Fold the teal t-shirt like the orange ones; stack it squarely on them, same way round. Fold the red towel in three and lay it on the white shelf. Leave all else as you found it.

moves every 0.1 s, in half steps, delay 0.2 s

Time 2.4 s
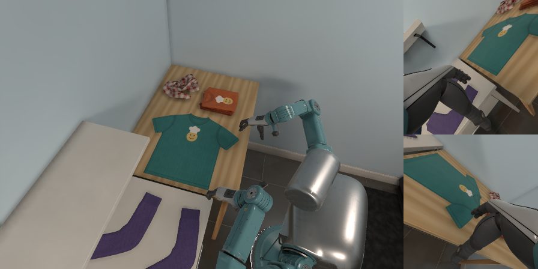C552 R570732436500600500412500547096t515488623i521606624m504606625e645716464 L529723341500600500589500453096t515512623i521394624m504394625e523690264

hold
B501497502
B503488506
B506476511
B509464516
B511455520
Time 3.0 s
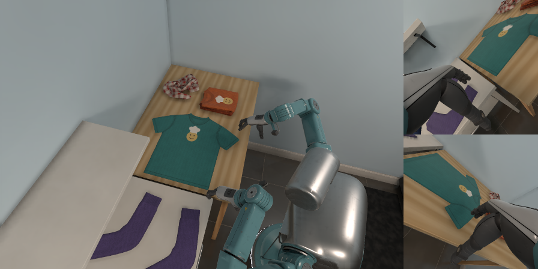C552 R570732438500600500411500545096t515488623i521606624m504606625e645715466 L529723343500600500589500455096t515512623i521394624m504394625e523690265

B513448524
B515443526
B516439528
B516439528
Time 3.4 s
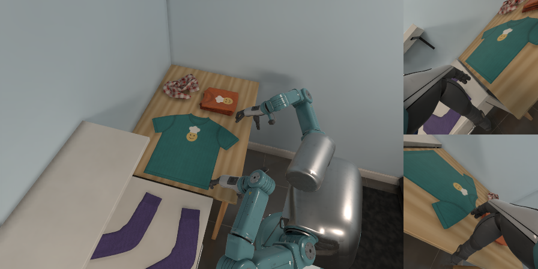C552 R567732454500600500408500539096t515488623i521606624m504606625e640715485 L533723356500600500592500461096t515512623i521394624m504394625e531690276

B515441528
B514445526
B512451523
B510460518
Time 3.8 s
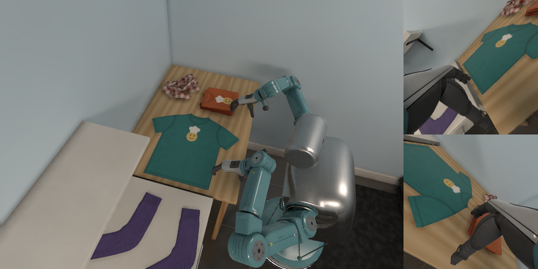C552 R561732473500600500405500531096t515488623i521606624m504606625e631716510 L536723373500600500595500469096t515512623i521394624m504394625e541690293

B508470514
B505480509
hold
hold
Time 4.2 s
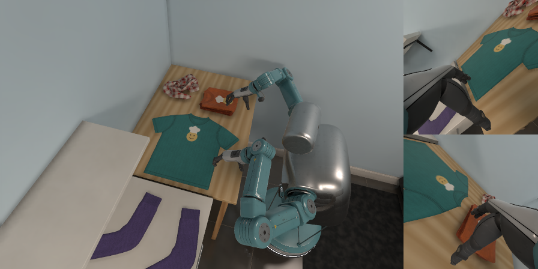C552 R556732485500600500404500526096t515488623i521606624m504606625e624716528 L537723384500600500597500474096t515512623i521394624m504394625e547690305

hold
hold
hold
hold
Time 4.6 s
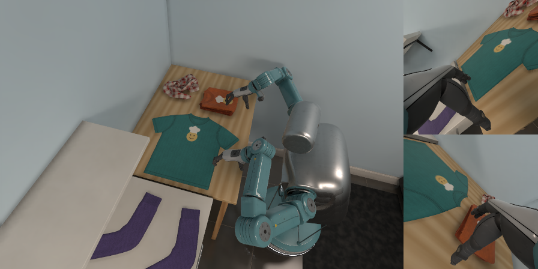C552 R556732485500600500403500526096t515488623i521606624m504606625e623716529 L537723384500600500597500474096t515512623i521394624m504394625e547690307

hold
R492500497t500502500i500499500m500499500 L489502498t500498500i500501500m500501500
R484500492t500507502i500496501m500497500 L479504496t500493502i500504501m500503500
R475502487t500502501i500497501 L468506494t500496501m500504500
R469504485t500504501i500496501 L462508493t500496501i500504501m500502500
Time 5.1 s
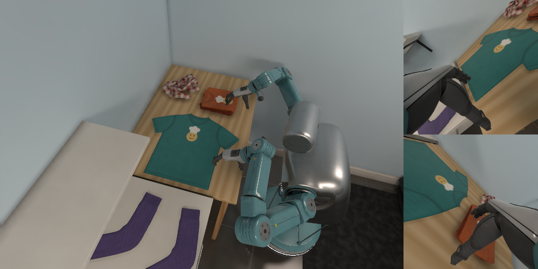C552 R556732485500600500403500526096t515488623i521605624m504606625e623715529 L536723384500600500597500474096t515512623i521395624m504394625e547690306

R463504484t500502500 L455512493
R459506482t500508502i500494501m500498500 L450514493t500493501i500506501m500502500
R459508479t500501500i500499500 L449518492t500499500i500502500
R459510479t500502500i500497500m500493500 L449522492t500497500i500504500m500508500
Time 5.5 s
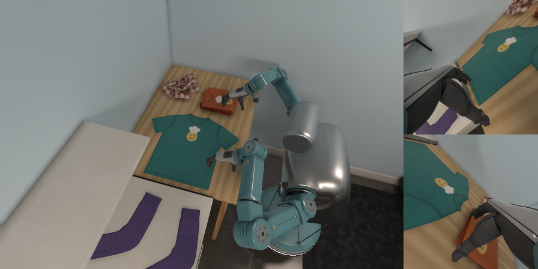C552 R550733483500600500403500526094t515493624i521600626m504604625e616715527 L528725383500600500597500474093t515506625i521399625m504397625e546694305

R459512482i500498499m500495500 L450524493t500498499i500503499m500505500
R461516483t500504499i500495499m500493500 L453526492m500507500
R465516485t500508500m500495500 L458528492t500497500i500504500m500505500e496518495
R466518486t500505500i500495500m500493500 L459528494t500495500i500506500m500507500e497514493
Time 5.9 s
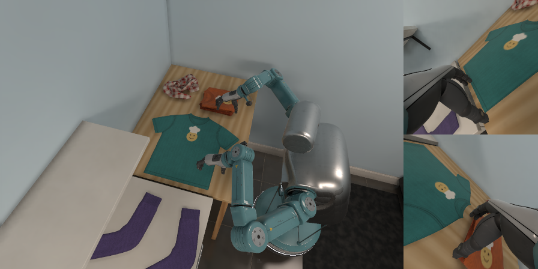C552 R540735478500600500403500526085t515497625i521596626m504598625e605716524 L516730381500600500597500474082t516501625i521405625m504403625e545700303

R470520488t500504500i500494500 L463530496t500495500i500506500e498516496
R472522488t500505499i500493500m500493500 L464532497t500493500i500505500m500507500e495520497
R473522490t500509500i500494500 L471534498i500505500e496518495
R475522491t500510500i500494500m500493500 L473536498t500494500i500506500m500507500
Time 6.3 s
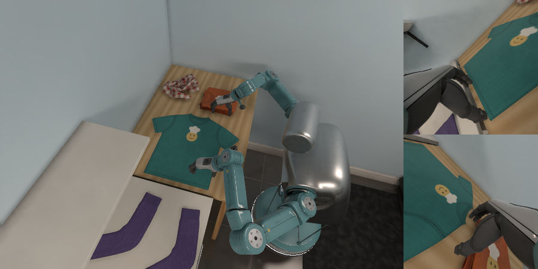C552 R533739476500600500403500526073t515503625i521590625m504591625e601717522 L509735380500600500597500474072t516497625i521411625m504410625e544703302

R478526493t500505500i500494500 L476536497i500505500
R480526495t500503500i500495500m500495500 L479536499t500496500i500505500m500505500
R484528495t500503500i500496500m500495500 L484536499t500496500i500505500m500505500
R488534497t500505500i500496500m500498500 L486538500t500496500
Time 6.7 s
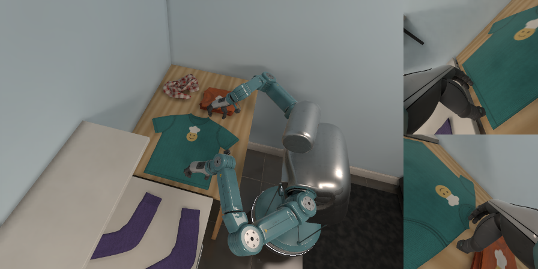C552 R528744474500600500403500526056t515512625i521583625m504584625e598719520 L503743379500600500597500474059t516491624i521417625m504417625e543706302

R489536498t501515498i500490499m500495499 L488536500t500496500i500502500m500502500
R491534499t500501500i500499500m500499500e500508500 L493532500t500494500i500504500m500502500
R494528499i500502500m500499500 L496528500t500499500i501500500m499500500
R497520501 L497520501i500499500m499500500
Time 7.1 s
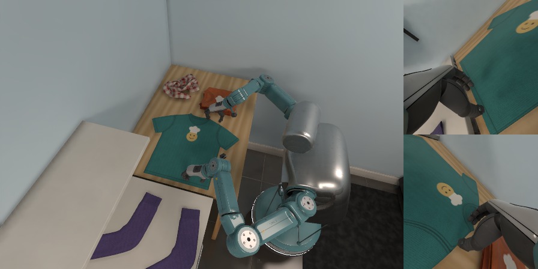C552 R525750473500600500403500526045t516518624i521576625m504580625e596722519 L499751380500600500597500474050t516487624i521422625m504421625e542710302

R500512500 L499512502i500498500m500499500
R500504500
L500500500
hold
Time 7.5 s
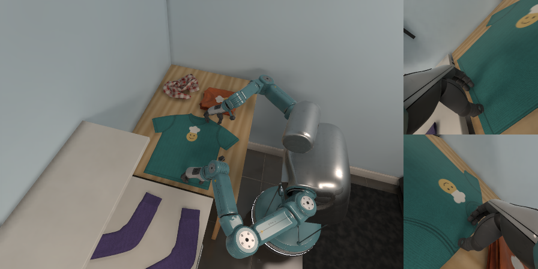C552 R524755473500600500403500526047t515516624i521578625m504579625e597723519 L499755380500600500597500474048t516485624i521422625m504422625e542713302

hold
R500504500 L500504500
R500512500 L500510500
R500516500 L500514500
R500512500 L500512500
R500506500 L500508500
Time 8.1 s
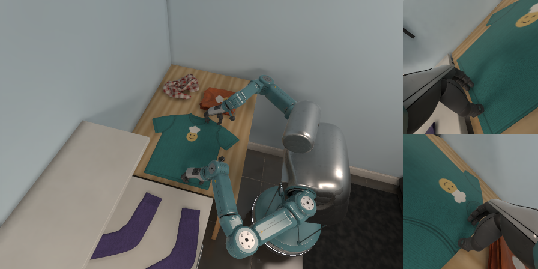C552 R524757473500600500403500526048t515516624i521578625m504579625e597724519 L499757380500600500597500474049t516485624i521422625m504421625e541713302

R500508500t500499500 L500508500t500499500
L500508500
Ri500501501 Lt499499500
Rt500503500i500499500 Lt500497500i500502500m500501500
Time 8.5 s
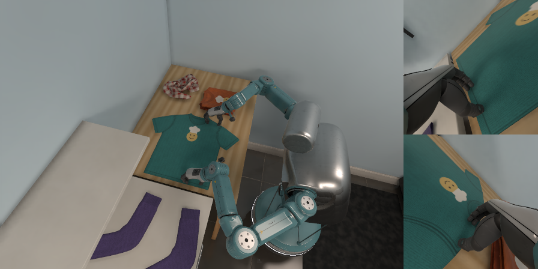C552 R524757473500600500403500526048t515516624i521578625m504579625e597725520 L499757380500600500597501474048t515485624i521422625m504421625e541714302

Rt500510499i500494500m500497500 L500508500t500489499i500507500m500503500
Rt501516497i500490498m500495499 Lt501481497i500512498m500506499
Rt501518497i500489498m500494499 Lt501480496i500513498m500507499
Rt501517496i500488498m500493499 Lt501483496i500512498m500508499
Rt500508499i500493500 Lt500494499i500506499
Ri500495500m500496500 Lt500500501i500503500m500504500
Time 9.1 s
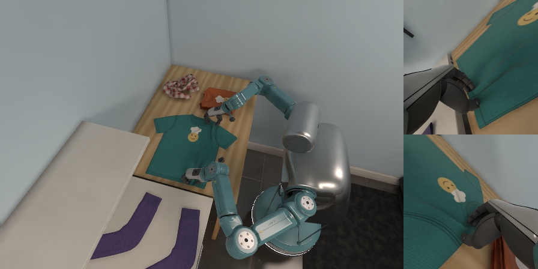C552 R524758473500600500403500526025t516531622i521570624m504573624e597725520 L499758380499600500597501474022t516468622i521433624m504428624e541714302

R502506501t499498502m500498501 Lt499504502i500500501m500502501
Rt499496502i500499500 L500508500t499505502i500499501
Rt499495502i500500501m500499501
R500508500 Lt500504501
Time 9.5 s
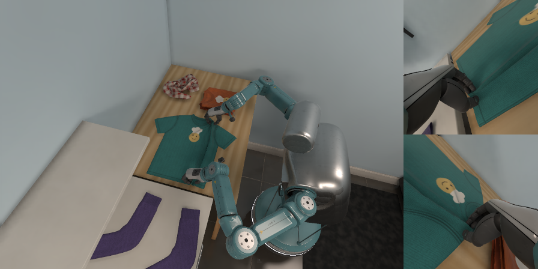C552 R524758473499600500403499526016t516536622i521565624m504568624e597725520 L499758380499600500597501474016t516465622i521436624m504433624e541714302

Rt500494501i500502501m500501501 L503508499t500506501i500497501m500499501
Rt500492501i500504501m500502501 Lt500508502i500495501m500498501
Rt500491501i500505501 Lt499508502i500494501
Rt499492501i500506501m500503501 Lt499507501i500494501m500498501
Rt499493501i500506501 Lt499507501i500495501m500497501
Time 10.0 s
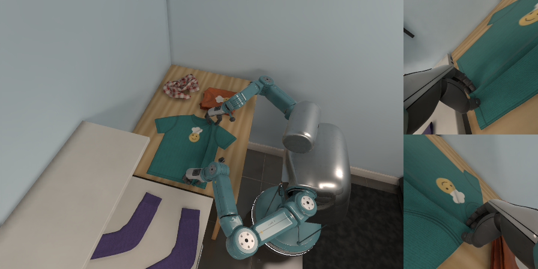C552 R524758473499600500403499526022t516530623i521565625m504567625e597725520 L499758380499600500597501474023t516471624i521434624m504432625e541714302

R500508500t499498501i500502501m500500501 Lt500503501i500500501m500500501
Rt500502500i500499500 L500508500t500497500
Rt501508499i500495499m500498500 Lt501491498i500504499m500502499
Rt501512497i500492498m500496499 Lt501486497i500507498m500504499
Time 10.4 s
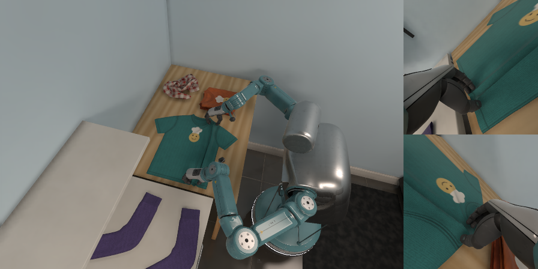C552 R524757473499600500403499526028t515525624i521568625m504568625e597725520 L499757380499600500597501474028t515475624i521432625m504432625e542714302

R500508500t501517495i500489497m500495498 L500508500t501483495i500510497m500506498
Rt501516495i500490497m500494498 Lt501485495i500510497
Rt502519493i499487496m500493498 L500506500t502480492i499513496m500507498
Rt501513495 L500506500t502486495
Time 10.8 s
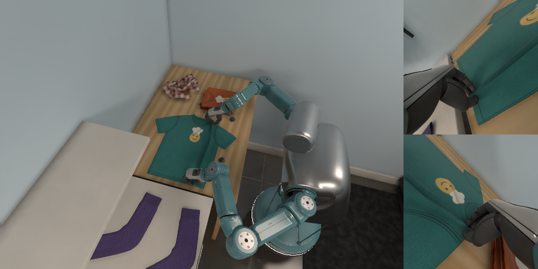C552 R524758473500600500403500526008t516539621i521560623m504563623e597725520 L499758380500600500597501474007t516460621i521439623m504437624e541714302

R500506500t501510496 L500506500t501490496i500508497
Rt501507498i500492498m500498500 L500508500t501492497i500508498m500503500
R499508502t500503500i500494499m500500501 Lt501496499i500505499m500502500
Rt500500501i501497500 Lt500500501i500503500m500501501
Rt500500501i500497500m500500501 Lt500499500i500503499
Rt500499501i500498500m500500501 Lt500499500m500501500
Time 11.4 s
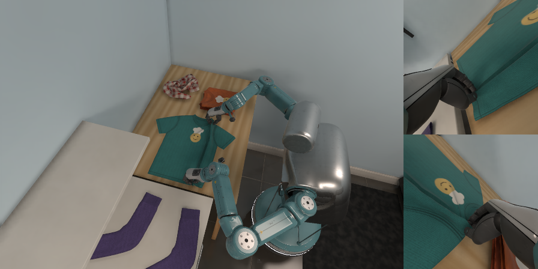C552 R524758473499600500403499526000t516543621i520557624m504558623e597725520 L499758380499600500597501474000t516456620i521441623m504440623e541714302

Rt500505499i500495499m500498500 Lt501492497i500507498m500503499
Rt500508498i500493498m500497500 Lt501488495i500510497m500505499
Rt501516493i500488495m500495498 Lt502479490i499515494m500508497
Rt502517492i499486495m500494498 Lt503477488i499517493m500508497
Rt503525488i499481492m500492497 Lt503476487i499518492m500508496
R501508498t503526486i498480491m500493497 Lt503475487i499519492m501508497
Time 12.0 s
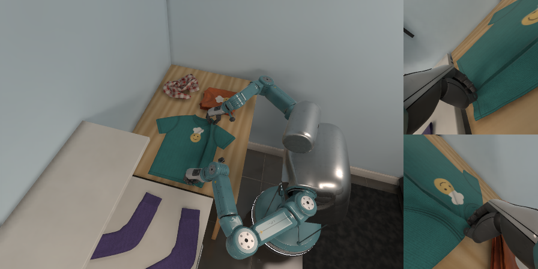C552 R524758473499600500404499526000t517542622i521556624m504556623e597725520 L499758380499600500597501474000t516456621i521442624m504443623e541714302

Rt503527486i497480491m500493497
Rt503527486m501492497
L500508500t502475486i497520491m500506497
Ri496479490 Lt502474486m500507497
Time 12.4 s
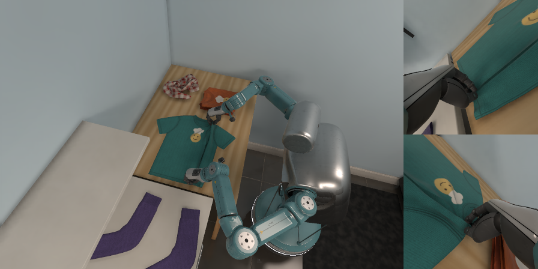C552 R524758473499600500403499526000t515545622i524555624m504553623e597725520 L499758380499600501597501474000t517455621i522442624m505446623e541714302

hold
Rt504527485i497478489m500491496 Li499521491
Rt504527485
hold
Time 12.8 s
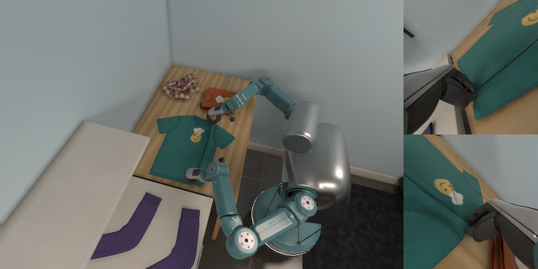C552 R524758473499600500403499526000t515545622i523555625m504554624e597725520 L499758380499600501597501474000t515455621i519442624m504447623e541714302

R501510503 Lt504478488
Ri497477489m502491496
Lt504478488
L500506500i503520491
R499502502 L500500500
R499494502 L500492500m500506498
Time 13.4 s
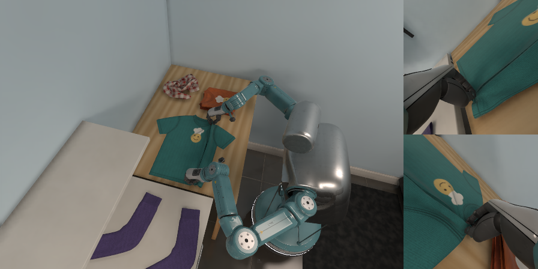C552 R524757473499600500403499526000t515545622i523555625m504553624e597725520 L499758380499600500597501474000t515451620i517444624m504448622e541714302

R499484502 L497480501
R499472502t504528485 L497470501t504482490i495517492
R499462502 L500462500t504483490m501505498
R499460502501502498500 L500458500498500499500t500514507i498494503m500497503
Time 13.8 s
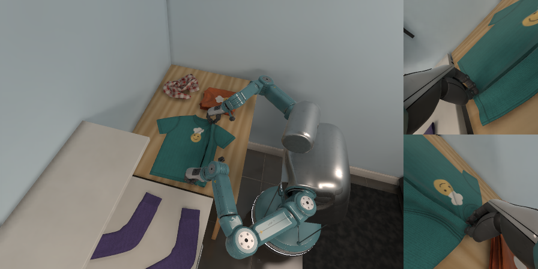C552 R524755473500600500403500526000t515545622i523555625m504553624e596723519 L499755380500600500597500474000t515445618i524451622m504450622e541713302

R500472500 L500474500t501512507i499498503m500500503
Rm501490495 Lt501512506
L498500499i499503500m501498501
Lt502498499i498509496m501502498
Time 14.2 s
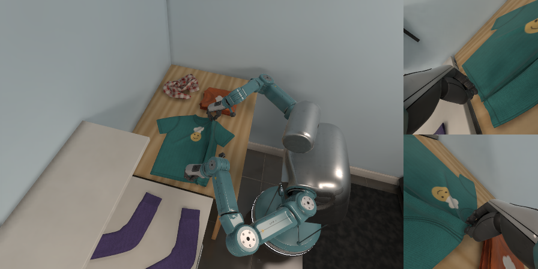C552 R524749473500600500404500527000t515545622i523555625m504553624e595721518 L499748380500600499597499474000t514446620i522446625m504449624e542710303

R500500500 L500500500t501506502i499503499m500499500
Lt500508502i500501500m500500501
Lm500499501
L502502504t499513502i500497500m499496501
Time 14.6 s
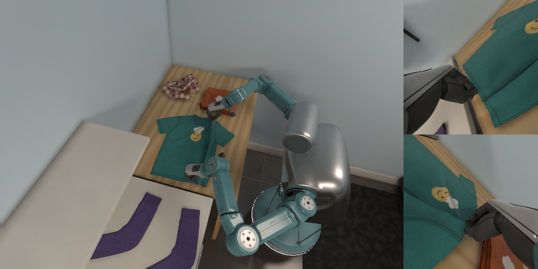C552 R524748473501600500404500527000t515545622i523555625m505553624e595721518 L499748379500600499597499474000t514447620i522446626m504450624e542710303

L506502506t499513502i501498501
L506502509t498521503i502490502m499489502
L507502511t498517503i502495501m499492502
L507504511t499514502i500491501m501490501
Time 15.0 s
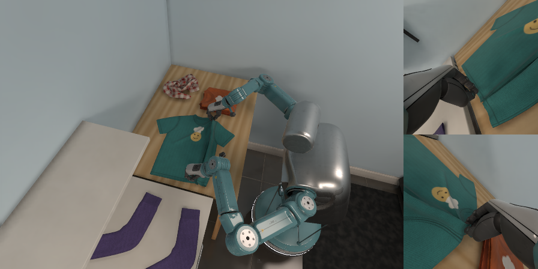C552 R524748473501600500404500527000t515545622i523555625m505553624e595721518 L499748380500600499597499474000t515453620i523444627m503449624e541710303

L508506510t501504501i499496500m501497500
L506508509502500501500t501507501i499492499m501493500
L506510509t501510501i499489499m500490500
L504510505i499487499m500490500
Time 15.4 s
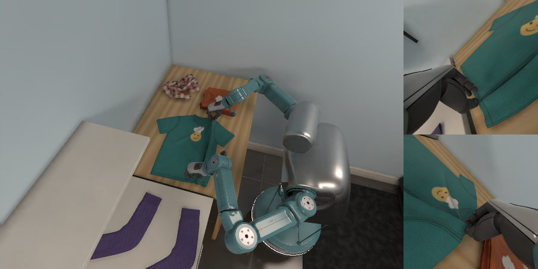C552 R524748473501600500404500527000t515545622i523555625m505553624e595721518 L501749382500600499597500474014t513469623i523441628m503439626e541710305

L502510504i499491499
L502512504t501502500
L503516502t501500501i499500499m501500500
L503516502i499501499
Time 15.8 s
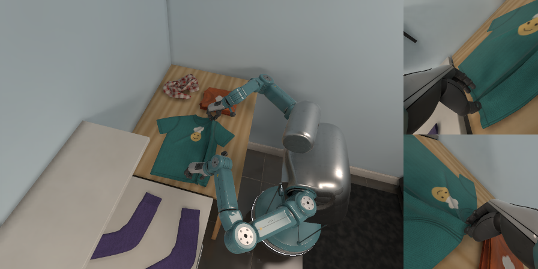C552 R524748473501600500404500527000t515545622i523555625m505553624e595721518 L502751384500600500597500474034t514478624i522428627m503429626e540711305

L502514501
L500512500
L500510500
hold
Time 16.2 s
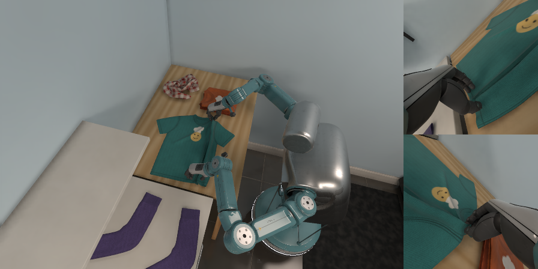C552 R524749473501600500404500527000t515545622i523555625m505553624e595721518 L502754384500600500597500474034t515478625i521429626m504429626e540712305

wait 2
L500502500
L500508500
L500514500
L500512500
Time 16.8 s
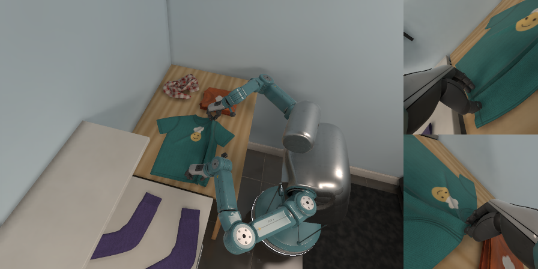C552 R524749473501600500404500527000t515545622i523555625m505553624e595721518 L502755384500600500597500474033t515478625i521429626m504429626e540713305

L500508500
L500508500
Lt501500500i500499500m500499500
hold
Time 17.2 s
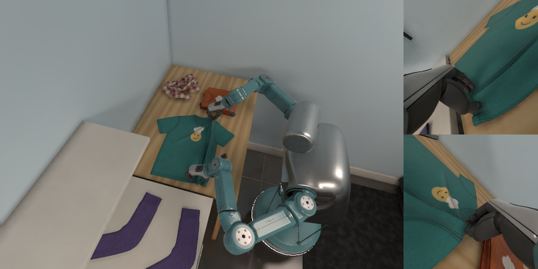C552 R524748473501600500404500527000t515545622i523555625m505553624e595721518 L502757384500600500597500474033t514478625i521429625m504429626e540714305

Lt501498500i500501500m500501500
hold
Lt501494499i500503500m500502500
Lt501490498i500505499m500503499
Lt501490498i500506499m500503499
Lt501489497i500507498m500504499
Lt501490497i500507498m500504499
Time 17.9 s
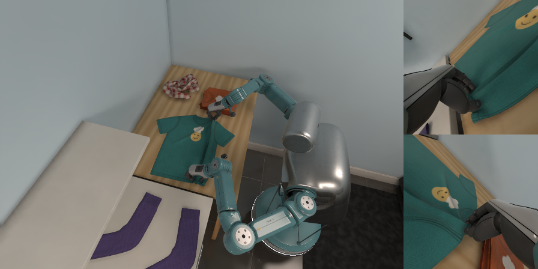C552 R524749473501600500404501527000t515545622i523555625m505553624e595721518 L502757384500600500597500474024t515472624i521433625m504432625e540714305

Lt501489497i500508498m500505499
L501506498
Lt500496500
L501506498t500500501i500501500m500501501
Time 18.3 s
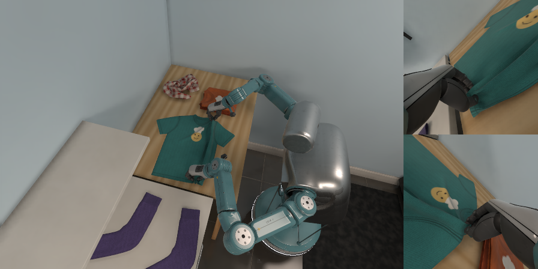C552 R524749473501600500404500527000t515545622i523555625m505553624e595721518 L502758384500600500597501474006t516460621i521440623m504437623e540714305

Lt500503502i500500501m500500501
Lt500505502i500499501
L500508500m500500501
Lt500504501
Lt500504501i500498501m500499501
L501508498t499505502i500495502m500498501
Lt499507502i500496502m500499501
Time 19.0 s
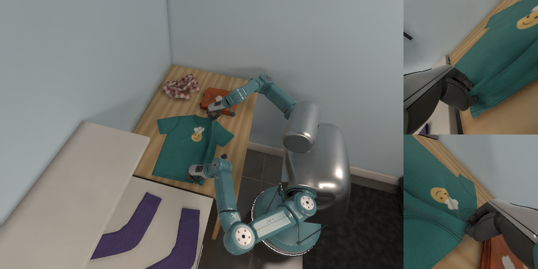C552 R524748473501600500404500527000t515545622i523555625m505553624e595721518 L502758384499600500597501474009t516463623i521440624m504438624e540714305

Lt499504502i500498501m500501501
L501508498t500499500i500501500m500500501
Lt501492498i500504499m500502499
Lt501489497i500507498m500503499
Lt501489497i500507498
L501506498t501489496i500507498m500504499
Lt501488495i499509497m500504499
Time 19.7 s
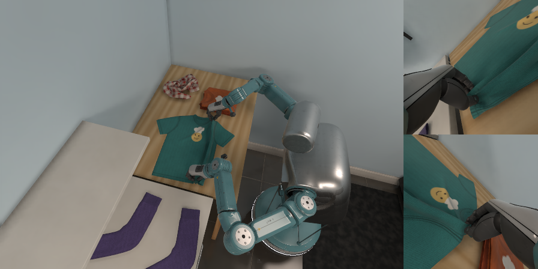C552 R524749473501600500404501527000t515545622i523555625m505553624e595721518 L502758384499600500597501474005t516461623i521441624m504439624e540714305

Lt502484493i499511496m500506498
L500508500t502481491i499514494m500507497
Lt503477489i499517493m500508497
Lt504475487i499518492m500509496
Lt504473486i499519491
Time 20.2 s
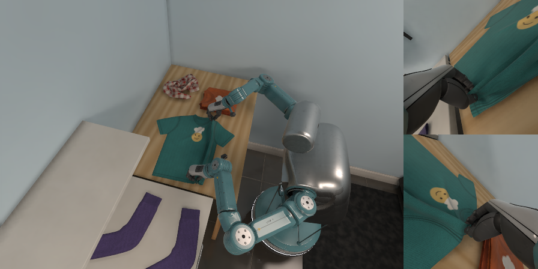C552 R524748473501600500404500527000t515545622i523555625m505553624e595721518 L502758384499600500597501474001t515458622i520443624m504442624e540714305

Li500520491m501509496
Lt505472486m501509496
Lm501509496
Lt504472485i499521491
Lm500510496
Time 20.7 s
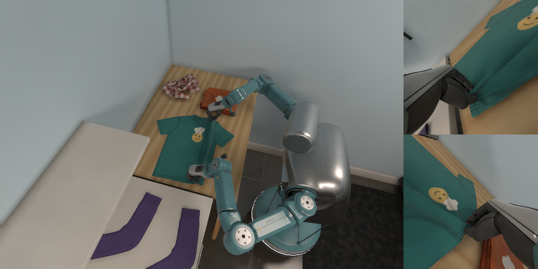C552 R524748473501600500404500527000t515545622i523555625m505553624e595721518 L502758384499600500597501474001t515458622i520443624m504442624e540714305

Lt503471485
Lm501510496
Lt504471485m501509496
hold
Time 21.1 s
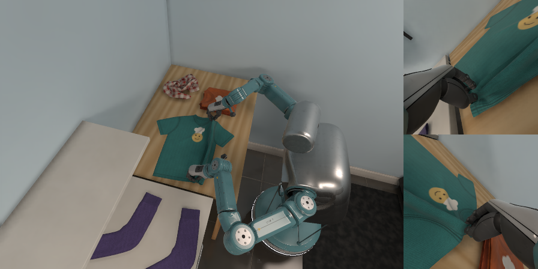C552 R524748473501600500404500527000t515545622i523555625m505553624e595721518 L502758384499600500597501474000t515458622i526445624m504444624e540714305

hold
R500498500 L503504499
R500496500 L501500498m501510496
R500492500 L500492500
R500490500 L500486500
R501488498 L500480500t504472485i493519491
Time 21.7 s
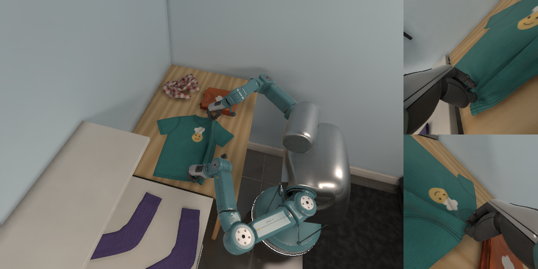C552 R524748473501600500404501527000t515545622i523555625m505553624e595721518 L502757384500600500597500474000t515456622i527445624m504444624e540714305

R501486498 L500476500
R502484501 L500474500
R502486501 L500474500t506472485i496521490
R503486499 L500474500498502499500m500511495
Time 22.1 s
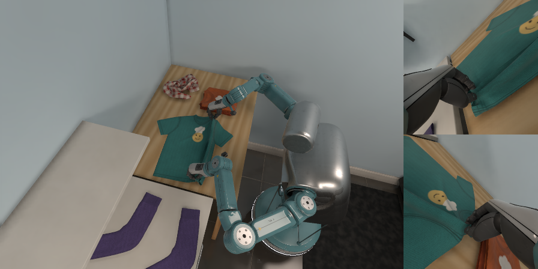C552 R524745473501600500404500527000t515545622i523555625m505553624e595719518 L502753384500600500597500474000t513456622i522444625m505444624e540713305

R501486498 L500476500
R500486500 L498476499t506471485
R500486500 L498476499
R503486499 L499474502
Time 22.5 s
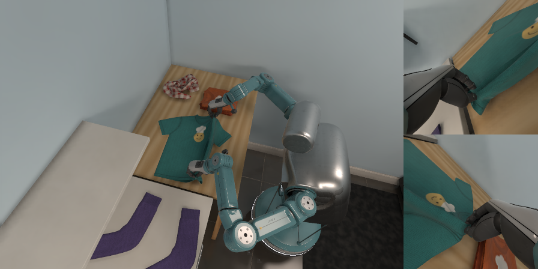C552 R525742473501600500404501527000t515545622i523555625m505553624e595718518 L502748384500600499596499473000t514456622i524445625m504444625e540710306

R503486499499498502500 L499474502t506471484i496521490
R500486500 L498474499
R500486500 L498476499i496522489
R501486498 L500478500
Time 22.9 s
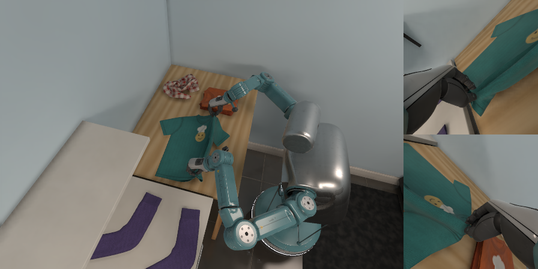C552 R525739473500600500403500526000t515545622i523555625m505553624e595717518 L502742384500600499596499473000t513456622i522444625m504444625e540708307

R503488499 L500482500e502486504
R500492500 L500486500m501512494e504484500
R500494500 L500490500e502492501
L500494500
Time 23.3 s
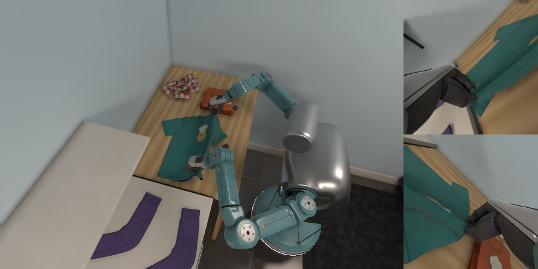C552 R525736473500600500403500526000t515545622i523555625m505553624e594716517 L502738384500600499596499473000t513456622i523445625m504444625e540706307

hold
hold
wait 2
R500494500 L500494500
R502488501 L500488500
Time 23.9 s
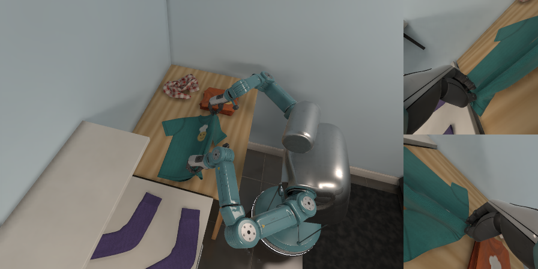C552 R525736473500600500403500526000t515545622i523555625m505553624e594715517 L502737384500600499596499473000t513456622i523445625m504444625e540705308

R502484501 L501484498501500503500
R502482501501500503500 L501482498
R503478499 L501478498501500503500
R503476499501500503500 L501474498501500503500
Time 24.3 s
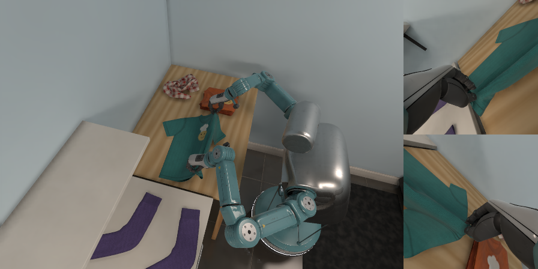C552 R525733473500600500403500526000t515545622i523555625m505553624e594714517 L502734384499600500596500473000t513456622i523445625m504444625e541704308

R504474498501500503500 L502472497501500503500
R504470498502500504500 L504470498501500503500
R506468499502500504500 L506466499502500504500
R507466500500500504500e507478500 L507464497502500504500
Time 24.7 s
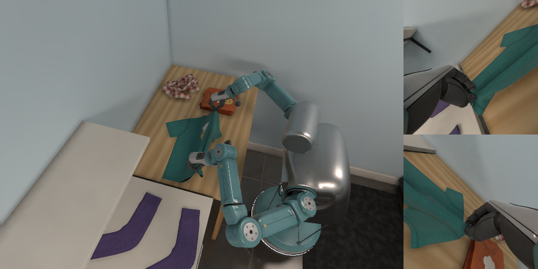C552 R526728473497600501403497526000t515545622i523555625m505553624e594712516 L502729383498600500596502473000t513456622i523445625m504444625e541702308

R508464498500500504500e507478500 L508462495502500504500
R509460496501500506500 L508460495501500506500
R509460496502500504500 L508460495501500506500
R511460497502500504500t504528484 L509460496501500506500
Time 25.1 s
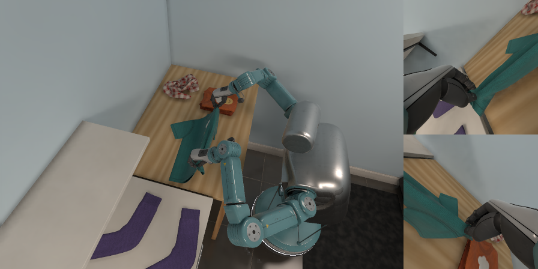C552 R527721472494600501404494526000t515545622i523555625m505553624e595708516 L503721383494600502596506473000t513456622i523445625m504444625e542700307

R513462498501500506500 L512460496e511478497
R513462498 L512460496500500504500
R514462497500502504500 L512460496501500506500
R512462496501500506500e509472496 L511462497502500504500
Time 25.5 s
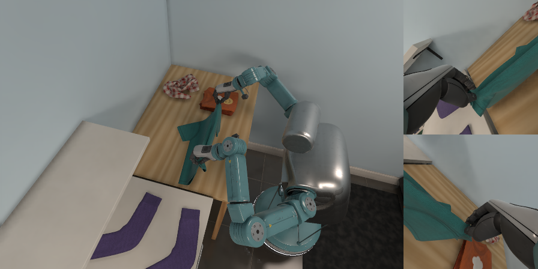C552 R530712472490600503404490526000t515545622i523555625m505553624e595704515 L505712382491600503596509474000t513456622i523445625m504444625e544696307

R514462497e517466499 L512462496502500504500e504492500
R515462498502500504500e514470497 L514462497501500506500e509484501
R514462497501500506500e511478497 L512462496501500506500
R515460495501500506500e517470496 L515460495501500506500
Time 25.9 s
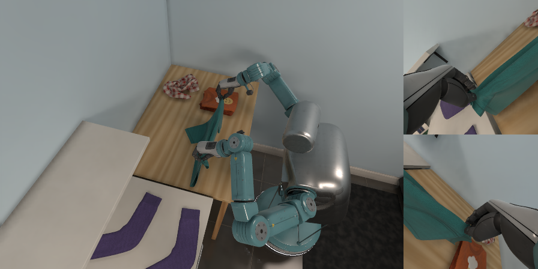C552 R533703471487599504404487526000t515545622i523555625m505553624e598697514 L508703381487599504596514474000t513456622i523445625m504444625e546692307

R517460496501500506500e518468494 L518460494501500506500
R518460497501500506500e515474495 L518460494500500504500
R519460496501500506500e511476493 L519458496501500506500
R522458495501500506500 L522458495501500506500
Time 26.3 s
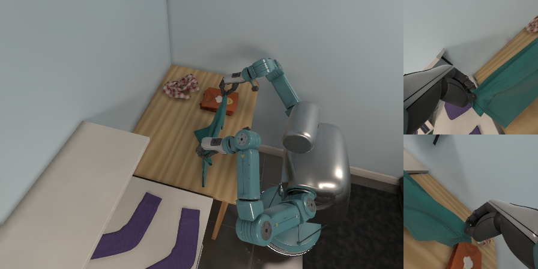C552 R535696470484599505405483526000t515545622i523555625m505553624e600693513 L511696380484599505595517474000t513456622i523445625m504444625e548689307

R522462495 L521462492501500506500
R524464496501500506500 L523464493
R526464493501500506500 L526466493502500504500
R528468494501500506500 L526468493501500506500
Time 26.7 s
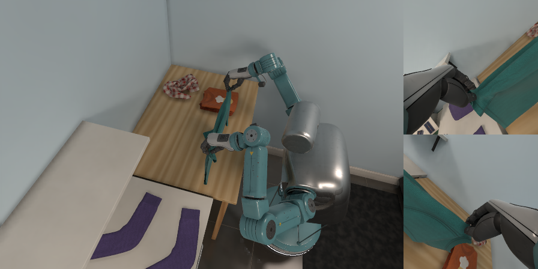C552 R540686469479598505406479525000t515545622i523555625m505553624e603687511 L516686379480598506594521474000t513456622i523445625m504444625e551684308

R526472493501500506500 L526472493501500506500
R528476494 L528476494501500506500
R530478493502500504500 L530480493
R531482491502500504500 L531482491501500503500
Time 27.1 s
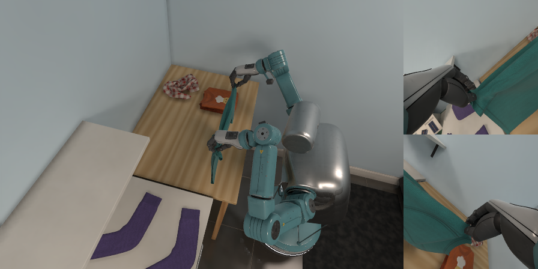C552 R546680467476597506407475525000t515545622i523555625m505553624e605684510 L521680377476597507593525474000t513456622i523445625m504444625e553681307

R531486491501500503500 L531484491501500503500
R530486493501500503500 L531486491501500503500
R530488493501500503500 L531488491501500503500e516490489
R530490493501500503500 L529490492501500503500
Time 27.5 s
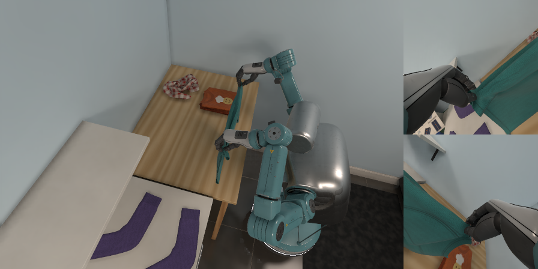C552 R553677466473596507407472525000t515545622i523555625m505553624e607682510 L528677375474596508593527475000t513456622i523445625m504444625e556679306

R529492492 L529492492501500503500
R525494494 L526494493
R523496493501500503500 L523496493
R522496495 L520496494499500502500
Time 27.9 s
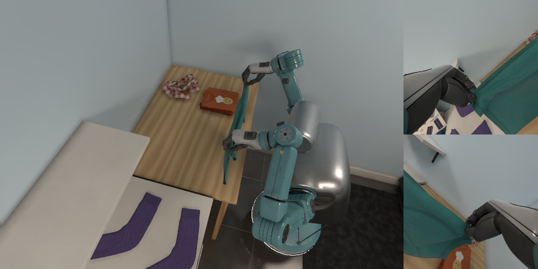C552 R558675464472596508408471525000t515545622i523555625m505553624e609680510 L534675374472596508592529475000t513456622i523445625m504444625e558678305

R518498497e513494501 L518498494
R514498497 L514498497502500501500
R508498498 L508498498
L503500499500500500500
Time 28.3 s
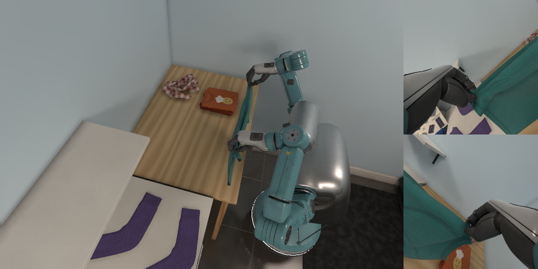C552 R562674463471595508408470525000t515545622i523555625m505553624e611680510 L537674373471595508592530475000t513456622i523445625m504444625e559677304

hold
hold
hold
hold
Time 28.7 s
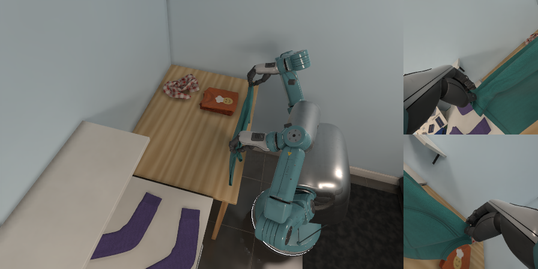C552 R563674463471595508408470525000t515545622i523555625m505553624e612679510 L538674372471595508592530475000t513456622i523445625m504444625e560677304

hold
hold
hold
hold
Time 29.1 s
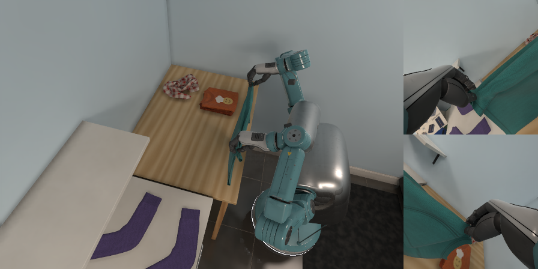C552 R563674463471595508408470525000t515545622i523555625m505553624e612679510 L538674372471595508592530475000t513456622i523445625m504444625e560677304

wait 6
R494504501 L494504501
R490510501 L491508504
R486514503 L486512503
R485514505498500499500 L483514504499500497500
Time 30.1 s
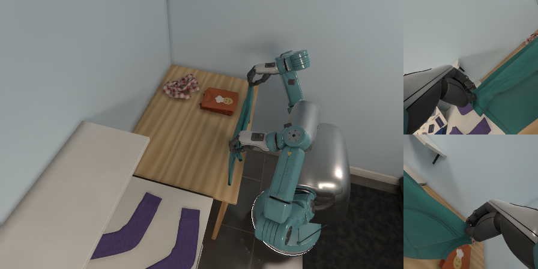C552 R562674463471595508408470525000t515545622i523555625m505553624e611679510 L538675373471595508592530475000t513456622i523445625m504444625e560677304

R482514506499500497500 L483516504
R480518506499500497500 L481518507499500497500
R478520505499500497500 L478520505499500497500
R475522506499500497500 L475522506498500496500
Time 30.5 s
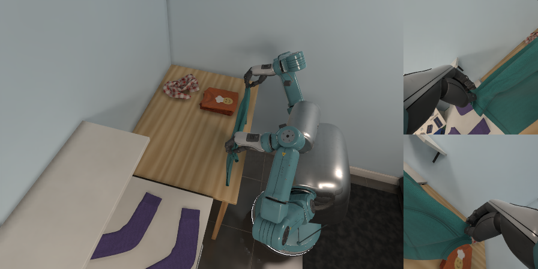C552 R559678464472596508408471525000t515545622i523555625m505553624e610681511 L535678374472596508592529475000t513456622i523445625m504444625e558679304

R472524506499500497500 L474524507498500496500
R471526508499500497500 L471526508
R471530508499500497500 L471528508499500497500e492510497
R467530508498500496500 L469530509500500496500
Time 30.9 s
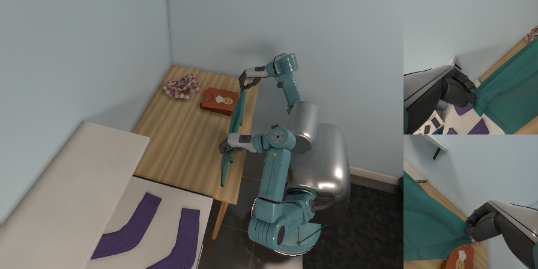C552 R553683465474596507407474525000t515545622i523555625m505553624e607685513 L529683375475597507593526475000t513456622i523445625m504444625e555682304

R466532509498500496500 L467532508500500496500
R463536510499500494500 L462536507498500496500
R463536510 L461536509498500496500
R464536508499500497500 L463536510499500497500
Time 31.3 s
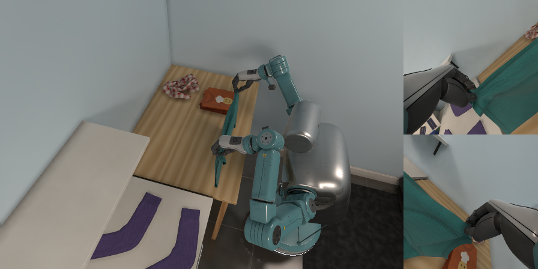C552 R547689467477597506406476526000t515545622i523555625m505553624e606688514 L523689377477597506594524475000t513456622i523445625m504444625e553684304

R466536509499500497500 L466536509500500496500
R463536510498500496500 L464536508499500494500
R463536510499500494500 L464536508
R463536510e493514503 L463538510499500497500
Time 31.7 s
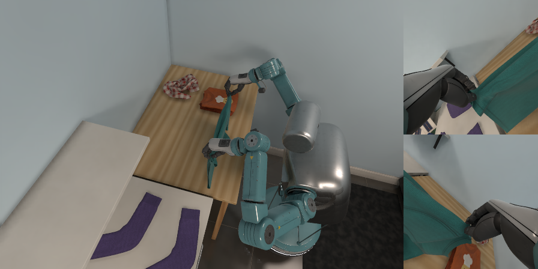C552 R540697469480598506406479526000t515545622i523555625m505553624e603693515 L515697379480598505595520474000t513456622i523445625m504444625e549689305

R466536509499500497500 L464536508499500494500
R466536509498500496500 L464536508
R464538508499500494500 L463536510499500497500
R464536508 L464538508499500497500e490512508
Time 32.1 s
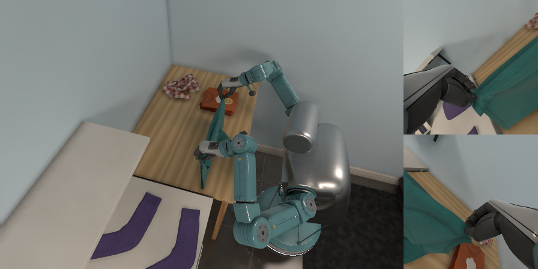C552 R532704471483598505405482526000t515545622i523555625m505553624e601696515 L508704381484599504595517474000t513456622i523445625m504444625e546693307

R463536510499500497500 L466536509499500494500
R465536511498500496500 L466536509
R463536510498500496500 L463536510499500497500
R464536508499500494500 L464536508499500497500
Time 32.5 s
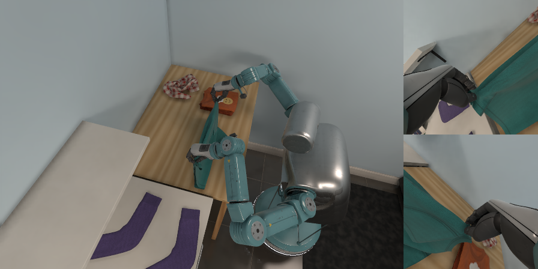C552 R525712473486599504404486526000t515545622i523555625m505553624e597701515 L500712383487599503596513474000t513456622i523445625m504444625e544696308

R464536508 L464536508499500494500
R465538511500500496500 L463536510499500494500
R465536511499500494500 L463538510499500494500
R464536508499500494500e486510492 L464538508499500494500
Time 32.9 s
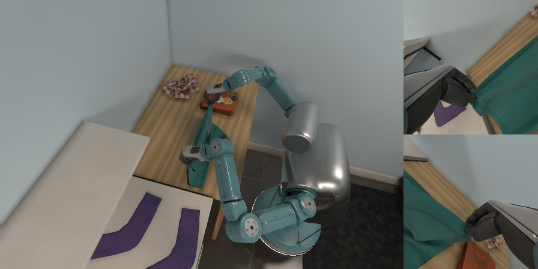C552 R516721475490599503404490526000t515545622i523555625m505553624e593705514 L492721385491600502596509474000t513456622i523445625m504444625e540700312

R464536508498500496500 L464536508499500494500
R464538508498500496500 L466536509
R463538510499500494500 L463538510498500496500
R463538510499500494500 L463538510499500494500
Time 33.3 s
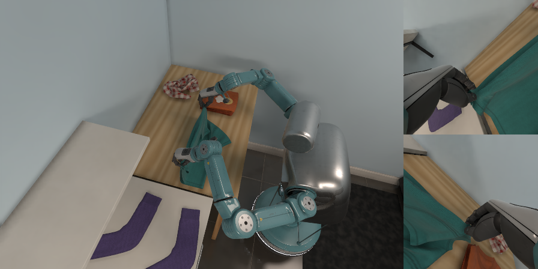C552 R510728477494600502404494526000t515545622i523555625m505553624e591707512 L485728387495600501596506474000t513456622i523445625m504444625e538703315

R465536511499500494500 L464536508499500494500
R463536510 L464536508499500494500
R464536508500500496500 L464536508499500494500
R464536508499500494500 L465536511500500496500e490510527
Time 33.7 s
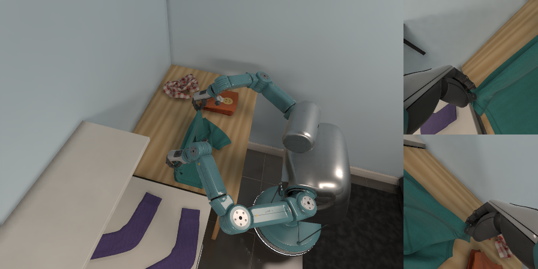C552 R502736479499600500404499526000t515545622i523555625m505553624e586711509 L478736389498600500597502474000t513456622i523445625m504444625e535706320

R466534509499500494500 L466534509499500497500
R466532509498500496500 L467532508498500496500
R469530509499500497500 L470530507498500496500
R471526508499500497500 L470528507500500496500
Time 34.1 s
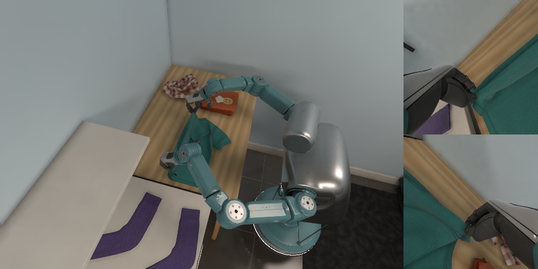C552 R495743481503600499404503526000t515545622i523555625m505553624e581714505 L470744391502600499597498474000t513456622i523445625m504444625e533709326

R474526507500500496500 L472524506500500496500
R475524506498500496500 L474522507
R475520506499500497500 L477520507499500497500
R478518505499500497500 L478518505498500496500
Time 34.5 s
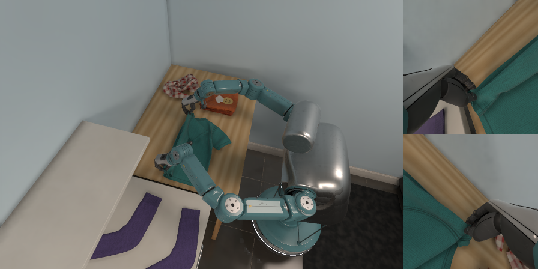C552 R489749483506600499404506526000t515545622i523555625m505554624e577716500 L464749393506600499596494474000t513456622i523445625m504444625e532712332

R481516504499500497500 L481516504
R483516504499500497500 L482516506498500499500
R485512505 L486514503
R488510504 L489510503499500497500
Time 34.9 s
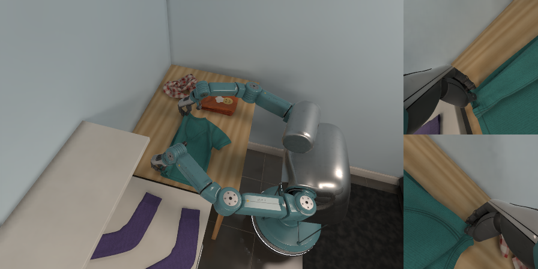C552 R484754484508600497404509526000t515545622i523555625m505554624e573718495 L460753394509600498596491474000t513456622i523445625m504444625e531714339

L493506500
R497502501
hold
R500500500501500498500
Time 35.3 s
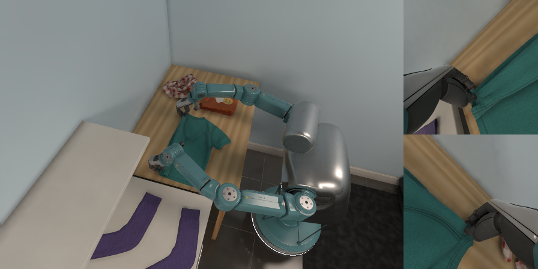C552 R482756485509600497404509526000t515545622i523555625m505554624e571718492 L457756395510599497596489474000t513456622i523445625m504444625e531715344

hold
hold
hold
hold
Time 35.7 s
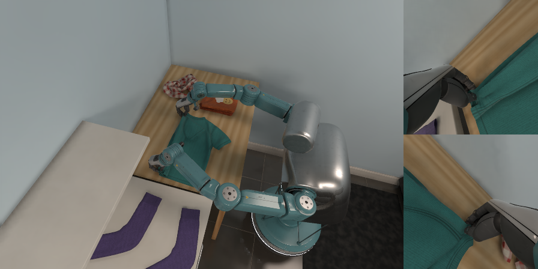C552 R482756485510600498404510526000t515545622i523555625m505554624e571718491 L457756395510599497596490474000t513456622i523445625m504444625e531715344

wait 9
R497500501t504526486i496479489m500491495 L497500501t506473486i497520490m501511495
R494500501499500502500t502514494i497487495m500496498 L494500501501502503500t505485493i497512495m501506497
R494500501t500495500i498501499m500504500 L494500501t503503500i499499499m500498499
R496502502501500503500t500491502i498502500m500504501 L494502501501500503500t504508502i501497500m500498500
R494502501t500484502i498508500m500510501 Lt504515502i500491500m500493500
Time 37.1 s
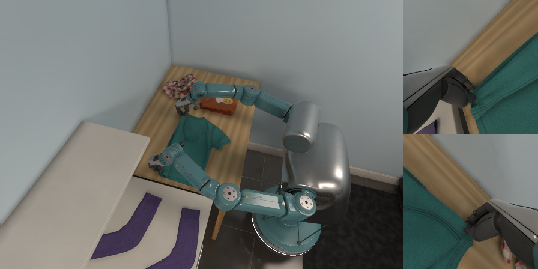C552 R481756485509600497404509526000t515545622i523555625m504554624e571718491 L456756395509600497596491474000t511457622i521445625m504443625e531715344

Rt500489502i499505500m500505501 L496500502501500503500t503511502i500495501m500496501
R496500500501500503500t500490501i500508500m500508500 L494500501t501511501i500492501m500493501
R496500500t500498500i500502500m500502500 L494500501501500503500t500503500i500498500m500498500
R494500501501500503500t500495500i500506500m500506500 L494500501t499504500i500495500m500495500
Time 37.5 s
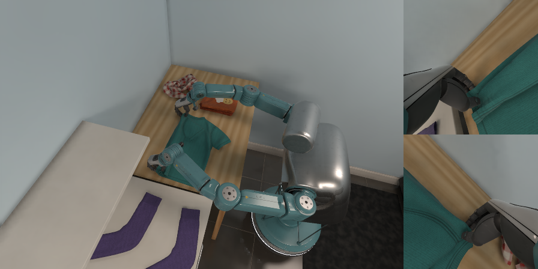C552 R480756485507600498404508526017t515530624i521562625m504562625e571718491 L455756395507600498596492474018t516470625i521437626m504437625e531716344

R494500501t500499500i500502500m500502500 L496500500501500503500t499500500i500499500m500499500
R494500501t500494500i500506500m500506500 L496500502t499505500i500495500m500494500
R494498501501502503500t500496500 L494500501501500503500t500504500i500496500m500496500
R491490504501502506500 L491492504501500506500
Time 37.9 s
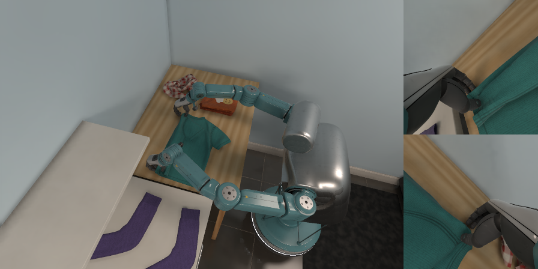C552 R479756486506600498404506526025t515527624i521567625m504567625e570718490 L454756395506600498596494474025t515473625i521433626m504433625e531716344

R488480504502500508500 L488480504502500508500
R491474504502500508500e502484501 L490474505503500507500
R496474502501500506500 L493474503501500506500
R500476500 L498474499
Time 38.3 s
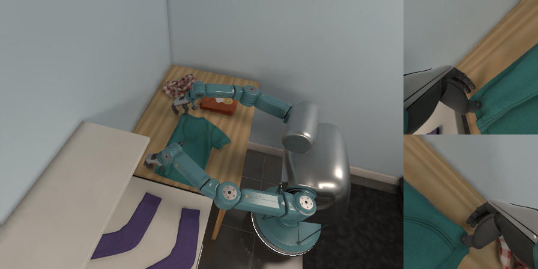C552 R476752486501600499404501527032t515524624i521570625m504571625e570717490 L452753396501600500596499474032t515476624i521430626m504430625e531715345

R501474498 L501474498
R505474496 L504472498
R509474496 L508472498
R512472496 L513472494
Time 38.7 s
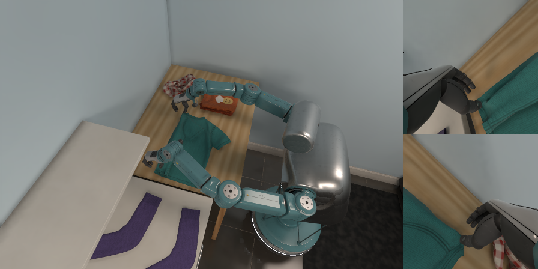C552 R476748486500600500404500527032t515524624i521570625m504571625e570715489 L452748396500600500596500474032t515477625i521430626m504430625e532713345

R515472495 L514474492
R509484496 L510484495
R503496499
L500500500
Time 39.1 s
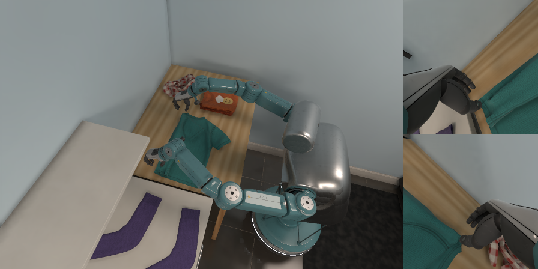C552 R479742485500600500404500527032t515524624i521570625m504571625e572712491 L455742395500600500596500474032t515477625i521430626m504430625e532710342

hold
hold
hold
R511496493 L508498498e502492485
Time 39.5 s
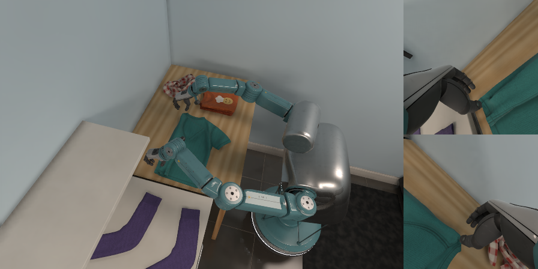C552 R479742485500600500404500527032t515524624i521570625m504571625e572712491 L455742395500600500596500474032t515477625i521430626m504430625e532710342

R522492483500504500500 L518492494
R533488478500506500500 L528488489
R541488471500506500500e521488530 L533488488
R551488463500508500500 L540488485
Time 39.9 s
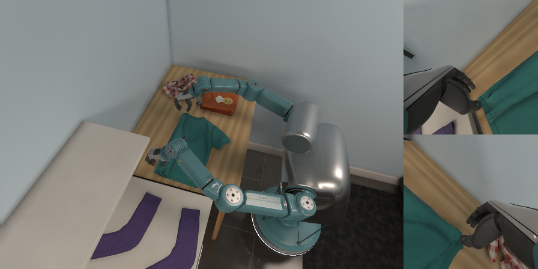C552 R482741483500600500404500528032t515524624i521570625m504571625e573712494 L457741394500600500596500474032t515477625i521430626m504430625e532709340

R559488459500510500500 L547486482
R562490456500510500500 L549490481
R565490456500510500500 L548492483501500498500
R566492454498510499500 L550494484
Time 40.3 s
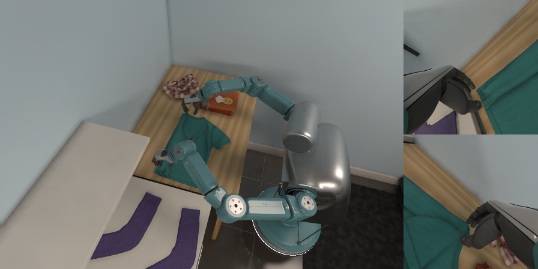C552 R493738475499600500406499534032t515524624i521570625m504571625e578710500 L466738391499600500596501474032t515477625i521430626m504430625e533707329

R566496454499510497500e511486509 L550496484
R565498456499510497500e508484505 L547498485
R565500456501510498500 L547500485e513494464
R565504456500510500500 L547504485e514492466
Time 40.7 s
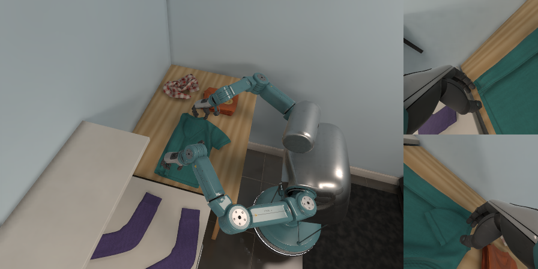C552 R507737465499600500409499541032t515524624i521570625m504571625e582708504 L476737387500600500596500474032t515477625i521430626m504430625e535707320

R565508456498510499500 L546510484
R565512456499510497500e499490494 L544512485
R565518456499510497500e502470489 L544516485
R564520457500510500500e506458487 L542520486
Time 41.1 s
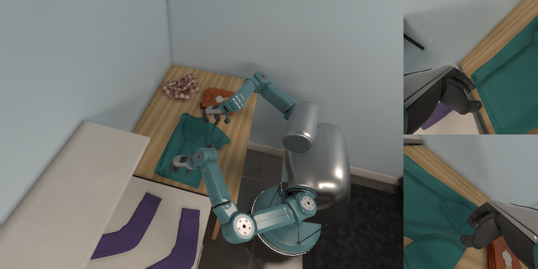C552 R521738456499600500412499548032t515524624i521570625m504571625e583706504 L486738384500600500596500474032t515477625i521430626m504430625e538706312

R561520463500510500500e507456485 L539522487
R554520466499508497500e503460480 L535520489
R547520470499508497500e504464482 L530520490
R535518477e504466482 L522518495
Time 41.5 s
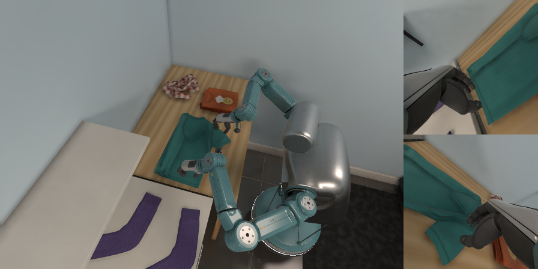C552 R534742447499600500416499554032t515524624i521570625m504571625e583699502 L495742381500600500596500474032t515477625i521430626m504430625e541708306

R527512484500504500500 L517512496
R515506491 L511508497
R505502496
L500500500
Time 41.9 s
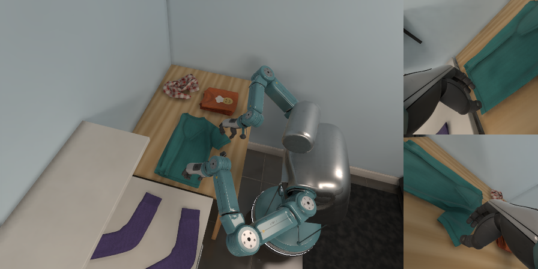C552 R542746442499600500418499557032t515524624i521570625m504571625e584692498 L500746379500600500596500474032t515477625i521430626m504430625e542710302

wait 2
R500506500500498500500m500499500 L500504500
R500512500498494499500t500501500m499500500 L501510498t500499500i500501500m500501500
R501516503498490499500i500499500m500499500 L504518498
R501520503501488498500i500498500m500499500 L504520498t500498500
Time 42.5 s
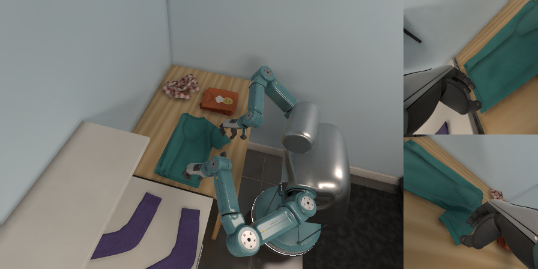C552 R542747442499600500417499556032t515524624i521570625m504570625e584693498 L500746379500600500596500474032t515477624i521430626m504430625e542710302

R502522501501486498500t500504500 L504520498t500495499i500503499m500501499
R502522501500486500500t500501500m500498500 L504522498t500498500i500502500m500502500
R501522503499486502500t500503500i500498500m500499500 L504524498t500497500i500503500m500501500
R502522501500486500500t500499500i500499500m500499500 L503522499t500500501i500501500
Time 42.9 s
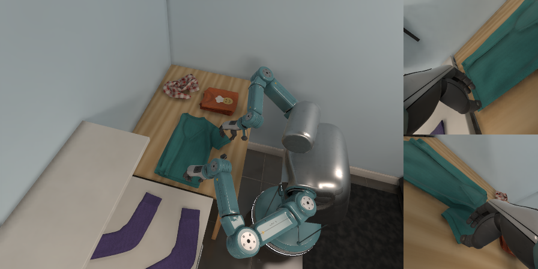C552 R542750443501600500413501550029t515525624i521569625m504570625e584696500 L500750379500600500596500474028t515475624i521431625m504431625e542712301

R502518501500490500500 L503518499t500497500i500502500m500501500
R502514501500492500500t500499500 L503512499t500501500i499500500
L501506498i500499500
Li500499500
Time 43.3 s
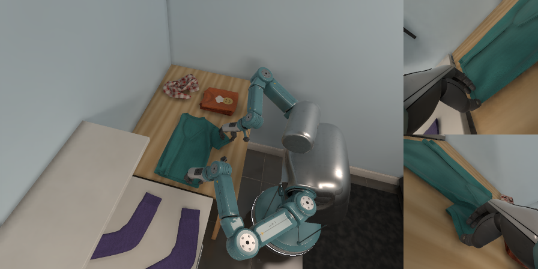C552 R542755443500600500409500541027t515526624i521568625m504568625e584699503 L501755379500600500596500474024t515472625i521434625m504432625e542714301

hold
hold
R500502500 L500502500
R500508500 L500508500
R500514500 L500514500
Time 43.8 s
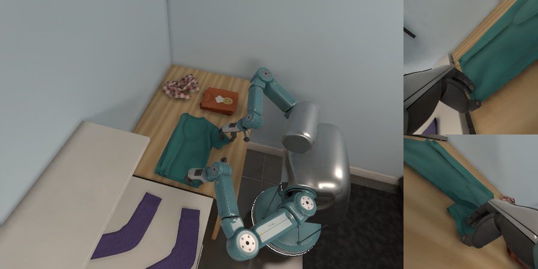C552 R542755443500600500408500540027t515526624i521568625m504568625e585699504 L501755378500600500596500474025t515473624i521433625m504433625e542714300

R500512500 L500512500
R500508500 L500508500
R500506500 L500508500
L500508500
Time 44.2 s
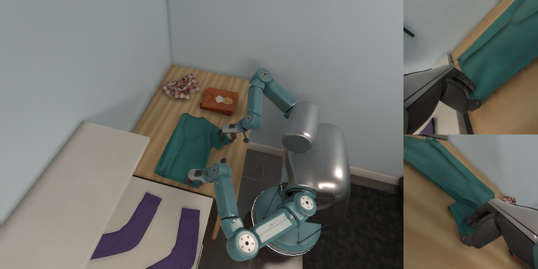C552 R542757443500600500408500540027t515526624i521567625m504568625e584701504 L501757378500600500596500474025t515473624i521433625m504433625e542715300

hold
R500508500t500502500i500499500m500498500 Lt500498500i500501501m500501501
R497508501t500505499i500497500m500499500 L500508500t500494499i500502500m500501500
R497506501t501513497i500493498m500497499 L497508501t501488497i500507498m500503499
R497506501t502521493i500487496m500494498 Lt502481494i500512496m500506498
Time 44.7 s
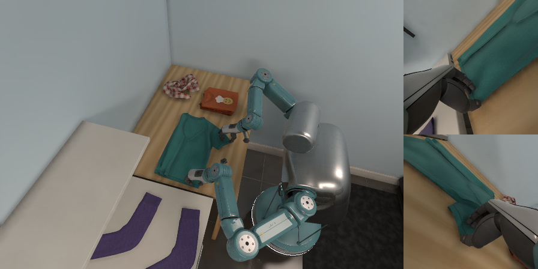C552 R542757443499600500408499540026t515526624i521567625m504567625e584701504 L501757378499600500597501474024t515473624i521434626m504434625e542716300

R497506501t503525490i500484494m500492497 Lt502480493i499513496m500507498
Rt502520492i500486496m500492498 L500506500t502482493i499512496m501506498
R497504501t502517493i499488496m500494499 L497504501t501485493i499511496m501505498
R496504502t502517492i499486495m500495499 L497506501t502485493i500512496m500504499
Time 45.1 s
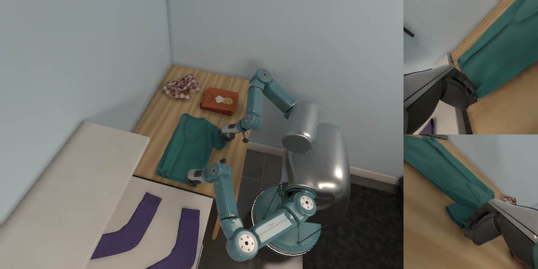C552 R541758443500600500408500540001t517543619i521558622m504560622e584701504 L501758378500600500596501474001t517457620i521442623m504440623e542716300

R496506502t502518492i499485494m500496499 L497506501t502483492i500514495m500505499
R496508502t502516493i499485495m500496499 L497508501t502482492
R496506502 L496508502t502480491i499515494m500505499
R496508502t502517492i499484494 L496508502i499515494
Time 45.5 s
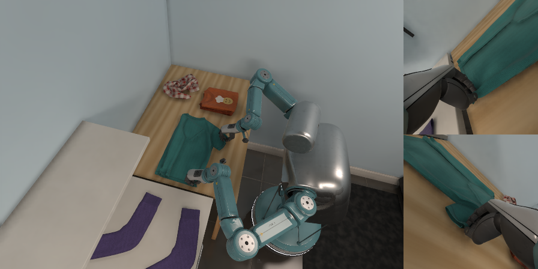C552 R541758443500600500408500540000t517544620i521558623m504555622e584701504 L500758378500600500597500474000t517457621i521443623m504444622e542716300

R495508504t502520491i499483493m501496499 L494508501t502478489i499517493m500506498
R495508504i499483493 Lt502477489i499518493
R493508503t502522489i498481492m500495499 L496508502t502476488i498519492m500506497
Rt503524488i499480491m500494498 L496508502t502475487i498519492m500506497
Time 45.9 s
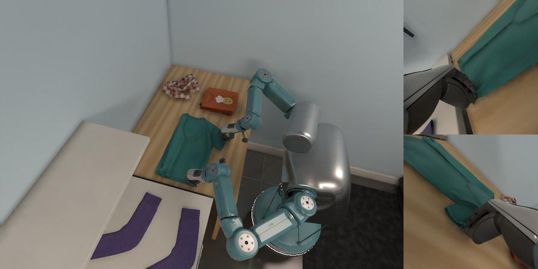C552 R540758444499600500408500540000t516544621i521557624m505554622e584701504 L500758379499600500596501474000t517457621i522443624m504445623e542716301

R495508504i499479491 Lt503474486i499520491m501507497
R498506503t505525487 Li500521491
R499506502499500497500i501478490m501494497 L499508502
Rt503525487i494482491m500493497
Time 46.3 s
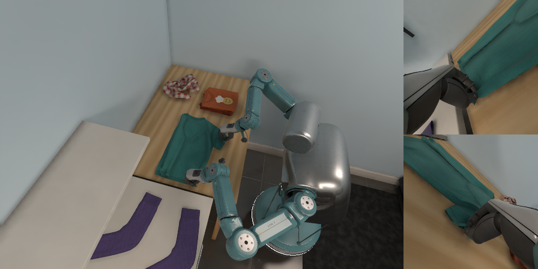C552 R540758444499600500408499540000t516544621i522557624m504553623e584701504 L499758379499600501596501474000t517457621i522443624m504447622e542716301

R500506500i493483492 Lt503473486
hold
Ri495481491 Li500521490
Rt504524487m501492496 Lm500507497
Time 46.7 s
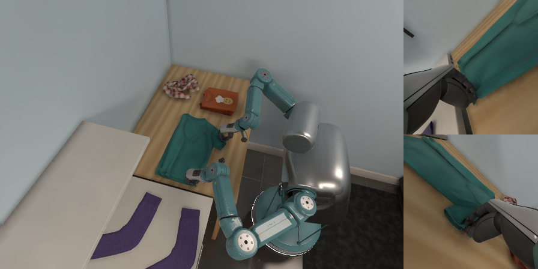C552 R540758444500600500408500540000t515547621i525553624m503553623e584702504 L499758379499600501596501474000t516457622i519443624m505447623e541716301

Li499522490
Rt506524487i497480490
Ri498479490 Lt501472485
hold
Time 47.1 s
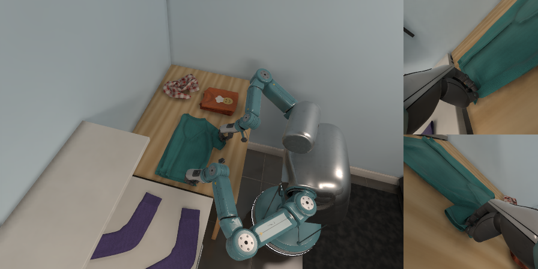C552 R540758444500600499408500539000t513547621i522554624m503553623e584702504 L499758379499600501597501474000t519457622i524444624m505448623e542716301

Rt506525486m502491496
L500508500m500506497
R501506503 L500506500
R501502503 L500504500
R499500502 L500502500
R498498503 L500500500
R499494502i498478489 L498498499
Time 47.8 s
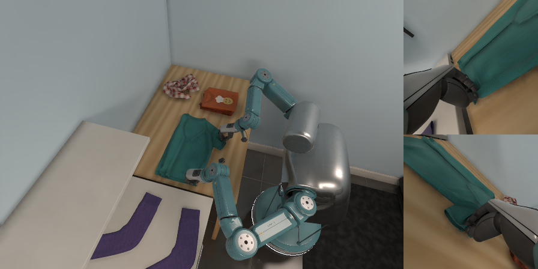C552 R540757444500600499408500539000t513547621i522554625m504554624e584701504 L499758379500600500596500474000t518457622i523443625m505448623e542716301

R497490501 L497494501
R497486501 L499492502
R496484502 L499492502
R496484502 L497492501i496522490
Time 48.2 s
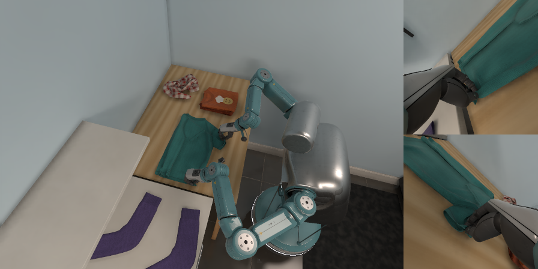C552 R539756444501600500408501540000t513547621i521554625m504554625e585701504 L499757379500600500596500474000t518457622i523443625m505448623e541715301

R494482501 L497492501
R493476503 L497492501m500507497
R488470504500498500500 L497490501498500499500
R484468507 L496490502t502471485
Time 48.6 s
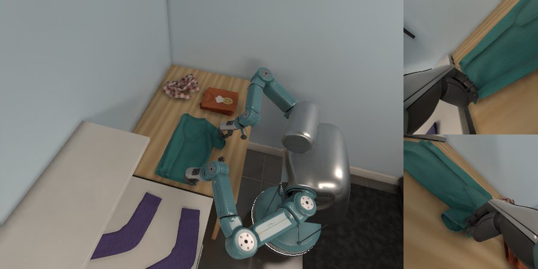C552 R539753445501600500408501540000t513547621i521554625m504554625e585700504 L498755379500600500596500474000t518457622i523443625m504448623e541715302

R480466509500498500500 L493490503
R478464510500498500500 L492490502i497523489
R475466510502496501500e507484497 L492490502t502471484m501507496
R475470510 L493492503i497524489
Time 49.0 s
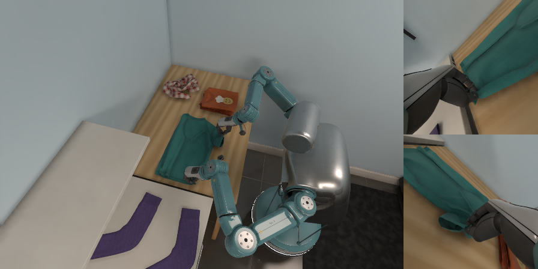C552 R535746446501600500408501539000t513547621i521554625m504554625e587697504 L498753379501600499596499474000t518457623i523443625m504448623e541714303

R473474509500498500500 L493496503501500498500
R470480510499496497500 L491500504
R467482512498496496500 L489498503499500497500m500508496
R467482512498496496500 L491496504498500496500
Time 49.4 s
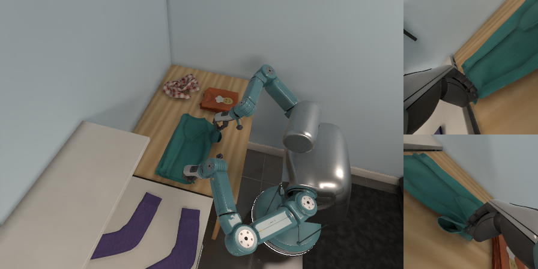C552 R530739448501600500407501537000t513547621i521554625m504554625e587695504 L496751380501600500596499474000t518457623i522443626m505448623e541713304

R464484513499496497500 L489496503499500494500t502470483
R461486513499496497500 L488498504
R461488513498496496500 L488498504499500497500
R461490513498494496500 L489498503498500496500
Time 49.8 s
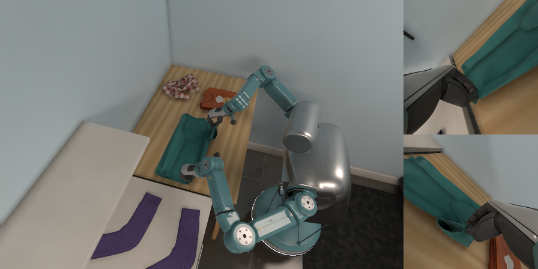C552 R522735451504600499406504533000t513547621i521554625m504554625e586695502 L494750381504600499596495474000t518457623i522443626m504449623e539712306

R461494513499494497500 L491500504499500494500
R459498512499496497500 L491500504500500496500
R459504512498496496500e484502483 L489502503499500494500
R459510512499496494500 L489502503
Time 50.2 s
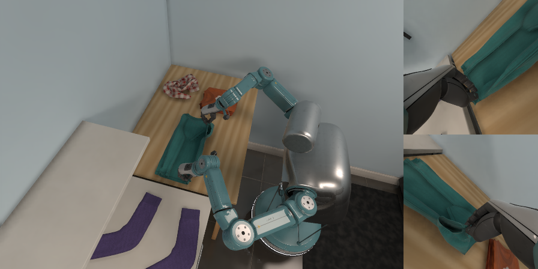C552 R515733454507600498405507530000t513547621i521554625m504554625e584696501 L492750381507600498596493474000t518457623i522443626m504449623e539712308

R458516514499496494500 L491504504499500494500
R458518514498496496500 L492504502499500494500
R459522512499496497500 L491506504499500494500
R461524513500496496500 L491506504499500494500
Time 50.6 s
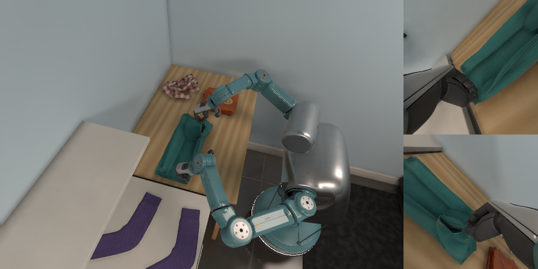C552 R506735456511599497404511527000t513547621i521554625m504554625e580698497 L490751382511599497596489474000t518457623i522443626m504449623e537712310

R465524511499496494500 L492506502
R468524510498496496500 L492506502498500496500
R473524509499496497500 L493506503498500496500
R476524509499496497500m501489494 L494506501498500496500
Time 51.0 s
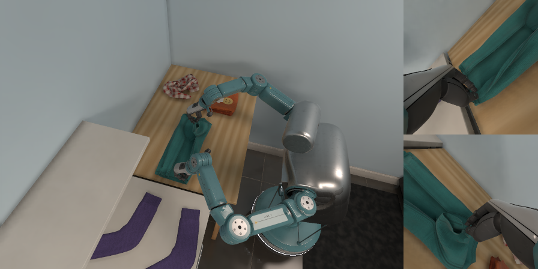C552 R498740459515599497404515524000t513547621i521554625m504554625e576702493 L488752383514599496595485474000t518457623i522443626m504449623e536713313

R480524506499496497500 L494506501499500497500
R481524504 L494506501499500497500
R483524504499498497500 L496506502499500497500
R485520505499498497500 L497506501499500497500
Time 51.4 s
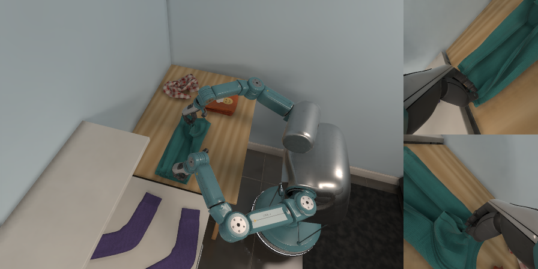C552 R493745461518598496404518521000t513547621i521554625m504554625e573705490 L487753383517598495595482474000t518457623i522443626m504449623e536713315

R488520504 L497506501
R491520504500496500500 L497506501501500498500
R491518504 L497504501499500497500
R492516502499498497500 L499502502
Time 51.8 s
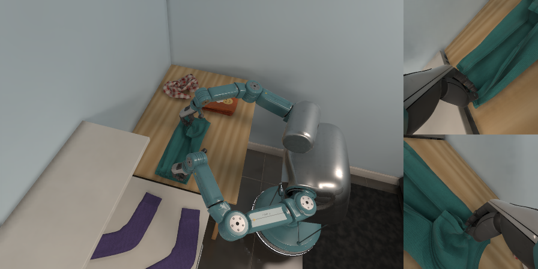C552 R490749462519598496404520520000t513547621i521554625m504554625e571708487 L486754383519598494595480474000t518457623i522443626m504449623e535713316

R494514501 L499502502
R497512501 L497504501
R497508501500498500500 L497504501501500498500
L500502500
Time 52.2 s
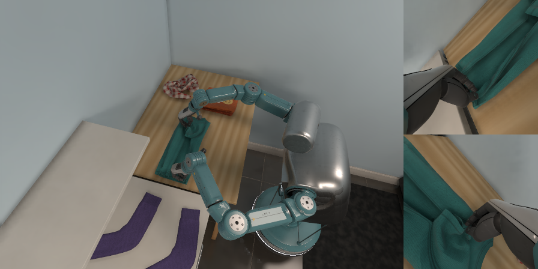C552 R488753462521598496404521518000t513547621i521554625m504554625e569710486 L486755383520598494594479474000t518457623i522443626m504449623e535714317

hold
hold
hold
R496500502501502503500t506524487i498479490m501490495 L497500501501500503500t502471484
R493498503501502506500t505516493i498485494m500493497 L494498501501500506500t501479490i498518492m501504498
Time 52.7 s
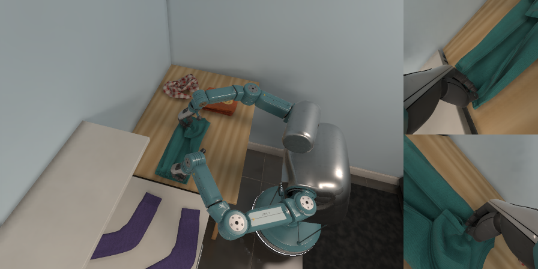C552 R488754462521598496404521517000t513547621i521554625m504554625e569711485 L486755383521598495594479474000t518457623i522443626m504449623e535714317

R493498503501502506500t503497500i499499498m500502499 L493498503500500507500t499498499i499504498m501495501
R493498503501502506500t502490503i500503500m500503500 L494498501501500506500t498506501i499500499m500494502e502492497
R492498502501502506500t504482503i501509500m501509500e503494502 L494498501501500506500t497514502i499493500m500488502
R492498502500500507500t505485504i501505501m500505501e502492504 L493498500501500506500t497510501i500497500m500494501
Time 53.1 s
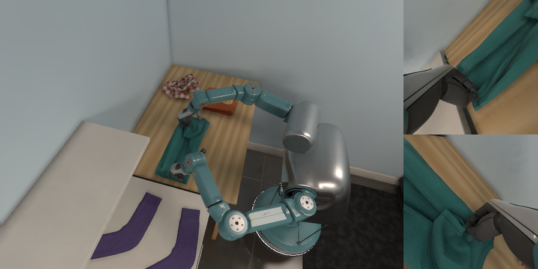C552 R487754463518598497403518519000t511547621i520555625m504555625e569711486 L485755384518598495595482474000t518457623i522443626m504447624e535714316

R493498500500500507500t502487502i500509501m500508501 L494498501500500507500t499511501i500493501m500493501
R493498503501502506500t500497500i500503500m500503500 L493498503502500508500t500503500i500498500m500499500
R493500503501502506500t499494500i500507500m500507500 L493500503503500507500t500506500i500493500m500494500
R492498502501502506500t499500500i500501500m500501500 L493498500501500506500t500501500i500498500m500499500
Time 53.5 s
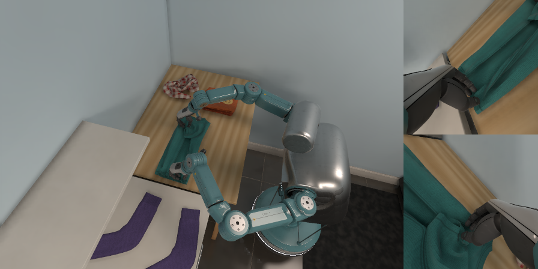C552 R485753463513599497403513519017t516530625i521562625m504562625e570710487 L483754384513599496596486474015t515469624i521439625m504438625e535713316

R493498503501502506500t499495500i500506500m500506500 L494498501501500506500t500506500i500493500m500493500
R494498501501502506500t500496500m500505500 L494498501501500506500t500505500i500495500
R494500501501500506500 Lm500495500
R497500501501500503500 L499500502501500503500
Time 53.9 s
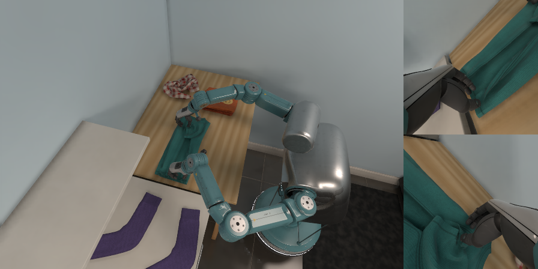C552 R483753464509600498403510521025t515527625i521567625m504567625e570710487 L482754385509600497596491474024t515473624i521433625m504434626e535713315

L500500500
Rt500499500
hold
hold
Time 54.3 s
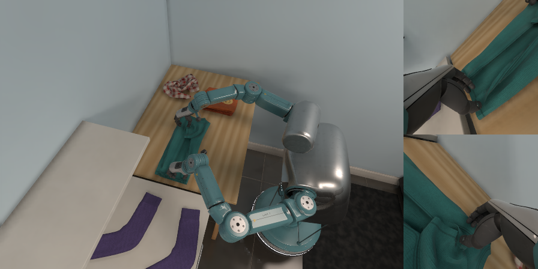C552 R483753464507600499403507522033t515523625i521571625m504572625e570710488 L481754385506600498596493474033t515477624i521429625m504429626e536713315

R497500501 L496500502
R494500501501500503500 L493500503501500503500
R491502504501502506500 L491502504501500506500
R488500504500502507500 L487502502503500507500
R483500504500502507500 L483502504503500507500
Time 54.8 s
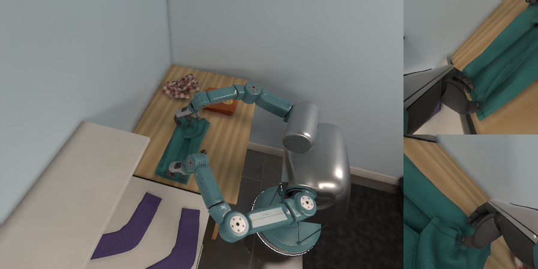C552 R482753464506600499403506522034t515522625i521571625m504572625e570710487 L480754385505600498596494473033t515477624i521429625m504429626e535714315

R481500504502502508500 L480500506503498507500
R480500506502500508500 L477500507
R477498507501500506500 L475498506
R477498507501500506500 L477498507
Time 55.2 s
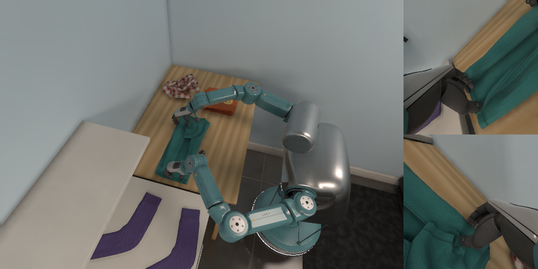C552 R479753465501600500403501523034t515522625i521571625m504572625e570711487 L477754386501600500597499474033t515477624i521429625m504429626e535714315

R479498503 L480498506
R482494506500500504500 L481494504
R486490503501500506500 L483488504
R489484503 L486480503
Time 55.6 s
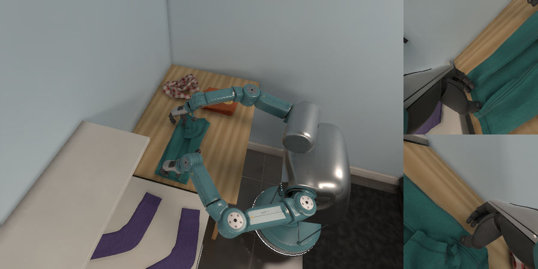C552 R474752467497600500403497523034t515522625i521571625m504572625e568712484 L472754387501600500597499474033t515477624i521429625m504429626e534715319

R493480500502500504500 L492476502
R497478501 L496476502
R500480500501500503500 L497476501
R500480500 L500476500
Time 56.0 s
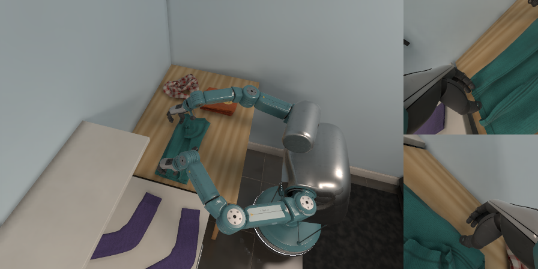C552 R471749467494600501403494523034t515522625i521571625m504572625e568711481 L469750388501600500597499474033t515477624i521429625m504429626e533713322

R503480499 L500478500
R503480499 L500480500
R504484500 L500482500
R504488498 L500486500
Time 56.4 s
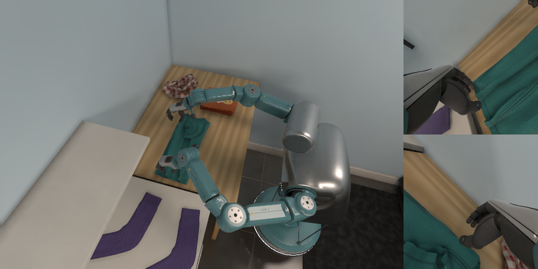C552 R472745467493600502403493523034t515522625i521571625m504572625e568709481 L469745388501600500597499474033t515477624i521429625m504429626e534711323

R504490498 L500490500
L500494500
hold
hold
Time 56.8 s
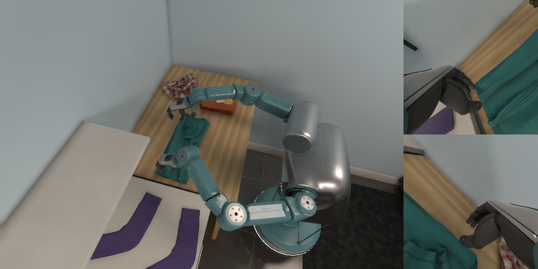C552 R472742467493600502403493523034t515522625i521571625m504572625e568708481 L469742388501600500597500474033t515477624i521429625m504429626e534710323

hold
R502500501 L503500499
R506500501 L504500500 B502501500
R509500501 L507500500e504490493 B504501500
R510500499 L512502500e504494490 B506501500
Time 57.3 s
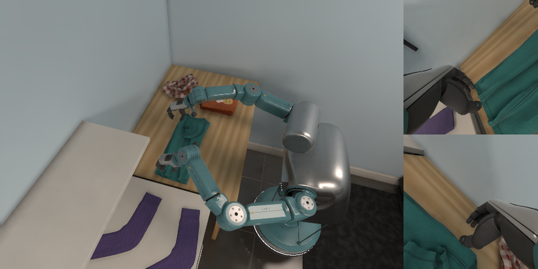C552 R473742467493600502403493523034t515522625i521571625m504572625e568708482 L469742388501600500597499474033t515477624i521429625m504429626e534710323

R516500501e510490518 L516500501e503498488 B507502500
R519500500 L517500499 B509503500
R522500499 L520498498 B510503500
R523502500 L523502500 B511503500
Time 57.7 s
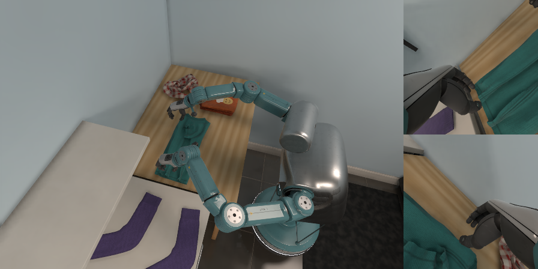C552 R473742467493600502403493523034t515522625i521571625m504572625e568707485 L469742388500600500597500474033t515477624i521429625m504429626e532709322

R525500501 L528500501 B512503499
R529498499 L529498499 B513503499
R532500498 L529500499 B514504500
R531502500 L532500498 B514504500
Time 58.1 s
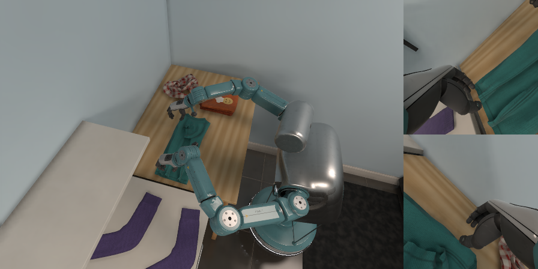C552 R472742467493600502403493523034t515522625i521571625m504572625e566706491 L469742388500600500597500474033t515477624i521429625m504429626e528709319

R532500498 L532500498 B515504500
R533500499 L535500501 B515504500
R533500499 L533502499 B515504500
R533500499 L533500499 B515504499
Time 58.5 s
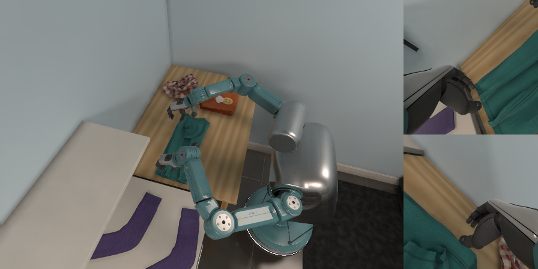C552 R473742467493600502403493523034t515522625i521571625m504572625e563705497 L469742388500600500597500474033t515477624i521429625m504429626e522709316

R532498501e520490522 L533498499e506492490 B515505499
R531500500 L532500501e506490490 B515505500
R530500497 L530500497 B514504500
R529500499 L529500499 B513503500
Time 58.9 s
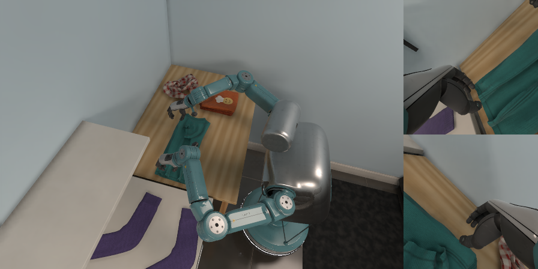C552 R473742467493600502403493523034t515522625i521571625m504572625e560704502 L469742388500600500597500474033t515477624i521429625m504429626e516708313

R527500502 L528500501 B513503500
R523500500 L525500501 B512503500
R522500499 L521502501 B510503500
R519498500 L519500500 B508502500
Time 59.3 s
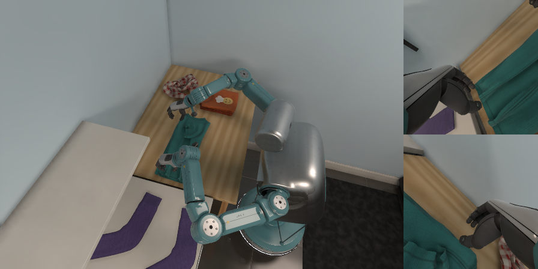C552 R472742467493600502403493523034t515522625i521571625m504572625e558703506 L469742388500600500597500474033t515477624i521429625m504429626e511707311

R516498501 L517498499 B507502499
R513502498 L513500498 B506502499
R510502499 L509500501 B504501500
L506500501 B503501501
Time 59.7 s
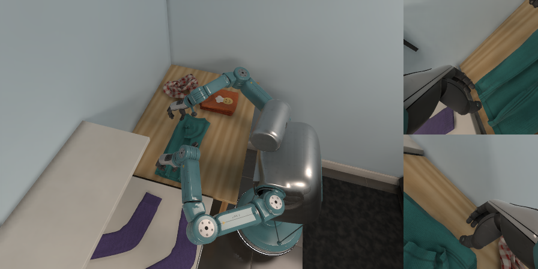C552 R473742467493600502403493523034t515522625i521571625m504572625e556703508 L469742388500600500597500474033t515477624i521429625m504429626e506707310

hold
R500500500
hold
hold
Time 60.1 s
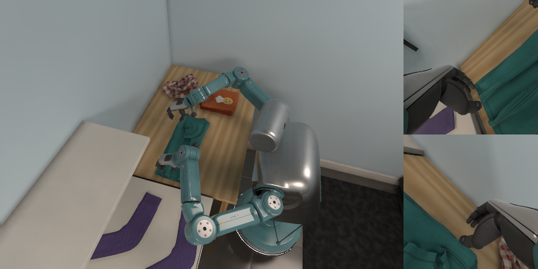C552 R472742467493600502403493523034t515522625i521571625m504572625e555703508 L469742388501600500597499474033t515477624i521429625m504429626e505707310

hold
R498498492500496500500 L503498499500504500500
R496498483500492500500 L507496497500508500500
R493496477501490498500 L508496495500512500500
R492496471501488498500 L509496494500516500500
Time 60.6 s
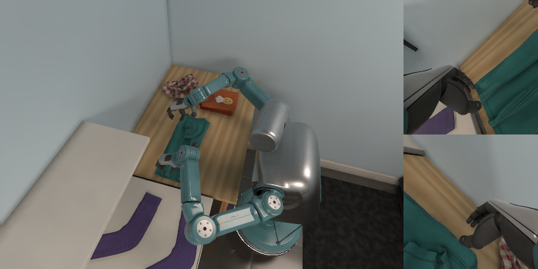C552 R472742466493600502403493522034t515522625i521571625m504572625e555703508 L469742388501600500596499473033t515477624i521429625m504429626e506707310

R491496466499486497500 L510496495500518500500
R491496461499482497500 L513496494500520500500
R490496456501480498500 L516496493500524500500
R487496452500478500500 L516496493500526500500
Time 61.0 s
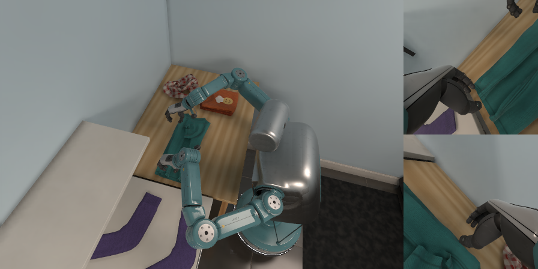C552 R470741459495600501401495512034t515522625i521571625m504572625e551703504 L471741387500600500592500461033t515477624i521429625m504429626e507708306

R488496448499476497500 L516496493500528500500
R488496448499476497500e479496470 L516496493500528500500
R487496445499476497500e478496467 L516498493500528500500
R487498445501476498500e480500468 L516498493500530500500
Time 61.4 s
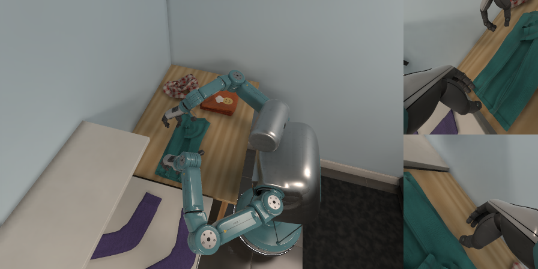C552 R468740449496600500400496495034t515522625i521571625m504572625e546703499 L475740385500600500583500444033t515477624i521429625m504429626e509710301

R487500445501476498500e478506467 L515498495500530500500
R487498445499476497500e479506466 L515498495500528500500
R489498446499476497500e478504463 L514500497501528498500
R488500448501474498500e479504461 L512500496501530498500
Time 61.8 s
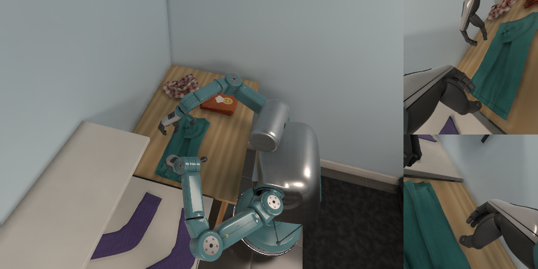C552 R465740439498600501402498480034t515522625i521571625m504572625e543704493 L478739384500600500571500429033t515477624i521429625m504429626e511711298

R488502448501474498500 L512500496500530500500
R488500448498476499500 L512502496500530500500
R489502446498478499500 L511502497500530500500
R489506446500478500500 L510506499500530500500
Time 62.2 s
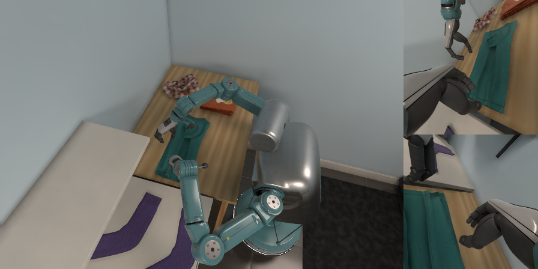C552 R462740426500600501408500460034t515522625i521571625m504572625e537705483 L481739383500600500551500414033t515477624i521429625m504429626e512714296

R491510447500476500500 L510510499500530500500
R492512448500476500500 L508512498500530500500e500504500
R492516448500478500500 L508516498500530500500
R492518448500478500500 L510518499500530500500
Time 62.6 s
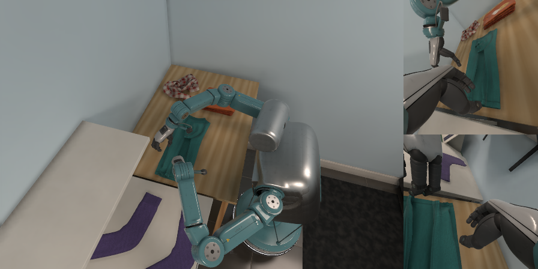C552 R460741416500600500415500447034t515522625i521571625m504572625e534707475 L483741383500600500534500406033t515477624i521429625m504429626e512716296

R491520450500478500500 L509520501500528500500
R492520453499480502500 L508520503500528500500
R494520456499482502500 L506520501500526500500
R495520462500482500500e498504454 L506518501500522500500
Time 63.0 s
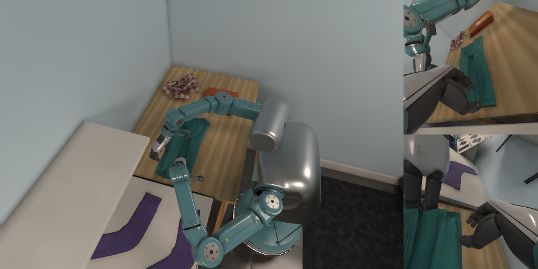C552 R459744405501600500425501433034t515522625i521571625m504572625e531711465 L485744383500600500513500401033t515477624i521429625m504429626e512718296

R495518466500484500500e500496455 L504516500500520500500
R495512471500488500500 L504514500498518499500
R496512476500490500500 L503512502500514500500
R497510482500492500500 L503510502500510500500
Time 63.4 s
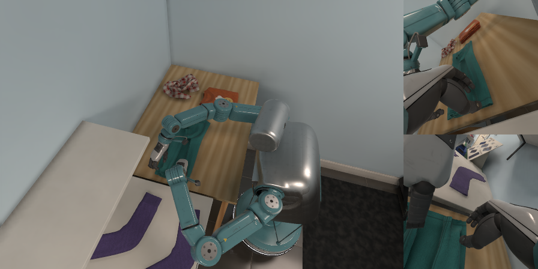C552 R457748397500600500435500424034t515522625i521571625m504572625e530712455 L486748383500600500495500400033t515477624i521429625m504429626e511720297

R499506490 L502506501
hold
hold
R501504503 L500506500
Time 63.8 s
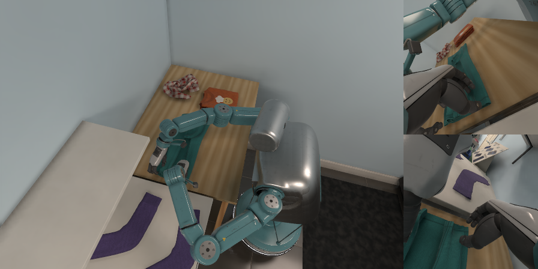C552 R457750393500600500439500421034t515522625i521571625m504572625e530713448 L487750383500600500487500401033t515477624i521429625m504429626e510722298

R501510503499500502500 L502512501
R502514504 L502514501
R502514504 L502514501
R501514503 L502516501501502498500
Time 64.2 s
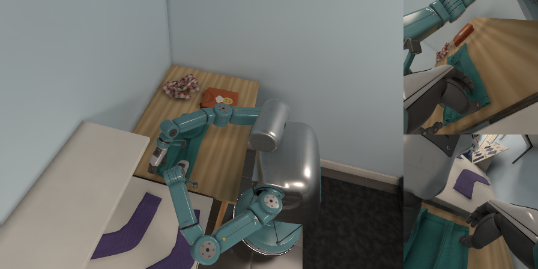C552 R457752393500600500439500421034t515522625i521571625m504572625e530714451 L487752383500600500487500401033t515477624i521429625m504429626e510722298

R502512501500498500500 L502514501
R502508501 L502508501
hold
hold
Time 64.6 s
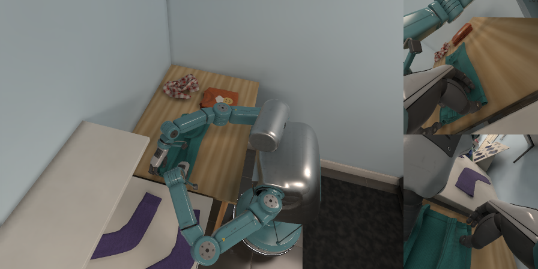C552 R457754393500600500439500420034t515522625i521571625m504572625e530716452 L487755384500600500487500401033t515477624i521429625m504429626e510724297

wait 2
R500508500 L500508500
R500516500 L500514500
R500516500 L500516500
R500510500 L500510500
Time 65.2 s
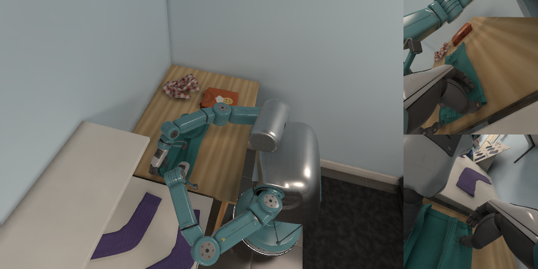C552 R457755393500600500440500420034t515522625i521571625m504572625e530716452 L487755384500600500487500401033t515477624i521429625m504429626e510724297

R500510500 L500508500
Lt501501500
R497508501 Lm500499500
Rt501501500i500499500m500498500 L498506499498500499500t501499500i500501500m500501500
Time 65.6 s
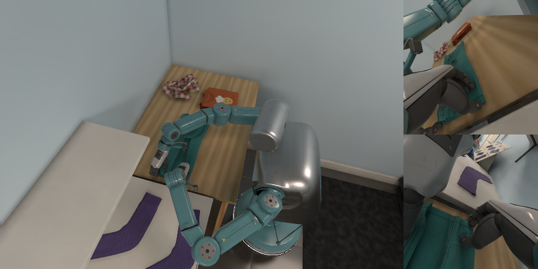C552 R458757393499600500440499420034t514523624i521571625m504572625e530717453 L487757384500600501487501401033t515477624i521429625m504429625e510725297

R499506502t501504500i500498500 L500506500t501495500i500502500
R501506503t501510498i500494499m500497499 L499506502t501489498i500506499m500503499
R501508503t502519495i499489497m500494498 L499506502t502480495i500512497m500506498
Rt503526491i499484495m500491497 L501506503t502473490i499518494m500510497
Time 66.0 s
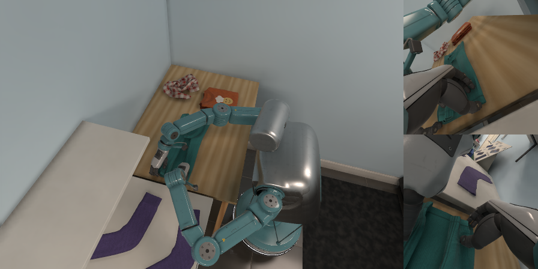C552 R458757394500600500440500420032t515523624i521570625m504570625e530717453 L487757384500600501487501401032t515477624i521430625m504430625e510725297

R502506501t503524491i499485495m500491497 L501506503t502478492i499516495
Rt502518493i500488496m500493498 L501504503i499512496m500507499
R501502503t501513495m500495499 L501504503i500511497
R501504503t501514495i500488497m500496500 L500504504t502487495i500512497m500505500
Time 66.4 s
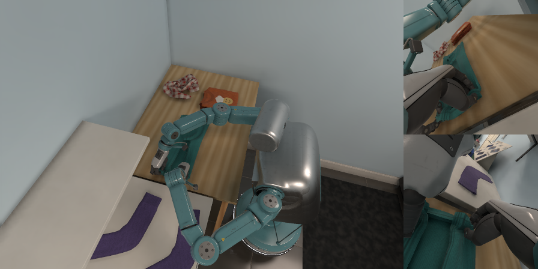C552 R458758394500600500440500420003t517542619i520559622m504562623e529718454 L487758384500600500487500401003t516458619i520440622m504438622e510725298

R502506504i499487496m500495499 L500506504m501505499
R502506504 L500506504t502485495i500513496m501506499
R501508506t501513495i499487496m500495499
R501508506t501515494i500486495m500494499 L500508504t502482493i499514495m500507498
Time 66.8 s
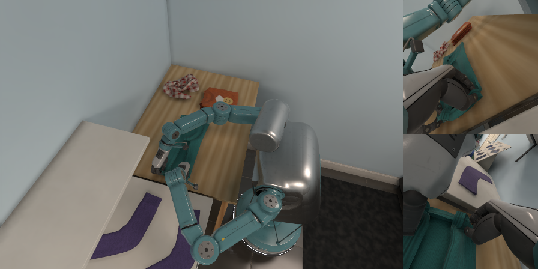C552 R458758395499600499440499420001t517544620i521559624m504559623e529718456 L488757385500600500487500401002t516459621i521442624m504441623e509725298

Rt502517492i500484494m501494498 L501508506
R501508506t502520490i499481493m501492497 L500506504t502479490i499517493m500508497
Rt502522489i498480492m501492496 L500506504t503476488i499519491m500509496
R501508506t502523488m500491496 Lt503475487i499520491
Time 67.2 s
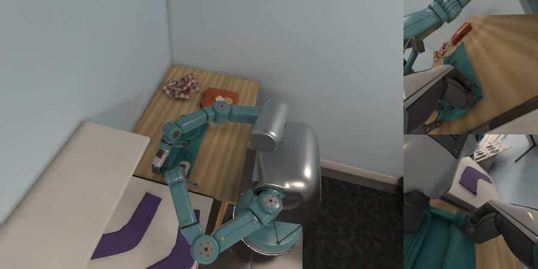C552 R459757395499600499440499420000t517544621i521559624m504558624e529718457 L488757386500600500487500401002t516459621i521442624m504442624e509725299

R501508506t503524488i500479491m500491496 L500508504t503474487m500509496
R501508506 L500506504i502521491
Rt504524487
Rt502525487i500478490m501491496 Lm501509496
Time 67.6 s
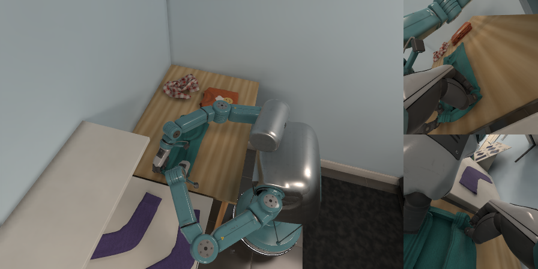C552 R459757396499600499440499420000t516544621i517559624m504557624e529718458 L488757387500600500487500401001t515458621i517441624m504443624e509725299

Rt502525487 Lt505474487
hold
Ri498478490m500490496 Li503522491
hold
Lt504473486
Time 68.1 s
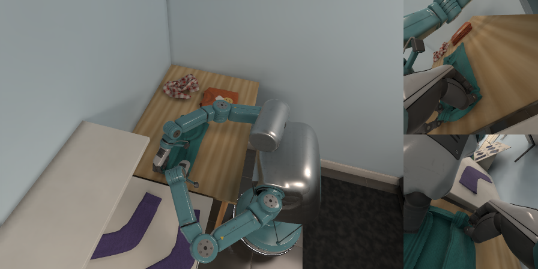C552 R459757396499600499440499420000t518544621i522558625m505557624e529718459 L488757387500600500487500401001t515458621i517441624m504443624e509725300

Rt501526486 Lm500511495
hold
Lt501471485
hold
R500508500
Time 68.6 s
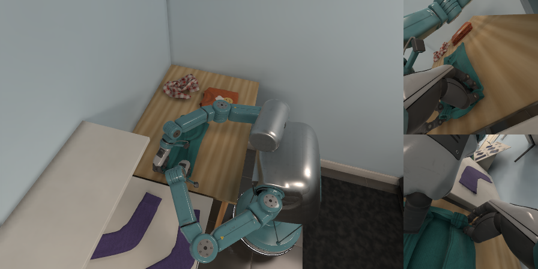C552 R459757396499600499439499420000t519544621i526557624m504555624e529718459 L488757387500600500487501401001t519459622i527444625m503443624e509725300

R500504500 L500504500
R502498501 L500498500
R502492501m501491496 L500492500
R502486501t501527486i494479491 L500486500497498501500
R500482500 L501482503
R501480503500498500500t501527486i495478490 L501480503
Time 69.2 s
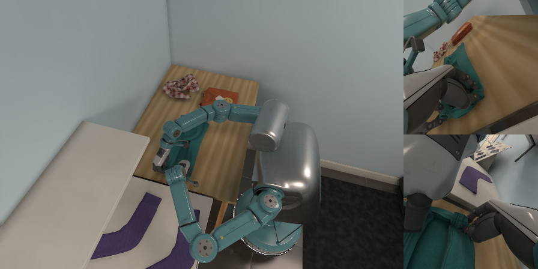C552 R459757396500600500440500420000t519544621i526557625m504554624e529717459 L488756387500600500487500401001t519459622i527444625m503443624e509725300

R500478504i499476489m500491496 L501480503t501470485
R501476506t503527485 L501478506
R503474507497498501500m500491495 L502476508
R503472511i499475488m500491495 L504472509i492520491m502512495
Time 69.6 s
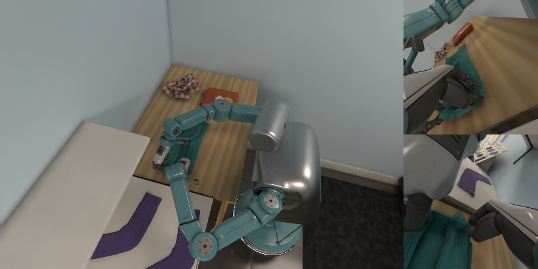C552 R459752397500600500440500420000t517544622i520558626m505554624e530715458 L488752387500600499488499401000t519459622i528444625m503443624e508723301

R503472514499498502500t503528485e505474515 L505470515
R505470515499498502500e506472518 L504470517i493522490
R506470520497498501500e505480522 L504470519497500501500t503470484i498523489
R506470520497498501500 L506468520i499524489
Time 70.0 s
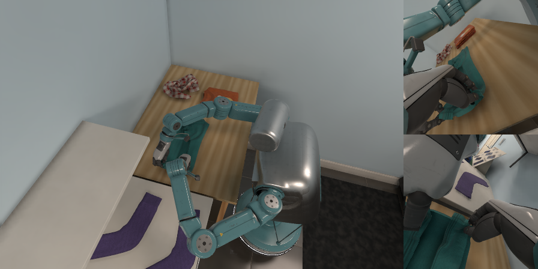C552 R460746399499600499441498419000t518544622i522558626m504553624e530712460 L489746390500600499488499401000t516459623i522443625m505444625e507720303

R507466523497498501500m501491496 L509468524500498500500
R509466524497496501500 L509468524500498500500
R506470528497496501500 L506468528t504469484
R508470529499496502500 L508468529
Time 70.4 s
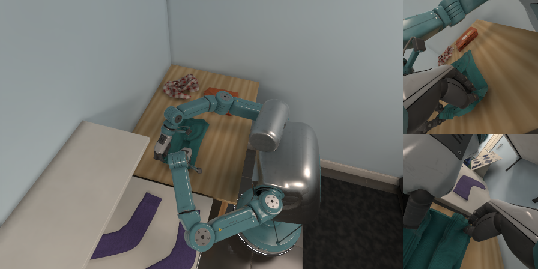C552 R462740403498600497443496418000t518545622i522558626m504553624e532708465 L490740394500600498488498401000t515459623i520443625m505444625e505716308

R510468530496496502500 L510470530498498499500m500511495e494472529
R509468531496496502500 L510470532m500512494
R509472534497496501500 L509472534i500524488
R509476534497496501500 L509476534499500502500
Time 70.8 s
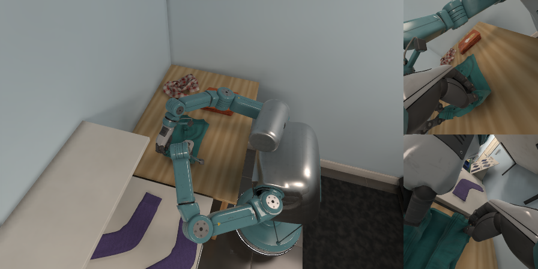C552 R464732410496600494445493416000t518545622i522558626m504553624e534705472 L492732401500600497489497401000t515459623i520443626m505444625e503710316

R509478534496496502500 L508478536
R510480537 L512480538m499512494
R510484537497496501500 L512484538498498499500
R510486537496496502500 L510488537
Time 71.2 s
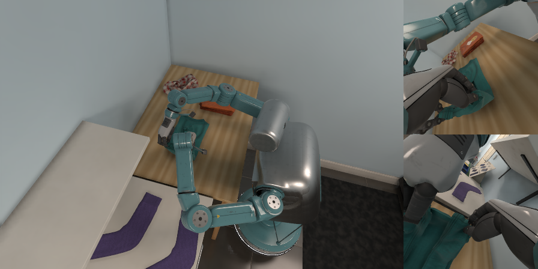C552 R465727416495600492448491415000t518545622i522558626m504553624e535705477 L494727407500600496489496401000t516459623i520443626m506444625e502707322

R513492539496496502500 L511490540t504468483
R512492541497496501500 L512492541499500502500
R511492542497496501500 L512492541e502478534
R511492542496496502500 L512494541500498500500e502480539
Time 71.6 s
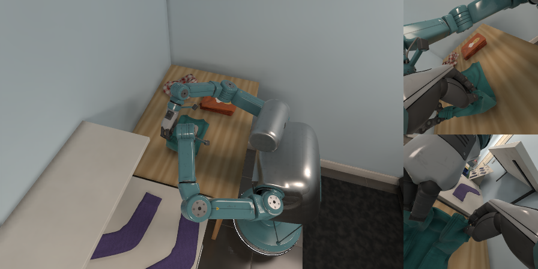C552 R468724424494599489450488414000t518545622i522558626m504553624e537706484 L496724415500600495490495401000t515459623i520443626m503445625e501704329

R511494542496496502500 L511494542500498500500
R511496542497496501500 L513496543
R512500541497496501500 L511498542497498501500
R512500541496496502500 L511502540
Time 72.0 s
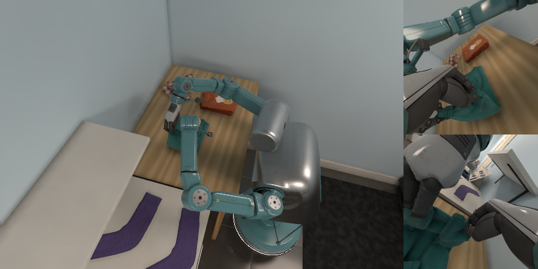C552 R470722433493599487453485413000t518545622i522558626m504553624e540707491 L499723424500600494491494401000t515459623i520443626m503445625e501701338

R512504541496496502500 L512506541
R511508540497496501500 L512508541
R511512540496496500500 L512512541
R511514542497496501500e520514529 L511516540500498500500
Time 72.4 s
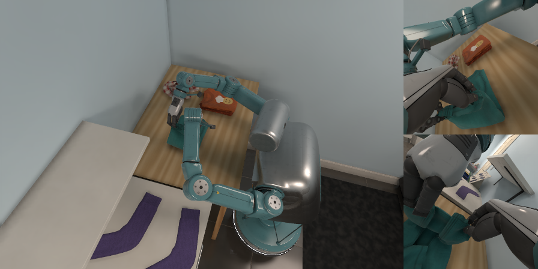C552 R473723442492598484456482412000t518545622i522558626m504553624e544711499 L502723434499600493492493401000t515459623i520443626m503445625e502699348

R512518541497496501500e520514529 L511518540
R512518538496496502500e519516526 L512520538497500501500e505496534
R510520537496496502500 L512520538
R510520537497496501500 L510518537
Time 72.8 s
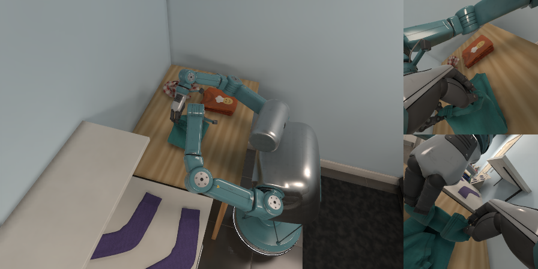C552 R476725450491598482458480411000t518545622i522558626m504553624e547713503 L504726441500600493492493401000t515459623i520443626m503445625e503700354

R509522534497496501500 L509522534500498500500
R508524533497496501500 L510524532
R509526534497496501500 L510526532
R509528531497496501500 L509528531499498502500
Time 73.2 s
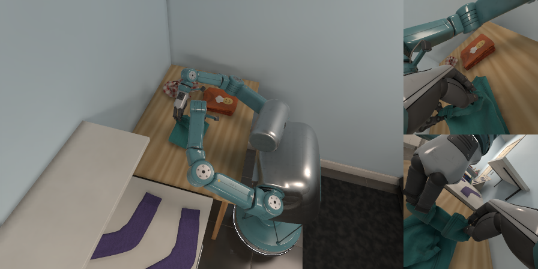C552 R478730457491597479461477411000t518545622i522558626m504553624e551717508 L507730449499600491493491401000t515459623i520443626m503445625e505700361

R508530529497496501500 L508530529
R509530527497498501500 L509530527498500499500e509500520
R507528526497498501500 L507530523e510492518
R507526523497496501500 L507526523e509496520
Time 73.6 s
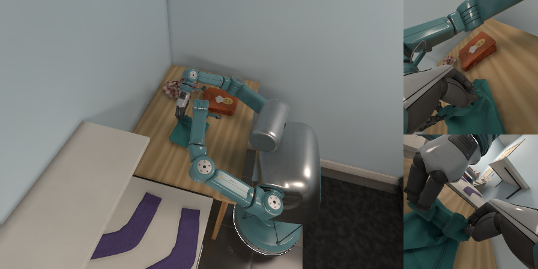C552 R480736464491597476464475410000t518545622i522558626m504553624e554722511 L509736456499600491494491401000t515459623i520443626m503445625e506703367

R506526520497498501500 L504524519500498500500
R506526518497498501500 L506526518
R504524517 L504524517
R505522515497498501500 L505522515499500502500
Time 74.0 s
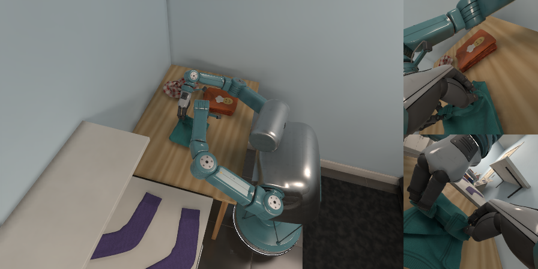C552 R481742469490596474466472410000t518545622i522558626m504553624e557726514 L510742460500599490494490401000t515459623i520443626m503445625e508702371

R504520512 L504520512
R503520511 L504518512
R501518510500498500500e507502504 L504518509
R504516509 L502516508
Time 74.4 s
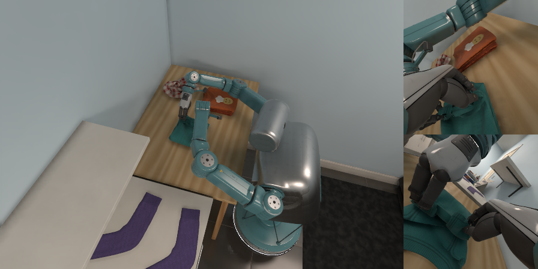C552 R482746472490596472467471410000t518545622i522558626m504553624e559729515 L511747463499599489494489401000t515459623i520443626m503445625e509705374

R502514508499498502500 L503514507
R501512506 L501512506
R501508503 L500510504
hold
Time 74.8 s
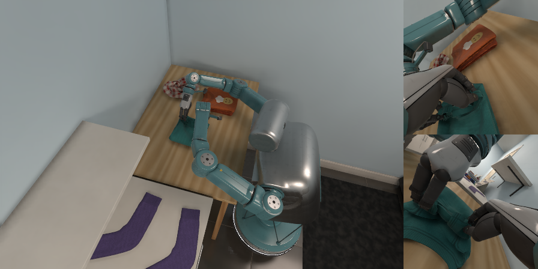C552 R483750474490595472468470410000t518545622i522558626m504553624e560730516 L512751465499599489494489401000t515459623i520443626m503445625e509707376

R500500500
hold
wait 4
R502500501507500497500t501526486i497476489 L501500503501498498500t504470484i499523489m502511494
R501500503512500496500t499515493i498483493m500496497 L501500506503496499500t503481492i500515494m501506497
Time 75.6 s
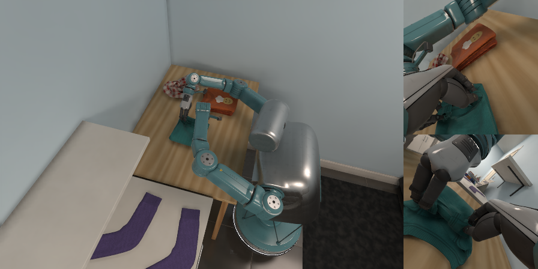C552 R483751474490595472469470410000t518545622i522558626m504553624e560730516 L512752466499599489494489401000t515459623i520443626m503445625e509707376

R500500504515500495500t497497500i498496498m500504500 L501500506506496499500t500499499i500502498m501498499
R501502506516500493500t497491502i499500499m500505501 L501498506507496500500t499505501i499499500m499497500
R501502506516500493500t497485502i498505499m500511501 L500500504507496500500t499511501i499493500m500493500
R501500503516500493500t498489502i499503500m500507501 L500500504506496501500t499508501i500496500m500496500
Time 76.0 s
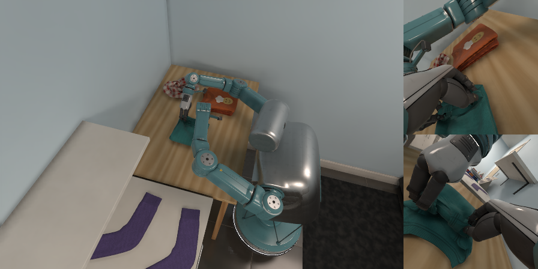C552 R483751475492597478468477408000t518544622i522558626m504553624e559729515 L512752467500600491496491400001t516459623i522443626m504444625e509707376

R501500503518500494500t499489501i500507501m500508501 L499500506504496500500t500511501i500492500m500493501
R501500503517500496500t500497500i500503500m500502500 L500498507506496499500t500503500i500498500m500498500
R500500504515500495500t500496500i501506500m500505500 L501500506506496499500t500505500i500495500m500495500
R501502506515500495500m500503500 L501500506507496500500
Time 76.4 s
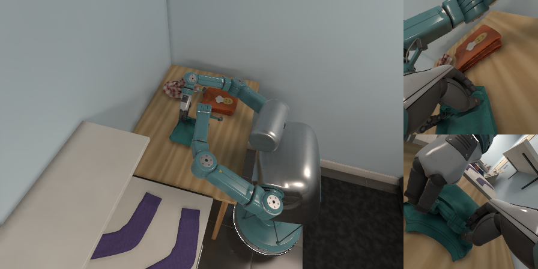C552 R484751476497600492467491406020t515529625i521563625m504564625e556725514 L512751468500600496499496400019t515471624i521436625m504436625e508708374

R503502507509500496500 L502500508504496500500
R503500511506500499500i500501500 L503500511e506494506
R504502517503500499500 L504502517503498499500e507494511
R504502519503500499500 L504502519504496500500
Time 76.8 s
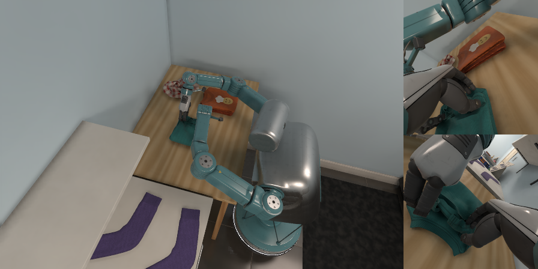C552 R484751478500600500467500406026t515527625i521567625m504567625e555723513 L512751470501600500502500400026t515474624i521433625m504433625e508707374

R504504519504500498500 L504502519504496500500
R504502519 L503502521504496500500
R506502520503500499500 L505502522
R505504522503500499500 L505504522502496501500
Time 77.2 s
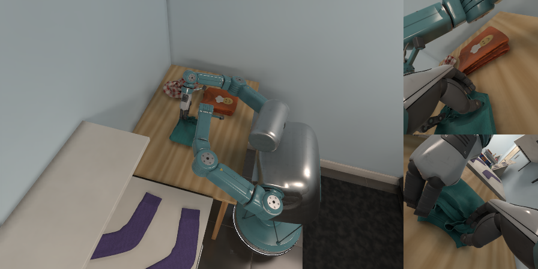C552 R485752482501600502467503406026t515526625i521567625m504567625e556723514 L513752474500600503504502400026t515474624i521433625m504433625e510707377

R505504522 L506502520
R505502522e508494505 L506502520502496501500
R506502520 L506502520
R506500518503500499500 L504502519503498499500
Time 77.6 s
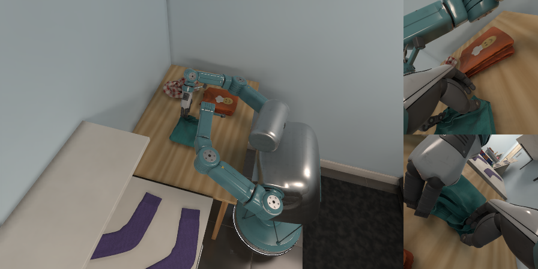C552 R486752486502600504467504406026t515526625i521567625m504567625e557723514 L514752478500600504507504400026t515474624i521433625m504433625e511708380

R503496514 L504498517504496500500
R503490514 L503490514504494500500
R503482511 L504482509504494500500
R502480508 L501480506504494500500
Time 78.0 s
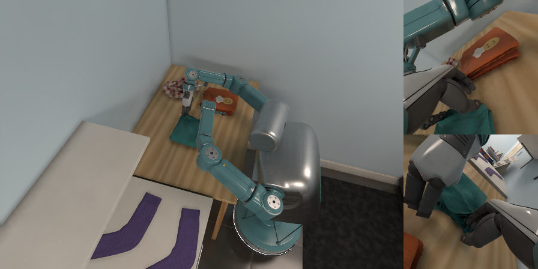C552 R487752490502600505467505406026t515526625i521567625m504567625e558721515 L516752482500600506509506401026t515474624i521433625m504433625e514708384

R499478502 L501480503504496500500
R498480499 L500478500
R499480497 L499478497502496501500
R500480496 L499480494502496501500
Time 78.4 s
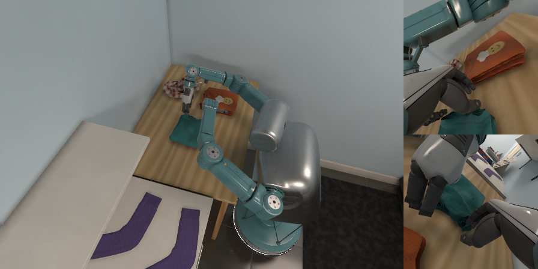C552 R488748492502600505467505406026t515526625i521567625m504567625e558720515 L516749484499600508513508401026t515474624i521433625m504433625e514706383

R499482494 L499482494
R497486493 L499486494500498500500
L499492497
hold
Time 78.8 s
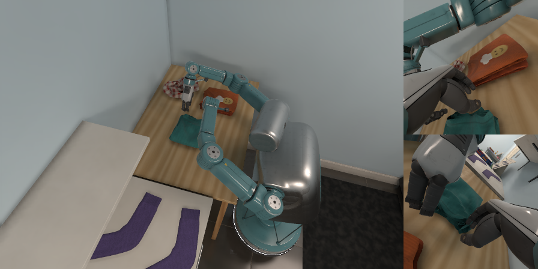C552 R487744491502600505467505406026t515526625i521567625m504567625e557718514 L516744483499600510515510402026t515474624i521433625m504433625e514704382

hold
R500500500
hold
R499498497 L498500496500498500500
R496498491 L497498489500494500500
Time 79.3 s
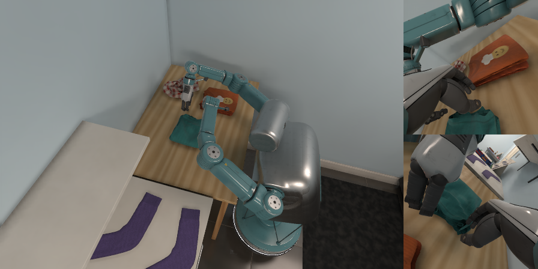C552 R487743490502600505467505406026t515526625i521567625m504567625e557718514 L516743482499600510516510402026t515474624i521433625m504433625e514703382

R493496484500498500500 L494496482500488500500
R493496481 L495496478498484499500e497476482
R492496479499498502500m500501500 L493496474498482499500m500499500e497474482
R491496476497498501500 L492494471499480497500e496474476
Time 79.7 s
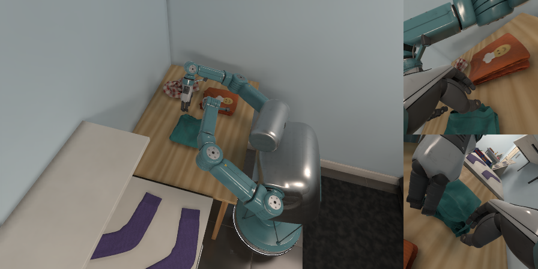C552 R486743488502600505468505405026t515526625i521567625m504567625e556717513 L515743480498600509521510403026t515474624i521433625m504433625e513702380

R488496469t500499500i500501500 L490496468499478497500i500499500e493482474
R488494467499498502500 L492494464498474499500e490492478
R488496467499496502500 L491494461497472498500t500501500
R487496464 L489494460497470498500
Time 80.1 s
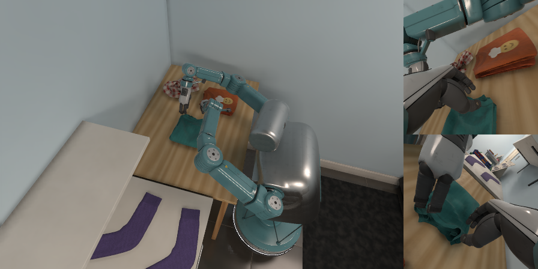C552 R484742482502600504469504405027t515526625i521568625m504568625e553717511 L513742473498600508536508407027t515474624i521432625m504432625e512697375

R487496461498496499500t500499500i500501500m500501500 L488496459497468498500i500499500m500499500
R485496460497496501500 L487496457497466498500
R485498463497496501500e486492482 L487496457497464498500t501501500
R485498463 L488496459497464498500e498492487
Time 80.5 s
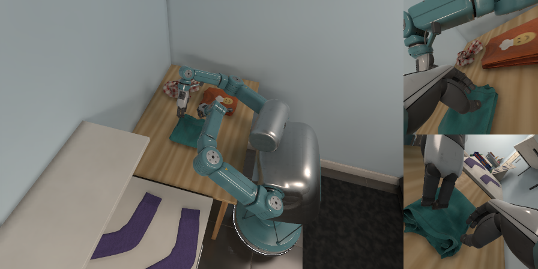C552 R481741474501600503472503404028t515525625i521569625m504569625e550716507 L511741465498600506557506418028t515475624i521431625m504431625e511693370

R487496464499496502500t501499500i500501500m500501500 L490498463497466498500i500499500m500499500e495502492
R488498467499496502500 L490498463495466497500t500501500e501492494
R488498469499496502500 L491498466495464497500e507486497
R490500470497496501500t500499500 L492500467497464498500e508484498
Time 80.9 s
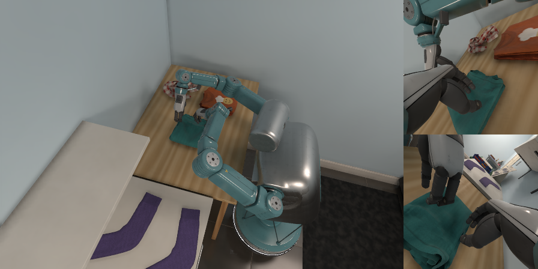C552 R478740466501600501474502403030t515524625i521570625m504570625e546715502 L507740455499600503578503437030t515476624i521430625m504430625e511690366

R489502472 L490502470497466498500e503496502
R491498473499498502500 L491498473498466499500e500504504
R493500474499498502500 L494500475498464499500e499508509
R491502476500498500500 L491502476498464499500
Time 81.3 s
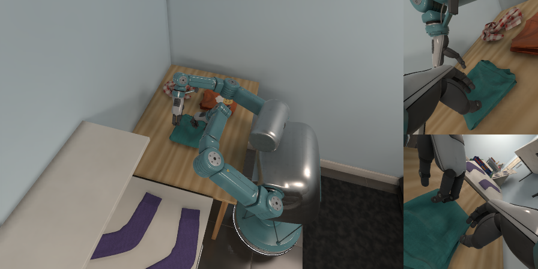C552 R476740460500600500476500403031t515524625i521570625m504570625e543715499 L506740449500600501590501457031t515476624i521430625m504430625e512689366

R491504476500498500500 L491504476498466499500
R491504476500498500500 L491504476500466500500
R492504479 L493506477499464502500
R492506479500498500500 L492506479499464502500
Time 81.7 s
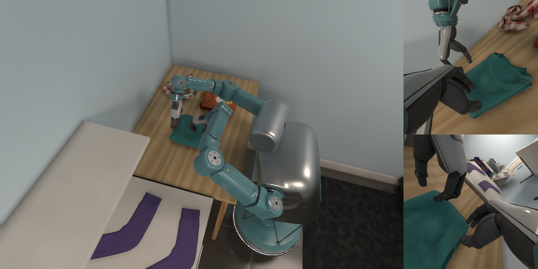C552 R474741455500600500478500402031t515524625i521570625m504570625e541715495 L504740444500600501598500481031t515476624i521430625m504430625e512690367

R494506480 L492508479500466500500
R495508478500498500500 L492510479500466500500
R494508480 L492510479498464499500
R493510481500498500500 L493510481498464499500
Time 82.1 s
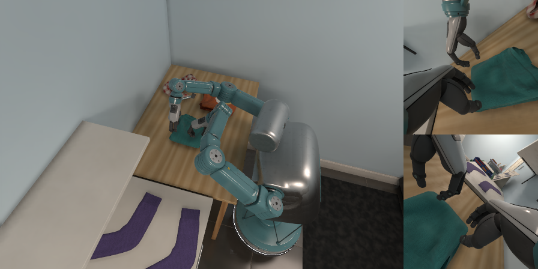C552 R472742451500600500479500402031t515524625i521570625m504570625e539715492 L502742439500600501600500507031t515476624i521430625m504430625e513689369

R494512482 L493512484500466500500e507498511
R495512485500498500500 L495512485500466500500e506502513
R497510486 L494510487500468500500e504504512
R496512488 L495514490500472500500
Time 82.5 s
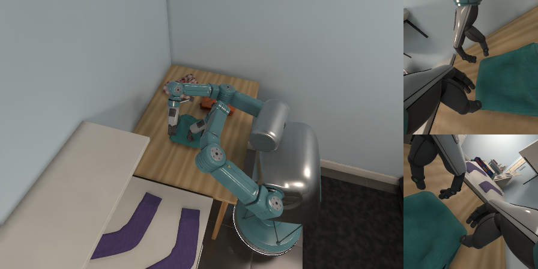C552 R471744447500600500480500402031t515524625i521570625m504570625e538716489 L501744435500600501594500533031t515476624i521430625m504430625e514690371

R496508491 L496510491500474500500
R498510492500498500500 L497510493500476500500
R497510493 L494510494500478500500
R497508493 L498510496500482500500
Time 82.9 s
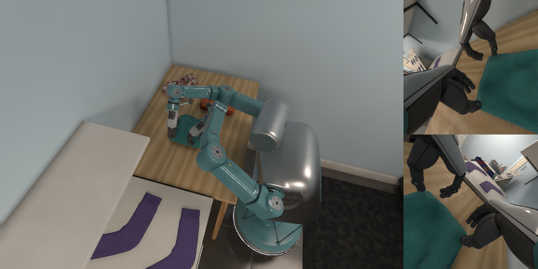C552 R470746444500600500481500402031t515524625i521570625m504570625e537717487 L500746433500600501585500552031t515476624i521430625m504430625e514691374

R499506494 L498508496500484500500
R500506496 L498506496500486500500
L498504499500490500500
hold
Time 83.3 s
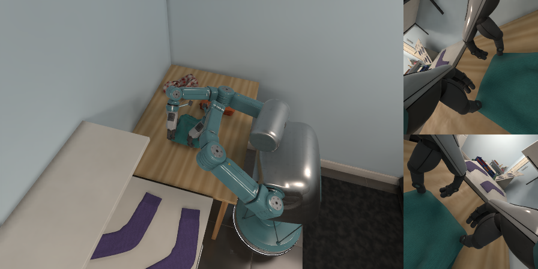C552 R470748443500600500482500402031t515524625i521570625m504570625e536718486 L499748432500600501577499564031t515476624i521430625m504430625e515694376

R500500500
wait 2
R500508500 L500506500
R498514499499498502500 L501514498
R498520499 L499520497498500499500
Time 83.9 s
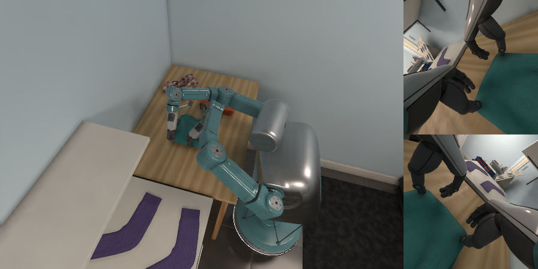C552 R470748443500600500482500402031t515524625i521570625m504570625e536718487 L499749432500600501576500565031t515476624i521430625m504430625e515694377

R498522499 L498520499
R500520500 L500518500
R500518500 L500516500
L500510500
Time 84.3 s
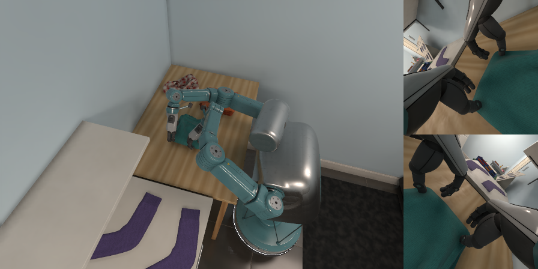C552 R470752443499600500482500402031t515524625i521570625m504570625e536720487 L499752432500600500576500565031t515476624i521430625m504430625e514696377

R500504500
hold
hold
hold
L500502500
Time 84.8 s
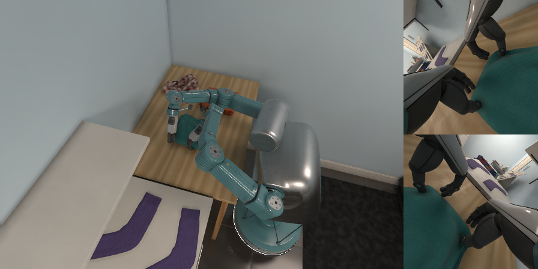C552 R470754442499600500483500402031t515524625i521570625m504570625e536722488 L499754432500600500576500565031t515476624i521430625m504430625e514697377

R500508500 L500508500t500501500
R498518499 L500514500
R498518499 L500514500
hold
R500506500
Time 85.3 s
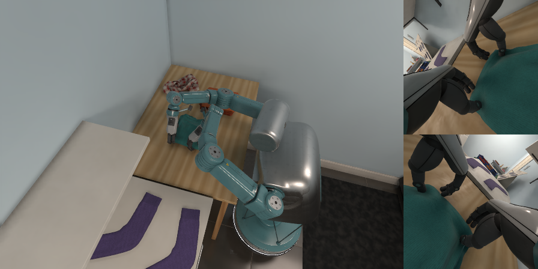C552 R470756442499600500482500402032t515523624i521570625m504570625e536723488 L499756432500600500576500565031t515476624i521430625m504430625e513698377

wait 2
R499508502t500501500 L500504500t500499500i500501500m500501500
Rt500505499i500498499m500498499 Lt500496499i500503499m500502499
R501506503t500503500i500498500m500498500 L502504501t501489498i500507499m500504499
R501506503t500504500m500499500 L502506501t501480495i500513497m500507498
R499506502t501513497i499492499m500496499 L502504501t503472490i499517494m500509497
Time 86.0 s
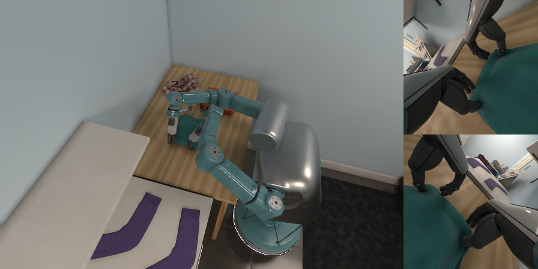C552 R470756443499600500482500402030t515524624i521569625m504569625e536723488 L499756432500600501576499565028t515475624i521432625m504431625e513698377

R499506502t503526491i499484495m500491497 L502504501t503474490i499517494m500510497
R501506503t504533487i499479493m500488496 L501504503t502483493
R501506503i500483494m500490497 L501504503t501489496i500511497
R501504503m500493498 Lm500504500
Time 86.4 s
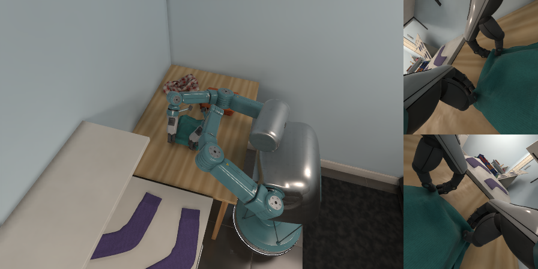C552 R470757443499600500482500402006t516540620i521559623m504563623e537723488 L500756432500600500576500565000t517456619i520442622m504440622e513698378

R501504503t502517492i499485494m500493498 L503504502t501490497
R500506504m500493498 Lt501491497i499511497
Rt501517493i499484494m501493498 L503506502m500503500
R500506504t502518492i499483494m501492497 L502506504t501489496i499513496m501504499
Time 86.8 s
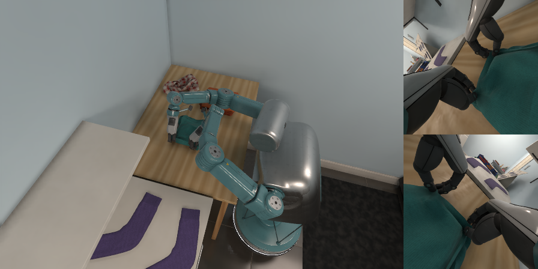C552 R470757444499600500482500402001t517544620i521559623m504559623e537723489 L500756433500600500576500565000t517456620i521442624m504443623e514698378

Rt502519492
R501508506t502520490i499481492m500490496 L504506505t501485493i500515494m501505498
Rt502522489i500479491m500490496 Lt502483492i499517493m500506498
R499508506t502522488m500489496 Lt502480490i499519492m500507498
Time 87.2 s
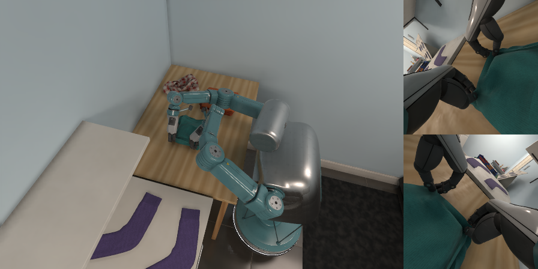C552 R470757444499600500483499402000t517544620i520560624m504559624e537724489 L500756433500600500576500565000t517456621i521442624m505444623e514698378

Rt501523488i497479491 L503506502t502477488i499521491m500507497
R500508504 L505506503m500507497
Rt501524488m501489495 Lt503476487i500522490m500507497
Ri493480491
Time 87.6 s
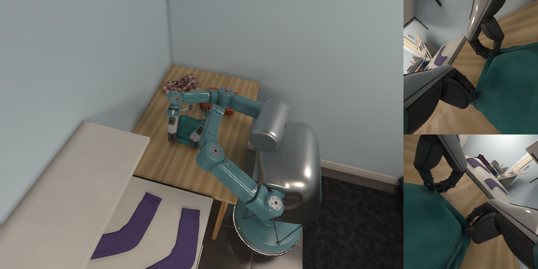C552 R470757444499600499482499402000t519544621i526558624m503558624e537724489 L501756433500600500576500565000t515455621i517442624m504446623e514698379

R501506503 Lm501507497
Rt501523488m501491496 Lt502476487i500523489
Ri490482492 Li498523490m500505498
hold
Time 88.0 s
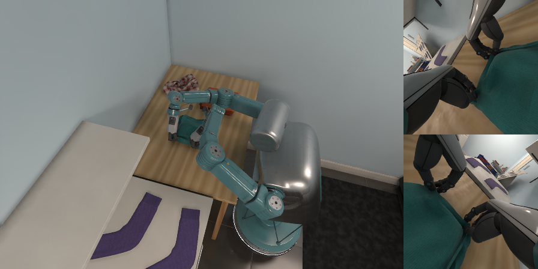C552 R470757445499600500482499402000t518546620i530556624m504555623e537724489 L501756433500600500576500565000t518455621i521442625m504449622e514698379

Rt501523488i490481492m501491496 Lt502475487
Ri491480491 Li497524489m501505498
Ri491479491m501490496 Lm501505498
Rt502523487i492478490 Lt501474486
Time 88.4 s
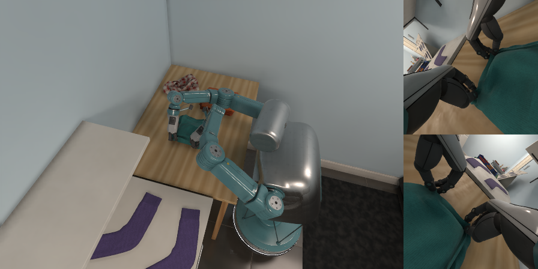C552 R470757445499600500482499402000t518547621i529557625m504555624e537724489 L501756433500600500576500565000t518455621i523443625m504451622e514698379

Ri497475488
Rt503523487
Ri497474488 Li497525488m500505497
R499504502 L499504502
R498500503 L499500502
R498494503 L501494503
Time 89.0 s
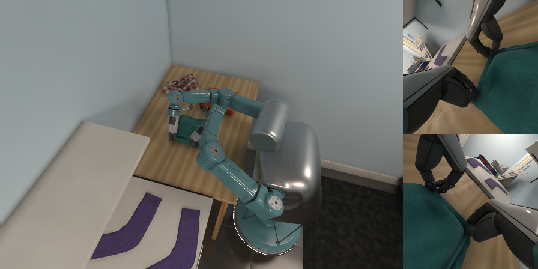C552 R470757445499600500483499402000t516547621i522560626m504554624e537724489 L501756433500600500576500565000t518455621i521442626m505451622e514698379

R499486502t503524487 L501488503
R500480500 L501484503
R500478500 L501480503
R499478502m500490495 L501480503
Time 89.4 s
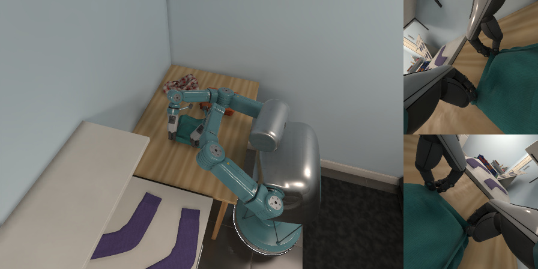C552 R470755445499600500482500402000t516547621i521560626m504554624e537723489 L501754434500600500576500565000t517455621i520442626m504451622e514698379

R501478503 L502480501
R502478501 L502480501
R502480501 L501478503500502500500
R499480502501500498500m502490495 L501480503
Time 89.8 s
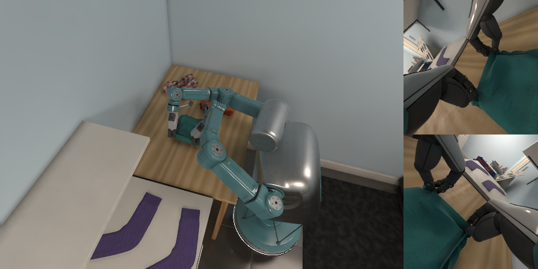C552 R470750446499600500483500402000t516547621i521560626m503554624e537720489 L501750434500600500576500565000t517454621i520442626m504452622e515696379

R499480502 L501480503
R499480502 L500482500
R499482502 L500484500
R500486500 L500486500
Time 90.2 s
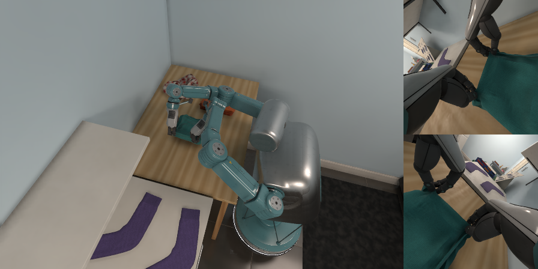C552 R470746446500600500483500402000t516547621i521560626m504554624e537718487 L501746435500600500576500565000t517454621i520442626m504452621e516694379

R500488500 L501490503
L501494503
L500498500
hold
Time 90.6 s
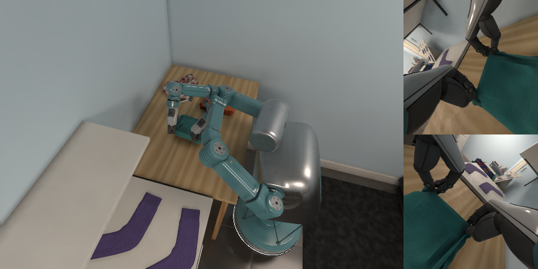C552 R470743446500600500483500402000t516547621i521560626m504554624e536716486 L502743435500600500576500565000t517454621i520442626m505455620e517693379

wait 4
L500500500
R502494501500502500500 L500496500
R502488501 L502490501499502502500
R501484503497502501500 L502484501
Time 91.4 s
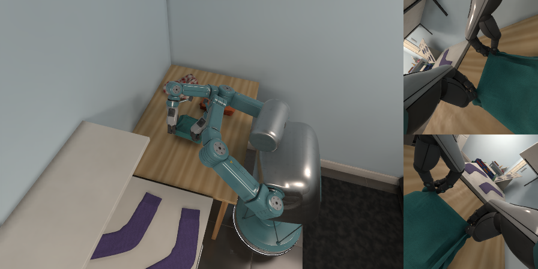C552 R470743446500600500482500402000t516547621i521560626m504554624e536716486 L502743435500600500576500565000t517454621i520442626m505455620e517693379

R500484500 L502482501499502502500
R501482503497502501500 L501480503497502501500
R501478503 L501478503498504503500
R502476504497502501500 L501476503498504503500e513482501
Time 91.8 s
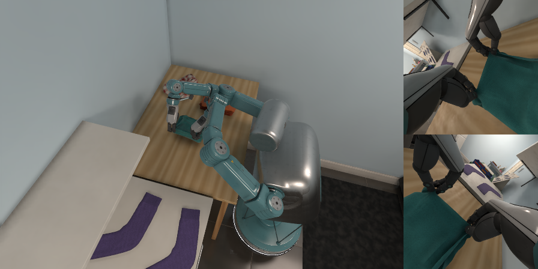C552 R471739446500600499481499402000t516547621i521560626m504554624e537715486 L502739435499600499577501564000t517454621i520442626m505455620e518691379

R503474502497502501500 L503476502498504503500e517478503
R501472506496502500500 L502472504498504503500e518478504
R503470507494502501500 L502470504498504503500e517480506
R503470507496502502500 L502470504498504503500e518480504
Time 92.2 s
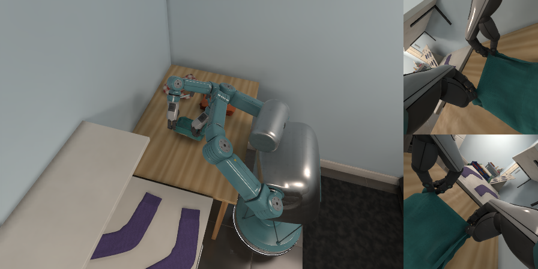C552 R471734447499600497480497402000t516547621i521560626m504554624e537713487 L502734436497600497579504561000t517454621i520442626m505455620e521688380

R504466509496504502500 L502466504498504503500t503474486e518480504
R505464508496504500500 L502464504498506503500e521478504
R504462509496504500500 L501462506498506503500e523478505
R505462510494506501500 L503462507497508505500i499526488m500502500e525478506
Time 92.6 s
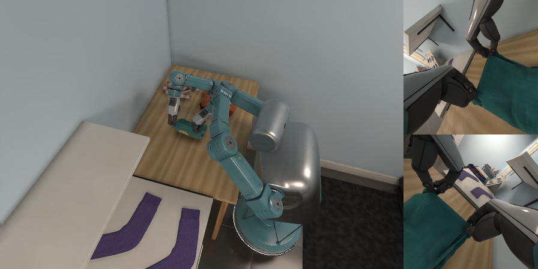C552 R472727449498600493478493403000t516547621i521560626m504554624e538710487 L502727436494600496580507559000t517454621i520442626m505455620e525684381

R507460511493508503500 L504460505496508507500
R508458514492510502500 L506460506496508507500i499527488
R507458516492510502500 L503458507496510507500t502474485m500502499
R508460517493510503500 L505458508496510507500e526482504
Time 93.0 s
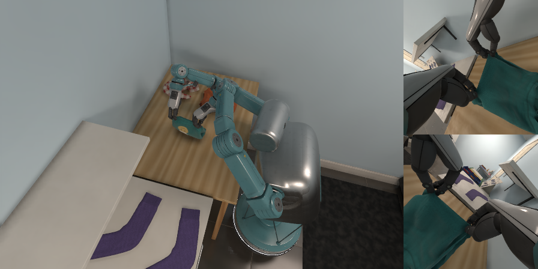C552 R473719451497599489473489404000t516547621i521560626m504554624e539706489 L503719437490599494583512554000t517454622i521442626m505455621e530679382

R509460520493510503500 L505460508496510507500t503473485i498527487m500502499e526482504
R509460520492510502500 L505460508496510507500e523486505
R509464520492510502500e518484521 L503464507496510507500e521488504
R511468521493512503500 L503468507496508507500
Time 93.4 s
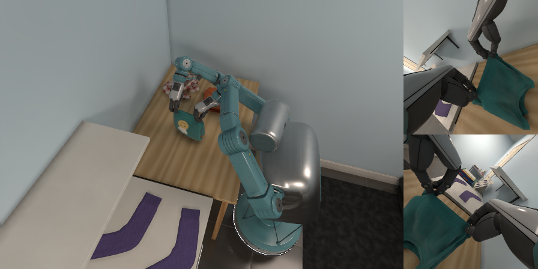C552 R475709455493598483465482408000t516547621i521560626m504554624e543703493 L504709439484598491587518546000t518454622i522442626m504456620e536675383

R512468522493512503500 L505470508497510508500t502473485
R512474522493514503500 L504474509497514508500
R513476525492520505500 L502476508497518508500e495496492
R515478528491522506500 L502478508497518508500
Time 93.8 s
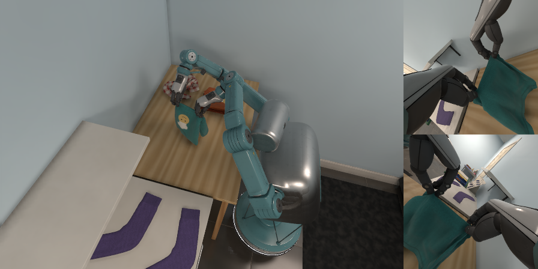C552 R477703459490597480459478412000t516547621i521560626m504554624e546701497 L504703441479597490589523540000t518454622i523442626m504456620e539673383

R517478529491522506500 L502480508499520509500
R517480529492522505500 L501480510499520509500
R519482530492522505500 L499480509497520508500
R520484532492522505500 L498482511496520510500
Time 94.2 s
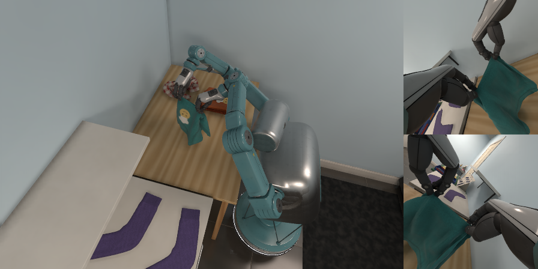C552 R480698464483596476447471421000t516547621i521560626m504554624e552703506 L504699443472596493592529527000t518454622i523442626m504456620e538672381

R520484532492522505500 L500484512498520511500
R520486529492522505500 L498486511499520509500
R520490529492522505500 L498490511499520509500
R518492528494522506500 L498494511497520508500
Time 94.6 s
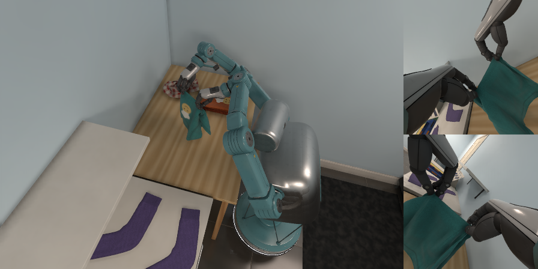C552 R484694471474593475434464434000t516547621i521560626m504554624e562705515 L504694445464593496592537511000t517453622i523442626m504456620e538669378

R519494526494524506500 L498496511499520509500
R520496522496524507500 L498496511500520507500
R520498522496522507500 L498498511501520506500e476506485
R520498522497522508500 L496498510503520507500e475508484
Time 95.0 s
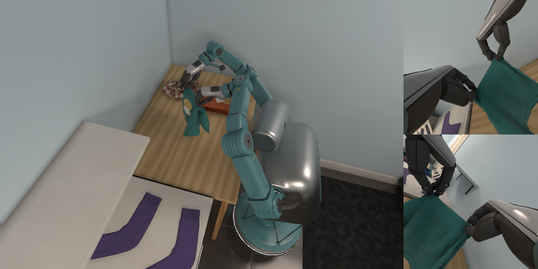C552 R488693476467591476427459446000t516547621i521560626m504554624e569707520 L503693447458591500591542499000t517453622i523442626m504456620e537669375

R521500520499522506500e542502519 L496498510503520507500
R520498517499524506500e542498516 L496498510501518506500
R522496518497524505500 L498496511501518506500
R519500519497522505500 L495500511503520507500
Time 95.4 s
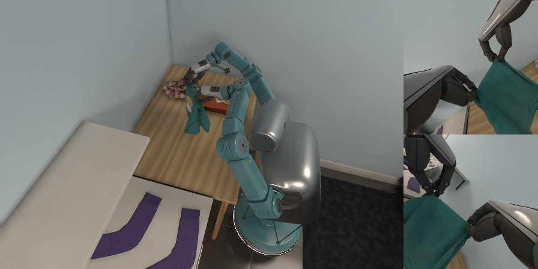C552 R492693481458589480421454459000t516547621i521560626m504554624e578708524 L502693450455589508588546486000t517453622i523442626m504456620e532669371

R518500516499522506500 L494500510503520507500
R519498514499520506500 L496500510501518506500
R519498514499520506500 L496498510501516506500
R516500512497518505500 L496498510501516506500
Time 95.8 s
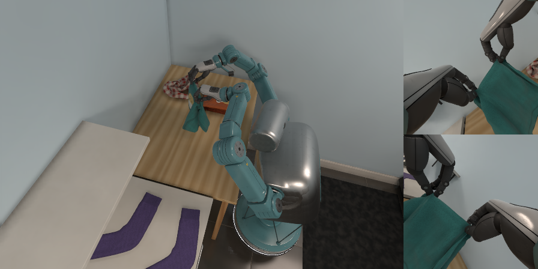C552 R496692484452586487418450473000t516547621i521560626m504554624e585709527 L501693452452587516583550475000t517453622i523442626m504456620e529670367

R514500511498518503500 L497500508501514506500
R515500510500516504500 L497500508502514504500i496527487
R514500508500514504500 L496500507502512504500
R512500507498514503500 L497500505502512504500
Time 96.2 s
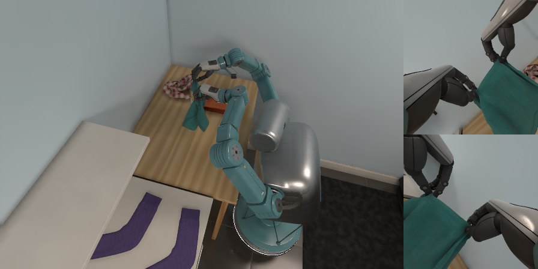C552 R499692487447584492417446486000t516547621i521560626m504554624e590710528 L501692455451584522578554467000t516452621i523442626m504456620e526671365

R512500507498514503500 L497500505501510503500e485510493
R510500506499512502500 L497500505501510503500
R508500505499510502500 L497500505501508503500e482516498
R507500504499508502500 L497500505501506503500
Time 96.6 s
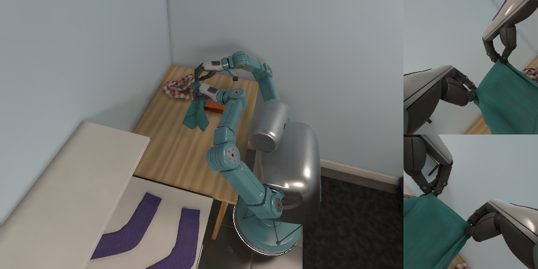C552 R501692489444583497417444494000t516547621i521560626m504554624e593710529 L500692456451583527573556461000t515452621i523442626m504456620e524672362

R507500504501506503500 L498500503501506503500
L499500502
R502498501500502500500
hold
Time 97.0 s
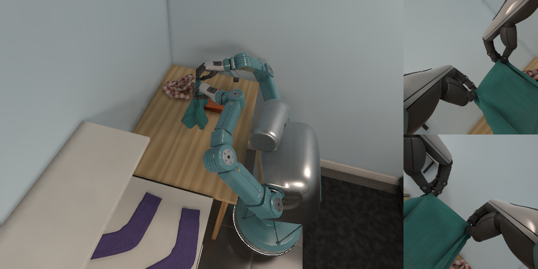C552 R503692490443582499418443499000t516547621i521560626m504554624e595710529 L500692457451582529570557458000t515452621i523442626m504456620e521675362

R500500500
hold
hold
hold
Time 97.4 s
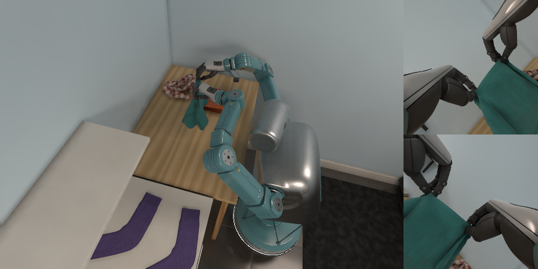C552 R503692490443582500418443499000t516547621i521560626m504554624e595710529 L500692457451582530570557458000t515452621i523442626m504456620e521675362

hold
hold
hold
hold
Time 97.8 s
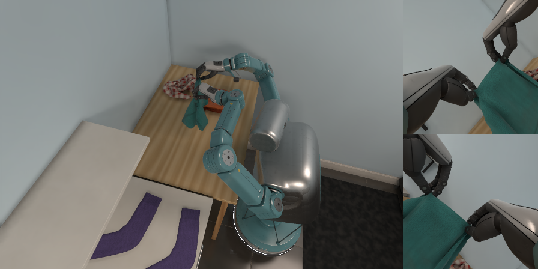C552 R503692490443582500418443499000t516547621i521560626m504554624e595710529 L500692457451582530570557458000t515452621i523442626m504456620e521675362

hold
hold
hold
hold
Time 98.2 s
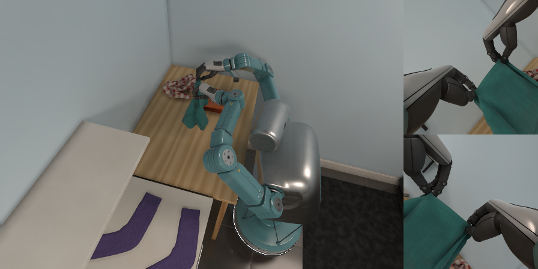C552 R503692490443582500418443499000t516547621i521560626m504554624e595710529 L500692457451582529570557458000t515452621i523442626m504456620e521675362

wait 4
R497500498 L497500498 B499500499
R492500495500498500500 L494500494 B498500497
R486500492 L489500491500498500500 B498500495
R481500488500498500500 L484500488500496500500 B497500493
R476500482500496500500 L480500483500494500500 B495499490
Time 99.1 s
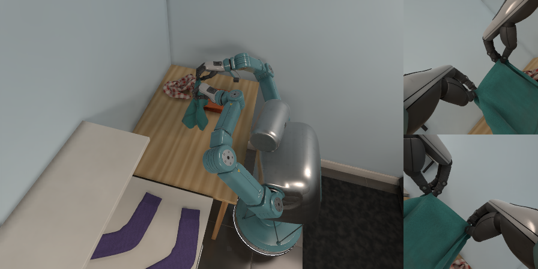C552 R503692490443582500418443499000t516547621i521560626m504554624e595710529 L500692457451582530570557457000t515452621i523442626m504456620e521675361

R470498479500494500500 L478498479500494500500 B494499488
R467498477499494502500 L473498476500494500500 B493499486
R459500472499494502500 L466500472500494500500 B492499484
R455500470500492500500e464486489 L465500469500494500500 B491500483
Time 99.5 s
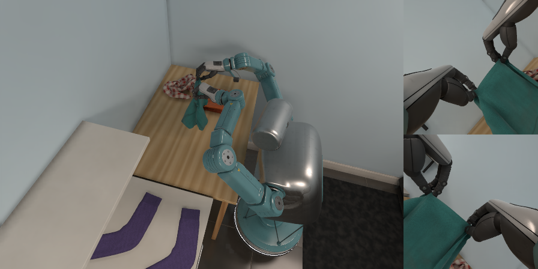C552 R503692490443582499418443499000t516547621i521560626m504554624e597709529 L499692457451582529570557458000t515452621i523442626m504456620e520675362

R453500469500492500500e457488485 L463500468500492500500 B490500481
R451500465500492500500e456488484 L459500463500490500500 B490499480
R447500465500492500500e450494483 L457500464500490500500 B489499479
R445498463501490503500e449490480 L456500461500492500500 B489499478
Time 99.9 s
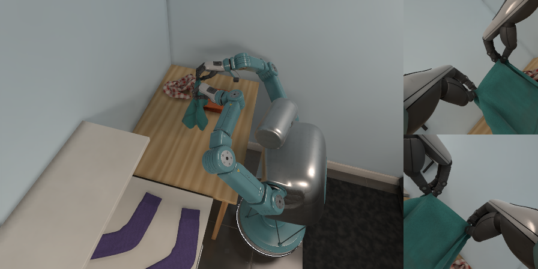C552 R503692490443582499418443499000t516547621i521560626m504554624e599707527 L500692457451582530570557458000t515452621i523442626m504456620e520676362

R444500461501490503500 L455500458500490500500 B489499478
R443500460500490500500 L454500460500490500500e491502466 B489499477
R443500460500490500500 L454500460500490500500e491502466 B488499477
R444498461499492502500 L455498458500490500500e490504468 B488499477
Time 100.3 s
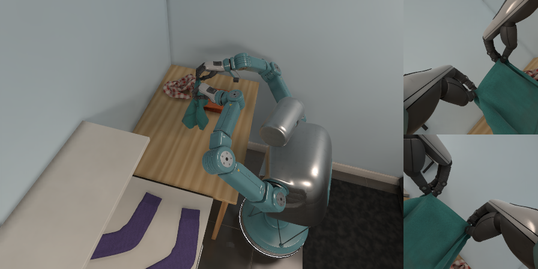C552 R503692490443582499418443499000t516547621i521560626m504554624e603704524 L499692457451582530570557458000t515452621i523442626m504456620e521678362

R443500462499492502500 L454500460500490500500e488506469 B488499478
R445502463500490500500 L455500463499490502500 B489499478
R448500463500490500500 L457500464499492502500 B490499479
R450500467500492500500 L460500466500492500500 B490499480
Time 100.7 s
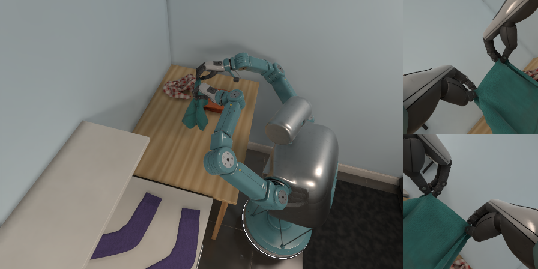C552 R503692490443582499418443499000t516547621i521560626m504554624e606703520 L499692457451582529570557458000t515452621i523442626m504456620e521678362

R453500469500494500500 L462500467500492500500 B490499481
R457500471502494501500 L467500470500492500500 B491500483
R462498474501494503500 L470500472500494500500 B492500485
R465500476499494502500 L471500475500494500500e497500479 B493499486
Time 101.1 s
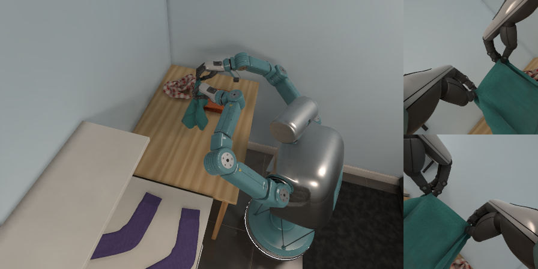C552 R503692490443582500418443499000t516547621i521560626m504554624e609702515 L500692457450582529570558458000t515452621i523442626m504456620e522680362

R470500479500494500500 L477500481500494500500 B494499488
R477500484500496500500 L483500485 B495500490
R480500487500498500500 L483500485500498500500 B497500493
R486500492 L487500490500498500500 B498500495
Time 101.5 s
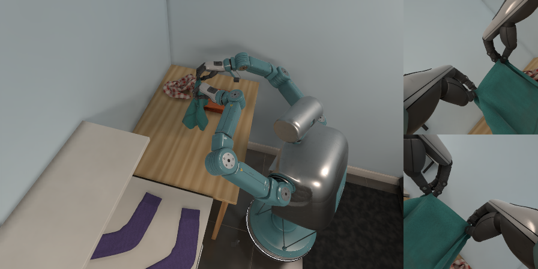C552 R503692490443582499418443499000t516547621i521560626m504554624e610702511 L500692457451582529570558458000t515452621i523442626m504456620e523681362

L495500497
R498500499
hold
hold
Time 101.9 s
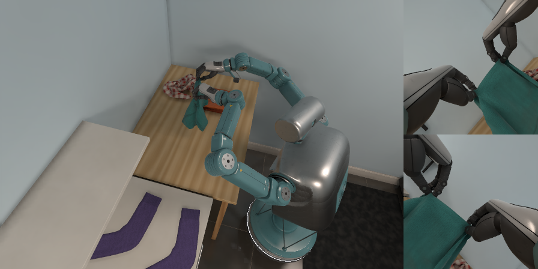C552 R503692490443582500418443500000t516547621i521560626m504554624e611702509 L499692457451582529570557458000t515452621i523442626m504456620e522682362

hold
hold
R500500500
L500500500
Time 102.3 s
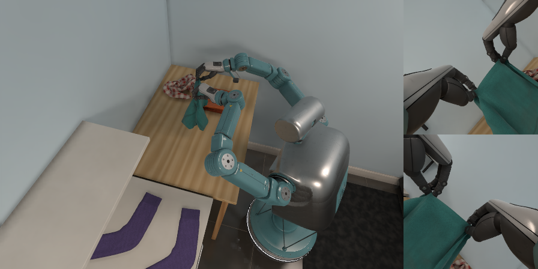C552 R503692489443582500418443500000t516547621i521560626m504554624e611702509 L499692457451582529570557458000t515452621i523442626m504456620e522682362

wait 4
R500500504 L500500504
R498500511 L498500511
R498500515500502500500 L496500514500502500500
R499500516 L495500516
R498498518501502503500 L496498518502502501500
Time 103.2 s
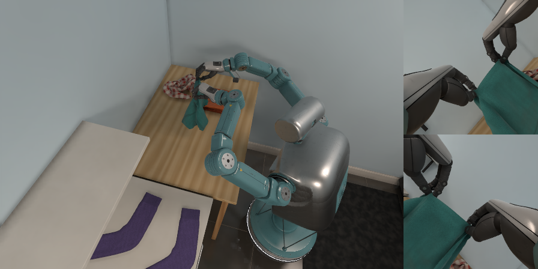C552 R502692490443582500418443500000t516547621i521560626m504554624e611702509 L499692458451582529570557458000t515452621i523442626m504456620e522682363

R498498522 L496498521502504501500
R499500525499502502500 L495498523502504501500
R499500525500504500500 L494500525502504501500
R498500527 L495500527
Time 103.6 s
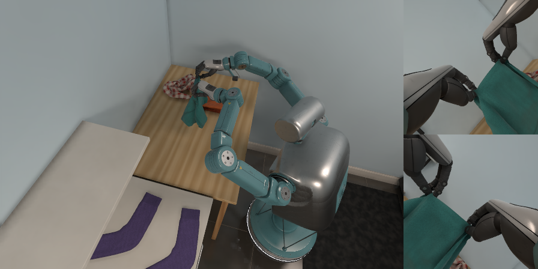C552 R502692494442581501419442501000t516547621i521560626m504554624e611703510 L498692462451582531569558456000t515452621i523442626m504456620e523682366

R498498529501504503500 L495500530501504503500
R497500531 L493498534501504503500
R497500536499504502500 L492500535502504501500
R498500537499504502500 L494500536502504501500
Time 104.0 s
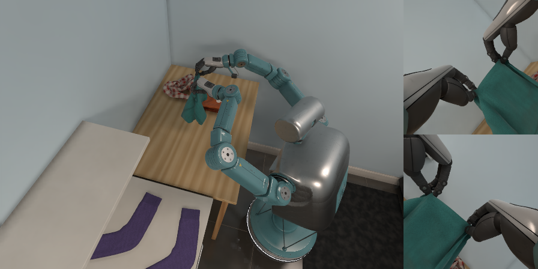C552 R502692500441581502419441502000t516547621i521560626m504554624e611703510 L497692468451581533567559455000t515452621i523442626m504456620e523683370

R498500537501504503500 L494500536501506503500
R499500539501504503500 L496498537501506503500e509502527
R499500539 L494500536503504502500e509502527
R498500537501504503500 L496500537503504502500e509504527
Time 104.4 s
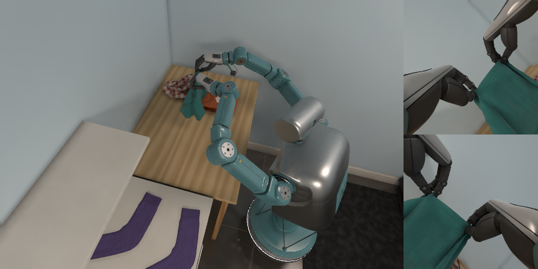C552 R501692508440580503420440505000t516547621i521560626m504554624e612704511 L496692476451580534565560453000t515452621i523442626m504456620e524685376

R499498535501504503500 L494500536502504501500
R500500538501504503500 L493502538502506501500
R499500539501504503500 L495500539502506501500
R499502539500504500500 L496500540501504503500
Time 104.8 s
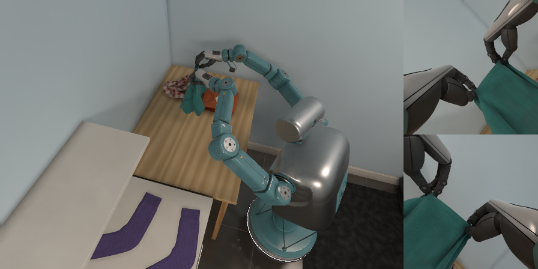C552 R501692516439579505421439507000t516547621i521560626m504554624e612705511 L495692484452579537563561452000t515452621i523442626m504456620e526685382

R501504540500504500500 L495504542501504503500
R501506543501504503500 L494506543503506502500
R500508542501504503500 L494508543503506502500
R501510540501506503500 L495510542
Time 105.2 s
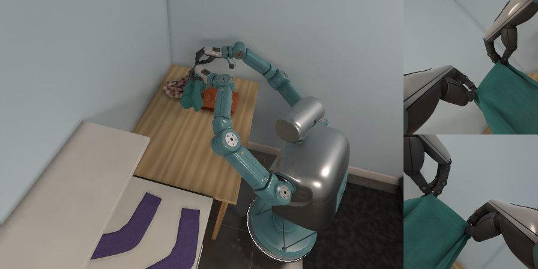C552 R501692524438578507422438509000t516547621i521560626m504554624e611706511 L494692492452579539561562450000t515452621i523442626m504456620e529688390

R502510539 L496510540502504501500
R503512537501504503500 L498512537502506501500
R503514530501504503500 L500514531502506501500
R503518525 L501516524502504504500
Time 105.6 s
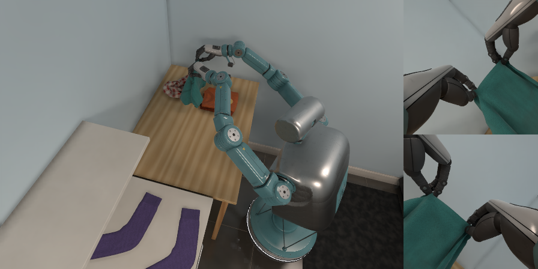C552 R501694533437577509423437511000t516547621i521560626m504554624e611707511 L493694501453578542558563449000t515452621i523442626m504456620e533691398

R504520519500502500500 L503520518
R505530515500502500500e513512513 L503530514
R505536510 L507538511500502500500
R507538507 L509540508
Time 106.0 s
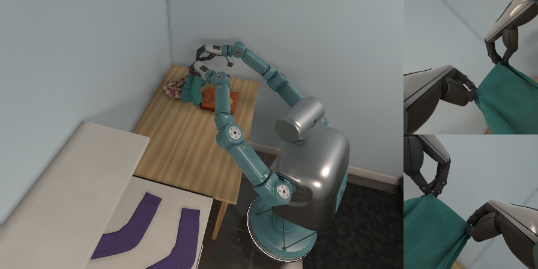C552 R502698539437577510424436512000t516547621i521560626m504554624e611710512 L493698507453577544556564448000t515452621i523442626m504456620e535695402

R511536505 L511534502500500500500
R522528499500498500500 L523526498500498500500
R529520495 L532520494500496500500
R532512494500498500500 L535512493
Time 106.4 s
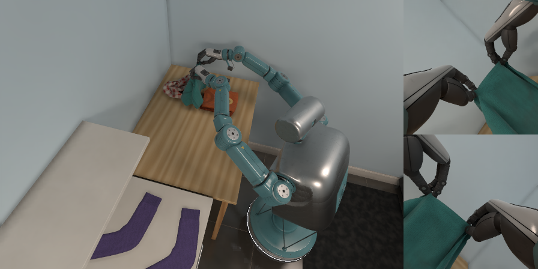C552 R504706540436576511425436512000t516547621i521560626m504554624e616714516 L495706509453576544555564447000t515452621i523442626m504456620e533698402

R532508494500498500500 L535508493
R532506494 L535506493
R529504495498498499500 L532504494498498499500
R526504495 L528502494
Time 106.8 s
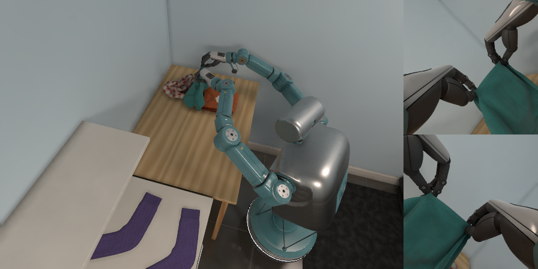C552 R510709539436576510425435511000t516547621i521560626m504554624e623718520 L502709507452576544556565448000t515452621i523442626m504456620e532698401

R525502494500498500500 L528502494
R525502494 L525502494
R522502495 L522502495
R519502496 L519502496500498500500
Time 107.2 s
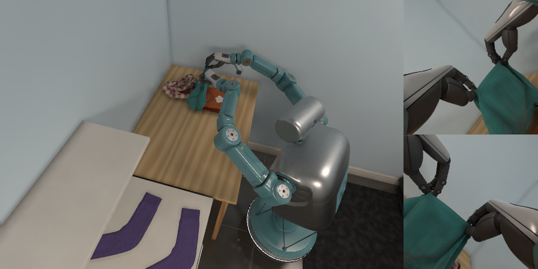C552 R517710538436576509424435510000t516547621i521560626m504554624e631720523 L509710506452577543557564449000t515452621i523442626m504456620e532697400

R517500496 L517500496
R517500496500498500500 L517500496
R514500497 L514500497
L508500498
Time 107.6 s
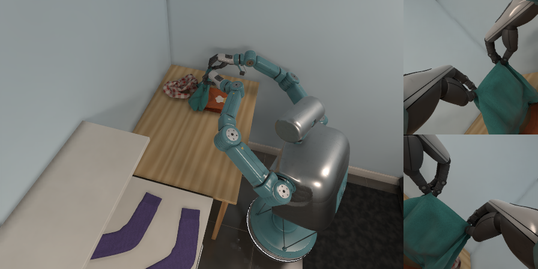C552 R520710537436576509424435510000t516547621i521560626m504554624e634720524 L512710505452577542557564449000t515452621i523442626m504456620e533696400

hold
hold
hold
hold
hold
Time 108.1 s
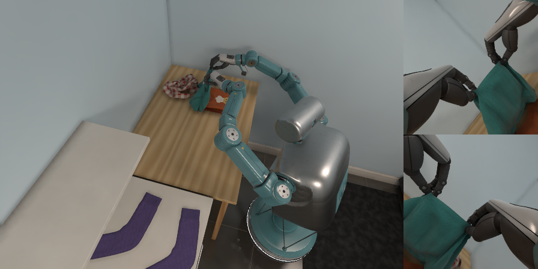C552 R522710536436576508424435510000t516547621i521560626m504554624e635721524 L514710505452577542557564449000t515452621i523442626m504456620e533696400

R506500499 L506500499
R513500498e514494504 L513500498
R520502498 L519502496
R522502495 L522504495
R524506496498500499500 L522504495
R526506495 L526506495
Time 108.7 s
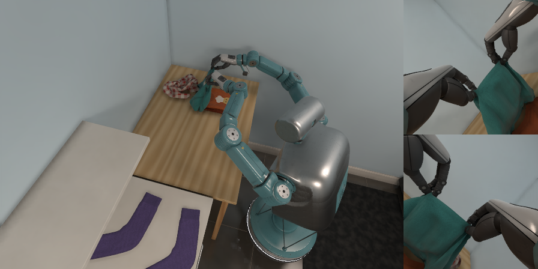C552 R524710536436576509424435510000t516547621i521560626m504554624e638720525 L517710504452577542557564449000t515451621i523442626m504456620e533696401

R531508496 L532508494
R532510494 L532510494
R532512494 L532514494
R532516494 L532518494501500498500e506498506
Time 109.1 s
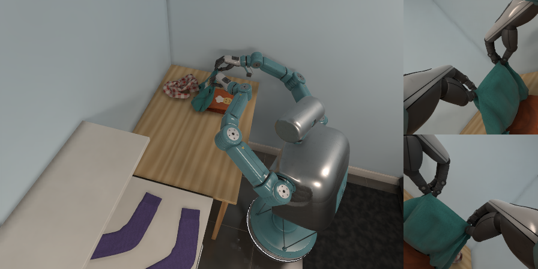C552 R531712535436577508424436510000t516547621i521560626m504554624e646722526 L523712503452577542557564449000t515451621i523442626m504456620e534696401

R532520494499500497500 L532522494
R530524493 L530524493
R528528494 L529530495498500499500
R529532495 L528532496e502520513
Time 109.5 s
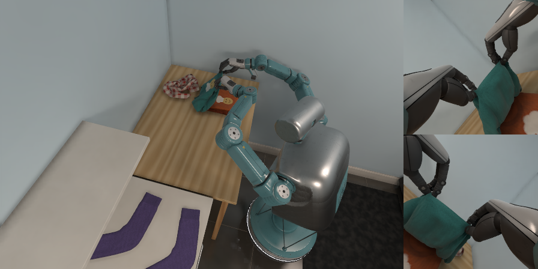C552 R537715534437577508424436510000t516547621i521560626m504554624e651723527 L529715502452577543558564450000t515451621i523442626m504456620e534696402

R528532496 L526532495498500499500e497530512
R526532495 L528532494
R526532493499500497500 L526530495
R528532494 L526530495498500499500
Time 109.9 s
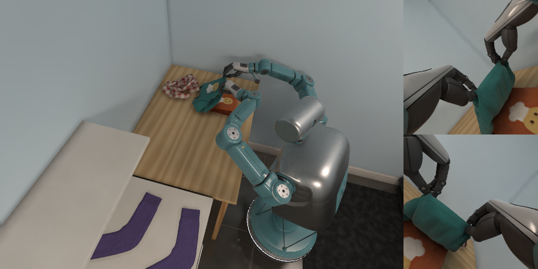C552 R543721532437577508424436510000t516547621i521560626m504554624e659725526 L535722500453577542558563449000t515451621i523442626m504456620e534700404

R526530495499500497500 L526530495
R526530495 L526532495498500499500
R526530495499500497500 L525530494499500497500
R525530494 L525530494498500496500
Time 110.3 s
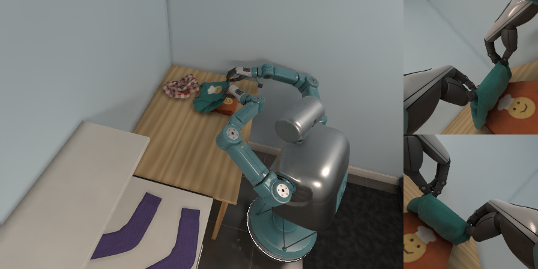C552 R548728531438578508423437510000t516547621i521560626m504554624e666727526 L541728499453578542558563448000t515451621i523442626m504456620e535703406

R525530494499500497500 L526532495
R525532494499498497500 L526532495498500499500e505532515
R525530494499498497500 L525530494498500499500e505534515
R524528496499500494500 L522528495497500498500
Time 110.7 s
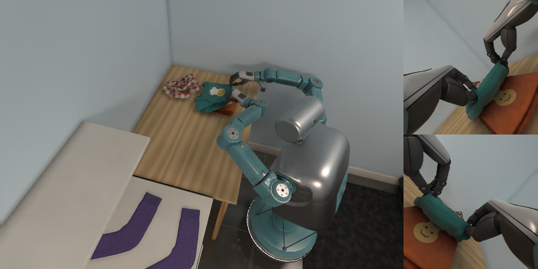C552 R554735530439579508422439511000t516547621i521560626m504554624e673728524 L546735498454579541560561448000t515451621i523442626m504456620e536706409

R522524495 L522522495
R519522496499500497500 L519522496498500496500
R517520496499500497500 L517520496
R514516497499500497500 L515518498
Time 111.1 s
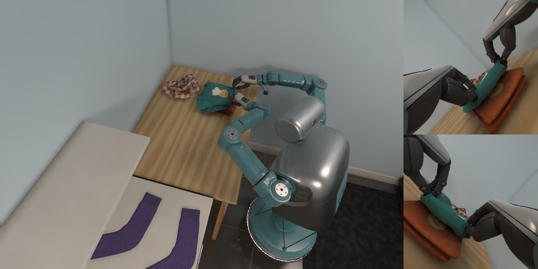C552 R559740529441581507420441511000t516547621i521560626m504554624e678728523 L551741497455580540560560447000t515451621i523442626m504456620e538711411

R511514497499500497500 L513514498498500499500
R508512498499500497500 L508510498
R506506499 L504506498498500499500
R503502499
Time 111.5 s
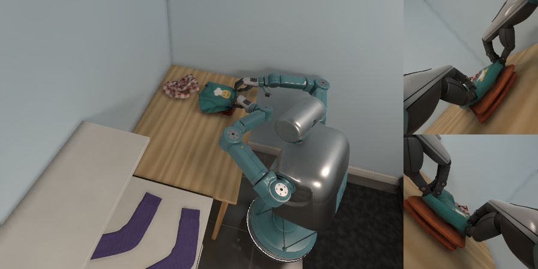C552 R562744528443582507419442511000t516547621i521560626m504554624e681728521 L554744496456581539561558446000t515451621i523442626m504456620e539714412

hold
hold
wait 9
R497494501 L497494501
R493486503 L494486501
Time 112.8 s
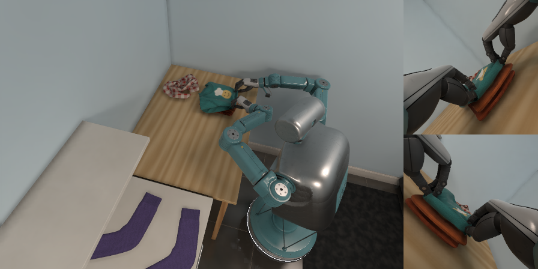C552 R563745528443582507419443511000t516547621i521560626m504554624e682727521 L555745496457582538561558446000t515451621i523442626m504456620e539714413

R489480503 L490480501
R487476502 L487476502
R486472503 L483470504e497480493
R482466506 L483464504e496476491
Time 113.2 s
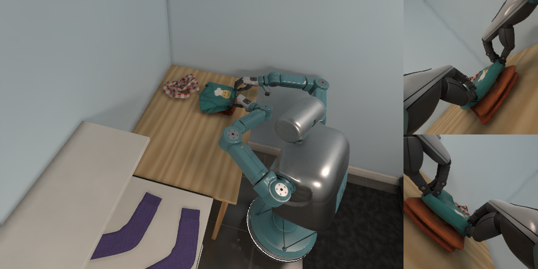C552 R561742528443582507419443511000t516547621i521560626m504554624e680728522 L554742496457582538561558446000t515451621i523442626m504456620e538713412

R480462506 L482460506
R478458505 L479456503
R476456504 L476456504
R475454506502500501500e464486508 L476456504
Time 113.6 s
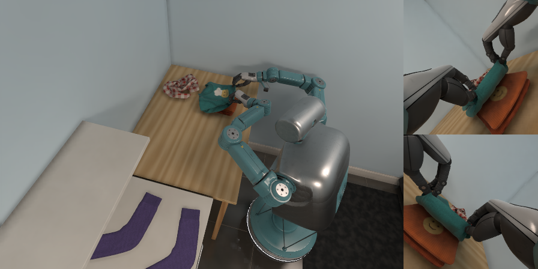C552 R557735529443582507419443511000t516547621i521560626m504554624e675727523 L550734497457582538561558446000t515451621i523442626m504456620e537709410

R475454506 L478456505e497474489
R475454506 L475454506e502464489
R475454506 L476454504e502458485
R476456504 L477454502e503466488
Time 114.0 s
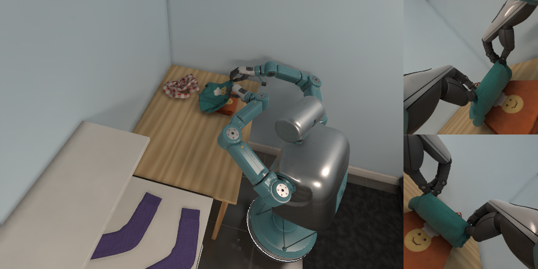C552 R552725530443582507419443510000t516547621i521560626m504554624e668725525 L545725498457582538561557446000t515451621i523442626m504456620e536705408

R480454502 L482454503e502476489
R485454502 L482456503e503480492
R489454503500502500500 L483456501e505468489
R491454499 L486454500e511460486
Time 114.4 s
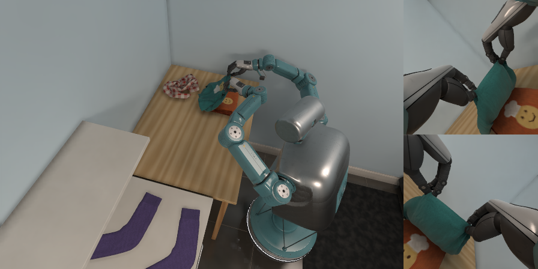C552 R547715531443582507419443510000t516547621i521560626m504554624e660722526 L540715499457582538561557446000t515451621i523442626m504456620e537697405

R494452494501502498500 L488450497499502497500e508466486
R495452492 L487452494e504474486
R492456490499502497500 L484456492e504474486
R494452487 L487452490498500499500e510464480
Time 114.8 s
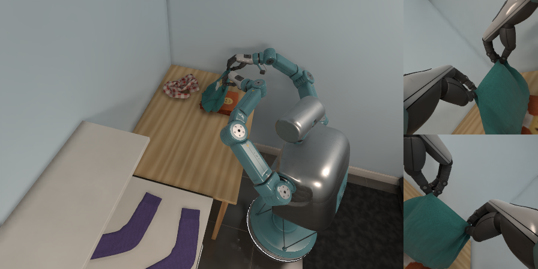C552 R546706531444582508418443511000t516547621i521560626m504554624e655718526 L537705499458582538562557445000t515451621i523442626m504456620e539690403

R495456485499500497500 L490456486e507470481
R494462487499500497500 L489462488498502499500
R495466490 L490466489
R496470491500502500500 L495470490
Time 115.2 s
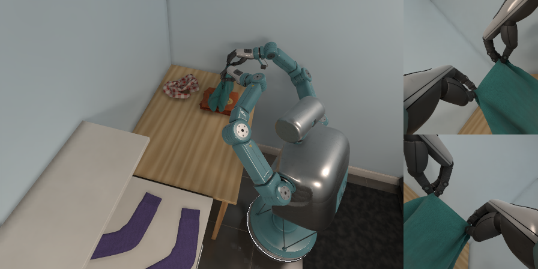C552 R544696528446584508417445512000t516547621i521560626m504554624e649713526 L535696497459583537562555444000t515451621i523442626m504456620e540684399

R496476491 L498476492
R498482492 L497482493498500499500
L498490496
hold
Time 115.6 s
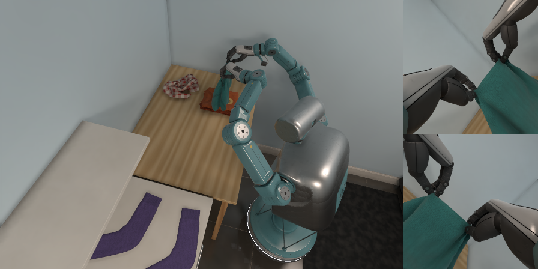C552 R543690526446584508417445512000t516547621i521560626m504554624e645709525 L533690495460584537562555443000t515451621i523442626m504456620e540682397

L500500500
hold
hold
hold
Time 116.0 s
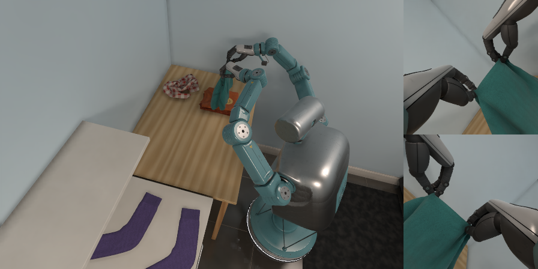C552 R543690525446584508417445512000t516547621i521560626m504554624e645709525 L533690494460584537562554443000t515451621i523442626m504456620e540682397

hold
hold
hold
hold
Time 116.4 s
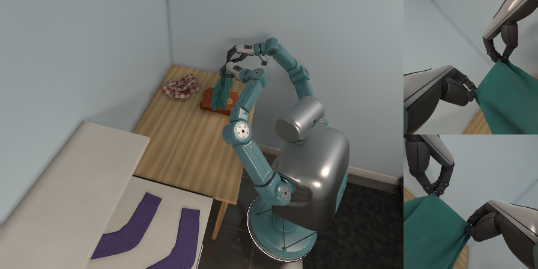C552 R543690525446584508417445512000t516547621i521560626m504554624e645709525 L533690494460584537562554443000t515451621i523442626m504456620e540682397

hold
hold
hold
hold
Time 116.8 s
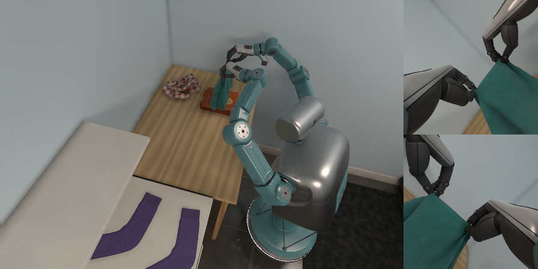C552 R543690525446584508417445512000t516547621i521560626m504554624e645709525 L533690494460584537562554443000t515451621i523442626m504456620e540682397

hold
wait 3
B500500501
B498498510
B495494525
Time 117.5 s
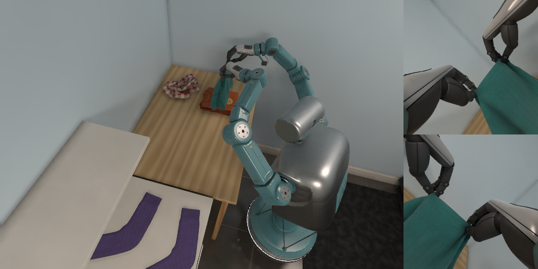C552 R543690525446584508417445512000t516547621i521560626m504554624e645709525 L533690494460584537562554443000t515451621i523442626m504456620e540682397

R501498498501500498500 B491490541
R500498500 B489487554
B487485563
B487484565
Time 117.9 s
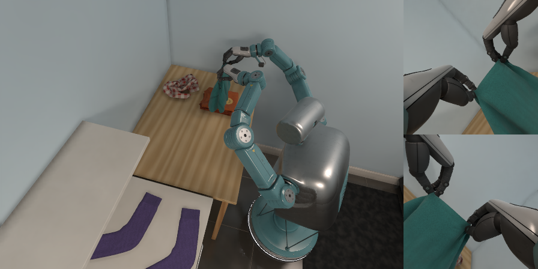C552 R536690518446584504416445506000t516547621i521560626m504554624e638709524 L528690487457584534566554448000t515451621i523442626m504456620e542682390

B488485561
B490487552
B492491540
B495495524
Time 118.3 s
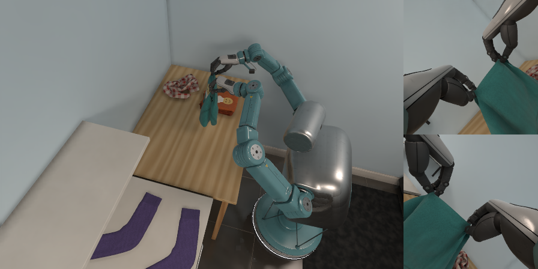C552 R520689496446584494417446490000t516547621i521560626m504554624e618708521 L518689463452584525574555461000t515451621i523442626m504456620e550682371

hold
hold
hold
hold
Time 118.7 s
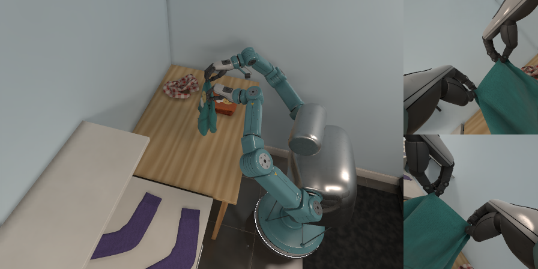C552 R514690485447584490418446483000t516547621i521560626m504554624e610708519 L515690453450584521577554468000t515451621i523442626m504456620e555682363

hold
hold
hold
hold
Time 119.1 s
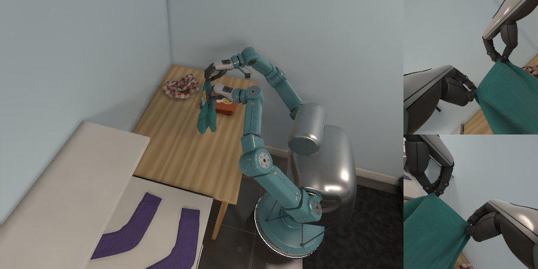C552 R514690486447584490418446483000t516547621i521560626m504554624e610708519 L515690453450584521577554468000t515451621i523442626m504456620e555682363

hold
hold
hold
hold
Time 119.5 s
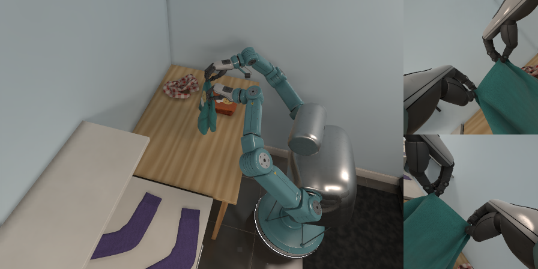C552 R514690486447584490418446483000t516547621i521560626m504554624e610708519 L515690453450584521577554468000t515451621i523442626m504456620e555682363

hold
hold
hold
hold
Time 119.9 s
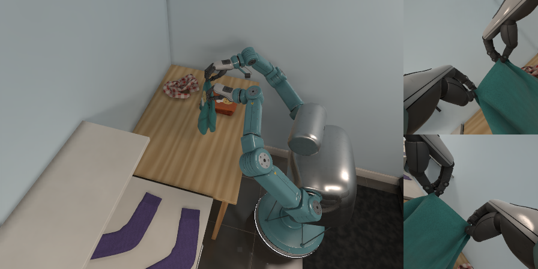C552 R514690486447584490418446483000t516547621i521560626m504554624e610708519 L515690453450584521577554468000t515451621i523442626m504456620e555682363

hold
hold
hold
hold
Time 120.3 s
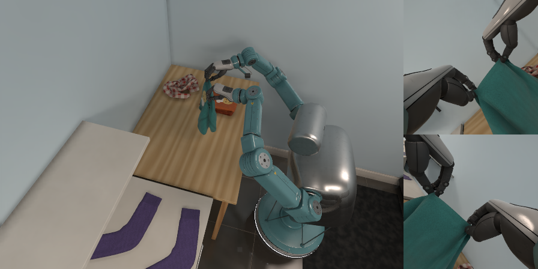C552 R514690486447584490418446483000t516547621i521560626m504554624e610708519 L515690453450584521577554468000t515451621i523442626m504456620e555682363

hold
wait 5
R501500498
R503500495 L501500494
R505500489 L503500488498502499500
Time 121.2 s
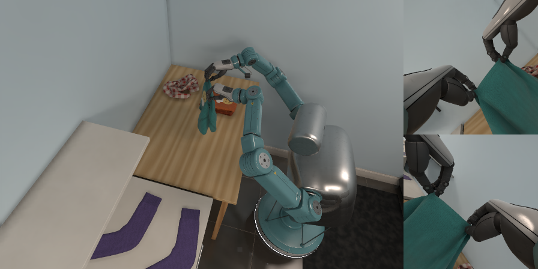C552 R514690486447584490418446483000t516547621i521560626m504554624e610708519 L515690453450584521577554468000t515451621i523442626m504456620e555682363

R508500484501502498500 L504500482499502497500
R509500482500502496500 L507500481499502497500
R511500479 L505502480499502497500
R511500479499502497500 L507502478499502497500
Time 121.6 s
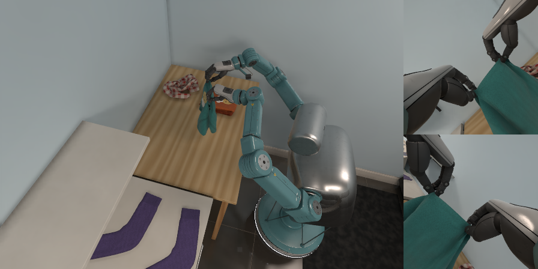C552 R515690484447584490417446484000t516547621i521560626m504554624e610708519 L516690451450584521577554467000t515451621i523442626m504456620e554682361

R513500475 L509502475498502496500
R512500472500502496500 L510500473498502496500
R515502472 L510500473498504496500
R516502470500502496500 L511502471498504496500
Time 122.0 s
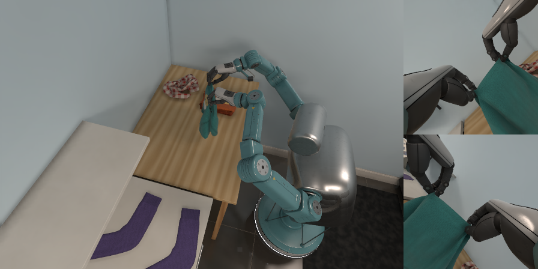C552 R518690479449585491416448485000t516547621i521560626m504554624e610707518 L517690446453585521578552465000t515451621i523442626m504456620e552681356

R517502468500502496500 L511502467498504496500
R519502465500502496500 L512502465498504496500
R520504463501504494500 L515502465499504494500
R522504464501504494500 L517502466497504493500e499494467
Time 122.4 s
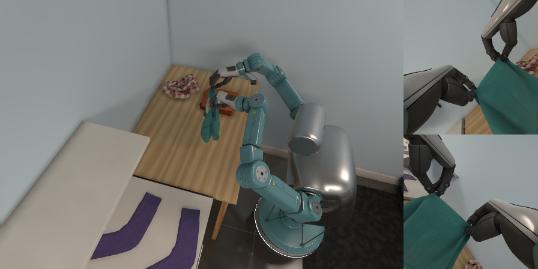C552 R521690472451587492414450486000t516547621i521560626m504554624e609705517 L520690440455587521578550462000t515451621i523442626m504456620e550682350

R524502461500502496500 L517502461497504493500
R527502460500502496500 L520504461498504496500
R530504460500504493500 L520504461499504494500
R530504460500504493500e494478487 L522504462497504493500
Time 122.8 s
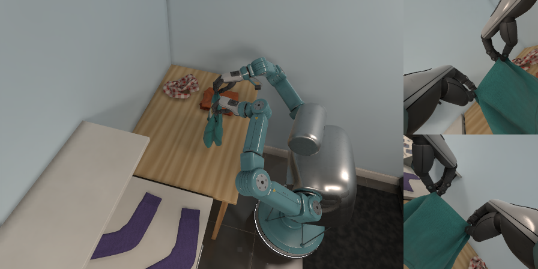C552 R526691465454589494412454488000t516547621i521560626m504554624e607703516 L523691432459589521579546459000t515451621i523442626m504456620e549681342

R531504458501504491500e494476487 L523504460495506492500
R534504457501504491500e492474483 L525506459495506492500
R537504455501502491500e490476482 L526506458495506492500
R539504456501502491500e492476483 L529504457495506492500
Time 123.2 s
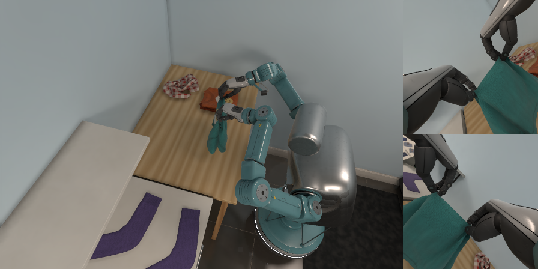C552 R532692456458591495410458490000t516547621i521560626m504554624e606699513 L528692423463591521579542455000t515451621i523442626m504456620e549682334

R542504455501502491500 L532502456495506492500
R542506455501504491500 L534504457495506492500
R541508457501504491500 L531508461494508491500
R539508460501504491500 L530508462494508491500
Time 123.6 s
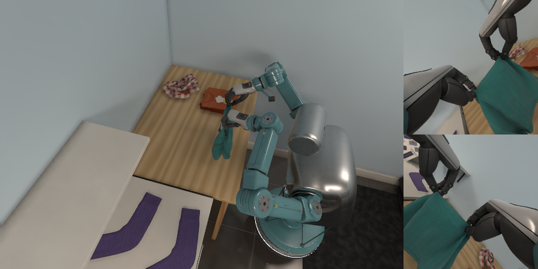C552 R541693446464593496407464492000t516547621i521560626m504554624e604693510 L534693414469593520579537450000t515451621i523442626m504456620e549683326

R537508464501502491500 L530508467495506492500
R532510468501502491500 L528510470495506492500
R528512475501504491500 L523514474495506492500
R525518478501504491500 L520518479495506492500
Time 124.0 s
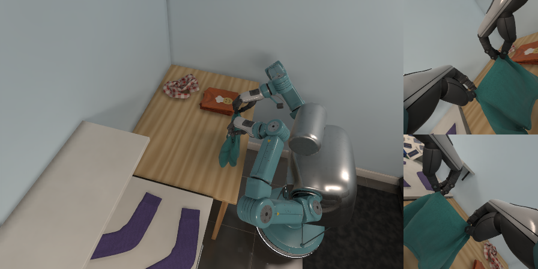C552 R549695438470595498405470494000t516547621i521560626m504554624e602689505 L541695406475595518578531445000t515451621i523442626m504456620e549684319

R521534482501502491500 L518532486494504494500e501508484
R516548486501500491500e496506500 L515546488494500494500e500508486
R504546493500500493500 L507546493494500494500
R494534499500500493500 L497536498495500492500
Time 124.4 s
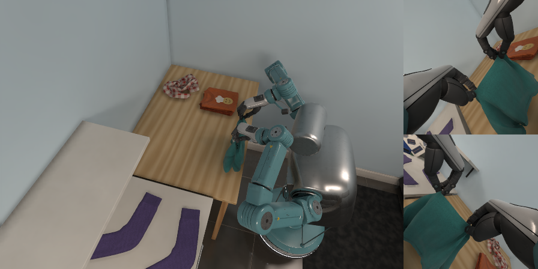C552 R555699433475597499403475496000t516547621i521560626m504554624e600686502 L546699401480597515577525441000t515451621i523442626m504456620e550686315

R474526507 L475526506
R455518512500500496500 L453518511498500496500
R444514515500500496500 L443514516498500496500
R441514515500498496500 L440514517498500496500
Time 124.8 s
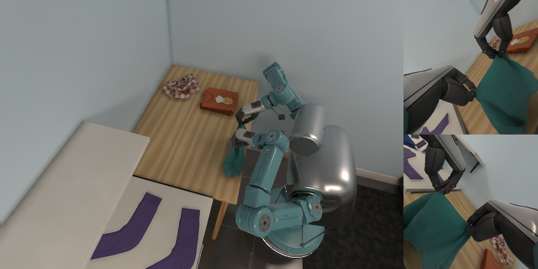C552 R553708432480598499402480496000t516547621i521560626m504554624e598689502 L545707401484598512578520440000t515451621i523442626m504455621e548689315

R446518516500498496500 L446518516497500498500
R452522513500498496500 L452522513497500498500
R455524512500498496500 L455526512498500496500
R456526510500498496500 L455528512498500496500
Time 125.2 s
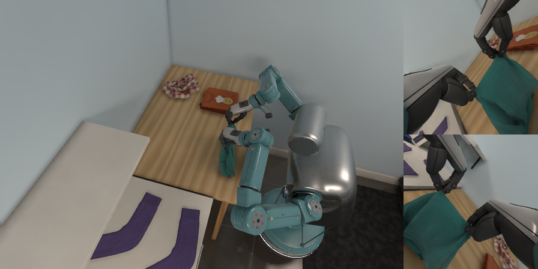C552 R542711436484599499401484495000t516547621i521560626m504554624e595694502 L533711404487599510578516440000t515451621i523442626m504455621e545693317

R455532512500498496500e493514500 L456530510498500496500
R458532511500498496500e489518498 L458532511498500496500
R458532511500498496500e488520497 L458532511496500495500
R458534511499498494500 L459534512496500495500
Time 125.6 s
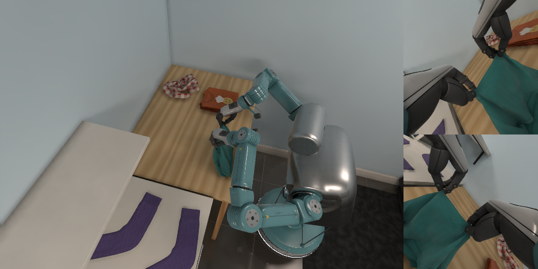C552 R532717438488599499401488493000t516547621i521560626m504554624e592698502 L523717407490599508579512440000t515451621i523442626m504455621e542698319

R458532511499498494500 L460532511498500496500e494512510
R460532511500498496500 L460532511497500498500
R461534509502498497500 L460532511497500498500
R460536511500498496500 L459536512498500496500
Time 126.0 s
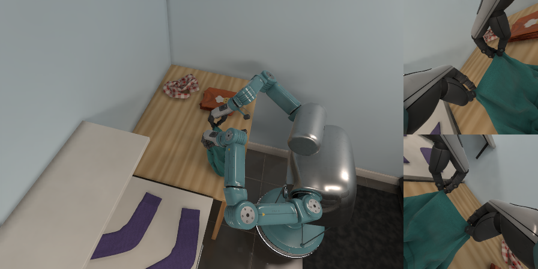C552 R522725441493600499401493492000t516547621i521560626m504554624e588703501 L514725409494600505579507439000t515451621i523442626m504455621e540702323

R460536511500498496500 L460536511498500496500
R461534509500498496500 L461536509498500496500
R464534508500498496500 L463534510
R466534509 L464534508497500498500
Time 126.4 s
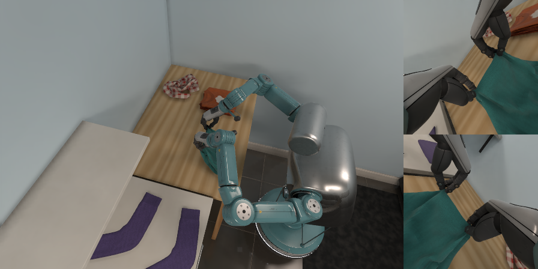C552 R515731443496600500401496490000t516547621i521560626m504554624e586707499 L506731411497600503579504439000t515451621i523442626m504455621e539705326

R466532509501498498500 L468532510498500496500
R469530509500498496500 L469532509498500496500
R471530508 L470530507
R472528506499500497500 L472528506498500499500
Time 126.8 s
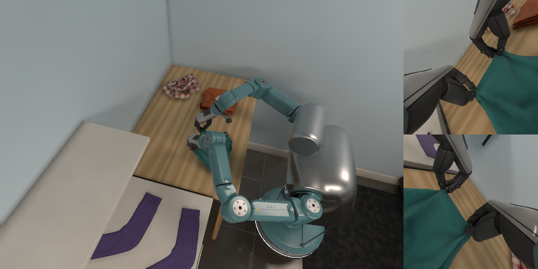C552 R508738445498600500401498489000t516547621i521560626m504554624e583711497 L499738414499600501579501439000t515451621i523442626m504455621e537709330

R475526506502500497500 L475526506497498498500
R477524507502500497500 L477526507
R478524505 L478524505499500497500
R480524506 L480522506
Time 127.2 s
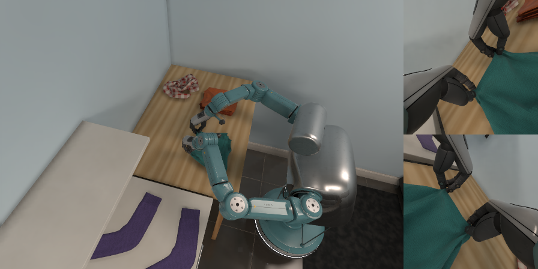C552 R502745446502600500401502489000t516547621i521560626m504554624e580714494 L493744415501600499579498439000t515451621i523442626m504455621e536712334

R481522504501500498500 L482520506498500499500e499502513
R483518504e493500489 L483518504
R486516503499500497500 L483516504
R488514504 L486516503498500499500
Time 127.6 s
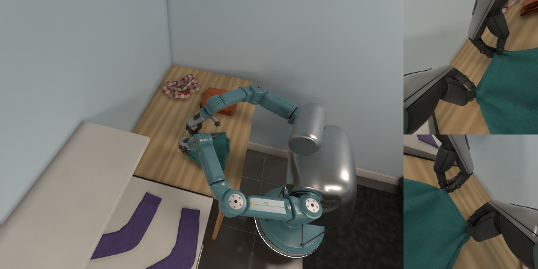C552 R497750448504600501401504489000t516547621i521560626m504554624e578716491 L488750416503600497579496439000t515451621i523442626m504455621e536714338

R488516504 L488516504
R489512503501500498500 L491512504
R494506501 L494506501
hold
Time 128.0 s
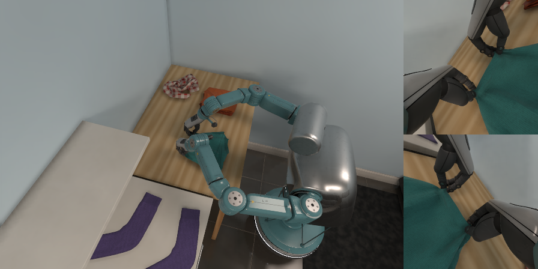C552 R495753449504600500401504489000t516547621i521560626m504554624e577717490 L486753417504600497579495439000t515451621i523442626m504455621e536715340

L500500500501500498500
hold
hold
hold
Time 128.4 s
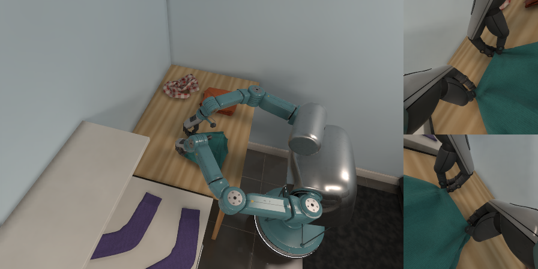C552 R494754449505600501401505489000t516547621i521560626m504554624e577717489 L485754417504600497579495439000t515451621i523442626m504455621e536716340

R497500501t503523487i499475488m501490495 L497500501t504478488i496526488
R496500500t502512495i499482493m501495498 L496498502t503488494i497518492m500497501
R494500499t500494501i500495498m500503500 L495498504t501508502i498504498m500489504
R494500499t499488503i500499499m500504501 Lt500512504i498502499m499489505
R496498500t498482503i500504499m500511501 L496500502t501520504i499496499m499488504
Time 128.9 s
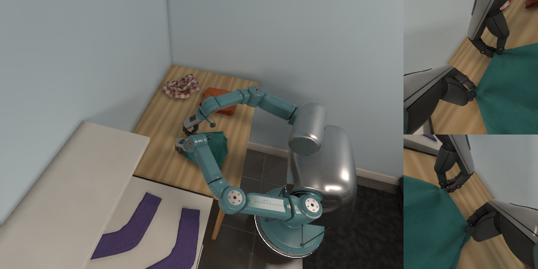C552 R493754449505600501401505489000t516547621i521560626m504554625e577717488 L485754418504600497579495439000t515451621i522442626m504454621e536716341

R496498500t499487503i500502500m500506501 L496500502t500517504i499501499m500490504
R496498500t499487501i500507500m500508500 L495500504t500513501i500494499m501491501
R496498500t500497500i500502500m500502500 L496498502t500502500i500499500m501496500
R496492500499500502500t500497500i500505500m500504500 L496490502t500504500i500494500m500492500
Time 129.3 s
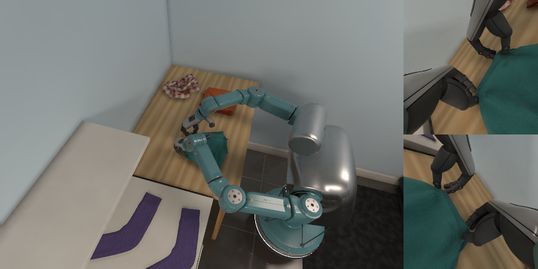C552 R492753449505600501401505488017t515530624i521562625m504563625e576717487 L484753418504600497579495439011t515468625i521440625m504442625e536716342

R497482501t501500500i500502500m500502500 L497482501501500503500t500500499i500498500m500497500
R499474502500500504500t500499500i500503500m500503500 L498474499502500504500t500504500i500494500m500494500
R499470502499500506500t500499500i500502500 L499470497504500505500t500501500i500498500m500498500
R501468503499502506500t500498500i500502500m500502500 L501468498t500503500i500496500m500496500
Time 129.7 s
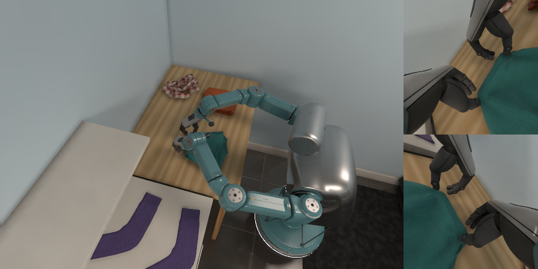C552 R492750449504600500401504489025t515527624i521566625m504567625e576716487 L483750418503600498579497439021t515471624i521436625m504435625e536714342

R507468504500502504500i500502500 L503468495502498504500t500502500m500498500
R518468504501502503500 L514468490501496503500t500502500
R531470503t500499500 L525470483502494501500t500502500i500499500m500499500
R542474500500504500500 L535474477500494500500
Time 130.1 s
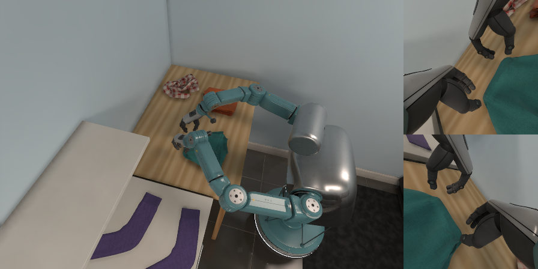C552 R492744449500600500401500490028t515525624i521568625m504569625e577714488 L483744418500600500580500440027t515474624i521432625m504432625e537712341

R549478500e524484534 L542478474500494500500i500499500
R552484499500504500500e526486535 L544484475500494500500e505484461
R549490500e523492531 L544492475498494499500e506486464
R548498499498502499500e521496527 L542496479499496497500e506490468
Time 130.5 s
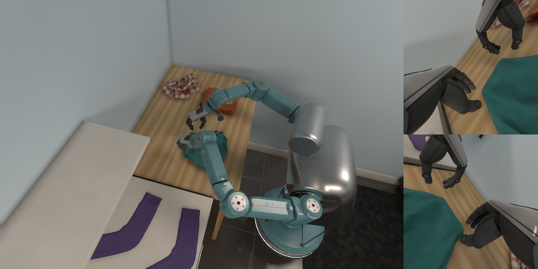C552 R501739449500600500400500492029t515525624i521569625m504569625e581711494 L491739413500600500583500444029t515475624i521431625m504431625e537710334

R545500500499504497500 L540500480499496497500
R545500500 L540500480500494500500
R546500498500502500500 L540498480500494500500
R545502500500504500500 L539500482500494500500
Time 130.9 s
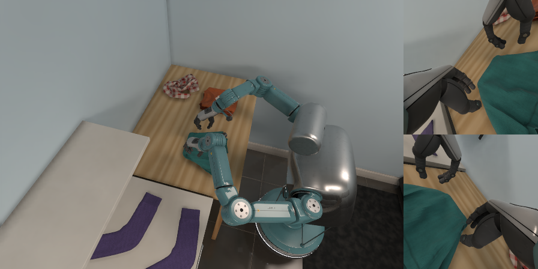C552 R512738449500600500400500494029t515525624i521569625m504569625e586710500 L500738408500600500585500447029t515475624i521431625m504431625e538707327

R545502500 L541500483
R544500497 L542502481498496499500
R547502496500504500500 L543502480499494497500
R547504496 L544504483501494498500
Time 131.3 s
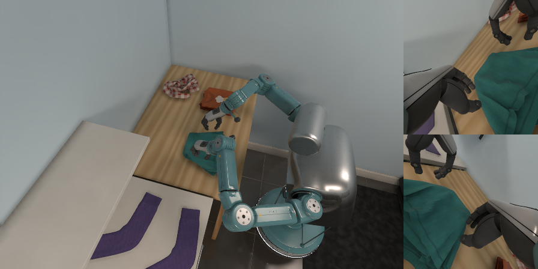C552 R521739449499600500400499496029t515525624i521569625m504569625e590710505 L509738404500600500587500450029t515475624i521431625m504431625e539707321

R547504496499504497500 L544504483500494500500
R546504498 L543504484498496499500e507490481
R544504497500502500500e518492513 L541506483498496499500
R540506497500502500500 L537506485500496500500
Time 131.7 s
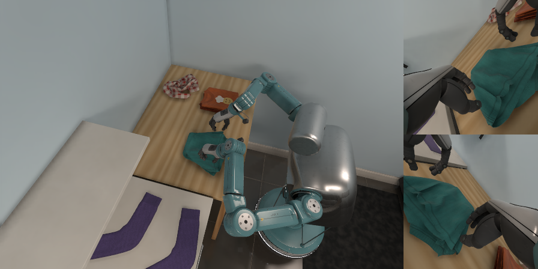C552 R533739448500600500400500499029t515525624i521569625m504569625e594710509 L519739400500600500589500454029t515475624i521431625m504431625e541706316

R534506498 L532504490500496500500
R527504498501502498500 L524504491
R520504498 L520504494499498497500
R511502497
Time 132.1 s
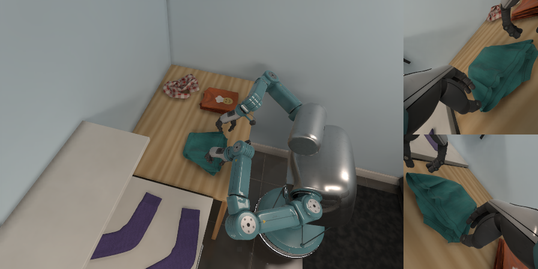C552 R539740447500600500400500500029t515525624i521569625m504569625e597709511 L525740397500600500590500456029t515475624i521431625m504431625e541705314

hold
L500500500
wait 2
R498502503 L506502506
R496502507 L510504511499498502500
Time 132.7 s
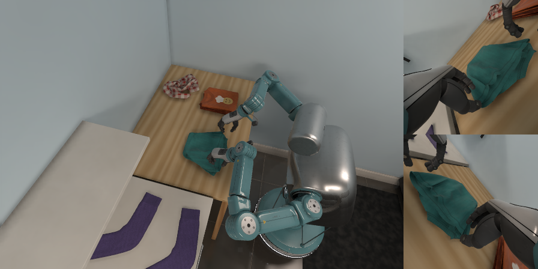C552 R541741447500600500400500501029t515525624i521569625m504569625e598709511 L527740397501600500590499457029t515475624i521431625m504431625e541705314

R496504510 L514506518
R495504511500498500500 L518506521502498501500t500499500
R494506513 L520508524500498500500i500501500
R493508515500498500500 L520510524500496500500m500501500
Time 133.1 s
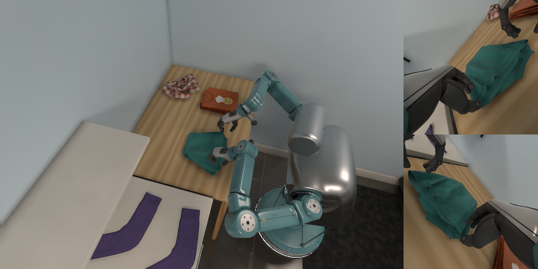C552 R541741448500600500400500501029t515525624i521569625m504569625e599710512 L530741399500600500591500458029t515475624i521431625m504431625e541705318

R492510516500498500500 L523514528500496500500
R490512515500496500500 L524516529500496500500i500501500
R490512513 L524518526500496500500t500496499i500502500
R490512513499498502500 L520518524500496500500t500499500i500501500m500501500
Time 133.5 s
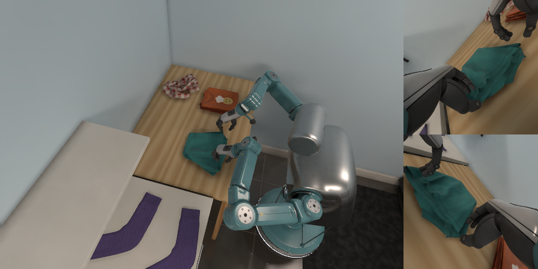C552 R540743451500600500400500499029t515525624i521569625m504569625e600711513 L534743404500600500592500460028t515475624i521432625m504432625e539704323

R492514509500496500500 L515518521502496501500t500496500i500501500e498498527
R490516508 L513520520t500501500e499498525
R490516505 L513522517500498500500t500501500
R490518505 L509526515
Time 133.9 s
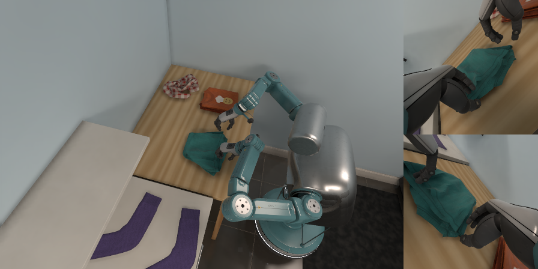C552 R538745454500600500400500497029t515525624i521569625m504569625e601714515 L538747409500600500593500463025t515473624i521433625m504432625e538704330

R491518504 L509526512
R493518503 L506524509
R496516502 L501520506
R497514501 L495516504
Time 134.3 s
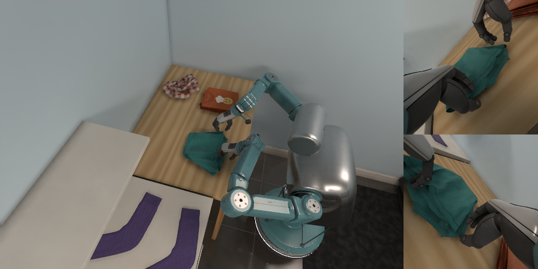C552 R535750455500600500400500496029t515525624i521569625m504569625e601716515 L541753413500600500593500464025t515473624i521433625m504433625e538706335

R498512499 L492510502
R500512500 L489506503
R500510500 L486502503
R500508500 L486502503
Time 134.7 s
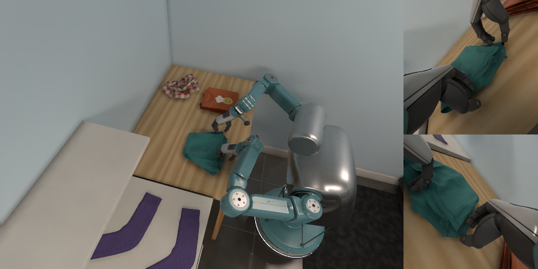C552 R535752455500600500400500496029t515525624i521569625m504569625e601717515 L540756413500600500593500463025t515473624i521433625m504433625e537708335

R500506500 L486500503
R500506500 L485500505
R500506500 L487500506
R500504500 L488500504
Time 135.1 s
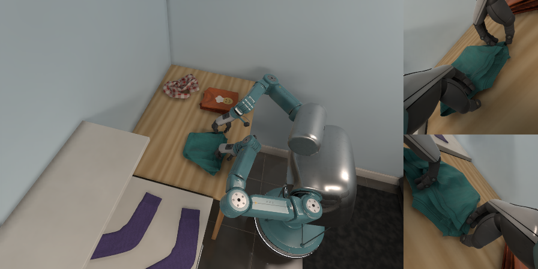C552 R535754455500600500400500496029t515525624i521569625m504569625e601718515 L537756414500600500593500464025t515473624i521433625m504433625e537709335

R500502500 L491500504
L492500502
hold
hold
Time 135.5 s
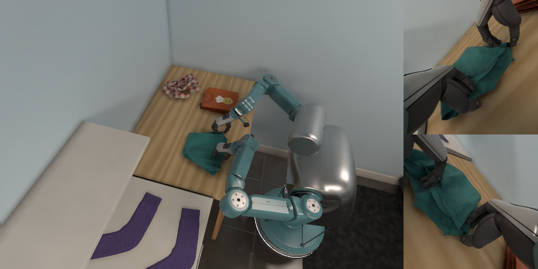C552 R535755455500600500400500496029t515525624i521569625m504569625e601719515 L535756415500600500593500464025t515473624i521433625m504433625e537709335

R500500500
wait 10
R500504500 L500502500
R500514500 L500508500
R500518500 L500512500
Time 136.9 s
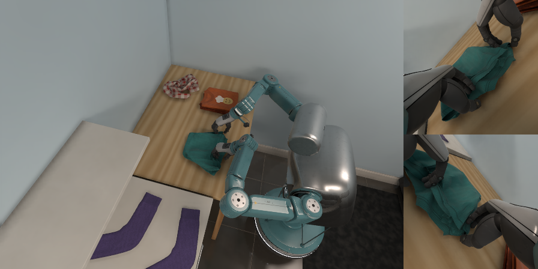C552 R535755455500600500400500496029t515525624i521569625m504569625e601719515 L534756415500600500593500464025t515473624i521433625m504433625e537709335

R500514500 L500510500
L500508500i500499500
L500508500
Rm500501500
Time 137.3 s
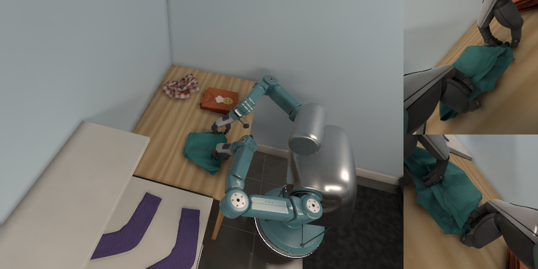C552 R535757455499600500400499496029t515525624i521568625m504569625e601720516 L534757415499600500593501464025t515473624i521434625m504433625e537710335

Ri500501500 Lm500499501
R500508500t500502500m501500500
Rt501506499i500497500m500498500 L500506500t500494499i500502500m500501500
R497508501t500503500m500497500 Lt500497501m500503501
Rt501507499i500497500 L497506501t501493499i500503500m500501500
Rt501518495i500490497m500494498 Lt500501501i500500501m500500501
R500508500t503529489i499483494m500491497 Lt500499499i500499500
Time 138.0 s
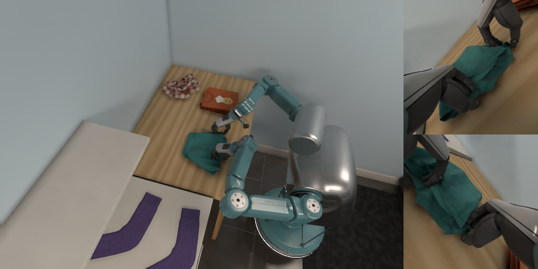C552 R534757455499600500400499496023t516528624i521567625m504567625e601720516 L534757415499600500593501464021t515470624i521435625m504434624e537710335

R497508501t503529487i499481493m500489496 L500506500t501488496i500507498m500503499
Rt502519491 L497506501t502475491i499515495m500507498
R497506501t502519491i500485495m501493498 Lt504469486i499520492m500510496
R497506501 Lt503477489
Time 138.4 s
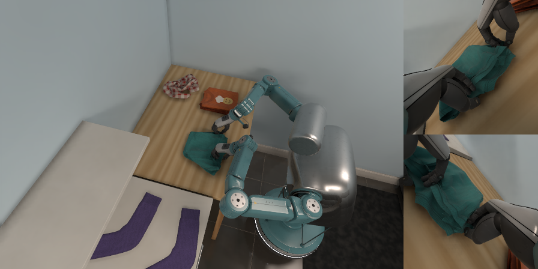C552 R534758455500600500400500496001t516544620i520559623m504560623e601721515 L533757415499600500593501464015t516467623i521437625m504436624e537710335

Rt503522489i500483494m501492498 L499506502t503479489i499515493m500506498
R497508501 Lt503479489i499516493
R496508500t502524488i499482493m500491497 L497506501t503479489m500505499
Ri499482492 L496506500t504478489i500518493
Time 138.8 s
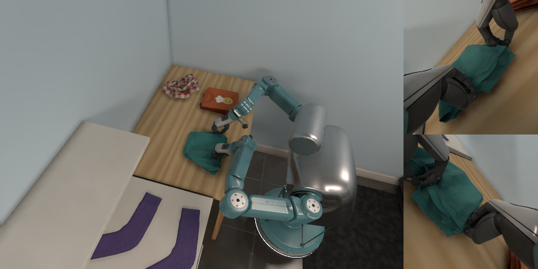C552 R533758455500600500400500496000t517543621i521558623m505558623e601720515 L533758416499600500593501464000t516455620i521442623m504443621e537711335

R497508501t503525487i499481492m500491496 Lm501505499
R496508502t503526487 L497506501
L497508501t503477488i499519492m501506498
Ri503480492m501491496
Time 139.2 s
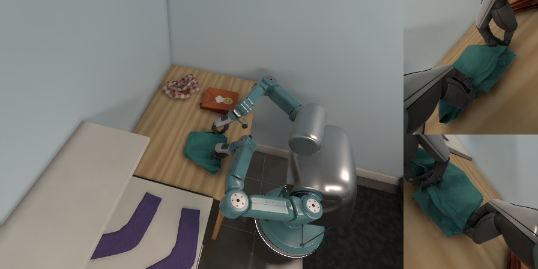C552 R533757455499600500400499496000t516543621i519558624m504557624e600721515 L533758416499600500593501464000t516455620i521443623m504445622e537711335

L499506502t503476488m500506498
R499510502t505527486 Lt502477488i493516493m500507498
Ri503480491
Lt503476487i493516493m500507497
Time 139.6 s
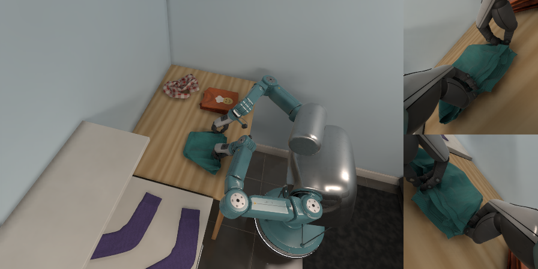C552 R533757455499600500400499496000t515542622i516557624m504556624e600721515 L532758416499600500593501464000t517453620i528446623m505446622e537711335

Ri500479491m500490496 L498508499i498519491
Rt502526486i493483492 Li500520491
Lt507476487
Rt503527486i492484492m500492496
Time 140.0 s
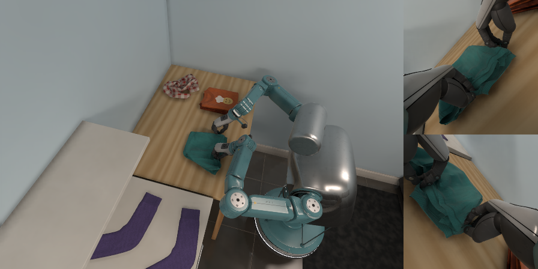C552 R532757455499600500400499496000t517544621i528554623m505554623e600721515 L533758416499600500593501463000t513453620i519444624m504446623e537711336

Ri491485493 Lm501508497
R500506500 L498506499i500521490
R499502502i493482492m501491496 L498502499
R500496500 L500494500
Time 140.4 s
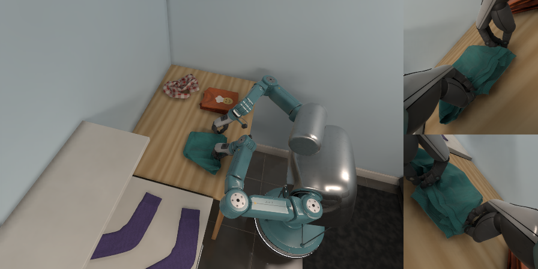C552 R533757455499600500400499496000t516545621i527554624m503554623e600721515 L533758416499600501593501463000t513453621i520443624m504446623e537711335

R500488500t504527485 L500488500
R500482500500498500500i495480490m502490496 L500480500499500497500
R500476500i496479490 L500476500
R500476500 L499476502
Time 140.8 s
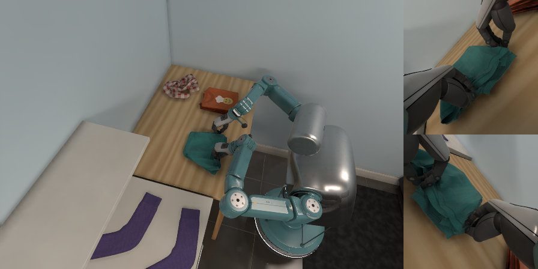C552 R533756455500600500400500496000t514546622i523555625m503554624e600720515 L532756416500600500593500463000t514453621i521444624m505445624e537710335

R500476500 L500476500500502500500
R500476500t505527485 L500476500
R503476499 L500476500500502500500
R506476499 L502478501
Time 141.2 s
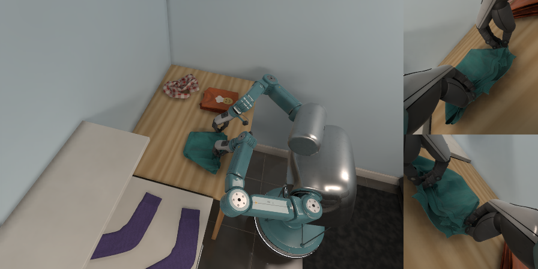C552 R533751455500600500400500495000t514546622i523555625m504555625e600718514 L532751416501600500593499463000t514453621i521444624m505445624e537708335

R506476499 L500478500500502500500
R507478500 L501476498
R506478501 L501476498500502500500
R507478500 L502478501
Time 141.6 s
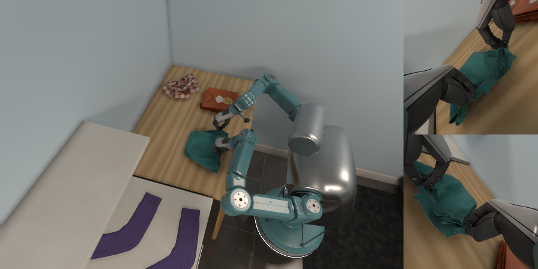C552 R534746455500600500400500495000t514546622i523555625m504555625e600715514 L533746416501600500592499462000t514453621i521444624m505445624e538705335

R506482499 L502482501
R504486500501500498500 L503486499
R503488499 L500488500500502500500e504488498
R503492499
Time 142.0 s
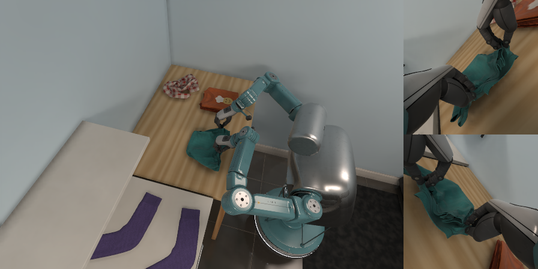C552 R535741455500600500400500495000t514546622i523555625m504555625e600713514 L533742416501600500592499461000t514453621i521444624m505445624e538703335

L500498500
hold
hold
hold
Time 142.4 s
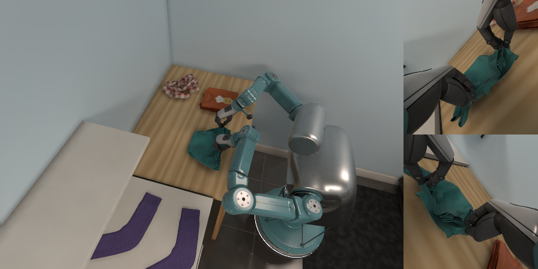C552 R536740455501600500400501495000t514546622i523555625m504555625e600712514 L533740416501600500592499460000t514453621i521444624m505445624e539702335

hold
R500494500499500502500 L498494499501500503500
R499486502500500504500 L494486499
R497478501499502506500 L491476499501502506500
R497474501500502507500e504486500 L491474499503504507500
R497470501499502509500e506482499 L489470498504504509500
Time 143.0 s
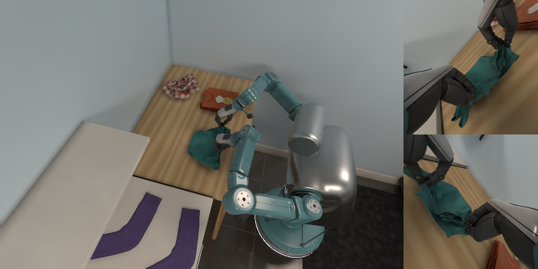C552 R535738455498600500400498495000t514546622i523555625m504555625e600712514 L532738416499600500592501460000t514453621i521444624m505445624e539701334

R494466501499502509500 L487464499504502509500
R493462503500502512500 L482458498505504510500t505475486
R492458502499502513500 L479456499505504510500
R490456501499502513500 L478454501506504513500
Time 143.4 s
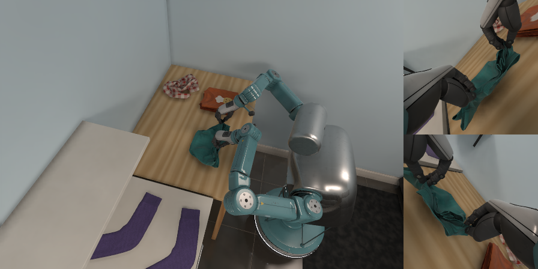C552 R534731455492600500400492497000t514546622i523555625m504555625e601709514 L530731416493600503590508458000t514453621i521444624m505445624e540699333

R489456503499502513500 L480454502506504513500
R488458504500502514500 L478458501506504513500
R488458504500502514500 L476458501506504513500
R485460505500502512500 L475458503506504513500
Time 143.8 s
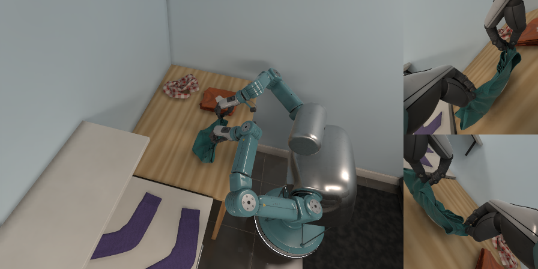C552 R532722456482598499402482499000t514546622i523555625m504555625e602707513 L525721416484598508588518456000t514453621i521444624m505445624e541696331

R483460504500502512500 L475458503507502511500e508486495
R481462504500500514500e504486498 L473460502507502511500e507488493
R480462506500500514500 L472460504507502511500e504492498
R480462506500500514500 L472460504506502513500e503494499
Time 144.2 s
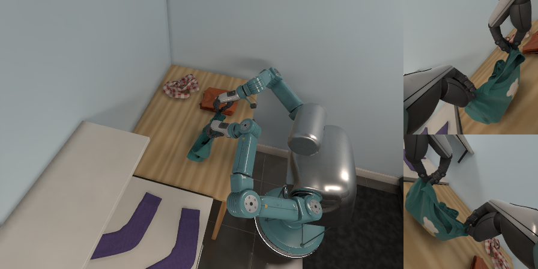C552 R528713457473596500404473500000t514546622i523555625m504555625e601704513 L519712417476596513585527455000t514453621i521445624m505445624e542694329

R477464507499500513500 L471462505506502513500e502496501
R472466506499502513500 L468464506506502513500e503494499
R471464508500502514500 L468462506507502511500
R471464508500500514500 L469462504507502511500
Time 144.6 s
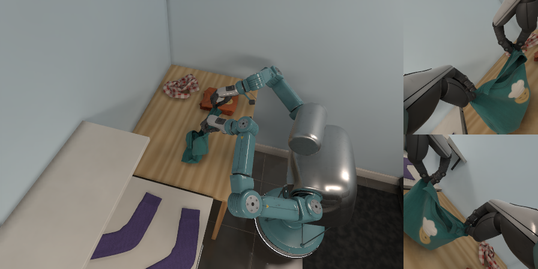C552 R523705458464593500407464500000t514545622i523555625m504555625e602702512 L512704418468593518581537455000t514453621i521445624m505445624e543693329

R470466510500500514500 L468464506507502511500
R471470508499500513500 L468468506506502513500
R472472506500500512500 L471472505505502510500
R475476506501502510500t505528485 L474476505505502508500
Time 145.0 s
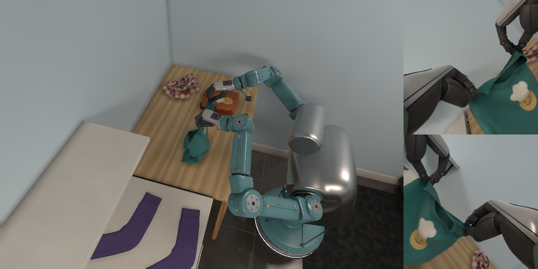C552 R516698460454589500411454500000t514545622i523555625m504555625e600701511 L505696419461589522577545456000t514453621i521445624m505445624e543692329

R478480505499502509500 L478480505505502508500
R482484506500500507500 L483484504503500507500
R487488506500500507500m501489494 L486488503503500507500
R493494503i496478489 L492492502
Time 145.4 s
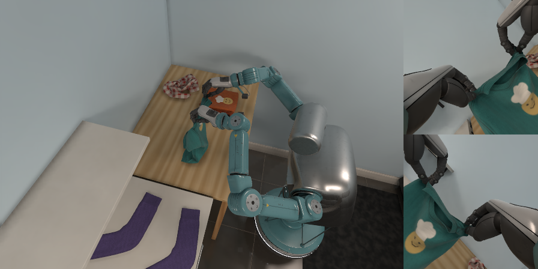C552 R511692461449586500414449501000t514546622i523555625m504555625e599700509 L500691421456586526574551456000t514453621i521445624m505445624e543692330

hold
Lm500509495
hold
hold
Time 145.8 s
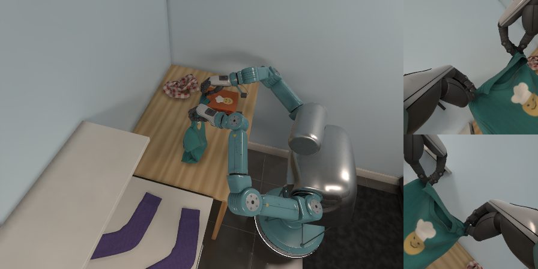C552 R509691462447585501415447501000t515546622i523555625m505555625e598700509 L498689421454585527573553457000t514453621i521445624m505445624e543692330

hold
hold
hold
hold
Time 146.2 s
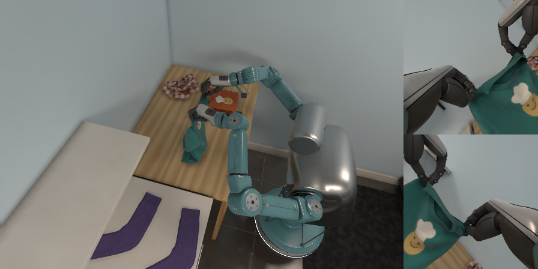C552 R510691462447585501415447501000t515546622i523555625m505555625e598701509 L498689421454585527573553457000t514453621i521445624m504445624e543692330

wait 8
R497492501499500502500 L497492501502500501500
R494484501500500504500 L494484501502500504500
R492476502500500507500 L492476502503500507500
R489470503501500510500 L489472503505500508500
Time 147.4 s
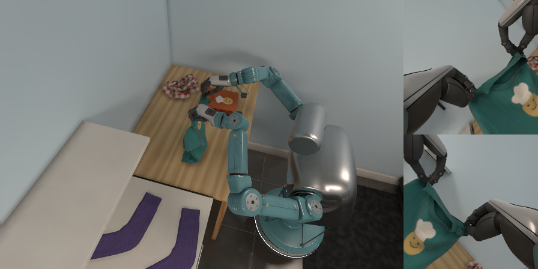C552 R509690462446584500416446501000t515546622i523555625m505555625e598700508 L498688421453584527573554457000t514453621i521445624m504445624e543692331

R487464502500500512500 L486466503507500511500e505488503
R485460502500500514500 L483460504509500512500
R481456504499500516500 L482456503508500514500
R480456506499500516500 L479454503508500514500
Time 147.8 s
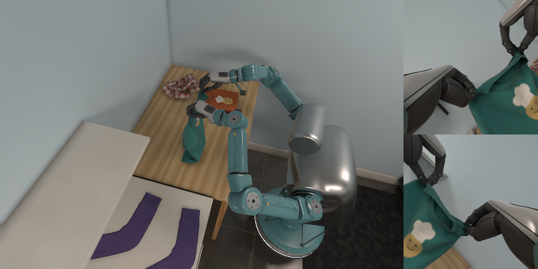C552 R506684462440580500420440501000t515546622i523555625m505555625e597699507 L495682422448580530569560459000t514453621i521445624m504445624e544690331

R479456508501500517500e497490493 L478454505509500515500
R478456505501500517500e496490491 L476456504509500515500
R475456506501500517500e492494490 L476456504508500514500m501509496
R475458506499500516500e490496489 L475458506508500514500
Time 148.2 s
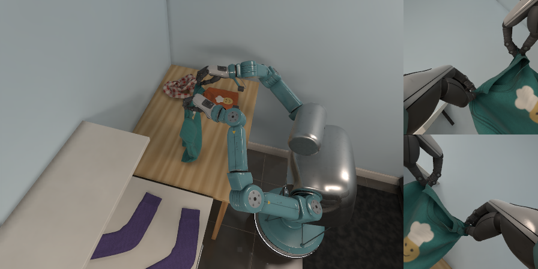C552 R502675464432573501427432501000t515546622i523555625m505555625e596698506 L491673423441573535563568463000t514453621i521445624m504445624e544689333

R476460509498500518500e490496489 L475456506509500515500
R474460507500500519500 L472460506509500515500
R471462508500500519500 L472462506509500515500
R471462508500500519500t505528484 L472460506510500518500
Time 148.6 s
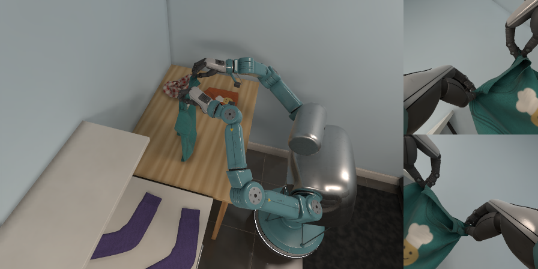C552 R496665465423563501437423501000t515546622i523555625m505555625e594696503 L485662424433563539555577468000t514453621i521445624m505445624e545688336

R471462508500500519500 L470460507510500518500
R469464509500500519500 L467464508509500515500
R469466509500500519500 L468466506509500515500
R470468510500500519500 L470468507509500515500
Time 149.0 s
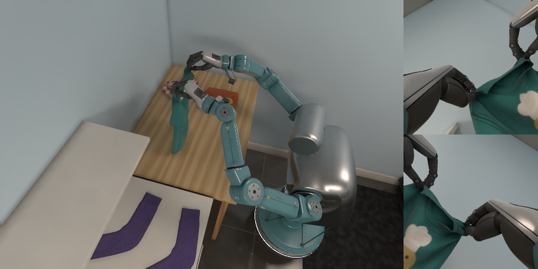C552 R490657467416554501446416501000t515546622i523555625m505555625e591696500 L479655426427554543546584473000t514453621i521445624m505445624e545688339

R474474507499500516500 L472472506508500514500
R477480507500500512500 L477478507507500511500
R482484506501500510500 L481482504505500510500
R485486505501500510500 L486486503505500508500
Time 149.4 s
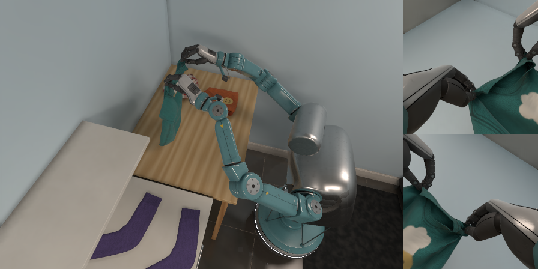C552 R484650469410543501457410501000t515545622i523555625m505555625e588696496 L472648427422543546537590478000t514453621i521445624m505445624e545689344

hold
R497496501 L497498501
hold
hold
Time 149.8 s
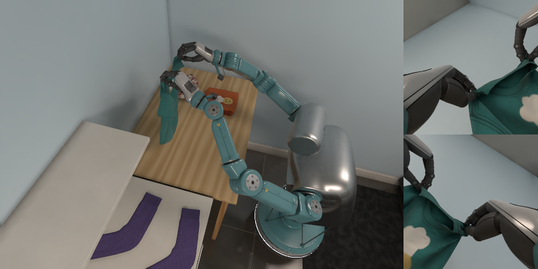C552 R481647470407538501462407500000t515545622i523555625m505555625e586696494 L469644428420538547533593481000t514453621i521445624m505445624e545689347

hold
hold
B507500500
B520501499
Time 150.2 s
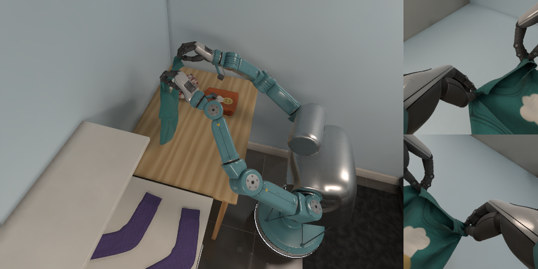C552 R481647470407538501462407500000t515545622i523555625m505555625e586696494 L469644428420538547533593481000t514453621i521445624m505445624e545689348

B535501499
B547501500
B554501500
B554501499
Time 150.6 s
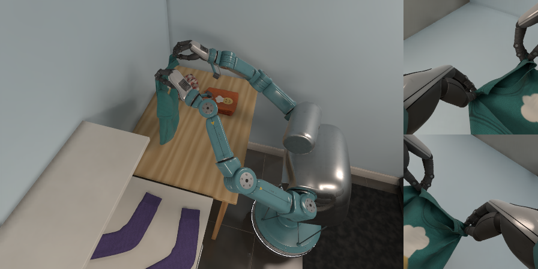C552 R471647472407538501462407500000t515545622i523555625m505555625e573696497 L459644431420538547533593481000t514453621i521445624m505445624e532689351

R500500500 B548501499
B537501499
B522501500
B507500500
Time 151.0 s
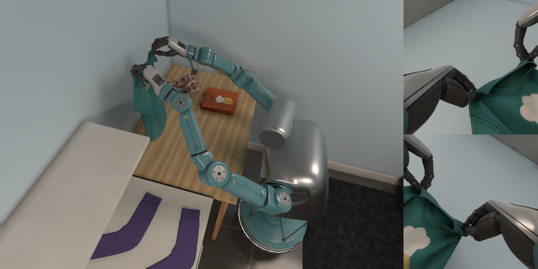C552 R450647478407538501462407500000t515545622i523555625m505555625e556696502 L438645437421538548533593481000t514453621i521445624m505445624e514689356

Li498520490
hold
hold
hold
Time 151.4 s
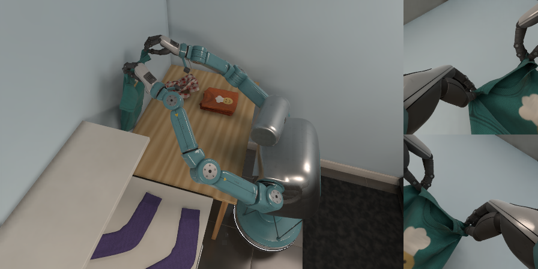C552 R445647480407538501462407500000t515545622i523555625m505555625e551696503 L434644438421538548532593481000t514453621i522445624m505445624e509689357

hold
hold
hold
hold
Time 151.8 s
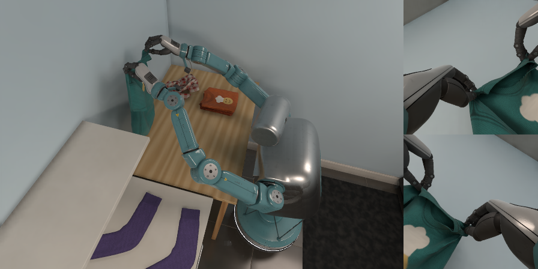C552 R445647480407538501462407500000t515545622i523555625m505555625e551696503 L434644438421538548533593481000t515453621i523445624m505445624e509689357

hold
hold
hold
hold
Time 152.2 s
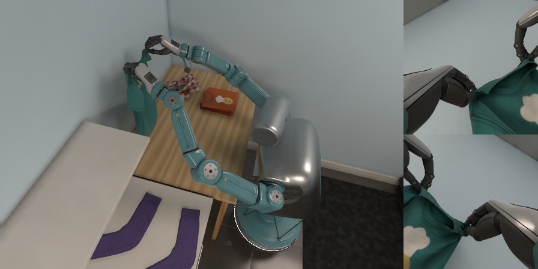C552 R445647480407538501462407500000t515545622i523555625m505555625e551696503 L434644438421538548533593481000t515453621i523445624m505445624e509689357

hold
hold
hold
hold
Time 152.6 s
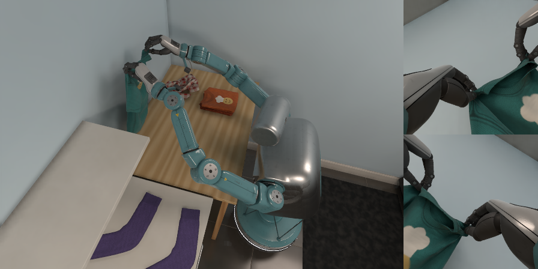C552 R445647480407538501462407500000t515545622i523555625m505555625e551696503 L434644438421538548533593481000t515453621i523445624m505445624e509689357

hold
hold
R493504503 L492504502
R485508505 L485508505
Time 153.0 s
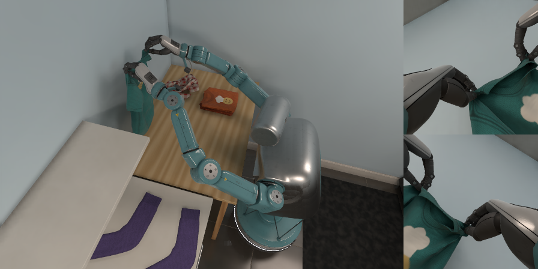C552 R445647480407538501462407500000t515545622i523555625m505555625e551696503 L434644438421538548533593481000t515453621i523445624m505445624e509689357

R480512506 L480514506
R478514505 L478516505
R480516506 L481518504
R481520507 L482520506
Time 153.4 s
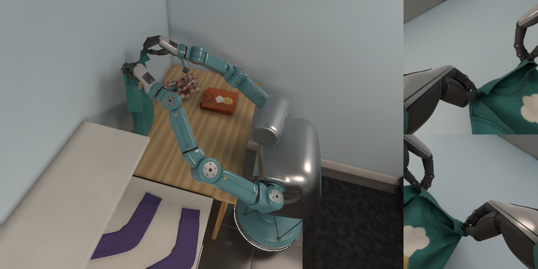C552 R443648481407538501462407500000t515545622i523555625m505555625e550697502 L431646439421538548533593481000t515453621i523445624m505445624e509690359

R490524505 L489524503500498500500
R497526501 L497528501
R511532497499500497500 L509534496498500499500
R520538494 L520536494498500496500
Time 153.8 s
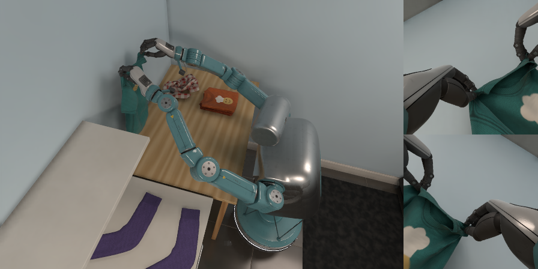C552 R439653482407538501462407500000t515545622i523555625m505555625e548700502 L427651440420538547533593481000t515453621i523445624m505445624e507694360

R526536493500500496500 L528536494497500493500
R529532492500500493500 L530532493497502493500
R533528492499500490500 L531528491495502492500e497504463
R537524490500500488500 L534524491494504491500
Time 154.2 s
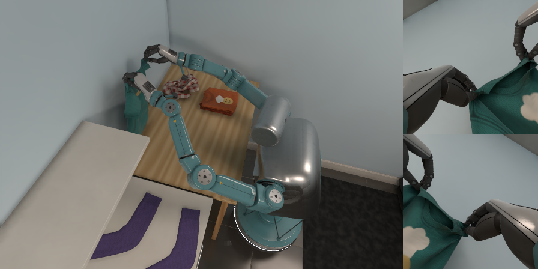C552 R442660481408540501460408501000t515545622i523555625m505555625e550705507 L431658439421540546535592480000t515453621i523445624m505445624e505697354

R539522491500500488500e523494524 L540520489494504491500
R537522490500498488500 L538522488494504491500
R538520488500498488500 L537522490495504490500
R538522488500500488500 L539524491495504490500
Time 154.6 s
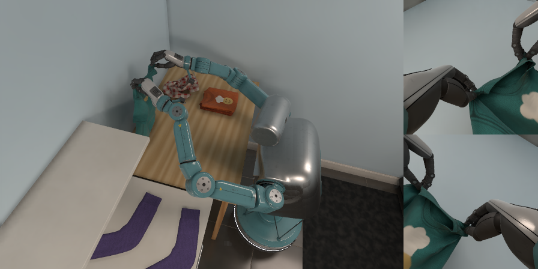C552 R451666478412547501453412501000t515545622i523555625m505555625e555706513 L440664437425547547540588475000t515453621i523445624m505445624e504698345

R536522492499500490500 L537524490494504491500
R531524491499500490500 L534524491494504491500
R530526493500500488500 L531526491494504491500
R531528491500500488500 L531528491494506491500
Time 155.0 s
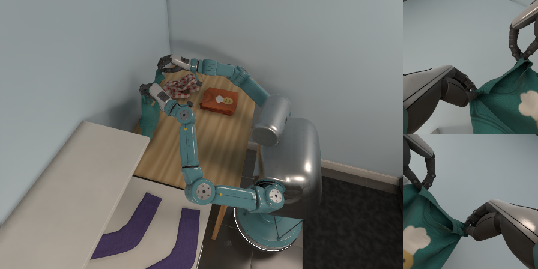C552 R458670476415553501447415501000t515546622i523555625m505555625e558707516 L447669435429553547544585471000t515453621i523445624m505445624e504699341

R531528491500500488500 L531528491494506491500e504494479
R529528492500500488500e514500511 L530528493492504490500e502496478
R528528494500500488500e516498512 L529530492492504490500m500510495e503500480
R529528492501500491500e516500512 L531530491494504491500
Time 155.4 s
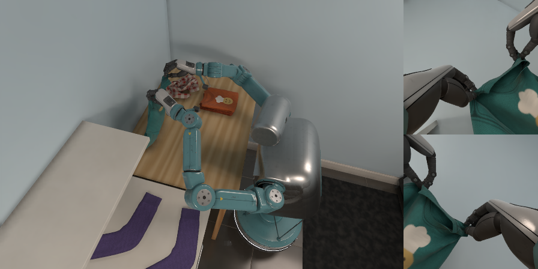C552 R465677474420560501440420501000t515546622i523555625m505555625e560708519 L454675433434559547548581465000t515453621i523445624m505445624e504699336

R527532491500500488500 L529532492495504490500
R526532493500500488500 L526534493495506490500
R526528493499500490500 L526532493494506491500t505475486
R523528493499500490500 L525528494493504493500
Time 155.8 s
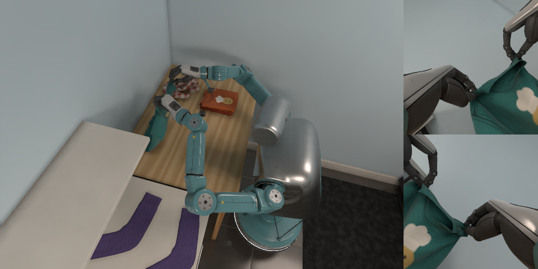C552 R471683473425566501434425501000t515546622i523555625m505555625e564708521 L460682431440566546552576460000t514453621i523445624m504445624e505700332

R518526494501500491500 L519524496494502494500
R515524495500500493500 L518524494495502492500
R514522497500500493500 L515522495497504493500
R511518497500500493500 L514518497496504495500
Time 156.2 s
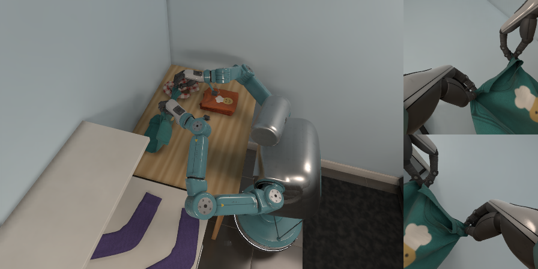C552 R476690471430571501429430501000t515546622i523555625m505555625e565709523 L466689429445571544555570455000t514453621i523445624m504445624e505701329

R508516498 L511516497
R508512498500500496500 L508512498498500496500
R506508499 L506508499
hold
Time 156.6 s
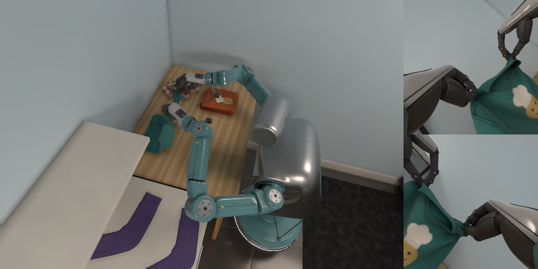C552 R479694471432573501427432501000t515546622i523555625m505555625e566710523 L468692428448573544556568452000t514453621i523445624m504445624e505702328

hold
hold
B499500500
B492499500
B478497500
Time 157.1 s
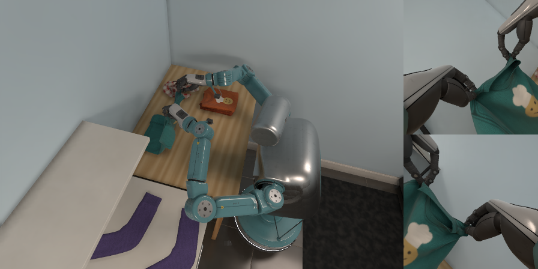C552 R479695470433574501426433501000t515546622i523555625m505555625e566710524 L469693428449574543557567452000t514453621i523445624m504445624e505702328

B463496500
B452495500
B450494500
R500500500 B455494500
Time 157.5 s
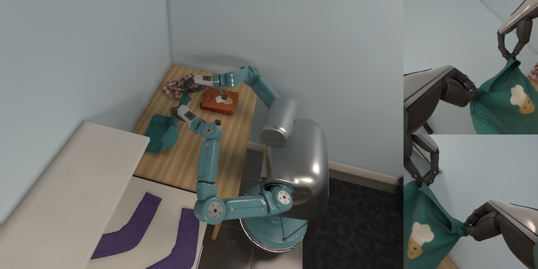C552 R491695469433574501426433501000t515546622i523555625m505555625e575710522 L481693427449574543557567452000t514453621i523445624m504445624e514702326

B467496500
B483498500
hold
hold
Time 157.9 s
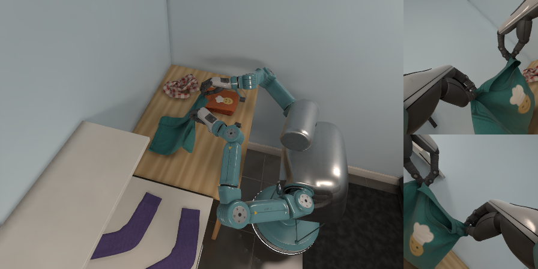C552 R509694466433574501426433501000t515546622i523555625m505555625e595710519 L499693424449574543557567452000t514453621i523445624m504445624e533702323

hold
hold
hold
hold
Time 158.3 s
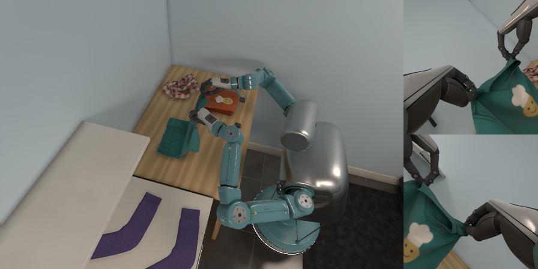C552 R508695466433574501426433501000t515546622i523555625m505555625e595710519 L498693424449574543557567452000t514453621i523445624m504445624e534703323

hold
hold
hold
hold
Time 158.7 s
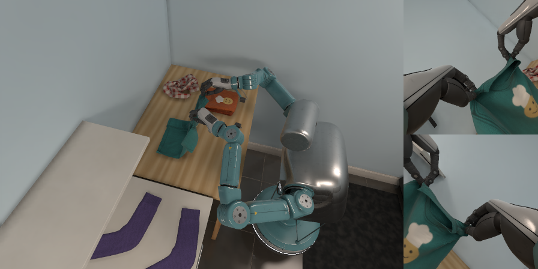C552 R508695466433574501426433501000t515546622i523555625m505555625e595710519 L498693424449574543557567452000t514453621i523445624m504445624e534702323

hold
hold
hold
hold
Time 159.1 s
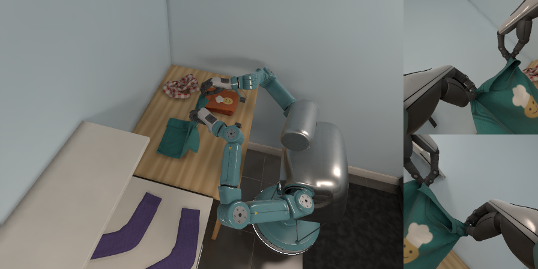C552 R508695466433574501426433501000t515546622i523555625m505555625e595710519 L498693424449574543557567452000t514453621i523445624m504445624e534702323

hold
hold
hold
hold
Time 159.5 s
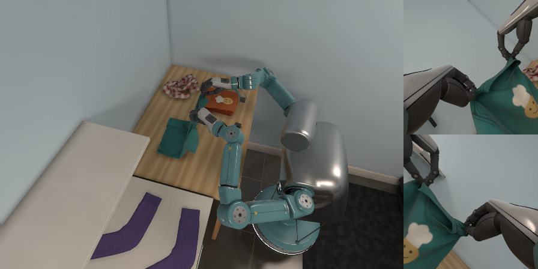C552 R508695466433574501426433501000t515546622i523555625m505555625e595710519 L498693424449574543557567452000t514453621i523445624m504445624e534702323

hold
hold
hold
hold
R504504498501500498500 L504504498498500499500
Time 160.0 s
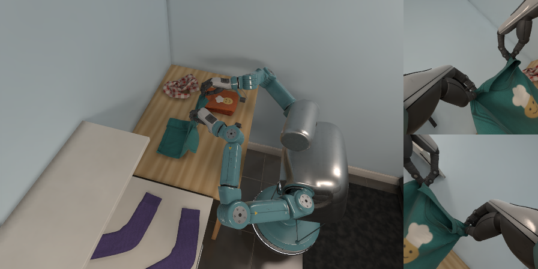C552 R508695466433574501426433501000t515546622i523555625m505555625e595710519 L498693424449574543557567452000t514453621i523445624m504445624e534702323

R508510498500498496500 L508510498497502498500
R513514498499496494500 L514514497496502495500
R514518497500496493500 L514518497496502495500
R518522494501496491500 L517522496494502494500
R519524496501496491500 L519526496493504493500
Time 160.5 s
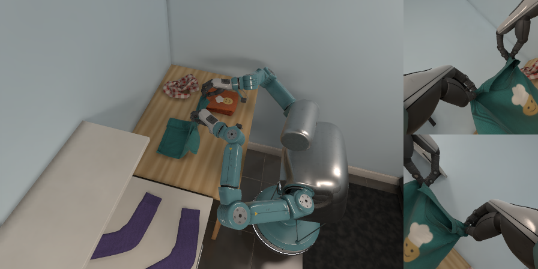C552 R510696465435576500424435500000t515546622i523555625m505555625e596710520 L500695423451576542558565450000t514452621i523445624m504445624e534703323

R522526495502496489500 L522528495493504493500
R523530493501494487500 L523530493492504490500
R526534493501494487500 L527532491492504490500
R528536494501494487500 L530536493490506489500
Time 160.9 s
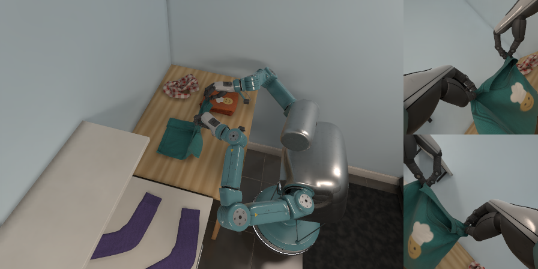C552 R514702464440580499420440497000t515546622i523555625m505555625e598711521 L504701422455580540559560446000t514452621i523445624m504445624e534704321

R529538492501494487500 L530538493490506489500
R530538490501494484500 L529538492490506489500e504500490
R530536493501494484500 L529538492490504489500
R530536493501492484500 L530536493490504489500
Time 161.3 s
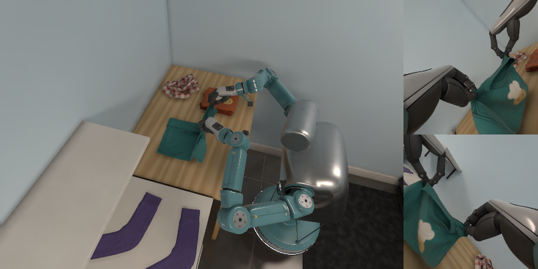C552 R520709462448585497415448493000t515546622i523556625m505555625e600713523 L511708420463586536561552440000t514452621i523445624m504445624e535705320

R529538492502492485500 L530540493489506488500
R529536492501494487500 L530538493489506488500
R529536492501494487500 L530538493489506491500
R529536492501494487500e512502507 L530538493491504492500
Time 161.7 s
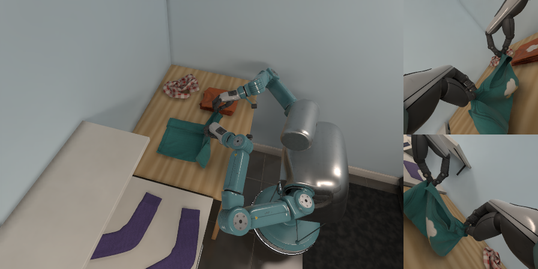C552 R527718461458591495410458488000t515546622i523556625m505555625e603714524 L517717419471591531562542434000t514452621i523445624m504445624e535706318

R529538492502494485500 L529538492489504491500
R529536492504494486500 L529538492489504491500
R529536492503492488500 L530536493489506491500e501500498
R529538492503494488500 L531538491491506492500
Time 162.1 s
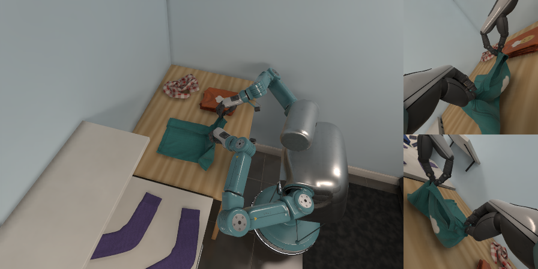C552 R533726459468594495407467484000t515546622i523556625m505555625e605715525 L524725417478594525563533429000t514452621i523445624m504445624e534707318

R529538492503494488500 L530538493491504492500
R529538492502494485500 L530540493489504491500
R529536492502494485500 L530538493489506491500
R530536490503492488500 L530538493489506491500
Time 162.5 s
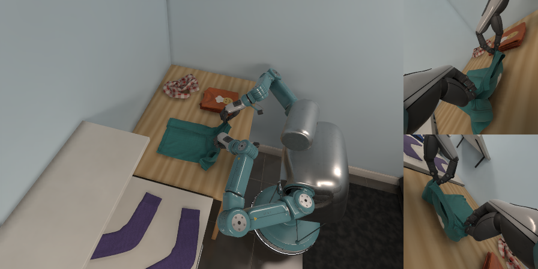C552 R540734457476597496405476479000t515546622i523556625m505555625e606717526 L531733415484597518562524425000t514452621i523445624m504445624e534708318

R530536490503492488500 L530538493489504491500
R529536492503494488500 L530538493491504492500
R528536494503494488500 L528536494491504492500
R526534493503494488500 L525534494491504492500
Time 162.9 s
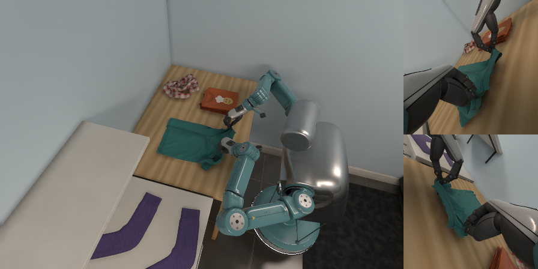C552 R547742455486599496405486474000t514546622i523556625m505555625e607719527 L537742413491599511560514421000t514452621i523445624m504445624e533710319

R523530493504496490500 L524530496492504495500
R520526494503496492500 L522526495493504496500e499500506
R518522494503496492500 L519522496493502496500
R515520495501496494500 L517520496493502496500
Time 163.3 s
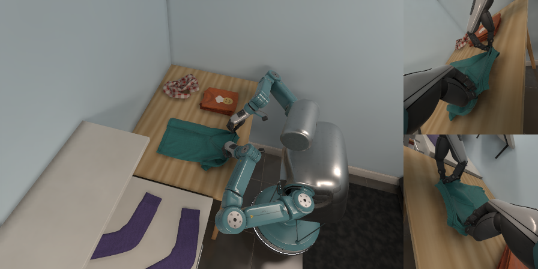C552 R552749454494600498405494470000t514546622i523556625m505556625e607721527 L543749411496600505558506419000t514452621i523445624m504445625e533712321

R512518496501496494500 L511518497496502495500
R509514496 L508514498498502496500
R506508499 L506506499
R503502499501500498500 L503502499
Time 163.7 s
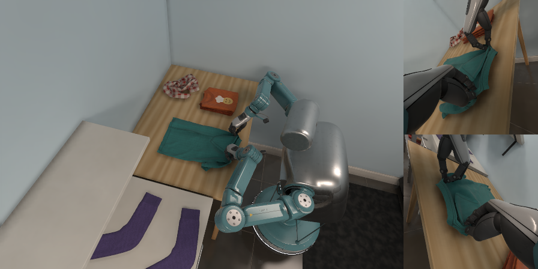C552 R556753453499600499406499467000t514546622i523556625m505556625e607722527 L547753410499600501557501418000t514452621i523445624m504445625e532713322

hold
hold
hold
hold
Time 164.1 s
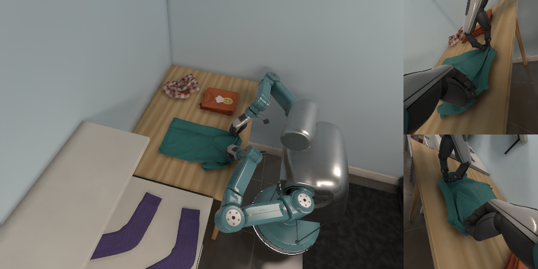C552 R557754452500600500406500467000t514546622i523556625m505556625e607722527 L547754410500600500557500418000t514452621i523445624m504445625e532713322

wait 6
L503500499498502499500t505479489i497519492m501509496
L504502498497502498500t503492496i497510496m501504498
L502502497497502498500t502509502i499499500m501497500
L502502497496502500500t502513504i501497501m500497501
L503502495497502498500t503519504i501492500m500493500
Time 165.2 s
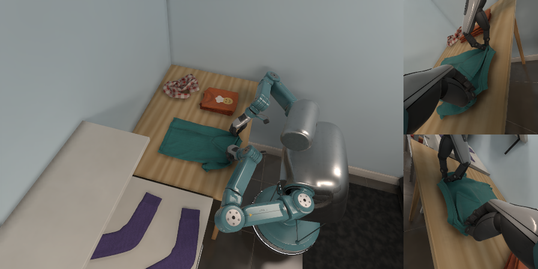C552 R557754452500600500406500467000t514546622i523556625m505556625e607722527 L548755410501600499556499417000t513452621i520445625m504445625e532713322

L503502495497504498500t502513503i501495501m500496501
L500502496497504498500t501509501i500493500m500493500
L502502497497502498500t500501500i500498500m500498500
L504502498497502498500t499504500i500495500m500495500
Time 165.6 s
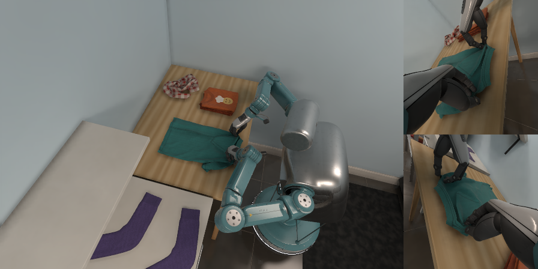C552 R557754452500600500406500467000t514546622i523556625m505556625e607722527 L548755409502600496554496416016t516469625i521438626m504438625e532713322

L505502496497504498500
L507500493495504497500t500503500i500497500
L512500489493506496500
L517500484489510495500t500501500m500499500
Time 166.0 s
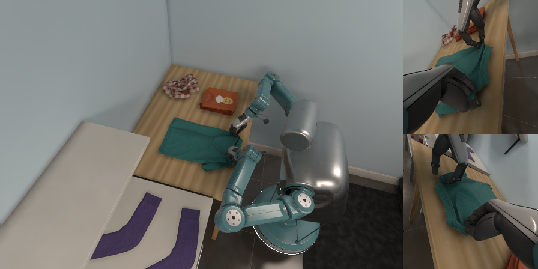C552 R557754452500600500406500467000t514546622i523556625m505556625e607722527 L549755408504600494552493415025t515473625i521433626m504433625e532713322

L519500481487512494500i500499500m500499500
L515498479486514492500
L510496476486518492500t500502500i500499500m500499500
L505480470489520495500
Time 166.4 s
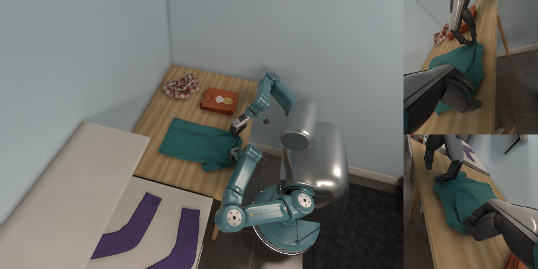C552 R557754452500600500406500467000t514546622i523556625m505556625e607722527 L553755403507598484544483412027t515474625i521432625m504432626e532712321

L498464466494520499500i500499500m500499500
L492458464498518499500
L490462463501516498500
L488466462504514500500
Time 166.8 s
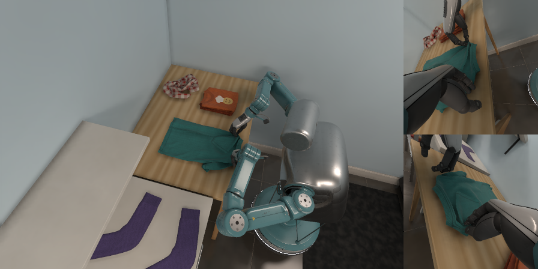C552 R557754452500600500406500467000t514546622i523556625m505556625e607722527 L553749396506597478530477407030t515476625i521431625m504431626e535710316

L485470460508510503500
L483472459509508501500e528506444
Re503494502 L480474460509508501500e530504444
L475474461511508502500
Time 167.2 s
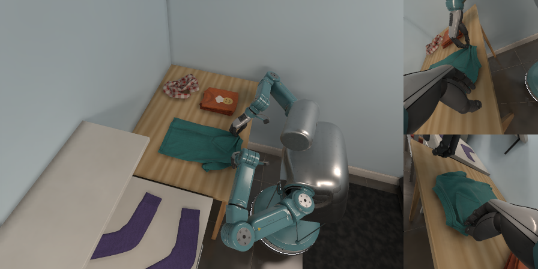C552 R557754452500600500406500467000t514546622i523556625m505556625e607722527 L550743389504598482523482405030t515476625i521431626m504431626e538711308

L473474460511508502500
L470478458511510502500
L467482458508510503500
L466482460508508503500
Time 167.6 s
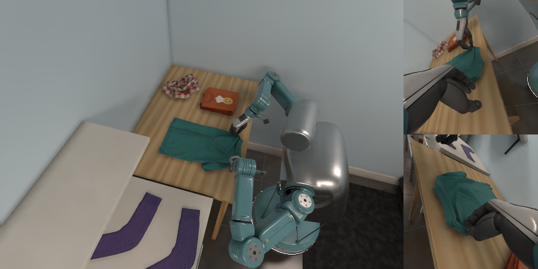C552 R557754452500600500406500467000t514546622i523556625m505556625e607722527 L545737381502599490517489402030t515476625i521431626m504431626e545713296

L467486463509508501500
L469490467509506501500
L471492470506506501500
L476494478503504502500
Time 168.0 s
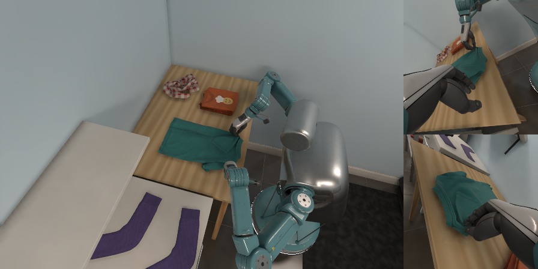C552 R557754452500600500406500467000t514546622i523556625m505556625e607722527 L537734373501600496511496401030t515476625i521431626m504431626e551717289

L482496484502502501500
L490498489502502501500
hold
L500500500500500500500
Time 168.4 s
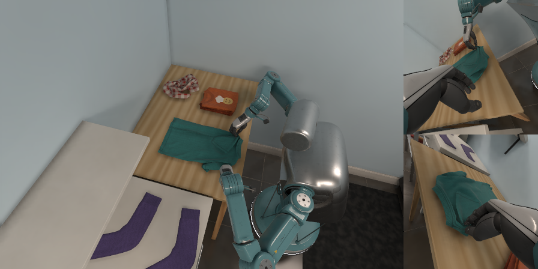C552 R557754452500600500406500467000t514546622i523556625m505556625e607722527 L533733368500600499508499400030t515476625i521431626m504431626e554718286

hold
hold
L496502507500498500500t500499500i500501500m500501500
L490504515498496499500
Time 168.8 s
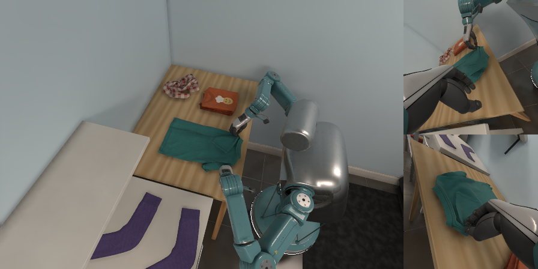C552 R557754452500600500406500467000t514546622i523556625m505556625e607722527 L533733368500600500508500400030t515476625i521431626m504431626e554718285

L486506522498494499500
L485508528496492500500
L483510532496490500500
L481514535496488500500
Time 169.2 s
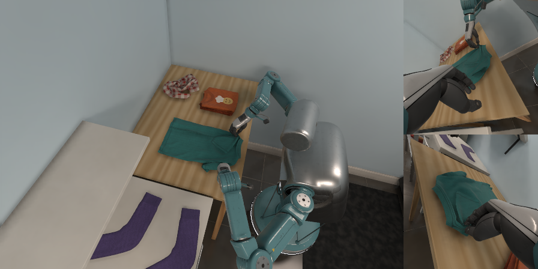C552 R557754452500600500406501467000t514546622i523556625m505556625e607722527 L531734371500600499511499401028t515475625i521432625m504432626e552718287

L481518535497488498500
L481520535497488498500e479492527
L481522531496488500500
L482522529496488500500
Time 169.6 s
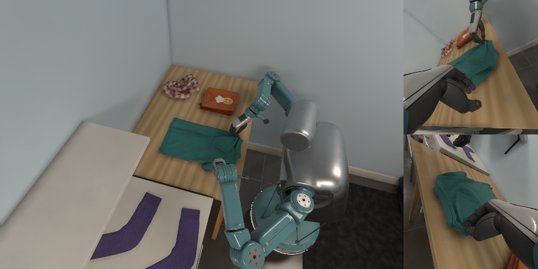C552 R557754452500600500406501467000t514546622i523556625m505556625e607722527 L527737379502600495519495402028t515475625i521432625m504432626e546718294

L485524528496488500500
L486526527496488500500
L485526524497490501500
L486526522497490501500
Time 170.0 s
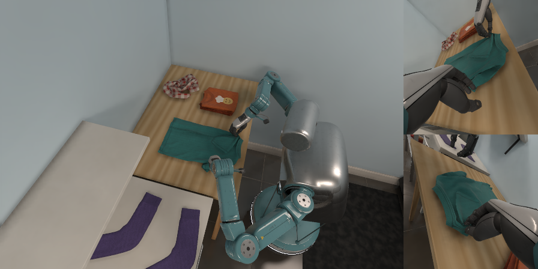C552 R557754452500600500406500467000t514546622i523556625m505556625e607722527 L523742385503600492528491404028t515475625i521432625m504432626e542717299

L490530520
L491532518
L492532514
L494528510500500500500
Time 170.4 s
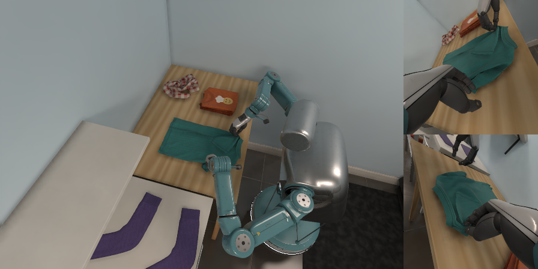C552 R557754452500600500406500467000t514546622i523556625m505556625e607722527 L521748389504599490533489406028t515475625i521432625m504432626e539718303

L497524508
L497518505
hold
hold
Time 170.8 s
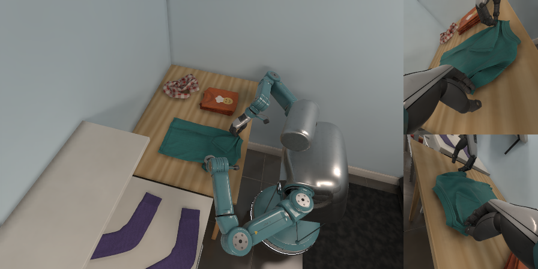C552 R557754452500600500406500467000t514546622i523556625m505556625e607722527 L519754392504599490533489406028t515475625i521432625m504432626e538721305

L500500500
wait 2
L499504502t500499500i500501500m500501500
L499512506
L499514509
L500508504
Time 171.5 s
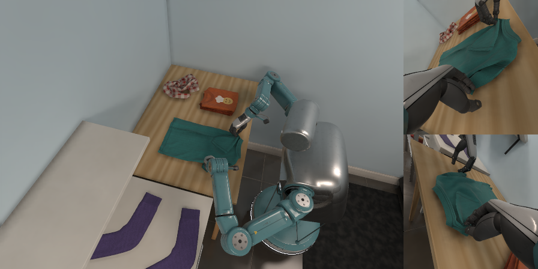C552 R557754452500600500406500467000t514546622i523556625m505556625e607722527 L519755392504599490533489406028t515475625i521432625m504432626e538722305

L500504500
hold
hold
Lm500499500
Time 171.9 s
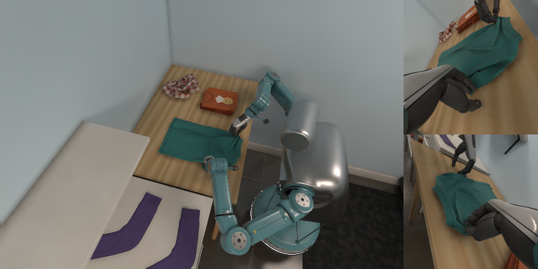C552 R557754452500600500406500467000t514546622i523556625m505556625e607722527 L519757393503599490533490406026t515474625i521433625m504433625e538723306

L501502498
L504504493
L506502487
L506502483
L507502481
L509502478
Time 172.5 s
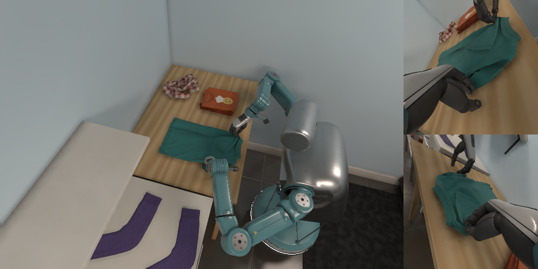C552 R557754452500600500406500467000t514546622i523556625m505556625e607722527 L520757392503599490533490406026t515474625i521433625m504432625e538723304

L511502474i499499500
L511500474
L510500476
L510500476
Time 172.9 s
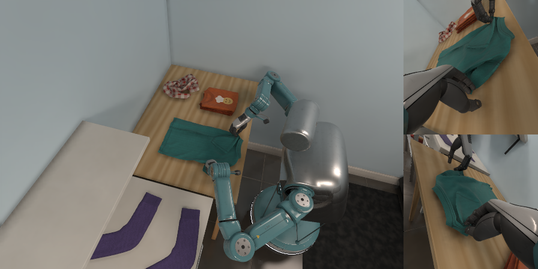C552 R557754452500600500406500467000t514546622i523556625m505556625e607722527 L522757387503599490533490406027t515474625i521433625m504432625e541723300

L510500476i501501500
L510500476
L510502476
L511502474
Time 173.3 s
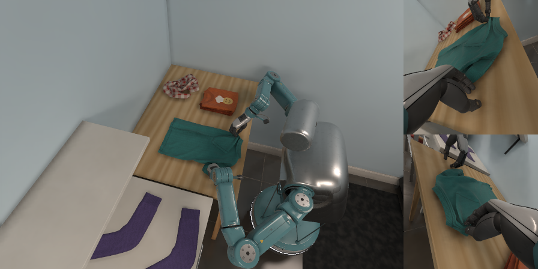C552 R557754452500600500406500467000t514546622i523556625m505556625e607722527 L524757382503599490533489406027t515474625i521432625m504432625e544723295

L510504476
L508504479
L507504481
L507504485
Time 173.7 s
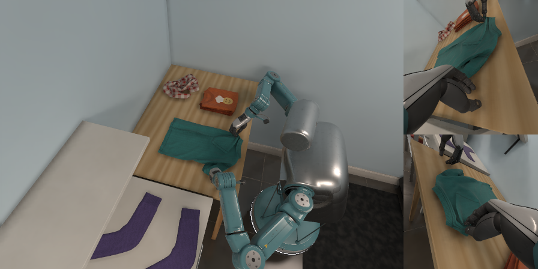C552 R557754452500600500406500467000t514546622i523556625m505556625e607722527 L526757376503599490533490406026t515474625i521433625m504432625e548724290

L504504490
hold
Li499501500
hold
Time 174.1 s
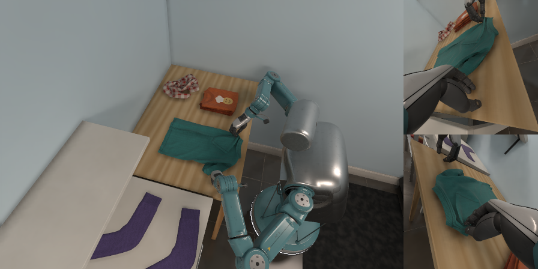C552 R557754452500600500406500467000t514546622i523556625m505556625e607722527 L527757374503600491533490406027t515474625i521432625m504432625e551724288

hold
L497494501500500500500t500499500i500501500m500501500
L496488502500502500500
L495482508502504501500
L493478512503506502500
L491480518506506501500
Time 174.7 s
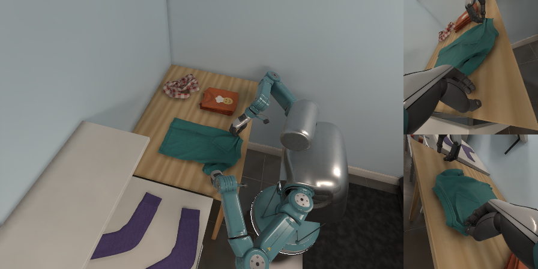C552 R557754452500600500406501467000t514546622i523556625m505556625e607722527 L527755374503600491532490406025t515473625i521433625m504433625e550723289

L491484522506506501500
L489488529504506500500
L489492533504506500500
L488494535506506501500
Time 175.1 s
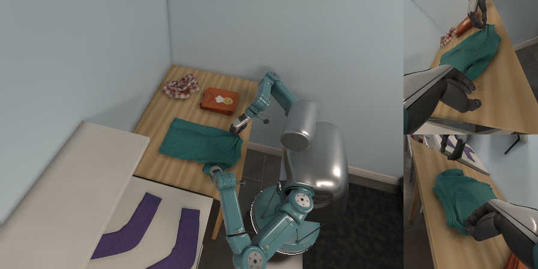C552 R557754452500600500406500467000t514546622i523556625m505556625e607722527 L525752378502600494528494404025t515473625i521433625m504433625e547723292

L489496536505506503500
L491498534505506503500
L491502530504506500500
L493510522
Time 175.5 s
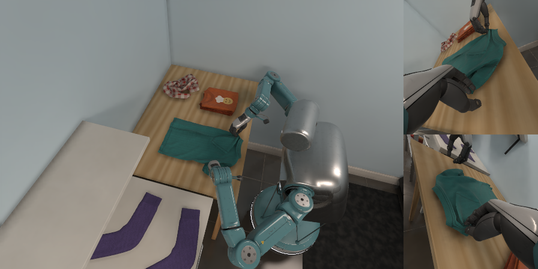C552 R557754452500600500406500467000t514546622i523556625m505556625e607722527 L523750385501600497524497403025t515473625i521433625m504433625e544723296

L494518517
L494520513
L496518510
hold
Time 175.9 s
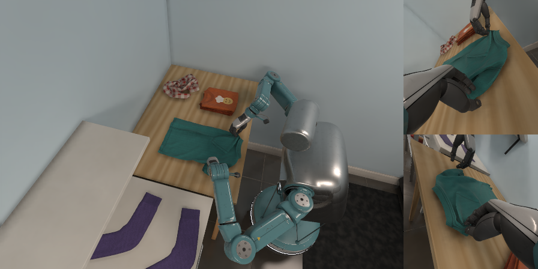C552 R557754452500600500406500467000t514546622i523556625m505556625e607722527 L521752390501600499522499402025t515473625i521433625m504433625e541725300

hold
L500502500
hold
L500500500
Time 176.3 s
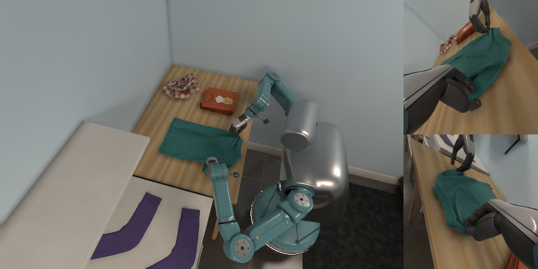C552 R557754452500600500406500467000t514546622i523556625m505556625e607722527 L521755391501600499522499402025t515473625i521433625m504433625e541726301

L500502500
L500512500
L500520500
L500516500
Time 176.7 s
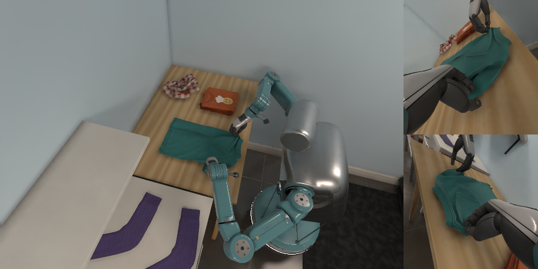C552 R557754452500600500406500467000t514546622i523556625m505556625e607722527 L521755391501600499522499402025t515473625i521433625m504433625e541726301

L501510498
hold
L501508498
Lm500499501
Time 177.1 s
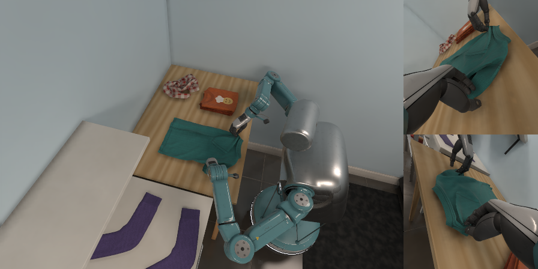C552 R557754452500600500406500467000t514546622i523556625m505556625e607722527 L521757391500600500522500402024t515473625i521434625m504434624e541727300

L500506500t500498500i500501500m500501501
Lt500495499i500502500m500500501
L499508502t500496500i500503500m500501501
L501508503t500495499
L501506503t501490497i500506498m500502499
Lt500499500i500502500m500503501
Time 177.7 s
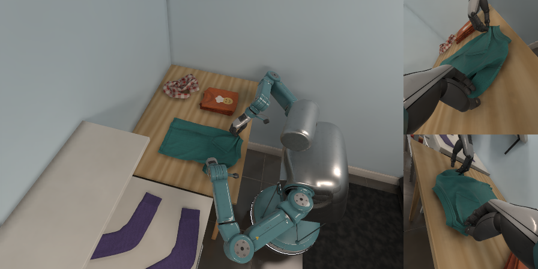C552 R557754452500600500406500467000t514546622i523556625m505556625e607722527 L521757392500600500522500402018t515469624i521436625m504436625e541727300

L499506502t500495499i500503499m500501500
L499506502t499503501i500499501m500499501
L499506502t499499501i500503501m500503501
L501506503i500502501m500502502
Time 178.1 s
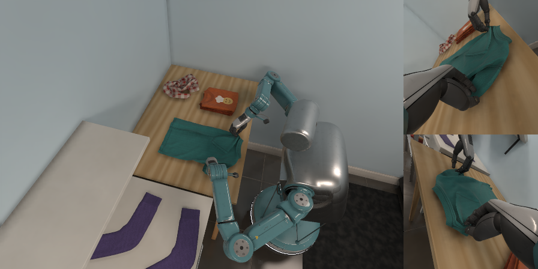C552 R557754452500600500406500467000t514546622i523556625m505556625e607722527 L521757392500600500522500402010t516464623i521440624m504439624e540727301

L501506503t500497500i500503500
L499506502t500498500m500501501
L499506502t501493498i500505499m500501500
L501506503t500498500i500502500m500501500
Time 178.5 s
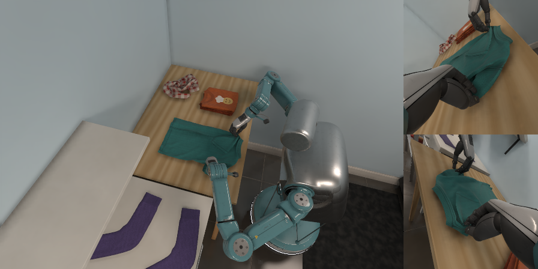C552 R557754452500600500406500467000t514546622i523556625m505556625e607722527 L520757393500600500522500402006t515464624i521443625m504442625e540727302

L501506503t500497501i500503501m500503501
Lt499499501i500503501
L500506500t500496500i500504500m500503501
Lt500494500i501506499m500504501
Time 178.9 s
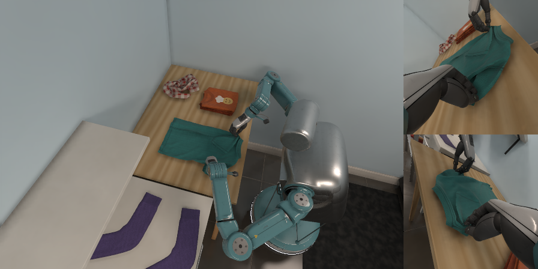C552 R557754452500600500406500467000t514546622i523556625m505556625e607722527 L520757394500600500522500402000t515460625i521446625m504445624e540727302

Lm500504501
L501508498t500494500i500505499m500504501
Lt500494499m500504501
Lt501484495i498511496m500504499
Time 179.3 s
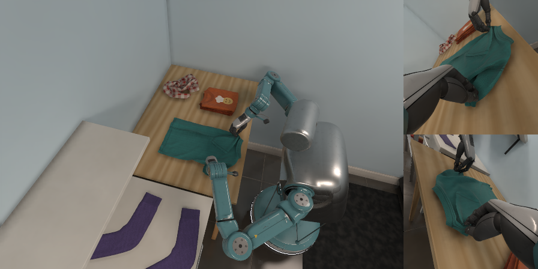C552 R557754452500600500406500467000t514546622i523556625m505556625e607722527 L520757394500600500522500402000t515459626i522449626m504449625e539727302

Lt503471488i497519491m501508496
Lt505460479i496527486m501511493
hold
hold
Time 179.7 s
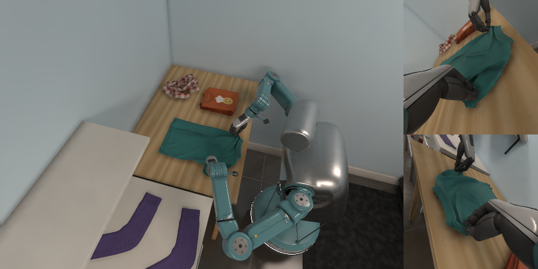C552 R557754452500600500406500467000t514546622i523556625m505556625e607722527 L520757394500600500522500402000t514455625i522450626m505453624e539727303

L499506497t506464480
L500506493500498500500
L500506488500496500500
L502506485500494500500
L502506482498492499500
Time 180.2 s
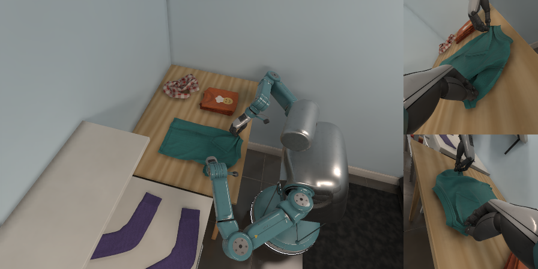C552 R557754452500600500406500467000t514546622i523556625m505556625e607722527 L520757393500600500522500403000t513453624i522451625m504454623e540727302

L503506480498492499500
L502506478500492500500
L502506478500492500500
L503506476498492499500
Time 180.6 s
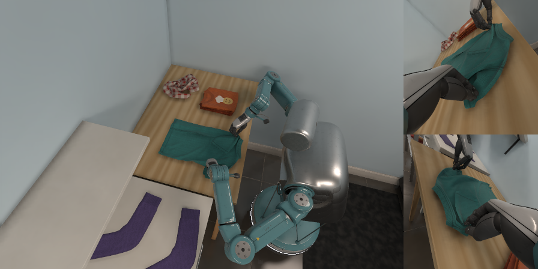C552 R557754452500600500406500467000t514546622i523556625m505556625e607722527 L521757390500600500527500404000t513453624i522451625m504454623e542727299

L502506478498490499500
L502506478498490499500
L505506477498492499500
L504506479500492500500
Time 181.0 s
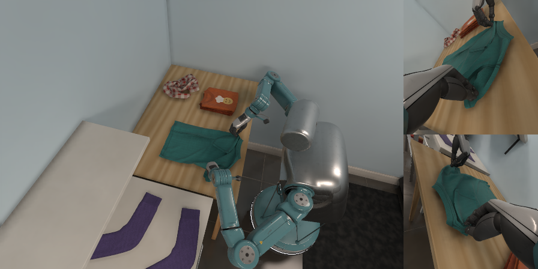C552 R557754452500600500406500467000t514546622i523556625m505556625e607722527 L521757386500600500533500406000t513453624i522451625m504454623e545727295

L503506480500492500500
L502506482499492497500
L501506484499494497500
L500506488
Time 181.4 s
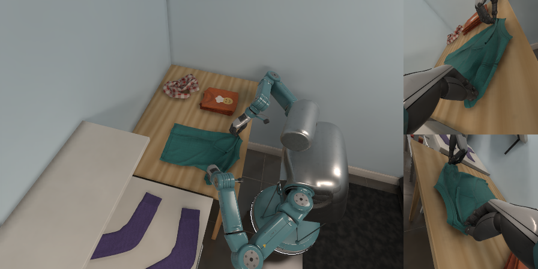C552 R557754452500600500406500467000t514546622i523556625m505556625e607722527 L522757382500600500539500408000t513453624i522452625m504454624e548726291

hold
hold
hold
R500502500500498500500t505525486i496479490m500489494
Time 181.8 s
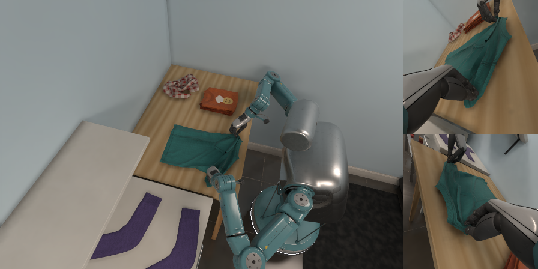C552 R557754452500600500406500467000t514546622i523556625m505556625e607722527 L522757380500600500541500409000t513453624i522452625m504454623e549726290

R503502499501498498500t503513494i497487495m500494497
R503502499502496497500t501495501i498499499m500502500
R503502499502496497500t501490502i498502500
R503502499502498497500t501484502i498507500m500507500
R504502498500498496500t502489502i499503500m500504500
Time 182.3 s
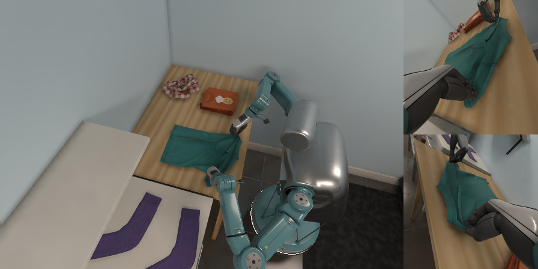C552 R557754452502600501406502465000t514544622i522557625m504557625e607722527 L522757380500600500541500409000t513453624i522452625m504454623e549726290

R504502498500496496500t501490501i499508500m500508500
Rt500497500i500502500m500503500
R501502498502498497500t500495500i500506500m500506500
R504502498502496497500 L501504498
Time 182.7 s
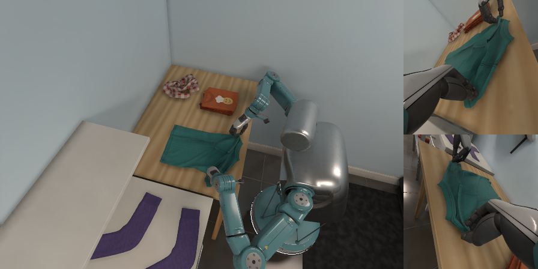C552 R558755452504600502407505463018t516530625i521563625m504563625e606722527 L522757380500600500541500409000t513453624i522452625m504454623e549726290

R508502498503496495500i500503500 L499500497
R514502500504496493500 L501494498500504500500t506465481i496524487
R519500500504494490500 L499488497500506500500t505474487i497516492m501505497
R523500500505490489500i500501500 L499482497500508500500t503489496i498508497m500501500
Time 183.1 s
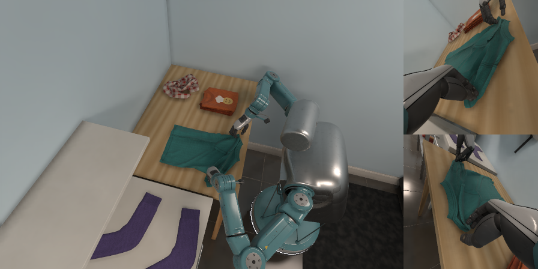C552 R560755452508600504409509461026t515526624i521567625m504568625e605721526 L522757380500600500540500408000t513453624i522452625m504454623e549726290

R525500501506490487500 L499478497500510500500t502507500i500495501m500491502
R525500501507488485500 L499478497500514500500t501503500i499500499m500496501
R520496505508486486500 L500480496500516500500t501507499i500496499m500492501
R517488511507486488500 L499480494500516500500t501502500i500497500m500498501
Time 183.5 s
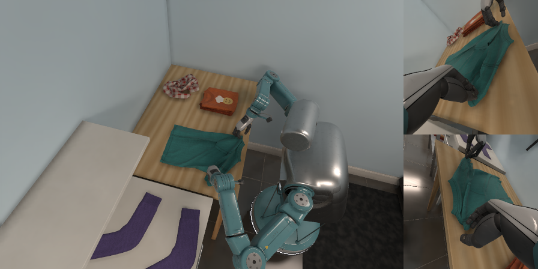C552 R565755452515598508412517455027t515526625i521568625m504568625e605720526 L522753379500600500534500406000t514456625i522449626m504451624e549725290

R514472511505488492500 L498480492499516502500t502506500i500494499m500493501
R513460513503488495500i500499500 L499480490500518500500t501502500i500497500m500498500
R507458511500490500500 L501480487500518500500t500507500i500492500m500493500
R501460510495492504500 L502480485500518500500t500502500i500497501m500498500
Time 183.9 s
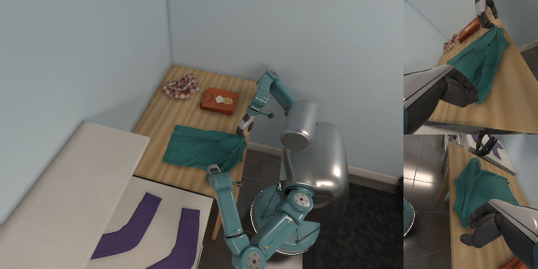C552 R569751454521597514419526448027t515526625i521569625m504568625e604718525 L522749378500600500523500403002t515462624i521446625m504444626e548724291

R496464510493494507500 L502482485500516500500t500506500i500493500m500494500
R491466511492496509500 L502484482500516500500t500502500i500498500m500498500
R485466512491496511500 L500484481500518500500t500505500i500495500m500495500
R481466512491496511500 L501486479500518500500t500502500i500498500m500498500
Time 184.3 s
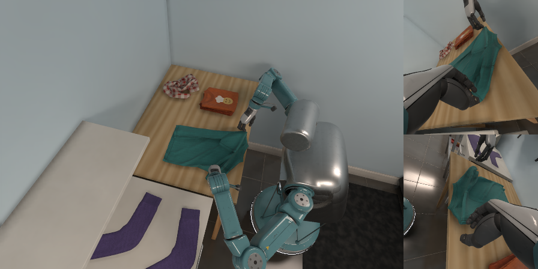C552 R569743456517598512421521443027t515526625i521568626m504568625e607716526 L522745375500600500510500401012t515466624i521440625m504440625e549724290

R475468513492496509500 L502488478498518499500t500505500i500496500m500496500
R471468513494496510500e510494504 L503490476498516499500t500502500i500498500m500498500
R468472513494496510500 L503490476500516500500t500504500i500497500m500497500
R467474512494496510500 L502492473500514500500
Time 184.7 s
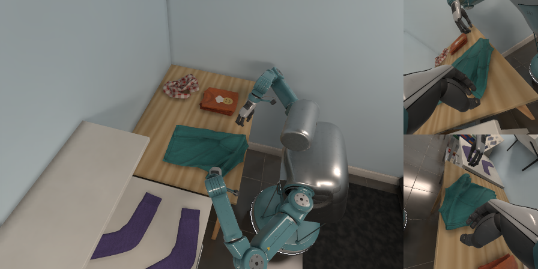C552 R564735459509599506421511439027t515526625i521568626m504568625e610716528 L523742370500600500497500400020t515470624i521436625m504436625e549724290

R467478512493498507500 L502496478500514500500i500497500m500497500
R469482512493498507500 L503498480498512499500t501502500
R474486507496498507500 L501498484498508499500
R480490506497498505500 L501498487500506500500
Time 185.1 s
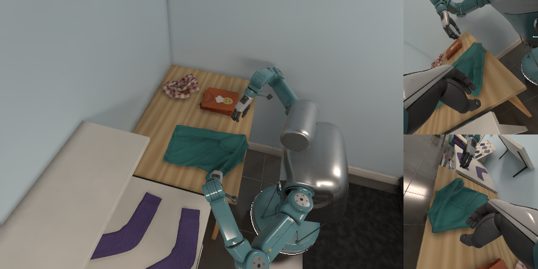C552 R557730461503600502422503437027t515526625i521568626m504568625e611715528 L523740365500600500486500401025t515473624i522433625m504433625e551724288

R489494503 L500500493500504500500t500501500
hold
hold
R500500500
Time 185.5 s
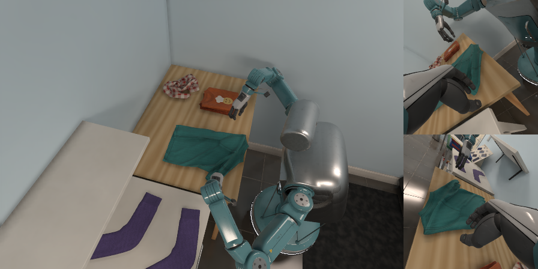C552 R553728462500600500423500436027t515526625i521568626m504568625e610716528 L523740363500600500482500402027t515474624i522432626m504432625e551724287

hold
R498502496
R494504487500496500500
R493510477500492500500
R491514469500490500500
R490518463500490500500t500501500i500499500m500499500
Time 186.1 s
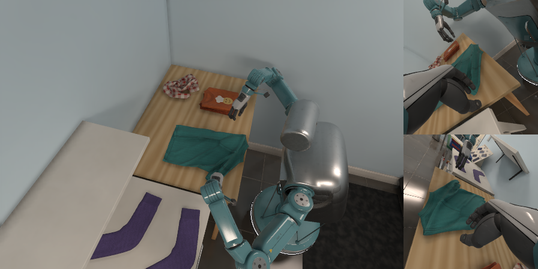C552 R553729461500600500424500435027t515526625i521568626m504568625e609716527 L523740363500600499482499402028t515475624i522432626m504432625e551724288

R488522459499488502500
R486526458499486502500
R488528459500486500500
R487530461500486500500e473508486
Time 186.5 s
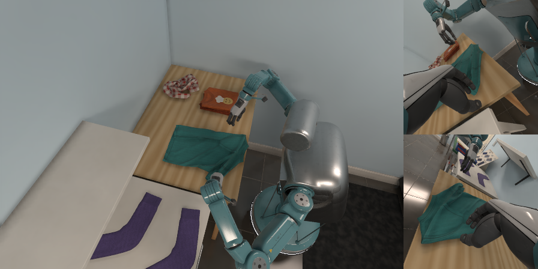C552 R550733453499600500430499429025t516527624i521567625m504567625e601718524 L523740363500600499482499402028t515475624i522432626m504432625e551724288

R488532462499486502500
R489532465499486502500
R491534469500484500500 L500500500
R491536469500486500500
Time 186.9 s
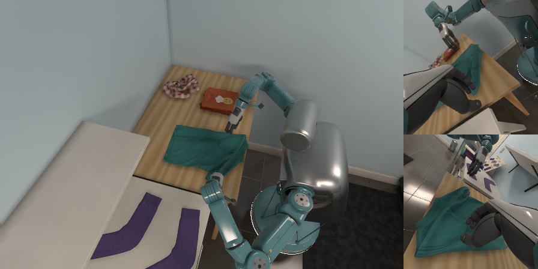C552 R548739445499600499437499423025t516527624i521567625m504567625e597719521 L523740363500600499482499402028t515475624i522432626m504432625e551724288

R492536471499488502500
R494536475497492501500
R495536478497494501500
R496532483499494502500
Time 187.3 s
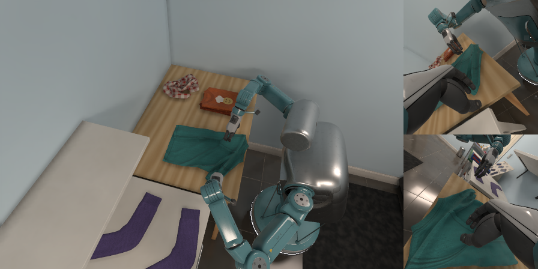C552 R546746439499600499445499416025t516527624i521567625m504567625e592723518 L523740363500600499482499402028t515475624i522432626m504432625e551724288

R497526489
R498516492500498500500
hold
hold
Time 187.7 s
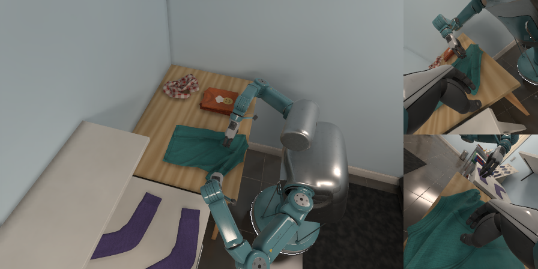C552 R545753435498600498448498414025t516527624i521567625m504567625e590727517 L523740363500600499482499402028t515475624i522432626m504432625e551724288

hold
R499506502
R500518500
R500520500
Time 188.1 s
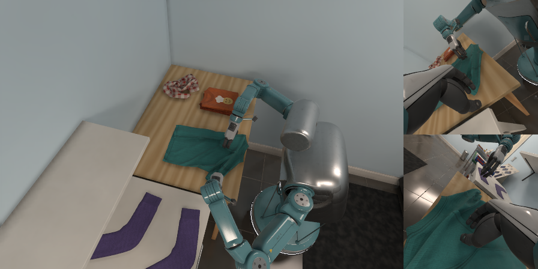C552 R544754435499600498449498414025t516527624i521567625m504567625e590728517 L523740363500600499482499402028t515475624i522432626m504432625e551724288

R500512500
R500506500
hold
hold
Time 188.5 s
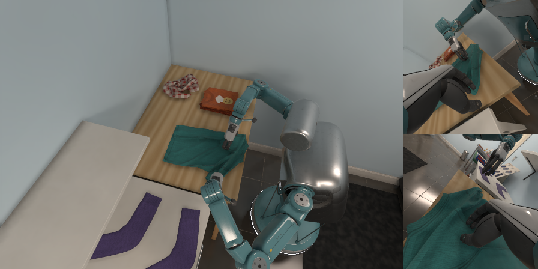C552 R545757434498600498449498414025t516527624i521567625m504567625e590729517 L523740363500600499482499402028t515475624i522432626m504432625e551724288

Rt499500500
Rt500503499i500498499
R502502501t500509498i500494499m500498500
Rt501518495i500488497m500495498
R501502503t503526491i499483495m500491497
R501502503t503528488i499482493m500489496
R501502503t502519491
R502502501t503520491i500485494m500494499
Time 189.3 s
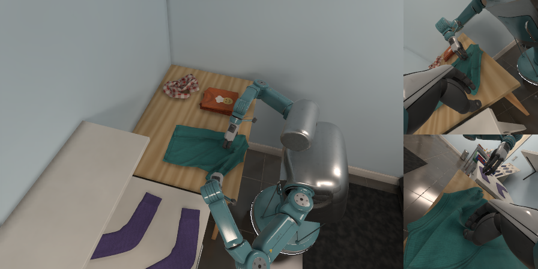C552 R545757435499600498449498414002t516542620i521556623m504562623e590730517 L523740363500600499482499402028t515475624i522432626m504432625e551724288

R502502501t502518491
R501504503t503520490i499483493m500495499
Rt502519491i498483494
R501502503m501495499
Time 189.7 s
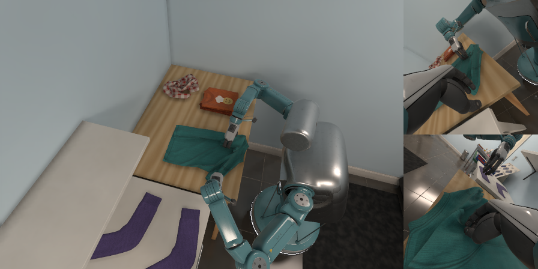C552 R545757435498600498449498414000t517544621i522557624m504555622e591730517 L523740363500600499482499402028t515475624i522432626m504432625e551724288

R502504504i501482493
Rt504524488i501479491m501494498
Rt503526487m500494497
R502504501t503526487i499479490m500494497
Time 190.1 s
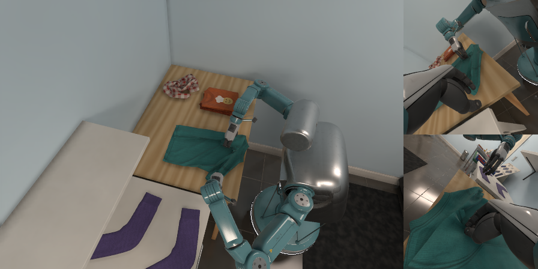C552 R545757436498600498449497414000t516543621i520557624m505554623e591730518 L523740363500600499482499402028t515475624i522432626m504432625e551724288

R501504503i502478490m500494497 L500500500
Rt505526486
Ri502477490
Rm500493497
hold
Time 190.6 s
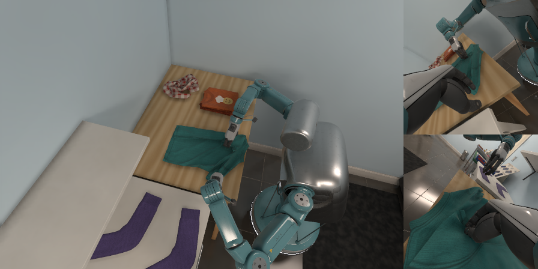C552 R545757436498600498449497414000t515544622i519557625m504553623e592730518 L523740363500600499482499402028t515475624i522432626m504432625e551724288

Rt504527486
Ri500477489
Rt504528485
Ri500476489m501493497
R500500500500500500500i497477489
R500498500
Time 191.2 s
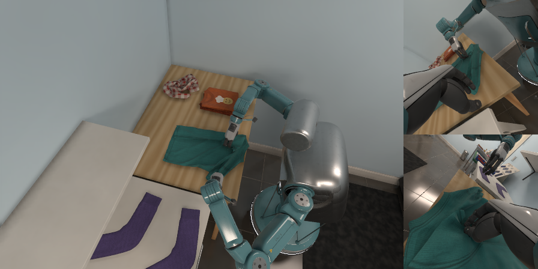C552 R545757436498600498449497414000t517545622i523556625m504551623e592730518 L523740363500600499482499402028t515475624i522432626m504432625e551724288

R498496499t504528485i498477489
R498488496
R498482496
R498480496i497476489m501493497
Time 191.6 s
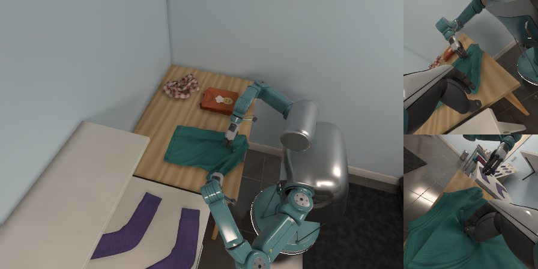C552 R545756436498600498449497414000t516544622i522556625m504551623e592730518 L523740363500600499482499402028t515475624i522432626m504432625e551724288

R498480496m501493496
R498482496
R498486496t503529484i497476488m500492496
R498492499
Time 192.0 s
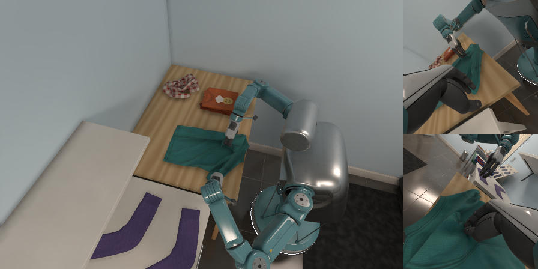C552 R545752435498600498449497414000t516544622i522555626m505551623e590728517 L523740363500600499482499402028t515475624i522432626m504432625e551724288

R500496500
Rt504530484
hold
hold
hold
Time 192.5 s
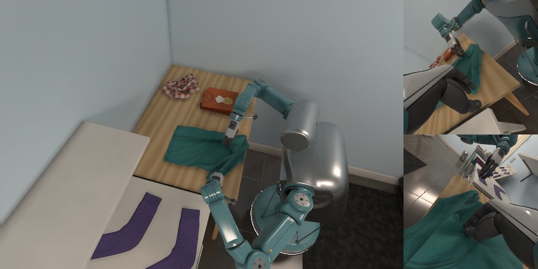C552 R545751435498600498449497414000t516544623i522555626m503550623e589727516 L523740363500600499482499402028t515475624i522432626m504432625e551724288

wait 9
R498492499501500498500
R498484499501502498500
R497478498501504498500
R495476497501506498500
R494476494501508498500
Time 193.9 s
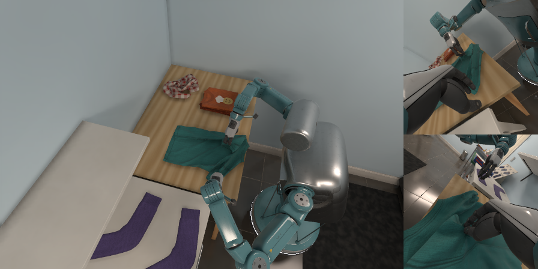C552 R544749435499600499448498415000t516544623i522555626m503550623e589726516 L523740363500600499482499402028t515475624i522432626m504432625e551724288

R494480491503510499500
R492490490503510499500
R490498486501510498500
R487506483500510500500
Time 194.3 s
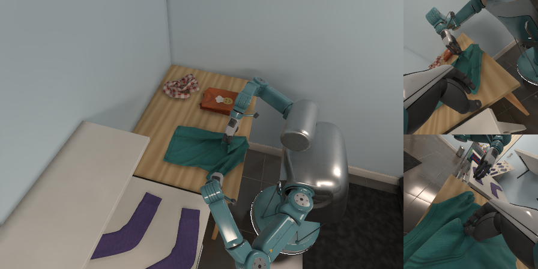C552 R543744433500600500443500418000t516544623i522555626m503550623e586722514 L523740363500600499482499402028t515475624i522432626m504432625e551724288

R488512478500512500500
R490516478500512500500
R491516480499510502500
R493518484499510502500
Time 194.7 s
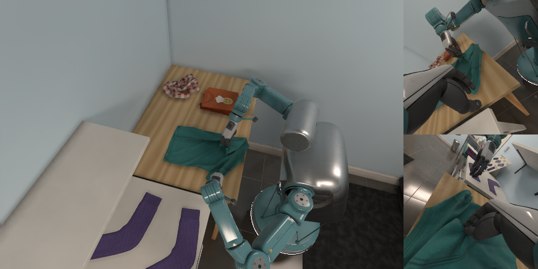C552 R541746429501600500436501423000t516544623i522555626m503550623e583721511 L523740363500600499482499402028t515475624i522432626m504432625e551724288

R493522489500508500500
R495522490500508500500
R497520493500506500500
R498518496500504500500e500500500
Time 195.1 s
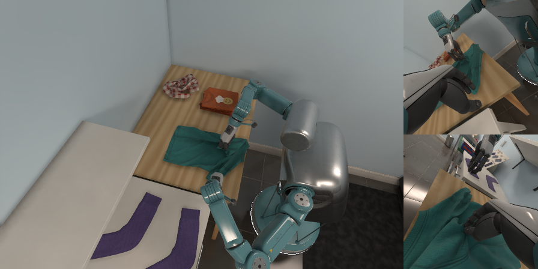C552 R539750426500600500431500427000t516544623i522555626m503550623e581722509 L523740363500600499482499402028t515475624i522432626m504432625e551724288

R499514497500504500500
hold
R500502500
hold
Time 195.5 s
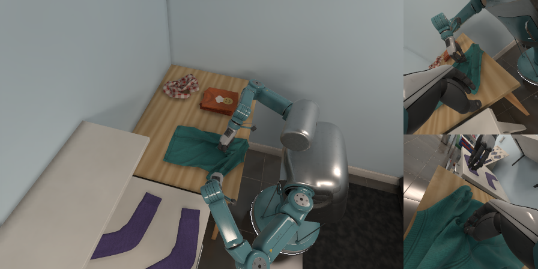C552 R539753425500600500429500430000t516544623i522555626m503550623e581723508 L523740363500600499482499402028t515475624i522432626m504432625e551724288

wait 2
R498500499t503527486i497478490m501494497 L497500505
R498502496t501514494i498487494m501499499 L493500507500498500500
R496502495t500496500i499500498m501507501 L488500511500496500500
Rt499493502i498501500m501506502 L486500515500496500500
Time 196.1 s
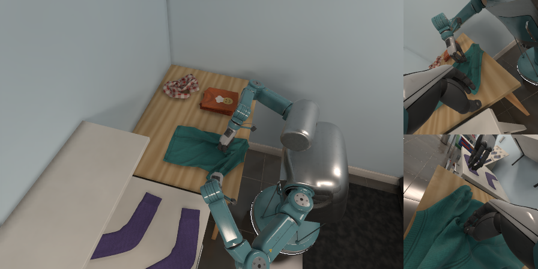C552 R538753425500600500429500430000t516544623i523556626m503551623e581723508 L523740363500600499482499402028t515475624i522432626m504432625e551724288

R497500498t500485502i499506500m500512502 L487498518500496500500
R496500495t500489502i500504500m500505501 L485498521500496500500
R496502495t500490500i500507500m500508500 L481500523502494501500
R495502497t500499500i500501500m500501500 L478500524502494501500
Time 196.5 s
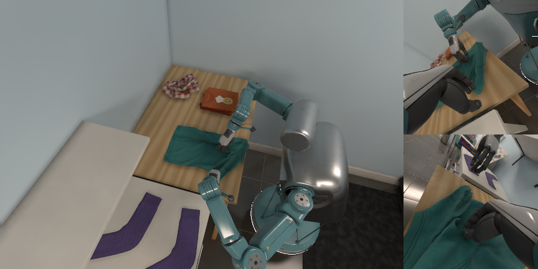C552 R538753424500600500429500430013t515533625i521560625m504561625e580723507 L520740367500600499486499401028t515475624i522432626m504432625e547724291

R497500498t500495500i500506500m500505500 L477498526500492500500
R496500495m500504500 L476498527500492500500
R493500493 L476500527500492500500
R487500490 L476500527500494500500
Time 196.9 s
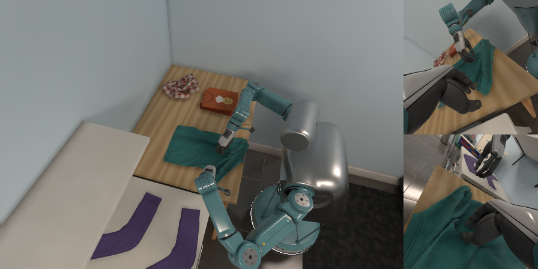C552 R537754424500600500429500430020t515529625i521564625m504564625e579723507 L516739372500600500490500400028t515475624i522432626m504432625e545723295

R485498486 L475498529500494500500
R484494481 L475498529499492502500i500499500m500499500
R489490476 L476498527501492503500
R494484472499502502500 L476498527502492501500
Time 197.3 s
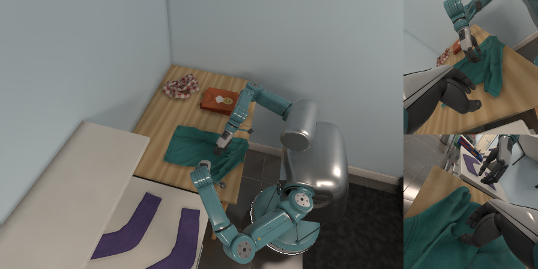C552 R534753421500600500429500430026t515526625i521567625m504567625e577723504 L510739378501600499495500400028t515475624i522432626m504432625e541723301

R502476471 L476498527500492500500
R506470468 L476500527500494500500
R510468469500502500500 L476500527500494500500e488490523
R512468470 L476498527502492501500
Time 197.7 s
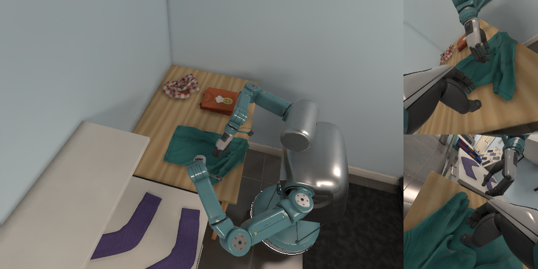C552 R533748414500600500428500430026t515526625i521567625m504567625e573720498 L505739385500600500501500400029t515475624i522431626m504431625e537722308

R515472472 L475498529502492501500
R515476472 L477498530500494500500t500501500
R518478471500502500500 L476498527499494502500
R521480473 L476498527499492502500
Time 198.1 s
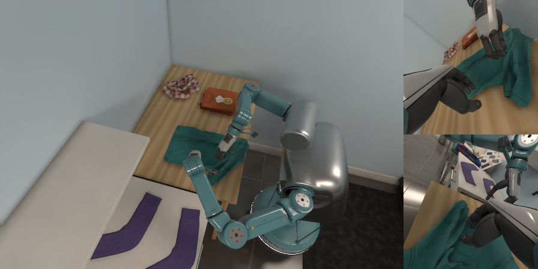C552 R536743409500600500428500431026t515526625i521567625m504567625e571716494 L500739390500600500506500400029t515475624i522431626m504431625e535721312

R524482473 L477500526500492500500
R527484472497500501500t500501500i500499500m500499500 L477500526500494500500
R529486473e498478485 L479498522502494501500
R531488477499502502500e500476486 L482498522502494501500
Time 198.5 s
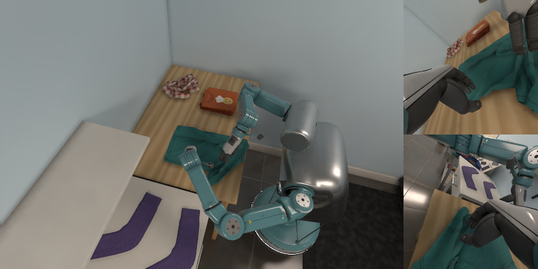C552 R540739403500600500427500432026t515526625i521567625m504567625e569713489 L495739396500600499511499401029t515475624i522431626m504431625e532719318

R529490480 L486498519
R525492483 L488500516500496500500
R521494485 L488500511
R516496489 L490500508499496502500
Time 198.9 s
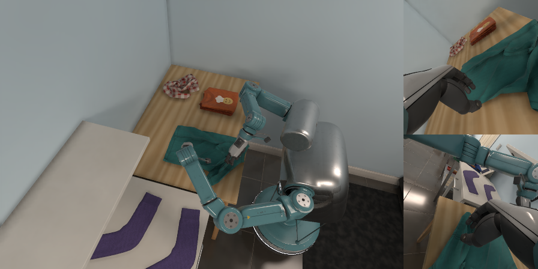C552 R547736398499600499426498432024t515527625i521566625m504566625e568708485 L491738401500600500515500401029t515475624i522431626m504431625e531718324

R509498494 L494500506
L498500503500500500500
hold
R500500500
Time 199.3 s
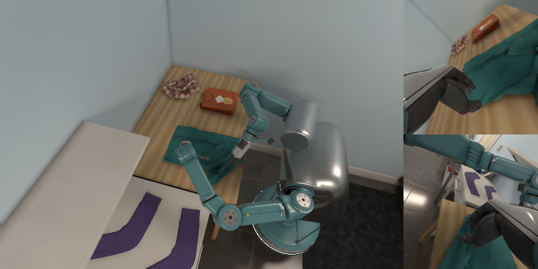C552 R549736396499600499426498432024t515527625i521566625m504566625e568707484 L490738402500600500517500401029t515475624i522431626m504431625e531718326

hold
B504501500
B516504500
B531508499
B542511499
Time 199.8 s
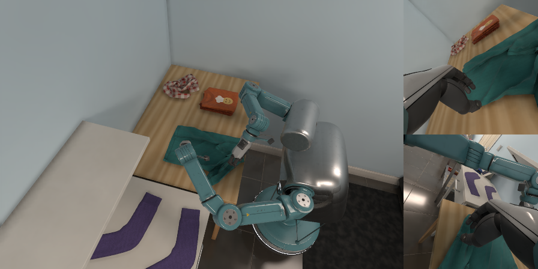C552 R548735396499600499426498432024t515527625i521566625m504566625e565707484 L489738402500600500516500401029t515475624i522431626m504431625e528718326

B543511499
B535509500
B520505500
hold
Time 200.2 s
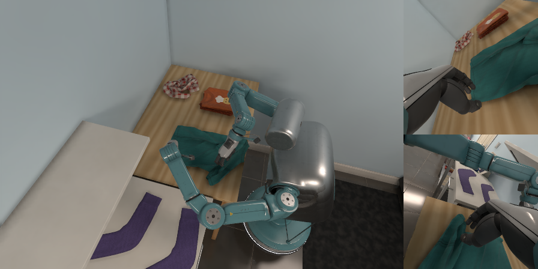C552 R529736397499600499426499433024t515527625i521566625m504566625e547707485 L470739403500600500516500401029t515475624i522431626m504431625e509718327

hold
hold
hold
hold
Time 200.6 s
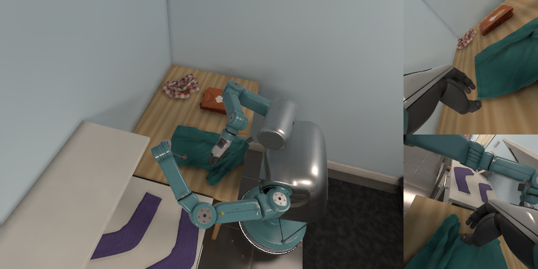C552 R527735397499600499426498433024t515527625i521566625m504566625e546707485 L467738403500600500516500401029t515475624i522431626m504431625e508718327

hold
R500502493 L501504503500502500500
R497506486 L499508506500506500500
R495508478 L498514511500508500500
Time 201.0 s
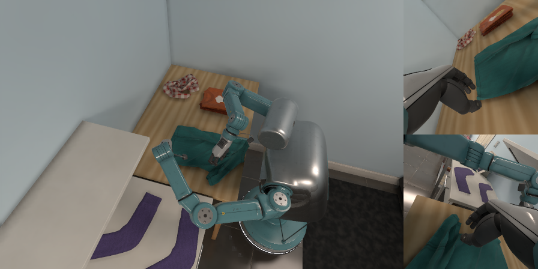C552 R527736396499600499426498433024t515527625i521566625m504566625e546707484 L468738403500600500516500401029t515475624i522431626m504431625e508718327

R494510475 L499516513500510500500
R494514472 L499520513500512500500
R494518472 L499522516500514500500
R495520474 L499524513500514500500
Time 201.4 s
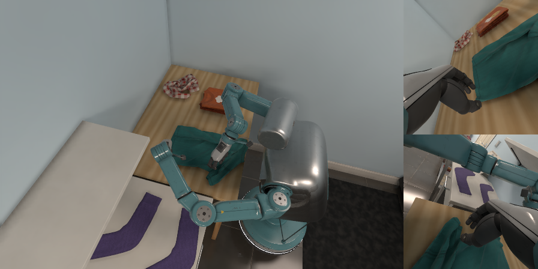C552 R526738392499600499426499433024t515527625i521566625m504566625e545707481 L467741405500600500509500400029t515475624i522431626m504431625e507719329

R494522475 L499522513500514500500
R496522476 L500522512502514501500
R497524479 L498524511502512501500
R496526483 L498524511500508500500
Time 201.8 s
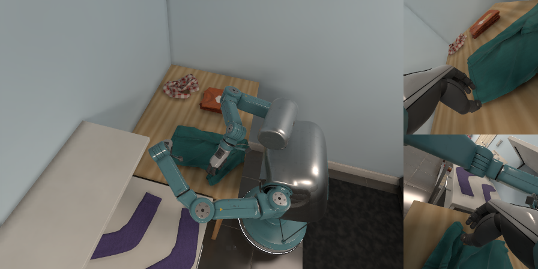C552 R524742386499600499426499433024t515527625i521566625m504566625e543709476 L467746408500600500499500400029t515475624i522431626m504431625e507722333

R495526485 L499524509
R496528488 L499524506
R497526489 L498522503
R499522494 L498518503
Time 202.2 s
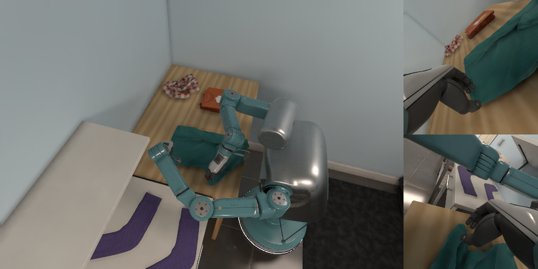C552 R524747383499600499426498433024t515527625i521566625m504566625e541712473 L467751410500600500494500400029t515475624i522431626m504431625e506724335

R499516497 L501512503
R499510497500498500500 L501506503
hold
R500500500
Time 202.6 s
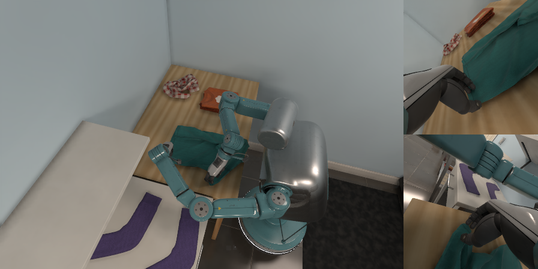C552 R523752382499600499426498432024t515527625i521566625m504566625e541714472 L467754411500600500494500400029t515475624i522431626m504431625e506726336

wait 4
R500504500 L500502500
R500520500 L500512500
R500534500 L498520499
R500528500 L498518499
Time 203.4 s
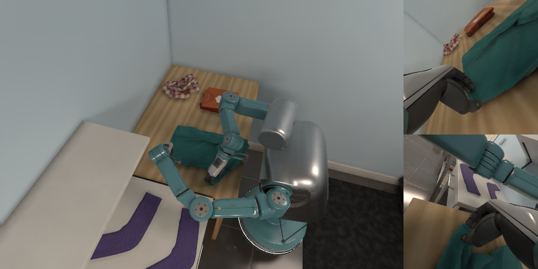C552 R523753381499600499427498432024t515527625i521566625m504566625e541716472 L467755411500600500494500400029t515475624i522431626m504431625e506727336

R500514500 L500510500
R500508500
hold
Li499499500m501499500
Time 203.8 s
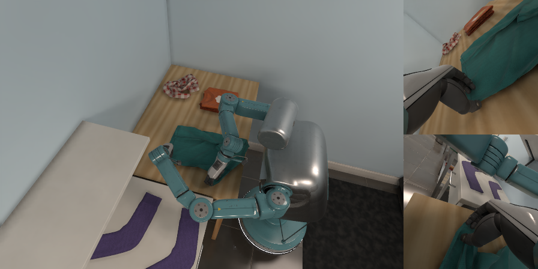C552 R523757381499600499427498432024t515527625i521566625m504566625e540718472 L467757411500600500494500400029t515476624i521431625m504431625e507728335

Rt501501499 Li499500500m501500500
Rt501505499i500498500m500499500 L500506500t500495499i500503499m500501500
R500504500t501510498i500495499m500498500 L499506502t501489497i500507498m500503499
Rt502516496i500490498m500495499 Lt502480494i500513496m500506498
R502504501t502523492i499486495m500493498 L499506502t503473490i499517494m500509497
Rt502521491i499486495m500492497 L501506503t503475489i499517494m500509497
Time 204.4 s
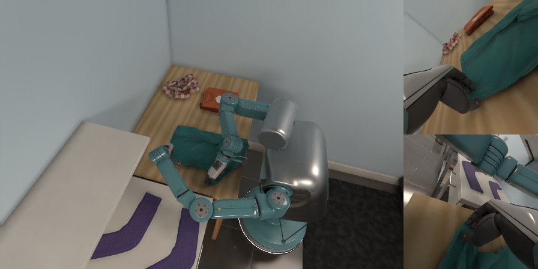C552 R523757381499600499427498432016t515533623i521563625m504565625e540718472 L467758412500600501494501400019t516469623i521435624m504433624e507728335

R501504503t501515494m500493498 L500504504t502482492i499513495m500507498
L500504504t502482492i500514495m500506499
R500506500t502516493i500488495m500495498 Lt502481492i500515495m500506499
R500506500i500487495m500494498 L500506504t502480491i500516494m500507498
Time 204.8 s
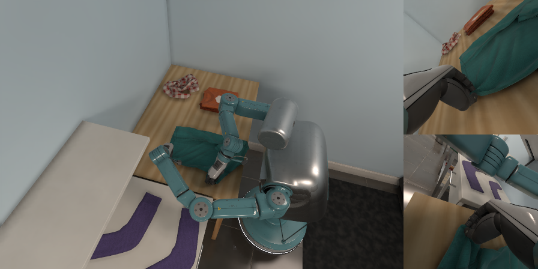C552 R523757382499600499427498432000t516543621i520557623m504559623e540718472 L467758412500600500494500400001t517457620i520442622m504441622e506728336

Rt502517492i499486495 Lt502479490i499518494m501508498
Rt502518491i499485494m501494498 L500508504t502479490
R501506503t502521490i499483493m501493498 L500508504t502478490i499518493
R501506503t503523488i499482492m501492497 L500508504t502476488i499519492m500508497
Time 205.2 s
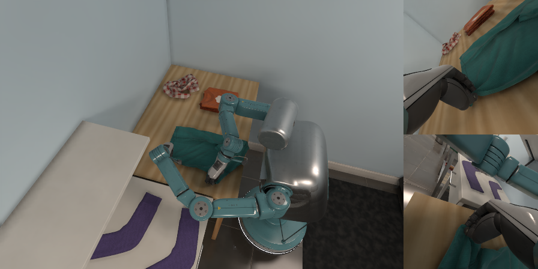C552 R523757381498600499427498432000t516543621i521557624m504557623e540718472 L467758413500600500494500400000t517458621i521443624m504443623e506728337

Rt503524488i499481492 L500508504t502475488
Rt503525487 L501506506t502474487i498520491m500509496
R501506503i499480491m500491497
Ri493483492 Lt501473486m500509496
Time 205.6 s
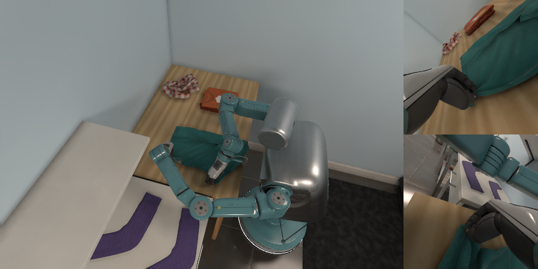C552 R524757382498600499427498432000t517544621i524557624m505557623e540718472 L467758414500600501494501400000t518458621i523444624m504444624e506728337

Rt503523488m500491497 Li497521490
Ri491485493
Rt504523487i493483492m501490496
Lt502473486
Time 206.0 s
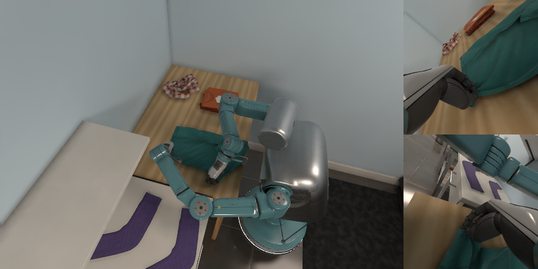C552 R524757382499600499427498432000t514547620i524555624m503557624e540718472 L467758414500600500494500400000t518458622i522443624m504446623e506728338

Ri500479490
Rt505523487i499479490
Li498522490
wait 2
R500502500 L497504501t502472486
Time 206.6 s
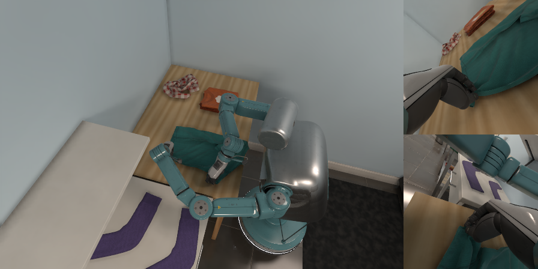C552 R524757382498600499427498432000t515547621i522556625m504556624e540718472 L467757414500600500494500400000t517458622i521443625m503446623e506728338

R500498500 L497500501
R500492500 L497494501m501508497
R502486501 L499488502i499523489
R503480499500498500500t505524487 L499484502t502472485
R503478499500494500500 L497486501i499524489
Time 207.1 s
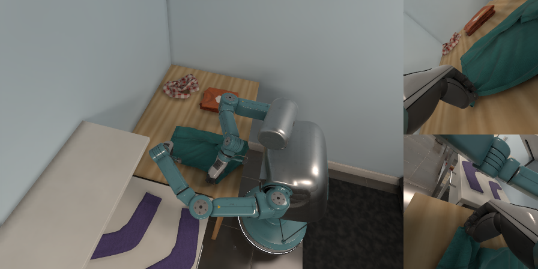C552 R524756382499600499427498432000t515547621i522556625m504556624e540718472 L466757414500600500494500400000t517457622i521443625m504447623e506728338

R504480500500492500500 L494488501m501508496
R506480501500492500500 L493488503
R509480501501492498500m501489495 L491488504t503471485
R509482501501490498500 L489490503
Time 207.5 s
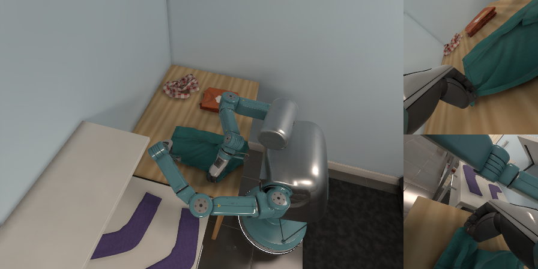C552 R525752382499600499430498429000t515547621i522556625m504556624e541716472 L466754414500600500494500400000t517458622i521443625m504448623e506726339

R511482502501490498500 L488492504
R512480503500492500500 L487494506i499525488
R513484501500492500500 L485496505t502471484
R513486501501492498500 L486498503m501508496
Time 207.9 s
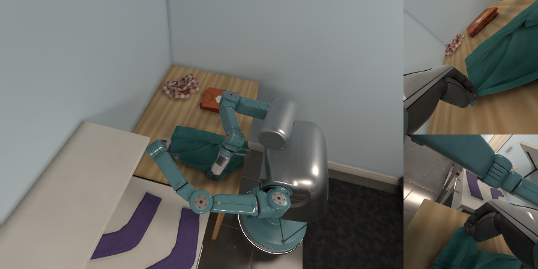C552 R527748382500600500435499424000t515547621i522556625m505556624e541714473 L463752415500600500494500400000t518457623i521442625m504448623e506724342

R512488500501494498500 L489498503
R509492501500496500500 L491498504
R504496500500496500500
hold
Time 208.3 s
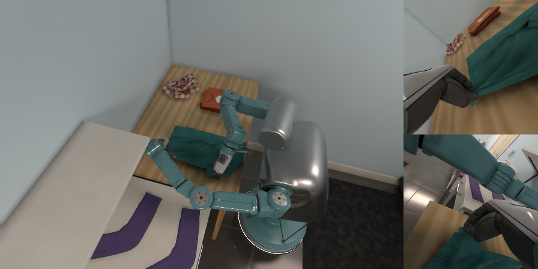C552 R530745382500600500438500421000t515547621i522556625m505556624e541713473 L461751416500600500494500400000t517457623i520442625m505448623e506723346

hold
hold
hold
hold
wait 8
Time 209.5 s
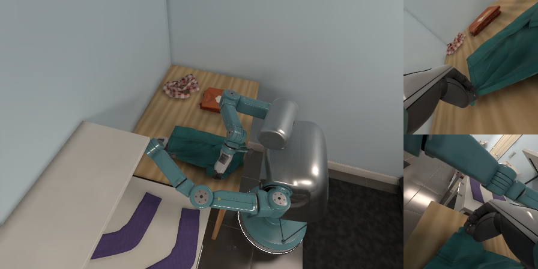C552 R530744383500600500439500420000t515547621i522556625m505556624e541713474 L461751416500600500494500400000t517457623i520442625m505448623e506722347

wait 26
R502496504500498500500 L499498502
R504490509500496500500 L501496503
R504486517500494500500 L501496506
R506484520500492500500 L502496508498502499500
R506482525500492500500 L501494510
R508480529500490500500 L503494511
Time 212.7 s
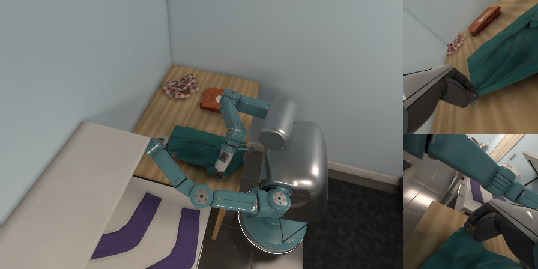C552 R531743384500600500442500419000t515547621i522556625m505556624e542712475 L461750417500600500494500400000t517457623i520442625m505448623e506722347

R510482532500488500500 L501494510
R511484535501486498500 L502494513499502502500
R511484540501482498500 L505494515
R511486542500480500500e515504540 L505494515500502500500
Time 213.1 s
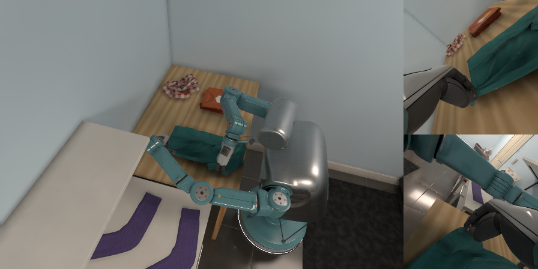C552 R532739390500600500448499415000t515547621i522556625m505556624e543712481 L461749419501600499493499400000t517457623i520442625m505448623e507721350

R513490543500480500500 L504496517
R513492543500482500500 L504496517
R511496542503482499500 L504498517500502500500
R511498542503480499500 L504500517
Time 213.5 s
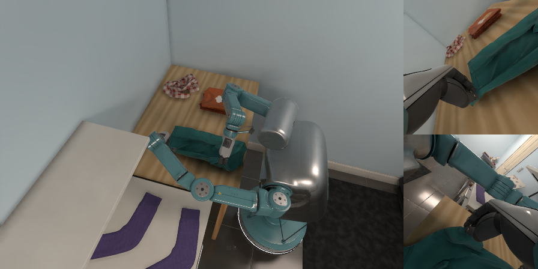C552 R535736399500600500460500408000t515547621i522555625m505556624e547714489 L462748422500600499492499400000t517457623i520442625m505448623e507719354

R513502543500480500500 L505502515
R513506543500482500500 L503502514500502500500
R511514542501484498500 L503504514
R510518541501484498500 L505506515
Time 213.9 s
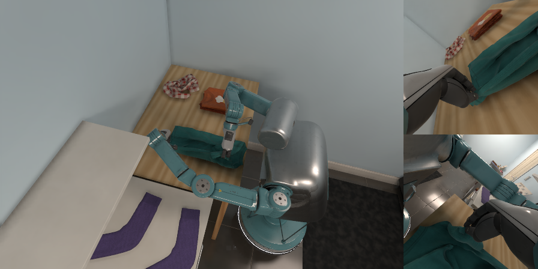C552 R538735408500600500473500404000t515547621i522555625m505556624e550717497 L463748425500600499491499400000t517457623i520442625m505448623e508719357

R511522540500484500500 L503508514
R510524537500484500500 L503510514500502500500
R509526534500484500500 L503510514
R509528531501484498500 L503510511500502500500
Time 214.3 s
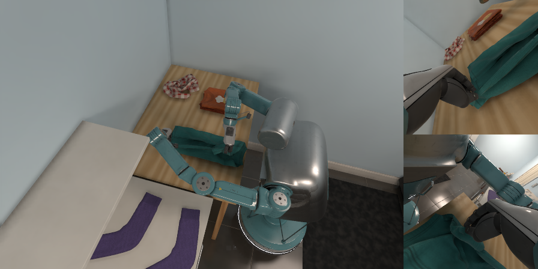C552 R540739417500600500485500401000t515547621i522555625m505556624e554723503 L464749428500600499490499401000t517457623i520442625m505448623e508719359

R507530526501486498500 L502510508
R505528522501488498500 L502512508500502500500
R504526517500490500500 L502512508
R503524514500490500500 L501510506
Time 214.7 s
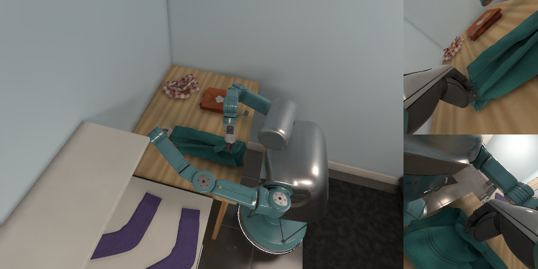C552 R542745424500600500496500400000t514547621i522555625m505556624e558730508 L464751431500600499489499401000t517457623i520442625m505448623e509720361

R503522511500492500500 L501508503
R502516508500494500500 L501506503
R502508504
hold
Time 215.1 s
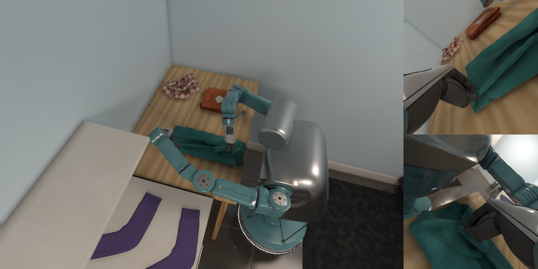C552 R543750427500600500503500400000t514547621i522555625m505556624e561734510 L465753432500600499488499401000t517457623i520442625m505448623e509721362

R500500500
hold
hold
R498500496500506500500 L499500497496502502500
R496500491500512500500 L500500493492502502500
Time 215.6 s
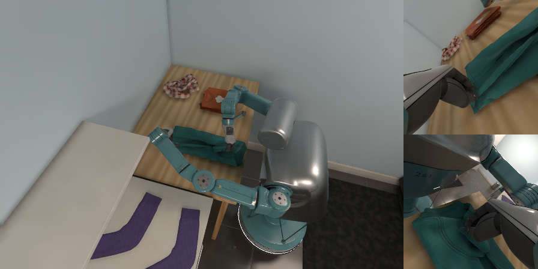C552 R543751427500600500504500400000t514547621i522555625m505556624e561735511 L465754432500600499488499401000t517457623i520442625m505448623e509721363

R497500486500514500500 L501500491487500502500
R497500486500516500500 L499500490487500502500
R498500487502516501500e497486501 L499500490487500502500
R497500489502516501500t505524487 L501500491487500502500i500525489
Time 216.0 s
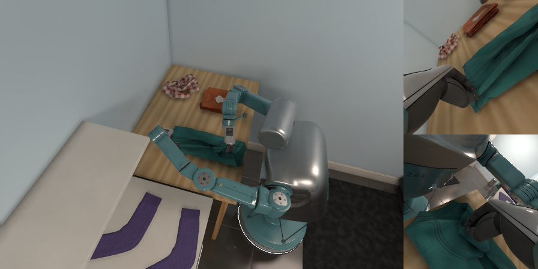C552 R542751425500600500496500400000t514547621i522555625m505556624e561734510 L465754431499600493487493401000t517457623i520442625m505448623e510720364

R499502494500512500500t504516492i497485493m500492496 L500500496t501479490i500519492m500504498
R502502501500510500500t502500500i498496498m500499499 L501502503t499494498i501508497m500498500
R501502506500510500500t501488504i499504501m500504501 L501502506t498508502i501498500m499492502
R501502506499510502500t501487504i501504501 L501502506t497507502i500499500m499493502
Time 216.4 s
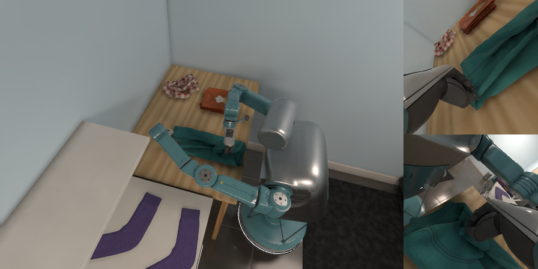C552 R542751424500600501486501401000t514547621i521556625m504556624e560732510 L464754429498599486487486402000t518458623i520443626m505448623e511718366

R501502506500510500500t501483503i501507501m500507501 L501500506t497513502i500494500m499489502
R501502506500508500500t500493501i501503500m500502500 L501502506t498506501i500498500m500496501
R501502506500508500500t500494500i500505500m500505500 L500502504t500507500i500494500m500494500
R501502506500510500500t500500499i500501500m500501500 L500502504t500500499i500499500m501500500
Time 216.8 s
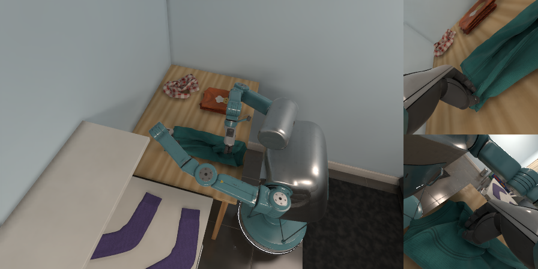C552 R542752425500600501478501402015t515532625i521561626m504562625e562732512 L465754430498599486487486402013t515467625i521440626m504439626e511718368

R501502506500510500500t500496500i500505500m500505500 L501500506t500505500i500494500m500495500
R501502506500508500500i500504500 L503500507t500504500
R502502508500506500500t500497500 L502502508
R502500513500506500500 L502502513503500499500
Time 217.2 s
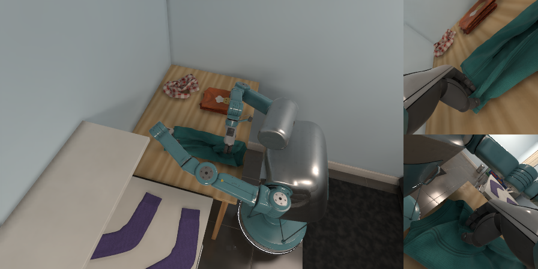C552 R543752426500600501472500404021t515529624i521565626m504565625e563732513 L465754431498599486487486402021t515471625i521435626m504435626e511717369

R503500518500506500500 L504500517506498499500
R503502521500504500500 L506498520507496500500
R504502524500506500500 L507500523507496500500
R505500526500508500500 L509500524507496500500
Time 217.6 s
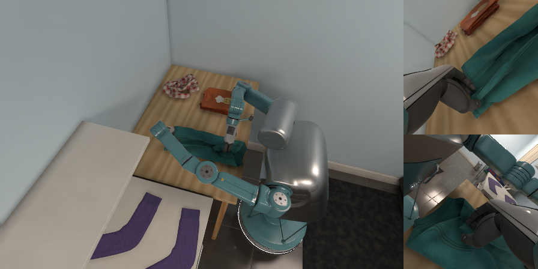C552 R543752429500600500468500405026t515527624i521567626m504567625e566732515 L466755434499599489488489401026t515474625i521433626m504433626e512717371

R505500529500508500500 L509500527507496500500
R505502529500508500500 L507500526508496498500
R504502528500508500500 L509500527510496499500
R502500527500510500500 L510500525510494499500e494506487
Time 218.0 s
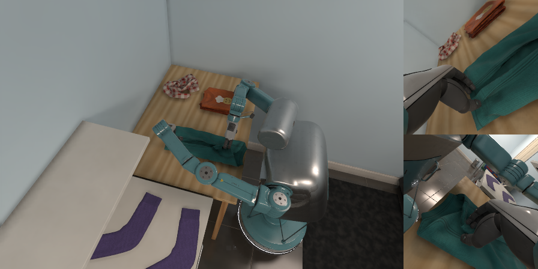C552 R544753435500600500463500407026t515527624i521567626m504567625e572732520 L468755440499600494491494401026t515474625i521433626m504433626e512719370

R501496524500512500500 L510496522507492500500
R502492523500514500500 L512492522504490500500
R501482522500514500500 L518484521502488501500
R497472520500514500500 L521476515500486500500
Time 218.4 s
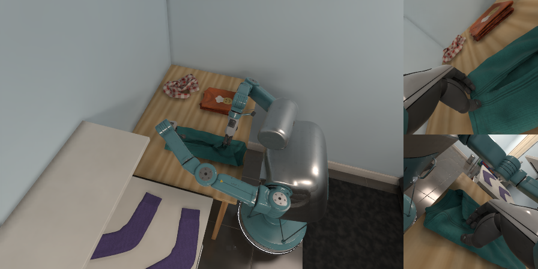C552 R545752440500600500456500410026t515527624i521567626m504567625e578732524 L470754445500600500496500400026t515474625i521433626m504433626e511720369

R497468520501514498500 L522470509500484500500
R499468521501514498500 L523472500500484500500
R499468525500516500500 L524472489500486500500
R496468528500516500500t500499500m500501500 L526472476501488498500
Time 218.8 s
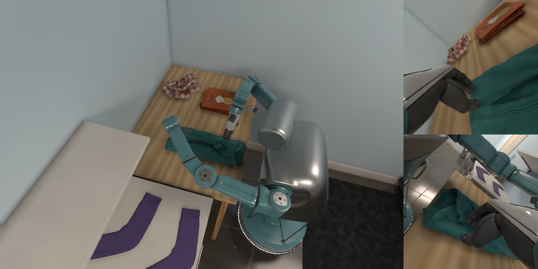C552 R545747445500600500446500416026t515527624i521567626m504567625e581729526 L474749448500600500507500400026t515474625i521433626m504433626e510719366

R494468532500514500500 L529472461501490498500
R493468534500512500500 L531472451500490500500
R493466534500512500500 L529472445500490500500
R494468532500512500500i500501500 L529474442500490500500t500501500i500499500m500499500
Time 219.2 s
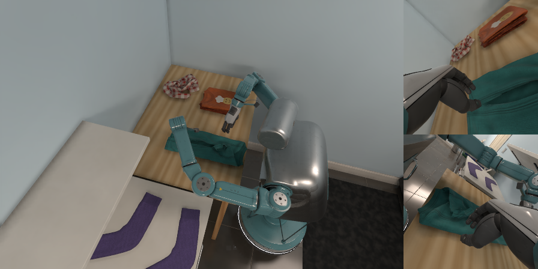C552 R544740451500600500438500422027t515526624i521567626m504568625e585725528 L480743442500600500515500401026t515474625i521433626m504433626e508718357

R494472529502510501500 L526478443498492499500e500488436
R496476526502508501500e516484505 L522480445498494499500e502486444
R495482523501508498500 L517484454499494497500
R497486517500506500500 L513488464
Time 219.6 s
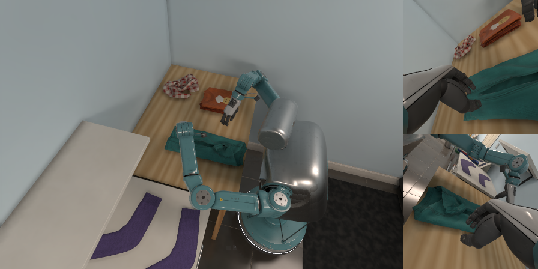C552 R543733457499600500432500427027t515526624i521568626m504568625e589723529 L486738430499600500522500402027t515474625i521432626m504432626e507716343

R498492511 L508494479500498500500
R500496504
hold
hold
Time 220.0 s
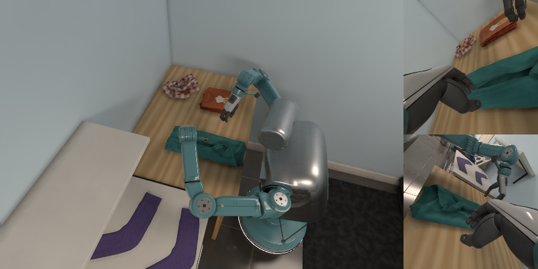C552 R542731461499600500429500429028t515526624i521568626m504568625e591721530 L488736423499600500525501403028t515475625i521432626m504432626e507715335

hold
R500502486501502498500i500499500 L501500498t500499500i500501500m500501500
R496504472 L499500497
R495506462501502498500 L497500493500498500500
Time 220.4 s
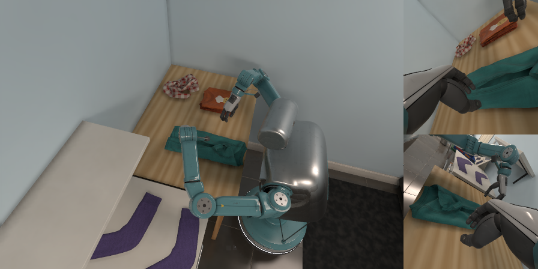C552 R542731460499600500429500430028t515526624i521568626m504568625e591721530 L488736423499600500525500403028t515475625i521432626m504432626e507715335

R495506459500504500500t500501500i500499500 L497500493
R495508452500504500500m500499500 L500500493500498500500
R493510446500504500500m499500500 L498500492
R493512444501504498500m500499500 L499500490500496500500
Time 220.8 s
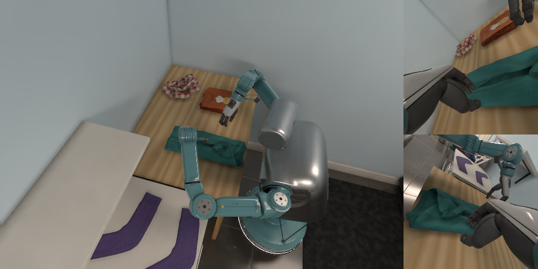C552 R541732452500600501427501431027t515526624i521567626m504568625e584719527 L488736422499600500526500403026t515474625i521433626m504433626e507715334

R494514442501506498500i500499500 L499500490
R495516440501506498500i499500500 L498500487498496499500
R495520440501506498500i500499500 L500500486t500501500
R495522443501506498500m500499500 L501500487500496500500
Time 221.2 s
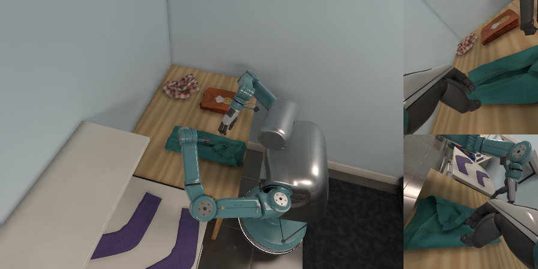C552 R540735440502600502425502434025t515527624i521566626m504567625e573717521 L487736420499600500528500404026t515474625i521433626m504433626e507715332

R496524446500506500500m499500500e460490461 L501500487
R496526450500506500500t500501500m500499500e466492464 L500500486501496498500
R495530455500508500500t501500500 L501500484501496498500i500499500m500499500
R497534460498508499500t501504499i500497499 L502502485500496500500
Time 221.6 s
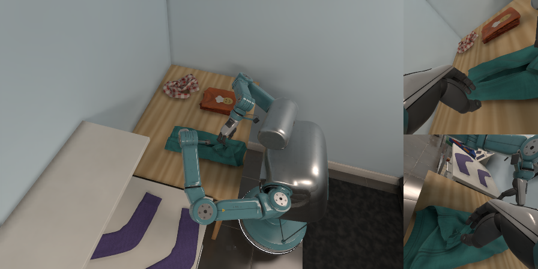C552 R539740427503600503422504438025t515527624i521566626m504567625e561714510 L488736417500600500531500405027t515475625i521433626m504433626e508715329

R499536467498508499500t500501500i500499500m500499500 L501500487500496500500
R501534479500506500500 L501500487500496500500
R501532491500504500500i500501500 L502500485498494499500
R498528503i500501500 L503500483498494499500
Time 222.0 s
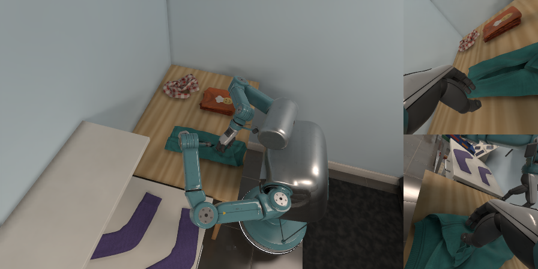C552 R538747420504600502419504442022t515529624i521564625m504566625e556716505 L488736414500600500533500406028t515475625i521432626m504432626e508715326

R496524514 L505500484500492500500
R496516521 L505500484500492500500
R494508525 L506500483500492500500t500501500
R491504530 L506500483500492500500
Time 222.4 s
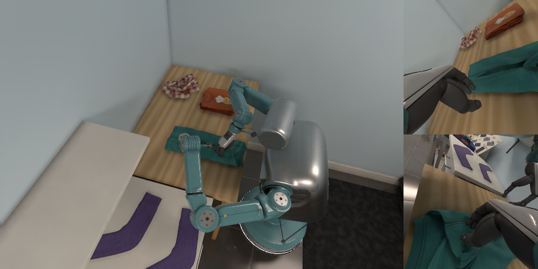C552 R538752421504600502418504443023t515528624i521565625m504565625e556719506 L489736411500600500538500408028t515475625i521432626m504432626e509715323

R489502533 L508500484500492500500
R487500536 L510500485500492500500
R487500536 L511500486500492500500i500499500m500499500
R487502536 L513500487500492500500
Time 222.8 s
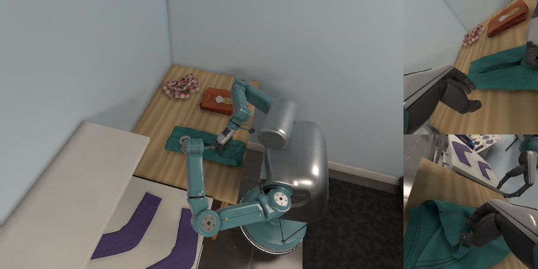C552 R536753428504600502418504443023t515528624i521565625m504565625e561722511 L490736407500600500543500410028t515475625i521432626m504432626e510715319

R486502538 L515500488500492500500
R486502538 L516500489500490500500
R488500538500502500500t500499500i500501500m500501500 L518500490500486500500
R487494539502506501500 L520500491500484500500e506486490
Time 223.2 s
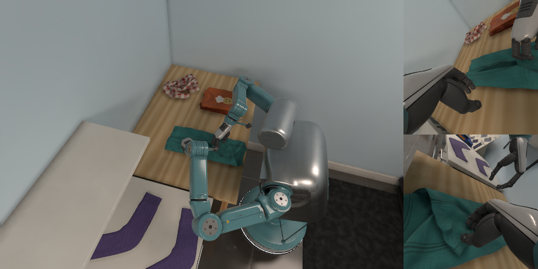C552 R533753436504600502418504443023t515528624i521565625m504565625e567724517 L493736404500600500549500413029t515475625i521431626m504431626e511715316

R488486538502512501500t500498500i500502500m500502500 L522502490498484499500
R489478529500516500500 L525502490498486499500
R492474521499520502500m500502500 L528504489500486500500
R494474510499526502500i500501500m500501500 L530504490500486500500
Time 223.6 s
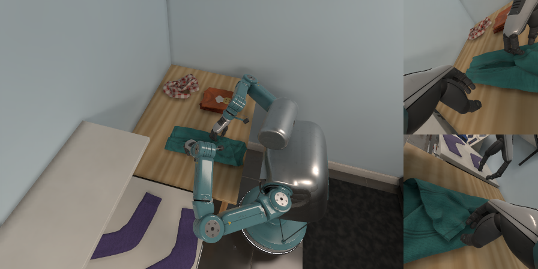C552 R531751444504600502415504448025t515527624i521567625m504567625e573724521 L497736402500600500559500419029t515475625i521431626m504431626e513713314

R498474503501532503500t500499500m500501500e489468491 L530504490500486500500
R498476499501532503500 L529504492500486500500
R499476497501530503500i500501500m500501500 L526504493500488500500
R499478497499526502500 L526504493500490500500
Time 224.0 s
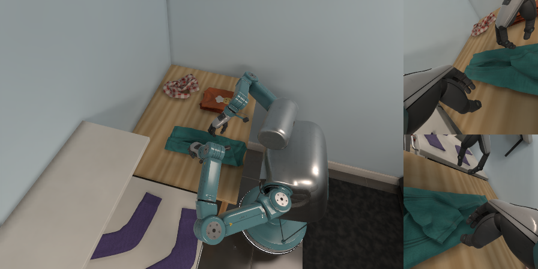C552 R529745446502600501405502469028t515526624i521568625m504568625e572718520 L504737400500600500568500426029t515475625i521431626m504431626e513712312

R499480497499524502500t500499500 L523504493500490500500
R498482496499520502500 L520502494498492499500
R498482496502518501500 L519502496498494499500
R499484497502516501500 L517502496500494500500
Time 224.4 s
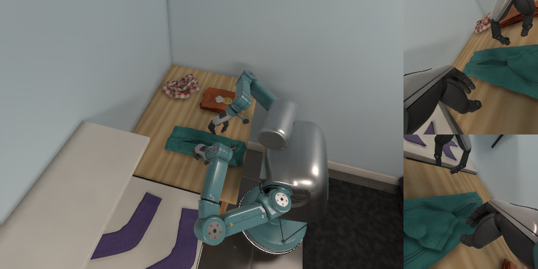C552 R529741445501600500401501485029t515525624i521569625m504569625e570714518 L509738398500600500572500431029t515475625i521431626m504431626e514711312

R499488497500512500500 L514502497500494500500
R499494497500508500500
R500498500 L503500499
hold
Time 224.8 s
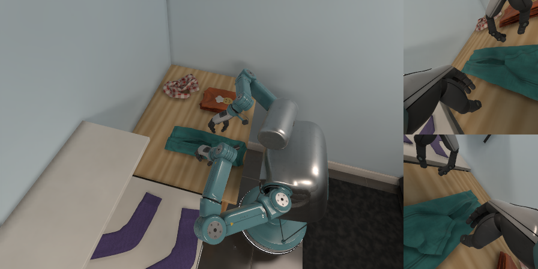C552 R529738445501600500400501495029t515525624i521569625m504569625e567711515 L512738397500600500575500434029t515475625i521431626m504431626e514710312

hold
hold
B496498500
B485494501
B471489501
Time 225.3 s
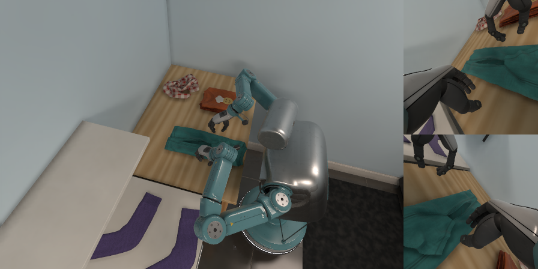C552 R529738445501600501400501496029t515525624i521569625m504569625e567710515 L512738397500600500575500434029t515475625i521431626m504431626e514710312

B459484501
B452481502
B452481502
B457483502
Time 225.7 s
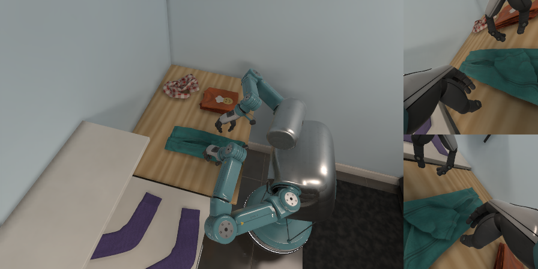C552 R541738446501600501400501496029t515525624i521569625m504569625e579710516 L524738398500600500575500434029t515475625i521431626m504431626e526710313

B467487502
B482493501
hold
hold
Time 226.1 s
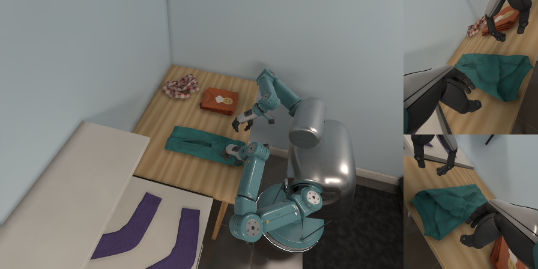C552 R563738447500600501400500495029t515525624i521569625m504569625e600710518 L546738400500600500576500435029t515475625i521431626m504431626e549710315

hold
hold
hold
hold
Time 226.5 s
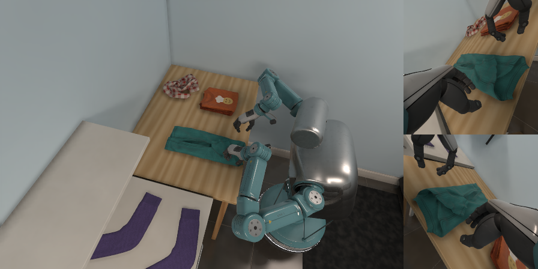C552 R562738447501600501400501495029t515525624i521569625m504569625e599710518 L545738400500600500576500435029t515475625i521431626m504431626e548710315

R500504496 L502504504t501500500i500501500m500501500
R501506491499502502500t500499500i500501500m500501500 L506506506m500500499
R500512486499504502500 L506510509502498501500
R499514483501506503500 L509514512t500501500i500499500m500499500
R500518481501506503500 L510518514502496501500
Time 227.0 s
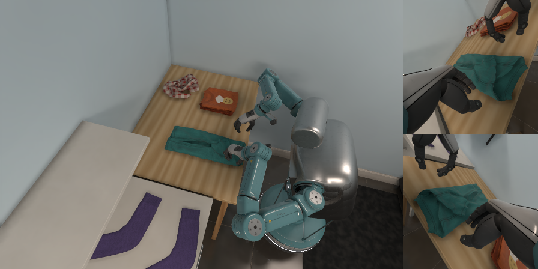C552 R562739446500600500400500495030t515525624i521569625m504569625e599710517 L546739400500600500576500435029t515475625i521431626m504431626e548710315

R499520483501506503500i500501500 L509518512501496503500i500498500m500499500
R501522484499506502500 L510520511501496503500
R501520484499506502500t500499500m500501500 L508522510502498501500t500501500m500499500
R501522487499506502500 L506524509503498502500
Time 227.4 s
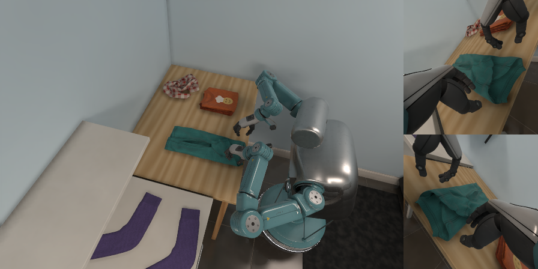C552 R562743443498600501400498500031t515524624i521570625m504570625e595711514 L548742403499600501577501437031t515476625i521430626m504430625e547711318

R502524489501506503500 L505524508
R501524494501504503500 L501524506502498501500
R503524495 L500524504
R503524495 L501524503
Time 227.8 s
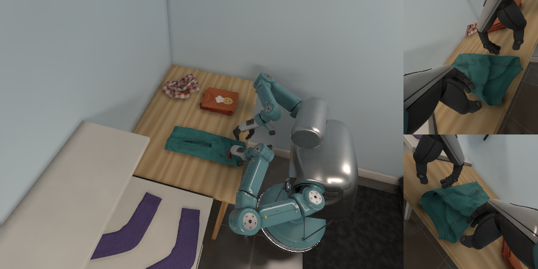C552 R562747440497600500400497504032t515523624i521571625m504571625e592713511 L549747405497600502578503438032t515477625i521430626m504429625e545713320

R502522497499500502500 L501522503
R501518498 L502518501
R500514500 L502512501
L500506500501500503500
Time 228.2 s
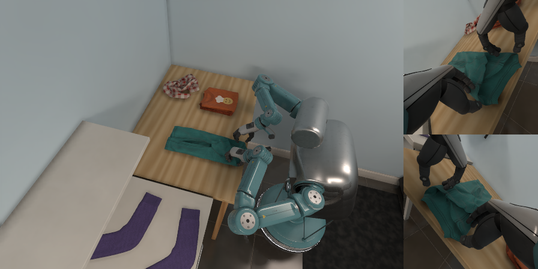C552 R562752439496600500400496505033t515523624i521571625m504571625e591715510 L550752406497600502579504439032t515477625i521430626m504429625e545716321

hold
R500500500 L500502500
hold
hold
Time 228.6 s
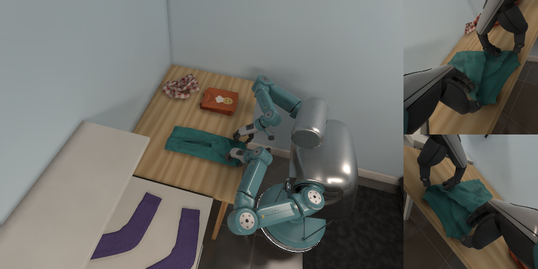C552 R562754439496600500400496505033t515523624i521571625m504571625e591717510 L550754406496600503579505438032t515477625i521430626m504429625e545717321

R500502500 L500502500
R500512500 L500514500
R500522500 L499524502
R500520500 L497522501
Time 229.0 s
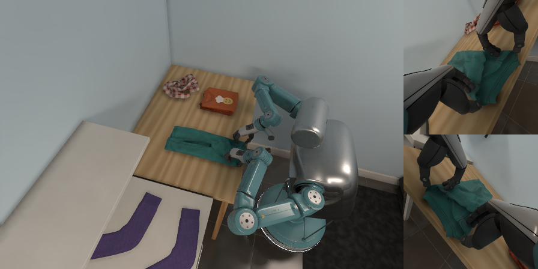C552 R562755439496600500400496505033t515523624i521571625m504571625e591717510 L550755406496600503579505438032t515477625i521430626m504429625e545718321

R500512500 L500512500
R500508500 L501508498
hold
Rt501500500 L500506500
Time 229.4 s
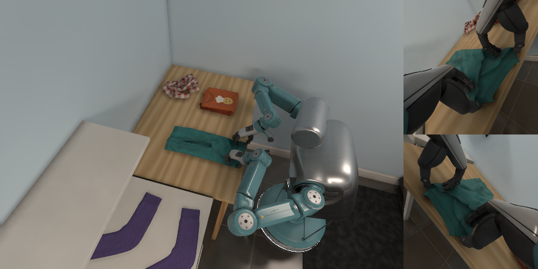C552 R562757439495600500400495505032t515523624i521570625m504570625e590719510 L549757406496600503579506439032t515477625i521430625m504430625e544719321

Rt501502500i500499500m500499500 Lt500498500i500502500m500502500
Rt501505499i500497499 L497506501t500495499i500503499m500501500
R497506501t501512498i499493499m500497500 Lt501490498i500506499m500503500
R497504501t502520495i499487497m500494499 Lt501483496i500510498m500505499
R497504501t503527491i499482495m500491498 L499504502t502478493i499514496m501507498
R497506501t503524490i500483494m500490497 Lt502477491i499516495m501508497
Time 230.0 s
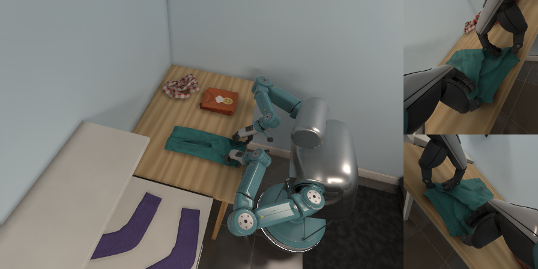C552 R562757439495600500400495505023t515530623i521567625m504568624e590719511 L549757406496600503579506439023t516471623i521433625m504432625e544720321

R497504501t501514494i500489496 L497504501t502484494i499512496m500507498
R497504501t501511496i500490497m500495499 L497504501t501489496
L497506501t501487495i500511496m500505499
R496504500m501496500 L497506501i500511496m500505499
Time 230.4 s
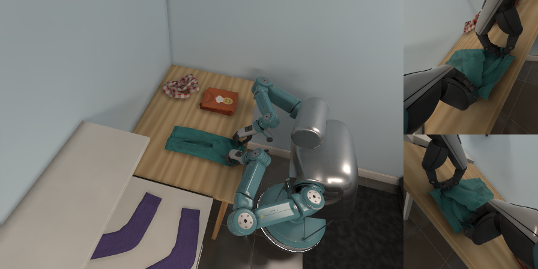C552 R561758439495600500400495505001t517543620i521558623m504560622e590719511 L549758407496600503579505438001t517457620i520442623m504439623e544720321

R496506500t501512496i499489497m501495500 L496504502t501486494i500512496m500505499
R496506500 L496506502m500505499
Rt501515494i499487496m500494499 L496506502t502482492i499515495m501506499
R496508500t501517493i499487495m500494498 Lt502481491i499516494m501506498
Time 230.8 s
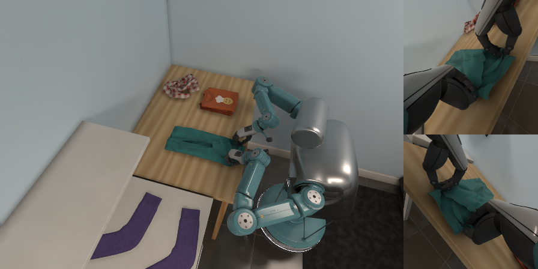C552 R561758439495600500400495505001t517542621i521557624m505559623e590719510 L548757407496600503579505439000t517457621i521442623m504441623e544720321

R494506501t502520491i499485494m500493497 L496506502t502478489i499517493m501507497
R494506501t502521490i499484493m500493497 L494506501t503476488i499519492m500508497
Rt502523489i499482492m500492497 L494506501
R494506501t503525487i500480491m500491496 Lt503475487
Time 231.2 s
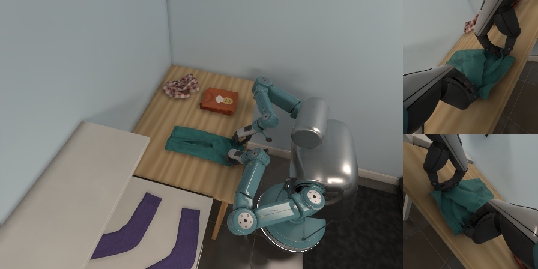C552 R560757439495600500400495505000t517542621i520557624m504557624e590719510 L548757407496600503579505438000t517457621i520443624m505443623e544720322

Rt504526487 L496506500t505474487i503520491m500507497
hold
Ri504479491 L497506501i503521491
Rt505527486
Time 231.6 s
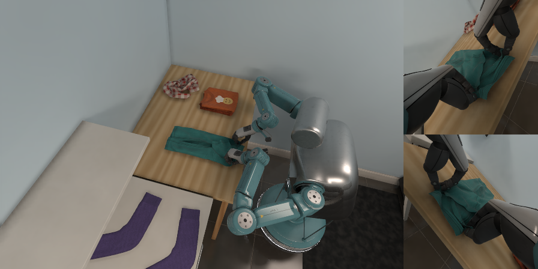C552 R560757439495600500400495505000t514542622i516557624m503556623e590719510 L548757408496600503579505438000t514457621i517443624m504445623e544720322

Rm501491496 Lm501508497
Lt503473486i500522490
Lt503473486
Ri503478490
Lm501507497
Ri502478490 Li498522490
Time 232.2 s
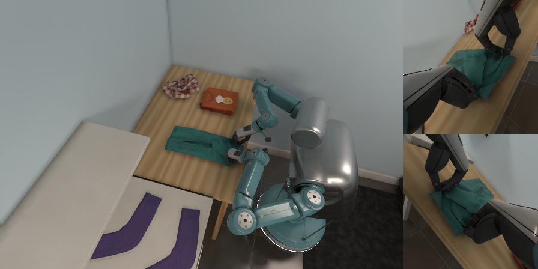C552 R560757439495600500400495505000t514542622i516557624m503555624e590719510 L547757408496600503579505439000t517457622i521443625m504447623e544720322

Rt503528486m501492496 Lt502472485
hold
R499502502i498479490m501491496 L500502500t502472485i497522490
R497498501t504528485 L499496502
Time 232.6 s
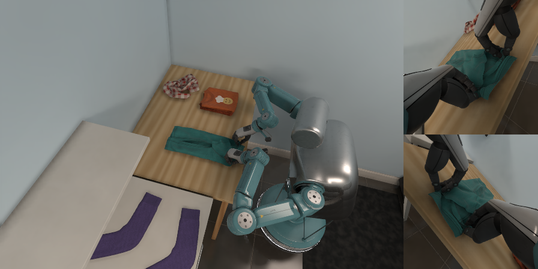C552 R560757439495600500400495505000t515543622i521556625m503555623e590719511 L547757408496600503579505439000t518457622i523443625m505447623e544720322

R494490501 L497488501
R494480501i498478489 L496482500t502471485i498523489m500507497
R494476501501500503500 L494476501502500501500i498523489
R494474501 L493474503
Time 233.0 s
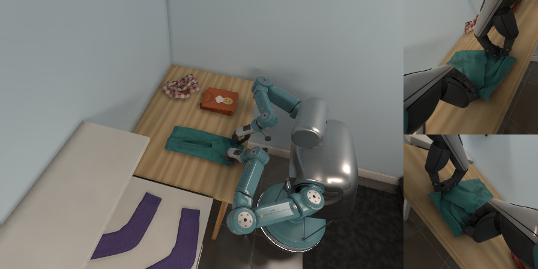C552 R559756439496600500400496505000t515543622i521556625m503554624e590719510 L547755408496600503579505438000t518457622i522443625m505447623e544719322

R492474502501500503500 L493474503502500501500t503471484i499524488m500508496
R489476503501500503500 L493476500501500503500
R488476504501500503500 L493478500501500503500
R488476504500500504500 L492476502503500502500
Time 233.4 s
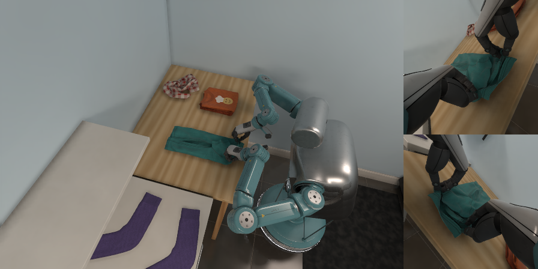C552 R557750439494600500400494505000t516543622i522556625m503554624e591716510 L546750408495600504579506439000t517456623i521443625m505447623e544717322

R485478505 L491476504503500502500
R485480505501500503500 L492480502
R488484504501500503500 L494486501501500503500
R491488504 L494488501
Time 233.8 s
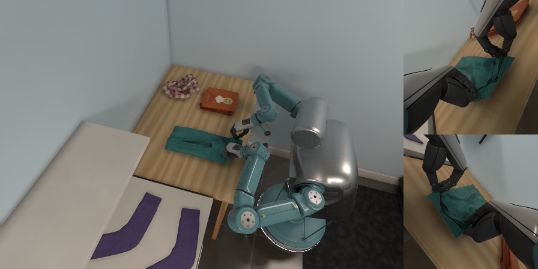C552 R554745440491600500400491505000t516543622i522556625m503554624e591714511 L544745408494600505579508439000t517456623i521443625m505447623e545715322

hold
hold
hold
hold
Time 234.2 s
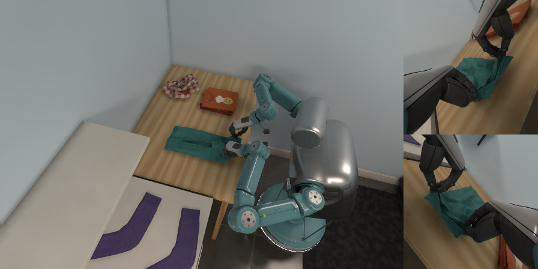C552 R553743441490600501401490505000t516543622i522556625m503554624e592713511 L543743409492600506579509439000t517456623i521443625m505447623e545713322

hold
R496490500501500503500 L497490501502500501500
R492480502500500504500 L493480503503500502500
R491472504500502507500 L490472501504500505500
R489470503500502507500 L489470503504502505500
R487464502500500507500 L487464502506502506500e506484494
R485460505500500507500 L485460502505500508500e505480492
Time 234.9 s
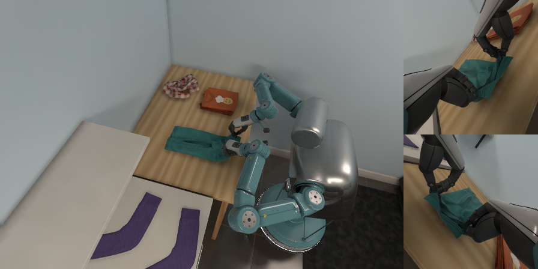C552 R551740441487599501401487505000t516543622i522556625m503554624e592711511 L542739409491599508578512439000t517456623i521443625m505447623e545712322

R482454506501502510500 L483454501505500508500
R481448504500502512500e507472497 L482450503506500509500
R478444505500500512500e508472498 L479446503508500510500
R477440507502500513500e507476500 L478440505510502511500
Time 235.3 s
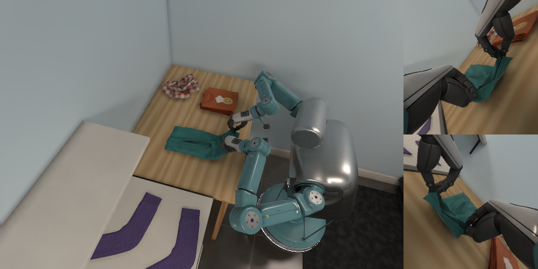C552 R548731442481598501402481506000t515543622i522556625m503554624e592708510 L538731410486598511577518439000t517456623i521443625m505447623e546709321

R474436507502502515500e507474497 L475436506509502512500
R472432506501500517500 L474432505510500514500
R471430508500500519500 L472430506512498515500
R471430508501500522500 L472432506511498516500
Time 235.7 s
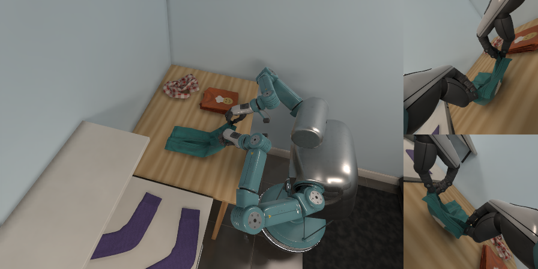C552 R543718444472596502404472507000t515544622i522556625m503554624e594702509 L533718411479596518575528440000t517456623i521443625m505447623e547705320

R471432508501498522500 L472432506513500517500
R471432508502498520500 L471432505513500517500
R471432508502500520500 L471432505512498515500e506480501
R471432508502500520500 L470430507512498515500
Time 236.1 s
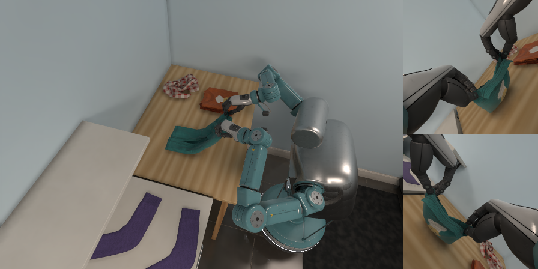C552 R536703445459591502409459506000t515544622i522556625m503555624e595698509 L527703413468591526571541443000t517456622i521443625m505447623e548701321

R470430510501498522500 L470432507511498516500
R469432509500498519500e507484497 L470432507513498517500
R469434509500498519500e505480492 L470434507512500515500
R470432510500500519500 L468432506512500515500
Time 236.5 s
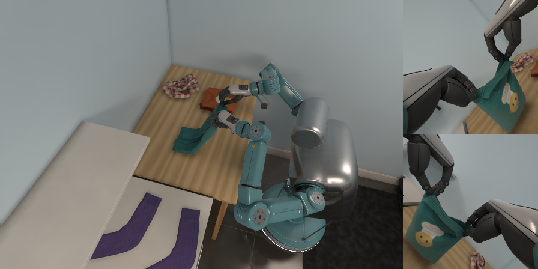C552 R528687447445583503417445504000t515544622i522556625m503555624e596693507 L519687415457584533566555449000t517456622i521443625m505447624e549697323

R469434512500500519500 L467432508511498516500
R468432510500498519500 L468434510511498516500
R469434512500498519500 L470434510512498515500
R469434512500498519500m501490495 L470434510510498514500e504480519
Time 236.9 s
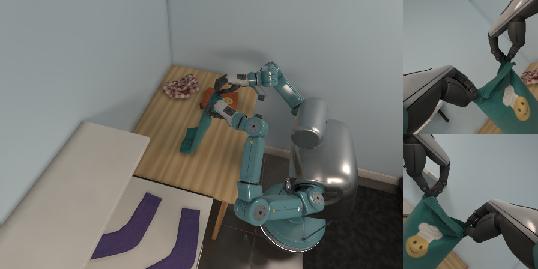C552 R522674449436577503423436504000t515544622i522556625m503555624e596690505 L513674416449577539561564453000t517456622i521442626m505447624e549695326

R471436513501496517500 L475436510510496514500e507476519
R474440512500494514500 L482440510509494512500
R474448515500494514500t504528485 L484446511507492511500
R478452517500492512500 L487450513505492510500
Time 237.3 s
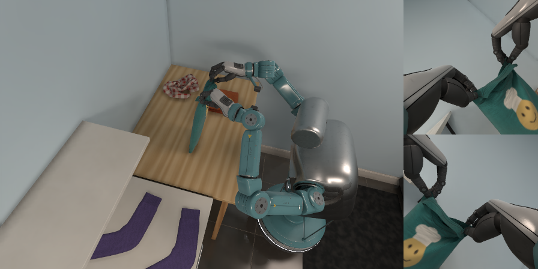C552 R515659452427568502432427502000t515544622i522556625m503554624e596688503 L507659419441568544555573460000t517456622i521442626m505447624e550690330

R482454517499492509500 L490456515505492508500
R485458517499492509500i498477489 L493460515505492508500
R484464514499492509500e506492499 L494464513505492508500
R486470515500494507500i498477489e502494497 L495470511504494505500
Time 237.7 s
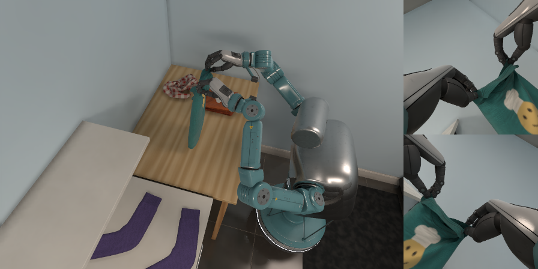C552 R511648455422562498438422498000t515544622i522556625m503554624e595687501 L504648421435562543552578466000t517456622i521442626m505447624e551686337

R490474513500496507500e499494494 L498474511504494505500
R492480509500496504500 L499478509
R496488507 L499488506501498503500
R498494503499498502500m502490495
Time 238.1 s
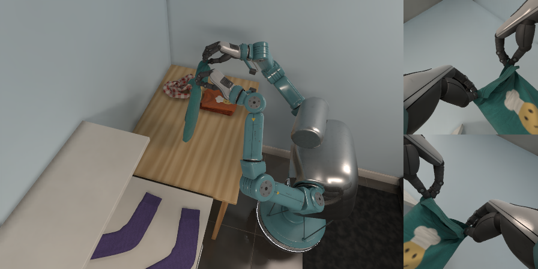C552 R508641458419558494442419496000t515544622i521556625m503554624e596685500 L503641424430558541550581471000t517455622i521442626m505447624e553682342

hold
hold
L500500500
hold
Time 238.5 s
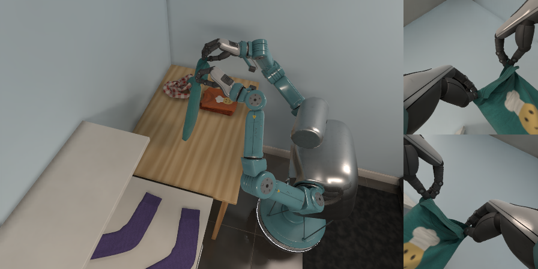C552 R507640459418557493443418495000t515544622i521555625m504554624e596685499 L502640425429557541550582471000t517455622i521442626m505447624e554681343

hold
hold
hold
hold
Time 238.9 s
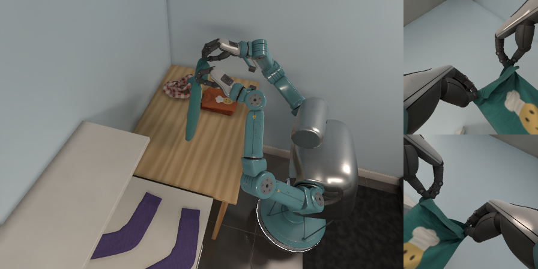C552 R507640459418557493443418495000t515544622i521555625m504554624e596685499 L502640425429557541550582471000t517455622i521442626m505447624e554681343

hold
hold
hold
hold
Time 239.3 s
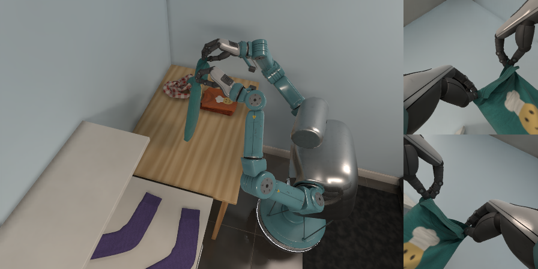C552 R507640459418557493443418495000t515544622i521555625m504554624e596685499 L502640425429557541550582471000t517455622i521442626m505447624e554681343

hold
hold
hold
hold
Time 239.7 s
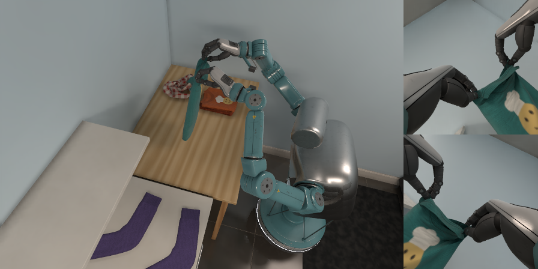C552 R507640459418557493443418495000t515544622i521555625m504554624e596685499 L502640425429557541550582471000t517455622i521442626m505447624e554681343

hold
hold
hold
hold
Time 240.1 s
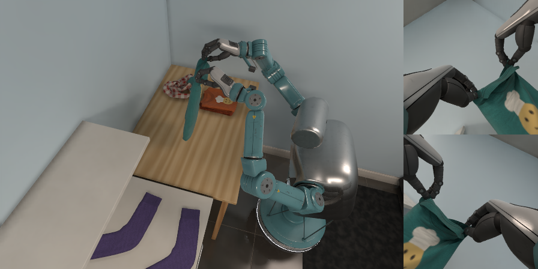C552 R507640459418557493443418495000t515544622i521555625m504554624e596685499 L502640425429557541550582471000t517455622i521442626m505447624e554681343

hold
hold
hold
hold
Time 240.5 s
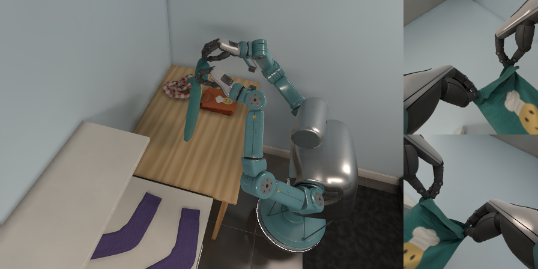C552 R507640459418557493443418495000t515544622i521555625m504554624e596685499 L502640425429557541550582471000t517455622i521442626m505447624e554681343

hold
hold
hold
hold
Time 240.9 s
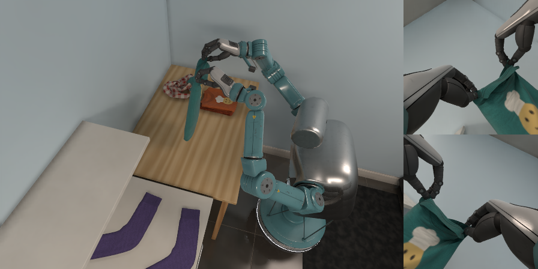C552 R507640459418557493443418495000t515544622i521555625m504554624e596685499 L502640425429557541550582471000t517455622i521442626m505447624e554681343

hold
hold
hold
hold
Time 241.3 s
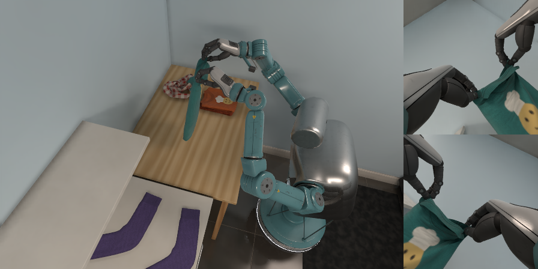C552 R507640459418557493443418495000t515544622i521555625m504554624e596685499 L502640425429557541550582471000t517455622i521442626m505447624e554681343

hold
B503502494
B510507480
B517512464
B523517451
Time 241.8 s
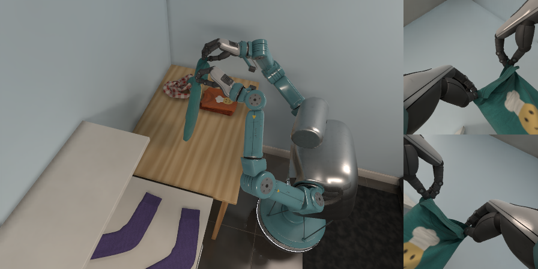C552 R507639459418557493443418495000t515544622i521555625m504554624e596685500 L502640425429557541550582471000t517455622i521442626m505447624e553681344

B528520441
B531521435
B532522433
B531521435
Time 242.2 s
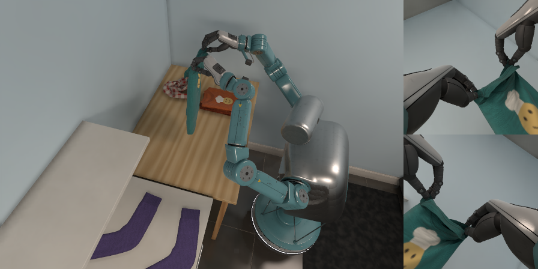C552 R507640478418557505443418504000t515544622i521555625m504554625e601685506 L497640445436557551545582464000t517455622i521442626m505447624e536681357

R501500498 B528519441
Li498525488 B523516451
B517512464
B509507479
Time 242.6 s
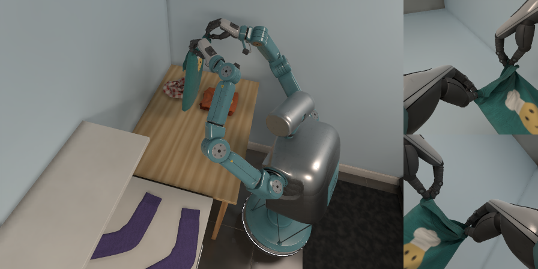C552 R512640507421557522445418516000t515544622i521555625m504554625e610685514 L495640477449558564536582455000t518455622i521442626m505447624e513681385

hold
hold
hold
hold
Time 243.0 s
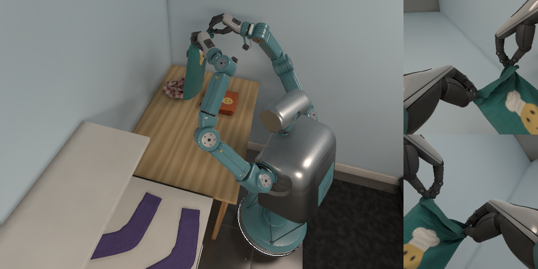C552 R514640514422557527446418519000t515544622i521555625m504554625e612685515 L496640485452557566534582453000t518455622i521442626m505447624e510681390

hold
hold
hold
hold
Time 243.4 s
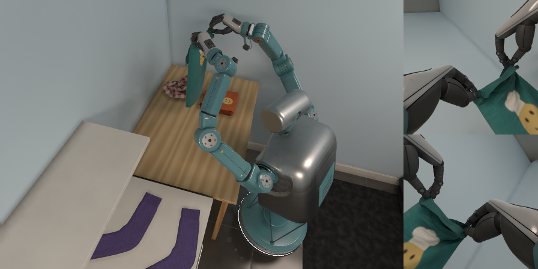C552 R514640514422557527446418519000t515544622i521555625m504554625e612685515 L496640484452557566534582454000t518455622i521442626m505447624e510681389

hold
hold
hold
hold
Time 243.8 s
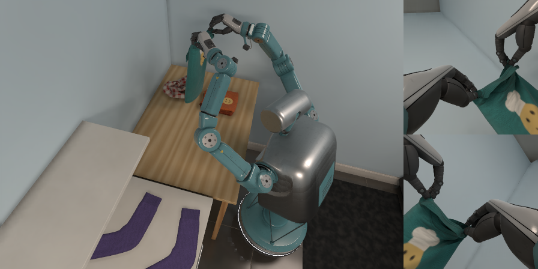C552 R514640514422557527446418519000t515544622i521555625m504554625e612685515 L496640484452557566534582454000t518455622i521442626m505447624e510681389

hold
hold
hold
hold
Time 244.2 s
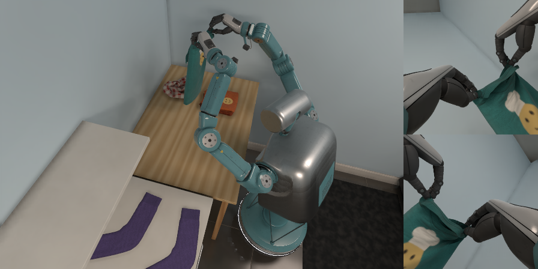C552 R514640514422557527446418519000t515544622i521555625m504554625e612685515 L496640484452557566534582454000t518455622i521442626m505447624e510681389

hold
hold
hold
hold
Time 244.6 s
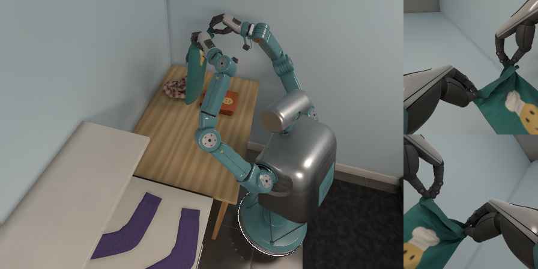C552 R514640514422557527446418519000t515544622i521555625m504554625e612685515 L496640484452557566534582454000t518455622i521442626m505447624e510681389

hold
hold
hold
hold
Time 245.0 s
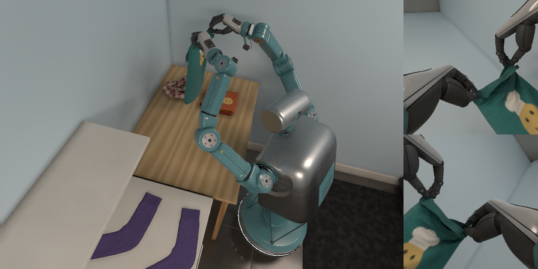C552 R514640514422557527446418519000t515544622i521555625m504554625e612685515 L496640484452557566534582454000t518455622i521442626m505447624e510681389

hold
hold
hold
hold
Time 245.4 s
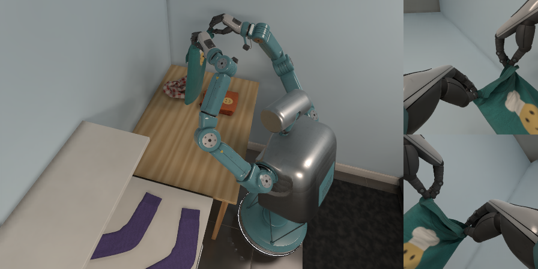C552 R514640514422557527446418519000t515544622i521555625m504554625e612685515 L496640484452557566534582454000t518455622i521442626m505447624e510681389

hold
hold
hold
hold
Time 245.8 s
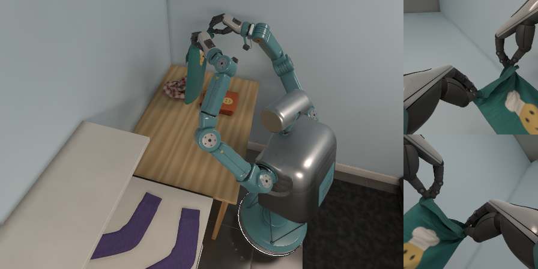C552 R514640514422557527446418519000t515544622i521555625m504554625e612685515 L496640484452557566534582454000t518455622i521442626m505447624e510681389

hold
hold
R501500506500498500500 L502500504500498500500
R503500511 L506500509500496500500
R501500517500496500500 L510500514500496500500
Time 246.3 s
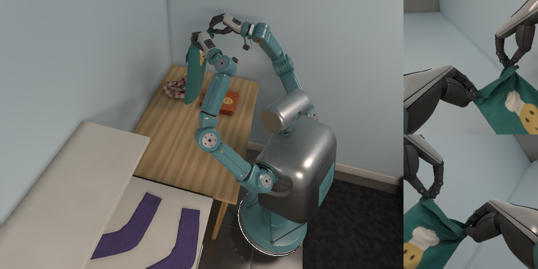C552 R514640514422557527446418519000t515544622i521555625m504554625e612685515 L496640484452557566534582454000t518455622i521442626m505447624e510681389

R501500517500494500500 L509500515500494500500
R502500520500494500500 L509500515500494500500
R505500522500492500500 L513502517500494500500
R506502525500492500500 L514502518500492500500
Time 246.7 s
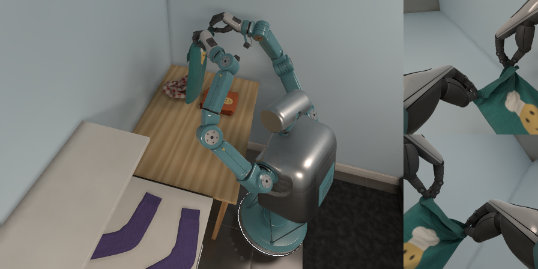C552 R515640517421557524445418517000t515544622i521555625m504554625e613686516 L498640487449557564536582455000t518455622i521442626m505447624e512680392

R505502526500492500500 L515502521498490499500
R505502526498490499500 L517500522498490499500
R506502528499490497500 L518502523500490500500
R506504528501488498500 L520504524500488500500
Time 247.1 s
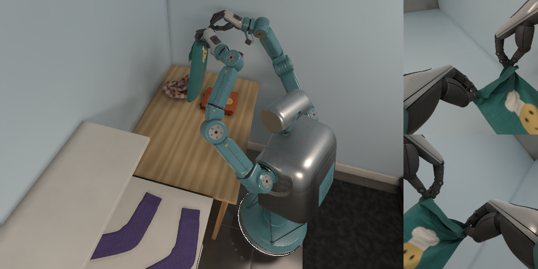C552 R516640522420557519444418513000t515544622i521555625m504554625e613688517 L501640491446558561539581457000t518455622i521442626m505447624e516679396

R505504529500488500500 L520504524500488500500
R505506529498488499500 L523504524498488499500
R507506526499490497500 L521506520498488499500
R508508521501490498500 L522508518498490499500
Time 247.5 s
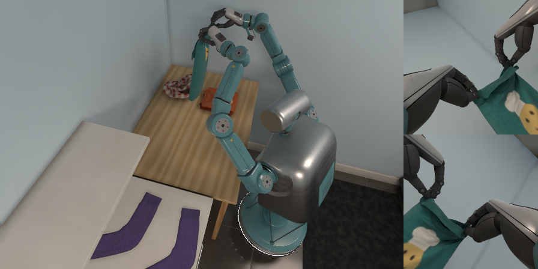C552 R517641528420558512442419509000t515544622i521555625m504554625e614690518 L505641496441559556543581460000t518455622i521442626m505447624e522677403

R507510519501492498500 L521510515498492499500
R508514517499494497500 L519512514498494499500e521492511
R510514514499494497500 L517514511498494499500e518490504
R511514512500494500500 L515514510499494497500e518492504
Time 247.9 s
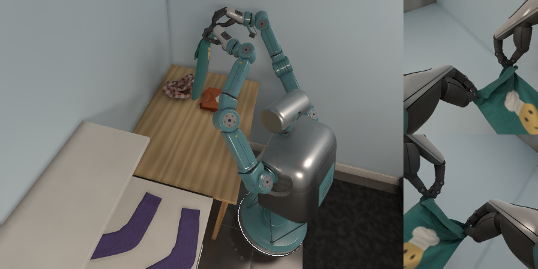C552 R519644533420560506440420504000t515544622i521555625m504554625e614691519 L510643500438560550546580462000t518455622i521442626m505447624e530675408

R510514511500494500500 L514516508499494497500e516494505
R506514509499496497500 L512514507e512494503
R506512506499496497500 L513512506500496500500e512494503
R506510506 L508510505e511494502
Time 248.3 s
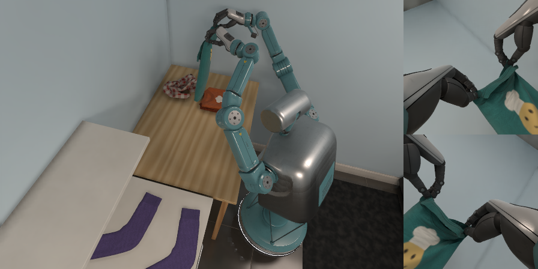C552 R521646535420560503440420502000t515544622i521555625m504554625e615693521 L512646502437561548549579463000t518455622i521442626m505447624e533674409

R506508506500496500500 L507506504498498499500e511494502
R503504502 L503504502e506496501
hold
hold
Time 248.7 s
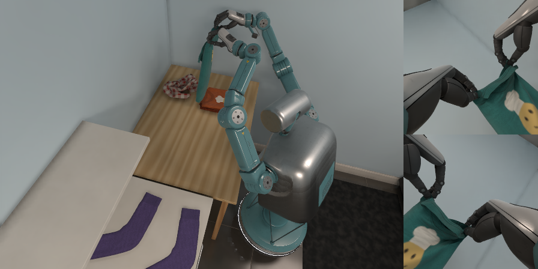C552 R522648536421561501439421501000t515544622i521555625m504554625e615695522 L514648502436562546550579464000t518455622i521442626m505447624e535672410

hold
hold
hold
hold
hold
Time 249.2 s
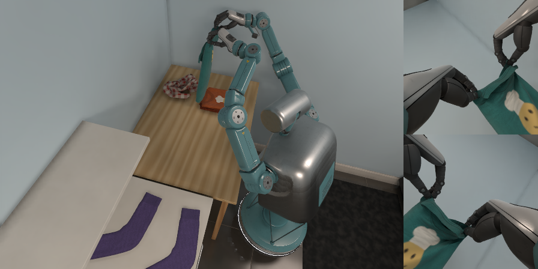C552 R522648536421561501439421501000t515544622i521555625m504554625e616695522 L514648503436562546550579463000t518455622i521442626m505447624e535672410

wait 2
R503506499501500498500 L504506498
R507510500499500497500 L508510498
R510516499499500497500 L510514499499498497500
R514518497499500497500 L513518498498498496500
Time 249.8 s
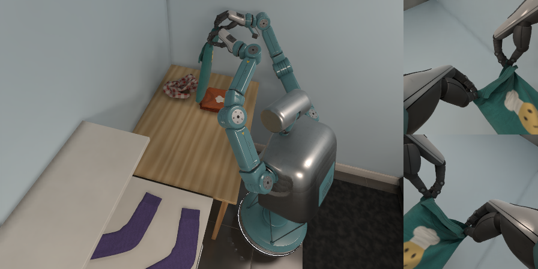C552 R522649536421562501438421501000t515544622i521555625m504554625e616695522 L515649502436562546550579464000t518455622i521442626m505447624e535672409

R517520496500500496500 L515522498498500496500
R517522496501500494500 L518522497498500496500
R521524497500500493500 L521524497496500495500
R524526496500500493500 L526526495496500495500e506492494
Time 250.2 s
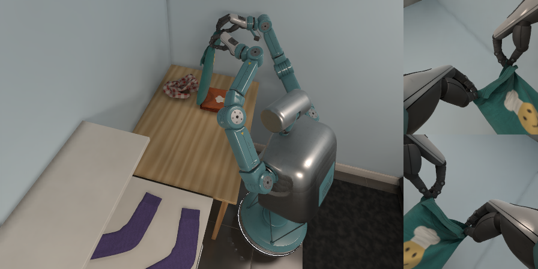C552 R525653535423564501436423501000t515544622i521555625m504554624e619698525 L518653502438564545552577463000t518455622i521442626m505447624e534673410

R528528496500500493500e533512516 L528528494495500492500e509486489
R530530493500500493500 L528528494495500492500e509490494
R531528491500500493500 L532530494495500492500
R530530493499500490500 L531530496495500492500
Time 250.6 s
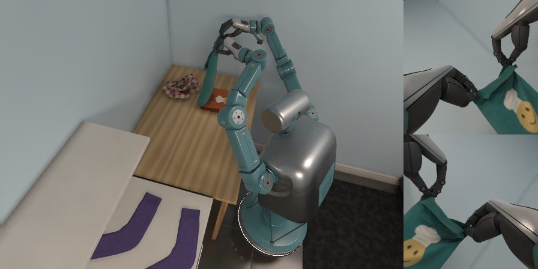C552 R532660534427568502432427501000t515544622i521555625m504554624e626702529 L524660500441568543555573460000t518455622i521442626m505447624e535671408

R529528495499500490500 L531530496495500492500
R532528494499498490500 L532530494494500494500
R531530496499498490500 L531530496493500493500e511494502
R529530495499500490500 L528530496494500491500e515488498
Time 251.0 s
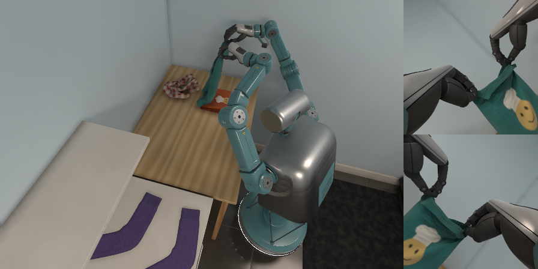C552 R537665532431572502428431502000t515544622i521555625m504554624e631704530 L530666499444572541558570458000t518455622i521442626m505447624e535672409

R529532492500500488500 L529530495494500491500e513492498
R528534494500500488500 L529532495494500491500e508500505
R526532495500500488500 L528532496492500490500e507502507
R526530495500500488500 L526532495493500489500
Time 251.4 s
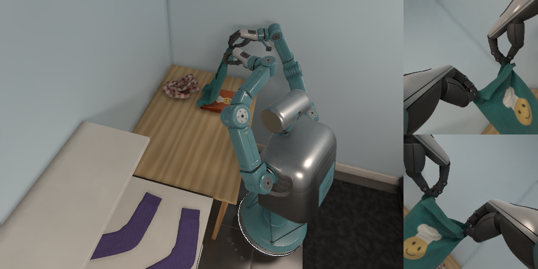C552 R544672531437577501423437502000t515544622i521555625m504554624e636707532 L536672498448577538562564455000t518455622i521442626m505447624e538670409

R526530495500500488500 L526530495495500490500e508498505
R525530494500498488500 L524530496494500491500e514492500
R522526495499498490500 L523526498493500493500e513494501
R518522497498500492500 L518524497495500492500e507500504
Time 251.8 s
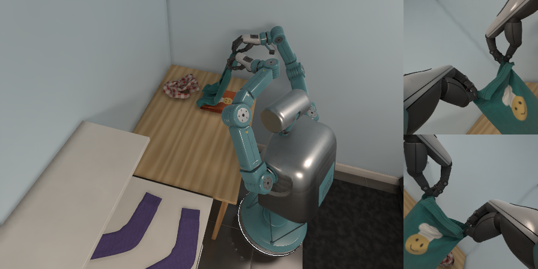C552 R550679530443582501418443502000t515544622i521555625m504554624e642709533 L542679497454582534567557452000t518455622i521442626m505447624e539671410

R515520498500500493500 L517520496497500493500
R514518497500500493500 L514516497496500495500
R511514497501500494500 L513514498496500495500
R510512499500500496500 L510512499
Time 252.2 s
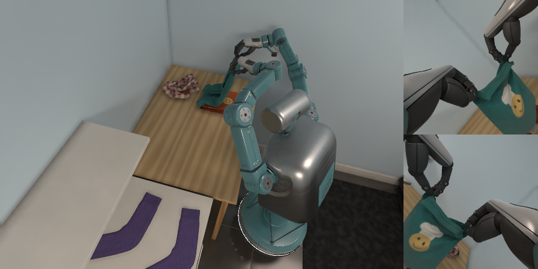C552 R554684529448585501415448502000t515544622i521555625m504554624e645711533 L546684496458585531569553450000t518455622i521443626m505447624e541670411

L504508500498500499500
hold
hold
hold
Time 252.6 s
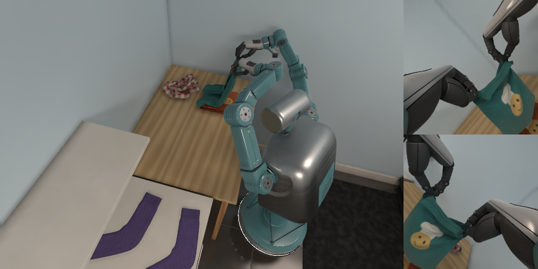C552 R555686529450587501413450502000t515544622i521555625m504554624e647711533 L548686496459586529570550449000t518455622i521443626m505447624e541671412

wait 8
R507500497501500498500 L507500497499500497500
R512500496499500497500 L512500496
R518500494500500496500 L518500494498500496500
R519500496500500496500 L520500494496500495500e515488495
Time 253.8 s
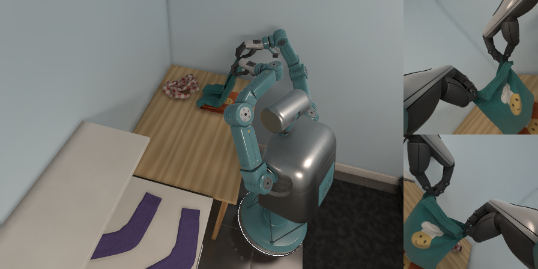C552 R556686528451587501413451501000t515544622i521555625m504554624e647711533 L549686496460587529571549449000t518455622i521443626m505447624e541671412

R522500495500502493500 L520500494496500495500e519484493
R523502493500502493500 L521500492496500495500e516488493
R519504493500500493500 L518504494495502492500e510496499
R514506497500500493500 L514504497495502492500
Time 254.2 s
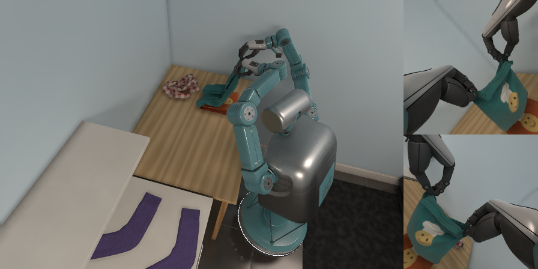C552 R561686527454589501411454502000t515544622i521555625m504554624e649710533 L553687494463589527572546448000t518455622i521443626m505447624e544669411

R511508497501500491500 L510508499494500494500
R507512497501500491500 L508514498494500494500
R504518498500500493500 L504520500495500492500
R501524498500500493500 L501522498497500493500
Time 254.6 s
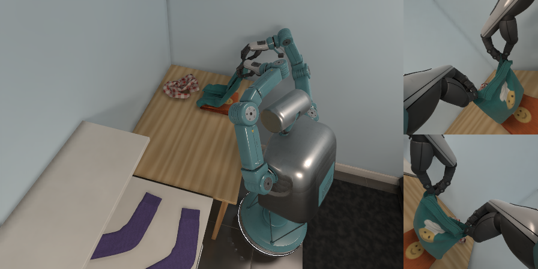C552 R564688526459591501409459502000t515544622i521555625m504554624e650710533 L556688494467591524574541446000t518455622i521443626m505447624e546668411

R502524501500500493500 L501524498496500495500e494502501
R502522501499500494500 L501524498496500495500e499498497
R500520500500500496500 L500520500e502496497
R500516500500500496500 L499516502499500497500e502496497
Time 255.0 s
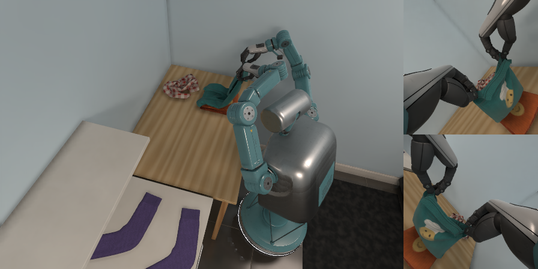C552 R564693526464593501407464502000t515544622i521555625m504554624e650711533 L556693493471593521575536445000t518455622i521443626m505447624e544670412

R500508500
L501502498498500499500
hold
hold
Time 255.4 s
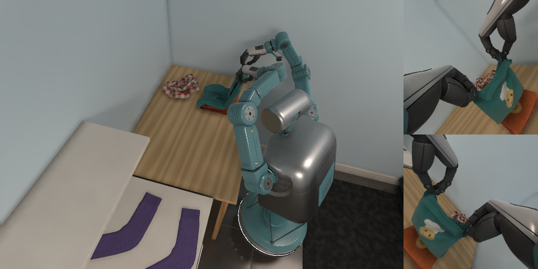C552 R564696526466594501406466502000t515544622i521555625m504554624e651712533 L556696493473594520576534445000t518455622i521443626m505447624e545669411

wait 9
R500494500499500502500 L500492500502500501500
R501486498500500504500 L500486500502500504500
R501478498501500506500 L501478498504500505500
R501474498501500506500 L501474498504500505500
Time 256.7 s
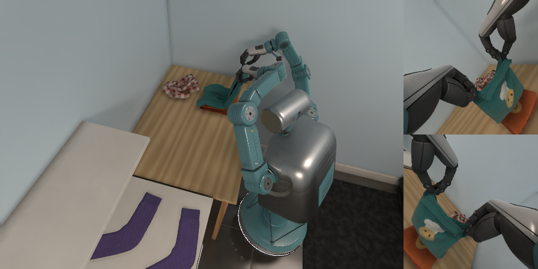C552 R564695526465594501406465502000t515544622i521555625m504554624e651712533 L556695493472594521576535445000t518455622i521443626m505447624e545669411

R501470498500500507500 L499470497504500505500
R501466498499500509500e499486497 L501466498505500508500
R501464498499500509500e499486497 L501464498505500508500
R501464498499500509500e499486497 L501464498505500508500
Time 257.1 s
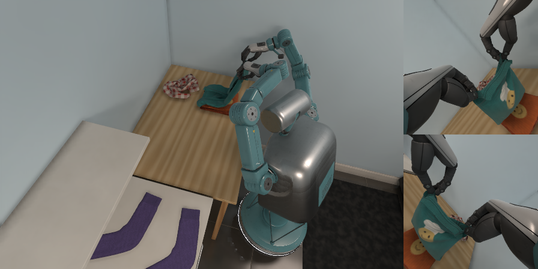C552 R564688526460592501408460502000t515544622i521555625m504554624e650709532 L556688493468592524574540446000t518455622i521443626m505447624e547667410

R500468500500500507500e497490498 L499468497505500508500
R501470498500500507500 L501472498504500505500
R501476498500500507500 L501476498504500505500
R500484500 L500484500
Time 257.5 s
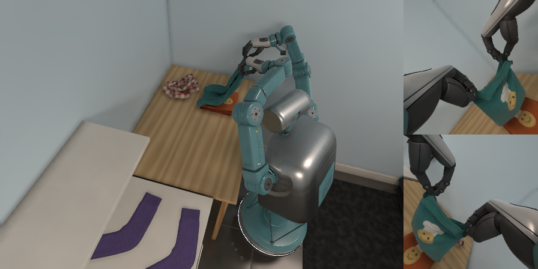C552 R564682526455589501411455502000t515544622i521555625m504554625e650707532 L556682493464589527572545447000t518455622i521443626m505447624e549665409

R500492500 L500492500
hold
hold
hold
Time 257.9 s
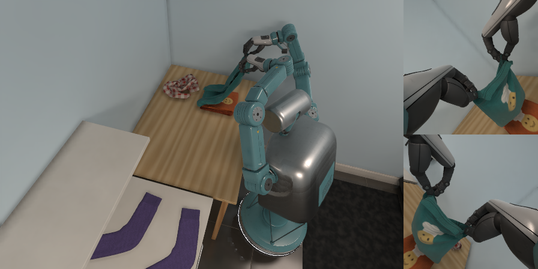C552 R564679525453588501412453502000t515544622i521555625m504554625e649706532 L556679493462588528571547448000t518455622i521443626m505447624e550664408

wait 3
R500496500501500503500 L501494498501500503500
R500490500501500506500 L501490498504500505500
R503486499499500509500 L501486498506500506500
R503482499499500509500 L499482497505502508500e496500500
R502480501501500510500 L501480498506502509500e496502502
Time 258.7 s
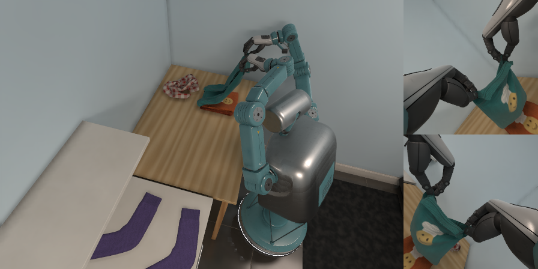C552 R564677525451587502413451502000t515544622i521555625m504554625e649706532 L557677492460587529570549449000t518455622i521443626m505447624e551664408

R500480500500500512500 L499480497506500509500e499502502
R500484500501500510500 L501484498505500508500
R501488498500500507500 L501488498504500505500
hold
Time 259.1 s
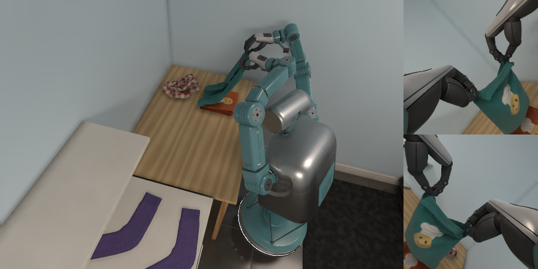C552 R564673525444583501417444502000t515544622i521555625m504554625e650707532 L556673492455583533567556451000t518455622i521443626m505447624e550664408

hold
hold
hold
hold
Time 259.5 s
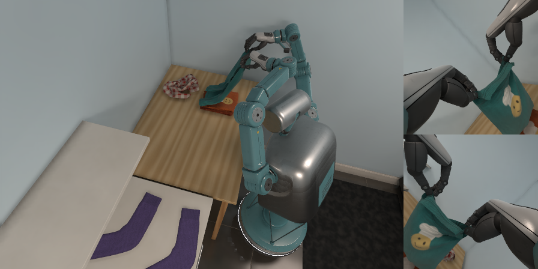C552 R564672525442582501418442502000t515544622i521555625m504554625e650707532 L556672492454582534566557451000t518455622i521443626m505447624e550664407

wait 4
R500506500501500498500 L502506501498500499500
R500514500500500496500 L502512501
R501520503499500494500 L501518503498498496500
R501522503499500494500 L499522502496498495500
R501526503500500493500 L501526503494500494500
R500528500501502491500 L502530501494500494500
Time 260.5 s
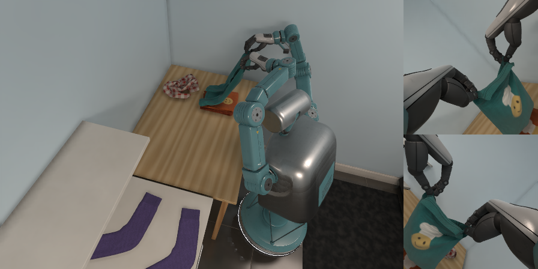C552 R564675525444583501417444502000t515544622i521555625m504554625e651708532 L557674492455583533567556451000t518455622i521443626m505447624e550664408

R500532500499502490500 L499534502494498491500
R499536502500500488500 L499536502494498491500
R499542502500500488500 L501540503494498491500e495504504
R499544502500502488500 L501544503492498490500e498500499
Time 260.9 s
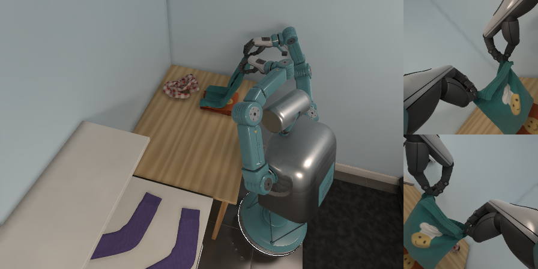C552 R565681525449586502414449503000t515544622i521555625m504554625e652709532 L557681492459586529570550449000t518455622i521443626m505447624e548666410

R499546502498502487500 L499546502493500489500e493502500
R496550502500500486500 L496550502493500489500
R494550501500500486500 L493550503493500489500
R496550502501500487500 L493550503492500490500
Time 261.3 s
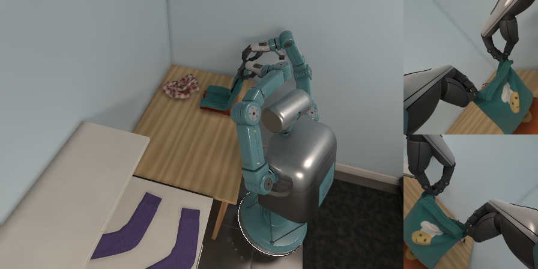C552 R565690526457590502410457504000t515544622i521555625m504554625e653712533 L557690493465590524573543447000t518455622i521443626m505447624e547667411

R494548501500500488500 L493548503492500490500
R492548502498500487500 L493546503493500489500
R489544503498500487500 L489544503493500489500
R483540504500500486500 L483540504492500490500
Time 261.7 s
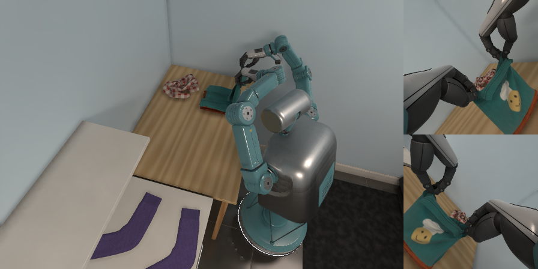C552 R564701526466594502406466504000t515544622i521555625m504554624e653714533 L556701493472594519576534445000t518455622i521443626m505447624e543671413

R472536506501500487500e480498502 L474536507492500490500
R464534508500500488500 L465534511493500489500
R459532510500500488500 L458532511495500490500
R456532510500500488500 L455532512494500491500
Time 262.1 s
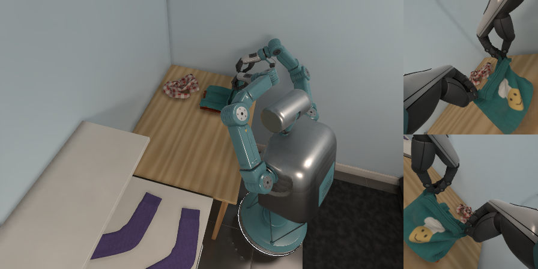C552 R561710527476597501403476504000t515544622i521555625m504554624e650715533 L553710494479597514579525444000t518455622i521443626m505447624e538675415

R456530510500500488500 L456530510494500491500
R459530510499500490500 L459530510494500491500
R459528510501500491500 L458528511495500492500
R459526510500500493500 L458526511495500492500
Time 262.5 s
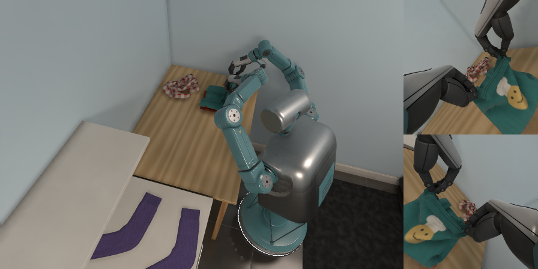C552 R552717529484599501401484504000t515544622i521555625m504554624e641715534 L544717496486599509580516443000t518455622i521443626m505447624e531681416

R457524509500500493500 L458524511495500492500
R456526510501500491500 L459526510496500495500
R458526511501500491500 L456526510496500495500
R459526510500500493500 L458526511497500493500
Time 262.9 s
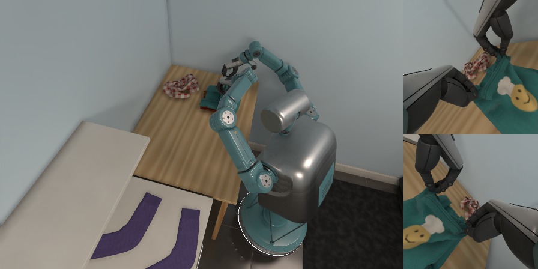C552 R543722532490600500401490504000t515544622i521555625m504554624e632716533 L535722499492600505581509442000t518455622i521443626m505447624e527686416

R460528508500500493500 L460526511497500493500
R462528507500500493500 L464526508494500494500
R465526507501500494500 L467524508496500495500
R470524507501500494500 L470524507497500493500
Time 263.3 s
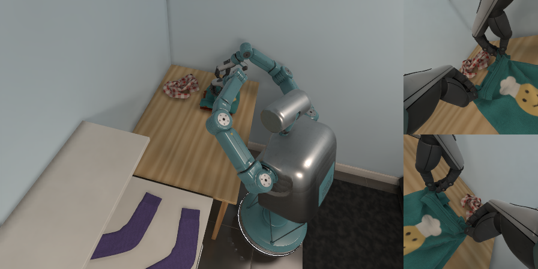C552 R535728534497600500400497504000t515544622i521555625m504554624e623716531 L526728501496600502581504442000t518455622i521443626m505447624e523691417

R472522506500500496500 L471522505496500495500
R475520506500500496500 L475522506498500496500
R478518505500500496500 L480518506498500496500
R481516504500500496500 L481516504
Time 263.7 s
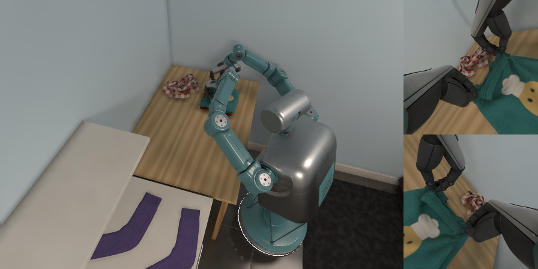C552 R528733535501600500400501504000t515544622i521555625m504554625e615716528 L520733502501600499581499442000t518455622i521443626m505447624e521695418

R485514505 L483514504499500497500
R489510503501500498500 L489512503498500499500
R492506502 L494506501498500499500
L497502501
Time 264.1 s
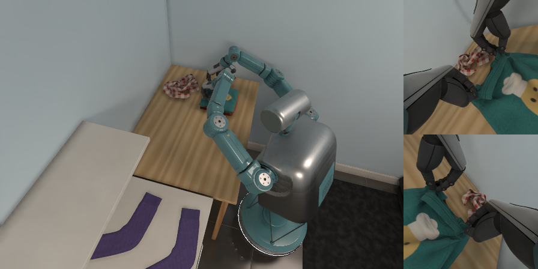C552 R524737536504600500400504504000t515544622i521555625m504554625e611716526 L516737503503600498581496442000t518455622i521443626m505447624e521698418

hold
hold
hold
hold
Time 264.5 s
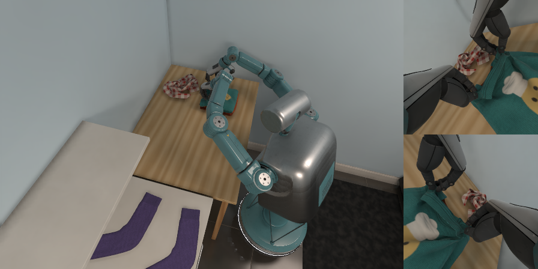C552 R523738537505600500400505504000t515544622i521555625m504554625e609716525 L515738504503600497581495442000t518455622i521443626m505447624e521698419

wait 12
R500500500498500499500
hold
hold
hold
hold
hold
hold
R502504501501498498500 L502504501499502497500
R503508502500498496500 L503508499498504496500
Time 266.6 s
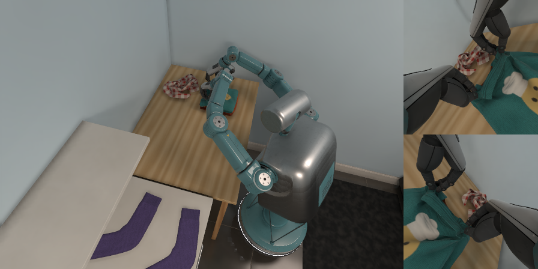C552 R523738536505600499400505504000t515544622i521555625m504554625e609716525 L515738504503600497581495442000t518455622i521443626m505447624e521698419

R502512504499496494500 L503512499496504495500e499502497
R502512504499496494500 L503512499496506495500e499500497
R504512505500496496500 L503512499498506496500
R503510502500496496500 L501510498498504496500t502472485
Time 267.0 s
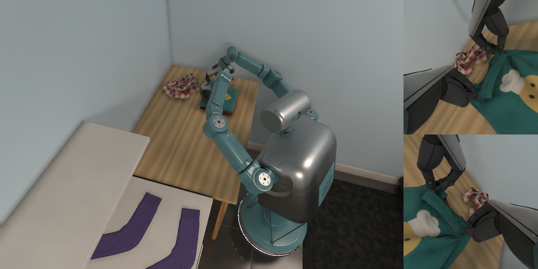C552 R524739537508600499400508502000t515544622i521555625m504554625e609716525 L516739503506600495580492440000t518455622i521443626m505447624e520699419

R499506502t503520490i499483492m501493496 L499508502499504497500t501480491i498519492m500505498
Rt501504498i499494497m500499499 L496504502t499496498i499508497m499499500
R496502500499498502500t500490502i499504500m500506501 L496502502502502501500t498510502i501498500m499493502
R496502500501498503500t499491502i497503500m500504500 L496502502i502500500m499494502
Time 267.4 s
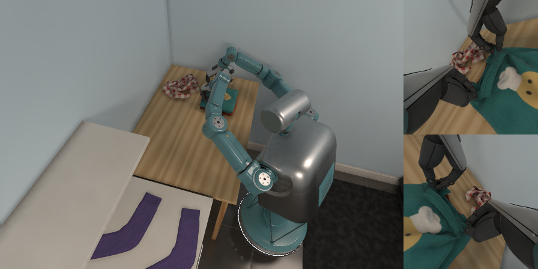C552 R524741538510599499401510500000t516544622i524555625m504555625e608717525 L516741503508599494577490437000t517455622i519442626m505447624e520700419

R496502500501498503500t500485503i498509501m500509501 L496502502502502501500t498515502i502494500m500489502
R496502500t500490501i499504500m500503500 L496502502t498510501i501497500m500496500
R496502500499498502500t500487500i500507500m500506500 L496500502501502503500t499509501i500493500m500494500
R496502500t500493500i501501500m500501500 L495500504501502503500t500501500i499498500m500500499
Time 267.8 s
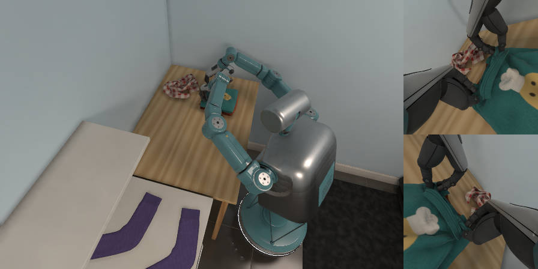C552 R523741538509600500400509498017t515530625i521562625m504563625e607717524 L515742504507600495576491436016t515469624i522439626m504437626e519700418

R494502501501498503500t500491500i501506500m500506500 L497500505t500504500i499494500m500495500
R493502500501498503500i500504500m500504500 L496502502502502501500
R493502500501498503500 L493502503m500496500
R491500499500498504500t501501500 L491502504502502504500
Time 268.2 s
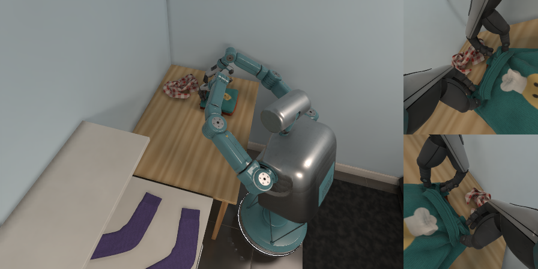C552 R522742538507600500400507497029t515522625i521566625m504566625e607717524 L514742505506600495576492435023t515472625i521434626m504435625e519700419

R488500500500500504500t501504500 L490502505504502505500
R486502500499500506500t501506500 L487500506504502505500
R481502500500498507500 L483500508506502506500
R480502502499498509500t500504500 L482502510506502506500
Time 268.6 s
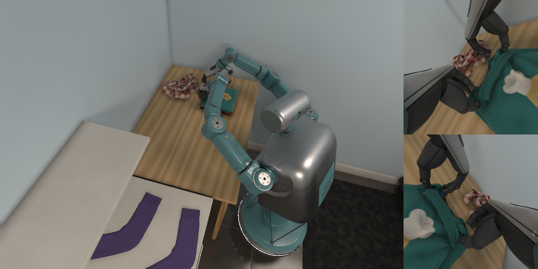C552 R520742538505600500400505496031t515522624i521568625m504568625e606718524 L512742506503600497575496434028t515475625i521432626m504432625e519701418

R476502504499498509500 L478504510507504507500t501500500
R472502504500498512500e492500495 L475504510506504509500
R468502502500498512500t500499500 L472504511508504510500
R469502504500498512500 L469502512509504508500
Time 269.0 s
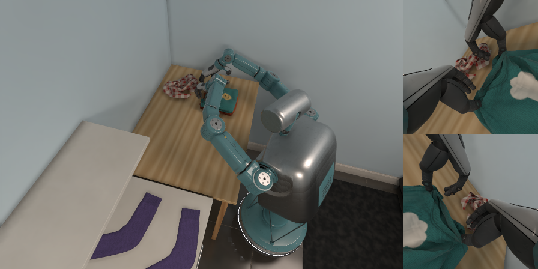C552 R515742538498600499400498495027t515527624i521568625m504568625e604719523 L508742508499600502574502432028t515475625i521432626m504432625e518702418

R469504504500496512500 L470502510509504508500
R474502505499496513500 L473500509506504509500
R481494504499498513500 L481494504508502510500
R487486506500498512500 L486488500509500508500
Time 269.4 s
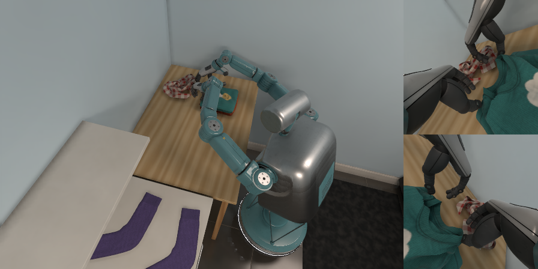C552 R508743539490599499401490492028t515526624i521568625m504568625e601719520 L501743510493599508571511431028t515475625i521432626m504432625e516704417

R492476505500500512500 L490476496509500508500e493482484
R494466506498500511500 L492464495509500508500
R499462506498500511500 L495460490507502507500
R500464504500500507500 L494464487504502505500
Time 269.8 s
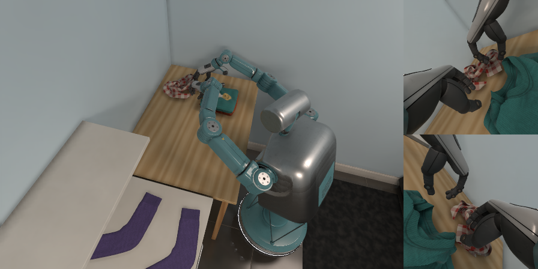C552 R505739540481598498402481492028t515525624i521568625m504568625e600719520 L498739511486598514570519431028t515475625i521432626m504432625e514702414

R506466506500500504500 L499466483502504504500
R510466506 L504466479502504501500
R515468507 L505468473500506500500
R520468505 L507470466498506499500
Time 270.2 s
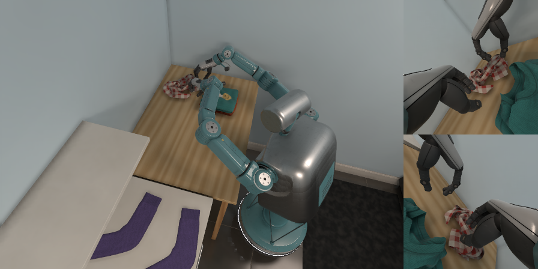C552 R506731541476597497403476492028t515525624i521568625m504568625e601716520 L498730507483597518567524430028t515475625i521432626m504432625e512698409

R523470505 L509472466500506500500
R524474503 L511474467500504500500
R521480504 L510480469498504499500
R521482504e507498507 L511480471e494482472
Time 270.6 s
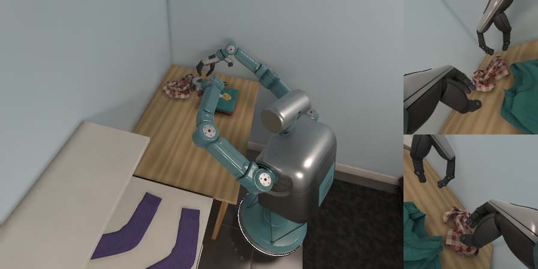C552 R510725542476597497403476492028t515525624i521568625m504568625e603714521 L499725501484597518565525428028t515475625i521432626m504432625e509695403

R518484502e518492509 L510484476500502500500
R514488500 L508488479500502500500
R508496503 L503496488
hold
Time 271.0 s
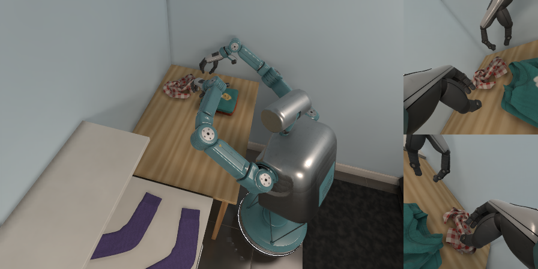C552 R514721542476597497403476492028t515525624i521568625m504568625e606712523 L501721495484597519563524426028t515475625i521432626m504432625e507692398

hold
hold
hold
R505502492501498498500 L508504505498502499500t500499500i500501500m500501500
R509504482502498497500 L518508509497502498500t500498500m501500500
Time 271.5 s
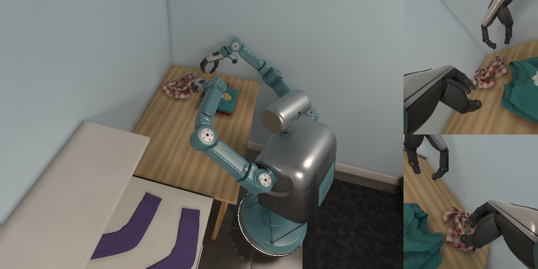C552 R514721543476597497403476492028t515525624i521568625m504568625e607712524 L501721494485597518563524426028t515475625i521432626m504432625e507692396

R512506477501498494500 L526510511495504497500t500499500m500501500
R514508473501496494500 L528512512495504497500t500499500i500501500m500499500
R516510470500494493500 L531516515495504497500m500501500e513496517
R517514468501494491500 L535518515494506494500t500499500i500501500m500502500
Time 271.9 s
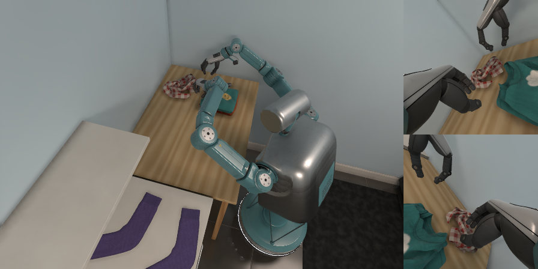C552 R516721540479598498403478490028t515525624i521568625m504568625e609713525 L505722496486598516562521424026t515474625i521433626m504432625e508692399

R518516467502494489500 L535520515493506493500t500496499i500503499m500501500
R518522467502492489500t500499500i500501500m500501500 L534526517491506492500t500498500i500502500m500502500
R515526472502490489500 L532530517490506494500t500496499i500503499m500501499
R513528475503490488500 L528530515490508494500t499500500i500501500m500502500
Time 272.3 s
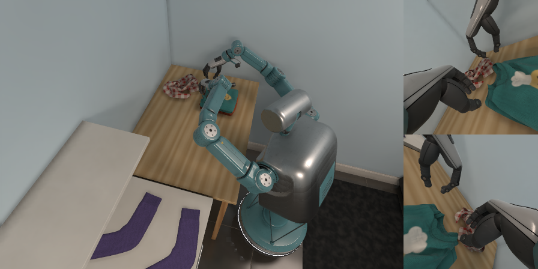C552 R520725532486599498402486485028t515525624i521568625m504568625e612715526 L513726499491599512559514421022t516472624i521435625m504434625e511693405

R509530482501492487500 L519534514491508492500t500497500i500502500m500501500
R505534489501494487500 L511538512491508492500t500494499i500503500m500502500
R502544497502498489500 L507540511492504495500t500499500i501500500m500500501
R501550503501502494500 L502542508493502496500t500502500i500498500
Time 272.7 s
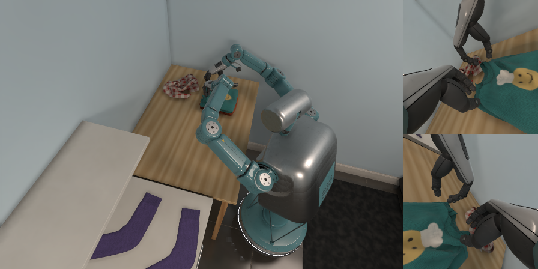C552 R523730528493600499402493479030t515525624i521569625m504569625e612716526 L518732501496600505556506417019t515470624i521437625m504435625e513695409

R502542508500506496500 L499534506
R502528513499510497500 L493522503
R501516517501510498500 L487512502502500501500m500501499
R503510525500510500500 L479508503503500502500
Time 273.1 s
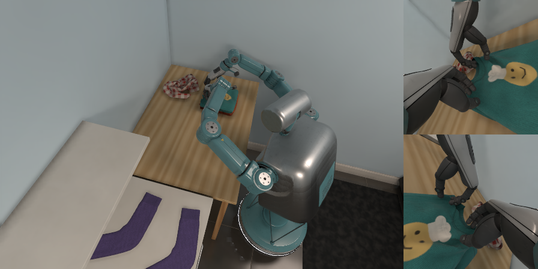C552 R524740528500600500402499481030t515525624i521569625m504569625e612720527 L519741503500600500554500416019t515470624i521436625m504435626e513700412

R503506530500512500500 L472506506503500502500e497500498
R503504533500512500500 L471502508503498502500
R504504535500510500500 L470500507505500503500
R506504539500508500500 L466502505507500504500
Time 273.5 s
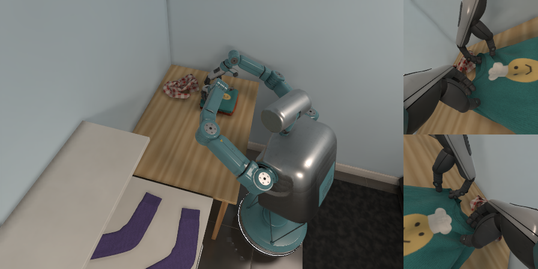C552 R524742533500600500401500489030t515525624i521569625m504569625e613721528 L514743504498600502554503416019t515470624i521436625m504436625e512701411

R506504539502508501500 L467504503507500504500
R505504538502508501500 L468502502507500504500t500501500m500499500
R504500531501506503500 L473498502507500504500
R504494524500504504500 L478496498507500504500t500502500i500499500m500498500
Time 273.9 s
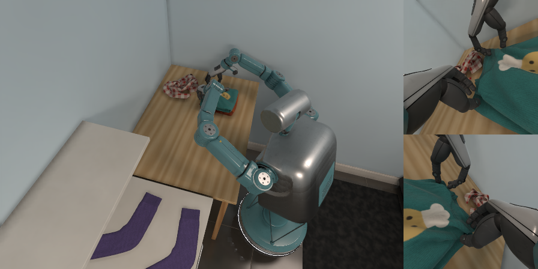C552 R525743541500600500400500495030t515525624i521569625m504569625e614721528 L508743505496600506554507416019t515470624i521436625m504436625e510703410

R503486521500502504500 L482490496507500504500
R502478515500500507500 L482482491507500504500t500502500i500498500m500498500
R498472511500500507500e504484500 L486476489507500504500
R496468507499500509500 L491472485505500503500
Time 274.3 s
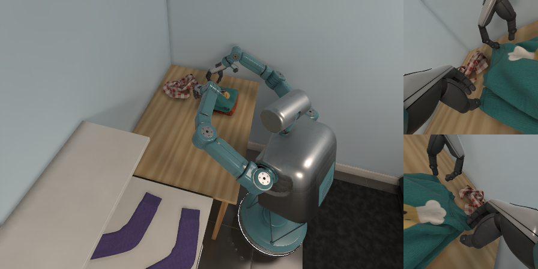C552 R526742546497600500400497498030t515525624i521569625m504569625e614721528 L503742505493599511554513417022t515472624i521435625m504435625e508703407

R492466502500500512500 L493468477505500503500
R489466498500500514500 L496466469t500501500i500499500m500499500
R483464497500500514500 L498464466501500503500e492474467
R480464495499500513500 L499462464501500503500t500501500i500499500
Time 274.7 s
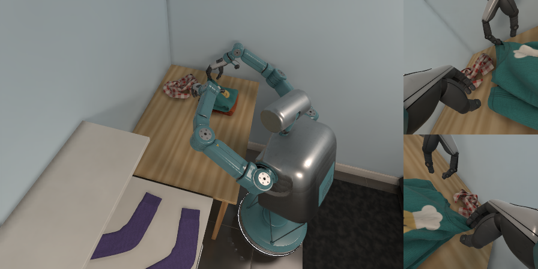C552 R525735548490600500400490498030t515525624i521569625m504569625e615718528 L500736502490598515553518417024t515473624i521433625m504433625e506701402

R479468492500500512500 L499462464502500501500
R479470492501500510500t500501500 L501464465t500501500i500499500m500499500
R483472494499500509500i500499500m500499500 L500468469
R486478496500500507500 L501476475500500500500
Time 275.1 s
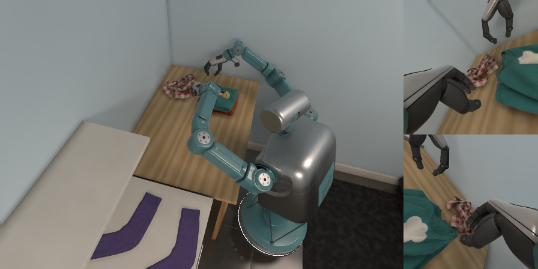C552 R521728547481598500402481498030t515525624i521569625m504569625e614717528 L500729495489598517553520418026t515474624i521432625m504432625e504697395

R492488497500500504500 L502486485
R497496498
hold
hold
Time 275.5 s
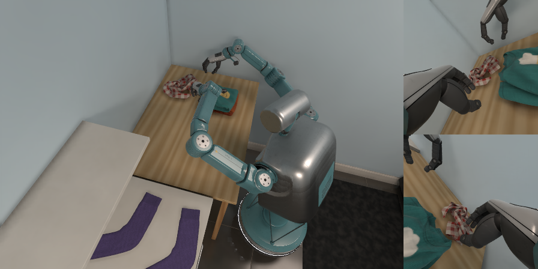C552 R518723546476597500403476498028t515525624i521568625m504568625e612715527 L500723489489598517553521418027t515474624i521432625m504432625e503694390

L501500503t500501500
L507500511500498500500
L516502524498498499500
L524502536495496497500
L531504545493496496500
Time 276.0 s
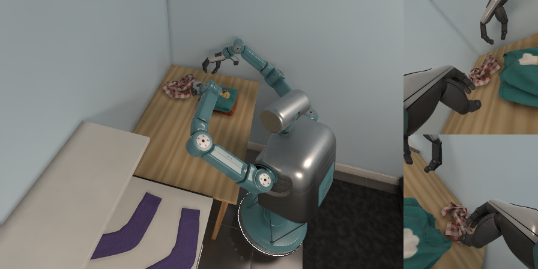C552 R518723546476597500403476498028t515525624i521568625m504568625e612715527 L501723490489598517554520418028t515475624i521432625m504432625e503694391

L535506550493494496500e536492560
L537510551494494494500e540494560
L535512550493494493500e543502560
L530516547492494495500i500499500m500499500e545506561
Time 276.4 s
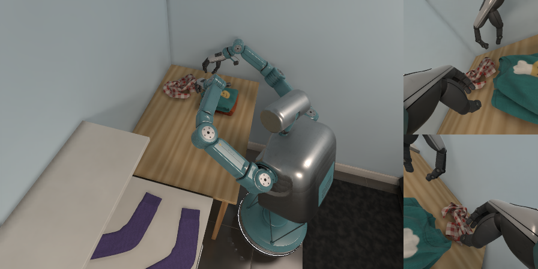C552 R518723546476597500403476498028t515525624i521568625m504568625e612715527 L507724499491599512557515419028t515475624i521432625m504432625e509693402

L526516542492494495500
L523518535493494496500
L519522530494494494500
L513524525494494494500
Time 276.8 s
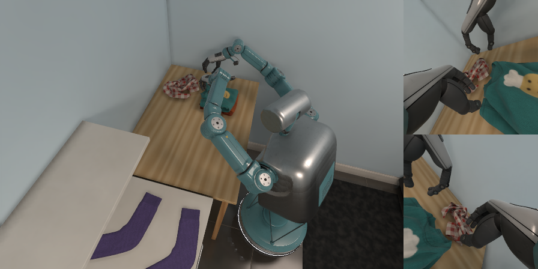C552 R518723546476597500403476498028t515525624i521568625m504568625e612715526 L514727509496600505561506421029t515475624i521431625m504431625e521695417

L507526519493496496500
L505532515
L503538511498498499500
L500540507
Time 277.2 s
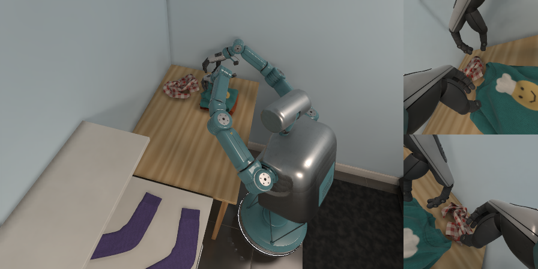C552 R518723546476597500403476498028t515525624i521568625m504568625e612715526 L517732514499600501564501423029t515475624i521431625m504431625e526698423

L501536503
L502528501
L499514497
L501506491500498500500
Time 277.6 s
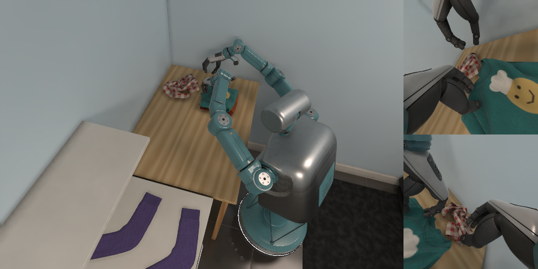C552 R518723546476597500403476498028t515525624i521568625m504568625e612715526 L517740515500600500565500424029t515475624i521431625m504431625e526702424

L502502485500496500500
L502500482500494500500
L500500481500492500500
L501500479500492500500e484502488
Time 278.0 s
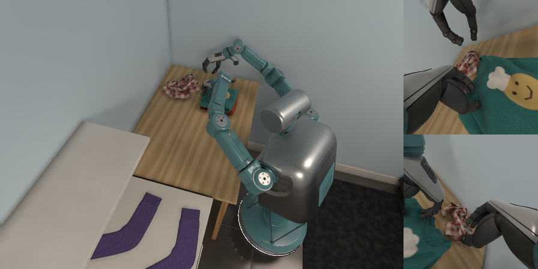C552 R518723546476597500403476498028t515525624i521568625m504568625e612715526 L518742514500600500566500425029t515475624i521431625m504431625e523702423

L501500479500494500500
L501502479500494500500
L501502479500494500500
L503502480500494500500
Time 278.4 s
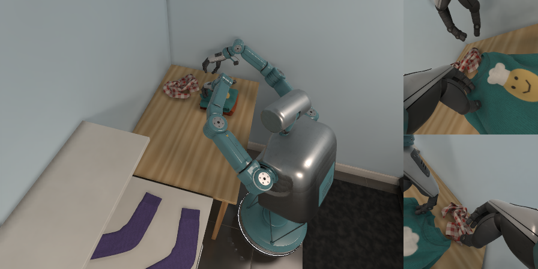C552 R518723546476597500403476498028t515525624i521568625m504568625e612715526 L518742510500600500570500428029t515475624i521431625m504431625e520702420

L502500485500494500500
L502500489
L500500496498498499500
hold
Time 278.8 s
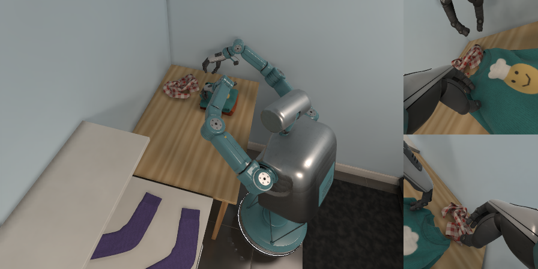C552 R518723546476597500403476498028t515525624i521568625m504568625e612715526 L518743506499600500573501431029t515475624i521431625m504431625e518701417

L500500500
hold
hold
L499494502502502501500
L499490502502504501500t500499500i500502500m500502500
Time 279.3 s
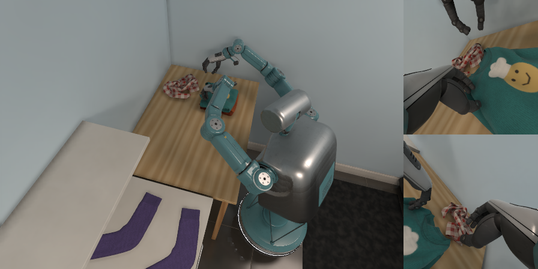C552 R518723546476597500403476498028t515525624i521568625m504568625e612715526 L518743505500600500573500432029t515475624i521431625m504431625e517701417

L498486503502508501500t501494499i500504499
L497486508502510501500t501486497i500509498m500504499
L496488514502510501500t502477493i500514496m500507498
L496494518502510501500t500503501i500498501m500501500
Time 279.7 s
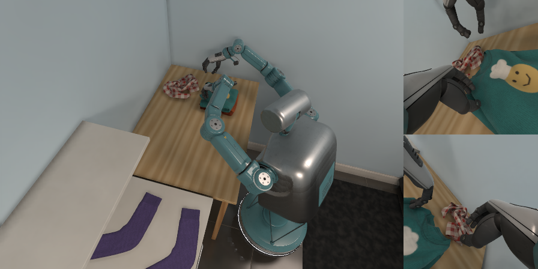C552 R518723546476597500403476498028t515525624i521568625m504568625e612715526 L518740506499600501570501428021t515470623i521435624m504433625e517700417

L496498518502508501500t499507503i500496502
L497500517502508501500t499505502i500497501m500500501
L498508511t500504501i500499500m500499500
L500516504t500503501i500499501m500501501
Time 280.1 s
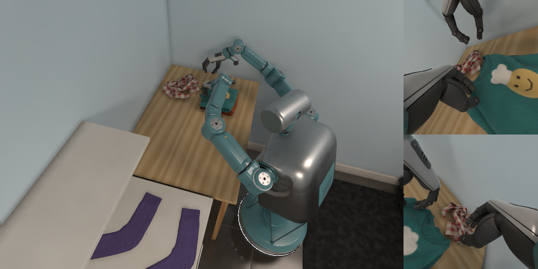C552 R518723546476597500403476498028t515525624i521568625m504568625e612715526 L517739509498600502566503425017t515468623i521436625m504435625e518701418

L499518502i500498501
L500514500
hold
L500502500
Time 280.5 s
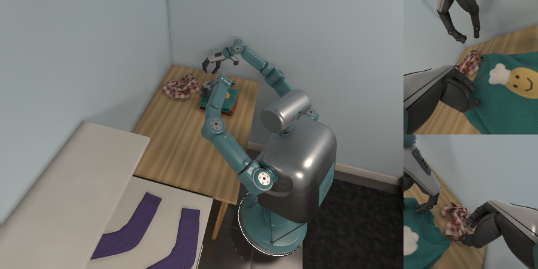C552 R518723546476597500403476498028t515525624i521568625m504568625e612715526 L517742510498600502565503424020t515471624i521435625m504435626e518703419

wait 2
L500502500
L500510500
L500516500
L500514500
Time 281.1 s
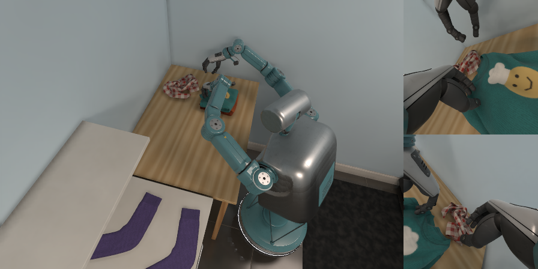C552 R518723546476597500403476498028t515525624i521568625m504568625e612715526 L517743510498600502565503424020t515471625i521435625m504435626e518704419

hold
hold
hold
Lm500500499
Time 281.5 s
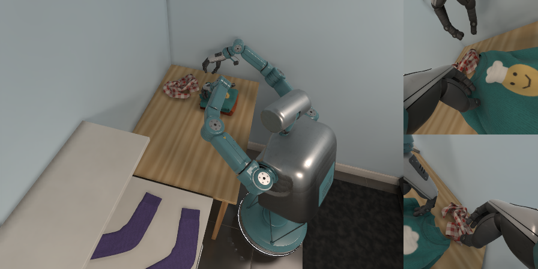C552 R518723546476597500403476498028t515525624i521568625m504568625e612715526 L517745510498600502565503424020t515471624i521435625m504436625e518704419

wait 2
Lt500498500i500502500m500502500
Lt501494499i500503499m500501500
Lt501489497i500506498m500503499
Lt501486496i500508498m500504499
L500502500t501487496i500507498
Lt501488496i500508498m500505499
hold
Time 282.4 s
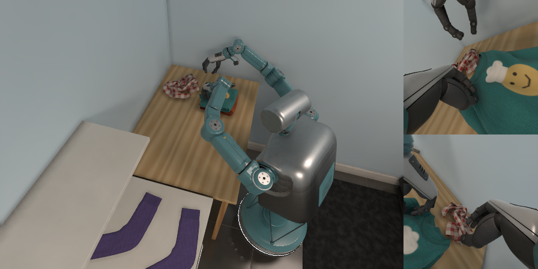C552 R518723546476597500403476498028t515525624i521568625m504568625e612715526 L517745510498600502565503424001t516458621i521443623m504440624e518705419

L500502500t500497499i500503499
Lt500500501i500502500
Lt500503502i500500501m500499501
Lt500504502i500499501
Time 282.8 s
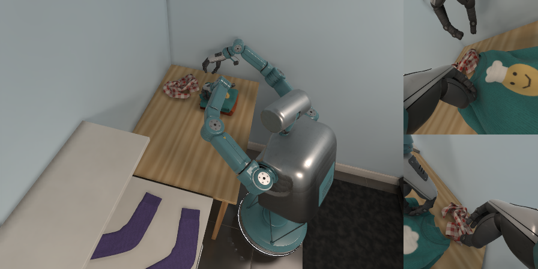C552 R518723546476597500403476498028t515525624i521568625m504568625e612715526 L517745510498600502565503424000t516456622i521444624m504442624e517705419

Lt500504502
L500502500t500504502
Li500499501
Lt500503501i500498501m500500501
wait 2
Lt500504501
hold
Lt499504501
Lt499502501i500501501m500502501
Lt500498500i500502500m500501500
Lt501492497i499505498m500502499
Lt501489496i499507497m500504498
Lt501489496i499507497
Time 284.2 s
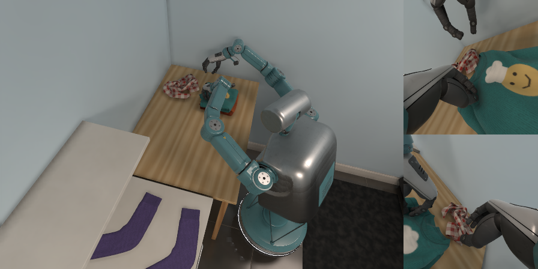C552 R518723546476597500403476498028t515525624i521568625m504568625e612715526 L517745510498600502565503424001t516460624i521444625m504443625e517705419

Lt502481492i499513495m500507497
Lt504473486i499519491m501509496
Lt505474485i499520490
L499502502t505475486
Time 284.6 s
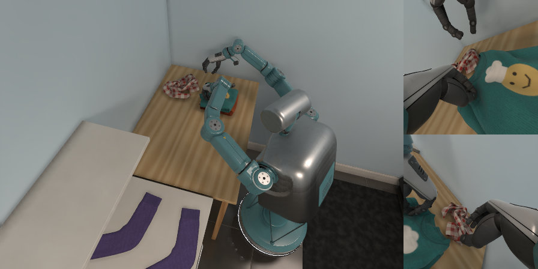C552 R518723546476597500403476498028t515525624i521568625m504568625e612715526 L517745510498600502565503424000t514453622i520446624m504448623e517705419

Lm500507497
L500502500
hold
hold
Li496520490
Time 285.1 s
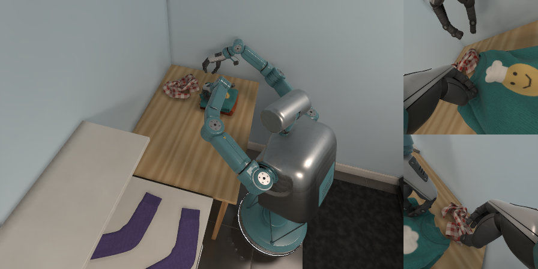C552 R518723546476597500403476498028t515525624i521568625m504568625e612715526 L517746510498600502565503424000t515450621i523447624m505449623e517705419

hold
L500500500
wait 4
L500496500
L501490498
L501484498m500507496
L499482497
L500480496
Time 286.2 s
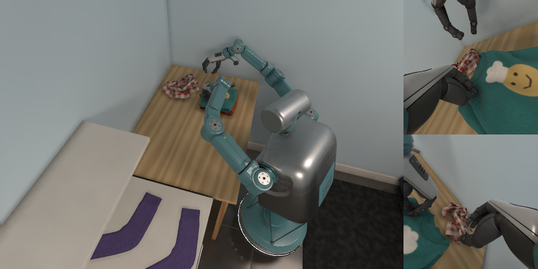C552 R518723546476597500403476498028t515525624i521568625m504568625e612715526 L517745510498600502565503424000t515450621i523447624m505449623e517704419

L500480496
L501484498
L500488500
L501492498
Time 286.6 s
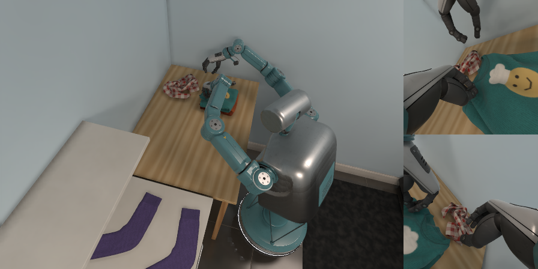C552 R518723546476597500403476498028t515525624i521568625m504568625e612715526 L517741509498600502565503424000t515450621i523447624m504450623e518703418

Lt504483491i497516493m501504498
Lt502490495i498510496m500501500
Lt501498499i497504499m500499501
Lt500506502i497496502m500497502
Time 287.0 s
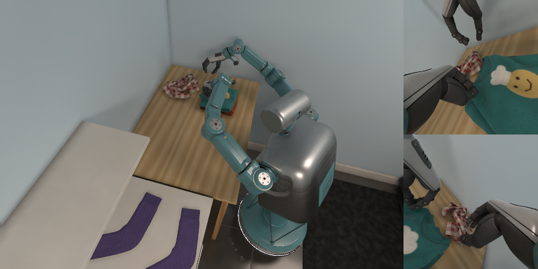C552 R518723546476597500403476498028t515525624i521568625m504568625e612715526 L517739509498600502565503424000t515450620i524448624m504449623e518702418

L499500502t500507501i500497501m500498501
L501498503500498500500t500509502i501497501m500497501
L501498506500496500500t500513502i501494501m499494501
L500496507500496500500t500513502i500494501
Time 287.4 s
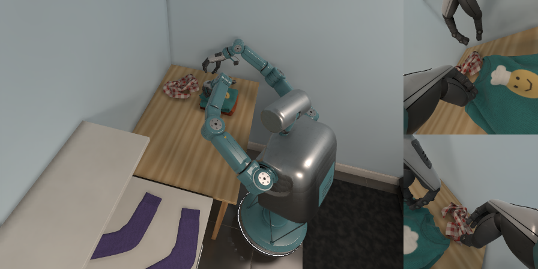C552 R518723546476597500403476498028t515525624i521568625m504568625e612715526 L517739509498600502565503424000t514453621i523447625m504447624e518702418

L499496509498494499500t500511502i499493501m500493501
L501498510498494499500i499496500
L502498513500494500500t500506501i499495500m501494500
L500500514500492500500t501504500
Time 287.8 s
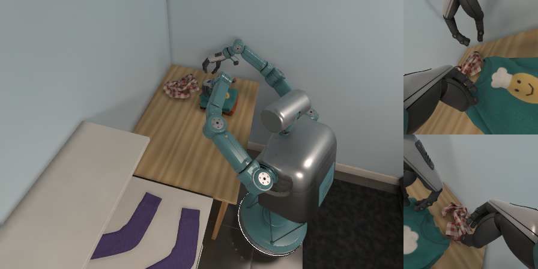C552 R518723546476597500403476498028t515525624i521568625m504568625e612715526 L517738511499600502567502426010t514466623i523440626m503441625e520702420

L502502515t501504500i499496499m500496499
L503508518t501503501i499496499m500496500
L501516517t501503500
L501520510
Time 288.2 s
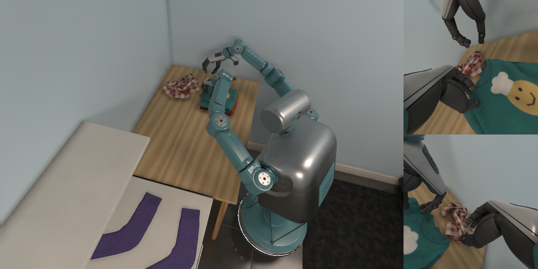C552 R518723546476597500403476498028t515525624i521568625m504568625e612715526 L517738513499600501570502429021t514472624i522435626m504435625e524702423

L501522503t500501500i500499500
L500522500
L500522500
L500518500
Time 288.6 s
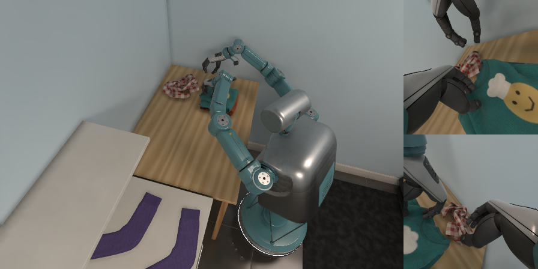C552 R518723546476597500403476498028t515525624i521568625m504568625e612715526 L518742516499600501570502429027t515474624i521432625m504432625e526704425

L500510500
L500506496
L500504493
L500502488t500501500
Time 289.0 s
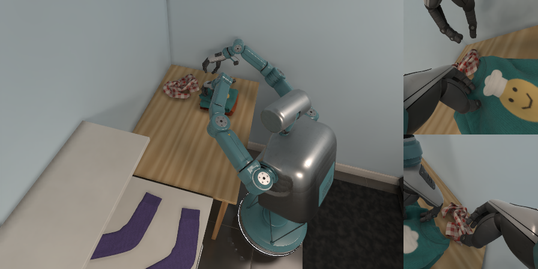C552 R518723546476597500403476498028t515525624i521568625m504568625e612715526 L518745516499600501570502429027t515474624i521432625m504432625e525706425

L501502487
L501502487
L501502487t499503500e491490492
L501502487
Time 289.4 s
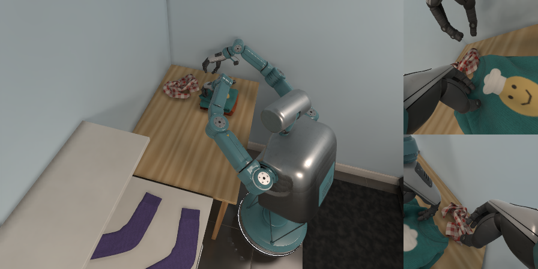C552 R518723546476597500403476498028t515525624i521568625m504568625e612715526 L518745514499600502570502429026t516473624i521432625m504432625e522706423

L500502488t499504501
L499502490
Lt498504501
L499502497
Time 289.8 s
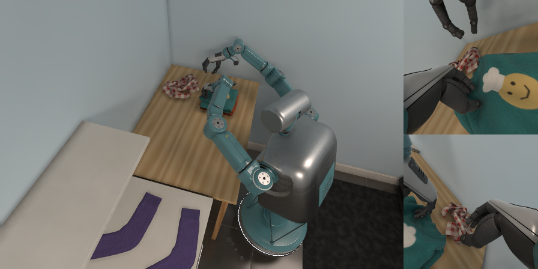C552 R518723546476597500403476498028t515525624i521568625m504568625e612715526 L518746511499600502570502429026t516473624i521432625m504432625e520704421

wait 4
Lt498504501
hold
L500500500
L500498500t498504500
L500492500
L500486500t498503500
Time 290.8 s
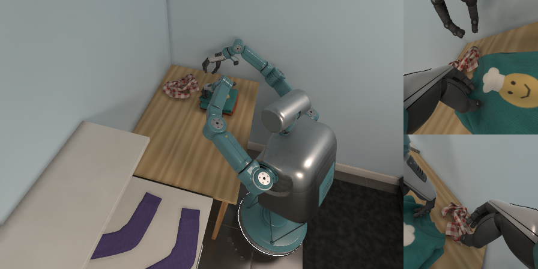C552 R518723546476597500403476498028t515525624i521568625m504568625e612715526 L518745510499600501571502429028t515475625i521432625m504432625e520704420

L498478499
L499470497t500499500
L498460496t501497500
L494458491502502501500
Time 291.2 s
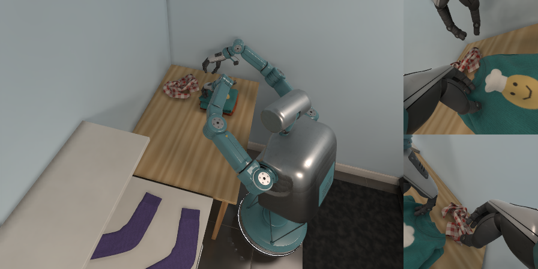C552 R518723546476597500403476498028t515525624i521568625m504568625e612715526 L518743510499600501570502429031t513478625i521432625m504432625e520703420

L488462485504506505500t501498500
L480466478507510507500
L472468469509512508500
L464470456510514506500e452486437
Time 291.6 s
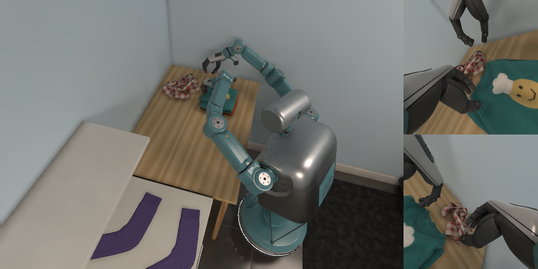C552 R518723546476597500403476498028t515525624i521568625m504568625e612715526 L517734508497600503569504428028t514475625i521432625m504432625e519699418

L454472445510514506500e448490425
L448474439509514508500e450496422
L448478439507512507500e455502420
L453484447506510506500
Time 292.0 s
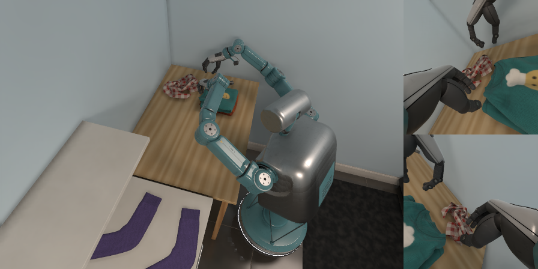C552 R518723546476597500403476498028t515525624i521568625m504568625e612715526 L509728500492599511561513422028t514475625i521432625m504432625e510697406

L461488457505506503500
L474492470503504502500
L488496485
L497500498
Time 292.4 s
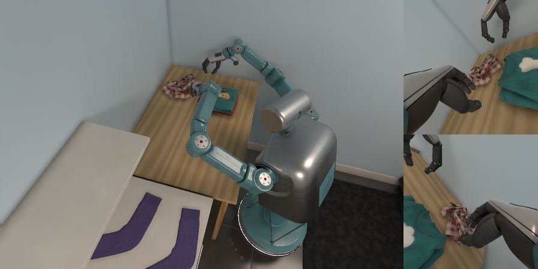C552 R518723546476597500403476498028t515525624i521568625m504568625e612715526 L499724489489598517555520419028t514475625i521432625m504432625e502698391

hold
hold
R505504503500502500500 L506502499500506500500t501499500
R511508509499504497500t500502500i500498500m500498500 L512506496502510501500t501498500i500501500m500501500
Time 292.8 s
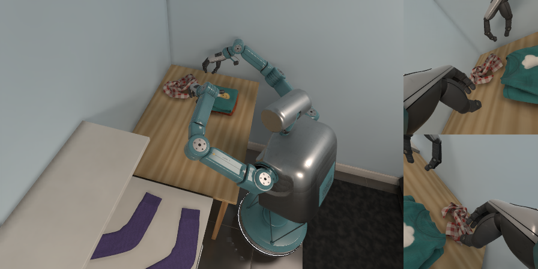C552 R518723546476597500403476498028t515525624i521568625m504568625e612715526 L497723487489598517554521418028t514475625i521432625m504432625e501698389

R517514515500506496500t500504499m500499500 L516510493503514502500
R520518517500508496500t500502500m500498500 L517514492504518500500i499500500
R523524519500510496500t500503500i500499500 L520518491506522501500i500501500m500501500
R523528519499510494500t501509498i500495499m500497499 L522522490506526501500t500499500i500501500
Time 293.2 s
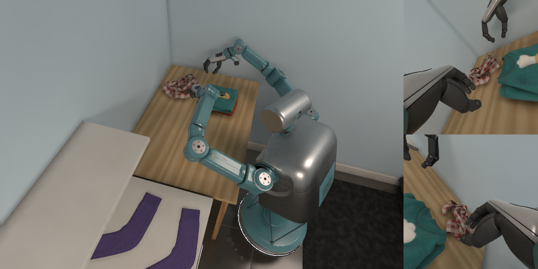C552 R520725547477597500403477501025t515527624i521567625m504567625e614715527 L499725487489598519548522415026t515474625i521433625m504433625e499700387

R520528517499510494500t499500500i500499500m500499500 L521526492506526501500m500501500
R518528516499510494500t500507498i500495499m500497499 L520528494506526501500t500498500i500502500m500501500
R516530512500510493500t499498501i500500501m500499501 L519530493506526501500i500501500m500501500e488526474
R514532508500510493500t500501500i500499500m500499500 L516532493506528501500i500502500m500502500e490524475
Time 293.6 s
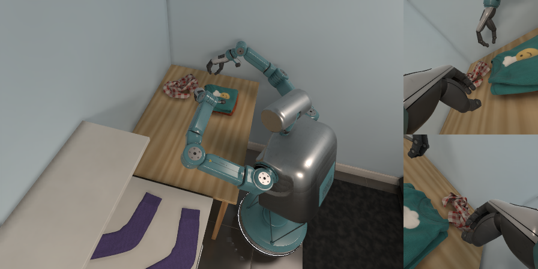C552 R525730551481598501402481508016t516533623i521563625m504565625e618718529 L504729485492596525532526409024t515473625i521434625m504433625e496705382

R510534504500510496500t501510497i500493498m500496499 L513532494506528501500i500501500m500501500
R506532501499508497500t500499500i500499500m500499500 L512532496506526501500t500499500i500501500
R504536500499504497500t501508498i500494499m500497499 L512536496506524501500
R503536499t499495502i500503501m500500501 L510538499506522501500
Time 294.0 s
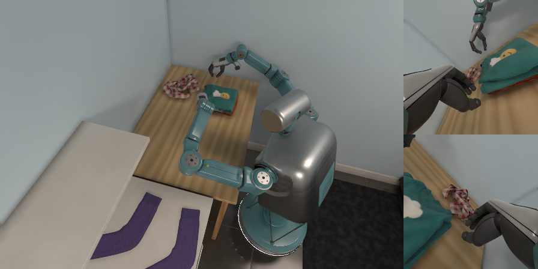C552 R528737553485599502402485515013t515534623i521561625m504563625e621721531 L507736484496595531513531406021t515472625i521435625m504435625e494711377

R502534497t500502500i500498500m500499500 L508536505506520499500
R502530497t501510497i500493498m500496499 L508534510504516500500
R500524496t500499500i500501500m499500500 L507528511503510499500
R500518496t499494502i500504501m500500501 L505522510503508499500
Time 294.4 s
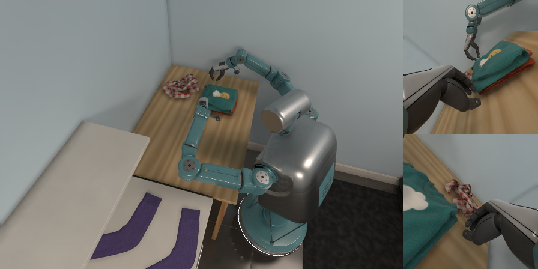C552 R528744553486599503402486517009t515536623i521559625m504561625e623725531 L510743484501594535498535407020t515471625i521436625m504435625e493718374

R499510494t499491503i500506502 L504512509
R497504493 L503504511
R498500492 L503498514
R497500489 L506498518
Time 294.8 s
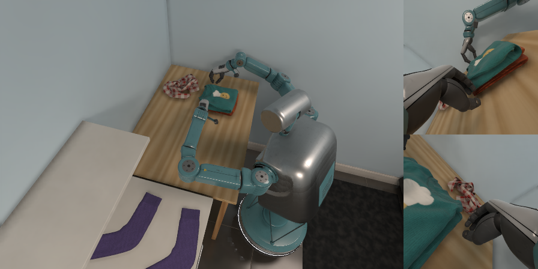C552 R528748552486599503402486517011t515535624i521560625m504561625e625727532 L511748486503593537492537408020t515471625i521436625m504435625e493721376

R498500487 L506498520
R497500486 L504500519
R496500488 L504500519
R497500486 L504500519
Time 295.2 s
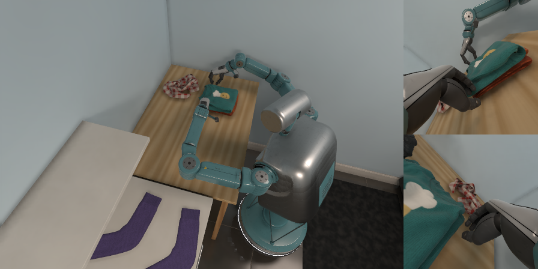C552 R528748549486599503402486517013t515533624i521561625m504561626e624727532 L512748490503593537492537408020t515471625i521436625m504435625e494721381

R497500486e502492501 L504498519e504492519
R497500489 L506498518
R496498491 L505498515
R497498493 L503500511
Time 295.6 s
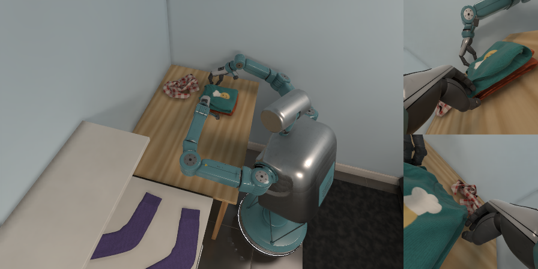C552 R527748547486599503402486517013t515533624i521561625m504561626e624727532 L513747494503593537492537407020t515471625i521436625m504435625e494720384

R500498500
R503498507 L500496500
R504498512 L501490498
R504496517 L499486497
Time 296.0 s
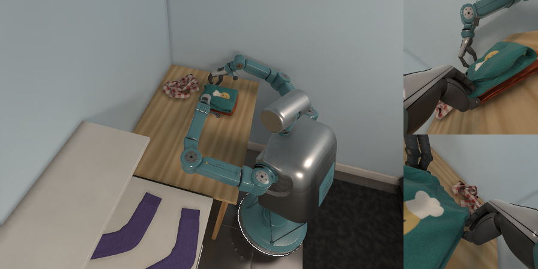C552 R527748546486599502402486517013t515533624i521561625m504561626e624726532 L514747496503593537492537408020t515471625i521436625m504435625e495720386

R504490517 L497484493
R502486513t500499500i500501500m500501500 L496480491500498500500t500501500i500499500
R500484507502498501500 L496476491498490499500
R501484503501496503500t500498500i500502500m500502500 L495474490494480499500i500499500m500499500
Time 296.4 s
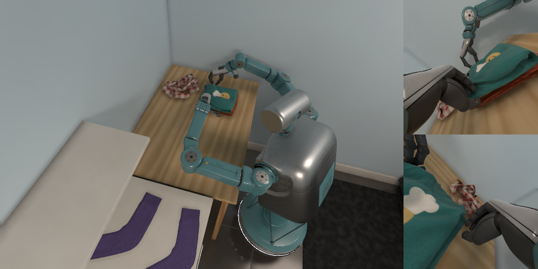C552 R528747549486599502402486517013t515533624i521561625m504561626e624726532 L513745495503593537492537408020t515471625i521436625m504435625e495719385

R497478501500492504500t500497500i500502500m500502500 L490472489491474499500i500499500
R493472500501492506500m500502500 L482470487491468499500t500501500i500499500m500498500
R487464499501492506500t500497500i500502500m500503500 L476466485492466497500i500499500m500499500e507458500
R483458497500492507500i500502500 L472464485490466496500t500502500i500498500m500499500
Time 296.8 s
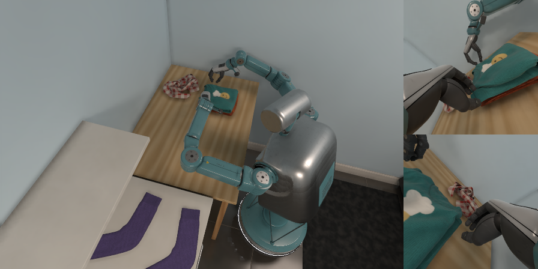C552 R527742550484599502402483513017t515531624i521563625m504563626e623724531 L511738493498594533506533406022t515472625i521435625m504434625e495712385

R480454495500490507500t500497500i500503500m500503500 L466462483489466498500m500499500
R476452492500490504500 L462462481489468498500t500502500
R475450491500492504500t500497500i500503500m500502500 L462462481491470499500i500499500m500499500
R479454489501494506500m500502500 L464466482494474499500m500499500
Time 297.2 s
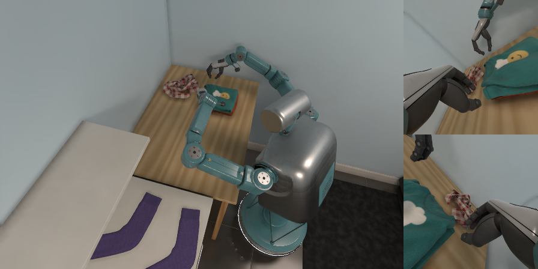C552 R524735549479598501402479507022t515528624i521565625m504565626e620722530 L506732490493596526528527408025t515473625i521433625m504433625e497706385

R482464491502496504500 L470472488494478499500
R485472493501496503500 L478478491496484500500
R492484495 L489488495497492501500
hold
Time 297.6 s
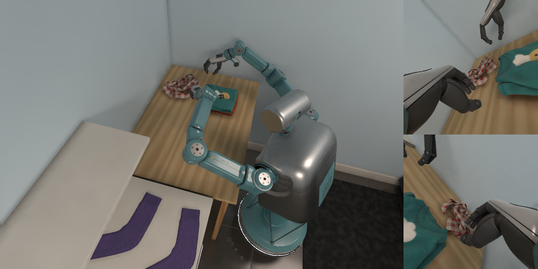C552 R519724547476597501403476502027t514526624i521568625m504568626e613716527 L497724486490598519547521414027t515474625i521432625m504432626e499700386

hold
L500500500
hold
R498500499500502500500t501501500i500499500m500499500 L498500503500502500500t500499500i500501500m500501500
R494500499500508500500 L497504512498504499500
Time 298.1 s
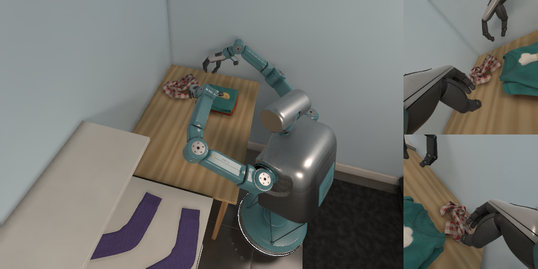C552 R518723547476597500403476501027t514526624i521568625m504568626e612715527 L496723485490598518549521415027t515474625i521432625m504432626e499699386

R489498495499512497500 L496508521497506498500
R484498492499516497500 L494510529494510499500
R482498491500520496500t500501500i500499500m500499500 L492510532492512497500
R482498491500522496500 L492512535493514496500
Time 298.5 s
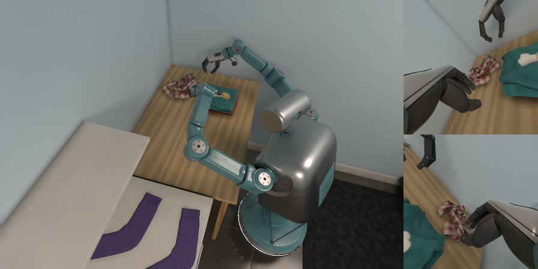C552 R516723546477597502403477508026t515527624i521567625m504567626e612715526 L496724488491598516546519413025t515473625i521433625m504433625e500700388

R482498491498522496500i500499500 L491512537495514497500
R482498491498522496500 L491512537494512499500
R480498490499522497500t500501500i500499500m500499500e484480488 L492510535494512499500
R480496490500522496500 L492510535493512496500
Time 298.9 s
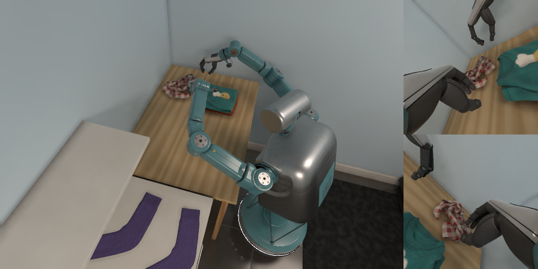C552 R512723544481598504405480525024t515527624i521566625m504566626e607712524 L494727497495599511536512408025t515473625i521433625m504433625e503702399

R484496492499520497500 L492510532495510497500
R487500494499514497500 L493510526496508500500
R493500496501508498500 L498504515497506501500
R497498498500504500500 L499500506
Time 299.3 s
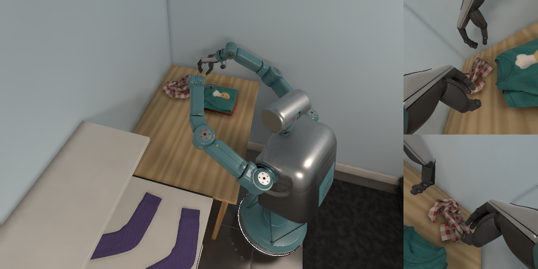C552 R509722543483598506409482537022t515528624i521565625m504565626e604709521 L493729503498600507530508405025t515473625i521433625m504433625e507703406

hold
R500502500500500500500
hold
R500500500
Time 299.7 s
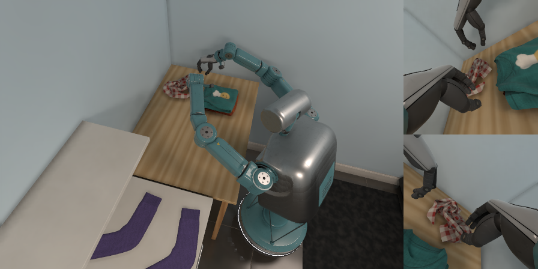C552 R508722542484598507410483540022t515528624i521565625m504565626e603708520 L492729504498600507528507404025t515473625i521433625m504433625e509704409

B501499500
B507493504
B517482510
B527472515
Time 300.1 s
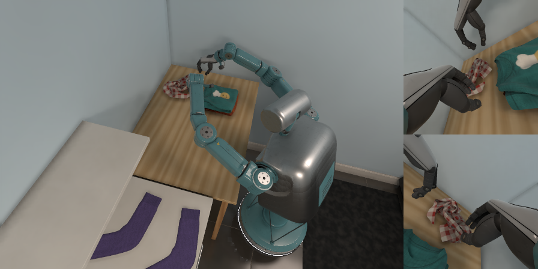C552 R508722543484598507410483540022t515528624i521565625m504565626e603708520 L492729504498600507528507404025t515473625i521433625m504433625e509704409

B532468518
B530470517
B522478512
B510490505
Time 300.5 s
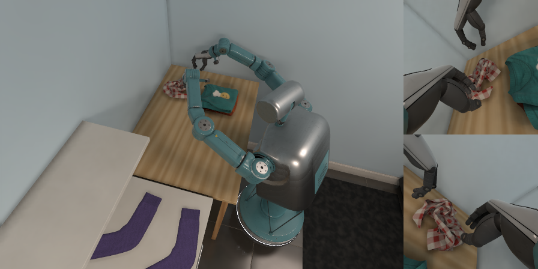C552 R499722554484599506408483535022t515528624i521565625m504565626e596708534 L485729514497600506533507406025t515473625i521433625m504433625e507704419

L502498497
hold
hold
hold
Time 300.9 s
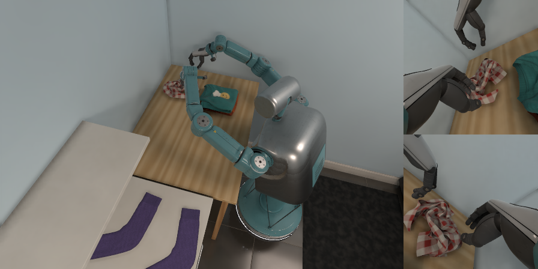C552 R496722557484598506408483534022t515528624i521565625m504565626e592708541 L483729517497600507534507406025t515473625i521433625m504433625e505704424

hold
hold
L501506506
L503514511498500499500
L504520517
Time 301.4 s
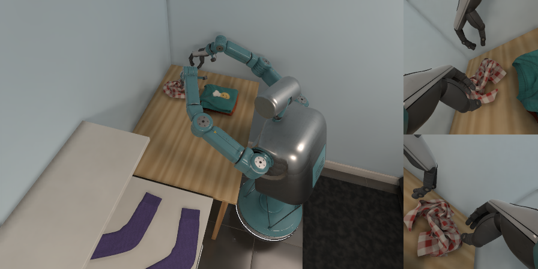C552 R496722557484598506408483534022t515528624i521565625m504565626e592708541 L483729517497600506534507406025t515473625i521433625m504433625e506704424

L504526519498500499500
L505530522498500499500
L505534522497500498500t500501500i500499500m500499500
L503536521
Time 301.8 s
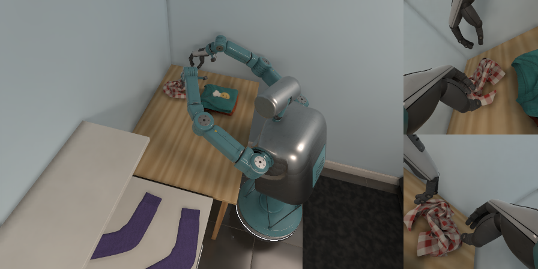C552 R496722557484598506408483534022t515528624i521565625m504565626e592708541 L484734521498600505534505406025t515473625i521433625m504433625e508707428

L503536518496500500500
L502536513
L501538510498500499500
L501538510498500499500
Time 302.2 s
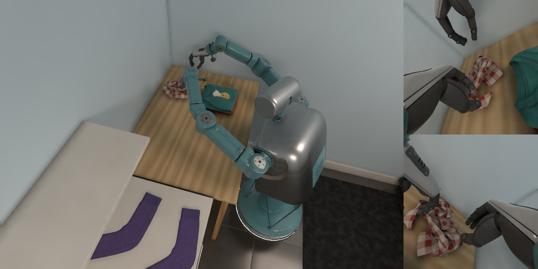C552 R496722557484598506408483534022t515528624i521565625m504565626e592708541 L485742525499600502534502406027t515474625i521432625m504432626e511710433

L500538507498500499500
L500536504498500499500
L498534503498500499500
L499528502
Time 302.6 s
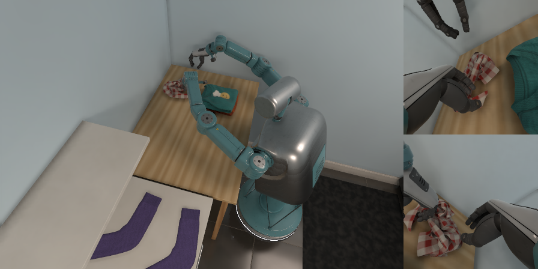C552 R496722557484598506408483534022t515528624i521565625m504565626e592708541 L485750527500600501534501406027t515474625i521432625m504432626e511714435

L499520502
L500510500
hold
hold
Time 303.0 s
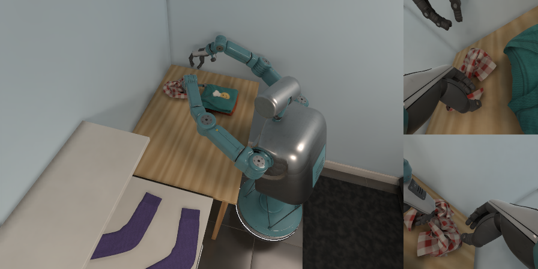C552 R496722557484598506408483534022t515528624i521565625m504565626e592708541 L484755527500600500534500406027t515474625i521432625m504432626e511716435

hold
L502504501t500498500i500502500m500502500
L502506501t500496500i500503500m500503500
L503508502t500495499i500502500m500501500
L503508502t501490498i500505499m500503499
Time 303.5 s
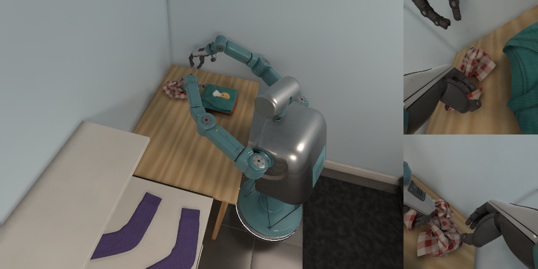C552 R496722557484598506408483534022t515528624i521565625m504565626e592708541 L485756527500600500534500406026t515474625i521433625m504433626e511717435

Lt500499500i500501500m500502500
Lt500501500m500501500
Lt500499500i500502500m500501500
Lt500492498i500506499m500503499
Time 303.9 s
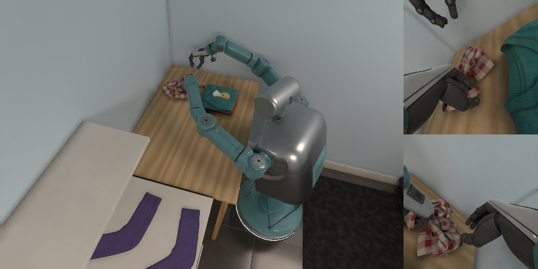C552 R496722557484598506408483534022t515528624i521565625m504565626e592708541 L485757527500600500534500406015t516467624i521437625m504435625e511718435

Lt501487496i500509497m500505498
Lt502481493i499512496m500507497
Lt502484494i499510496m500507498
Lt502481491i499513495m500507498
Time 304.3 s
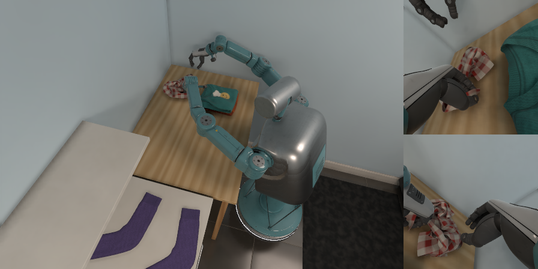C552 R496722557484598506408483534022t515528624i521565625m504565626e592708541 L485757527500600500534500406003t516460622i521443623m504439624e511718435

Lt503480490i499514494m501506498
Lt503477488i499517493m501506498
Lt503477488i500518492
Lt504476488i501519492m500506498
Lt504475487
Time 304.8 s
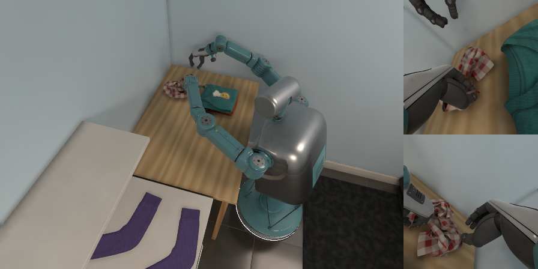C552 R496722557484598506408483534022t515528624i521565625m504565626e592708541 L485757527500600500534500406000t515456621i519443623m505446622e511718435

Lm500507497
Lt503478488i492513495m500509497
hold
Lt504478488i493513494
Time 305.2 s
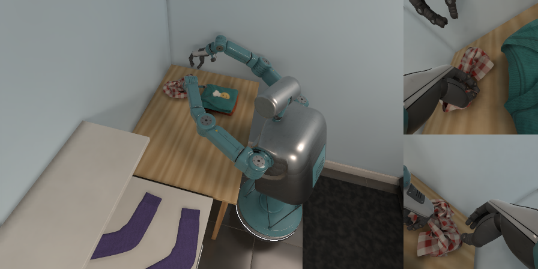C552 R496722557484598506408483534022t515528624i521565625m504565626e592708541 L485757527500600500534500406000t516452620i528449622m504445623e511718435

Li494515492m501510496
Lt505477487
Lt504478488i493514493
hold
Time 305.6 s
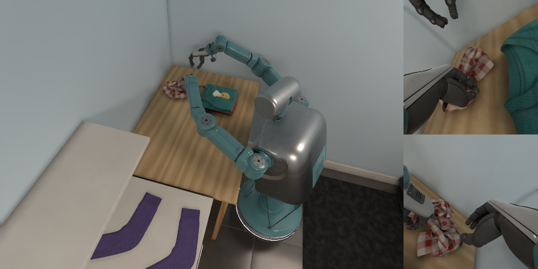C552 R496722557484598506408483534022t515528624i521565625m504565626e592708541 L485757527500600500534500406000t515451620i527450623m504445624e511718435

Lt505478488i495516492
Li500519491
Lt508478488i501519490m502511495
R499502497 L500498500i498519490
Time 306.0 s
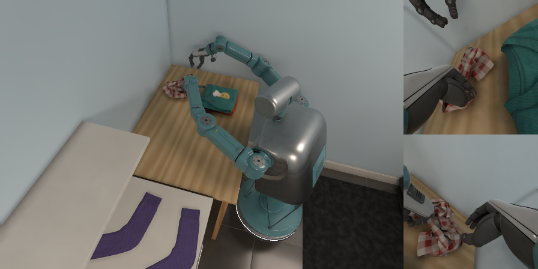C552 R496722557484598506408483534022t515528624i521565625m504565626e592708541 L485757527500600500534500406000t511450620i519447624m503445624e511718435

R499506494498502499500 L499492497t506477487
R495512492499504497500 L499484497
R493516489499506497500 L498480496
R493518484499506497500 L497480493
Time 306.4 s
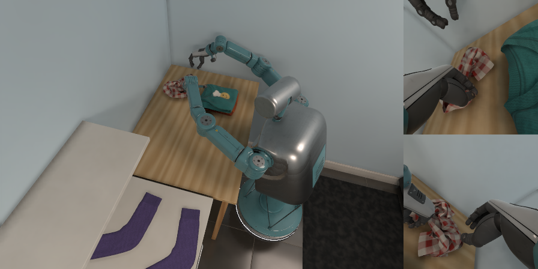C552 R496722556484599506408483534022t515528624i521565625m504565626e592709541 L485756527500600500534500406000t513450620i522448624m505444625e511717435

R494522482498508496500 L495480490500502500500
R493524481499508494500 L492480486e491484485
R493526481499508494500 L491482485502504501500
R493526481496508495500 L489484484503504502500
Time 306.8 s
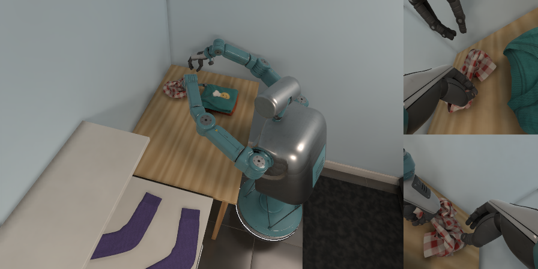C552 R495726553487599505409486539022t515528624i521565625m504565626e591710540 L485752526500600500533500406000t513450620i522448624m505444625e510715434

R494526482496510495500 L488486481503504499500
R493526484499510494500 L487486480503504499500
R494526482499508494500 L486486477502506501500
R496528483498508496500 L484488476502506501500
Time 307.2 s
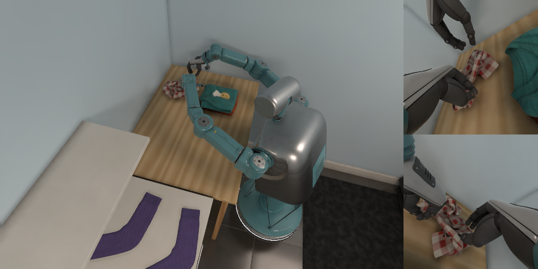C552 R493732549491599504411490545022t515528624i521565625m504565626e588711538 L482748522500600502531502405000t513450620i522448624m505444625e507713430

R497528486498510496500 L484490473503504499500
R497528486498512496500 L480492471503504499500
R495528485498512496500 L480492468503504502500
R497526486498510496500 L480494468502506501500
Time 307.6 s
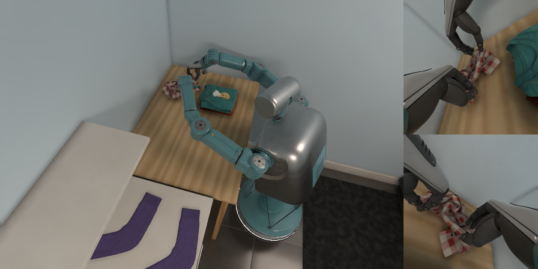C552 R493738546494600503414493551022t515528624i521565625m504565626e586713537 L479746518499600504527504404000t513450620i522448624m505444625e503713424

R500524488498508496500 L482498472
R501520491498508496500 L484500476503504499500
R500516493499506497500 L487500480
R499510494499504497500 L491498488
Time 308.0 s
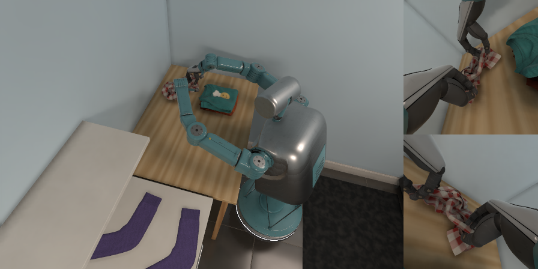C552 R492743543497600502418497558022t515528624i521565625m504565626e584715535 L475744511499600505524505403000t513450620i522448624m505444625e500714418

hold
L500500500
hold
hold
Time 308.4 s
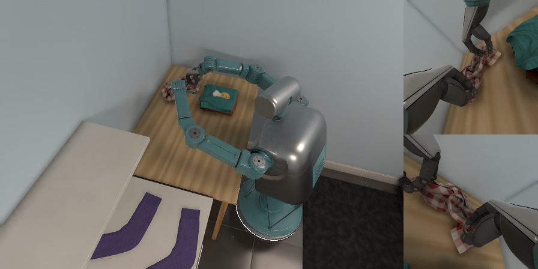C552 R492746542499600501420499560022t515528624i521565625m504565626e583716534 L473744509499600507523507403000t513450620i522448624m505444625e498715415

R500504500499504502500
R502510501499508502500i500499500m500499500
R502516501502514501500
R500520500502516501500
R499520497500518500500e494500494
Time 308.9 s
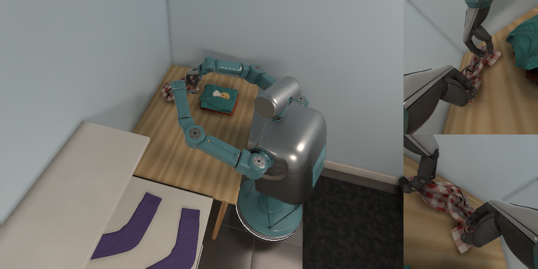C552 R492747542498600501423498563022t515528624i521565625m504565626e583716534 L473744508499600506523507403000t513450620i522448624m505444625e498715415

R501520498500518500500t500501500
R501520498502518501500
R501522498502518501500
R500518500500516500500
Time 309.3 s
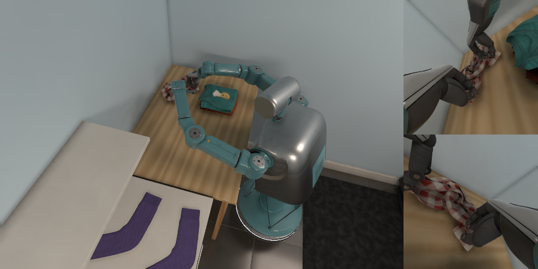C552 R492751542498600502432497573021t515528624i521564625m504564625e582717533 L473745508499600506523507403000t513450620i522448624m505444625e498715415

R500514500500512500500
hold
hold
hold
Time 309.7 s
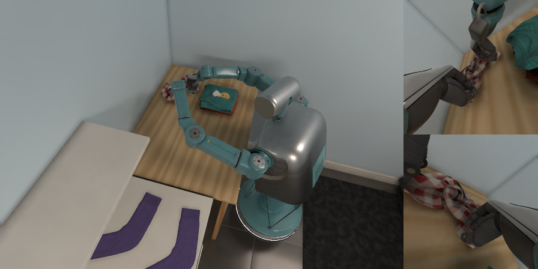C552 R492755542498600503440497580020t516529624i521564625m504564625e580719532 L473744508499600506523507403000t513450620i522448624m505444625e498715415

R500508500
R500516500
R501516503
R502508501
R500506500
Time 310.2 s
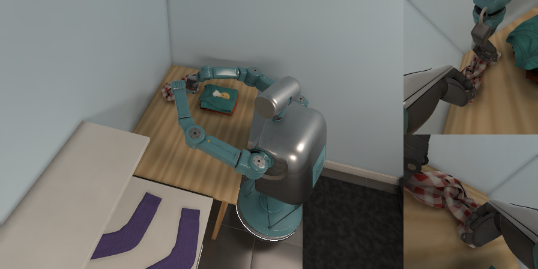C552 R492756542498600503440497580020t516529624i521564625m504564625e580720532 L473744508499600506523507403000t513450620i522448624m505444625e498715415

Ri500501500
Rm499502501
hold
Rt500502500i500499500m500501501
R500508500t500507498i500496499m500499500
Rt500501500i500501500m500501500
Rt500507498i500496499m500498500
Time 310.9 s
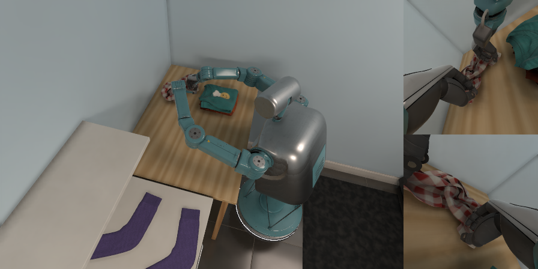C552 R492756542498600503440496580020t516529624i521564625m504564625e580720532 L473744508499600506523507403000t513450620i522448624m505444625e498715415

R499506502t501513496i500492498m500496499
Rt502521492i499487495m500493498
R500506500t499495502i500502501m500501501
R501506498t499493503i500504502m500503502
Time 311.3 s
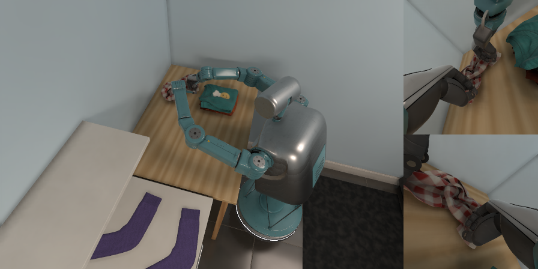C552 R492756542498600503440496580009t516537623i521560624m504561624e580720532 L473744508499600506523507403000t513450620i522448624m505444625e498715415

Rt500498501i500500501m500502501
Rt500496501i500503501m500503502
R499508502t500503500i500499500m500501501
Rt499496502i501502501m500502502
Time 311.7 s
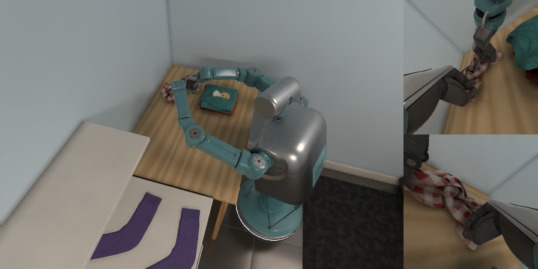C552 R492757542498600503440496580006t516538623i521558624m504559623e580720532 L473744508499600507523507403000t513450620i522448624m505444625e498715415

Rt500499501m500503502
Rt501507498i500496499m500500501
Rt500500501i500499501m500499502
R499508502i500500501
Rt499497501i500503501m500503502
R500508500t500498501i500502501m500500502
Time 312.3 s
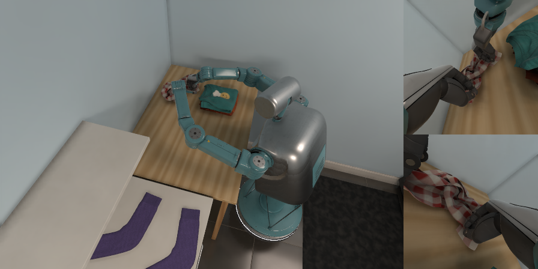C552 R492757542498600503440496580001t516541623i521556624m504558623e580720532 L473744508499600507523507403000t513450620i522448624m505444625e498715415

Rt500501500m500501502
Rt500505499i500498500m500501501
Rt500503500i500499500m500500501
R499508502t500505500i500496500m500497501
Rt500504500i500496500
Rt500505500i500496500m500497501
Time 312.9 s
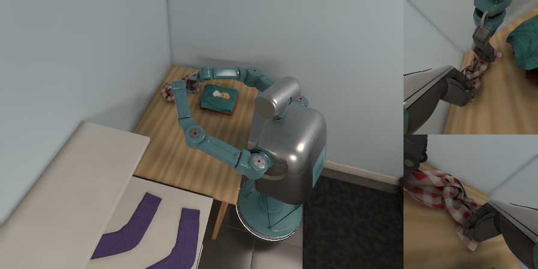C552 R492756542498600503440496580001t515540624i521555625m504557624e580720532 L473744508499600506523507403000t513450620i522448624m505444625e498715415

R501508498t500505500i500495500m500496501
Ri500495499m500499501
Rt501505499i500495499m500501501
R500508500t502518494i499488496m500495498
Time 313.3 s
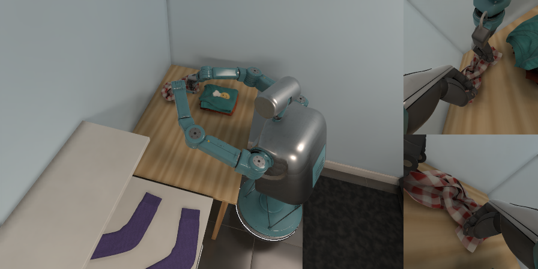C552 R492756543498600503440496580000t515542626i521552626m504552625e580720532 L473744508499600507523507403000t513450620i522448624m505444625e498715415

Rt504531487i497480491m500491496
Rt505539479i496474486m501487494
Rt506538480
hold
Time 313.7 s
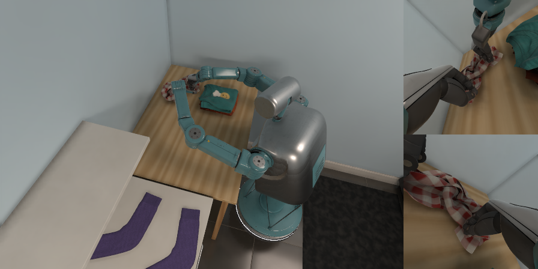C552 R492756543498600503440496580000t514545625i522550626m504550624e580720532 L473744508499600506523507403000t513450620i522448624m505444625e498715415

hold
hold
R500498500
R498494499
R498486499500498500500
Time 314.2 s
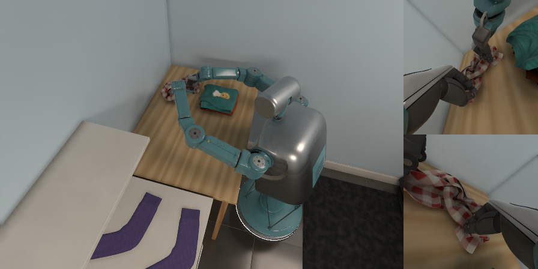C552 R492756543498600503440496580000t515547624i523550626m507549624e580720532 L473744508499600507523507403000t513450620i522448624m505444625e498715415

R498478499500496500500
R497472501499494502500
R496472500499492502500
R496474502502490501500
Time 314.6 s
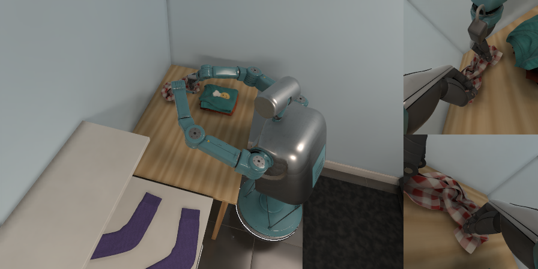C552 R492754543498600503439497579000t515547624i523550626m507549624e580719532 L473744508499600506523507403000t513450620i522448624m505444625e498715415

R496474502502490501500
R494474501500490500500
R494476501500492500500
R496480500502492501500t499495500i499500500m496502502
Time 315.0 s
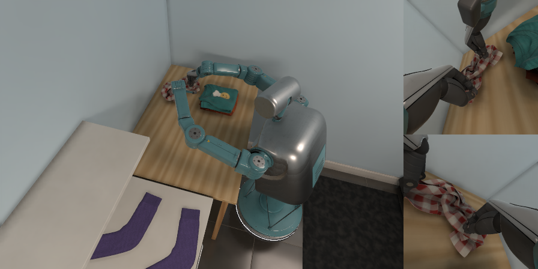C552 R491747543497600503433496574000t515547624i523550626m507549624e580716531 L473744508499600506523507403000t513450620i522448624m505444625e498715415

R497486501i499501500
R499494502500498500500t499495499i500501500m496503502
Rt500501498i500498499m498501500
R500500500t500502498
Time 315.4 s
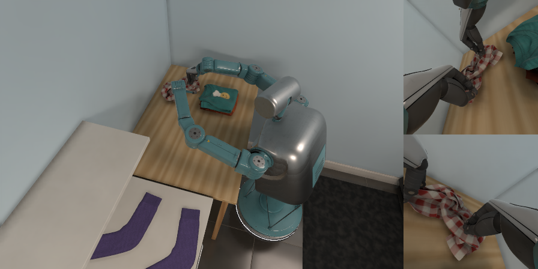C552 R490744543496600503430495571000t514544625i522552626m505550625e580714531 L473744508499600506523507403000t513450620i522448624m505444625e498715415

Rt501504498m500499499
Rt501503499m501499500
R503500499t501502500m500499500
R507500497502506501500t501498500i500502500m501502500
R511502497503512502500t501493501i500507501m500506500
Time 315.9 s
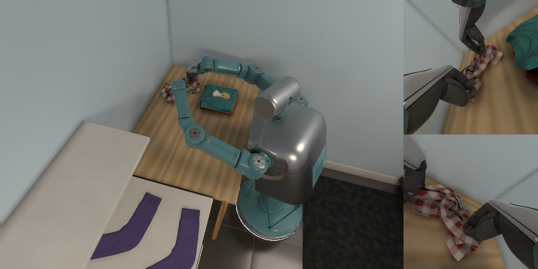C552 R490743543497600503429495571000t513543623i523551626m503551625e580714531 L473744508499600506523507403000t513450620i522448624m505444625e498715415

R514502497505514503500t501492500i500509501m500507500
R517502496505518503500i499506500m500505500
R519502496505520503500t500495500i499504499m501504500
R519502493505522503500t500496500i499503499m501504500
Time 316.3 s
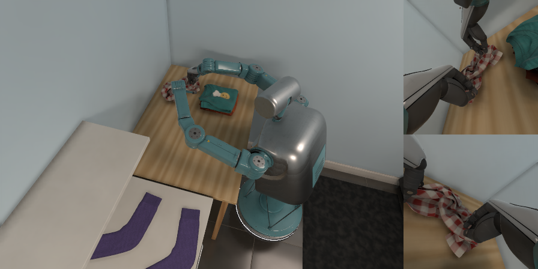C552 R492743542495600506434493575003t514538624i523556626m503556625e581714532 L473744508499600506523507403000t513450620i522448624m505444625e498715415

R518504494507522504500t501498501i499502500e502494501
R518504494507522504500t501497501i500503500m500503500
R518504494507522504500i500502500m500502500
R515506495505522503500t500498500i500502500m500503500
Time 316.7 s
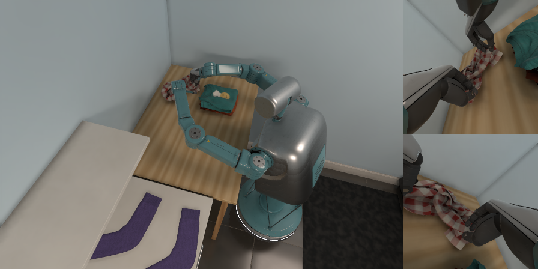C552 R496744541493599512449487585013t515533624i521561625m504561625e582714533 L473744508499600506523507403000t513450620i522448624m505444625e498715415

R513510494507522504500m500502500
R513516494508520503500t500498500i500502500
R512524496508518503500i500501500
R509524496506516501500
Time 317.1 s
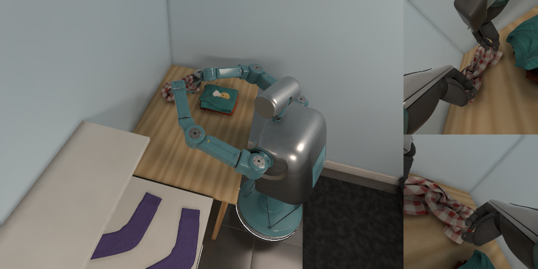C552 R499745541492598517462482591017t515531624i521563625m504563625e581715532 L473744508499600506523507403000t513450620i522448624m505444625e498715415

R507520497506512501500
R504514498504508500500
hold
hold
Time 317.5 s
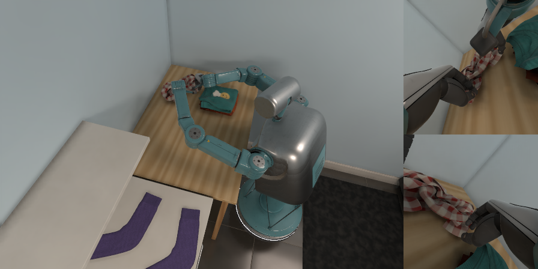C552 R501750540493597522473477593019t515530624i521564625m504564625e580717531 L473744508499600506523507403000t513450620i522448624m505444625e498715415

hold
R500502500
R500506500
R500510500
R500510500
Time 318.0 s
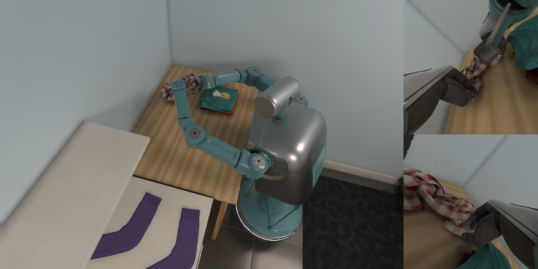C552 R501751540494597523475476594019t515529624i521564625m504564625e579718531 L473744508499600506523507403000t513450620i522448624m505444625e498715415

R500510500
R500512500
R500512500
R500512500
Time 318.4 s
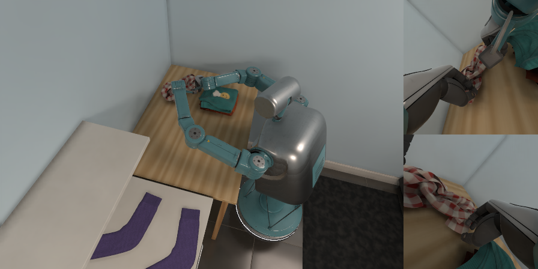C552 R501753540494597523475476594019t515529624i521564625m504564625e579719531 L473744508499600506523507403000t513450620i522448624m505444625e498715415

R500512500
R500512500
R500510500
R500508500
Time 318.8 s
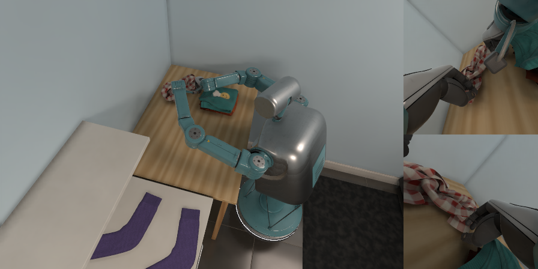C552 R501755540494597523475476594019t515529624i521564625m504564625e579720531 L473744508499600506523507403000t513450620i522448624m505444625e498715415

R500506500
hold
Rm500501500
hold
Rt501499500
Rt501502500i500499500m500499500
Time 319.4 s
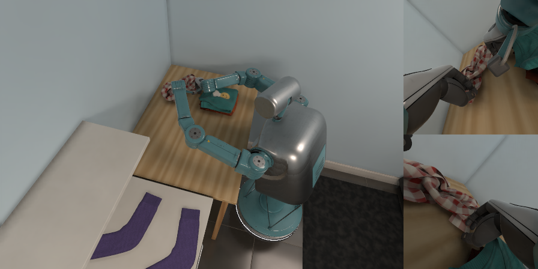C552 R501757540493597523474476594019t515530624i521564625m504564625e580721531 L473744508499600506523507403000t513450620i522448624m505444625e498715415

Rt501506499i500496499m500498499
Rt501512497i499492498m500496499
Rt502519494i499488496m500493498
R500502500t502517494i499489496m500494498
Rt501510497i500493498
Rt499489504i501505502m500502502
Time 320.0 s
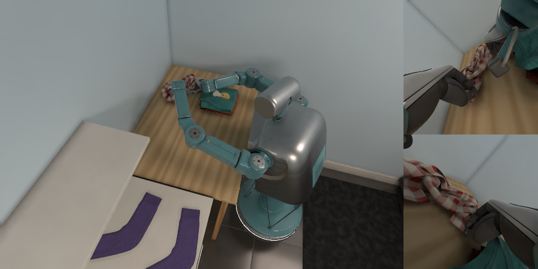C552 R501757540494597523475476594000t516545620i520555623m504558623e580721531 L473744509499600506523507403000t513450620i522448624m505444625e498715415

Rt499492503i501504502m500503502
R500502500t500499501i500499500m500500501
Rt500497501i500503501m500501501
Rt501504499i500498499m500499500
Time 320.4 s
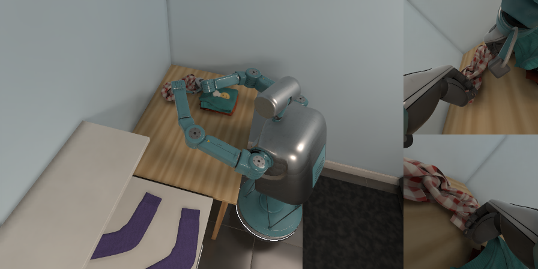C552 R501757540494597523474476594003t515540623i521557624m504558624e580721531 L473744508499600506523507403000t513450620i522448624m505444625e498715415

Rt501509497i500495498m500497499
Rt501513495i499491497m500495498
Rt502517493i499489496m500494497
Ri499490496
hold
Rt500490504i500503502m500503503
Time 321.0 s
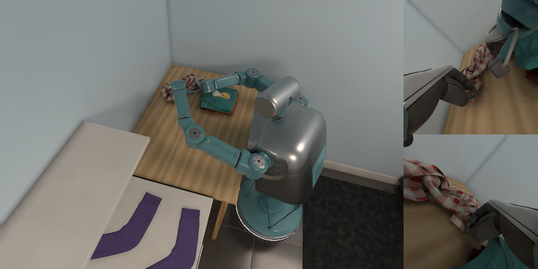C552 R501757540494597523475476594000t515547621i521555624m504554623e580722531 L473744508499600506523507403000t513450620i522448624m505444625e498715415

Rt500494502i500502501m500504502
Rt501503499i500496499m500500501
Rt500500502i501498501m500497501
R500502500i501498501
Rt500499502i500497501m500496501
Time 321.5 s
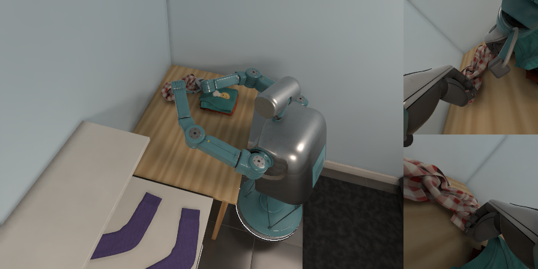C552 R501757540494597523475476594000t515544622i521555624m504556624e580722531 L473744508499600506523507403000t513450620i522448624m505444625e498715415

Rt500503501i500494500m500495500
Rt500503500i500493499m500494500
Rt500503500i500492498
Rt501514495i498487495m501493497
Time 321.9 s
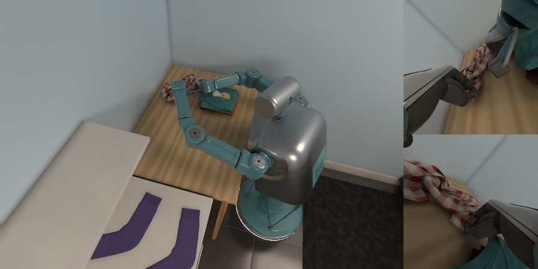C552 R501757540493597523475476594000t515544625i521554626m504552626e580722531 L473744508499600506523507403000t513450620i522448624m505444625e498715415

Rt503528488i497479491m501489494
Rt505539479i496472485m502486491
Rm502487492
hold
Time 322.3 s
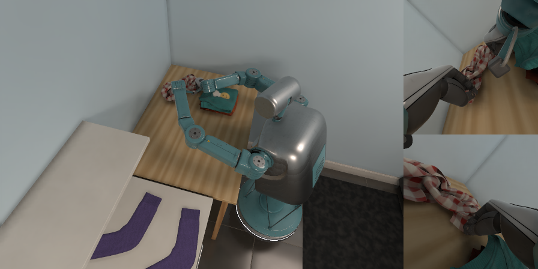C552 R501757540493597523475476594000t514545625i521551626m504548626e580722531 L473744508499600506523507403000t513450620i522448624m505444625e498715415

R500500500i496475486
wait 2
R498496499i496476487
R497492498
R497486498t507534481
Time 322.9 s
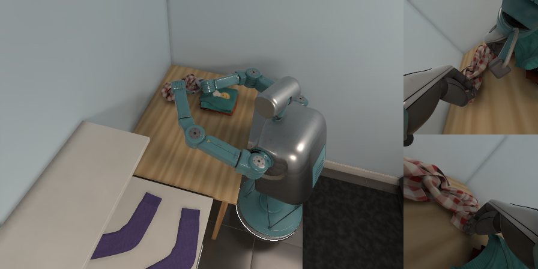C552 R501758540494597523475476594000t513549624i522548625m503547625e580722531 L473744508499600506523507403000t513450620i522448624m505444625e498715415

R496482500
R496482500e498484496
R496482500
R496486500
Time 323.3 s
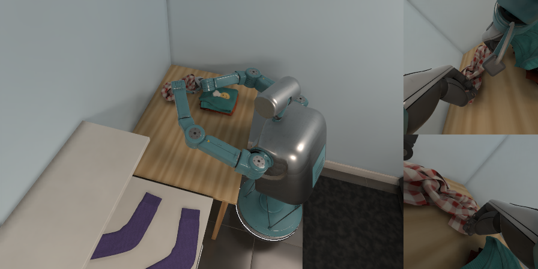C552 R501755539494597523475476594000t513549624i522549625m503547625e579720531 L473744508499600506523507403000t513450620i522448624m505444625e498715415

R497488498
hold
Rt502495500i499502500m501503500
Rt501494500i500502501m500504501
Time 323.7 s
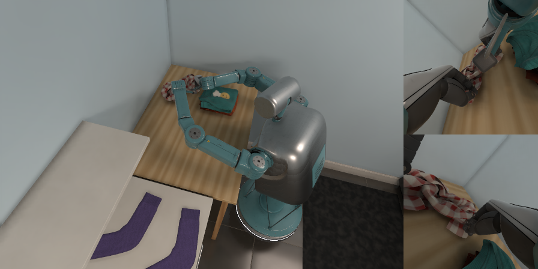C552 R500752539494597523474476594000t513549624i522549625m503547625e578718530 L473744508499600507523507403000t513450620i522448624m505444625e498715415

Rt500494500i501501501
Rt500499499i501497499m499501500
Rt500499499i500498499
Rt500499500m500501501
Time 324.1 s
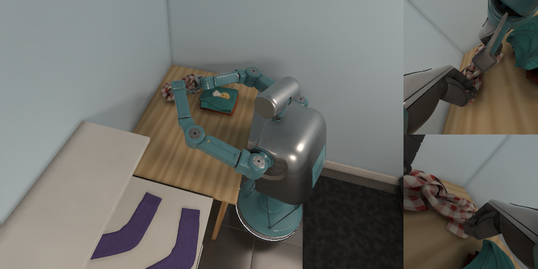C552 R500752539494597523474476594000t514545623i523552626m504549625e578718530 L473744508499600506523507403000t513450620i522448624m505444625e498715415

Rt500501499m500501500
Ri500501500
Rm500499499
Rt501503499
R499498502500498500500i501502501
R497496501498494499500t501500500i502504501m500501500
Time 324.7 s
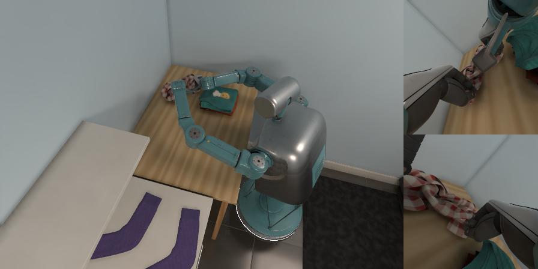C552 R500752539494597523474476594000t513542623i522548625m503551625e578718530 L473744508499600506523507403000t513450620i522448624m505444625e498715415

R497494501498490499500t501497500i502506501m500503500
R497494501498486499500t500492500i501509501m499506500
R497492501497482498500t500495500i500507501m501503500
R496490502497478498500t501495500i500512502m501505500
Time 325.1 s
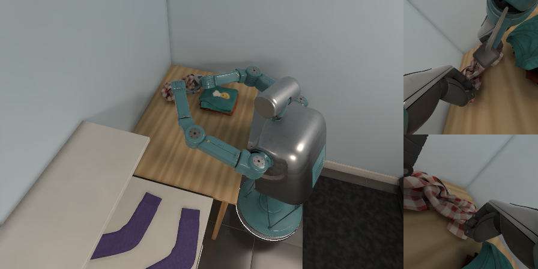C552 R499751539493597522469477592000t513541623i523550626m503552625e579718530 L473744508499600506523507403000t513450620i522448624m505444625e498715415

R496488502495474497500t501498501i500507500m501503500
R496488502495472497500t501497501i500508500m500504500
R496486502495470497500i499505499
R494488501496468495500t501498500i499503499m500502500
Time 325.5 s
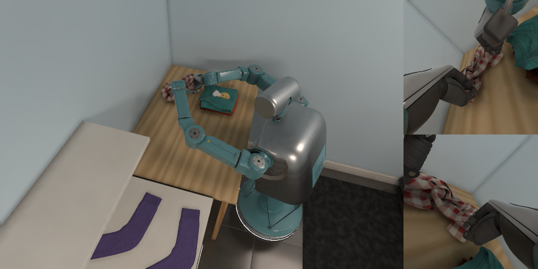C552 R499749540492598518454480586007t514535623i523557627m504557625e582717534 L473744508499600507523507403000t513450620i522448624m505444625e498715415

R493490503496468495500t501498500m501503500e518492516
R494492501493466496500i499500499e520494517
R496492502493468496500t501498501i499502500m500503500e523498516
R497494501495468497500 L500500500
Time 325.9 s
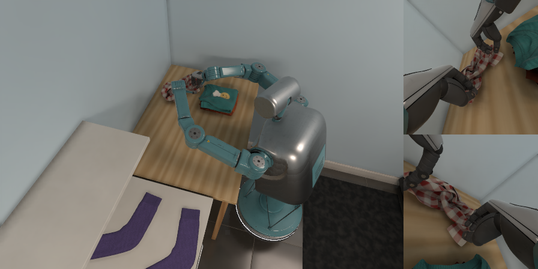C552 R497746540491599512432485572013t515533624i521561626m504561625e587716539 L473744508499600507523507403000t513450620i522448624m505444625e498715415

R497494501495468497500t500498500i500502500m500502500
R497496501493468496500
R496500502496468495500t500498500i500502500m500502500
R497500501498468496500
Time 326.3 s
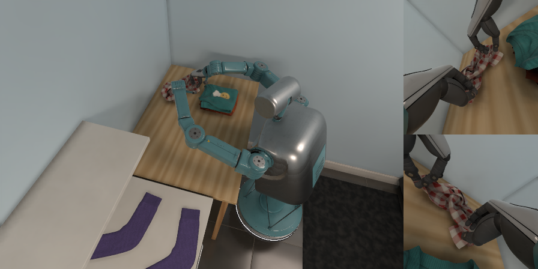C552 R497745540492599506418490556017t515531624i521563626m504563625e590716541 L473744508499600506523507403000t513450620i522448624m505444625e498715415

R498500499499468494500t500498500i500502500m500502500
R499500497499468494500m500501500
R497502498499470494500t500498500i500502500m500501500
R497502498500470496500m500501500
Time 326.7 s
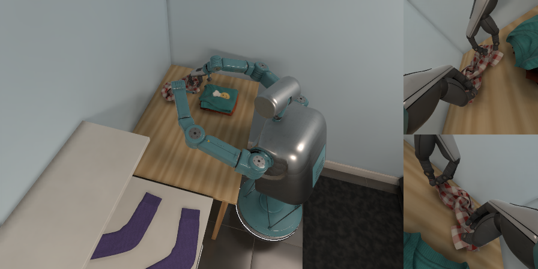C552 R496745540495600503407494536021t515529624i521565626m504565625e591717542 L473744508499600506523507403000t513450620i522448624m505444625e498715415

R498502496500468496500t500498500i500502500m500502500
R498502496499468494500
R498504496500468493500t500498500m500502500
R498504496501468494500i500501500
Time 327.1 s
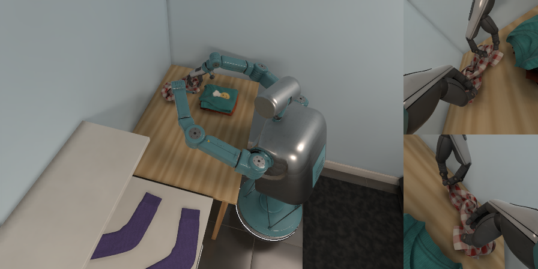C552 R496745539498600502401497514024t515527624i521567626m504567625e590718541 L473744508499600506523507403000t513450620i522448624m505444625e498715415

R498504496500470496500t500498500i500502500m500502500
R498506496499470494500m500501500
R498508496499470494500m500501500
R499506494500470496500i500501500m500501500
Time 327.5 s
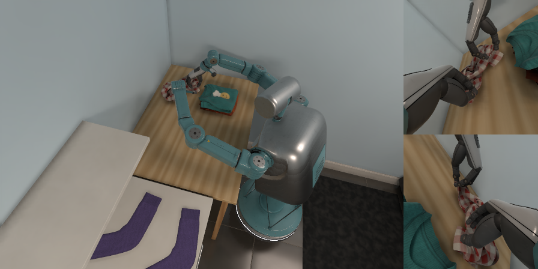C552 R496746538501600502400502491028t515525624i521568626m504569625e587719539 L473744508499600506523507403000t513450620i522448624m505444625e498715415

R498506496500474496500t501499500i500501500
R499506497500478496500m500501500
R498506496500482496500t500499500i500501500m500501500
R499504497501486498500t500499500
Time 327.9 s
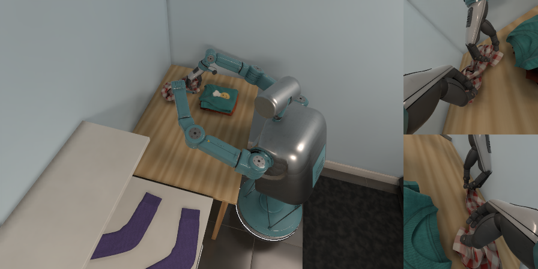C552 R495748537505600502405505470030t515525624i521570626m504570625e583718535 L473744508499600506523507403000t513450620i522448624m505444625e498715415

R499502497501488498500
hold
hold
hold
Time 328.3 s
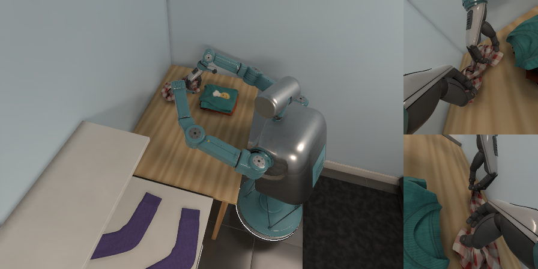C552 R495749537506600503408507461032t515524624i521570626m504570625e579717530 L473744508499600506523507403000t513450620i522448624m505444625e498715415

hold
R503504499500498500500
R507506500500496500500
R509508501499494502500
R509508501499492502500
R507508500499490502500
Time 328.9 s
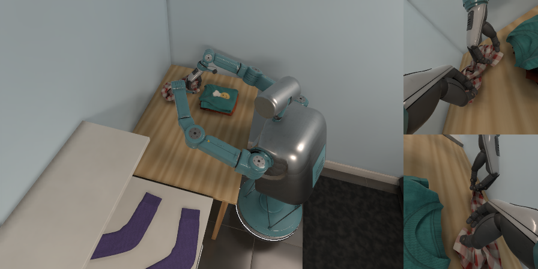C552 R496749536506600503409507459032t515524624i521570626m504570625e580718531 L473744508499600506523507403000t513450620i522448624m505444625e498715415

R507510500500490500500
R506512501500490500500
R504512505500490500500
R503510507499492502500
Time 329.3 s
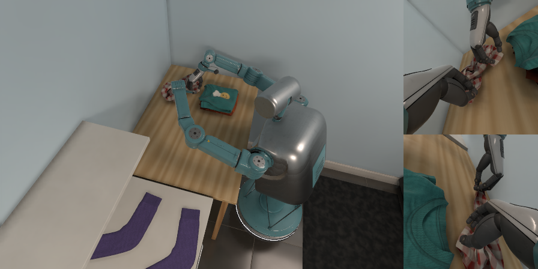C552 R497751537505600503412506454032t515524624i521570626m504570625e581720533 L473744508499600506523507403000t513450620i522448624m505444625e498715415

R501510506499492502500
R499510506
R496510507
R495508508
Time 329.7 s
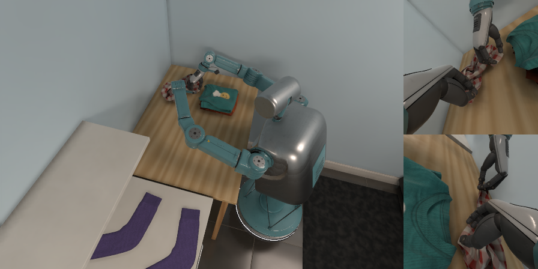C552 R498753538504600503415505448032t515524624i521570626m504570625e581721533 L473744508499600506523507403000t513450620i522448624m505444625e498715415

R496506507
hold
R499500502
hold
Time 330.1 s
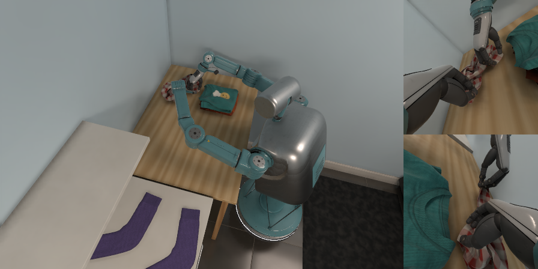C552 R497755539504600503415505447032t515524624i521570626m504570625e579721531 L473744508499600506523507403000t513450620i522448624m505444625e498715415

hold
hold
R500506500
R500516500
R502520501
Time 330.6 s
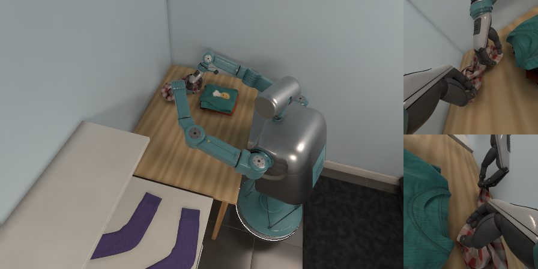C552 R497755539504600503415505447032t515524624i521570626m504570625e579720531 L473744508499600506523507403000t513450620i522448624m505444625e498715415

R502514501
R502514501
R499512502499500497500
R501510503
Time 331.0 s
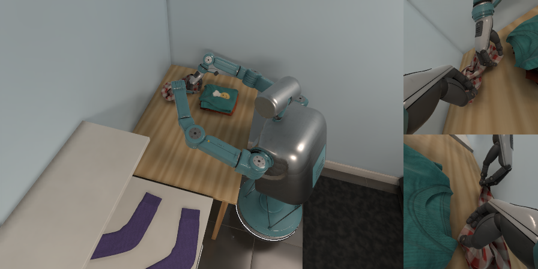C552 R497757539503600503415504447031t515524624i521570626m504570625e580722532 L473744508499600507523507403000t513450620i522448624m505444625e498715415

hold
R502508501t500502500i500499500
R503508502t501507499i500495499m500499500
Rt501512498i500492499m500497500
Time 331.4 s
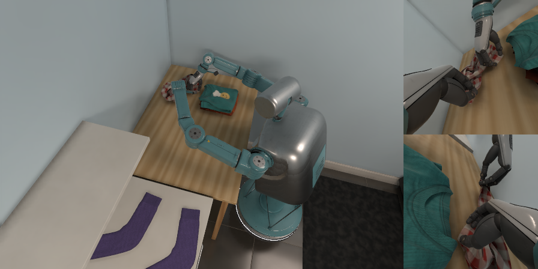C552 R497757539503600502415504447031t515524624i521570625m504569625e579722531 L473744508499600506523507403000t513450620i522448624m505444625e498715415

Rt501511497i500492498
Rt501513496i500491498m500495499
R502508501t500509498
R502508501t500510497i500494498m500496499
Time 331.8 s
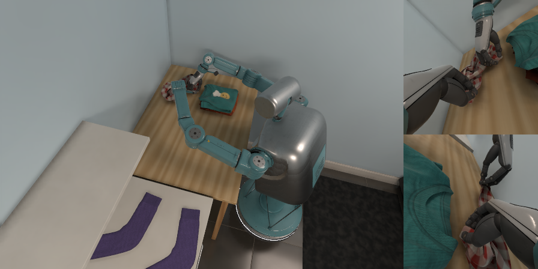C552 R497757539504600502415504447016t516534622i521562624m504567624e580722531 L473744508499600506523507403000t513450620i522448624m505444625e498715415

R502508504t500507498m500497500
Rt500504499i500497500
Rt500500501i500500501m500500502
R500508500t500497502i500501502m500501502
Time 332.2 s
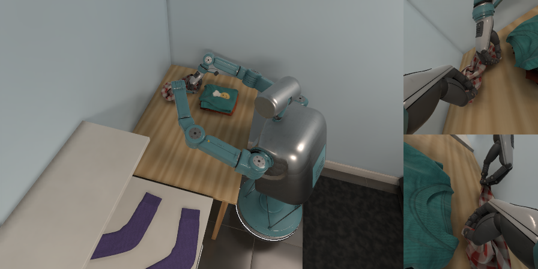C552 R498758540504600503415505447004t516541621i521557622m504561623e580722532 L473744508499600507523507403000t513450620i522448624m505444625e498715415

Rt500496502i500501501
R502510501
Rt500495502i500503501m500503502
Rt499493502i500504501m500502502
R502510504t499493502
Rt499496502m500502502
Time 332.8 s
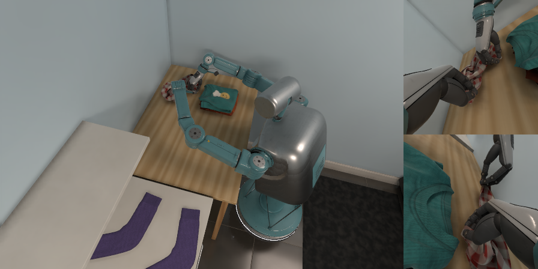C552 R497758540504600503415505447006t516538623i521558624m504560623e580722532 L473744508499600507523507403000t513450620i522448624m505444625e498715415

R503510502t500504499i500497499m500501500
Rt501512497i500492498m500499500
Rt502515495i499489497m500497499
R501508503t503519492i499488496m500495499
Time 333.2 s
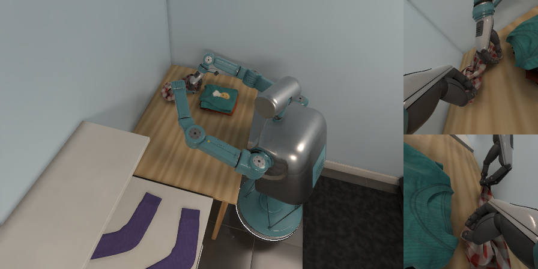C552 R498757540504600503415505447010t515535624i521561625m504561624e580722532 L473744508499600507523507403000t513450620i522448624m505444625e498715415

R501508503t503519492i499488495m500495499
Rt503524488i499484493m500493498
R503510502t504525488m500493498
Rt504527486i499482492m501492497
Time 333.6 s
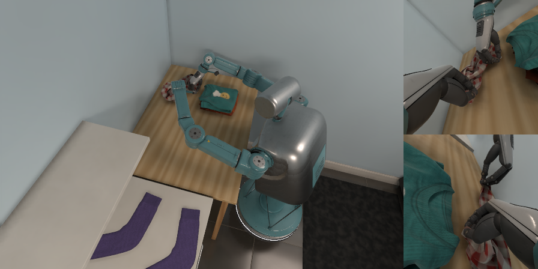C552 R498758540504600503415505447001t515541622i521556624m504558623e580723532 L473744508499600507523507403000t513450620i522448624m505444625e498715415

Rt505528485i500481491
R501508503t505528485i501480491m501492497
hold
R501510503t505529485
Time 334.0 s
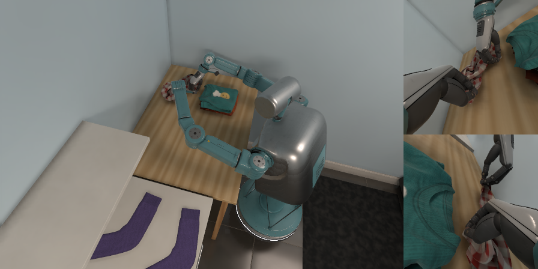C552 R498758540504600503415505447000t514542622i518556624m505557623e581723533 L473744508499600507523507403000t513450620i522448624m505444625e498715415

Rm500492497
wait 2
R501500503
R501496503
R501488503i497480491
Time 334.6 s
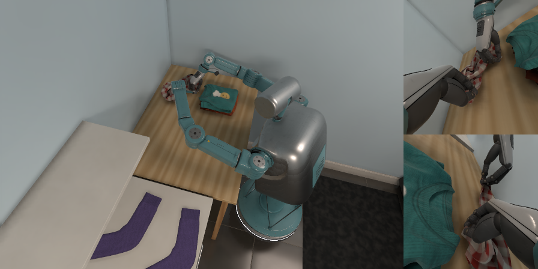C552 R498758540504600503415505447000t516542622i522555624m504556623e581723533 L473744508499600507523507403000t513450620i522448624m505444625e498715415

R499478502m500491496
R499474502500502500500t504530485
R499474502500506500500t504530484i497480490
R497474505499510502500m501492496
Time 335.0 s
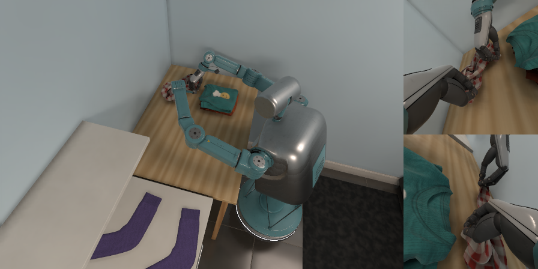C552 R498755541504600503415505447000t516542623i523554624m504555623e580721532 L473744508499600506523507403000t513450620i522448624m505444625e498715415

R497476505498514503500t504531484i497479490
R497478505498518503500
R499480506499518502500
R496480507499518502500i498478489m500491496
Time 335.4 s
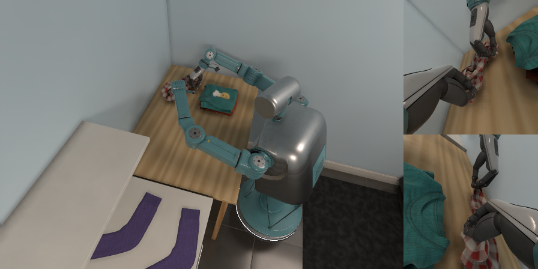C552 R498749542503600501411503455000t516542623i521555625m504555623e581718532 L473744508499600507523507403000t513450620i522448624m505444625e498715415

R496480507501516503500
R496484507501516503500t504531483
R499488506498514503500
R499490506499512502500
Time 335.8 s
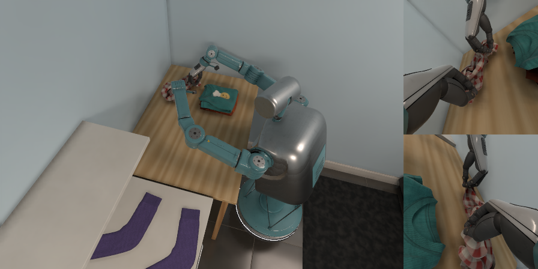C552 R497745543502600501405502468000t515542623i521555625m503554624e583717535 L473744508499600506523507403000t513450620i522448624m505444625e498715415

R498494503499508502500
R497496501
R499500502500502500500
R500500500
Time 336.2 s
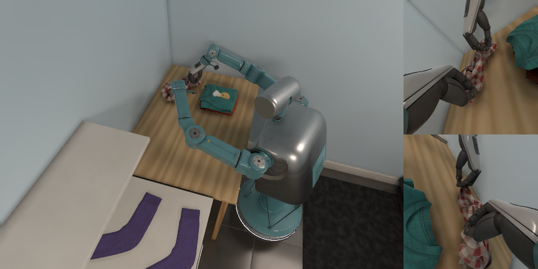C552 R497743544500600500404500474000t515542623i521555625m503554624e584717536 L473744508499600506523507403000t513450620i522448624m505444625e498715415

hold
hold
R500494500499502502500 L498492499502500501500
R498484499500504504500 L499484497503498502500
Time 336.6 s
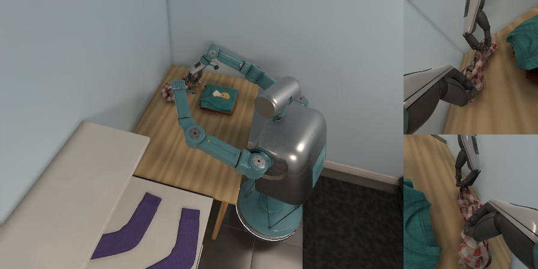C552 R497743544500600500403500474000t515542623i521555625m503554624e584717536 L473744508499600506523507403000t513450620i522448624m505444625e498715415

R497476501500506504500 L498476496505496503500
R497472501499508506500 L498472496505494503500
R497468501497510508500 L496468495506494501500
R497462501499510509500 L499464494508494503500
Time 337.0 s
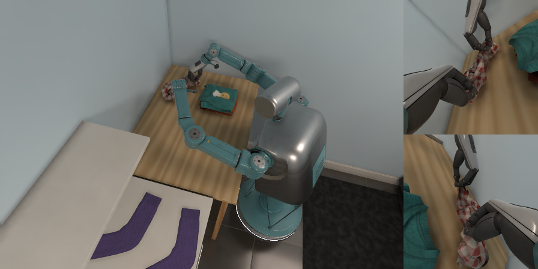C552 R496739544498600500403498477000t515542623i521555625m503554624e585716536 L472741508497600509525510404000t513450620i522448624m505444625e498714414

R497458498499512509500 L495458492510492504500
R497454498500514512500e514480511 L494452491510490504500
R497450501499514513500 L495450492511490502500
R497448501497514512500 L495446492510490504500
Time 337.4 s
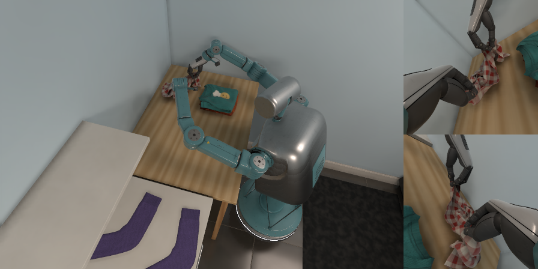C552 R495731544491600499401491486000t515543623i521555625m503554624e586714537 L471732507494599515530516406000t513450620i522448624m505444625e497711411

R498448499497516512500 L495446490511490505500
R498446499499516513500 L495448490511490505500
R500446500500512514500 L495448490513492506500e499476483
R500448500500510514500 L495448490513494506500
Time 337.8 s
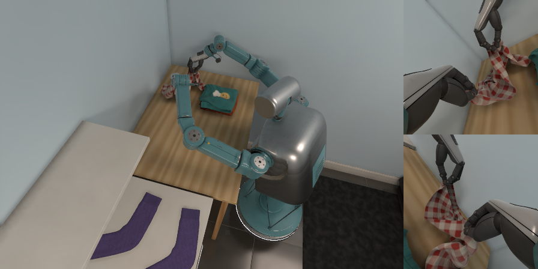C552 R494720544482598499402482497000t515543623i521555625m503554624e589710539 L470721505490597522536524410000t513450620i522448624m505444625e497707407

R500448500501508517500 L493448489513494506500m500513494
R500450500501508517500 L493448489515496507500
R500452500502508515500 L493448489514496508500
R501448498504506517500 L493448489512494507500
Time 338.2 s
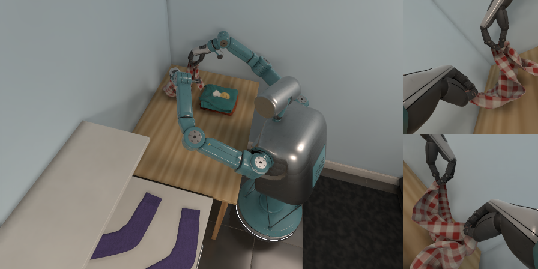C552 R494708544469595502405469504000t515543623i521555625m503554624e593707541 L468708503485594532539535415000t513451620i522448624m503444625e496703402

R501448498503506518500 L496446488513494506500
R500450500501508517500 L494448487515496507500
R500450500501508517500 L491450488514496508500e502486482
R500450500501508517500 L491448488514494508500e503482483
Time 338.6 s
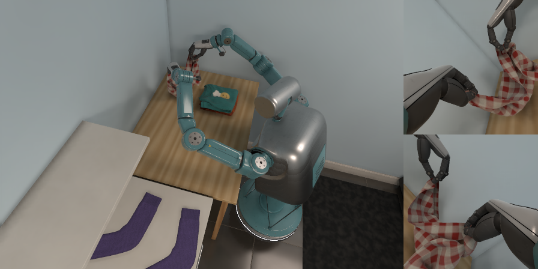C552 R493698544459591505409459508000t515543623i521555625m503554624e594705541 L467698501480590539540544419000t513451620i522448624m503445625e496701400

R502450501501508517500e511482502 L494446487514494508500e504484486
R500452500502508515500 L492450486513494506500e502490489
R501452498504508517500 L494450487513496506500e503490488
R501456498502506515500 L493454489512496507500e504488490
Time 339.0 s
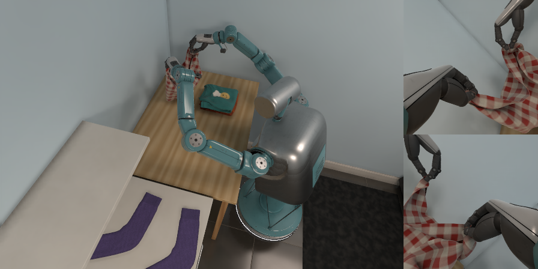C552 R493687544449585509416448513000t515543623i521555625m503554624e596702541 L465687499473584547540554426000t513451620i522448624m503445625e497698397

R502458501500506514500 L492458490512496507500
R503462499502506513500 L493462489511496505500
R501468498503506511500 L495468490510496504500
R500474500501504510500 L495472492507496504500
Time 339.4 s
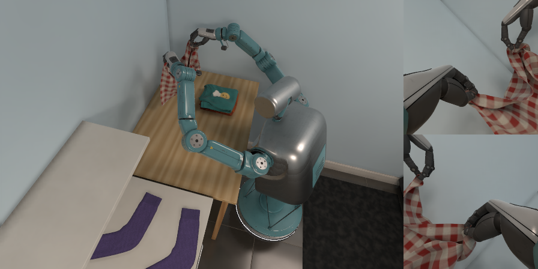C552 R493677544440579513422439516000t515543623i521555625m503554624e597699541 L464677497468578553539562432000t513451620i522448624m503445625e497695395

R500478500502502508500 L497476493507498504500
R501482498501502506500 L498482496505498503500
R499490497501502503500 L498490496
hold
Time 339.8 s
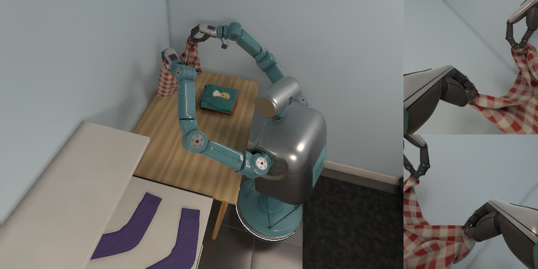C552 R493671544435575516427434517000t515543623i521555625m503554624e597698541 L462671495464574557539567437000t513451620i522448624m503445625e498694394

hold
hold
hold
hold
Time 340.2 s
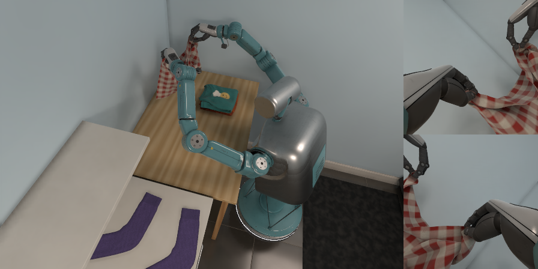C552 R493671544435574516428433518000t515543623i521555625m503554624e597698540 L462671495464574556539567437000t513451620i522448624m503445625e498694394

hold
hold
hold
hold
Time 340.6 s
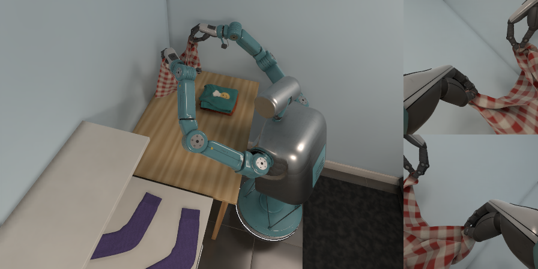C552 R493671544435574516428433518000t515543623i521555625m503554624e597698540 L462671495464574556539567437000t513451620i522448624m503445625e498694394

hold
hold
hold
hold
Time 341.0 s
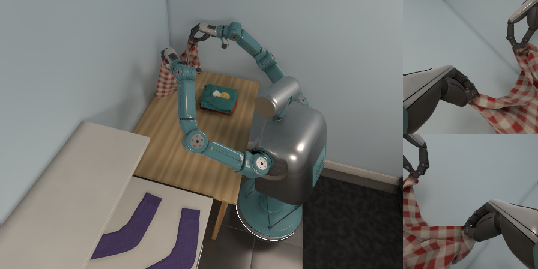C552 R493671544435575516428433518000t515543623i521555625m503554624e597698540 L462671495464574556539567437000t513451620i522448624m503445625e498694394

hold
hold
hold
hold
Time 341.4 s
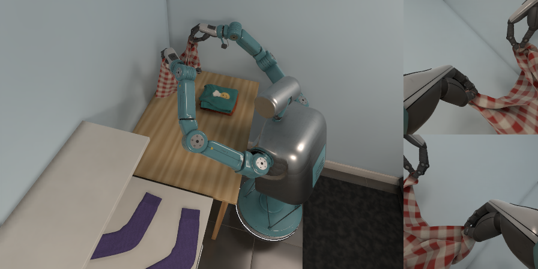C552 R493671544435575516428433518000t515543623i521555625m503554624e597698540 L462671495464574556539567437000t513451620i522448624m503445625e498694394

hold
hold
hold
hold
hold
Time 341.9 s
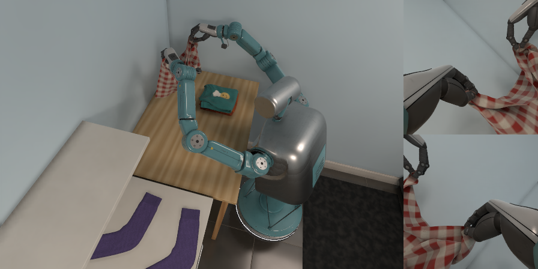C552 R493671544435575516428433518000t515543623i521555625m503554624e597698540 L462671495464574556539567437000t513451620i522448624m503445625e498694394

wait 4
B499501503
B495503515
B488505531
B482508546
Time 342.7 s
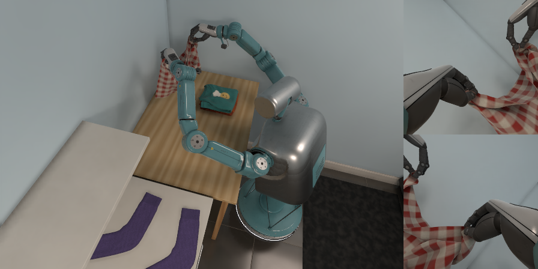C552 R492671542435574515428433517000t515543623i521555625m503554624e597698540 L462671493464574556540567437000t513451620i522448624m503445625e498694393

B478510557
B476510564
R500500500 B476510565
B477510561
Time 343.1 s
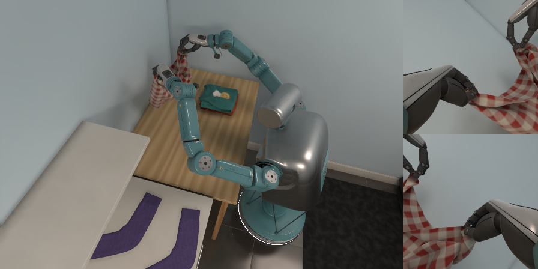C552 R478671511434575505426433506000t514543623i521555625m503554624e584698527 L456671458456574550549567444000t513451620i522448624m503445625e505694369

B480509553
B485507540
B491504524
hold
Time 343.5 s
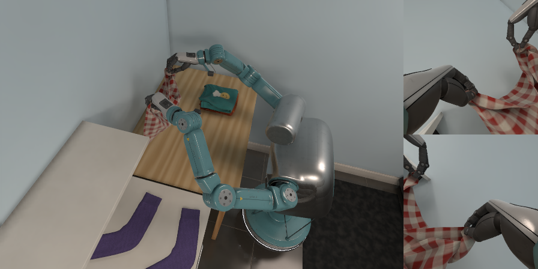C552 R468671473434575494426433493000t514543623i521555625m503554624e569698506 L456671416447574542558567454000t513451620i522448624m503445625e521694336

hold
hold
hold
hold
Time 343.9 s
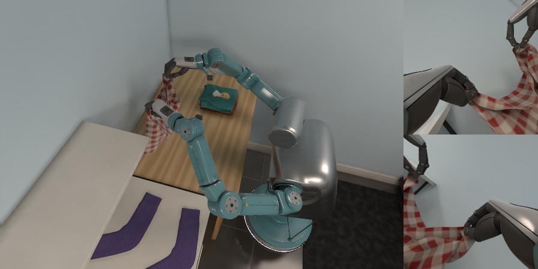C552 R467671468434574492426433491000t514543623i521555625m503554624e566698501 L456671411447574540559567455000t513451620i522448624m503445625e526694329

hold
R500500500
hold
hold
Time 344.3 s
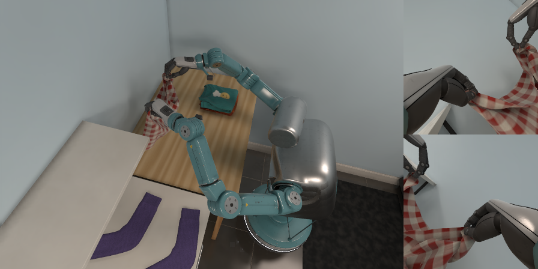C552 R467671468434575492426433491000t514542623i521555625m503554624e566698502 L456671411446574540559567455000t513451620i522448624m503445625e525694329

hold
hold
hold
hold
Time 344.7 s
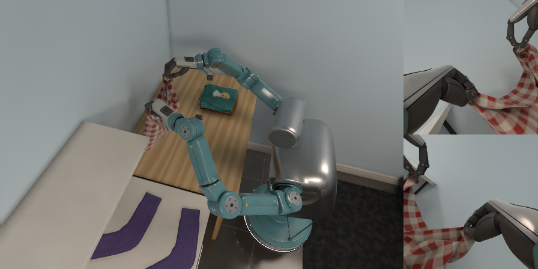C552 R467671467434574492426433491000t514542623i521555625m503554624e566698501 L456671411446574540559567455000t513451620i522448624m503445625e525694329

hold
hold
hold
hold
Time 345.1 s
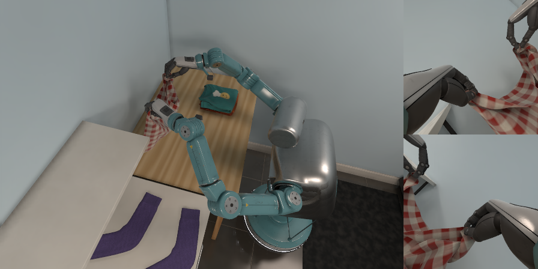C552 R467671467434574492426433491000t514543623i521555625m503554624e566698501 L456671411446574540559567455000t513451620i522448624m503445625e525694329

hold
hold
hold
hold
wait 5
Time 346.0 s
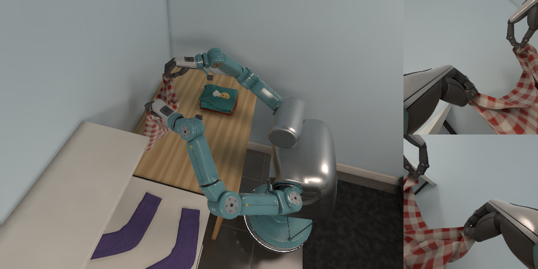C552 R467671467434574492426433491000t514542623i521555625m503554624e566698501 L456671411446574540559567455000t513451620i522448624m503445625e525694329

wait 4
R509500501501498498500 L499500502
R520500503501496498500 L496500502500502500500
R530498505501496498500 L494500506
R535500505500494496500 L493500507500504500500
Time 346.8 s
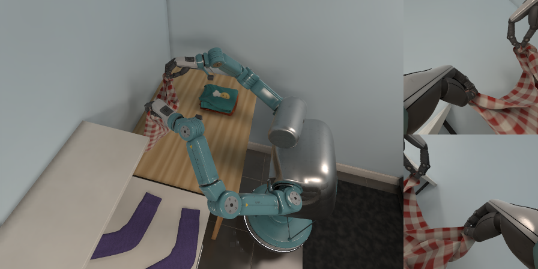C552 R469671467434575491426434489000t514543623i521555625m503555624e567698503 L456671411447574540559567455000t513451620i522448624m503445625e525694329

R540500504501492494500 L495500508500504500500
R545500504501490494500 L494502510500504500500
R551500506501490494500 L492502516500506500500
R555502506503490492500 L493502519500506500500
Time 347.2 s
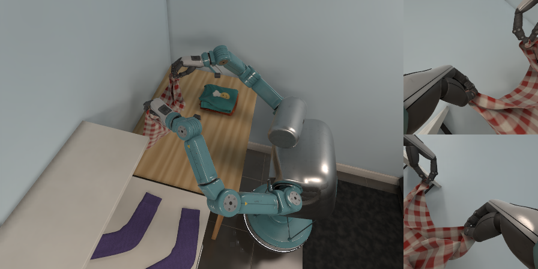C552 R477671468437577489425436486000t514543623i521555625m503555624e569699506 L455671412448574542558567453000t513451620i522448624m503445625e525694331

R559502504504488490500 L493502522498506499500
R560502502502488489500 L496502526500506500500
R561502500501488491500 L496504528500506500500
R558504498503486492500e527498524 L498506529500506500500
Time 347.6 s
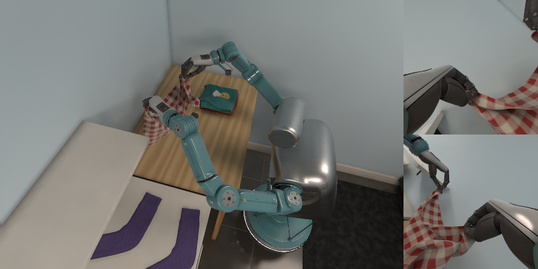C552 R489671469442580485423440478000t514543623i521555625m503555624e574700512 L454671417450575544556566450000t513451620i522448624m503445625e524694335

R556504497503486492500 L499504528500506500500
R554504496503488492500 L503504530500508500500
R554504493502488489500 L503504533500508500500
R553504491502486489500 L503506533501506498500i498519490
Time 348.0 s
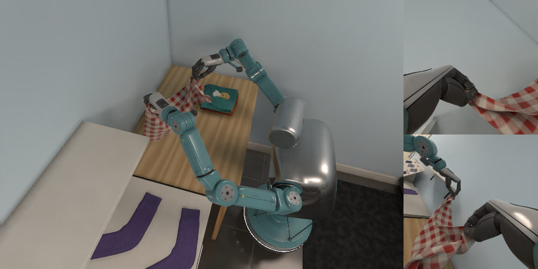C552 R501672468448584482422445470000t514543623i521555625m503555624e579700517 L453672423452575546554566447000t513451620i522448624m503445625e524695340

R551504489503486492500 L505506534499506497500
R550506488505486492500 L508506536498508499500
R548508487505486492500 L511508540499508502500
R546508486505488492500 L511510542500508500500
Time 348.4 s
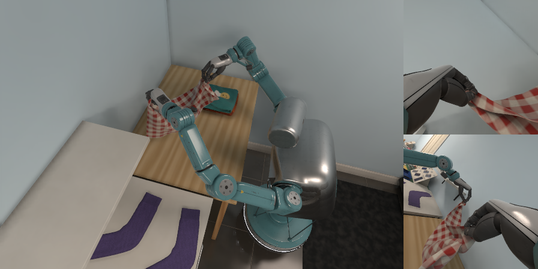C552 R513674466455587479422450462000t514543623i521555625m503555624e583700519 L455674430456576548551565444000t512451620i521448624m503445625e523695346

R546510486505488492500 L511512547500508500500
R546512484505486492500 L513512551500508500500e504496531
R544514483505486492500 L516514554500506500500
R542514481505486492500 L516514557500506500500
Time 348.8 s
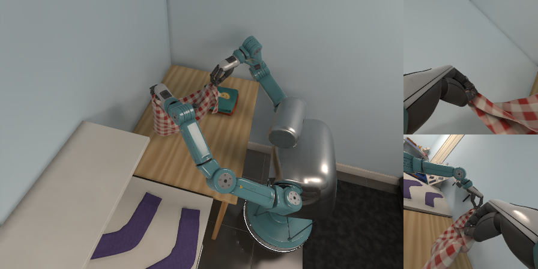C552 R523676463462590478423457453000t514543623i521555625m503555624e584700521 L457676440459576550548565441000t512451620i521448624m503445625e523695352

R541516483505486492500 L515518559500508500500
R537516483504486493500e506500506 L515516559500508500500
R534516483504488493500e506500506 L516514554500506500500
R528514485504490493500e502500504 L516514550500506500500
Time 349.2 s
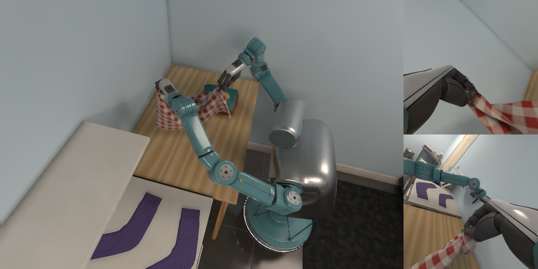C552 R532679459470593478426463444000t514543623i521555625m503555624e586700521 L461679452462576552545565438000t512451620i521449624m503445625e525695360

R523512486503492495500 L512514545
R520510487503492495500 L509512539500504500500
R517508487502494497500 L509508531
R514506490502494497500 L509508524500502500500e510492522
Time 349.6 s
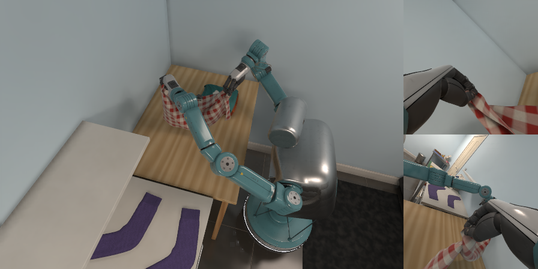C552 R538682456475594479429467438000t514543623i521555625m503555624e586700522 L464682462464576553543565437000t512451620i521449624m503445625e527696369

R506504494e497500501 L505504515e506492513
L504500505500502500500e503494502
Le498500503
hold
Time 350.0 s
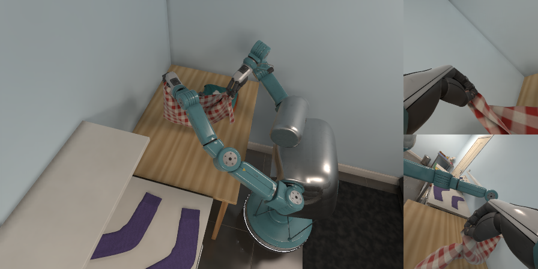C552 R541683454477595479430469435000t514543623i521555625m503555624e587700522 L466683467465576554541565436000t512451620i521449624m503445625e530695374

hold
hold
hold
hold
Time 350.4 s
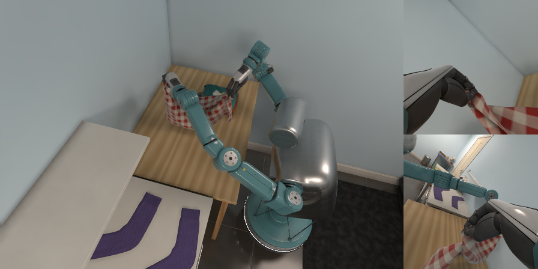C552 R540683454477595479430469435000t514543623i521555625m503555624e586700522 L465684467465577554542564435000t512451620i521449624m503445625e530695374

hold
hold
hold
hold
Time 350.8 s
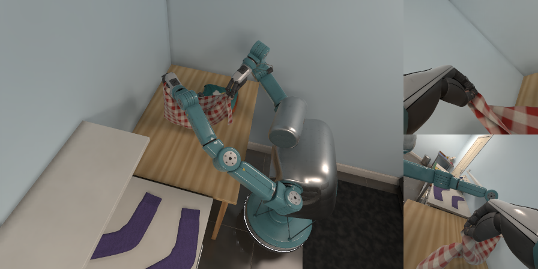C552 R540683454477595479430469435000t514543623i521555625m503555624e586700522 L465684467465577554542564435000t512451620i521449624m503445625e530695374

hold
hold
hold
hold
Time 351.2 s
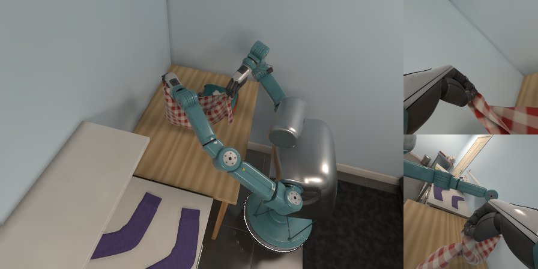C552 R540683454477595479430469435000t514543623i521555625m503555624e586700522 L465684467465577554542564436000t512451620i521449624m503445625e530695374

hold
hold
hold
hold
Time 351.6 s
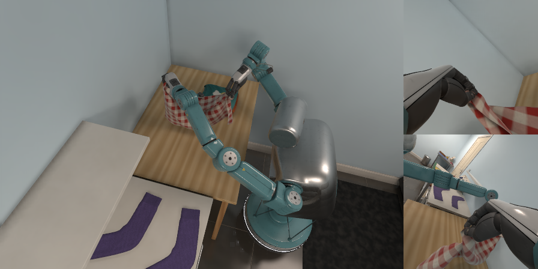C552 R540683454477595479430469435000t514543623i521555625m503555624e586700522 L465684467465577554542564436000t512451620i521449624m503445625e530695374

hold
hold
hold
hold
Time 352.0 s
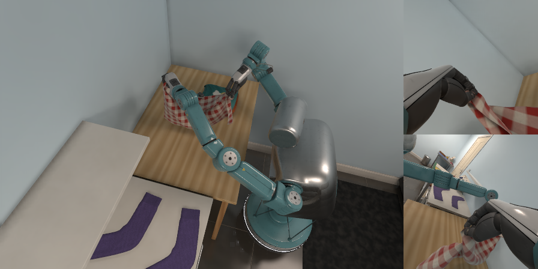C552 R540683454477595479430469435000t514543623i521555625m503555624e586700522 L465684467465577554542564436000t512451620i521449624m503445625e530695374

hold
hold
hold
R501494506499502502500 L497492489
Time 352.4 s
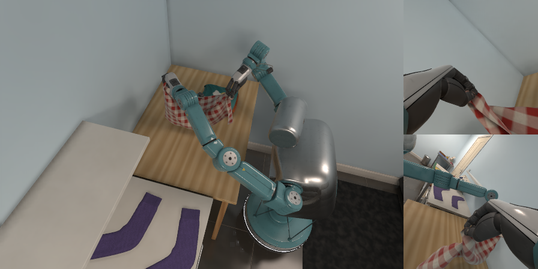C552 R540683454477595479430469435000t514543623i521555625m503555624e586700522 L465684467465577554542564436000t512451620i521449624m503445625e530695374

R505488510495502504500 L496486476502498501500
R505482515494502506500 L495482466
R503480518496504507500 L495480459502496501500
R502476523496504507500 L496474453502496501500e489488449
R506472525493504507500 L497470444503496502500e489488442
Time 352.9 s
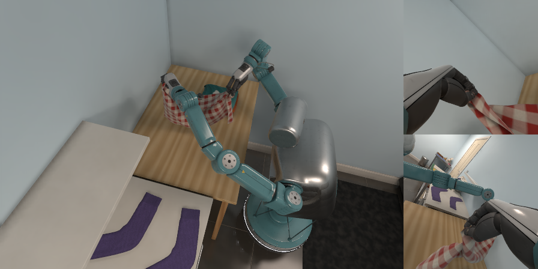C552 R541681456475594477430466437000t514543623i521555625m503555624e587701523 L465681463464576554542565436000t512451620i521449624m503445625e528694370

R504468528492506509500 L499466438503496502500e493486439
R501464529491508511500 L500462432503496502500
R498460529490508513500 L504462429503496502500
R495462527490506513500 L506462430503496502500
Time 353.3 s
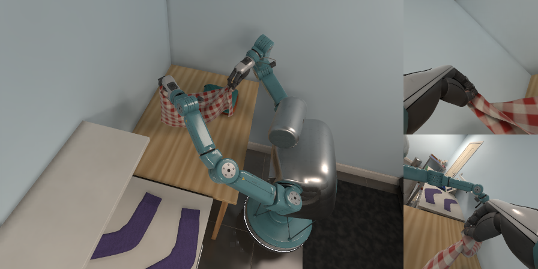C552 R541675461469591474430459441000t514543623i521555625m503555624e590701524 L464675451461574554543567439000t512451620i521449624m503445625e526692358

R494462525491506511500 L507462432503494502500
R493462522491508511500e512492503 L511460434503494502500
R491462518493508512500 L511460436503494502500
R490464515493508512500 L513462437503494502500
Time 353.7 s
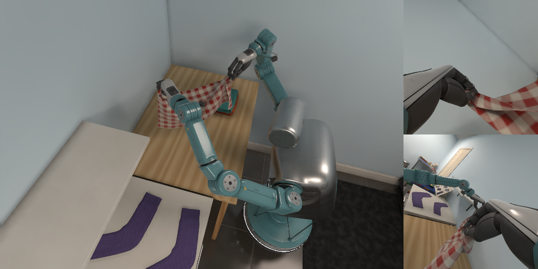C552 R540667467459586469431449448000t514543623i521555625m503555624e592700525 L464667436458572555544569443000t512451620i521449624m503445625e526690345

R485464512492510514500 L515462438503494502500
R481462512492512514500 L519460439505492503500
R477462514494512513500 L525462440504492505500e521482447
R472462515495512511500 L530462441502492504500e522486450
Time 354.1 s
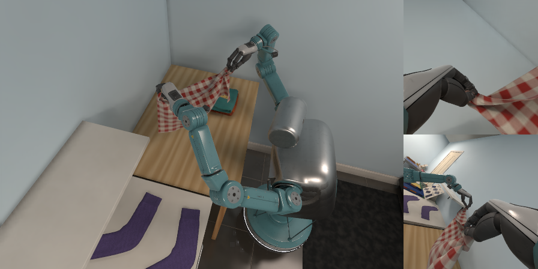C552 R538659470450580467433440456000t513543623i521555625m503555624e594699525 L467658423454570555545571446000t512451620i521449624m503445625e527688335

R467462515494512513500 L533462440503492502500e521488454
R463464515493512512500 L536462442503490502500
R457464516493512512500i498478489 L539460442504490505500
R457462516494512513500 L543460442504492505500
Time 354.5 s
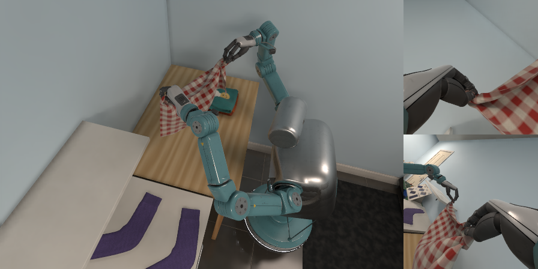C552 R531650473440574469435433464000t513543623i521555625m503555624e592696523 L473650410449567554546574451000t512451620i521448624m503445625e531685324

R458466514495512511500 L543466446503492502500
R459470512495510511500 L540468454503494502500
R463474510495508508500 L536472461502494504500
R469478509496508507500 L532478468501494503500e508498486
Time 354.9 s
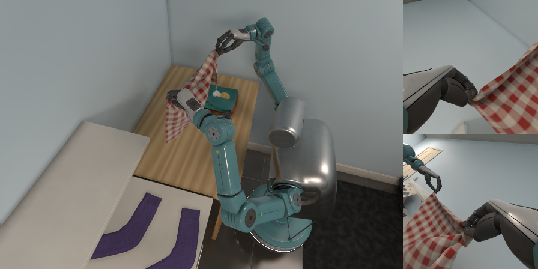C552 R522642476432567471438426473000t514543623i522554625m503555624e589693520 L481642398444564552547577457000t512451620i521448624m503445625e536683316

R474480507497508508500 L526482474e500502496
R479486508499506506500m501490495 L520486479502496501500e499502497
R488492504 L510492487
hold
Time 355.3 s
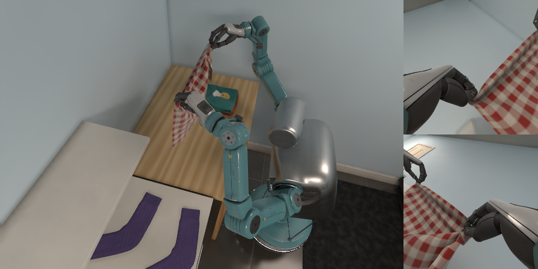C552 R515637478427563473441422478000t514543623i522554625m503555624e586691518 L488637391441562551547578459000t512451620i521448624m503445625e538683312

hold
hold
hold
hold
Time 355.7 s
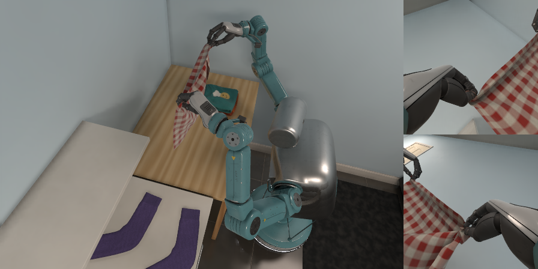C552 R513636479426562473442421479000t514543623i523554625m503555624e586691517 L489636389440562551547579461000t512451620i521448624m503445625e539683312

R501500503
hold
hold
hold
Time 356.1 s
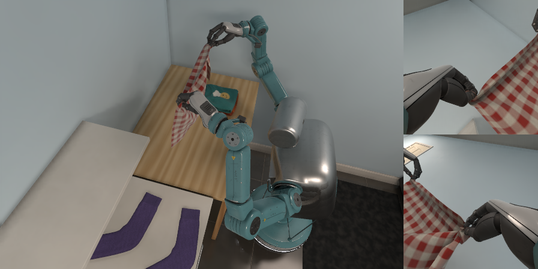C552 R513636479426562473442421479000t514543623i523554625m503555624e586691517 L489636389440562551547579460000t512451620i521448624m503445625e539683312

hold
hold
hold
hold
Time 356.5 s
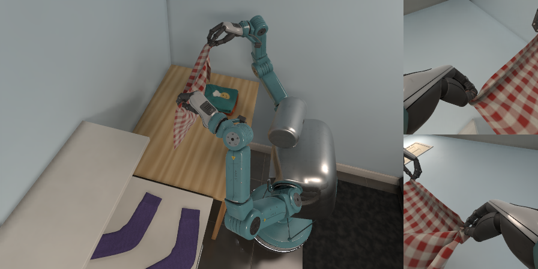C552 R513636479426562473442421479000t514543623i523554625m503555624e586691517 L489636389440562551547579460000t512451620i521448624m503445625e539683312

hold
hold
hold
hold
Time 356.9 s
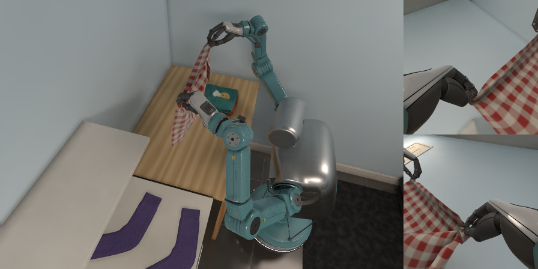C552 R513636479426562473442421479000t514543623i523554625m503555624e586691517 L489636389440562551547579460000t512451620i521448624m503445625e538683312

hold
hold
hold
hold
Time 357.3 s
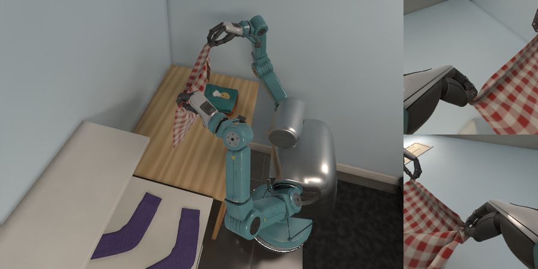C552 R513636479426562473442421479000t514543623i523554625m503555624e586691517 L489636389440562551547579460000t512451620i521448624m503445625e538683312

hold
hold
R500508500 L497512501498500499500
R500514500499500497500 L494524501498500496500
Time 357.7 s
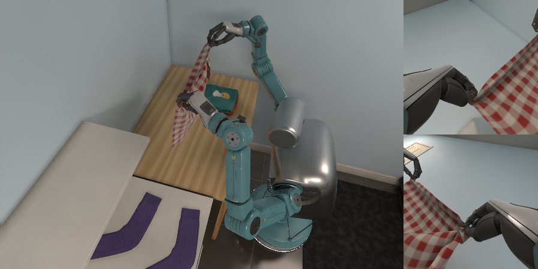C552 R513636479426562473442421479000t514543623i523554625m503555624e586691517 L489636389440562551547579460000t512451620i521448624m503445625e539683312

R498522499500500496500 L491536504494500494500
R499526497501500494500 L492542505494500494500
R499530497503500492500 L491550506494500491500
R498534496504500493500e510506511 L489558507494500491500
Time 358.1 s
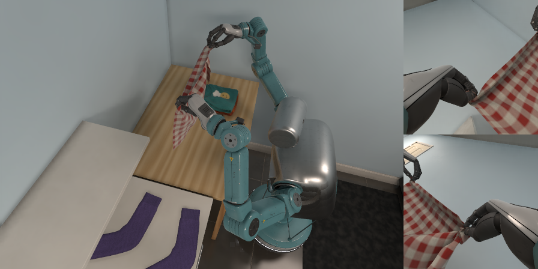C552 R513639479427563473441422479000t514543623i523554625m503555624e586693518 L488640390441564550549577459000t512451620i521448624m503445625e538685311

R496538495504500493500e507512511 L490566508492500490500
R499540494504500490500e502514508 L492572509490500489500
R497542493503500488500e501510506 L492576509490500486500
R495544492505500489500 L492582509490500486500e496522488
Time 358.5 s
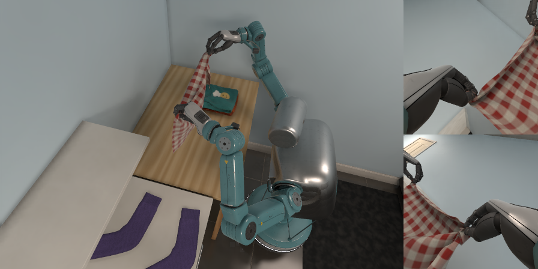C552 R513647478431568475436426477000t513543623i523554625m503554624e587696521 L486654391446571546554571454000t512451620i521448624m503445625e536691308

R496542491504500490500 L495582508490500489500
R499540490504500490500 L499580509490500489500
R496542491505500489500 L499584509490500486500
R495540490505500489500 L501584510488500485500
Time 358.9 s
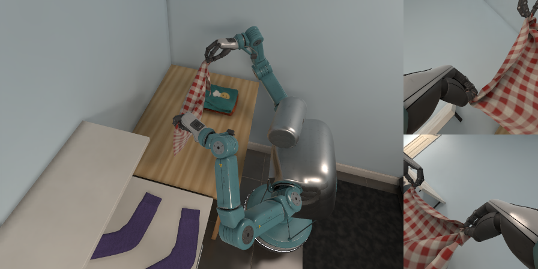C552 R513655477435573477432431475000t513543623i523554625m503554624e588698522 L485670393452577541559563450000t512450620i521448624m503445625e535694306

R501536487503500488500 L505582508488500485500
R505534484504500490500 L506582509488500485500e499512494
R508534484504500490500 L509582508490500486500
R509534482504500490500 L512582507490500486500
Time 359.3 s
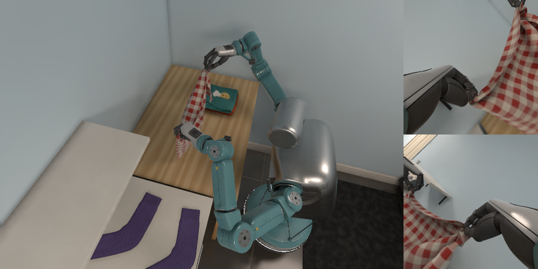C552 R512664474442578479426438474000t513543623i523554625m503554624e587700522 L486688394460585534565553445000t512450620i521448624m503445625e534700304

R510534480505500489500 L512584507488500485500
R511532479505500489500 L515582510488500485500
R515528476504500490500 L520580510488500485500
R516528477504500490500 L518582509487500487500
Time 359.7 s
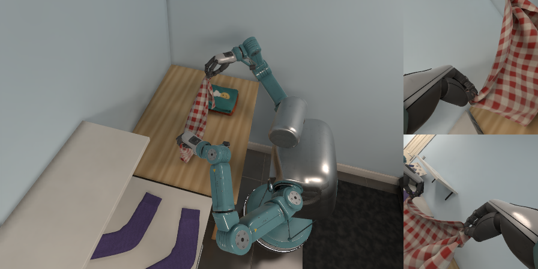C552 R514672471447583481422444472000t513543623i523554625m503554624e588701523 L488706396468591527570542441000t512450620i521448624m503445625e533704303

R514528478502500489500 L518582509487500487500e493512503
R511526479502500489500 L519580512490500486500
R511522479504500490500 L520576513490500486500
R510520480504500490500 L520572513490500486500
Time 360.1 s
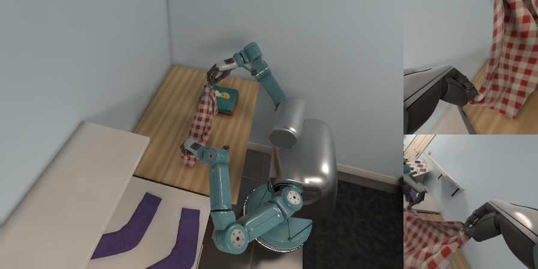C552 R518679465454587483418451471000t513543623i523554625m503554624e586701522 L493726398479596517573527438000t512450620i521448624m503445626e531708305

R511518483504498490500 L519566514490500489500
R508516484503498492500 L518560513490500489500
R507514485503500492500 L516550512492500490500
R507510488503500495500 L516542512494500491500
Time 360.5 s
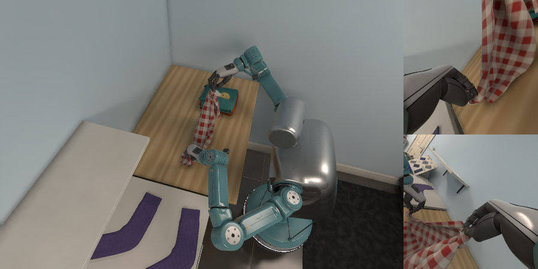C552 R520683462460590485415457470000t513543623i523554625m503554624e586701522 L497739400486598511575518436000t512450620i521448624m503444626e528711307

R506508490502500497500 L514534508494500494500e494502510
R505506492502500497500 L510528506496500495500
L505516503m502513493
hold
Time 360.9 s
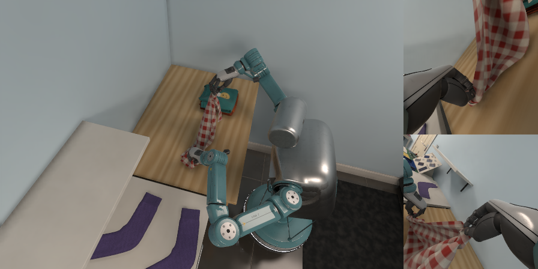C552 R521685459464592487413461469000t513543623i523554625m503554624e584700521 L501749402493600506576510436000t512450620i521448624m503444626e526713310

L500500500
hold
hold
hold
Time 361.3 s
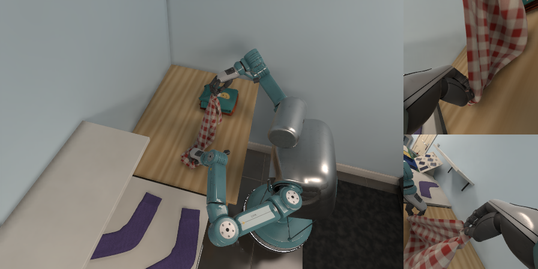C552 R522686458465593487413462469000t513543623i523554625m503554624e584700520 L501751403494600506576508436000t512450620i521448624m502444626e526714311

hold
hold
hold
hold
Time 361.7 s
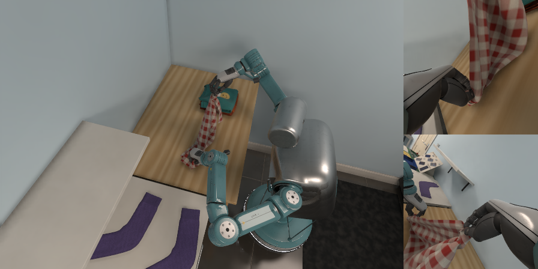C552 R522686458465593487413462468000t513543623i523554625m503554624e584700520 L501751403494600506576508436000t512450620i521448624m502444626e526714311

hold
hold
hold
hold
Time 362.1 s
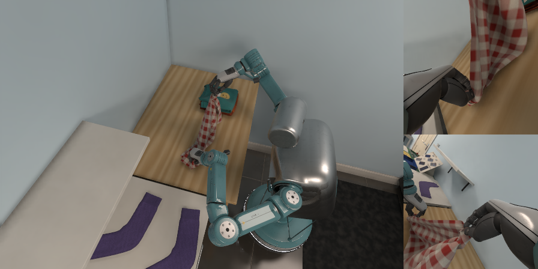C552 R522686458464593487413462468000t513543623i523554625m503554624e584700520 L501751403494600506576508436000t512450620i521448624m502444626e526714311

hold
hold
hold
hold
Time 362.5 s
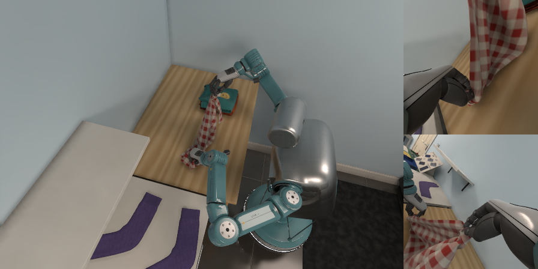C552 R522686458464593487413462468000t513543623i523554625m503554624e584700520 L501751403494600506576508436000t512450620i521448624m502444626e526714311

hold
hold
hold
hold
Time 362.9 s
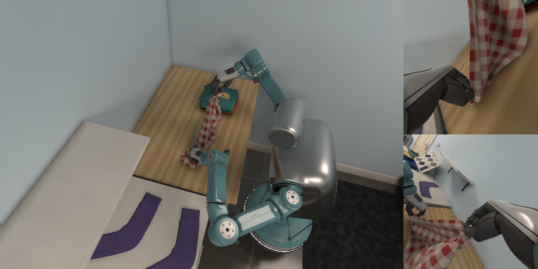C552 R522686458464593487413462469000t513543623i523554625m503554624e584700520 L501751403494600506576508436000t512450620i521448624m502444626e526714311

hold
hold
hold
hold
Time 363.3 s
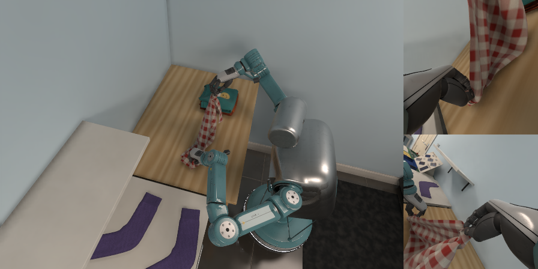C552 R522686458464593487413462469000t513543623i523554625m503554624e584700520 L501751403494600506576508436000t512450620i521448624m502444626e526714311

hold
hold
R500500500500498500500 L503498499
L505498496t506485492i499515493m502510495
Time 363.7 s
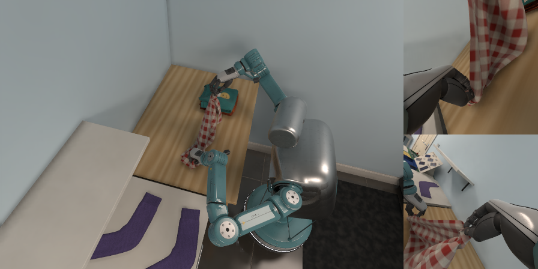C552 R522686458464593487413462469000t513543623i523554625m503554624e584700520 L501751403494600506576508436000t512450620i521448624m502444626e526714311

R502500501500496500500 L505498496t504502500i500502498m502502498
R503500499501494498500 L507498497t503512504i500496501m502499499
R502500501501492498500 L507498497t502521504i497489501m501493499
R502500501501490498500 L506498494t503519506i498492502m501497500
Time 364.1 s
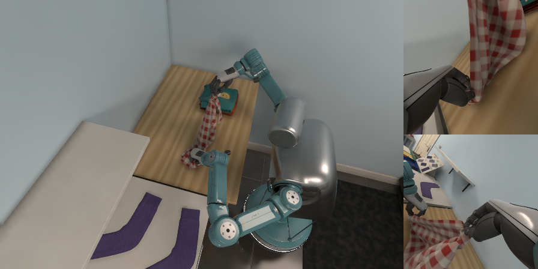C552 R522686458465593486414462466000t513543623i523554625m503554624e584700520 L502750402494600506576508436000t513450620i524448624m503443626e526713310

R502500501500490500500 L505500496t502519503i497489500m500493500
R503500499500488500500 L507500497t500505501i499496500m500498500
R504500500501488498500 L507498497t499506500i500493500m500493500
R504500500501488498500 L507496497i501496500
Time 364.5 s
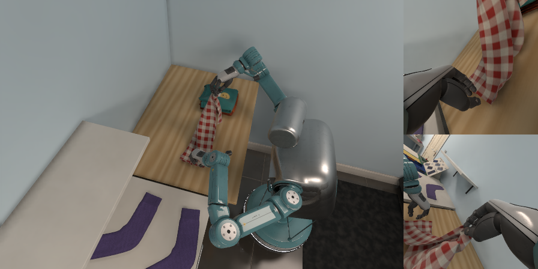C552 R522686458466593484416463460000t513543623i523554625m503554624e584701521 L504750401494600506576508436019t516472625i520437625m504438625e527713309

R503498499501488498500 L509494496502498497500
R503500499501486498500 L517492496504496493500
R503500499501486498500 L525488497506492490500
R503500502501488498500 L531482500508492486500
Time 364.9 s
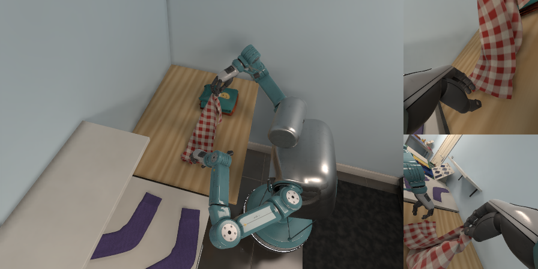C552 R523686458469593482420464452000t513543623i523554625m503554624e583702521 L505749400495600507577508437028t515475625i521432625m504432625e527713309

R503500502501488498500 L534478502511490483500
R503500499500488500500 L537478504512488481500
R503500499500488500500 L534478507515488483500
R504500500501488498500 L529476511518488486500
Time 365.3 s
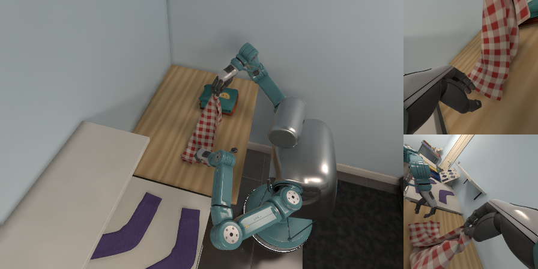C552 R524686458472594480424465445000t513543623i523554625m503554624e583703521 L513745401505599513582504442028t515475625i521432625m504432625e528712308

R504500500501486498500 L525478516520488487500
R502500501501486498500 L525478520522488488500e503496495
R502500501501488498500 L525478525524488489500e501498498
R503498499501488498500 L525478528525488490500e499500502
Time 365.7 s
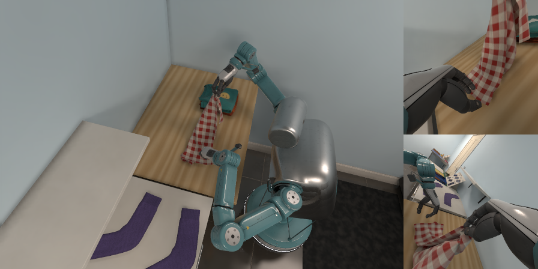C552 R525686458475594478430466437000t513543623i523554625m503554624e582704520 L519740404514595527587502450028t515475625i521432625m504432625e529711307

R503500499501486498500 L526480535525488490500e494500510
R502500501501488498500 L524482536524488489500e491498518
R504500500501488498500 L524482541524488489500
R504500500500488500500e500500500 L523482543525488490500
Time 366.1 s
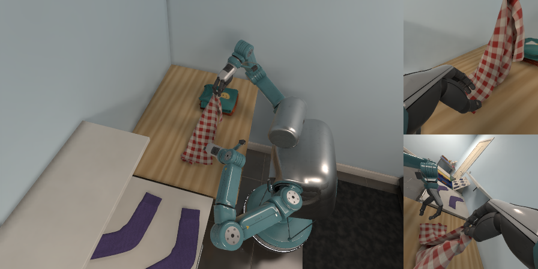C552 R525686458478595476436468431000t513543623i523554625m503554624e580705519 L525736411518588545591503459028t515475625i521432625m504432625e528711307

R502500501500490500500 L521482546524488491500
R502498501501492498500 L520484548522488490500
R503500499501492498500 L518486547520490491500
R503500499500492500500 L515490540517492492500
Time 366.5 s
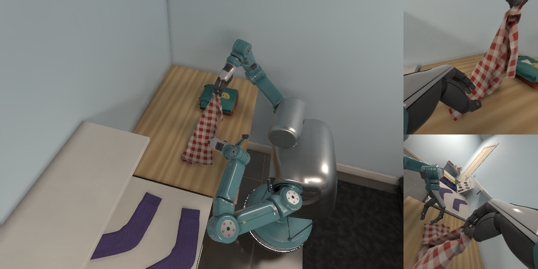C552 R526686458480595475441468426000t513543623i523554625m503554624e580705519 L530731421519577561595502468028t515475625i521432625m504432625e525711313

R502500501500494500500 L510492532513492494500
R500500500500496500500 L506494525511494497500
L503496514
L502498504503500499500
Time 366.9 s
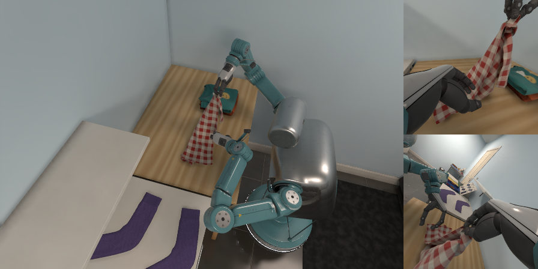C552 R527686458482595474445469423000t513543623i523554625m503554624e579705518 L533729429519569570596500474028t515475625i521432625m504432625e522712321

hold
L500500500
hold
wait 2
L501502506500496500500
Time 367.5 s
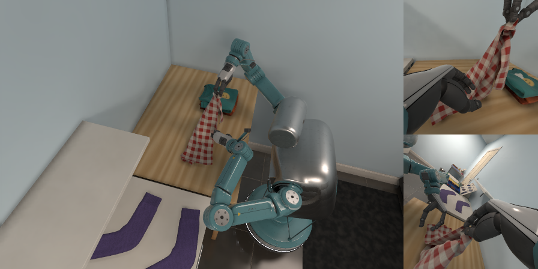C552 R527686458482595474445468423000t513543623i523554625m503554624e579705518 L533728430519567572597501474028t515475625i521432625m504432625e521713323

L501502510500490500500e496486521
L502502515498486499500
L502504520498484499500
L501504524500482500500
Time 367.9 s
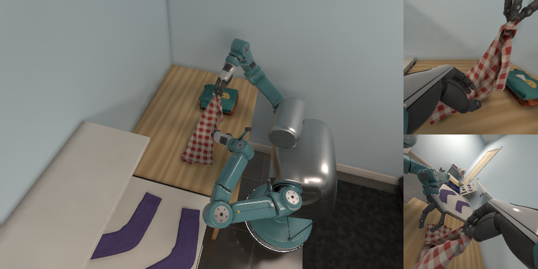C552 R527686458482595474445468423000t513543623i523554625m503554624e579705518 L533729432516567573598500479028t515475625i521432625m504432625e521711325

L502504527500480500500
L501504529500478500500
L502506532500478500500
L499506532500478500500
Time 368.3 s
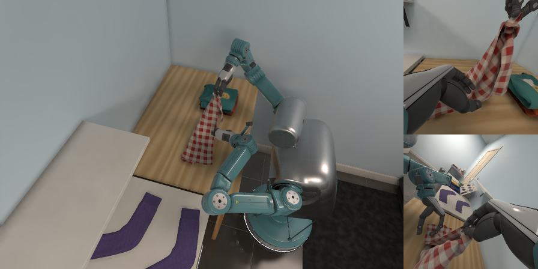C552 R527686458482595474445469423000t513543623i523554625m503554624e579705518 L533730438504567574600500494028t515475625i521432625m504432625e519707339

L499506532500480500500
L498506534500480500500
L497506536499480502500e511482561
L497504536499482502500
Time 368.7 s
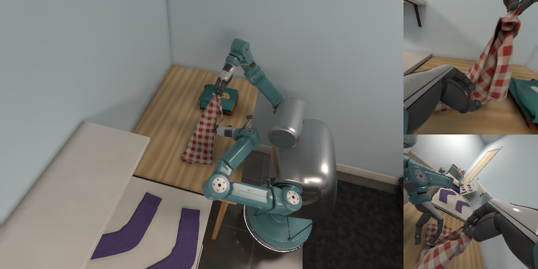C552 R527686458482595474445469423000t513543623i523554625m503554624e579705518 L532731444495567574600499508028t515475625i521432625m504432625e520706349

L497504531500486500500
L496504526500488500500
L496504518500492500500
L498502511502496501500
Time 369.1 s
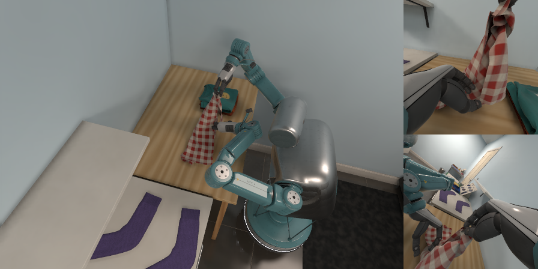C552 R527686458482595474445469423000t513543623i523554625m503554624e579705518 L531732452485568572598500521028t515475625i521432625m504432625e523703363

hold
hold
hold
hold
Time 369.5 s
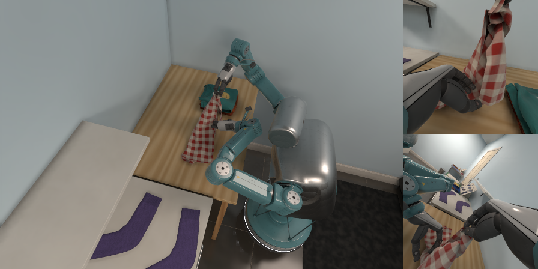C552 R527686458482595474445469423000t513543623i523554625m503554624e579705518 L531732453483567572597500523028t515475625i521432625m504432625e523704365

hold
hold
hold
hold
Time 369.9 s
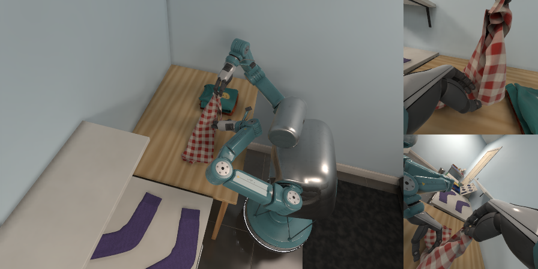C552 R527686458482595474445468423000t513543623i523554625m503554624e579705518 L531732453483567572597500522028t515475625i521432625m504432625e523704365

hold
hold
hold
hold
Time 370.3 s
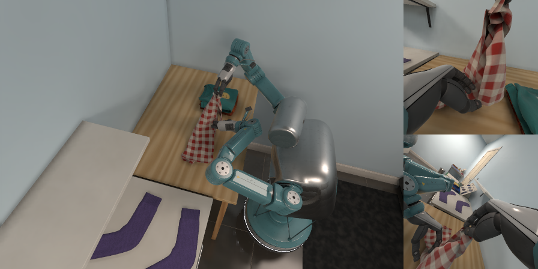C552 R527686458482595474445468423000t513543623i523554625m503554624e579705518 L531732453483567572597500522028t515475625i521432625m504432625e523704365

hold
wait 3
L501500506
L500500512
L500500519
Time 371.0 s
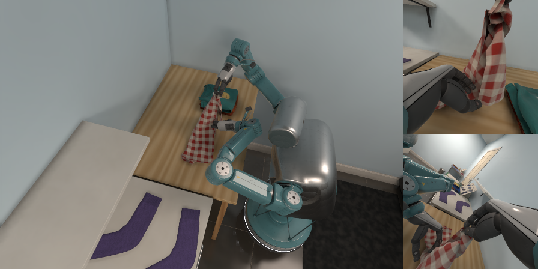C552 R527686458482595474445468423000t513543623i523554625m503554624e579705518 L531732453483567572597500522028t515475625i521432625m504432625e523704365

L501502522
L502502523
L505502522
L505500522e512488522
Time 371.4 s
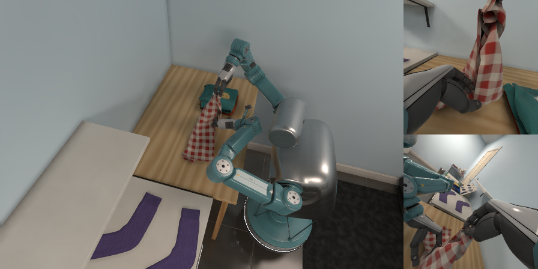C552 R527686458482595474445468423000t513543623i523554625m503554624e579705518 L531732456483567572597500522028t515475625i521432625m504432625e524704368

L507500523e513480517
L504500519e512482515
L503502514e510486511
R500500500 Le507486504
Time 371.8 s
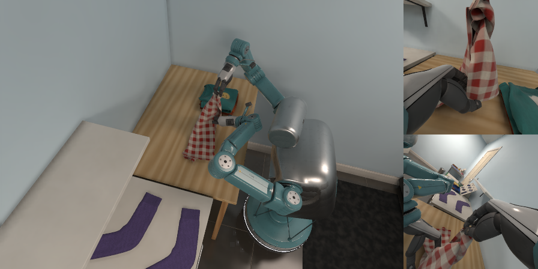C552 R527686458482595474445469423000t513543623i523554625m503554624e579705518 L532732461483567572597500522028t515475625i521432625m504432625e526702372

L502500501
hold
L500498500
hold
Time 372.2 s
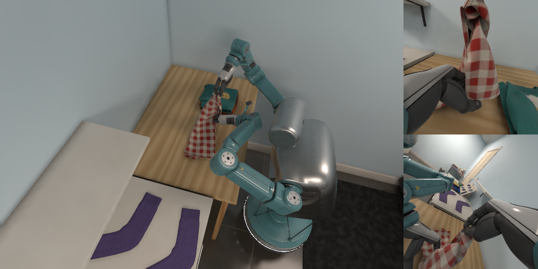C552 R527686458482595474445469423000t513543623i523554625m503554624e578705518 L533733463483567572597500522028t515475625i521432625m504432625e528699373

hold
hold
hold
hold
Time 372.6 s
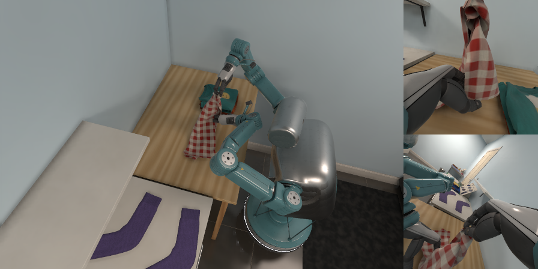C552 R527686458482595474445468423000t513543623i523554625m503554624e578705518 L533733463483567572597500522028t515475625i521432625m504432625e528699373

hold
hold
hold
Lt500496499
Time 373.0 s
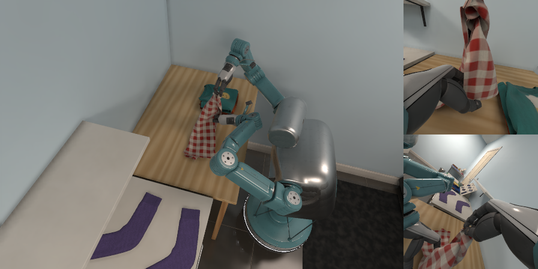C552 R527686458482595474445468423000t513543623i523554625m503554624e578705518 L533733463483567572597500522028t515475625i521432625m504432625e528699373

L498498499t501491498i500503499m500502499
L498496499t500495500i500502500m500502500
L498496499t500496500i500504500m500505500
L498498499
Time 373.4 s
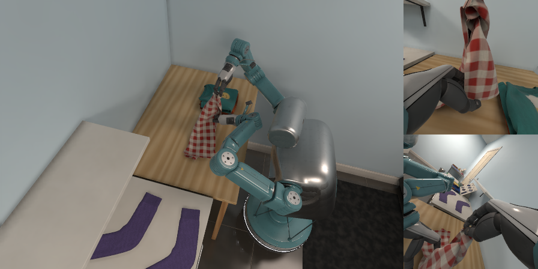C552 R527686458482595474445468423000t513543623i523554625m503554624e578705518 L532732463483567572597500522025t515472624i521432625m504432625e528699373

L497498498t500496500i500504500m500505500
L498496499t500497500i500504500m500505500
L498496499t500496500i500504500m500505500
Lt500497500i500504500m500505500
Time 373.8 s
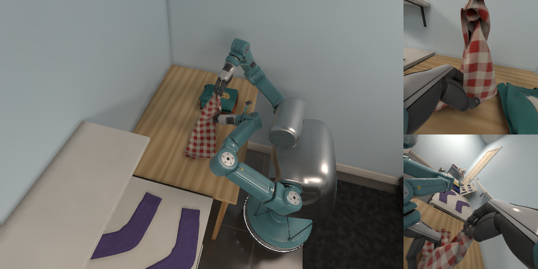C552 R527686458482595474445468423000t513543623i523554625m503554624e578705518 L532732463483567572597500522016t515468624i521436625m504437625e527699373

L498498499t500496500i500504500m500505500
L498498499t500496500i500504500m500505500
L498496499t500496500i500504500m500505500
L498498499t500496500i500505500m500505500
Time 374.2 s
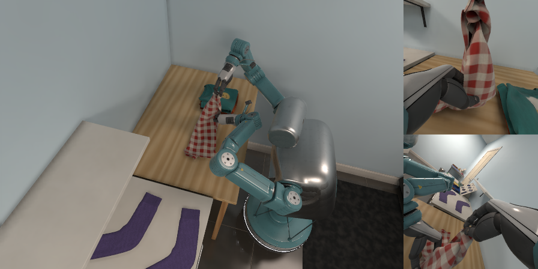C552 R527686458482595474445468423000t513543623i523554625m503554624e578705518 L532731462483567572597500522007t515464624i521441625m504443625e527699372

Lt500496500i500505500m500505500
Lt500495500i500505500m500506500
Lt500493499i500506499m500506499
Lt500497499i500507499
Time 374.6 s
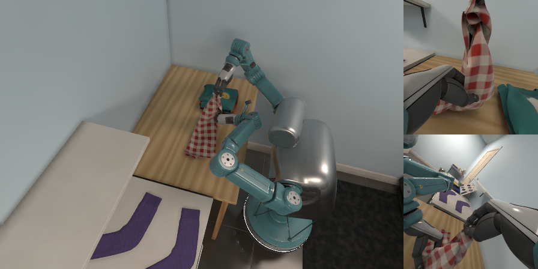C552 R527686458482595474445468423000t513543623i523554625m503554624e578705518 L531731462483567572597500522000t515461625i521445626m504448626e527699372

Lt500493498
Lt502479492i498514494m501509495
Lt503466485i497521490m501513493
Lt505459479i497525487m501516491
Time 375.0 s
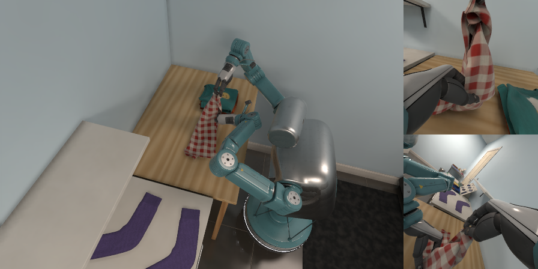C552 R527686458482595474445468423000t513543623i523554625m503554624e578705518 L531731462483567572597500522000t515463626i522447626m504450627e527699372

hold
Lm500515491
hold
hold
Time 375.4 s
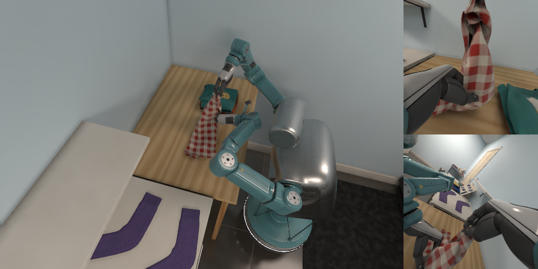C552 R527686458482595474445468423000t513543623i523554625m503554624e578705518 L531731462483567572597500522000t515460625i521449626m505451627e527699372

hold
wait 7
R500498500500502500500 L496496491496502500500
R498494499499506502500 L495490478492504502500
R498490499498510503500 L491486469490504505500
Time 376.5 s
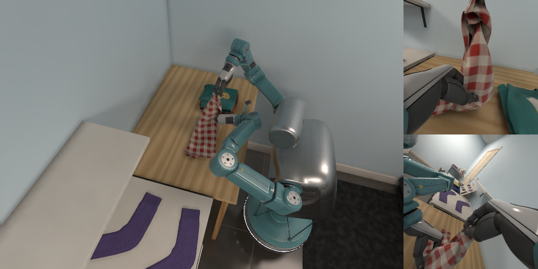C552 R527686458482595474445468423000t513543623i523554625m503554624e578705518 L531731462483567572597500522000t515460625i521449626m505451626e527699372

R498488499498512503500 L490484463487506506500
R496488500498514503500 L487482457484508507500
R495486497497516505500 L486476451482508506500
R495482497496518507500 L483472447480508506500e498472450
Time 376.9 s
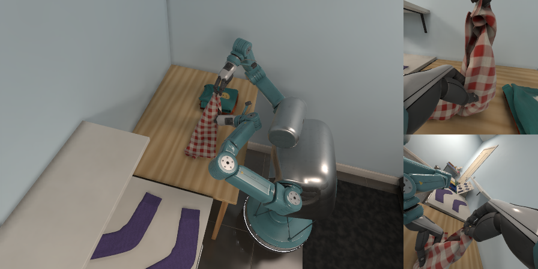C552 R526684458478594474440466428000t513543623i523554625m503554624e580704519 L529728455484573567598505518000t515460625i521449626m505452626e526696364

R496482500494520506500 L483468444476510509500e504468444
R494480499494522506500 L482464442475512510500e505472442
R492482497494524506500 L479462442473512509500e507474443
R492480497496524507500 L480458445473512509500
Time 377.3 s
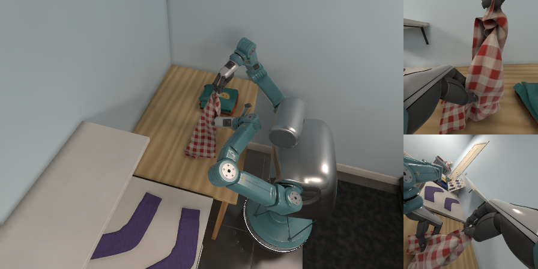C552 R525680458472592475433462436000t513543623i523554625m503554624e581702519 L526723445483580558599512511000t514460625i521449625m505452626e526691356

R495478497496522507500 L484454450475512510500
R492480497496522507500 L484456454475512510500
R489480498494524506500 L481456458475512510500
R492478497496524507500 L485452463480512513500
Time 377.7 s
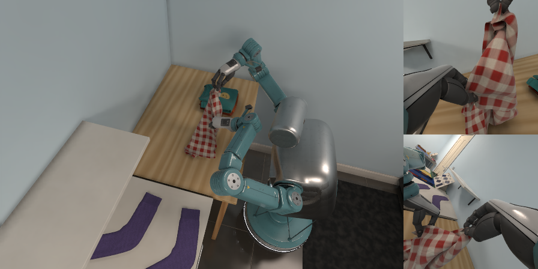C552 R523676457463590477425457450000t513543623i523554625m503554624e583699519 L522714433482588543598521499000t514459625i521450625m505452626e528686344

R492480495499524506500 L486450465485512517500
R490480496500526507500 L482450468488512519500
R489480498500526507500 L480446468490512520500
R490480496500526507500 L480444471490512520500e518486464
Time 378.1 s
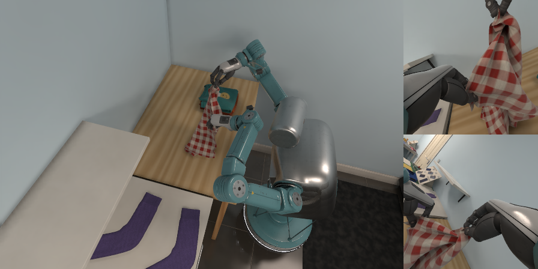C552 R521672457456588481420452465000t513543623i523554625m503554624e583695518 L518705424476592532595529487000t514459625i521450625m505452626e530683337

R489480495500526507500e503470483 L477442472490512520500
R488480497499526506500 L476438474490512520500
R488478497499524506500 L475436475490512520500
R489480495500524507500 L473434479490512520500
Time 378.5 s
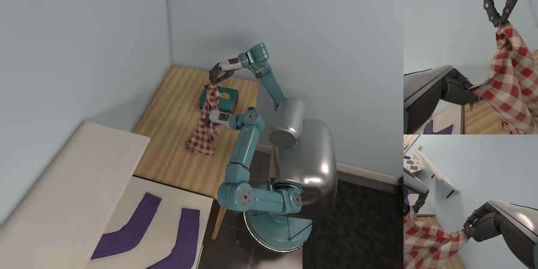C552 R518668457449585491417448480000t513543623i523554625m503554624e583690515 L513693417466590528588541476000t514460625i521451625m505452626e533680330

R489482495500526507500 L472434480490512520500
R488482497500526507500 L475434484490512520500e498504496
R488482497499524506500 L475434487491512518500
R488482497499520506500 L475440491492510516500
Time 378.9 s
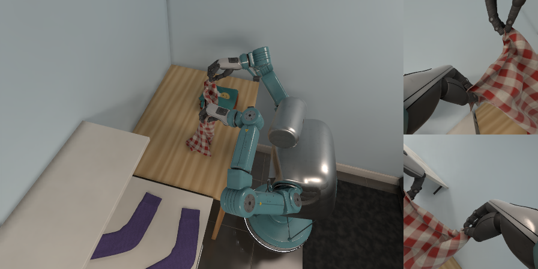C552 R515663456443582501418443498000t513543623i523554625m503554624e582683508 L507677412454586524578552464000t514460625i521451625m505452626e535679326

R488486497500518504500 L477446495492510516500
R490488496500516504500 L480452497493508515500
R492490497500514504500 L483456497495506511500
R494490499500512504500 L487464499496506510500
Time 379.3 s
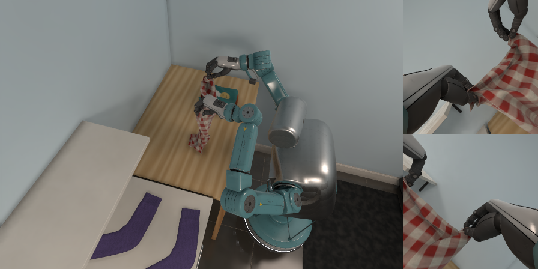C552 R513659456441580508420441509000t513543623i523554625m503554624e581679504 L502666410447582523569557456000t514460625i521451625m505452626e536679326

R496492500501510503500 L490472501496506507500e494502513
L494484501497502505500e492506514
hold
hold
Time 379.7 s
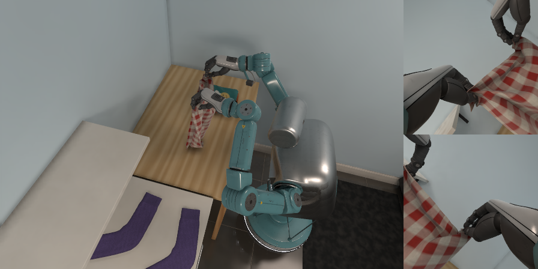C552 R511657456440579514423439517000t513543623i523554625m503554624e581677501 L499658410443579523563560451000t514460625i521451625m505452626e536678328

R500498500
hold
hold
hold
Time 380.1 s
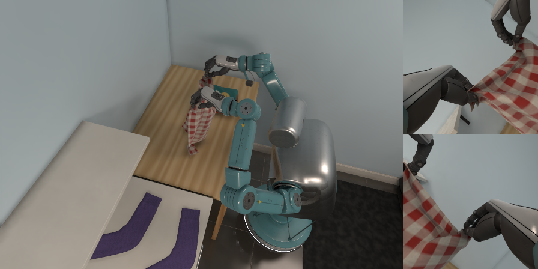C552 R511657456440579514423438517000t513543623i523554625m503554624e581677501 L499657410442578523563561451000t514459625i521451625m505452626e535678329

hold
L499500497
R501500503
R501500506 L499500494
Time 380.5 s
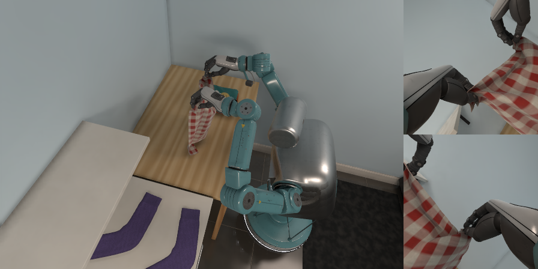C552 R511657456440579514423438517000t513543623i523554625m503554624e580677501 L498657410442578523563561451000t514459625i521451625m505452626e535678329

R502500508 L499500494
R502500508 L498500492
R503500507 L498500492
R503500507 L499500494
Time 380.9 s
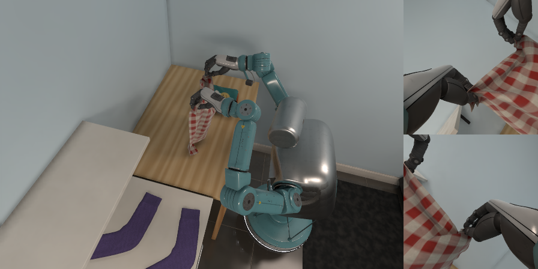C552 R511657457440579514423438517000t513543623i523554625m503554624e581677501 L498657409442578523563561451000t514459625i521451625m505452626e535678328

R501500506 L499500494
R500500507 L497500493
R502500508 L498500492
R502500508 L500500493
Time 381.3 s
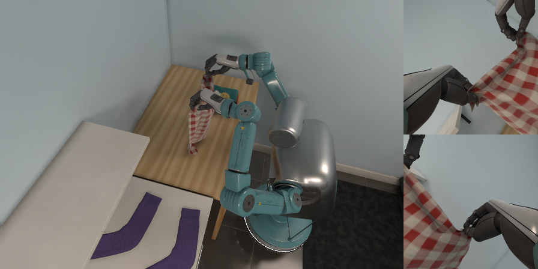C552 R512657458440579514423438517000t513543623i523554625m503554624e581678502 L498657408442578523563561451000t514459625i521451625m505452626e535679327

R503500507 L500500493
R501500506 L497500493
R501500506 L497500493
R502500508 L499500494
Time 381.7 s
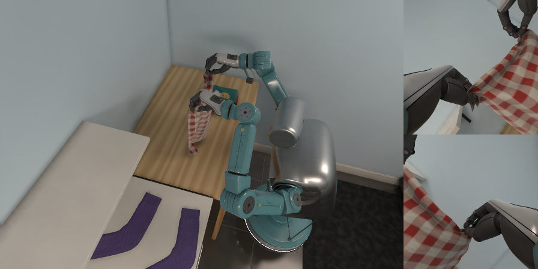C552 R512657460440579514423438517000t513543623i523554625m503554624e582678503 L498657406442578523563561451000t514459625i521451625m505452626e535679326

R502500508 L500500493
R501500506 L499498494
R501500503
L499500497
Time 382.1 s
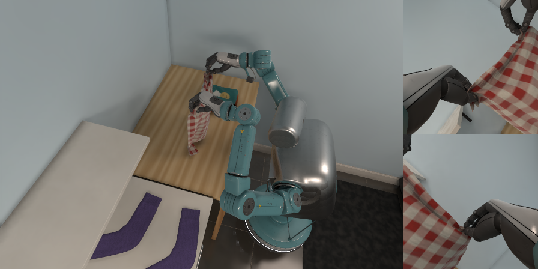C552 R512657461440579514423438517000t514543623i523554625m503554624e582679504 L497657405442578523563561451000t514459625i521451625m505452626e535680325

hold
hold
hold
hold
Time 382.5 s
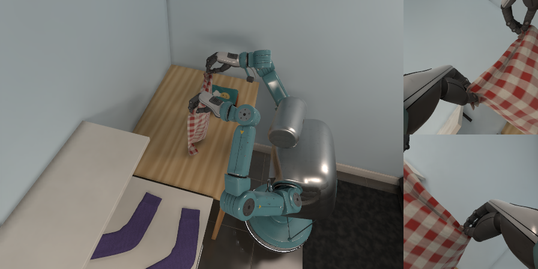C552 R513657461440579514423438517000t514543623i523554625m503554624e582679505 L497657404442578523563561451000t514459625i521451625m505452626e535680325

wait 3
R499492502496502502500 L499492502502502501500
R497486501492506505500 L497484501
R496478502491508506500 L496478500502504504500
R494474501489508510500 L496474500504504505500
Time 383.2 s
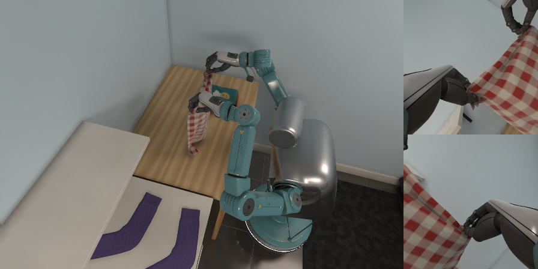C552 R512656462439578513424438519000t514543623i523554625m503554624e582679504 L497656405442578523562561451000t514460625i521451625m505452626e535680325

R492470502485510512500e504488490 L492470502504504505500
R488466504483512513500 L488466504503506507500
R485462505480512513500 L485462502505506508500
R481462504479514515500 L480462502506506509500
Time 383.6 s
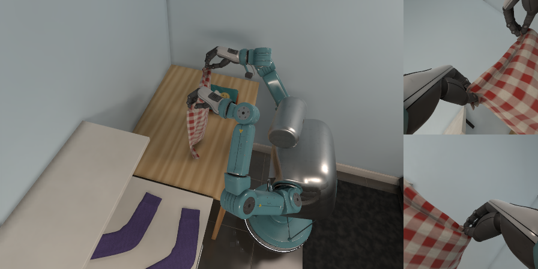C552 R511650462435575510430435530000t513543623i523554625m503554624e582677502 L495650405440575527559564451000t514460625i521451625m505452626e535679326

R478466505478516517500 L476466504506508509500
R477472507478516517500 L475472506506508509500
R474480507478514517500 L472480506506506509500
R473488509478514517500 L472486506506506509500
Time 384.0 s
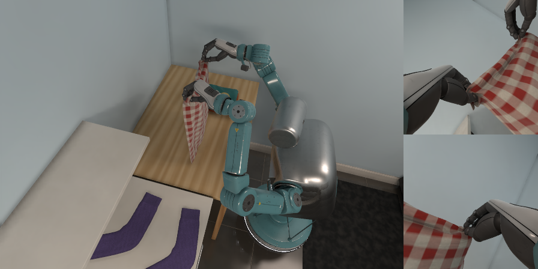C552 R506642463427568506443434549000t513543623i523554625m503554624e580674497 L490642406437570534552570451000t514460625i521451625m505452626e535679329

R470496510478514517500 L471494505505506508500
R469500509481512516500 L468498506506504506500
R464502508482510514500 L464500508507504504500
R462502512479508515500 L460502511507504504500e492508505
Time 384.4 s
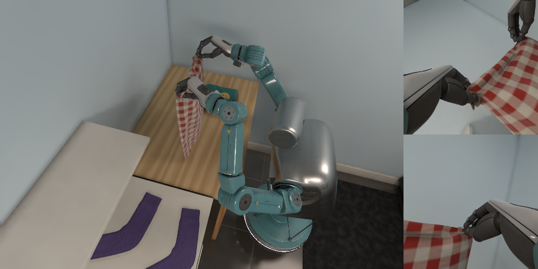C552 R500640465420560503455437563000t513544623i523554625m503554624e578675496 L485640408435566538547574451000t514460625i521451625m505452625e533680329

R457504513479508515500e485510490 L456502510506502506500e491510506
R454502514479510515500e484510488 L453500511506502506500
R449504513480510513500e480512483 L449502513507504504500
R447504514480510513500e478512479 L447502514507504504500
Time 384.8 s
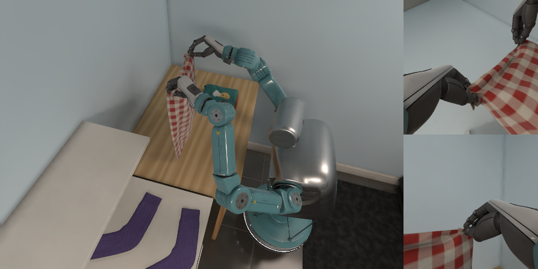C552 R491640467414551500466443575000t513544623i523554625m503554624e574678494 L476640410434562543543578454000t514460625i521452625m505452625e532682331

R444504515482510514500e478510475 L442504513507502504500
R443504516481510516500 L441504515506502506500
R446506516482508514500 L442504513506502506500
R449504513483506513500 L448504512507502504500
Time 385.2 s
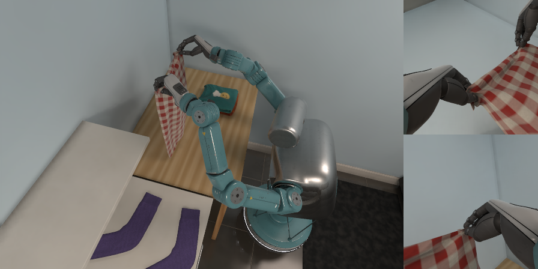C552 R478640471409541500479453586000t513544623i523554625m503554624e569680488 L463640414433558547539581457000t514460625i521452625m505452625e529685338

R456502510486506510500 L456502510505502503500
R461502509488506509500 L459502510505502503500
R466504509490506508500 L466502509
R474504507491504506500 L474502507
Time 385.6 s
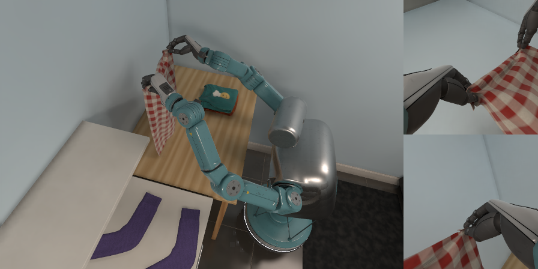C552 R469641473406535500485460591000t513544623i523554625m503554624e565682482 L453641416433555550537583459000t514460625i521452625m505452625e528686343

R486502503 L486500503501500503500
hold
hold
R500500500
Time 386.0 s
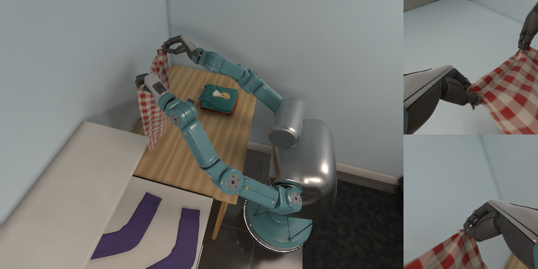C552 R464641475405531500488465593000t513544623i523554625m503554624e563682477 L449641417433553551536584460000t514460625i521452625m505452625e528686349

hold
hold
hold
hold
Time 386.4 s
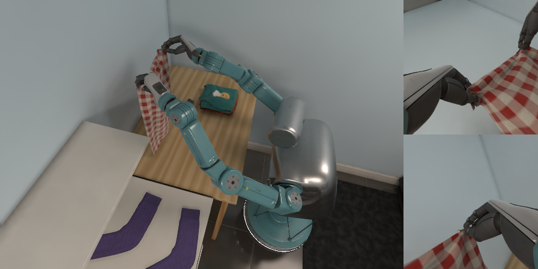C552 R464641474405531500488464593000t513544623i523554625m503554624e563682477 L449641417432553551536584460000t514460625i521452625m505452625e528686348

hold
hold
hold
hold
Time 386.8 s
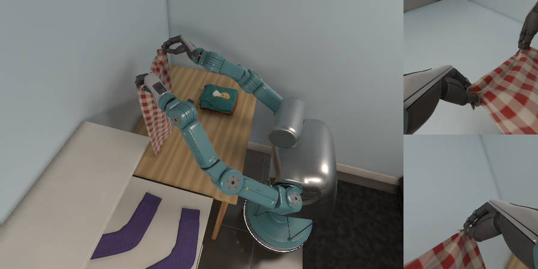C552 R464641474405531500488464593000t513544623i523554625m503554624e563682477 L449641417432553551536584460000t514460625i521452625m505452625e528686348

hold
hold
hold
hold
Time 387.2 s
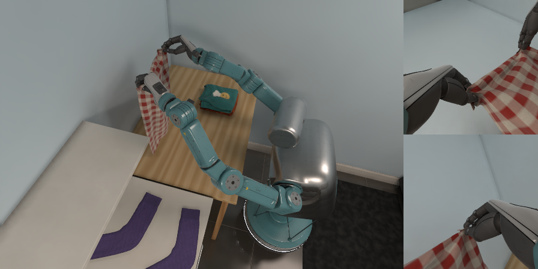C552 R464641474405531500488464593000t513544623i523554625m503554624e563682477 L449641417432553551536584460000t514460625i521452625m505452625e528686348

hold
hold
hold
hold
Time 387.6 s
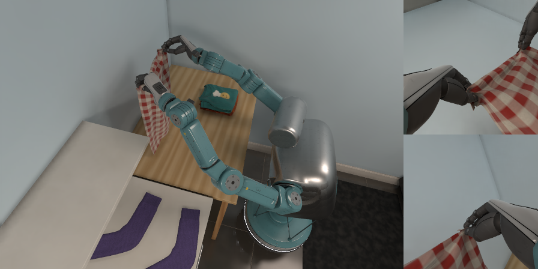C552 R464641474405531500488464593000t513544623i523554625m503554624e563682477 L449641417432553551536584460000t514460625i521452625m505452625e528686348

hold
hold
hold
hold
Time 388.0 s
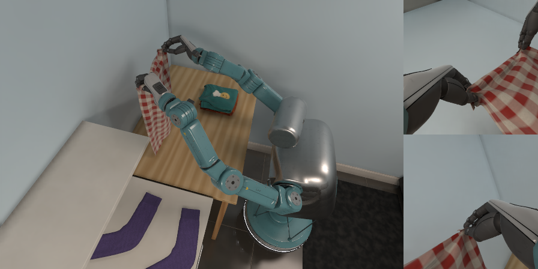C552 R464641474405531500488464593000t513544623i523554625m503554624e563682477 L449641417432553551536584460000t514460625i521452625m505452625e528686348

hold
hold
hold
hold
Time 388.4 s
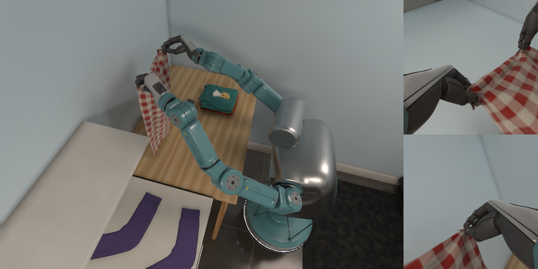C552 R464641474405531500488464593000t513544623i523554625m503554624e563682477 L449641417432553551536584460000t514460625i521452625m505452625e528686348

hold
hold
hold
hold
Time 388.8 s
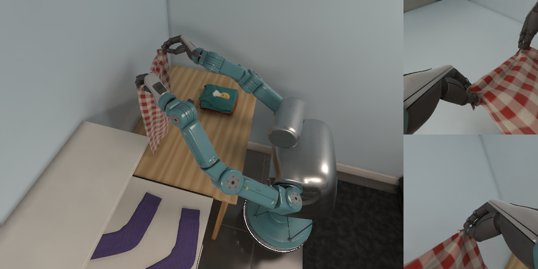C552 R464641474405531500488464593000t513544623i523554625m503554624e563682477 L449641417432553551536584460000t514460625i521452625m505452625e528686348

hold
hold
hold
hold
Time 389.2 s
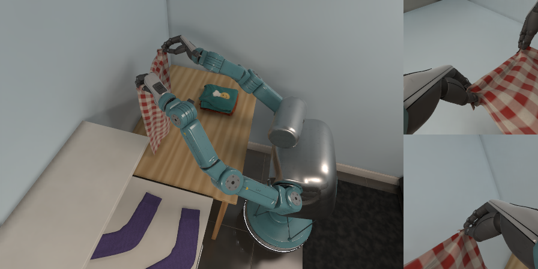C552 R464641474405531500488464593000t513544623i523554625m503554624e563682477 L449641417432553551536584460000t514460625i521452625m505452625e528686348

hold
hold
hold
hold
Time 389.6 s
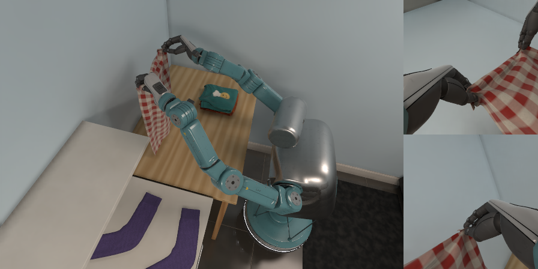C552 R464641474405531500488464593000t513544623i523554625m503554624e563682477 L449641417432553551536584460000t514460625i521452625m505452625e528686348

hold
hold
hold
hold
hold
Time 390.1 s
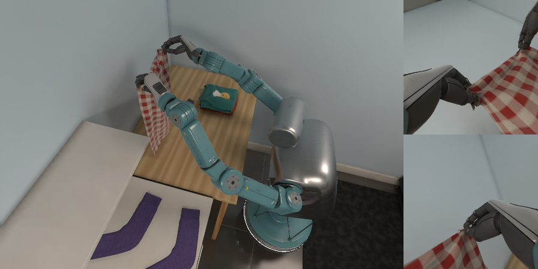C552 R464641474405531500488464593000t513544623i523554625m503554624e563682477 L449641417432553551536584460000t514460625i521452625m505452625e528686348

hold
hold
hold
hold
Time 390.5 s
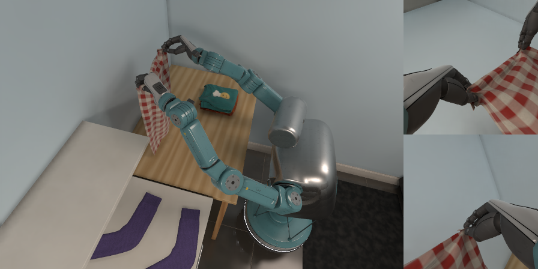C552 R464641474405531500488464593000t513544623i523554625m503554624e563682477 L449641417432553551536584460000t514460625i521452625m505452625e528686348

hold
R506504499 L506506499
R513510498499500497500 L510514495499500497500
R518516497 L514522492
R521520497500500496500 L518526490498500496500
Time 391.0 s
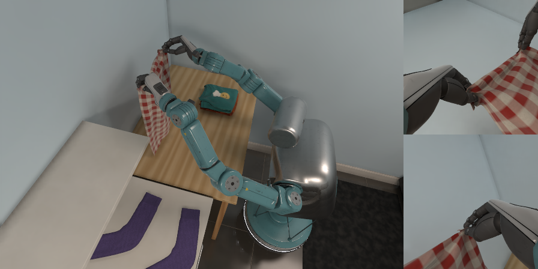C552 R465642474405531500488464593000t513544623i523554625m503554624e563683478 L450642417432553551536584460000t514460625i521452625m505452625e527687348

R524526496500500496500 L522530488496500495500
R529528495500500493500 L527534484496500495500
R536532494500502493500e511506535 L531538484496500495500e497518448
R538534493500500493500 L535538486496500495500
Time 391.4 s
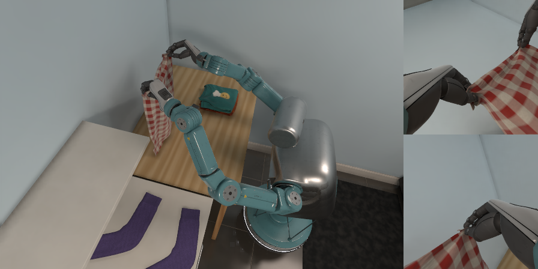C552 R470647473406534500487465593000t513544623i523554625m503554624e564685484 L454648415434556550539582458000t514460625i521452625m505452625e525691340

R539534494501500491500 L537536485494500494500
R539534494502500489500 L536536487494500491500
R540534492502500489500 L537534485494498491500
R542534493502500489500 L540532485494498491500
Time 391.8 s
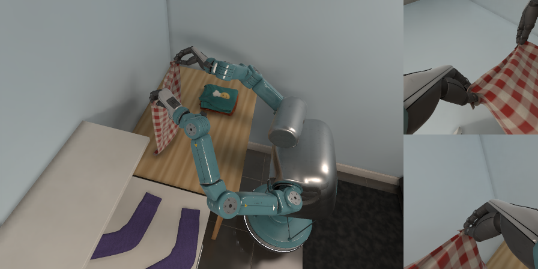C552 R478654471408539500485465592000t513544623i523553625m503554624e566687491 L461656412436560547542579456000t514459625i521452625m505452626e525695330

R542534493502500489500 L540534485494500491500
R542534493502500489500 L539534487494500491500
R540536492503498488500e512500519 L539534487494500491500
R540536492501498487500 L539532487492500490500
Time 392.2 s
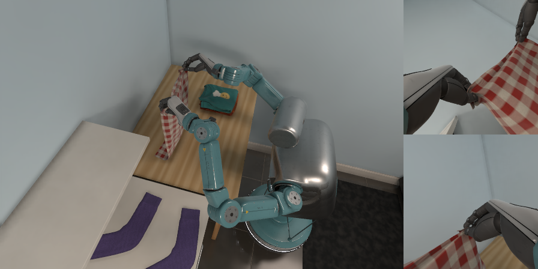C552 R487661469411545500482464592000t513544623i523553625m503554624e567689496 L470664409439566544546575453000t514459625i521452625m505452626e526697324

R540534492504498486500 L538534488492498490500
R539536494505496484500e513500517 L538534488491496488500
R538536493506494483500e522488518 L537536490491496488500e509492482
R539534494504494482500e530480521 L540534489491498488500
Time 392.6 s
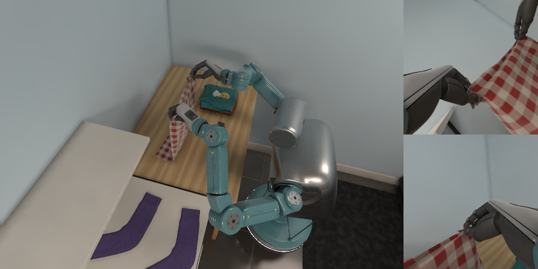C552 R497670466416554499476464590000t513544623i523553625m503554624e570690501 L479672406443573539553568449000t514459625i521451625m505452626e527699318

R539534491505494484500e528478515 L540534489491498488500
R538538493505494484500e527482514 L537536490490496486500
R536538492505494484500e525484513 L536536492490496486500
R538536493504494482500e526482511 L537534490491498488500
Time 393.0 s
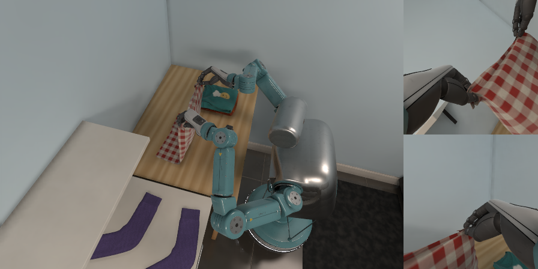C552 R504677465422562498469463588000t513544623i523553625m503554624e574687504 L487679404448579533559561447000t514459625i521451625m505452626e528698315

R536534492503496483500e522484509 L537534490491498488500
R531534491505496484500e516488505 L531534491490498489500
R528530494506496487500e517488506 L529528492492498490500
R524526496503496488500e520486505 L525524494494498491500
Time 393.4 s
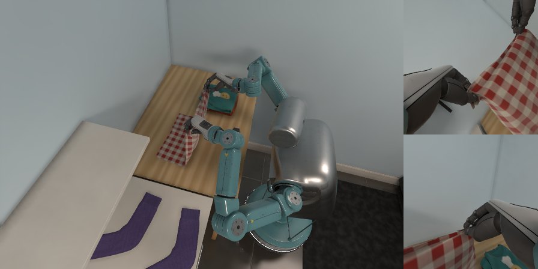C552 R513686462430571497460465585000t513544623i523553625m503554624e580684507 L495688402455585526565551444000t514459625i521451625m505452626e530697313

R519520496502496489500e516490505 L519518496495498492500
R514514497503498492500 L515514495496498495500
R508508498 L508508495498500496500
L503502499
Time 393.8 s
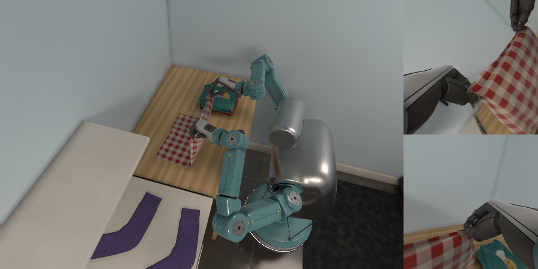C552 R517691461435576497456466583000t513544623i523553625m503554624e583682508 L499693401458588522568547444000t514459625i521451625m505452626e530697313

hold
hold
hold
hold
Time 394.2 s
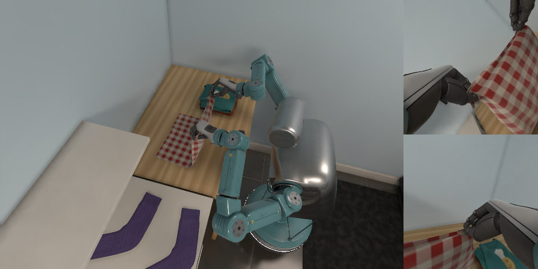C552 R518692461436576497456466583000t513544623i523553625m503554624e583682508 L500694401459589522569545443000t514459625i521451625m505452626e530697312

hold
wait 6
R503502499499498497500 L504500498498500499500
R509506496500498496500 L510506495496500495500
R515510495503498492500 L516510493495498492500
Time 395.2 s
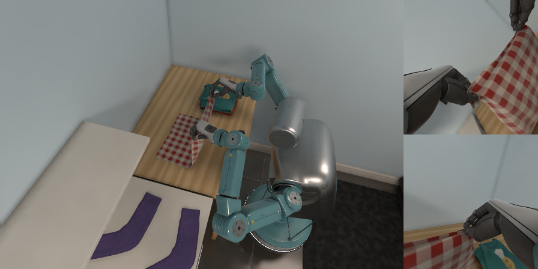C552 R518692461436577497455466583000t513544623i523553625m503554624e583682508 L500694401459589521569545443000t514459625i521451625m505452626e530697312

R519514493504496490500 L519512493494498491500
R521518492502496489500 L520516494492498490500
R524520491503494488500 L523520493491498488500
R527524491504494486500e512488500 L527526491490498486500
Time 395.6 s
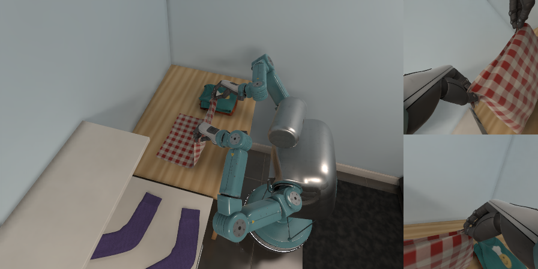C552 R521694460440580496451467581000t513544623i523553625m503554624e583682508 L504696399464591517572539443000t514459625i521451625m505452626e530697312

R528528489505494484500e517482499 L528528489488496485500
R528530489503492483500e513488498 L527530491489496484500
R525532490503492483500e504498500 L526534493487496483500
R522532490503494483500 L524536491489498484500
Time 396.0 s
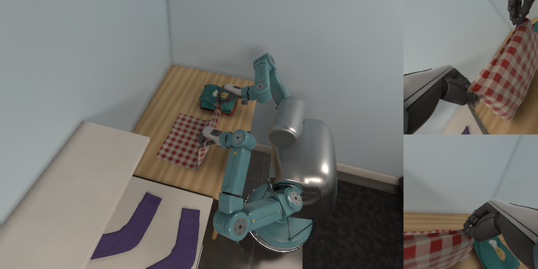C552 R527700457448586496445470578000t513544623i523553625m503554624e585680508 L510702397472596509577528442000t514458625i521451625m505452626e530695313

R522534490503494483500 L524536491491498485500
R521536489502494485500 L522538490490498486500
R522536490503496488500 L524540491491498488500
R520538491503496488500 L523542493491500488500
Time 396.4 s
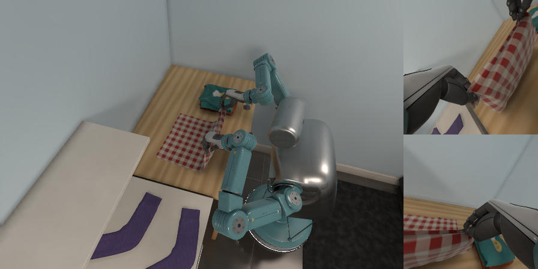C552 R533708455459591496438475574000t513544623i523554625m503554624e585680509 L515710395483598502580515442000t514458625i521450625m505451626e530696314

R517538492502496485500e501496498 L519544493491500488500
R510540495501496487500e508490498 L512542496491498488500
R507538497500498488500e503496499 L507540497493498489500
R494538501501502491500e491506499 L496540502493498489500
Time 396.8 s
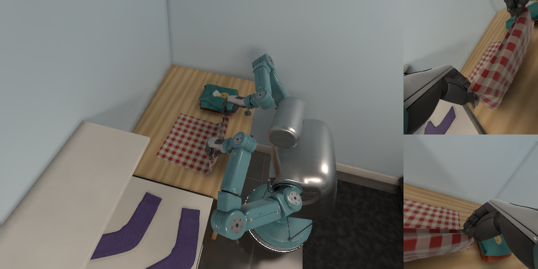C552 R537716454467594496434480572000t513544622i523554625m503554624e584681508 L520719393491599495582504442000t514458625i521450625m505451626e529698314

R483540504500506496500 L485540505495496490500
R475540510499508497500 L476540509495496490500
R469538512498510499500 L472538511494496491500
R468536510498510499500 L469536512494496491500
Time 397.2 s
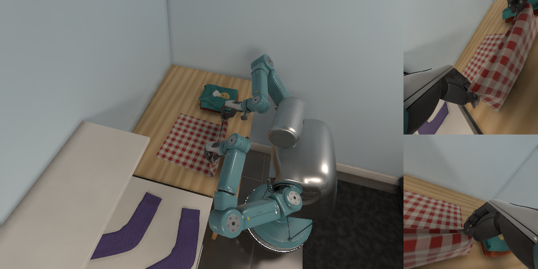C552 R535724454472596497434483574000t513544622i523554625m503554624e582682508 L519728394499599490583495444000t514458625i521450625m505451626e527701316

R468536510498510499500 L469532512495496492500
R468534513498512499500e490506494 L469530512497496493500e494508513
R468530513498512499500e495494490 L469528512497496493500
R467528512497512501500e493496489 L469526512495496492500
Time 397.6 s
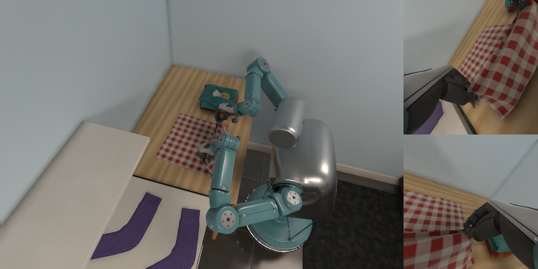C552 R528732456473596498440485578000t513544622i523554625m503554624e578686507 L513735396505599486584488447000t514458625i521450625m505451626e524705319

R467530512497512501500e485510490 L469526512495496492500
R467532512499512502500 L468528510497496493500
R469530512500512500500 L470526510497498493500
R472528511500510500500 L476524509496498495500
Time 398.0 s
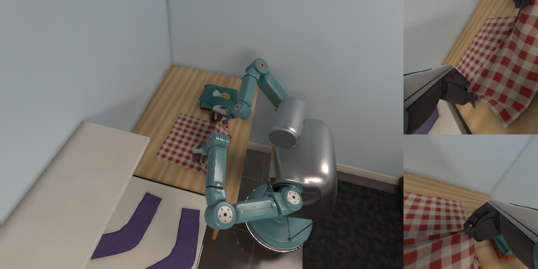C552 R521739459473596498447486584000t513544622i523554625m503554624e576686505 L506741398511598483585481450000t514458625i521450625m505451626e523706323

R476528509498508499500 L479522508496498495500
R481524507499506502500 L481522507498498496500
R484522507500506500500 L485518505499498497500
R487518506500506500500 L489514503499498497500
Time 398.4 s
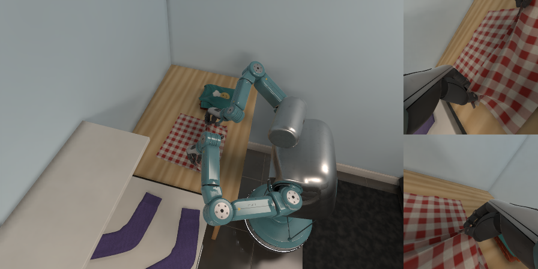C552 R516745461473596500453487587000t513544622i523554625m503554624e572690504 L501746400516597480585476452000t514458624i521450625m505451626e521709327

R491514504 L492512502499498497500
R494508501500502500500 L494508501
hold
hold
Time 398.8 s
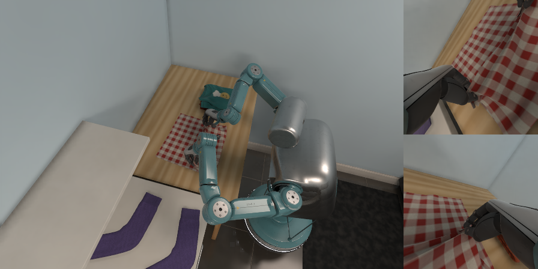C552 R513748462473596500456487589000t513544622i523554625m503554624e570693503 L499749401518596480585474454000t514457624i521450625m505451626e520711328

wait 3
R501498503t506528485i497480490 L498498499t505466482i497521489m501513492
Rt504517493i497488495m501496498 L498496499t504477489i498514493m500508494
R498496503t503498500i499501499m501503500 L498494499t502497498i499499499m500496498
R498496503t503492502i500503500m501504501 L498496499t501501500i499498500m501497499
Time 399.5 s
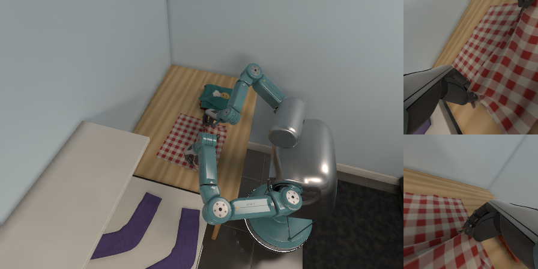C552 R513748462473596500456487589000t512544622i521554625m503554624e570693503 L499749401518596480585475454000t514457624i522449625m503451626e520711328

R498496503t504484502i500509500m501509501 L497496501t501508501i500493500m501491500
R499496502t503489502i500505501m500504501 L497496501t501505500i500497499m501495500
R499496502t501490500i500508500m500506500 L497496501t501511500i500492499m501491500
R499496502t500498500i500502500m500501500 L498496499t500503500i500498500m500498500
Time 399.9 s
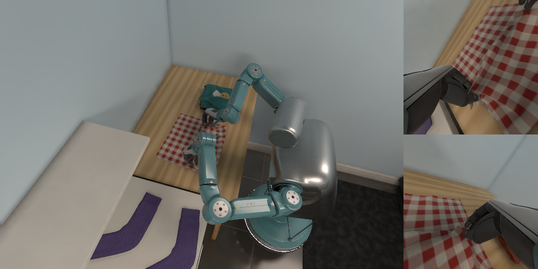C552 R513747463473596501456487589011t515534624i521560625m504561625e570693504 L498748401518596480585474454001t515461625i521444626m504445625e520711328

R499496502t499495500i500506500m500506500 L498496499t500506500i500494500m500495500
R499494502m500505500 L498494499t500508500i500492500m499492500
R498490503500496500500 L497488501i500492500m500492500
R497484505501492498500 L496482502502500501500
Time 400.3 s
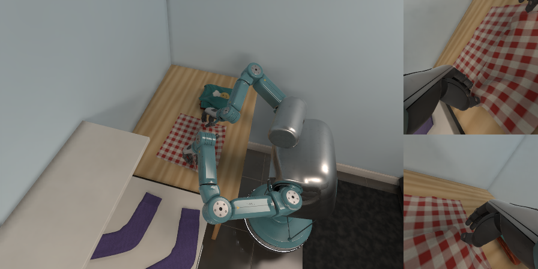C552 R513746463473596501456487589022t515528624i521565625m504565625e570693504 L498747401518596480585474454014t515468624i521439625m504439625e520710328

R494476506502490497500 L493474503503498502500
R491472506503488495500 L489468503504498505500
R489470510503484495500e516486508 L485466502506498506500
R485470512506480494500e520484510 L481468504507496507500
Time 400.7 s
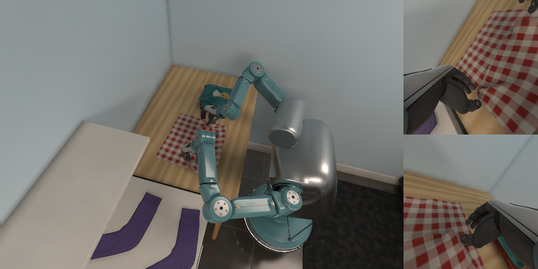C552 R512742464474597500451487586027t515526625i521568625m504568625e572692505 L497743401517597482585476454027t515475624i521432625m504432625e521709329

R482478514504478493500 L475476506507496507500
R475490517504478493500 L469488509506496506500
R470498521504478490500 L462498516506496506500
R463504526504476490500 L453504523507494507500
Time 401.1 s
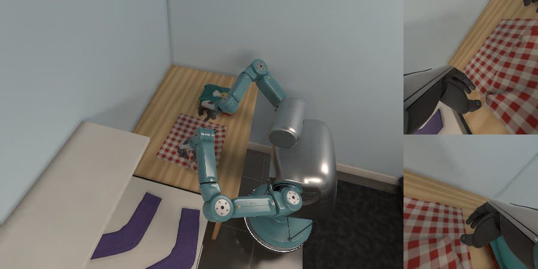C552 R508737467479598500438487578027t515526625i521568625m504568625e576689507 L492737403513598487587482455027t515475624i521432625m504432625e521707329

R454510528502476489500 L444510526507494507500e495500527
R450512530502476489500 L437512529506494509500
R449512532504474490500 L436514531506494509500
R447516533503474492500 L435518533506494509500
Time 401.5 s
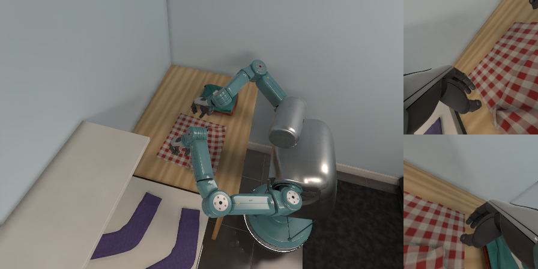C552 R500738473487599499425491566027t515526625i521568625m504568625e576692510 L481738408509599492590488458028t515475624i521432625m504432625e520707333

R446518530503476492500 L436518531506494509500
R451518526504476490500 L440518529506494509500
R457518523504476490500e486512492 L449520522506494506500
R461522521501478491500 L457522516506496506500
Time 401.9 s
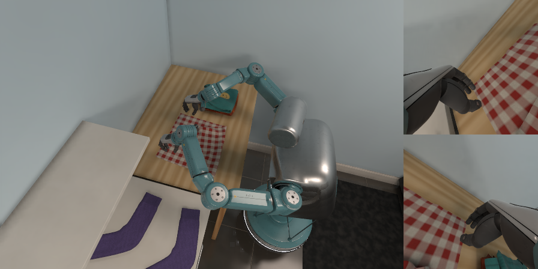C552 R489742479495600499414496551027t515526625i521568625m504568625e574697511 L467741415504600497592495461028t515475624i521432625m504432625e519710342

R469524516500484496500 L465524511504496505500
R476526511500490500500 L474526507
R483528508502494501500 L482528506e500508512
R485528505500496500500 L486528503
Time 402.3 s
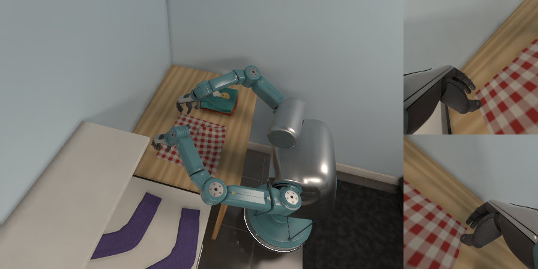C552 R482747483500600500408500538027t515526625i521568625m504568625e570701509 L459746418501600500593499464028t515475624i521432625m504432625e518713348

R489522503 L489524503
R493518503500498500500 L492520502
R496510502
L500502500
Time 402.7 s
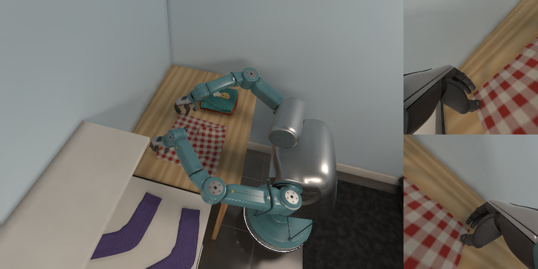C552 R479752485500600500407500536027t515526625i521568625m504568625e569704508 L456752419501600500594499465028t515475624i521432625m504432625e518715350

hold
hold
R503506499 L503506499
R508516498 L506516499
R509526496 L504526498
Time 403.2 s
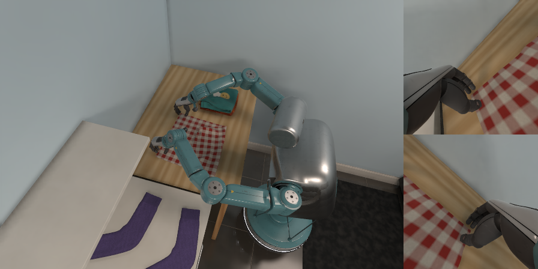C552 R479753485500600500406500535027t515526625i521568625m504568625e568705508 L456753419501600500594499465028t515475624i521432625m504432625e518716350

R506528499 L501528498
R503524499 L500522500
R500514500 L500514500
R500514500
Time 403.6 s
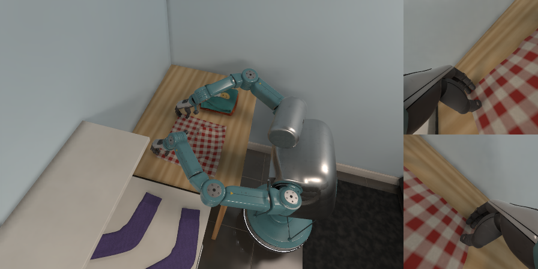C552 R480757484500600500406500535027t515526625i521568625m504568625e569707510 L456757419500600500593500465027t515475624i521432625m504432625e518719349

R499512502
hold
R499510502
Rt500503500i500499500 L500510500t500497500
Rt501507499i500497500m500498500 L499510502t500491498i500504499m500502499
R499508502t501510498i500495499m500497499 L497508501t501485496i500508498m500504499
Lt501485496i500509498m500505499
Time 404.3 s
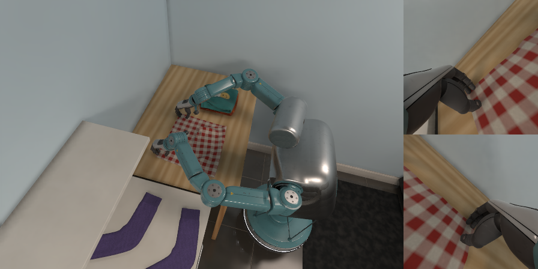C552 R481757484500600500406500535026t515526624i521568625m504568625e569707510 L456757419500600500594500465027t515474624i521432625m504432625e518719349

R499508502t501510497i500494498m500497499 Lt502484494i499511497m500506498
Ri500495499 L500506500t501489497m500505499
R499506502t501511496i499492498m500496499 Lt501490497i499507498m500505499
R497506501t501510497i499492498m500496499 L499506502t501493498i500505499m500503500
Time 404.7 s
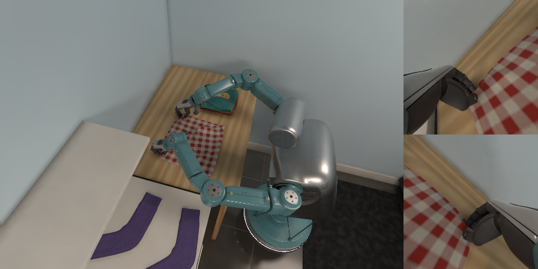C552 R480758484500600500406500535011t516537622i521562624m504564624e569707510 L456758419500600500594500465002t517457620i521442622m504438623e518719349

Rt500507498i500495499 Lt500495499
R499506502t500504499m500498500 Lt500499500i500503500m500501500
R499508502t500501500i500498500m500499501 L500508500t499502501i500501500m500501501
Rt499498501i500500501m500500501 Lt499503502i500500501m500500501
R500508500t499496502i500501501 Lt499505502i500499501
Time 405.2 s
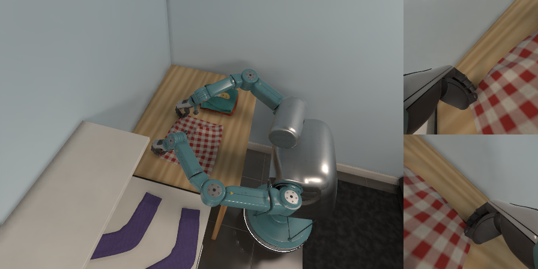C552 R480758485499600500406500535001t516542621i521557623m504560624e569707510 L456758419500600500594500465002t516458621i520442623m504441624e518719349

Rt499496502i500502501m500501501 L500510500t500505502i500498501m500499501
Rt500497502i500503501 L499510502
R499510502t500495501m500501501 L497510501t500504501i501497501m500498501
R497510501t500496501i500504501m500502501 Lt500505502i501497502m500499502
R497510501t500500501i500501501m500501501 L497508501t499506502i501496502m500498502
R497510501t500506499i500498500m500499500 Lt500504501
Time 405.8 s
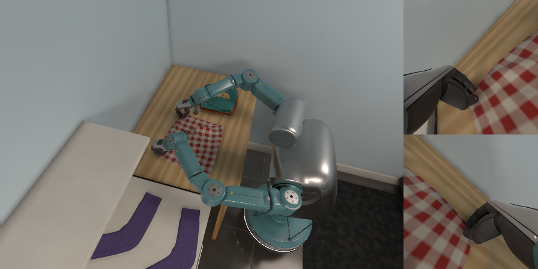C552 R480758485499600500406500535004t516540623i521557624m504560624e569707510 L456758419500600500594500465005t516462623i521443624m504441624e518719349

Rt501513496i500493498m500497499 L497510501t500494499i500501500m500501500
R496510502t502520491i499488495m500493497 L496510502t501487496i499506498m500503499
Rt502516493i499490496m500494498 Lt502481493i499510496m500505498
R497508501t503521490i499487495m501493498 Lt503479491i499512495m500506497
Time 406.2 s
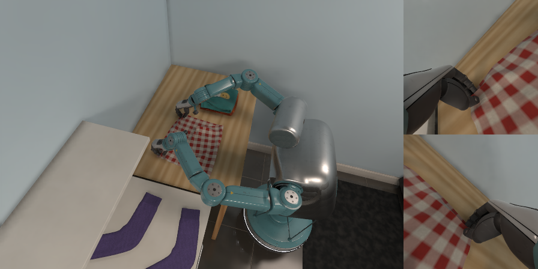C552 R480758485499600500406500535000t516542622i521556624m504559624e568707509 L455758419500600500594500465005t515463624i521443624m504442625e518719350

Rt503522489i500486494 L497508501
Rt504526486i500483492m501492496 Lt504474487i499516493m500508497
R496508502t504528485i500482492m500491496 L497508501t504472485i499517492m500509496
Li500518492
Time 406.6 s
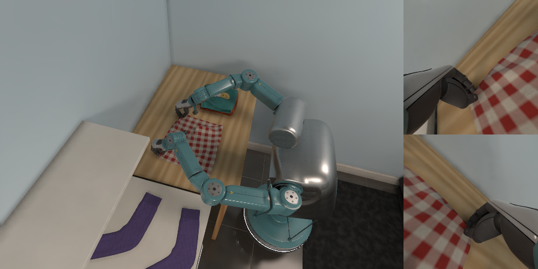C552 R479758485500600500406500535000t516542622i521556624m505558624e568707509 L455758420500600500594500465000t515458623i520445624m504443624e518719350

R498510499i496482492m500490496 L497510501t505471485m501509496
Rt501528485i492486493
Ri492487494
Ri493485493m500493497 Li503519491m501510495
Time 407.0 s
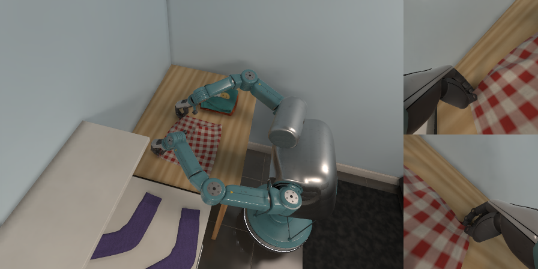C552 R479758485500600500406500535000t516546621i528552623m504555623e568708509 L455758420500600500593500464000t514458622i516445624m504444624e518719350

Ri494484492
Ri495483492m501492497 L500510500i502520491
Lt502471484
L500510500m500511495
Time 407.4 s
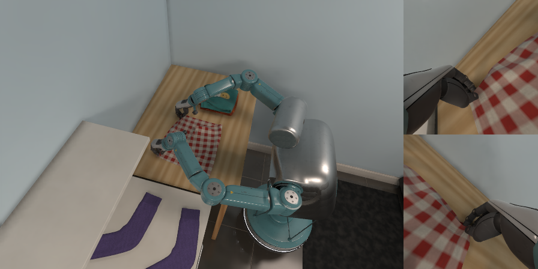C552 R479758485499600500406500535000t515547621i527553623m503555623e568708509 L455758419500600500594500465000t518457623i523445624m505444624e518719350

Ri499481491
hold
Li500521490
Rt507525486
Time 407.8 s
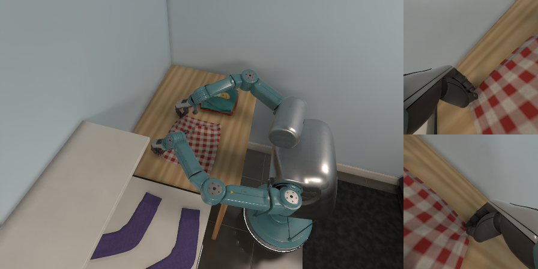C552 R479758485499600500406500535000t512547621i521554624m504557624e568708509 L455758420500600501593500464000t517456622i519444625m504444624e518719350

hold
R497508501 L501508503498500499500
R497500501 L501502503t501472485m501509496
R498490499 L501490503
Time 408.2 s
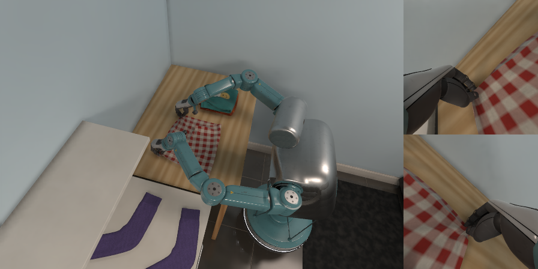C552 R479758485500600500406500535000t512547621i522554624m504557624e568708509 L455758419500600500594500465000t519456622i523444625m504447624e518719350

R498474499 L501474503
R501460498501500503500m501489495 L502462501t500472485
R501456498501498506500 L501456498502500504500t500471484i496522489
R499456497503496507500 L500456500503500507500
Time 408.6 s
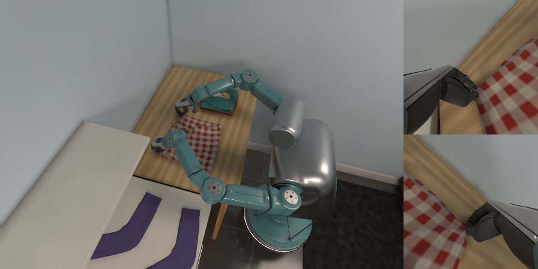C552 R479753485499600500406500535000t512547621i522554624m504557625e568706509 L455753420500600500594500465000t520455622i524444625m505450623e518717351

R500456496504496509500m500489495 L503456499504500509500i496523489m500506497
R502456497504496509500 L507456497503500511500
R502456497504494509500t507526486e512476503 L509456494503500511500
R500458496504494509500 L508458495504500509500
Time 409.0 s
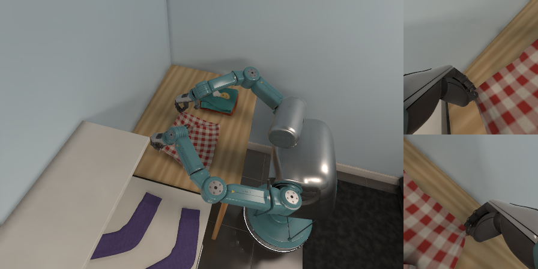C552 R479745484494600502406494533000t512547621i522554624m504557625e570703509 L455745420495600502593506465000t519455622i522443625m504450623e518714350

R502458497503496511500 L509458494504500509500e505480477
R502462497503496511500 L509464496504500509500e504480482
R500470496502496508500 L508470495502500508500
R499480497 L505482496
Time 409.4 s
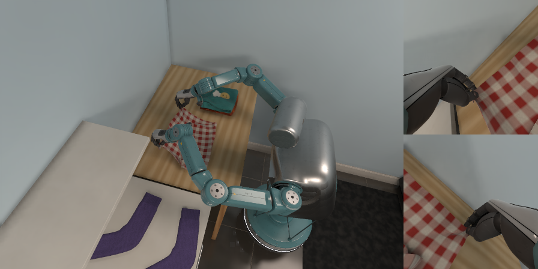C552 R479736484487599504405486529000t512547621i522554624m503557625e572699510 L457735419487599504593514465000t519455622i523443625m504450623e519710346

R500492500 L501492498502500501500
R500498500502500501500
L500500500
hold
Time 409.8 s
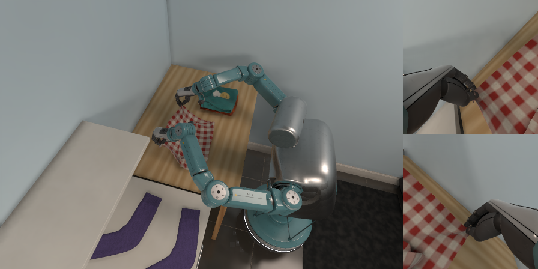C552 R479732483484599505405483528000t512547621i522554624m503557625e573697510 L457732418484599506592517465000t519455622i523443625m504450623e519708343

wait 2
R501490498499500502500 L503490499501500503500
R503478499501498506500 L504478498501502506500
R504468498502498508500 L507466497502502508500
R504462498501498510500 L507462497504500509500
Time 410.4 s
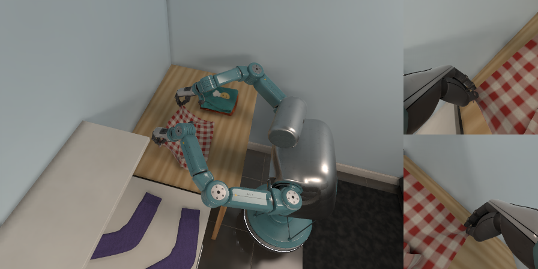C552 R479731483483598505405482527000t512547621i522554624m503557625e574697510 L458731418484599506592517465000t519455622i523443625m504450623e519708343

R504454498503498511500 L507456497504500512500
R504448498503498514500 L508448495506502513500
R505440496503496514500 L510440495505502515500
R505434496504496517500e518478502 L510434495507502516500e510472485
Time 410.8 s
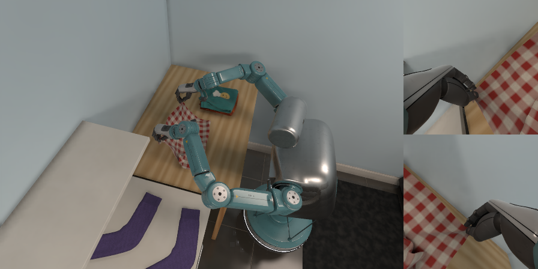C552 R479723483476597506406475525000t512547621i522554624m503557625e576695511 L459723417477597508590525465000t519455622i523443625m504450623e520706341

R504430498504496519500e516476501 L509430496507502516500
R504426498504498519500e518480502 L508426495508502517500
R504426498503496518500e513480498 L507426497507502519500
R504428498503496518500e513482498 L505426496507500519500
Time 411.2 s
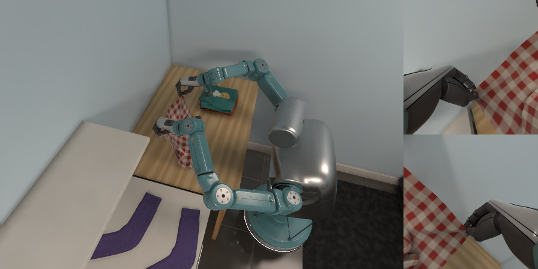C552 R480709482464593509410463522000t512547621i522554624m503557625e579691512 L460709417466593513586536465000t519455622i523443625m504450623e522700337

R504424498504496519500e514484500 L505426496507500519500
R502426497504496519500e509484496 L505426496507502519500
R499426497504496519500e509482494 L503426495507502519500
R501424498504498519500 L502426497507502519500
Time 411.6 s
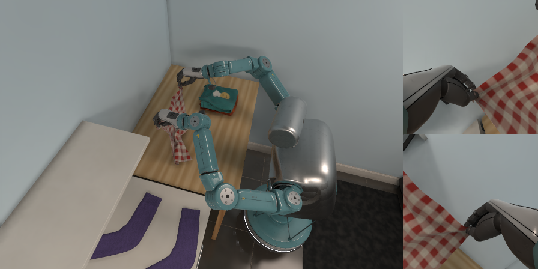C552 R480693481452587510415451518000t512547621i522554624m503557625e582687511 L461693416454587519580549467000t519455622i523443625m504450623e524696336

R501422498504498519500 L499422497507502519500
R499420497502498520500 L501418498507500519500
R498416496502498520500 L499414497507500519500
R497414498503498518500e490490482 L498414496508500517500
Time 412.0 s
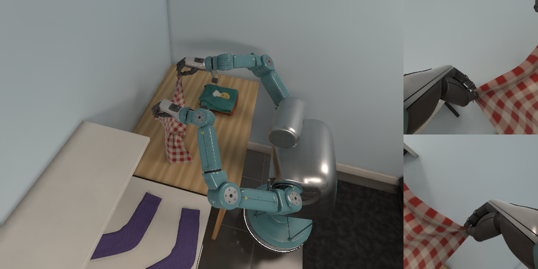C552 R480677481440579512422439515000t512547621i522553624m503557625e583683510 L461677415443579524572561468000t519455623i523443625m504451623e525691336

R494414499504498519500e489488479 L497416498508500517500
R493418500504498519500 L496418500507500519500
R490422501502498520500 L494422499507500519500
R488430500502498520500 L491430499507500519500e514478516
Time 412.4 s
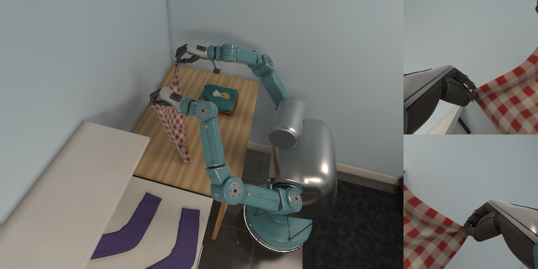C552 R479658480430570512431429512000t512547621i522553624m503557625e582680506 L460658415434570528564572472000t519455623i523443625m504451623e528686339

R487442502504500519500 L491440499507500519500
R486452503503500518500 L490452501507500516500
R479466503502498515500 L482466503508500514500
R472478506502500515500 L472478506506500513500
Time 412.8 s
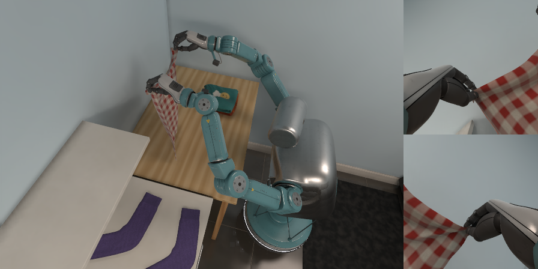C552 R476641481420558513442419509000t512547621i522553624m503557625e579677500 L458641415425558532553582477000t519455623i523444625m504451623e531681344

R464484508503500514500 L464486508506500513500
R460488508502500513500 L461488509504500512500
R461492509501500510500 L462492507504500509500
R470496507500500507500 L470494507503498507500
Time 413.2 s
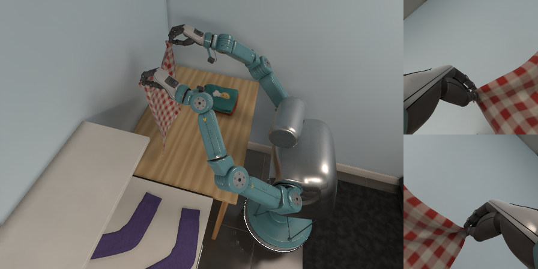C552 R470636482415551513450414508000t512547621i522553624m503557625e576678497 L453636416421550534546587480000t519455623i523444625m504451623e531681347

R482498506 L481496504
L493498503501500503500
L500500500
hold
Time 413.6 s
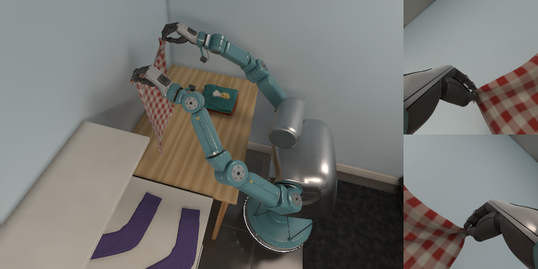C552 R464635484412546514454411507000t512547621i522553624m503557625e572679493 L446635418418546535542589482000t519455623i523444625m504451623e531682353

hold
hold
hold
R500498500
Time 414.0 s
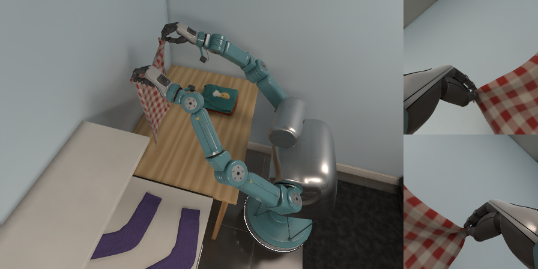C552 R464635484412546514455411507000t512547621i522553624m503557625e572679493 L447635418418545535541589482000t519455623i523444625m504451623e531682353

hold
hold
hold
hold
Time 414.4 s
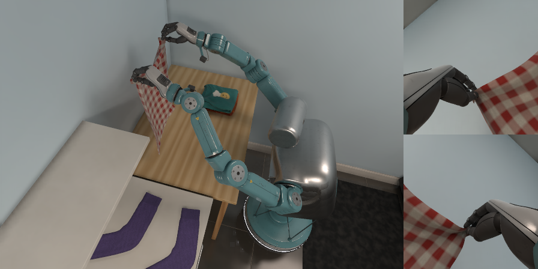C552 R464635484412546514455411507000t512547621i522553624m503557625e572679492 L447635418418545535541589482000t519455623i523444625m504451623e531682353

hold
hold
hold
hold
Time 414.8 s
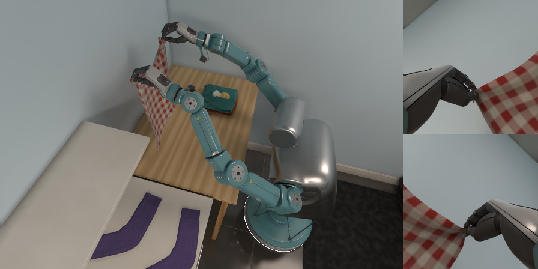C552 R464635484412546514455411507000t512547621i522553624m503557625e572679492 L447635418418545535541589482000t519455623i523444625m504451623e531682353

hold
hold
hold
hold
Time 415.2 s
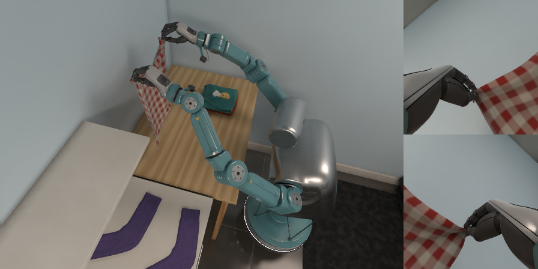C552 R464635484412546514455411507000t512547621i522553624m503557625e572679492 L447635418418545535541589482000t519455623i523444625m504451623e531682353

hold
hold
hold
hold
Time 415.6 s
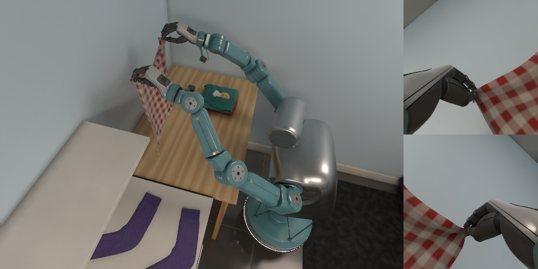C552 R464635484412546514455411507000t512547621i522553624m503557625e572679492 L447635418418545535541589482000t519455623i523444625m504451623e531682353

hold
hold
hold
hold
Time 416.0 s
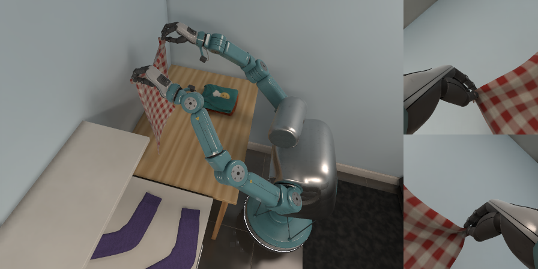C552 R464635484412546514455411507000t512547621i522553624m503557625e572679492 L447635418418545535541589482000t519455623i523444625m504451623e531682353

hold
hold
hold
hold
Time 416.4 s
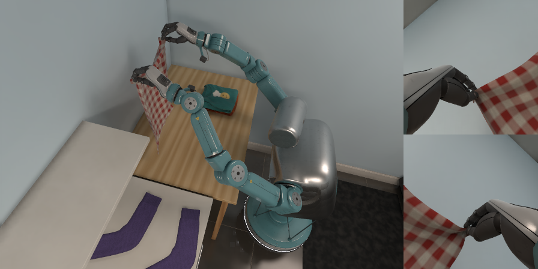C552 R464635484412546514455411507000t512547621i522553624m503557625e572679492 L447635418418545535541589482000t519455623i523444625m504451623e531682353

hold
hold
R502496501501500503500 L500496500
R502490501 L499490497501500503500
R503486502501500506500 L501484498502500504500
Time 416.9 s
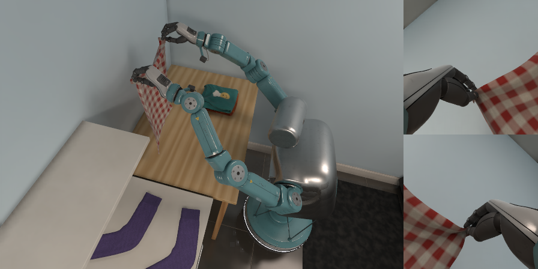C552 R464635484412545514455411507000t512547621i522553624m503557625e572679493 L446635418418545535541589482000t519455623i523444625m504451623e531682353

R504482500502500508500 L500482496503500507500
R503480502502500508500 L500480496503500507500
R502480504500500507500 L500480493503500507500
R503480502500500507500e506488494 L500480496503500507500
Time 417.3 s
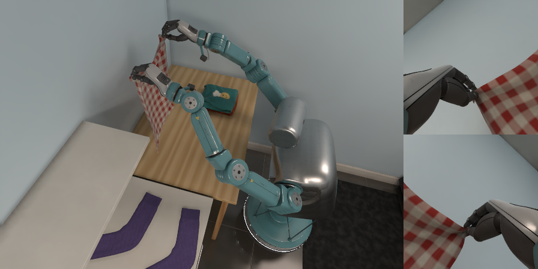C552 R464632484410542514459409506000t512547621i522553624m503557625e572679492 L447632417416542535538591483000t519455623i523444625m504451623e532681354

R503480502500500507500e506492494 L500480496503500507500
R504482500501500506500 L502482497504500505500
R502488501502500504500 L499488497502500504500
L498494499
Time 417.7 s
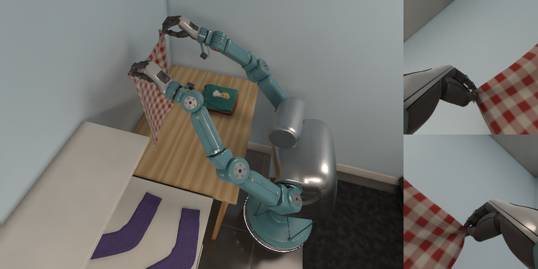C552 R465627485408537514463407506000t512547621i522553624m503557625e573677491 L447627416415537537534593485000t519455623i523444625m504451623e532680355

hold
R498500499499500502500
hold
hold
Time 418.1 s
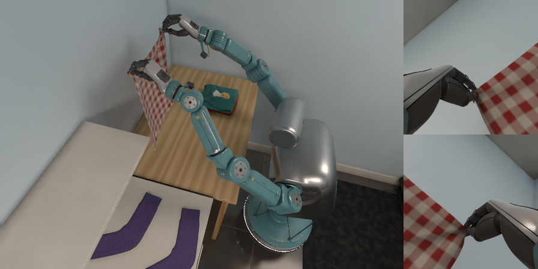C552 R465626485408536515465407505000t512547621i522553624m503557625e573677491 L446626416414536537533593486000t519455623i523444625m504451623e533680355

hold
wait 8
R511500497501500498500 L511500497
R522500495500498496500 L522500495499500497500
R530498493499498494500 L529500492499502494500
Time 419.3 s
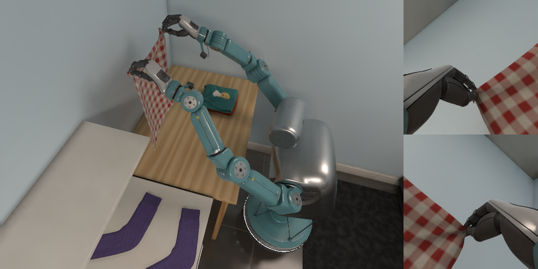C552 R465626485408535515465406506000t512547621i522553624m503557625e573677491 L446626416414536537533593486000t519455623i523444625m504451623e533680355

R533498492499496494500 L534498491497502493500e504490467
R539498491500496493500 L538498488497504493500
R544498490500496493500 L542498489497504493500
R548500487499496490500 L548500487495504492500
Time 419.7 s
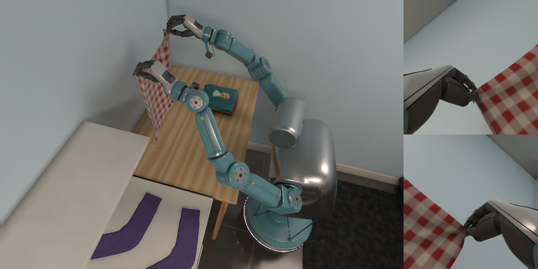C552 R470626483409539513462408505000t512547621i522553624m503557625e576677495 L452626414416539537536592484000t519455623i523444625m504451623e532679349

R551500487499494490500e517504525 L551500487496504491500
R556498485499494490500e510508522 L556498485496504491500
R560500488498494487500e515506521 L562498484495504490500
R566500485500494486500e516500517 L565498482493504489500
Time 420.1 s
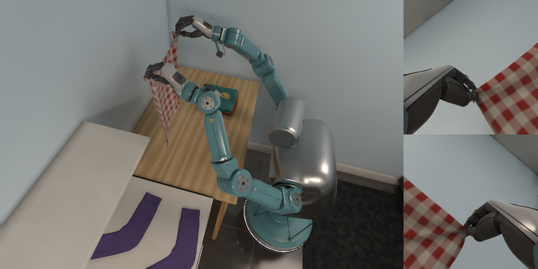C552 R481626480411544510456410504000t512547621i522553624m503557625e581676501 L462626412419545538540590481000t519455623i523444625m504451623e533678342

R572498483500494486500e517500515 L570498482494506487500
R574498480500492486500e513502513 L574500483494506487500
R575498481500492486500e514498511 L575502481494506487500
R578500480499492483500e510496506 L576500479492506486500e514490485
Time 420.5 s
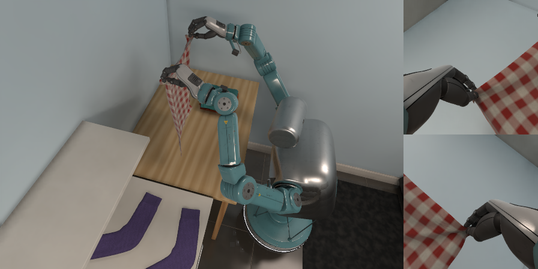C552 R494626477415552506448415503000t512547621i522553624m503557625e585677505 L476626408424552539546585476000t519455622i523443625m504451623e536676335

R578500480499490483500e513492501 L579500479491508485500e507494497
R573504482500490481500e513490498 L574504483491510485500e503496502
R570504482502490482500e508488495 L570504482491510485500
R567504483502490482500e507486493 L567504483491510485500
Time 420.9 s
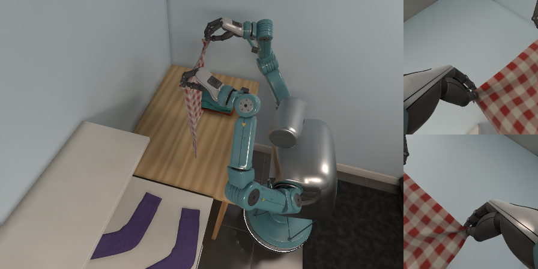C552 R513627472422563499437422499000t511547621i522553624m503557625e588676506 L495627403433563539554578468000t519455622i523443625m504451623e539673331

R562506484502492482500 L563504482491508485500e508490505
R556506485501492484500 L554506484491508488500e505492510
R552506488501494487500 L550506488491508488500
R547506489500494488500 L546506486493506489500
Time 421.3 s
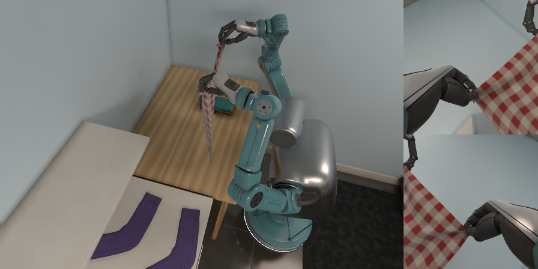C552 R526628468430571496429430494000t511547621i522553624m503557625e590674506 L507628400441571539558571460000t519455622i523443625m504450623e540671331

R544504490500494488500 L544506490495506490500
R537504490500494488500 L539504491495506492500
R532504490501494491500 L533504492495504492500
R529504492500496493500 L529504492495504492500
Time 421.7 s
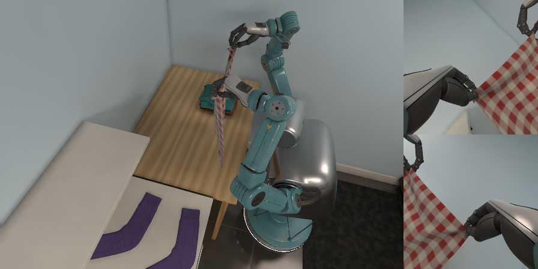C552 R536630466437577493423436490000t511547621i522553624m503557625e592672505 L518630397449577538561564454000t519454622i523443625m504450623e542670331

R525504494501498494500 L525504494496504495500
R514502497500498496500 L514502497497502498500
hold
hold
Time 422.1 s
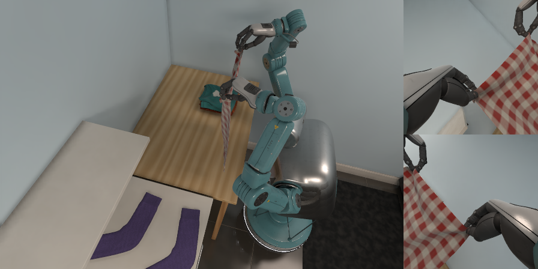C552 R543631464441581491420441488000t511547621i522553624m503557625e594670504 L524631395454580537563560450000t519454622i523443625m504450623e544668331

hold
hold
hold
hold
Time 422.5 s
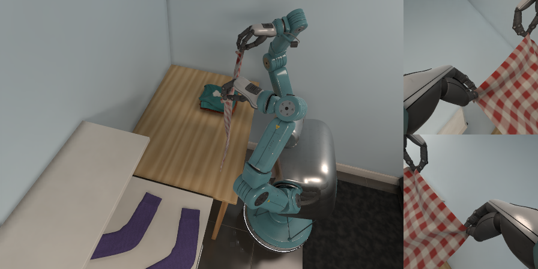C552 R543631464442581491420442487000t511547621i522553624m503557625e594670504 L525631395454581537563559449000t519454622i523443625m504450623e544668331

hold
hold
hold
hold
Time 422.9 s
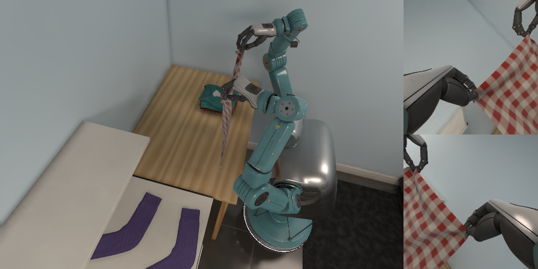C552 R543631464442581491420442487000t511547621i522553624m503557625e594670504 L525631395454581537563559449000t519454622i523443625m504450623e544668331

hold
hold
hold
hold
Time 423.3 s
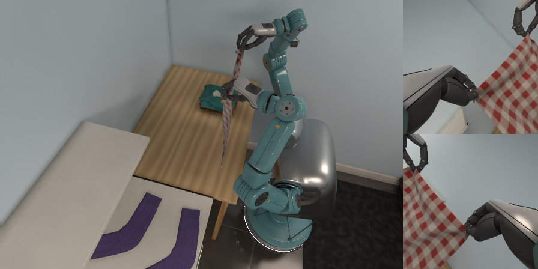C552 R543631464442581491420442487000t511547621i522553624m503557625e594670504 L525631395454581537563559449000t519454622i523443625m504450623e544668331

hold
hold
hold
L500502500
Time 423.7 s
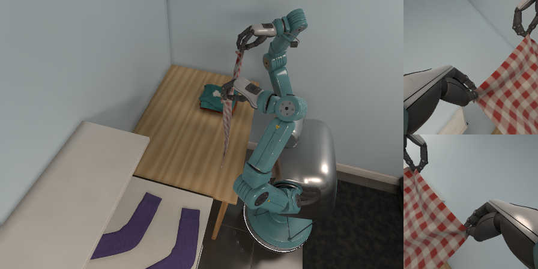C552 R543631464442581491420442487000t511547621i522553624m503557625e594670504 L525631395454581537563559449000t519454622i523443625m504450623e544668331

R496508502 L496510500
R491518504500502500500 L490518501499498497500
R483528504 L483526504
R481532504501502498500 L482532506499498497500
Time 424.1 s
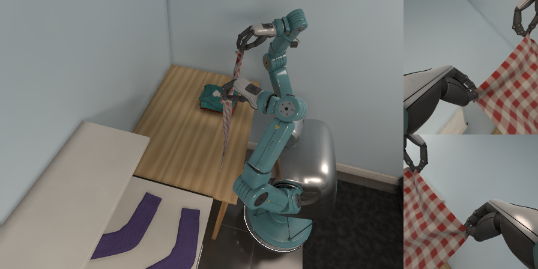C552 R543631464442581491420442487000t511547621i522553624m503557625e594670505 L525632395454581537563559449000t519454622i523443625m504450623e544669331

R476538504500502496500 L478538505
R472544506 L474542505499498497500
R466550509499504497500 L467548508498496496500
R463552510499504497500e492530524 L463552510498496496500
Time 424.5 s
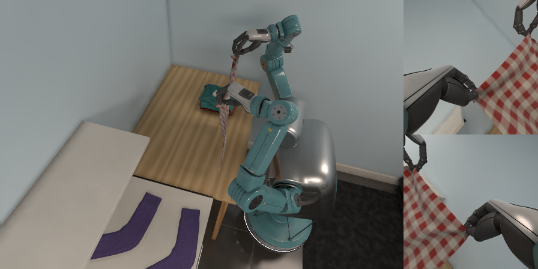C552 R539638465443582492419443489000t511547621i522553624m503557625e592675508 L521638396455582536564558450000t519454622i523443625m504450623e540673329

R459552510500506496500 L460554511497494498500
R456550510500506496500 L458552511498494496500e481528488
R453550511500506496500 L454550514498494496500
R453550511500506496500 L452550513498494496500
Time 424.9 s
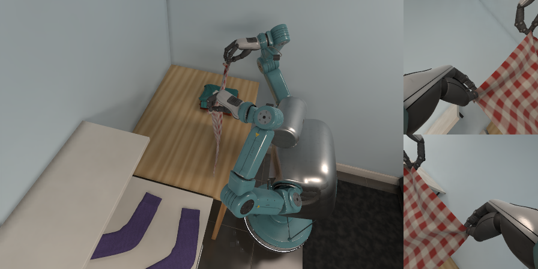C552 R532649467445583494417444491000t511547621i522553624m503557625e590681513 L513649398455583533567556451000t519454622i523443625m504450623e535679327

R452550513500508496500 L450548512498492496500
R449548513500508496500 L450548512498492496500
R449546513499508497500 L451548514498494496500
R450546512499506497500 L451548514497494498500
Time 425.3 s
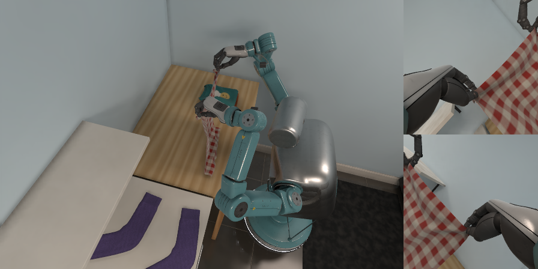C552 R521660469447585497415447495000t511547621i522553624m503557625e586687515 L503660401456585529571553454000t519454622i523443625m504450623e531685326

R450548512501506498500 L451548514498494499500
R452548513501506498500 L451548514499494497500
R452550513499506497500 L452548513499494497500
R452548513499506497500m501488494 L452548513498494499500
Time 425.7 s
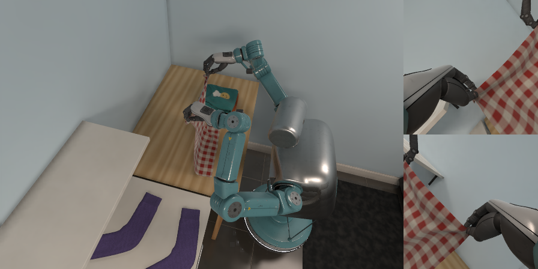C552 R510671473449586500414449500000t511547621i522553624m503557625e582695516 L491671404457586526575550456000t519454622i523443626m504450623e526693328

R452548513501506498500e490520501 L452550513498494499500
R451548510501504498500e492520502 L452550513499494497500e490522505
R452550513499504497500 L452548513e491522504
R452550513499506497500 L453548511500496500500e491524504
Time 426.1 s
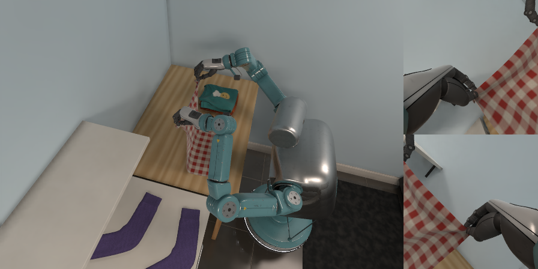C552 R501680475451587502413451503000t511547621i522553624m503557625e580698517 L482681406457587523577549459000t519454622i523443626m504450623e524697329

R452550513 L453550511498494499500
R453548511500504500500 L454550514498494499500
R453550511500504500500 L454552514500496500500
R453552511500504500500 L455552512500496500500
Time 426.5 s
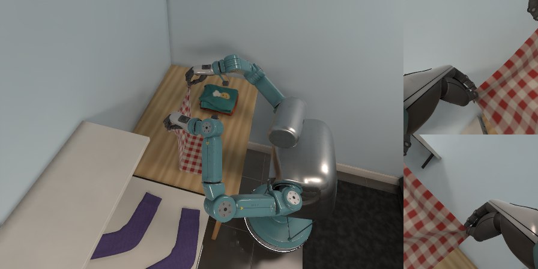C552 R489692478453588503412453506000t511547621i522553624m503557625e576705516 L471692409458588521579547462000t519454622i523443626m504450623e521704331

R455552512500504500500 L455550512
R458548511500504500500 L457550513500498500500
R460546511 L460548511500496500500
R464542508500502500500 L465542507
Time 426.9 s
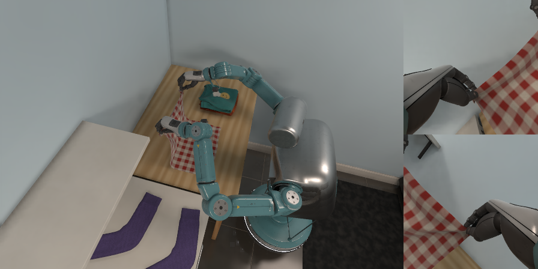C552 R481702480453588505412453509000t511547621i522553624m503557625e574709515 L463702412457588519580547463000t519454622i523443626m504450623e520708333

R470536507 L471536508
R475530506 L474530507
R480526506500502500500 L480524506500498500500
R485520505 L483520504
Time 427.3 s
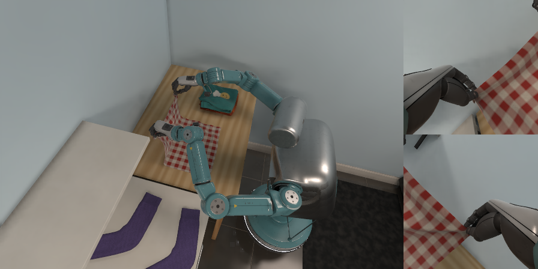C552 R473711482453588505412453510000t511547621i522553624m503557625e571713514 L455711414457588519581547465000t519454622i523443626m504450623e519714335

R492510502 L492512502e500500500
hold
hold
R500500500
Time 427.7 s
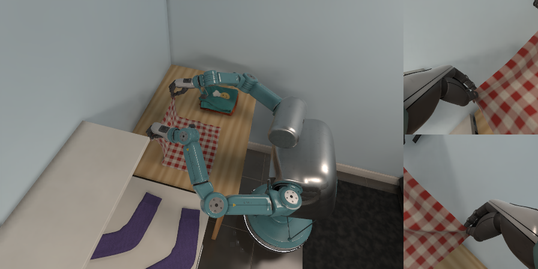C552 R470715483454588506412453511000t511547621i522553624m503557625e570716513 L451716415457589518581547465000t519454622i523443626m504450623e518715336

hold
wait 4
R496502500 L493502500
R490506501501500503500 L488506500502500501500
R485512502 L485510502
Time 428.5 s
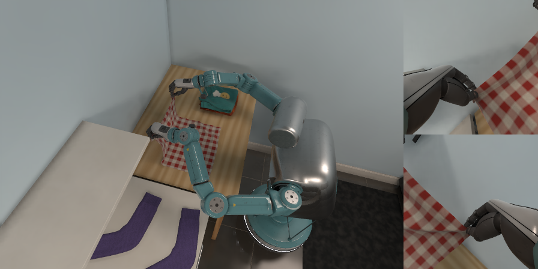C552 R470715483453588506412453511000t511547621i522553624m503557625e570716513 L451715415457588518581547465000t519454622i523443626m504450623e518715336

R482514503501500503500e498502496 L483512501501500503500
R478514501500500504500 L478514501501500506500
R478518501500502504500 L476518501
R476526501500500504500 L474524500502500504500
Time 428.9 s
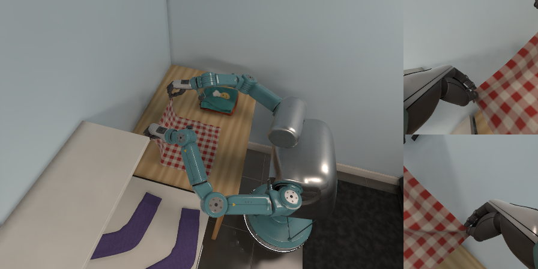C552 R466717484452587506413451510000t511547621i522553624m503557625e569716512 L448718415456588519581548466000t519454622i523443626m504450623e518716337

R474528500501500506500 L474526500502500504500
R473528498 L474528500502500504500
R473532498501500503500 L473532498502500504500
R478534498501500503500 L478532498
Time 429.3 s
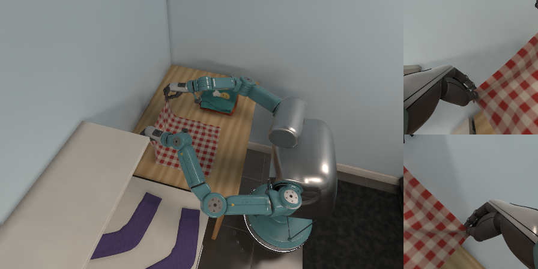C552 R460723484449586506415448511000t511547621i522553624m503557625e566720510 L442723415453586521579551467000t519454622i523443626m504450623e518720338

R485530498 L485530498501498503500
R499522497 L501522498500498500500
R515514495499502497500 L515516495498498496500
R530510493499502494500 L529510492
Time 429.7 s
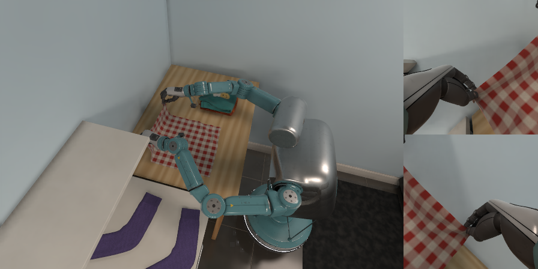C552 R457729483448585507416447511000t511547621i522553624m503557625e565723508 L438729415452585521578553467000t519454622i523443626m504450623e518723338

R539508491499502494500 L540508489499500494500
R544510490499502494500e518498523 L543510487497498493500e504498472
R544510490500502493500 L544510490497498493500
R540512489498502492500 L539512491497498493500
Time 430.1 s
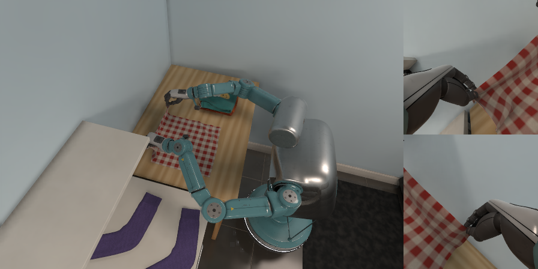C552 R463731482451587507414450512000t511547621i522553624m503557625e567724511 L445731413454587520580550467000t519454622i523443626m504450623e518725334

R534516491499502490500 L534516491496498491500
R531522491499502490500 L531520491496498488500
R529524492498502487500 L530522493496498488500
R527524491498502487500 L528524494495496490500
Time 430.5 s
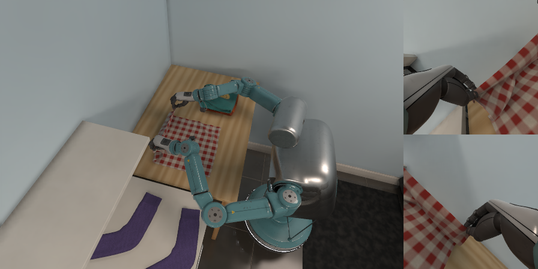C552 R472735479456590507411456514000t511547621i522553624m503557625e571725515 L454735410460590516584543467000t519454622i523443626m504450623e519725329

R526524493497502489500 L528526494496496491500
R525528494497502489500 L525528494496498488500
R522528495498502487500 L520528494497498486500
R518530494498502485500 L518530497495498485500
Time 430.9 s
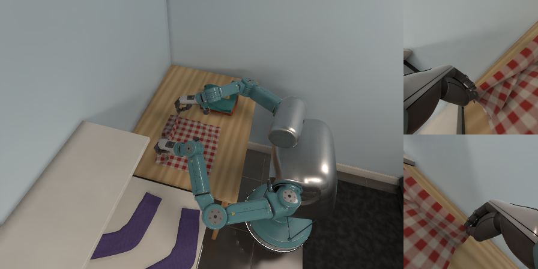C552 R478741478464593506408464516000t511547621i522553624m503557625e572726516 L460741409467593513588536468000t519454622i523443626m504450623e519727328

R517532496498502485500 L517530496495498485500
R514530497498502485500 L514530497494500487500e500500500
R511528497498502487500 L511528497496500488500
R508524498497502489500 L508526498496498491500
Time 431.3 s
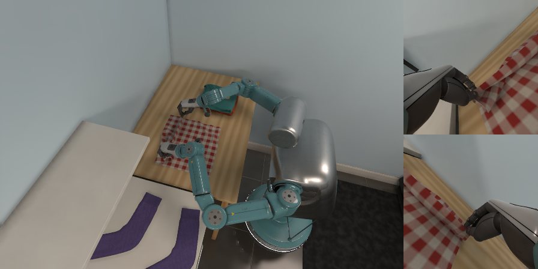C552 R482747477473596505405473517000t511547621i522553624m503557625e572727516 L464746408475596509591527468000t519454622i523443626m504450623e519728328

R507524497498502492500e500498500 L507524500496498491500
R506518499498500492500 L506518499498500492500
R503512499499500494500 L504514498499500494500
R503508499 L503508499
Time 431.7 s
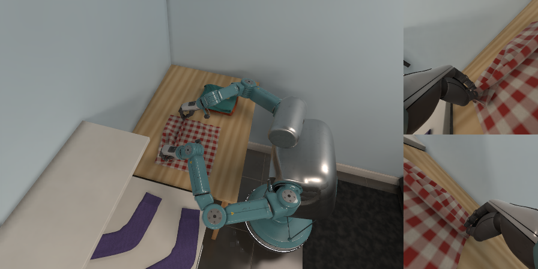C552 R484752476480598504404480519000t511547621i522553624m503557625e572727515 L466752408482598507593519468000t519453622i523443626m504450623e519728329

hold
L500500500
hold
hold
hold
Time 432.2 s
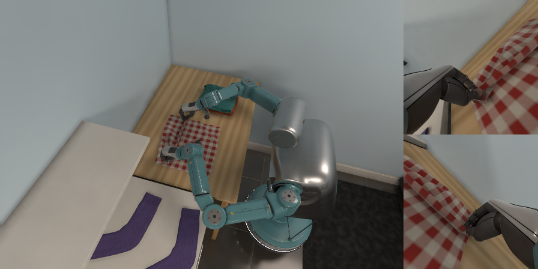C552 R484753476482598503403482519000t511547621i522553624m503557625e572728515 L466753407484598506593518468000t519453622i523443626m504450623e519729329

R497490501501500503500 L497490501501500503500
R494480501501498506500 L494480501501500506500
R493472503502498508500 L492470502502502508500
R490466505503498511500 L489464503503502511500
R485460505502498513500 L485458502504502512500
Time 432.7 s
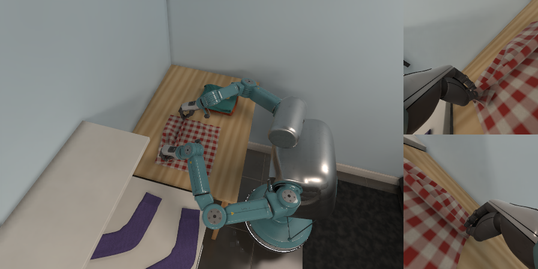C552 R484750476480598504404479518000t511547621i522553624m503557625e572727515 L465750407481598507592520468000t519453622i523443626m504450623e519729329

R482454506502498515500 L481452504505502515500
R480454506504496517500 L477452507506502518500
R477456507504496517500 L474454507506502518500e500484500
R471458508503498518500 L470456507507504516500e499482502
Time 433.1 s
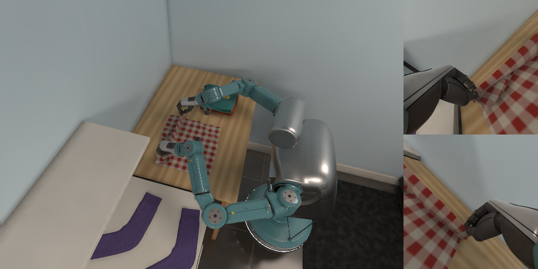C552 R480742477470595505406470516000t511547621i522553624m503557625e572725516 L461741409472595510589530467000t519454622i523443626m504450623e519726329

R469458509501498517500 L465454507507504516500
R466458509502498515500 L461456509507502516500
R461460509502498515500 L459456510505502515500
R459464510502496515500 L458462511505502515500
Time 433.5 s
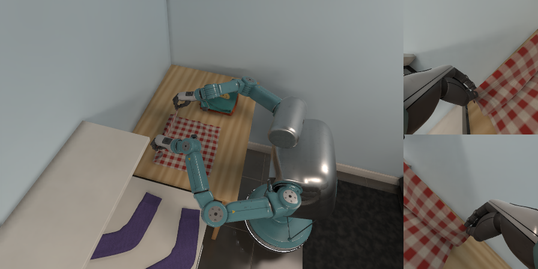C552 R473732479459591506410458514000t511547621i522553624m503557625e571723515 L454731410461591515584542467000t519454622i523443626m504450623e519723330

R457470513502496515500e490490489 L453468511507502516500
R455480512502498515500 L452478513507502516500
R455488512501498517500 L450486512507502516500
R455498512502498520500 L450498512507502516500
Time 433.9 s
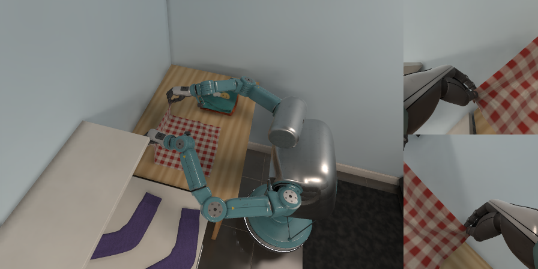C552 R464725482449586507415448511000t511547621i522553624m503557625e569722512 L444723413452585520579552467000t519454622i523443626m504451623e518721334

R455504512503500521500 L452502513507500519500
R458506511503500518500 L458506511507500519500
R464506508502500515500 L461508509507500516500
R471508508502500513500 L470508507506500513500
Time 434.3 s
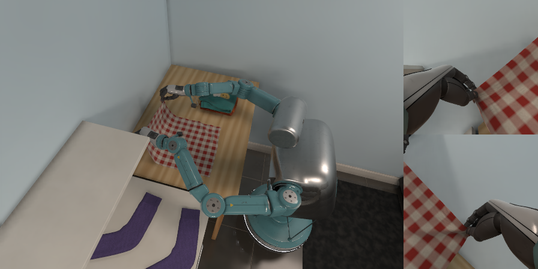C552 R454724484438578508423437509000t511547621i522553624m503557625e566724510 L434722416442578524572563469000t519454622i523443626m504451623e518723338

R478508505501500510500 L477508507504500509500
R488504504 L486506503
hold
R502498501499502502500 L500498500502500501500
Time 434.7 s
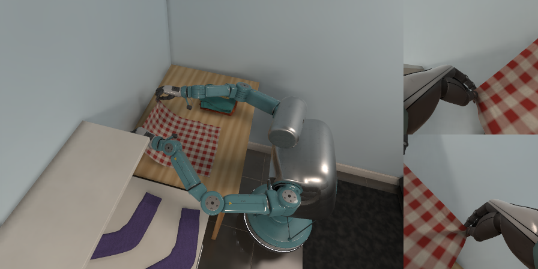C552 R448726486432573509428431508000t511547621i522553624m503557625e564728507 L427724418436572527567569472000t519454622i523443626m504451623e517727342

hold
hold
hold
hold
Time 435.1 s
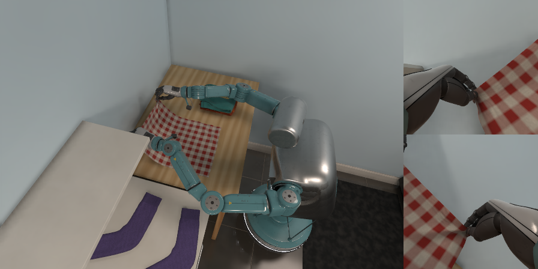C552 R448725486431572509428431509000t511547621i522553624m503557625e564728507 L427724418436572527566569472000t519454622i523443626m504451623e517727342

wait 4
R492508502 L497508501
R486516503 L492518502
R482524503 L489526503e500502504
R482526503500498500500 L489530503498500499500e501504506
R483528504 L490532501
R486530503501500498500 L492536502
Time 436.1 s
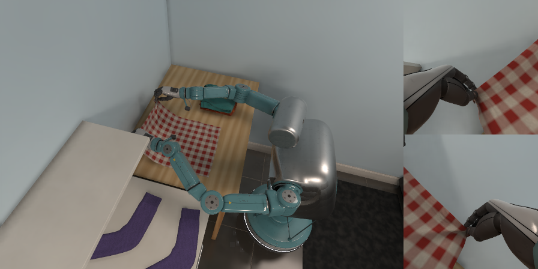C552 R446728487431572509428431509000t511547621i522553624m503557625e563729505 L426727418436572527566569472000t519454622i523443626m504451623e517728343

R489530503 L493534500
R494526501499500497500 L497528501499500497500
R503518499498500496500 L506522499499500494500
R511512497499500494500 L514514497497500493500
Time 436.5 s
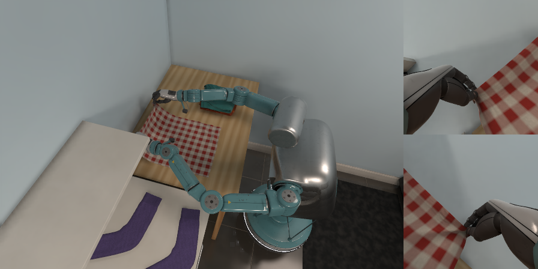C552 R443735487432573509427432508000t511547621i522553624m503557625e561732502 L424735418437573526567569471000t519454622i523443626m504451623e518731344

R526508493500502493500e512496519 L526508493497498493500
R539508491499502490500 L539508491498498492500
R545506488499502490500 L545508488496498491500
R545508488499502490500 L545506488496498491500
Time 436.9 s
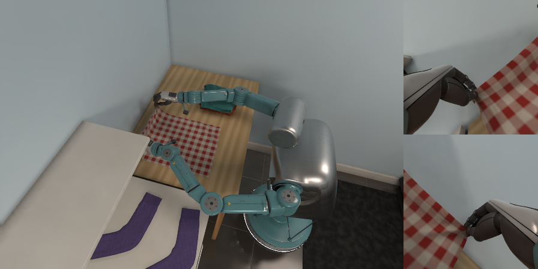C552 R445738486435576508425434509000t511547621i522553624m503557625e563732504 L427738418440576525570565471000t519454622i523443626m504451623e518732342

R542508489497500489500 L542508489496498488500e502494473
R539510491497500486500 L539510491494500487500e502490478
R536510492498502485500 L536510492493500484500e501490484
R534512491499502483500 L536512492493498484500i496524488e501492487
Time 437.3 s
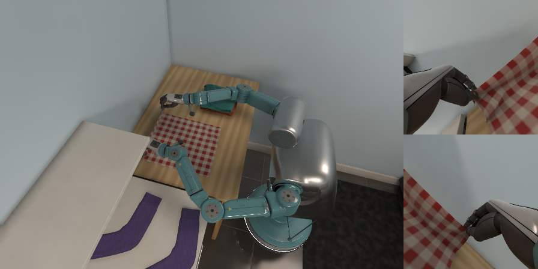C552 R455740484441580508421440511000t511547621i522553624m503557625e567732510 L437740415445580522575560470000t519454622i523443626m504451623e518733336

R534514491497500482500 L534512491493498484500
R534514491497500482500 L534512491493498484500
R533514492497502482500 L533516492494498482500
R531516491497502482500 L532516494494498482500
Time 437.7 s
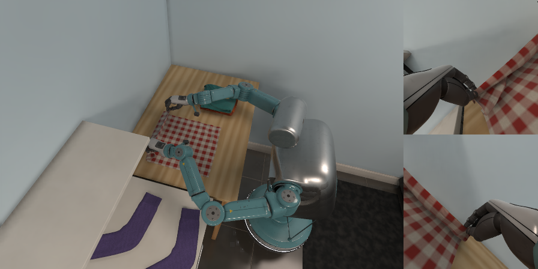C552 R463743482451587507414450512000t511547621i522553624m503557625e569731512 L445742413454587518581550468000t519454622i523443626m504450623e519731333

R531518491497502482500 L530518493494498482500
R531518491497502482500 L530518493494498482500
R528518494497504482500e500490500 L529520492493498484500
R525520494499504483500e500490500 L526520493493498484500
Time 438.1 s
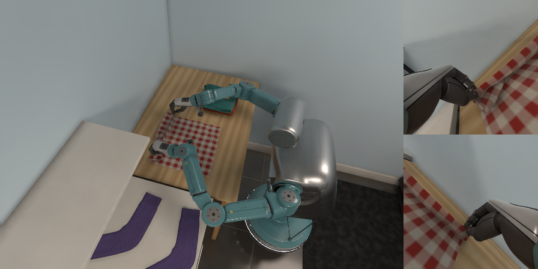C552 R470746480462592506409462514000t511547621i522553624m503557625e570730513 L452746411464592513587538467000t519453622i523443626m504450623e519731331

R522518495498502485500 L522520495495498485500
R518518494497502486500 L518518494496498488500
R515512495497502489500 L514512497496498491500
R512510496500502493500 L511508497496498491500
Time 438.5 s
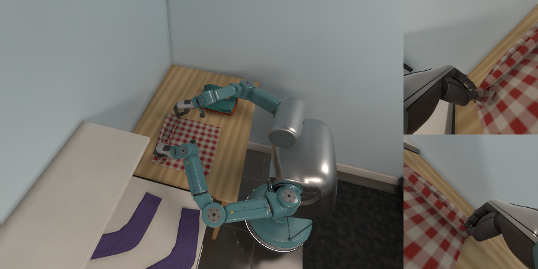C552 R476750478474596505405474517000t511547621i522553624m503557625e570729514 L458750409475596509591527467000t519453622i523442626m504451623e519730331

L507506500
hold
hold
hold
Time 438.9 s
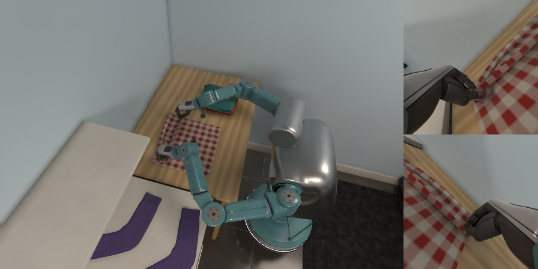C552 R479753478479598504404479519000t511547621i522553624m503557625e570729513 L460753409481598507592520468000t519453622i523442626m504451623e519730332

R498490499499498502500 L497488501501500503500
R496478500500498504500 L496476500501500506500
R494466501502498508500 L493464500504502509500
R490460501503498511500 L490458501503502511500
R485454502502498513500 L483450504504502512500e498478499
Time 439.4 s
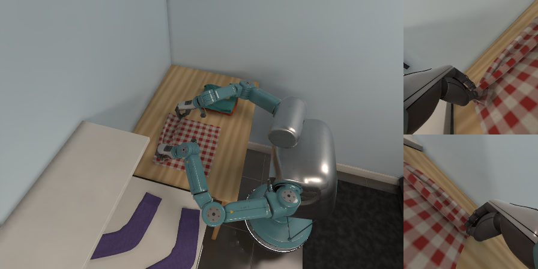C552 R478751478478597504404478518000t511547621i522553624m503557625e570728513 L460750409479598507592522468000t519453622i523442626m504451623e519730332

R482450503502498515500 L480444506506502513500e500476500
R478452505502498515500 L474448505507504516500
R474454505502496515500 L471452505506504518500
R468460506503496518500 L465456507506502518500
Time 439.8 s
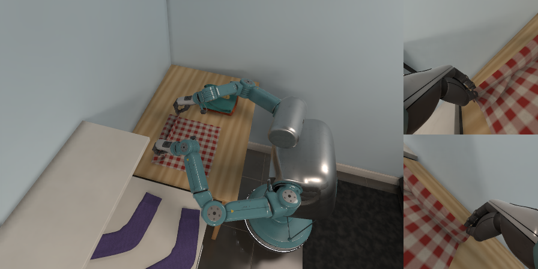C552 R475741478469595505406469516000t511547621i522553624m503557625e569726513 L456740410471595511589531467000t519453622i523442626m504451623e518726332

R463462510503496521500 L459456510507502519500
R458464511502498520500 L455460512507504519500
R453468511502498520500e490494489 L450468512507504519500
R451480510502496520500e490498489 L446478511507502519500
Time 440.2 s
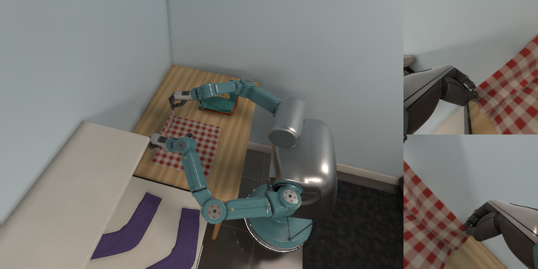C552 R468732480457590506411457512000t511547621i522553624m503557625e568724512 L449730411459590516584544467000t519453622i523442626m504451623e518724333

R451492514503498521500 L445488513509502520500
R449502513503500521500 L445500513509502520500
R451510510502500520500 L446512511507500519500
R456516510501500517500 L451518510506500518500
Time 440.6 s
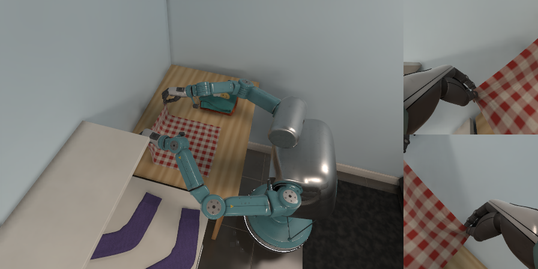C552 R456727483443582507419443510000t511547621i522553624m503557625e565725508 L436724415447582522575558468000t519453622i523443626m504451623e518725339

R463518510502500515500 L459520510507500516500
R470518507502500513500 L467518508506500513500
R478516505501500510500 L477516507505500508500
R494508501501500503500 L494508501501500503500e499498502
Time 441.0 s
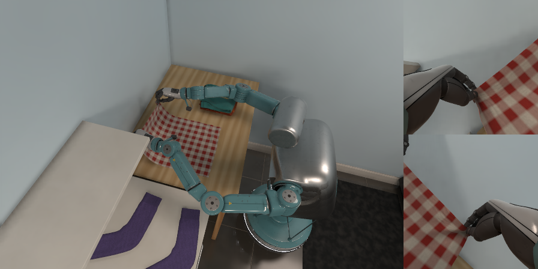C552 R448729485435575508425434509000t511547621i522553624m503557625e563728505 L426727417439575526569566471000t519453622i523443626m504451622e517728343

R509502496499500497500 L509500496498500496500
R519496493498500492500 L520492491497500493500
R520496494497500489500 L526494493496500491500
R523496493498500487500 L526494493496500488500
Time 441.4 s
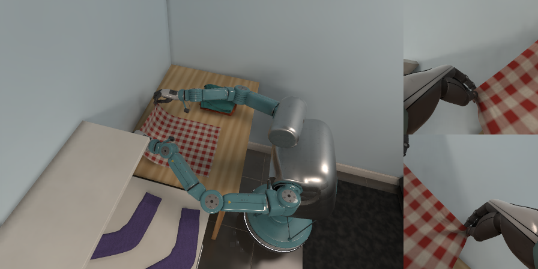C552 R446731485433573508427432509000t511547621i522553624m503557625e562730504 L424729417437573526567568471000t519453622i523443626m504451622e518728344

R523496493500500488500 L526494493496500488500
R520496494499500490500 L523494493496500491500
R515498495498500492500 L518496494497500493500
R508498498 L509498496498500496500
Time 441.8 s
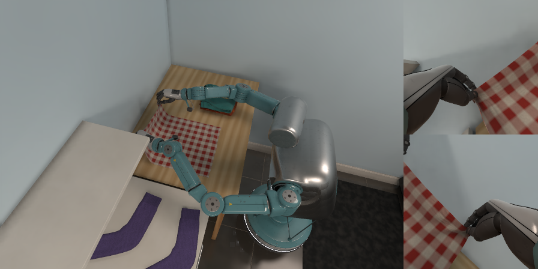C552 R451731483439579507421439509000t511547621i522553624m503557625e564728507 L431728415443579524573561469000t519453622i523443626m504451623e518726340

hold
L500502500
hold
hold
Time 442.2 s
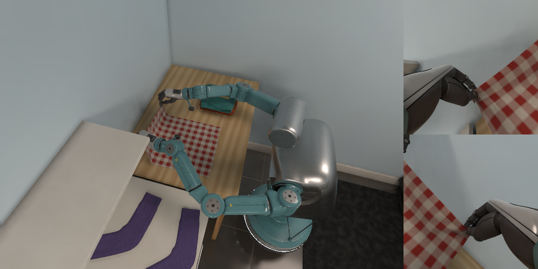C552 R453730483442581507420441510000t511547621i522553624m503557625e564727507 L432728415445580523574559468000t519453622i523443626m504451623e518726339

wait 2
R500500500502498501500 L500502500502506501500
R500502500501496503500 L499506497504512505500
R502506501500494504500e507502511 L500512496508518510500
R503506499500494507500 L500514496509522512500
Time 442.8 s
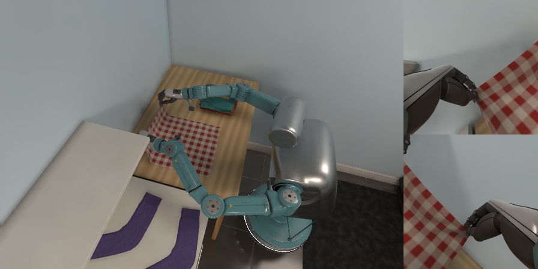C552 R453730483441581507420441509000t511547621i522553624m503557625e564727507 L433728415445580525573560467000t519453622i523443626m504451623e518726339

R503506499500494507500 L499514497509526512500
R503506499500494507500 L499512497509526512500
R502506501500494507500 L500516496509526512500
R502506501501492506500 L500516496509526512500e504492474
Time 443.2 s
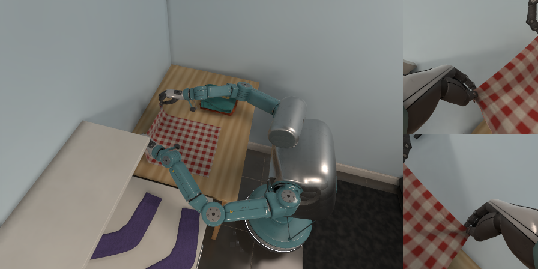C552 R453731483437578504422437505000t511547621i522553624m503557625e566729509 L432730415444573539561568459000t518453622i523443626m504451623e518731332

R502504501501494506500 L501512498508522510500e503480480
R502504501500496504500 L498506496506514509500e504478486
L498504496504508505500
hold
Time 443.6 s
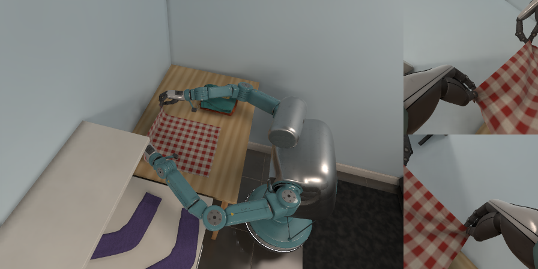C552 R453732483434575502425434501000t511547621i522553624m503557625e568731511 L433733415446566552548575454000t518453622i523443626m504451623e519730327

hold
hold
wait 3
L501500503
hold
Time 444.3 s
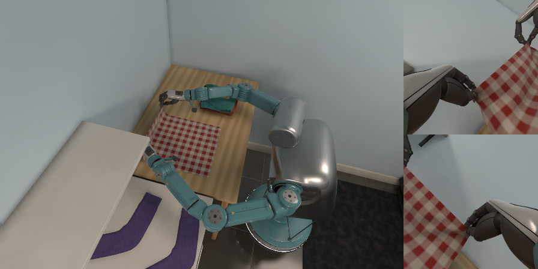C552 R453733483433575501425433501000t511547621i522553624m503557625e568731511 L432733414446565554546576454000t518453622i523443626m504451623e520727327

hold
hold
R500500500502500501500
hold
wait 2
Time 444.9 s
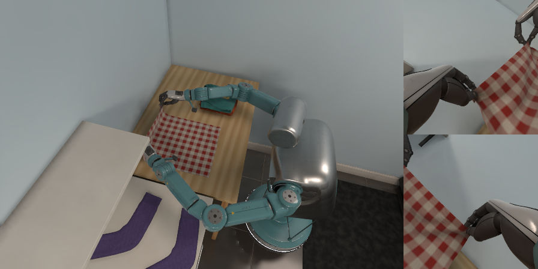C552 R453733483433574501426433501000t511547621i522553624m503557625e568731511 L432733414446565554546576454000t518453622i523443626m504451623e520727327

hold
R504500500498500499500 L507498500
R510500499499500497500 L514496497498500499500
R514500497500502496500 L519494496498500496500
R518498494501502494500 L523492493498500496500
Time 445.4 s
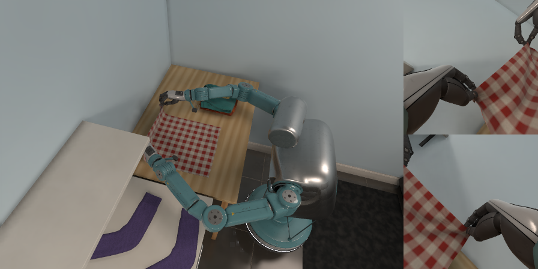C552 R454733483434575501425434501000t511547621i522553624m503557625e568731511 L433733414446565554546576454000t518453622i523443626m504451623e520728326

R522498495500502493500 L527496491498500496500
R525500494499502490500 L531498491495500497500
R528504494499504490500 L536500492494500494500
R531506491500504488500 L536506492494500491500
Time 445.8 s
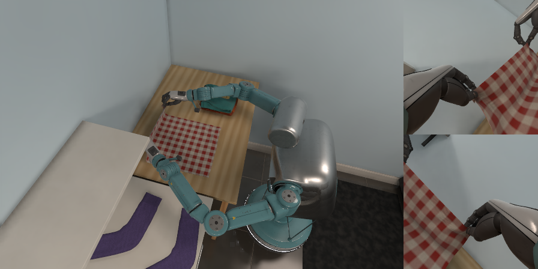C552 R458733482437578502422437502000t511547621i522553624m503557625e569730513 L438732413448567552548574453000t518453622i523443626m504451623e521730323

R534512491500504486500 L536512492492500490500
R534514491500504486500 L536514492489500491500
R531518491500504486500 L536516492489500491500
R529520492500504486500 L535518493490500489500
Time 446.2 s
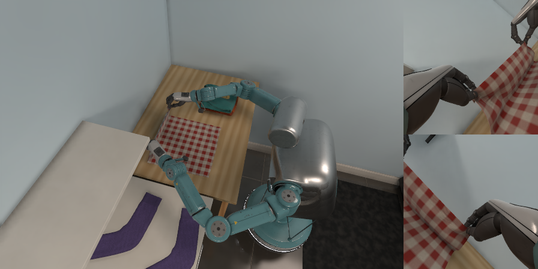C552 R465735480445583504417444505000t511547621i522553624m503557625e571729515 L446734411452573548552568449000t518453622i523443626m504451623e523731318

R529522492498504485500e506492506 L532522494490498489500
R528524494498504485500 L529524495489498488500
R525526494499504483500 L529526495489498488500
R523528493499504483500 L526528495490496486500
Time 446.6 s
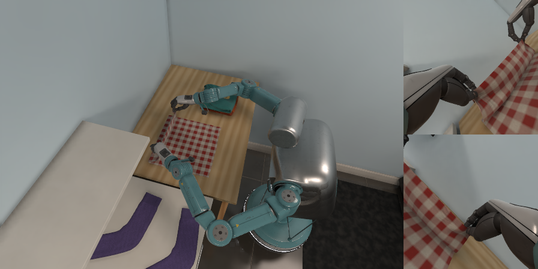C552 R473740478455589504411455508000t511547621i522553624m503557625e573728516 L454739409458581541558559444000t518453622i523443626m504451623e524730314

R520528491499504483500 L522530495488496485500
R518528494499506483500 L521528497486498484500
R514526497497506482500 L518526497486498484500
R511524497497504482500 L515524498486496484500
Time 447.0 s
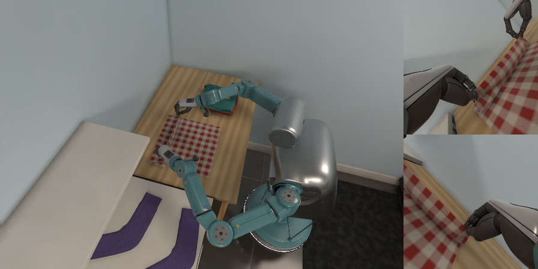C552 R477745476465594505407465511000t511547621i522553624m503557625e572729516 L459745407464587534564549441000t518453622i523443626m504451623e524730313

R508522498498502485500 L513522498487496487500
R507520497498502487500 L510520499489498488500
R506516499499502490500 L507516500492498490500
R503512499500502493500 L503512499495498492500
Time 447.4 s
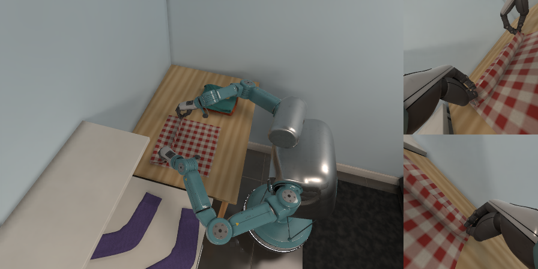C552 R480750476476597504404476514000t511547621i522553624m503557625e571729514 L463750407473593524570536438000t518453622i523443626m504451623e523728315

L503506499
L501502498498500499500
L500500500
R500500500
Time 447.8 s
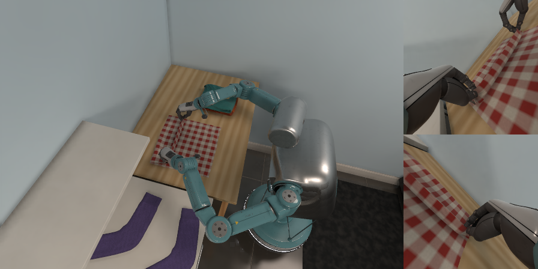C552 R480753476480598504403480515000t511547621i522553624m503557625e570729514 L464752406477595521572531438000t518453622i523442626m504451623e523728316

hold
hold
R497492501501498503500 L497490501502500504500
R494482501500498507500 L492480502506502506500
R489470503502498513500 L485472502508504510500
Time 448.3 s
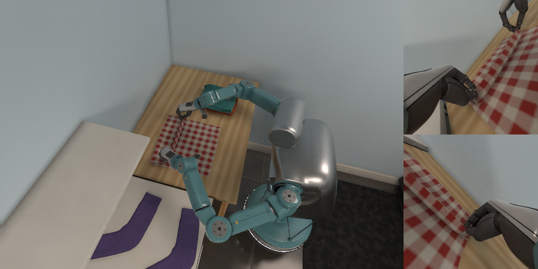C552 R480752476480598504403480515000t511547621i522553624m503557625e570729514 L463752406477595521572531438000t518453622i523442626m504451623e523728316

R483464504502496515500 L479466503511504512500e500492496
R478460505502494520500e506490506 L472460504514504516500
R474458507502494523500 L466456505514504518500
R470460510501494524500 L464458506516504519500
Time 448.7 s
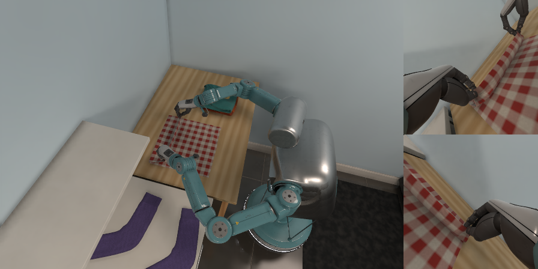C552 R477746476471596504405471512000t511547621i522553624m503557625e570728514 L460746407470591528568541439000t518453622i523442626m504451623e523727316

R466466509501494524500 L460466508517504518500
R460470511501494522500 L456470510516504517500
R459472510502494520500 L453470511514502516500
R454476514502494520500 L449474513514500516500
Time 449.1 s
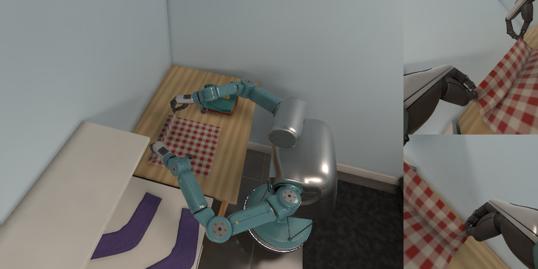C552 R470738478455589504411455508000t511547621i522553624m503557625e571727515 L451737409460583539559556442000t518453622i523443626m504451623e523727316

R451480514500494519500 L447478514515502514500
R451488514500496519500 L445486513515502514500
R452494513501496517500 L446494511515502514500
R455504512501498517500e486508484 L448508512511500512500
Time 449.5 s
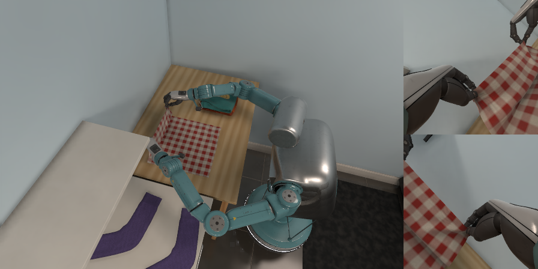C552 R459732481443582502418443504000t511547621i522553624m503557625e569728513 L440731413452574548552568448000t518453622i523443626m504451623e521728322

R458512511500498514500 L449516513510500511500
R463518510500498512500 L455520512506500509500
R469518509499498509500 L460522508505498508500
R475518506500500507500 L468522506506498506500
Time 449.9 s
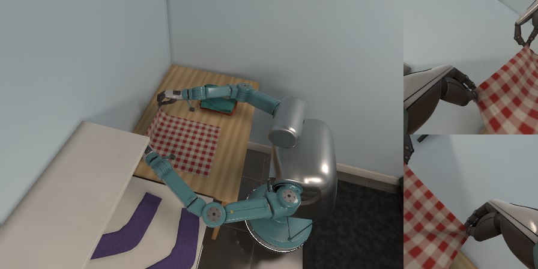C552 R450733484434576502424434502000t511547621i522553624m503557625e566730509 L429733416447566554546576453000t518453622i523443626m504451623e519730331

R482514506501500506500 L478522505504500505500
R496508502 L494514501
R508502498498500499500 L508502498
R517498496499500497500 L518496494498498499500e500474462
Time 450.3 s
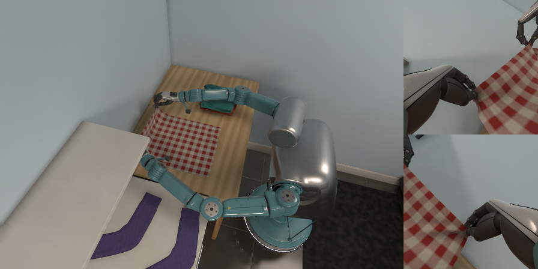C552 R445737485431573502427431501000t511547621i522553624m503557625e564733506 L423737417445562556544578456000t518453622i523443626m504451623e518736340

R520500494500502496500 L523498493497498498500
R525500494500502493500 L529502492496500495500
R529498492500502493500 L533502492496502495500
R533498492501502491500 L538500493496502495500
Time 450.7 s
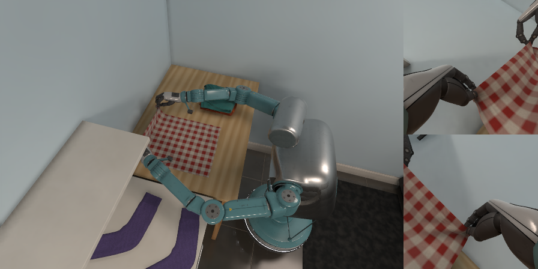C552 R448737484433574502426433502000t511547621i522553624m503557625e565733507 L427737416445563554545577455000t518453622i523443626m504451623e519732334

R536500492499502490500 L539500491495500492500
R535502489499502490500 L537502490494500491500
R534506491500502488500 L535502489493500493500
R534510491500502486500 L536508492491500492500
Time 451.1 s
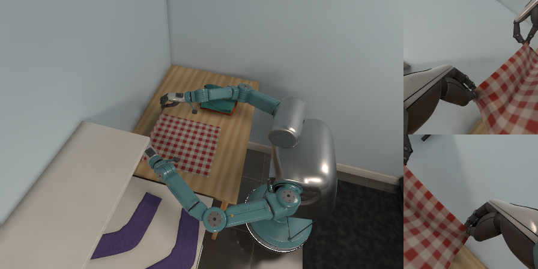C552 R456737482438578502422438503000t511547621i522553624m503557625e568733511 L435737414448568552548574452000t518453622i523443626m504451623e520732327

R534512491500504486500e510490514 L533512492492500490500
R534514491500504486500e510490511 L533514492490500489500
R531516491500504486500e507492507 L531516491489498488500
R531516491499504483500 L532516494489498488500
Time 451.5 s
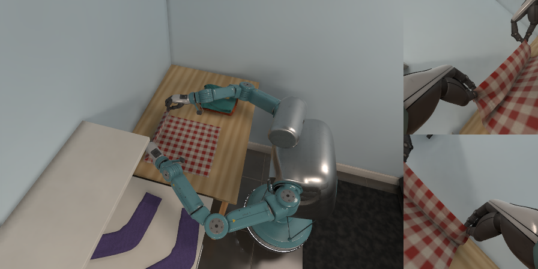C552 R463739480446584504416445505000t511547621i522553624m503557625e570732514 L442740412452574548552567448000t518453622i523443626m504451623e522734321

R529522492498506480500 L529520495488496485500
R524524491498506480500 L526524495486496484500
R523524493498506480500 L526522495485496486500
R520524494498506480500 L524524496486496484500
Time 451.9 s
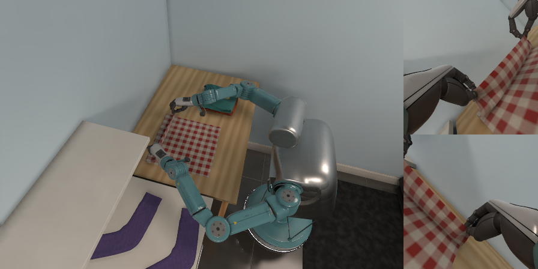C552 R471744478458591505410458509000t511547621i522553624m503557625e571730514 L449744410460583538560556443000t518453622i523442626m504451623e523733318

R518526494497504479500 L518522497484496483500
R514524497497504479500 L513522498486498484500
R511520497497504482500 L510520499488498485500
R507518497498502487500 L507516500490498489500
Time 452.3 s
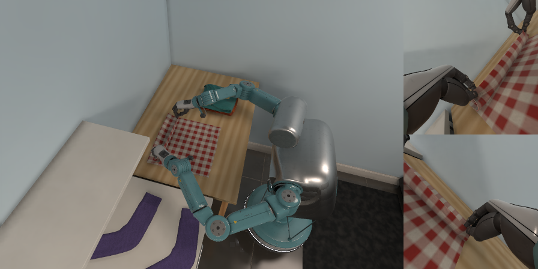C552 R475749477471596504405470513000t511547621i522553624m503557625e570730513 L454749409467590529567544440000t518453622i523442626m504451623e522731319

R504514498499502490500 L507512500492498490500
R503508499
hold
hold
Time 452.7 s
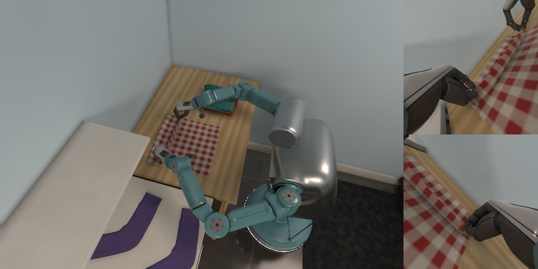C552 R477753476480598503403479515000t511547621i522553624m503557625e568730512 L455752408474594523571534438000t518453622i523442626m504451623e521730321

hold
R500500500
hold
L498500499
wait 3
R503502499499500497500 L506502499496496495500
R507502500500500493500 L511502497494492491500
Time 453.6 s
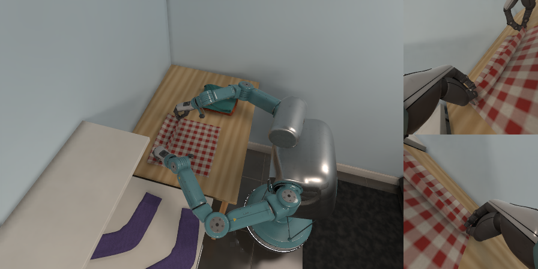C552 R477753476480598503403479515000t511547621i522553624m503557625e568730512 L455752408474594523571534438000t518453622i523442626m504451623e521730321

R510502499499502490500 L517502499490490486500
R512502496498502487500 L521504497487488483500e494476513
R514504497497502486500 L522504495486486482500
R514504497497502486500 L522504495486486482500
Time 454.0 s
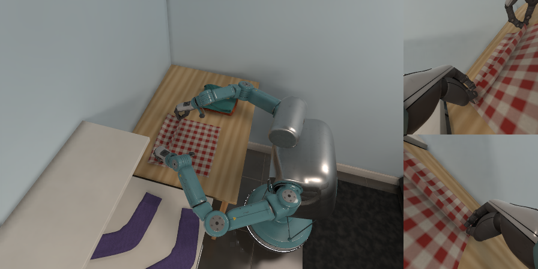C552 R478753476485599503402485516000t511547621i522553624m503557625e568729511 L458753408480597516576525441000t518452622i523442626m504451623e521727323

R515506498498502487500 L524504496487486480500
R515506498498502487500 L522506495488486481500
R511504497498502487500 L518504497489488484500
R507502500499502490500 L514502497491492488500t501475486
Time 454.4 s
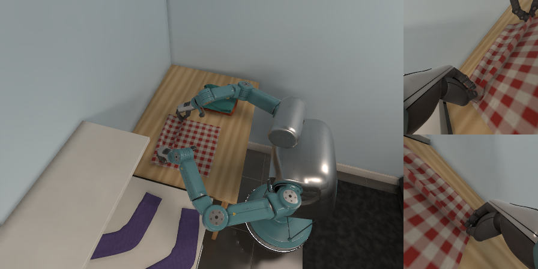C552 R481754475494600501402493517000t511548621i522554624m503557625e567728510 L463754406491599506584511446000t518452621i523442626m504451623e520724326

R502502501499502494500t507517492i498486494m502491496 L506502499495496492500t500483492i496519492m500502499
R494502501499500497500t505501499i499497498m502497498 L496502502498496496500t498499499i497509497m500496501
R492500502500500496500t504486503i499507501m501503500 L493502503498498496500t497514502i499498499m500489502
R492500502500500496500t504487503i499505501m501501500 L493502503498498496500t498513503i500502499m500491503
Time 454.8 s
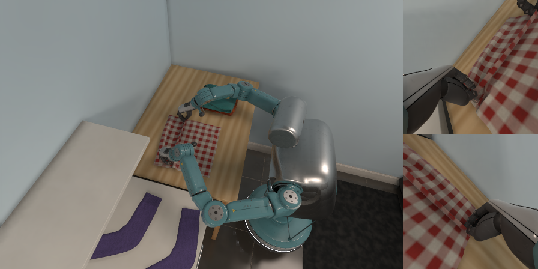C552 R483755475501600500402501519000t511548621i522554624m503557625e566727509 L466755405500600500587500452000t518452621i523442626m504451623e519722329

R493500500499500497500t505481503i498511501m500506500 L493500503498498496500t497520503i500497499m500484504
R493500500498500496500t501491502i499506501m500504501 L492500505t497513502i500498499
R493500500t500492500i500508500m500507500 L492500505498498499500t499510501i500491500m501489501
R492500502499500497500t499499500i500501500m500502500 L492500505498498496500t500501500i500497500m500499500
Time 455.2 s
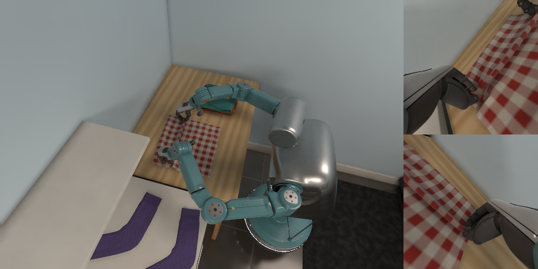C552 R482755476503600500402503519010t515535624i521560625m504560625e564727507 L465755406503600498588496453008t516465624i521441625m504441625e518721332

R492500502500500496500t500495500i501505500m500506500 L493500503t501504500i500493501m500496500
R492500502t500496500 L493500503499498497500m500498499
hold
Ri500501500
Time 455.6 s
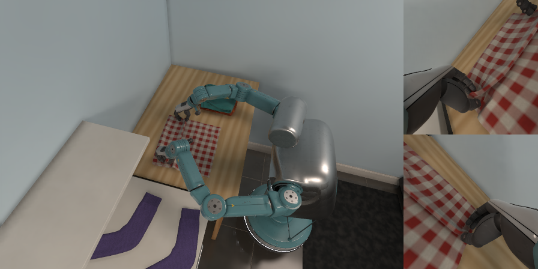C552 R480755476506600499402506519023t515528624i521566625m504565625e563726505 L463755407505600497589494454023t515472625i521434625m504433626e518721335

hold
hold
R500494500t500501500i500499500m500499500 L500494500t500499500i500501500m500501500
R500488500500502500500e500486500 L500488500500498500500t500498500i500502500m500502500
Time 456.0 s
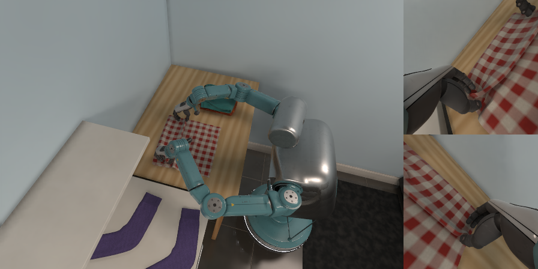C552 R480755476507600499402507519030t515524624i521569626m504569626e562726505 L463755407506600497589493455030t515476625i521431626m504430625e518721336

R498480499499502502500t500505499i500496499m500498499 L499480502501496503500t500495499i500503499m500501500
R498476499501502503500t500502500i500497500m500497500 L499478502501496503500t500497500i500503500m500501500
R497478498501502503500t500504499i500497499m500498499 L498478503501496503500t500497499i500503499
R494482499500502504500t501510498i499494499m500496499 L495482504502494504500t501491498i500506499m500503499
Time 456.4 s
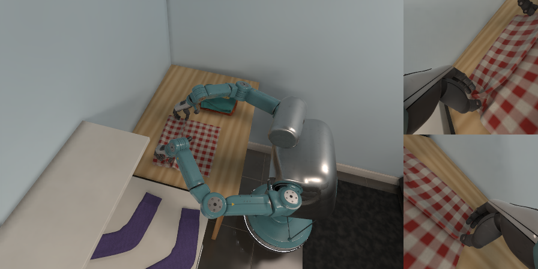C552 R480752476506600499402506520026t515527624i521567625m504568625e562724505 L463752407505600497590494457025t515473624i521433625m504432625e518720336

R489490498500502504500t500503500i500497500m500497500 L490490505502492504500t500498500i500503500m500504500
R483498497501502503500t500503500i500497500m500499500 L483498508501492503500t499498501i500503501
R476502497501502503500t501512497i500491498m500495499 L476502511501492503500t499500501i500502501m500503501
R473502498501502503500t499500501i500497501m500497501 L474502512501490503500t500498500i500504500m500504500
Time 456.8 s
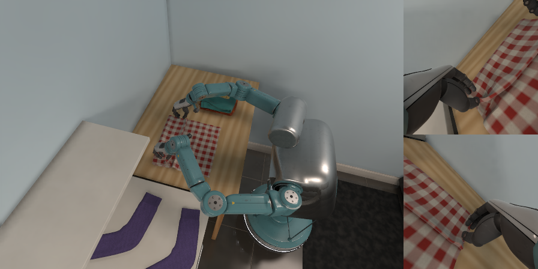C552 R478749475503600499402503521016t516533623i521562625m504564625e562722504 L461749408503600499592497461016t516468623i521438625m504435625e518718337

R473502498502502504500t499500501i500498501m500496501 L474500512501490503500t500496500m500505500
R477502500t499497502i500500501m500497501 L478502510502492504500i500503500m500505500
R484506499501500503500t500504499i500496499m500498499 L484506507501494503500t500495499i500504499m500501500
R489510498t501513496i500491497m500496498 L491512504499494502500t501487496i499510497m500504498
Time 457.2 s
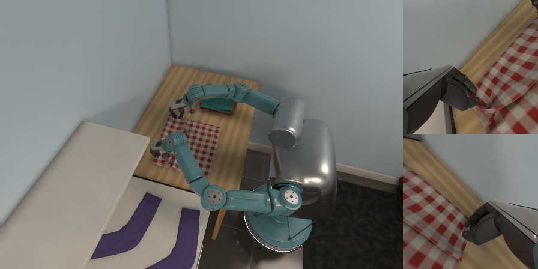C552 R472749475501600500403501523010t515535624i521558625m504560626e559722499 L455749411501600500595499467009t515465624i521441625m504440625e518718344

R494516499t500501500i500499500m500499500 L497516505t500498500i500502500m500501500
R496518500t500503499i500498499m500498499 L499518502t500495498i500503499m500503499
R497518501t500501500 L498516499502498501500t499505502i500496501m500500501
R499514502t500496502i500503501m500500501 L498514499
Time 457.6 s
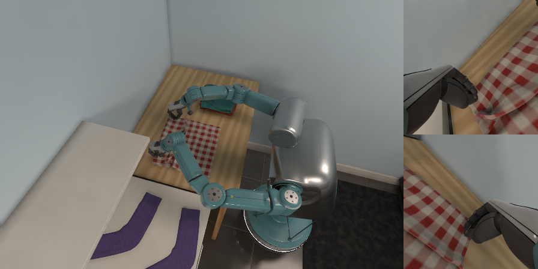C552 R470752475501600500403501523001t515540623i521554624m504557625e558723498 L454752412500600499595499470000t515460623i521446625m504443625e518719345

R500508500 L500508500500500500500t500505502i500496501e499496497
hold
hold
hold
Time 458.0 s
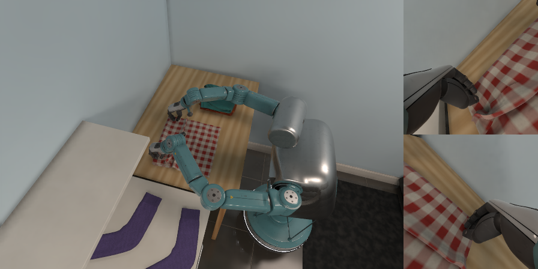C552 R470754475500600500403500522006t515537625i521557625m504558626e558724498 L454754412500600499596500471006t515463625i521443625m504443625e517719345

hold
R502506501 L500506500
R502516501501500503500 L500516500501500503500
R500518500 L500518500
R500512500 L500510500501500503500
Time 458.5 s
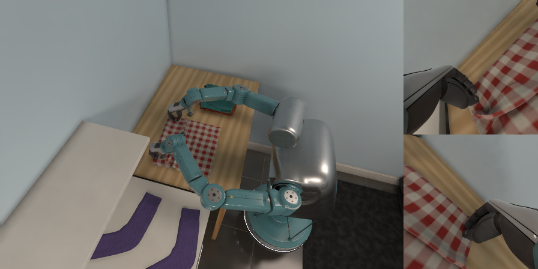C552 R470755475500600500403500522006t515536625i521557625m504558626e558725499 L454755412500600500596500471006t515464625i521442625m504443625e517719345

R500504500 L500504500
R500504500 L500504500
L497504501
R497504501 L492504502
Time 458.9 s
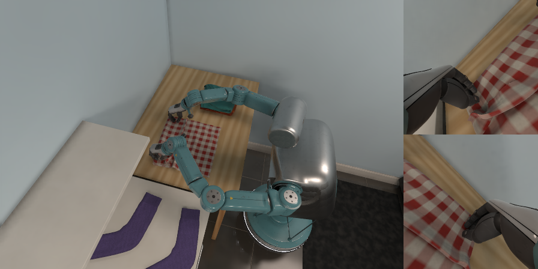C552 R470757475499600500403499523006t515536625i521557625m504558626e559726499 L454757412498600500596502470006t515464625i521442625m504443625e517721344

R497506501 L489504503
R497504501m500501500 L488504504
R497504501t500500499 L488504504
R494504501 L487504506
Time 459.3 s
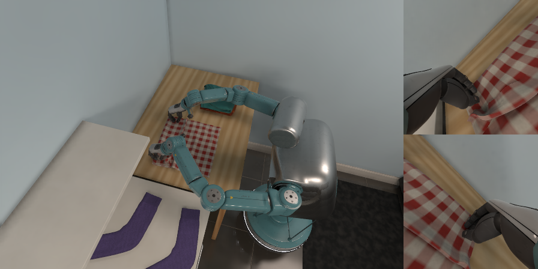C552 R470757475499600500403499522006t515536625i521557625m504557625e559726499 L453757412498600500596502471006t515464625i521442625m504443625e517721345

L486504503
R496504502 L486504503t500499499
R496504502i500501500 L488504504
L487504506
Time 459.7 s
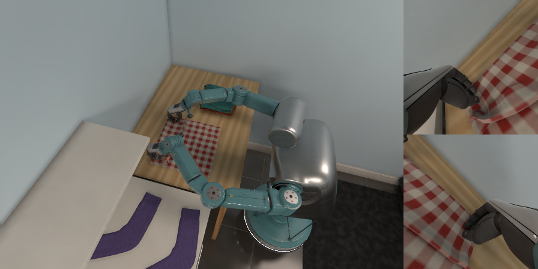C552 R469757475499600500403499522006t515536624i521557625m504557625e558726499 L450757413498600500596502471007t515464625i521442625m504443625e517721347

Rt500498500i500504500m500505500 L491502504t500502499i500497500m500497500
R500504500t500497501i500505501m500506501 L497502501t500503500m499496500
R504504498t499494501i500508501m500509501 L503502499t500506500i500493500m499493500
R507504500t500493501m500507501 L506504499t500506500i500494500m499493500
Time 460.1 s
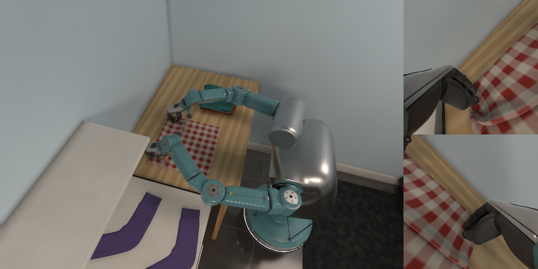C552 R469757475499600500403499522007t515535624i521558625m504557625e558726498 L448757414498600500596501471007t515464624i521442625m504443625e518721350

R507504500t500489501i500509500m500509501 L507504497t500509500i500491500m500491500
R507504500t500490500i500508499m500507500 L507504497t501509501i500492501m500493501
R507504500t500489500i500508499m500508500 L507504497t501512501i500491501m501491501
R507506500t500489500i500504500m500507500 L506504499t501510501i500492501
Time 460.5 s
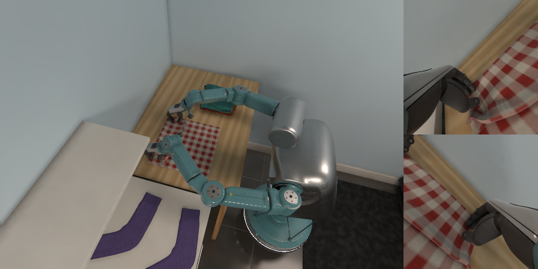C552 R470757475499600500403499522019t515531624i521564626m504566625e559727499 L449757413498600500596502470018t515469623i521436625m504435625e517721349

R507504497t500488500i500502501m500508500 L506504499t500512500i500491500m500491500
R507504497t500489500 L507504497t500510501
R506504499t500488500i500503500m500508500 L507506497t500512500i500492499m500492500
R507504500 L506504499
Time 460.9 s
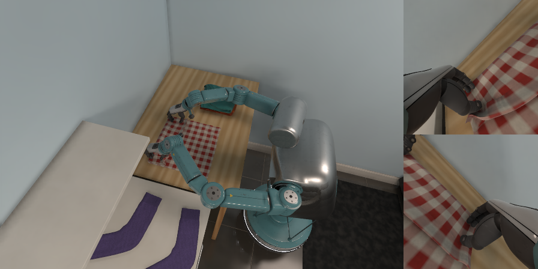C552 R471757475499600500403499522035t515522624i521572625m504573625e559727500 L450757413498600500596502471036t516478624i521427626m504427625e517721347

R508506498500500500500t500491500i500506500m500507501 L506504499t500511500i500497500m500497500
R508504498t500494500i500505500 L508504498i500501500m500501500
R508504498t500492500i500508500m500507501 L507504497t500509500i500500501m500500501
R507506500i500507500 L507504497
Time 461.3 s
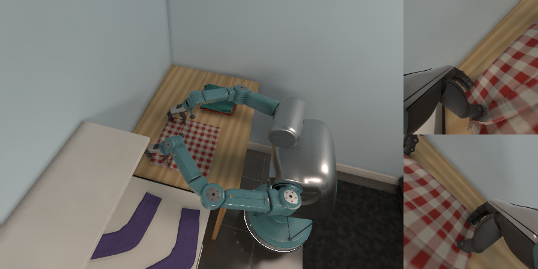C552 R473757474498600500403498522050t515513624i521575625m504580625e560727502 L452757413498600500596502471052t515487624i521419625m504420625e517721346

R506506499t501493500m500507500 L506504499t500508500i500497500m500496500
R506506499i500501500m500505500 L506504499t500505500
R507504500t501492500i500503500m500507500 L507504497t501506500i500495500m500495500
R507504500i500502500 L507504497
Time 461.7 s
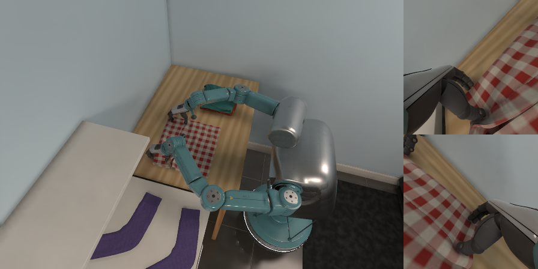C552 R474757474498600501403498522062t515508624i521584625m504585625e561728503 L453757412498600500596502471060t515494624i521419626m504419626e517721344

R508504498t501492500i500505500m500508500 L507504497t501506500i500494500m500495500
R508504498 L506504499
R507504500t500492500i500506500m500508500 L506504499t500506500i500494500m500494500
R506504499t500493499i500504500 L506504499m500496500
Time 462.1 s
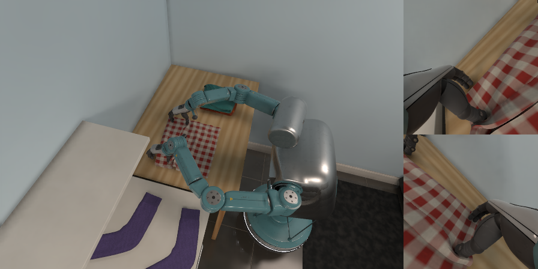C552 R475757474498600501403498522071t515503624i521586625m504591625e561728504 L455757412498600500596501471069t516498624i521414625m504414626e517722343

R506504499t500492499i500506500m499508500 L507504497t500506500i500495500m500494500
R507504500t500494499 L508502498
R507504500t500493499i500505500m499508499 L508504498t499506499i500495500m500494500
R507504500t500495500 L506504499i500496500
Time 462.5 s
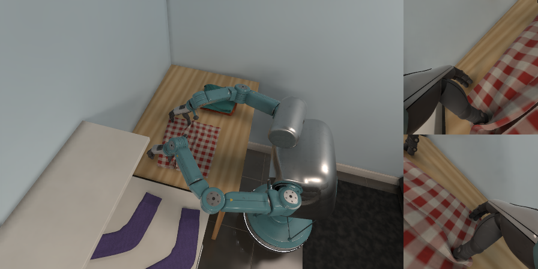C552 R477758473499600500403498522084t516495624i521592626m504597625e562728504 L456758411498600500596501471080t516503624i521408625m504408626e517722342

R507504500t500494499i500505500m500508500 L504502498t499506499i500494500m500495500
R507502500i500504500m500506500 L507502497t499505499
R506504499t500495498i500507499m500506500 L507504497t499506499i500495500m500495500
R506504499m500504500 L506504499t499503499
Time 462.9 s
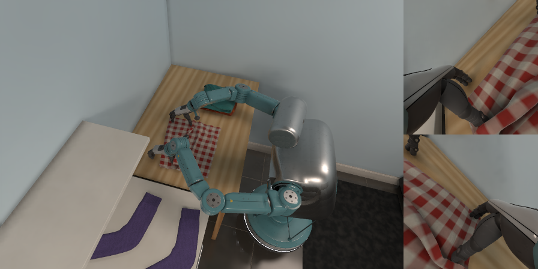C552 R479758473499600500403498522096t515490623i521599626m504605624e563729506 L457758411499600500596501471093t515510623i521401625m504401626e517722340

R506504499m500502500 L506502499t499501499m500496500
Rt499499499i500499500 Lt500499500
Rt499501500m500498501 L500502500t500498500
Rt499503500m500497501 Lt500497501
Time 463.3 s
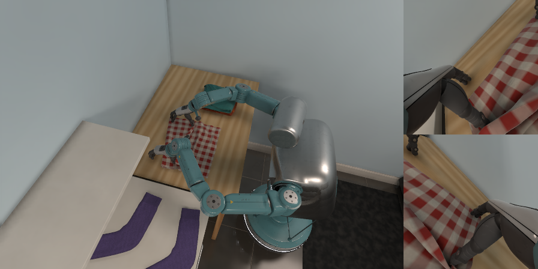C552 R480758473498600500403498522096t516486622i521605625m504609624e563729506 L459758410498600500596502471096t515512623i521397625m504397626e517722339

Rt499504501m500496501 Lt500496501m500499499
Rt500505501m500495501 Lt500495501
Rt500506501m501494501 Lt500494501
Rm501494501 Lm500501500
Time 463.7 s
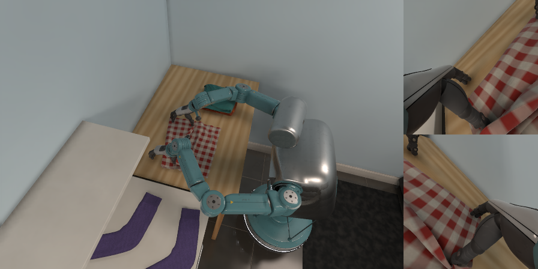C552 R480758473498600501403498523096t515489622i521603625m504609625e563729506 L459758410498600500596502471096t515511623i521397625m504396625e517722339

Rm501494501
Rt501502501
Rm500495501
R500504500
hold
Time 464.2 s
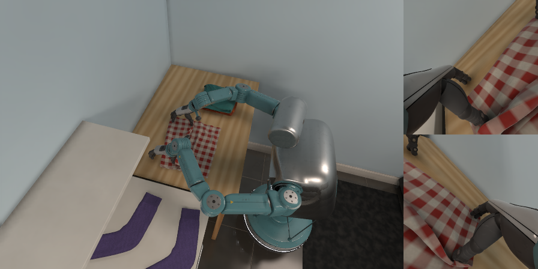C552 R480758473498600501403498523095t515494623i521603625m505604625e563729506 L459758410499600500596501471094t515506624i521397625m504396625e517722339

Rt501502500
Rt501501500
Rm499497500
hold
hold
Rt500501500
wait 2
Rm500499500
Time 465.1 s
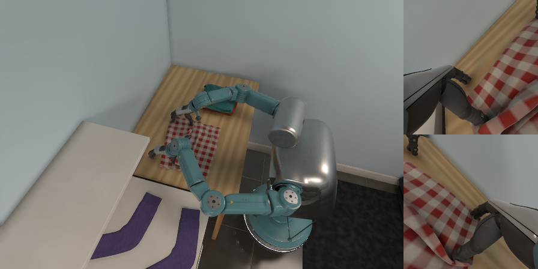C552 R480758473498600501403498522093t516495623i521603625m504602625e563729506 L459758410499600500596501471094t515506624i521397625m504397625e517722339

hold
Lt501499500
hold
Rm500500501
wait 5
Rm500501500
hold
Rm501501500
hold
hold
Lt500499500
Rm500501500
hold
hold
hold
hold
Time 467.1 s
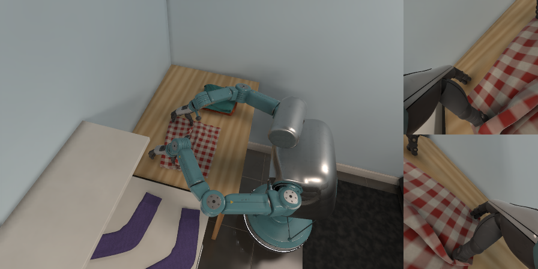C552 R480758473498600501403498523093t516495623i521603625m504603625e563729506 L459758410499600500596501471094t515506623i521397625m504397625e517722339

hold
hold
hold
hold
hold
hold
hold
hold
Rm499500500
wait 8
Rm500501500
hold
hold
Rm501500500
hold
hold
hold
Lt501499500
hold
hold
Rm500500501 Lt501498501
hold
hold
hold
Lt501499500
hold
hold
hold
Rm500499500
Lt500499500
Rt501500500
hold
hold
hold
hold
hold
hold
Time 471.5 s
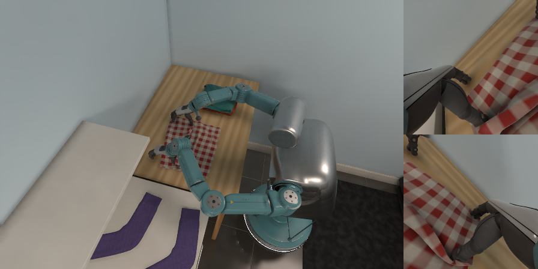C552 R480758473498600501403498522093t516495623i521603625m504603625e563729506 L459758410499600500596501471094t516506623i521397625m504397625e517722339

hold
hold
Rt501501500
hold
Rm499500500
hold
hold
hold
hold
hold
Rm500499500
hold
hold
hold
hold
hold
Rm501500500
hold
hold
hold
Rm500499501
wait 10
Lt501499500
hold
Lt501498500
Rm499499500 Lt501499500
hold
hold
hold
hold
hold
hold
hold
Rm500499500
hold
Rm501499501
Rt500502501i500498501m501497501 Lt500497501i500502500m500503500
R499502502499500502500m500496501 L497502501501500503500
R499502502500500504500 L497500501502500504500
R497500501501500506500 L497500501503500507500t500497501
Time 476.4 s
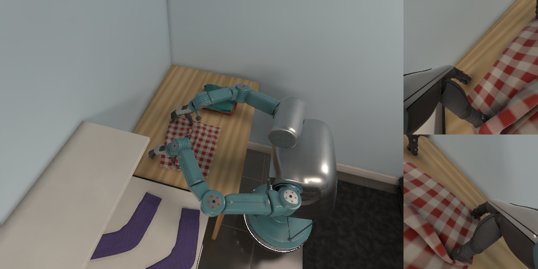C552 R480758473498600501403498522093t517495623i521603625m504603625e563729506 L459758410499600500596501470093t516506623i521398625m504397625e517722339

R497500501501500506500 L497500501504500509500
R494500501500500507500t499502501m500501500 L496500500502500508500
R493500503500502507500 L493500500503500507500
R492502502501500506500m500501499 L489502503
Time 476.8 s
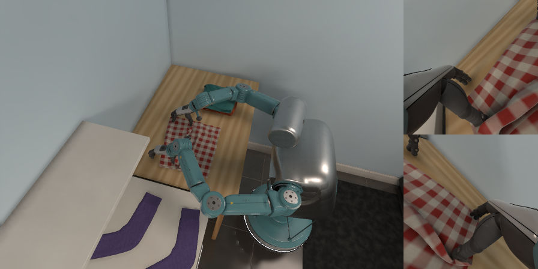C552 R479757473494600501403494522091t517495624i521601626m504600626e564730507 L458757410494600502595506470091t516506624i521399625m504399625e518723338

R492502502502500504500t499503500 L489504503501500503500
R492502502 L488504504501500503500
R492502502501500503500 L486504503501500503500
R491502504 L483502504
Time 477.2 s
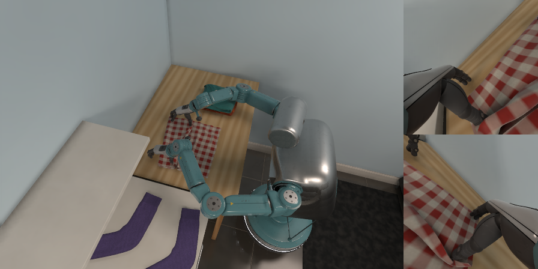C552 R478757473492600502403492523092t516494624i521601626m504601625e564730507 L457757411492600503595509471091t516505624i521399625m504399625e518723338

R491502504501500503500 L482502506501500503500
R489502503 L481502504
R489500503500500504500 L481502504501500503500
R489500503501500506500 L478502505501500503500
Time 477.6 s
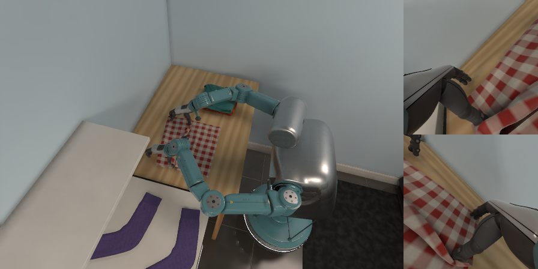C552 R476757474491600502403491523091t515494624i521601626m504601625e564730506 L453756412491600503595510471091t516505624i521399625m504399625e517723340

R491502504 L477502507500500504500
R490502501 L477502507
R489502503501500503500 L475502506501500503500
R489502503t501502501 L475502506
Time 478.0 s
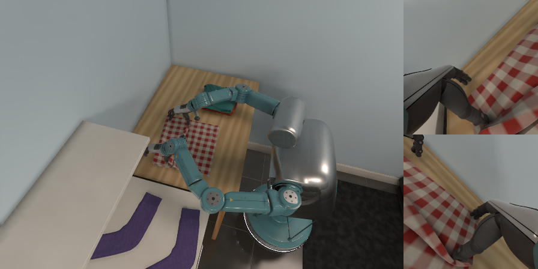C552 R475756474489599502403489523091t515495624i521601626m504601625e563730506 L449756413489599503595511471091t516505624i521399625m504399625e517723343

R490502501 L477502507501500503500
R492502502501500503500 L478500505
R492502502 L478500505502500504500
R493502503 L481502504
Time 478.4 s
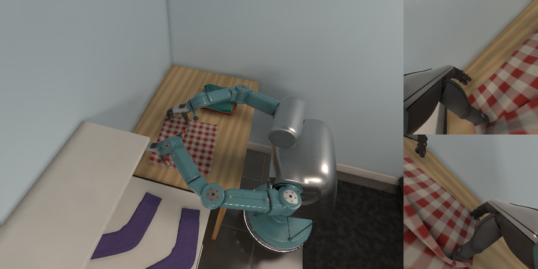C552 R473756474488599503403488523092t515494624i521601626m504601625e563730505 L444756414488599503595512471091t515505624i521399625m504399625e517723349

R494504501 L488502504
L493502503
hold
hold
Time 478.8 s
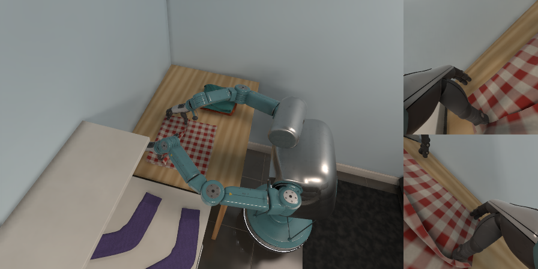C552 R472756475488599503403487523092t516494624i521601626m504601625e562730505 L441756415487599504595513471090t515505624i521399625m504399625e518723351

R497502501t500504501i500499500 Lt501497501i500501500m500503500
R497498501 L498498499t500496501i500503500
R496494502 L498492499
R496488502 L497486501t500497501
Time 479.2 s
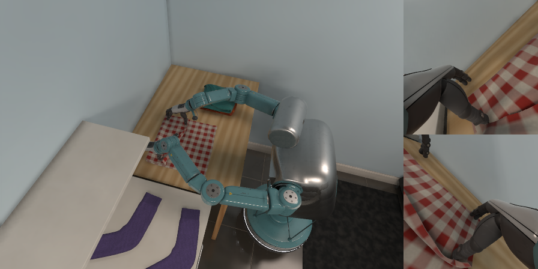C552 R472756475488599503403487523090t516495624i521600626m504601625e562730505 L441756415487599504595514471089t516504624i521400625m504401625e518723351

R498482499t499499500m500499500 L499480502t500501500
R498478499t499497500 L500478500499500502500t499503500
R500478500500498500500t499500499i500498499m500497500 L500480500t499500499i500504500m500504500
R504478500499498497500t500503499i500496499m500495500 L504482500498500499500t500498500m500502500
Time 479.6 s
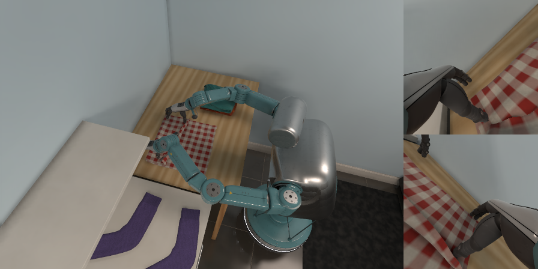C552 R471753475487599503404487523088t516497625i521600626m504600625e562729504 L441753415487599504595514471084t516502625i521402625m504402625e518721351

R509478501t500505499i500494499m500494500 L511482497499500494500t500488501i500508501m500504500
R513480498499500494500t500504500i500495500m500494500 L519482493499502494500t500498500i500504500m500504500
R519482500t500505500i500493500m500495500 L522484490498502496500t500498499i500505500m500506500
R522486499500500496500t500506500i500493500m500495500 L525490490498502496500t500501499i500503500m500505501
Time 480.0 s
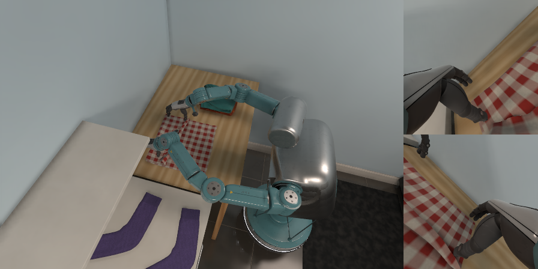C552 R472749475489599502403488522080t515500624i521594625m504595625e562726504 L442749415489599503595512471075t515497625i521408626m504405625e518719352

R522492499499500494500i500494500m500495500 L525494490499502494500t500498500i500504500m500505501
R520498498t500505500i500494500m500495500 L524496491499500494500t500495500i500505500m500505500
R520500498499500497500t500505500i500494500m500495500 L523498493499500494500m500505500
R521502501500498496500t500505500i500494500m500495500 L523498493499502494500i500504500m500505500
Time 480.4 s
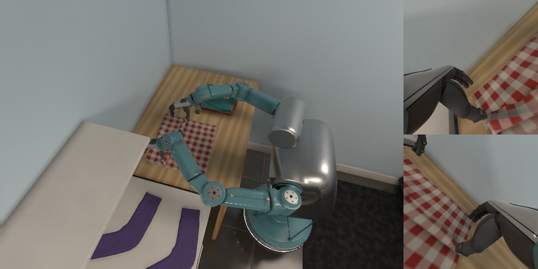C552 R477746475492600501403492522068t515505624i521587625m504589625e563725505 L448746412491600502595509469069t515496625i521413626m504412626e518718347

R522502499t500505500i500494500m500495500 L522500490499502494500t500496500i500505500m500505500
R522500499498498496500t500505500i500495500m500495500 L524500491t500496500i500505500m500505500e501494479
R522500499498500496500t500504500i500495500m500495500 L523500493498500496500t500496500i500505500m500505500
R520500498499500497500t500504500m500495500 L521498492498500496500t500496500
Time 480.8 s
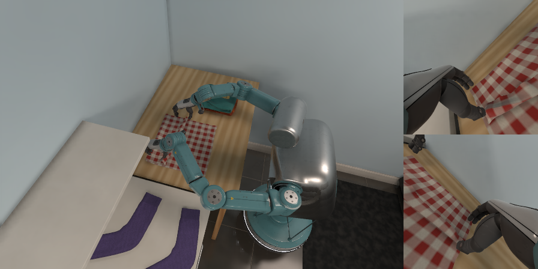C552 R482746474494600501402494521055t515511624i521580625m504583625e564725508 L453746411495600501595505468058t515491625i521418625m504418626e518718344

R515502498499500497500t500504500i500497500m500495500 L518500494500502496500t500496500i500503500m500503500
R513500498t500504500m500495500 L513500494t500496500
R510500499t500504500 L510502495499500497500t500498500i500502500
R506500499501498498500t500505500i500496500m500499500 Lt500493499i500505499m500503499
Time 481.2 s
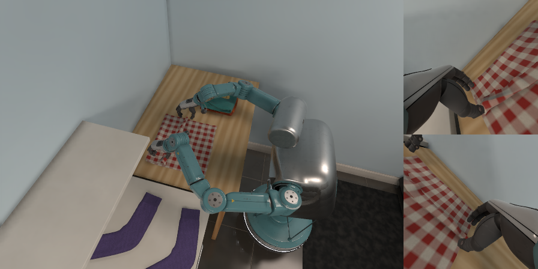C552 R485746474496600500402496521045t515516624i521575625m504577625e566725510 L457746409497600501595503468049t515487625i521423626m504422626e518717340

Rt500501500i500499500 L502500501t500498500i500499500m500500499
Rt500504500i500498500m500498500 Li500499500m500499500
Rt500499500i500502500m500499500
Li500499500
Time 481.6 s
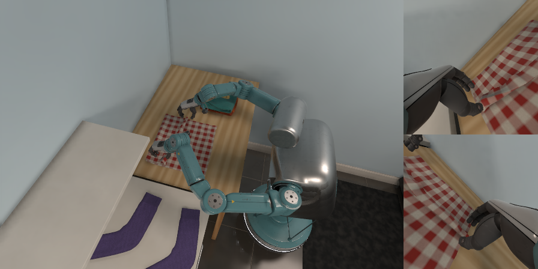C552 R487746474497600501402497520039t515519624i521573625m504575625e566725510 L458746409498600500595502468043t515482624i521425625m504424625e518718339

R499502502t500499500m500501500 L500502500500502500500i500499500
R499504502 L502504501500508500500
R496508502498502499500e502496501 L503508499500512500500t500501500i500498500m500499500
R493512503 L503512499500516500500
R495514504 L503514499500520500500t500502500i500498500m500498500
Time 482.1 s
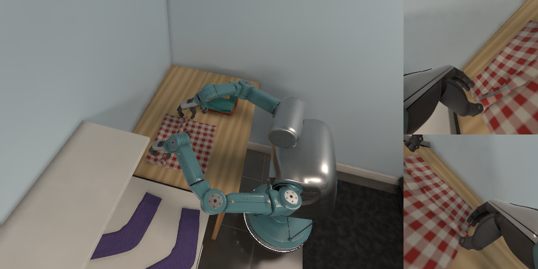C552 R486747474497600501402497520040t515519624i521575625m504574625e566725510 L458747409498600501593502464045t515483624i521423625m504423625e518718338

R496518502 L503516502500522500500
R497518501501500498500 L502518501500518500500
R497518501 L502520501501512498500
R500520500 L500520500500506500500
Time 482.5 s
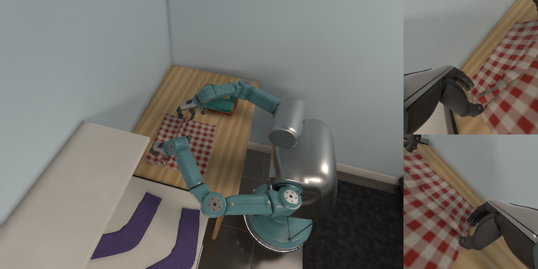C552 R485749475498600500402498521040t515519624i521575625m504574625e567726510 L459749409498600501588502453049t515485624i521421625m504421625e518720337

R500522500 L500522500500504500500
R500520500 L502522501
R500518500 L500518500500502500500
R500510500 L500510500
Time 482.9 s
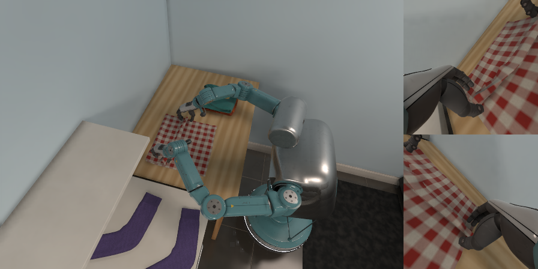C552 R485754475499600500402498521040t515519624i521575625m504574625e567728510 L459754409498600501585502448049t515485624i521421625m504421625e518723335

R500504500
hold
Rt500502500i500498500m500498500 Lt500498500i500502500m500502500
Rt500504500i500499500m500499500 Lt500495500i500503500
Rt500509499i500495500m500497500 Lt500498500i500502500m500502500
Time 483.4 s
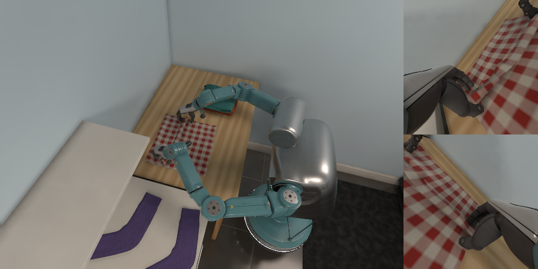C552 R485756475498600500402498521040t515519624i521575625m504574625e567729510 L459756409498600501585502447049t515485624i521421625m504421625e518724335

Rt500501500i500499500m500499500 Lt500495500i500503500
Rt500506499i500496500m500497500 Lt500499500m500503500
Rt500498500i500499500 Lt500497500m500501500
Rt500503500i500498500m500499500 Lt500492498i500506499m500504499
Rt500499500m500499500 Lt500498500i500503500m500504500
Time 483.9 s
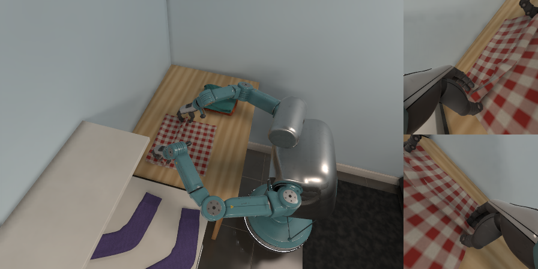C552 R485756475498600500402498521029t515526624i521570625m504571625e567729510 L459756409498600501585502447041t515481625i521425625m504424625e518724335

Rt500503500i500498500m500499500 Lt500493499i500505500m500503500
Rt501510498i500493499m500496499 Lt500502501i500500501
Rt500501500i500497500m500496500 Lt500497500i500502500m500501500
Rt500503500i500497500m500498500 Lt501491498i500507498m500504499
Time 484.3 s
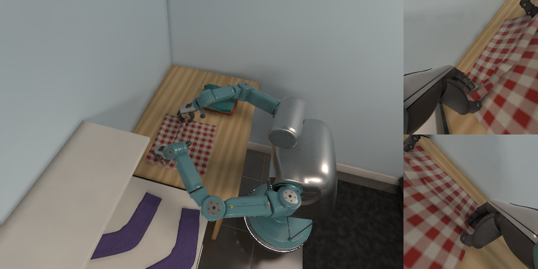C552 R485756475498600500402498521028t516527624i521569625m504570625e567729510 L459756409498600501585502447032t515475624i521429625m504428625e518724335

Rt499497502i500501501m500500501 Lt500497500i500504500m500505500
Rt500499500i500499500
Rt500509497i500493498m500496499 Lt500499500i500501500m500501500
Rt500501500i500499500m500499500 Lt501488497i500508498m500503499
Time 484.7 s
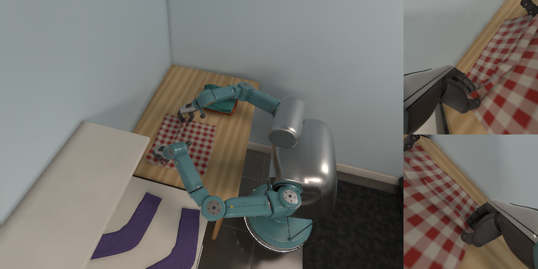C552 R485756475498600500402498521022t516529624i521566625m504567625e567729510 L459756409498600501585502447023t516471623i521434625m504431625e518724335

Rt500507499i500496499m500498499 Lt502479494i500513496m500506498
Rt501514496i500492498m500496499 Lt502477492i499514496m500507498
Rt503526490i499484494m500491497 Lt502480491i499513495m500508497
Rt503526488i499483493m500490496 Lt501485493i499512496m500506498
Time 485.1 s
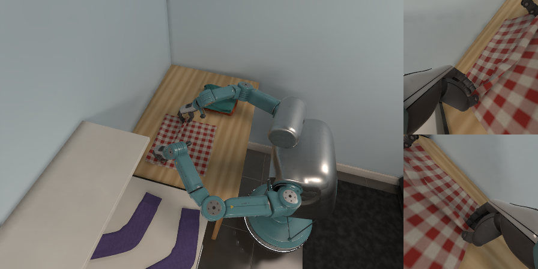C552 R485756475498600500402498521014t516534623i521562624m504565625e567729510 L459756409498600501585502447004t517458620i521443623m504436624e518724335

Rt503522489i499484493m500492497 Lt502483492i500514495m500506499
Rm500495498 Lt502481491i500516494m500505499
Rt503523489i500482493 Lt502479490i499517493m500505499
Rt503524488m500497500 Lt502478489i498518492m500505499
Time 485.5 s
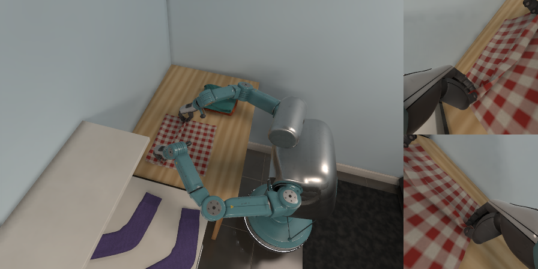C552 R485756475498600500402498521000t516543621i520558623m504555621e567729510 L459756409498600501585502447000t517456620i521443623m504443622e518724335

Ri499480492m500497500 Li498519492m500505499
Rt503524487i497479491m500495499 Lt504478488i501520491
Rt503525487 Lt505477488i503521491m501506498
Ri500478491
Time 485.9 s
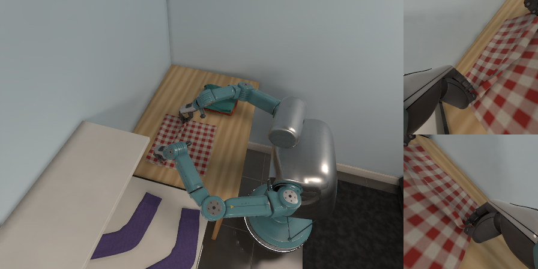C552 R485756475498600500402498521000t515545621i521558624m504553622e567729510 L459756409498600501585502447000t514455620i516443624m504445623e518724335

Ri500478490m501496498
Rt505526486i501477490 Lt506476487m500506497
Rm501495498 Li504521491
hold
hold
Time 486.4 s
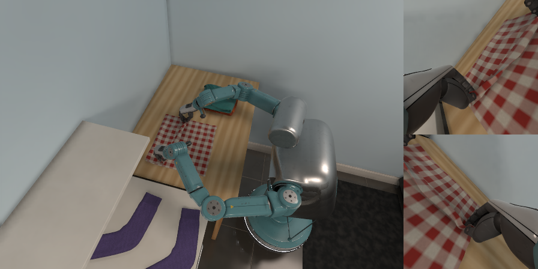C552 R485756475498600500402498521000t516545622i521557625m504553622e567729510 L459756409498600501585502447000t514455621i516443624m504445623e518724335

Ri500477489m500495498 Lt506475487m501507497
R499496502t505527485
R496490502499500502500 L497494501i503522490
R494482501501500503500m500494497 L497488501502498501500
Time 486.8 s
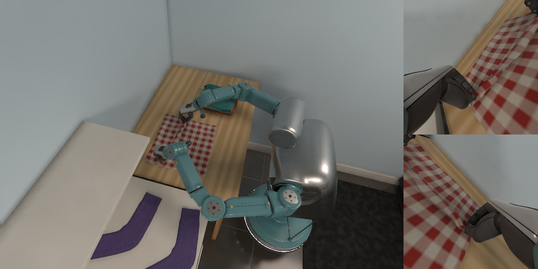C552 R485756475498600500402498521000t515544622i521557625m504553622e567729510 L459756409498600501585502447000t514455621i516443624m504445623e518724335

R492476502501500503500 L497482501502498504500
R489470503501500506500 L496478500502498504500t503474486
R488464504501500506500t505526486i495479490 L493474503502496504500m500506497
R485462505501500506500 L493472503504496505500i496522490
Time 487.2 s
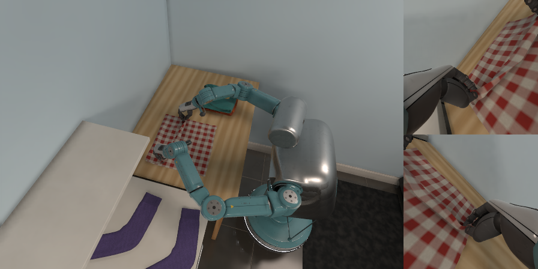C552 R484752475497600500402497521000t515546621i524555625m504553623e567728510 L459753409497600502585504448000t518455621i523444625m504447623e518724335

R483460504500498507500 L492470502503496507500
R482462506501498510500i496478489m501493497 L490472501503496507500
R481464507501498510500 L492472502503494507500i498523489
R480466506504498509500 L492472502505494508500t503473486m501506498e501484498
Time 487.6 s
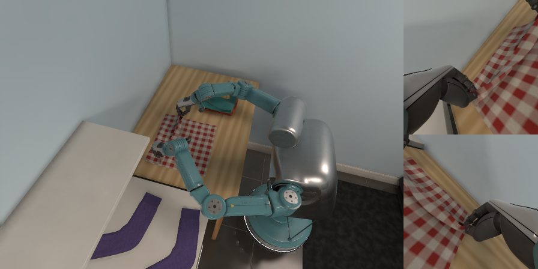C552 R480744476492600501402492520000t514546621i524555625m504553623e565725509 L457747410493600504586508450000t517455622i521443625m504448622e518721336

R478464505503496511500 L492472502505496508500
R477464507503496511500i499477489 L490474501503496507500
R476466509501498510500 L489474503503494507500t503473485i498524489m500506497
R477470507501498510500t506526485 L489474503503494507500
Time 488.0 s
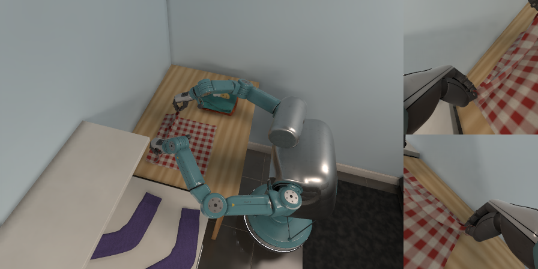C552 R475735478483599503403483518000t513546621i520556625m504553623e564721507 L454741410487599507588514454000t517454622i521443625m505448623e518718336

R480472506502498508500e497482493 L492478502503496507500
R481476504502498508500t506527485 L493482500503498507500t502472484i497524488m501507496
R483482504501498506500 L493484500502498504500
R488490504 L494490501501498503500
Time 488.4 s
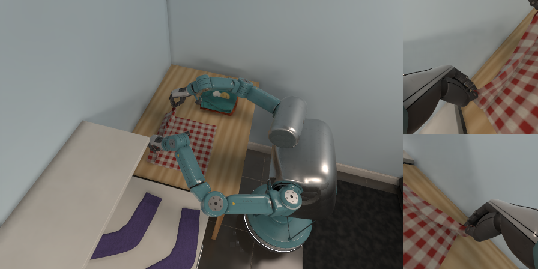C552 R471730479478598503404478516000t514546622i522555625m504553623e563719506 L453736411483598508588519457000t518455622i523444626m504448623e518717337

R496494502501500503500 Li498525488
hold
hold
hold
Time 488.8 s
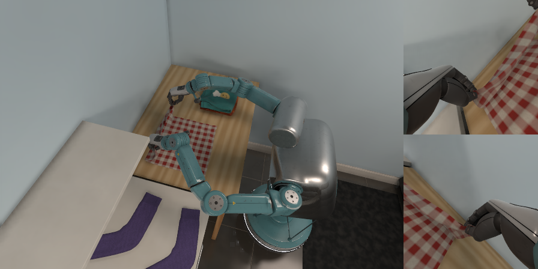C552 R469728480476597504404475515000t514546622i522555625m504553623e563717505 L452735411481598508588521458000t517455622i521443626m505448623e518716337

hold
R500492500 L503490499502500501500
R503482499499498502500 L506480499502500504500
R507472497501496503500 L511472497504500505500
R511466497502496504500 L515466498503500507500
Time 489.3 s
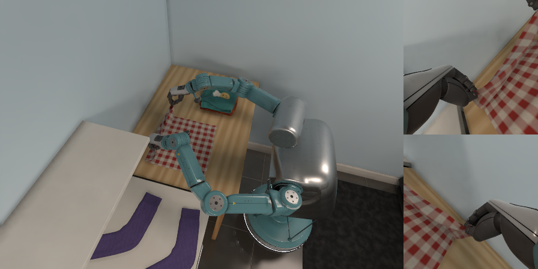C552 R469727480475597504404475515000t514546622i522555625m504553623e563717505 L452733411481598509588521458000t517455622i522444626m505448623e518716337

R514460497501496506500 L519460496505498508500
R518456497501496506500 L525454494506498509500
R524454496500498504500 L529452492505500508500
R529454492500498504500 L531454491501500506500e507476481
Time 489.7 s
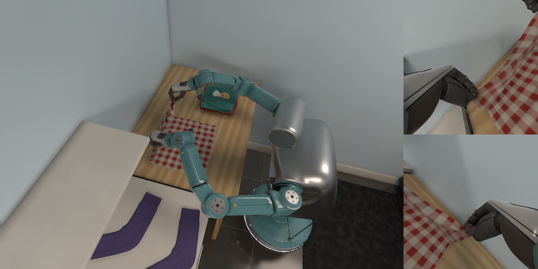C552 R471719479472596504405472512000t514546622i522555625m504553623e564715505 L455726410475596512587527460000t517455622i522444626m505448623e519714334

R534454491500498504500 L536456492501500503500
R539456491501498503500 L539456491501500503500
R541456490501498503500e516474512 L540456489502500504500
R542458489501498503500 L541460488
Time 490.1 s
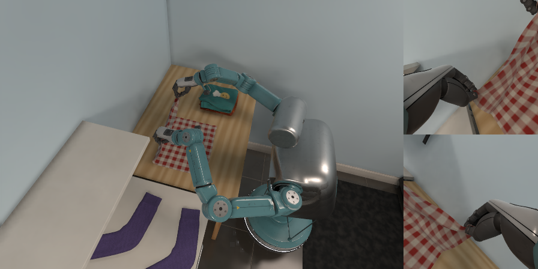C552 R477709478469595503406469511000t514546622i522555625m504553623e566711507 L462716408472595514586531460000t517455622i522444626m505448623e520710330

R541458490501500503500 L541458488501500503500
R541460490 L540460489
R541458490499498502500 L540458489
R540458489 L540458489
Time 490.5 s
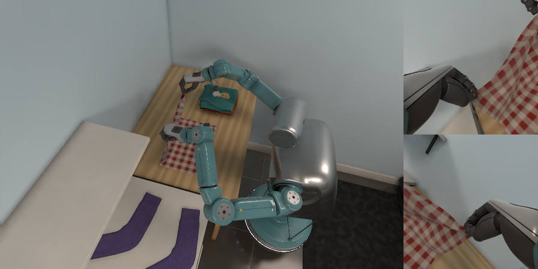C552 R486700475467594503406467510000t514546622i522555625m504553623e569707510 L471707406469594515585534461000t517455622i522444626m505448623e522706327

R539460491500498500500 L539460491
R537462490 L537462490
R533466492 L534466491
R529472492 L530472493e510480492
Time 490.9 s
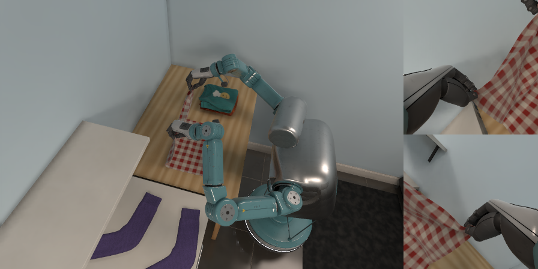C552 R495692473466594503406466509000t514546622i522555625m504553623e571703511 L479698404469594515585534461000t517455622i522444626m505448623e523701326

R523478493 L522478495e507482493
R518484494501498498500 L517484496
R508492498 L508492498
R502496501500500500500
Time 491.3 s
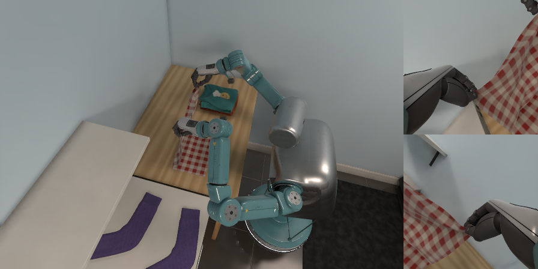C552 R500686471466594503406466509000t514546622i522555625m504553623e573699510 L485693402469594515585534461000t517455622i522444626m505448623e525697325

hold
R500500500
L500500500
hold
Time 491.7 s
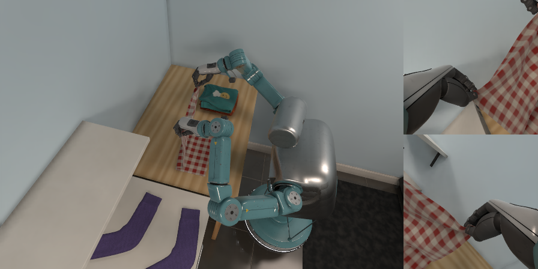C552 R501685471466594503406466508000t514546622i522555625m504553623e573698510 L485692402469594514585534460000t517455622i522444626m505448623e526696325

hold
hold
hold
hold
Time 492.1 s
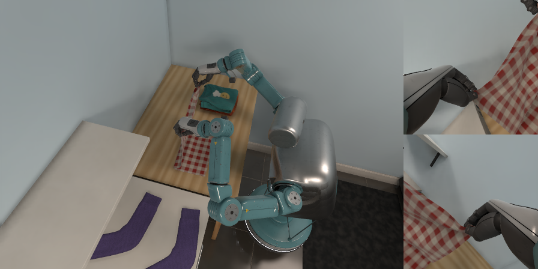C552 R501685471466594503406466508000t514546622i522555625m504553623e573698510 L485692402469594514585534460000t517455622i522444626m505448623e526696325

hold
hold
hold
hold
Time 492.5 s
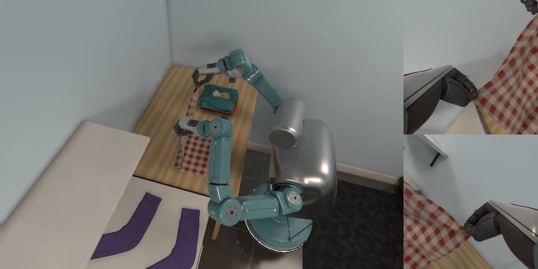C552 R501685471466594503406466508000t514546622i522555625m504553623e573698510 L485692402469594514585534460000t517455622i522444626m505448623e526696325

R502502501
R507506500 L506506499
R513510498501500498500 L514512497
R518516497499500497500 L519518496499500497500
R523522493500500496500 L522522495499500494500
R528528494499500494500 L528528494499500494500
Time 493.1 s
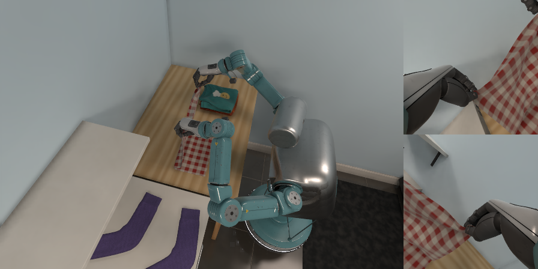C552 R502686471467594503406467508000t514546622i522555625m504553623e573699511 L487693402469594514585534461000t517455622i522444626m505448623e526697324

R532530494499500494500e511512516 L531532491497498493500
R535532493500500493500e513512517 L534534491
R538534493500500493500e514508516 L536536492496500495500
R538536493500500493500e516508517 L536536492497500493500
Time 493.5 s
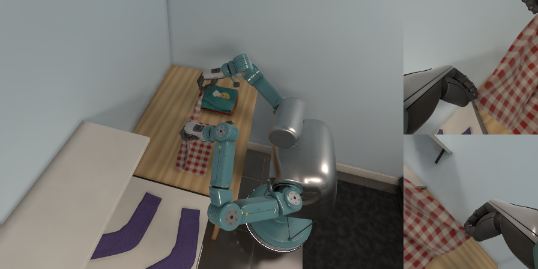C552 R508692470470595502405470508000t514546622i522555625m504553623e575701514 L493699400473595513587530461000t517455622i522444626m505448623e526699321

R538536493500500493500e519506519 L538536493497498493500
R536536492500500493500e522504521 L536538492497498493500
R536534492500500493500e518504516 L536536492497500493500
R538534493500500493500e518502513 L536536492496500491500
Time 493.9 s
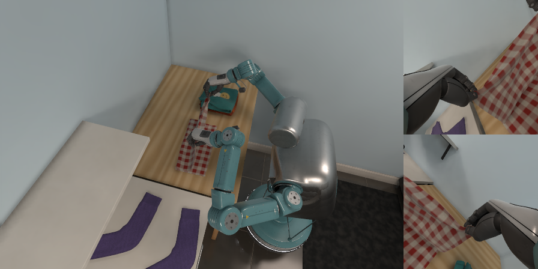C552 R517701468475597502404475509000t514546622i522555625m504553623e580703518 L501708398476597511588526461000t517455622i522444626m505448623e526701318

R538536493499500490500e519500514 L536536492496498491500
R535538493499500490500e524498518 L535538493496498491500
R535536493499498490500e517500511 L536536492495500492500
R536534492500500493500e513506510 L536534492497500493500
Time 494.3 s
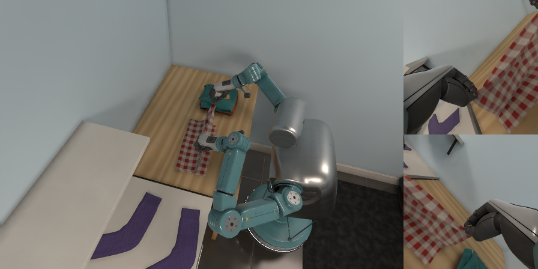C552 R524707466480598502403480509000t514546622i522555625m504553623e583704521 L508715396481598509590521461000t517455622i522443626m505448623e526703317

R533536492500500493500 L530534493498498492500
R528528494500500493500 L528530494497498493500e506492490
R524526496500500493500 L526526495497500493500e509486489
R519520496499500494500 L519520496499500494500e509488494
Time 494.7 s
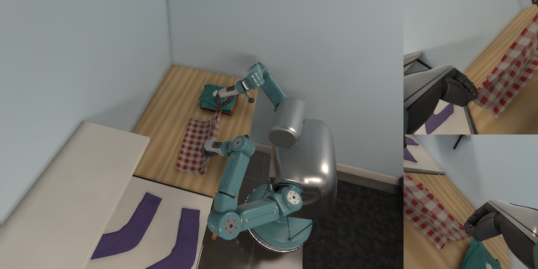C552 R532715465485599502402485509000t514546622i522555625m504553623e586705523 L516722394486599507591515461000t517455622i522443626m505448623e526704316

R517514496499500494500 L515514498498500496500
R508508498 L508508498
hold
hold
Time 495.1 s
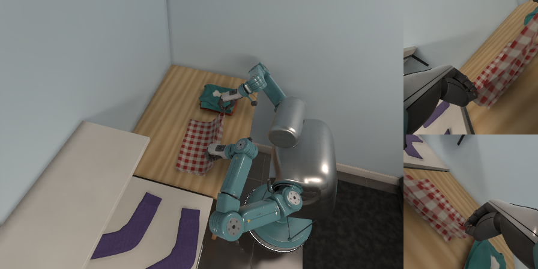C552 R536719464489599501401489509000t513546622i522555625m504553623e586706524 L520727393490599505591511461000t517455622i522443626m505448623e527702314

R500500500
hold
hold
hold
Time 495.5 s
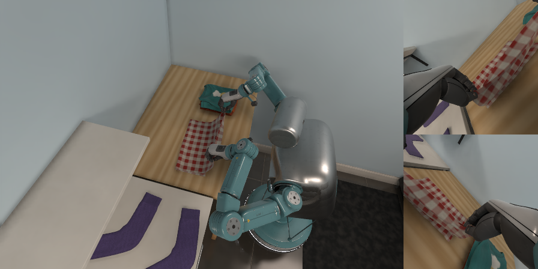C552 R537720464490599501401490509000t514546622i522555625m504553623e586706524 L521727393490599504591511461000t517455622i522443626m505448623e527702314

hold
R494500501 L496500502501498498500
R490500505 L493500503499498497500
R484502507499500497500 L490502505499498497500
R481502507500502496500 L487502506499496497500
R478502510500502496500 L484502507498494496500
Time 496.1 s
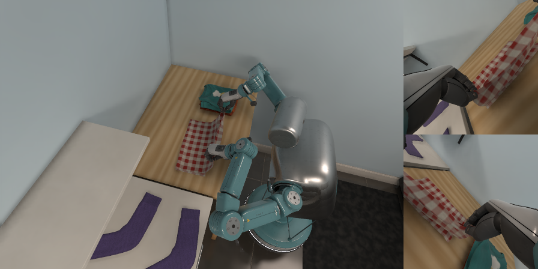C552 R535720464490600501401490509000t513546622i522555625m504553623e586707524 L520727394491600504592510462000t517455622i522443626m505448623e527703315

R475502510500502496500 L479504508498494496500
R470504510 L476504509499496494500
R467506508500502496500 L475504506499496494500
R467506508499502494500 L475506506499494494500
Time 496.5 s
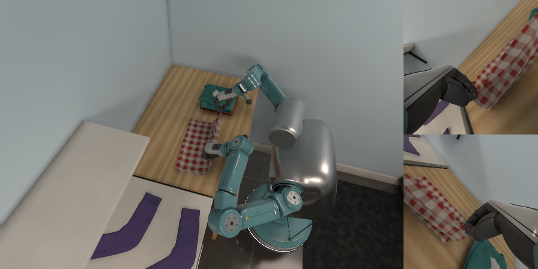C552 R530720466494600501401494510000t514547622i522555625m504553623e584707523 L516728395494600502594507465000t517455622i522443626m505448623e526703317

R469506509 L474508507498494496500
R469506509499500497500 L474508507498496496500
R469508509500502496500m501492496 L472508506499496497500
R470510507500502496500 L472510506499496497500
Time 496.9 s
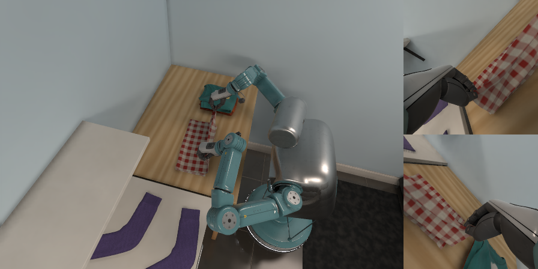C552 R524721468497600500401497511000t514547622i522555625m504553623e582708522 L511729397498600501595503468000t517454622i522443626m505448623e525704319

R470512507e493502496 L474514507499496497500
R472512506499500497500e495502497 L477514507499496497500
R474514505499502497500e492504495 L476514504
R475518506 L476516504499498497500
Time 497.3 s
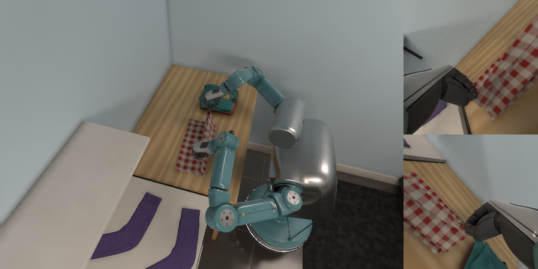C552 R518724469500600500401500512000t514547622i522555625m505553623e579709520 L506731398500600500596500471000t517454622i522443626m505448623e524705321

R475520506 L476520504
R476522504500500500500 L479520503498498499500
R479522503499502497500 L482520503500498500500
R482520503 L483520504501498498500
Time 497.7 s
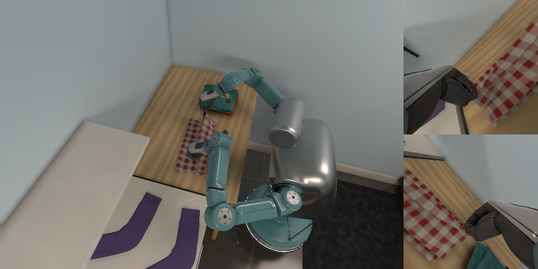C552 R513727471501600500401501513000t514547622i522555625m505553623e578710519 L501735399502600500596498472000t517454622i522443626m505448623e523708322

R485518502 L485518502
R489514503500500500500 L487514502
R492512502 L493510500
L496506500498498499500
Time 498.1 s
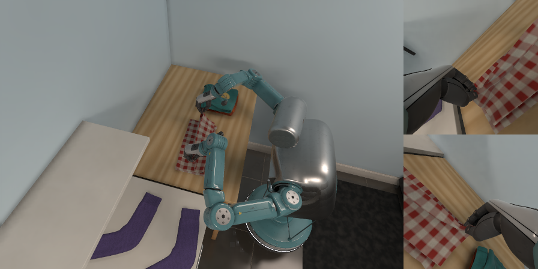C552 R509731471502600500401502514000t514547622i522555625m505553623e576713518 L497739400503600500596497474000t517454622i522443626m505448623e522710323

hold
L500500500500500500500
hold
L500500500
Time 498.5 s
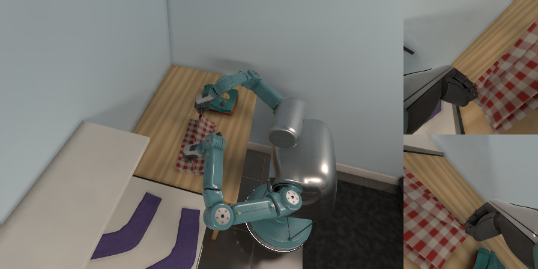C552 R507733472503600500401503514000t514547622i522555625m505553623e576713518 L496740400504600499597496475000t517454622i522443626m505448623e522711323

R500500500
hold
R500494500 L499494502
R497484501 L497486501501502503500
R497476501501500503500 L494478501501504506500e505484496
R497472501501500506500 L493474500501504506500
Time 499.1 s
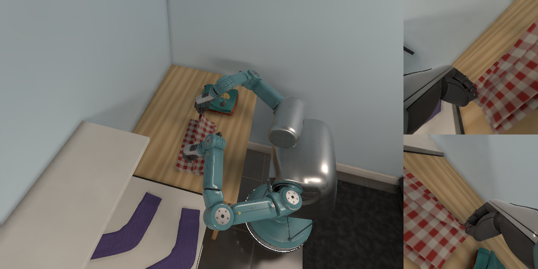C552 R507733471503600500401503514000t514547622i522555625m505553623e576713518 L496740400503600499597497474000t517454622i522443626m505448623e522711323

R497466501500498507500 L492468502503504507500
R496462502500498507500 L492464502503504507500
R494456501502500508500 L489458503502506508500
R493450503502500508500 L488454504504506509500
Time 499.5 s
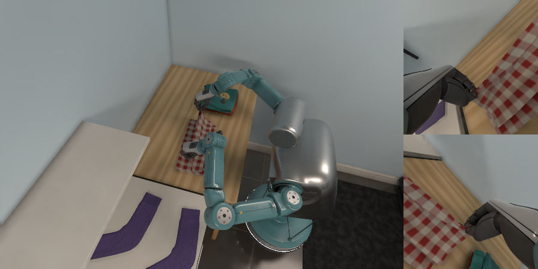C552 R507727472499600500401499513000t514547622i522555625m505553623e576711517 L494734401499600501596501471000t517454622i522443626m505448623e522708323

R492448502501498510500 L486452503503506511500
R492448502502498513500 L486452503503506511500
R492448502502498513500e505476496 L485450502504506512500
R490446501502498513500e503472492 L486450500504506512500
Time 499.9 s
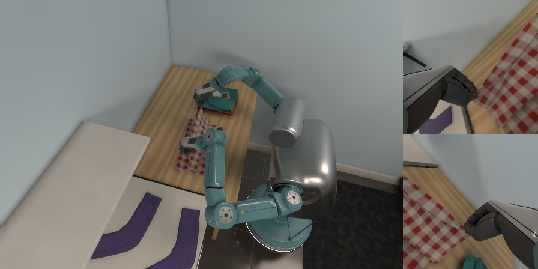C552 R505717472493600501401493512000t514547622i522555625m505553623e575707516 L492725401493600503594508468000t517455622i522443626m505448623e523705323

R488446500502498513500 L484450499504506512500
R487448502502498513500 L485450502505506510500
R486450503502498513500 L482452503505504510500
R486452503502498513500 L480454502504504512500e507480500
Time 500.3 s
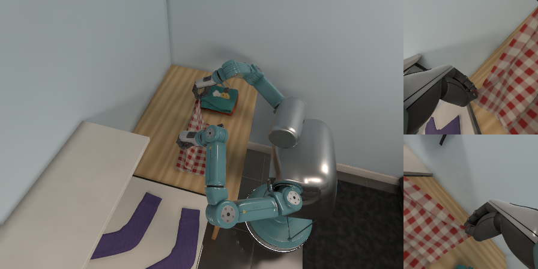C552 R503705472484599502402484511000t514546622i522555625m505553623e575702514 L488714402485599506592517464000t517455622i522443626m505448623e524701323

R485454502502498513500 L477456502504504512500
R482456503500498514500 L476456501506504513500
R475458503502500515500 L472456504507504516500
R471458505501500517500 L468456506507502516500
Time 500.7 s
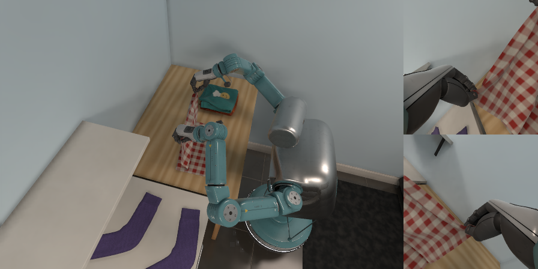C552 R499695473475597503404475509000t514546622i522555625m505553623e575698512 L484704402477597510589525461000t517455622i522444626m505448623e525698324

R468466506501500517500 L464466506507502516500
R467478508501500517500 L462476507507502516500
R464492506503500514500 L461490506506500513500
R465500507501500510500 L462498507505500510500
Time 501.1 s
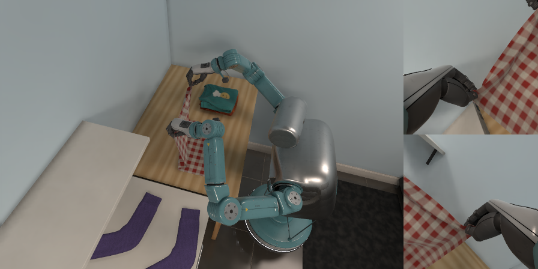C552 R493686474464593503407464508000t514546622i522555625m505553623e574696510 L477695404467593515585536461000t517455622i522444626m505448623e525697325

R467504508499500509500 L465504507505500508500
R470504507500500507500 L470506507503500507500
R475506506501500506500 L474508507501500506500
R480508506501500506500 L480508506502500504500
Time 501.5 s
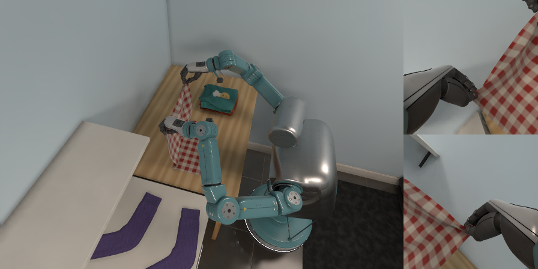C552 R485685476456590504410456508000t514546622i522555625m505553623e572698509 L468694405460590519581544462000t517455622i522444626m505448623e524699326

R488506504 L489504503
hold
hold
L500500500
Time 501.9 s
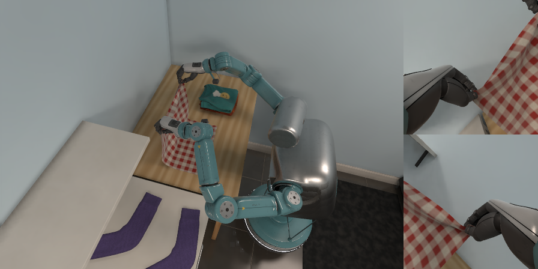C552 R481687477454588504412453508000t514546622i522555625m505553623e571699509 L464695407458588520580547463000t517455622i522444626m505448623e523701327

hold
hold
hold
hold
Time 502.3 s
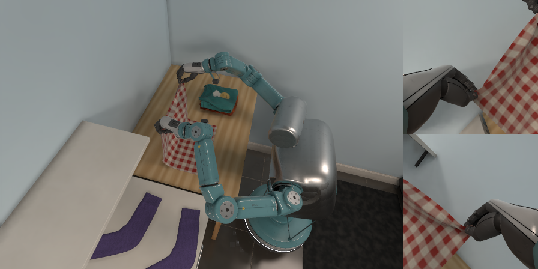C552 R481686477453588504412453508000t514546622i522555625m505553623e571699509 L464695407458588520580547463000t517455622i522444626m505448623e523701327

hold
hold
hold
hold
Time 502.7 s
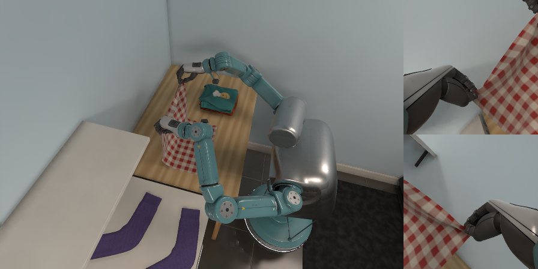C552 R481686477453588504412453508000t514546622i522555625m505553623e571699509 L464695407458588520580547463000t517455622i522444626m505448623e523701327

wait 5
R506496499499500497500 L506500499498500499500
R514494497e510486504 L510498499
R519492496500500496500e511488505 L515498498498500496500
R523494498499500494500 L521498497499500494500e505488496
R526494495500500493500 L524498496497500493500
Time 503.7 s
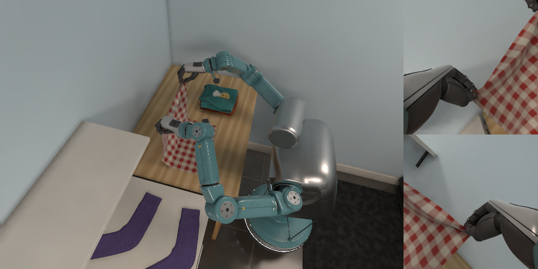C552 R483686476455589504411454508000t514546622i522555625m505553623e572698509 L465695406458589519581546463000t517455622i522444626m505448623e523700327

R532492494500500493500 L528498494497500493500
R535496493500500493500 L532500494497500493500
R536498492498500492500 L535500493495500492500
R541500490499500490500 L539502491495500492500
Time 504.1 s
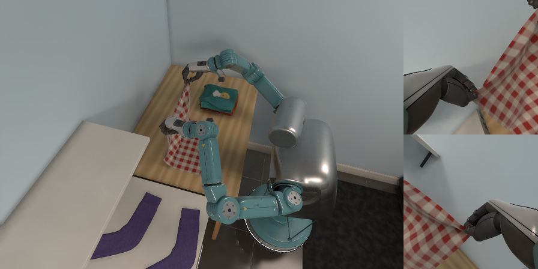C552 R489684475459591504409459508000t514546622i522555625m505553623e573696509 L471695405463591518583541462000t517455622i522444626m505448623e524698326

R547504489499500490500 L544504490496500491500
R547510489499500490500 L544510490496500491500
R546514491499500490500 L544512490496500491500
R541516490499500490500 L543516491496500491500
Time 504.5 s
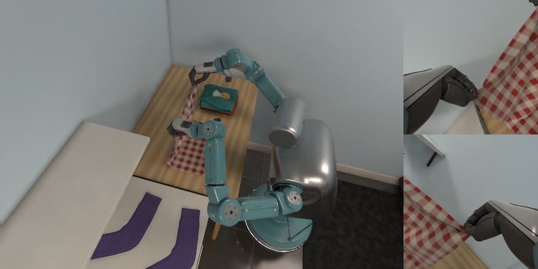C552 R498685473465594503407465509000t514546622i522555625m505553623e575695511 L480696403468594515585535461000t517455622i522444626m505448623e525697324

R540518489499500490500 L540518489495500492500e507494488
R537522490500500493500 L537524490495500492500
R536528492500500493500 L536528492497500493500
R534534491500500493500 L534534491497498493500
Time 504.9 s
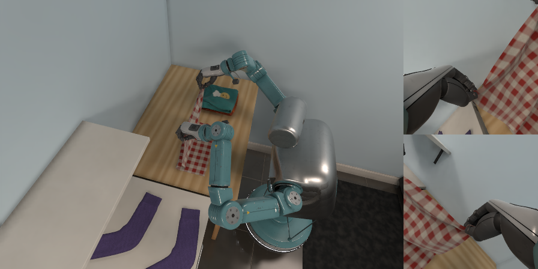C552 R507689471471596502405471509000t514546622i522555625m505553623e578696513 L489699401473596512587529460000t517455622i522444626m505448623e526697322

R533536492500500493500e514508516 L531536491497498493500
R531538491500500493500 L533538492497500493500
R533540492498500492500 L533540492497500493500
R531540491498498492500 L531540491497498493500
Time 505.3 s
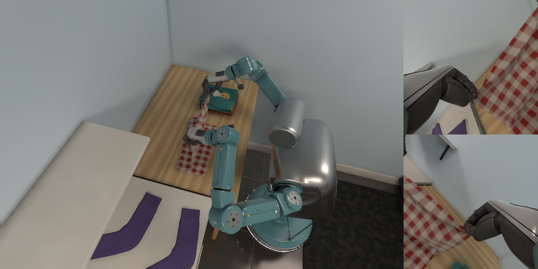C552 R515696469475597502404475509000t514547622i522555625m505553623e580698516 L496707399477597510588525460000t517455622i522444626m505448623e527698319

R531538491500498493500 L531538491497498493500
R534536491500500493500 L533536492498500492500
R534536491501500491500 L533536492496500491500
R533534492499500490500 L533536492495498492500
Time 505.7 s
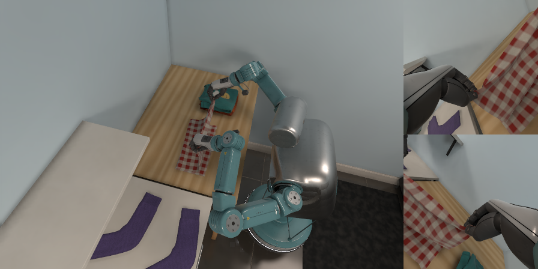C552 R522704467480598502402480508000t514547622i522555625m505553623e582701519 L503715397481598508589520460000t517455622i522443626m505448623e527701316

R533534492499500490500 L533534492495498492500
R533534492499500490500 L533534492496498491500
R531534491498500492500 L531534491498498492500e504500493
R530532493500500493500e511504509 L530532493497498493500e501504491
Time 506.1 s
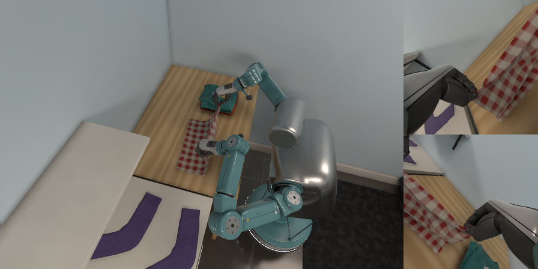C552 R529712465487599501401487508000t514547622i522555625m505553623e583703521 L511723395487599505591514461000t517455622i522443626m505448623e527703315

R528530494500500493500e518494509 L529530492497498493500e501502498
R525526494500500493500e519488507 L525528494497498493500e498506499
R523524493500500493500e515492507 L522524495497500493500
R519520496499500494500e507502504 L519522496497500493500
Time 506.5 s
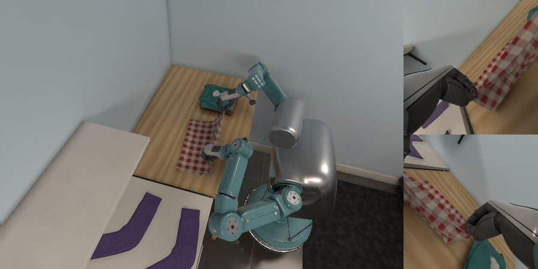C552 R536719463492600501401492509000t514547622i522556625m505553623e587703523 L518730393492600503592508462000t517454622i522443626m505448623e527704314

R518518497499500494500e502508504 L517518496
R514514497e504504505 L514514497499498497500
R511512497499500497500 L511512497498498496500
R506508499
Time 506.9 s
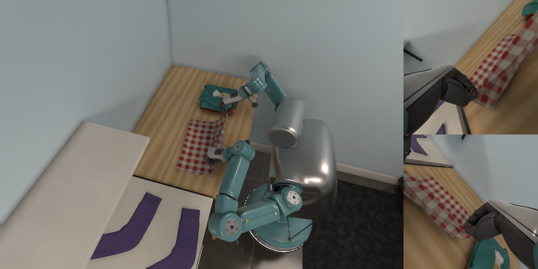C552 R540723462496600500400496509000t514547622i522556625m505553624e588704524 L521734393495600502592505462000t517454622i522443626m505448623e527705314

R503502499501500498500 L503502499
hold
hold
hold
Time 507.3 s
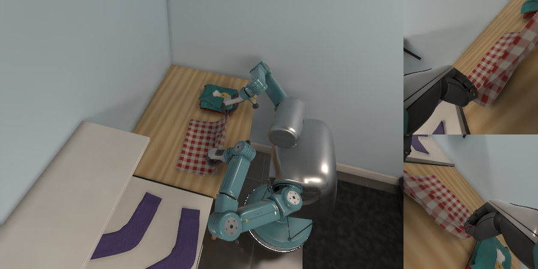C552 R541724462497600500400497509000t514547622i522556625m505553624e588704524 L522735392497600501593503463000t517454622i522443626m505448623e526705314

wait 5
R493500503 L496500502
R489500507 L494500506500498500500
R482502510 L490500508501496498500
R478500512 L488500509501496498500
R473500514499502497500 L485500509501494498500
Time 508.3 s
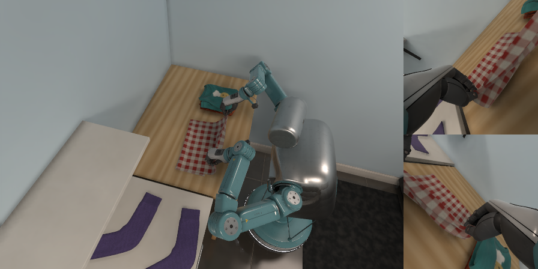C552 R540724462497600500400497509000t514547622i522556625m505553624e588704524 L522735393497600501593503463000t517454622i522443626m505448623e526705315

R470500514 L482500510500494500500
R467502512 L479500511498494499500
R464502513501502498500 L479502511499494497500
R464506513 L479506511499492497500
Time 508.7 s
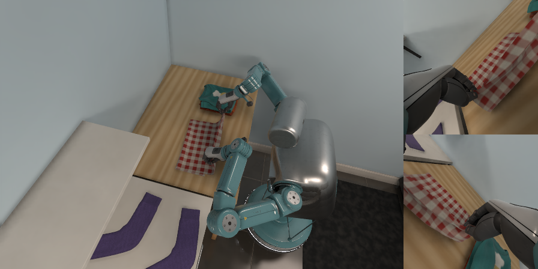C552 R534724465498600500400498510000t514547622i522556625m505553624e587706524 L519735395498600501594503467000t517454622i522443626m505448623e525705317

R464508513499502497500 L479510511499492497500
R465510511499502497500 L479512511499494497500
R465512511499502497500 L479512508499494497500
R468516510499502497500 L477514507499494497500
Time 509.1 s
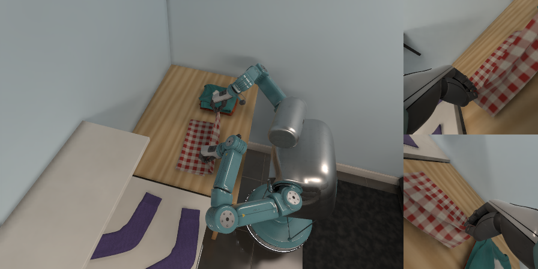C552 R527725468500600500401500511000t514547622i522556625m505553624e585707523 L514736397500600500596500472000t517454622i522443626m505448623e524706320

R469518509499502497500 L477516507499494497500
R470520507 L478518505
R471522505501502498500 L478518505501496498500
R472524506 L478520505501496498500
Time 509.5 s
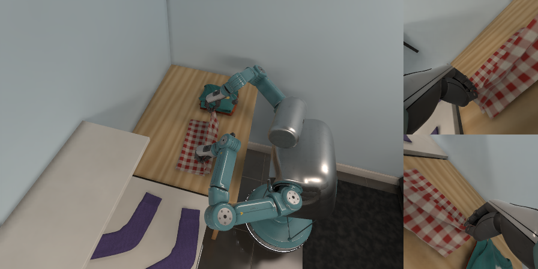C552 R519729470503600499401503512000t514547622i522556625m505553624e581710522 L509740399503600500597497477000t517454622i522443626m505448623e522708322

R475524506499500497500 L479522503499496497500
R479524503 L480520502
R483522501e497504498 L483518501500498500500
R486518500500502500500 L487514502500498500500
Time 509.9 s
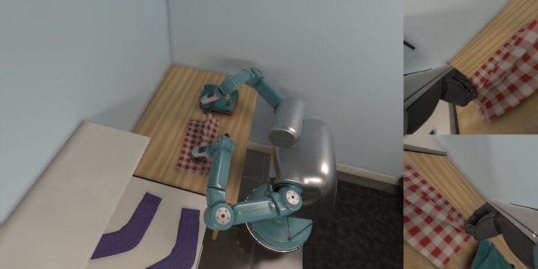C552 R514733471504600499401504513000t514547622i522556625m505553624e580712521 L505743400504600500598496479000t517454622i522443626m505448623e522710323

R490514501 L490510501
L494506501
hold
R500500500
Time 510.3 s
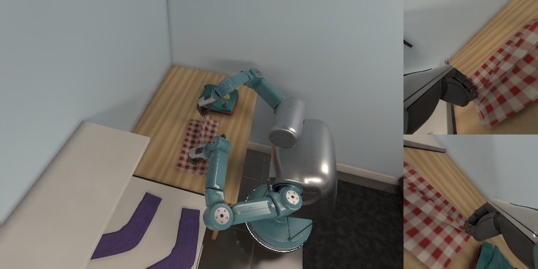C552 R511738472505600499401505514000t514547622i522556625m505553624e579713520 L502747400504600499598496480000t517454622i522443626m505448623e521712323

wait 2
L500500500
R497502501 L496502500
R493506503499500497500 L492502502501500506500
R489512503499502497500 L487504502503500511500
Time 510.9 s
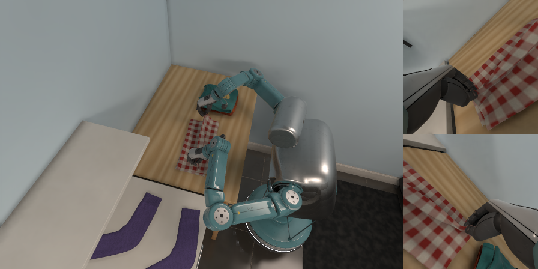C552 R511738472505600499401505514000t514547622i522556625m505553624e579713520 L502747400504600500598496480000t517454622i522443626m505448623e521712323

R485514502499502497500 L483506501502500513500e501498494
R482514503501502498500 L481508500500500514500
R482516503501502498500 L480508502502500515500
R482516503499502497500 L481508500505500515500
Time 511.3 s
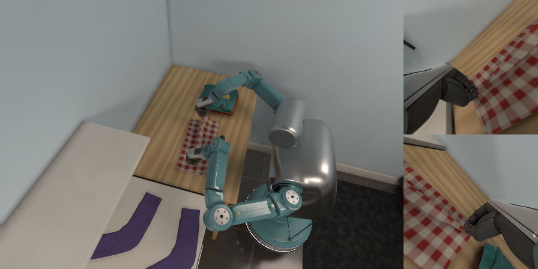C552 R509740472506600499401507515000t514547622i522556625m505553624e577714520 L499748401498600501598502480000t517454622i522443626m505448623e521713323

R482518503499502497500 L481508500505500515500
R482518503499502497500 L483508501503500514500
R482518503499502497500 L485508502502500513500
R486514500499502497500 L487506502502500513500
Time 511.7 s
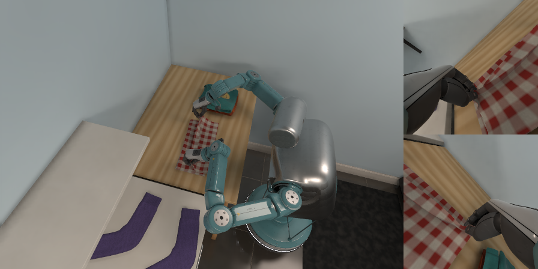C552 R505743473508600499402509516000t514547622i522556625m505553624e575716518 L494749401487599503597513480000t517454622i522443626m505448623e522714321

R488512500499502497500 L490504501502500508500t502473485i497524488
R493508500 L493500500t501481490i498519491m499503498
R494506501 L493498500t499496498i498508497m499498501
R494506501 L494498501t497511502i498497499m499492502
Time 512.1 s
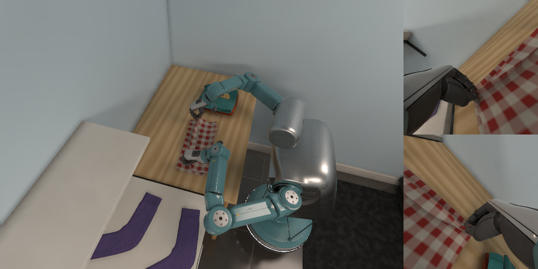C552 R502747473511599498402511517000t514547622i522556625m505553624e573717516 L491750401479598505596521480000t517455622i522443626m505448623e522716321

R494506501501502498500 L494498501t496510502i497499500m500494502
R493508503 L493498503t498516502i498493500m500489502
R492510502 L493498503t499507501i499496500m500497501
R492512502498502499500 L494498501t500507500i500493500m500494500
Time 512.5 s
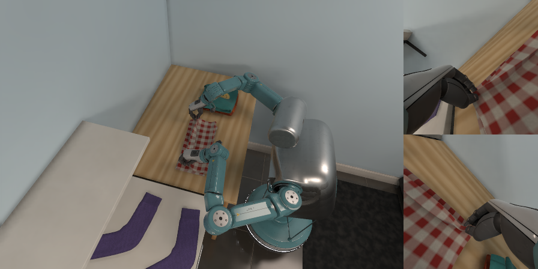C552 R500748473511599498402511518000t514547622i522556625m505553624e572717516 L490750402479598505596521480004t516462624i522443625m504442625e521716321

R494510501 L494498501t500501500i500498500m500499500
R494510501499500497500 L494498501t500505500i500494500m500494500
R493510503 L494496501t500502500i500498500m500498500
R494512501 L494498501t500506500i500494500m500494500
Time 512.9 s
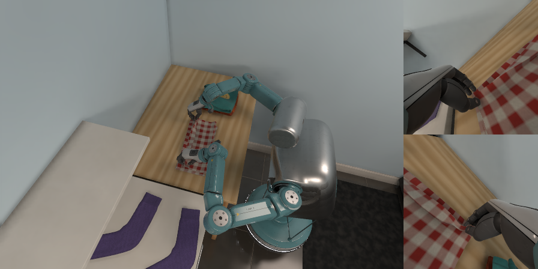C552 R499750474512599497403512519000t514547622i522556625m505553624e572718515 L489750402479598505596521480019t515470624i521436625m504436625e521716321

R494512501 L493498503t501502500i500498500m500498500
R494512501 L493498503t501506500i500494500m500494500
R496510500499500497500 L494498501t500502500i500498500m500498500
R497508501 L494498501t500506500i500494500m500494500
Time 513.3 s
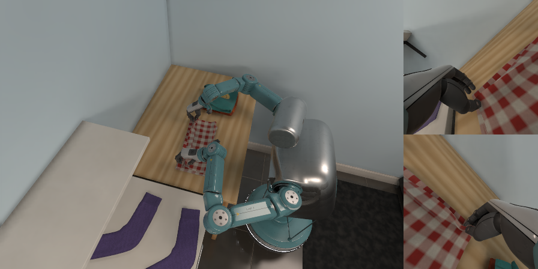C552 R497753474513599497403513519000t514547621i522556625m505553624e571720515 L487749402479598505596521480028t515475624i521431625m504431625e521716322

L494498501t500505500
R499504502 L496498500
hold
hold
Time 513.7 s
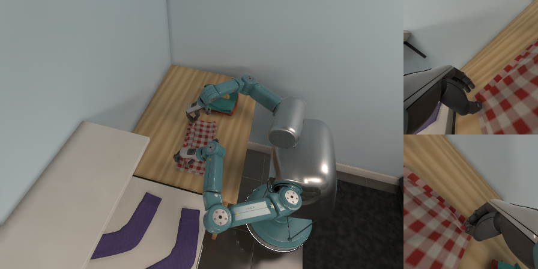C552 R497754474514599497403515519000t514547621i522556625m505553624e571720514 L486749403479598505596521480038t515480624i521426625m504426626e521716322

L500500500
hold
R498500499t505523487i498479490m500493496 L500498500t500499500i500501500m500501500
R494498501501500503500t503510495i498488495m500497499 L500496500
R492498502501500506500t502493501i499500499m499505501 L502494501
R491498504t501486503i501505500m500507502 L502490501499500497500
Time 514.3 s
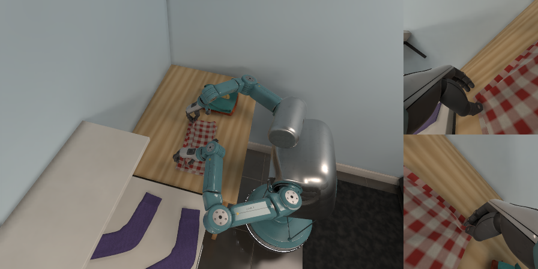C552 R497754474514599497403515519000t514547621i521556625m505553624e571720514 L486748403479598505596521480042t515482624i521425625m504425626e521716322

R491498504501500503500t502484504i501507501m500508502 L502488501
R490498501501500506500t502484503i501508501m500507501e499492497 L503488499499502497500
R492498502t500492501i500505500 L504488500498502496500t500499500i500501500m500501500
R492496502500500504500i500503500m500503500 L504488500498500496500
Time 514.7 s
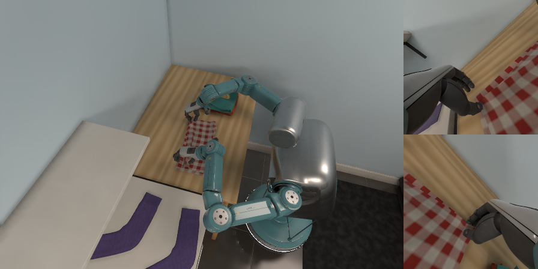C552 R495754475512599498402512519008t515536624i521559625m504560625e570720514 L486747403480598504596520480040t515481624i521426625m504426626e521715323

R491500504500500504500i500502500m500503500 L506494501499500494500t500498500i500501500
R489500503501500506500t500498500i500503500m500503500 L507496500499500494500t500499500
R492498502t500497500i500504500m500504500 L510498499
R492498502502500504500t500496500i500504500m500504500 L510500499499500497500
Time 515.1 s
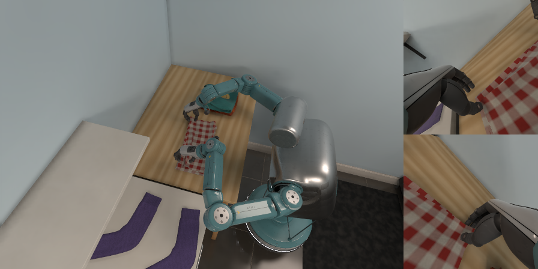C552 R493754475508600498402508519021t515529625i521564625m504564626e571720514 L488745403483599503596517479038t515480624i521427625m504426625e521713323

R491498504501500506500i500504500 L512500500500500496500
R491498504t500496500i500504500m500503500 L514500500499500494500
R493494503501500503500 L517500499i500501500m500501500
R497486498501500503500m500502500 L517500499499500497500
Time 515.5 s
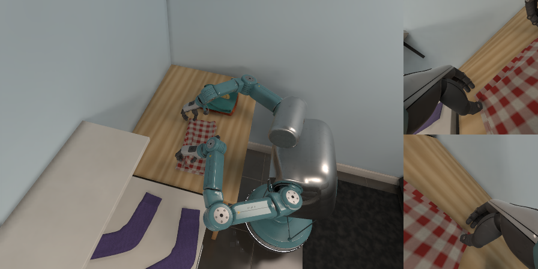C552 R491753476505600499402505519029t515525625i521569625m504569626e570720514 L490744402486599503597514479038t515479624i521427625m504427625e521713323

R499478497500500504500 L517500499500500496500
R501472498500500504500 L517500499
R503472499501500503500 L519500500498500496500t500498500i500501500m500501500e501490503
R506478499501500503500 L519500500498500496500t500499500
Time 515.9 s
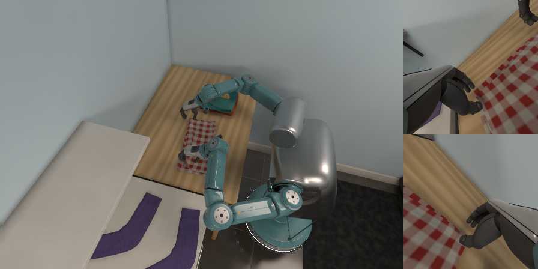C552 R490750476502600499402502519034t515522625i521572625m504571626e570719514 L494744402489599502597511479037t515479624i521428625m504427625e521712323

R514484497 L517500499499500494500
R523488493 L514500500
R535490489 L514500500499500497500
R545492488 L514502500499500497500
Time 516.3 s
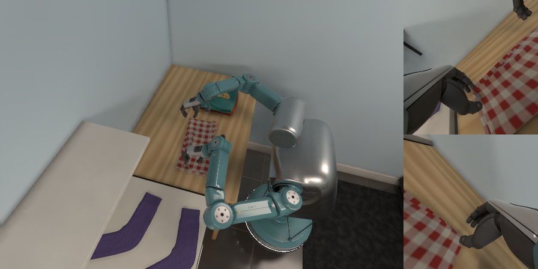C552 R492745475500600500402500519034t515522625i521572625m504571626e572717515 L498744402492600501597508479035t515478624i521429625m504428625e522711324

R550494488 L514504500499500497500
R549496486e520492517 L514506500500500496500
R546500486 L514506500499500494500
R544502490 L513508498
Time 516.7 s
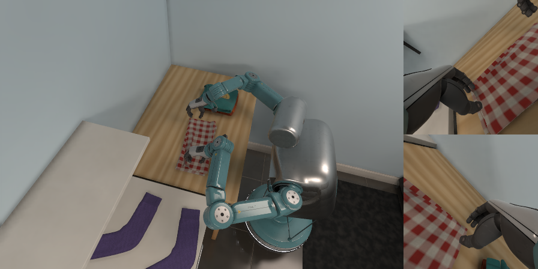C552 R501744473500600500402500519034t515522625i521572625m504571626e576716519 L501745402494600501598506479035t515478624i521429625m504428625e521711324

R541502490500500500500 L513508498499500497500
R539506491 L513508498499500497500
R537510490 L510508499499500497500t500499500
R537514490 L509508501499500497500
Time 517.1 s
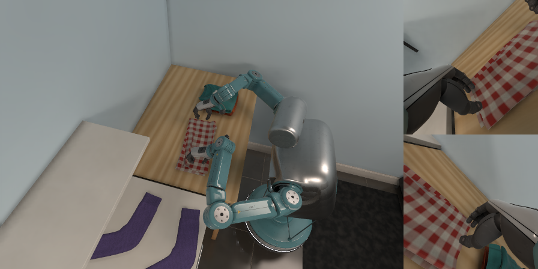C552 R509744471500600500402500519034t515522625i521572625m504571626e578716521 L504746402496600500598504479035t515478624i521429625m504428625e521711324

R534514491 L508508498499500497500
R529514492 L508506498
R523512493 L506504499
R519510496 L504504500499500497500
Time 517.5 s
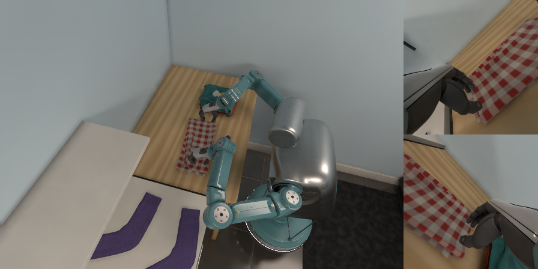C552 R518747468500600500402500519034t515522625i521572625m504571626e582718523 L506748401498600500598501479034t516478624i521429625m504428625e521712324

R513506498 L504504500
R506502499
L500500500
hold
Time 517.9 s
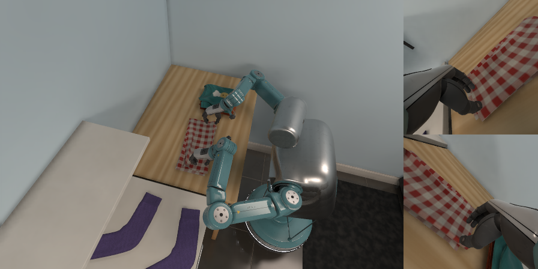C552 R521749467500600500402500519034t515522625i521572625m504571626e583718524 L507749401500600500598500479034t516478624i521429625m504428625e521713324

hold
R500506500t500501500i500499500m500499500 L500504500
R500512500500502500500 L500510500
R500516500 L500514500
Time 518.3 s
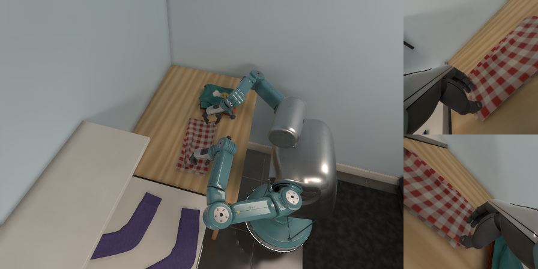C552 R521749467500600500402500519034t515522625i521571625m504571626e582719524 L507749401500600500598500479034t516478624i521429625m504428625e521713324

R503516499500502500500t500499500m500501500 L501514498
R503514499i500501500m500501500e503500502 L501514498
R501512498500502500500 L498512499
hold
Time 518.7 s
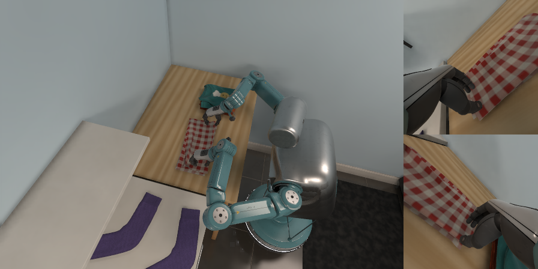C552 R522752467500600500402500520033t515523625i521571625m504571626e583720524 L507752401500600500598500479034t516478624i521429625m504428625e521714324

L500502500
hold
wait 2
R500506500 L500508500
R500518500 L500518500
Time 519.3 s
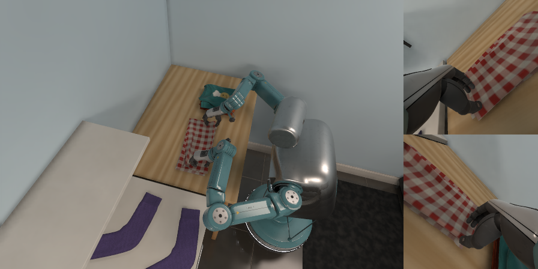C552 R522753467500600500402500521035t515522625i521572625m504572626e583720524 L507753401500600500598500479034t516478624i521429625m504428625e521715324

R500522500 L500522500
R499514502 L500514500
R501508503 L500508500
R502506501 L500506500
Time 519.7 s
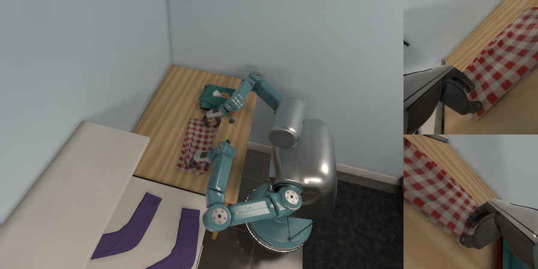C552 R522756467500600500402500521035t515522625i521572625m504572626e583721524 L507756401500600500598500479034t516478624i521429625m504428625e521716324

R500506500 L500506500
R500506500 L500508500
R500506500t500502500i500498500m500498500 Lt500498500i500501500m500501500
R498506499 Lt500492498i500505499m500503499
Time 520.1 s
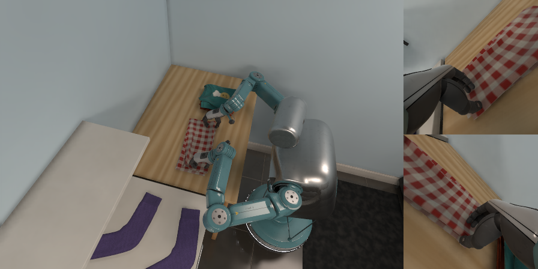C552 R522757467500600500402500521035t515522625i521572625m504572625e583722524 L507757401500600500598500479034t516478624i521429625m504428625e521717323

Lt501486497i500508498m500505499
R500508500i499498500m500498500 Lt501486497i500509498m500505499
Rt500503499m500499500 L498506499t501485496i500510498m500506499
R500506500t501508498i500496499m500498499 L497506501
Rt501512497i500493498m500497499 Lt500496500i500503500
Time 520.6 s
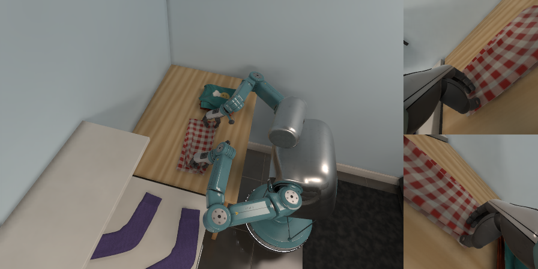C552 R521757467499600500402499521031t515524625i521570625m504570625e583722524 L507757401499600500598501479016t516466622i521437623m504433624e521718323

L500506500t499503502i500499501m500502501
R500506500 Lt499506502i500497501
Rt500502500i500498500 Lt499506502i500497501
R500506500t500499501i500500501m500500501 Lt499505502
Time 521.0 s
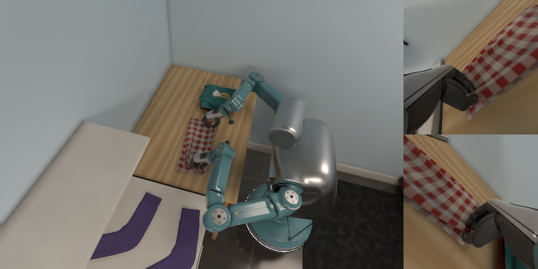C552 R521757467499600500402499521018t516533622i521565624m504567624e583722524 L506758401499600500598501479006t516460621i521441623m504436623e521718323

Rt500497501i500501501 L501508498t500505502i500498501m500500501
Rt500500501i500499500m500499501 Li500498501
R500508500t500500501 L500508500t500506501i500497501m500498501
R499508502t500499501i500501501 Lt499508502i500496501m500497501
Li500495501
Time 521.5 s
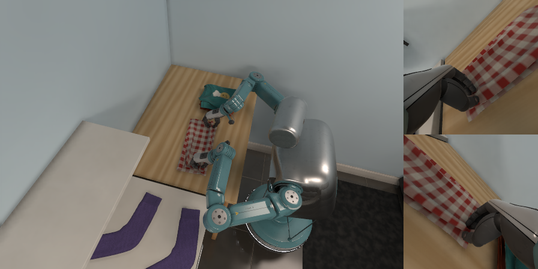C552 R521757467499600500402499521017t516533623i521563624m504566624e583722524 L506757401499600500598501479012t516465623i521438624m504437624e521718323

Ri500501501 Lt499508502m500496501
Rt500499500m500499501 L500508500t500509501i501495501m500496501
Rt500499500 L498506499t500508502i501498501m500498502
R500506500t500498500 Lt500508502i501498501
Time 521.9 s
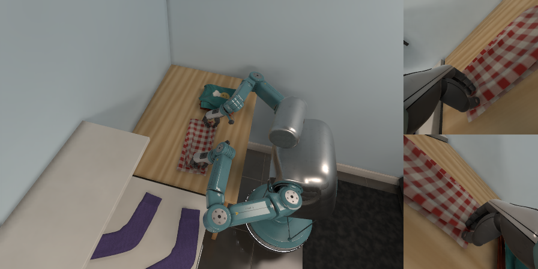C552 R521757467499600500402499521017t515532624i521563625m504566624e583722524 L506757401499600500598501479017t515467623i521435625m504435624e521718323

R499508502t500499500m500501500 L498508499t500502501i500499500m500499501
Rt500504499i500499500m500500501 L498508499t500493499i499505499m500501500
R499506502t501508498i500497499m500499500 Lt501487497i499509498m500503499
Rt501510498i500495499m500498500 Lt501486496m500504499
R500508500t501513496i500492498m500497499 Lt501486495i500509497m500505498
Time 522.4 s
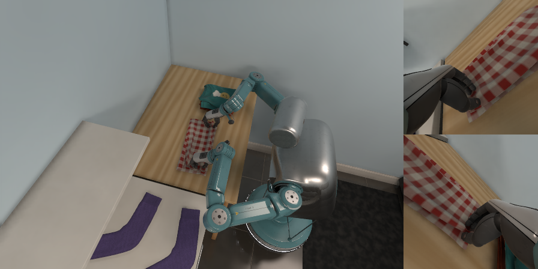C552 R521757467499600500402499521018t515531624i521562625m504565624e583722524 L506757401499600500598501479019t516470624i521435625m504436625e521718323

R500506500t501513496i500491497m500496499 L500506500t500492497i500505498m500504499
R500506500t501515494i499489496m500495499 Lt500491497i500506498m500504499
R497506501 L497506501i500506498
Rt501511496 Lm500504499
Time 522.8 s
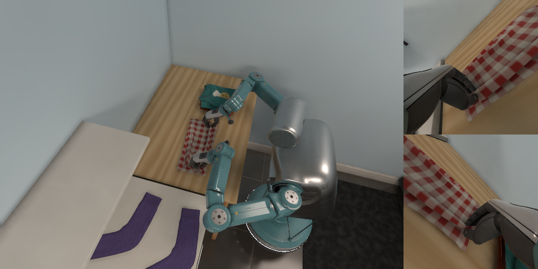C552 R521758467499600500402499521003t516542621i521558624m504561623e583722524 L506758401499600500598501479003t516459621i521443623m504439624e521718323

Rt501509497i500492498
R500508500t501507498i500493498 L500508500t500494498i499505499m500502500
R500508500501500498500t501505498i500494498m500499500 Lt500495499i499504499
Rt501506498i500493498m500498500 L498508499t500490497i499507498m500503499
R499508502 Lm500504499
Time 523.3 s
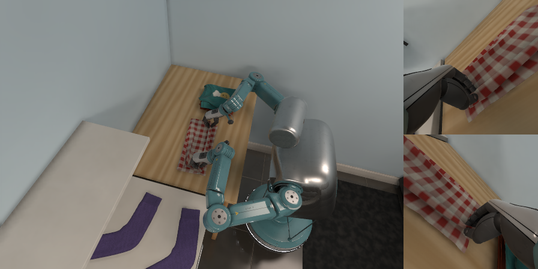C552 R520758467499600500402499521001t516542622i521557624m504560623e583722524 L506758401499600500598501479002t516459622i521443624m504441624e521718324

Rt502513495i500489496m500496499 Lt501483493i500512495m501506498
R497508501t502516493i499487495m500495498 L496508500i500513495
Rt503523489i499483493m500493497 Lt503477489i499517493m501508497
R497508501t503524488i499482492m500493497 Lt502476488i499518493m500508497
Rt503526487i499481491m501492497 L497508501t503474486i499519491m500509496
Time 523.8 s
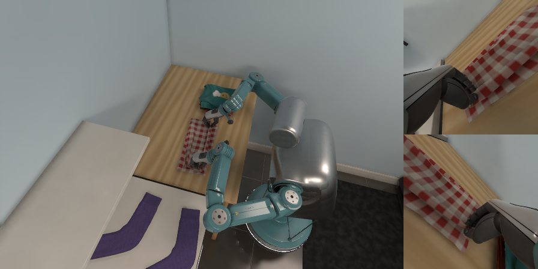C552 R520757467499600500402499521001t516542622i521557624m504559624e582722524 L505757401499600500598501479001t517459622i521443624m505442624e521718323

R496508500t503527486i497480491m501491497 L496508500t503473486i500520491m500509496
Ri494481491 Lt503472485
Rt502529485m500491496 Li501521490
Ri496480491m500491496 Li504521491
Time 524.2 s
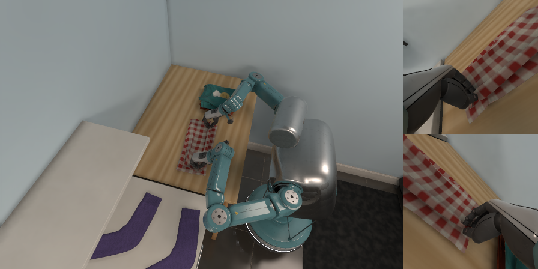C552 R520757467499600500402499521000t517542622i525555624m505558624e582722524 L505757402499600500598501479000t515458622i517443624m504444623e521718324

L498506499m501508496
Lt503472485
Rt505529485i497479490
Rm500491496
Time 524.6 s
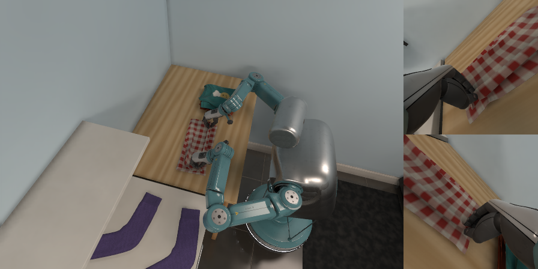C552 R520757467499600500402499521000t515542622i522555625m504557624e582722524 L505757402499600500598501479000t516458622i517443624m504446623e521718324

hold
Rt504530484m501490496
hold
R499504502 L498504499
R499500502 L498500499500498500500
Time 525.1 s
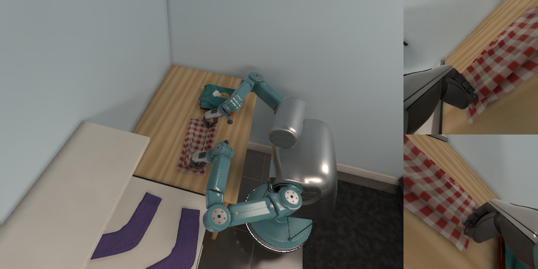C552 R520757467499600500402499521000t515542623i523555625m504557624e582722524 L505757402499600500598501479000t516458622i516443624m504446623e521718324

R497494501500500500500 L497492498i503522490
R497484501501500503500 L496484500501500503500m500507497
R497478501 L496478500t503472485
R497476501501500503500t504530484 L497476501501500503500t502472485m500507497
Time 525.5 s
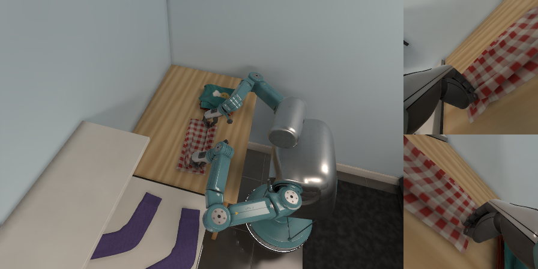C552 R519756467500600500402500521000t516542623i524555625m505557624e582722524 L505756402499600500598501479000t517458622i519443625m505446623e521718324

R496478502501500503500 L497478501501500503500
R497478501501500503500 L497478501500500504500i498523489
R497480501501500503500 L497480501
R497484501501500503500 L499484502501500503500
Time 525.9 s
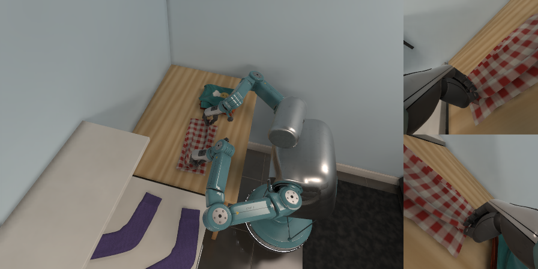C552 R519751468497600501402497521000t516542623i524555625m505557624e582720524 L504751402497600501598503479000t519456622i522442625m504449622e521715324

R497490501 L499490502t501473485
hold
hold
hold
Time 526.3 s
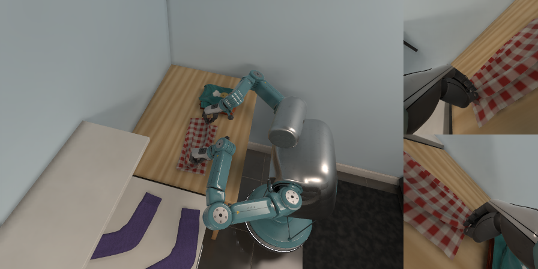C552 R518748468496600501402496521000t516542623i524555625m505557624e582719523 L504748402495600501598505479000t518456622i521442625m504449622e521714324

hold
hold
R500502500
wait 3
R493494503501500503500 L493494500
R485486505 L485488502501500503500
R480478506500500504500 L481482504501502503500
R477474507501498506500 L478480505502504504500
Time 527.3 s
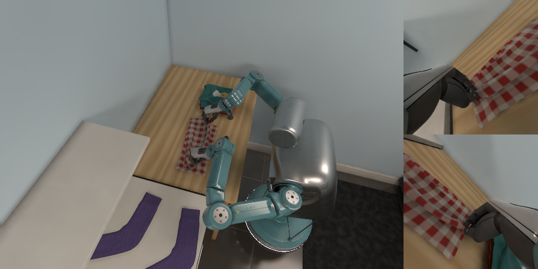C552 R517748468495600501402495521000t516542623i524555625m505557624e582719523 L502747402495600501598505479000t518456622i521442625m504449622e521714324

R473468509501498506500 L474474505501504506500
R470462510501498506500 L469468504501504506500
R469456509502498508500 L466462505501504506500
R469450509502498508500m500490495e494476491 L464458506502506508500e504480500
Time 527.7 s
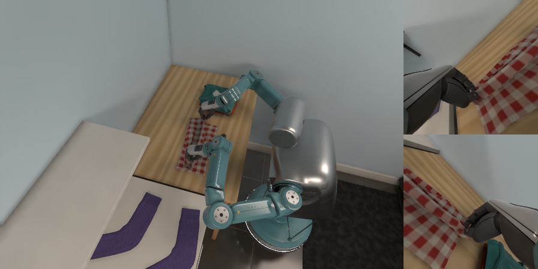C552 R512742470492600502402492520000t516542623i524555625m505557624e580717522 L497742403492600502597509477000t518456622i521442625m504449622e521712324

R467446508502500508500e494474491 L461454506502506508500
R468442506501498510500e491474488 L462452505502506508500
R471442505502498508500 L465450504502508508500
R477440502502498508500 L470448503504508509500
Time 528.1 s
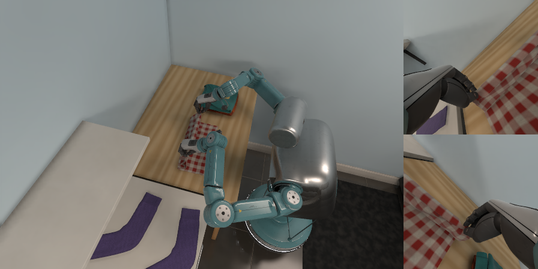C552 R505731472486599503403486519000t516542623i524555625m505557624e579712520 L489733404487599504595514473000t518456622i521442625m504449622e522708325

R489440498500498507500 L484446499505506508500
R499440497500498507500t504530484 L496446495503506507500
R510438495502498508500 L506444494501504506500
R519438493 L513444494501502506500
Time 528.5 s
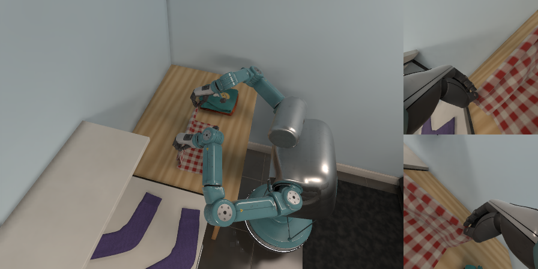C552 R501718472481598503403480517000t516542623i524555625m505557624e577707517 L484722405482598507593519469000t519456622i521442625m504449622e522705325

R523438493501500506500 L519444493501502506500
R524438491500498507500e509466494 L520442491503504507500e513468494
R522438490501498506500i496478489e509466494 L519440493503504507500
R521438492501498506500e507466488 L517440492501502506500
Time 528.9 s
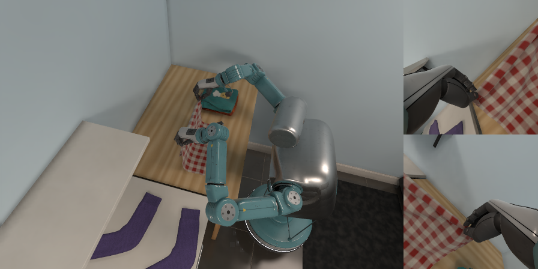C552 R504705471476597504404476516000t516543623i524555625m505557624e577702516 L487710403478597508591524467000t519456622i521442625m504449622e524700325

R520440494500498507500 L518440494501502506500
R519440496500498507500t505530484 L518442494503502507500
R518442494500498507500 L518444494503504507500
R516448493501498506500 L514448492501504506500
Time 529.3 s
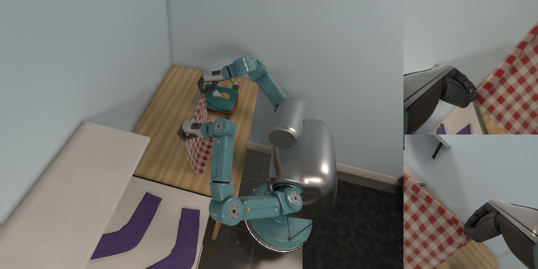C552 R509692469471596504405471514000t514543623i521556625m505557624e579695514 L490697402474596510589528465000t519456622i521442625m504449622e527694324

R512458496501498506500 L510456495501502506500
R511464497 L511462497
R508470498501498503500 L509470496502500504500
R507476497501498503500 L508476498
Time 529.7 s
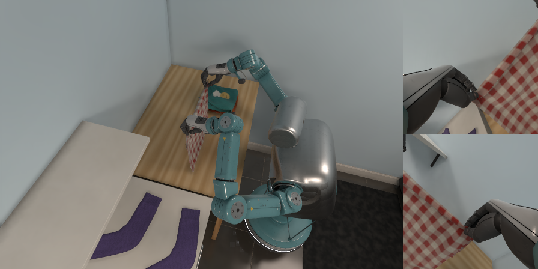C552 R512681468467594504406467513000t514543623i520556625m505557624e580690512 L493687401470595512587533464000t519456622i521442625m504449622e529690324

R503488499 L504486498
R502496501
hold
hold
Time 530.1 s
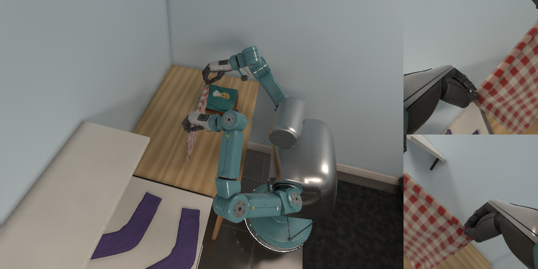C552 R513677467466594504407466512000t514543623i520556625m505557624e580688511 L494682400469594513587534464000t519456622i521442625m504449622e530687325

hold
hold
hold
hold
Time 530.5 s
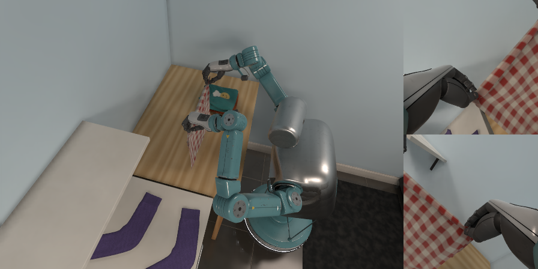C552 R513677467466594504407466512000t514543623i520556625m505557624e580688511 L494682400469594513587534464000t519456622i521442625m504449622e530687325

hold
hold
hold
hold
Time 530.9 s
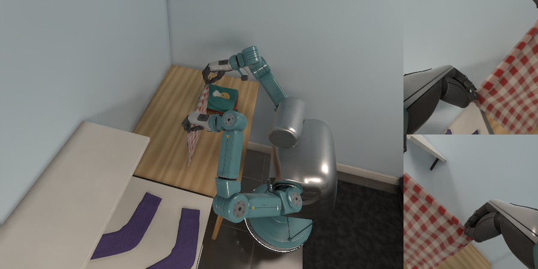C552 R513677467466594504407466512000t514543623i520556625m505557624e580688511 L494682400469594513587534464000t519456622i521442625m504449622e530687325

hold
hold
hold
hold
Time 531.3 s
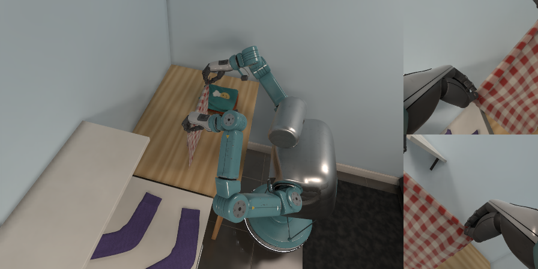C552 R513677467466594504407466512000t514543623i520556625m505557624e580688511 L494682400469594513587534464000t519456622i521442625m504449622e530687325

hold
hold
hold
hold
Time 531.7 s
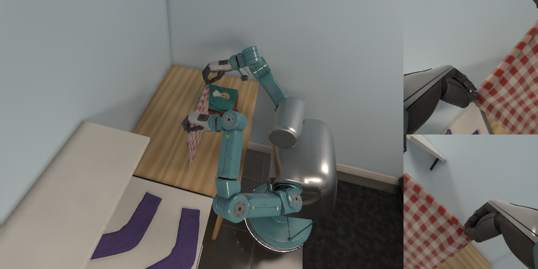C552 R513677467466594504407466512000t514543623i520556625m505557624e580688511 L494682400469594513587534464000t519456622i521442625m504449622e530687325

hold
hold
hold
R500496500 L503496499
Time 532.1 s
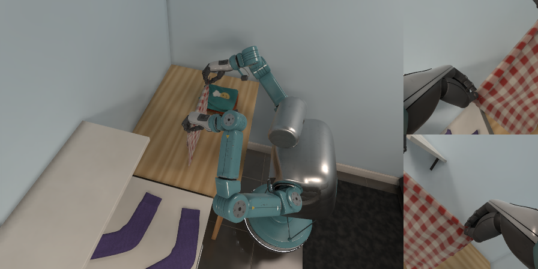C552 R513677467466594504407466512000t514543623i520556625m505557624e580688511 L494682400469594513587534464000t519456622i521442625m504449622e530687325

R503488499e501492498 L503488499e502494501
R504480498e500488496 L503480499499502502500e501490506
R506472499501500503500e501482494 L503474499e504486505
R502470501e503480492 L501470498e504480505
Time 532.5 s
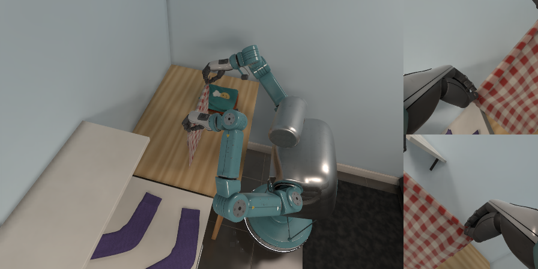C552 R513675467466594504407466512000t514543623i520556625m505557624e580687510 L495681400469594513587534464000t519456622i521442625m504449622e530687325

R500462500e504470490 L500462500e508472505
R503454499e507464488 L504454500502500501500e510464506
R503452499e506462487 L503452499e512464507
R499448502e507458485 L500448500e513460510
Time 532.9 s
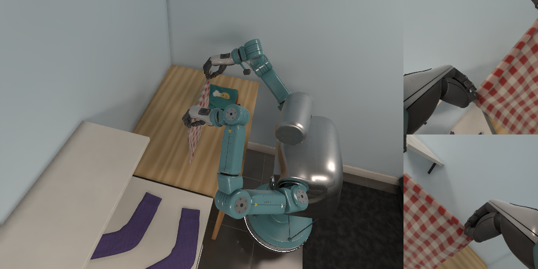C552 R514667467465594504407465512000t514543623i520556625m505557624e581682508 L495673400468594513586535463000t519456622i521442625m504449622e531682327

R500446500e510456485 L500446500e515456510
R503454499e507460488 L503452499e514462508
R500458500e509462489 L500458500e513464506
R500464500e510466492 L498464499e512466503
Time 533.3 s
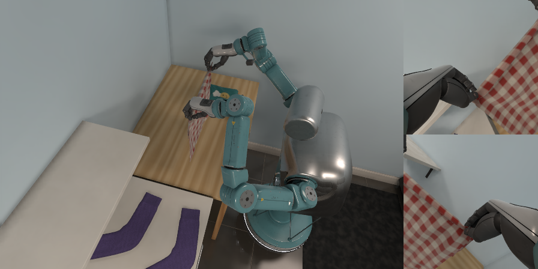C552 R514655467465594504407465512000t514543623i520556625m505557624e583671504 L496661400468594514586535463000t519456622i521442625m504449622e535671329

R500466500e507470493 L500466500e511470502
R500462500e508466491 L500462500e512464503
R500458500e508462491 L500460500e511464505
R500458500e508462491 L500458500e511462505
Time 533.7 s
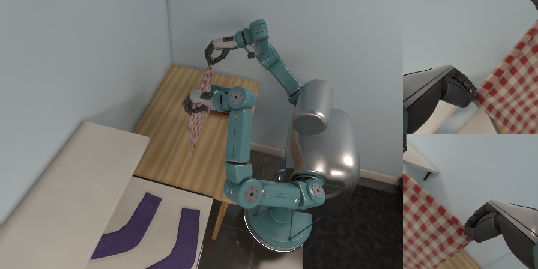C552 R514649467465594505407465512000t514543623i520556625m505557624e584665503 L496654400468594514586535463000t519456622i521442625m504449622e537666330

R500456500e511458490 L500456500e514458504
R500458500e510460492 L500458500e514460504
R500456500e509460489 L500458500e513460506
R500462500e510462492 L500460500e512464503
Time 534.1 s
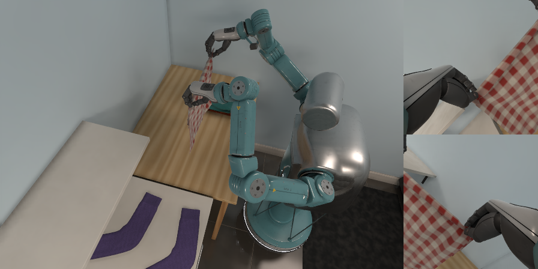C552 R514639467465594504407465512000t514543623i520556625m505557624e586657501 L496644400468594514586535463000t519456622i521442625m504449622e540658330

R500462500e509464494 L500464500e511466505
R499458502e508460491 L498458499e511462505
R500456500e508458491 L500456500e512458503
R500456500e508458491 L500454500e514456504
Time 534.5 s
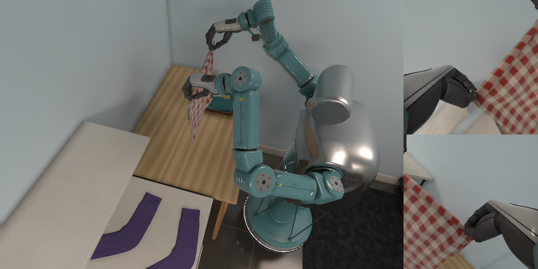C552 R514631467465594504407465512000t514543623i520556625m505557624e588648498 L496636400468594514586535463000t519456622i521442625m504449622e542650332

R500454500e507456488 L498454499e513456506
R499456502e507458488 L498456499e512458507
R500462500e505464492 L500462500e508466505
R498464499e507464493 L500464500e510464504
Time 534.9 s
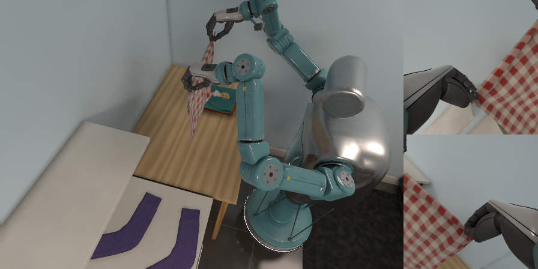C552 R514620467465594504407465512000t514543623i520556625m505557624e590637495 L496625400468594514586535463000t519456622i521442625m504449622e545638333

R498462499e507462493 L500462500e510462504
R499458502e506460490 L500460500e510460506
R499462502e505464492 L499462502e508464505
R500464500e506466494 L497466501e508466505
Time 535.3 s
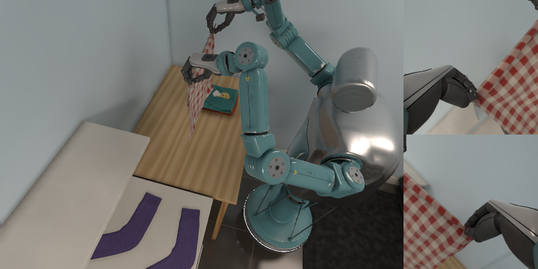C552 R514613467465594504407465512000t514543623i520556625m505557624e591631494 L496618400468594514586535463000t519456622i521442625m504449622e547633334

R500464500e504464493 L498464499e508464505
R500464500e504464493 L500464500e508464505
R500462500e504462490 L500460500e507462507
R499462502e504462490 L500462500e507464507
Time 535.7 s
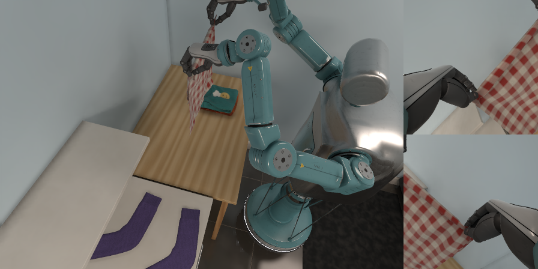C552 R514605467465594504407465512000t514543623i520556625m505557624e592623492 L495610400468594514586535463000t519456622i521442625m504449622e549625335

R499464502e503466492 L500466500e506466506
R498464499e503466492 L498466499e506466506
R498464499e503462492 L498462499e506464506
R500462500e503462492 L500460500e507462507
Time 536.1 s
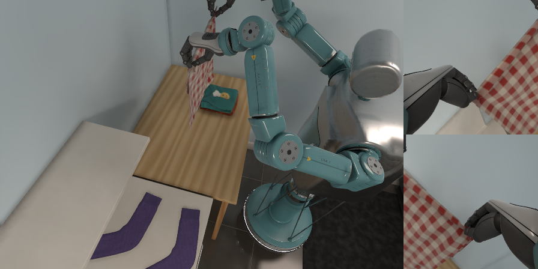C552 R513597467465594504407465512000t514543623i520556625m505557624e593616490 L495603400468594514586535463000t519456622i521442625m504449622e550618336

R500462500e503464492 L500464500e506464506
R499464502e503464492 L499466502e506464506
R499466502e501466494 L497466501e505466508
R500466500e501466494 L498466499e505466508
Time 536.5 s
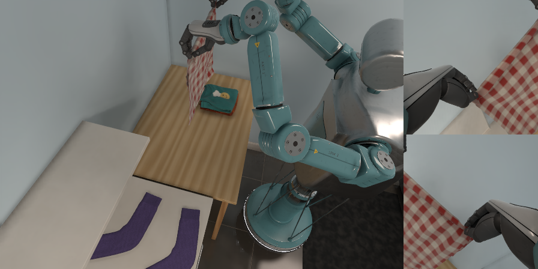C552 R513589467465594504407465512000t514543623i520556625m505557624e593608489 L495595400468594514586535463000t519456622i521442625m504449622e552610337

R500466500e500468493 L500466500e505468508
R498468499e498468492 L500466500e505468508
R497470501e500470493 L500470500e500470507
R499474502e499474497 L498476499e500476504
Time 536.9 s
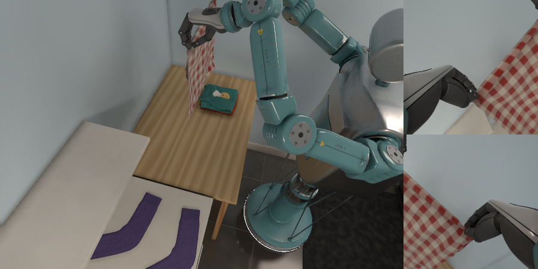C552 R513582467465594504407465512000t514543623i520556625m505557624e594601487 L495587401468594514586535463000t519456622i521442625m504449622e553603338

R500480500e498482499 L500482500e500482504
R500488500e495490497 L500488500498500499500e499488506
Le500496504
hold
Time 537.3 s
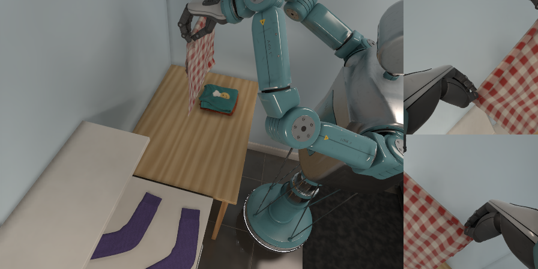C552 R513577467465594504407465512000t514543623i520556625m505557624e594596486 L495583400468594514586535463000t519456622i521442625m504449622e553598339

L498500499
hold
R500498500
hold
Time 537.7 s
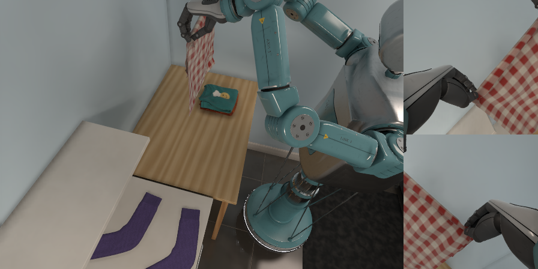C552 R513577467465594504407465512000t514543623i520556625m505557624e593596486 L494583400469594513587534463000t519456622i521442625m504449622e553598340

hold
R500500500499500497500
hold
R500498500500500500500 B501502500
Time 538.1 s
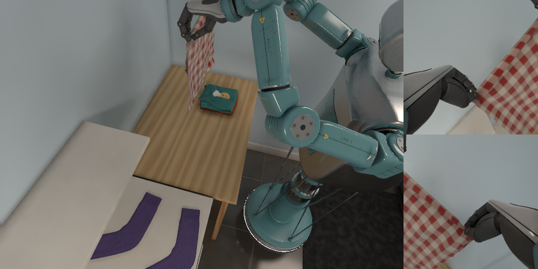C552 R513577468465594504407465512000t514543623i520556625m505557624e593595486 L494583400469594513586534463000t519456622i521442625m504449622e553598340

B503508500
B505516500
R497500493 B507524500
B510532500
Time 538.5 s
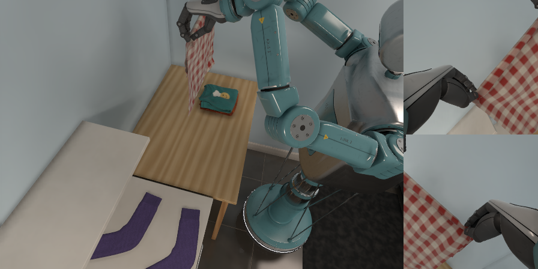C552 R511577465466594504407465512000t514543623i520556625m505557624e591595483 L493582398468594513586534463000t519456622i521442625m504449622e551598337

B512539500
B514545500
B516550500
B517555500
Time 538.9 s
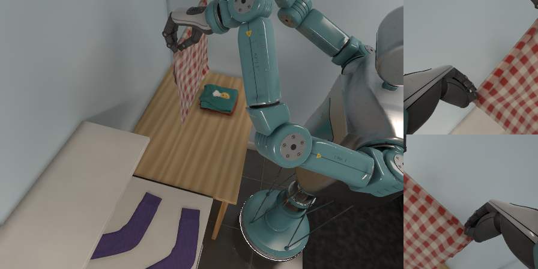C552 R503577452466594504407465512000t514543623i520556625m505557624e585595473 L485582385468594513586534463000t519456622i521442625m504449622e545598327

B518559500
B519562500
B520564500
R500500500 B520565500
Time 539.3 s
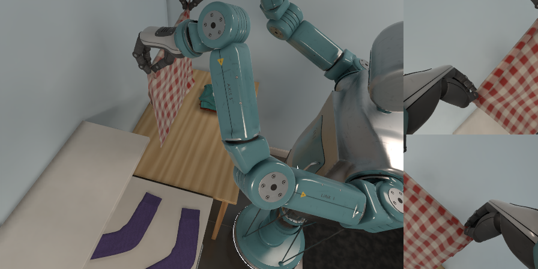C552 R489577430466594504407465512000t514543623i520556625m505557624e571595451 L471582363468594513586534463000t519456622i521442625m504449622e531598305

B520565500
B520565500
B520563500
B519561500
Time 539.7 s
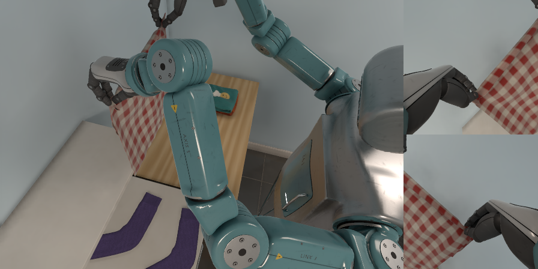C552 R473577404466594504407465512000t514543623i520556625m505557624e555595425 L454583337469594513587534463000t519456622i521442625m504449622e515598279

B518557500
B516552500
B514547500
B513542500
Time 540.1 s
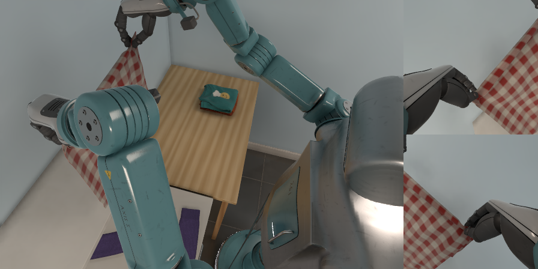C552 R458577380466594504407466512000t514543623i520556625m505557624e540595401 L439583313469594513587534463000t519456622i521442625m504449622e500598255

B511535500
B509528500
B506520500
B504512500
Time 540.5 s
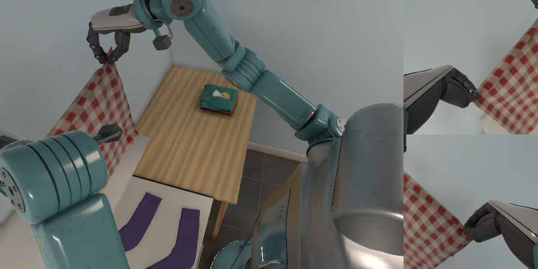C552 R448577364466594505407466512000t514543623i520556625m505557624e529595384 L429583297469594513587534463000t519456622i521442625m504449622e489598238

L504498505
hold
hold
hold
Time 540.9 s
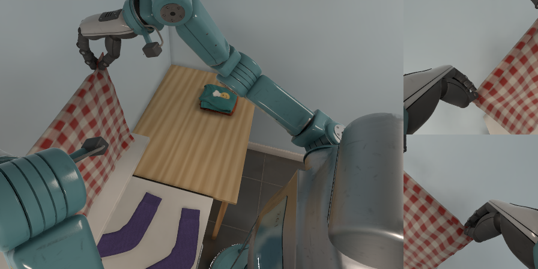C552 R445577360466594504407465512000t514543623i520556625m505557624e526595379 L427583293469594513587534463000t519456622i521442625m504449622e486598233

hold
hold
hold
hold
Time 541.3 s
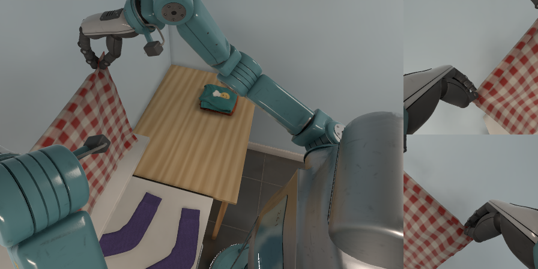C552 R446577361466594504407465512000t514543623i520556625m505557624e526595379 L427583294469594513586534463000t519456622i521442625m504449622e486598233

hold
hold
hold
hold
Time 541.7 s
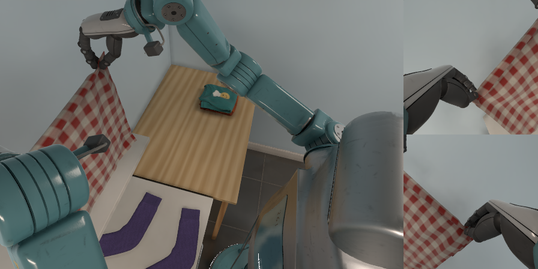C552 R446577361466594504407465512000t514543623i520556625m505557624e526595379 L427582294469594513586534463000t519456622i521442625m504449622e486598233

hold
hold
hold
hold
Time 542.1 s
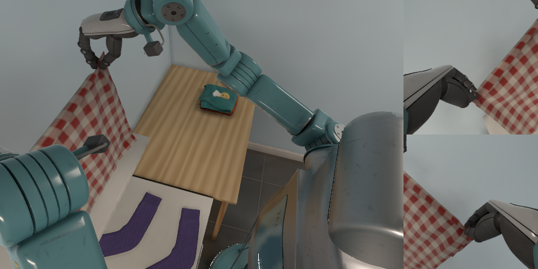C552 R446577361466594504407465512000t514543623i520556625m505557624e526595379 L427582294469594513586534463000t519456622i521442625m504449622e486598233

hold
R499504497 L499506497
R497510493 L497510493
R495516490500502500500 L496514491502498501500
R496518488 L496516488
R494518487501502503500 L496520488499498502500
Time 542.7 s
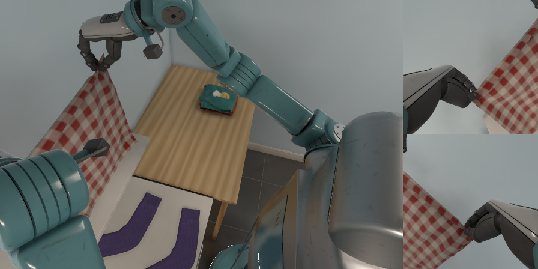C552 R445579360466594504407465512000t514543623i520556625m505557624e526596379 L427584293468594513587534463000t519456622i521442625m504449622e486599232

R492520490 L493522489499496502500
R489524491499504502500 L491524492
R488526493 L488524493502498501500
R481526493 L483526494
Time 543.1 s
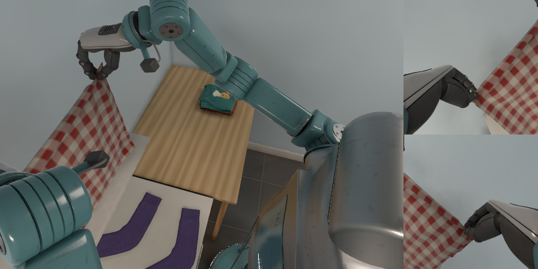C552 R444583357464593505408464513000t514543623i520556625m505557624e525599379 L426588291467594512587535465000t519456622i521442625m504449622e484602229

R474526496501500503500 L475528494501498503500
R468526502 L469526500501500503500
R466524505501500503500 L466524505501500503500
R464520508501500503500 L464520508502500504500
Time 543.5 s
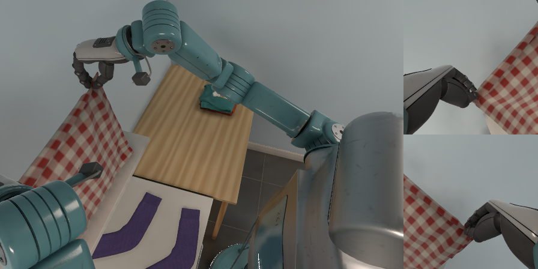C552 R439588356464593505408463515000t514543623i520556625m505557624e523603379 L421594289465593513587537467000t519456622i521442625m504449622e483607227

R465518511501500506500 L464518508502500504500
R464516508501500506500 L464518508502500504500
R464518508501500506500 L464518508501500506500
R466520509 L466520509
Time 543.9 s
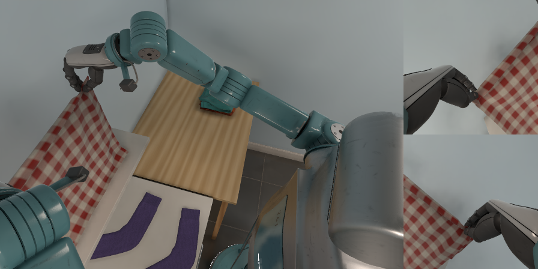C552 R432592358461592506409461514000t514543623i520556625m505557624e522605377 L414598291464592514586539467000t519456622i521442625m504449622e483609229

R469522509501500503500 L468522510501500503500
R470526507500500504500 L469524509501500503500
R470528507500500504500 L470528507502500504500
R471528508 L472528506502500504500
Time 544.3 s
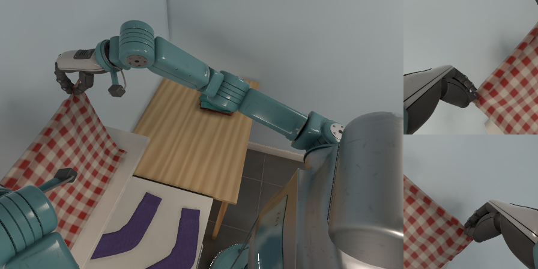C552 R424597360459591506410459514000t514543623i520556625m505557624e520607375 L406602293462591515585541467000t519456622i521442625m504449622e483611232

R471528508501500503500 L472530506502500504500
R471530508501500506500 L471530508500500504500
R471530508 L471530508500500504500
R472530506501500503500 L472530506
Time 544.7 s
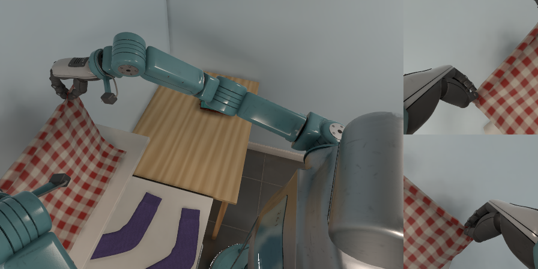C552 R418603362457590507411457514000t514543623i520556625m505557624e519609373 L400609295459590516584544468000t519456622i521442625m504449622e482614234

R472530506501500503500 L472530506502500504500
R471530508500500504500 L470530507
R470530507500500504500 L470528507502500504500
R469530509501500503500 L469528509
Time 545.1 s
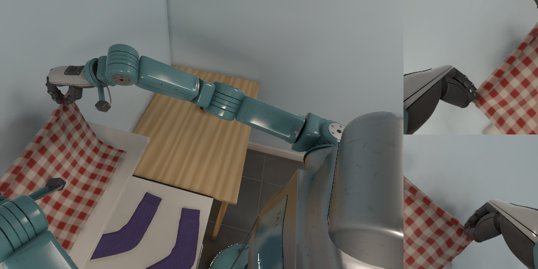C552 R412609363455589507412454514000t514543623i520556625m505557624e518612371 L394615296457589516583546468000t519456622i521442625m504449622e482617237

R470528507502500504500 L470530507501500503500
R472528506 L472528506500500504500
R474528507501500503500 L475528506
R480526506500500504500 L480528506502500504500
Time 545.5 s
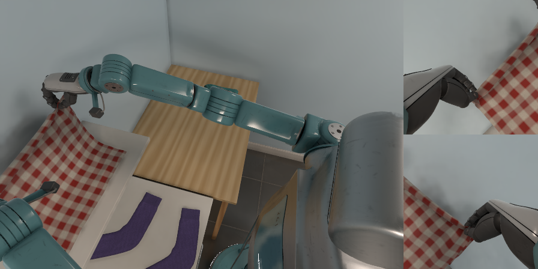C552 R405617365453588508413452513000t514543623i520556625m505557624e516613365 L387622298455588517582548468000t519456622i521442625m504449622e483617243

R483524504 L483526504
R486526503501502503500 L486524503
R489522503 L489522503
R492522502 L492520502501498503500
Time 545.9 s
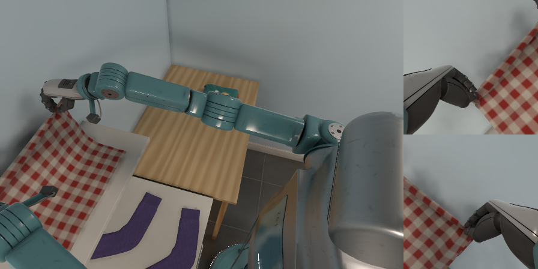C552 R401622366451587508414450514000t514543623i520556625m505557624e515613361 L383628300454587518581549468000t519456622i521442625m504449622e484618246

R494520501 L494520501
R497518501 L494516501500500500500
R497514501 L497514501
hold
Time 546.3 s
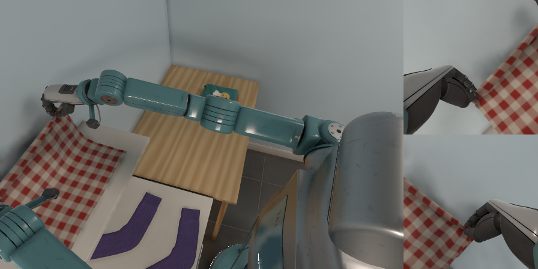C552 R400626367451587508415450514000t514543623i520556625m505557624e514613360 L382631300453586518581550469000t519456622i521442625m504449622e484620247

hold
hold
L500500500
hold
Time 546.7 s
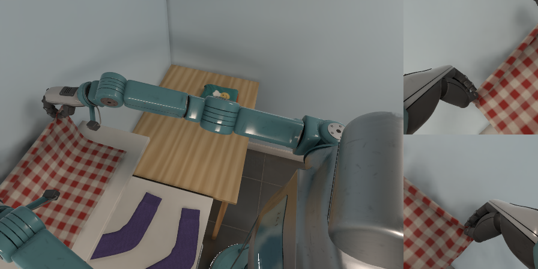C552 R399627367451587508415450514000t514543623i520556625m505557624e514614360 L381633300453587518581550469000t519456622i521442625m504449622e484620248

hold
hold
hold
R500498500
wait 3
R506502499499500497500 L504502498
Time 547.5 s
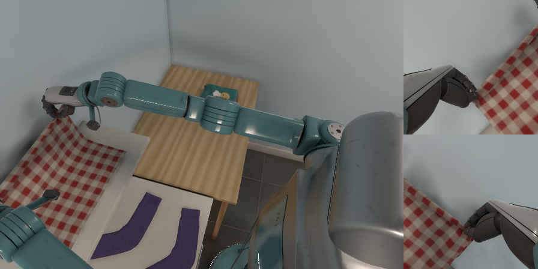C552 R399627367451587508415450514000t514543623i520556625m505557624e514614359 L381633300453587518581550469000t519456622i521442625m504449622e484620248

R511504497 L509502496499500497500
R515504495500498496500 L515504495499500494500
R519508496499498494500 L519504496497500493500
R524508496498500492500 L523510493495500492500
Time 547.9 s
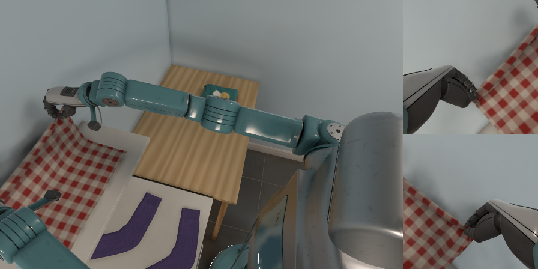C552 R401628366452588508413452513000t514543623i520556625m505557624e515617363 L383633299455588518582548469000t519456622i521442625m504449622e483622245

R525514494499500490500 L526512493496500491500e495508471
R525514494497500489500e507510523 L524514491496500491500m500505498e495508474
R523518493497500489500e506508520 L523518493497500489500
R522520495497500489500 L522522495497500489500
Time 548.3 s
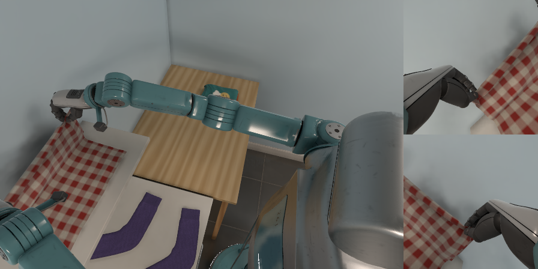C552 R406630365457590507411456514000t514543623i520556625m505557624e516620368 L388635298459590515584543468000t519456622i521442625m504449622e483624241

R521524497497500489500 L519524496496500491500t501473485i498524489m501504498
R519526496497500489500 L519526496495500490500
R520526494500500488500 L519524496496500488500
R520524494498500487500 L520522494496500488500
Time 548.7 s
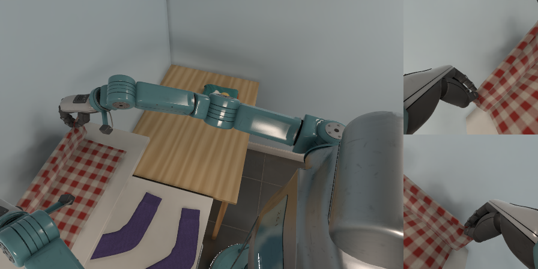C552 R411634364464593505408464515000t514543623i520556625m505557624e517623372 L393640297466593513587536467000t519456622i522442625m504451621e482626237

R519522496498502487500 L520522494497498489500
R519522496497504489500 L519522496497496489500
R520522494497504489500 L519522496496496488500
R517520496497502489500 L518518497495498490500
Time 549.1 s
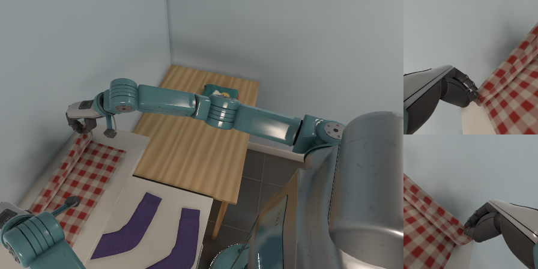C552 R415640362473596505405472516000t514543623i520556625m505557624e518625373 L397645295474596510590528467000t520456622i524442625m505451621e482628235

R514516497499502490500 L514516497496498491500
R511514497500502493500 L511512497497498493500
R509510496499500494500 L508510498499500494500
R506506499 L506504499499500497500
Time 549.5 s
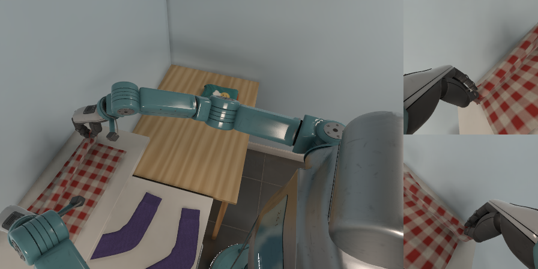C552 R419644361480598504404479518000t514543623i520556625m505557624e518627374 L401649294480598507592521468000t520455622i524442625m505451621e482630235

hold
L500500500
hold
hold
R503502499501502498500 L503502499
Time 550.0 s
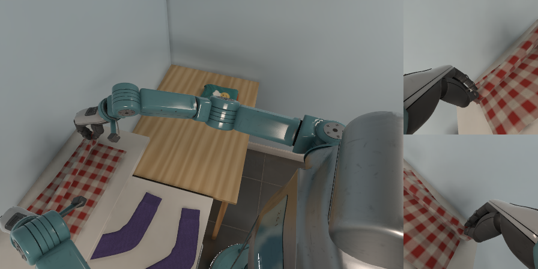C552 R420645361481598503403481518000t514543623i520556625m505557624e518627374 L402650294482598506593519468000t520455622i524442625m505451621e482630235

R508506498499502497500 L506504499499498497500
R512512496500502496500 L508508498499498494500
R514516497499502494500 L510510499499498494500
R517518496500502493500 L513514498497498493500
R519520496498504492500 L513514498497498493500
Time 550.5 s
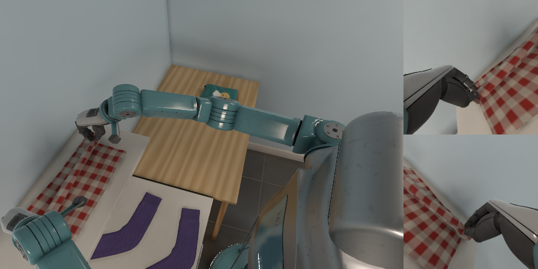C552 R421646361483599503403483519000t514543623i520556625m505557624e519628374 L403651294484599505593517469000t520455622i524442625m505451621e482630235

R519520496498504492500 L513514498498498492500
R519520496498502492500 L513514498498498492500
R518520494498502492500 L513514498498496492500
R518522494498504492500 L513514498498496492500
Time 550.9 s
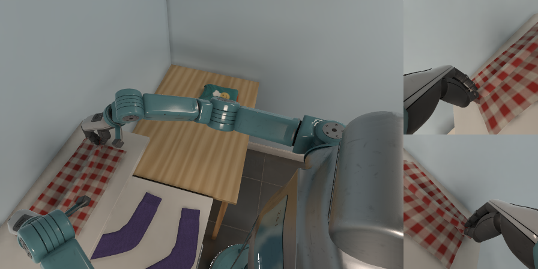C552 R426651360489599503403489522000t514543623i520556625m505556624e519631376 L406654294489599503595511470000t520455622i524442625m505451621e483632235

R518522494498504492500 L511516497498498492500
R517522496498502492500 L511516497498498492500
R515520495498502492500 L510514499497496493500
R515520495500504493500 L508512498497496493500
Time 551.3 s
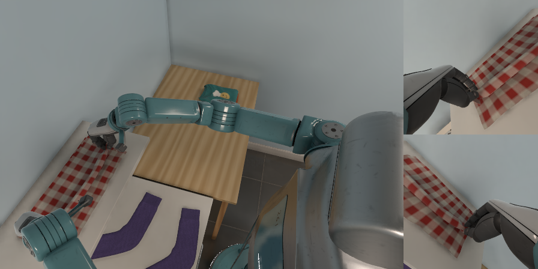C552 R429655359494600502403494524000t514543623i520556625m505556624e520633376 L408657293494600502596506472000t520455622i524442625m505451621e483632235

R512516496499502494500 L508510498499498494500
R508512498 L506506499
R504504498499500497500 L503502499499500497500
hold
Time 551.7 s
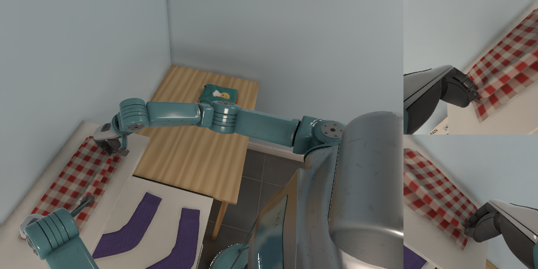C552 R433659358499600501403499526000t514543623i520556625m505556624e521635377 L411660293499600500596501474000t520455622i524442625m505451621e483633236

R500500500
hold
hold
hold
R501502498 L502504501
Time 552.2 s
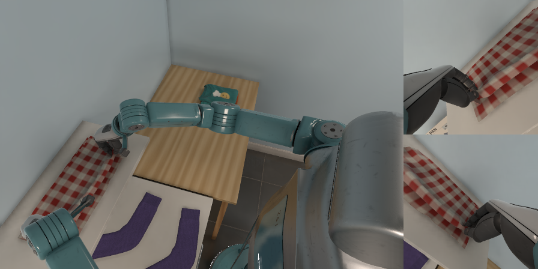C552 R433660357500600500403500526000t514543623i520556625m505556624e521636377 L411660293500600500596500474000t520455622i524442625m505451621e483633236

R503506499501502503500 L503506499501498503500
R506508499 L506508499
R506510499501500503500 L506508499
R506510499 L506508499499500502500
R503508499e507500511 L503508499
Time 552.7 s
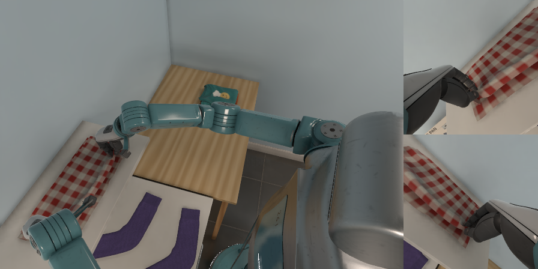C552 R434661357499600501404499527000t514543623i520556625m505556624e521637378 L412661293499600500597501474000t520455622i524442626m505451621e483634235

Re503496507 Lt500473485
R500500500
hold
hold
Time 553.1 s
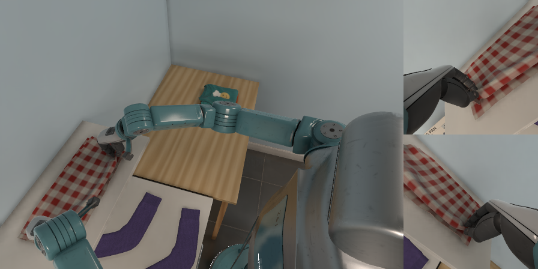C552 R434662357498600501404498526000t514543623i520556625m505556624e522637379 L412662293498600500597502474000t520455622i524442626m505451621e483636234

hold
R500502500 L500502500
R500506500 L501506498
R500506500 L501508498
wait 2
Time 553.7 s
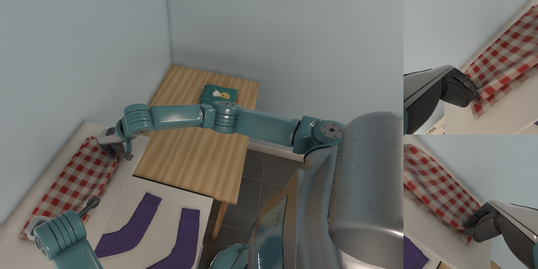C552 R434663357498600501404498526000t514543623i520556625m505556624e522638379 L412663292498600500597502474000t520455622i524442626m505451621e483636234

R500502500 L499502502
L500504500
L500504500
Rt505527486i499479490m500491496 L500500500502500501500t499475487i496522490m500503499
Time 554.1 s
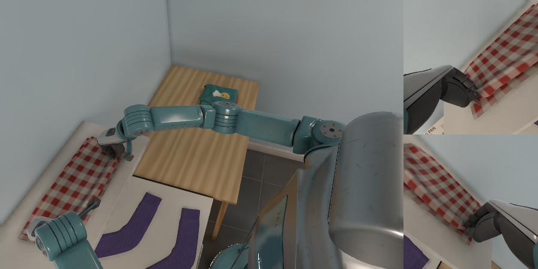C552 R434663357498600501404498526000t514543623i520556625m505556624e522638379 L412663292498600500597502474000t520455622i524442626m505451621e483636234

R503498499t503514494i500488495m499495498 L503498499t497488495i496514495m500498501
Rt501498500i500499499m499501500 L503498499t496504501i498503499m500492503
R503502499t501492501i500503500m499503501 L503500499t497511503i502500500m500490504
R503504499t501489502i499505500m500504501 L503502499t496514503i501499500m500488504
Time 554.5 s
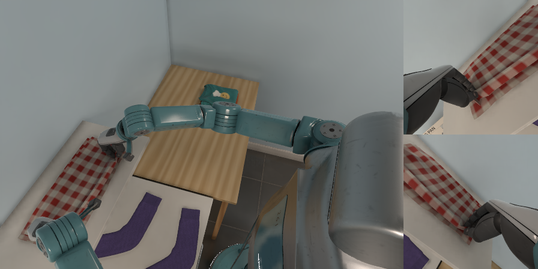C552 R435663357498600501404498526000t515543623i522556625m504557624e522638379 L413663292498600501597502474000t519455622i520441626m504451622e483637233

R504502500t501489502i500506501 L503504499t496513502i501497500m500491503
R503502499t500494501m500503501 L503502499t499506501i500496500m500495501
R503504499t500498500m500502500 L503502499t500501500i500498500m500499500
R503504499t500499500i500502500m500503500 L504502498t501500500i500497500m500499499
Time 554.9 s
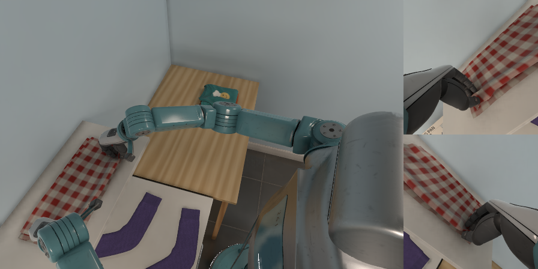C552 R435663357498600501404498526014t515532625i521561625m504560625e523639380 L413664292498600501597502474014t515469625i521440626m504438626e483637232

R504504500 L504504498
Rt500498500i500503500m500503500 L503502499t500502500i500497500m500498500
R503502499i500502500 L503502499
R504502498t500497500i500503500m500503500 L503504499t500504500i500497500m500497500
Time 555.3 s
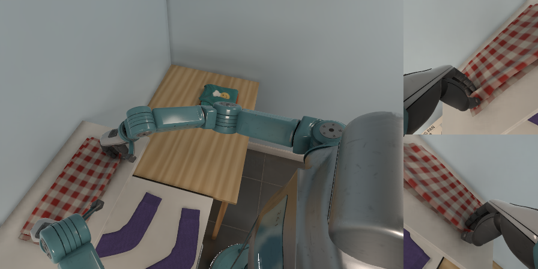C552 R436664357498600501404498526018t515531625i521563625m504563625e523639380 L414664292498600501597502474017t515469625i521437626m504437625e483638232

R504504498 L503504499i500498500
R503504499t500497500i500503500m500503500 L504502500t500504500i500497500m500496500
R503504499 L504502498t500504500
R503502499t500497500i500503500m500504500 L503504499t500505500i500497500m500496500
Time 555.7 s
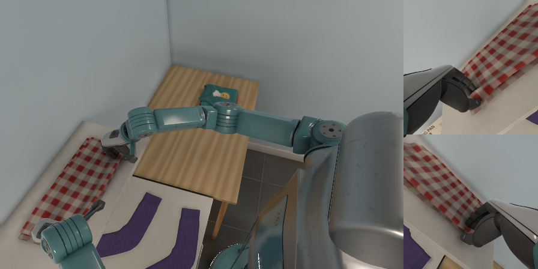C552 R437665356498600501404498526024t515527624i521566625m504566625e523640381 L415664292498600501597503474023t515472625i521434626m504434625e483638231

R503502499i500503500 L503504499t500505500
R503502499t500497500i500504500m501504501 Lt501506500i500497500m499495500
R503502499m501504501 L503502499
L503504499t501504500i500498500
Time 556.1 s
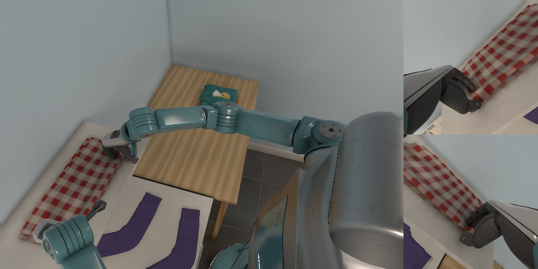C552 R437665356498600501404498526029t515525624i521569625m504569625e524640381 L415665292498600501597503474029t515475624i521431626m504431625e484639231

R500504500
hold
Rm500502501 Lt500497499i500502499
Lt500491499i500506499m501502500
Ri500499500 Lt500487498i500508499m501503500
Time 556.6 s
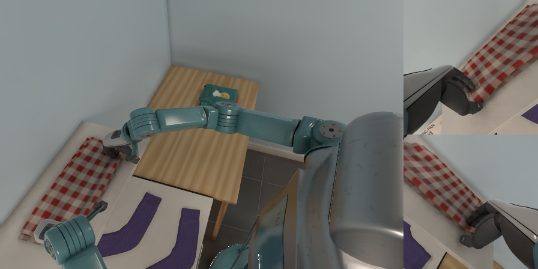C552 R438665356498600501404498526033t515523624i521571625m505571625e524641381 L416665292498600501597503474036t516479624i521429625m504428625e484639230

Rm499501501 Lt501486497i500509498m500504499
Lt500491498m500504499
Lt500498500i500503500m500503500
Lt499503502i500499501m500501501
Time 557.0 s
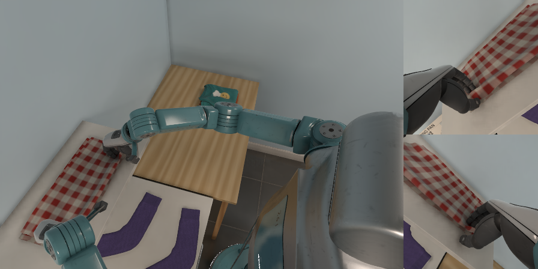C552 R438665356498600501404498526033t515523624i521571625m504571625e524641381 L416665291498600501597503474017t516466622i521437624m504431624e484639230

Lt499505502
Lt500503501m500501501
hold
Rt500499500i500501500m500503501 Lt500502500
Lt500505501i500496501m500498500
R500502500t500498500i500502500m500504501 L500502500t500508501i500493501m500497500
R500500500i500501500 L500500500t500511501i500490501m500494500
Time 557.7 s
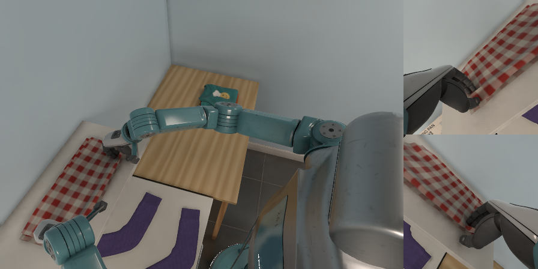C552 R438665356498600501404498526033t515523624i521571625m504571625e524641381 L416665291497600501597503474018t516468623i521438624m504433625e484639230

R500498500t500498500i500501500m500505501 L500498500499500497500t500508501m500496501
R500496500i500501500 L500494500t499510501i500492500m500494501
R500492500497500501500 L502490501m500495501
R503488499t500499500i500501500 L502488501t500503500i500498500
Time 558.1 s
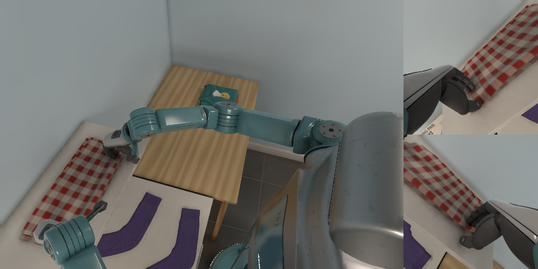C552 R438664356498600501404498526036t515521624i521572625m504573626e524640381 L416664291498600500597502474033t515477624i521429625m504429625e484639230

R503484499t500498500i500502500m500500499 L504484500m500499500
R506478499i500501500m500499499 L506478499
R507472497i500501500 L507472497
R508470498i500501500 L508468498
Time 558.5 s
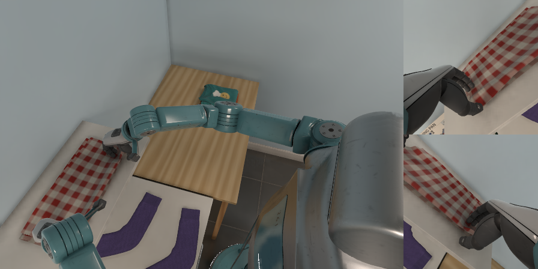C552 R438662356498600500404498526040t515520624i521574625m504576626e524640382 L416662291499600500597501474042t515482625i521425625m504424626e483638230

R508470498 L508470498
R507474500 L507476500
R506482499 L503484499
L501492498
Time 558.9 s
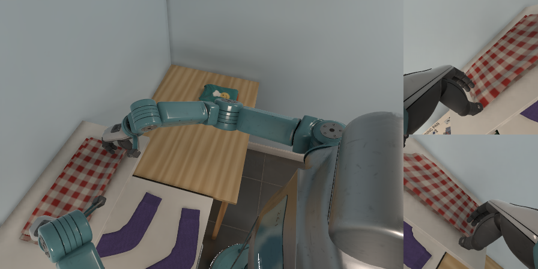C552 R440656355498600500404498526041t515519624i521575625m504575625e523637382 L418656291499600500597501474042t515482624i521425625m504425626e483635230

hold
L500500500
hold
Rt500498500i500501500m500501500 Lt500501500i500499500m500499500
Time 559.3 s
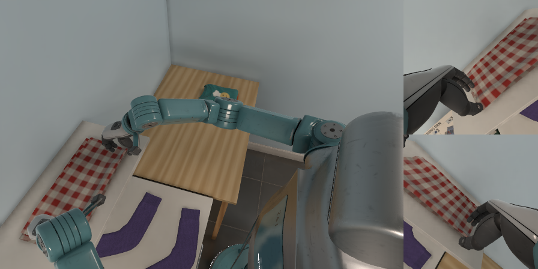C552 R441654355498600500404498526041t515519624i521575625m504575625e523636382 L418654291499600500597501474042t515482624i521425625m504425626e483634230

R503496499500498500500 L506496499
R508490498502498501500i500502500m500502500 L509492496499500502500t500502500i500498500m500498500
R514484500t501497500i500503500m500503500 L515486495500502504500t500503500i500497500m500497500
R517482499502500504500t501498500i500502500m500502500 L519482493501502506500t500502500i500498500m500499500
R521478497501498506500t500494500i500506500m500506500 L523478493t500506500i500494500m500494500
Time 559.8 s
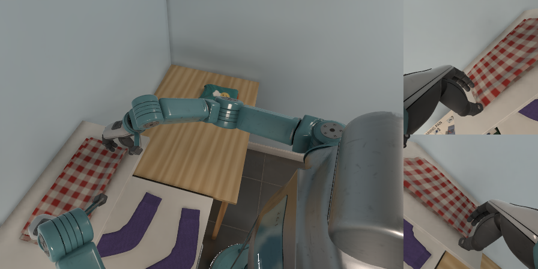C552 R442653355498600500403498525044t515517624i521576625m504577625e524636382 L420652290498600500597502474044t515483624i521424625m504423626e483634229

R525476497501498506500t500498500i500501500m500501500 L527476491502502504500t500502500i500499500m500499500
R530474497501498506500t500493500i500506500m500506500 L530474490501502506500t500506500i500494500m500494500
R530476497501498506500t500498500i500501500m500501500 L531476488500502507500t500501500i500499500m500499500
R531478496502498504500t500493500i500507500m500507500 L533478488501502506500t500507500i500493500m500493500
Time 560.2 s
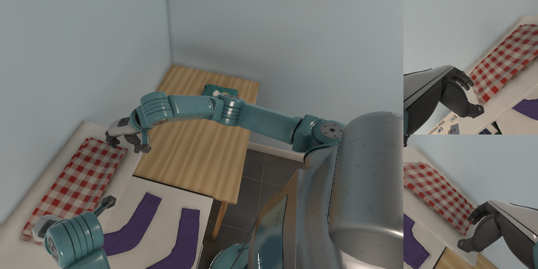C552 R447647355493600502403493524053t515513624i521581626m504581625e526636386 L426647288493600502596507473053t515487624i521419625m504419626e483635224

R530480497502498504500t500499500i500502500m500501500 L533480488501502506500t500502500i500499500m500499500
R531482496501498506500t500494500i500507500m500506500 L535482486502500504500t500507500i500494500m500494500
R533482497t500498500i500502500m500502500 L535482486502502504500t500502500i500498500m500498500
R534482498500498504500t500493500i500507500m500507500 L535482486502502504500t500507500i500493500m500493500
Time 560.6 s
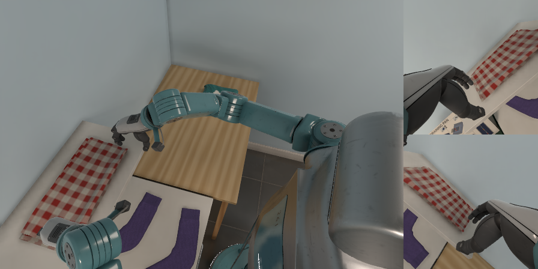C552 R453643354490599503403489523062t515509624i521585626m504585625e527636389 L432643286489599503595511472061t515491625i521415626m504415626e483635220

R534482498501498506500t500497500i500502500m500502500 L536484487500502504500t500502500i500498500m500498500e503494476
R533486499501498506500t500493500i500507500m500507500e513496517 L537484485500502504500t500507500i500493500m500493500
R534486498501500506500t500497500i500502500m500503500e513494517 L537484485501502506500t501503500i500497500m500497500
R534486498501500506500t500492500i500507500m500508500 L537488483t501508500i500492500m500492500
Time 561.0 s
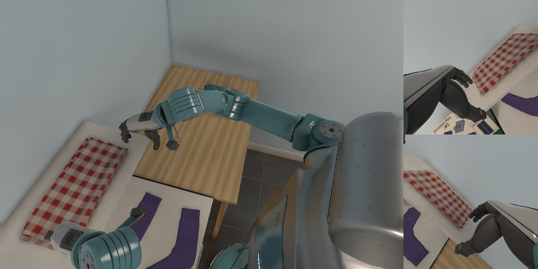C552 R460639353486599503403485521073t515503625i521591626m504590625e530636392 L439639283486599504594515471071t515496625i521410626m504410626e484636215

R533488497501498503500t500497500i500502500m500503500 L536490484502502504500t500503500i500497500m500497500
R529492499501498503500t500493500i500507500m500507500 L532492487t500507500i500493500m500492500
R526494500501498503500t500497500i500503500m500503500e513492517 L528494489501500503500t500503500i500497500m500497500
R522496499t500494499i500506499m501507500e513486517 L522494490501500503500t500506499i500494499m500493499
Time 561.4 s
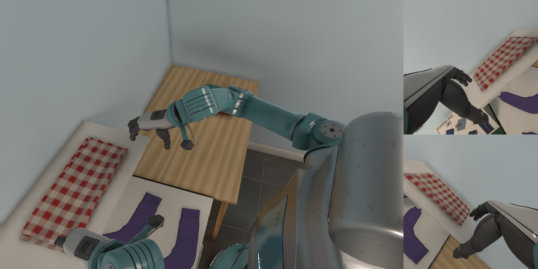C552 R467637353482598504404481521085t515496625i522597626m504597626e533636395 L447637280482598506593519470085t515503625i521403626m504403626e485636210

R516496501502500501500e510486514 L517496492t500504499e503492483
Re506492509 L510498495e503490488
R503500499500500500500
hold
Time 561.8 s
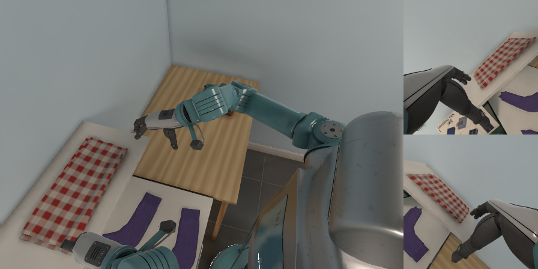C552 R471636353480598505404480520096t515491624i522603625m504604626e535634398 L451636278480598506593521470096t515510624i522396625m504396625e486635207

hold
hold
L500500500
hold
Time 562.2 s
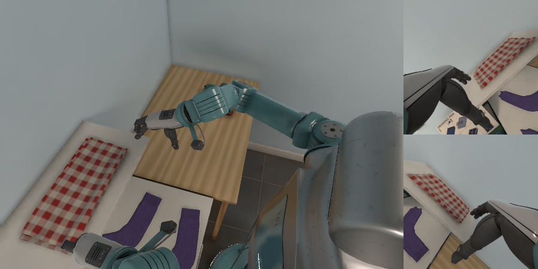C552 R471636353480598505404480520096t515490624i522604625m505604626e535633399 L451636278481598506593520470096t515510624i522396625m504396625e486635207

hold
hold
hold
hold
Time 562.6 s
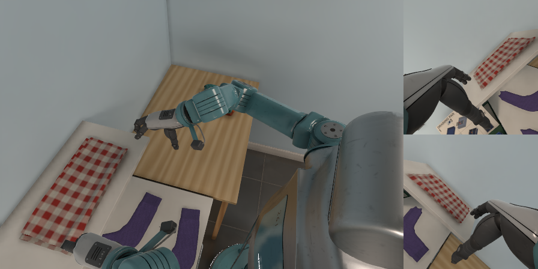C552 R471636353480598505404480520096t515490624i522604625m505604626e535633399 L451636278481598506593520470096t515510624i522396625m504396625e486635207

hold
hold
hold
hold
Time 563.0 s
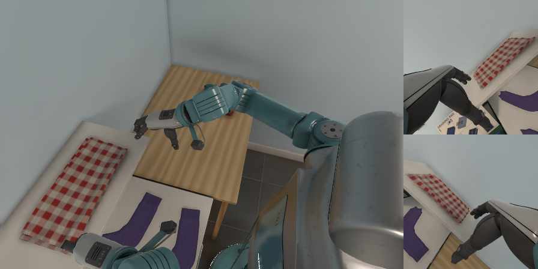C552 R471636353480598505404480520096t515490624i522604625m505604626e535633399 L451636278481598506593520470096t515510624i522396625m504396625e486635207

done
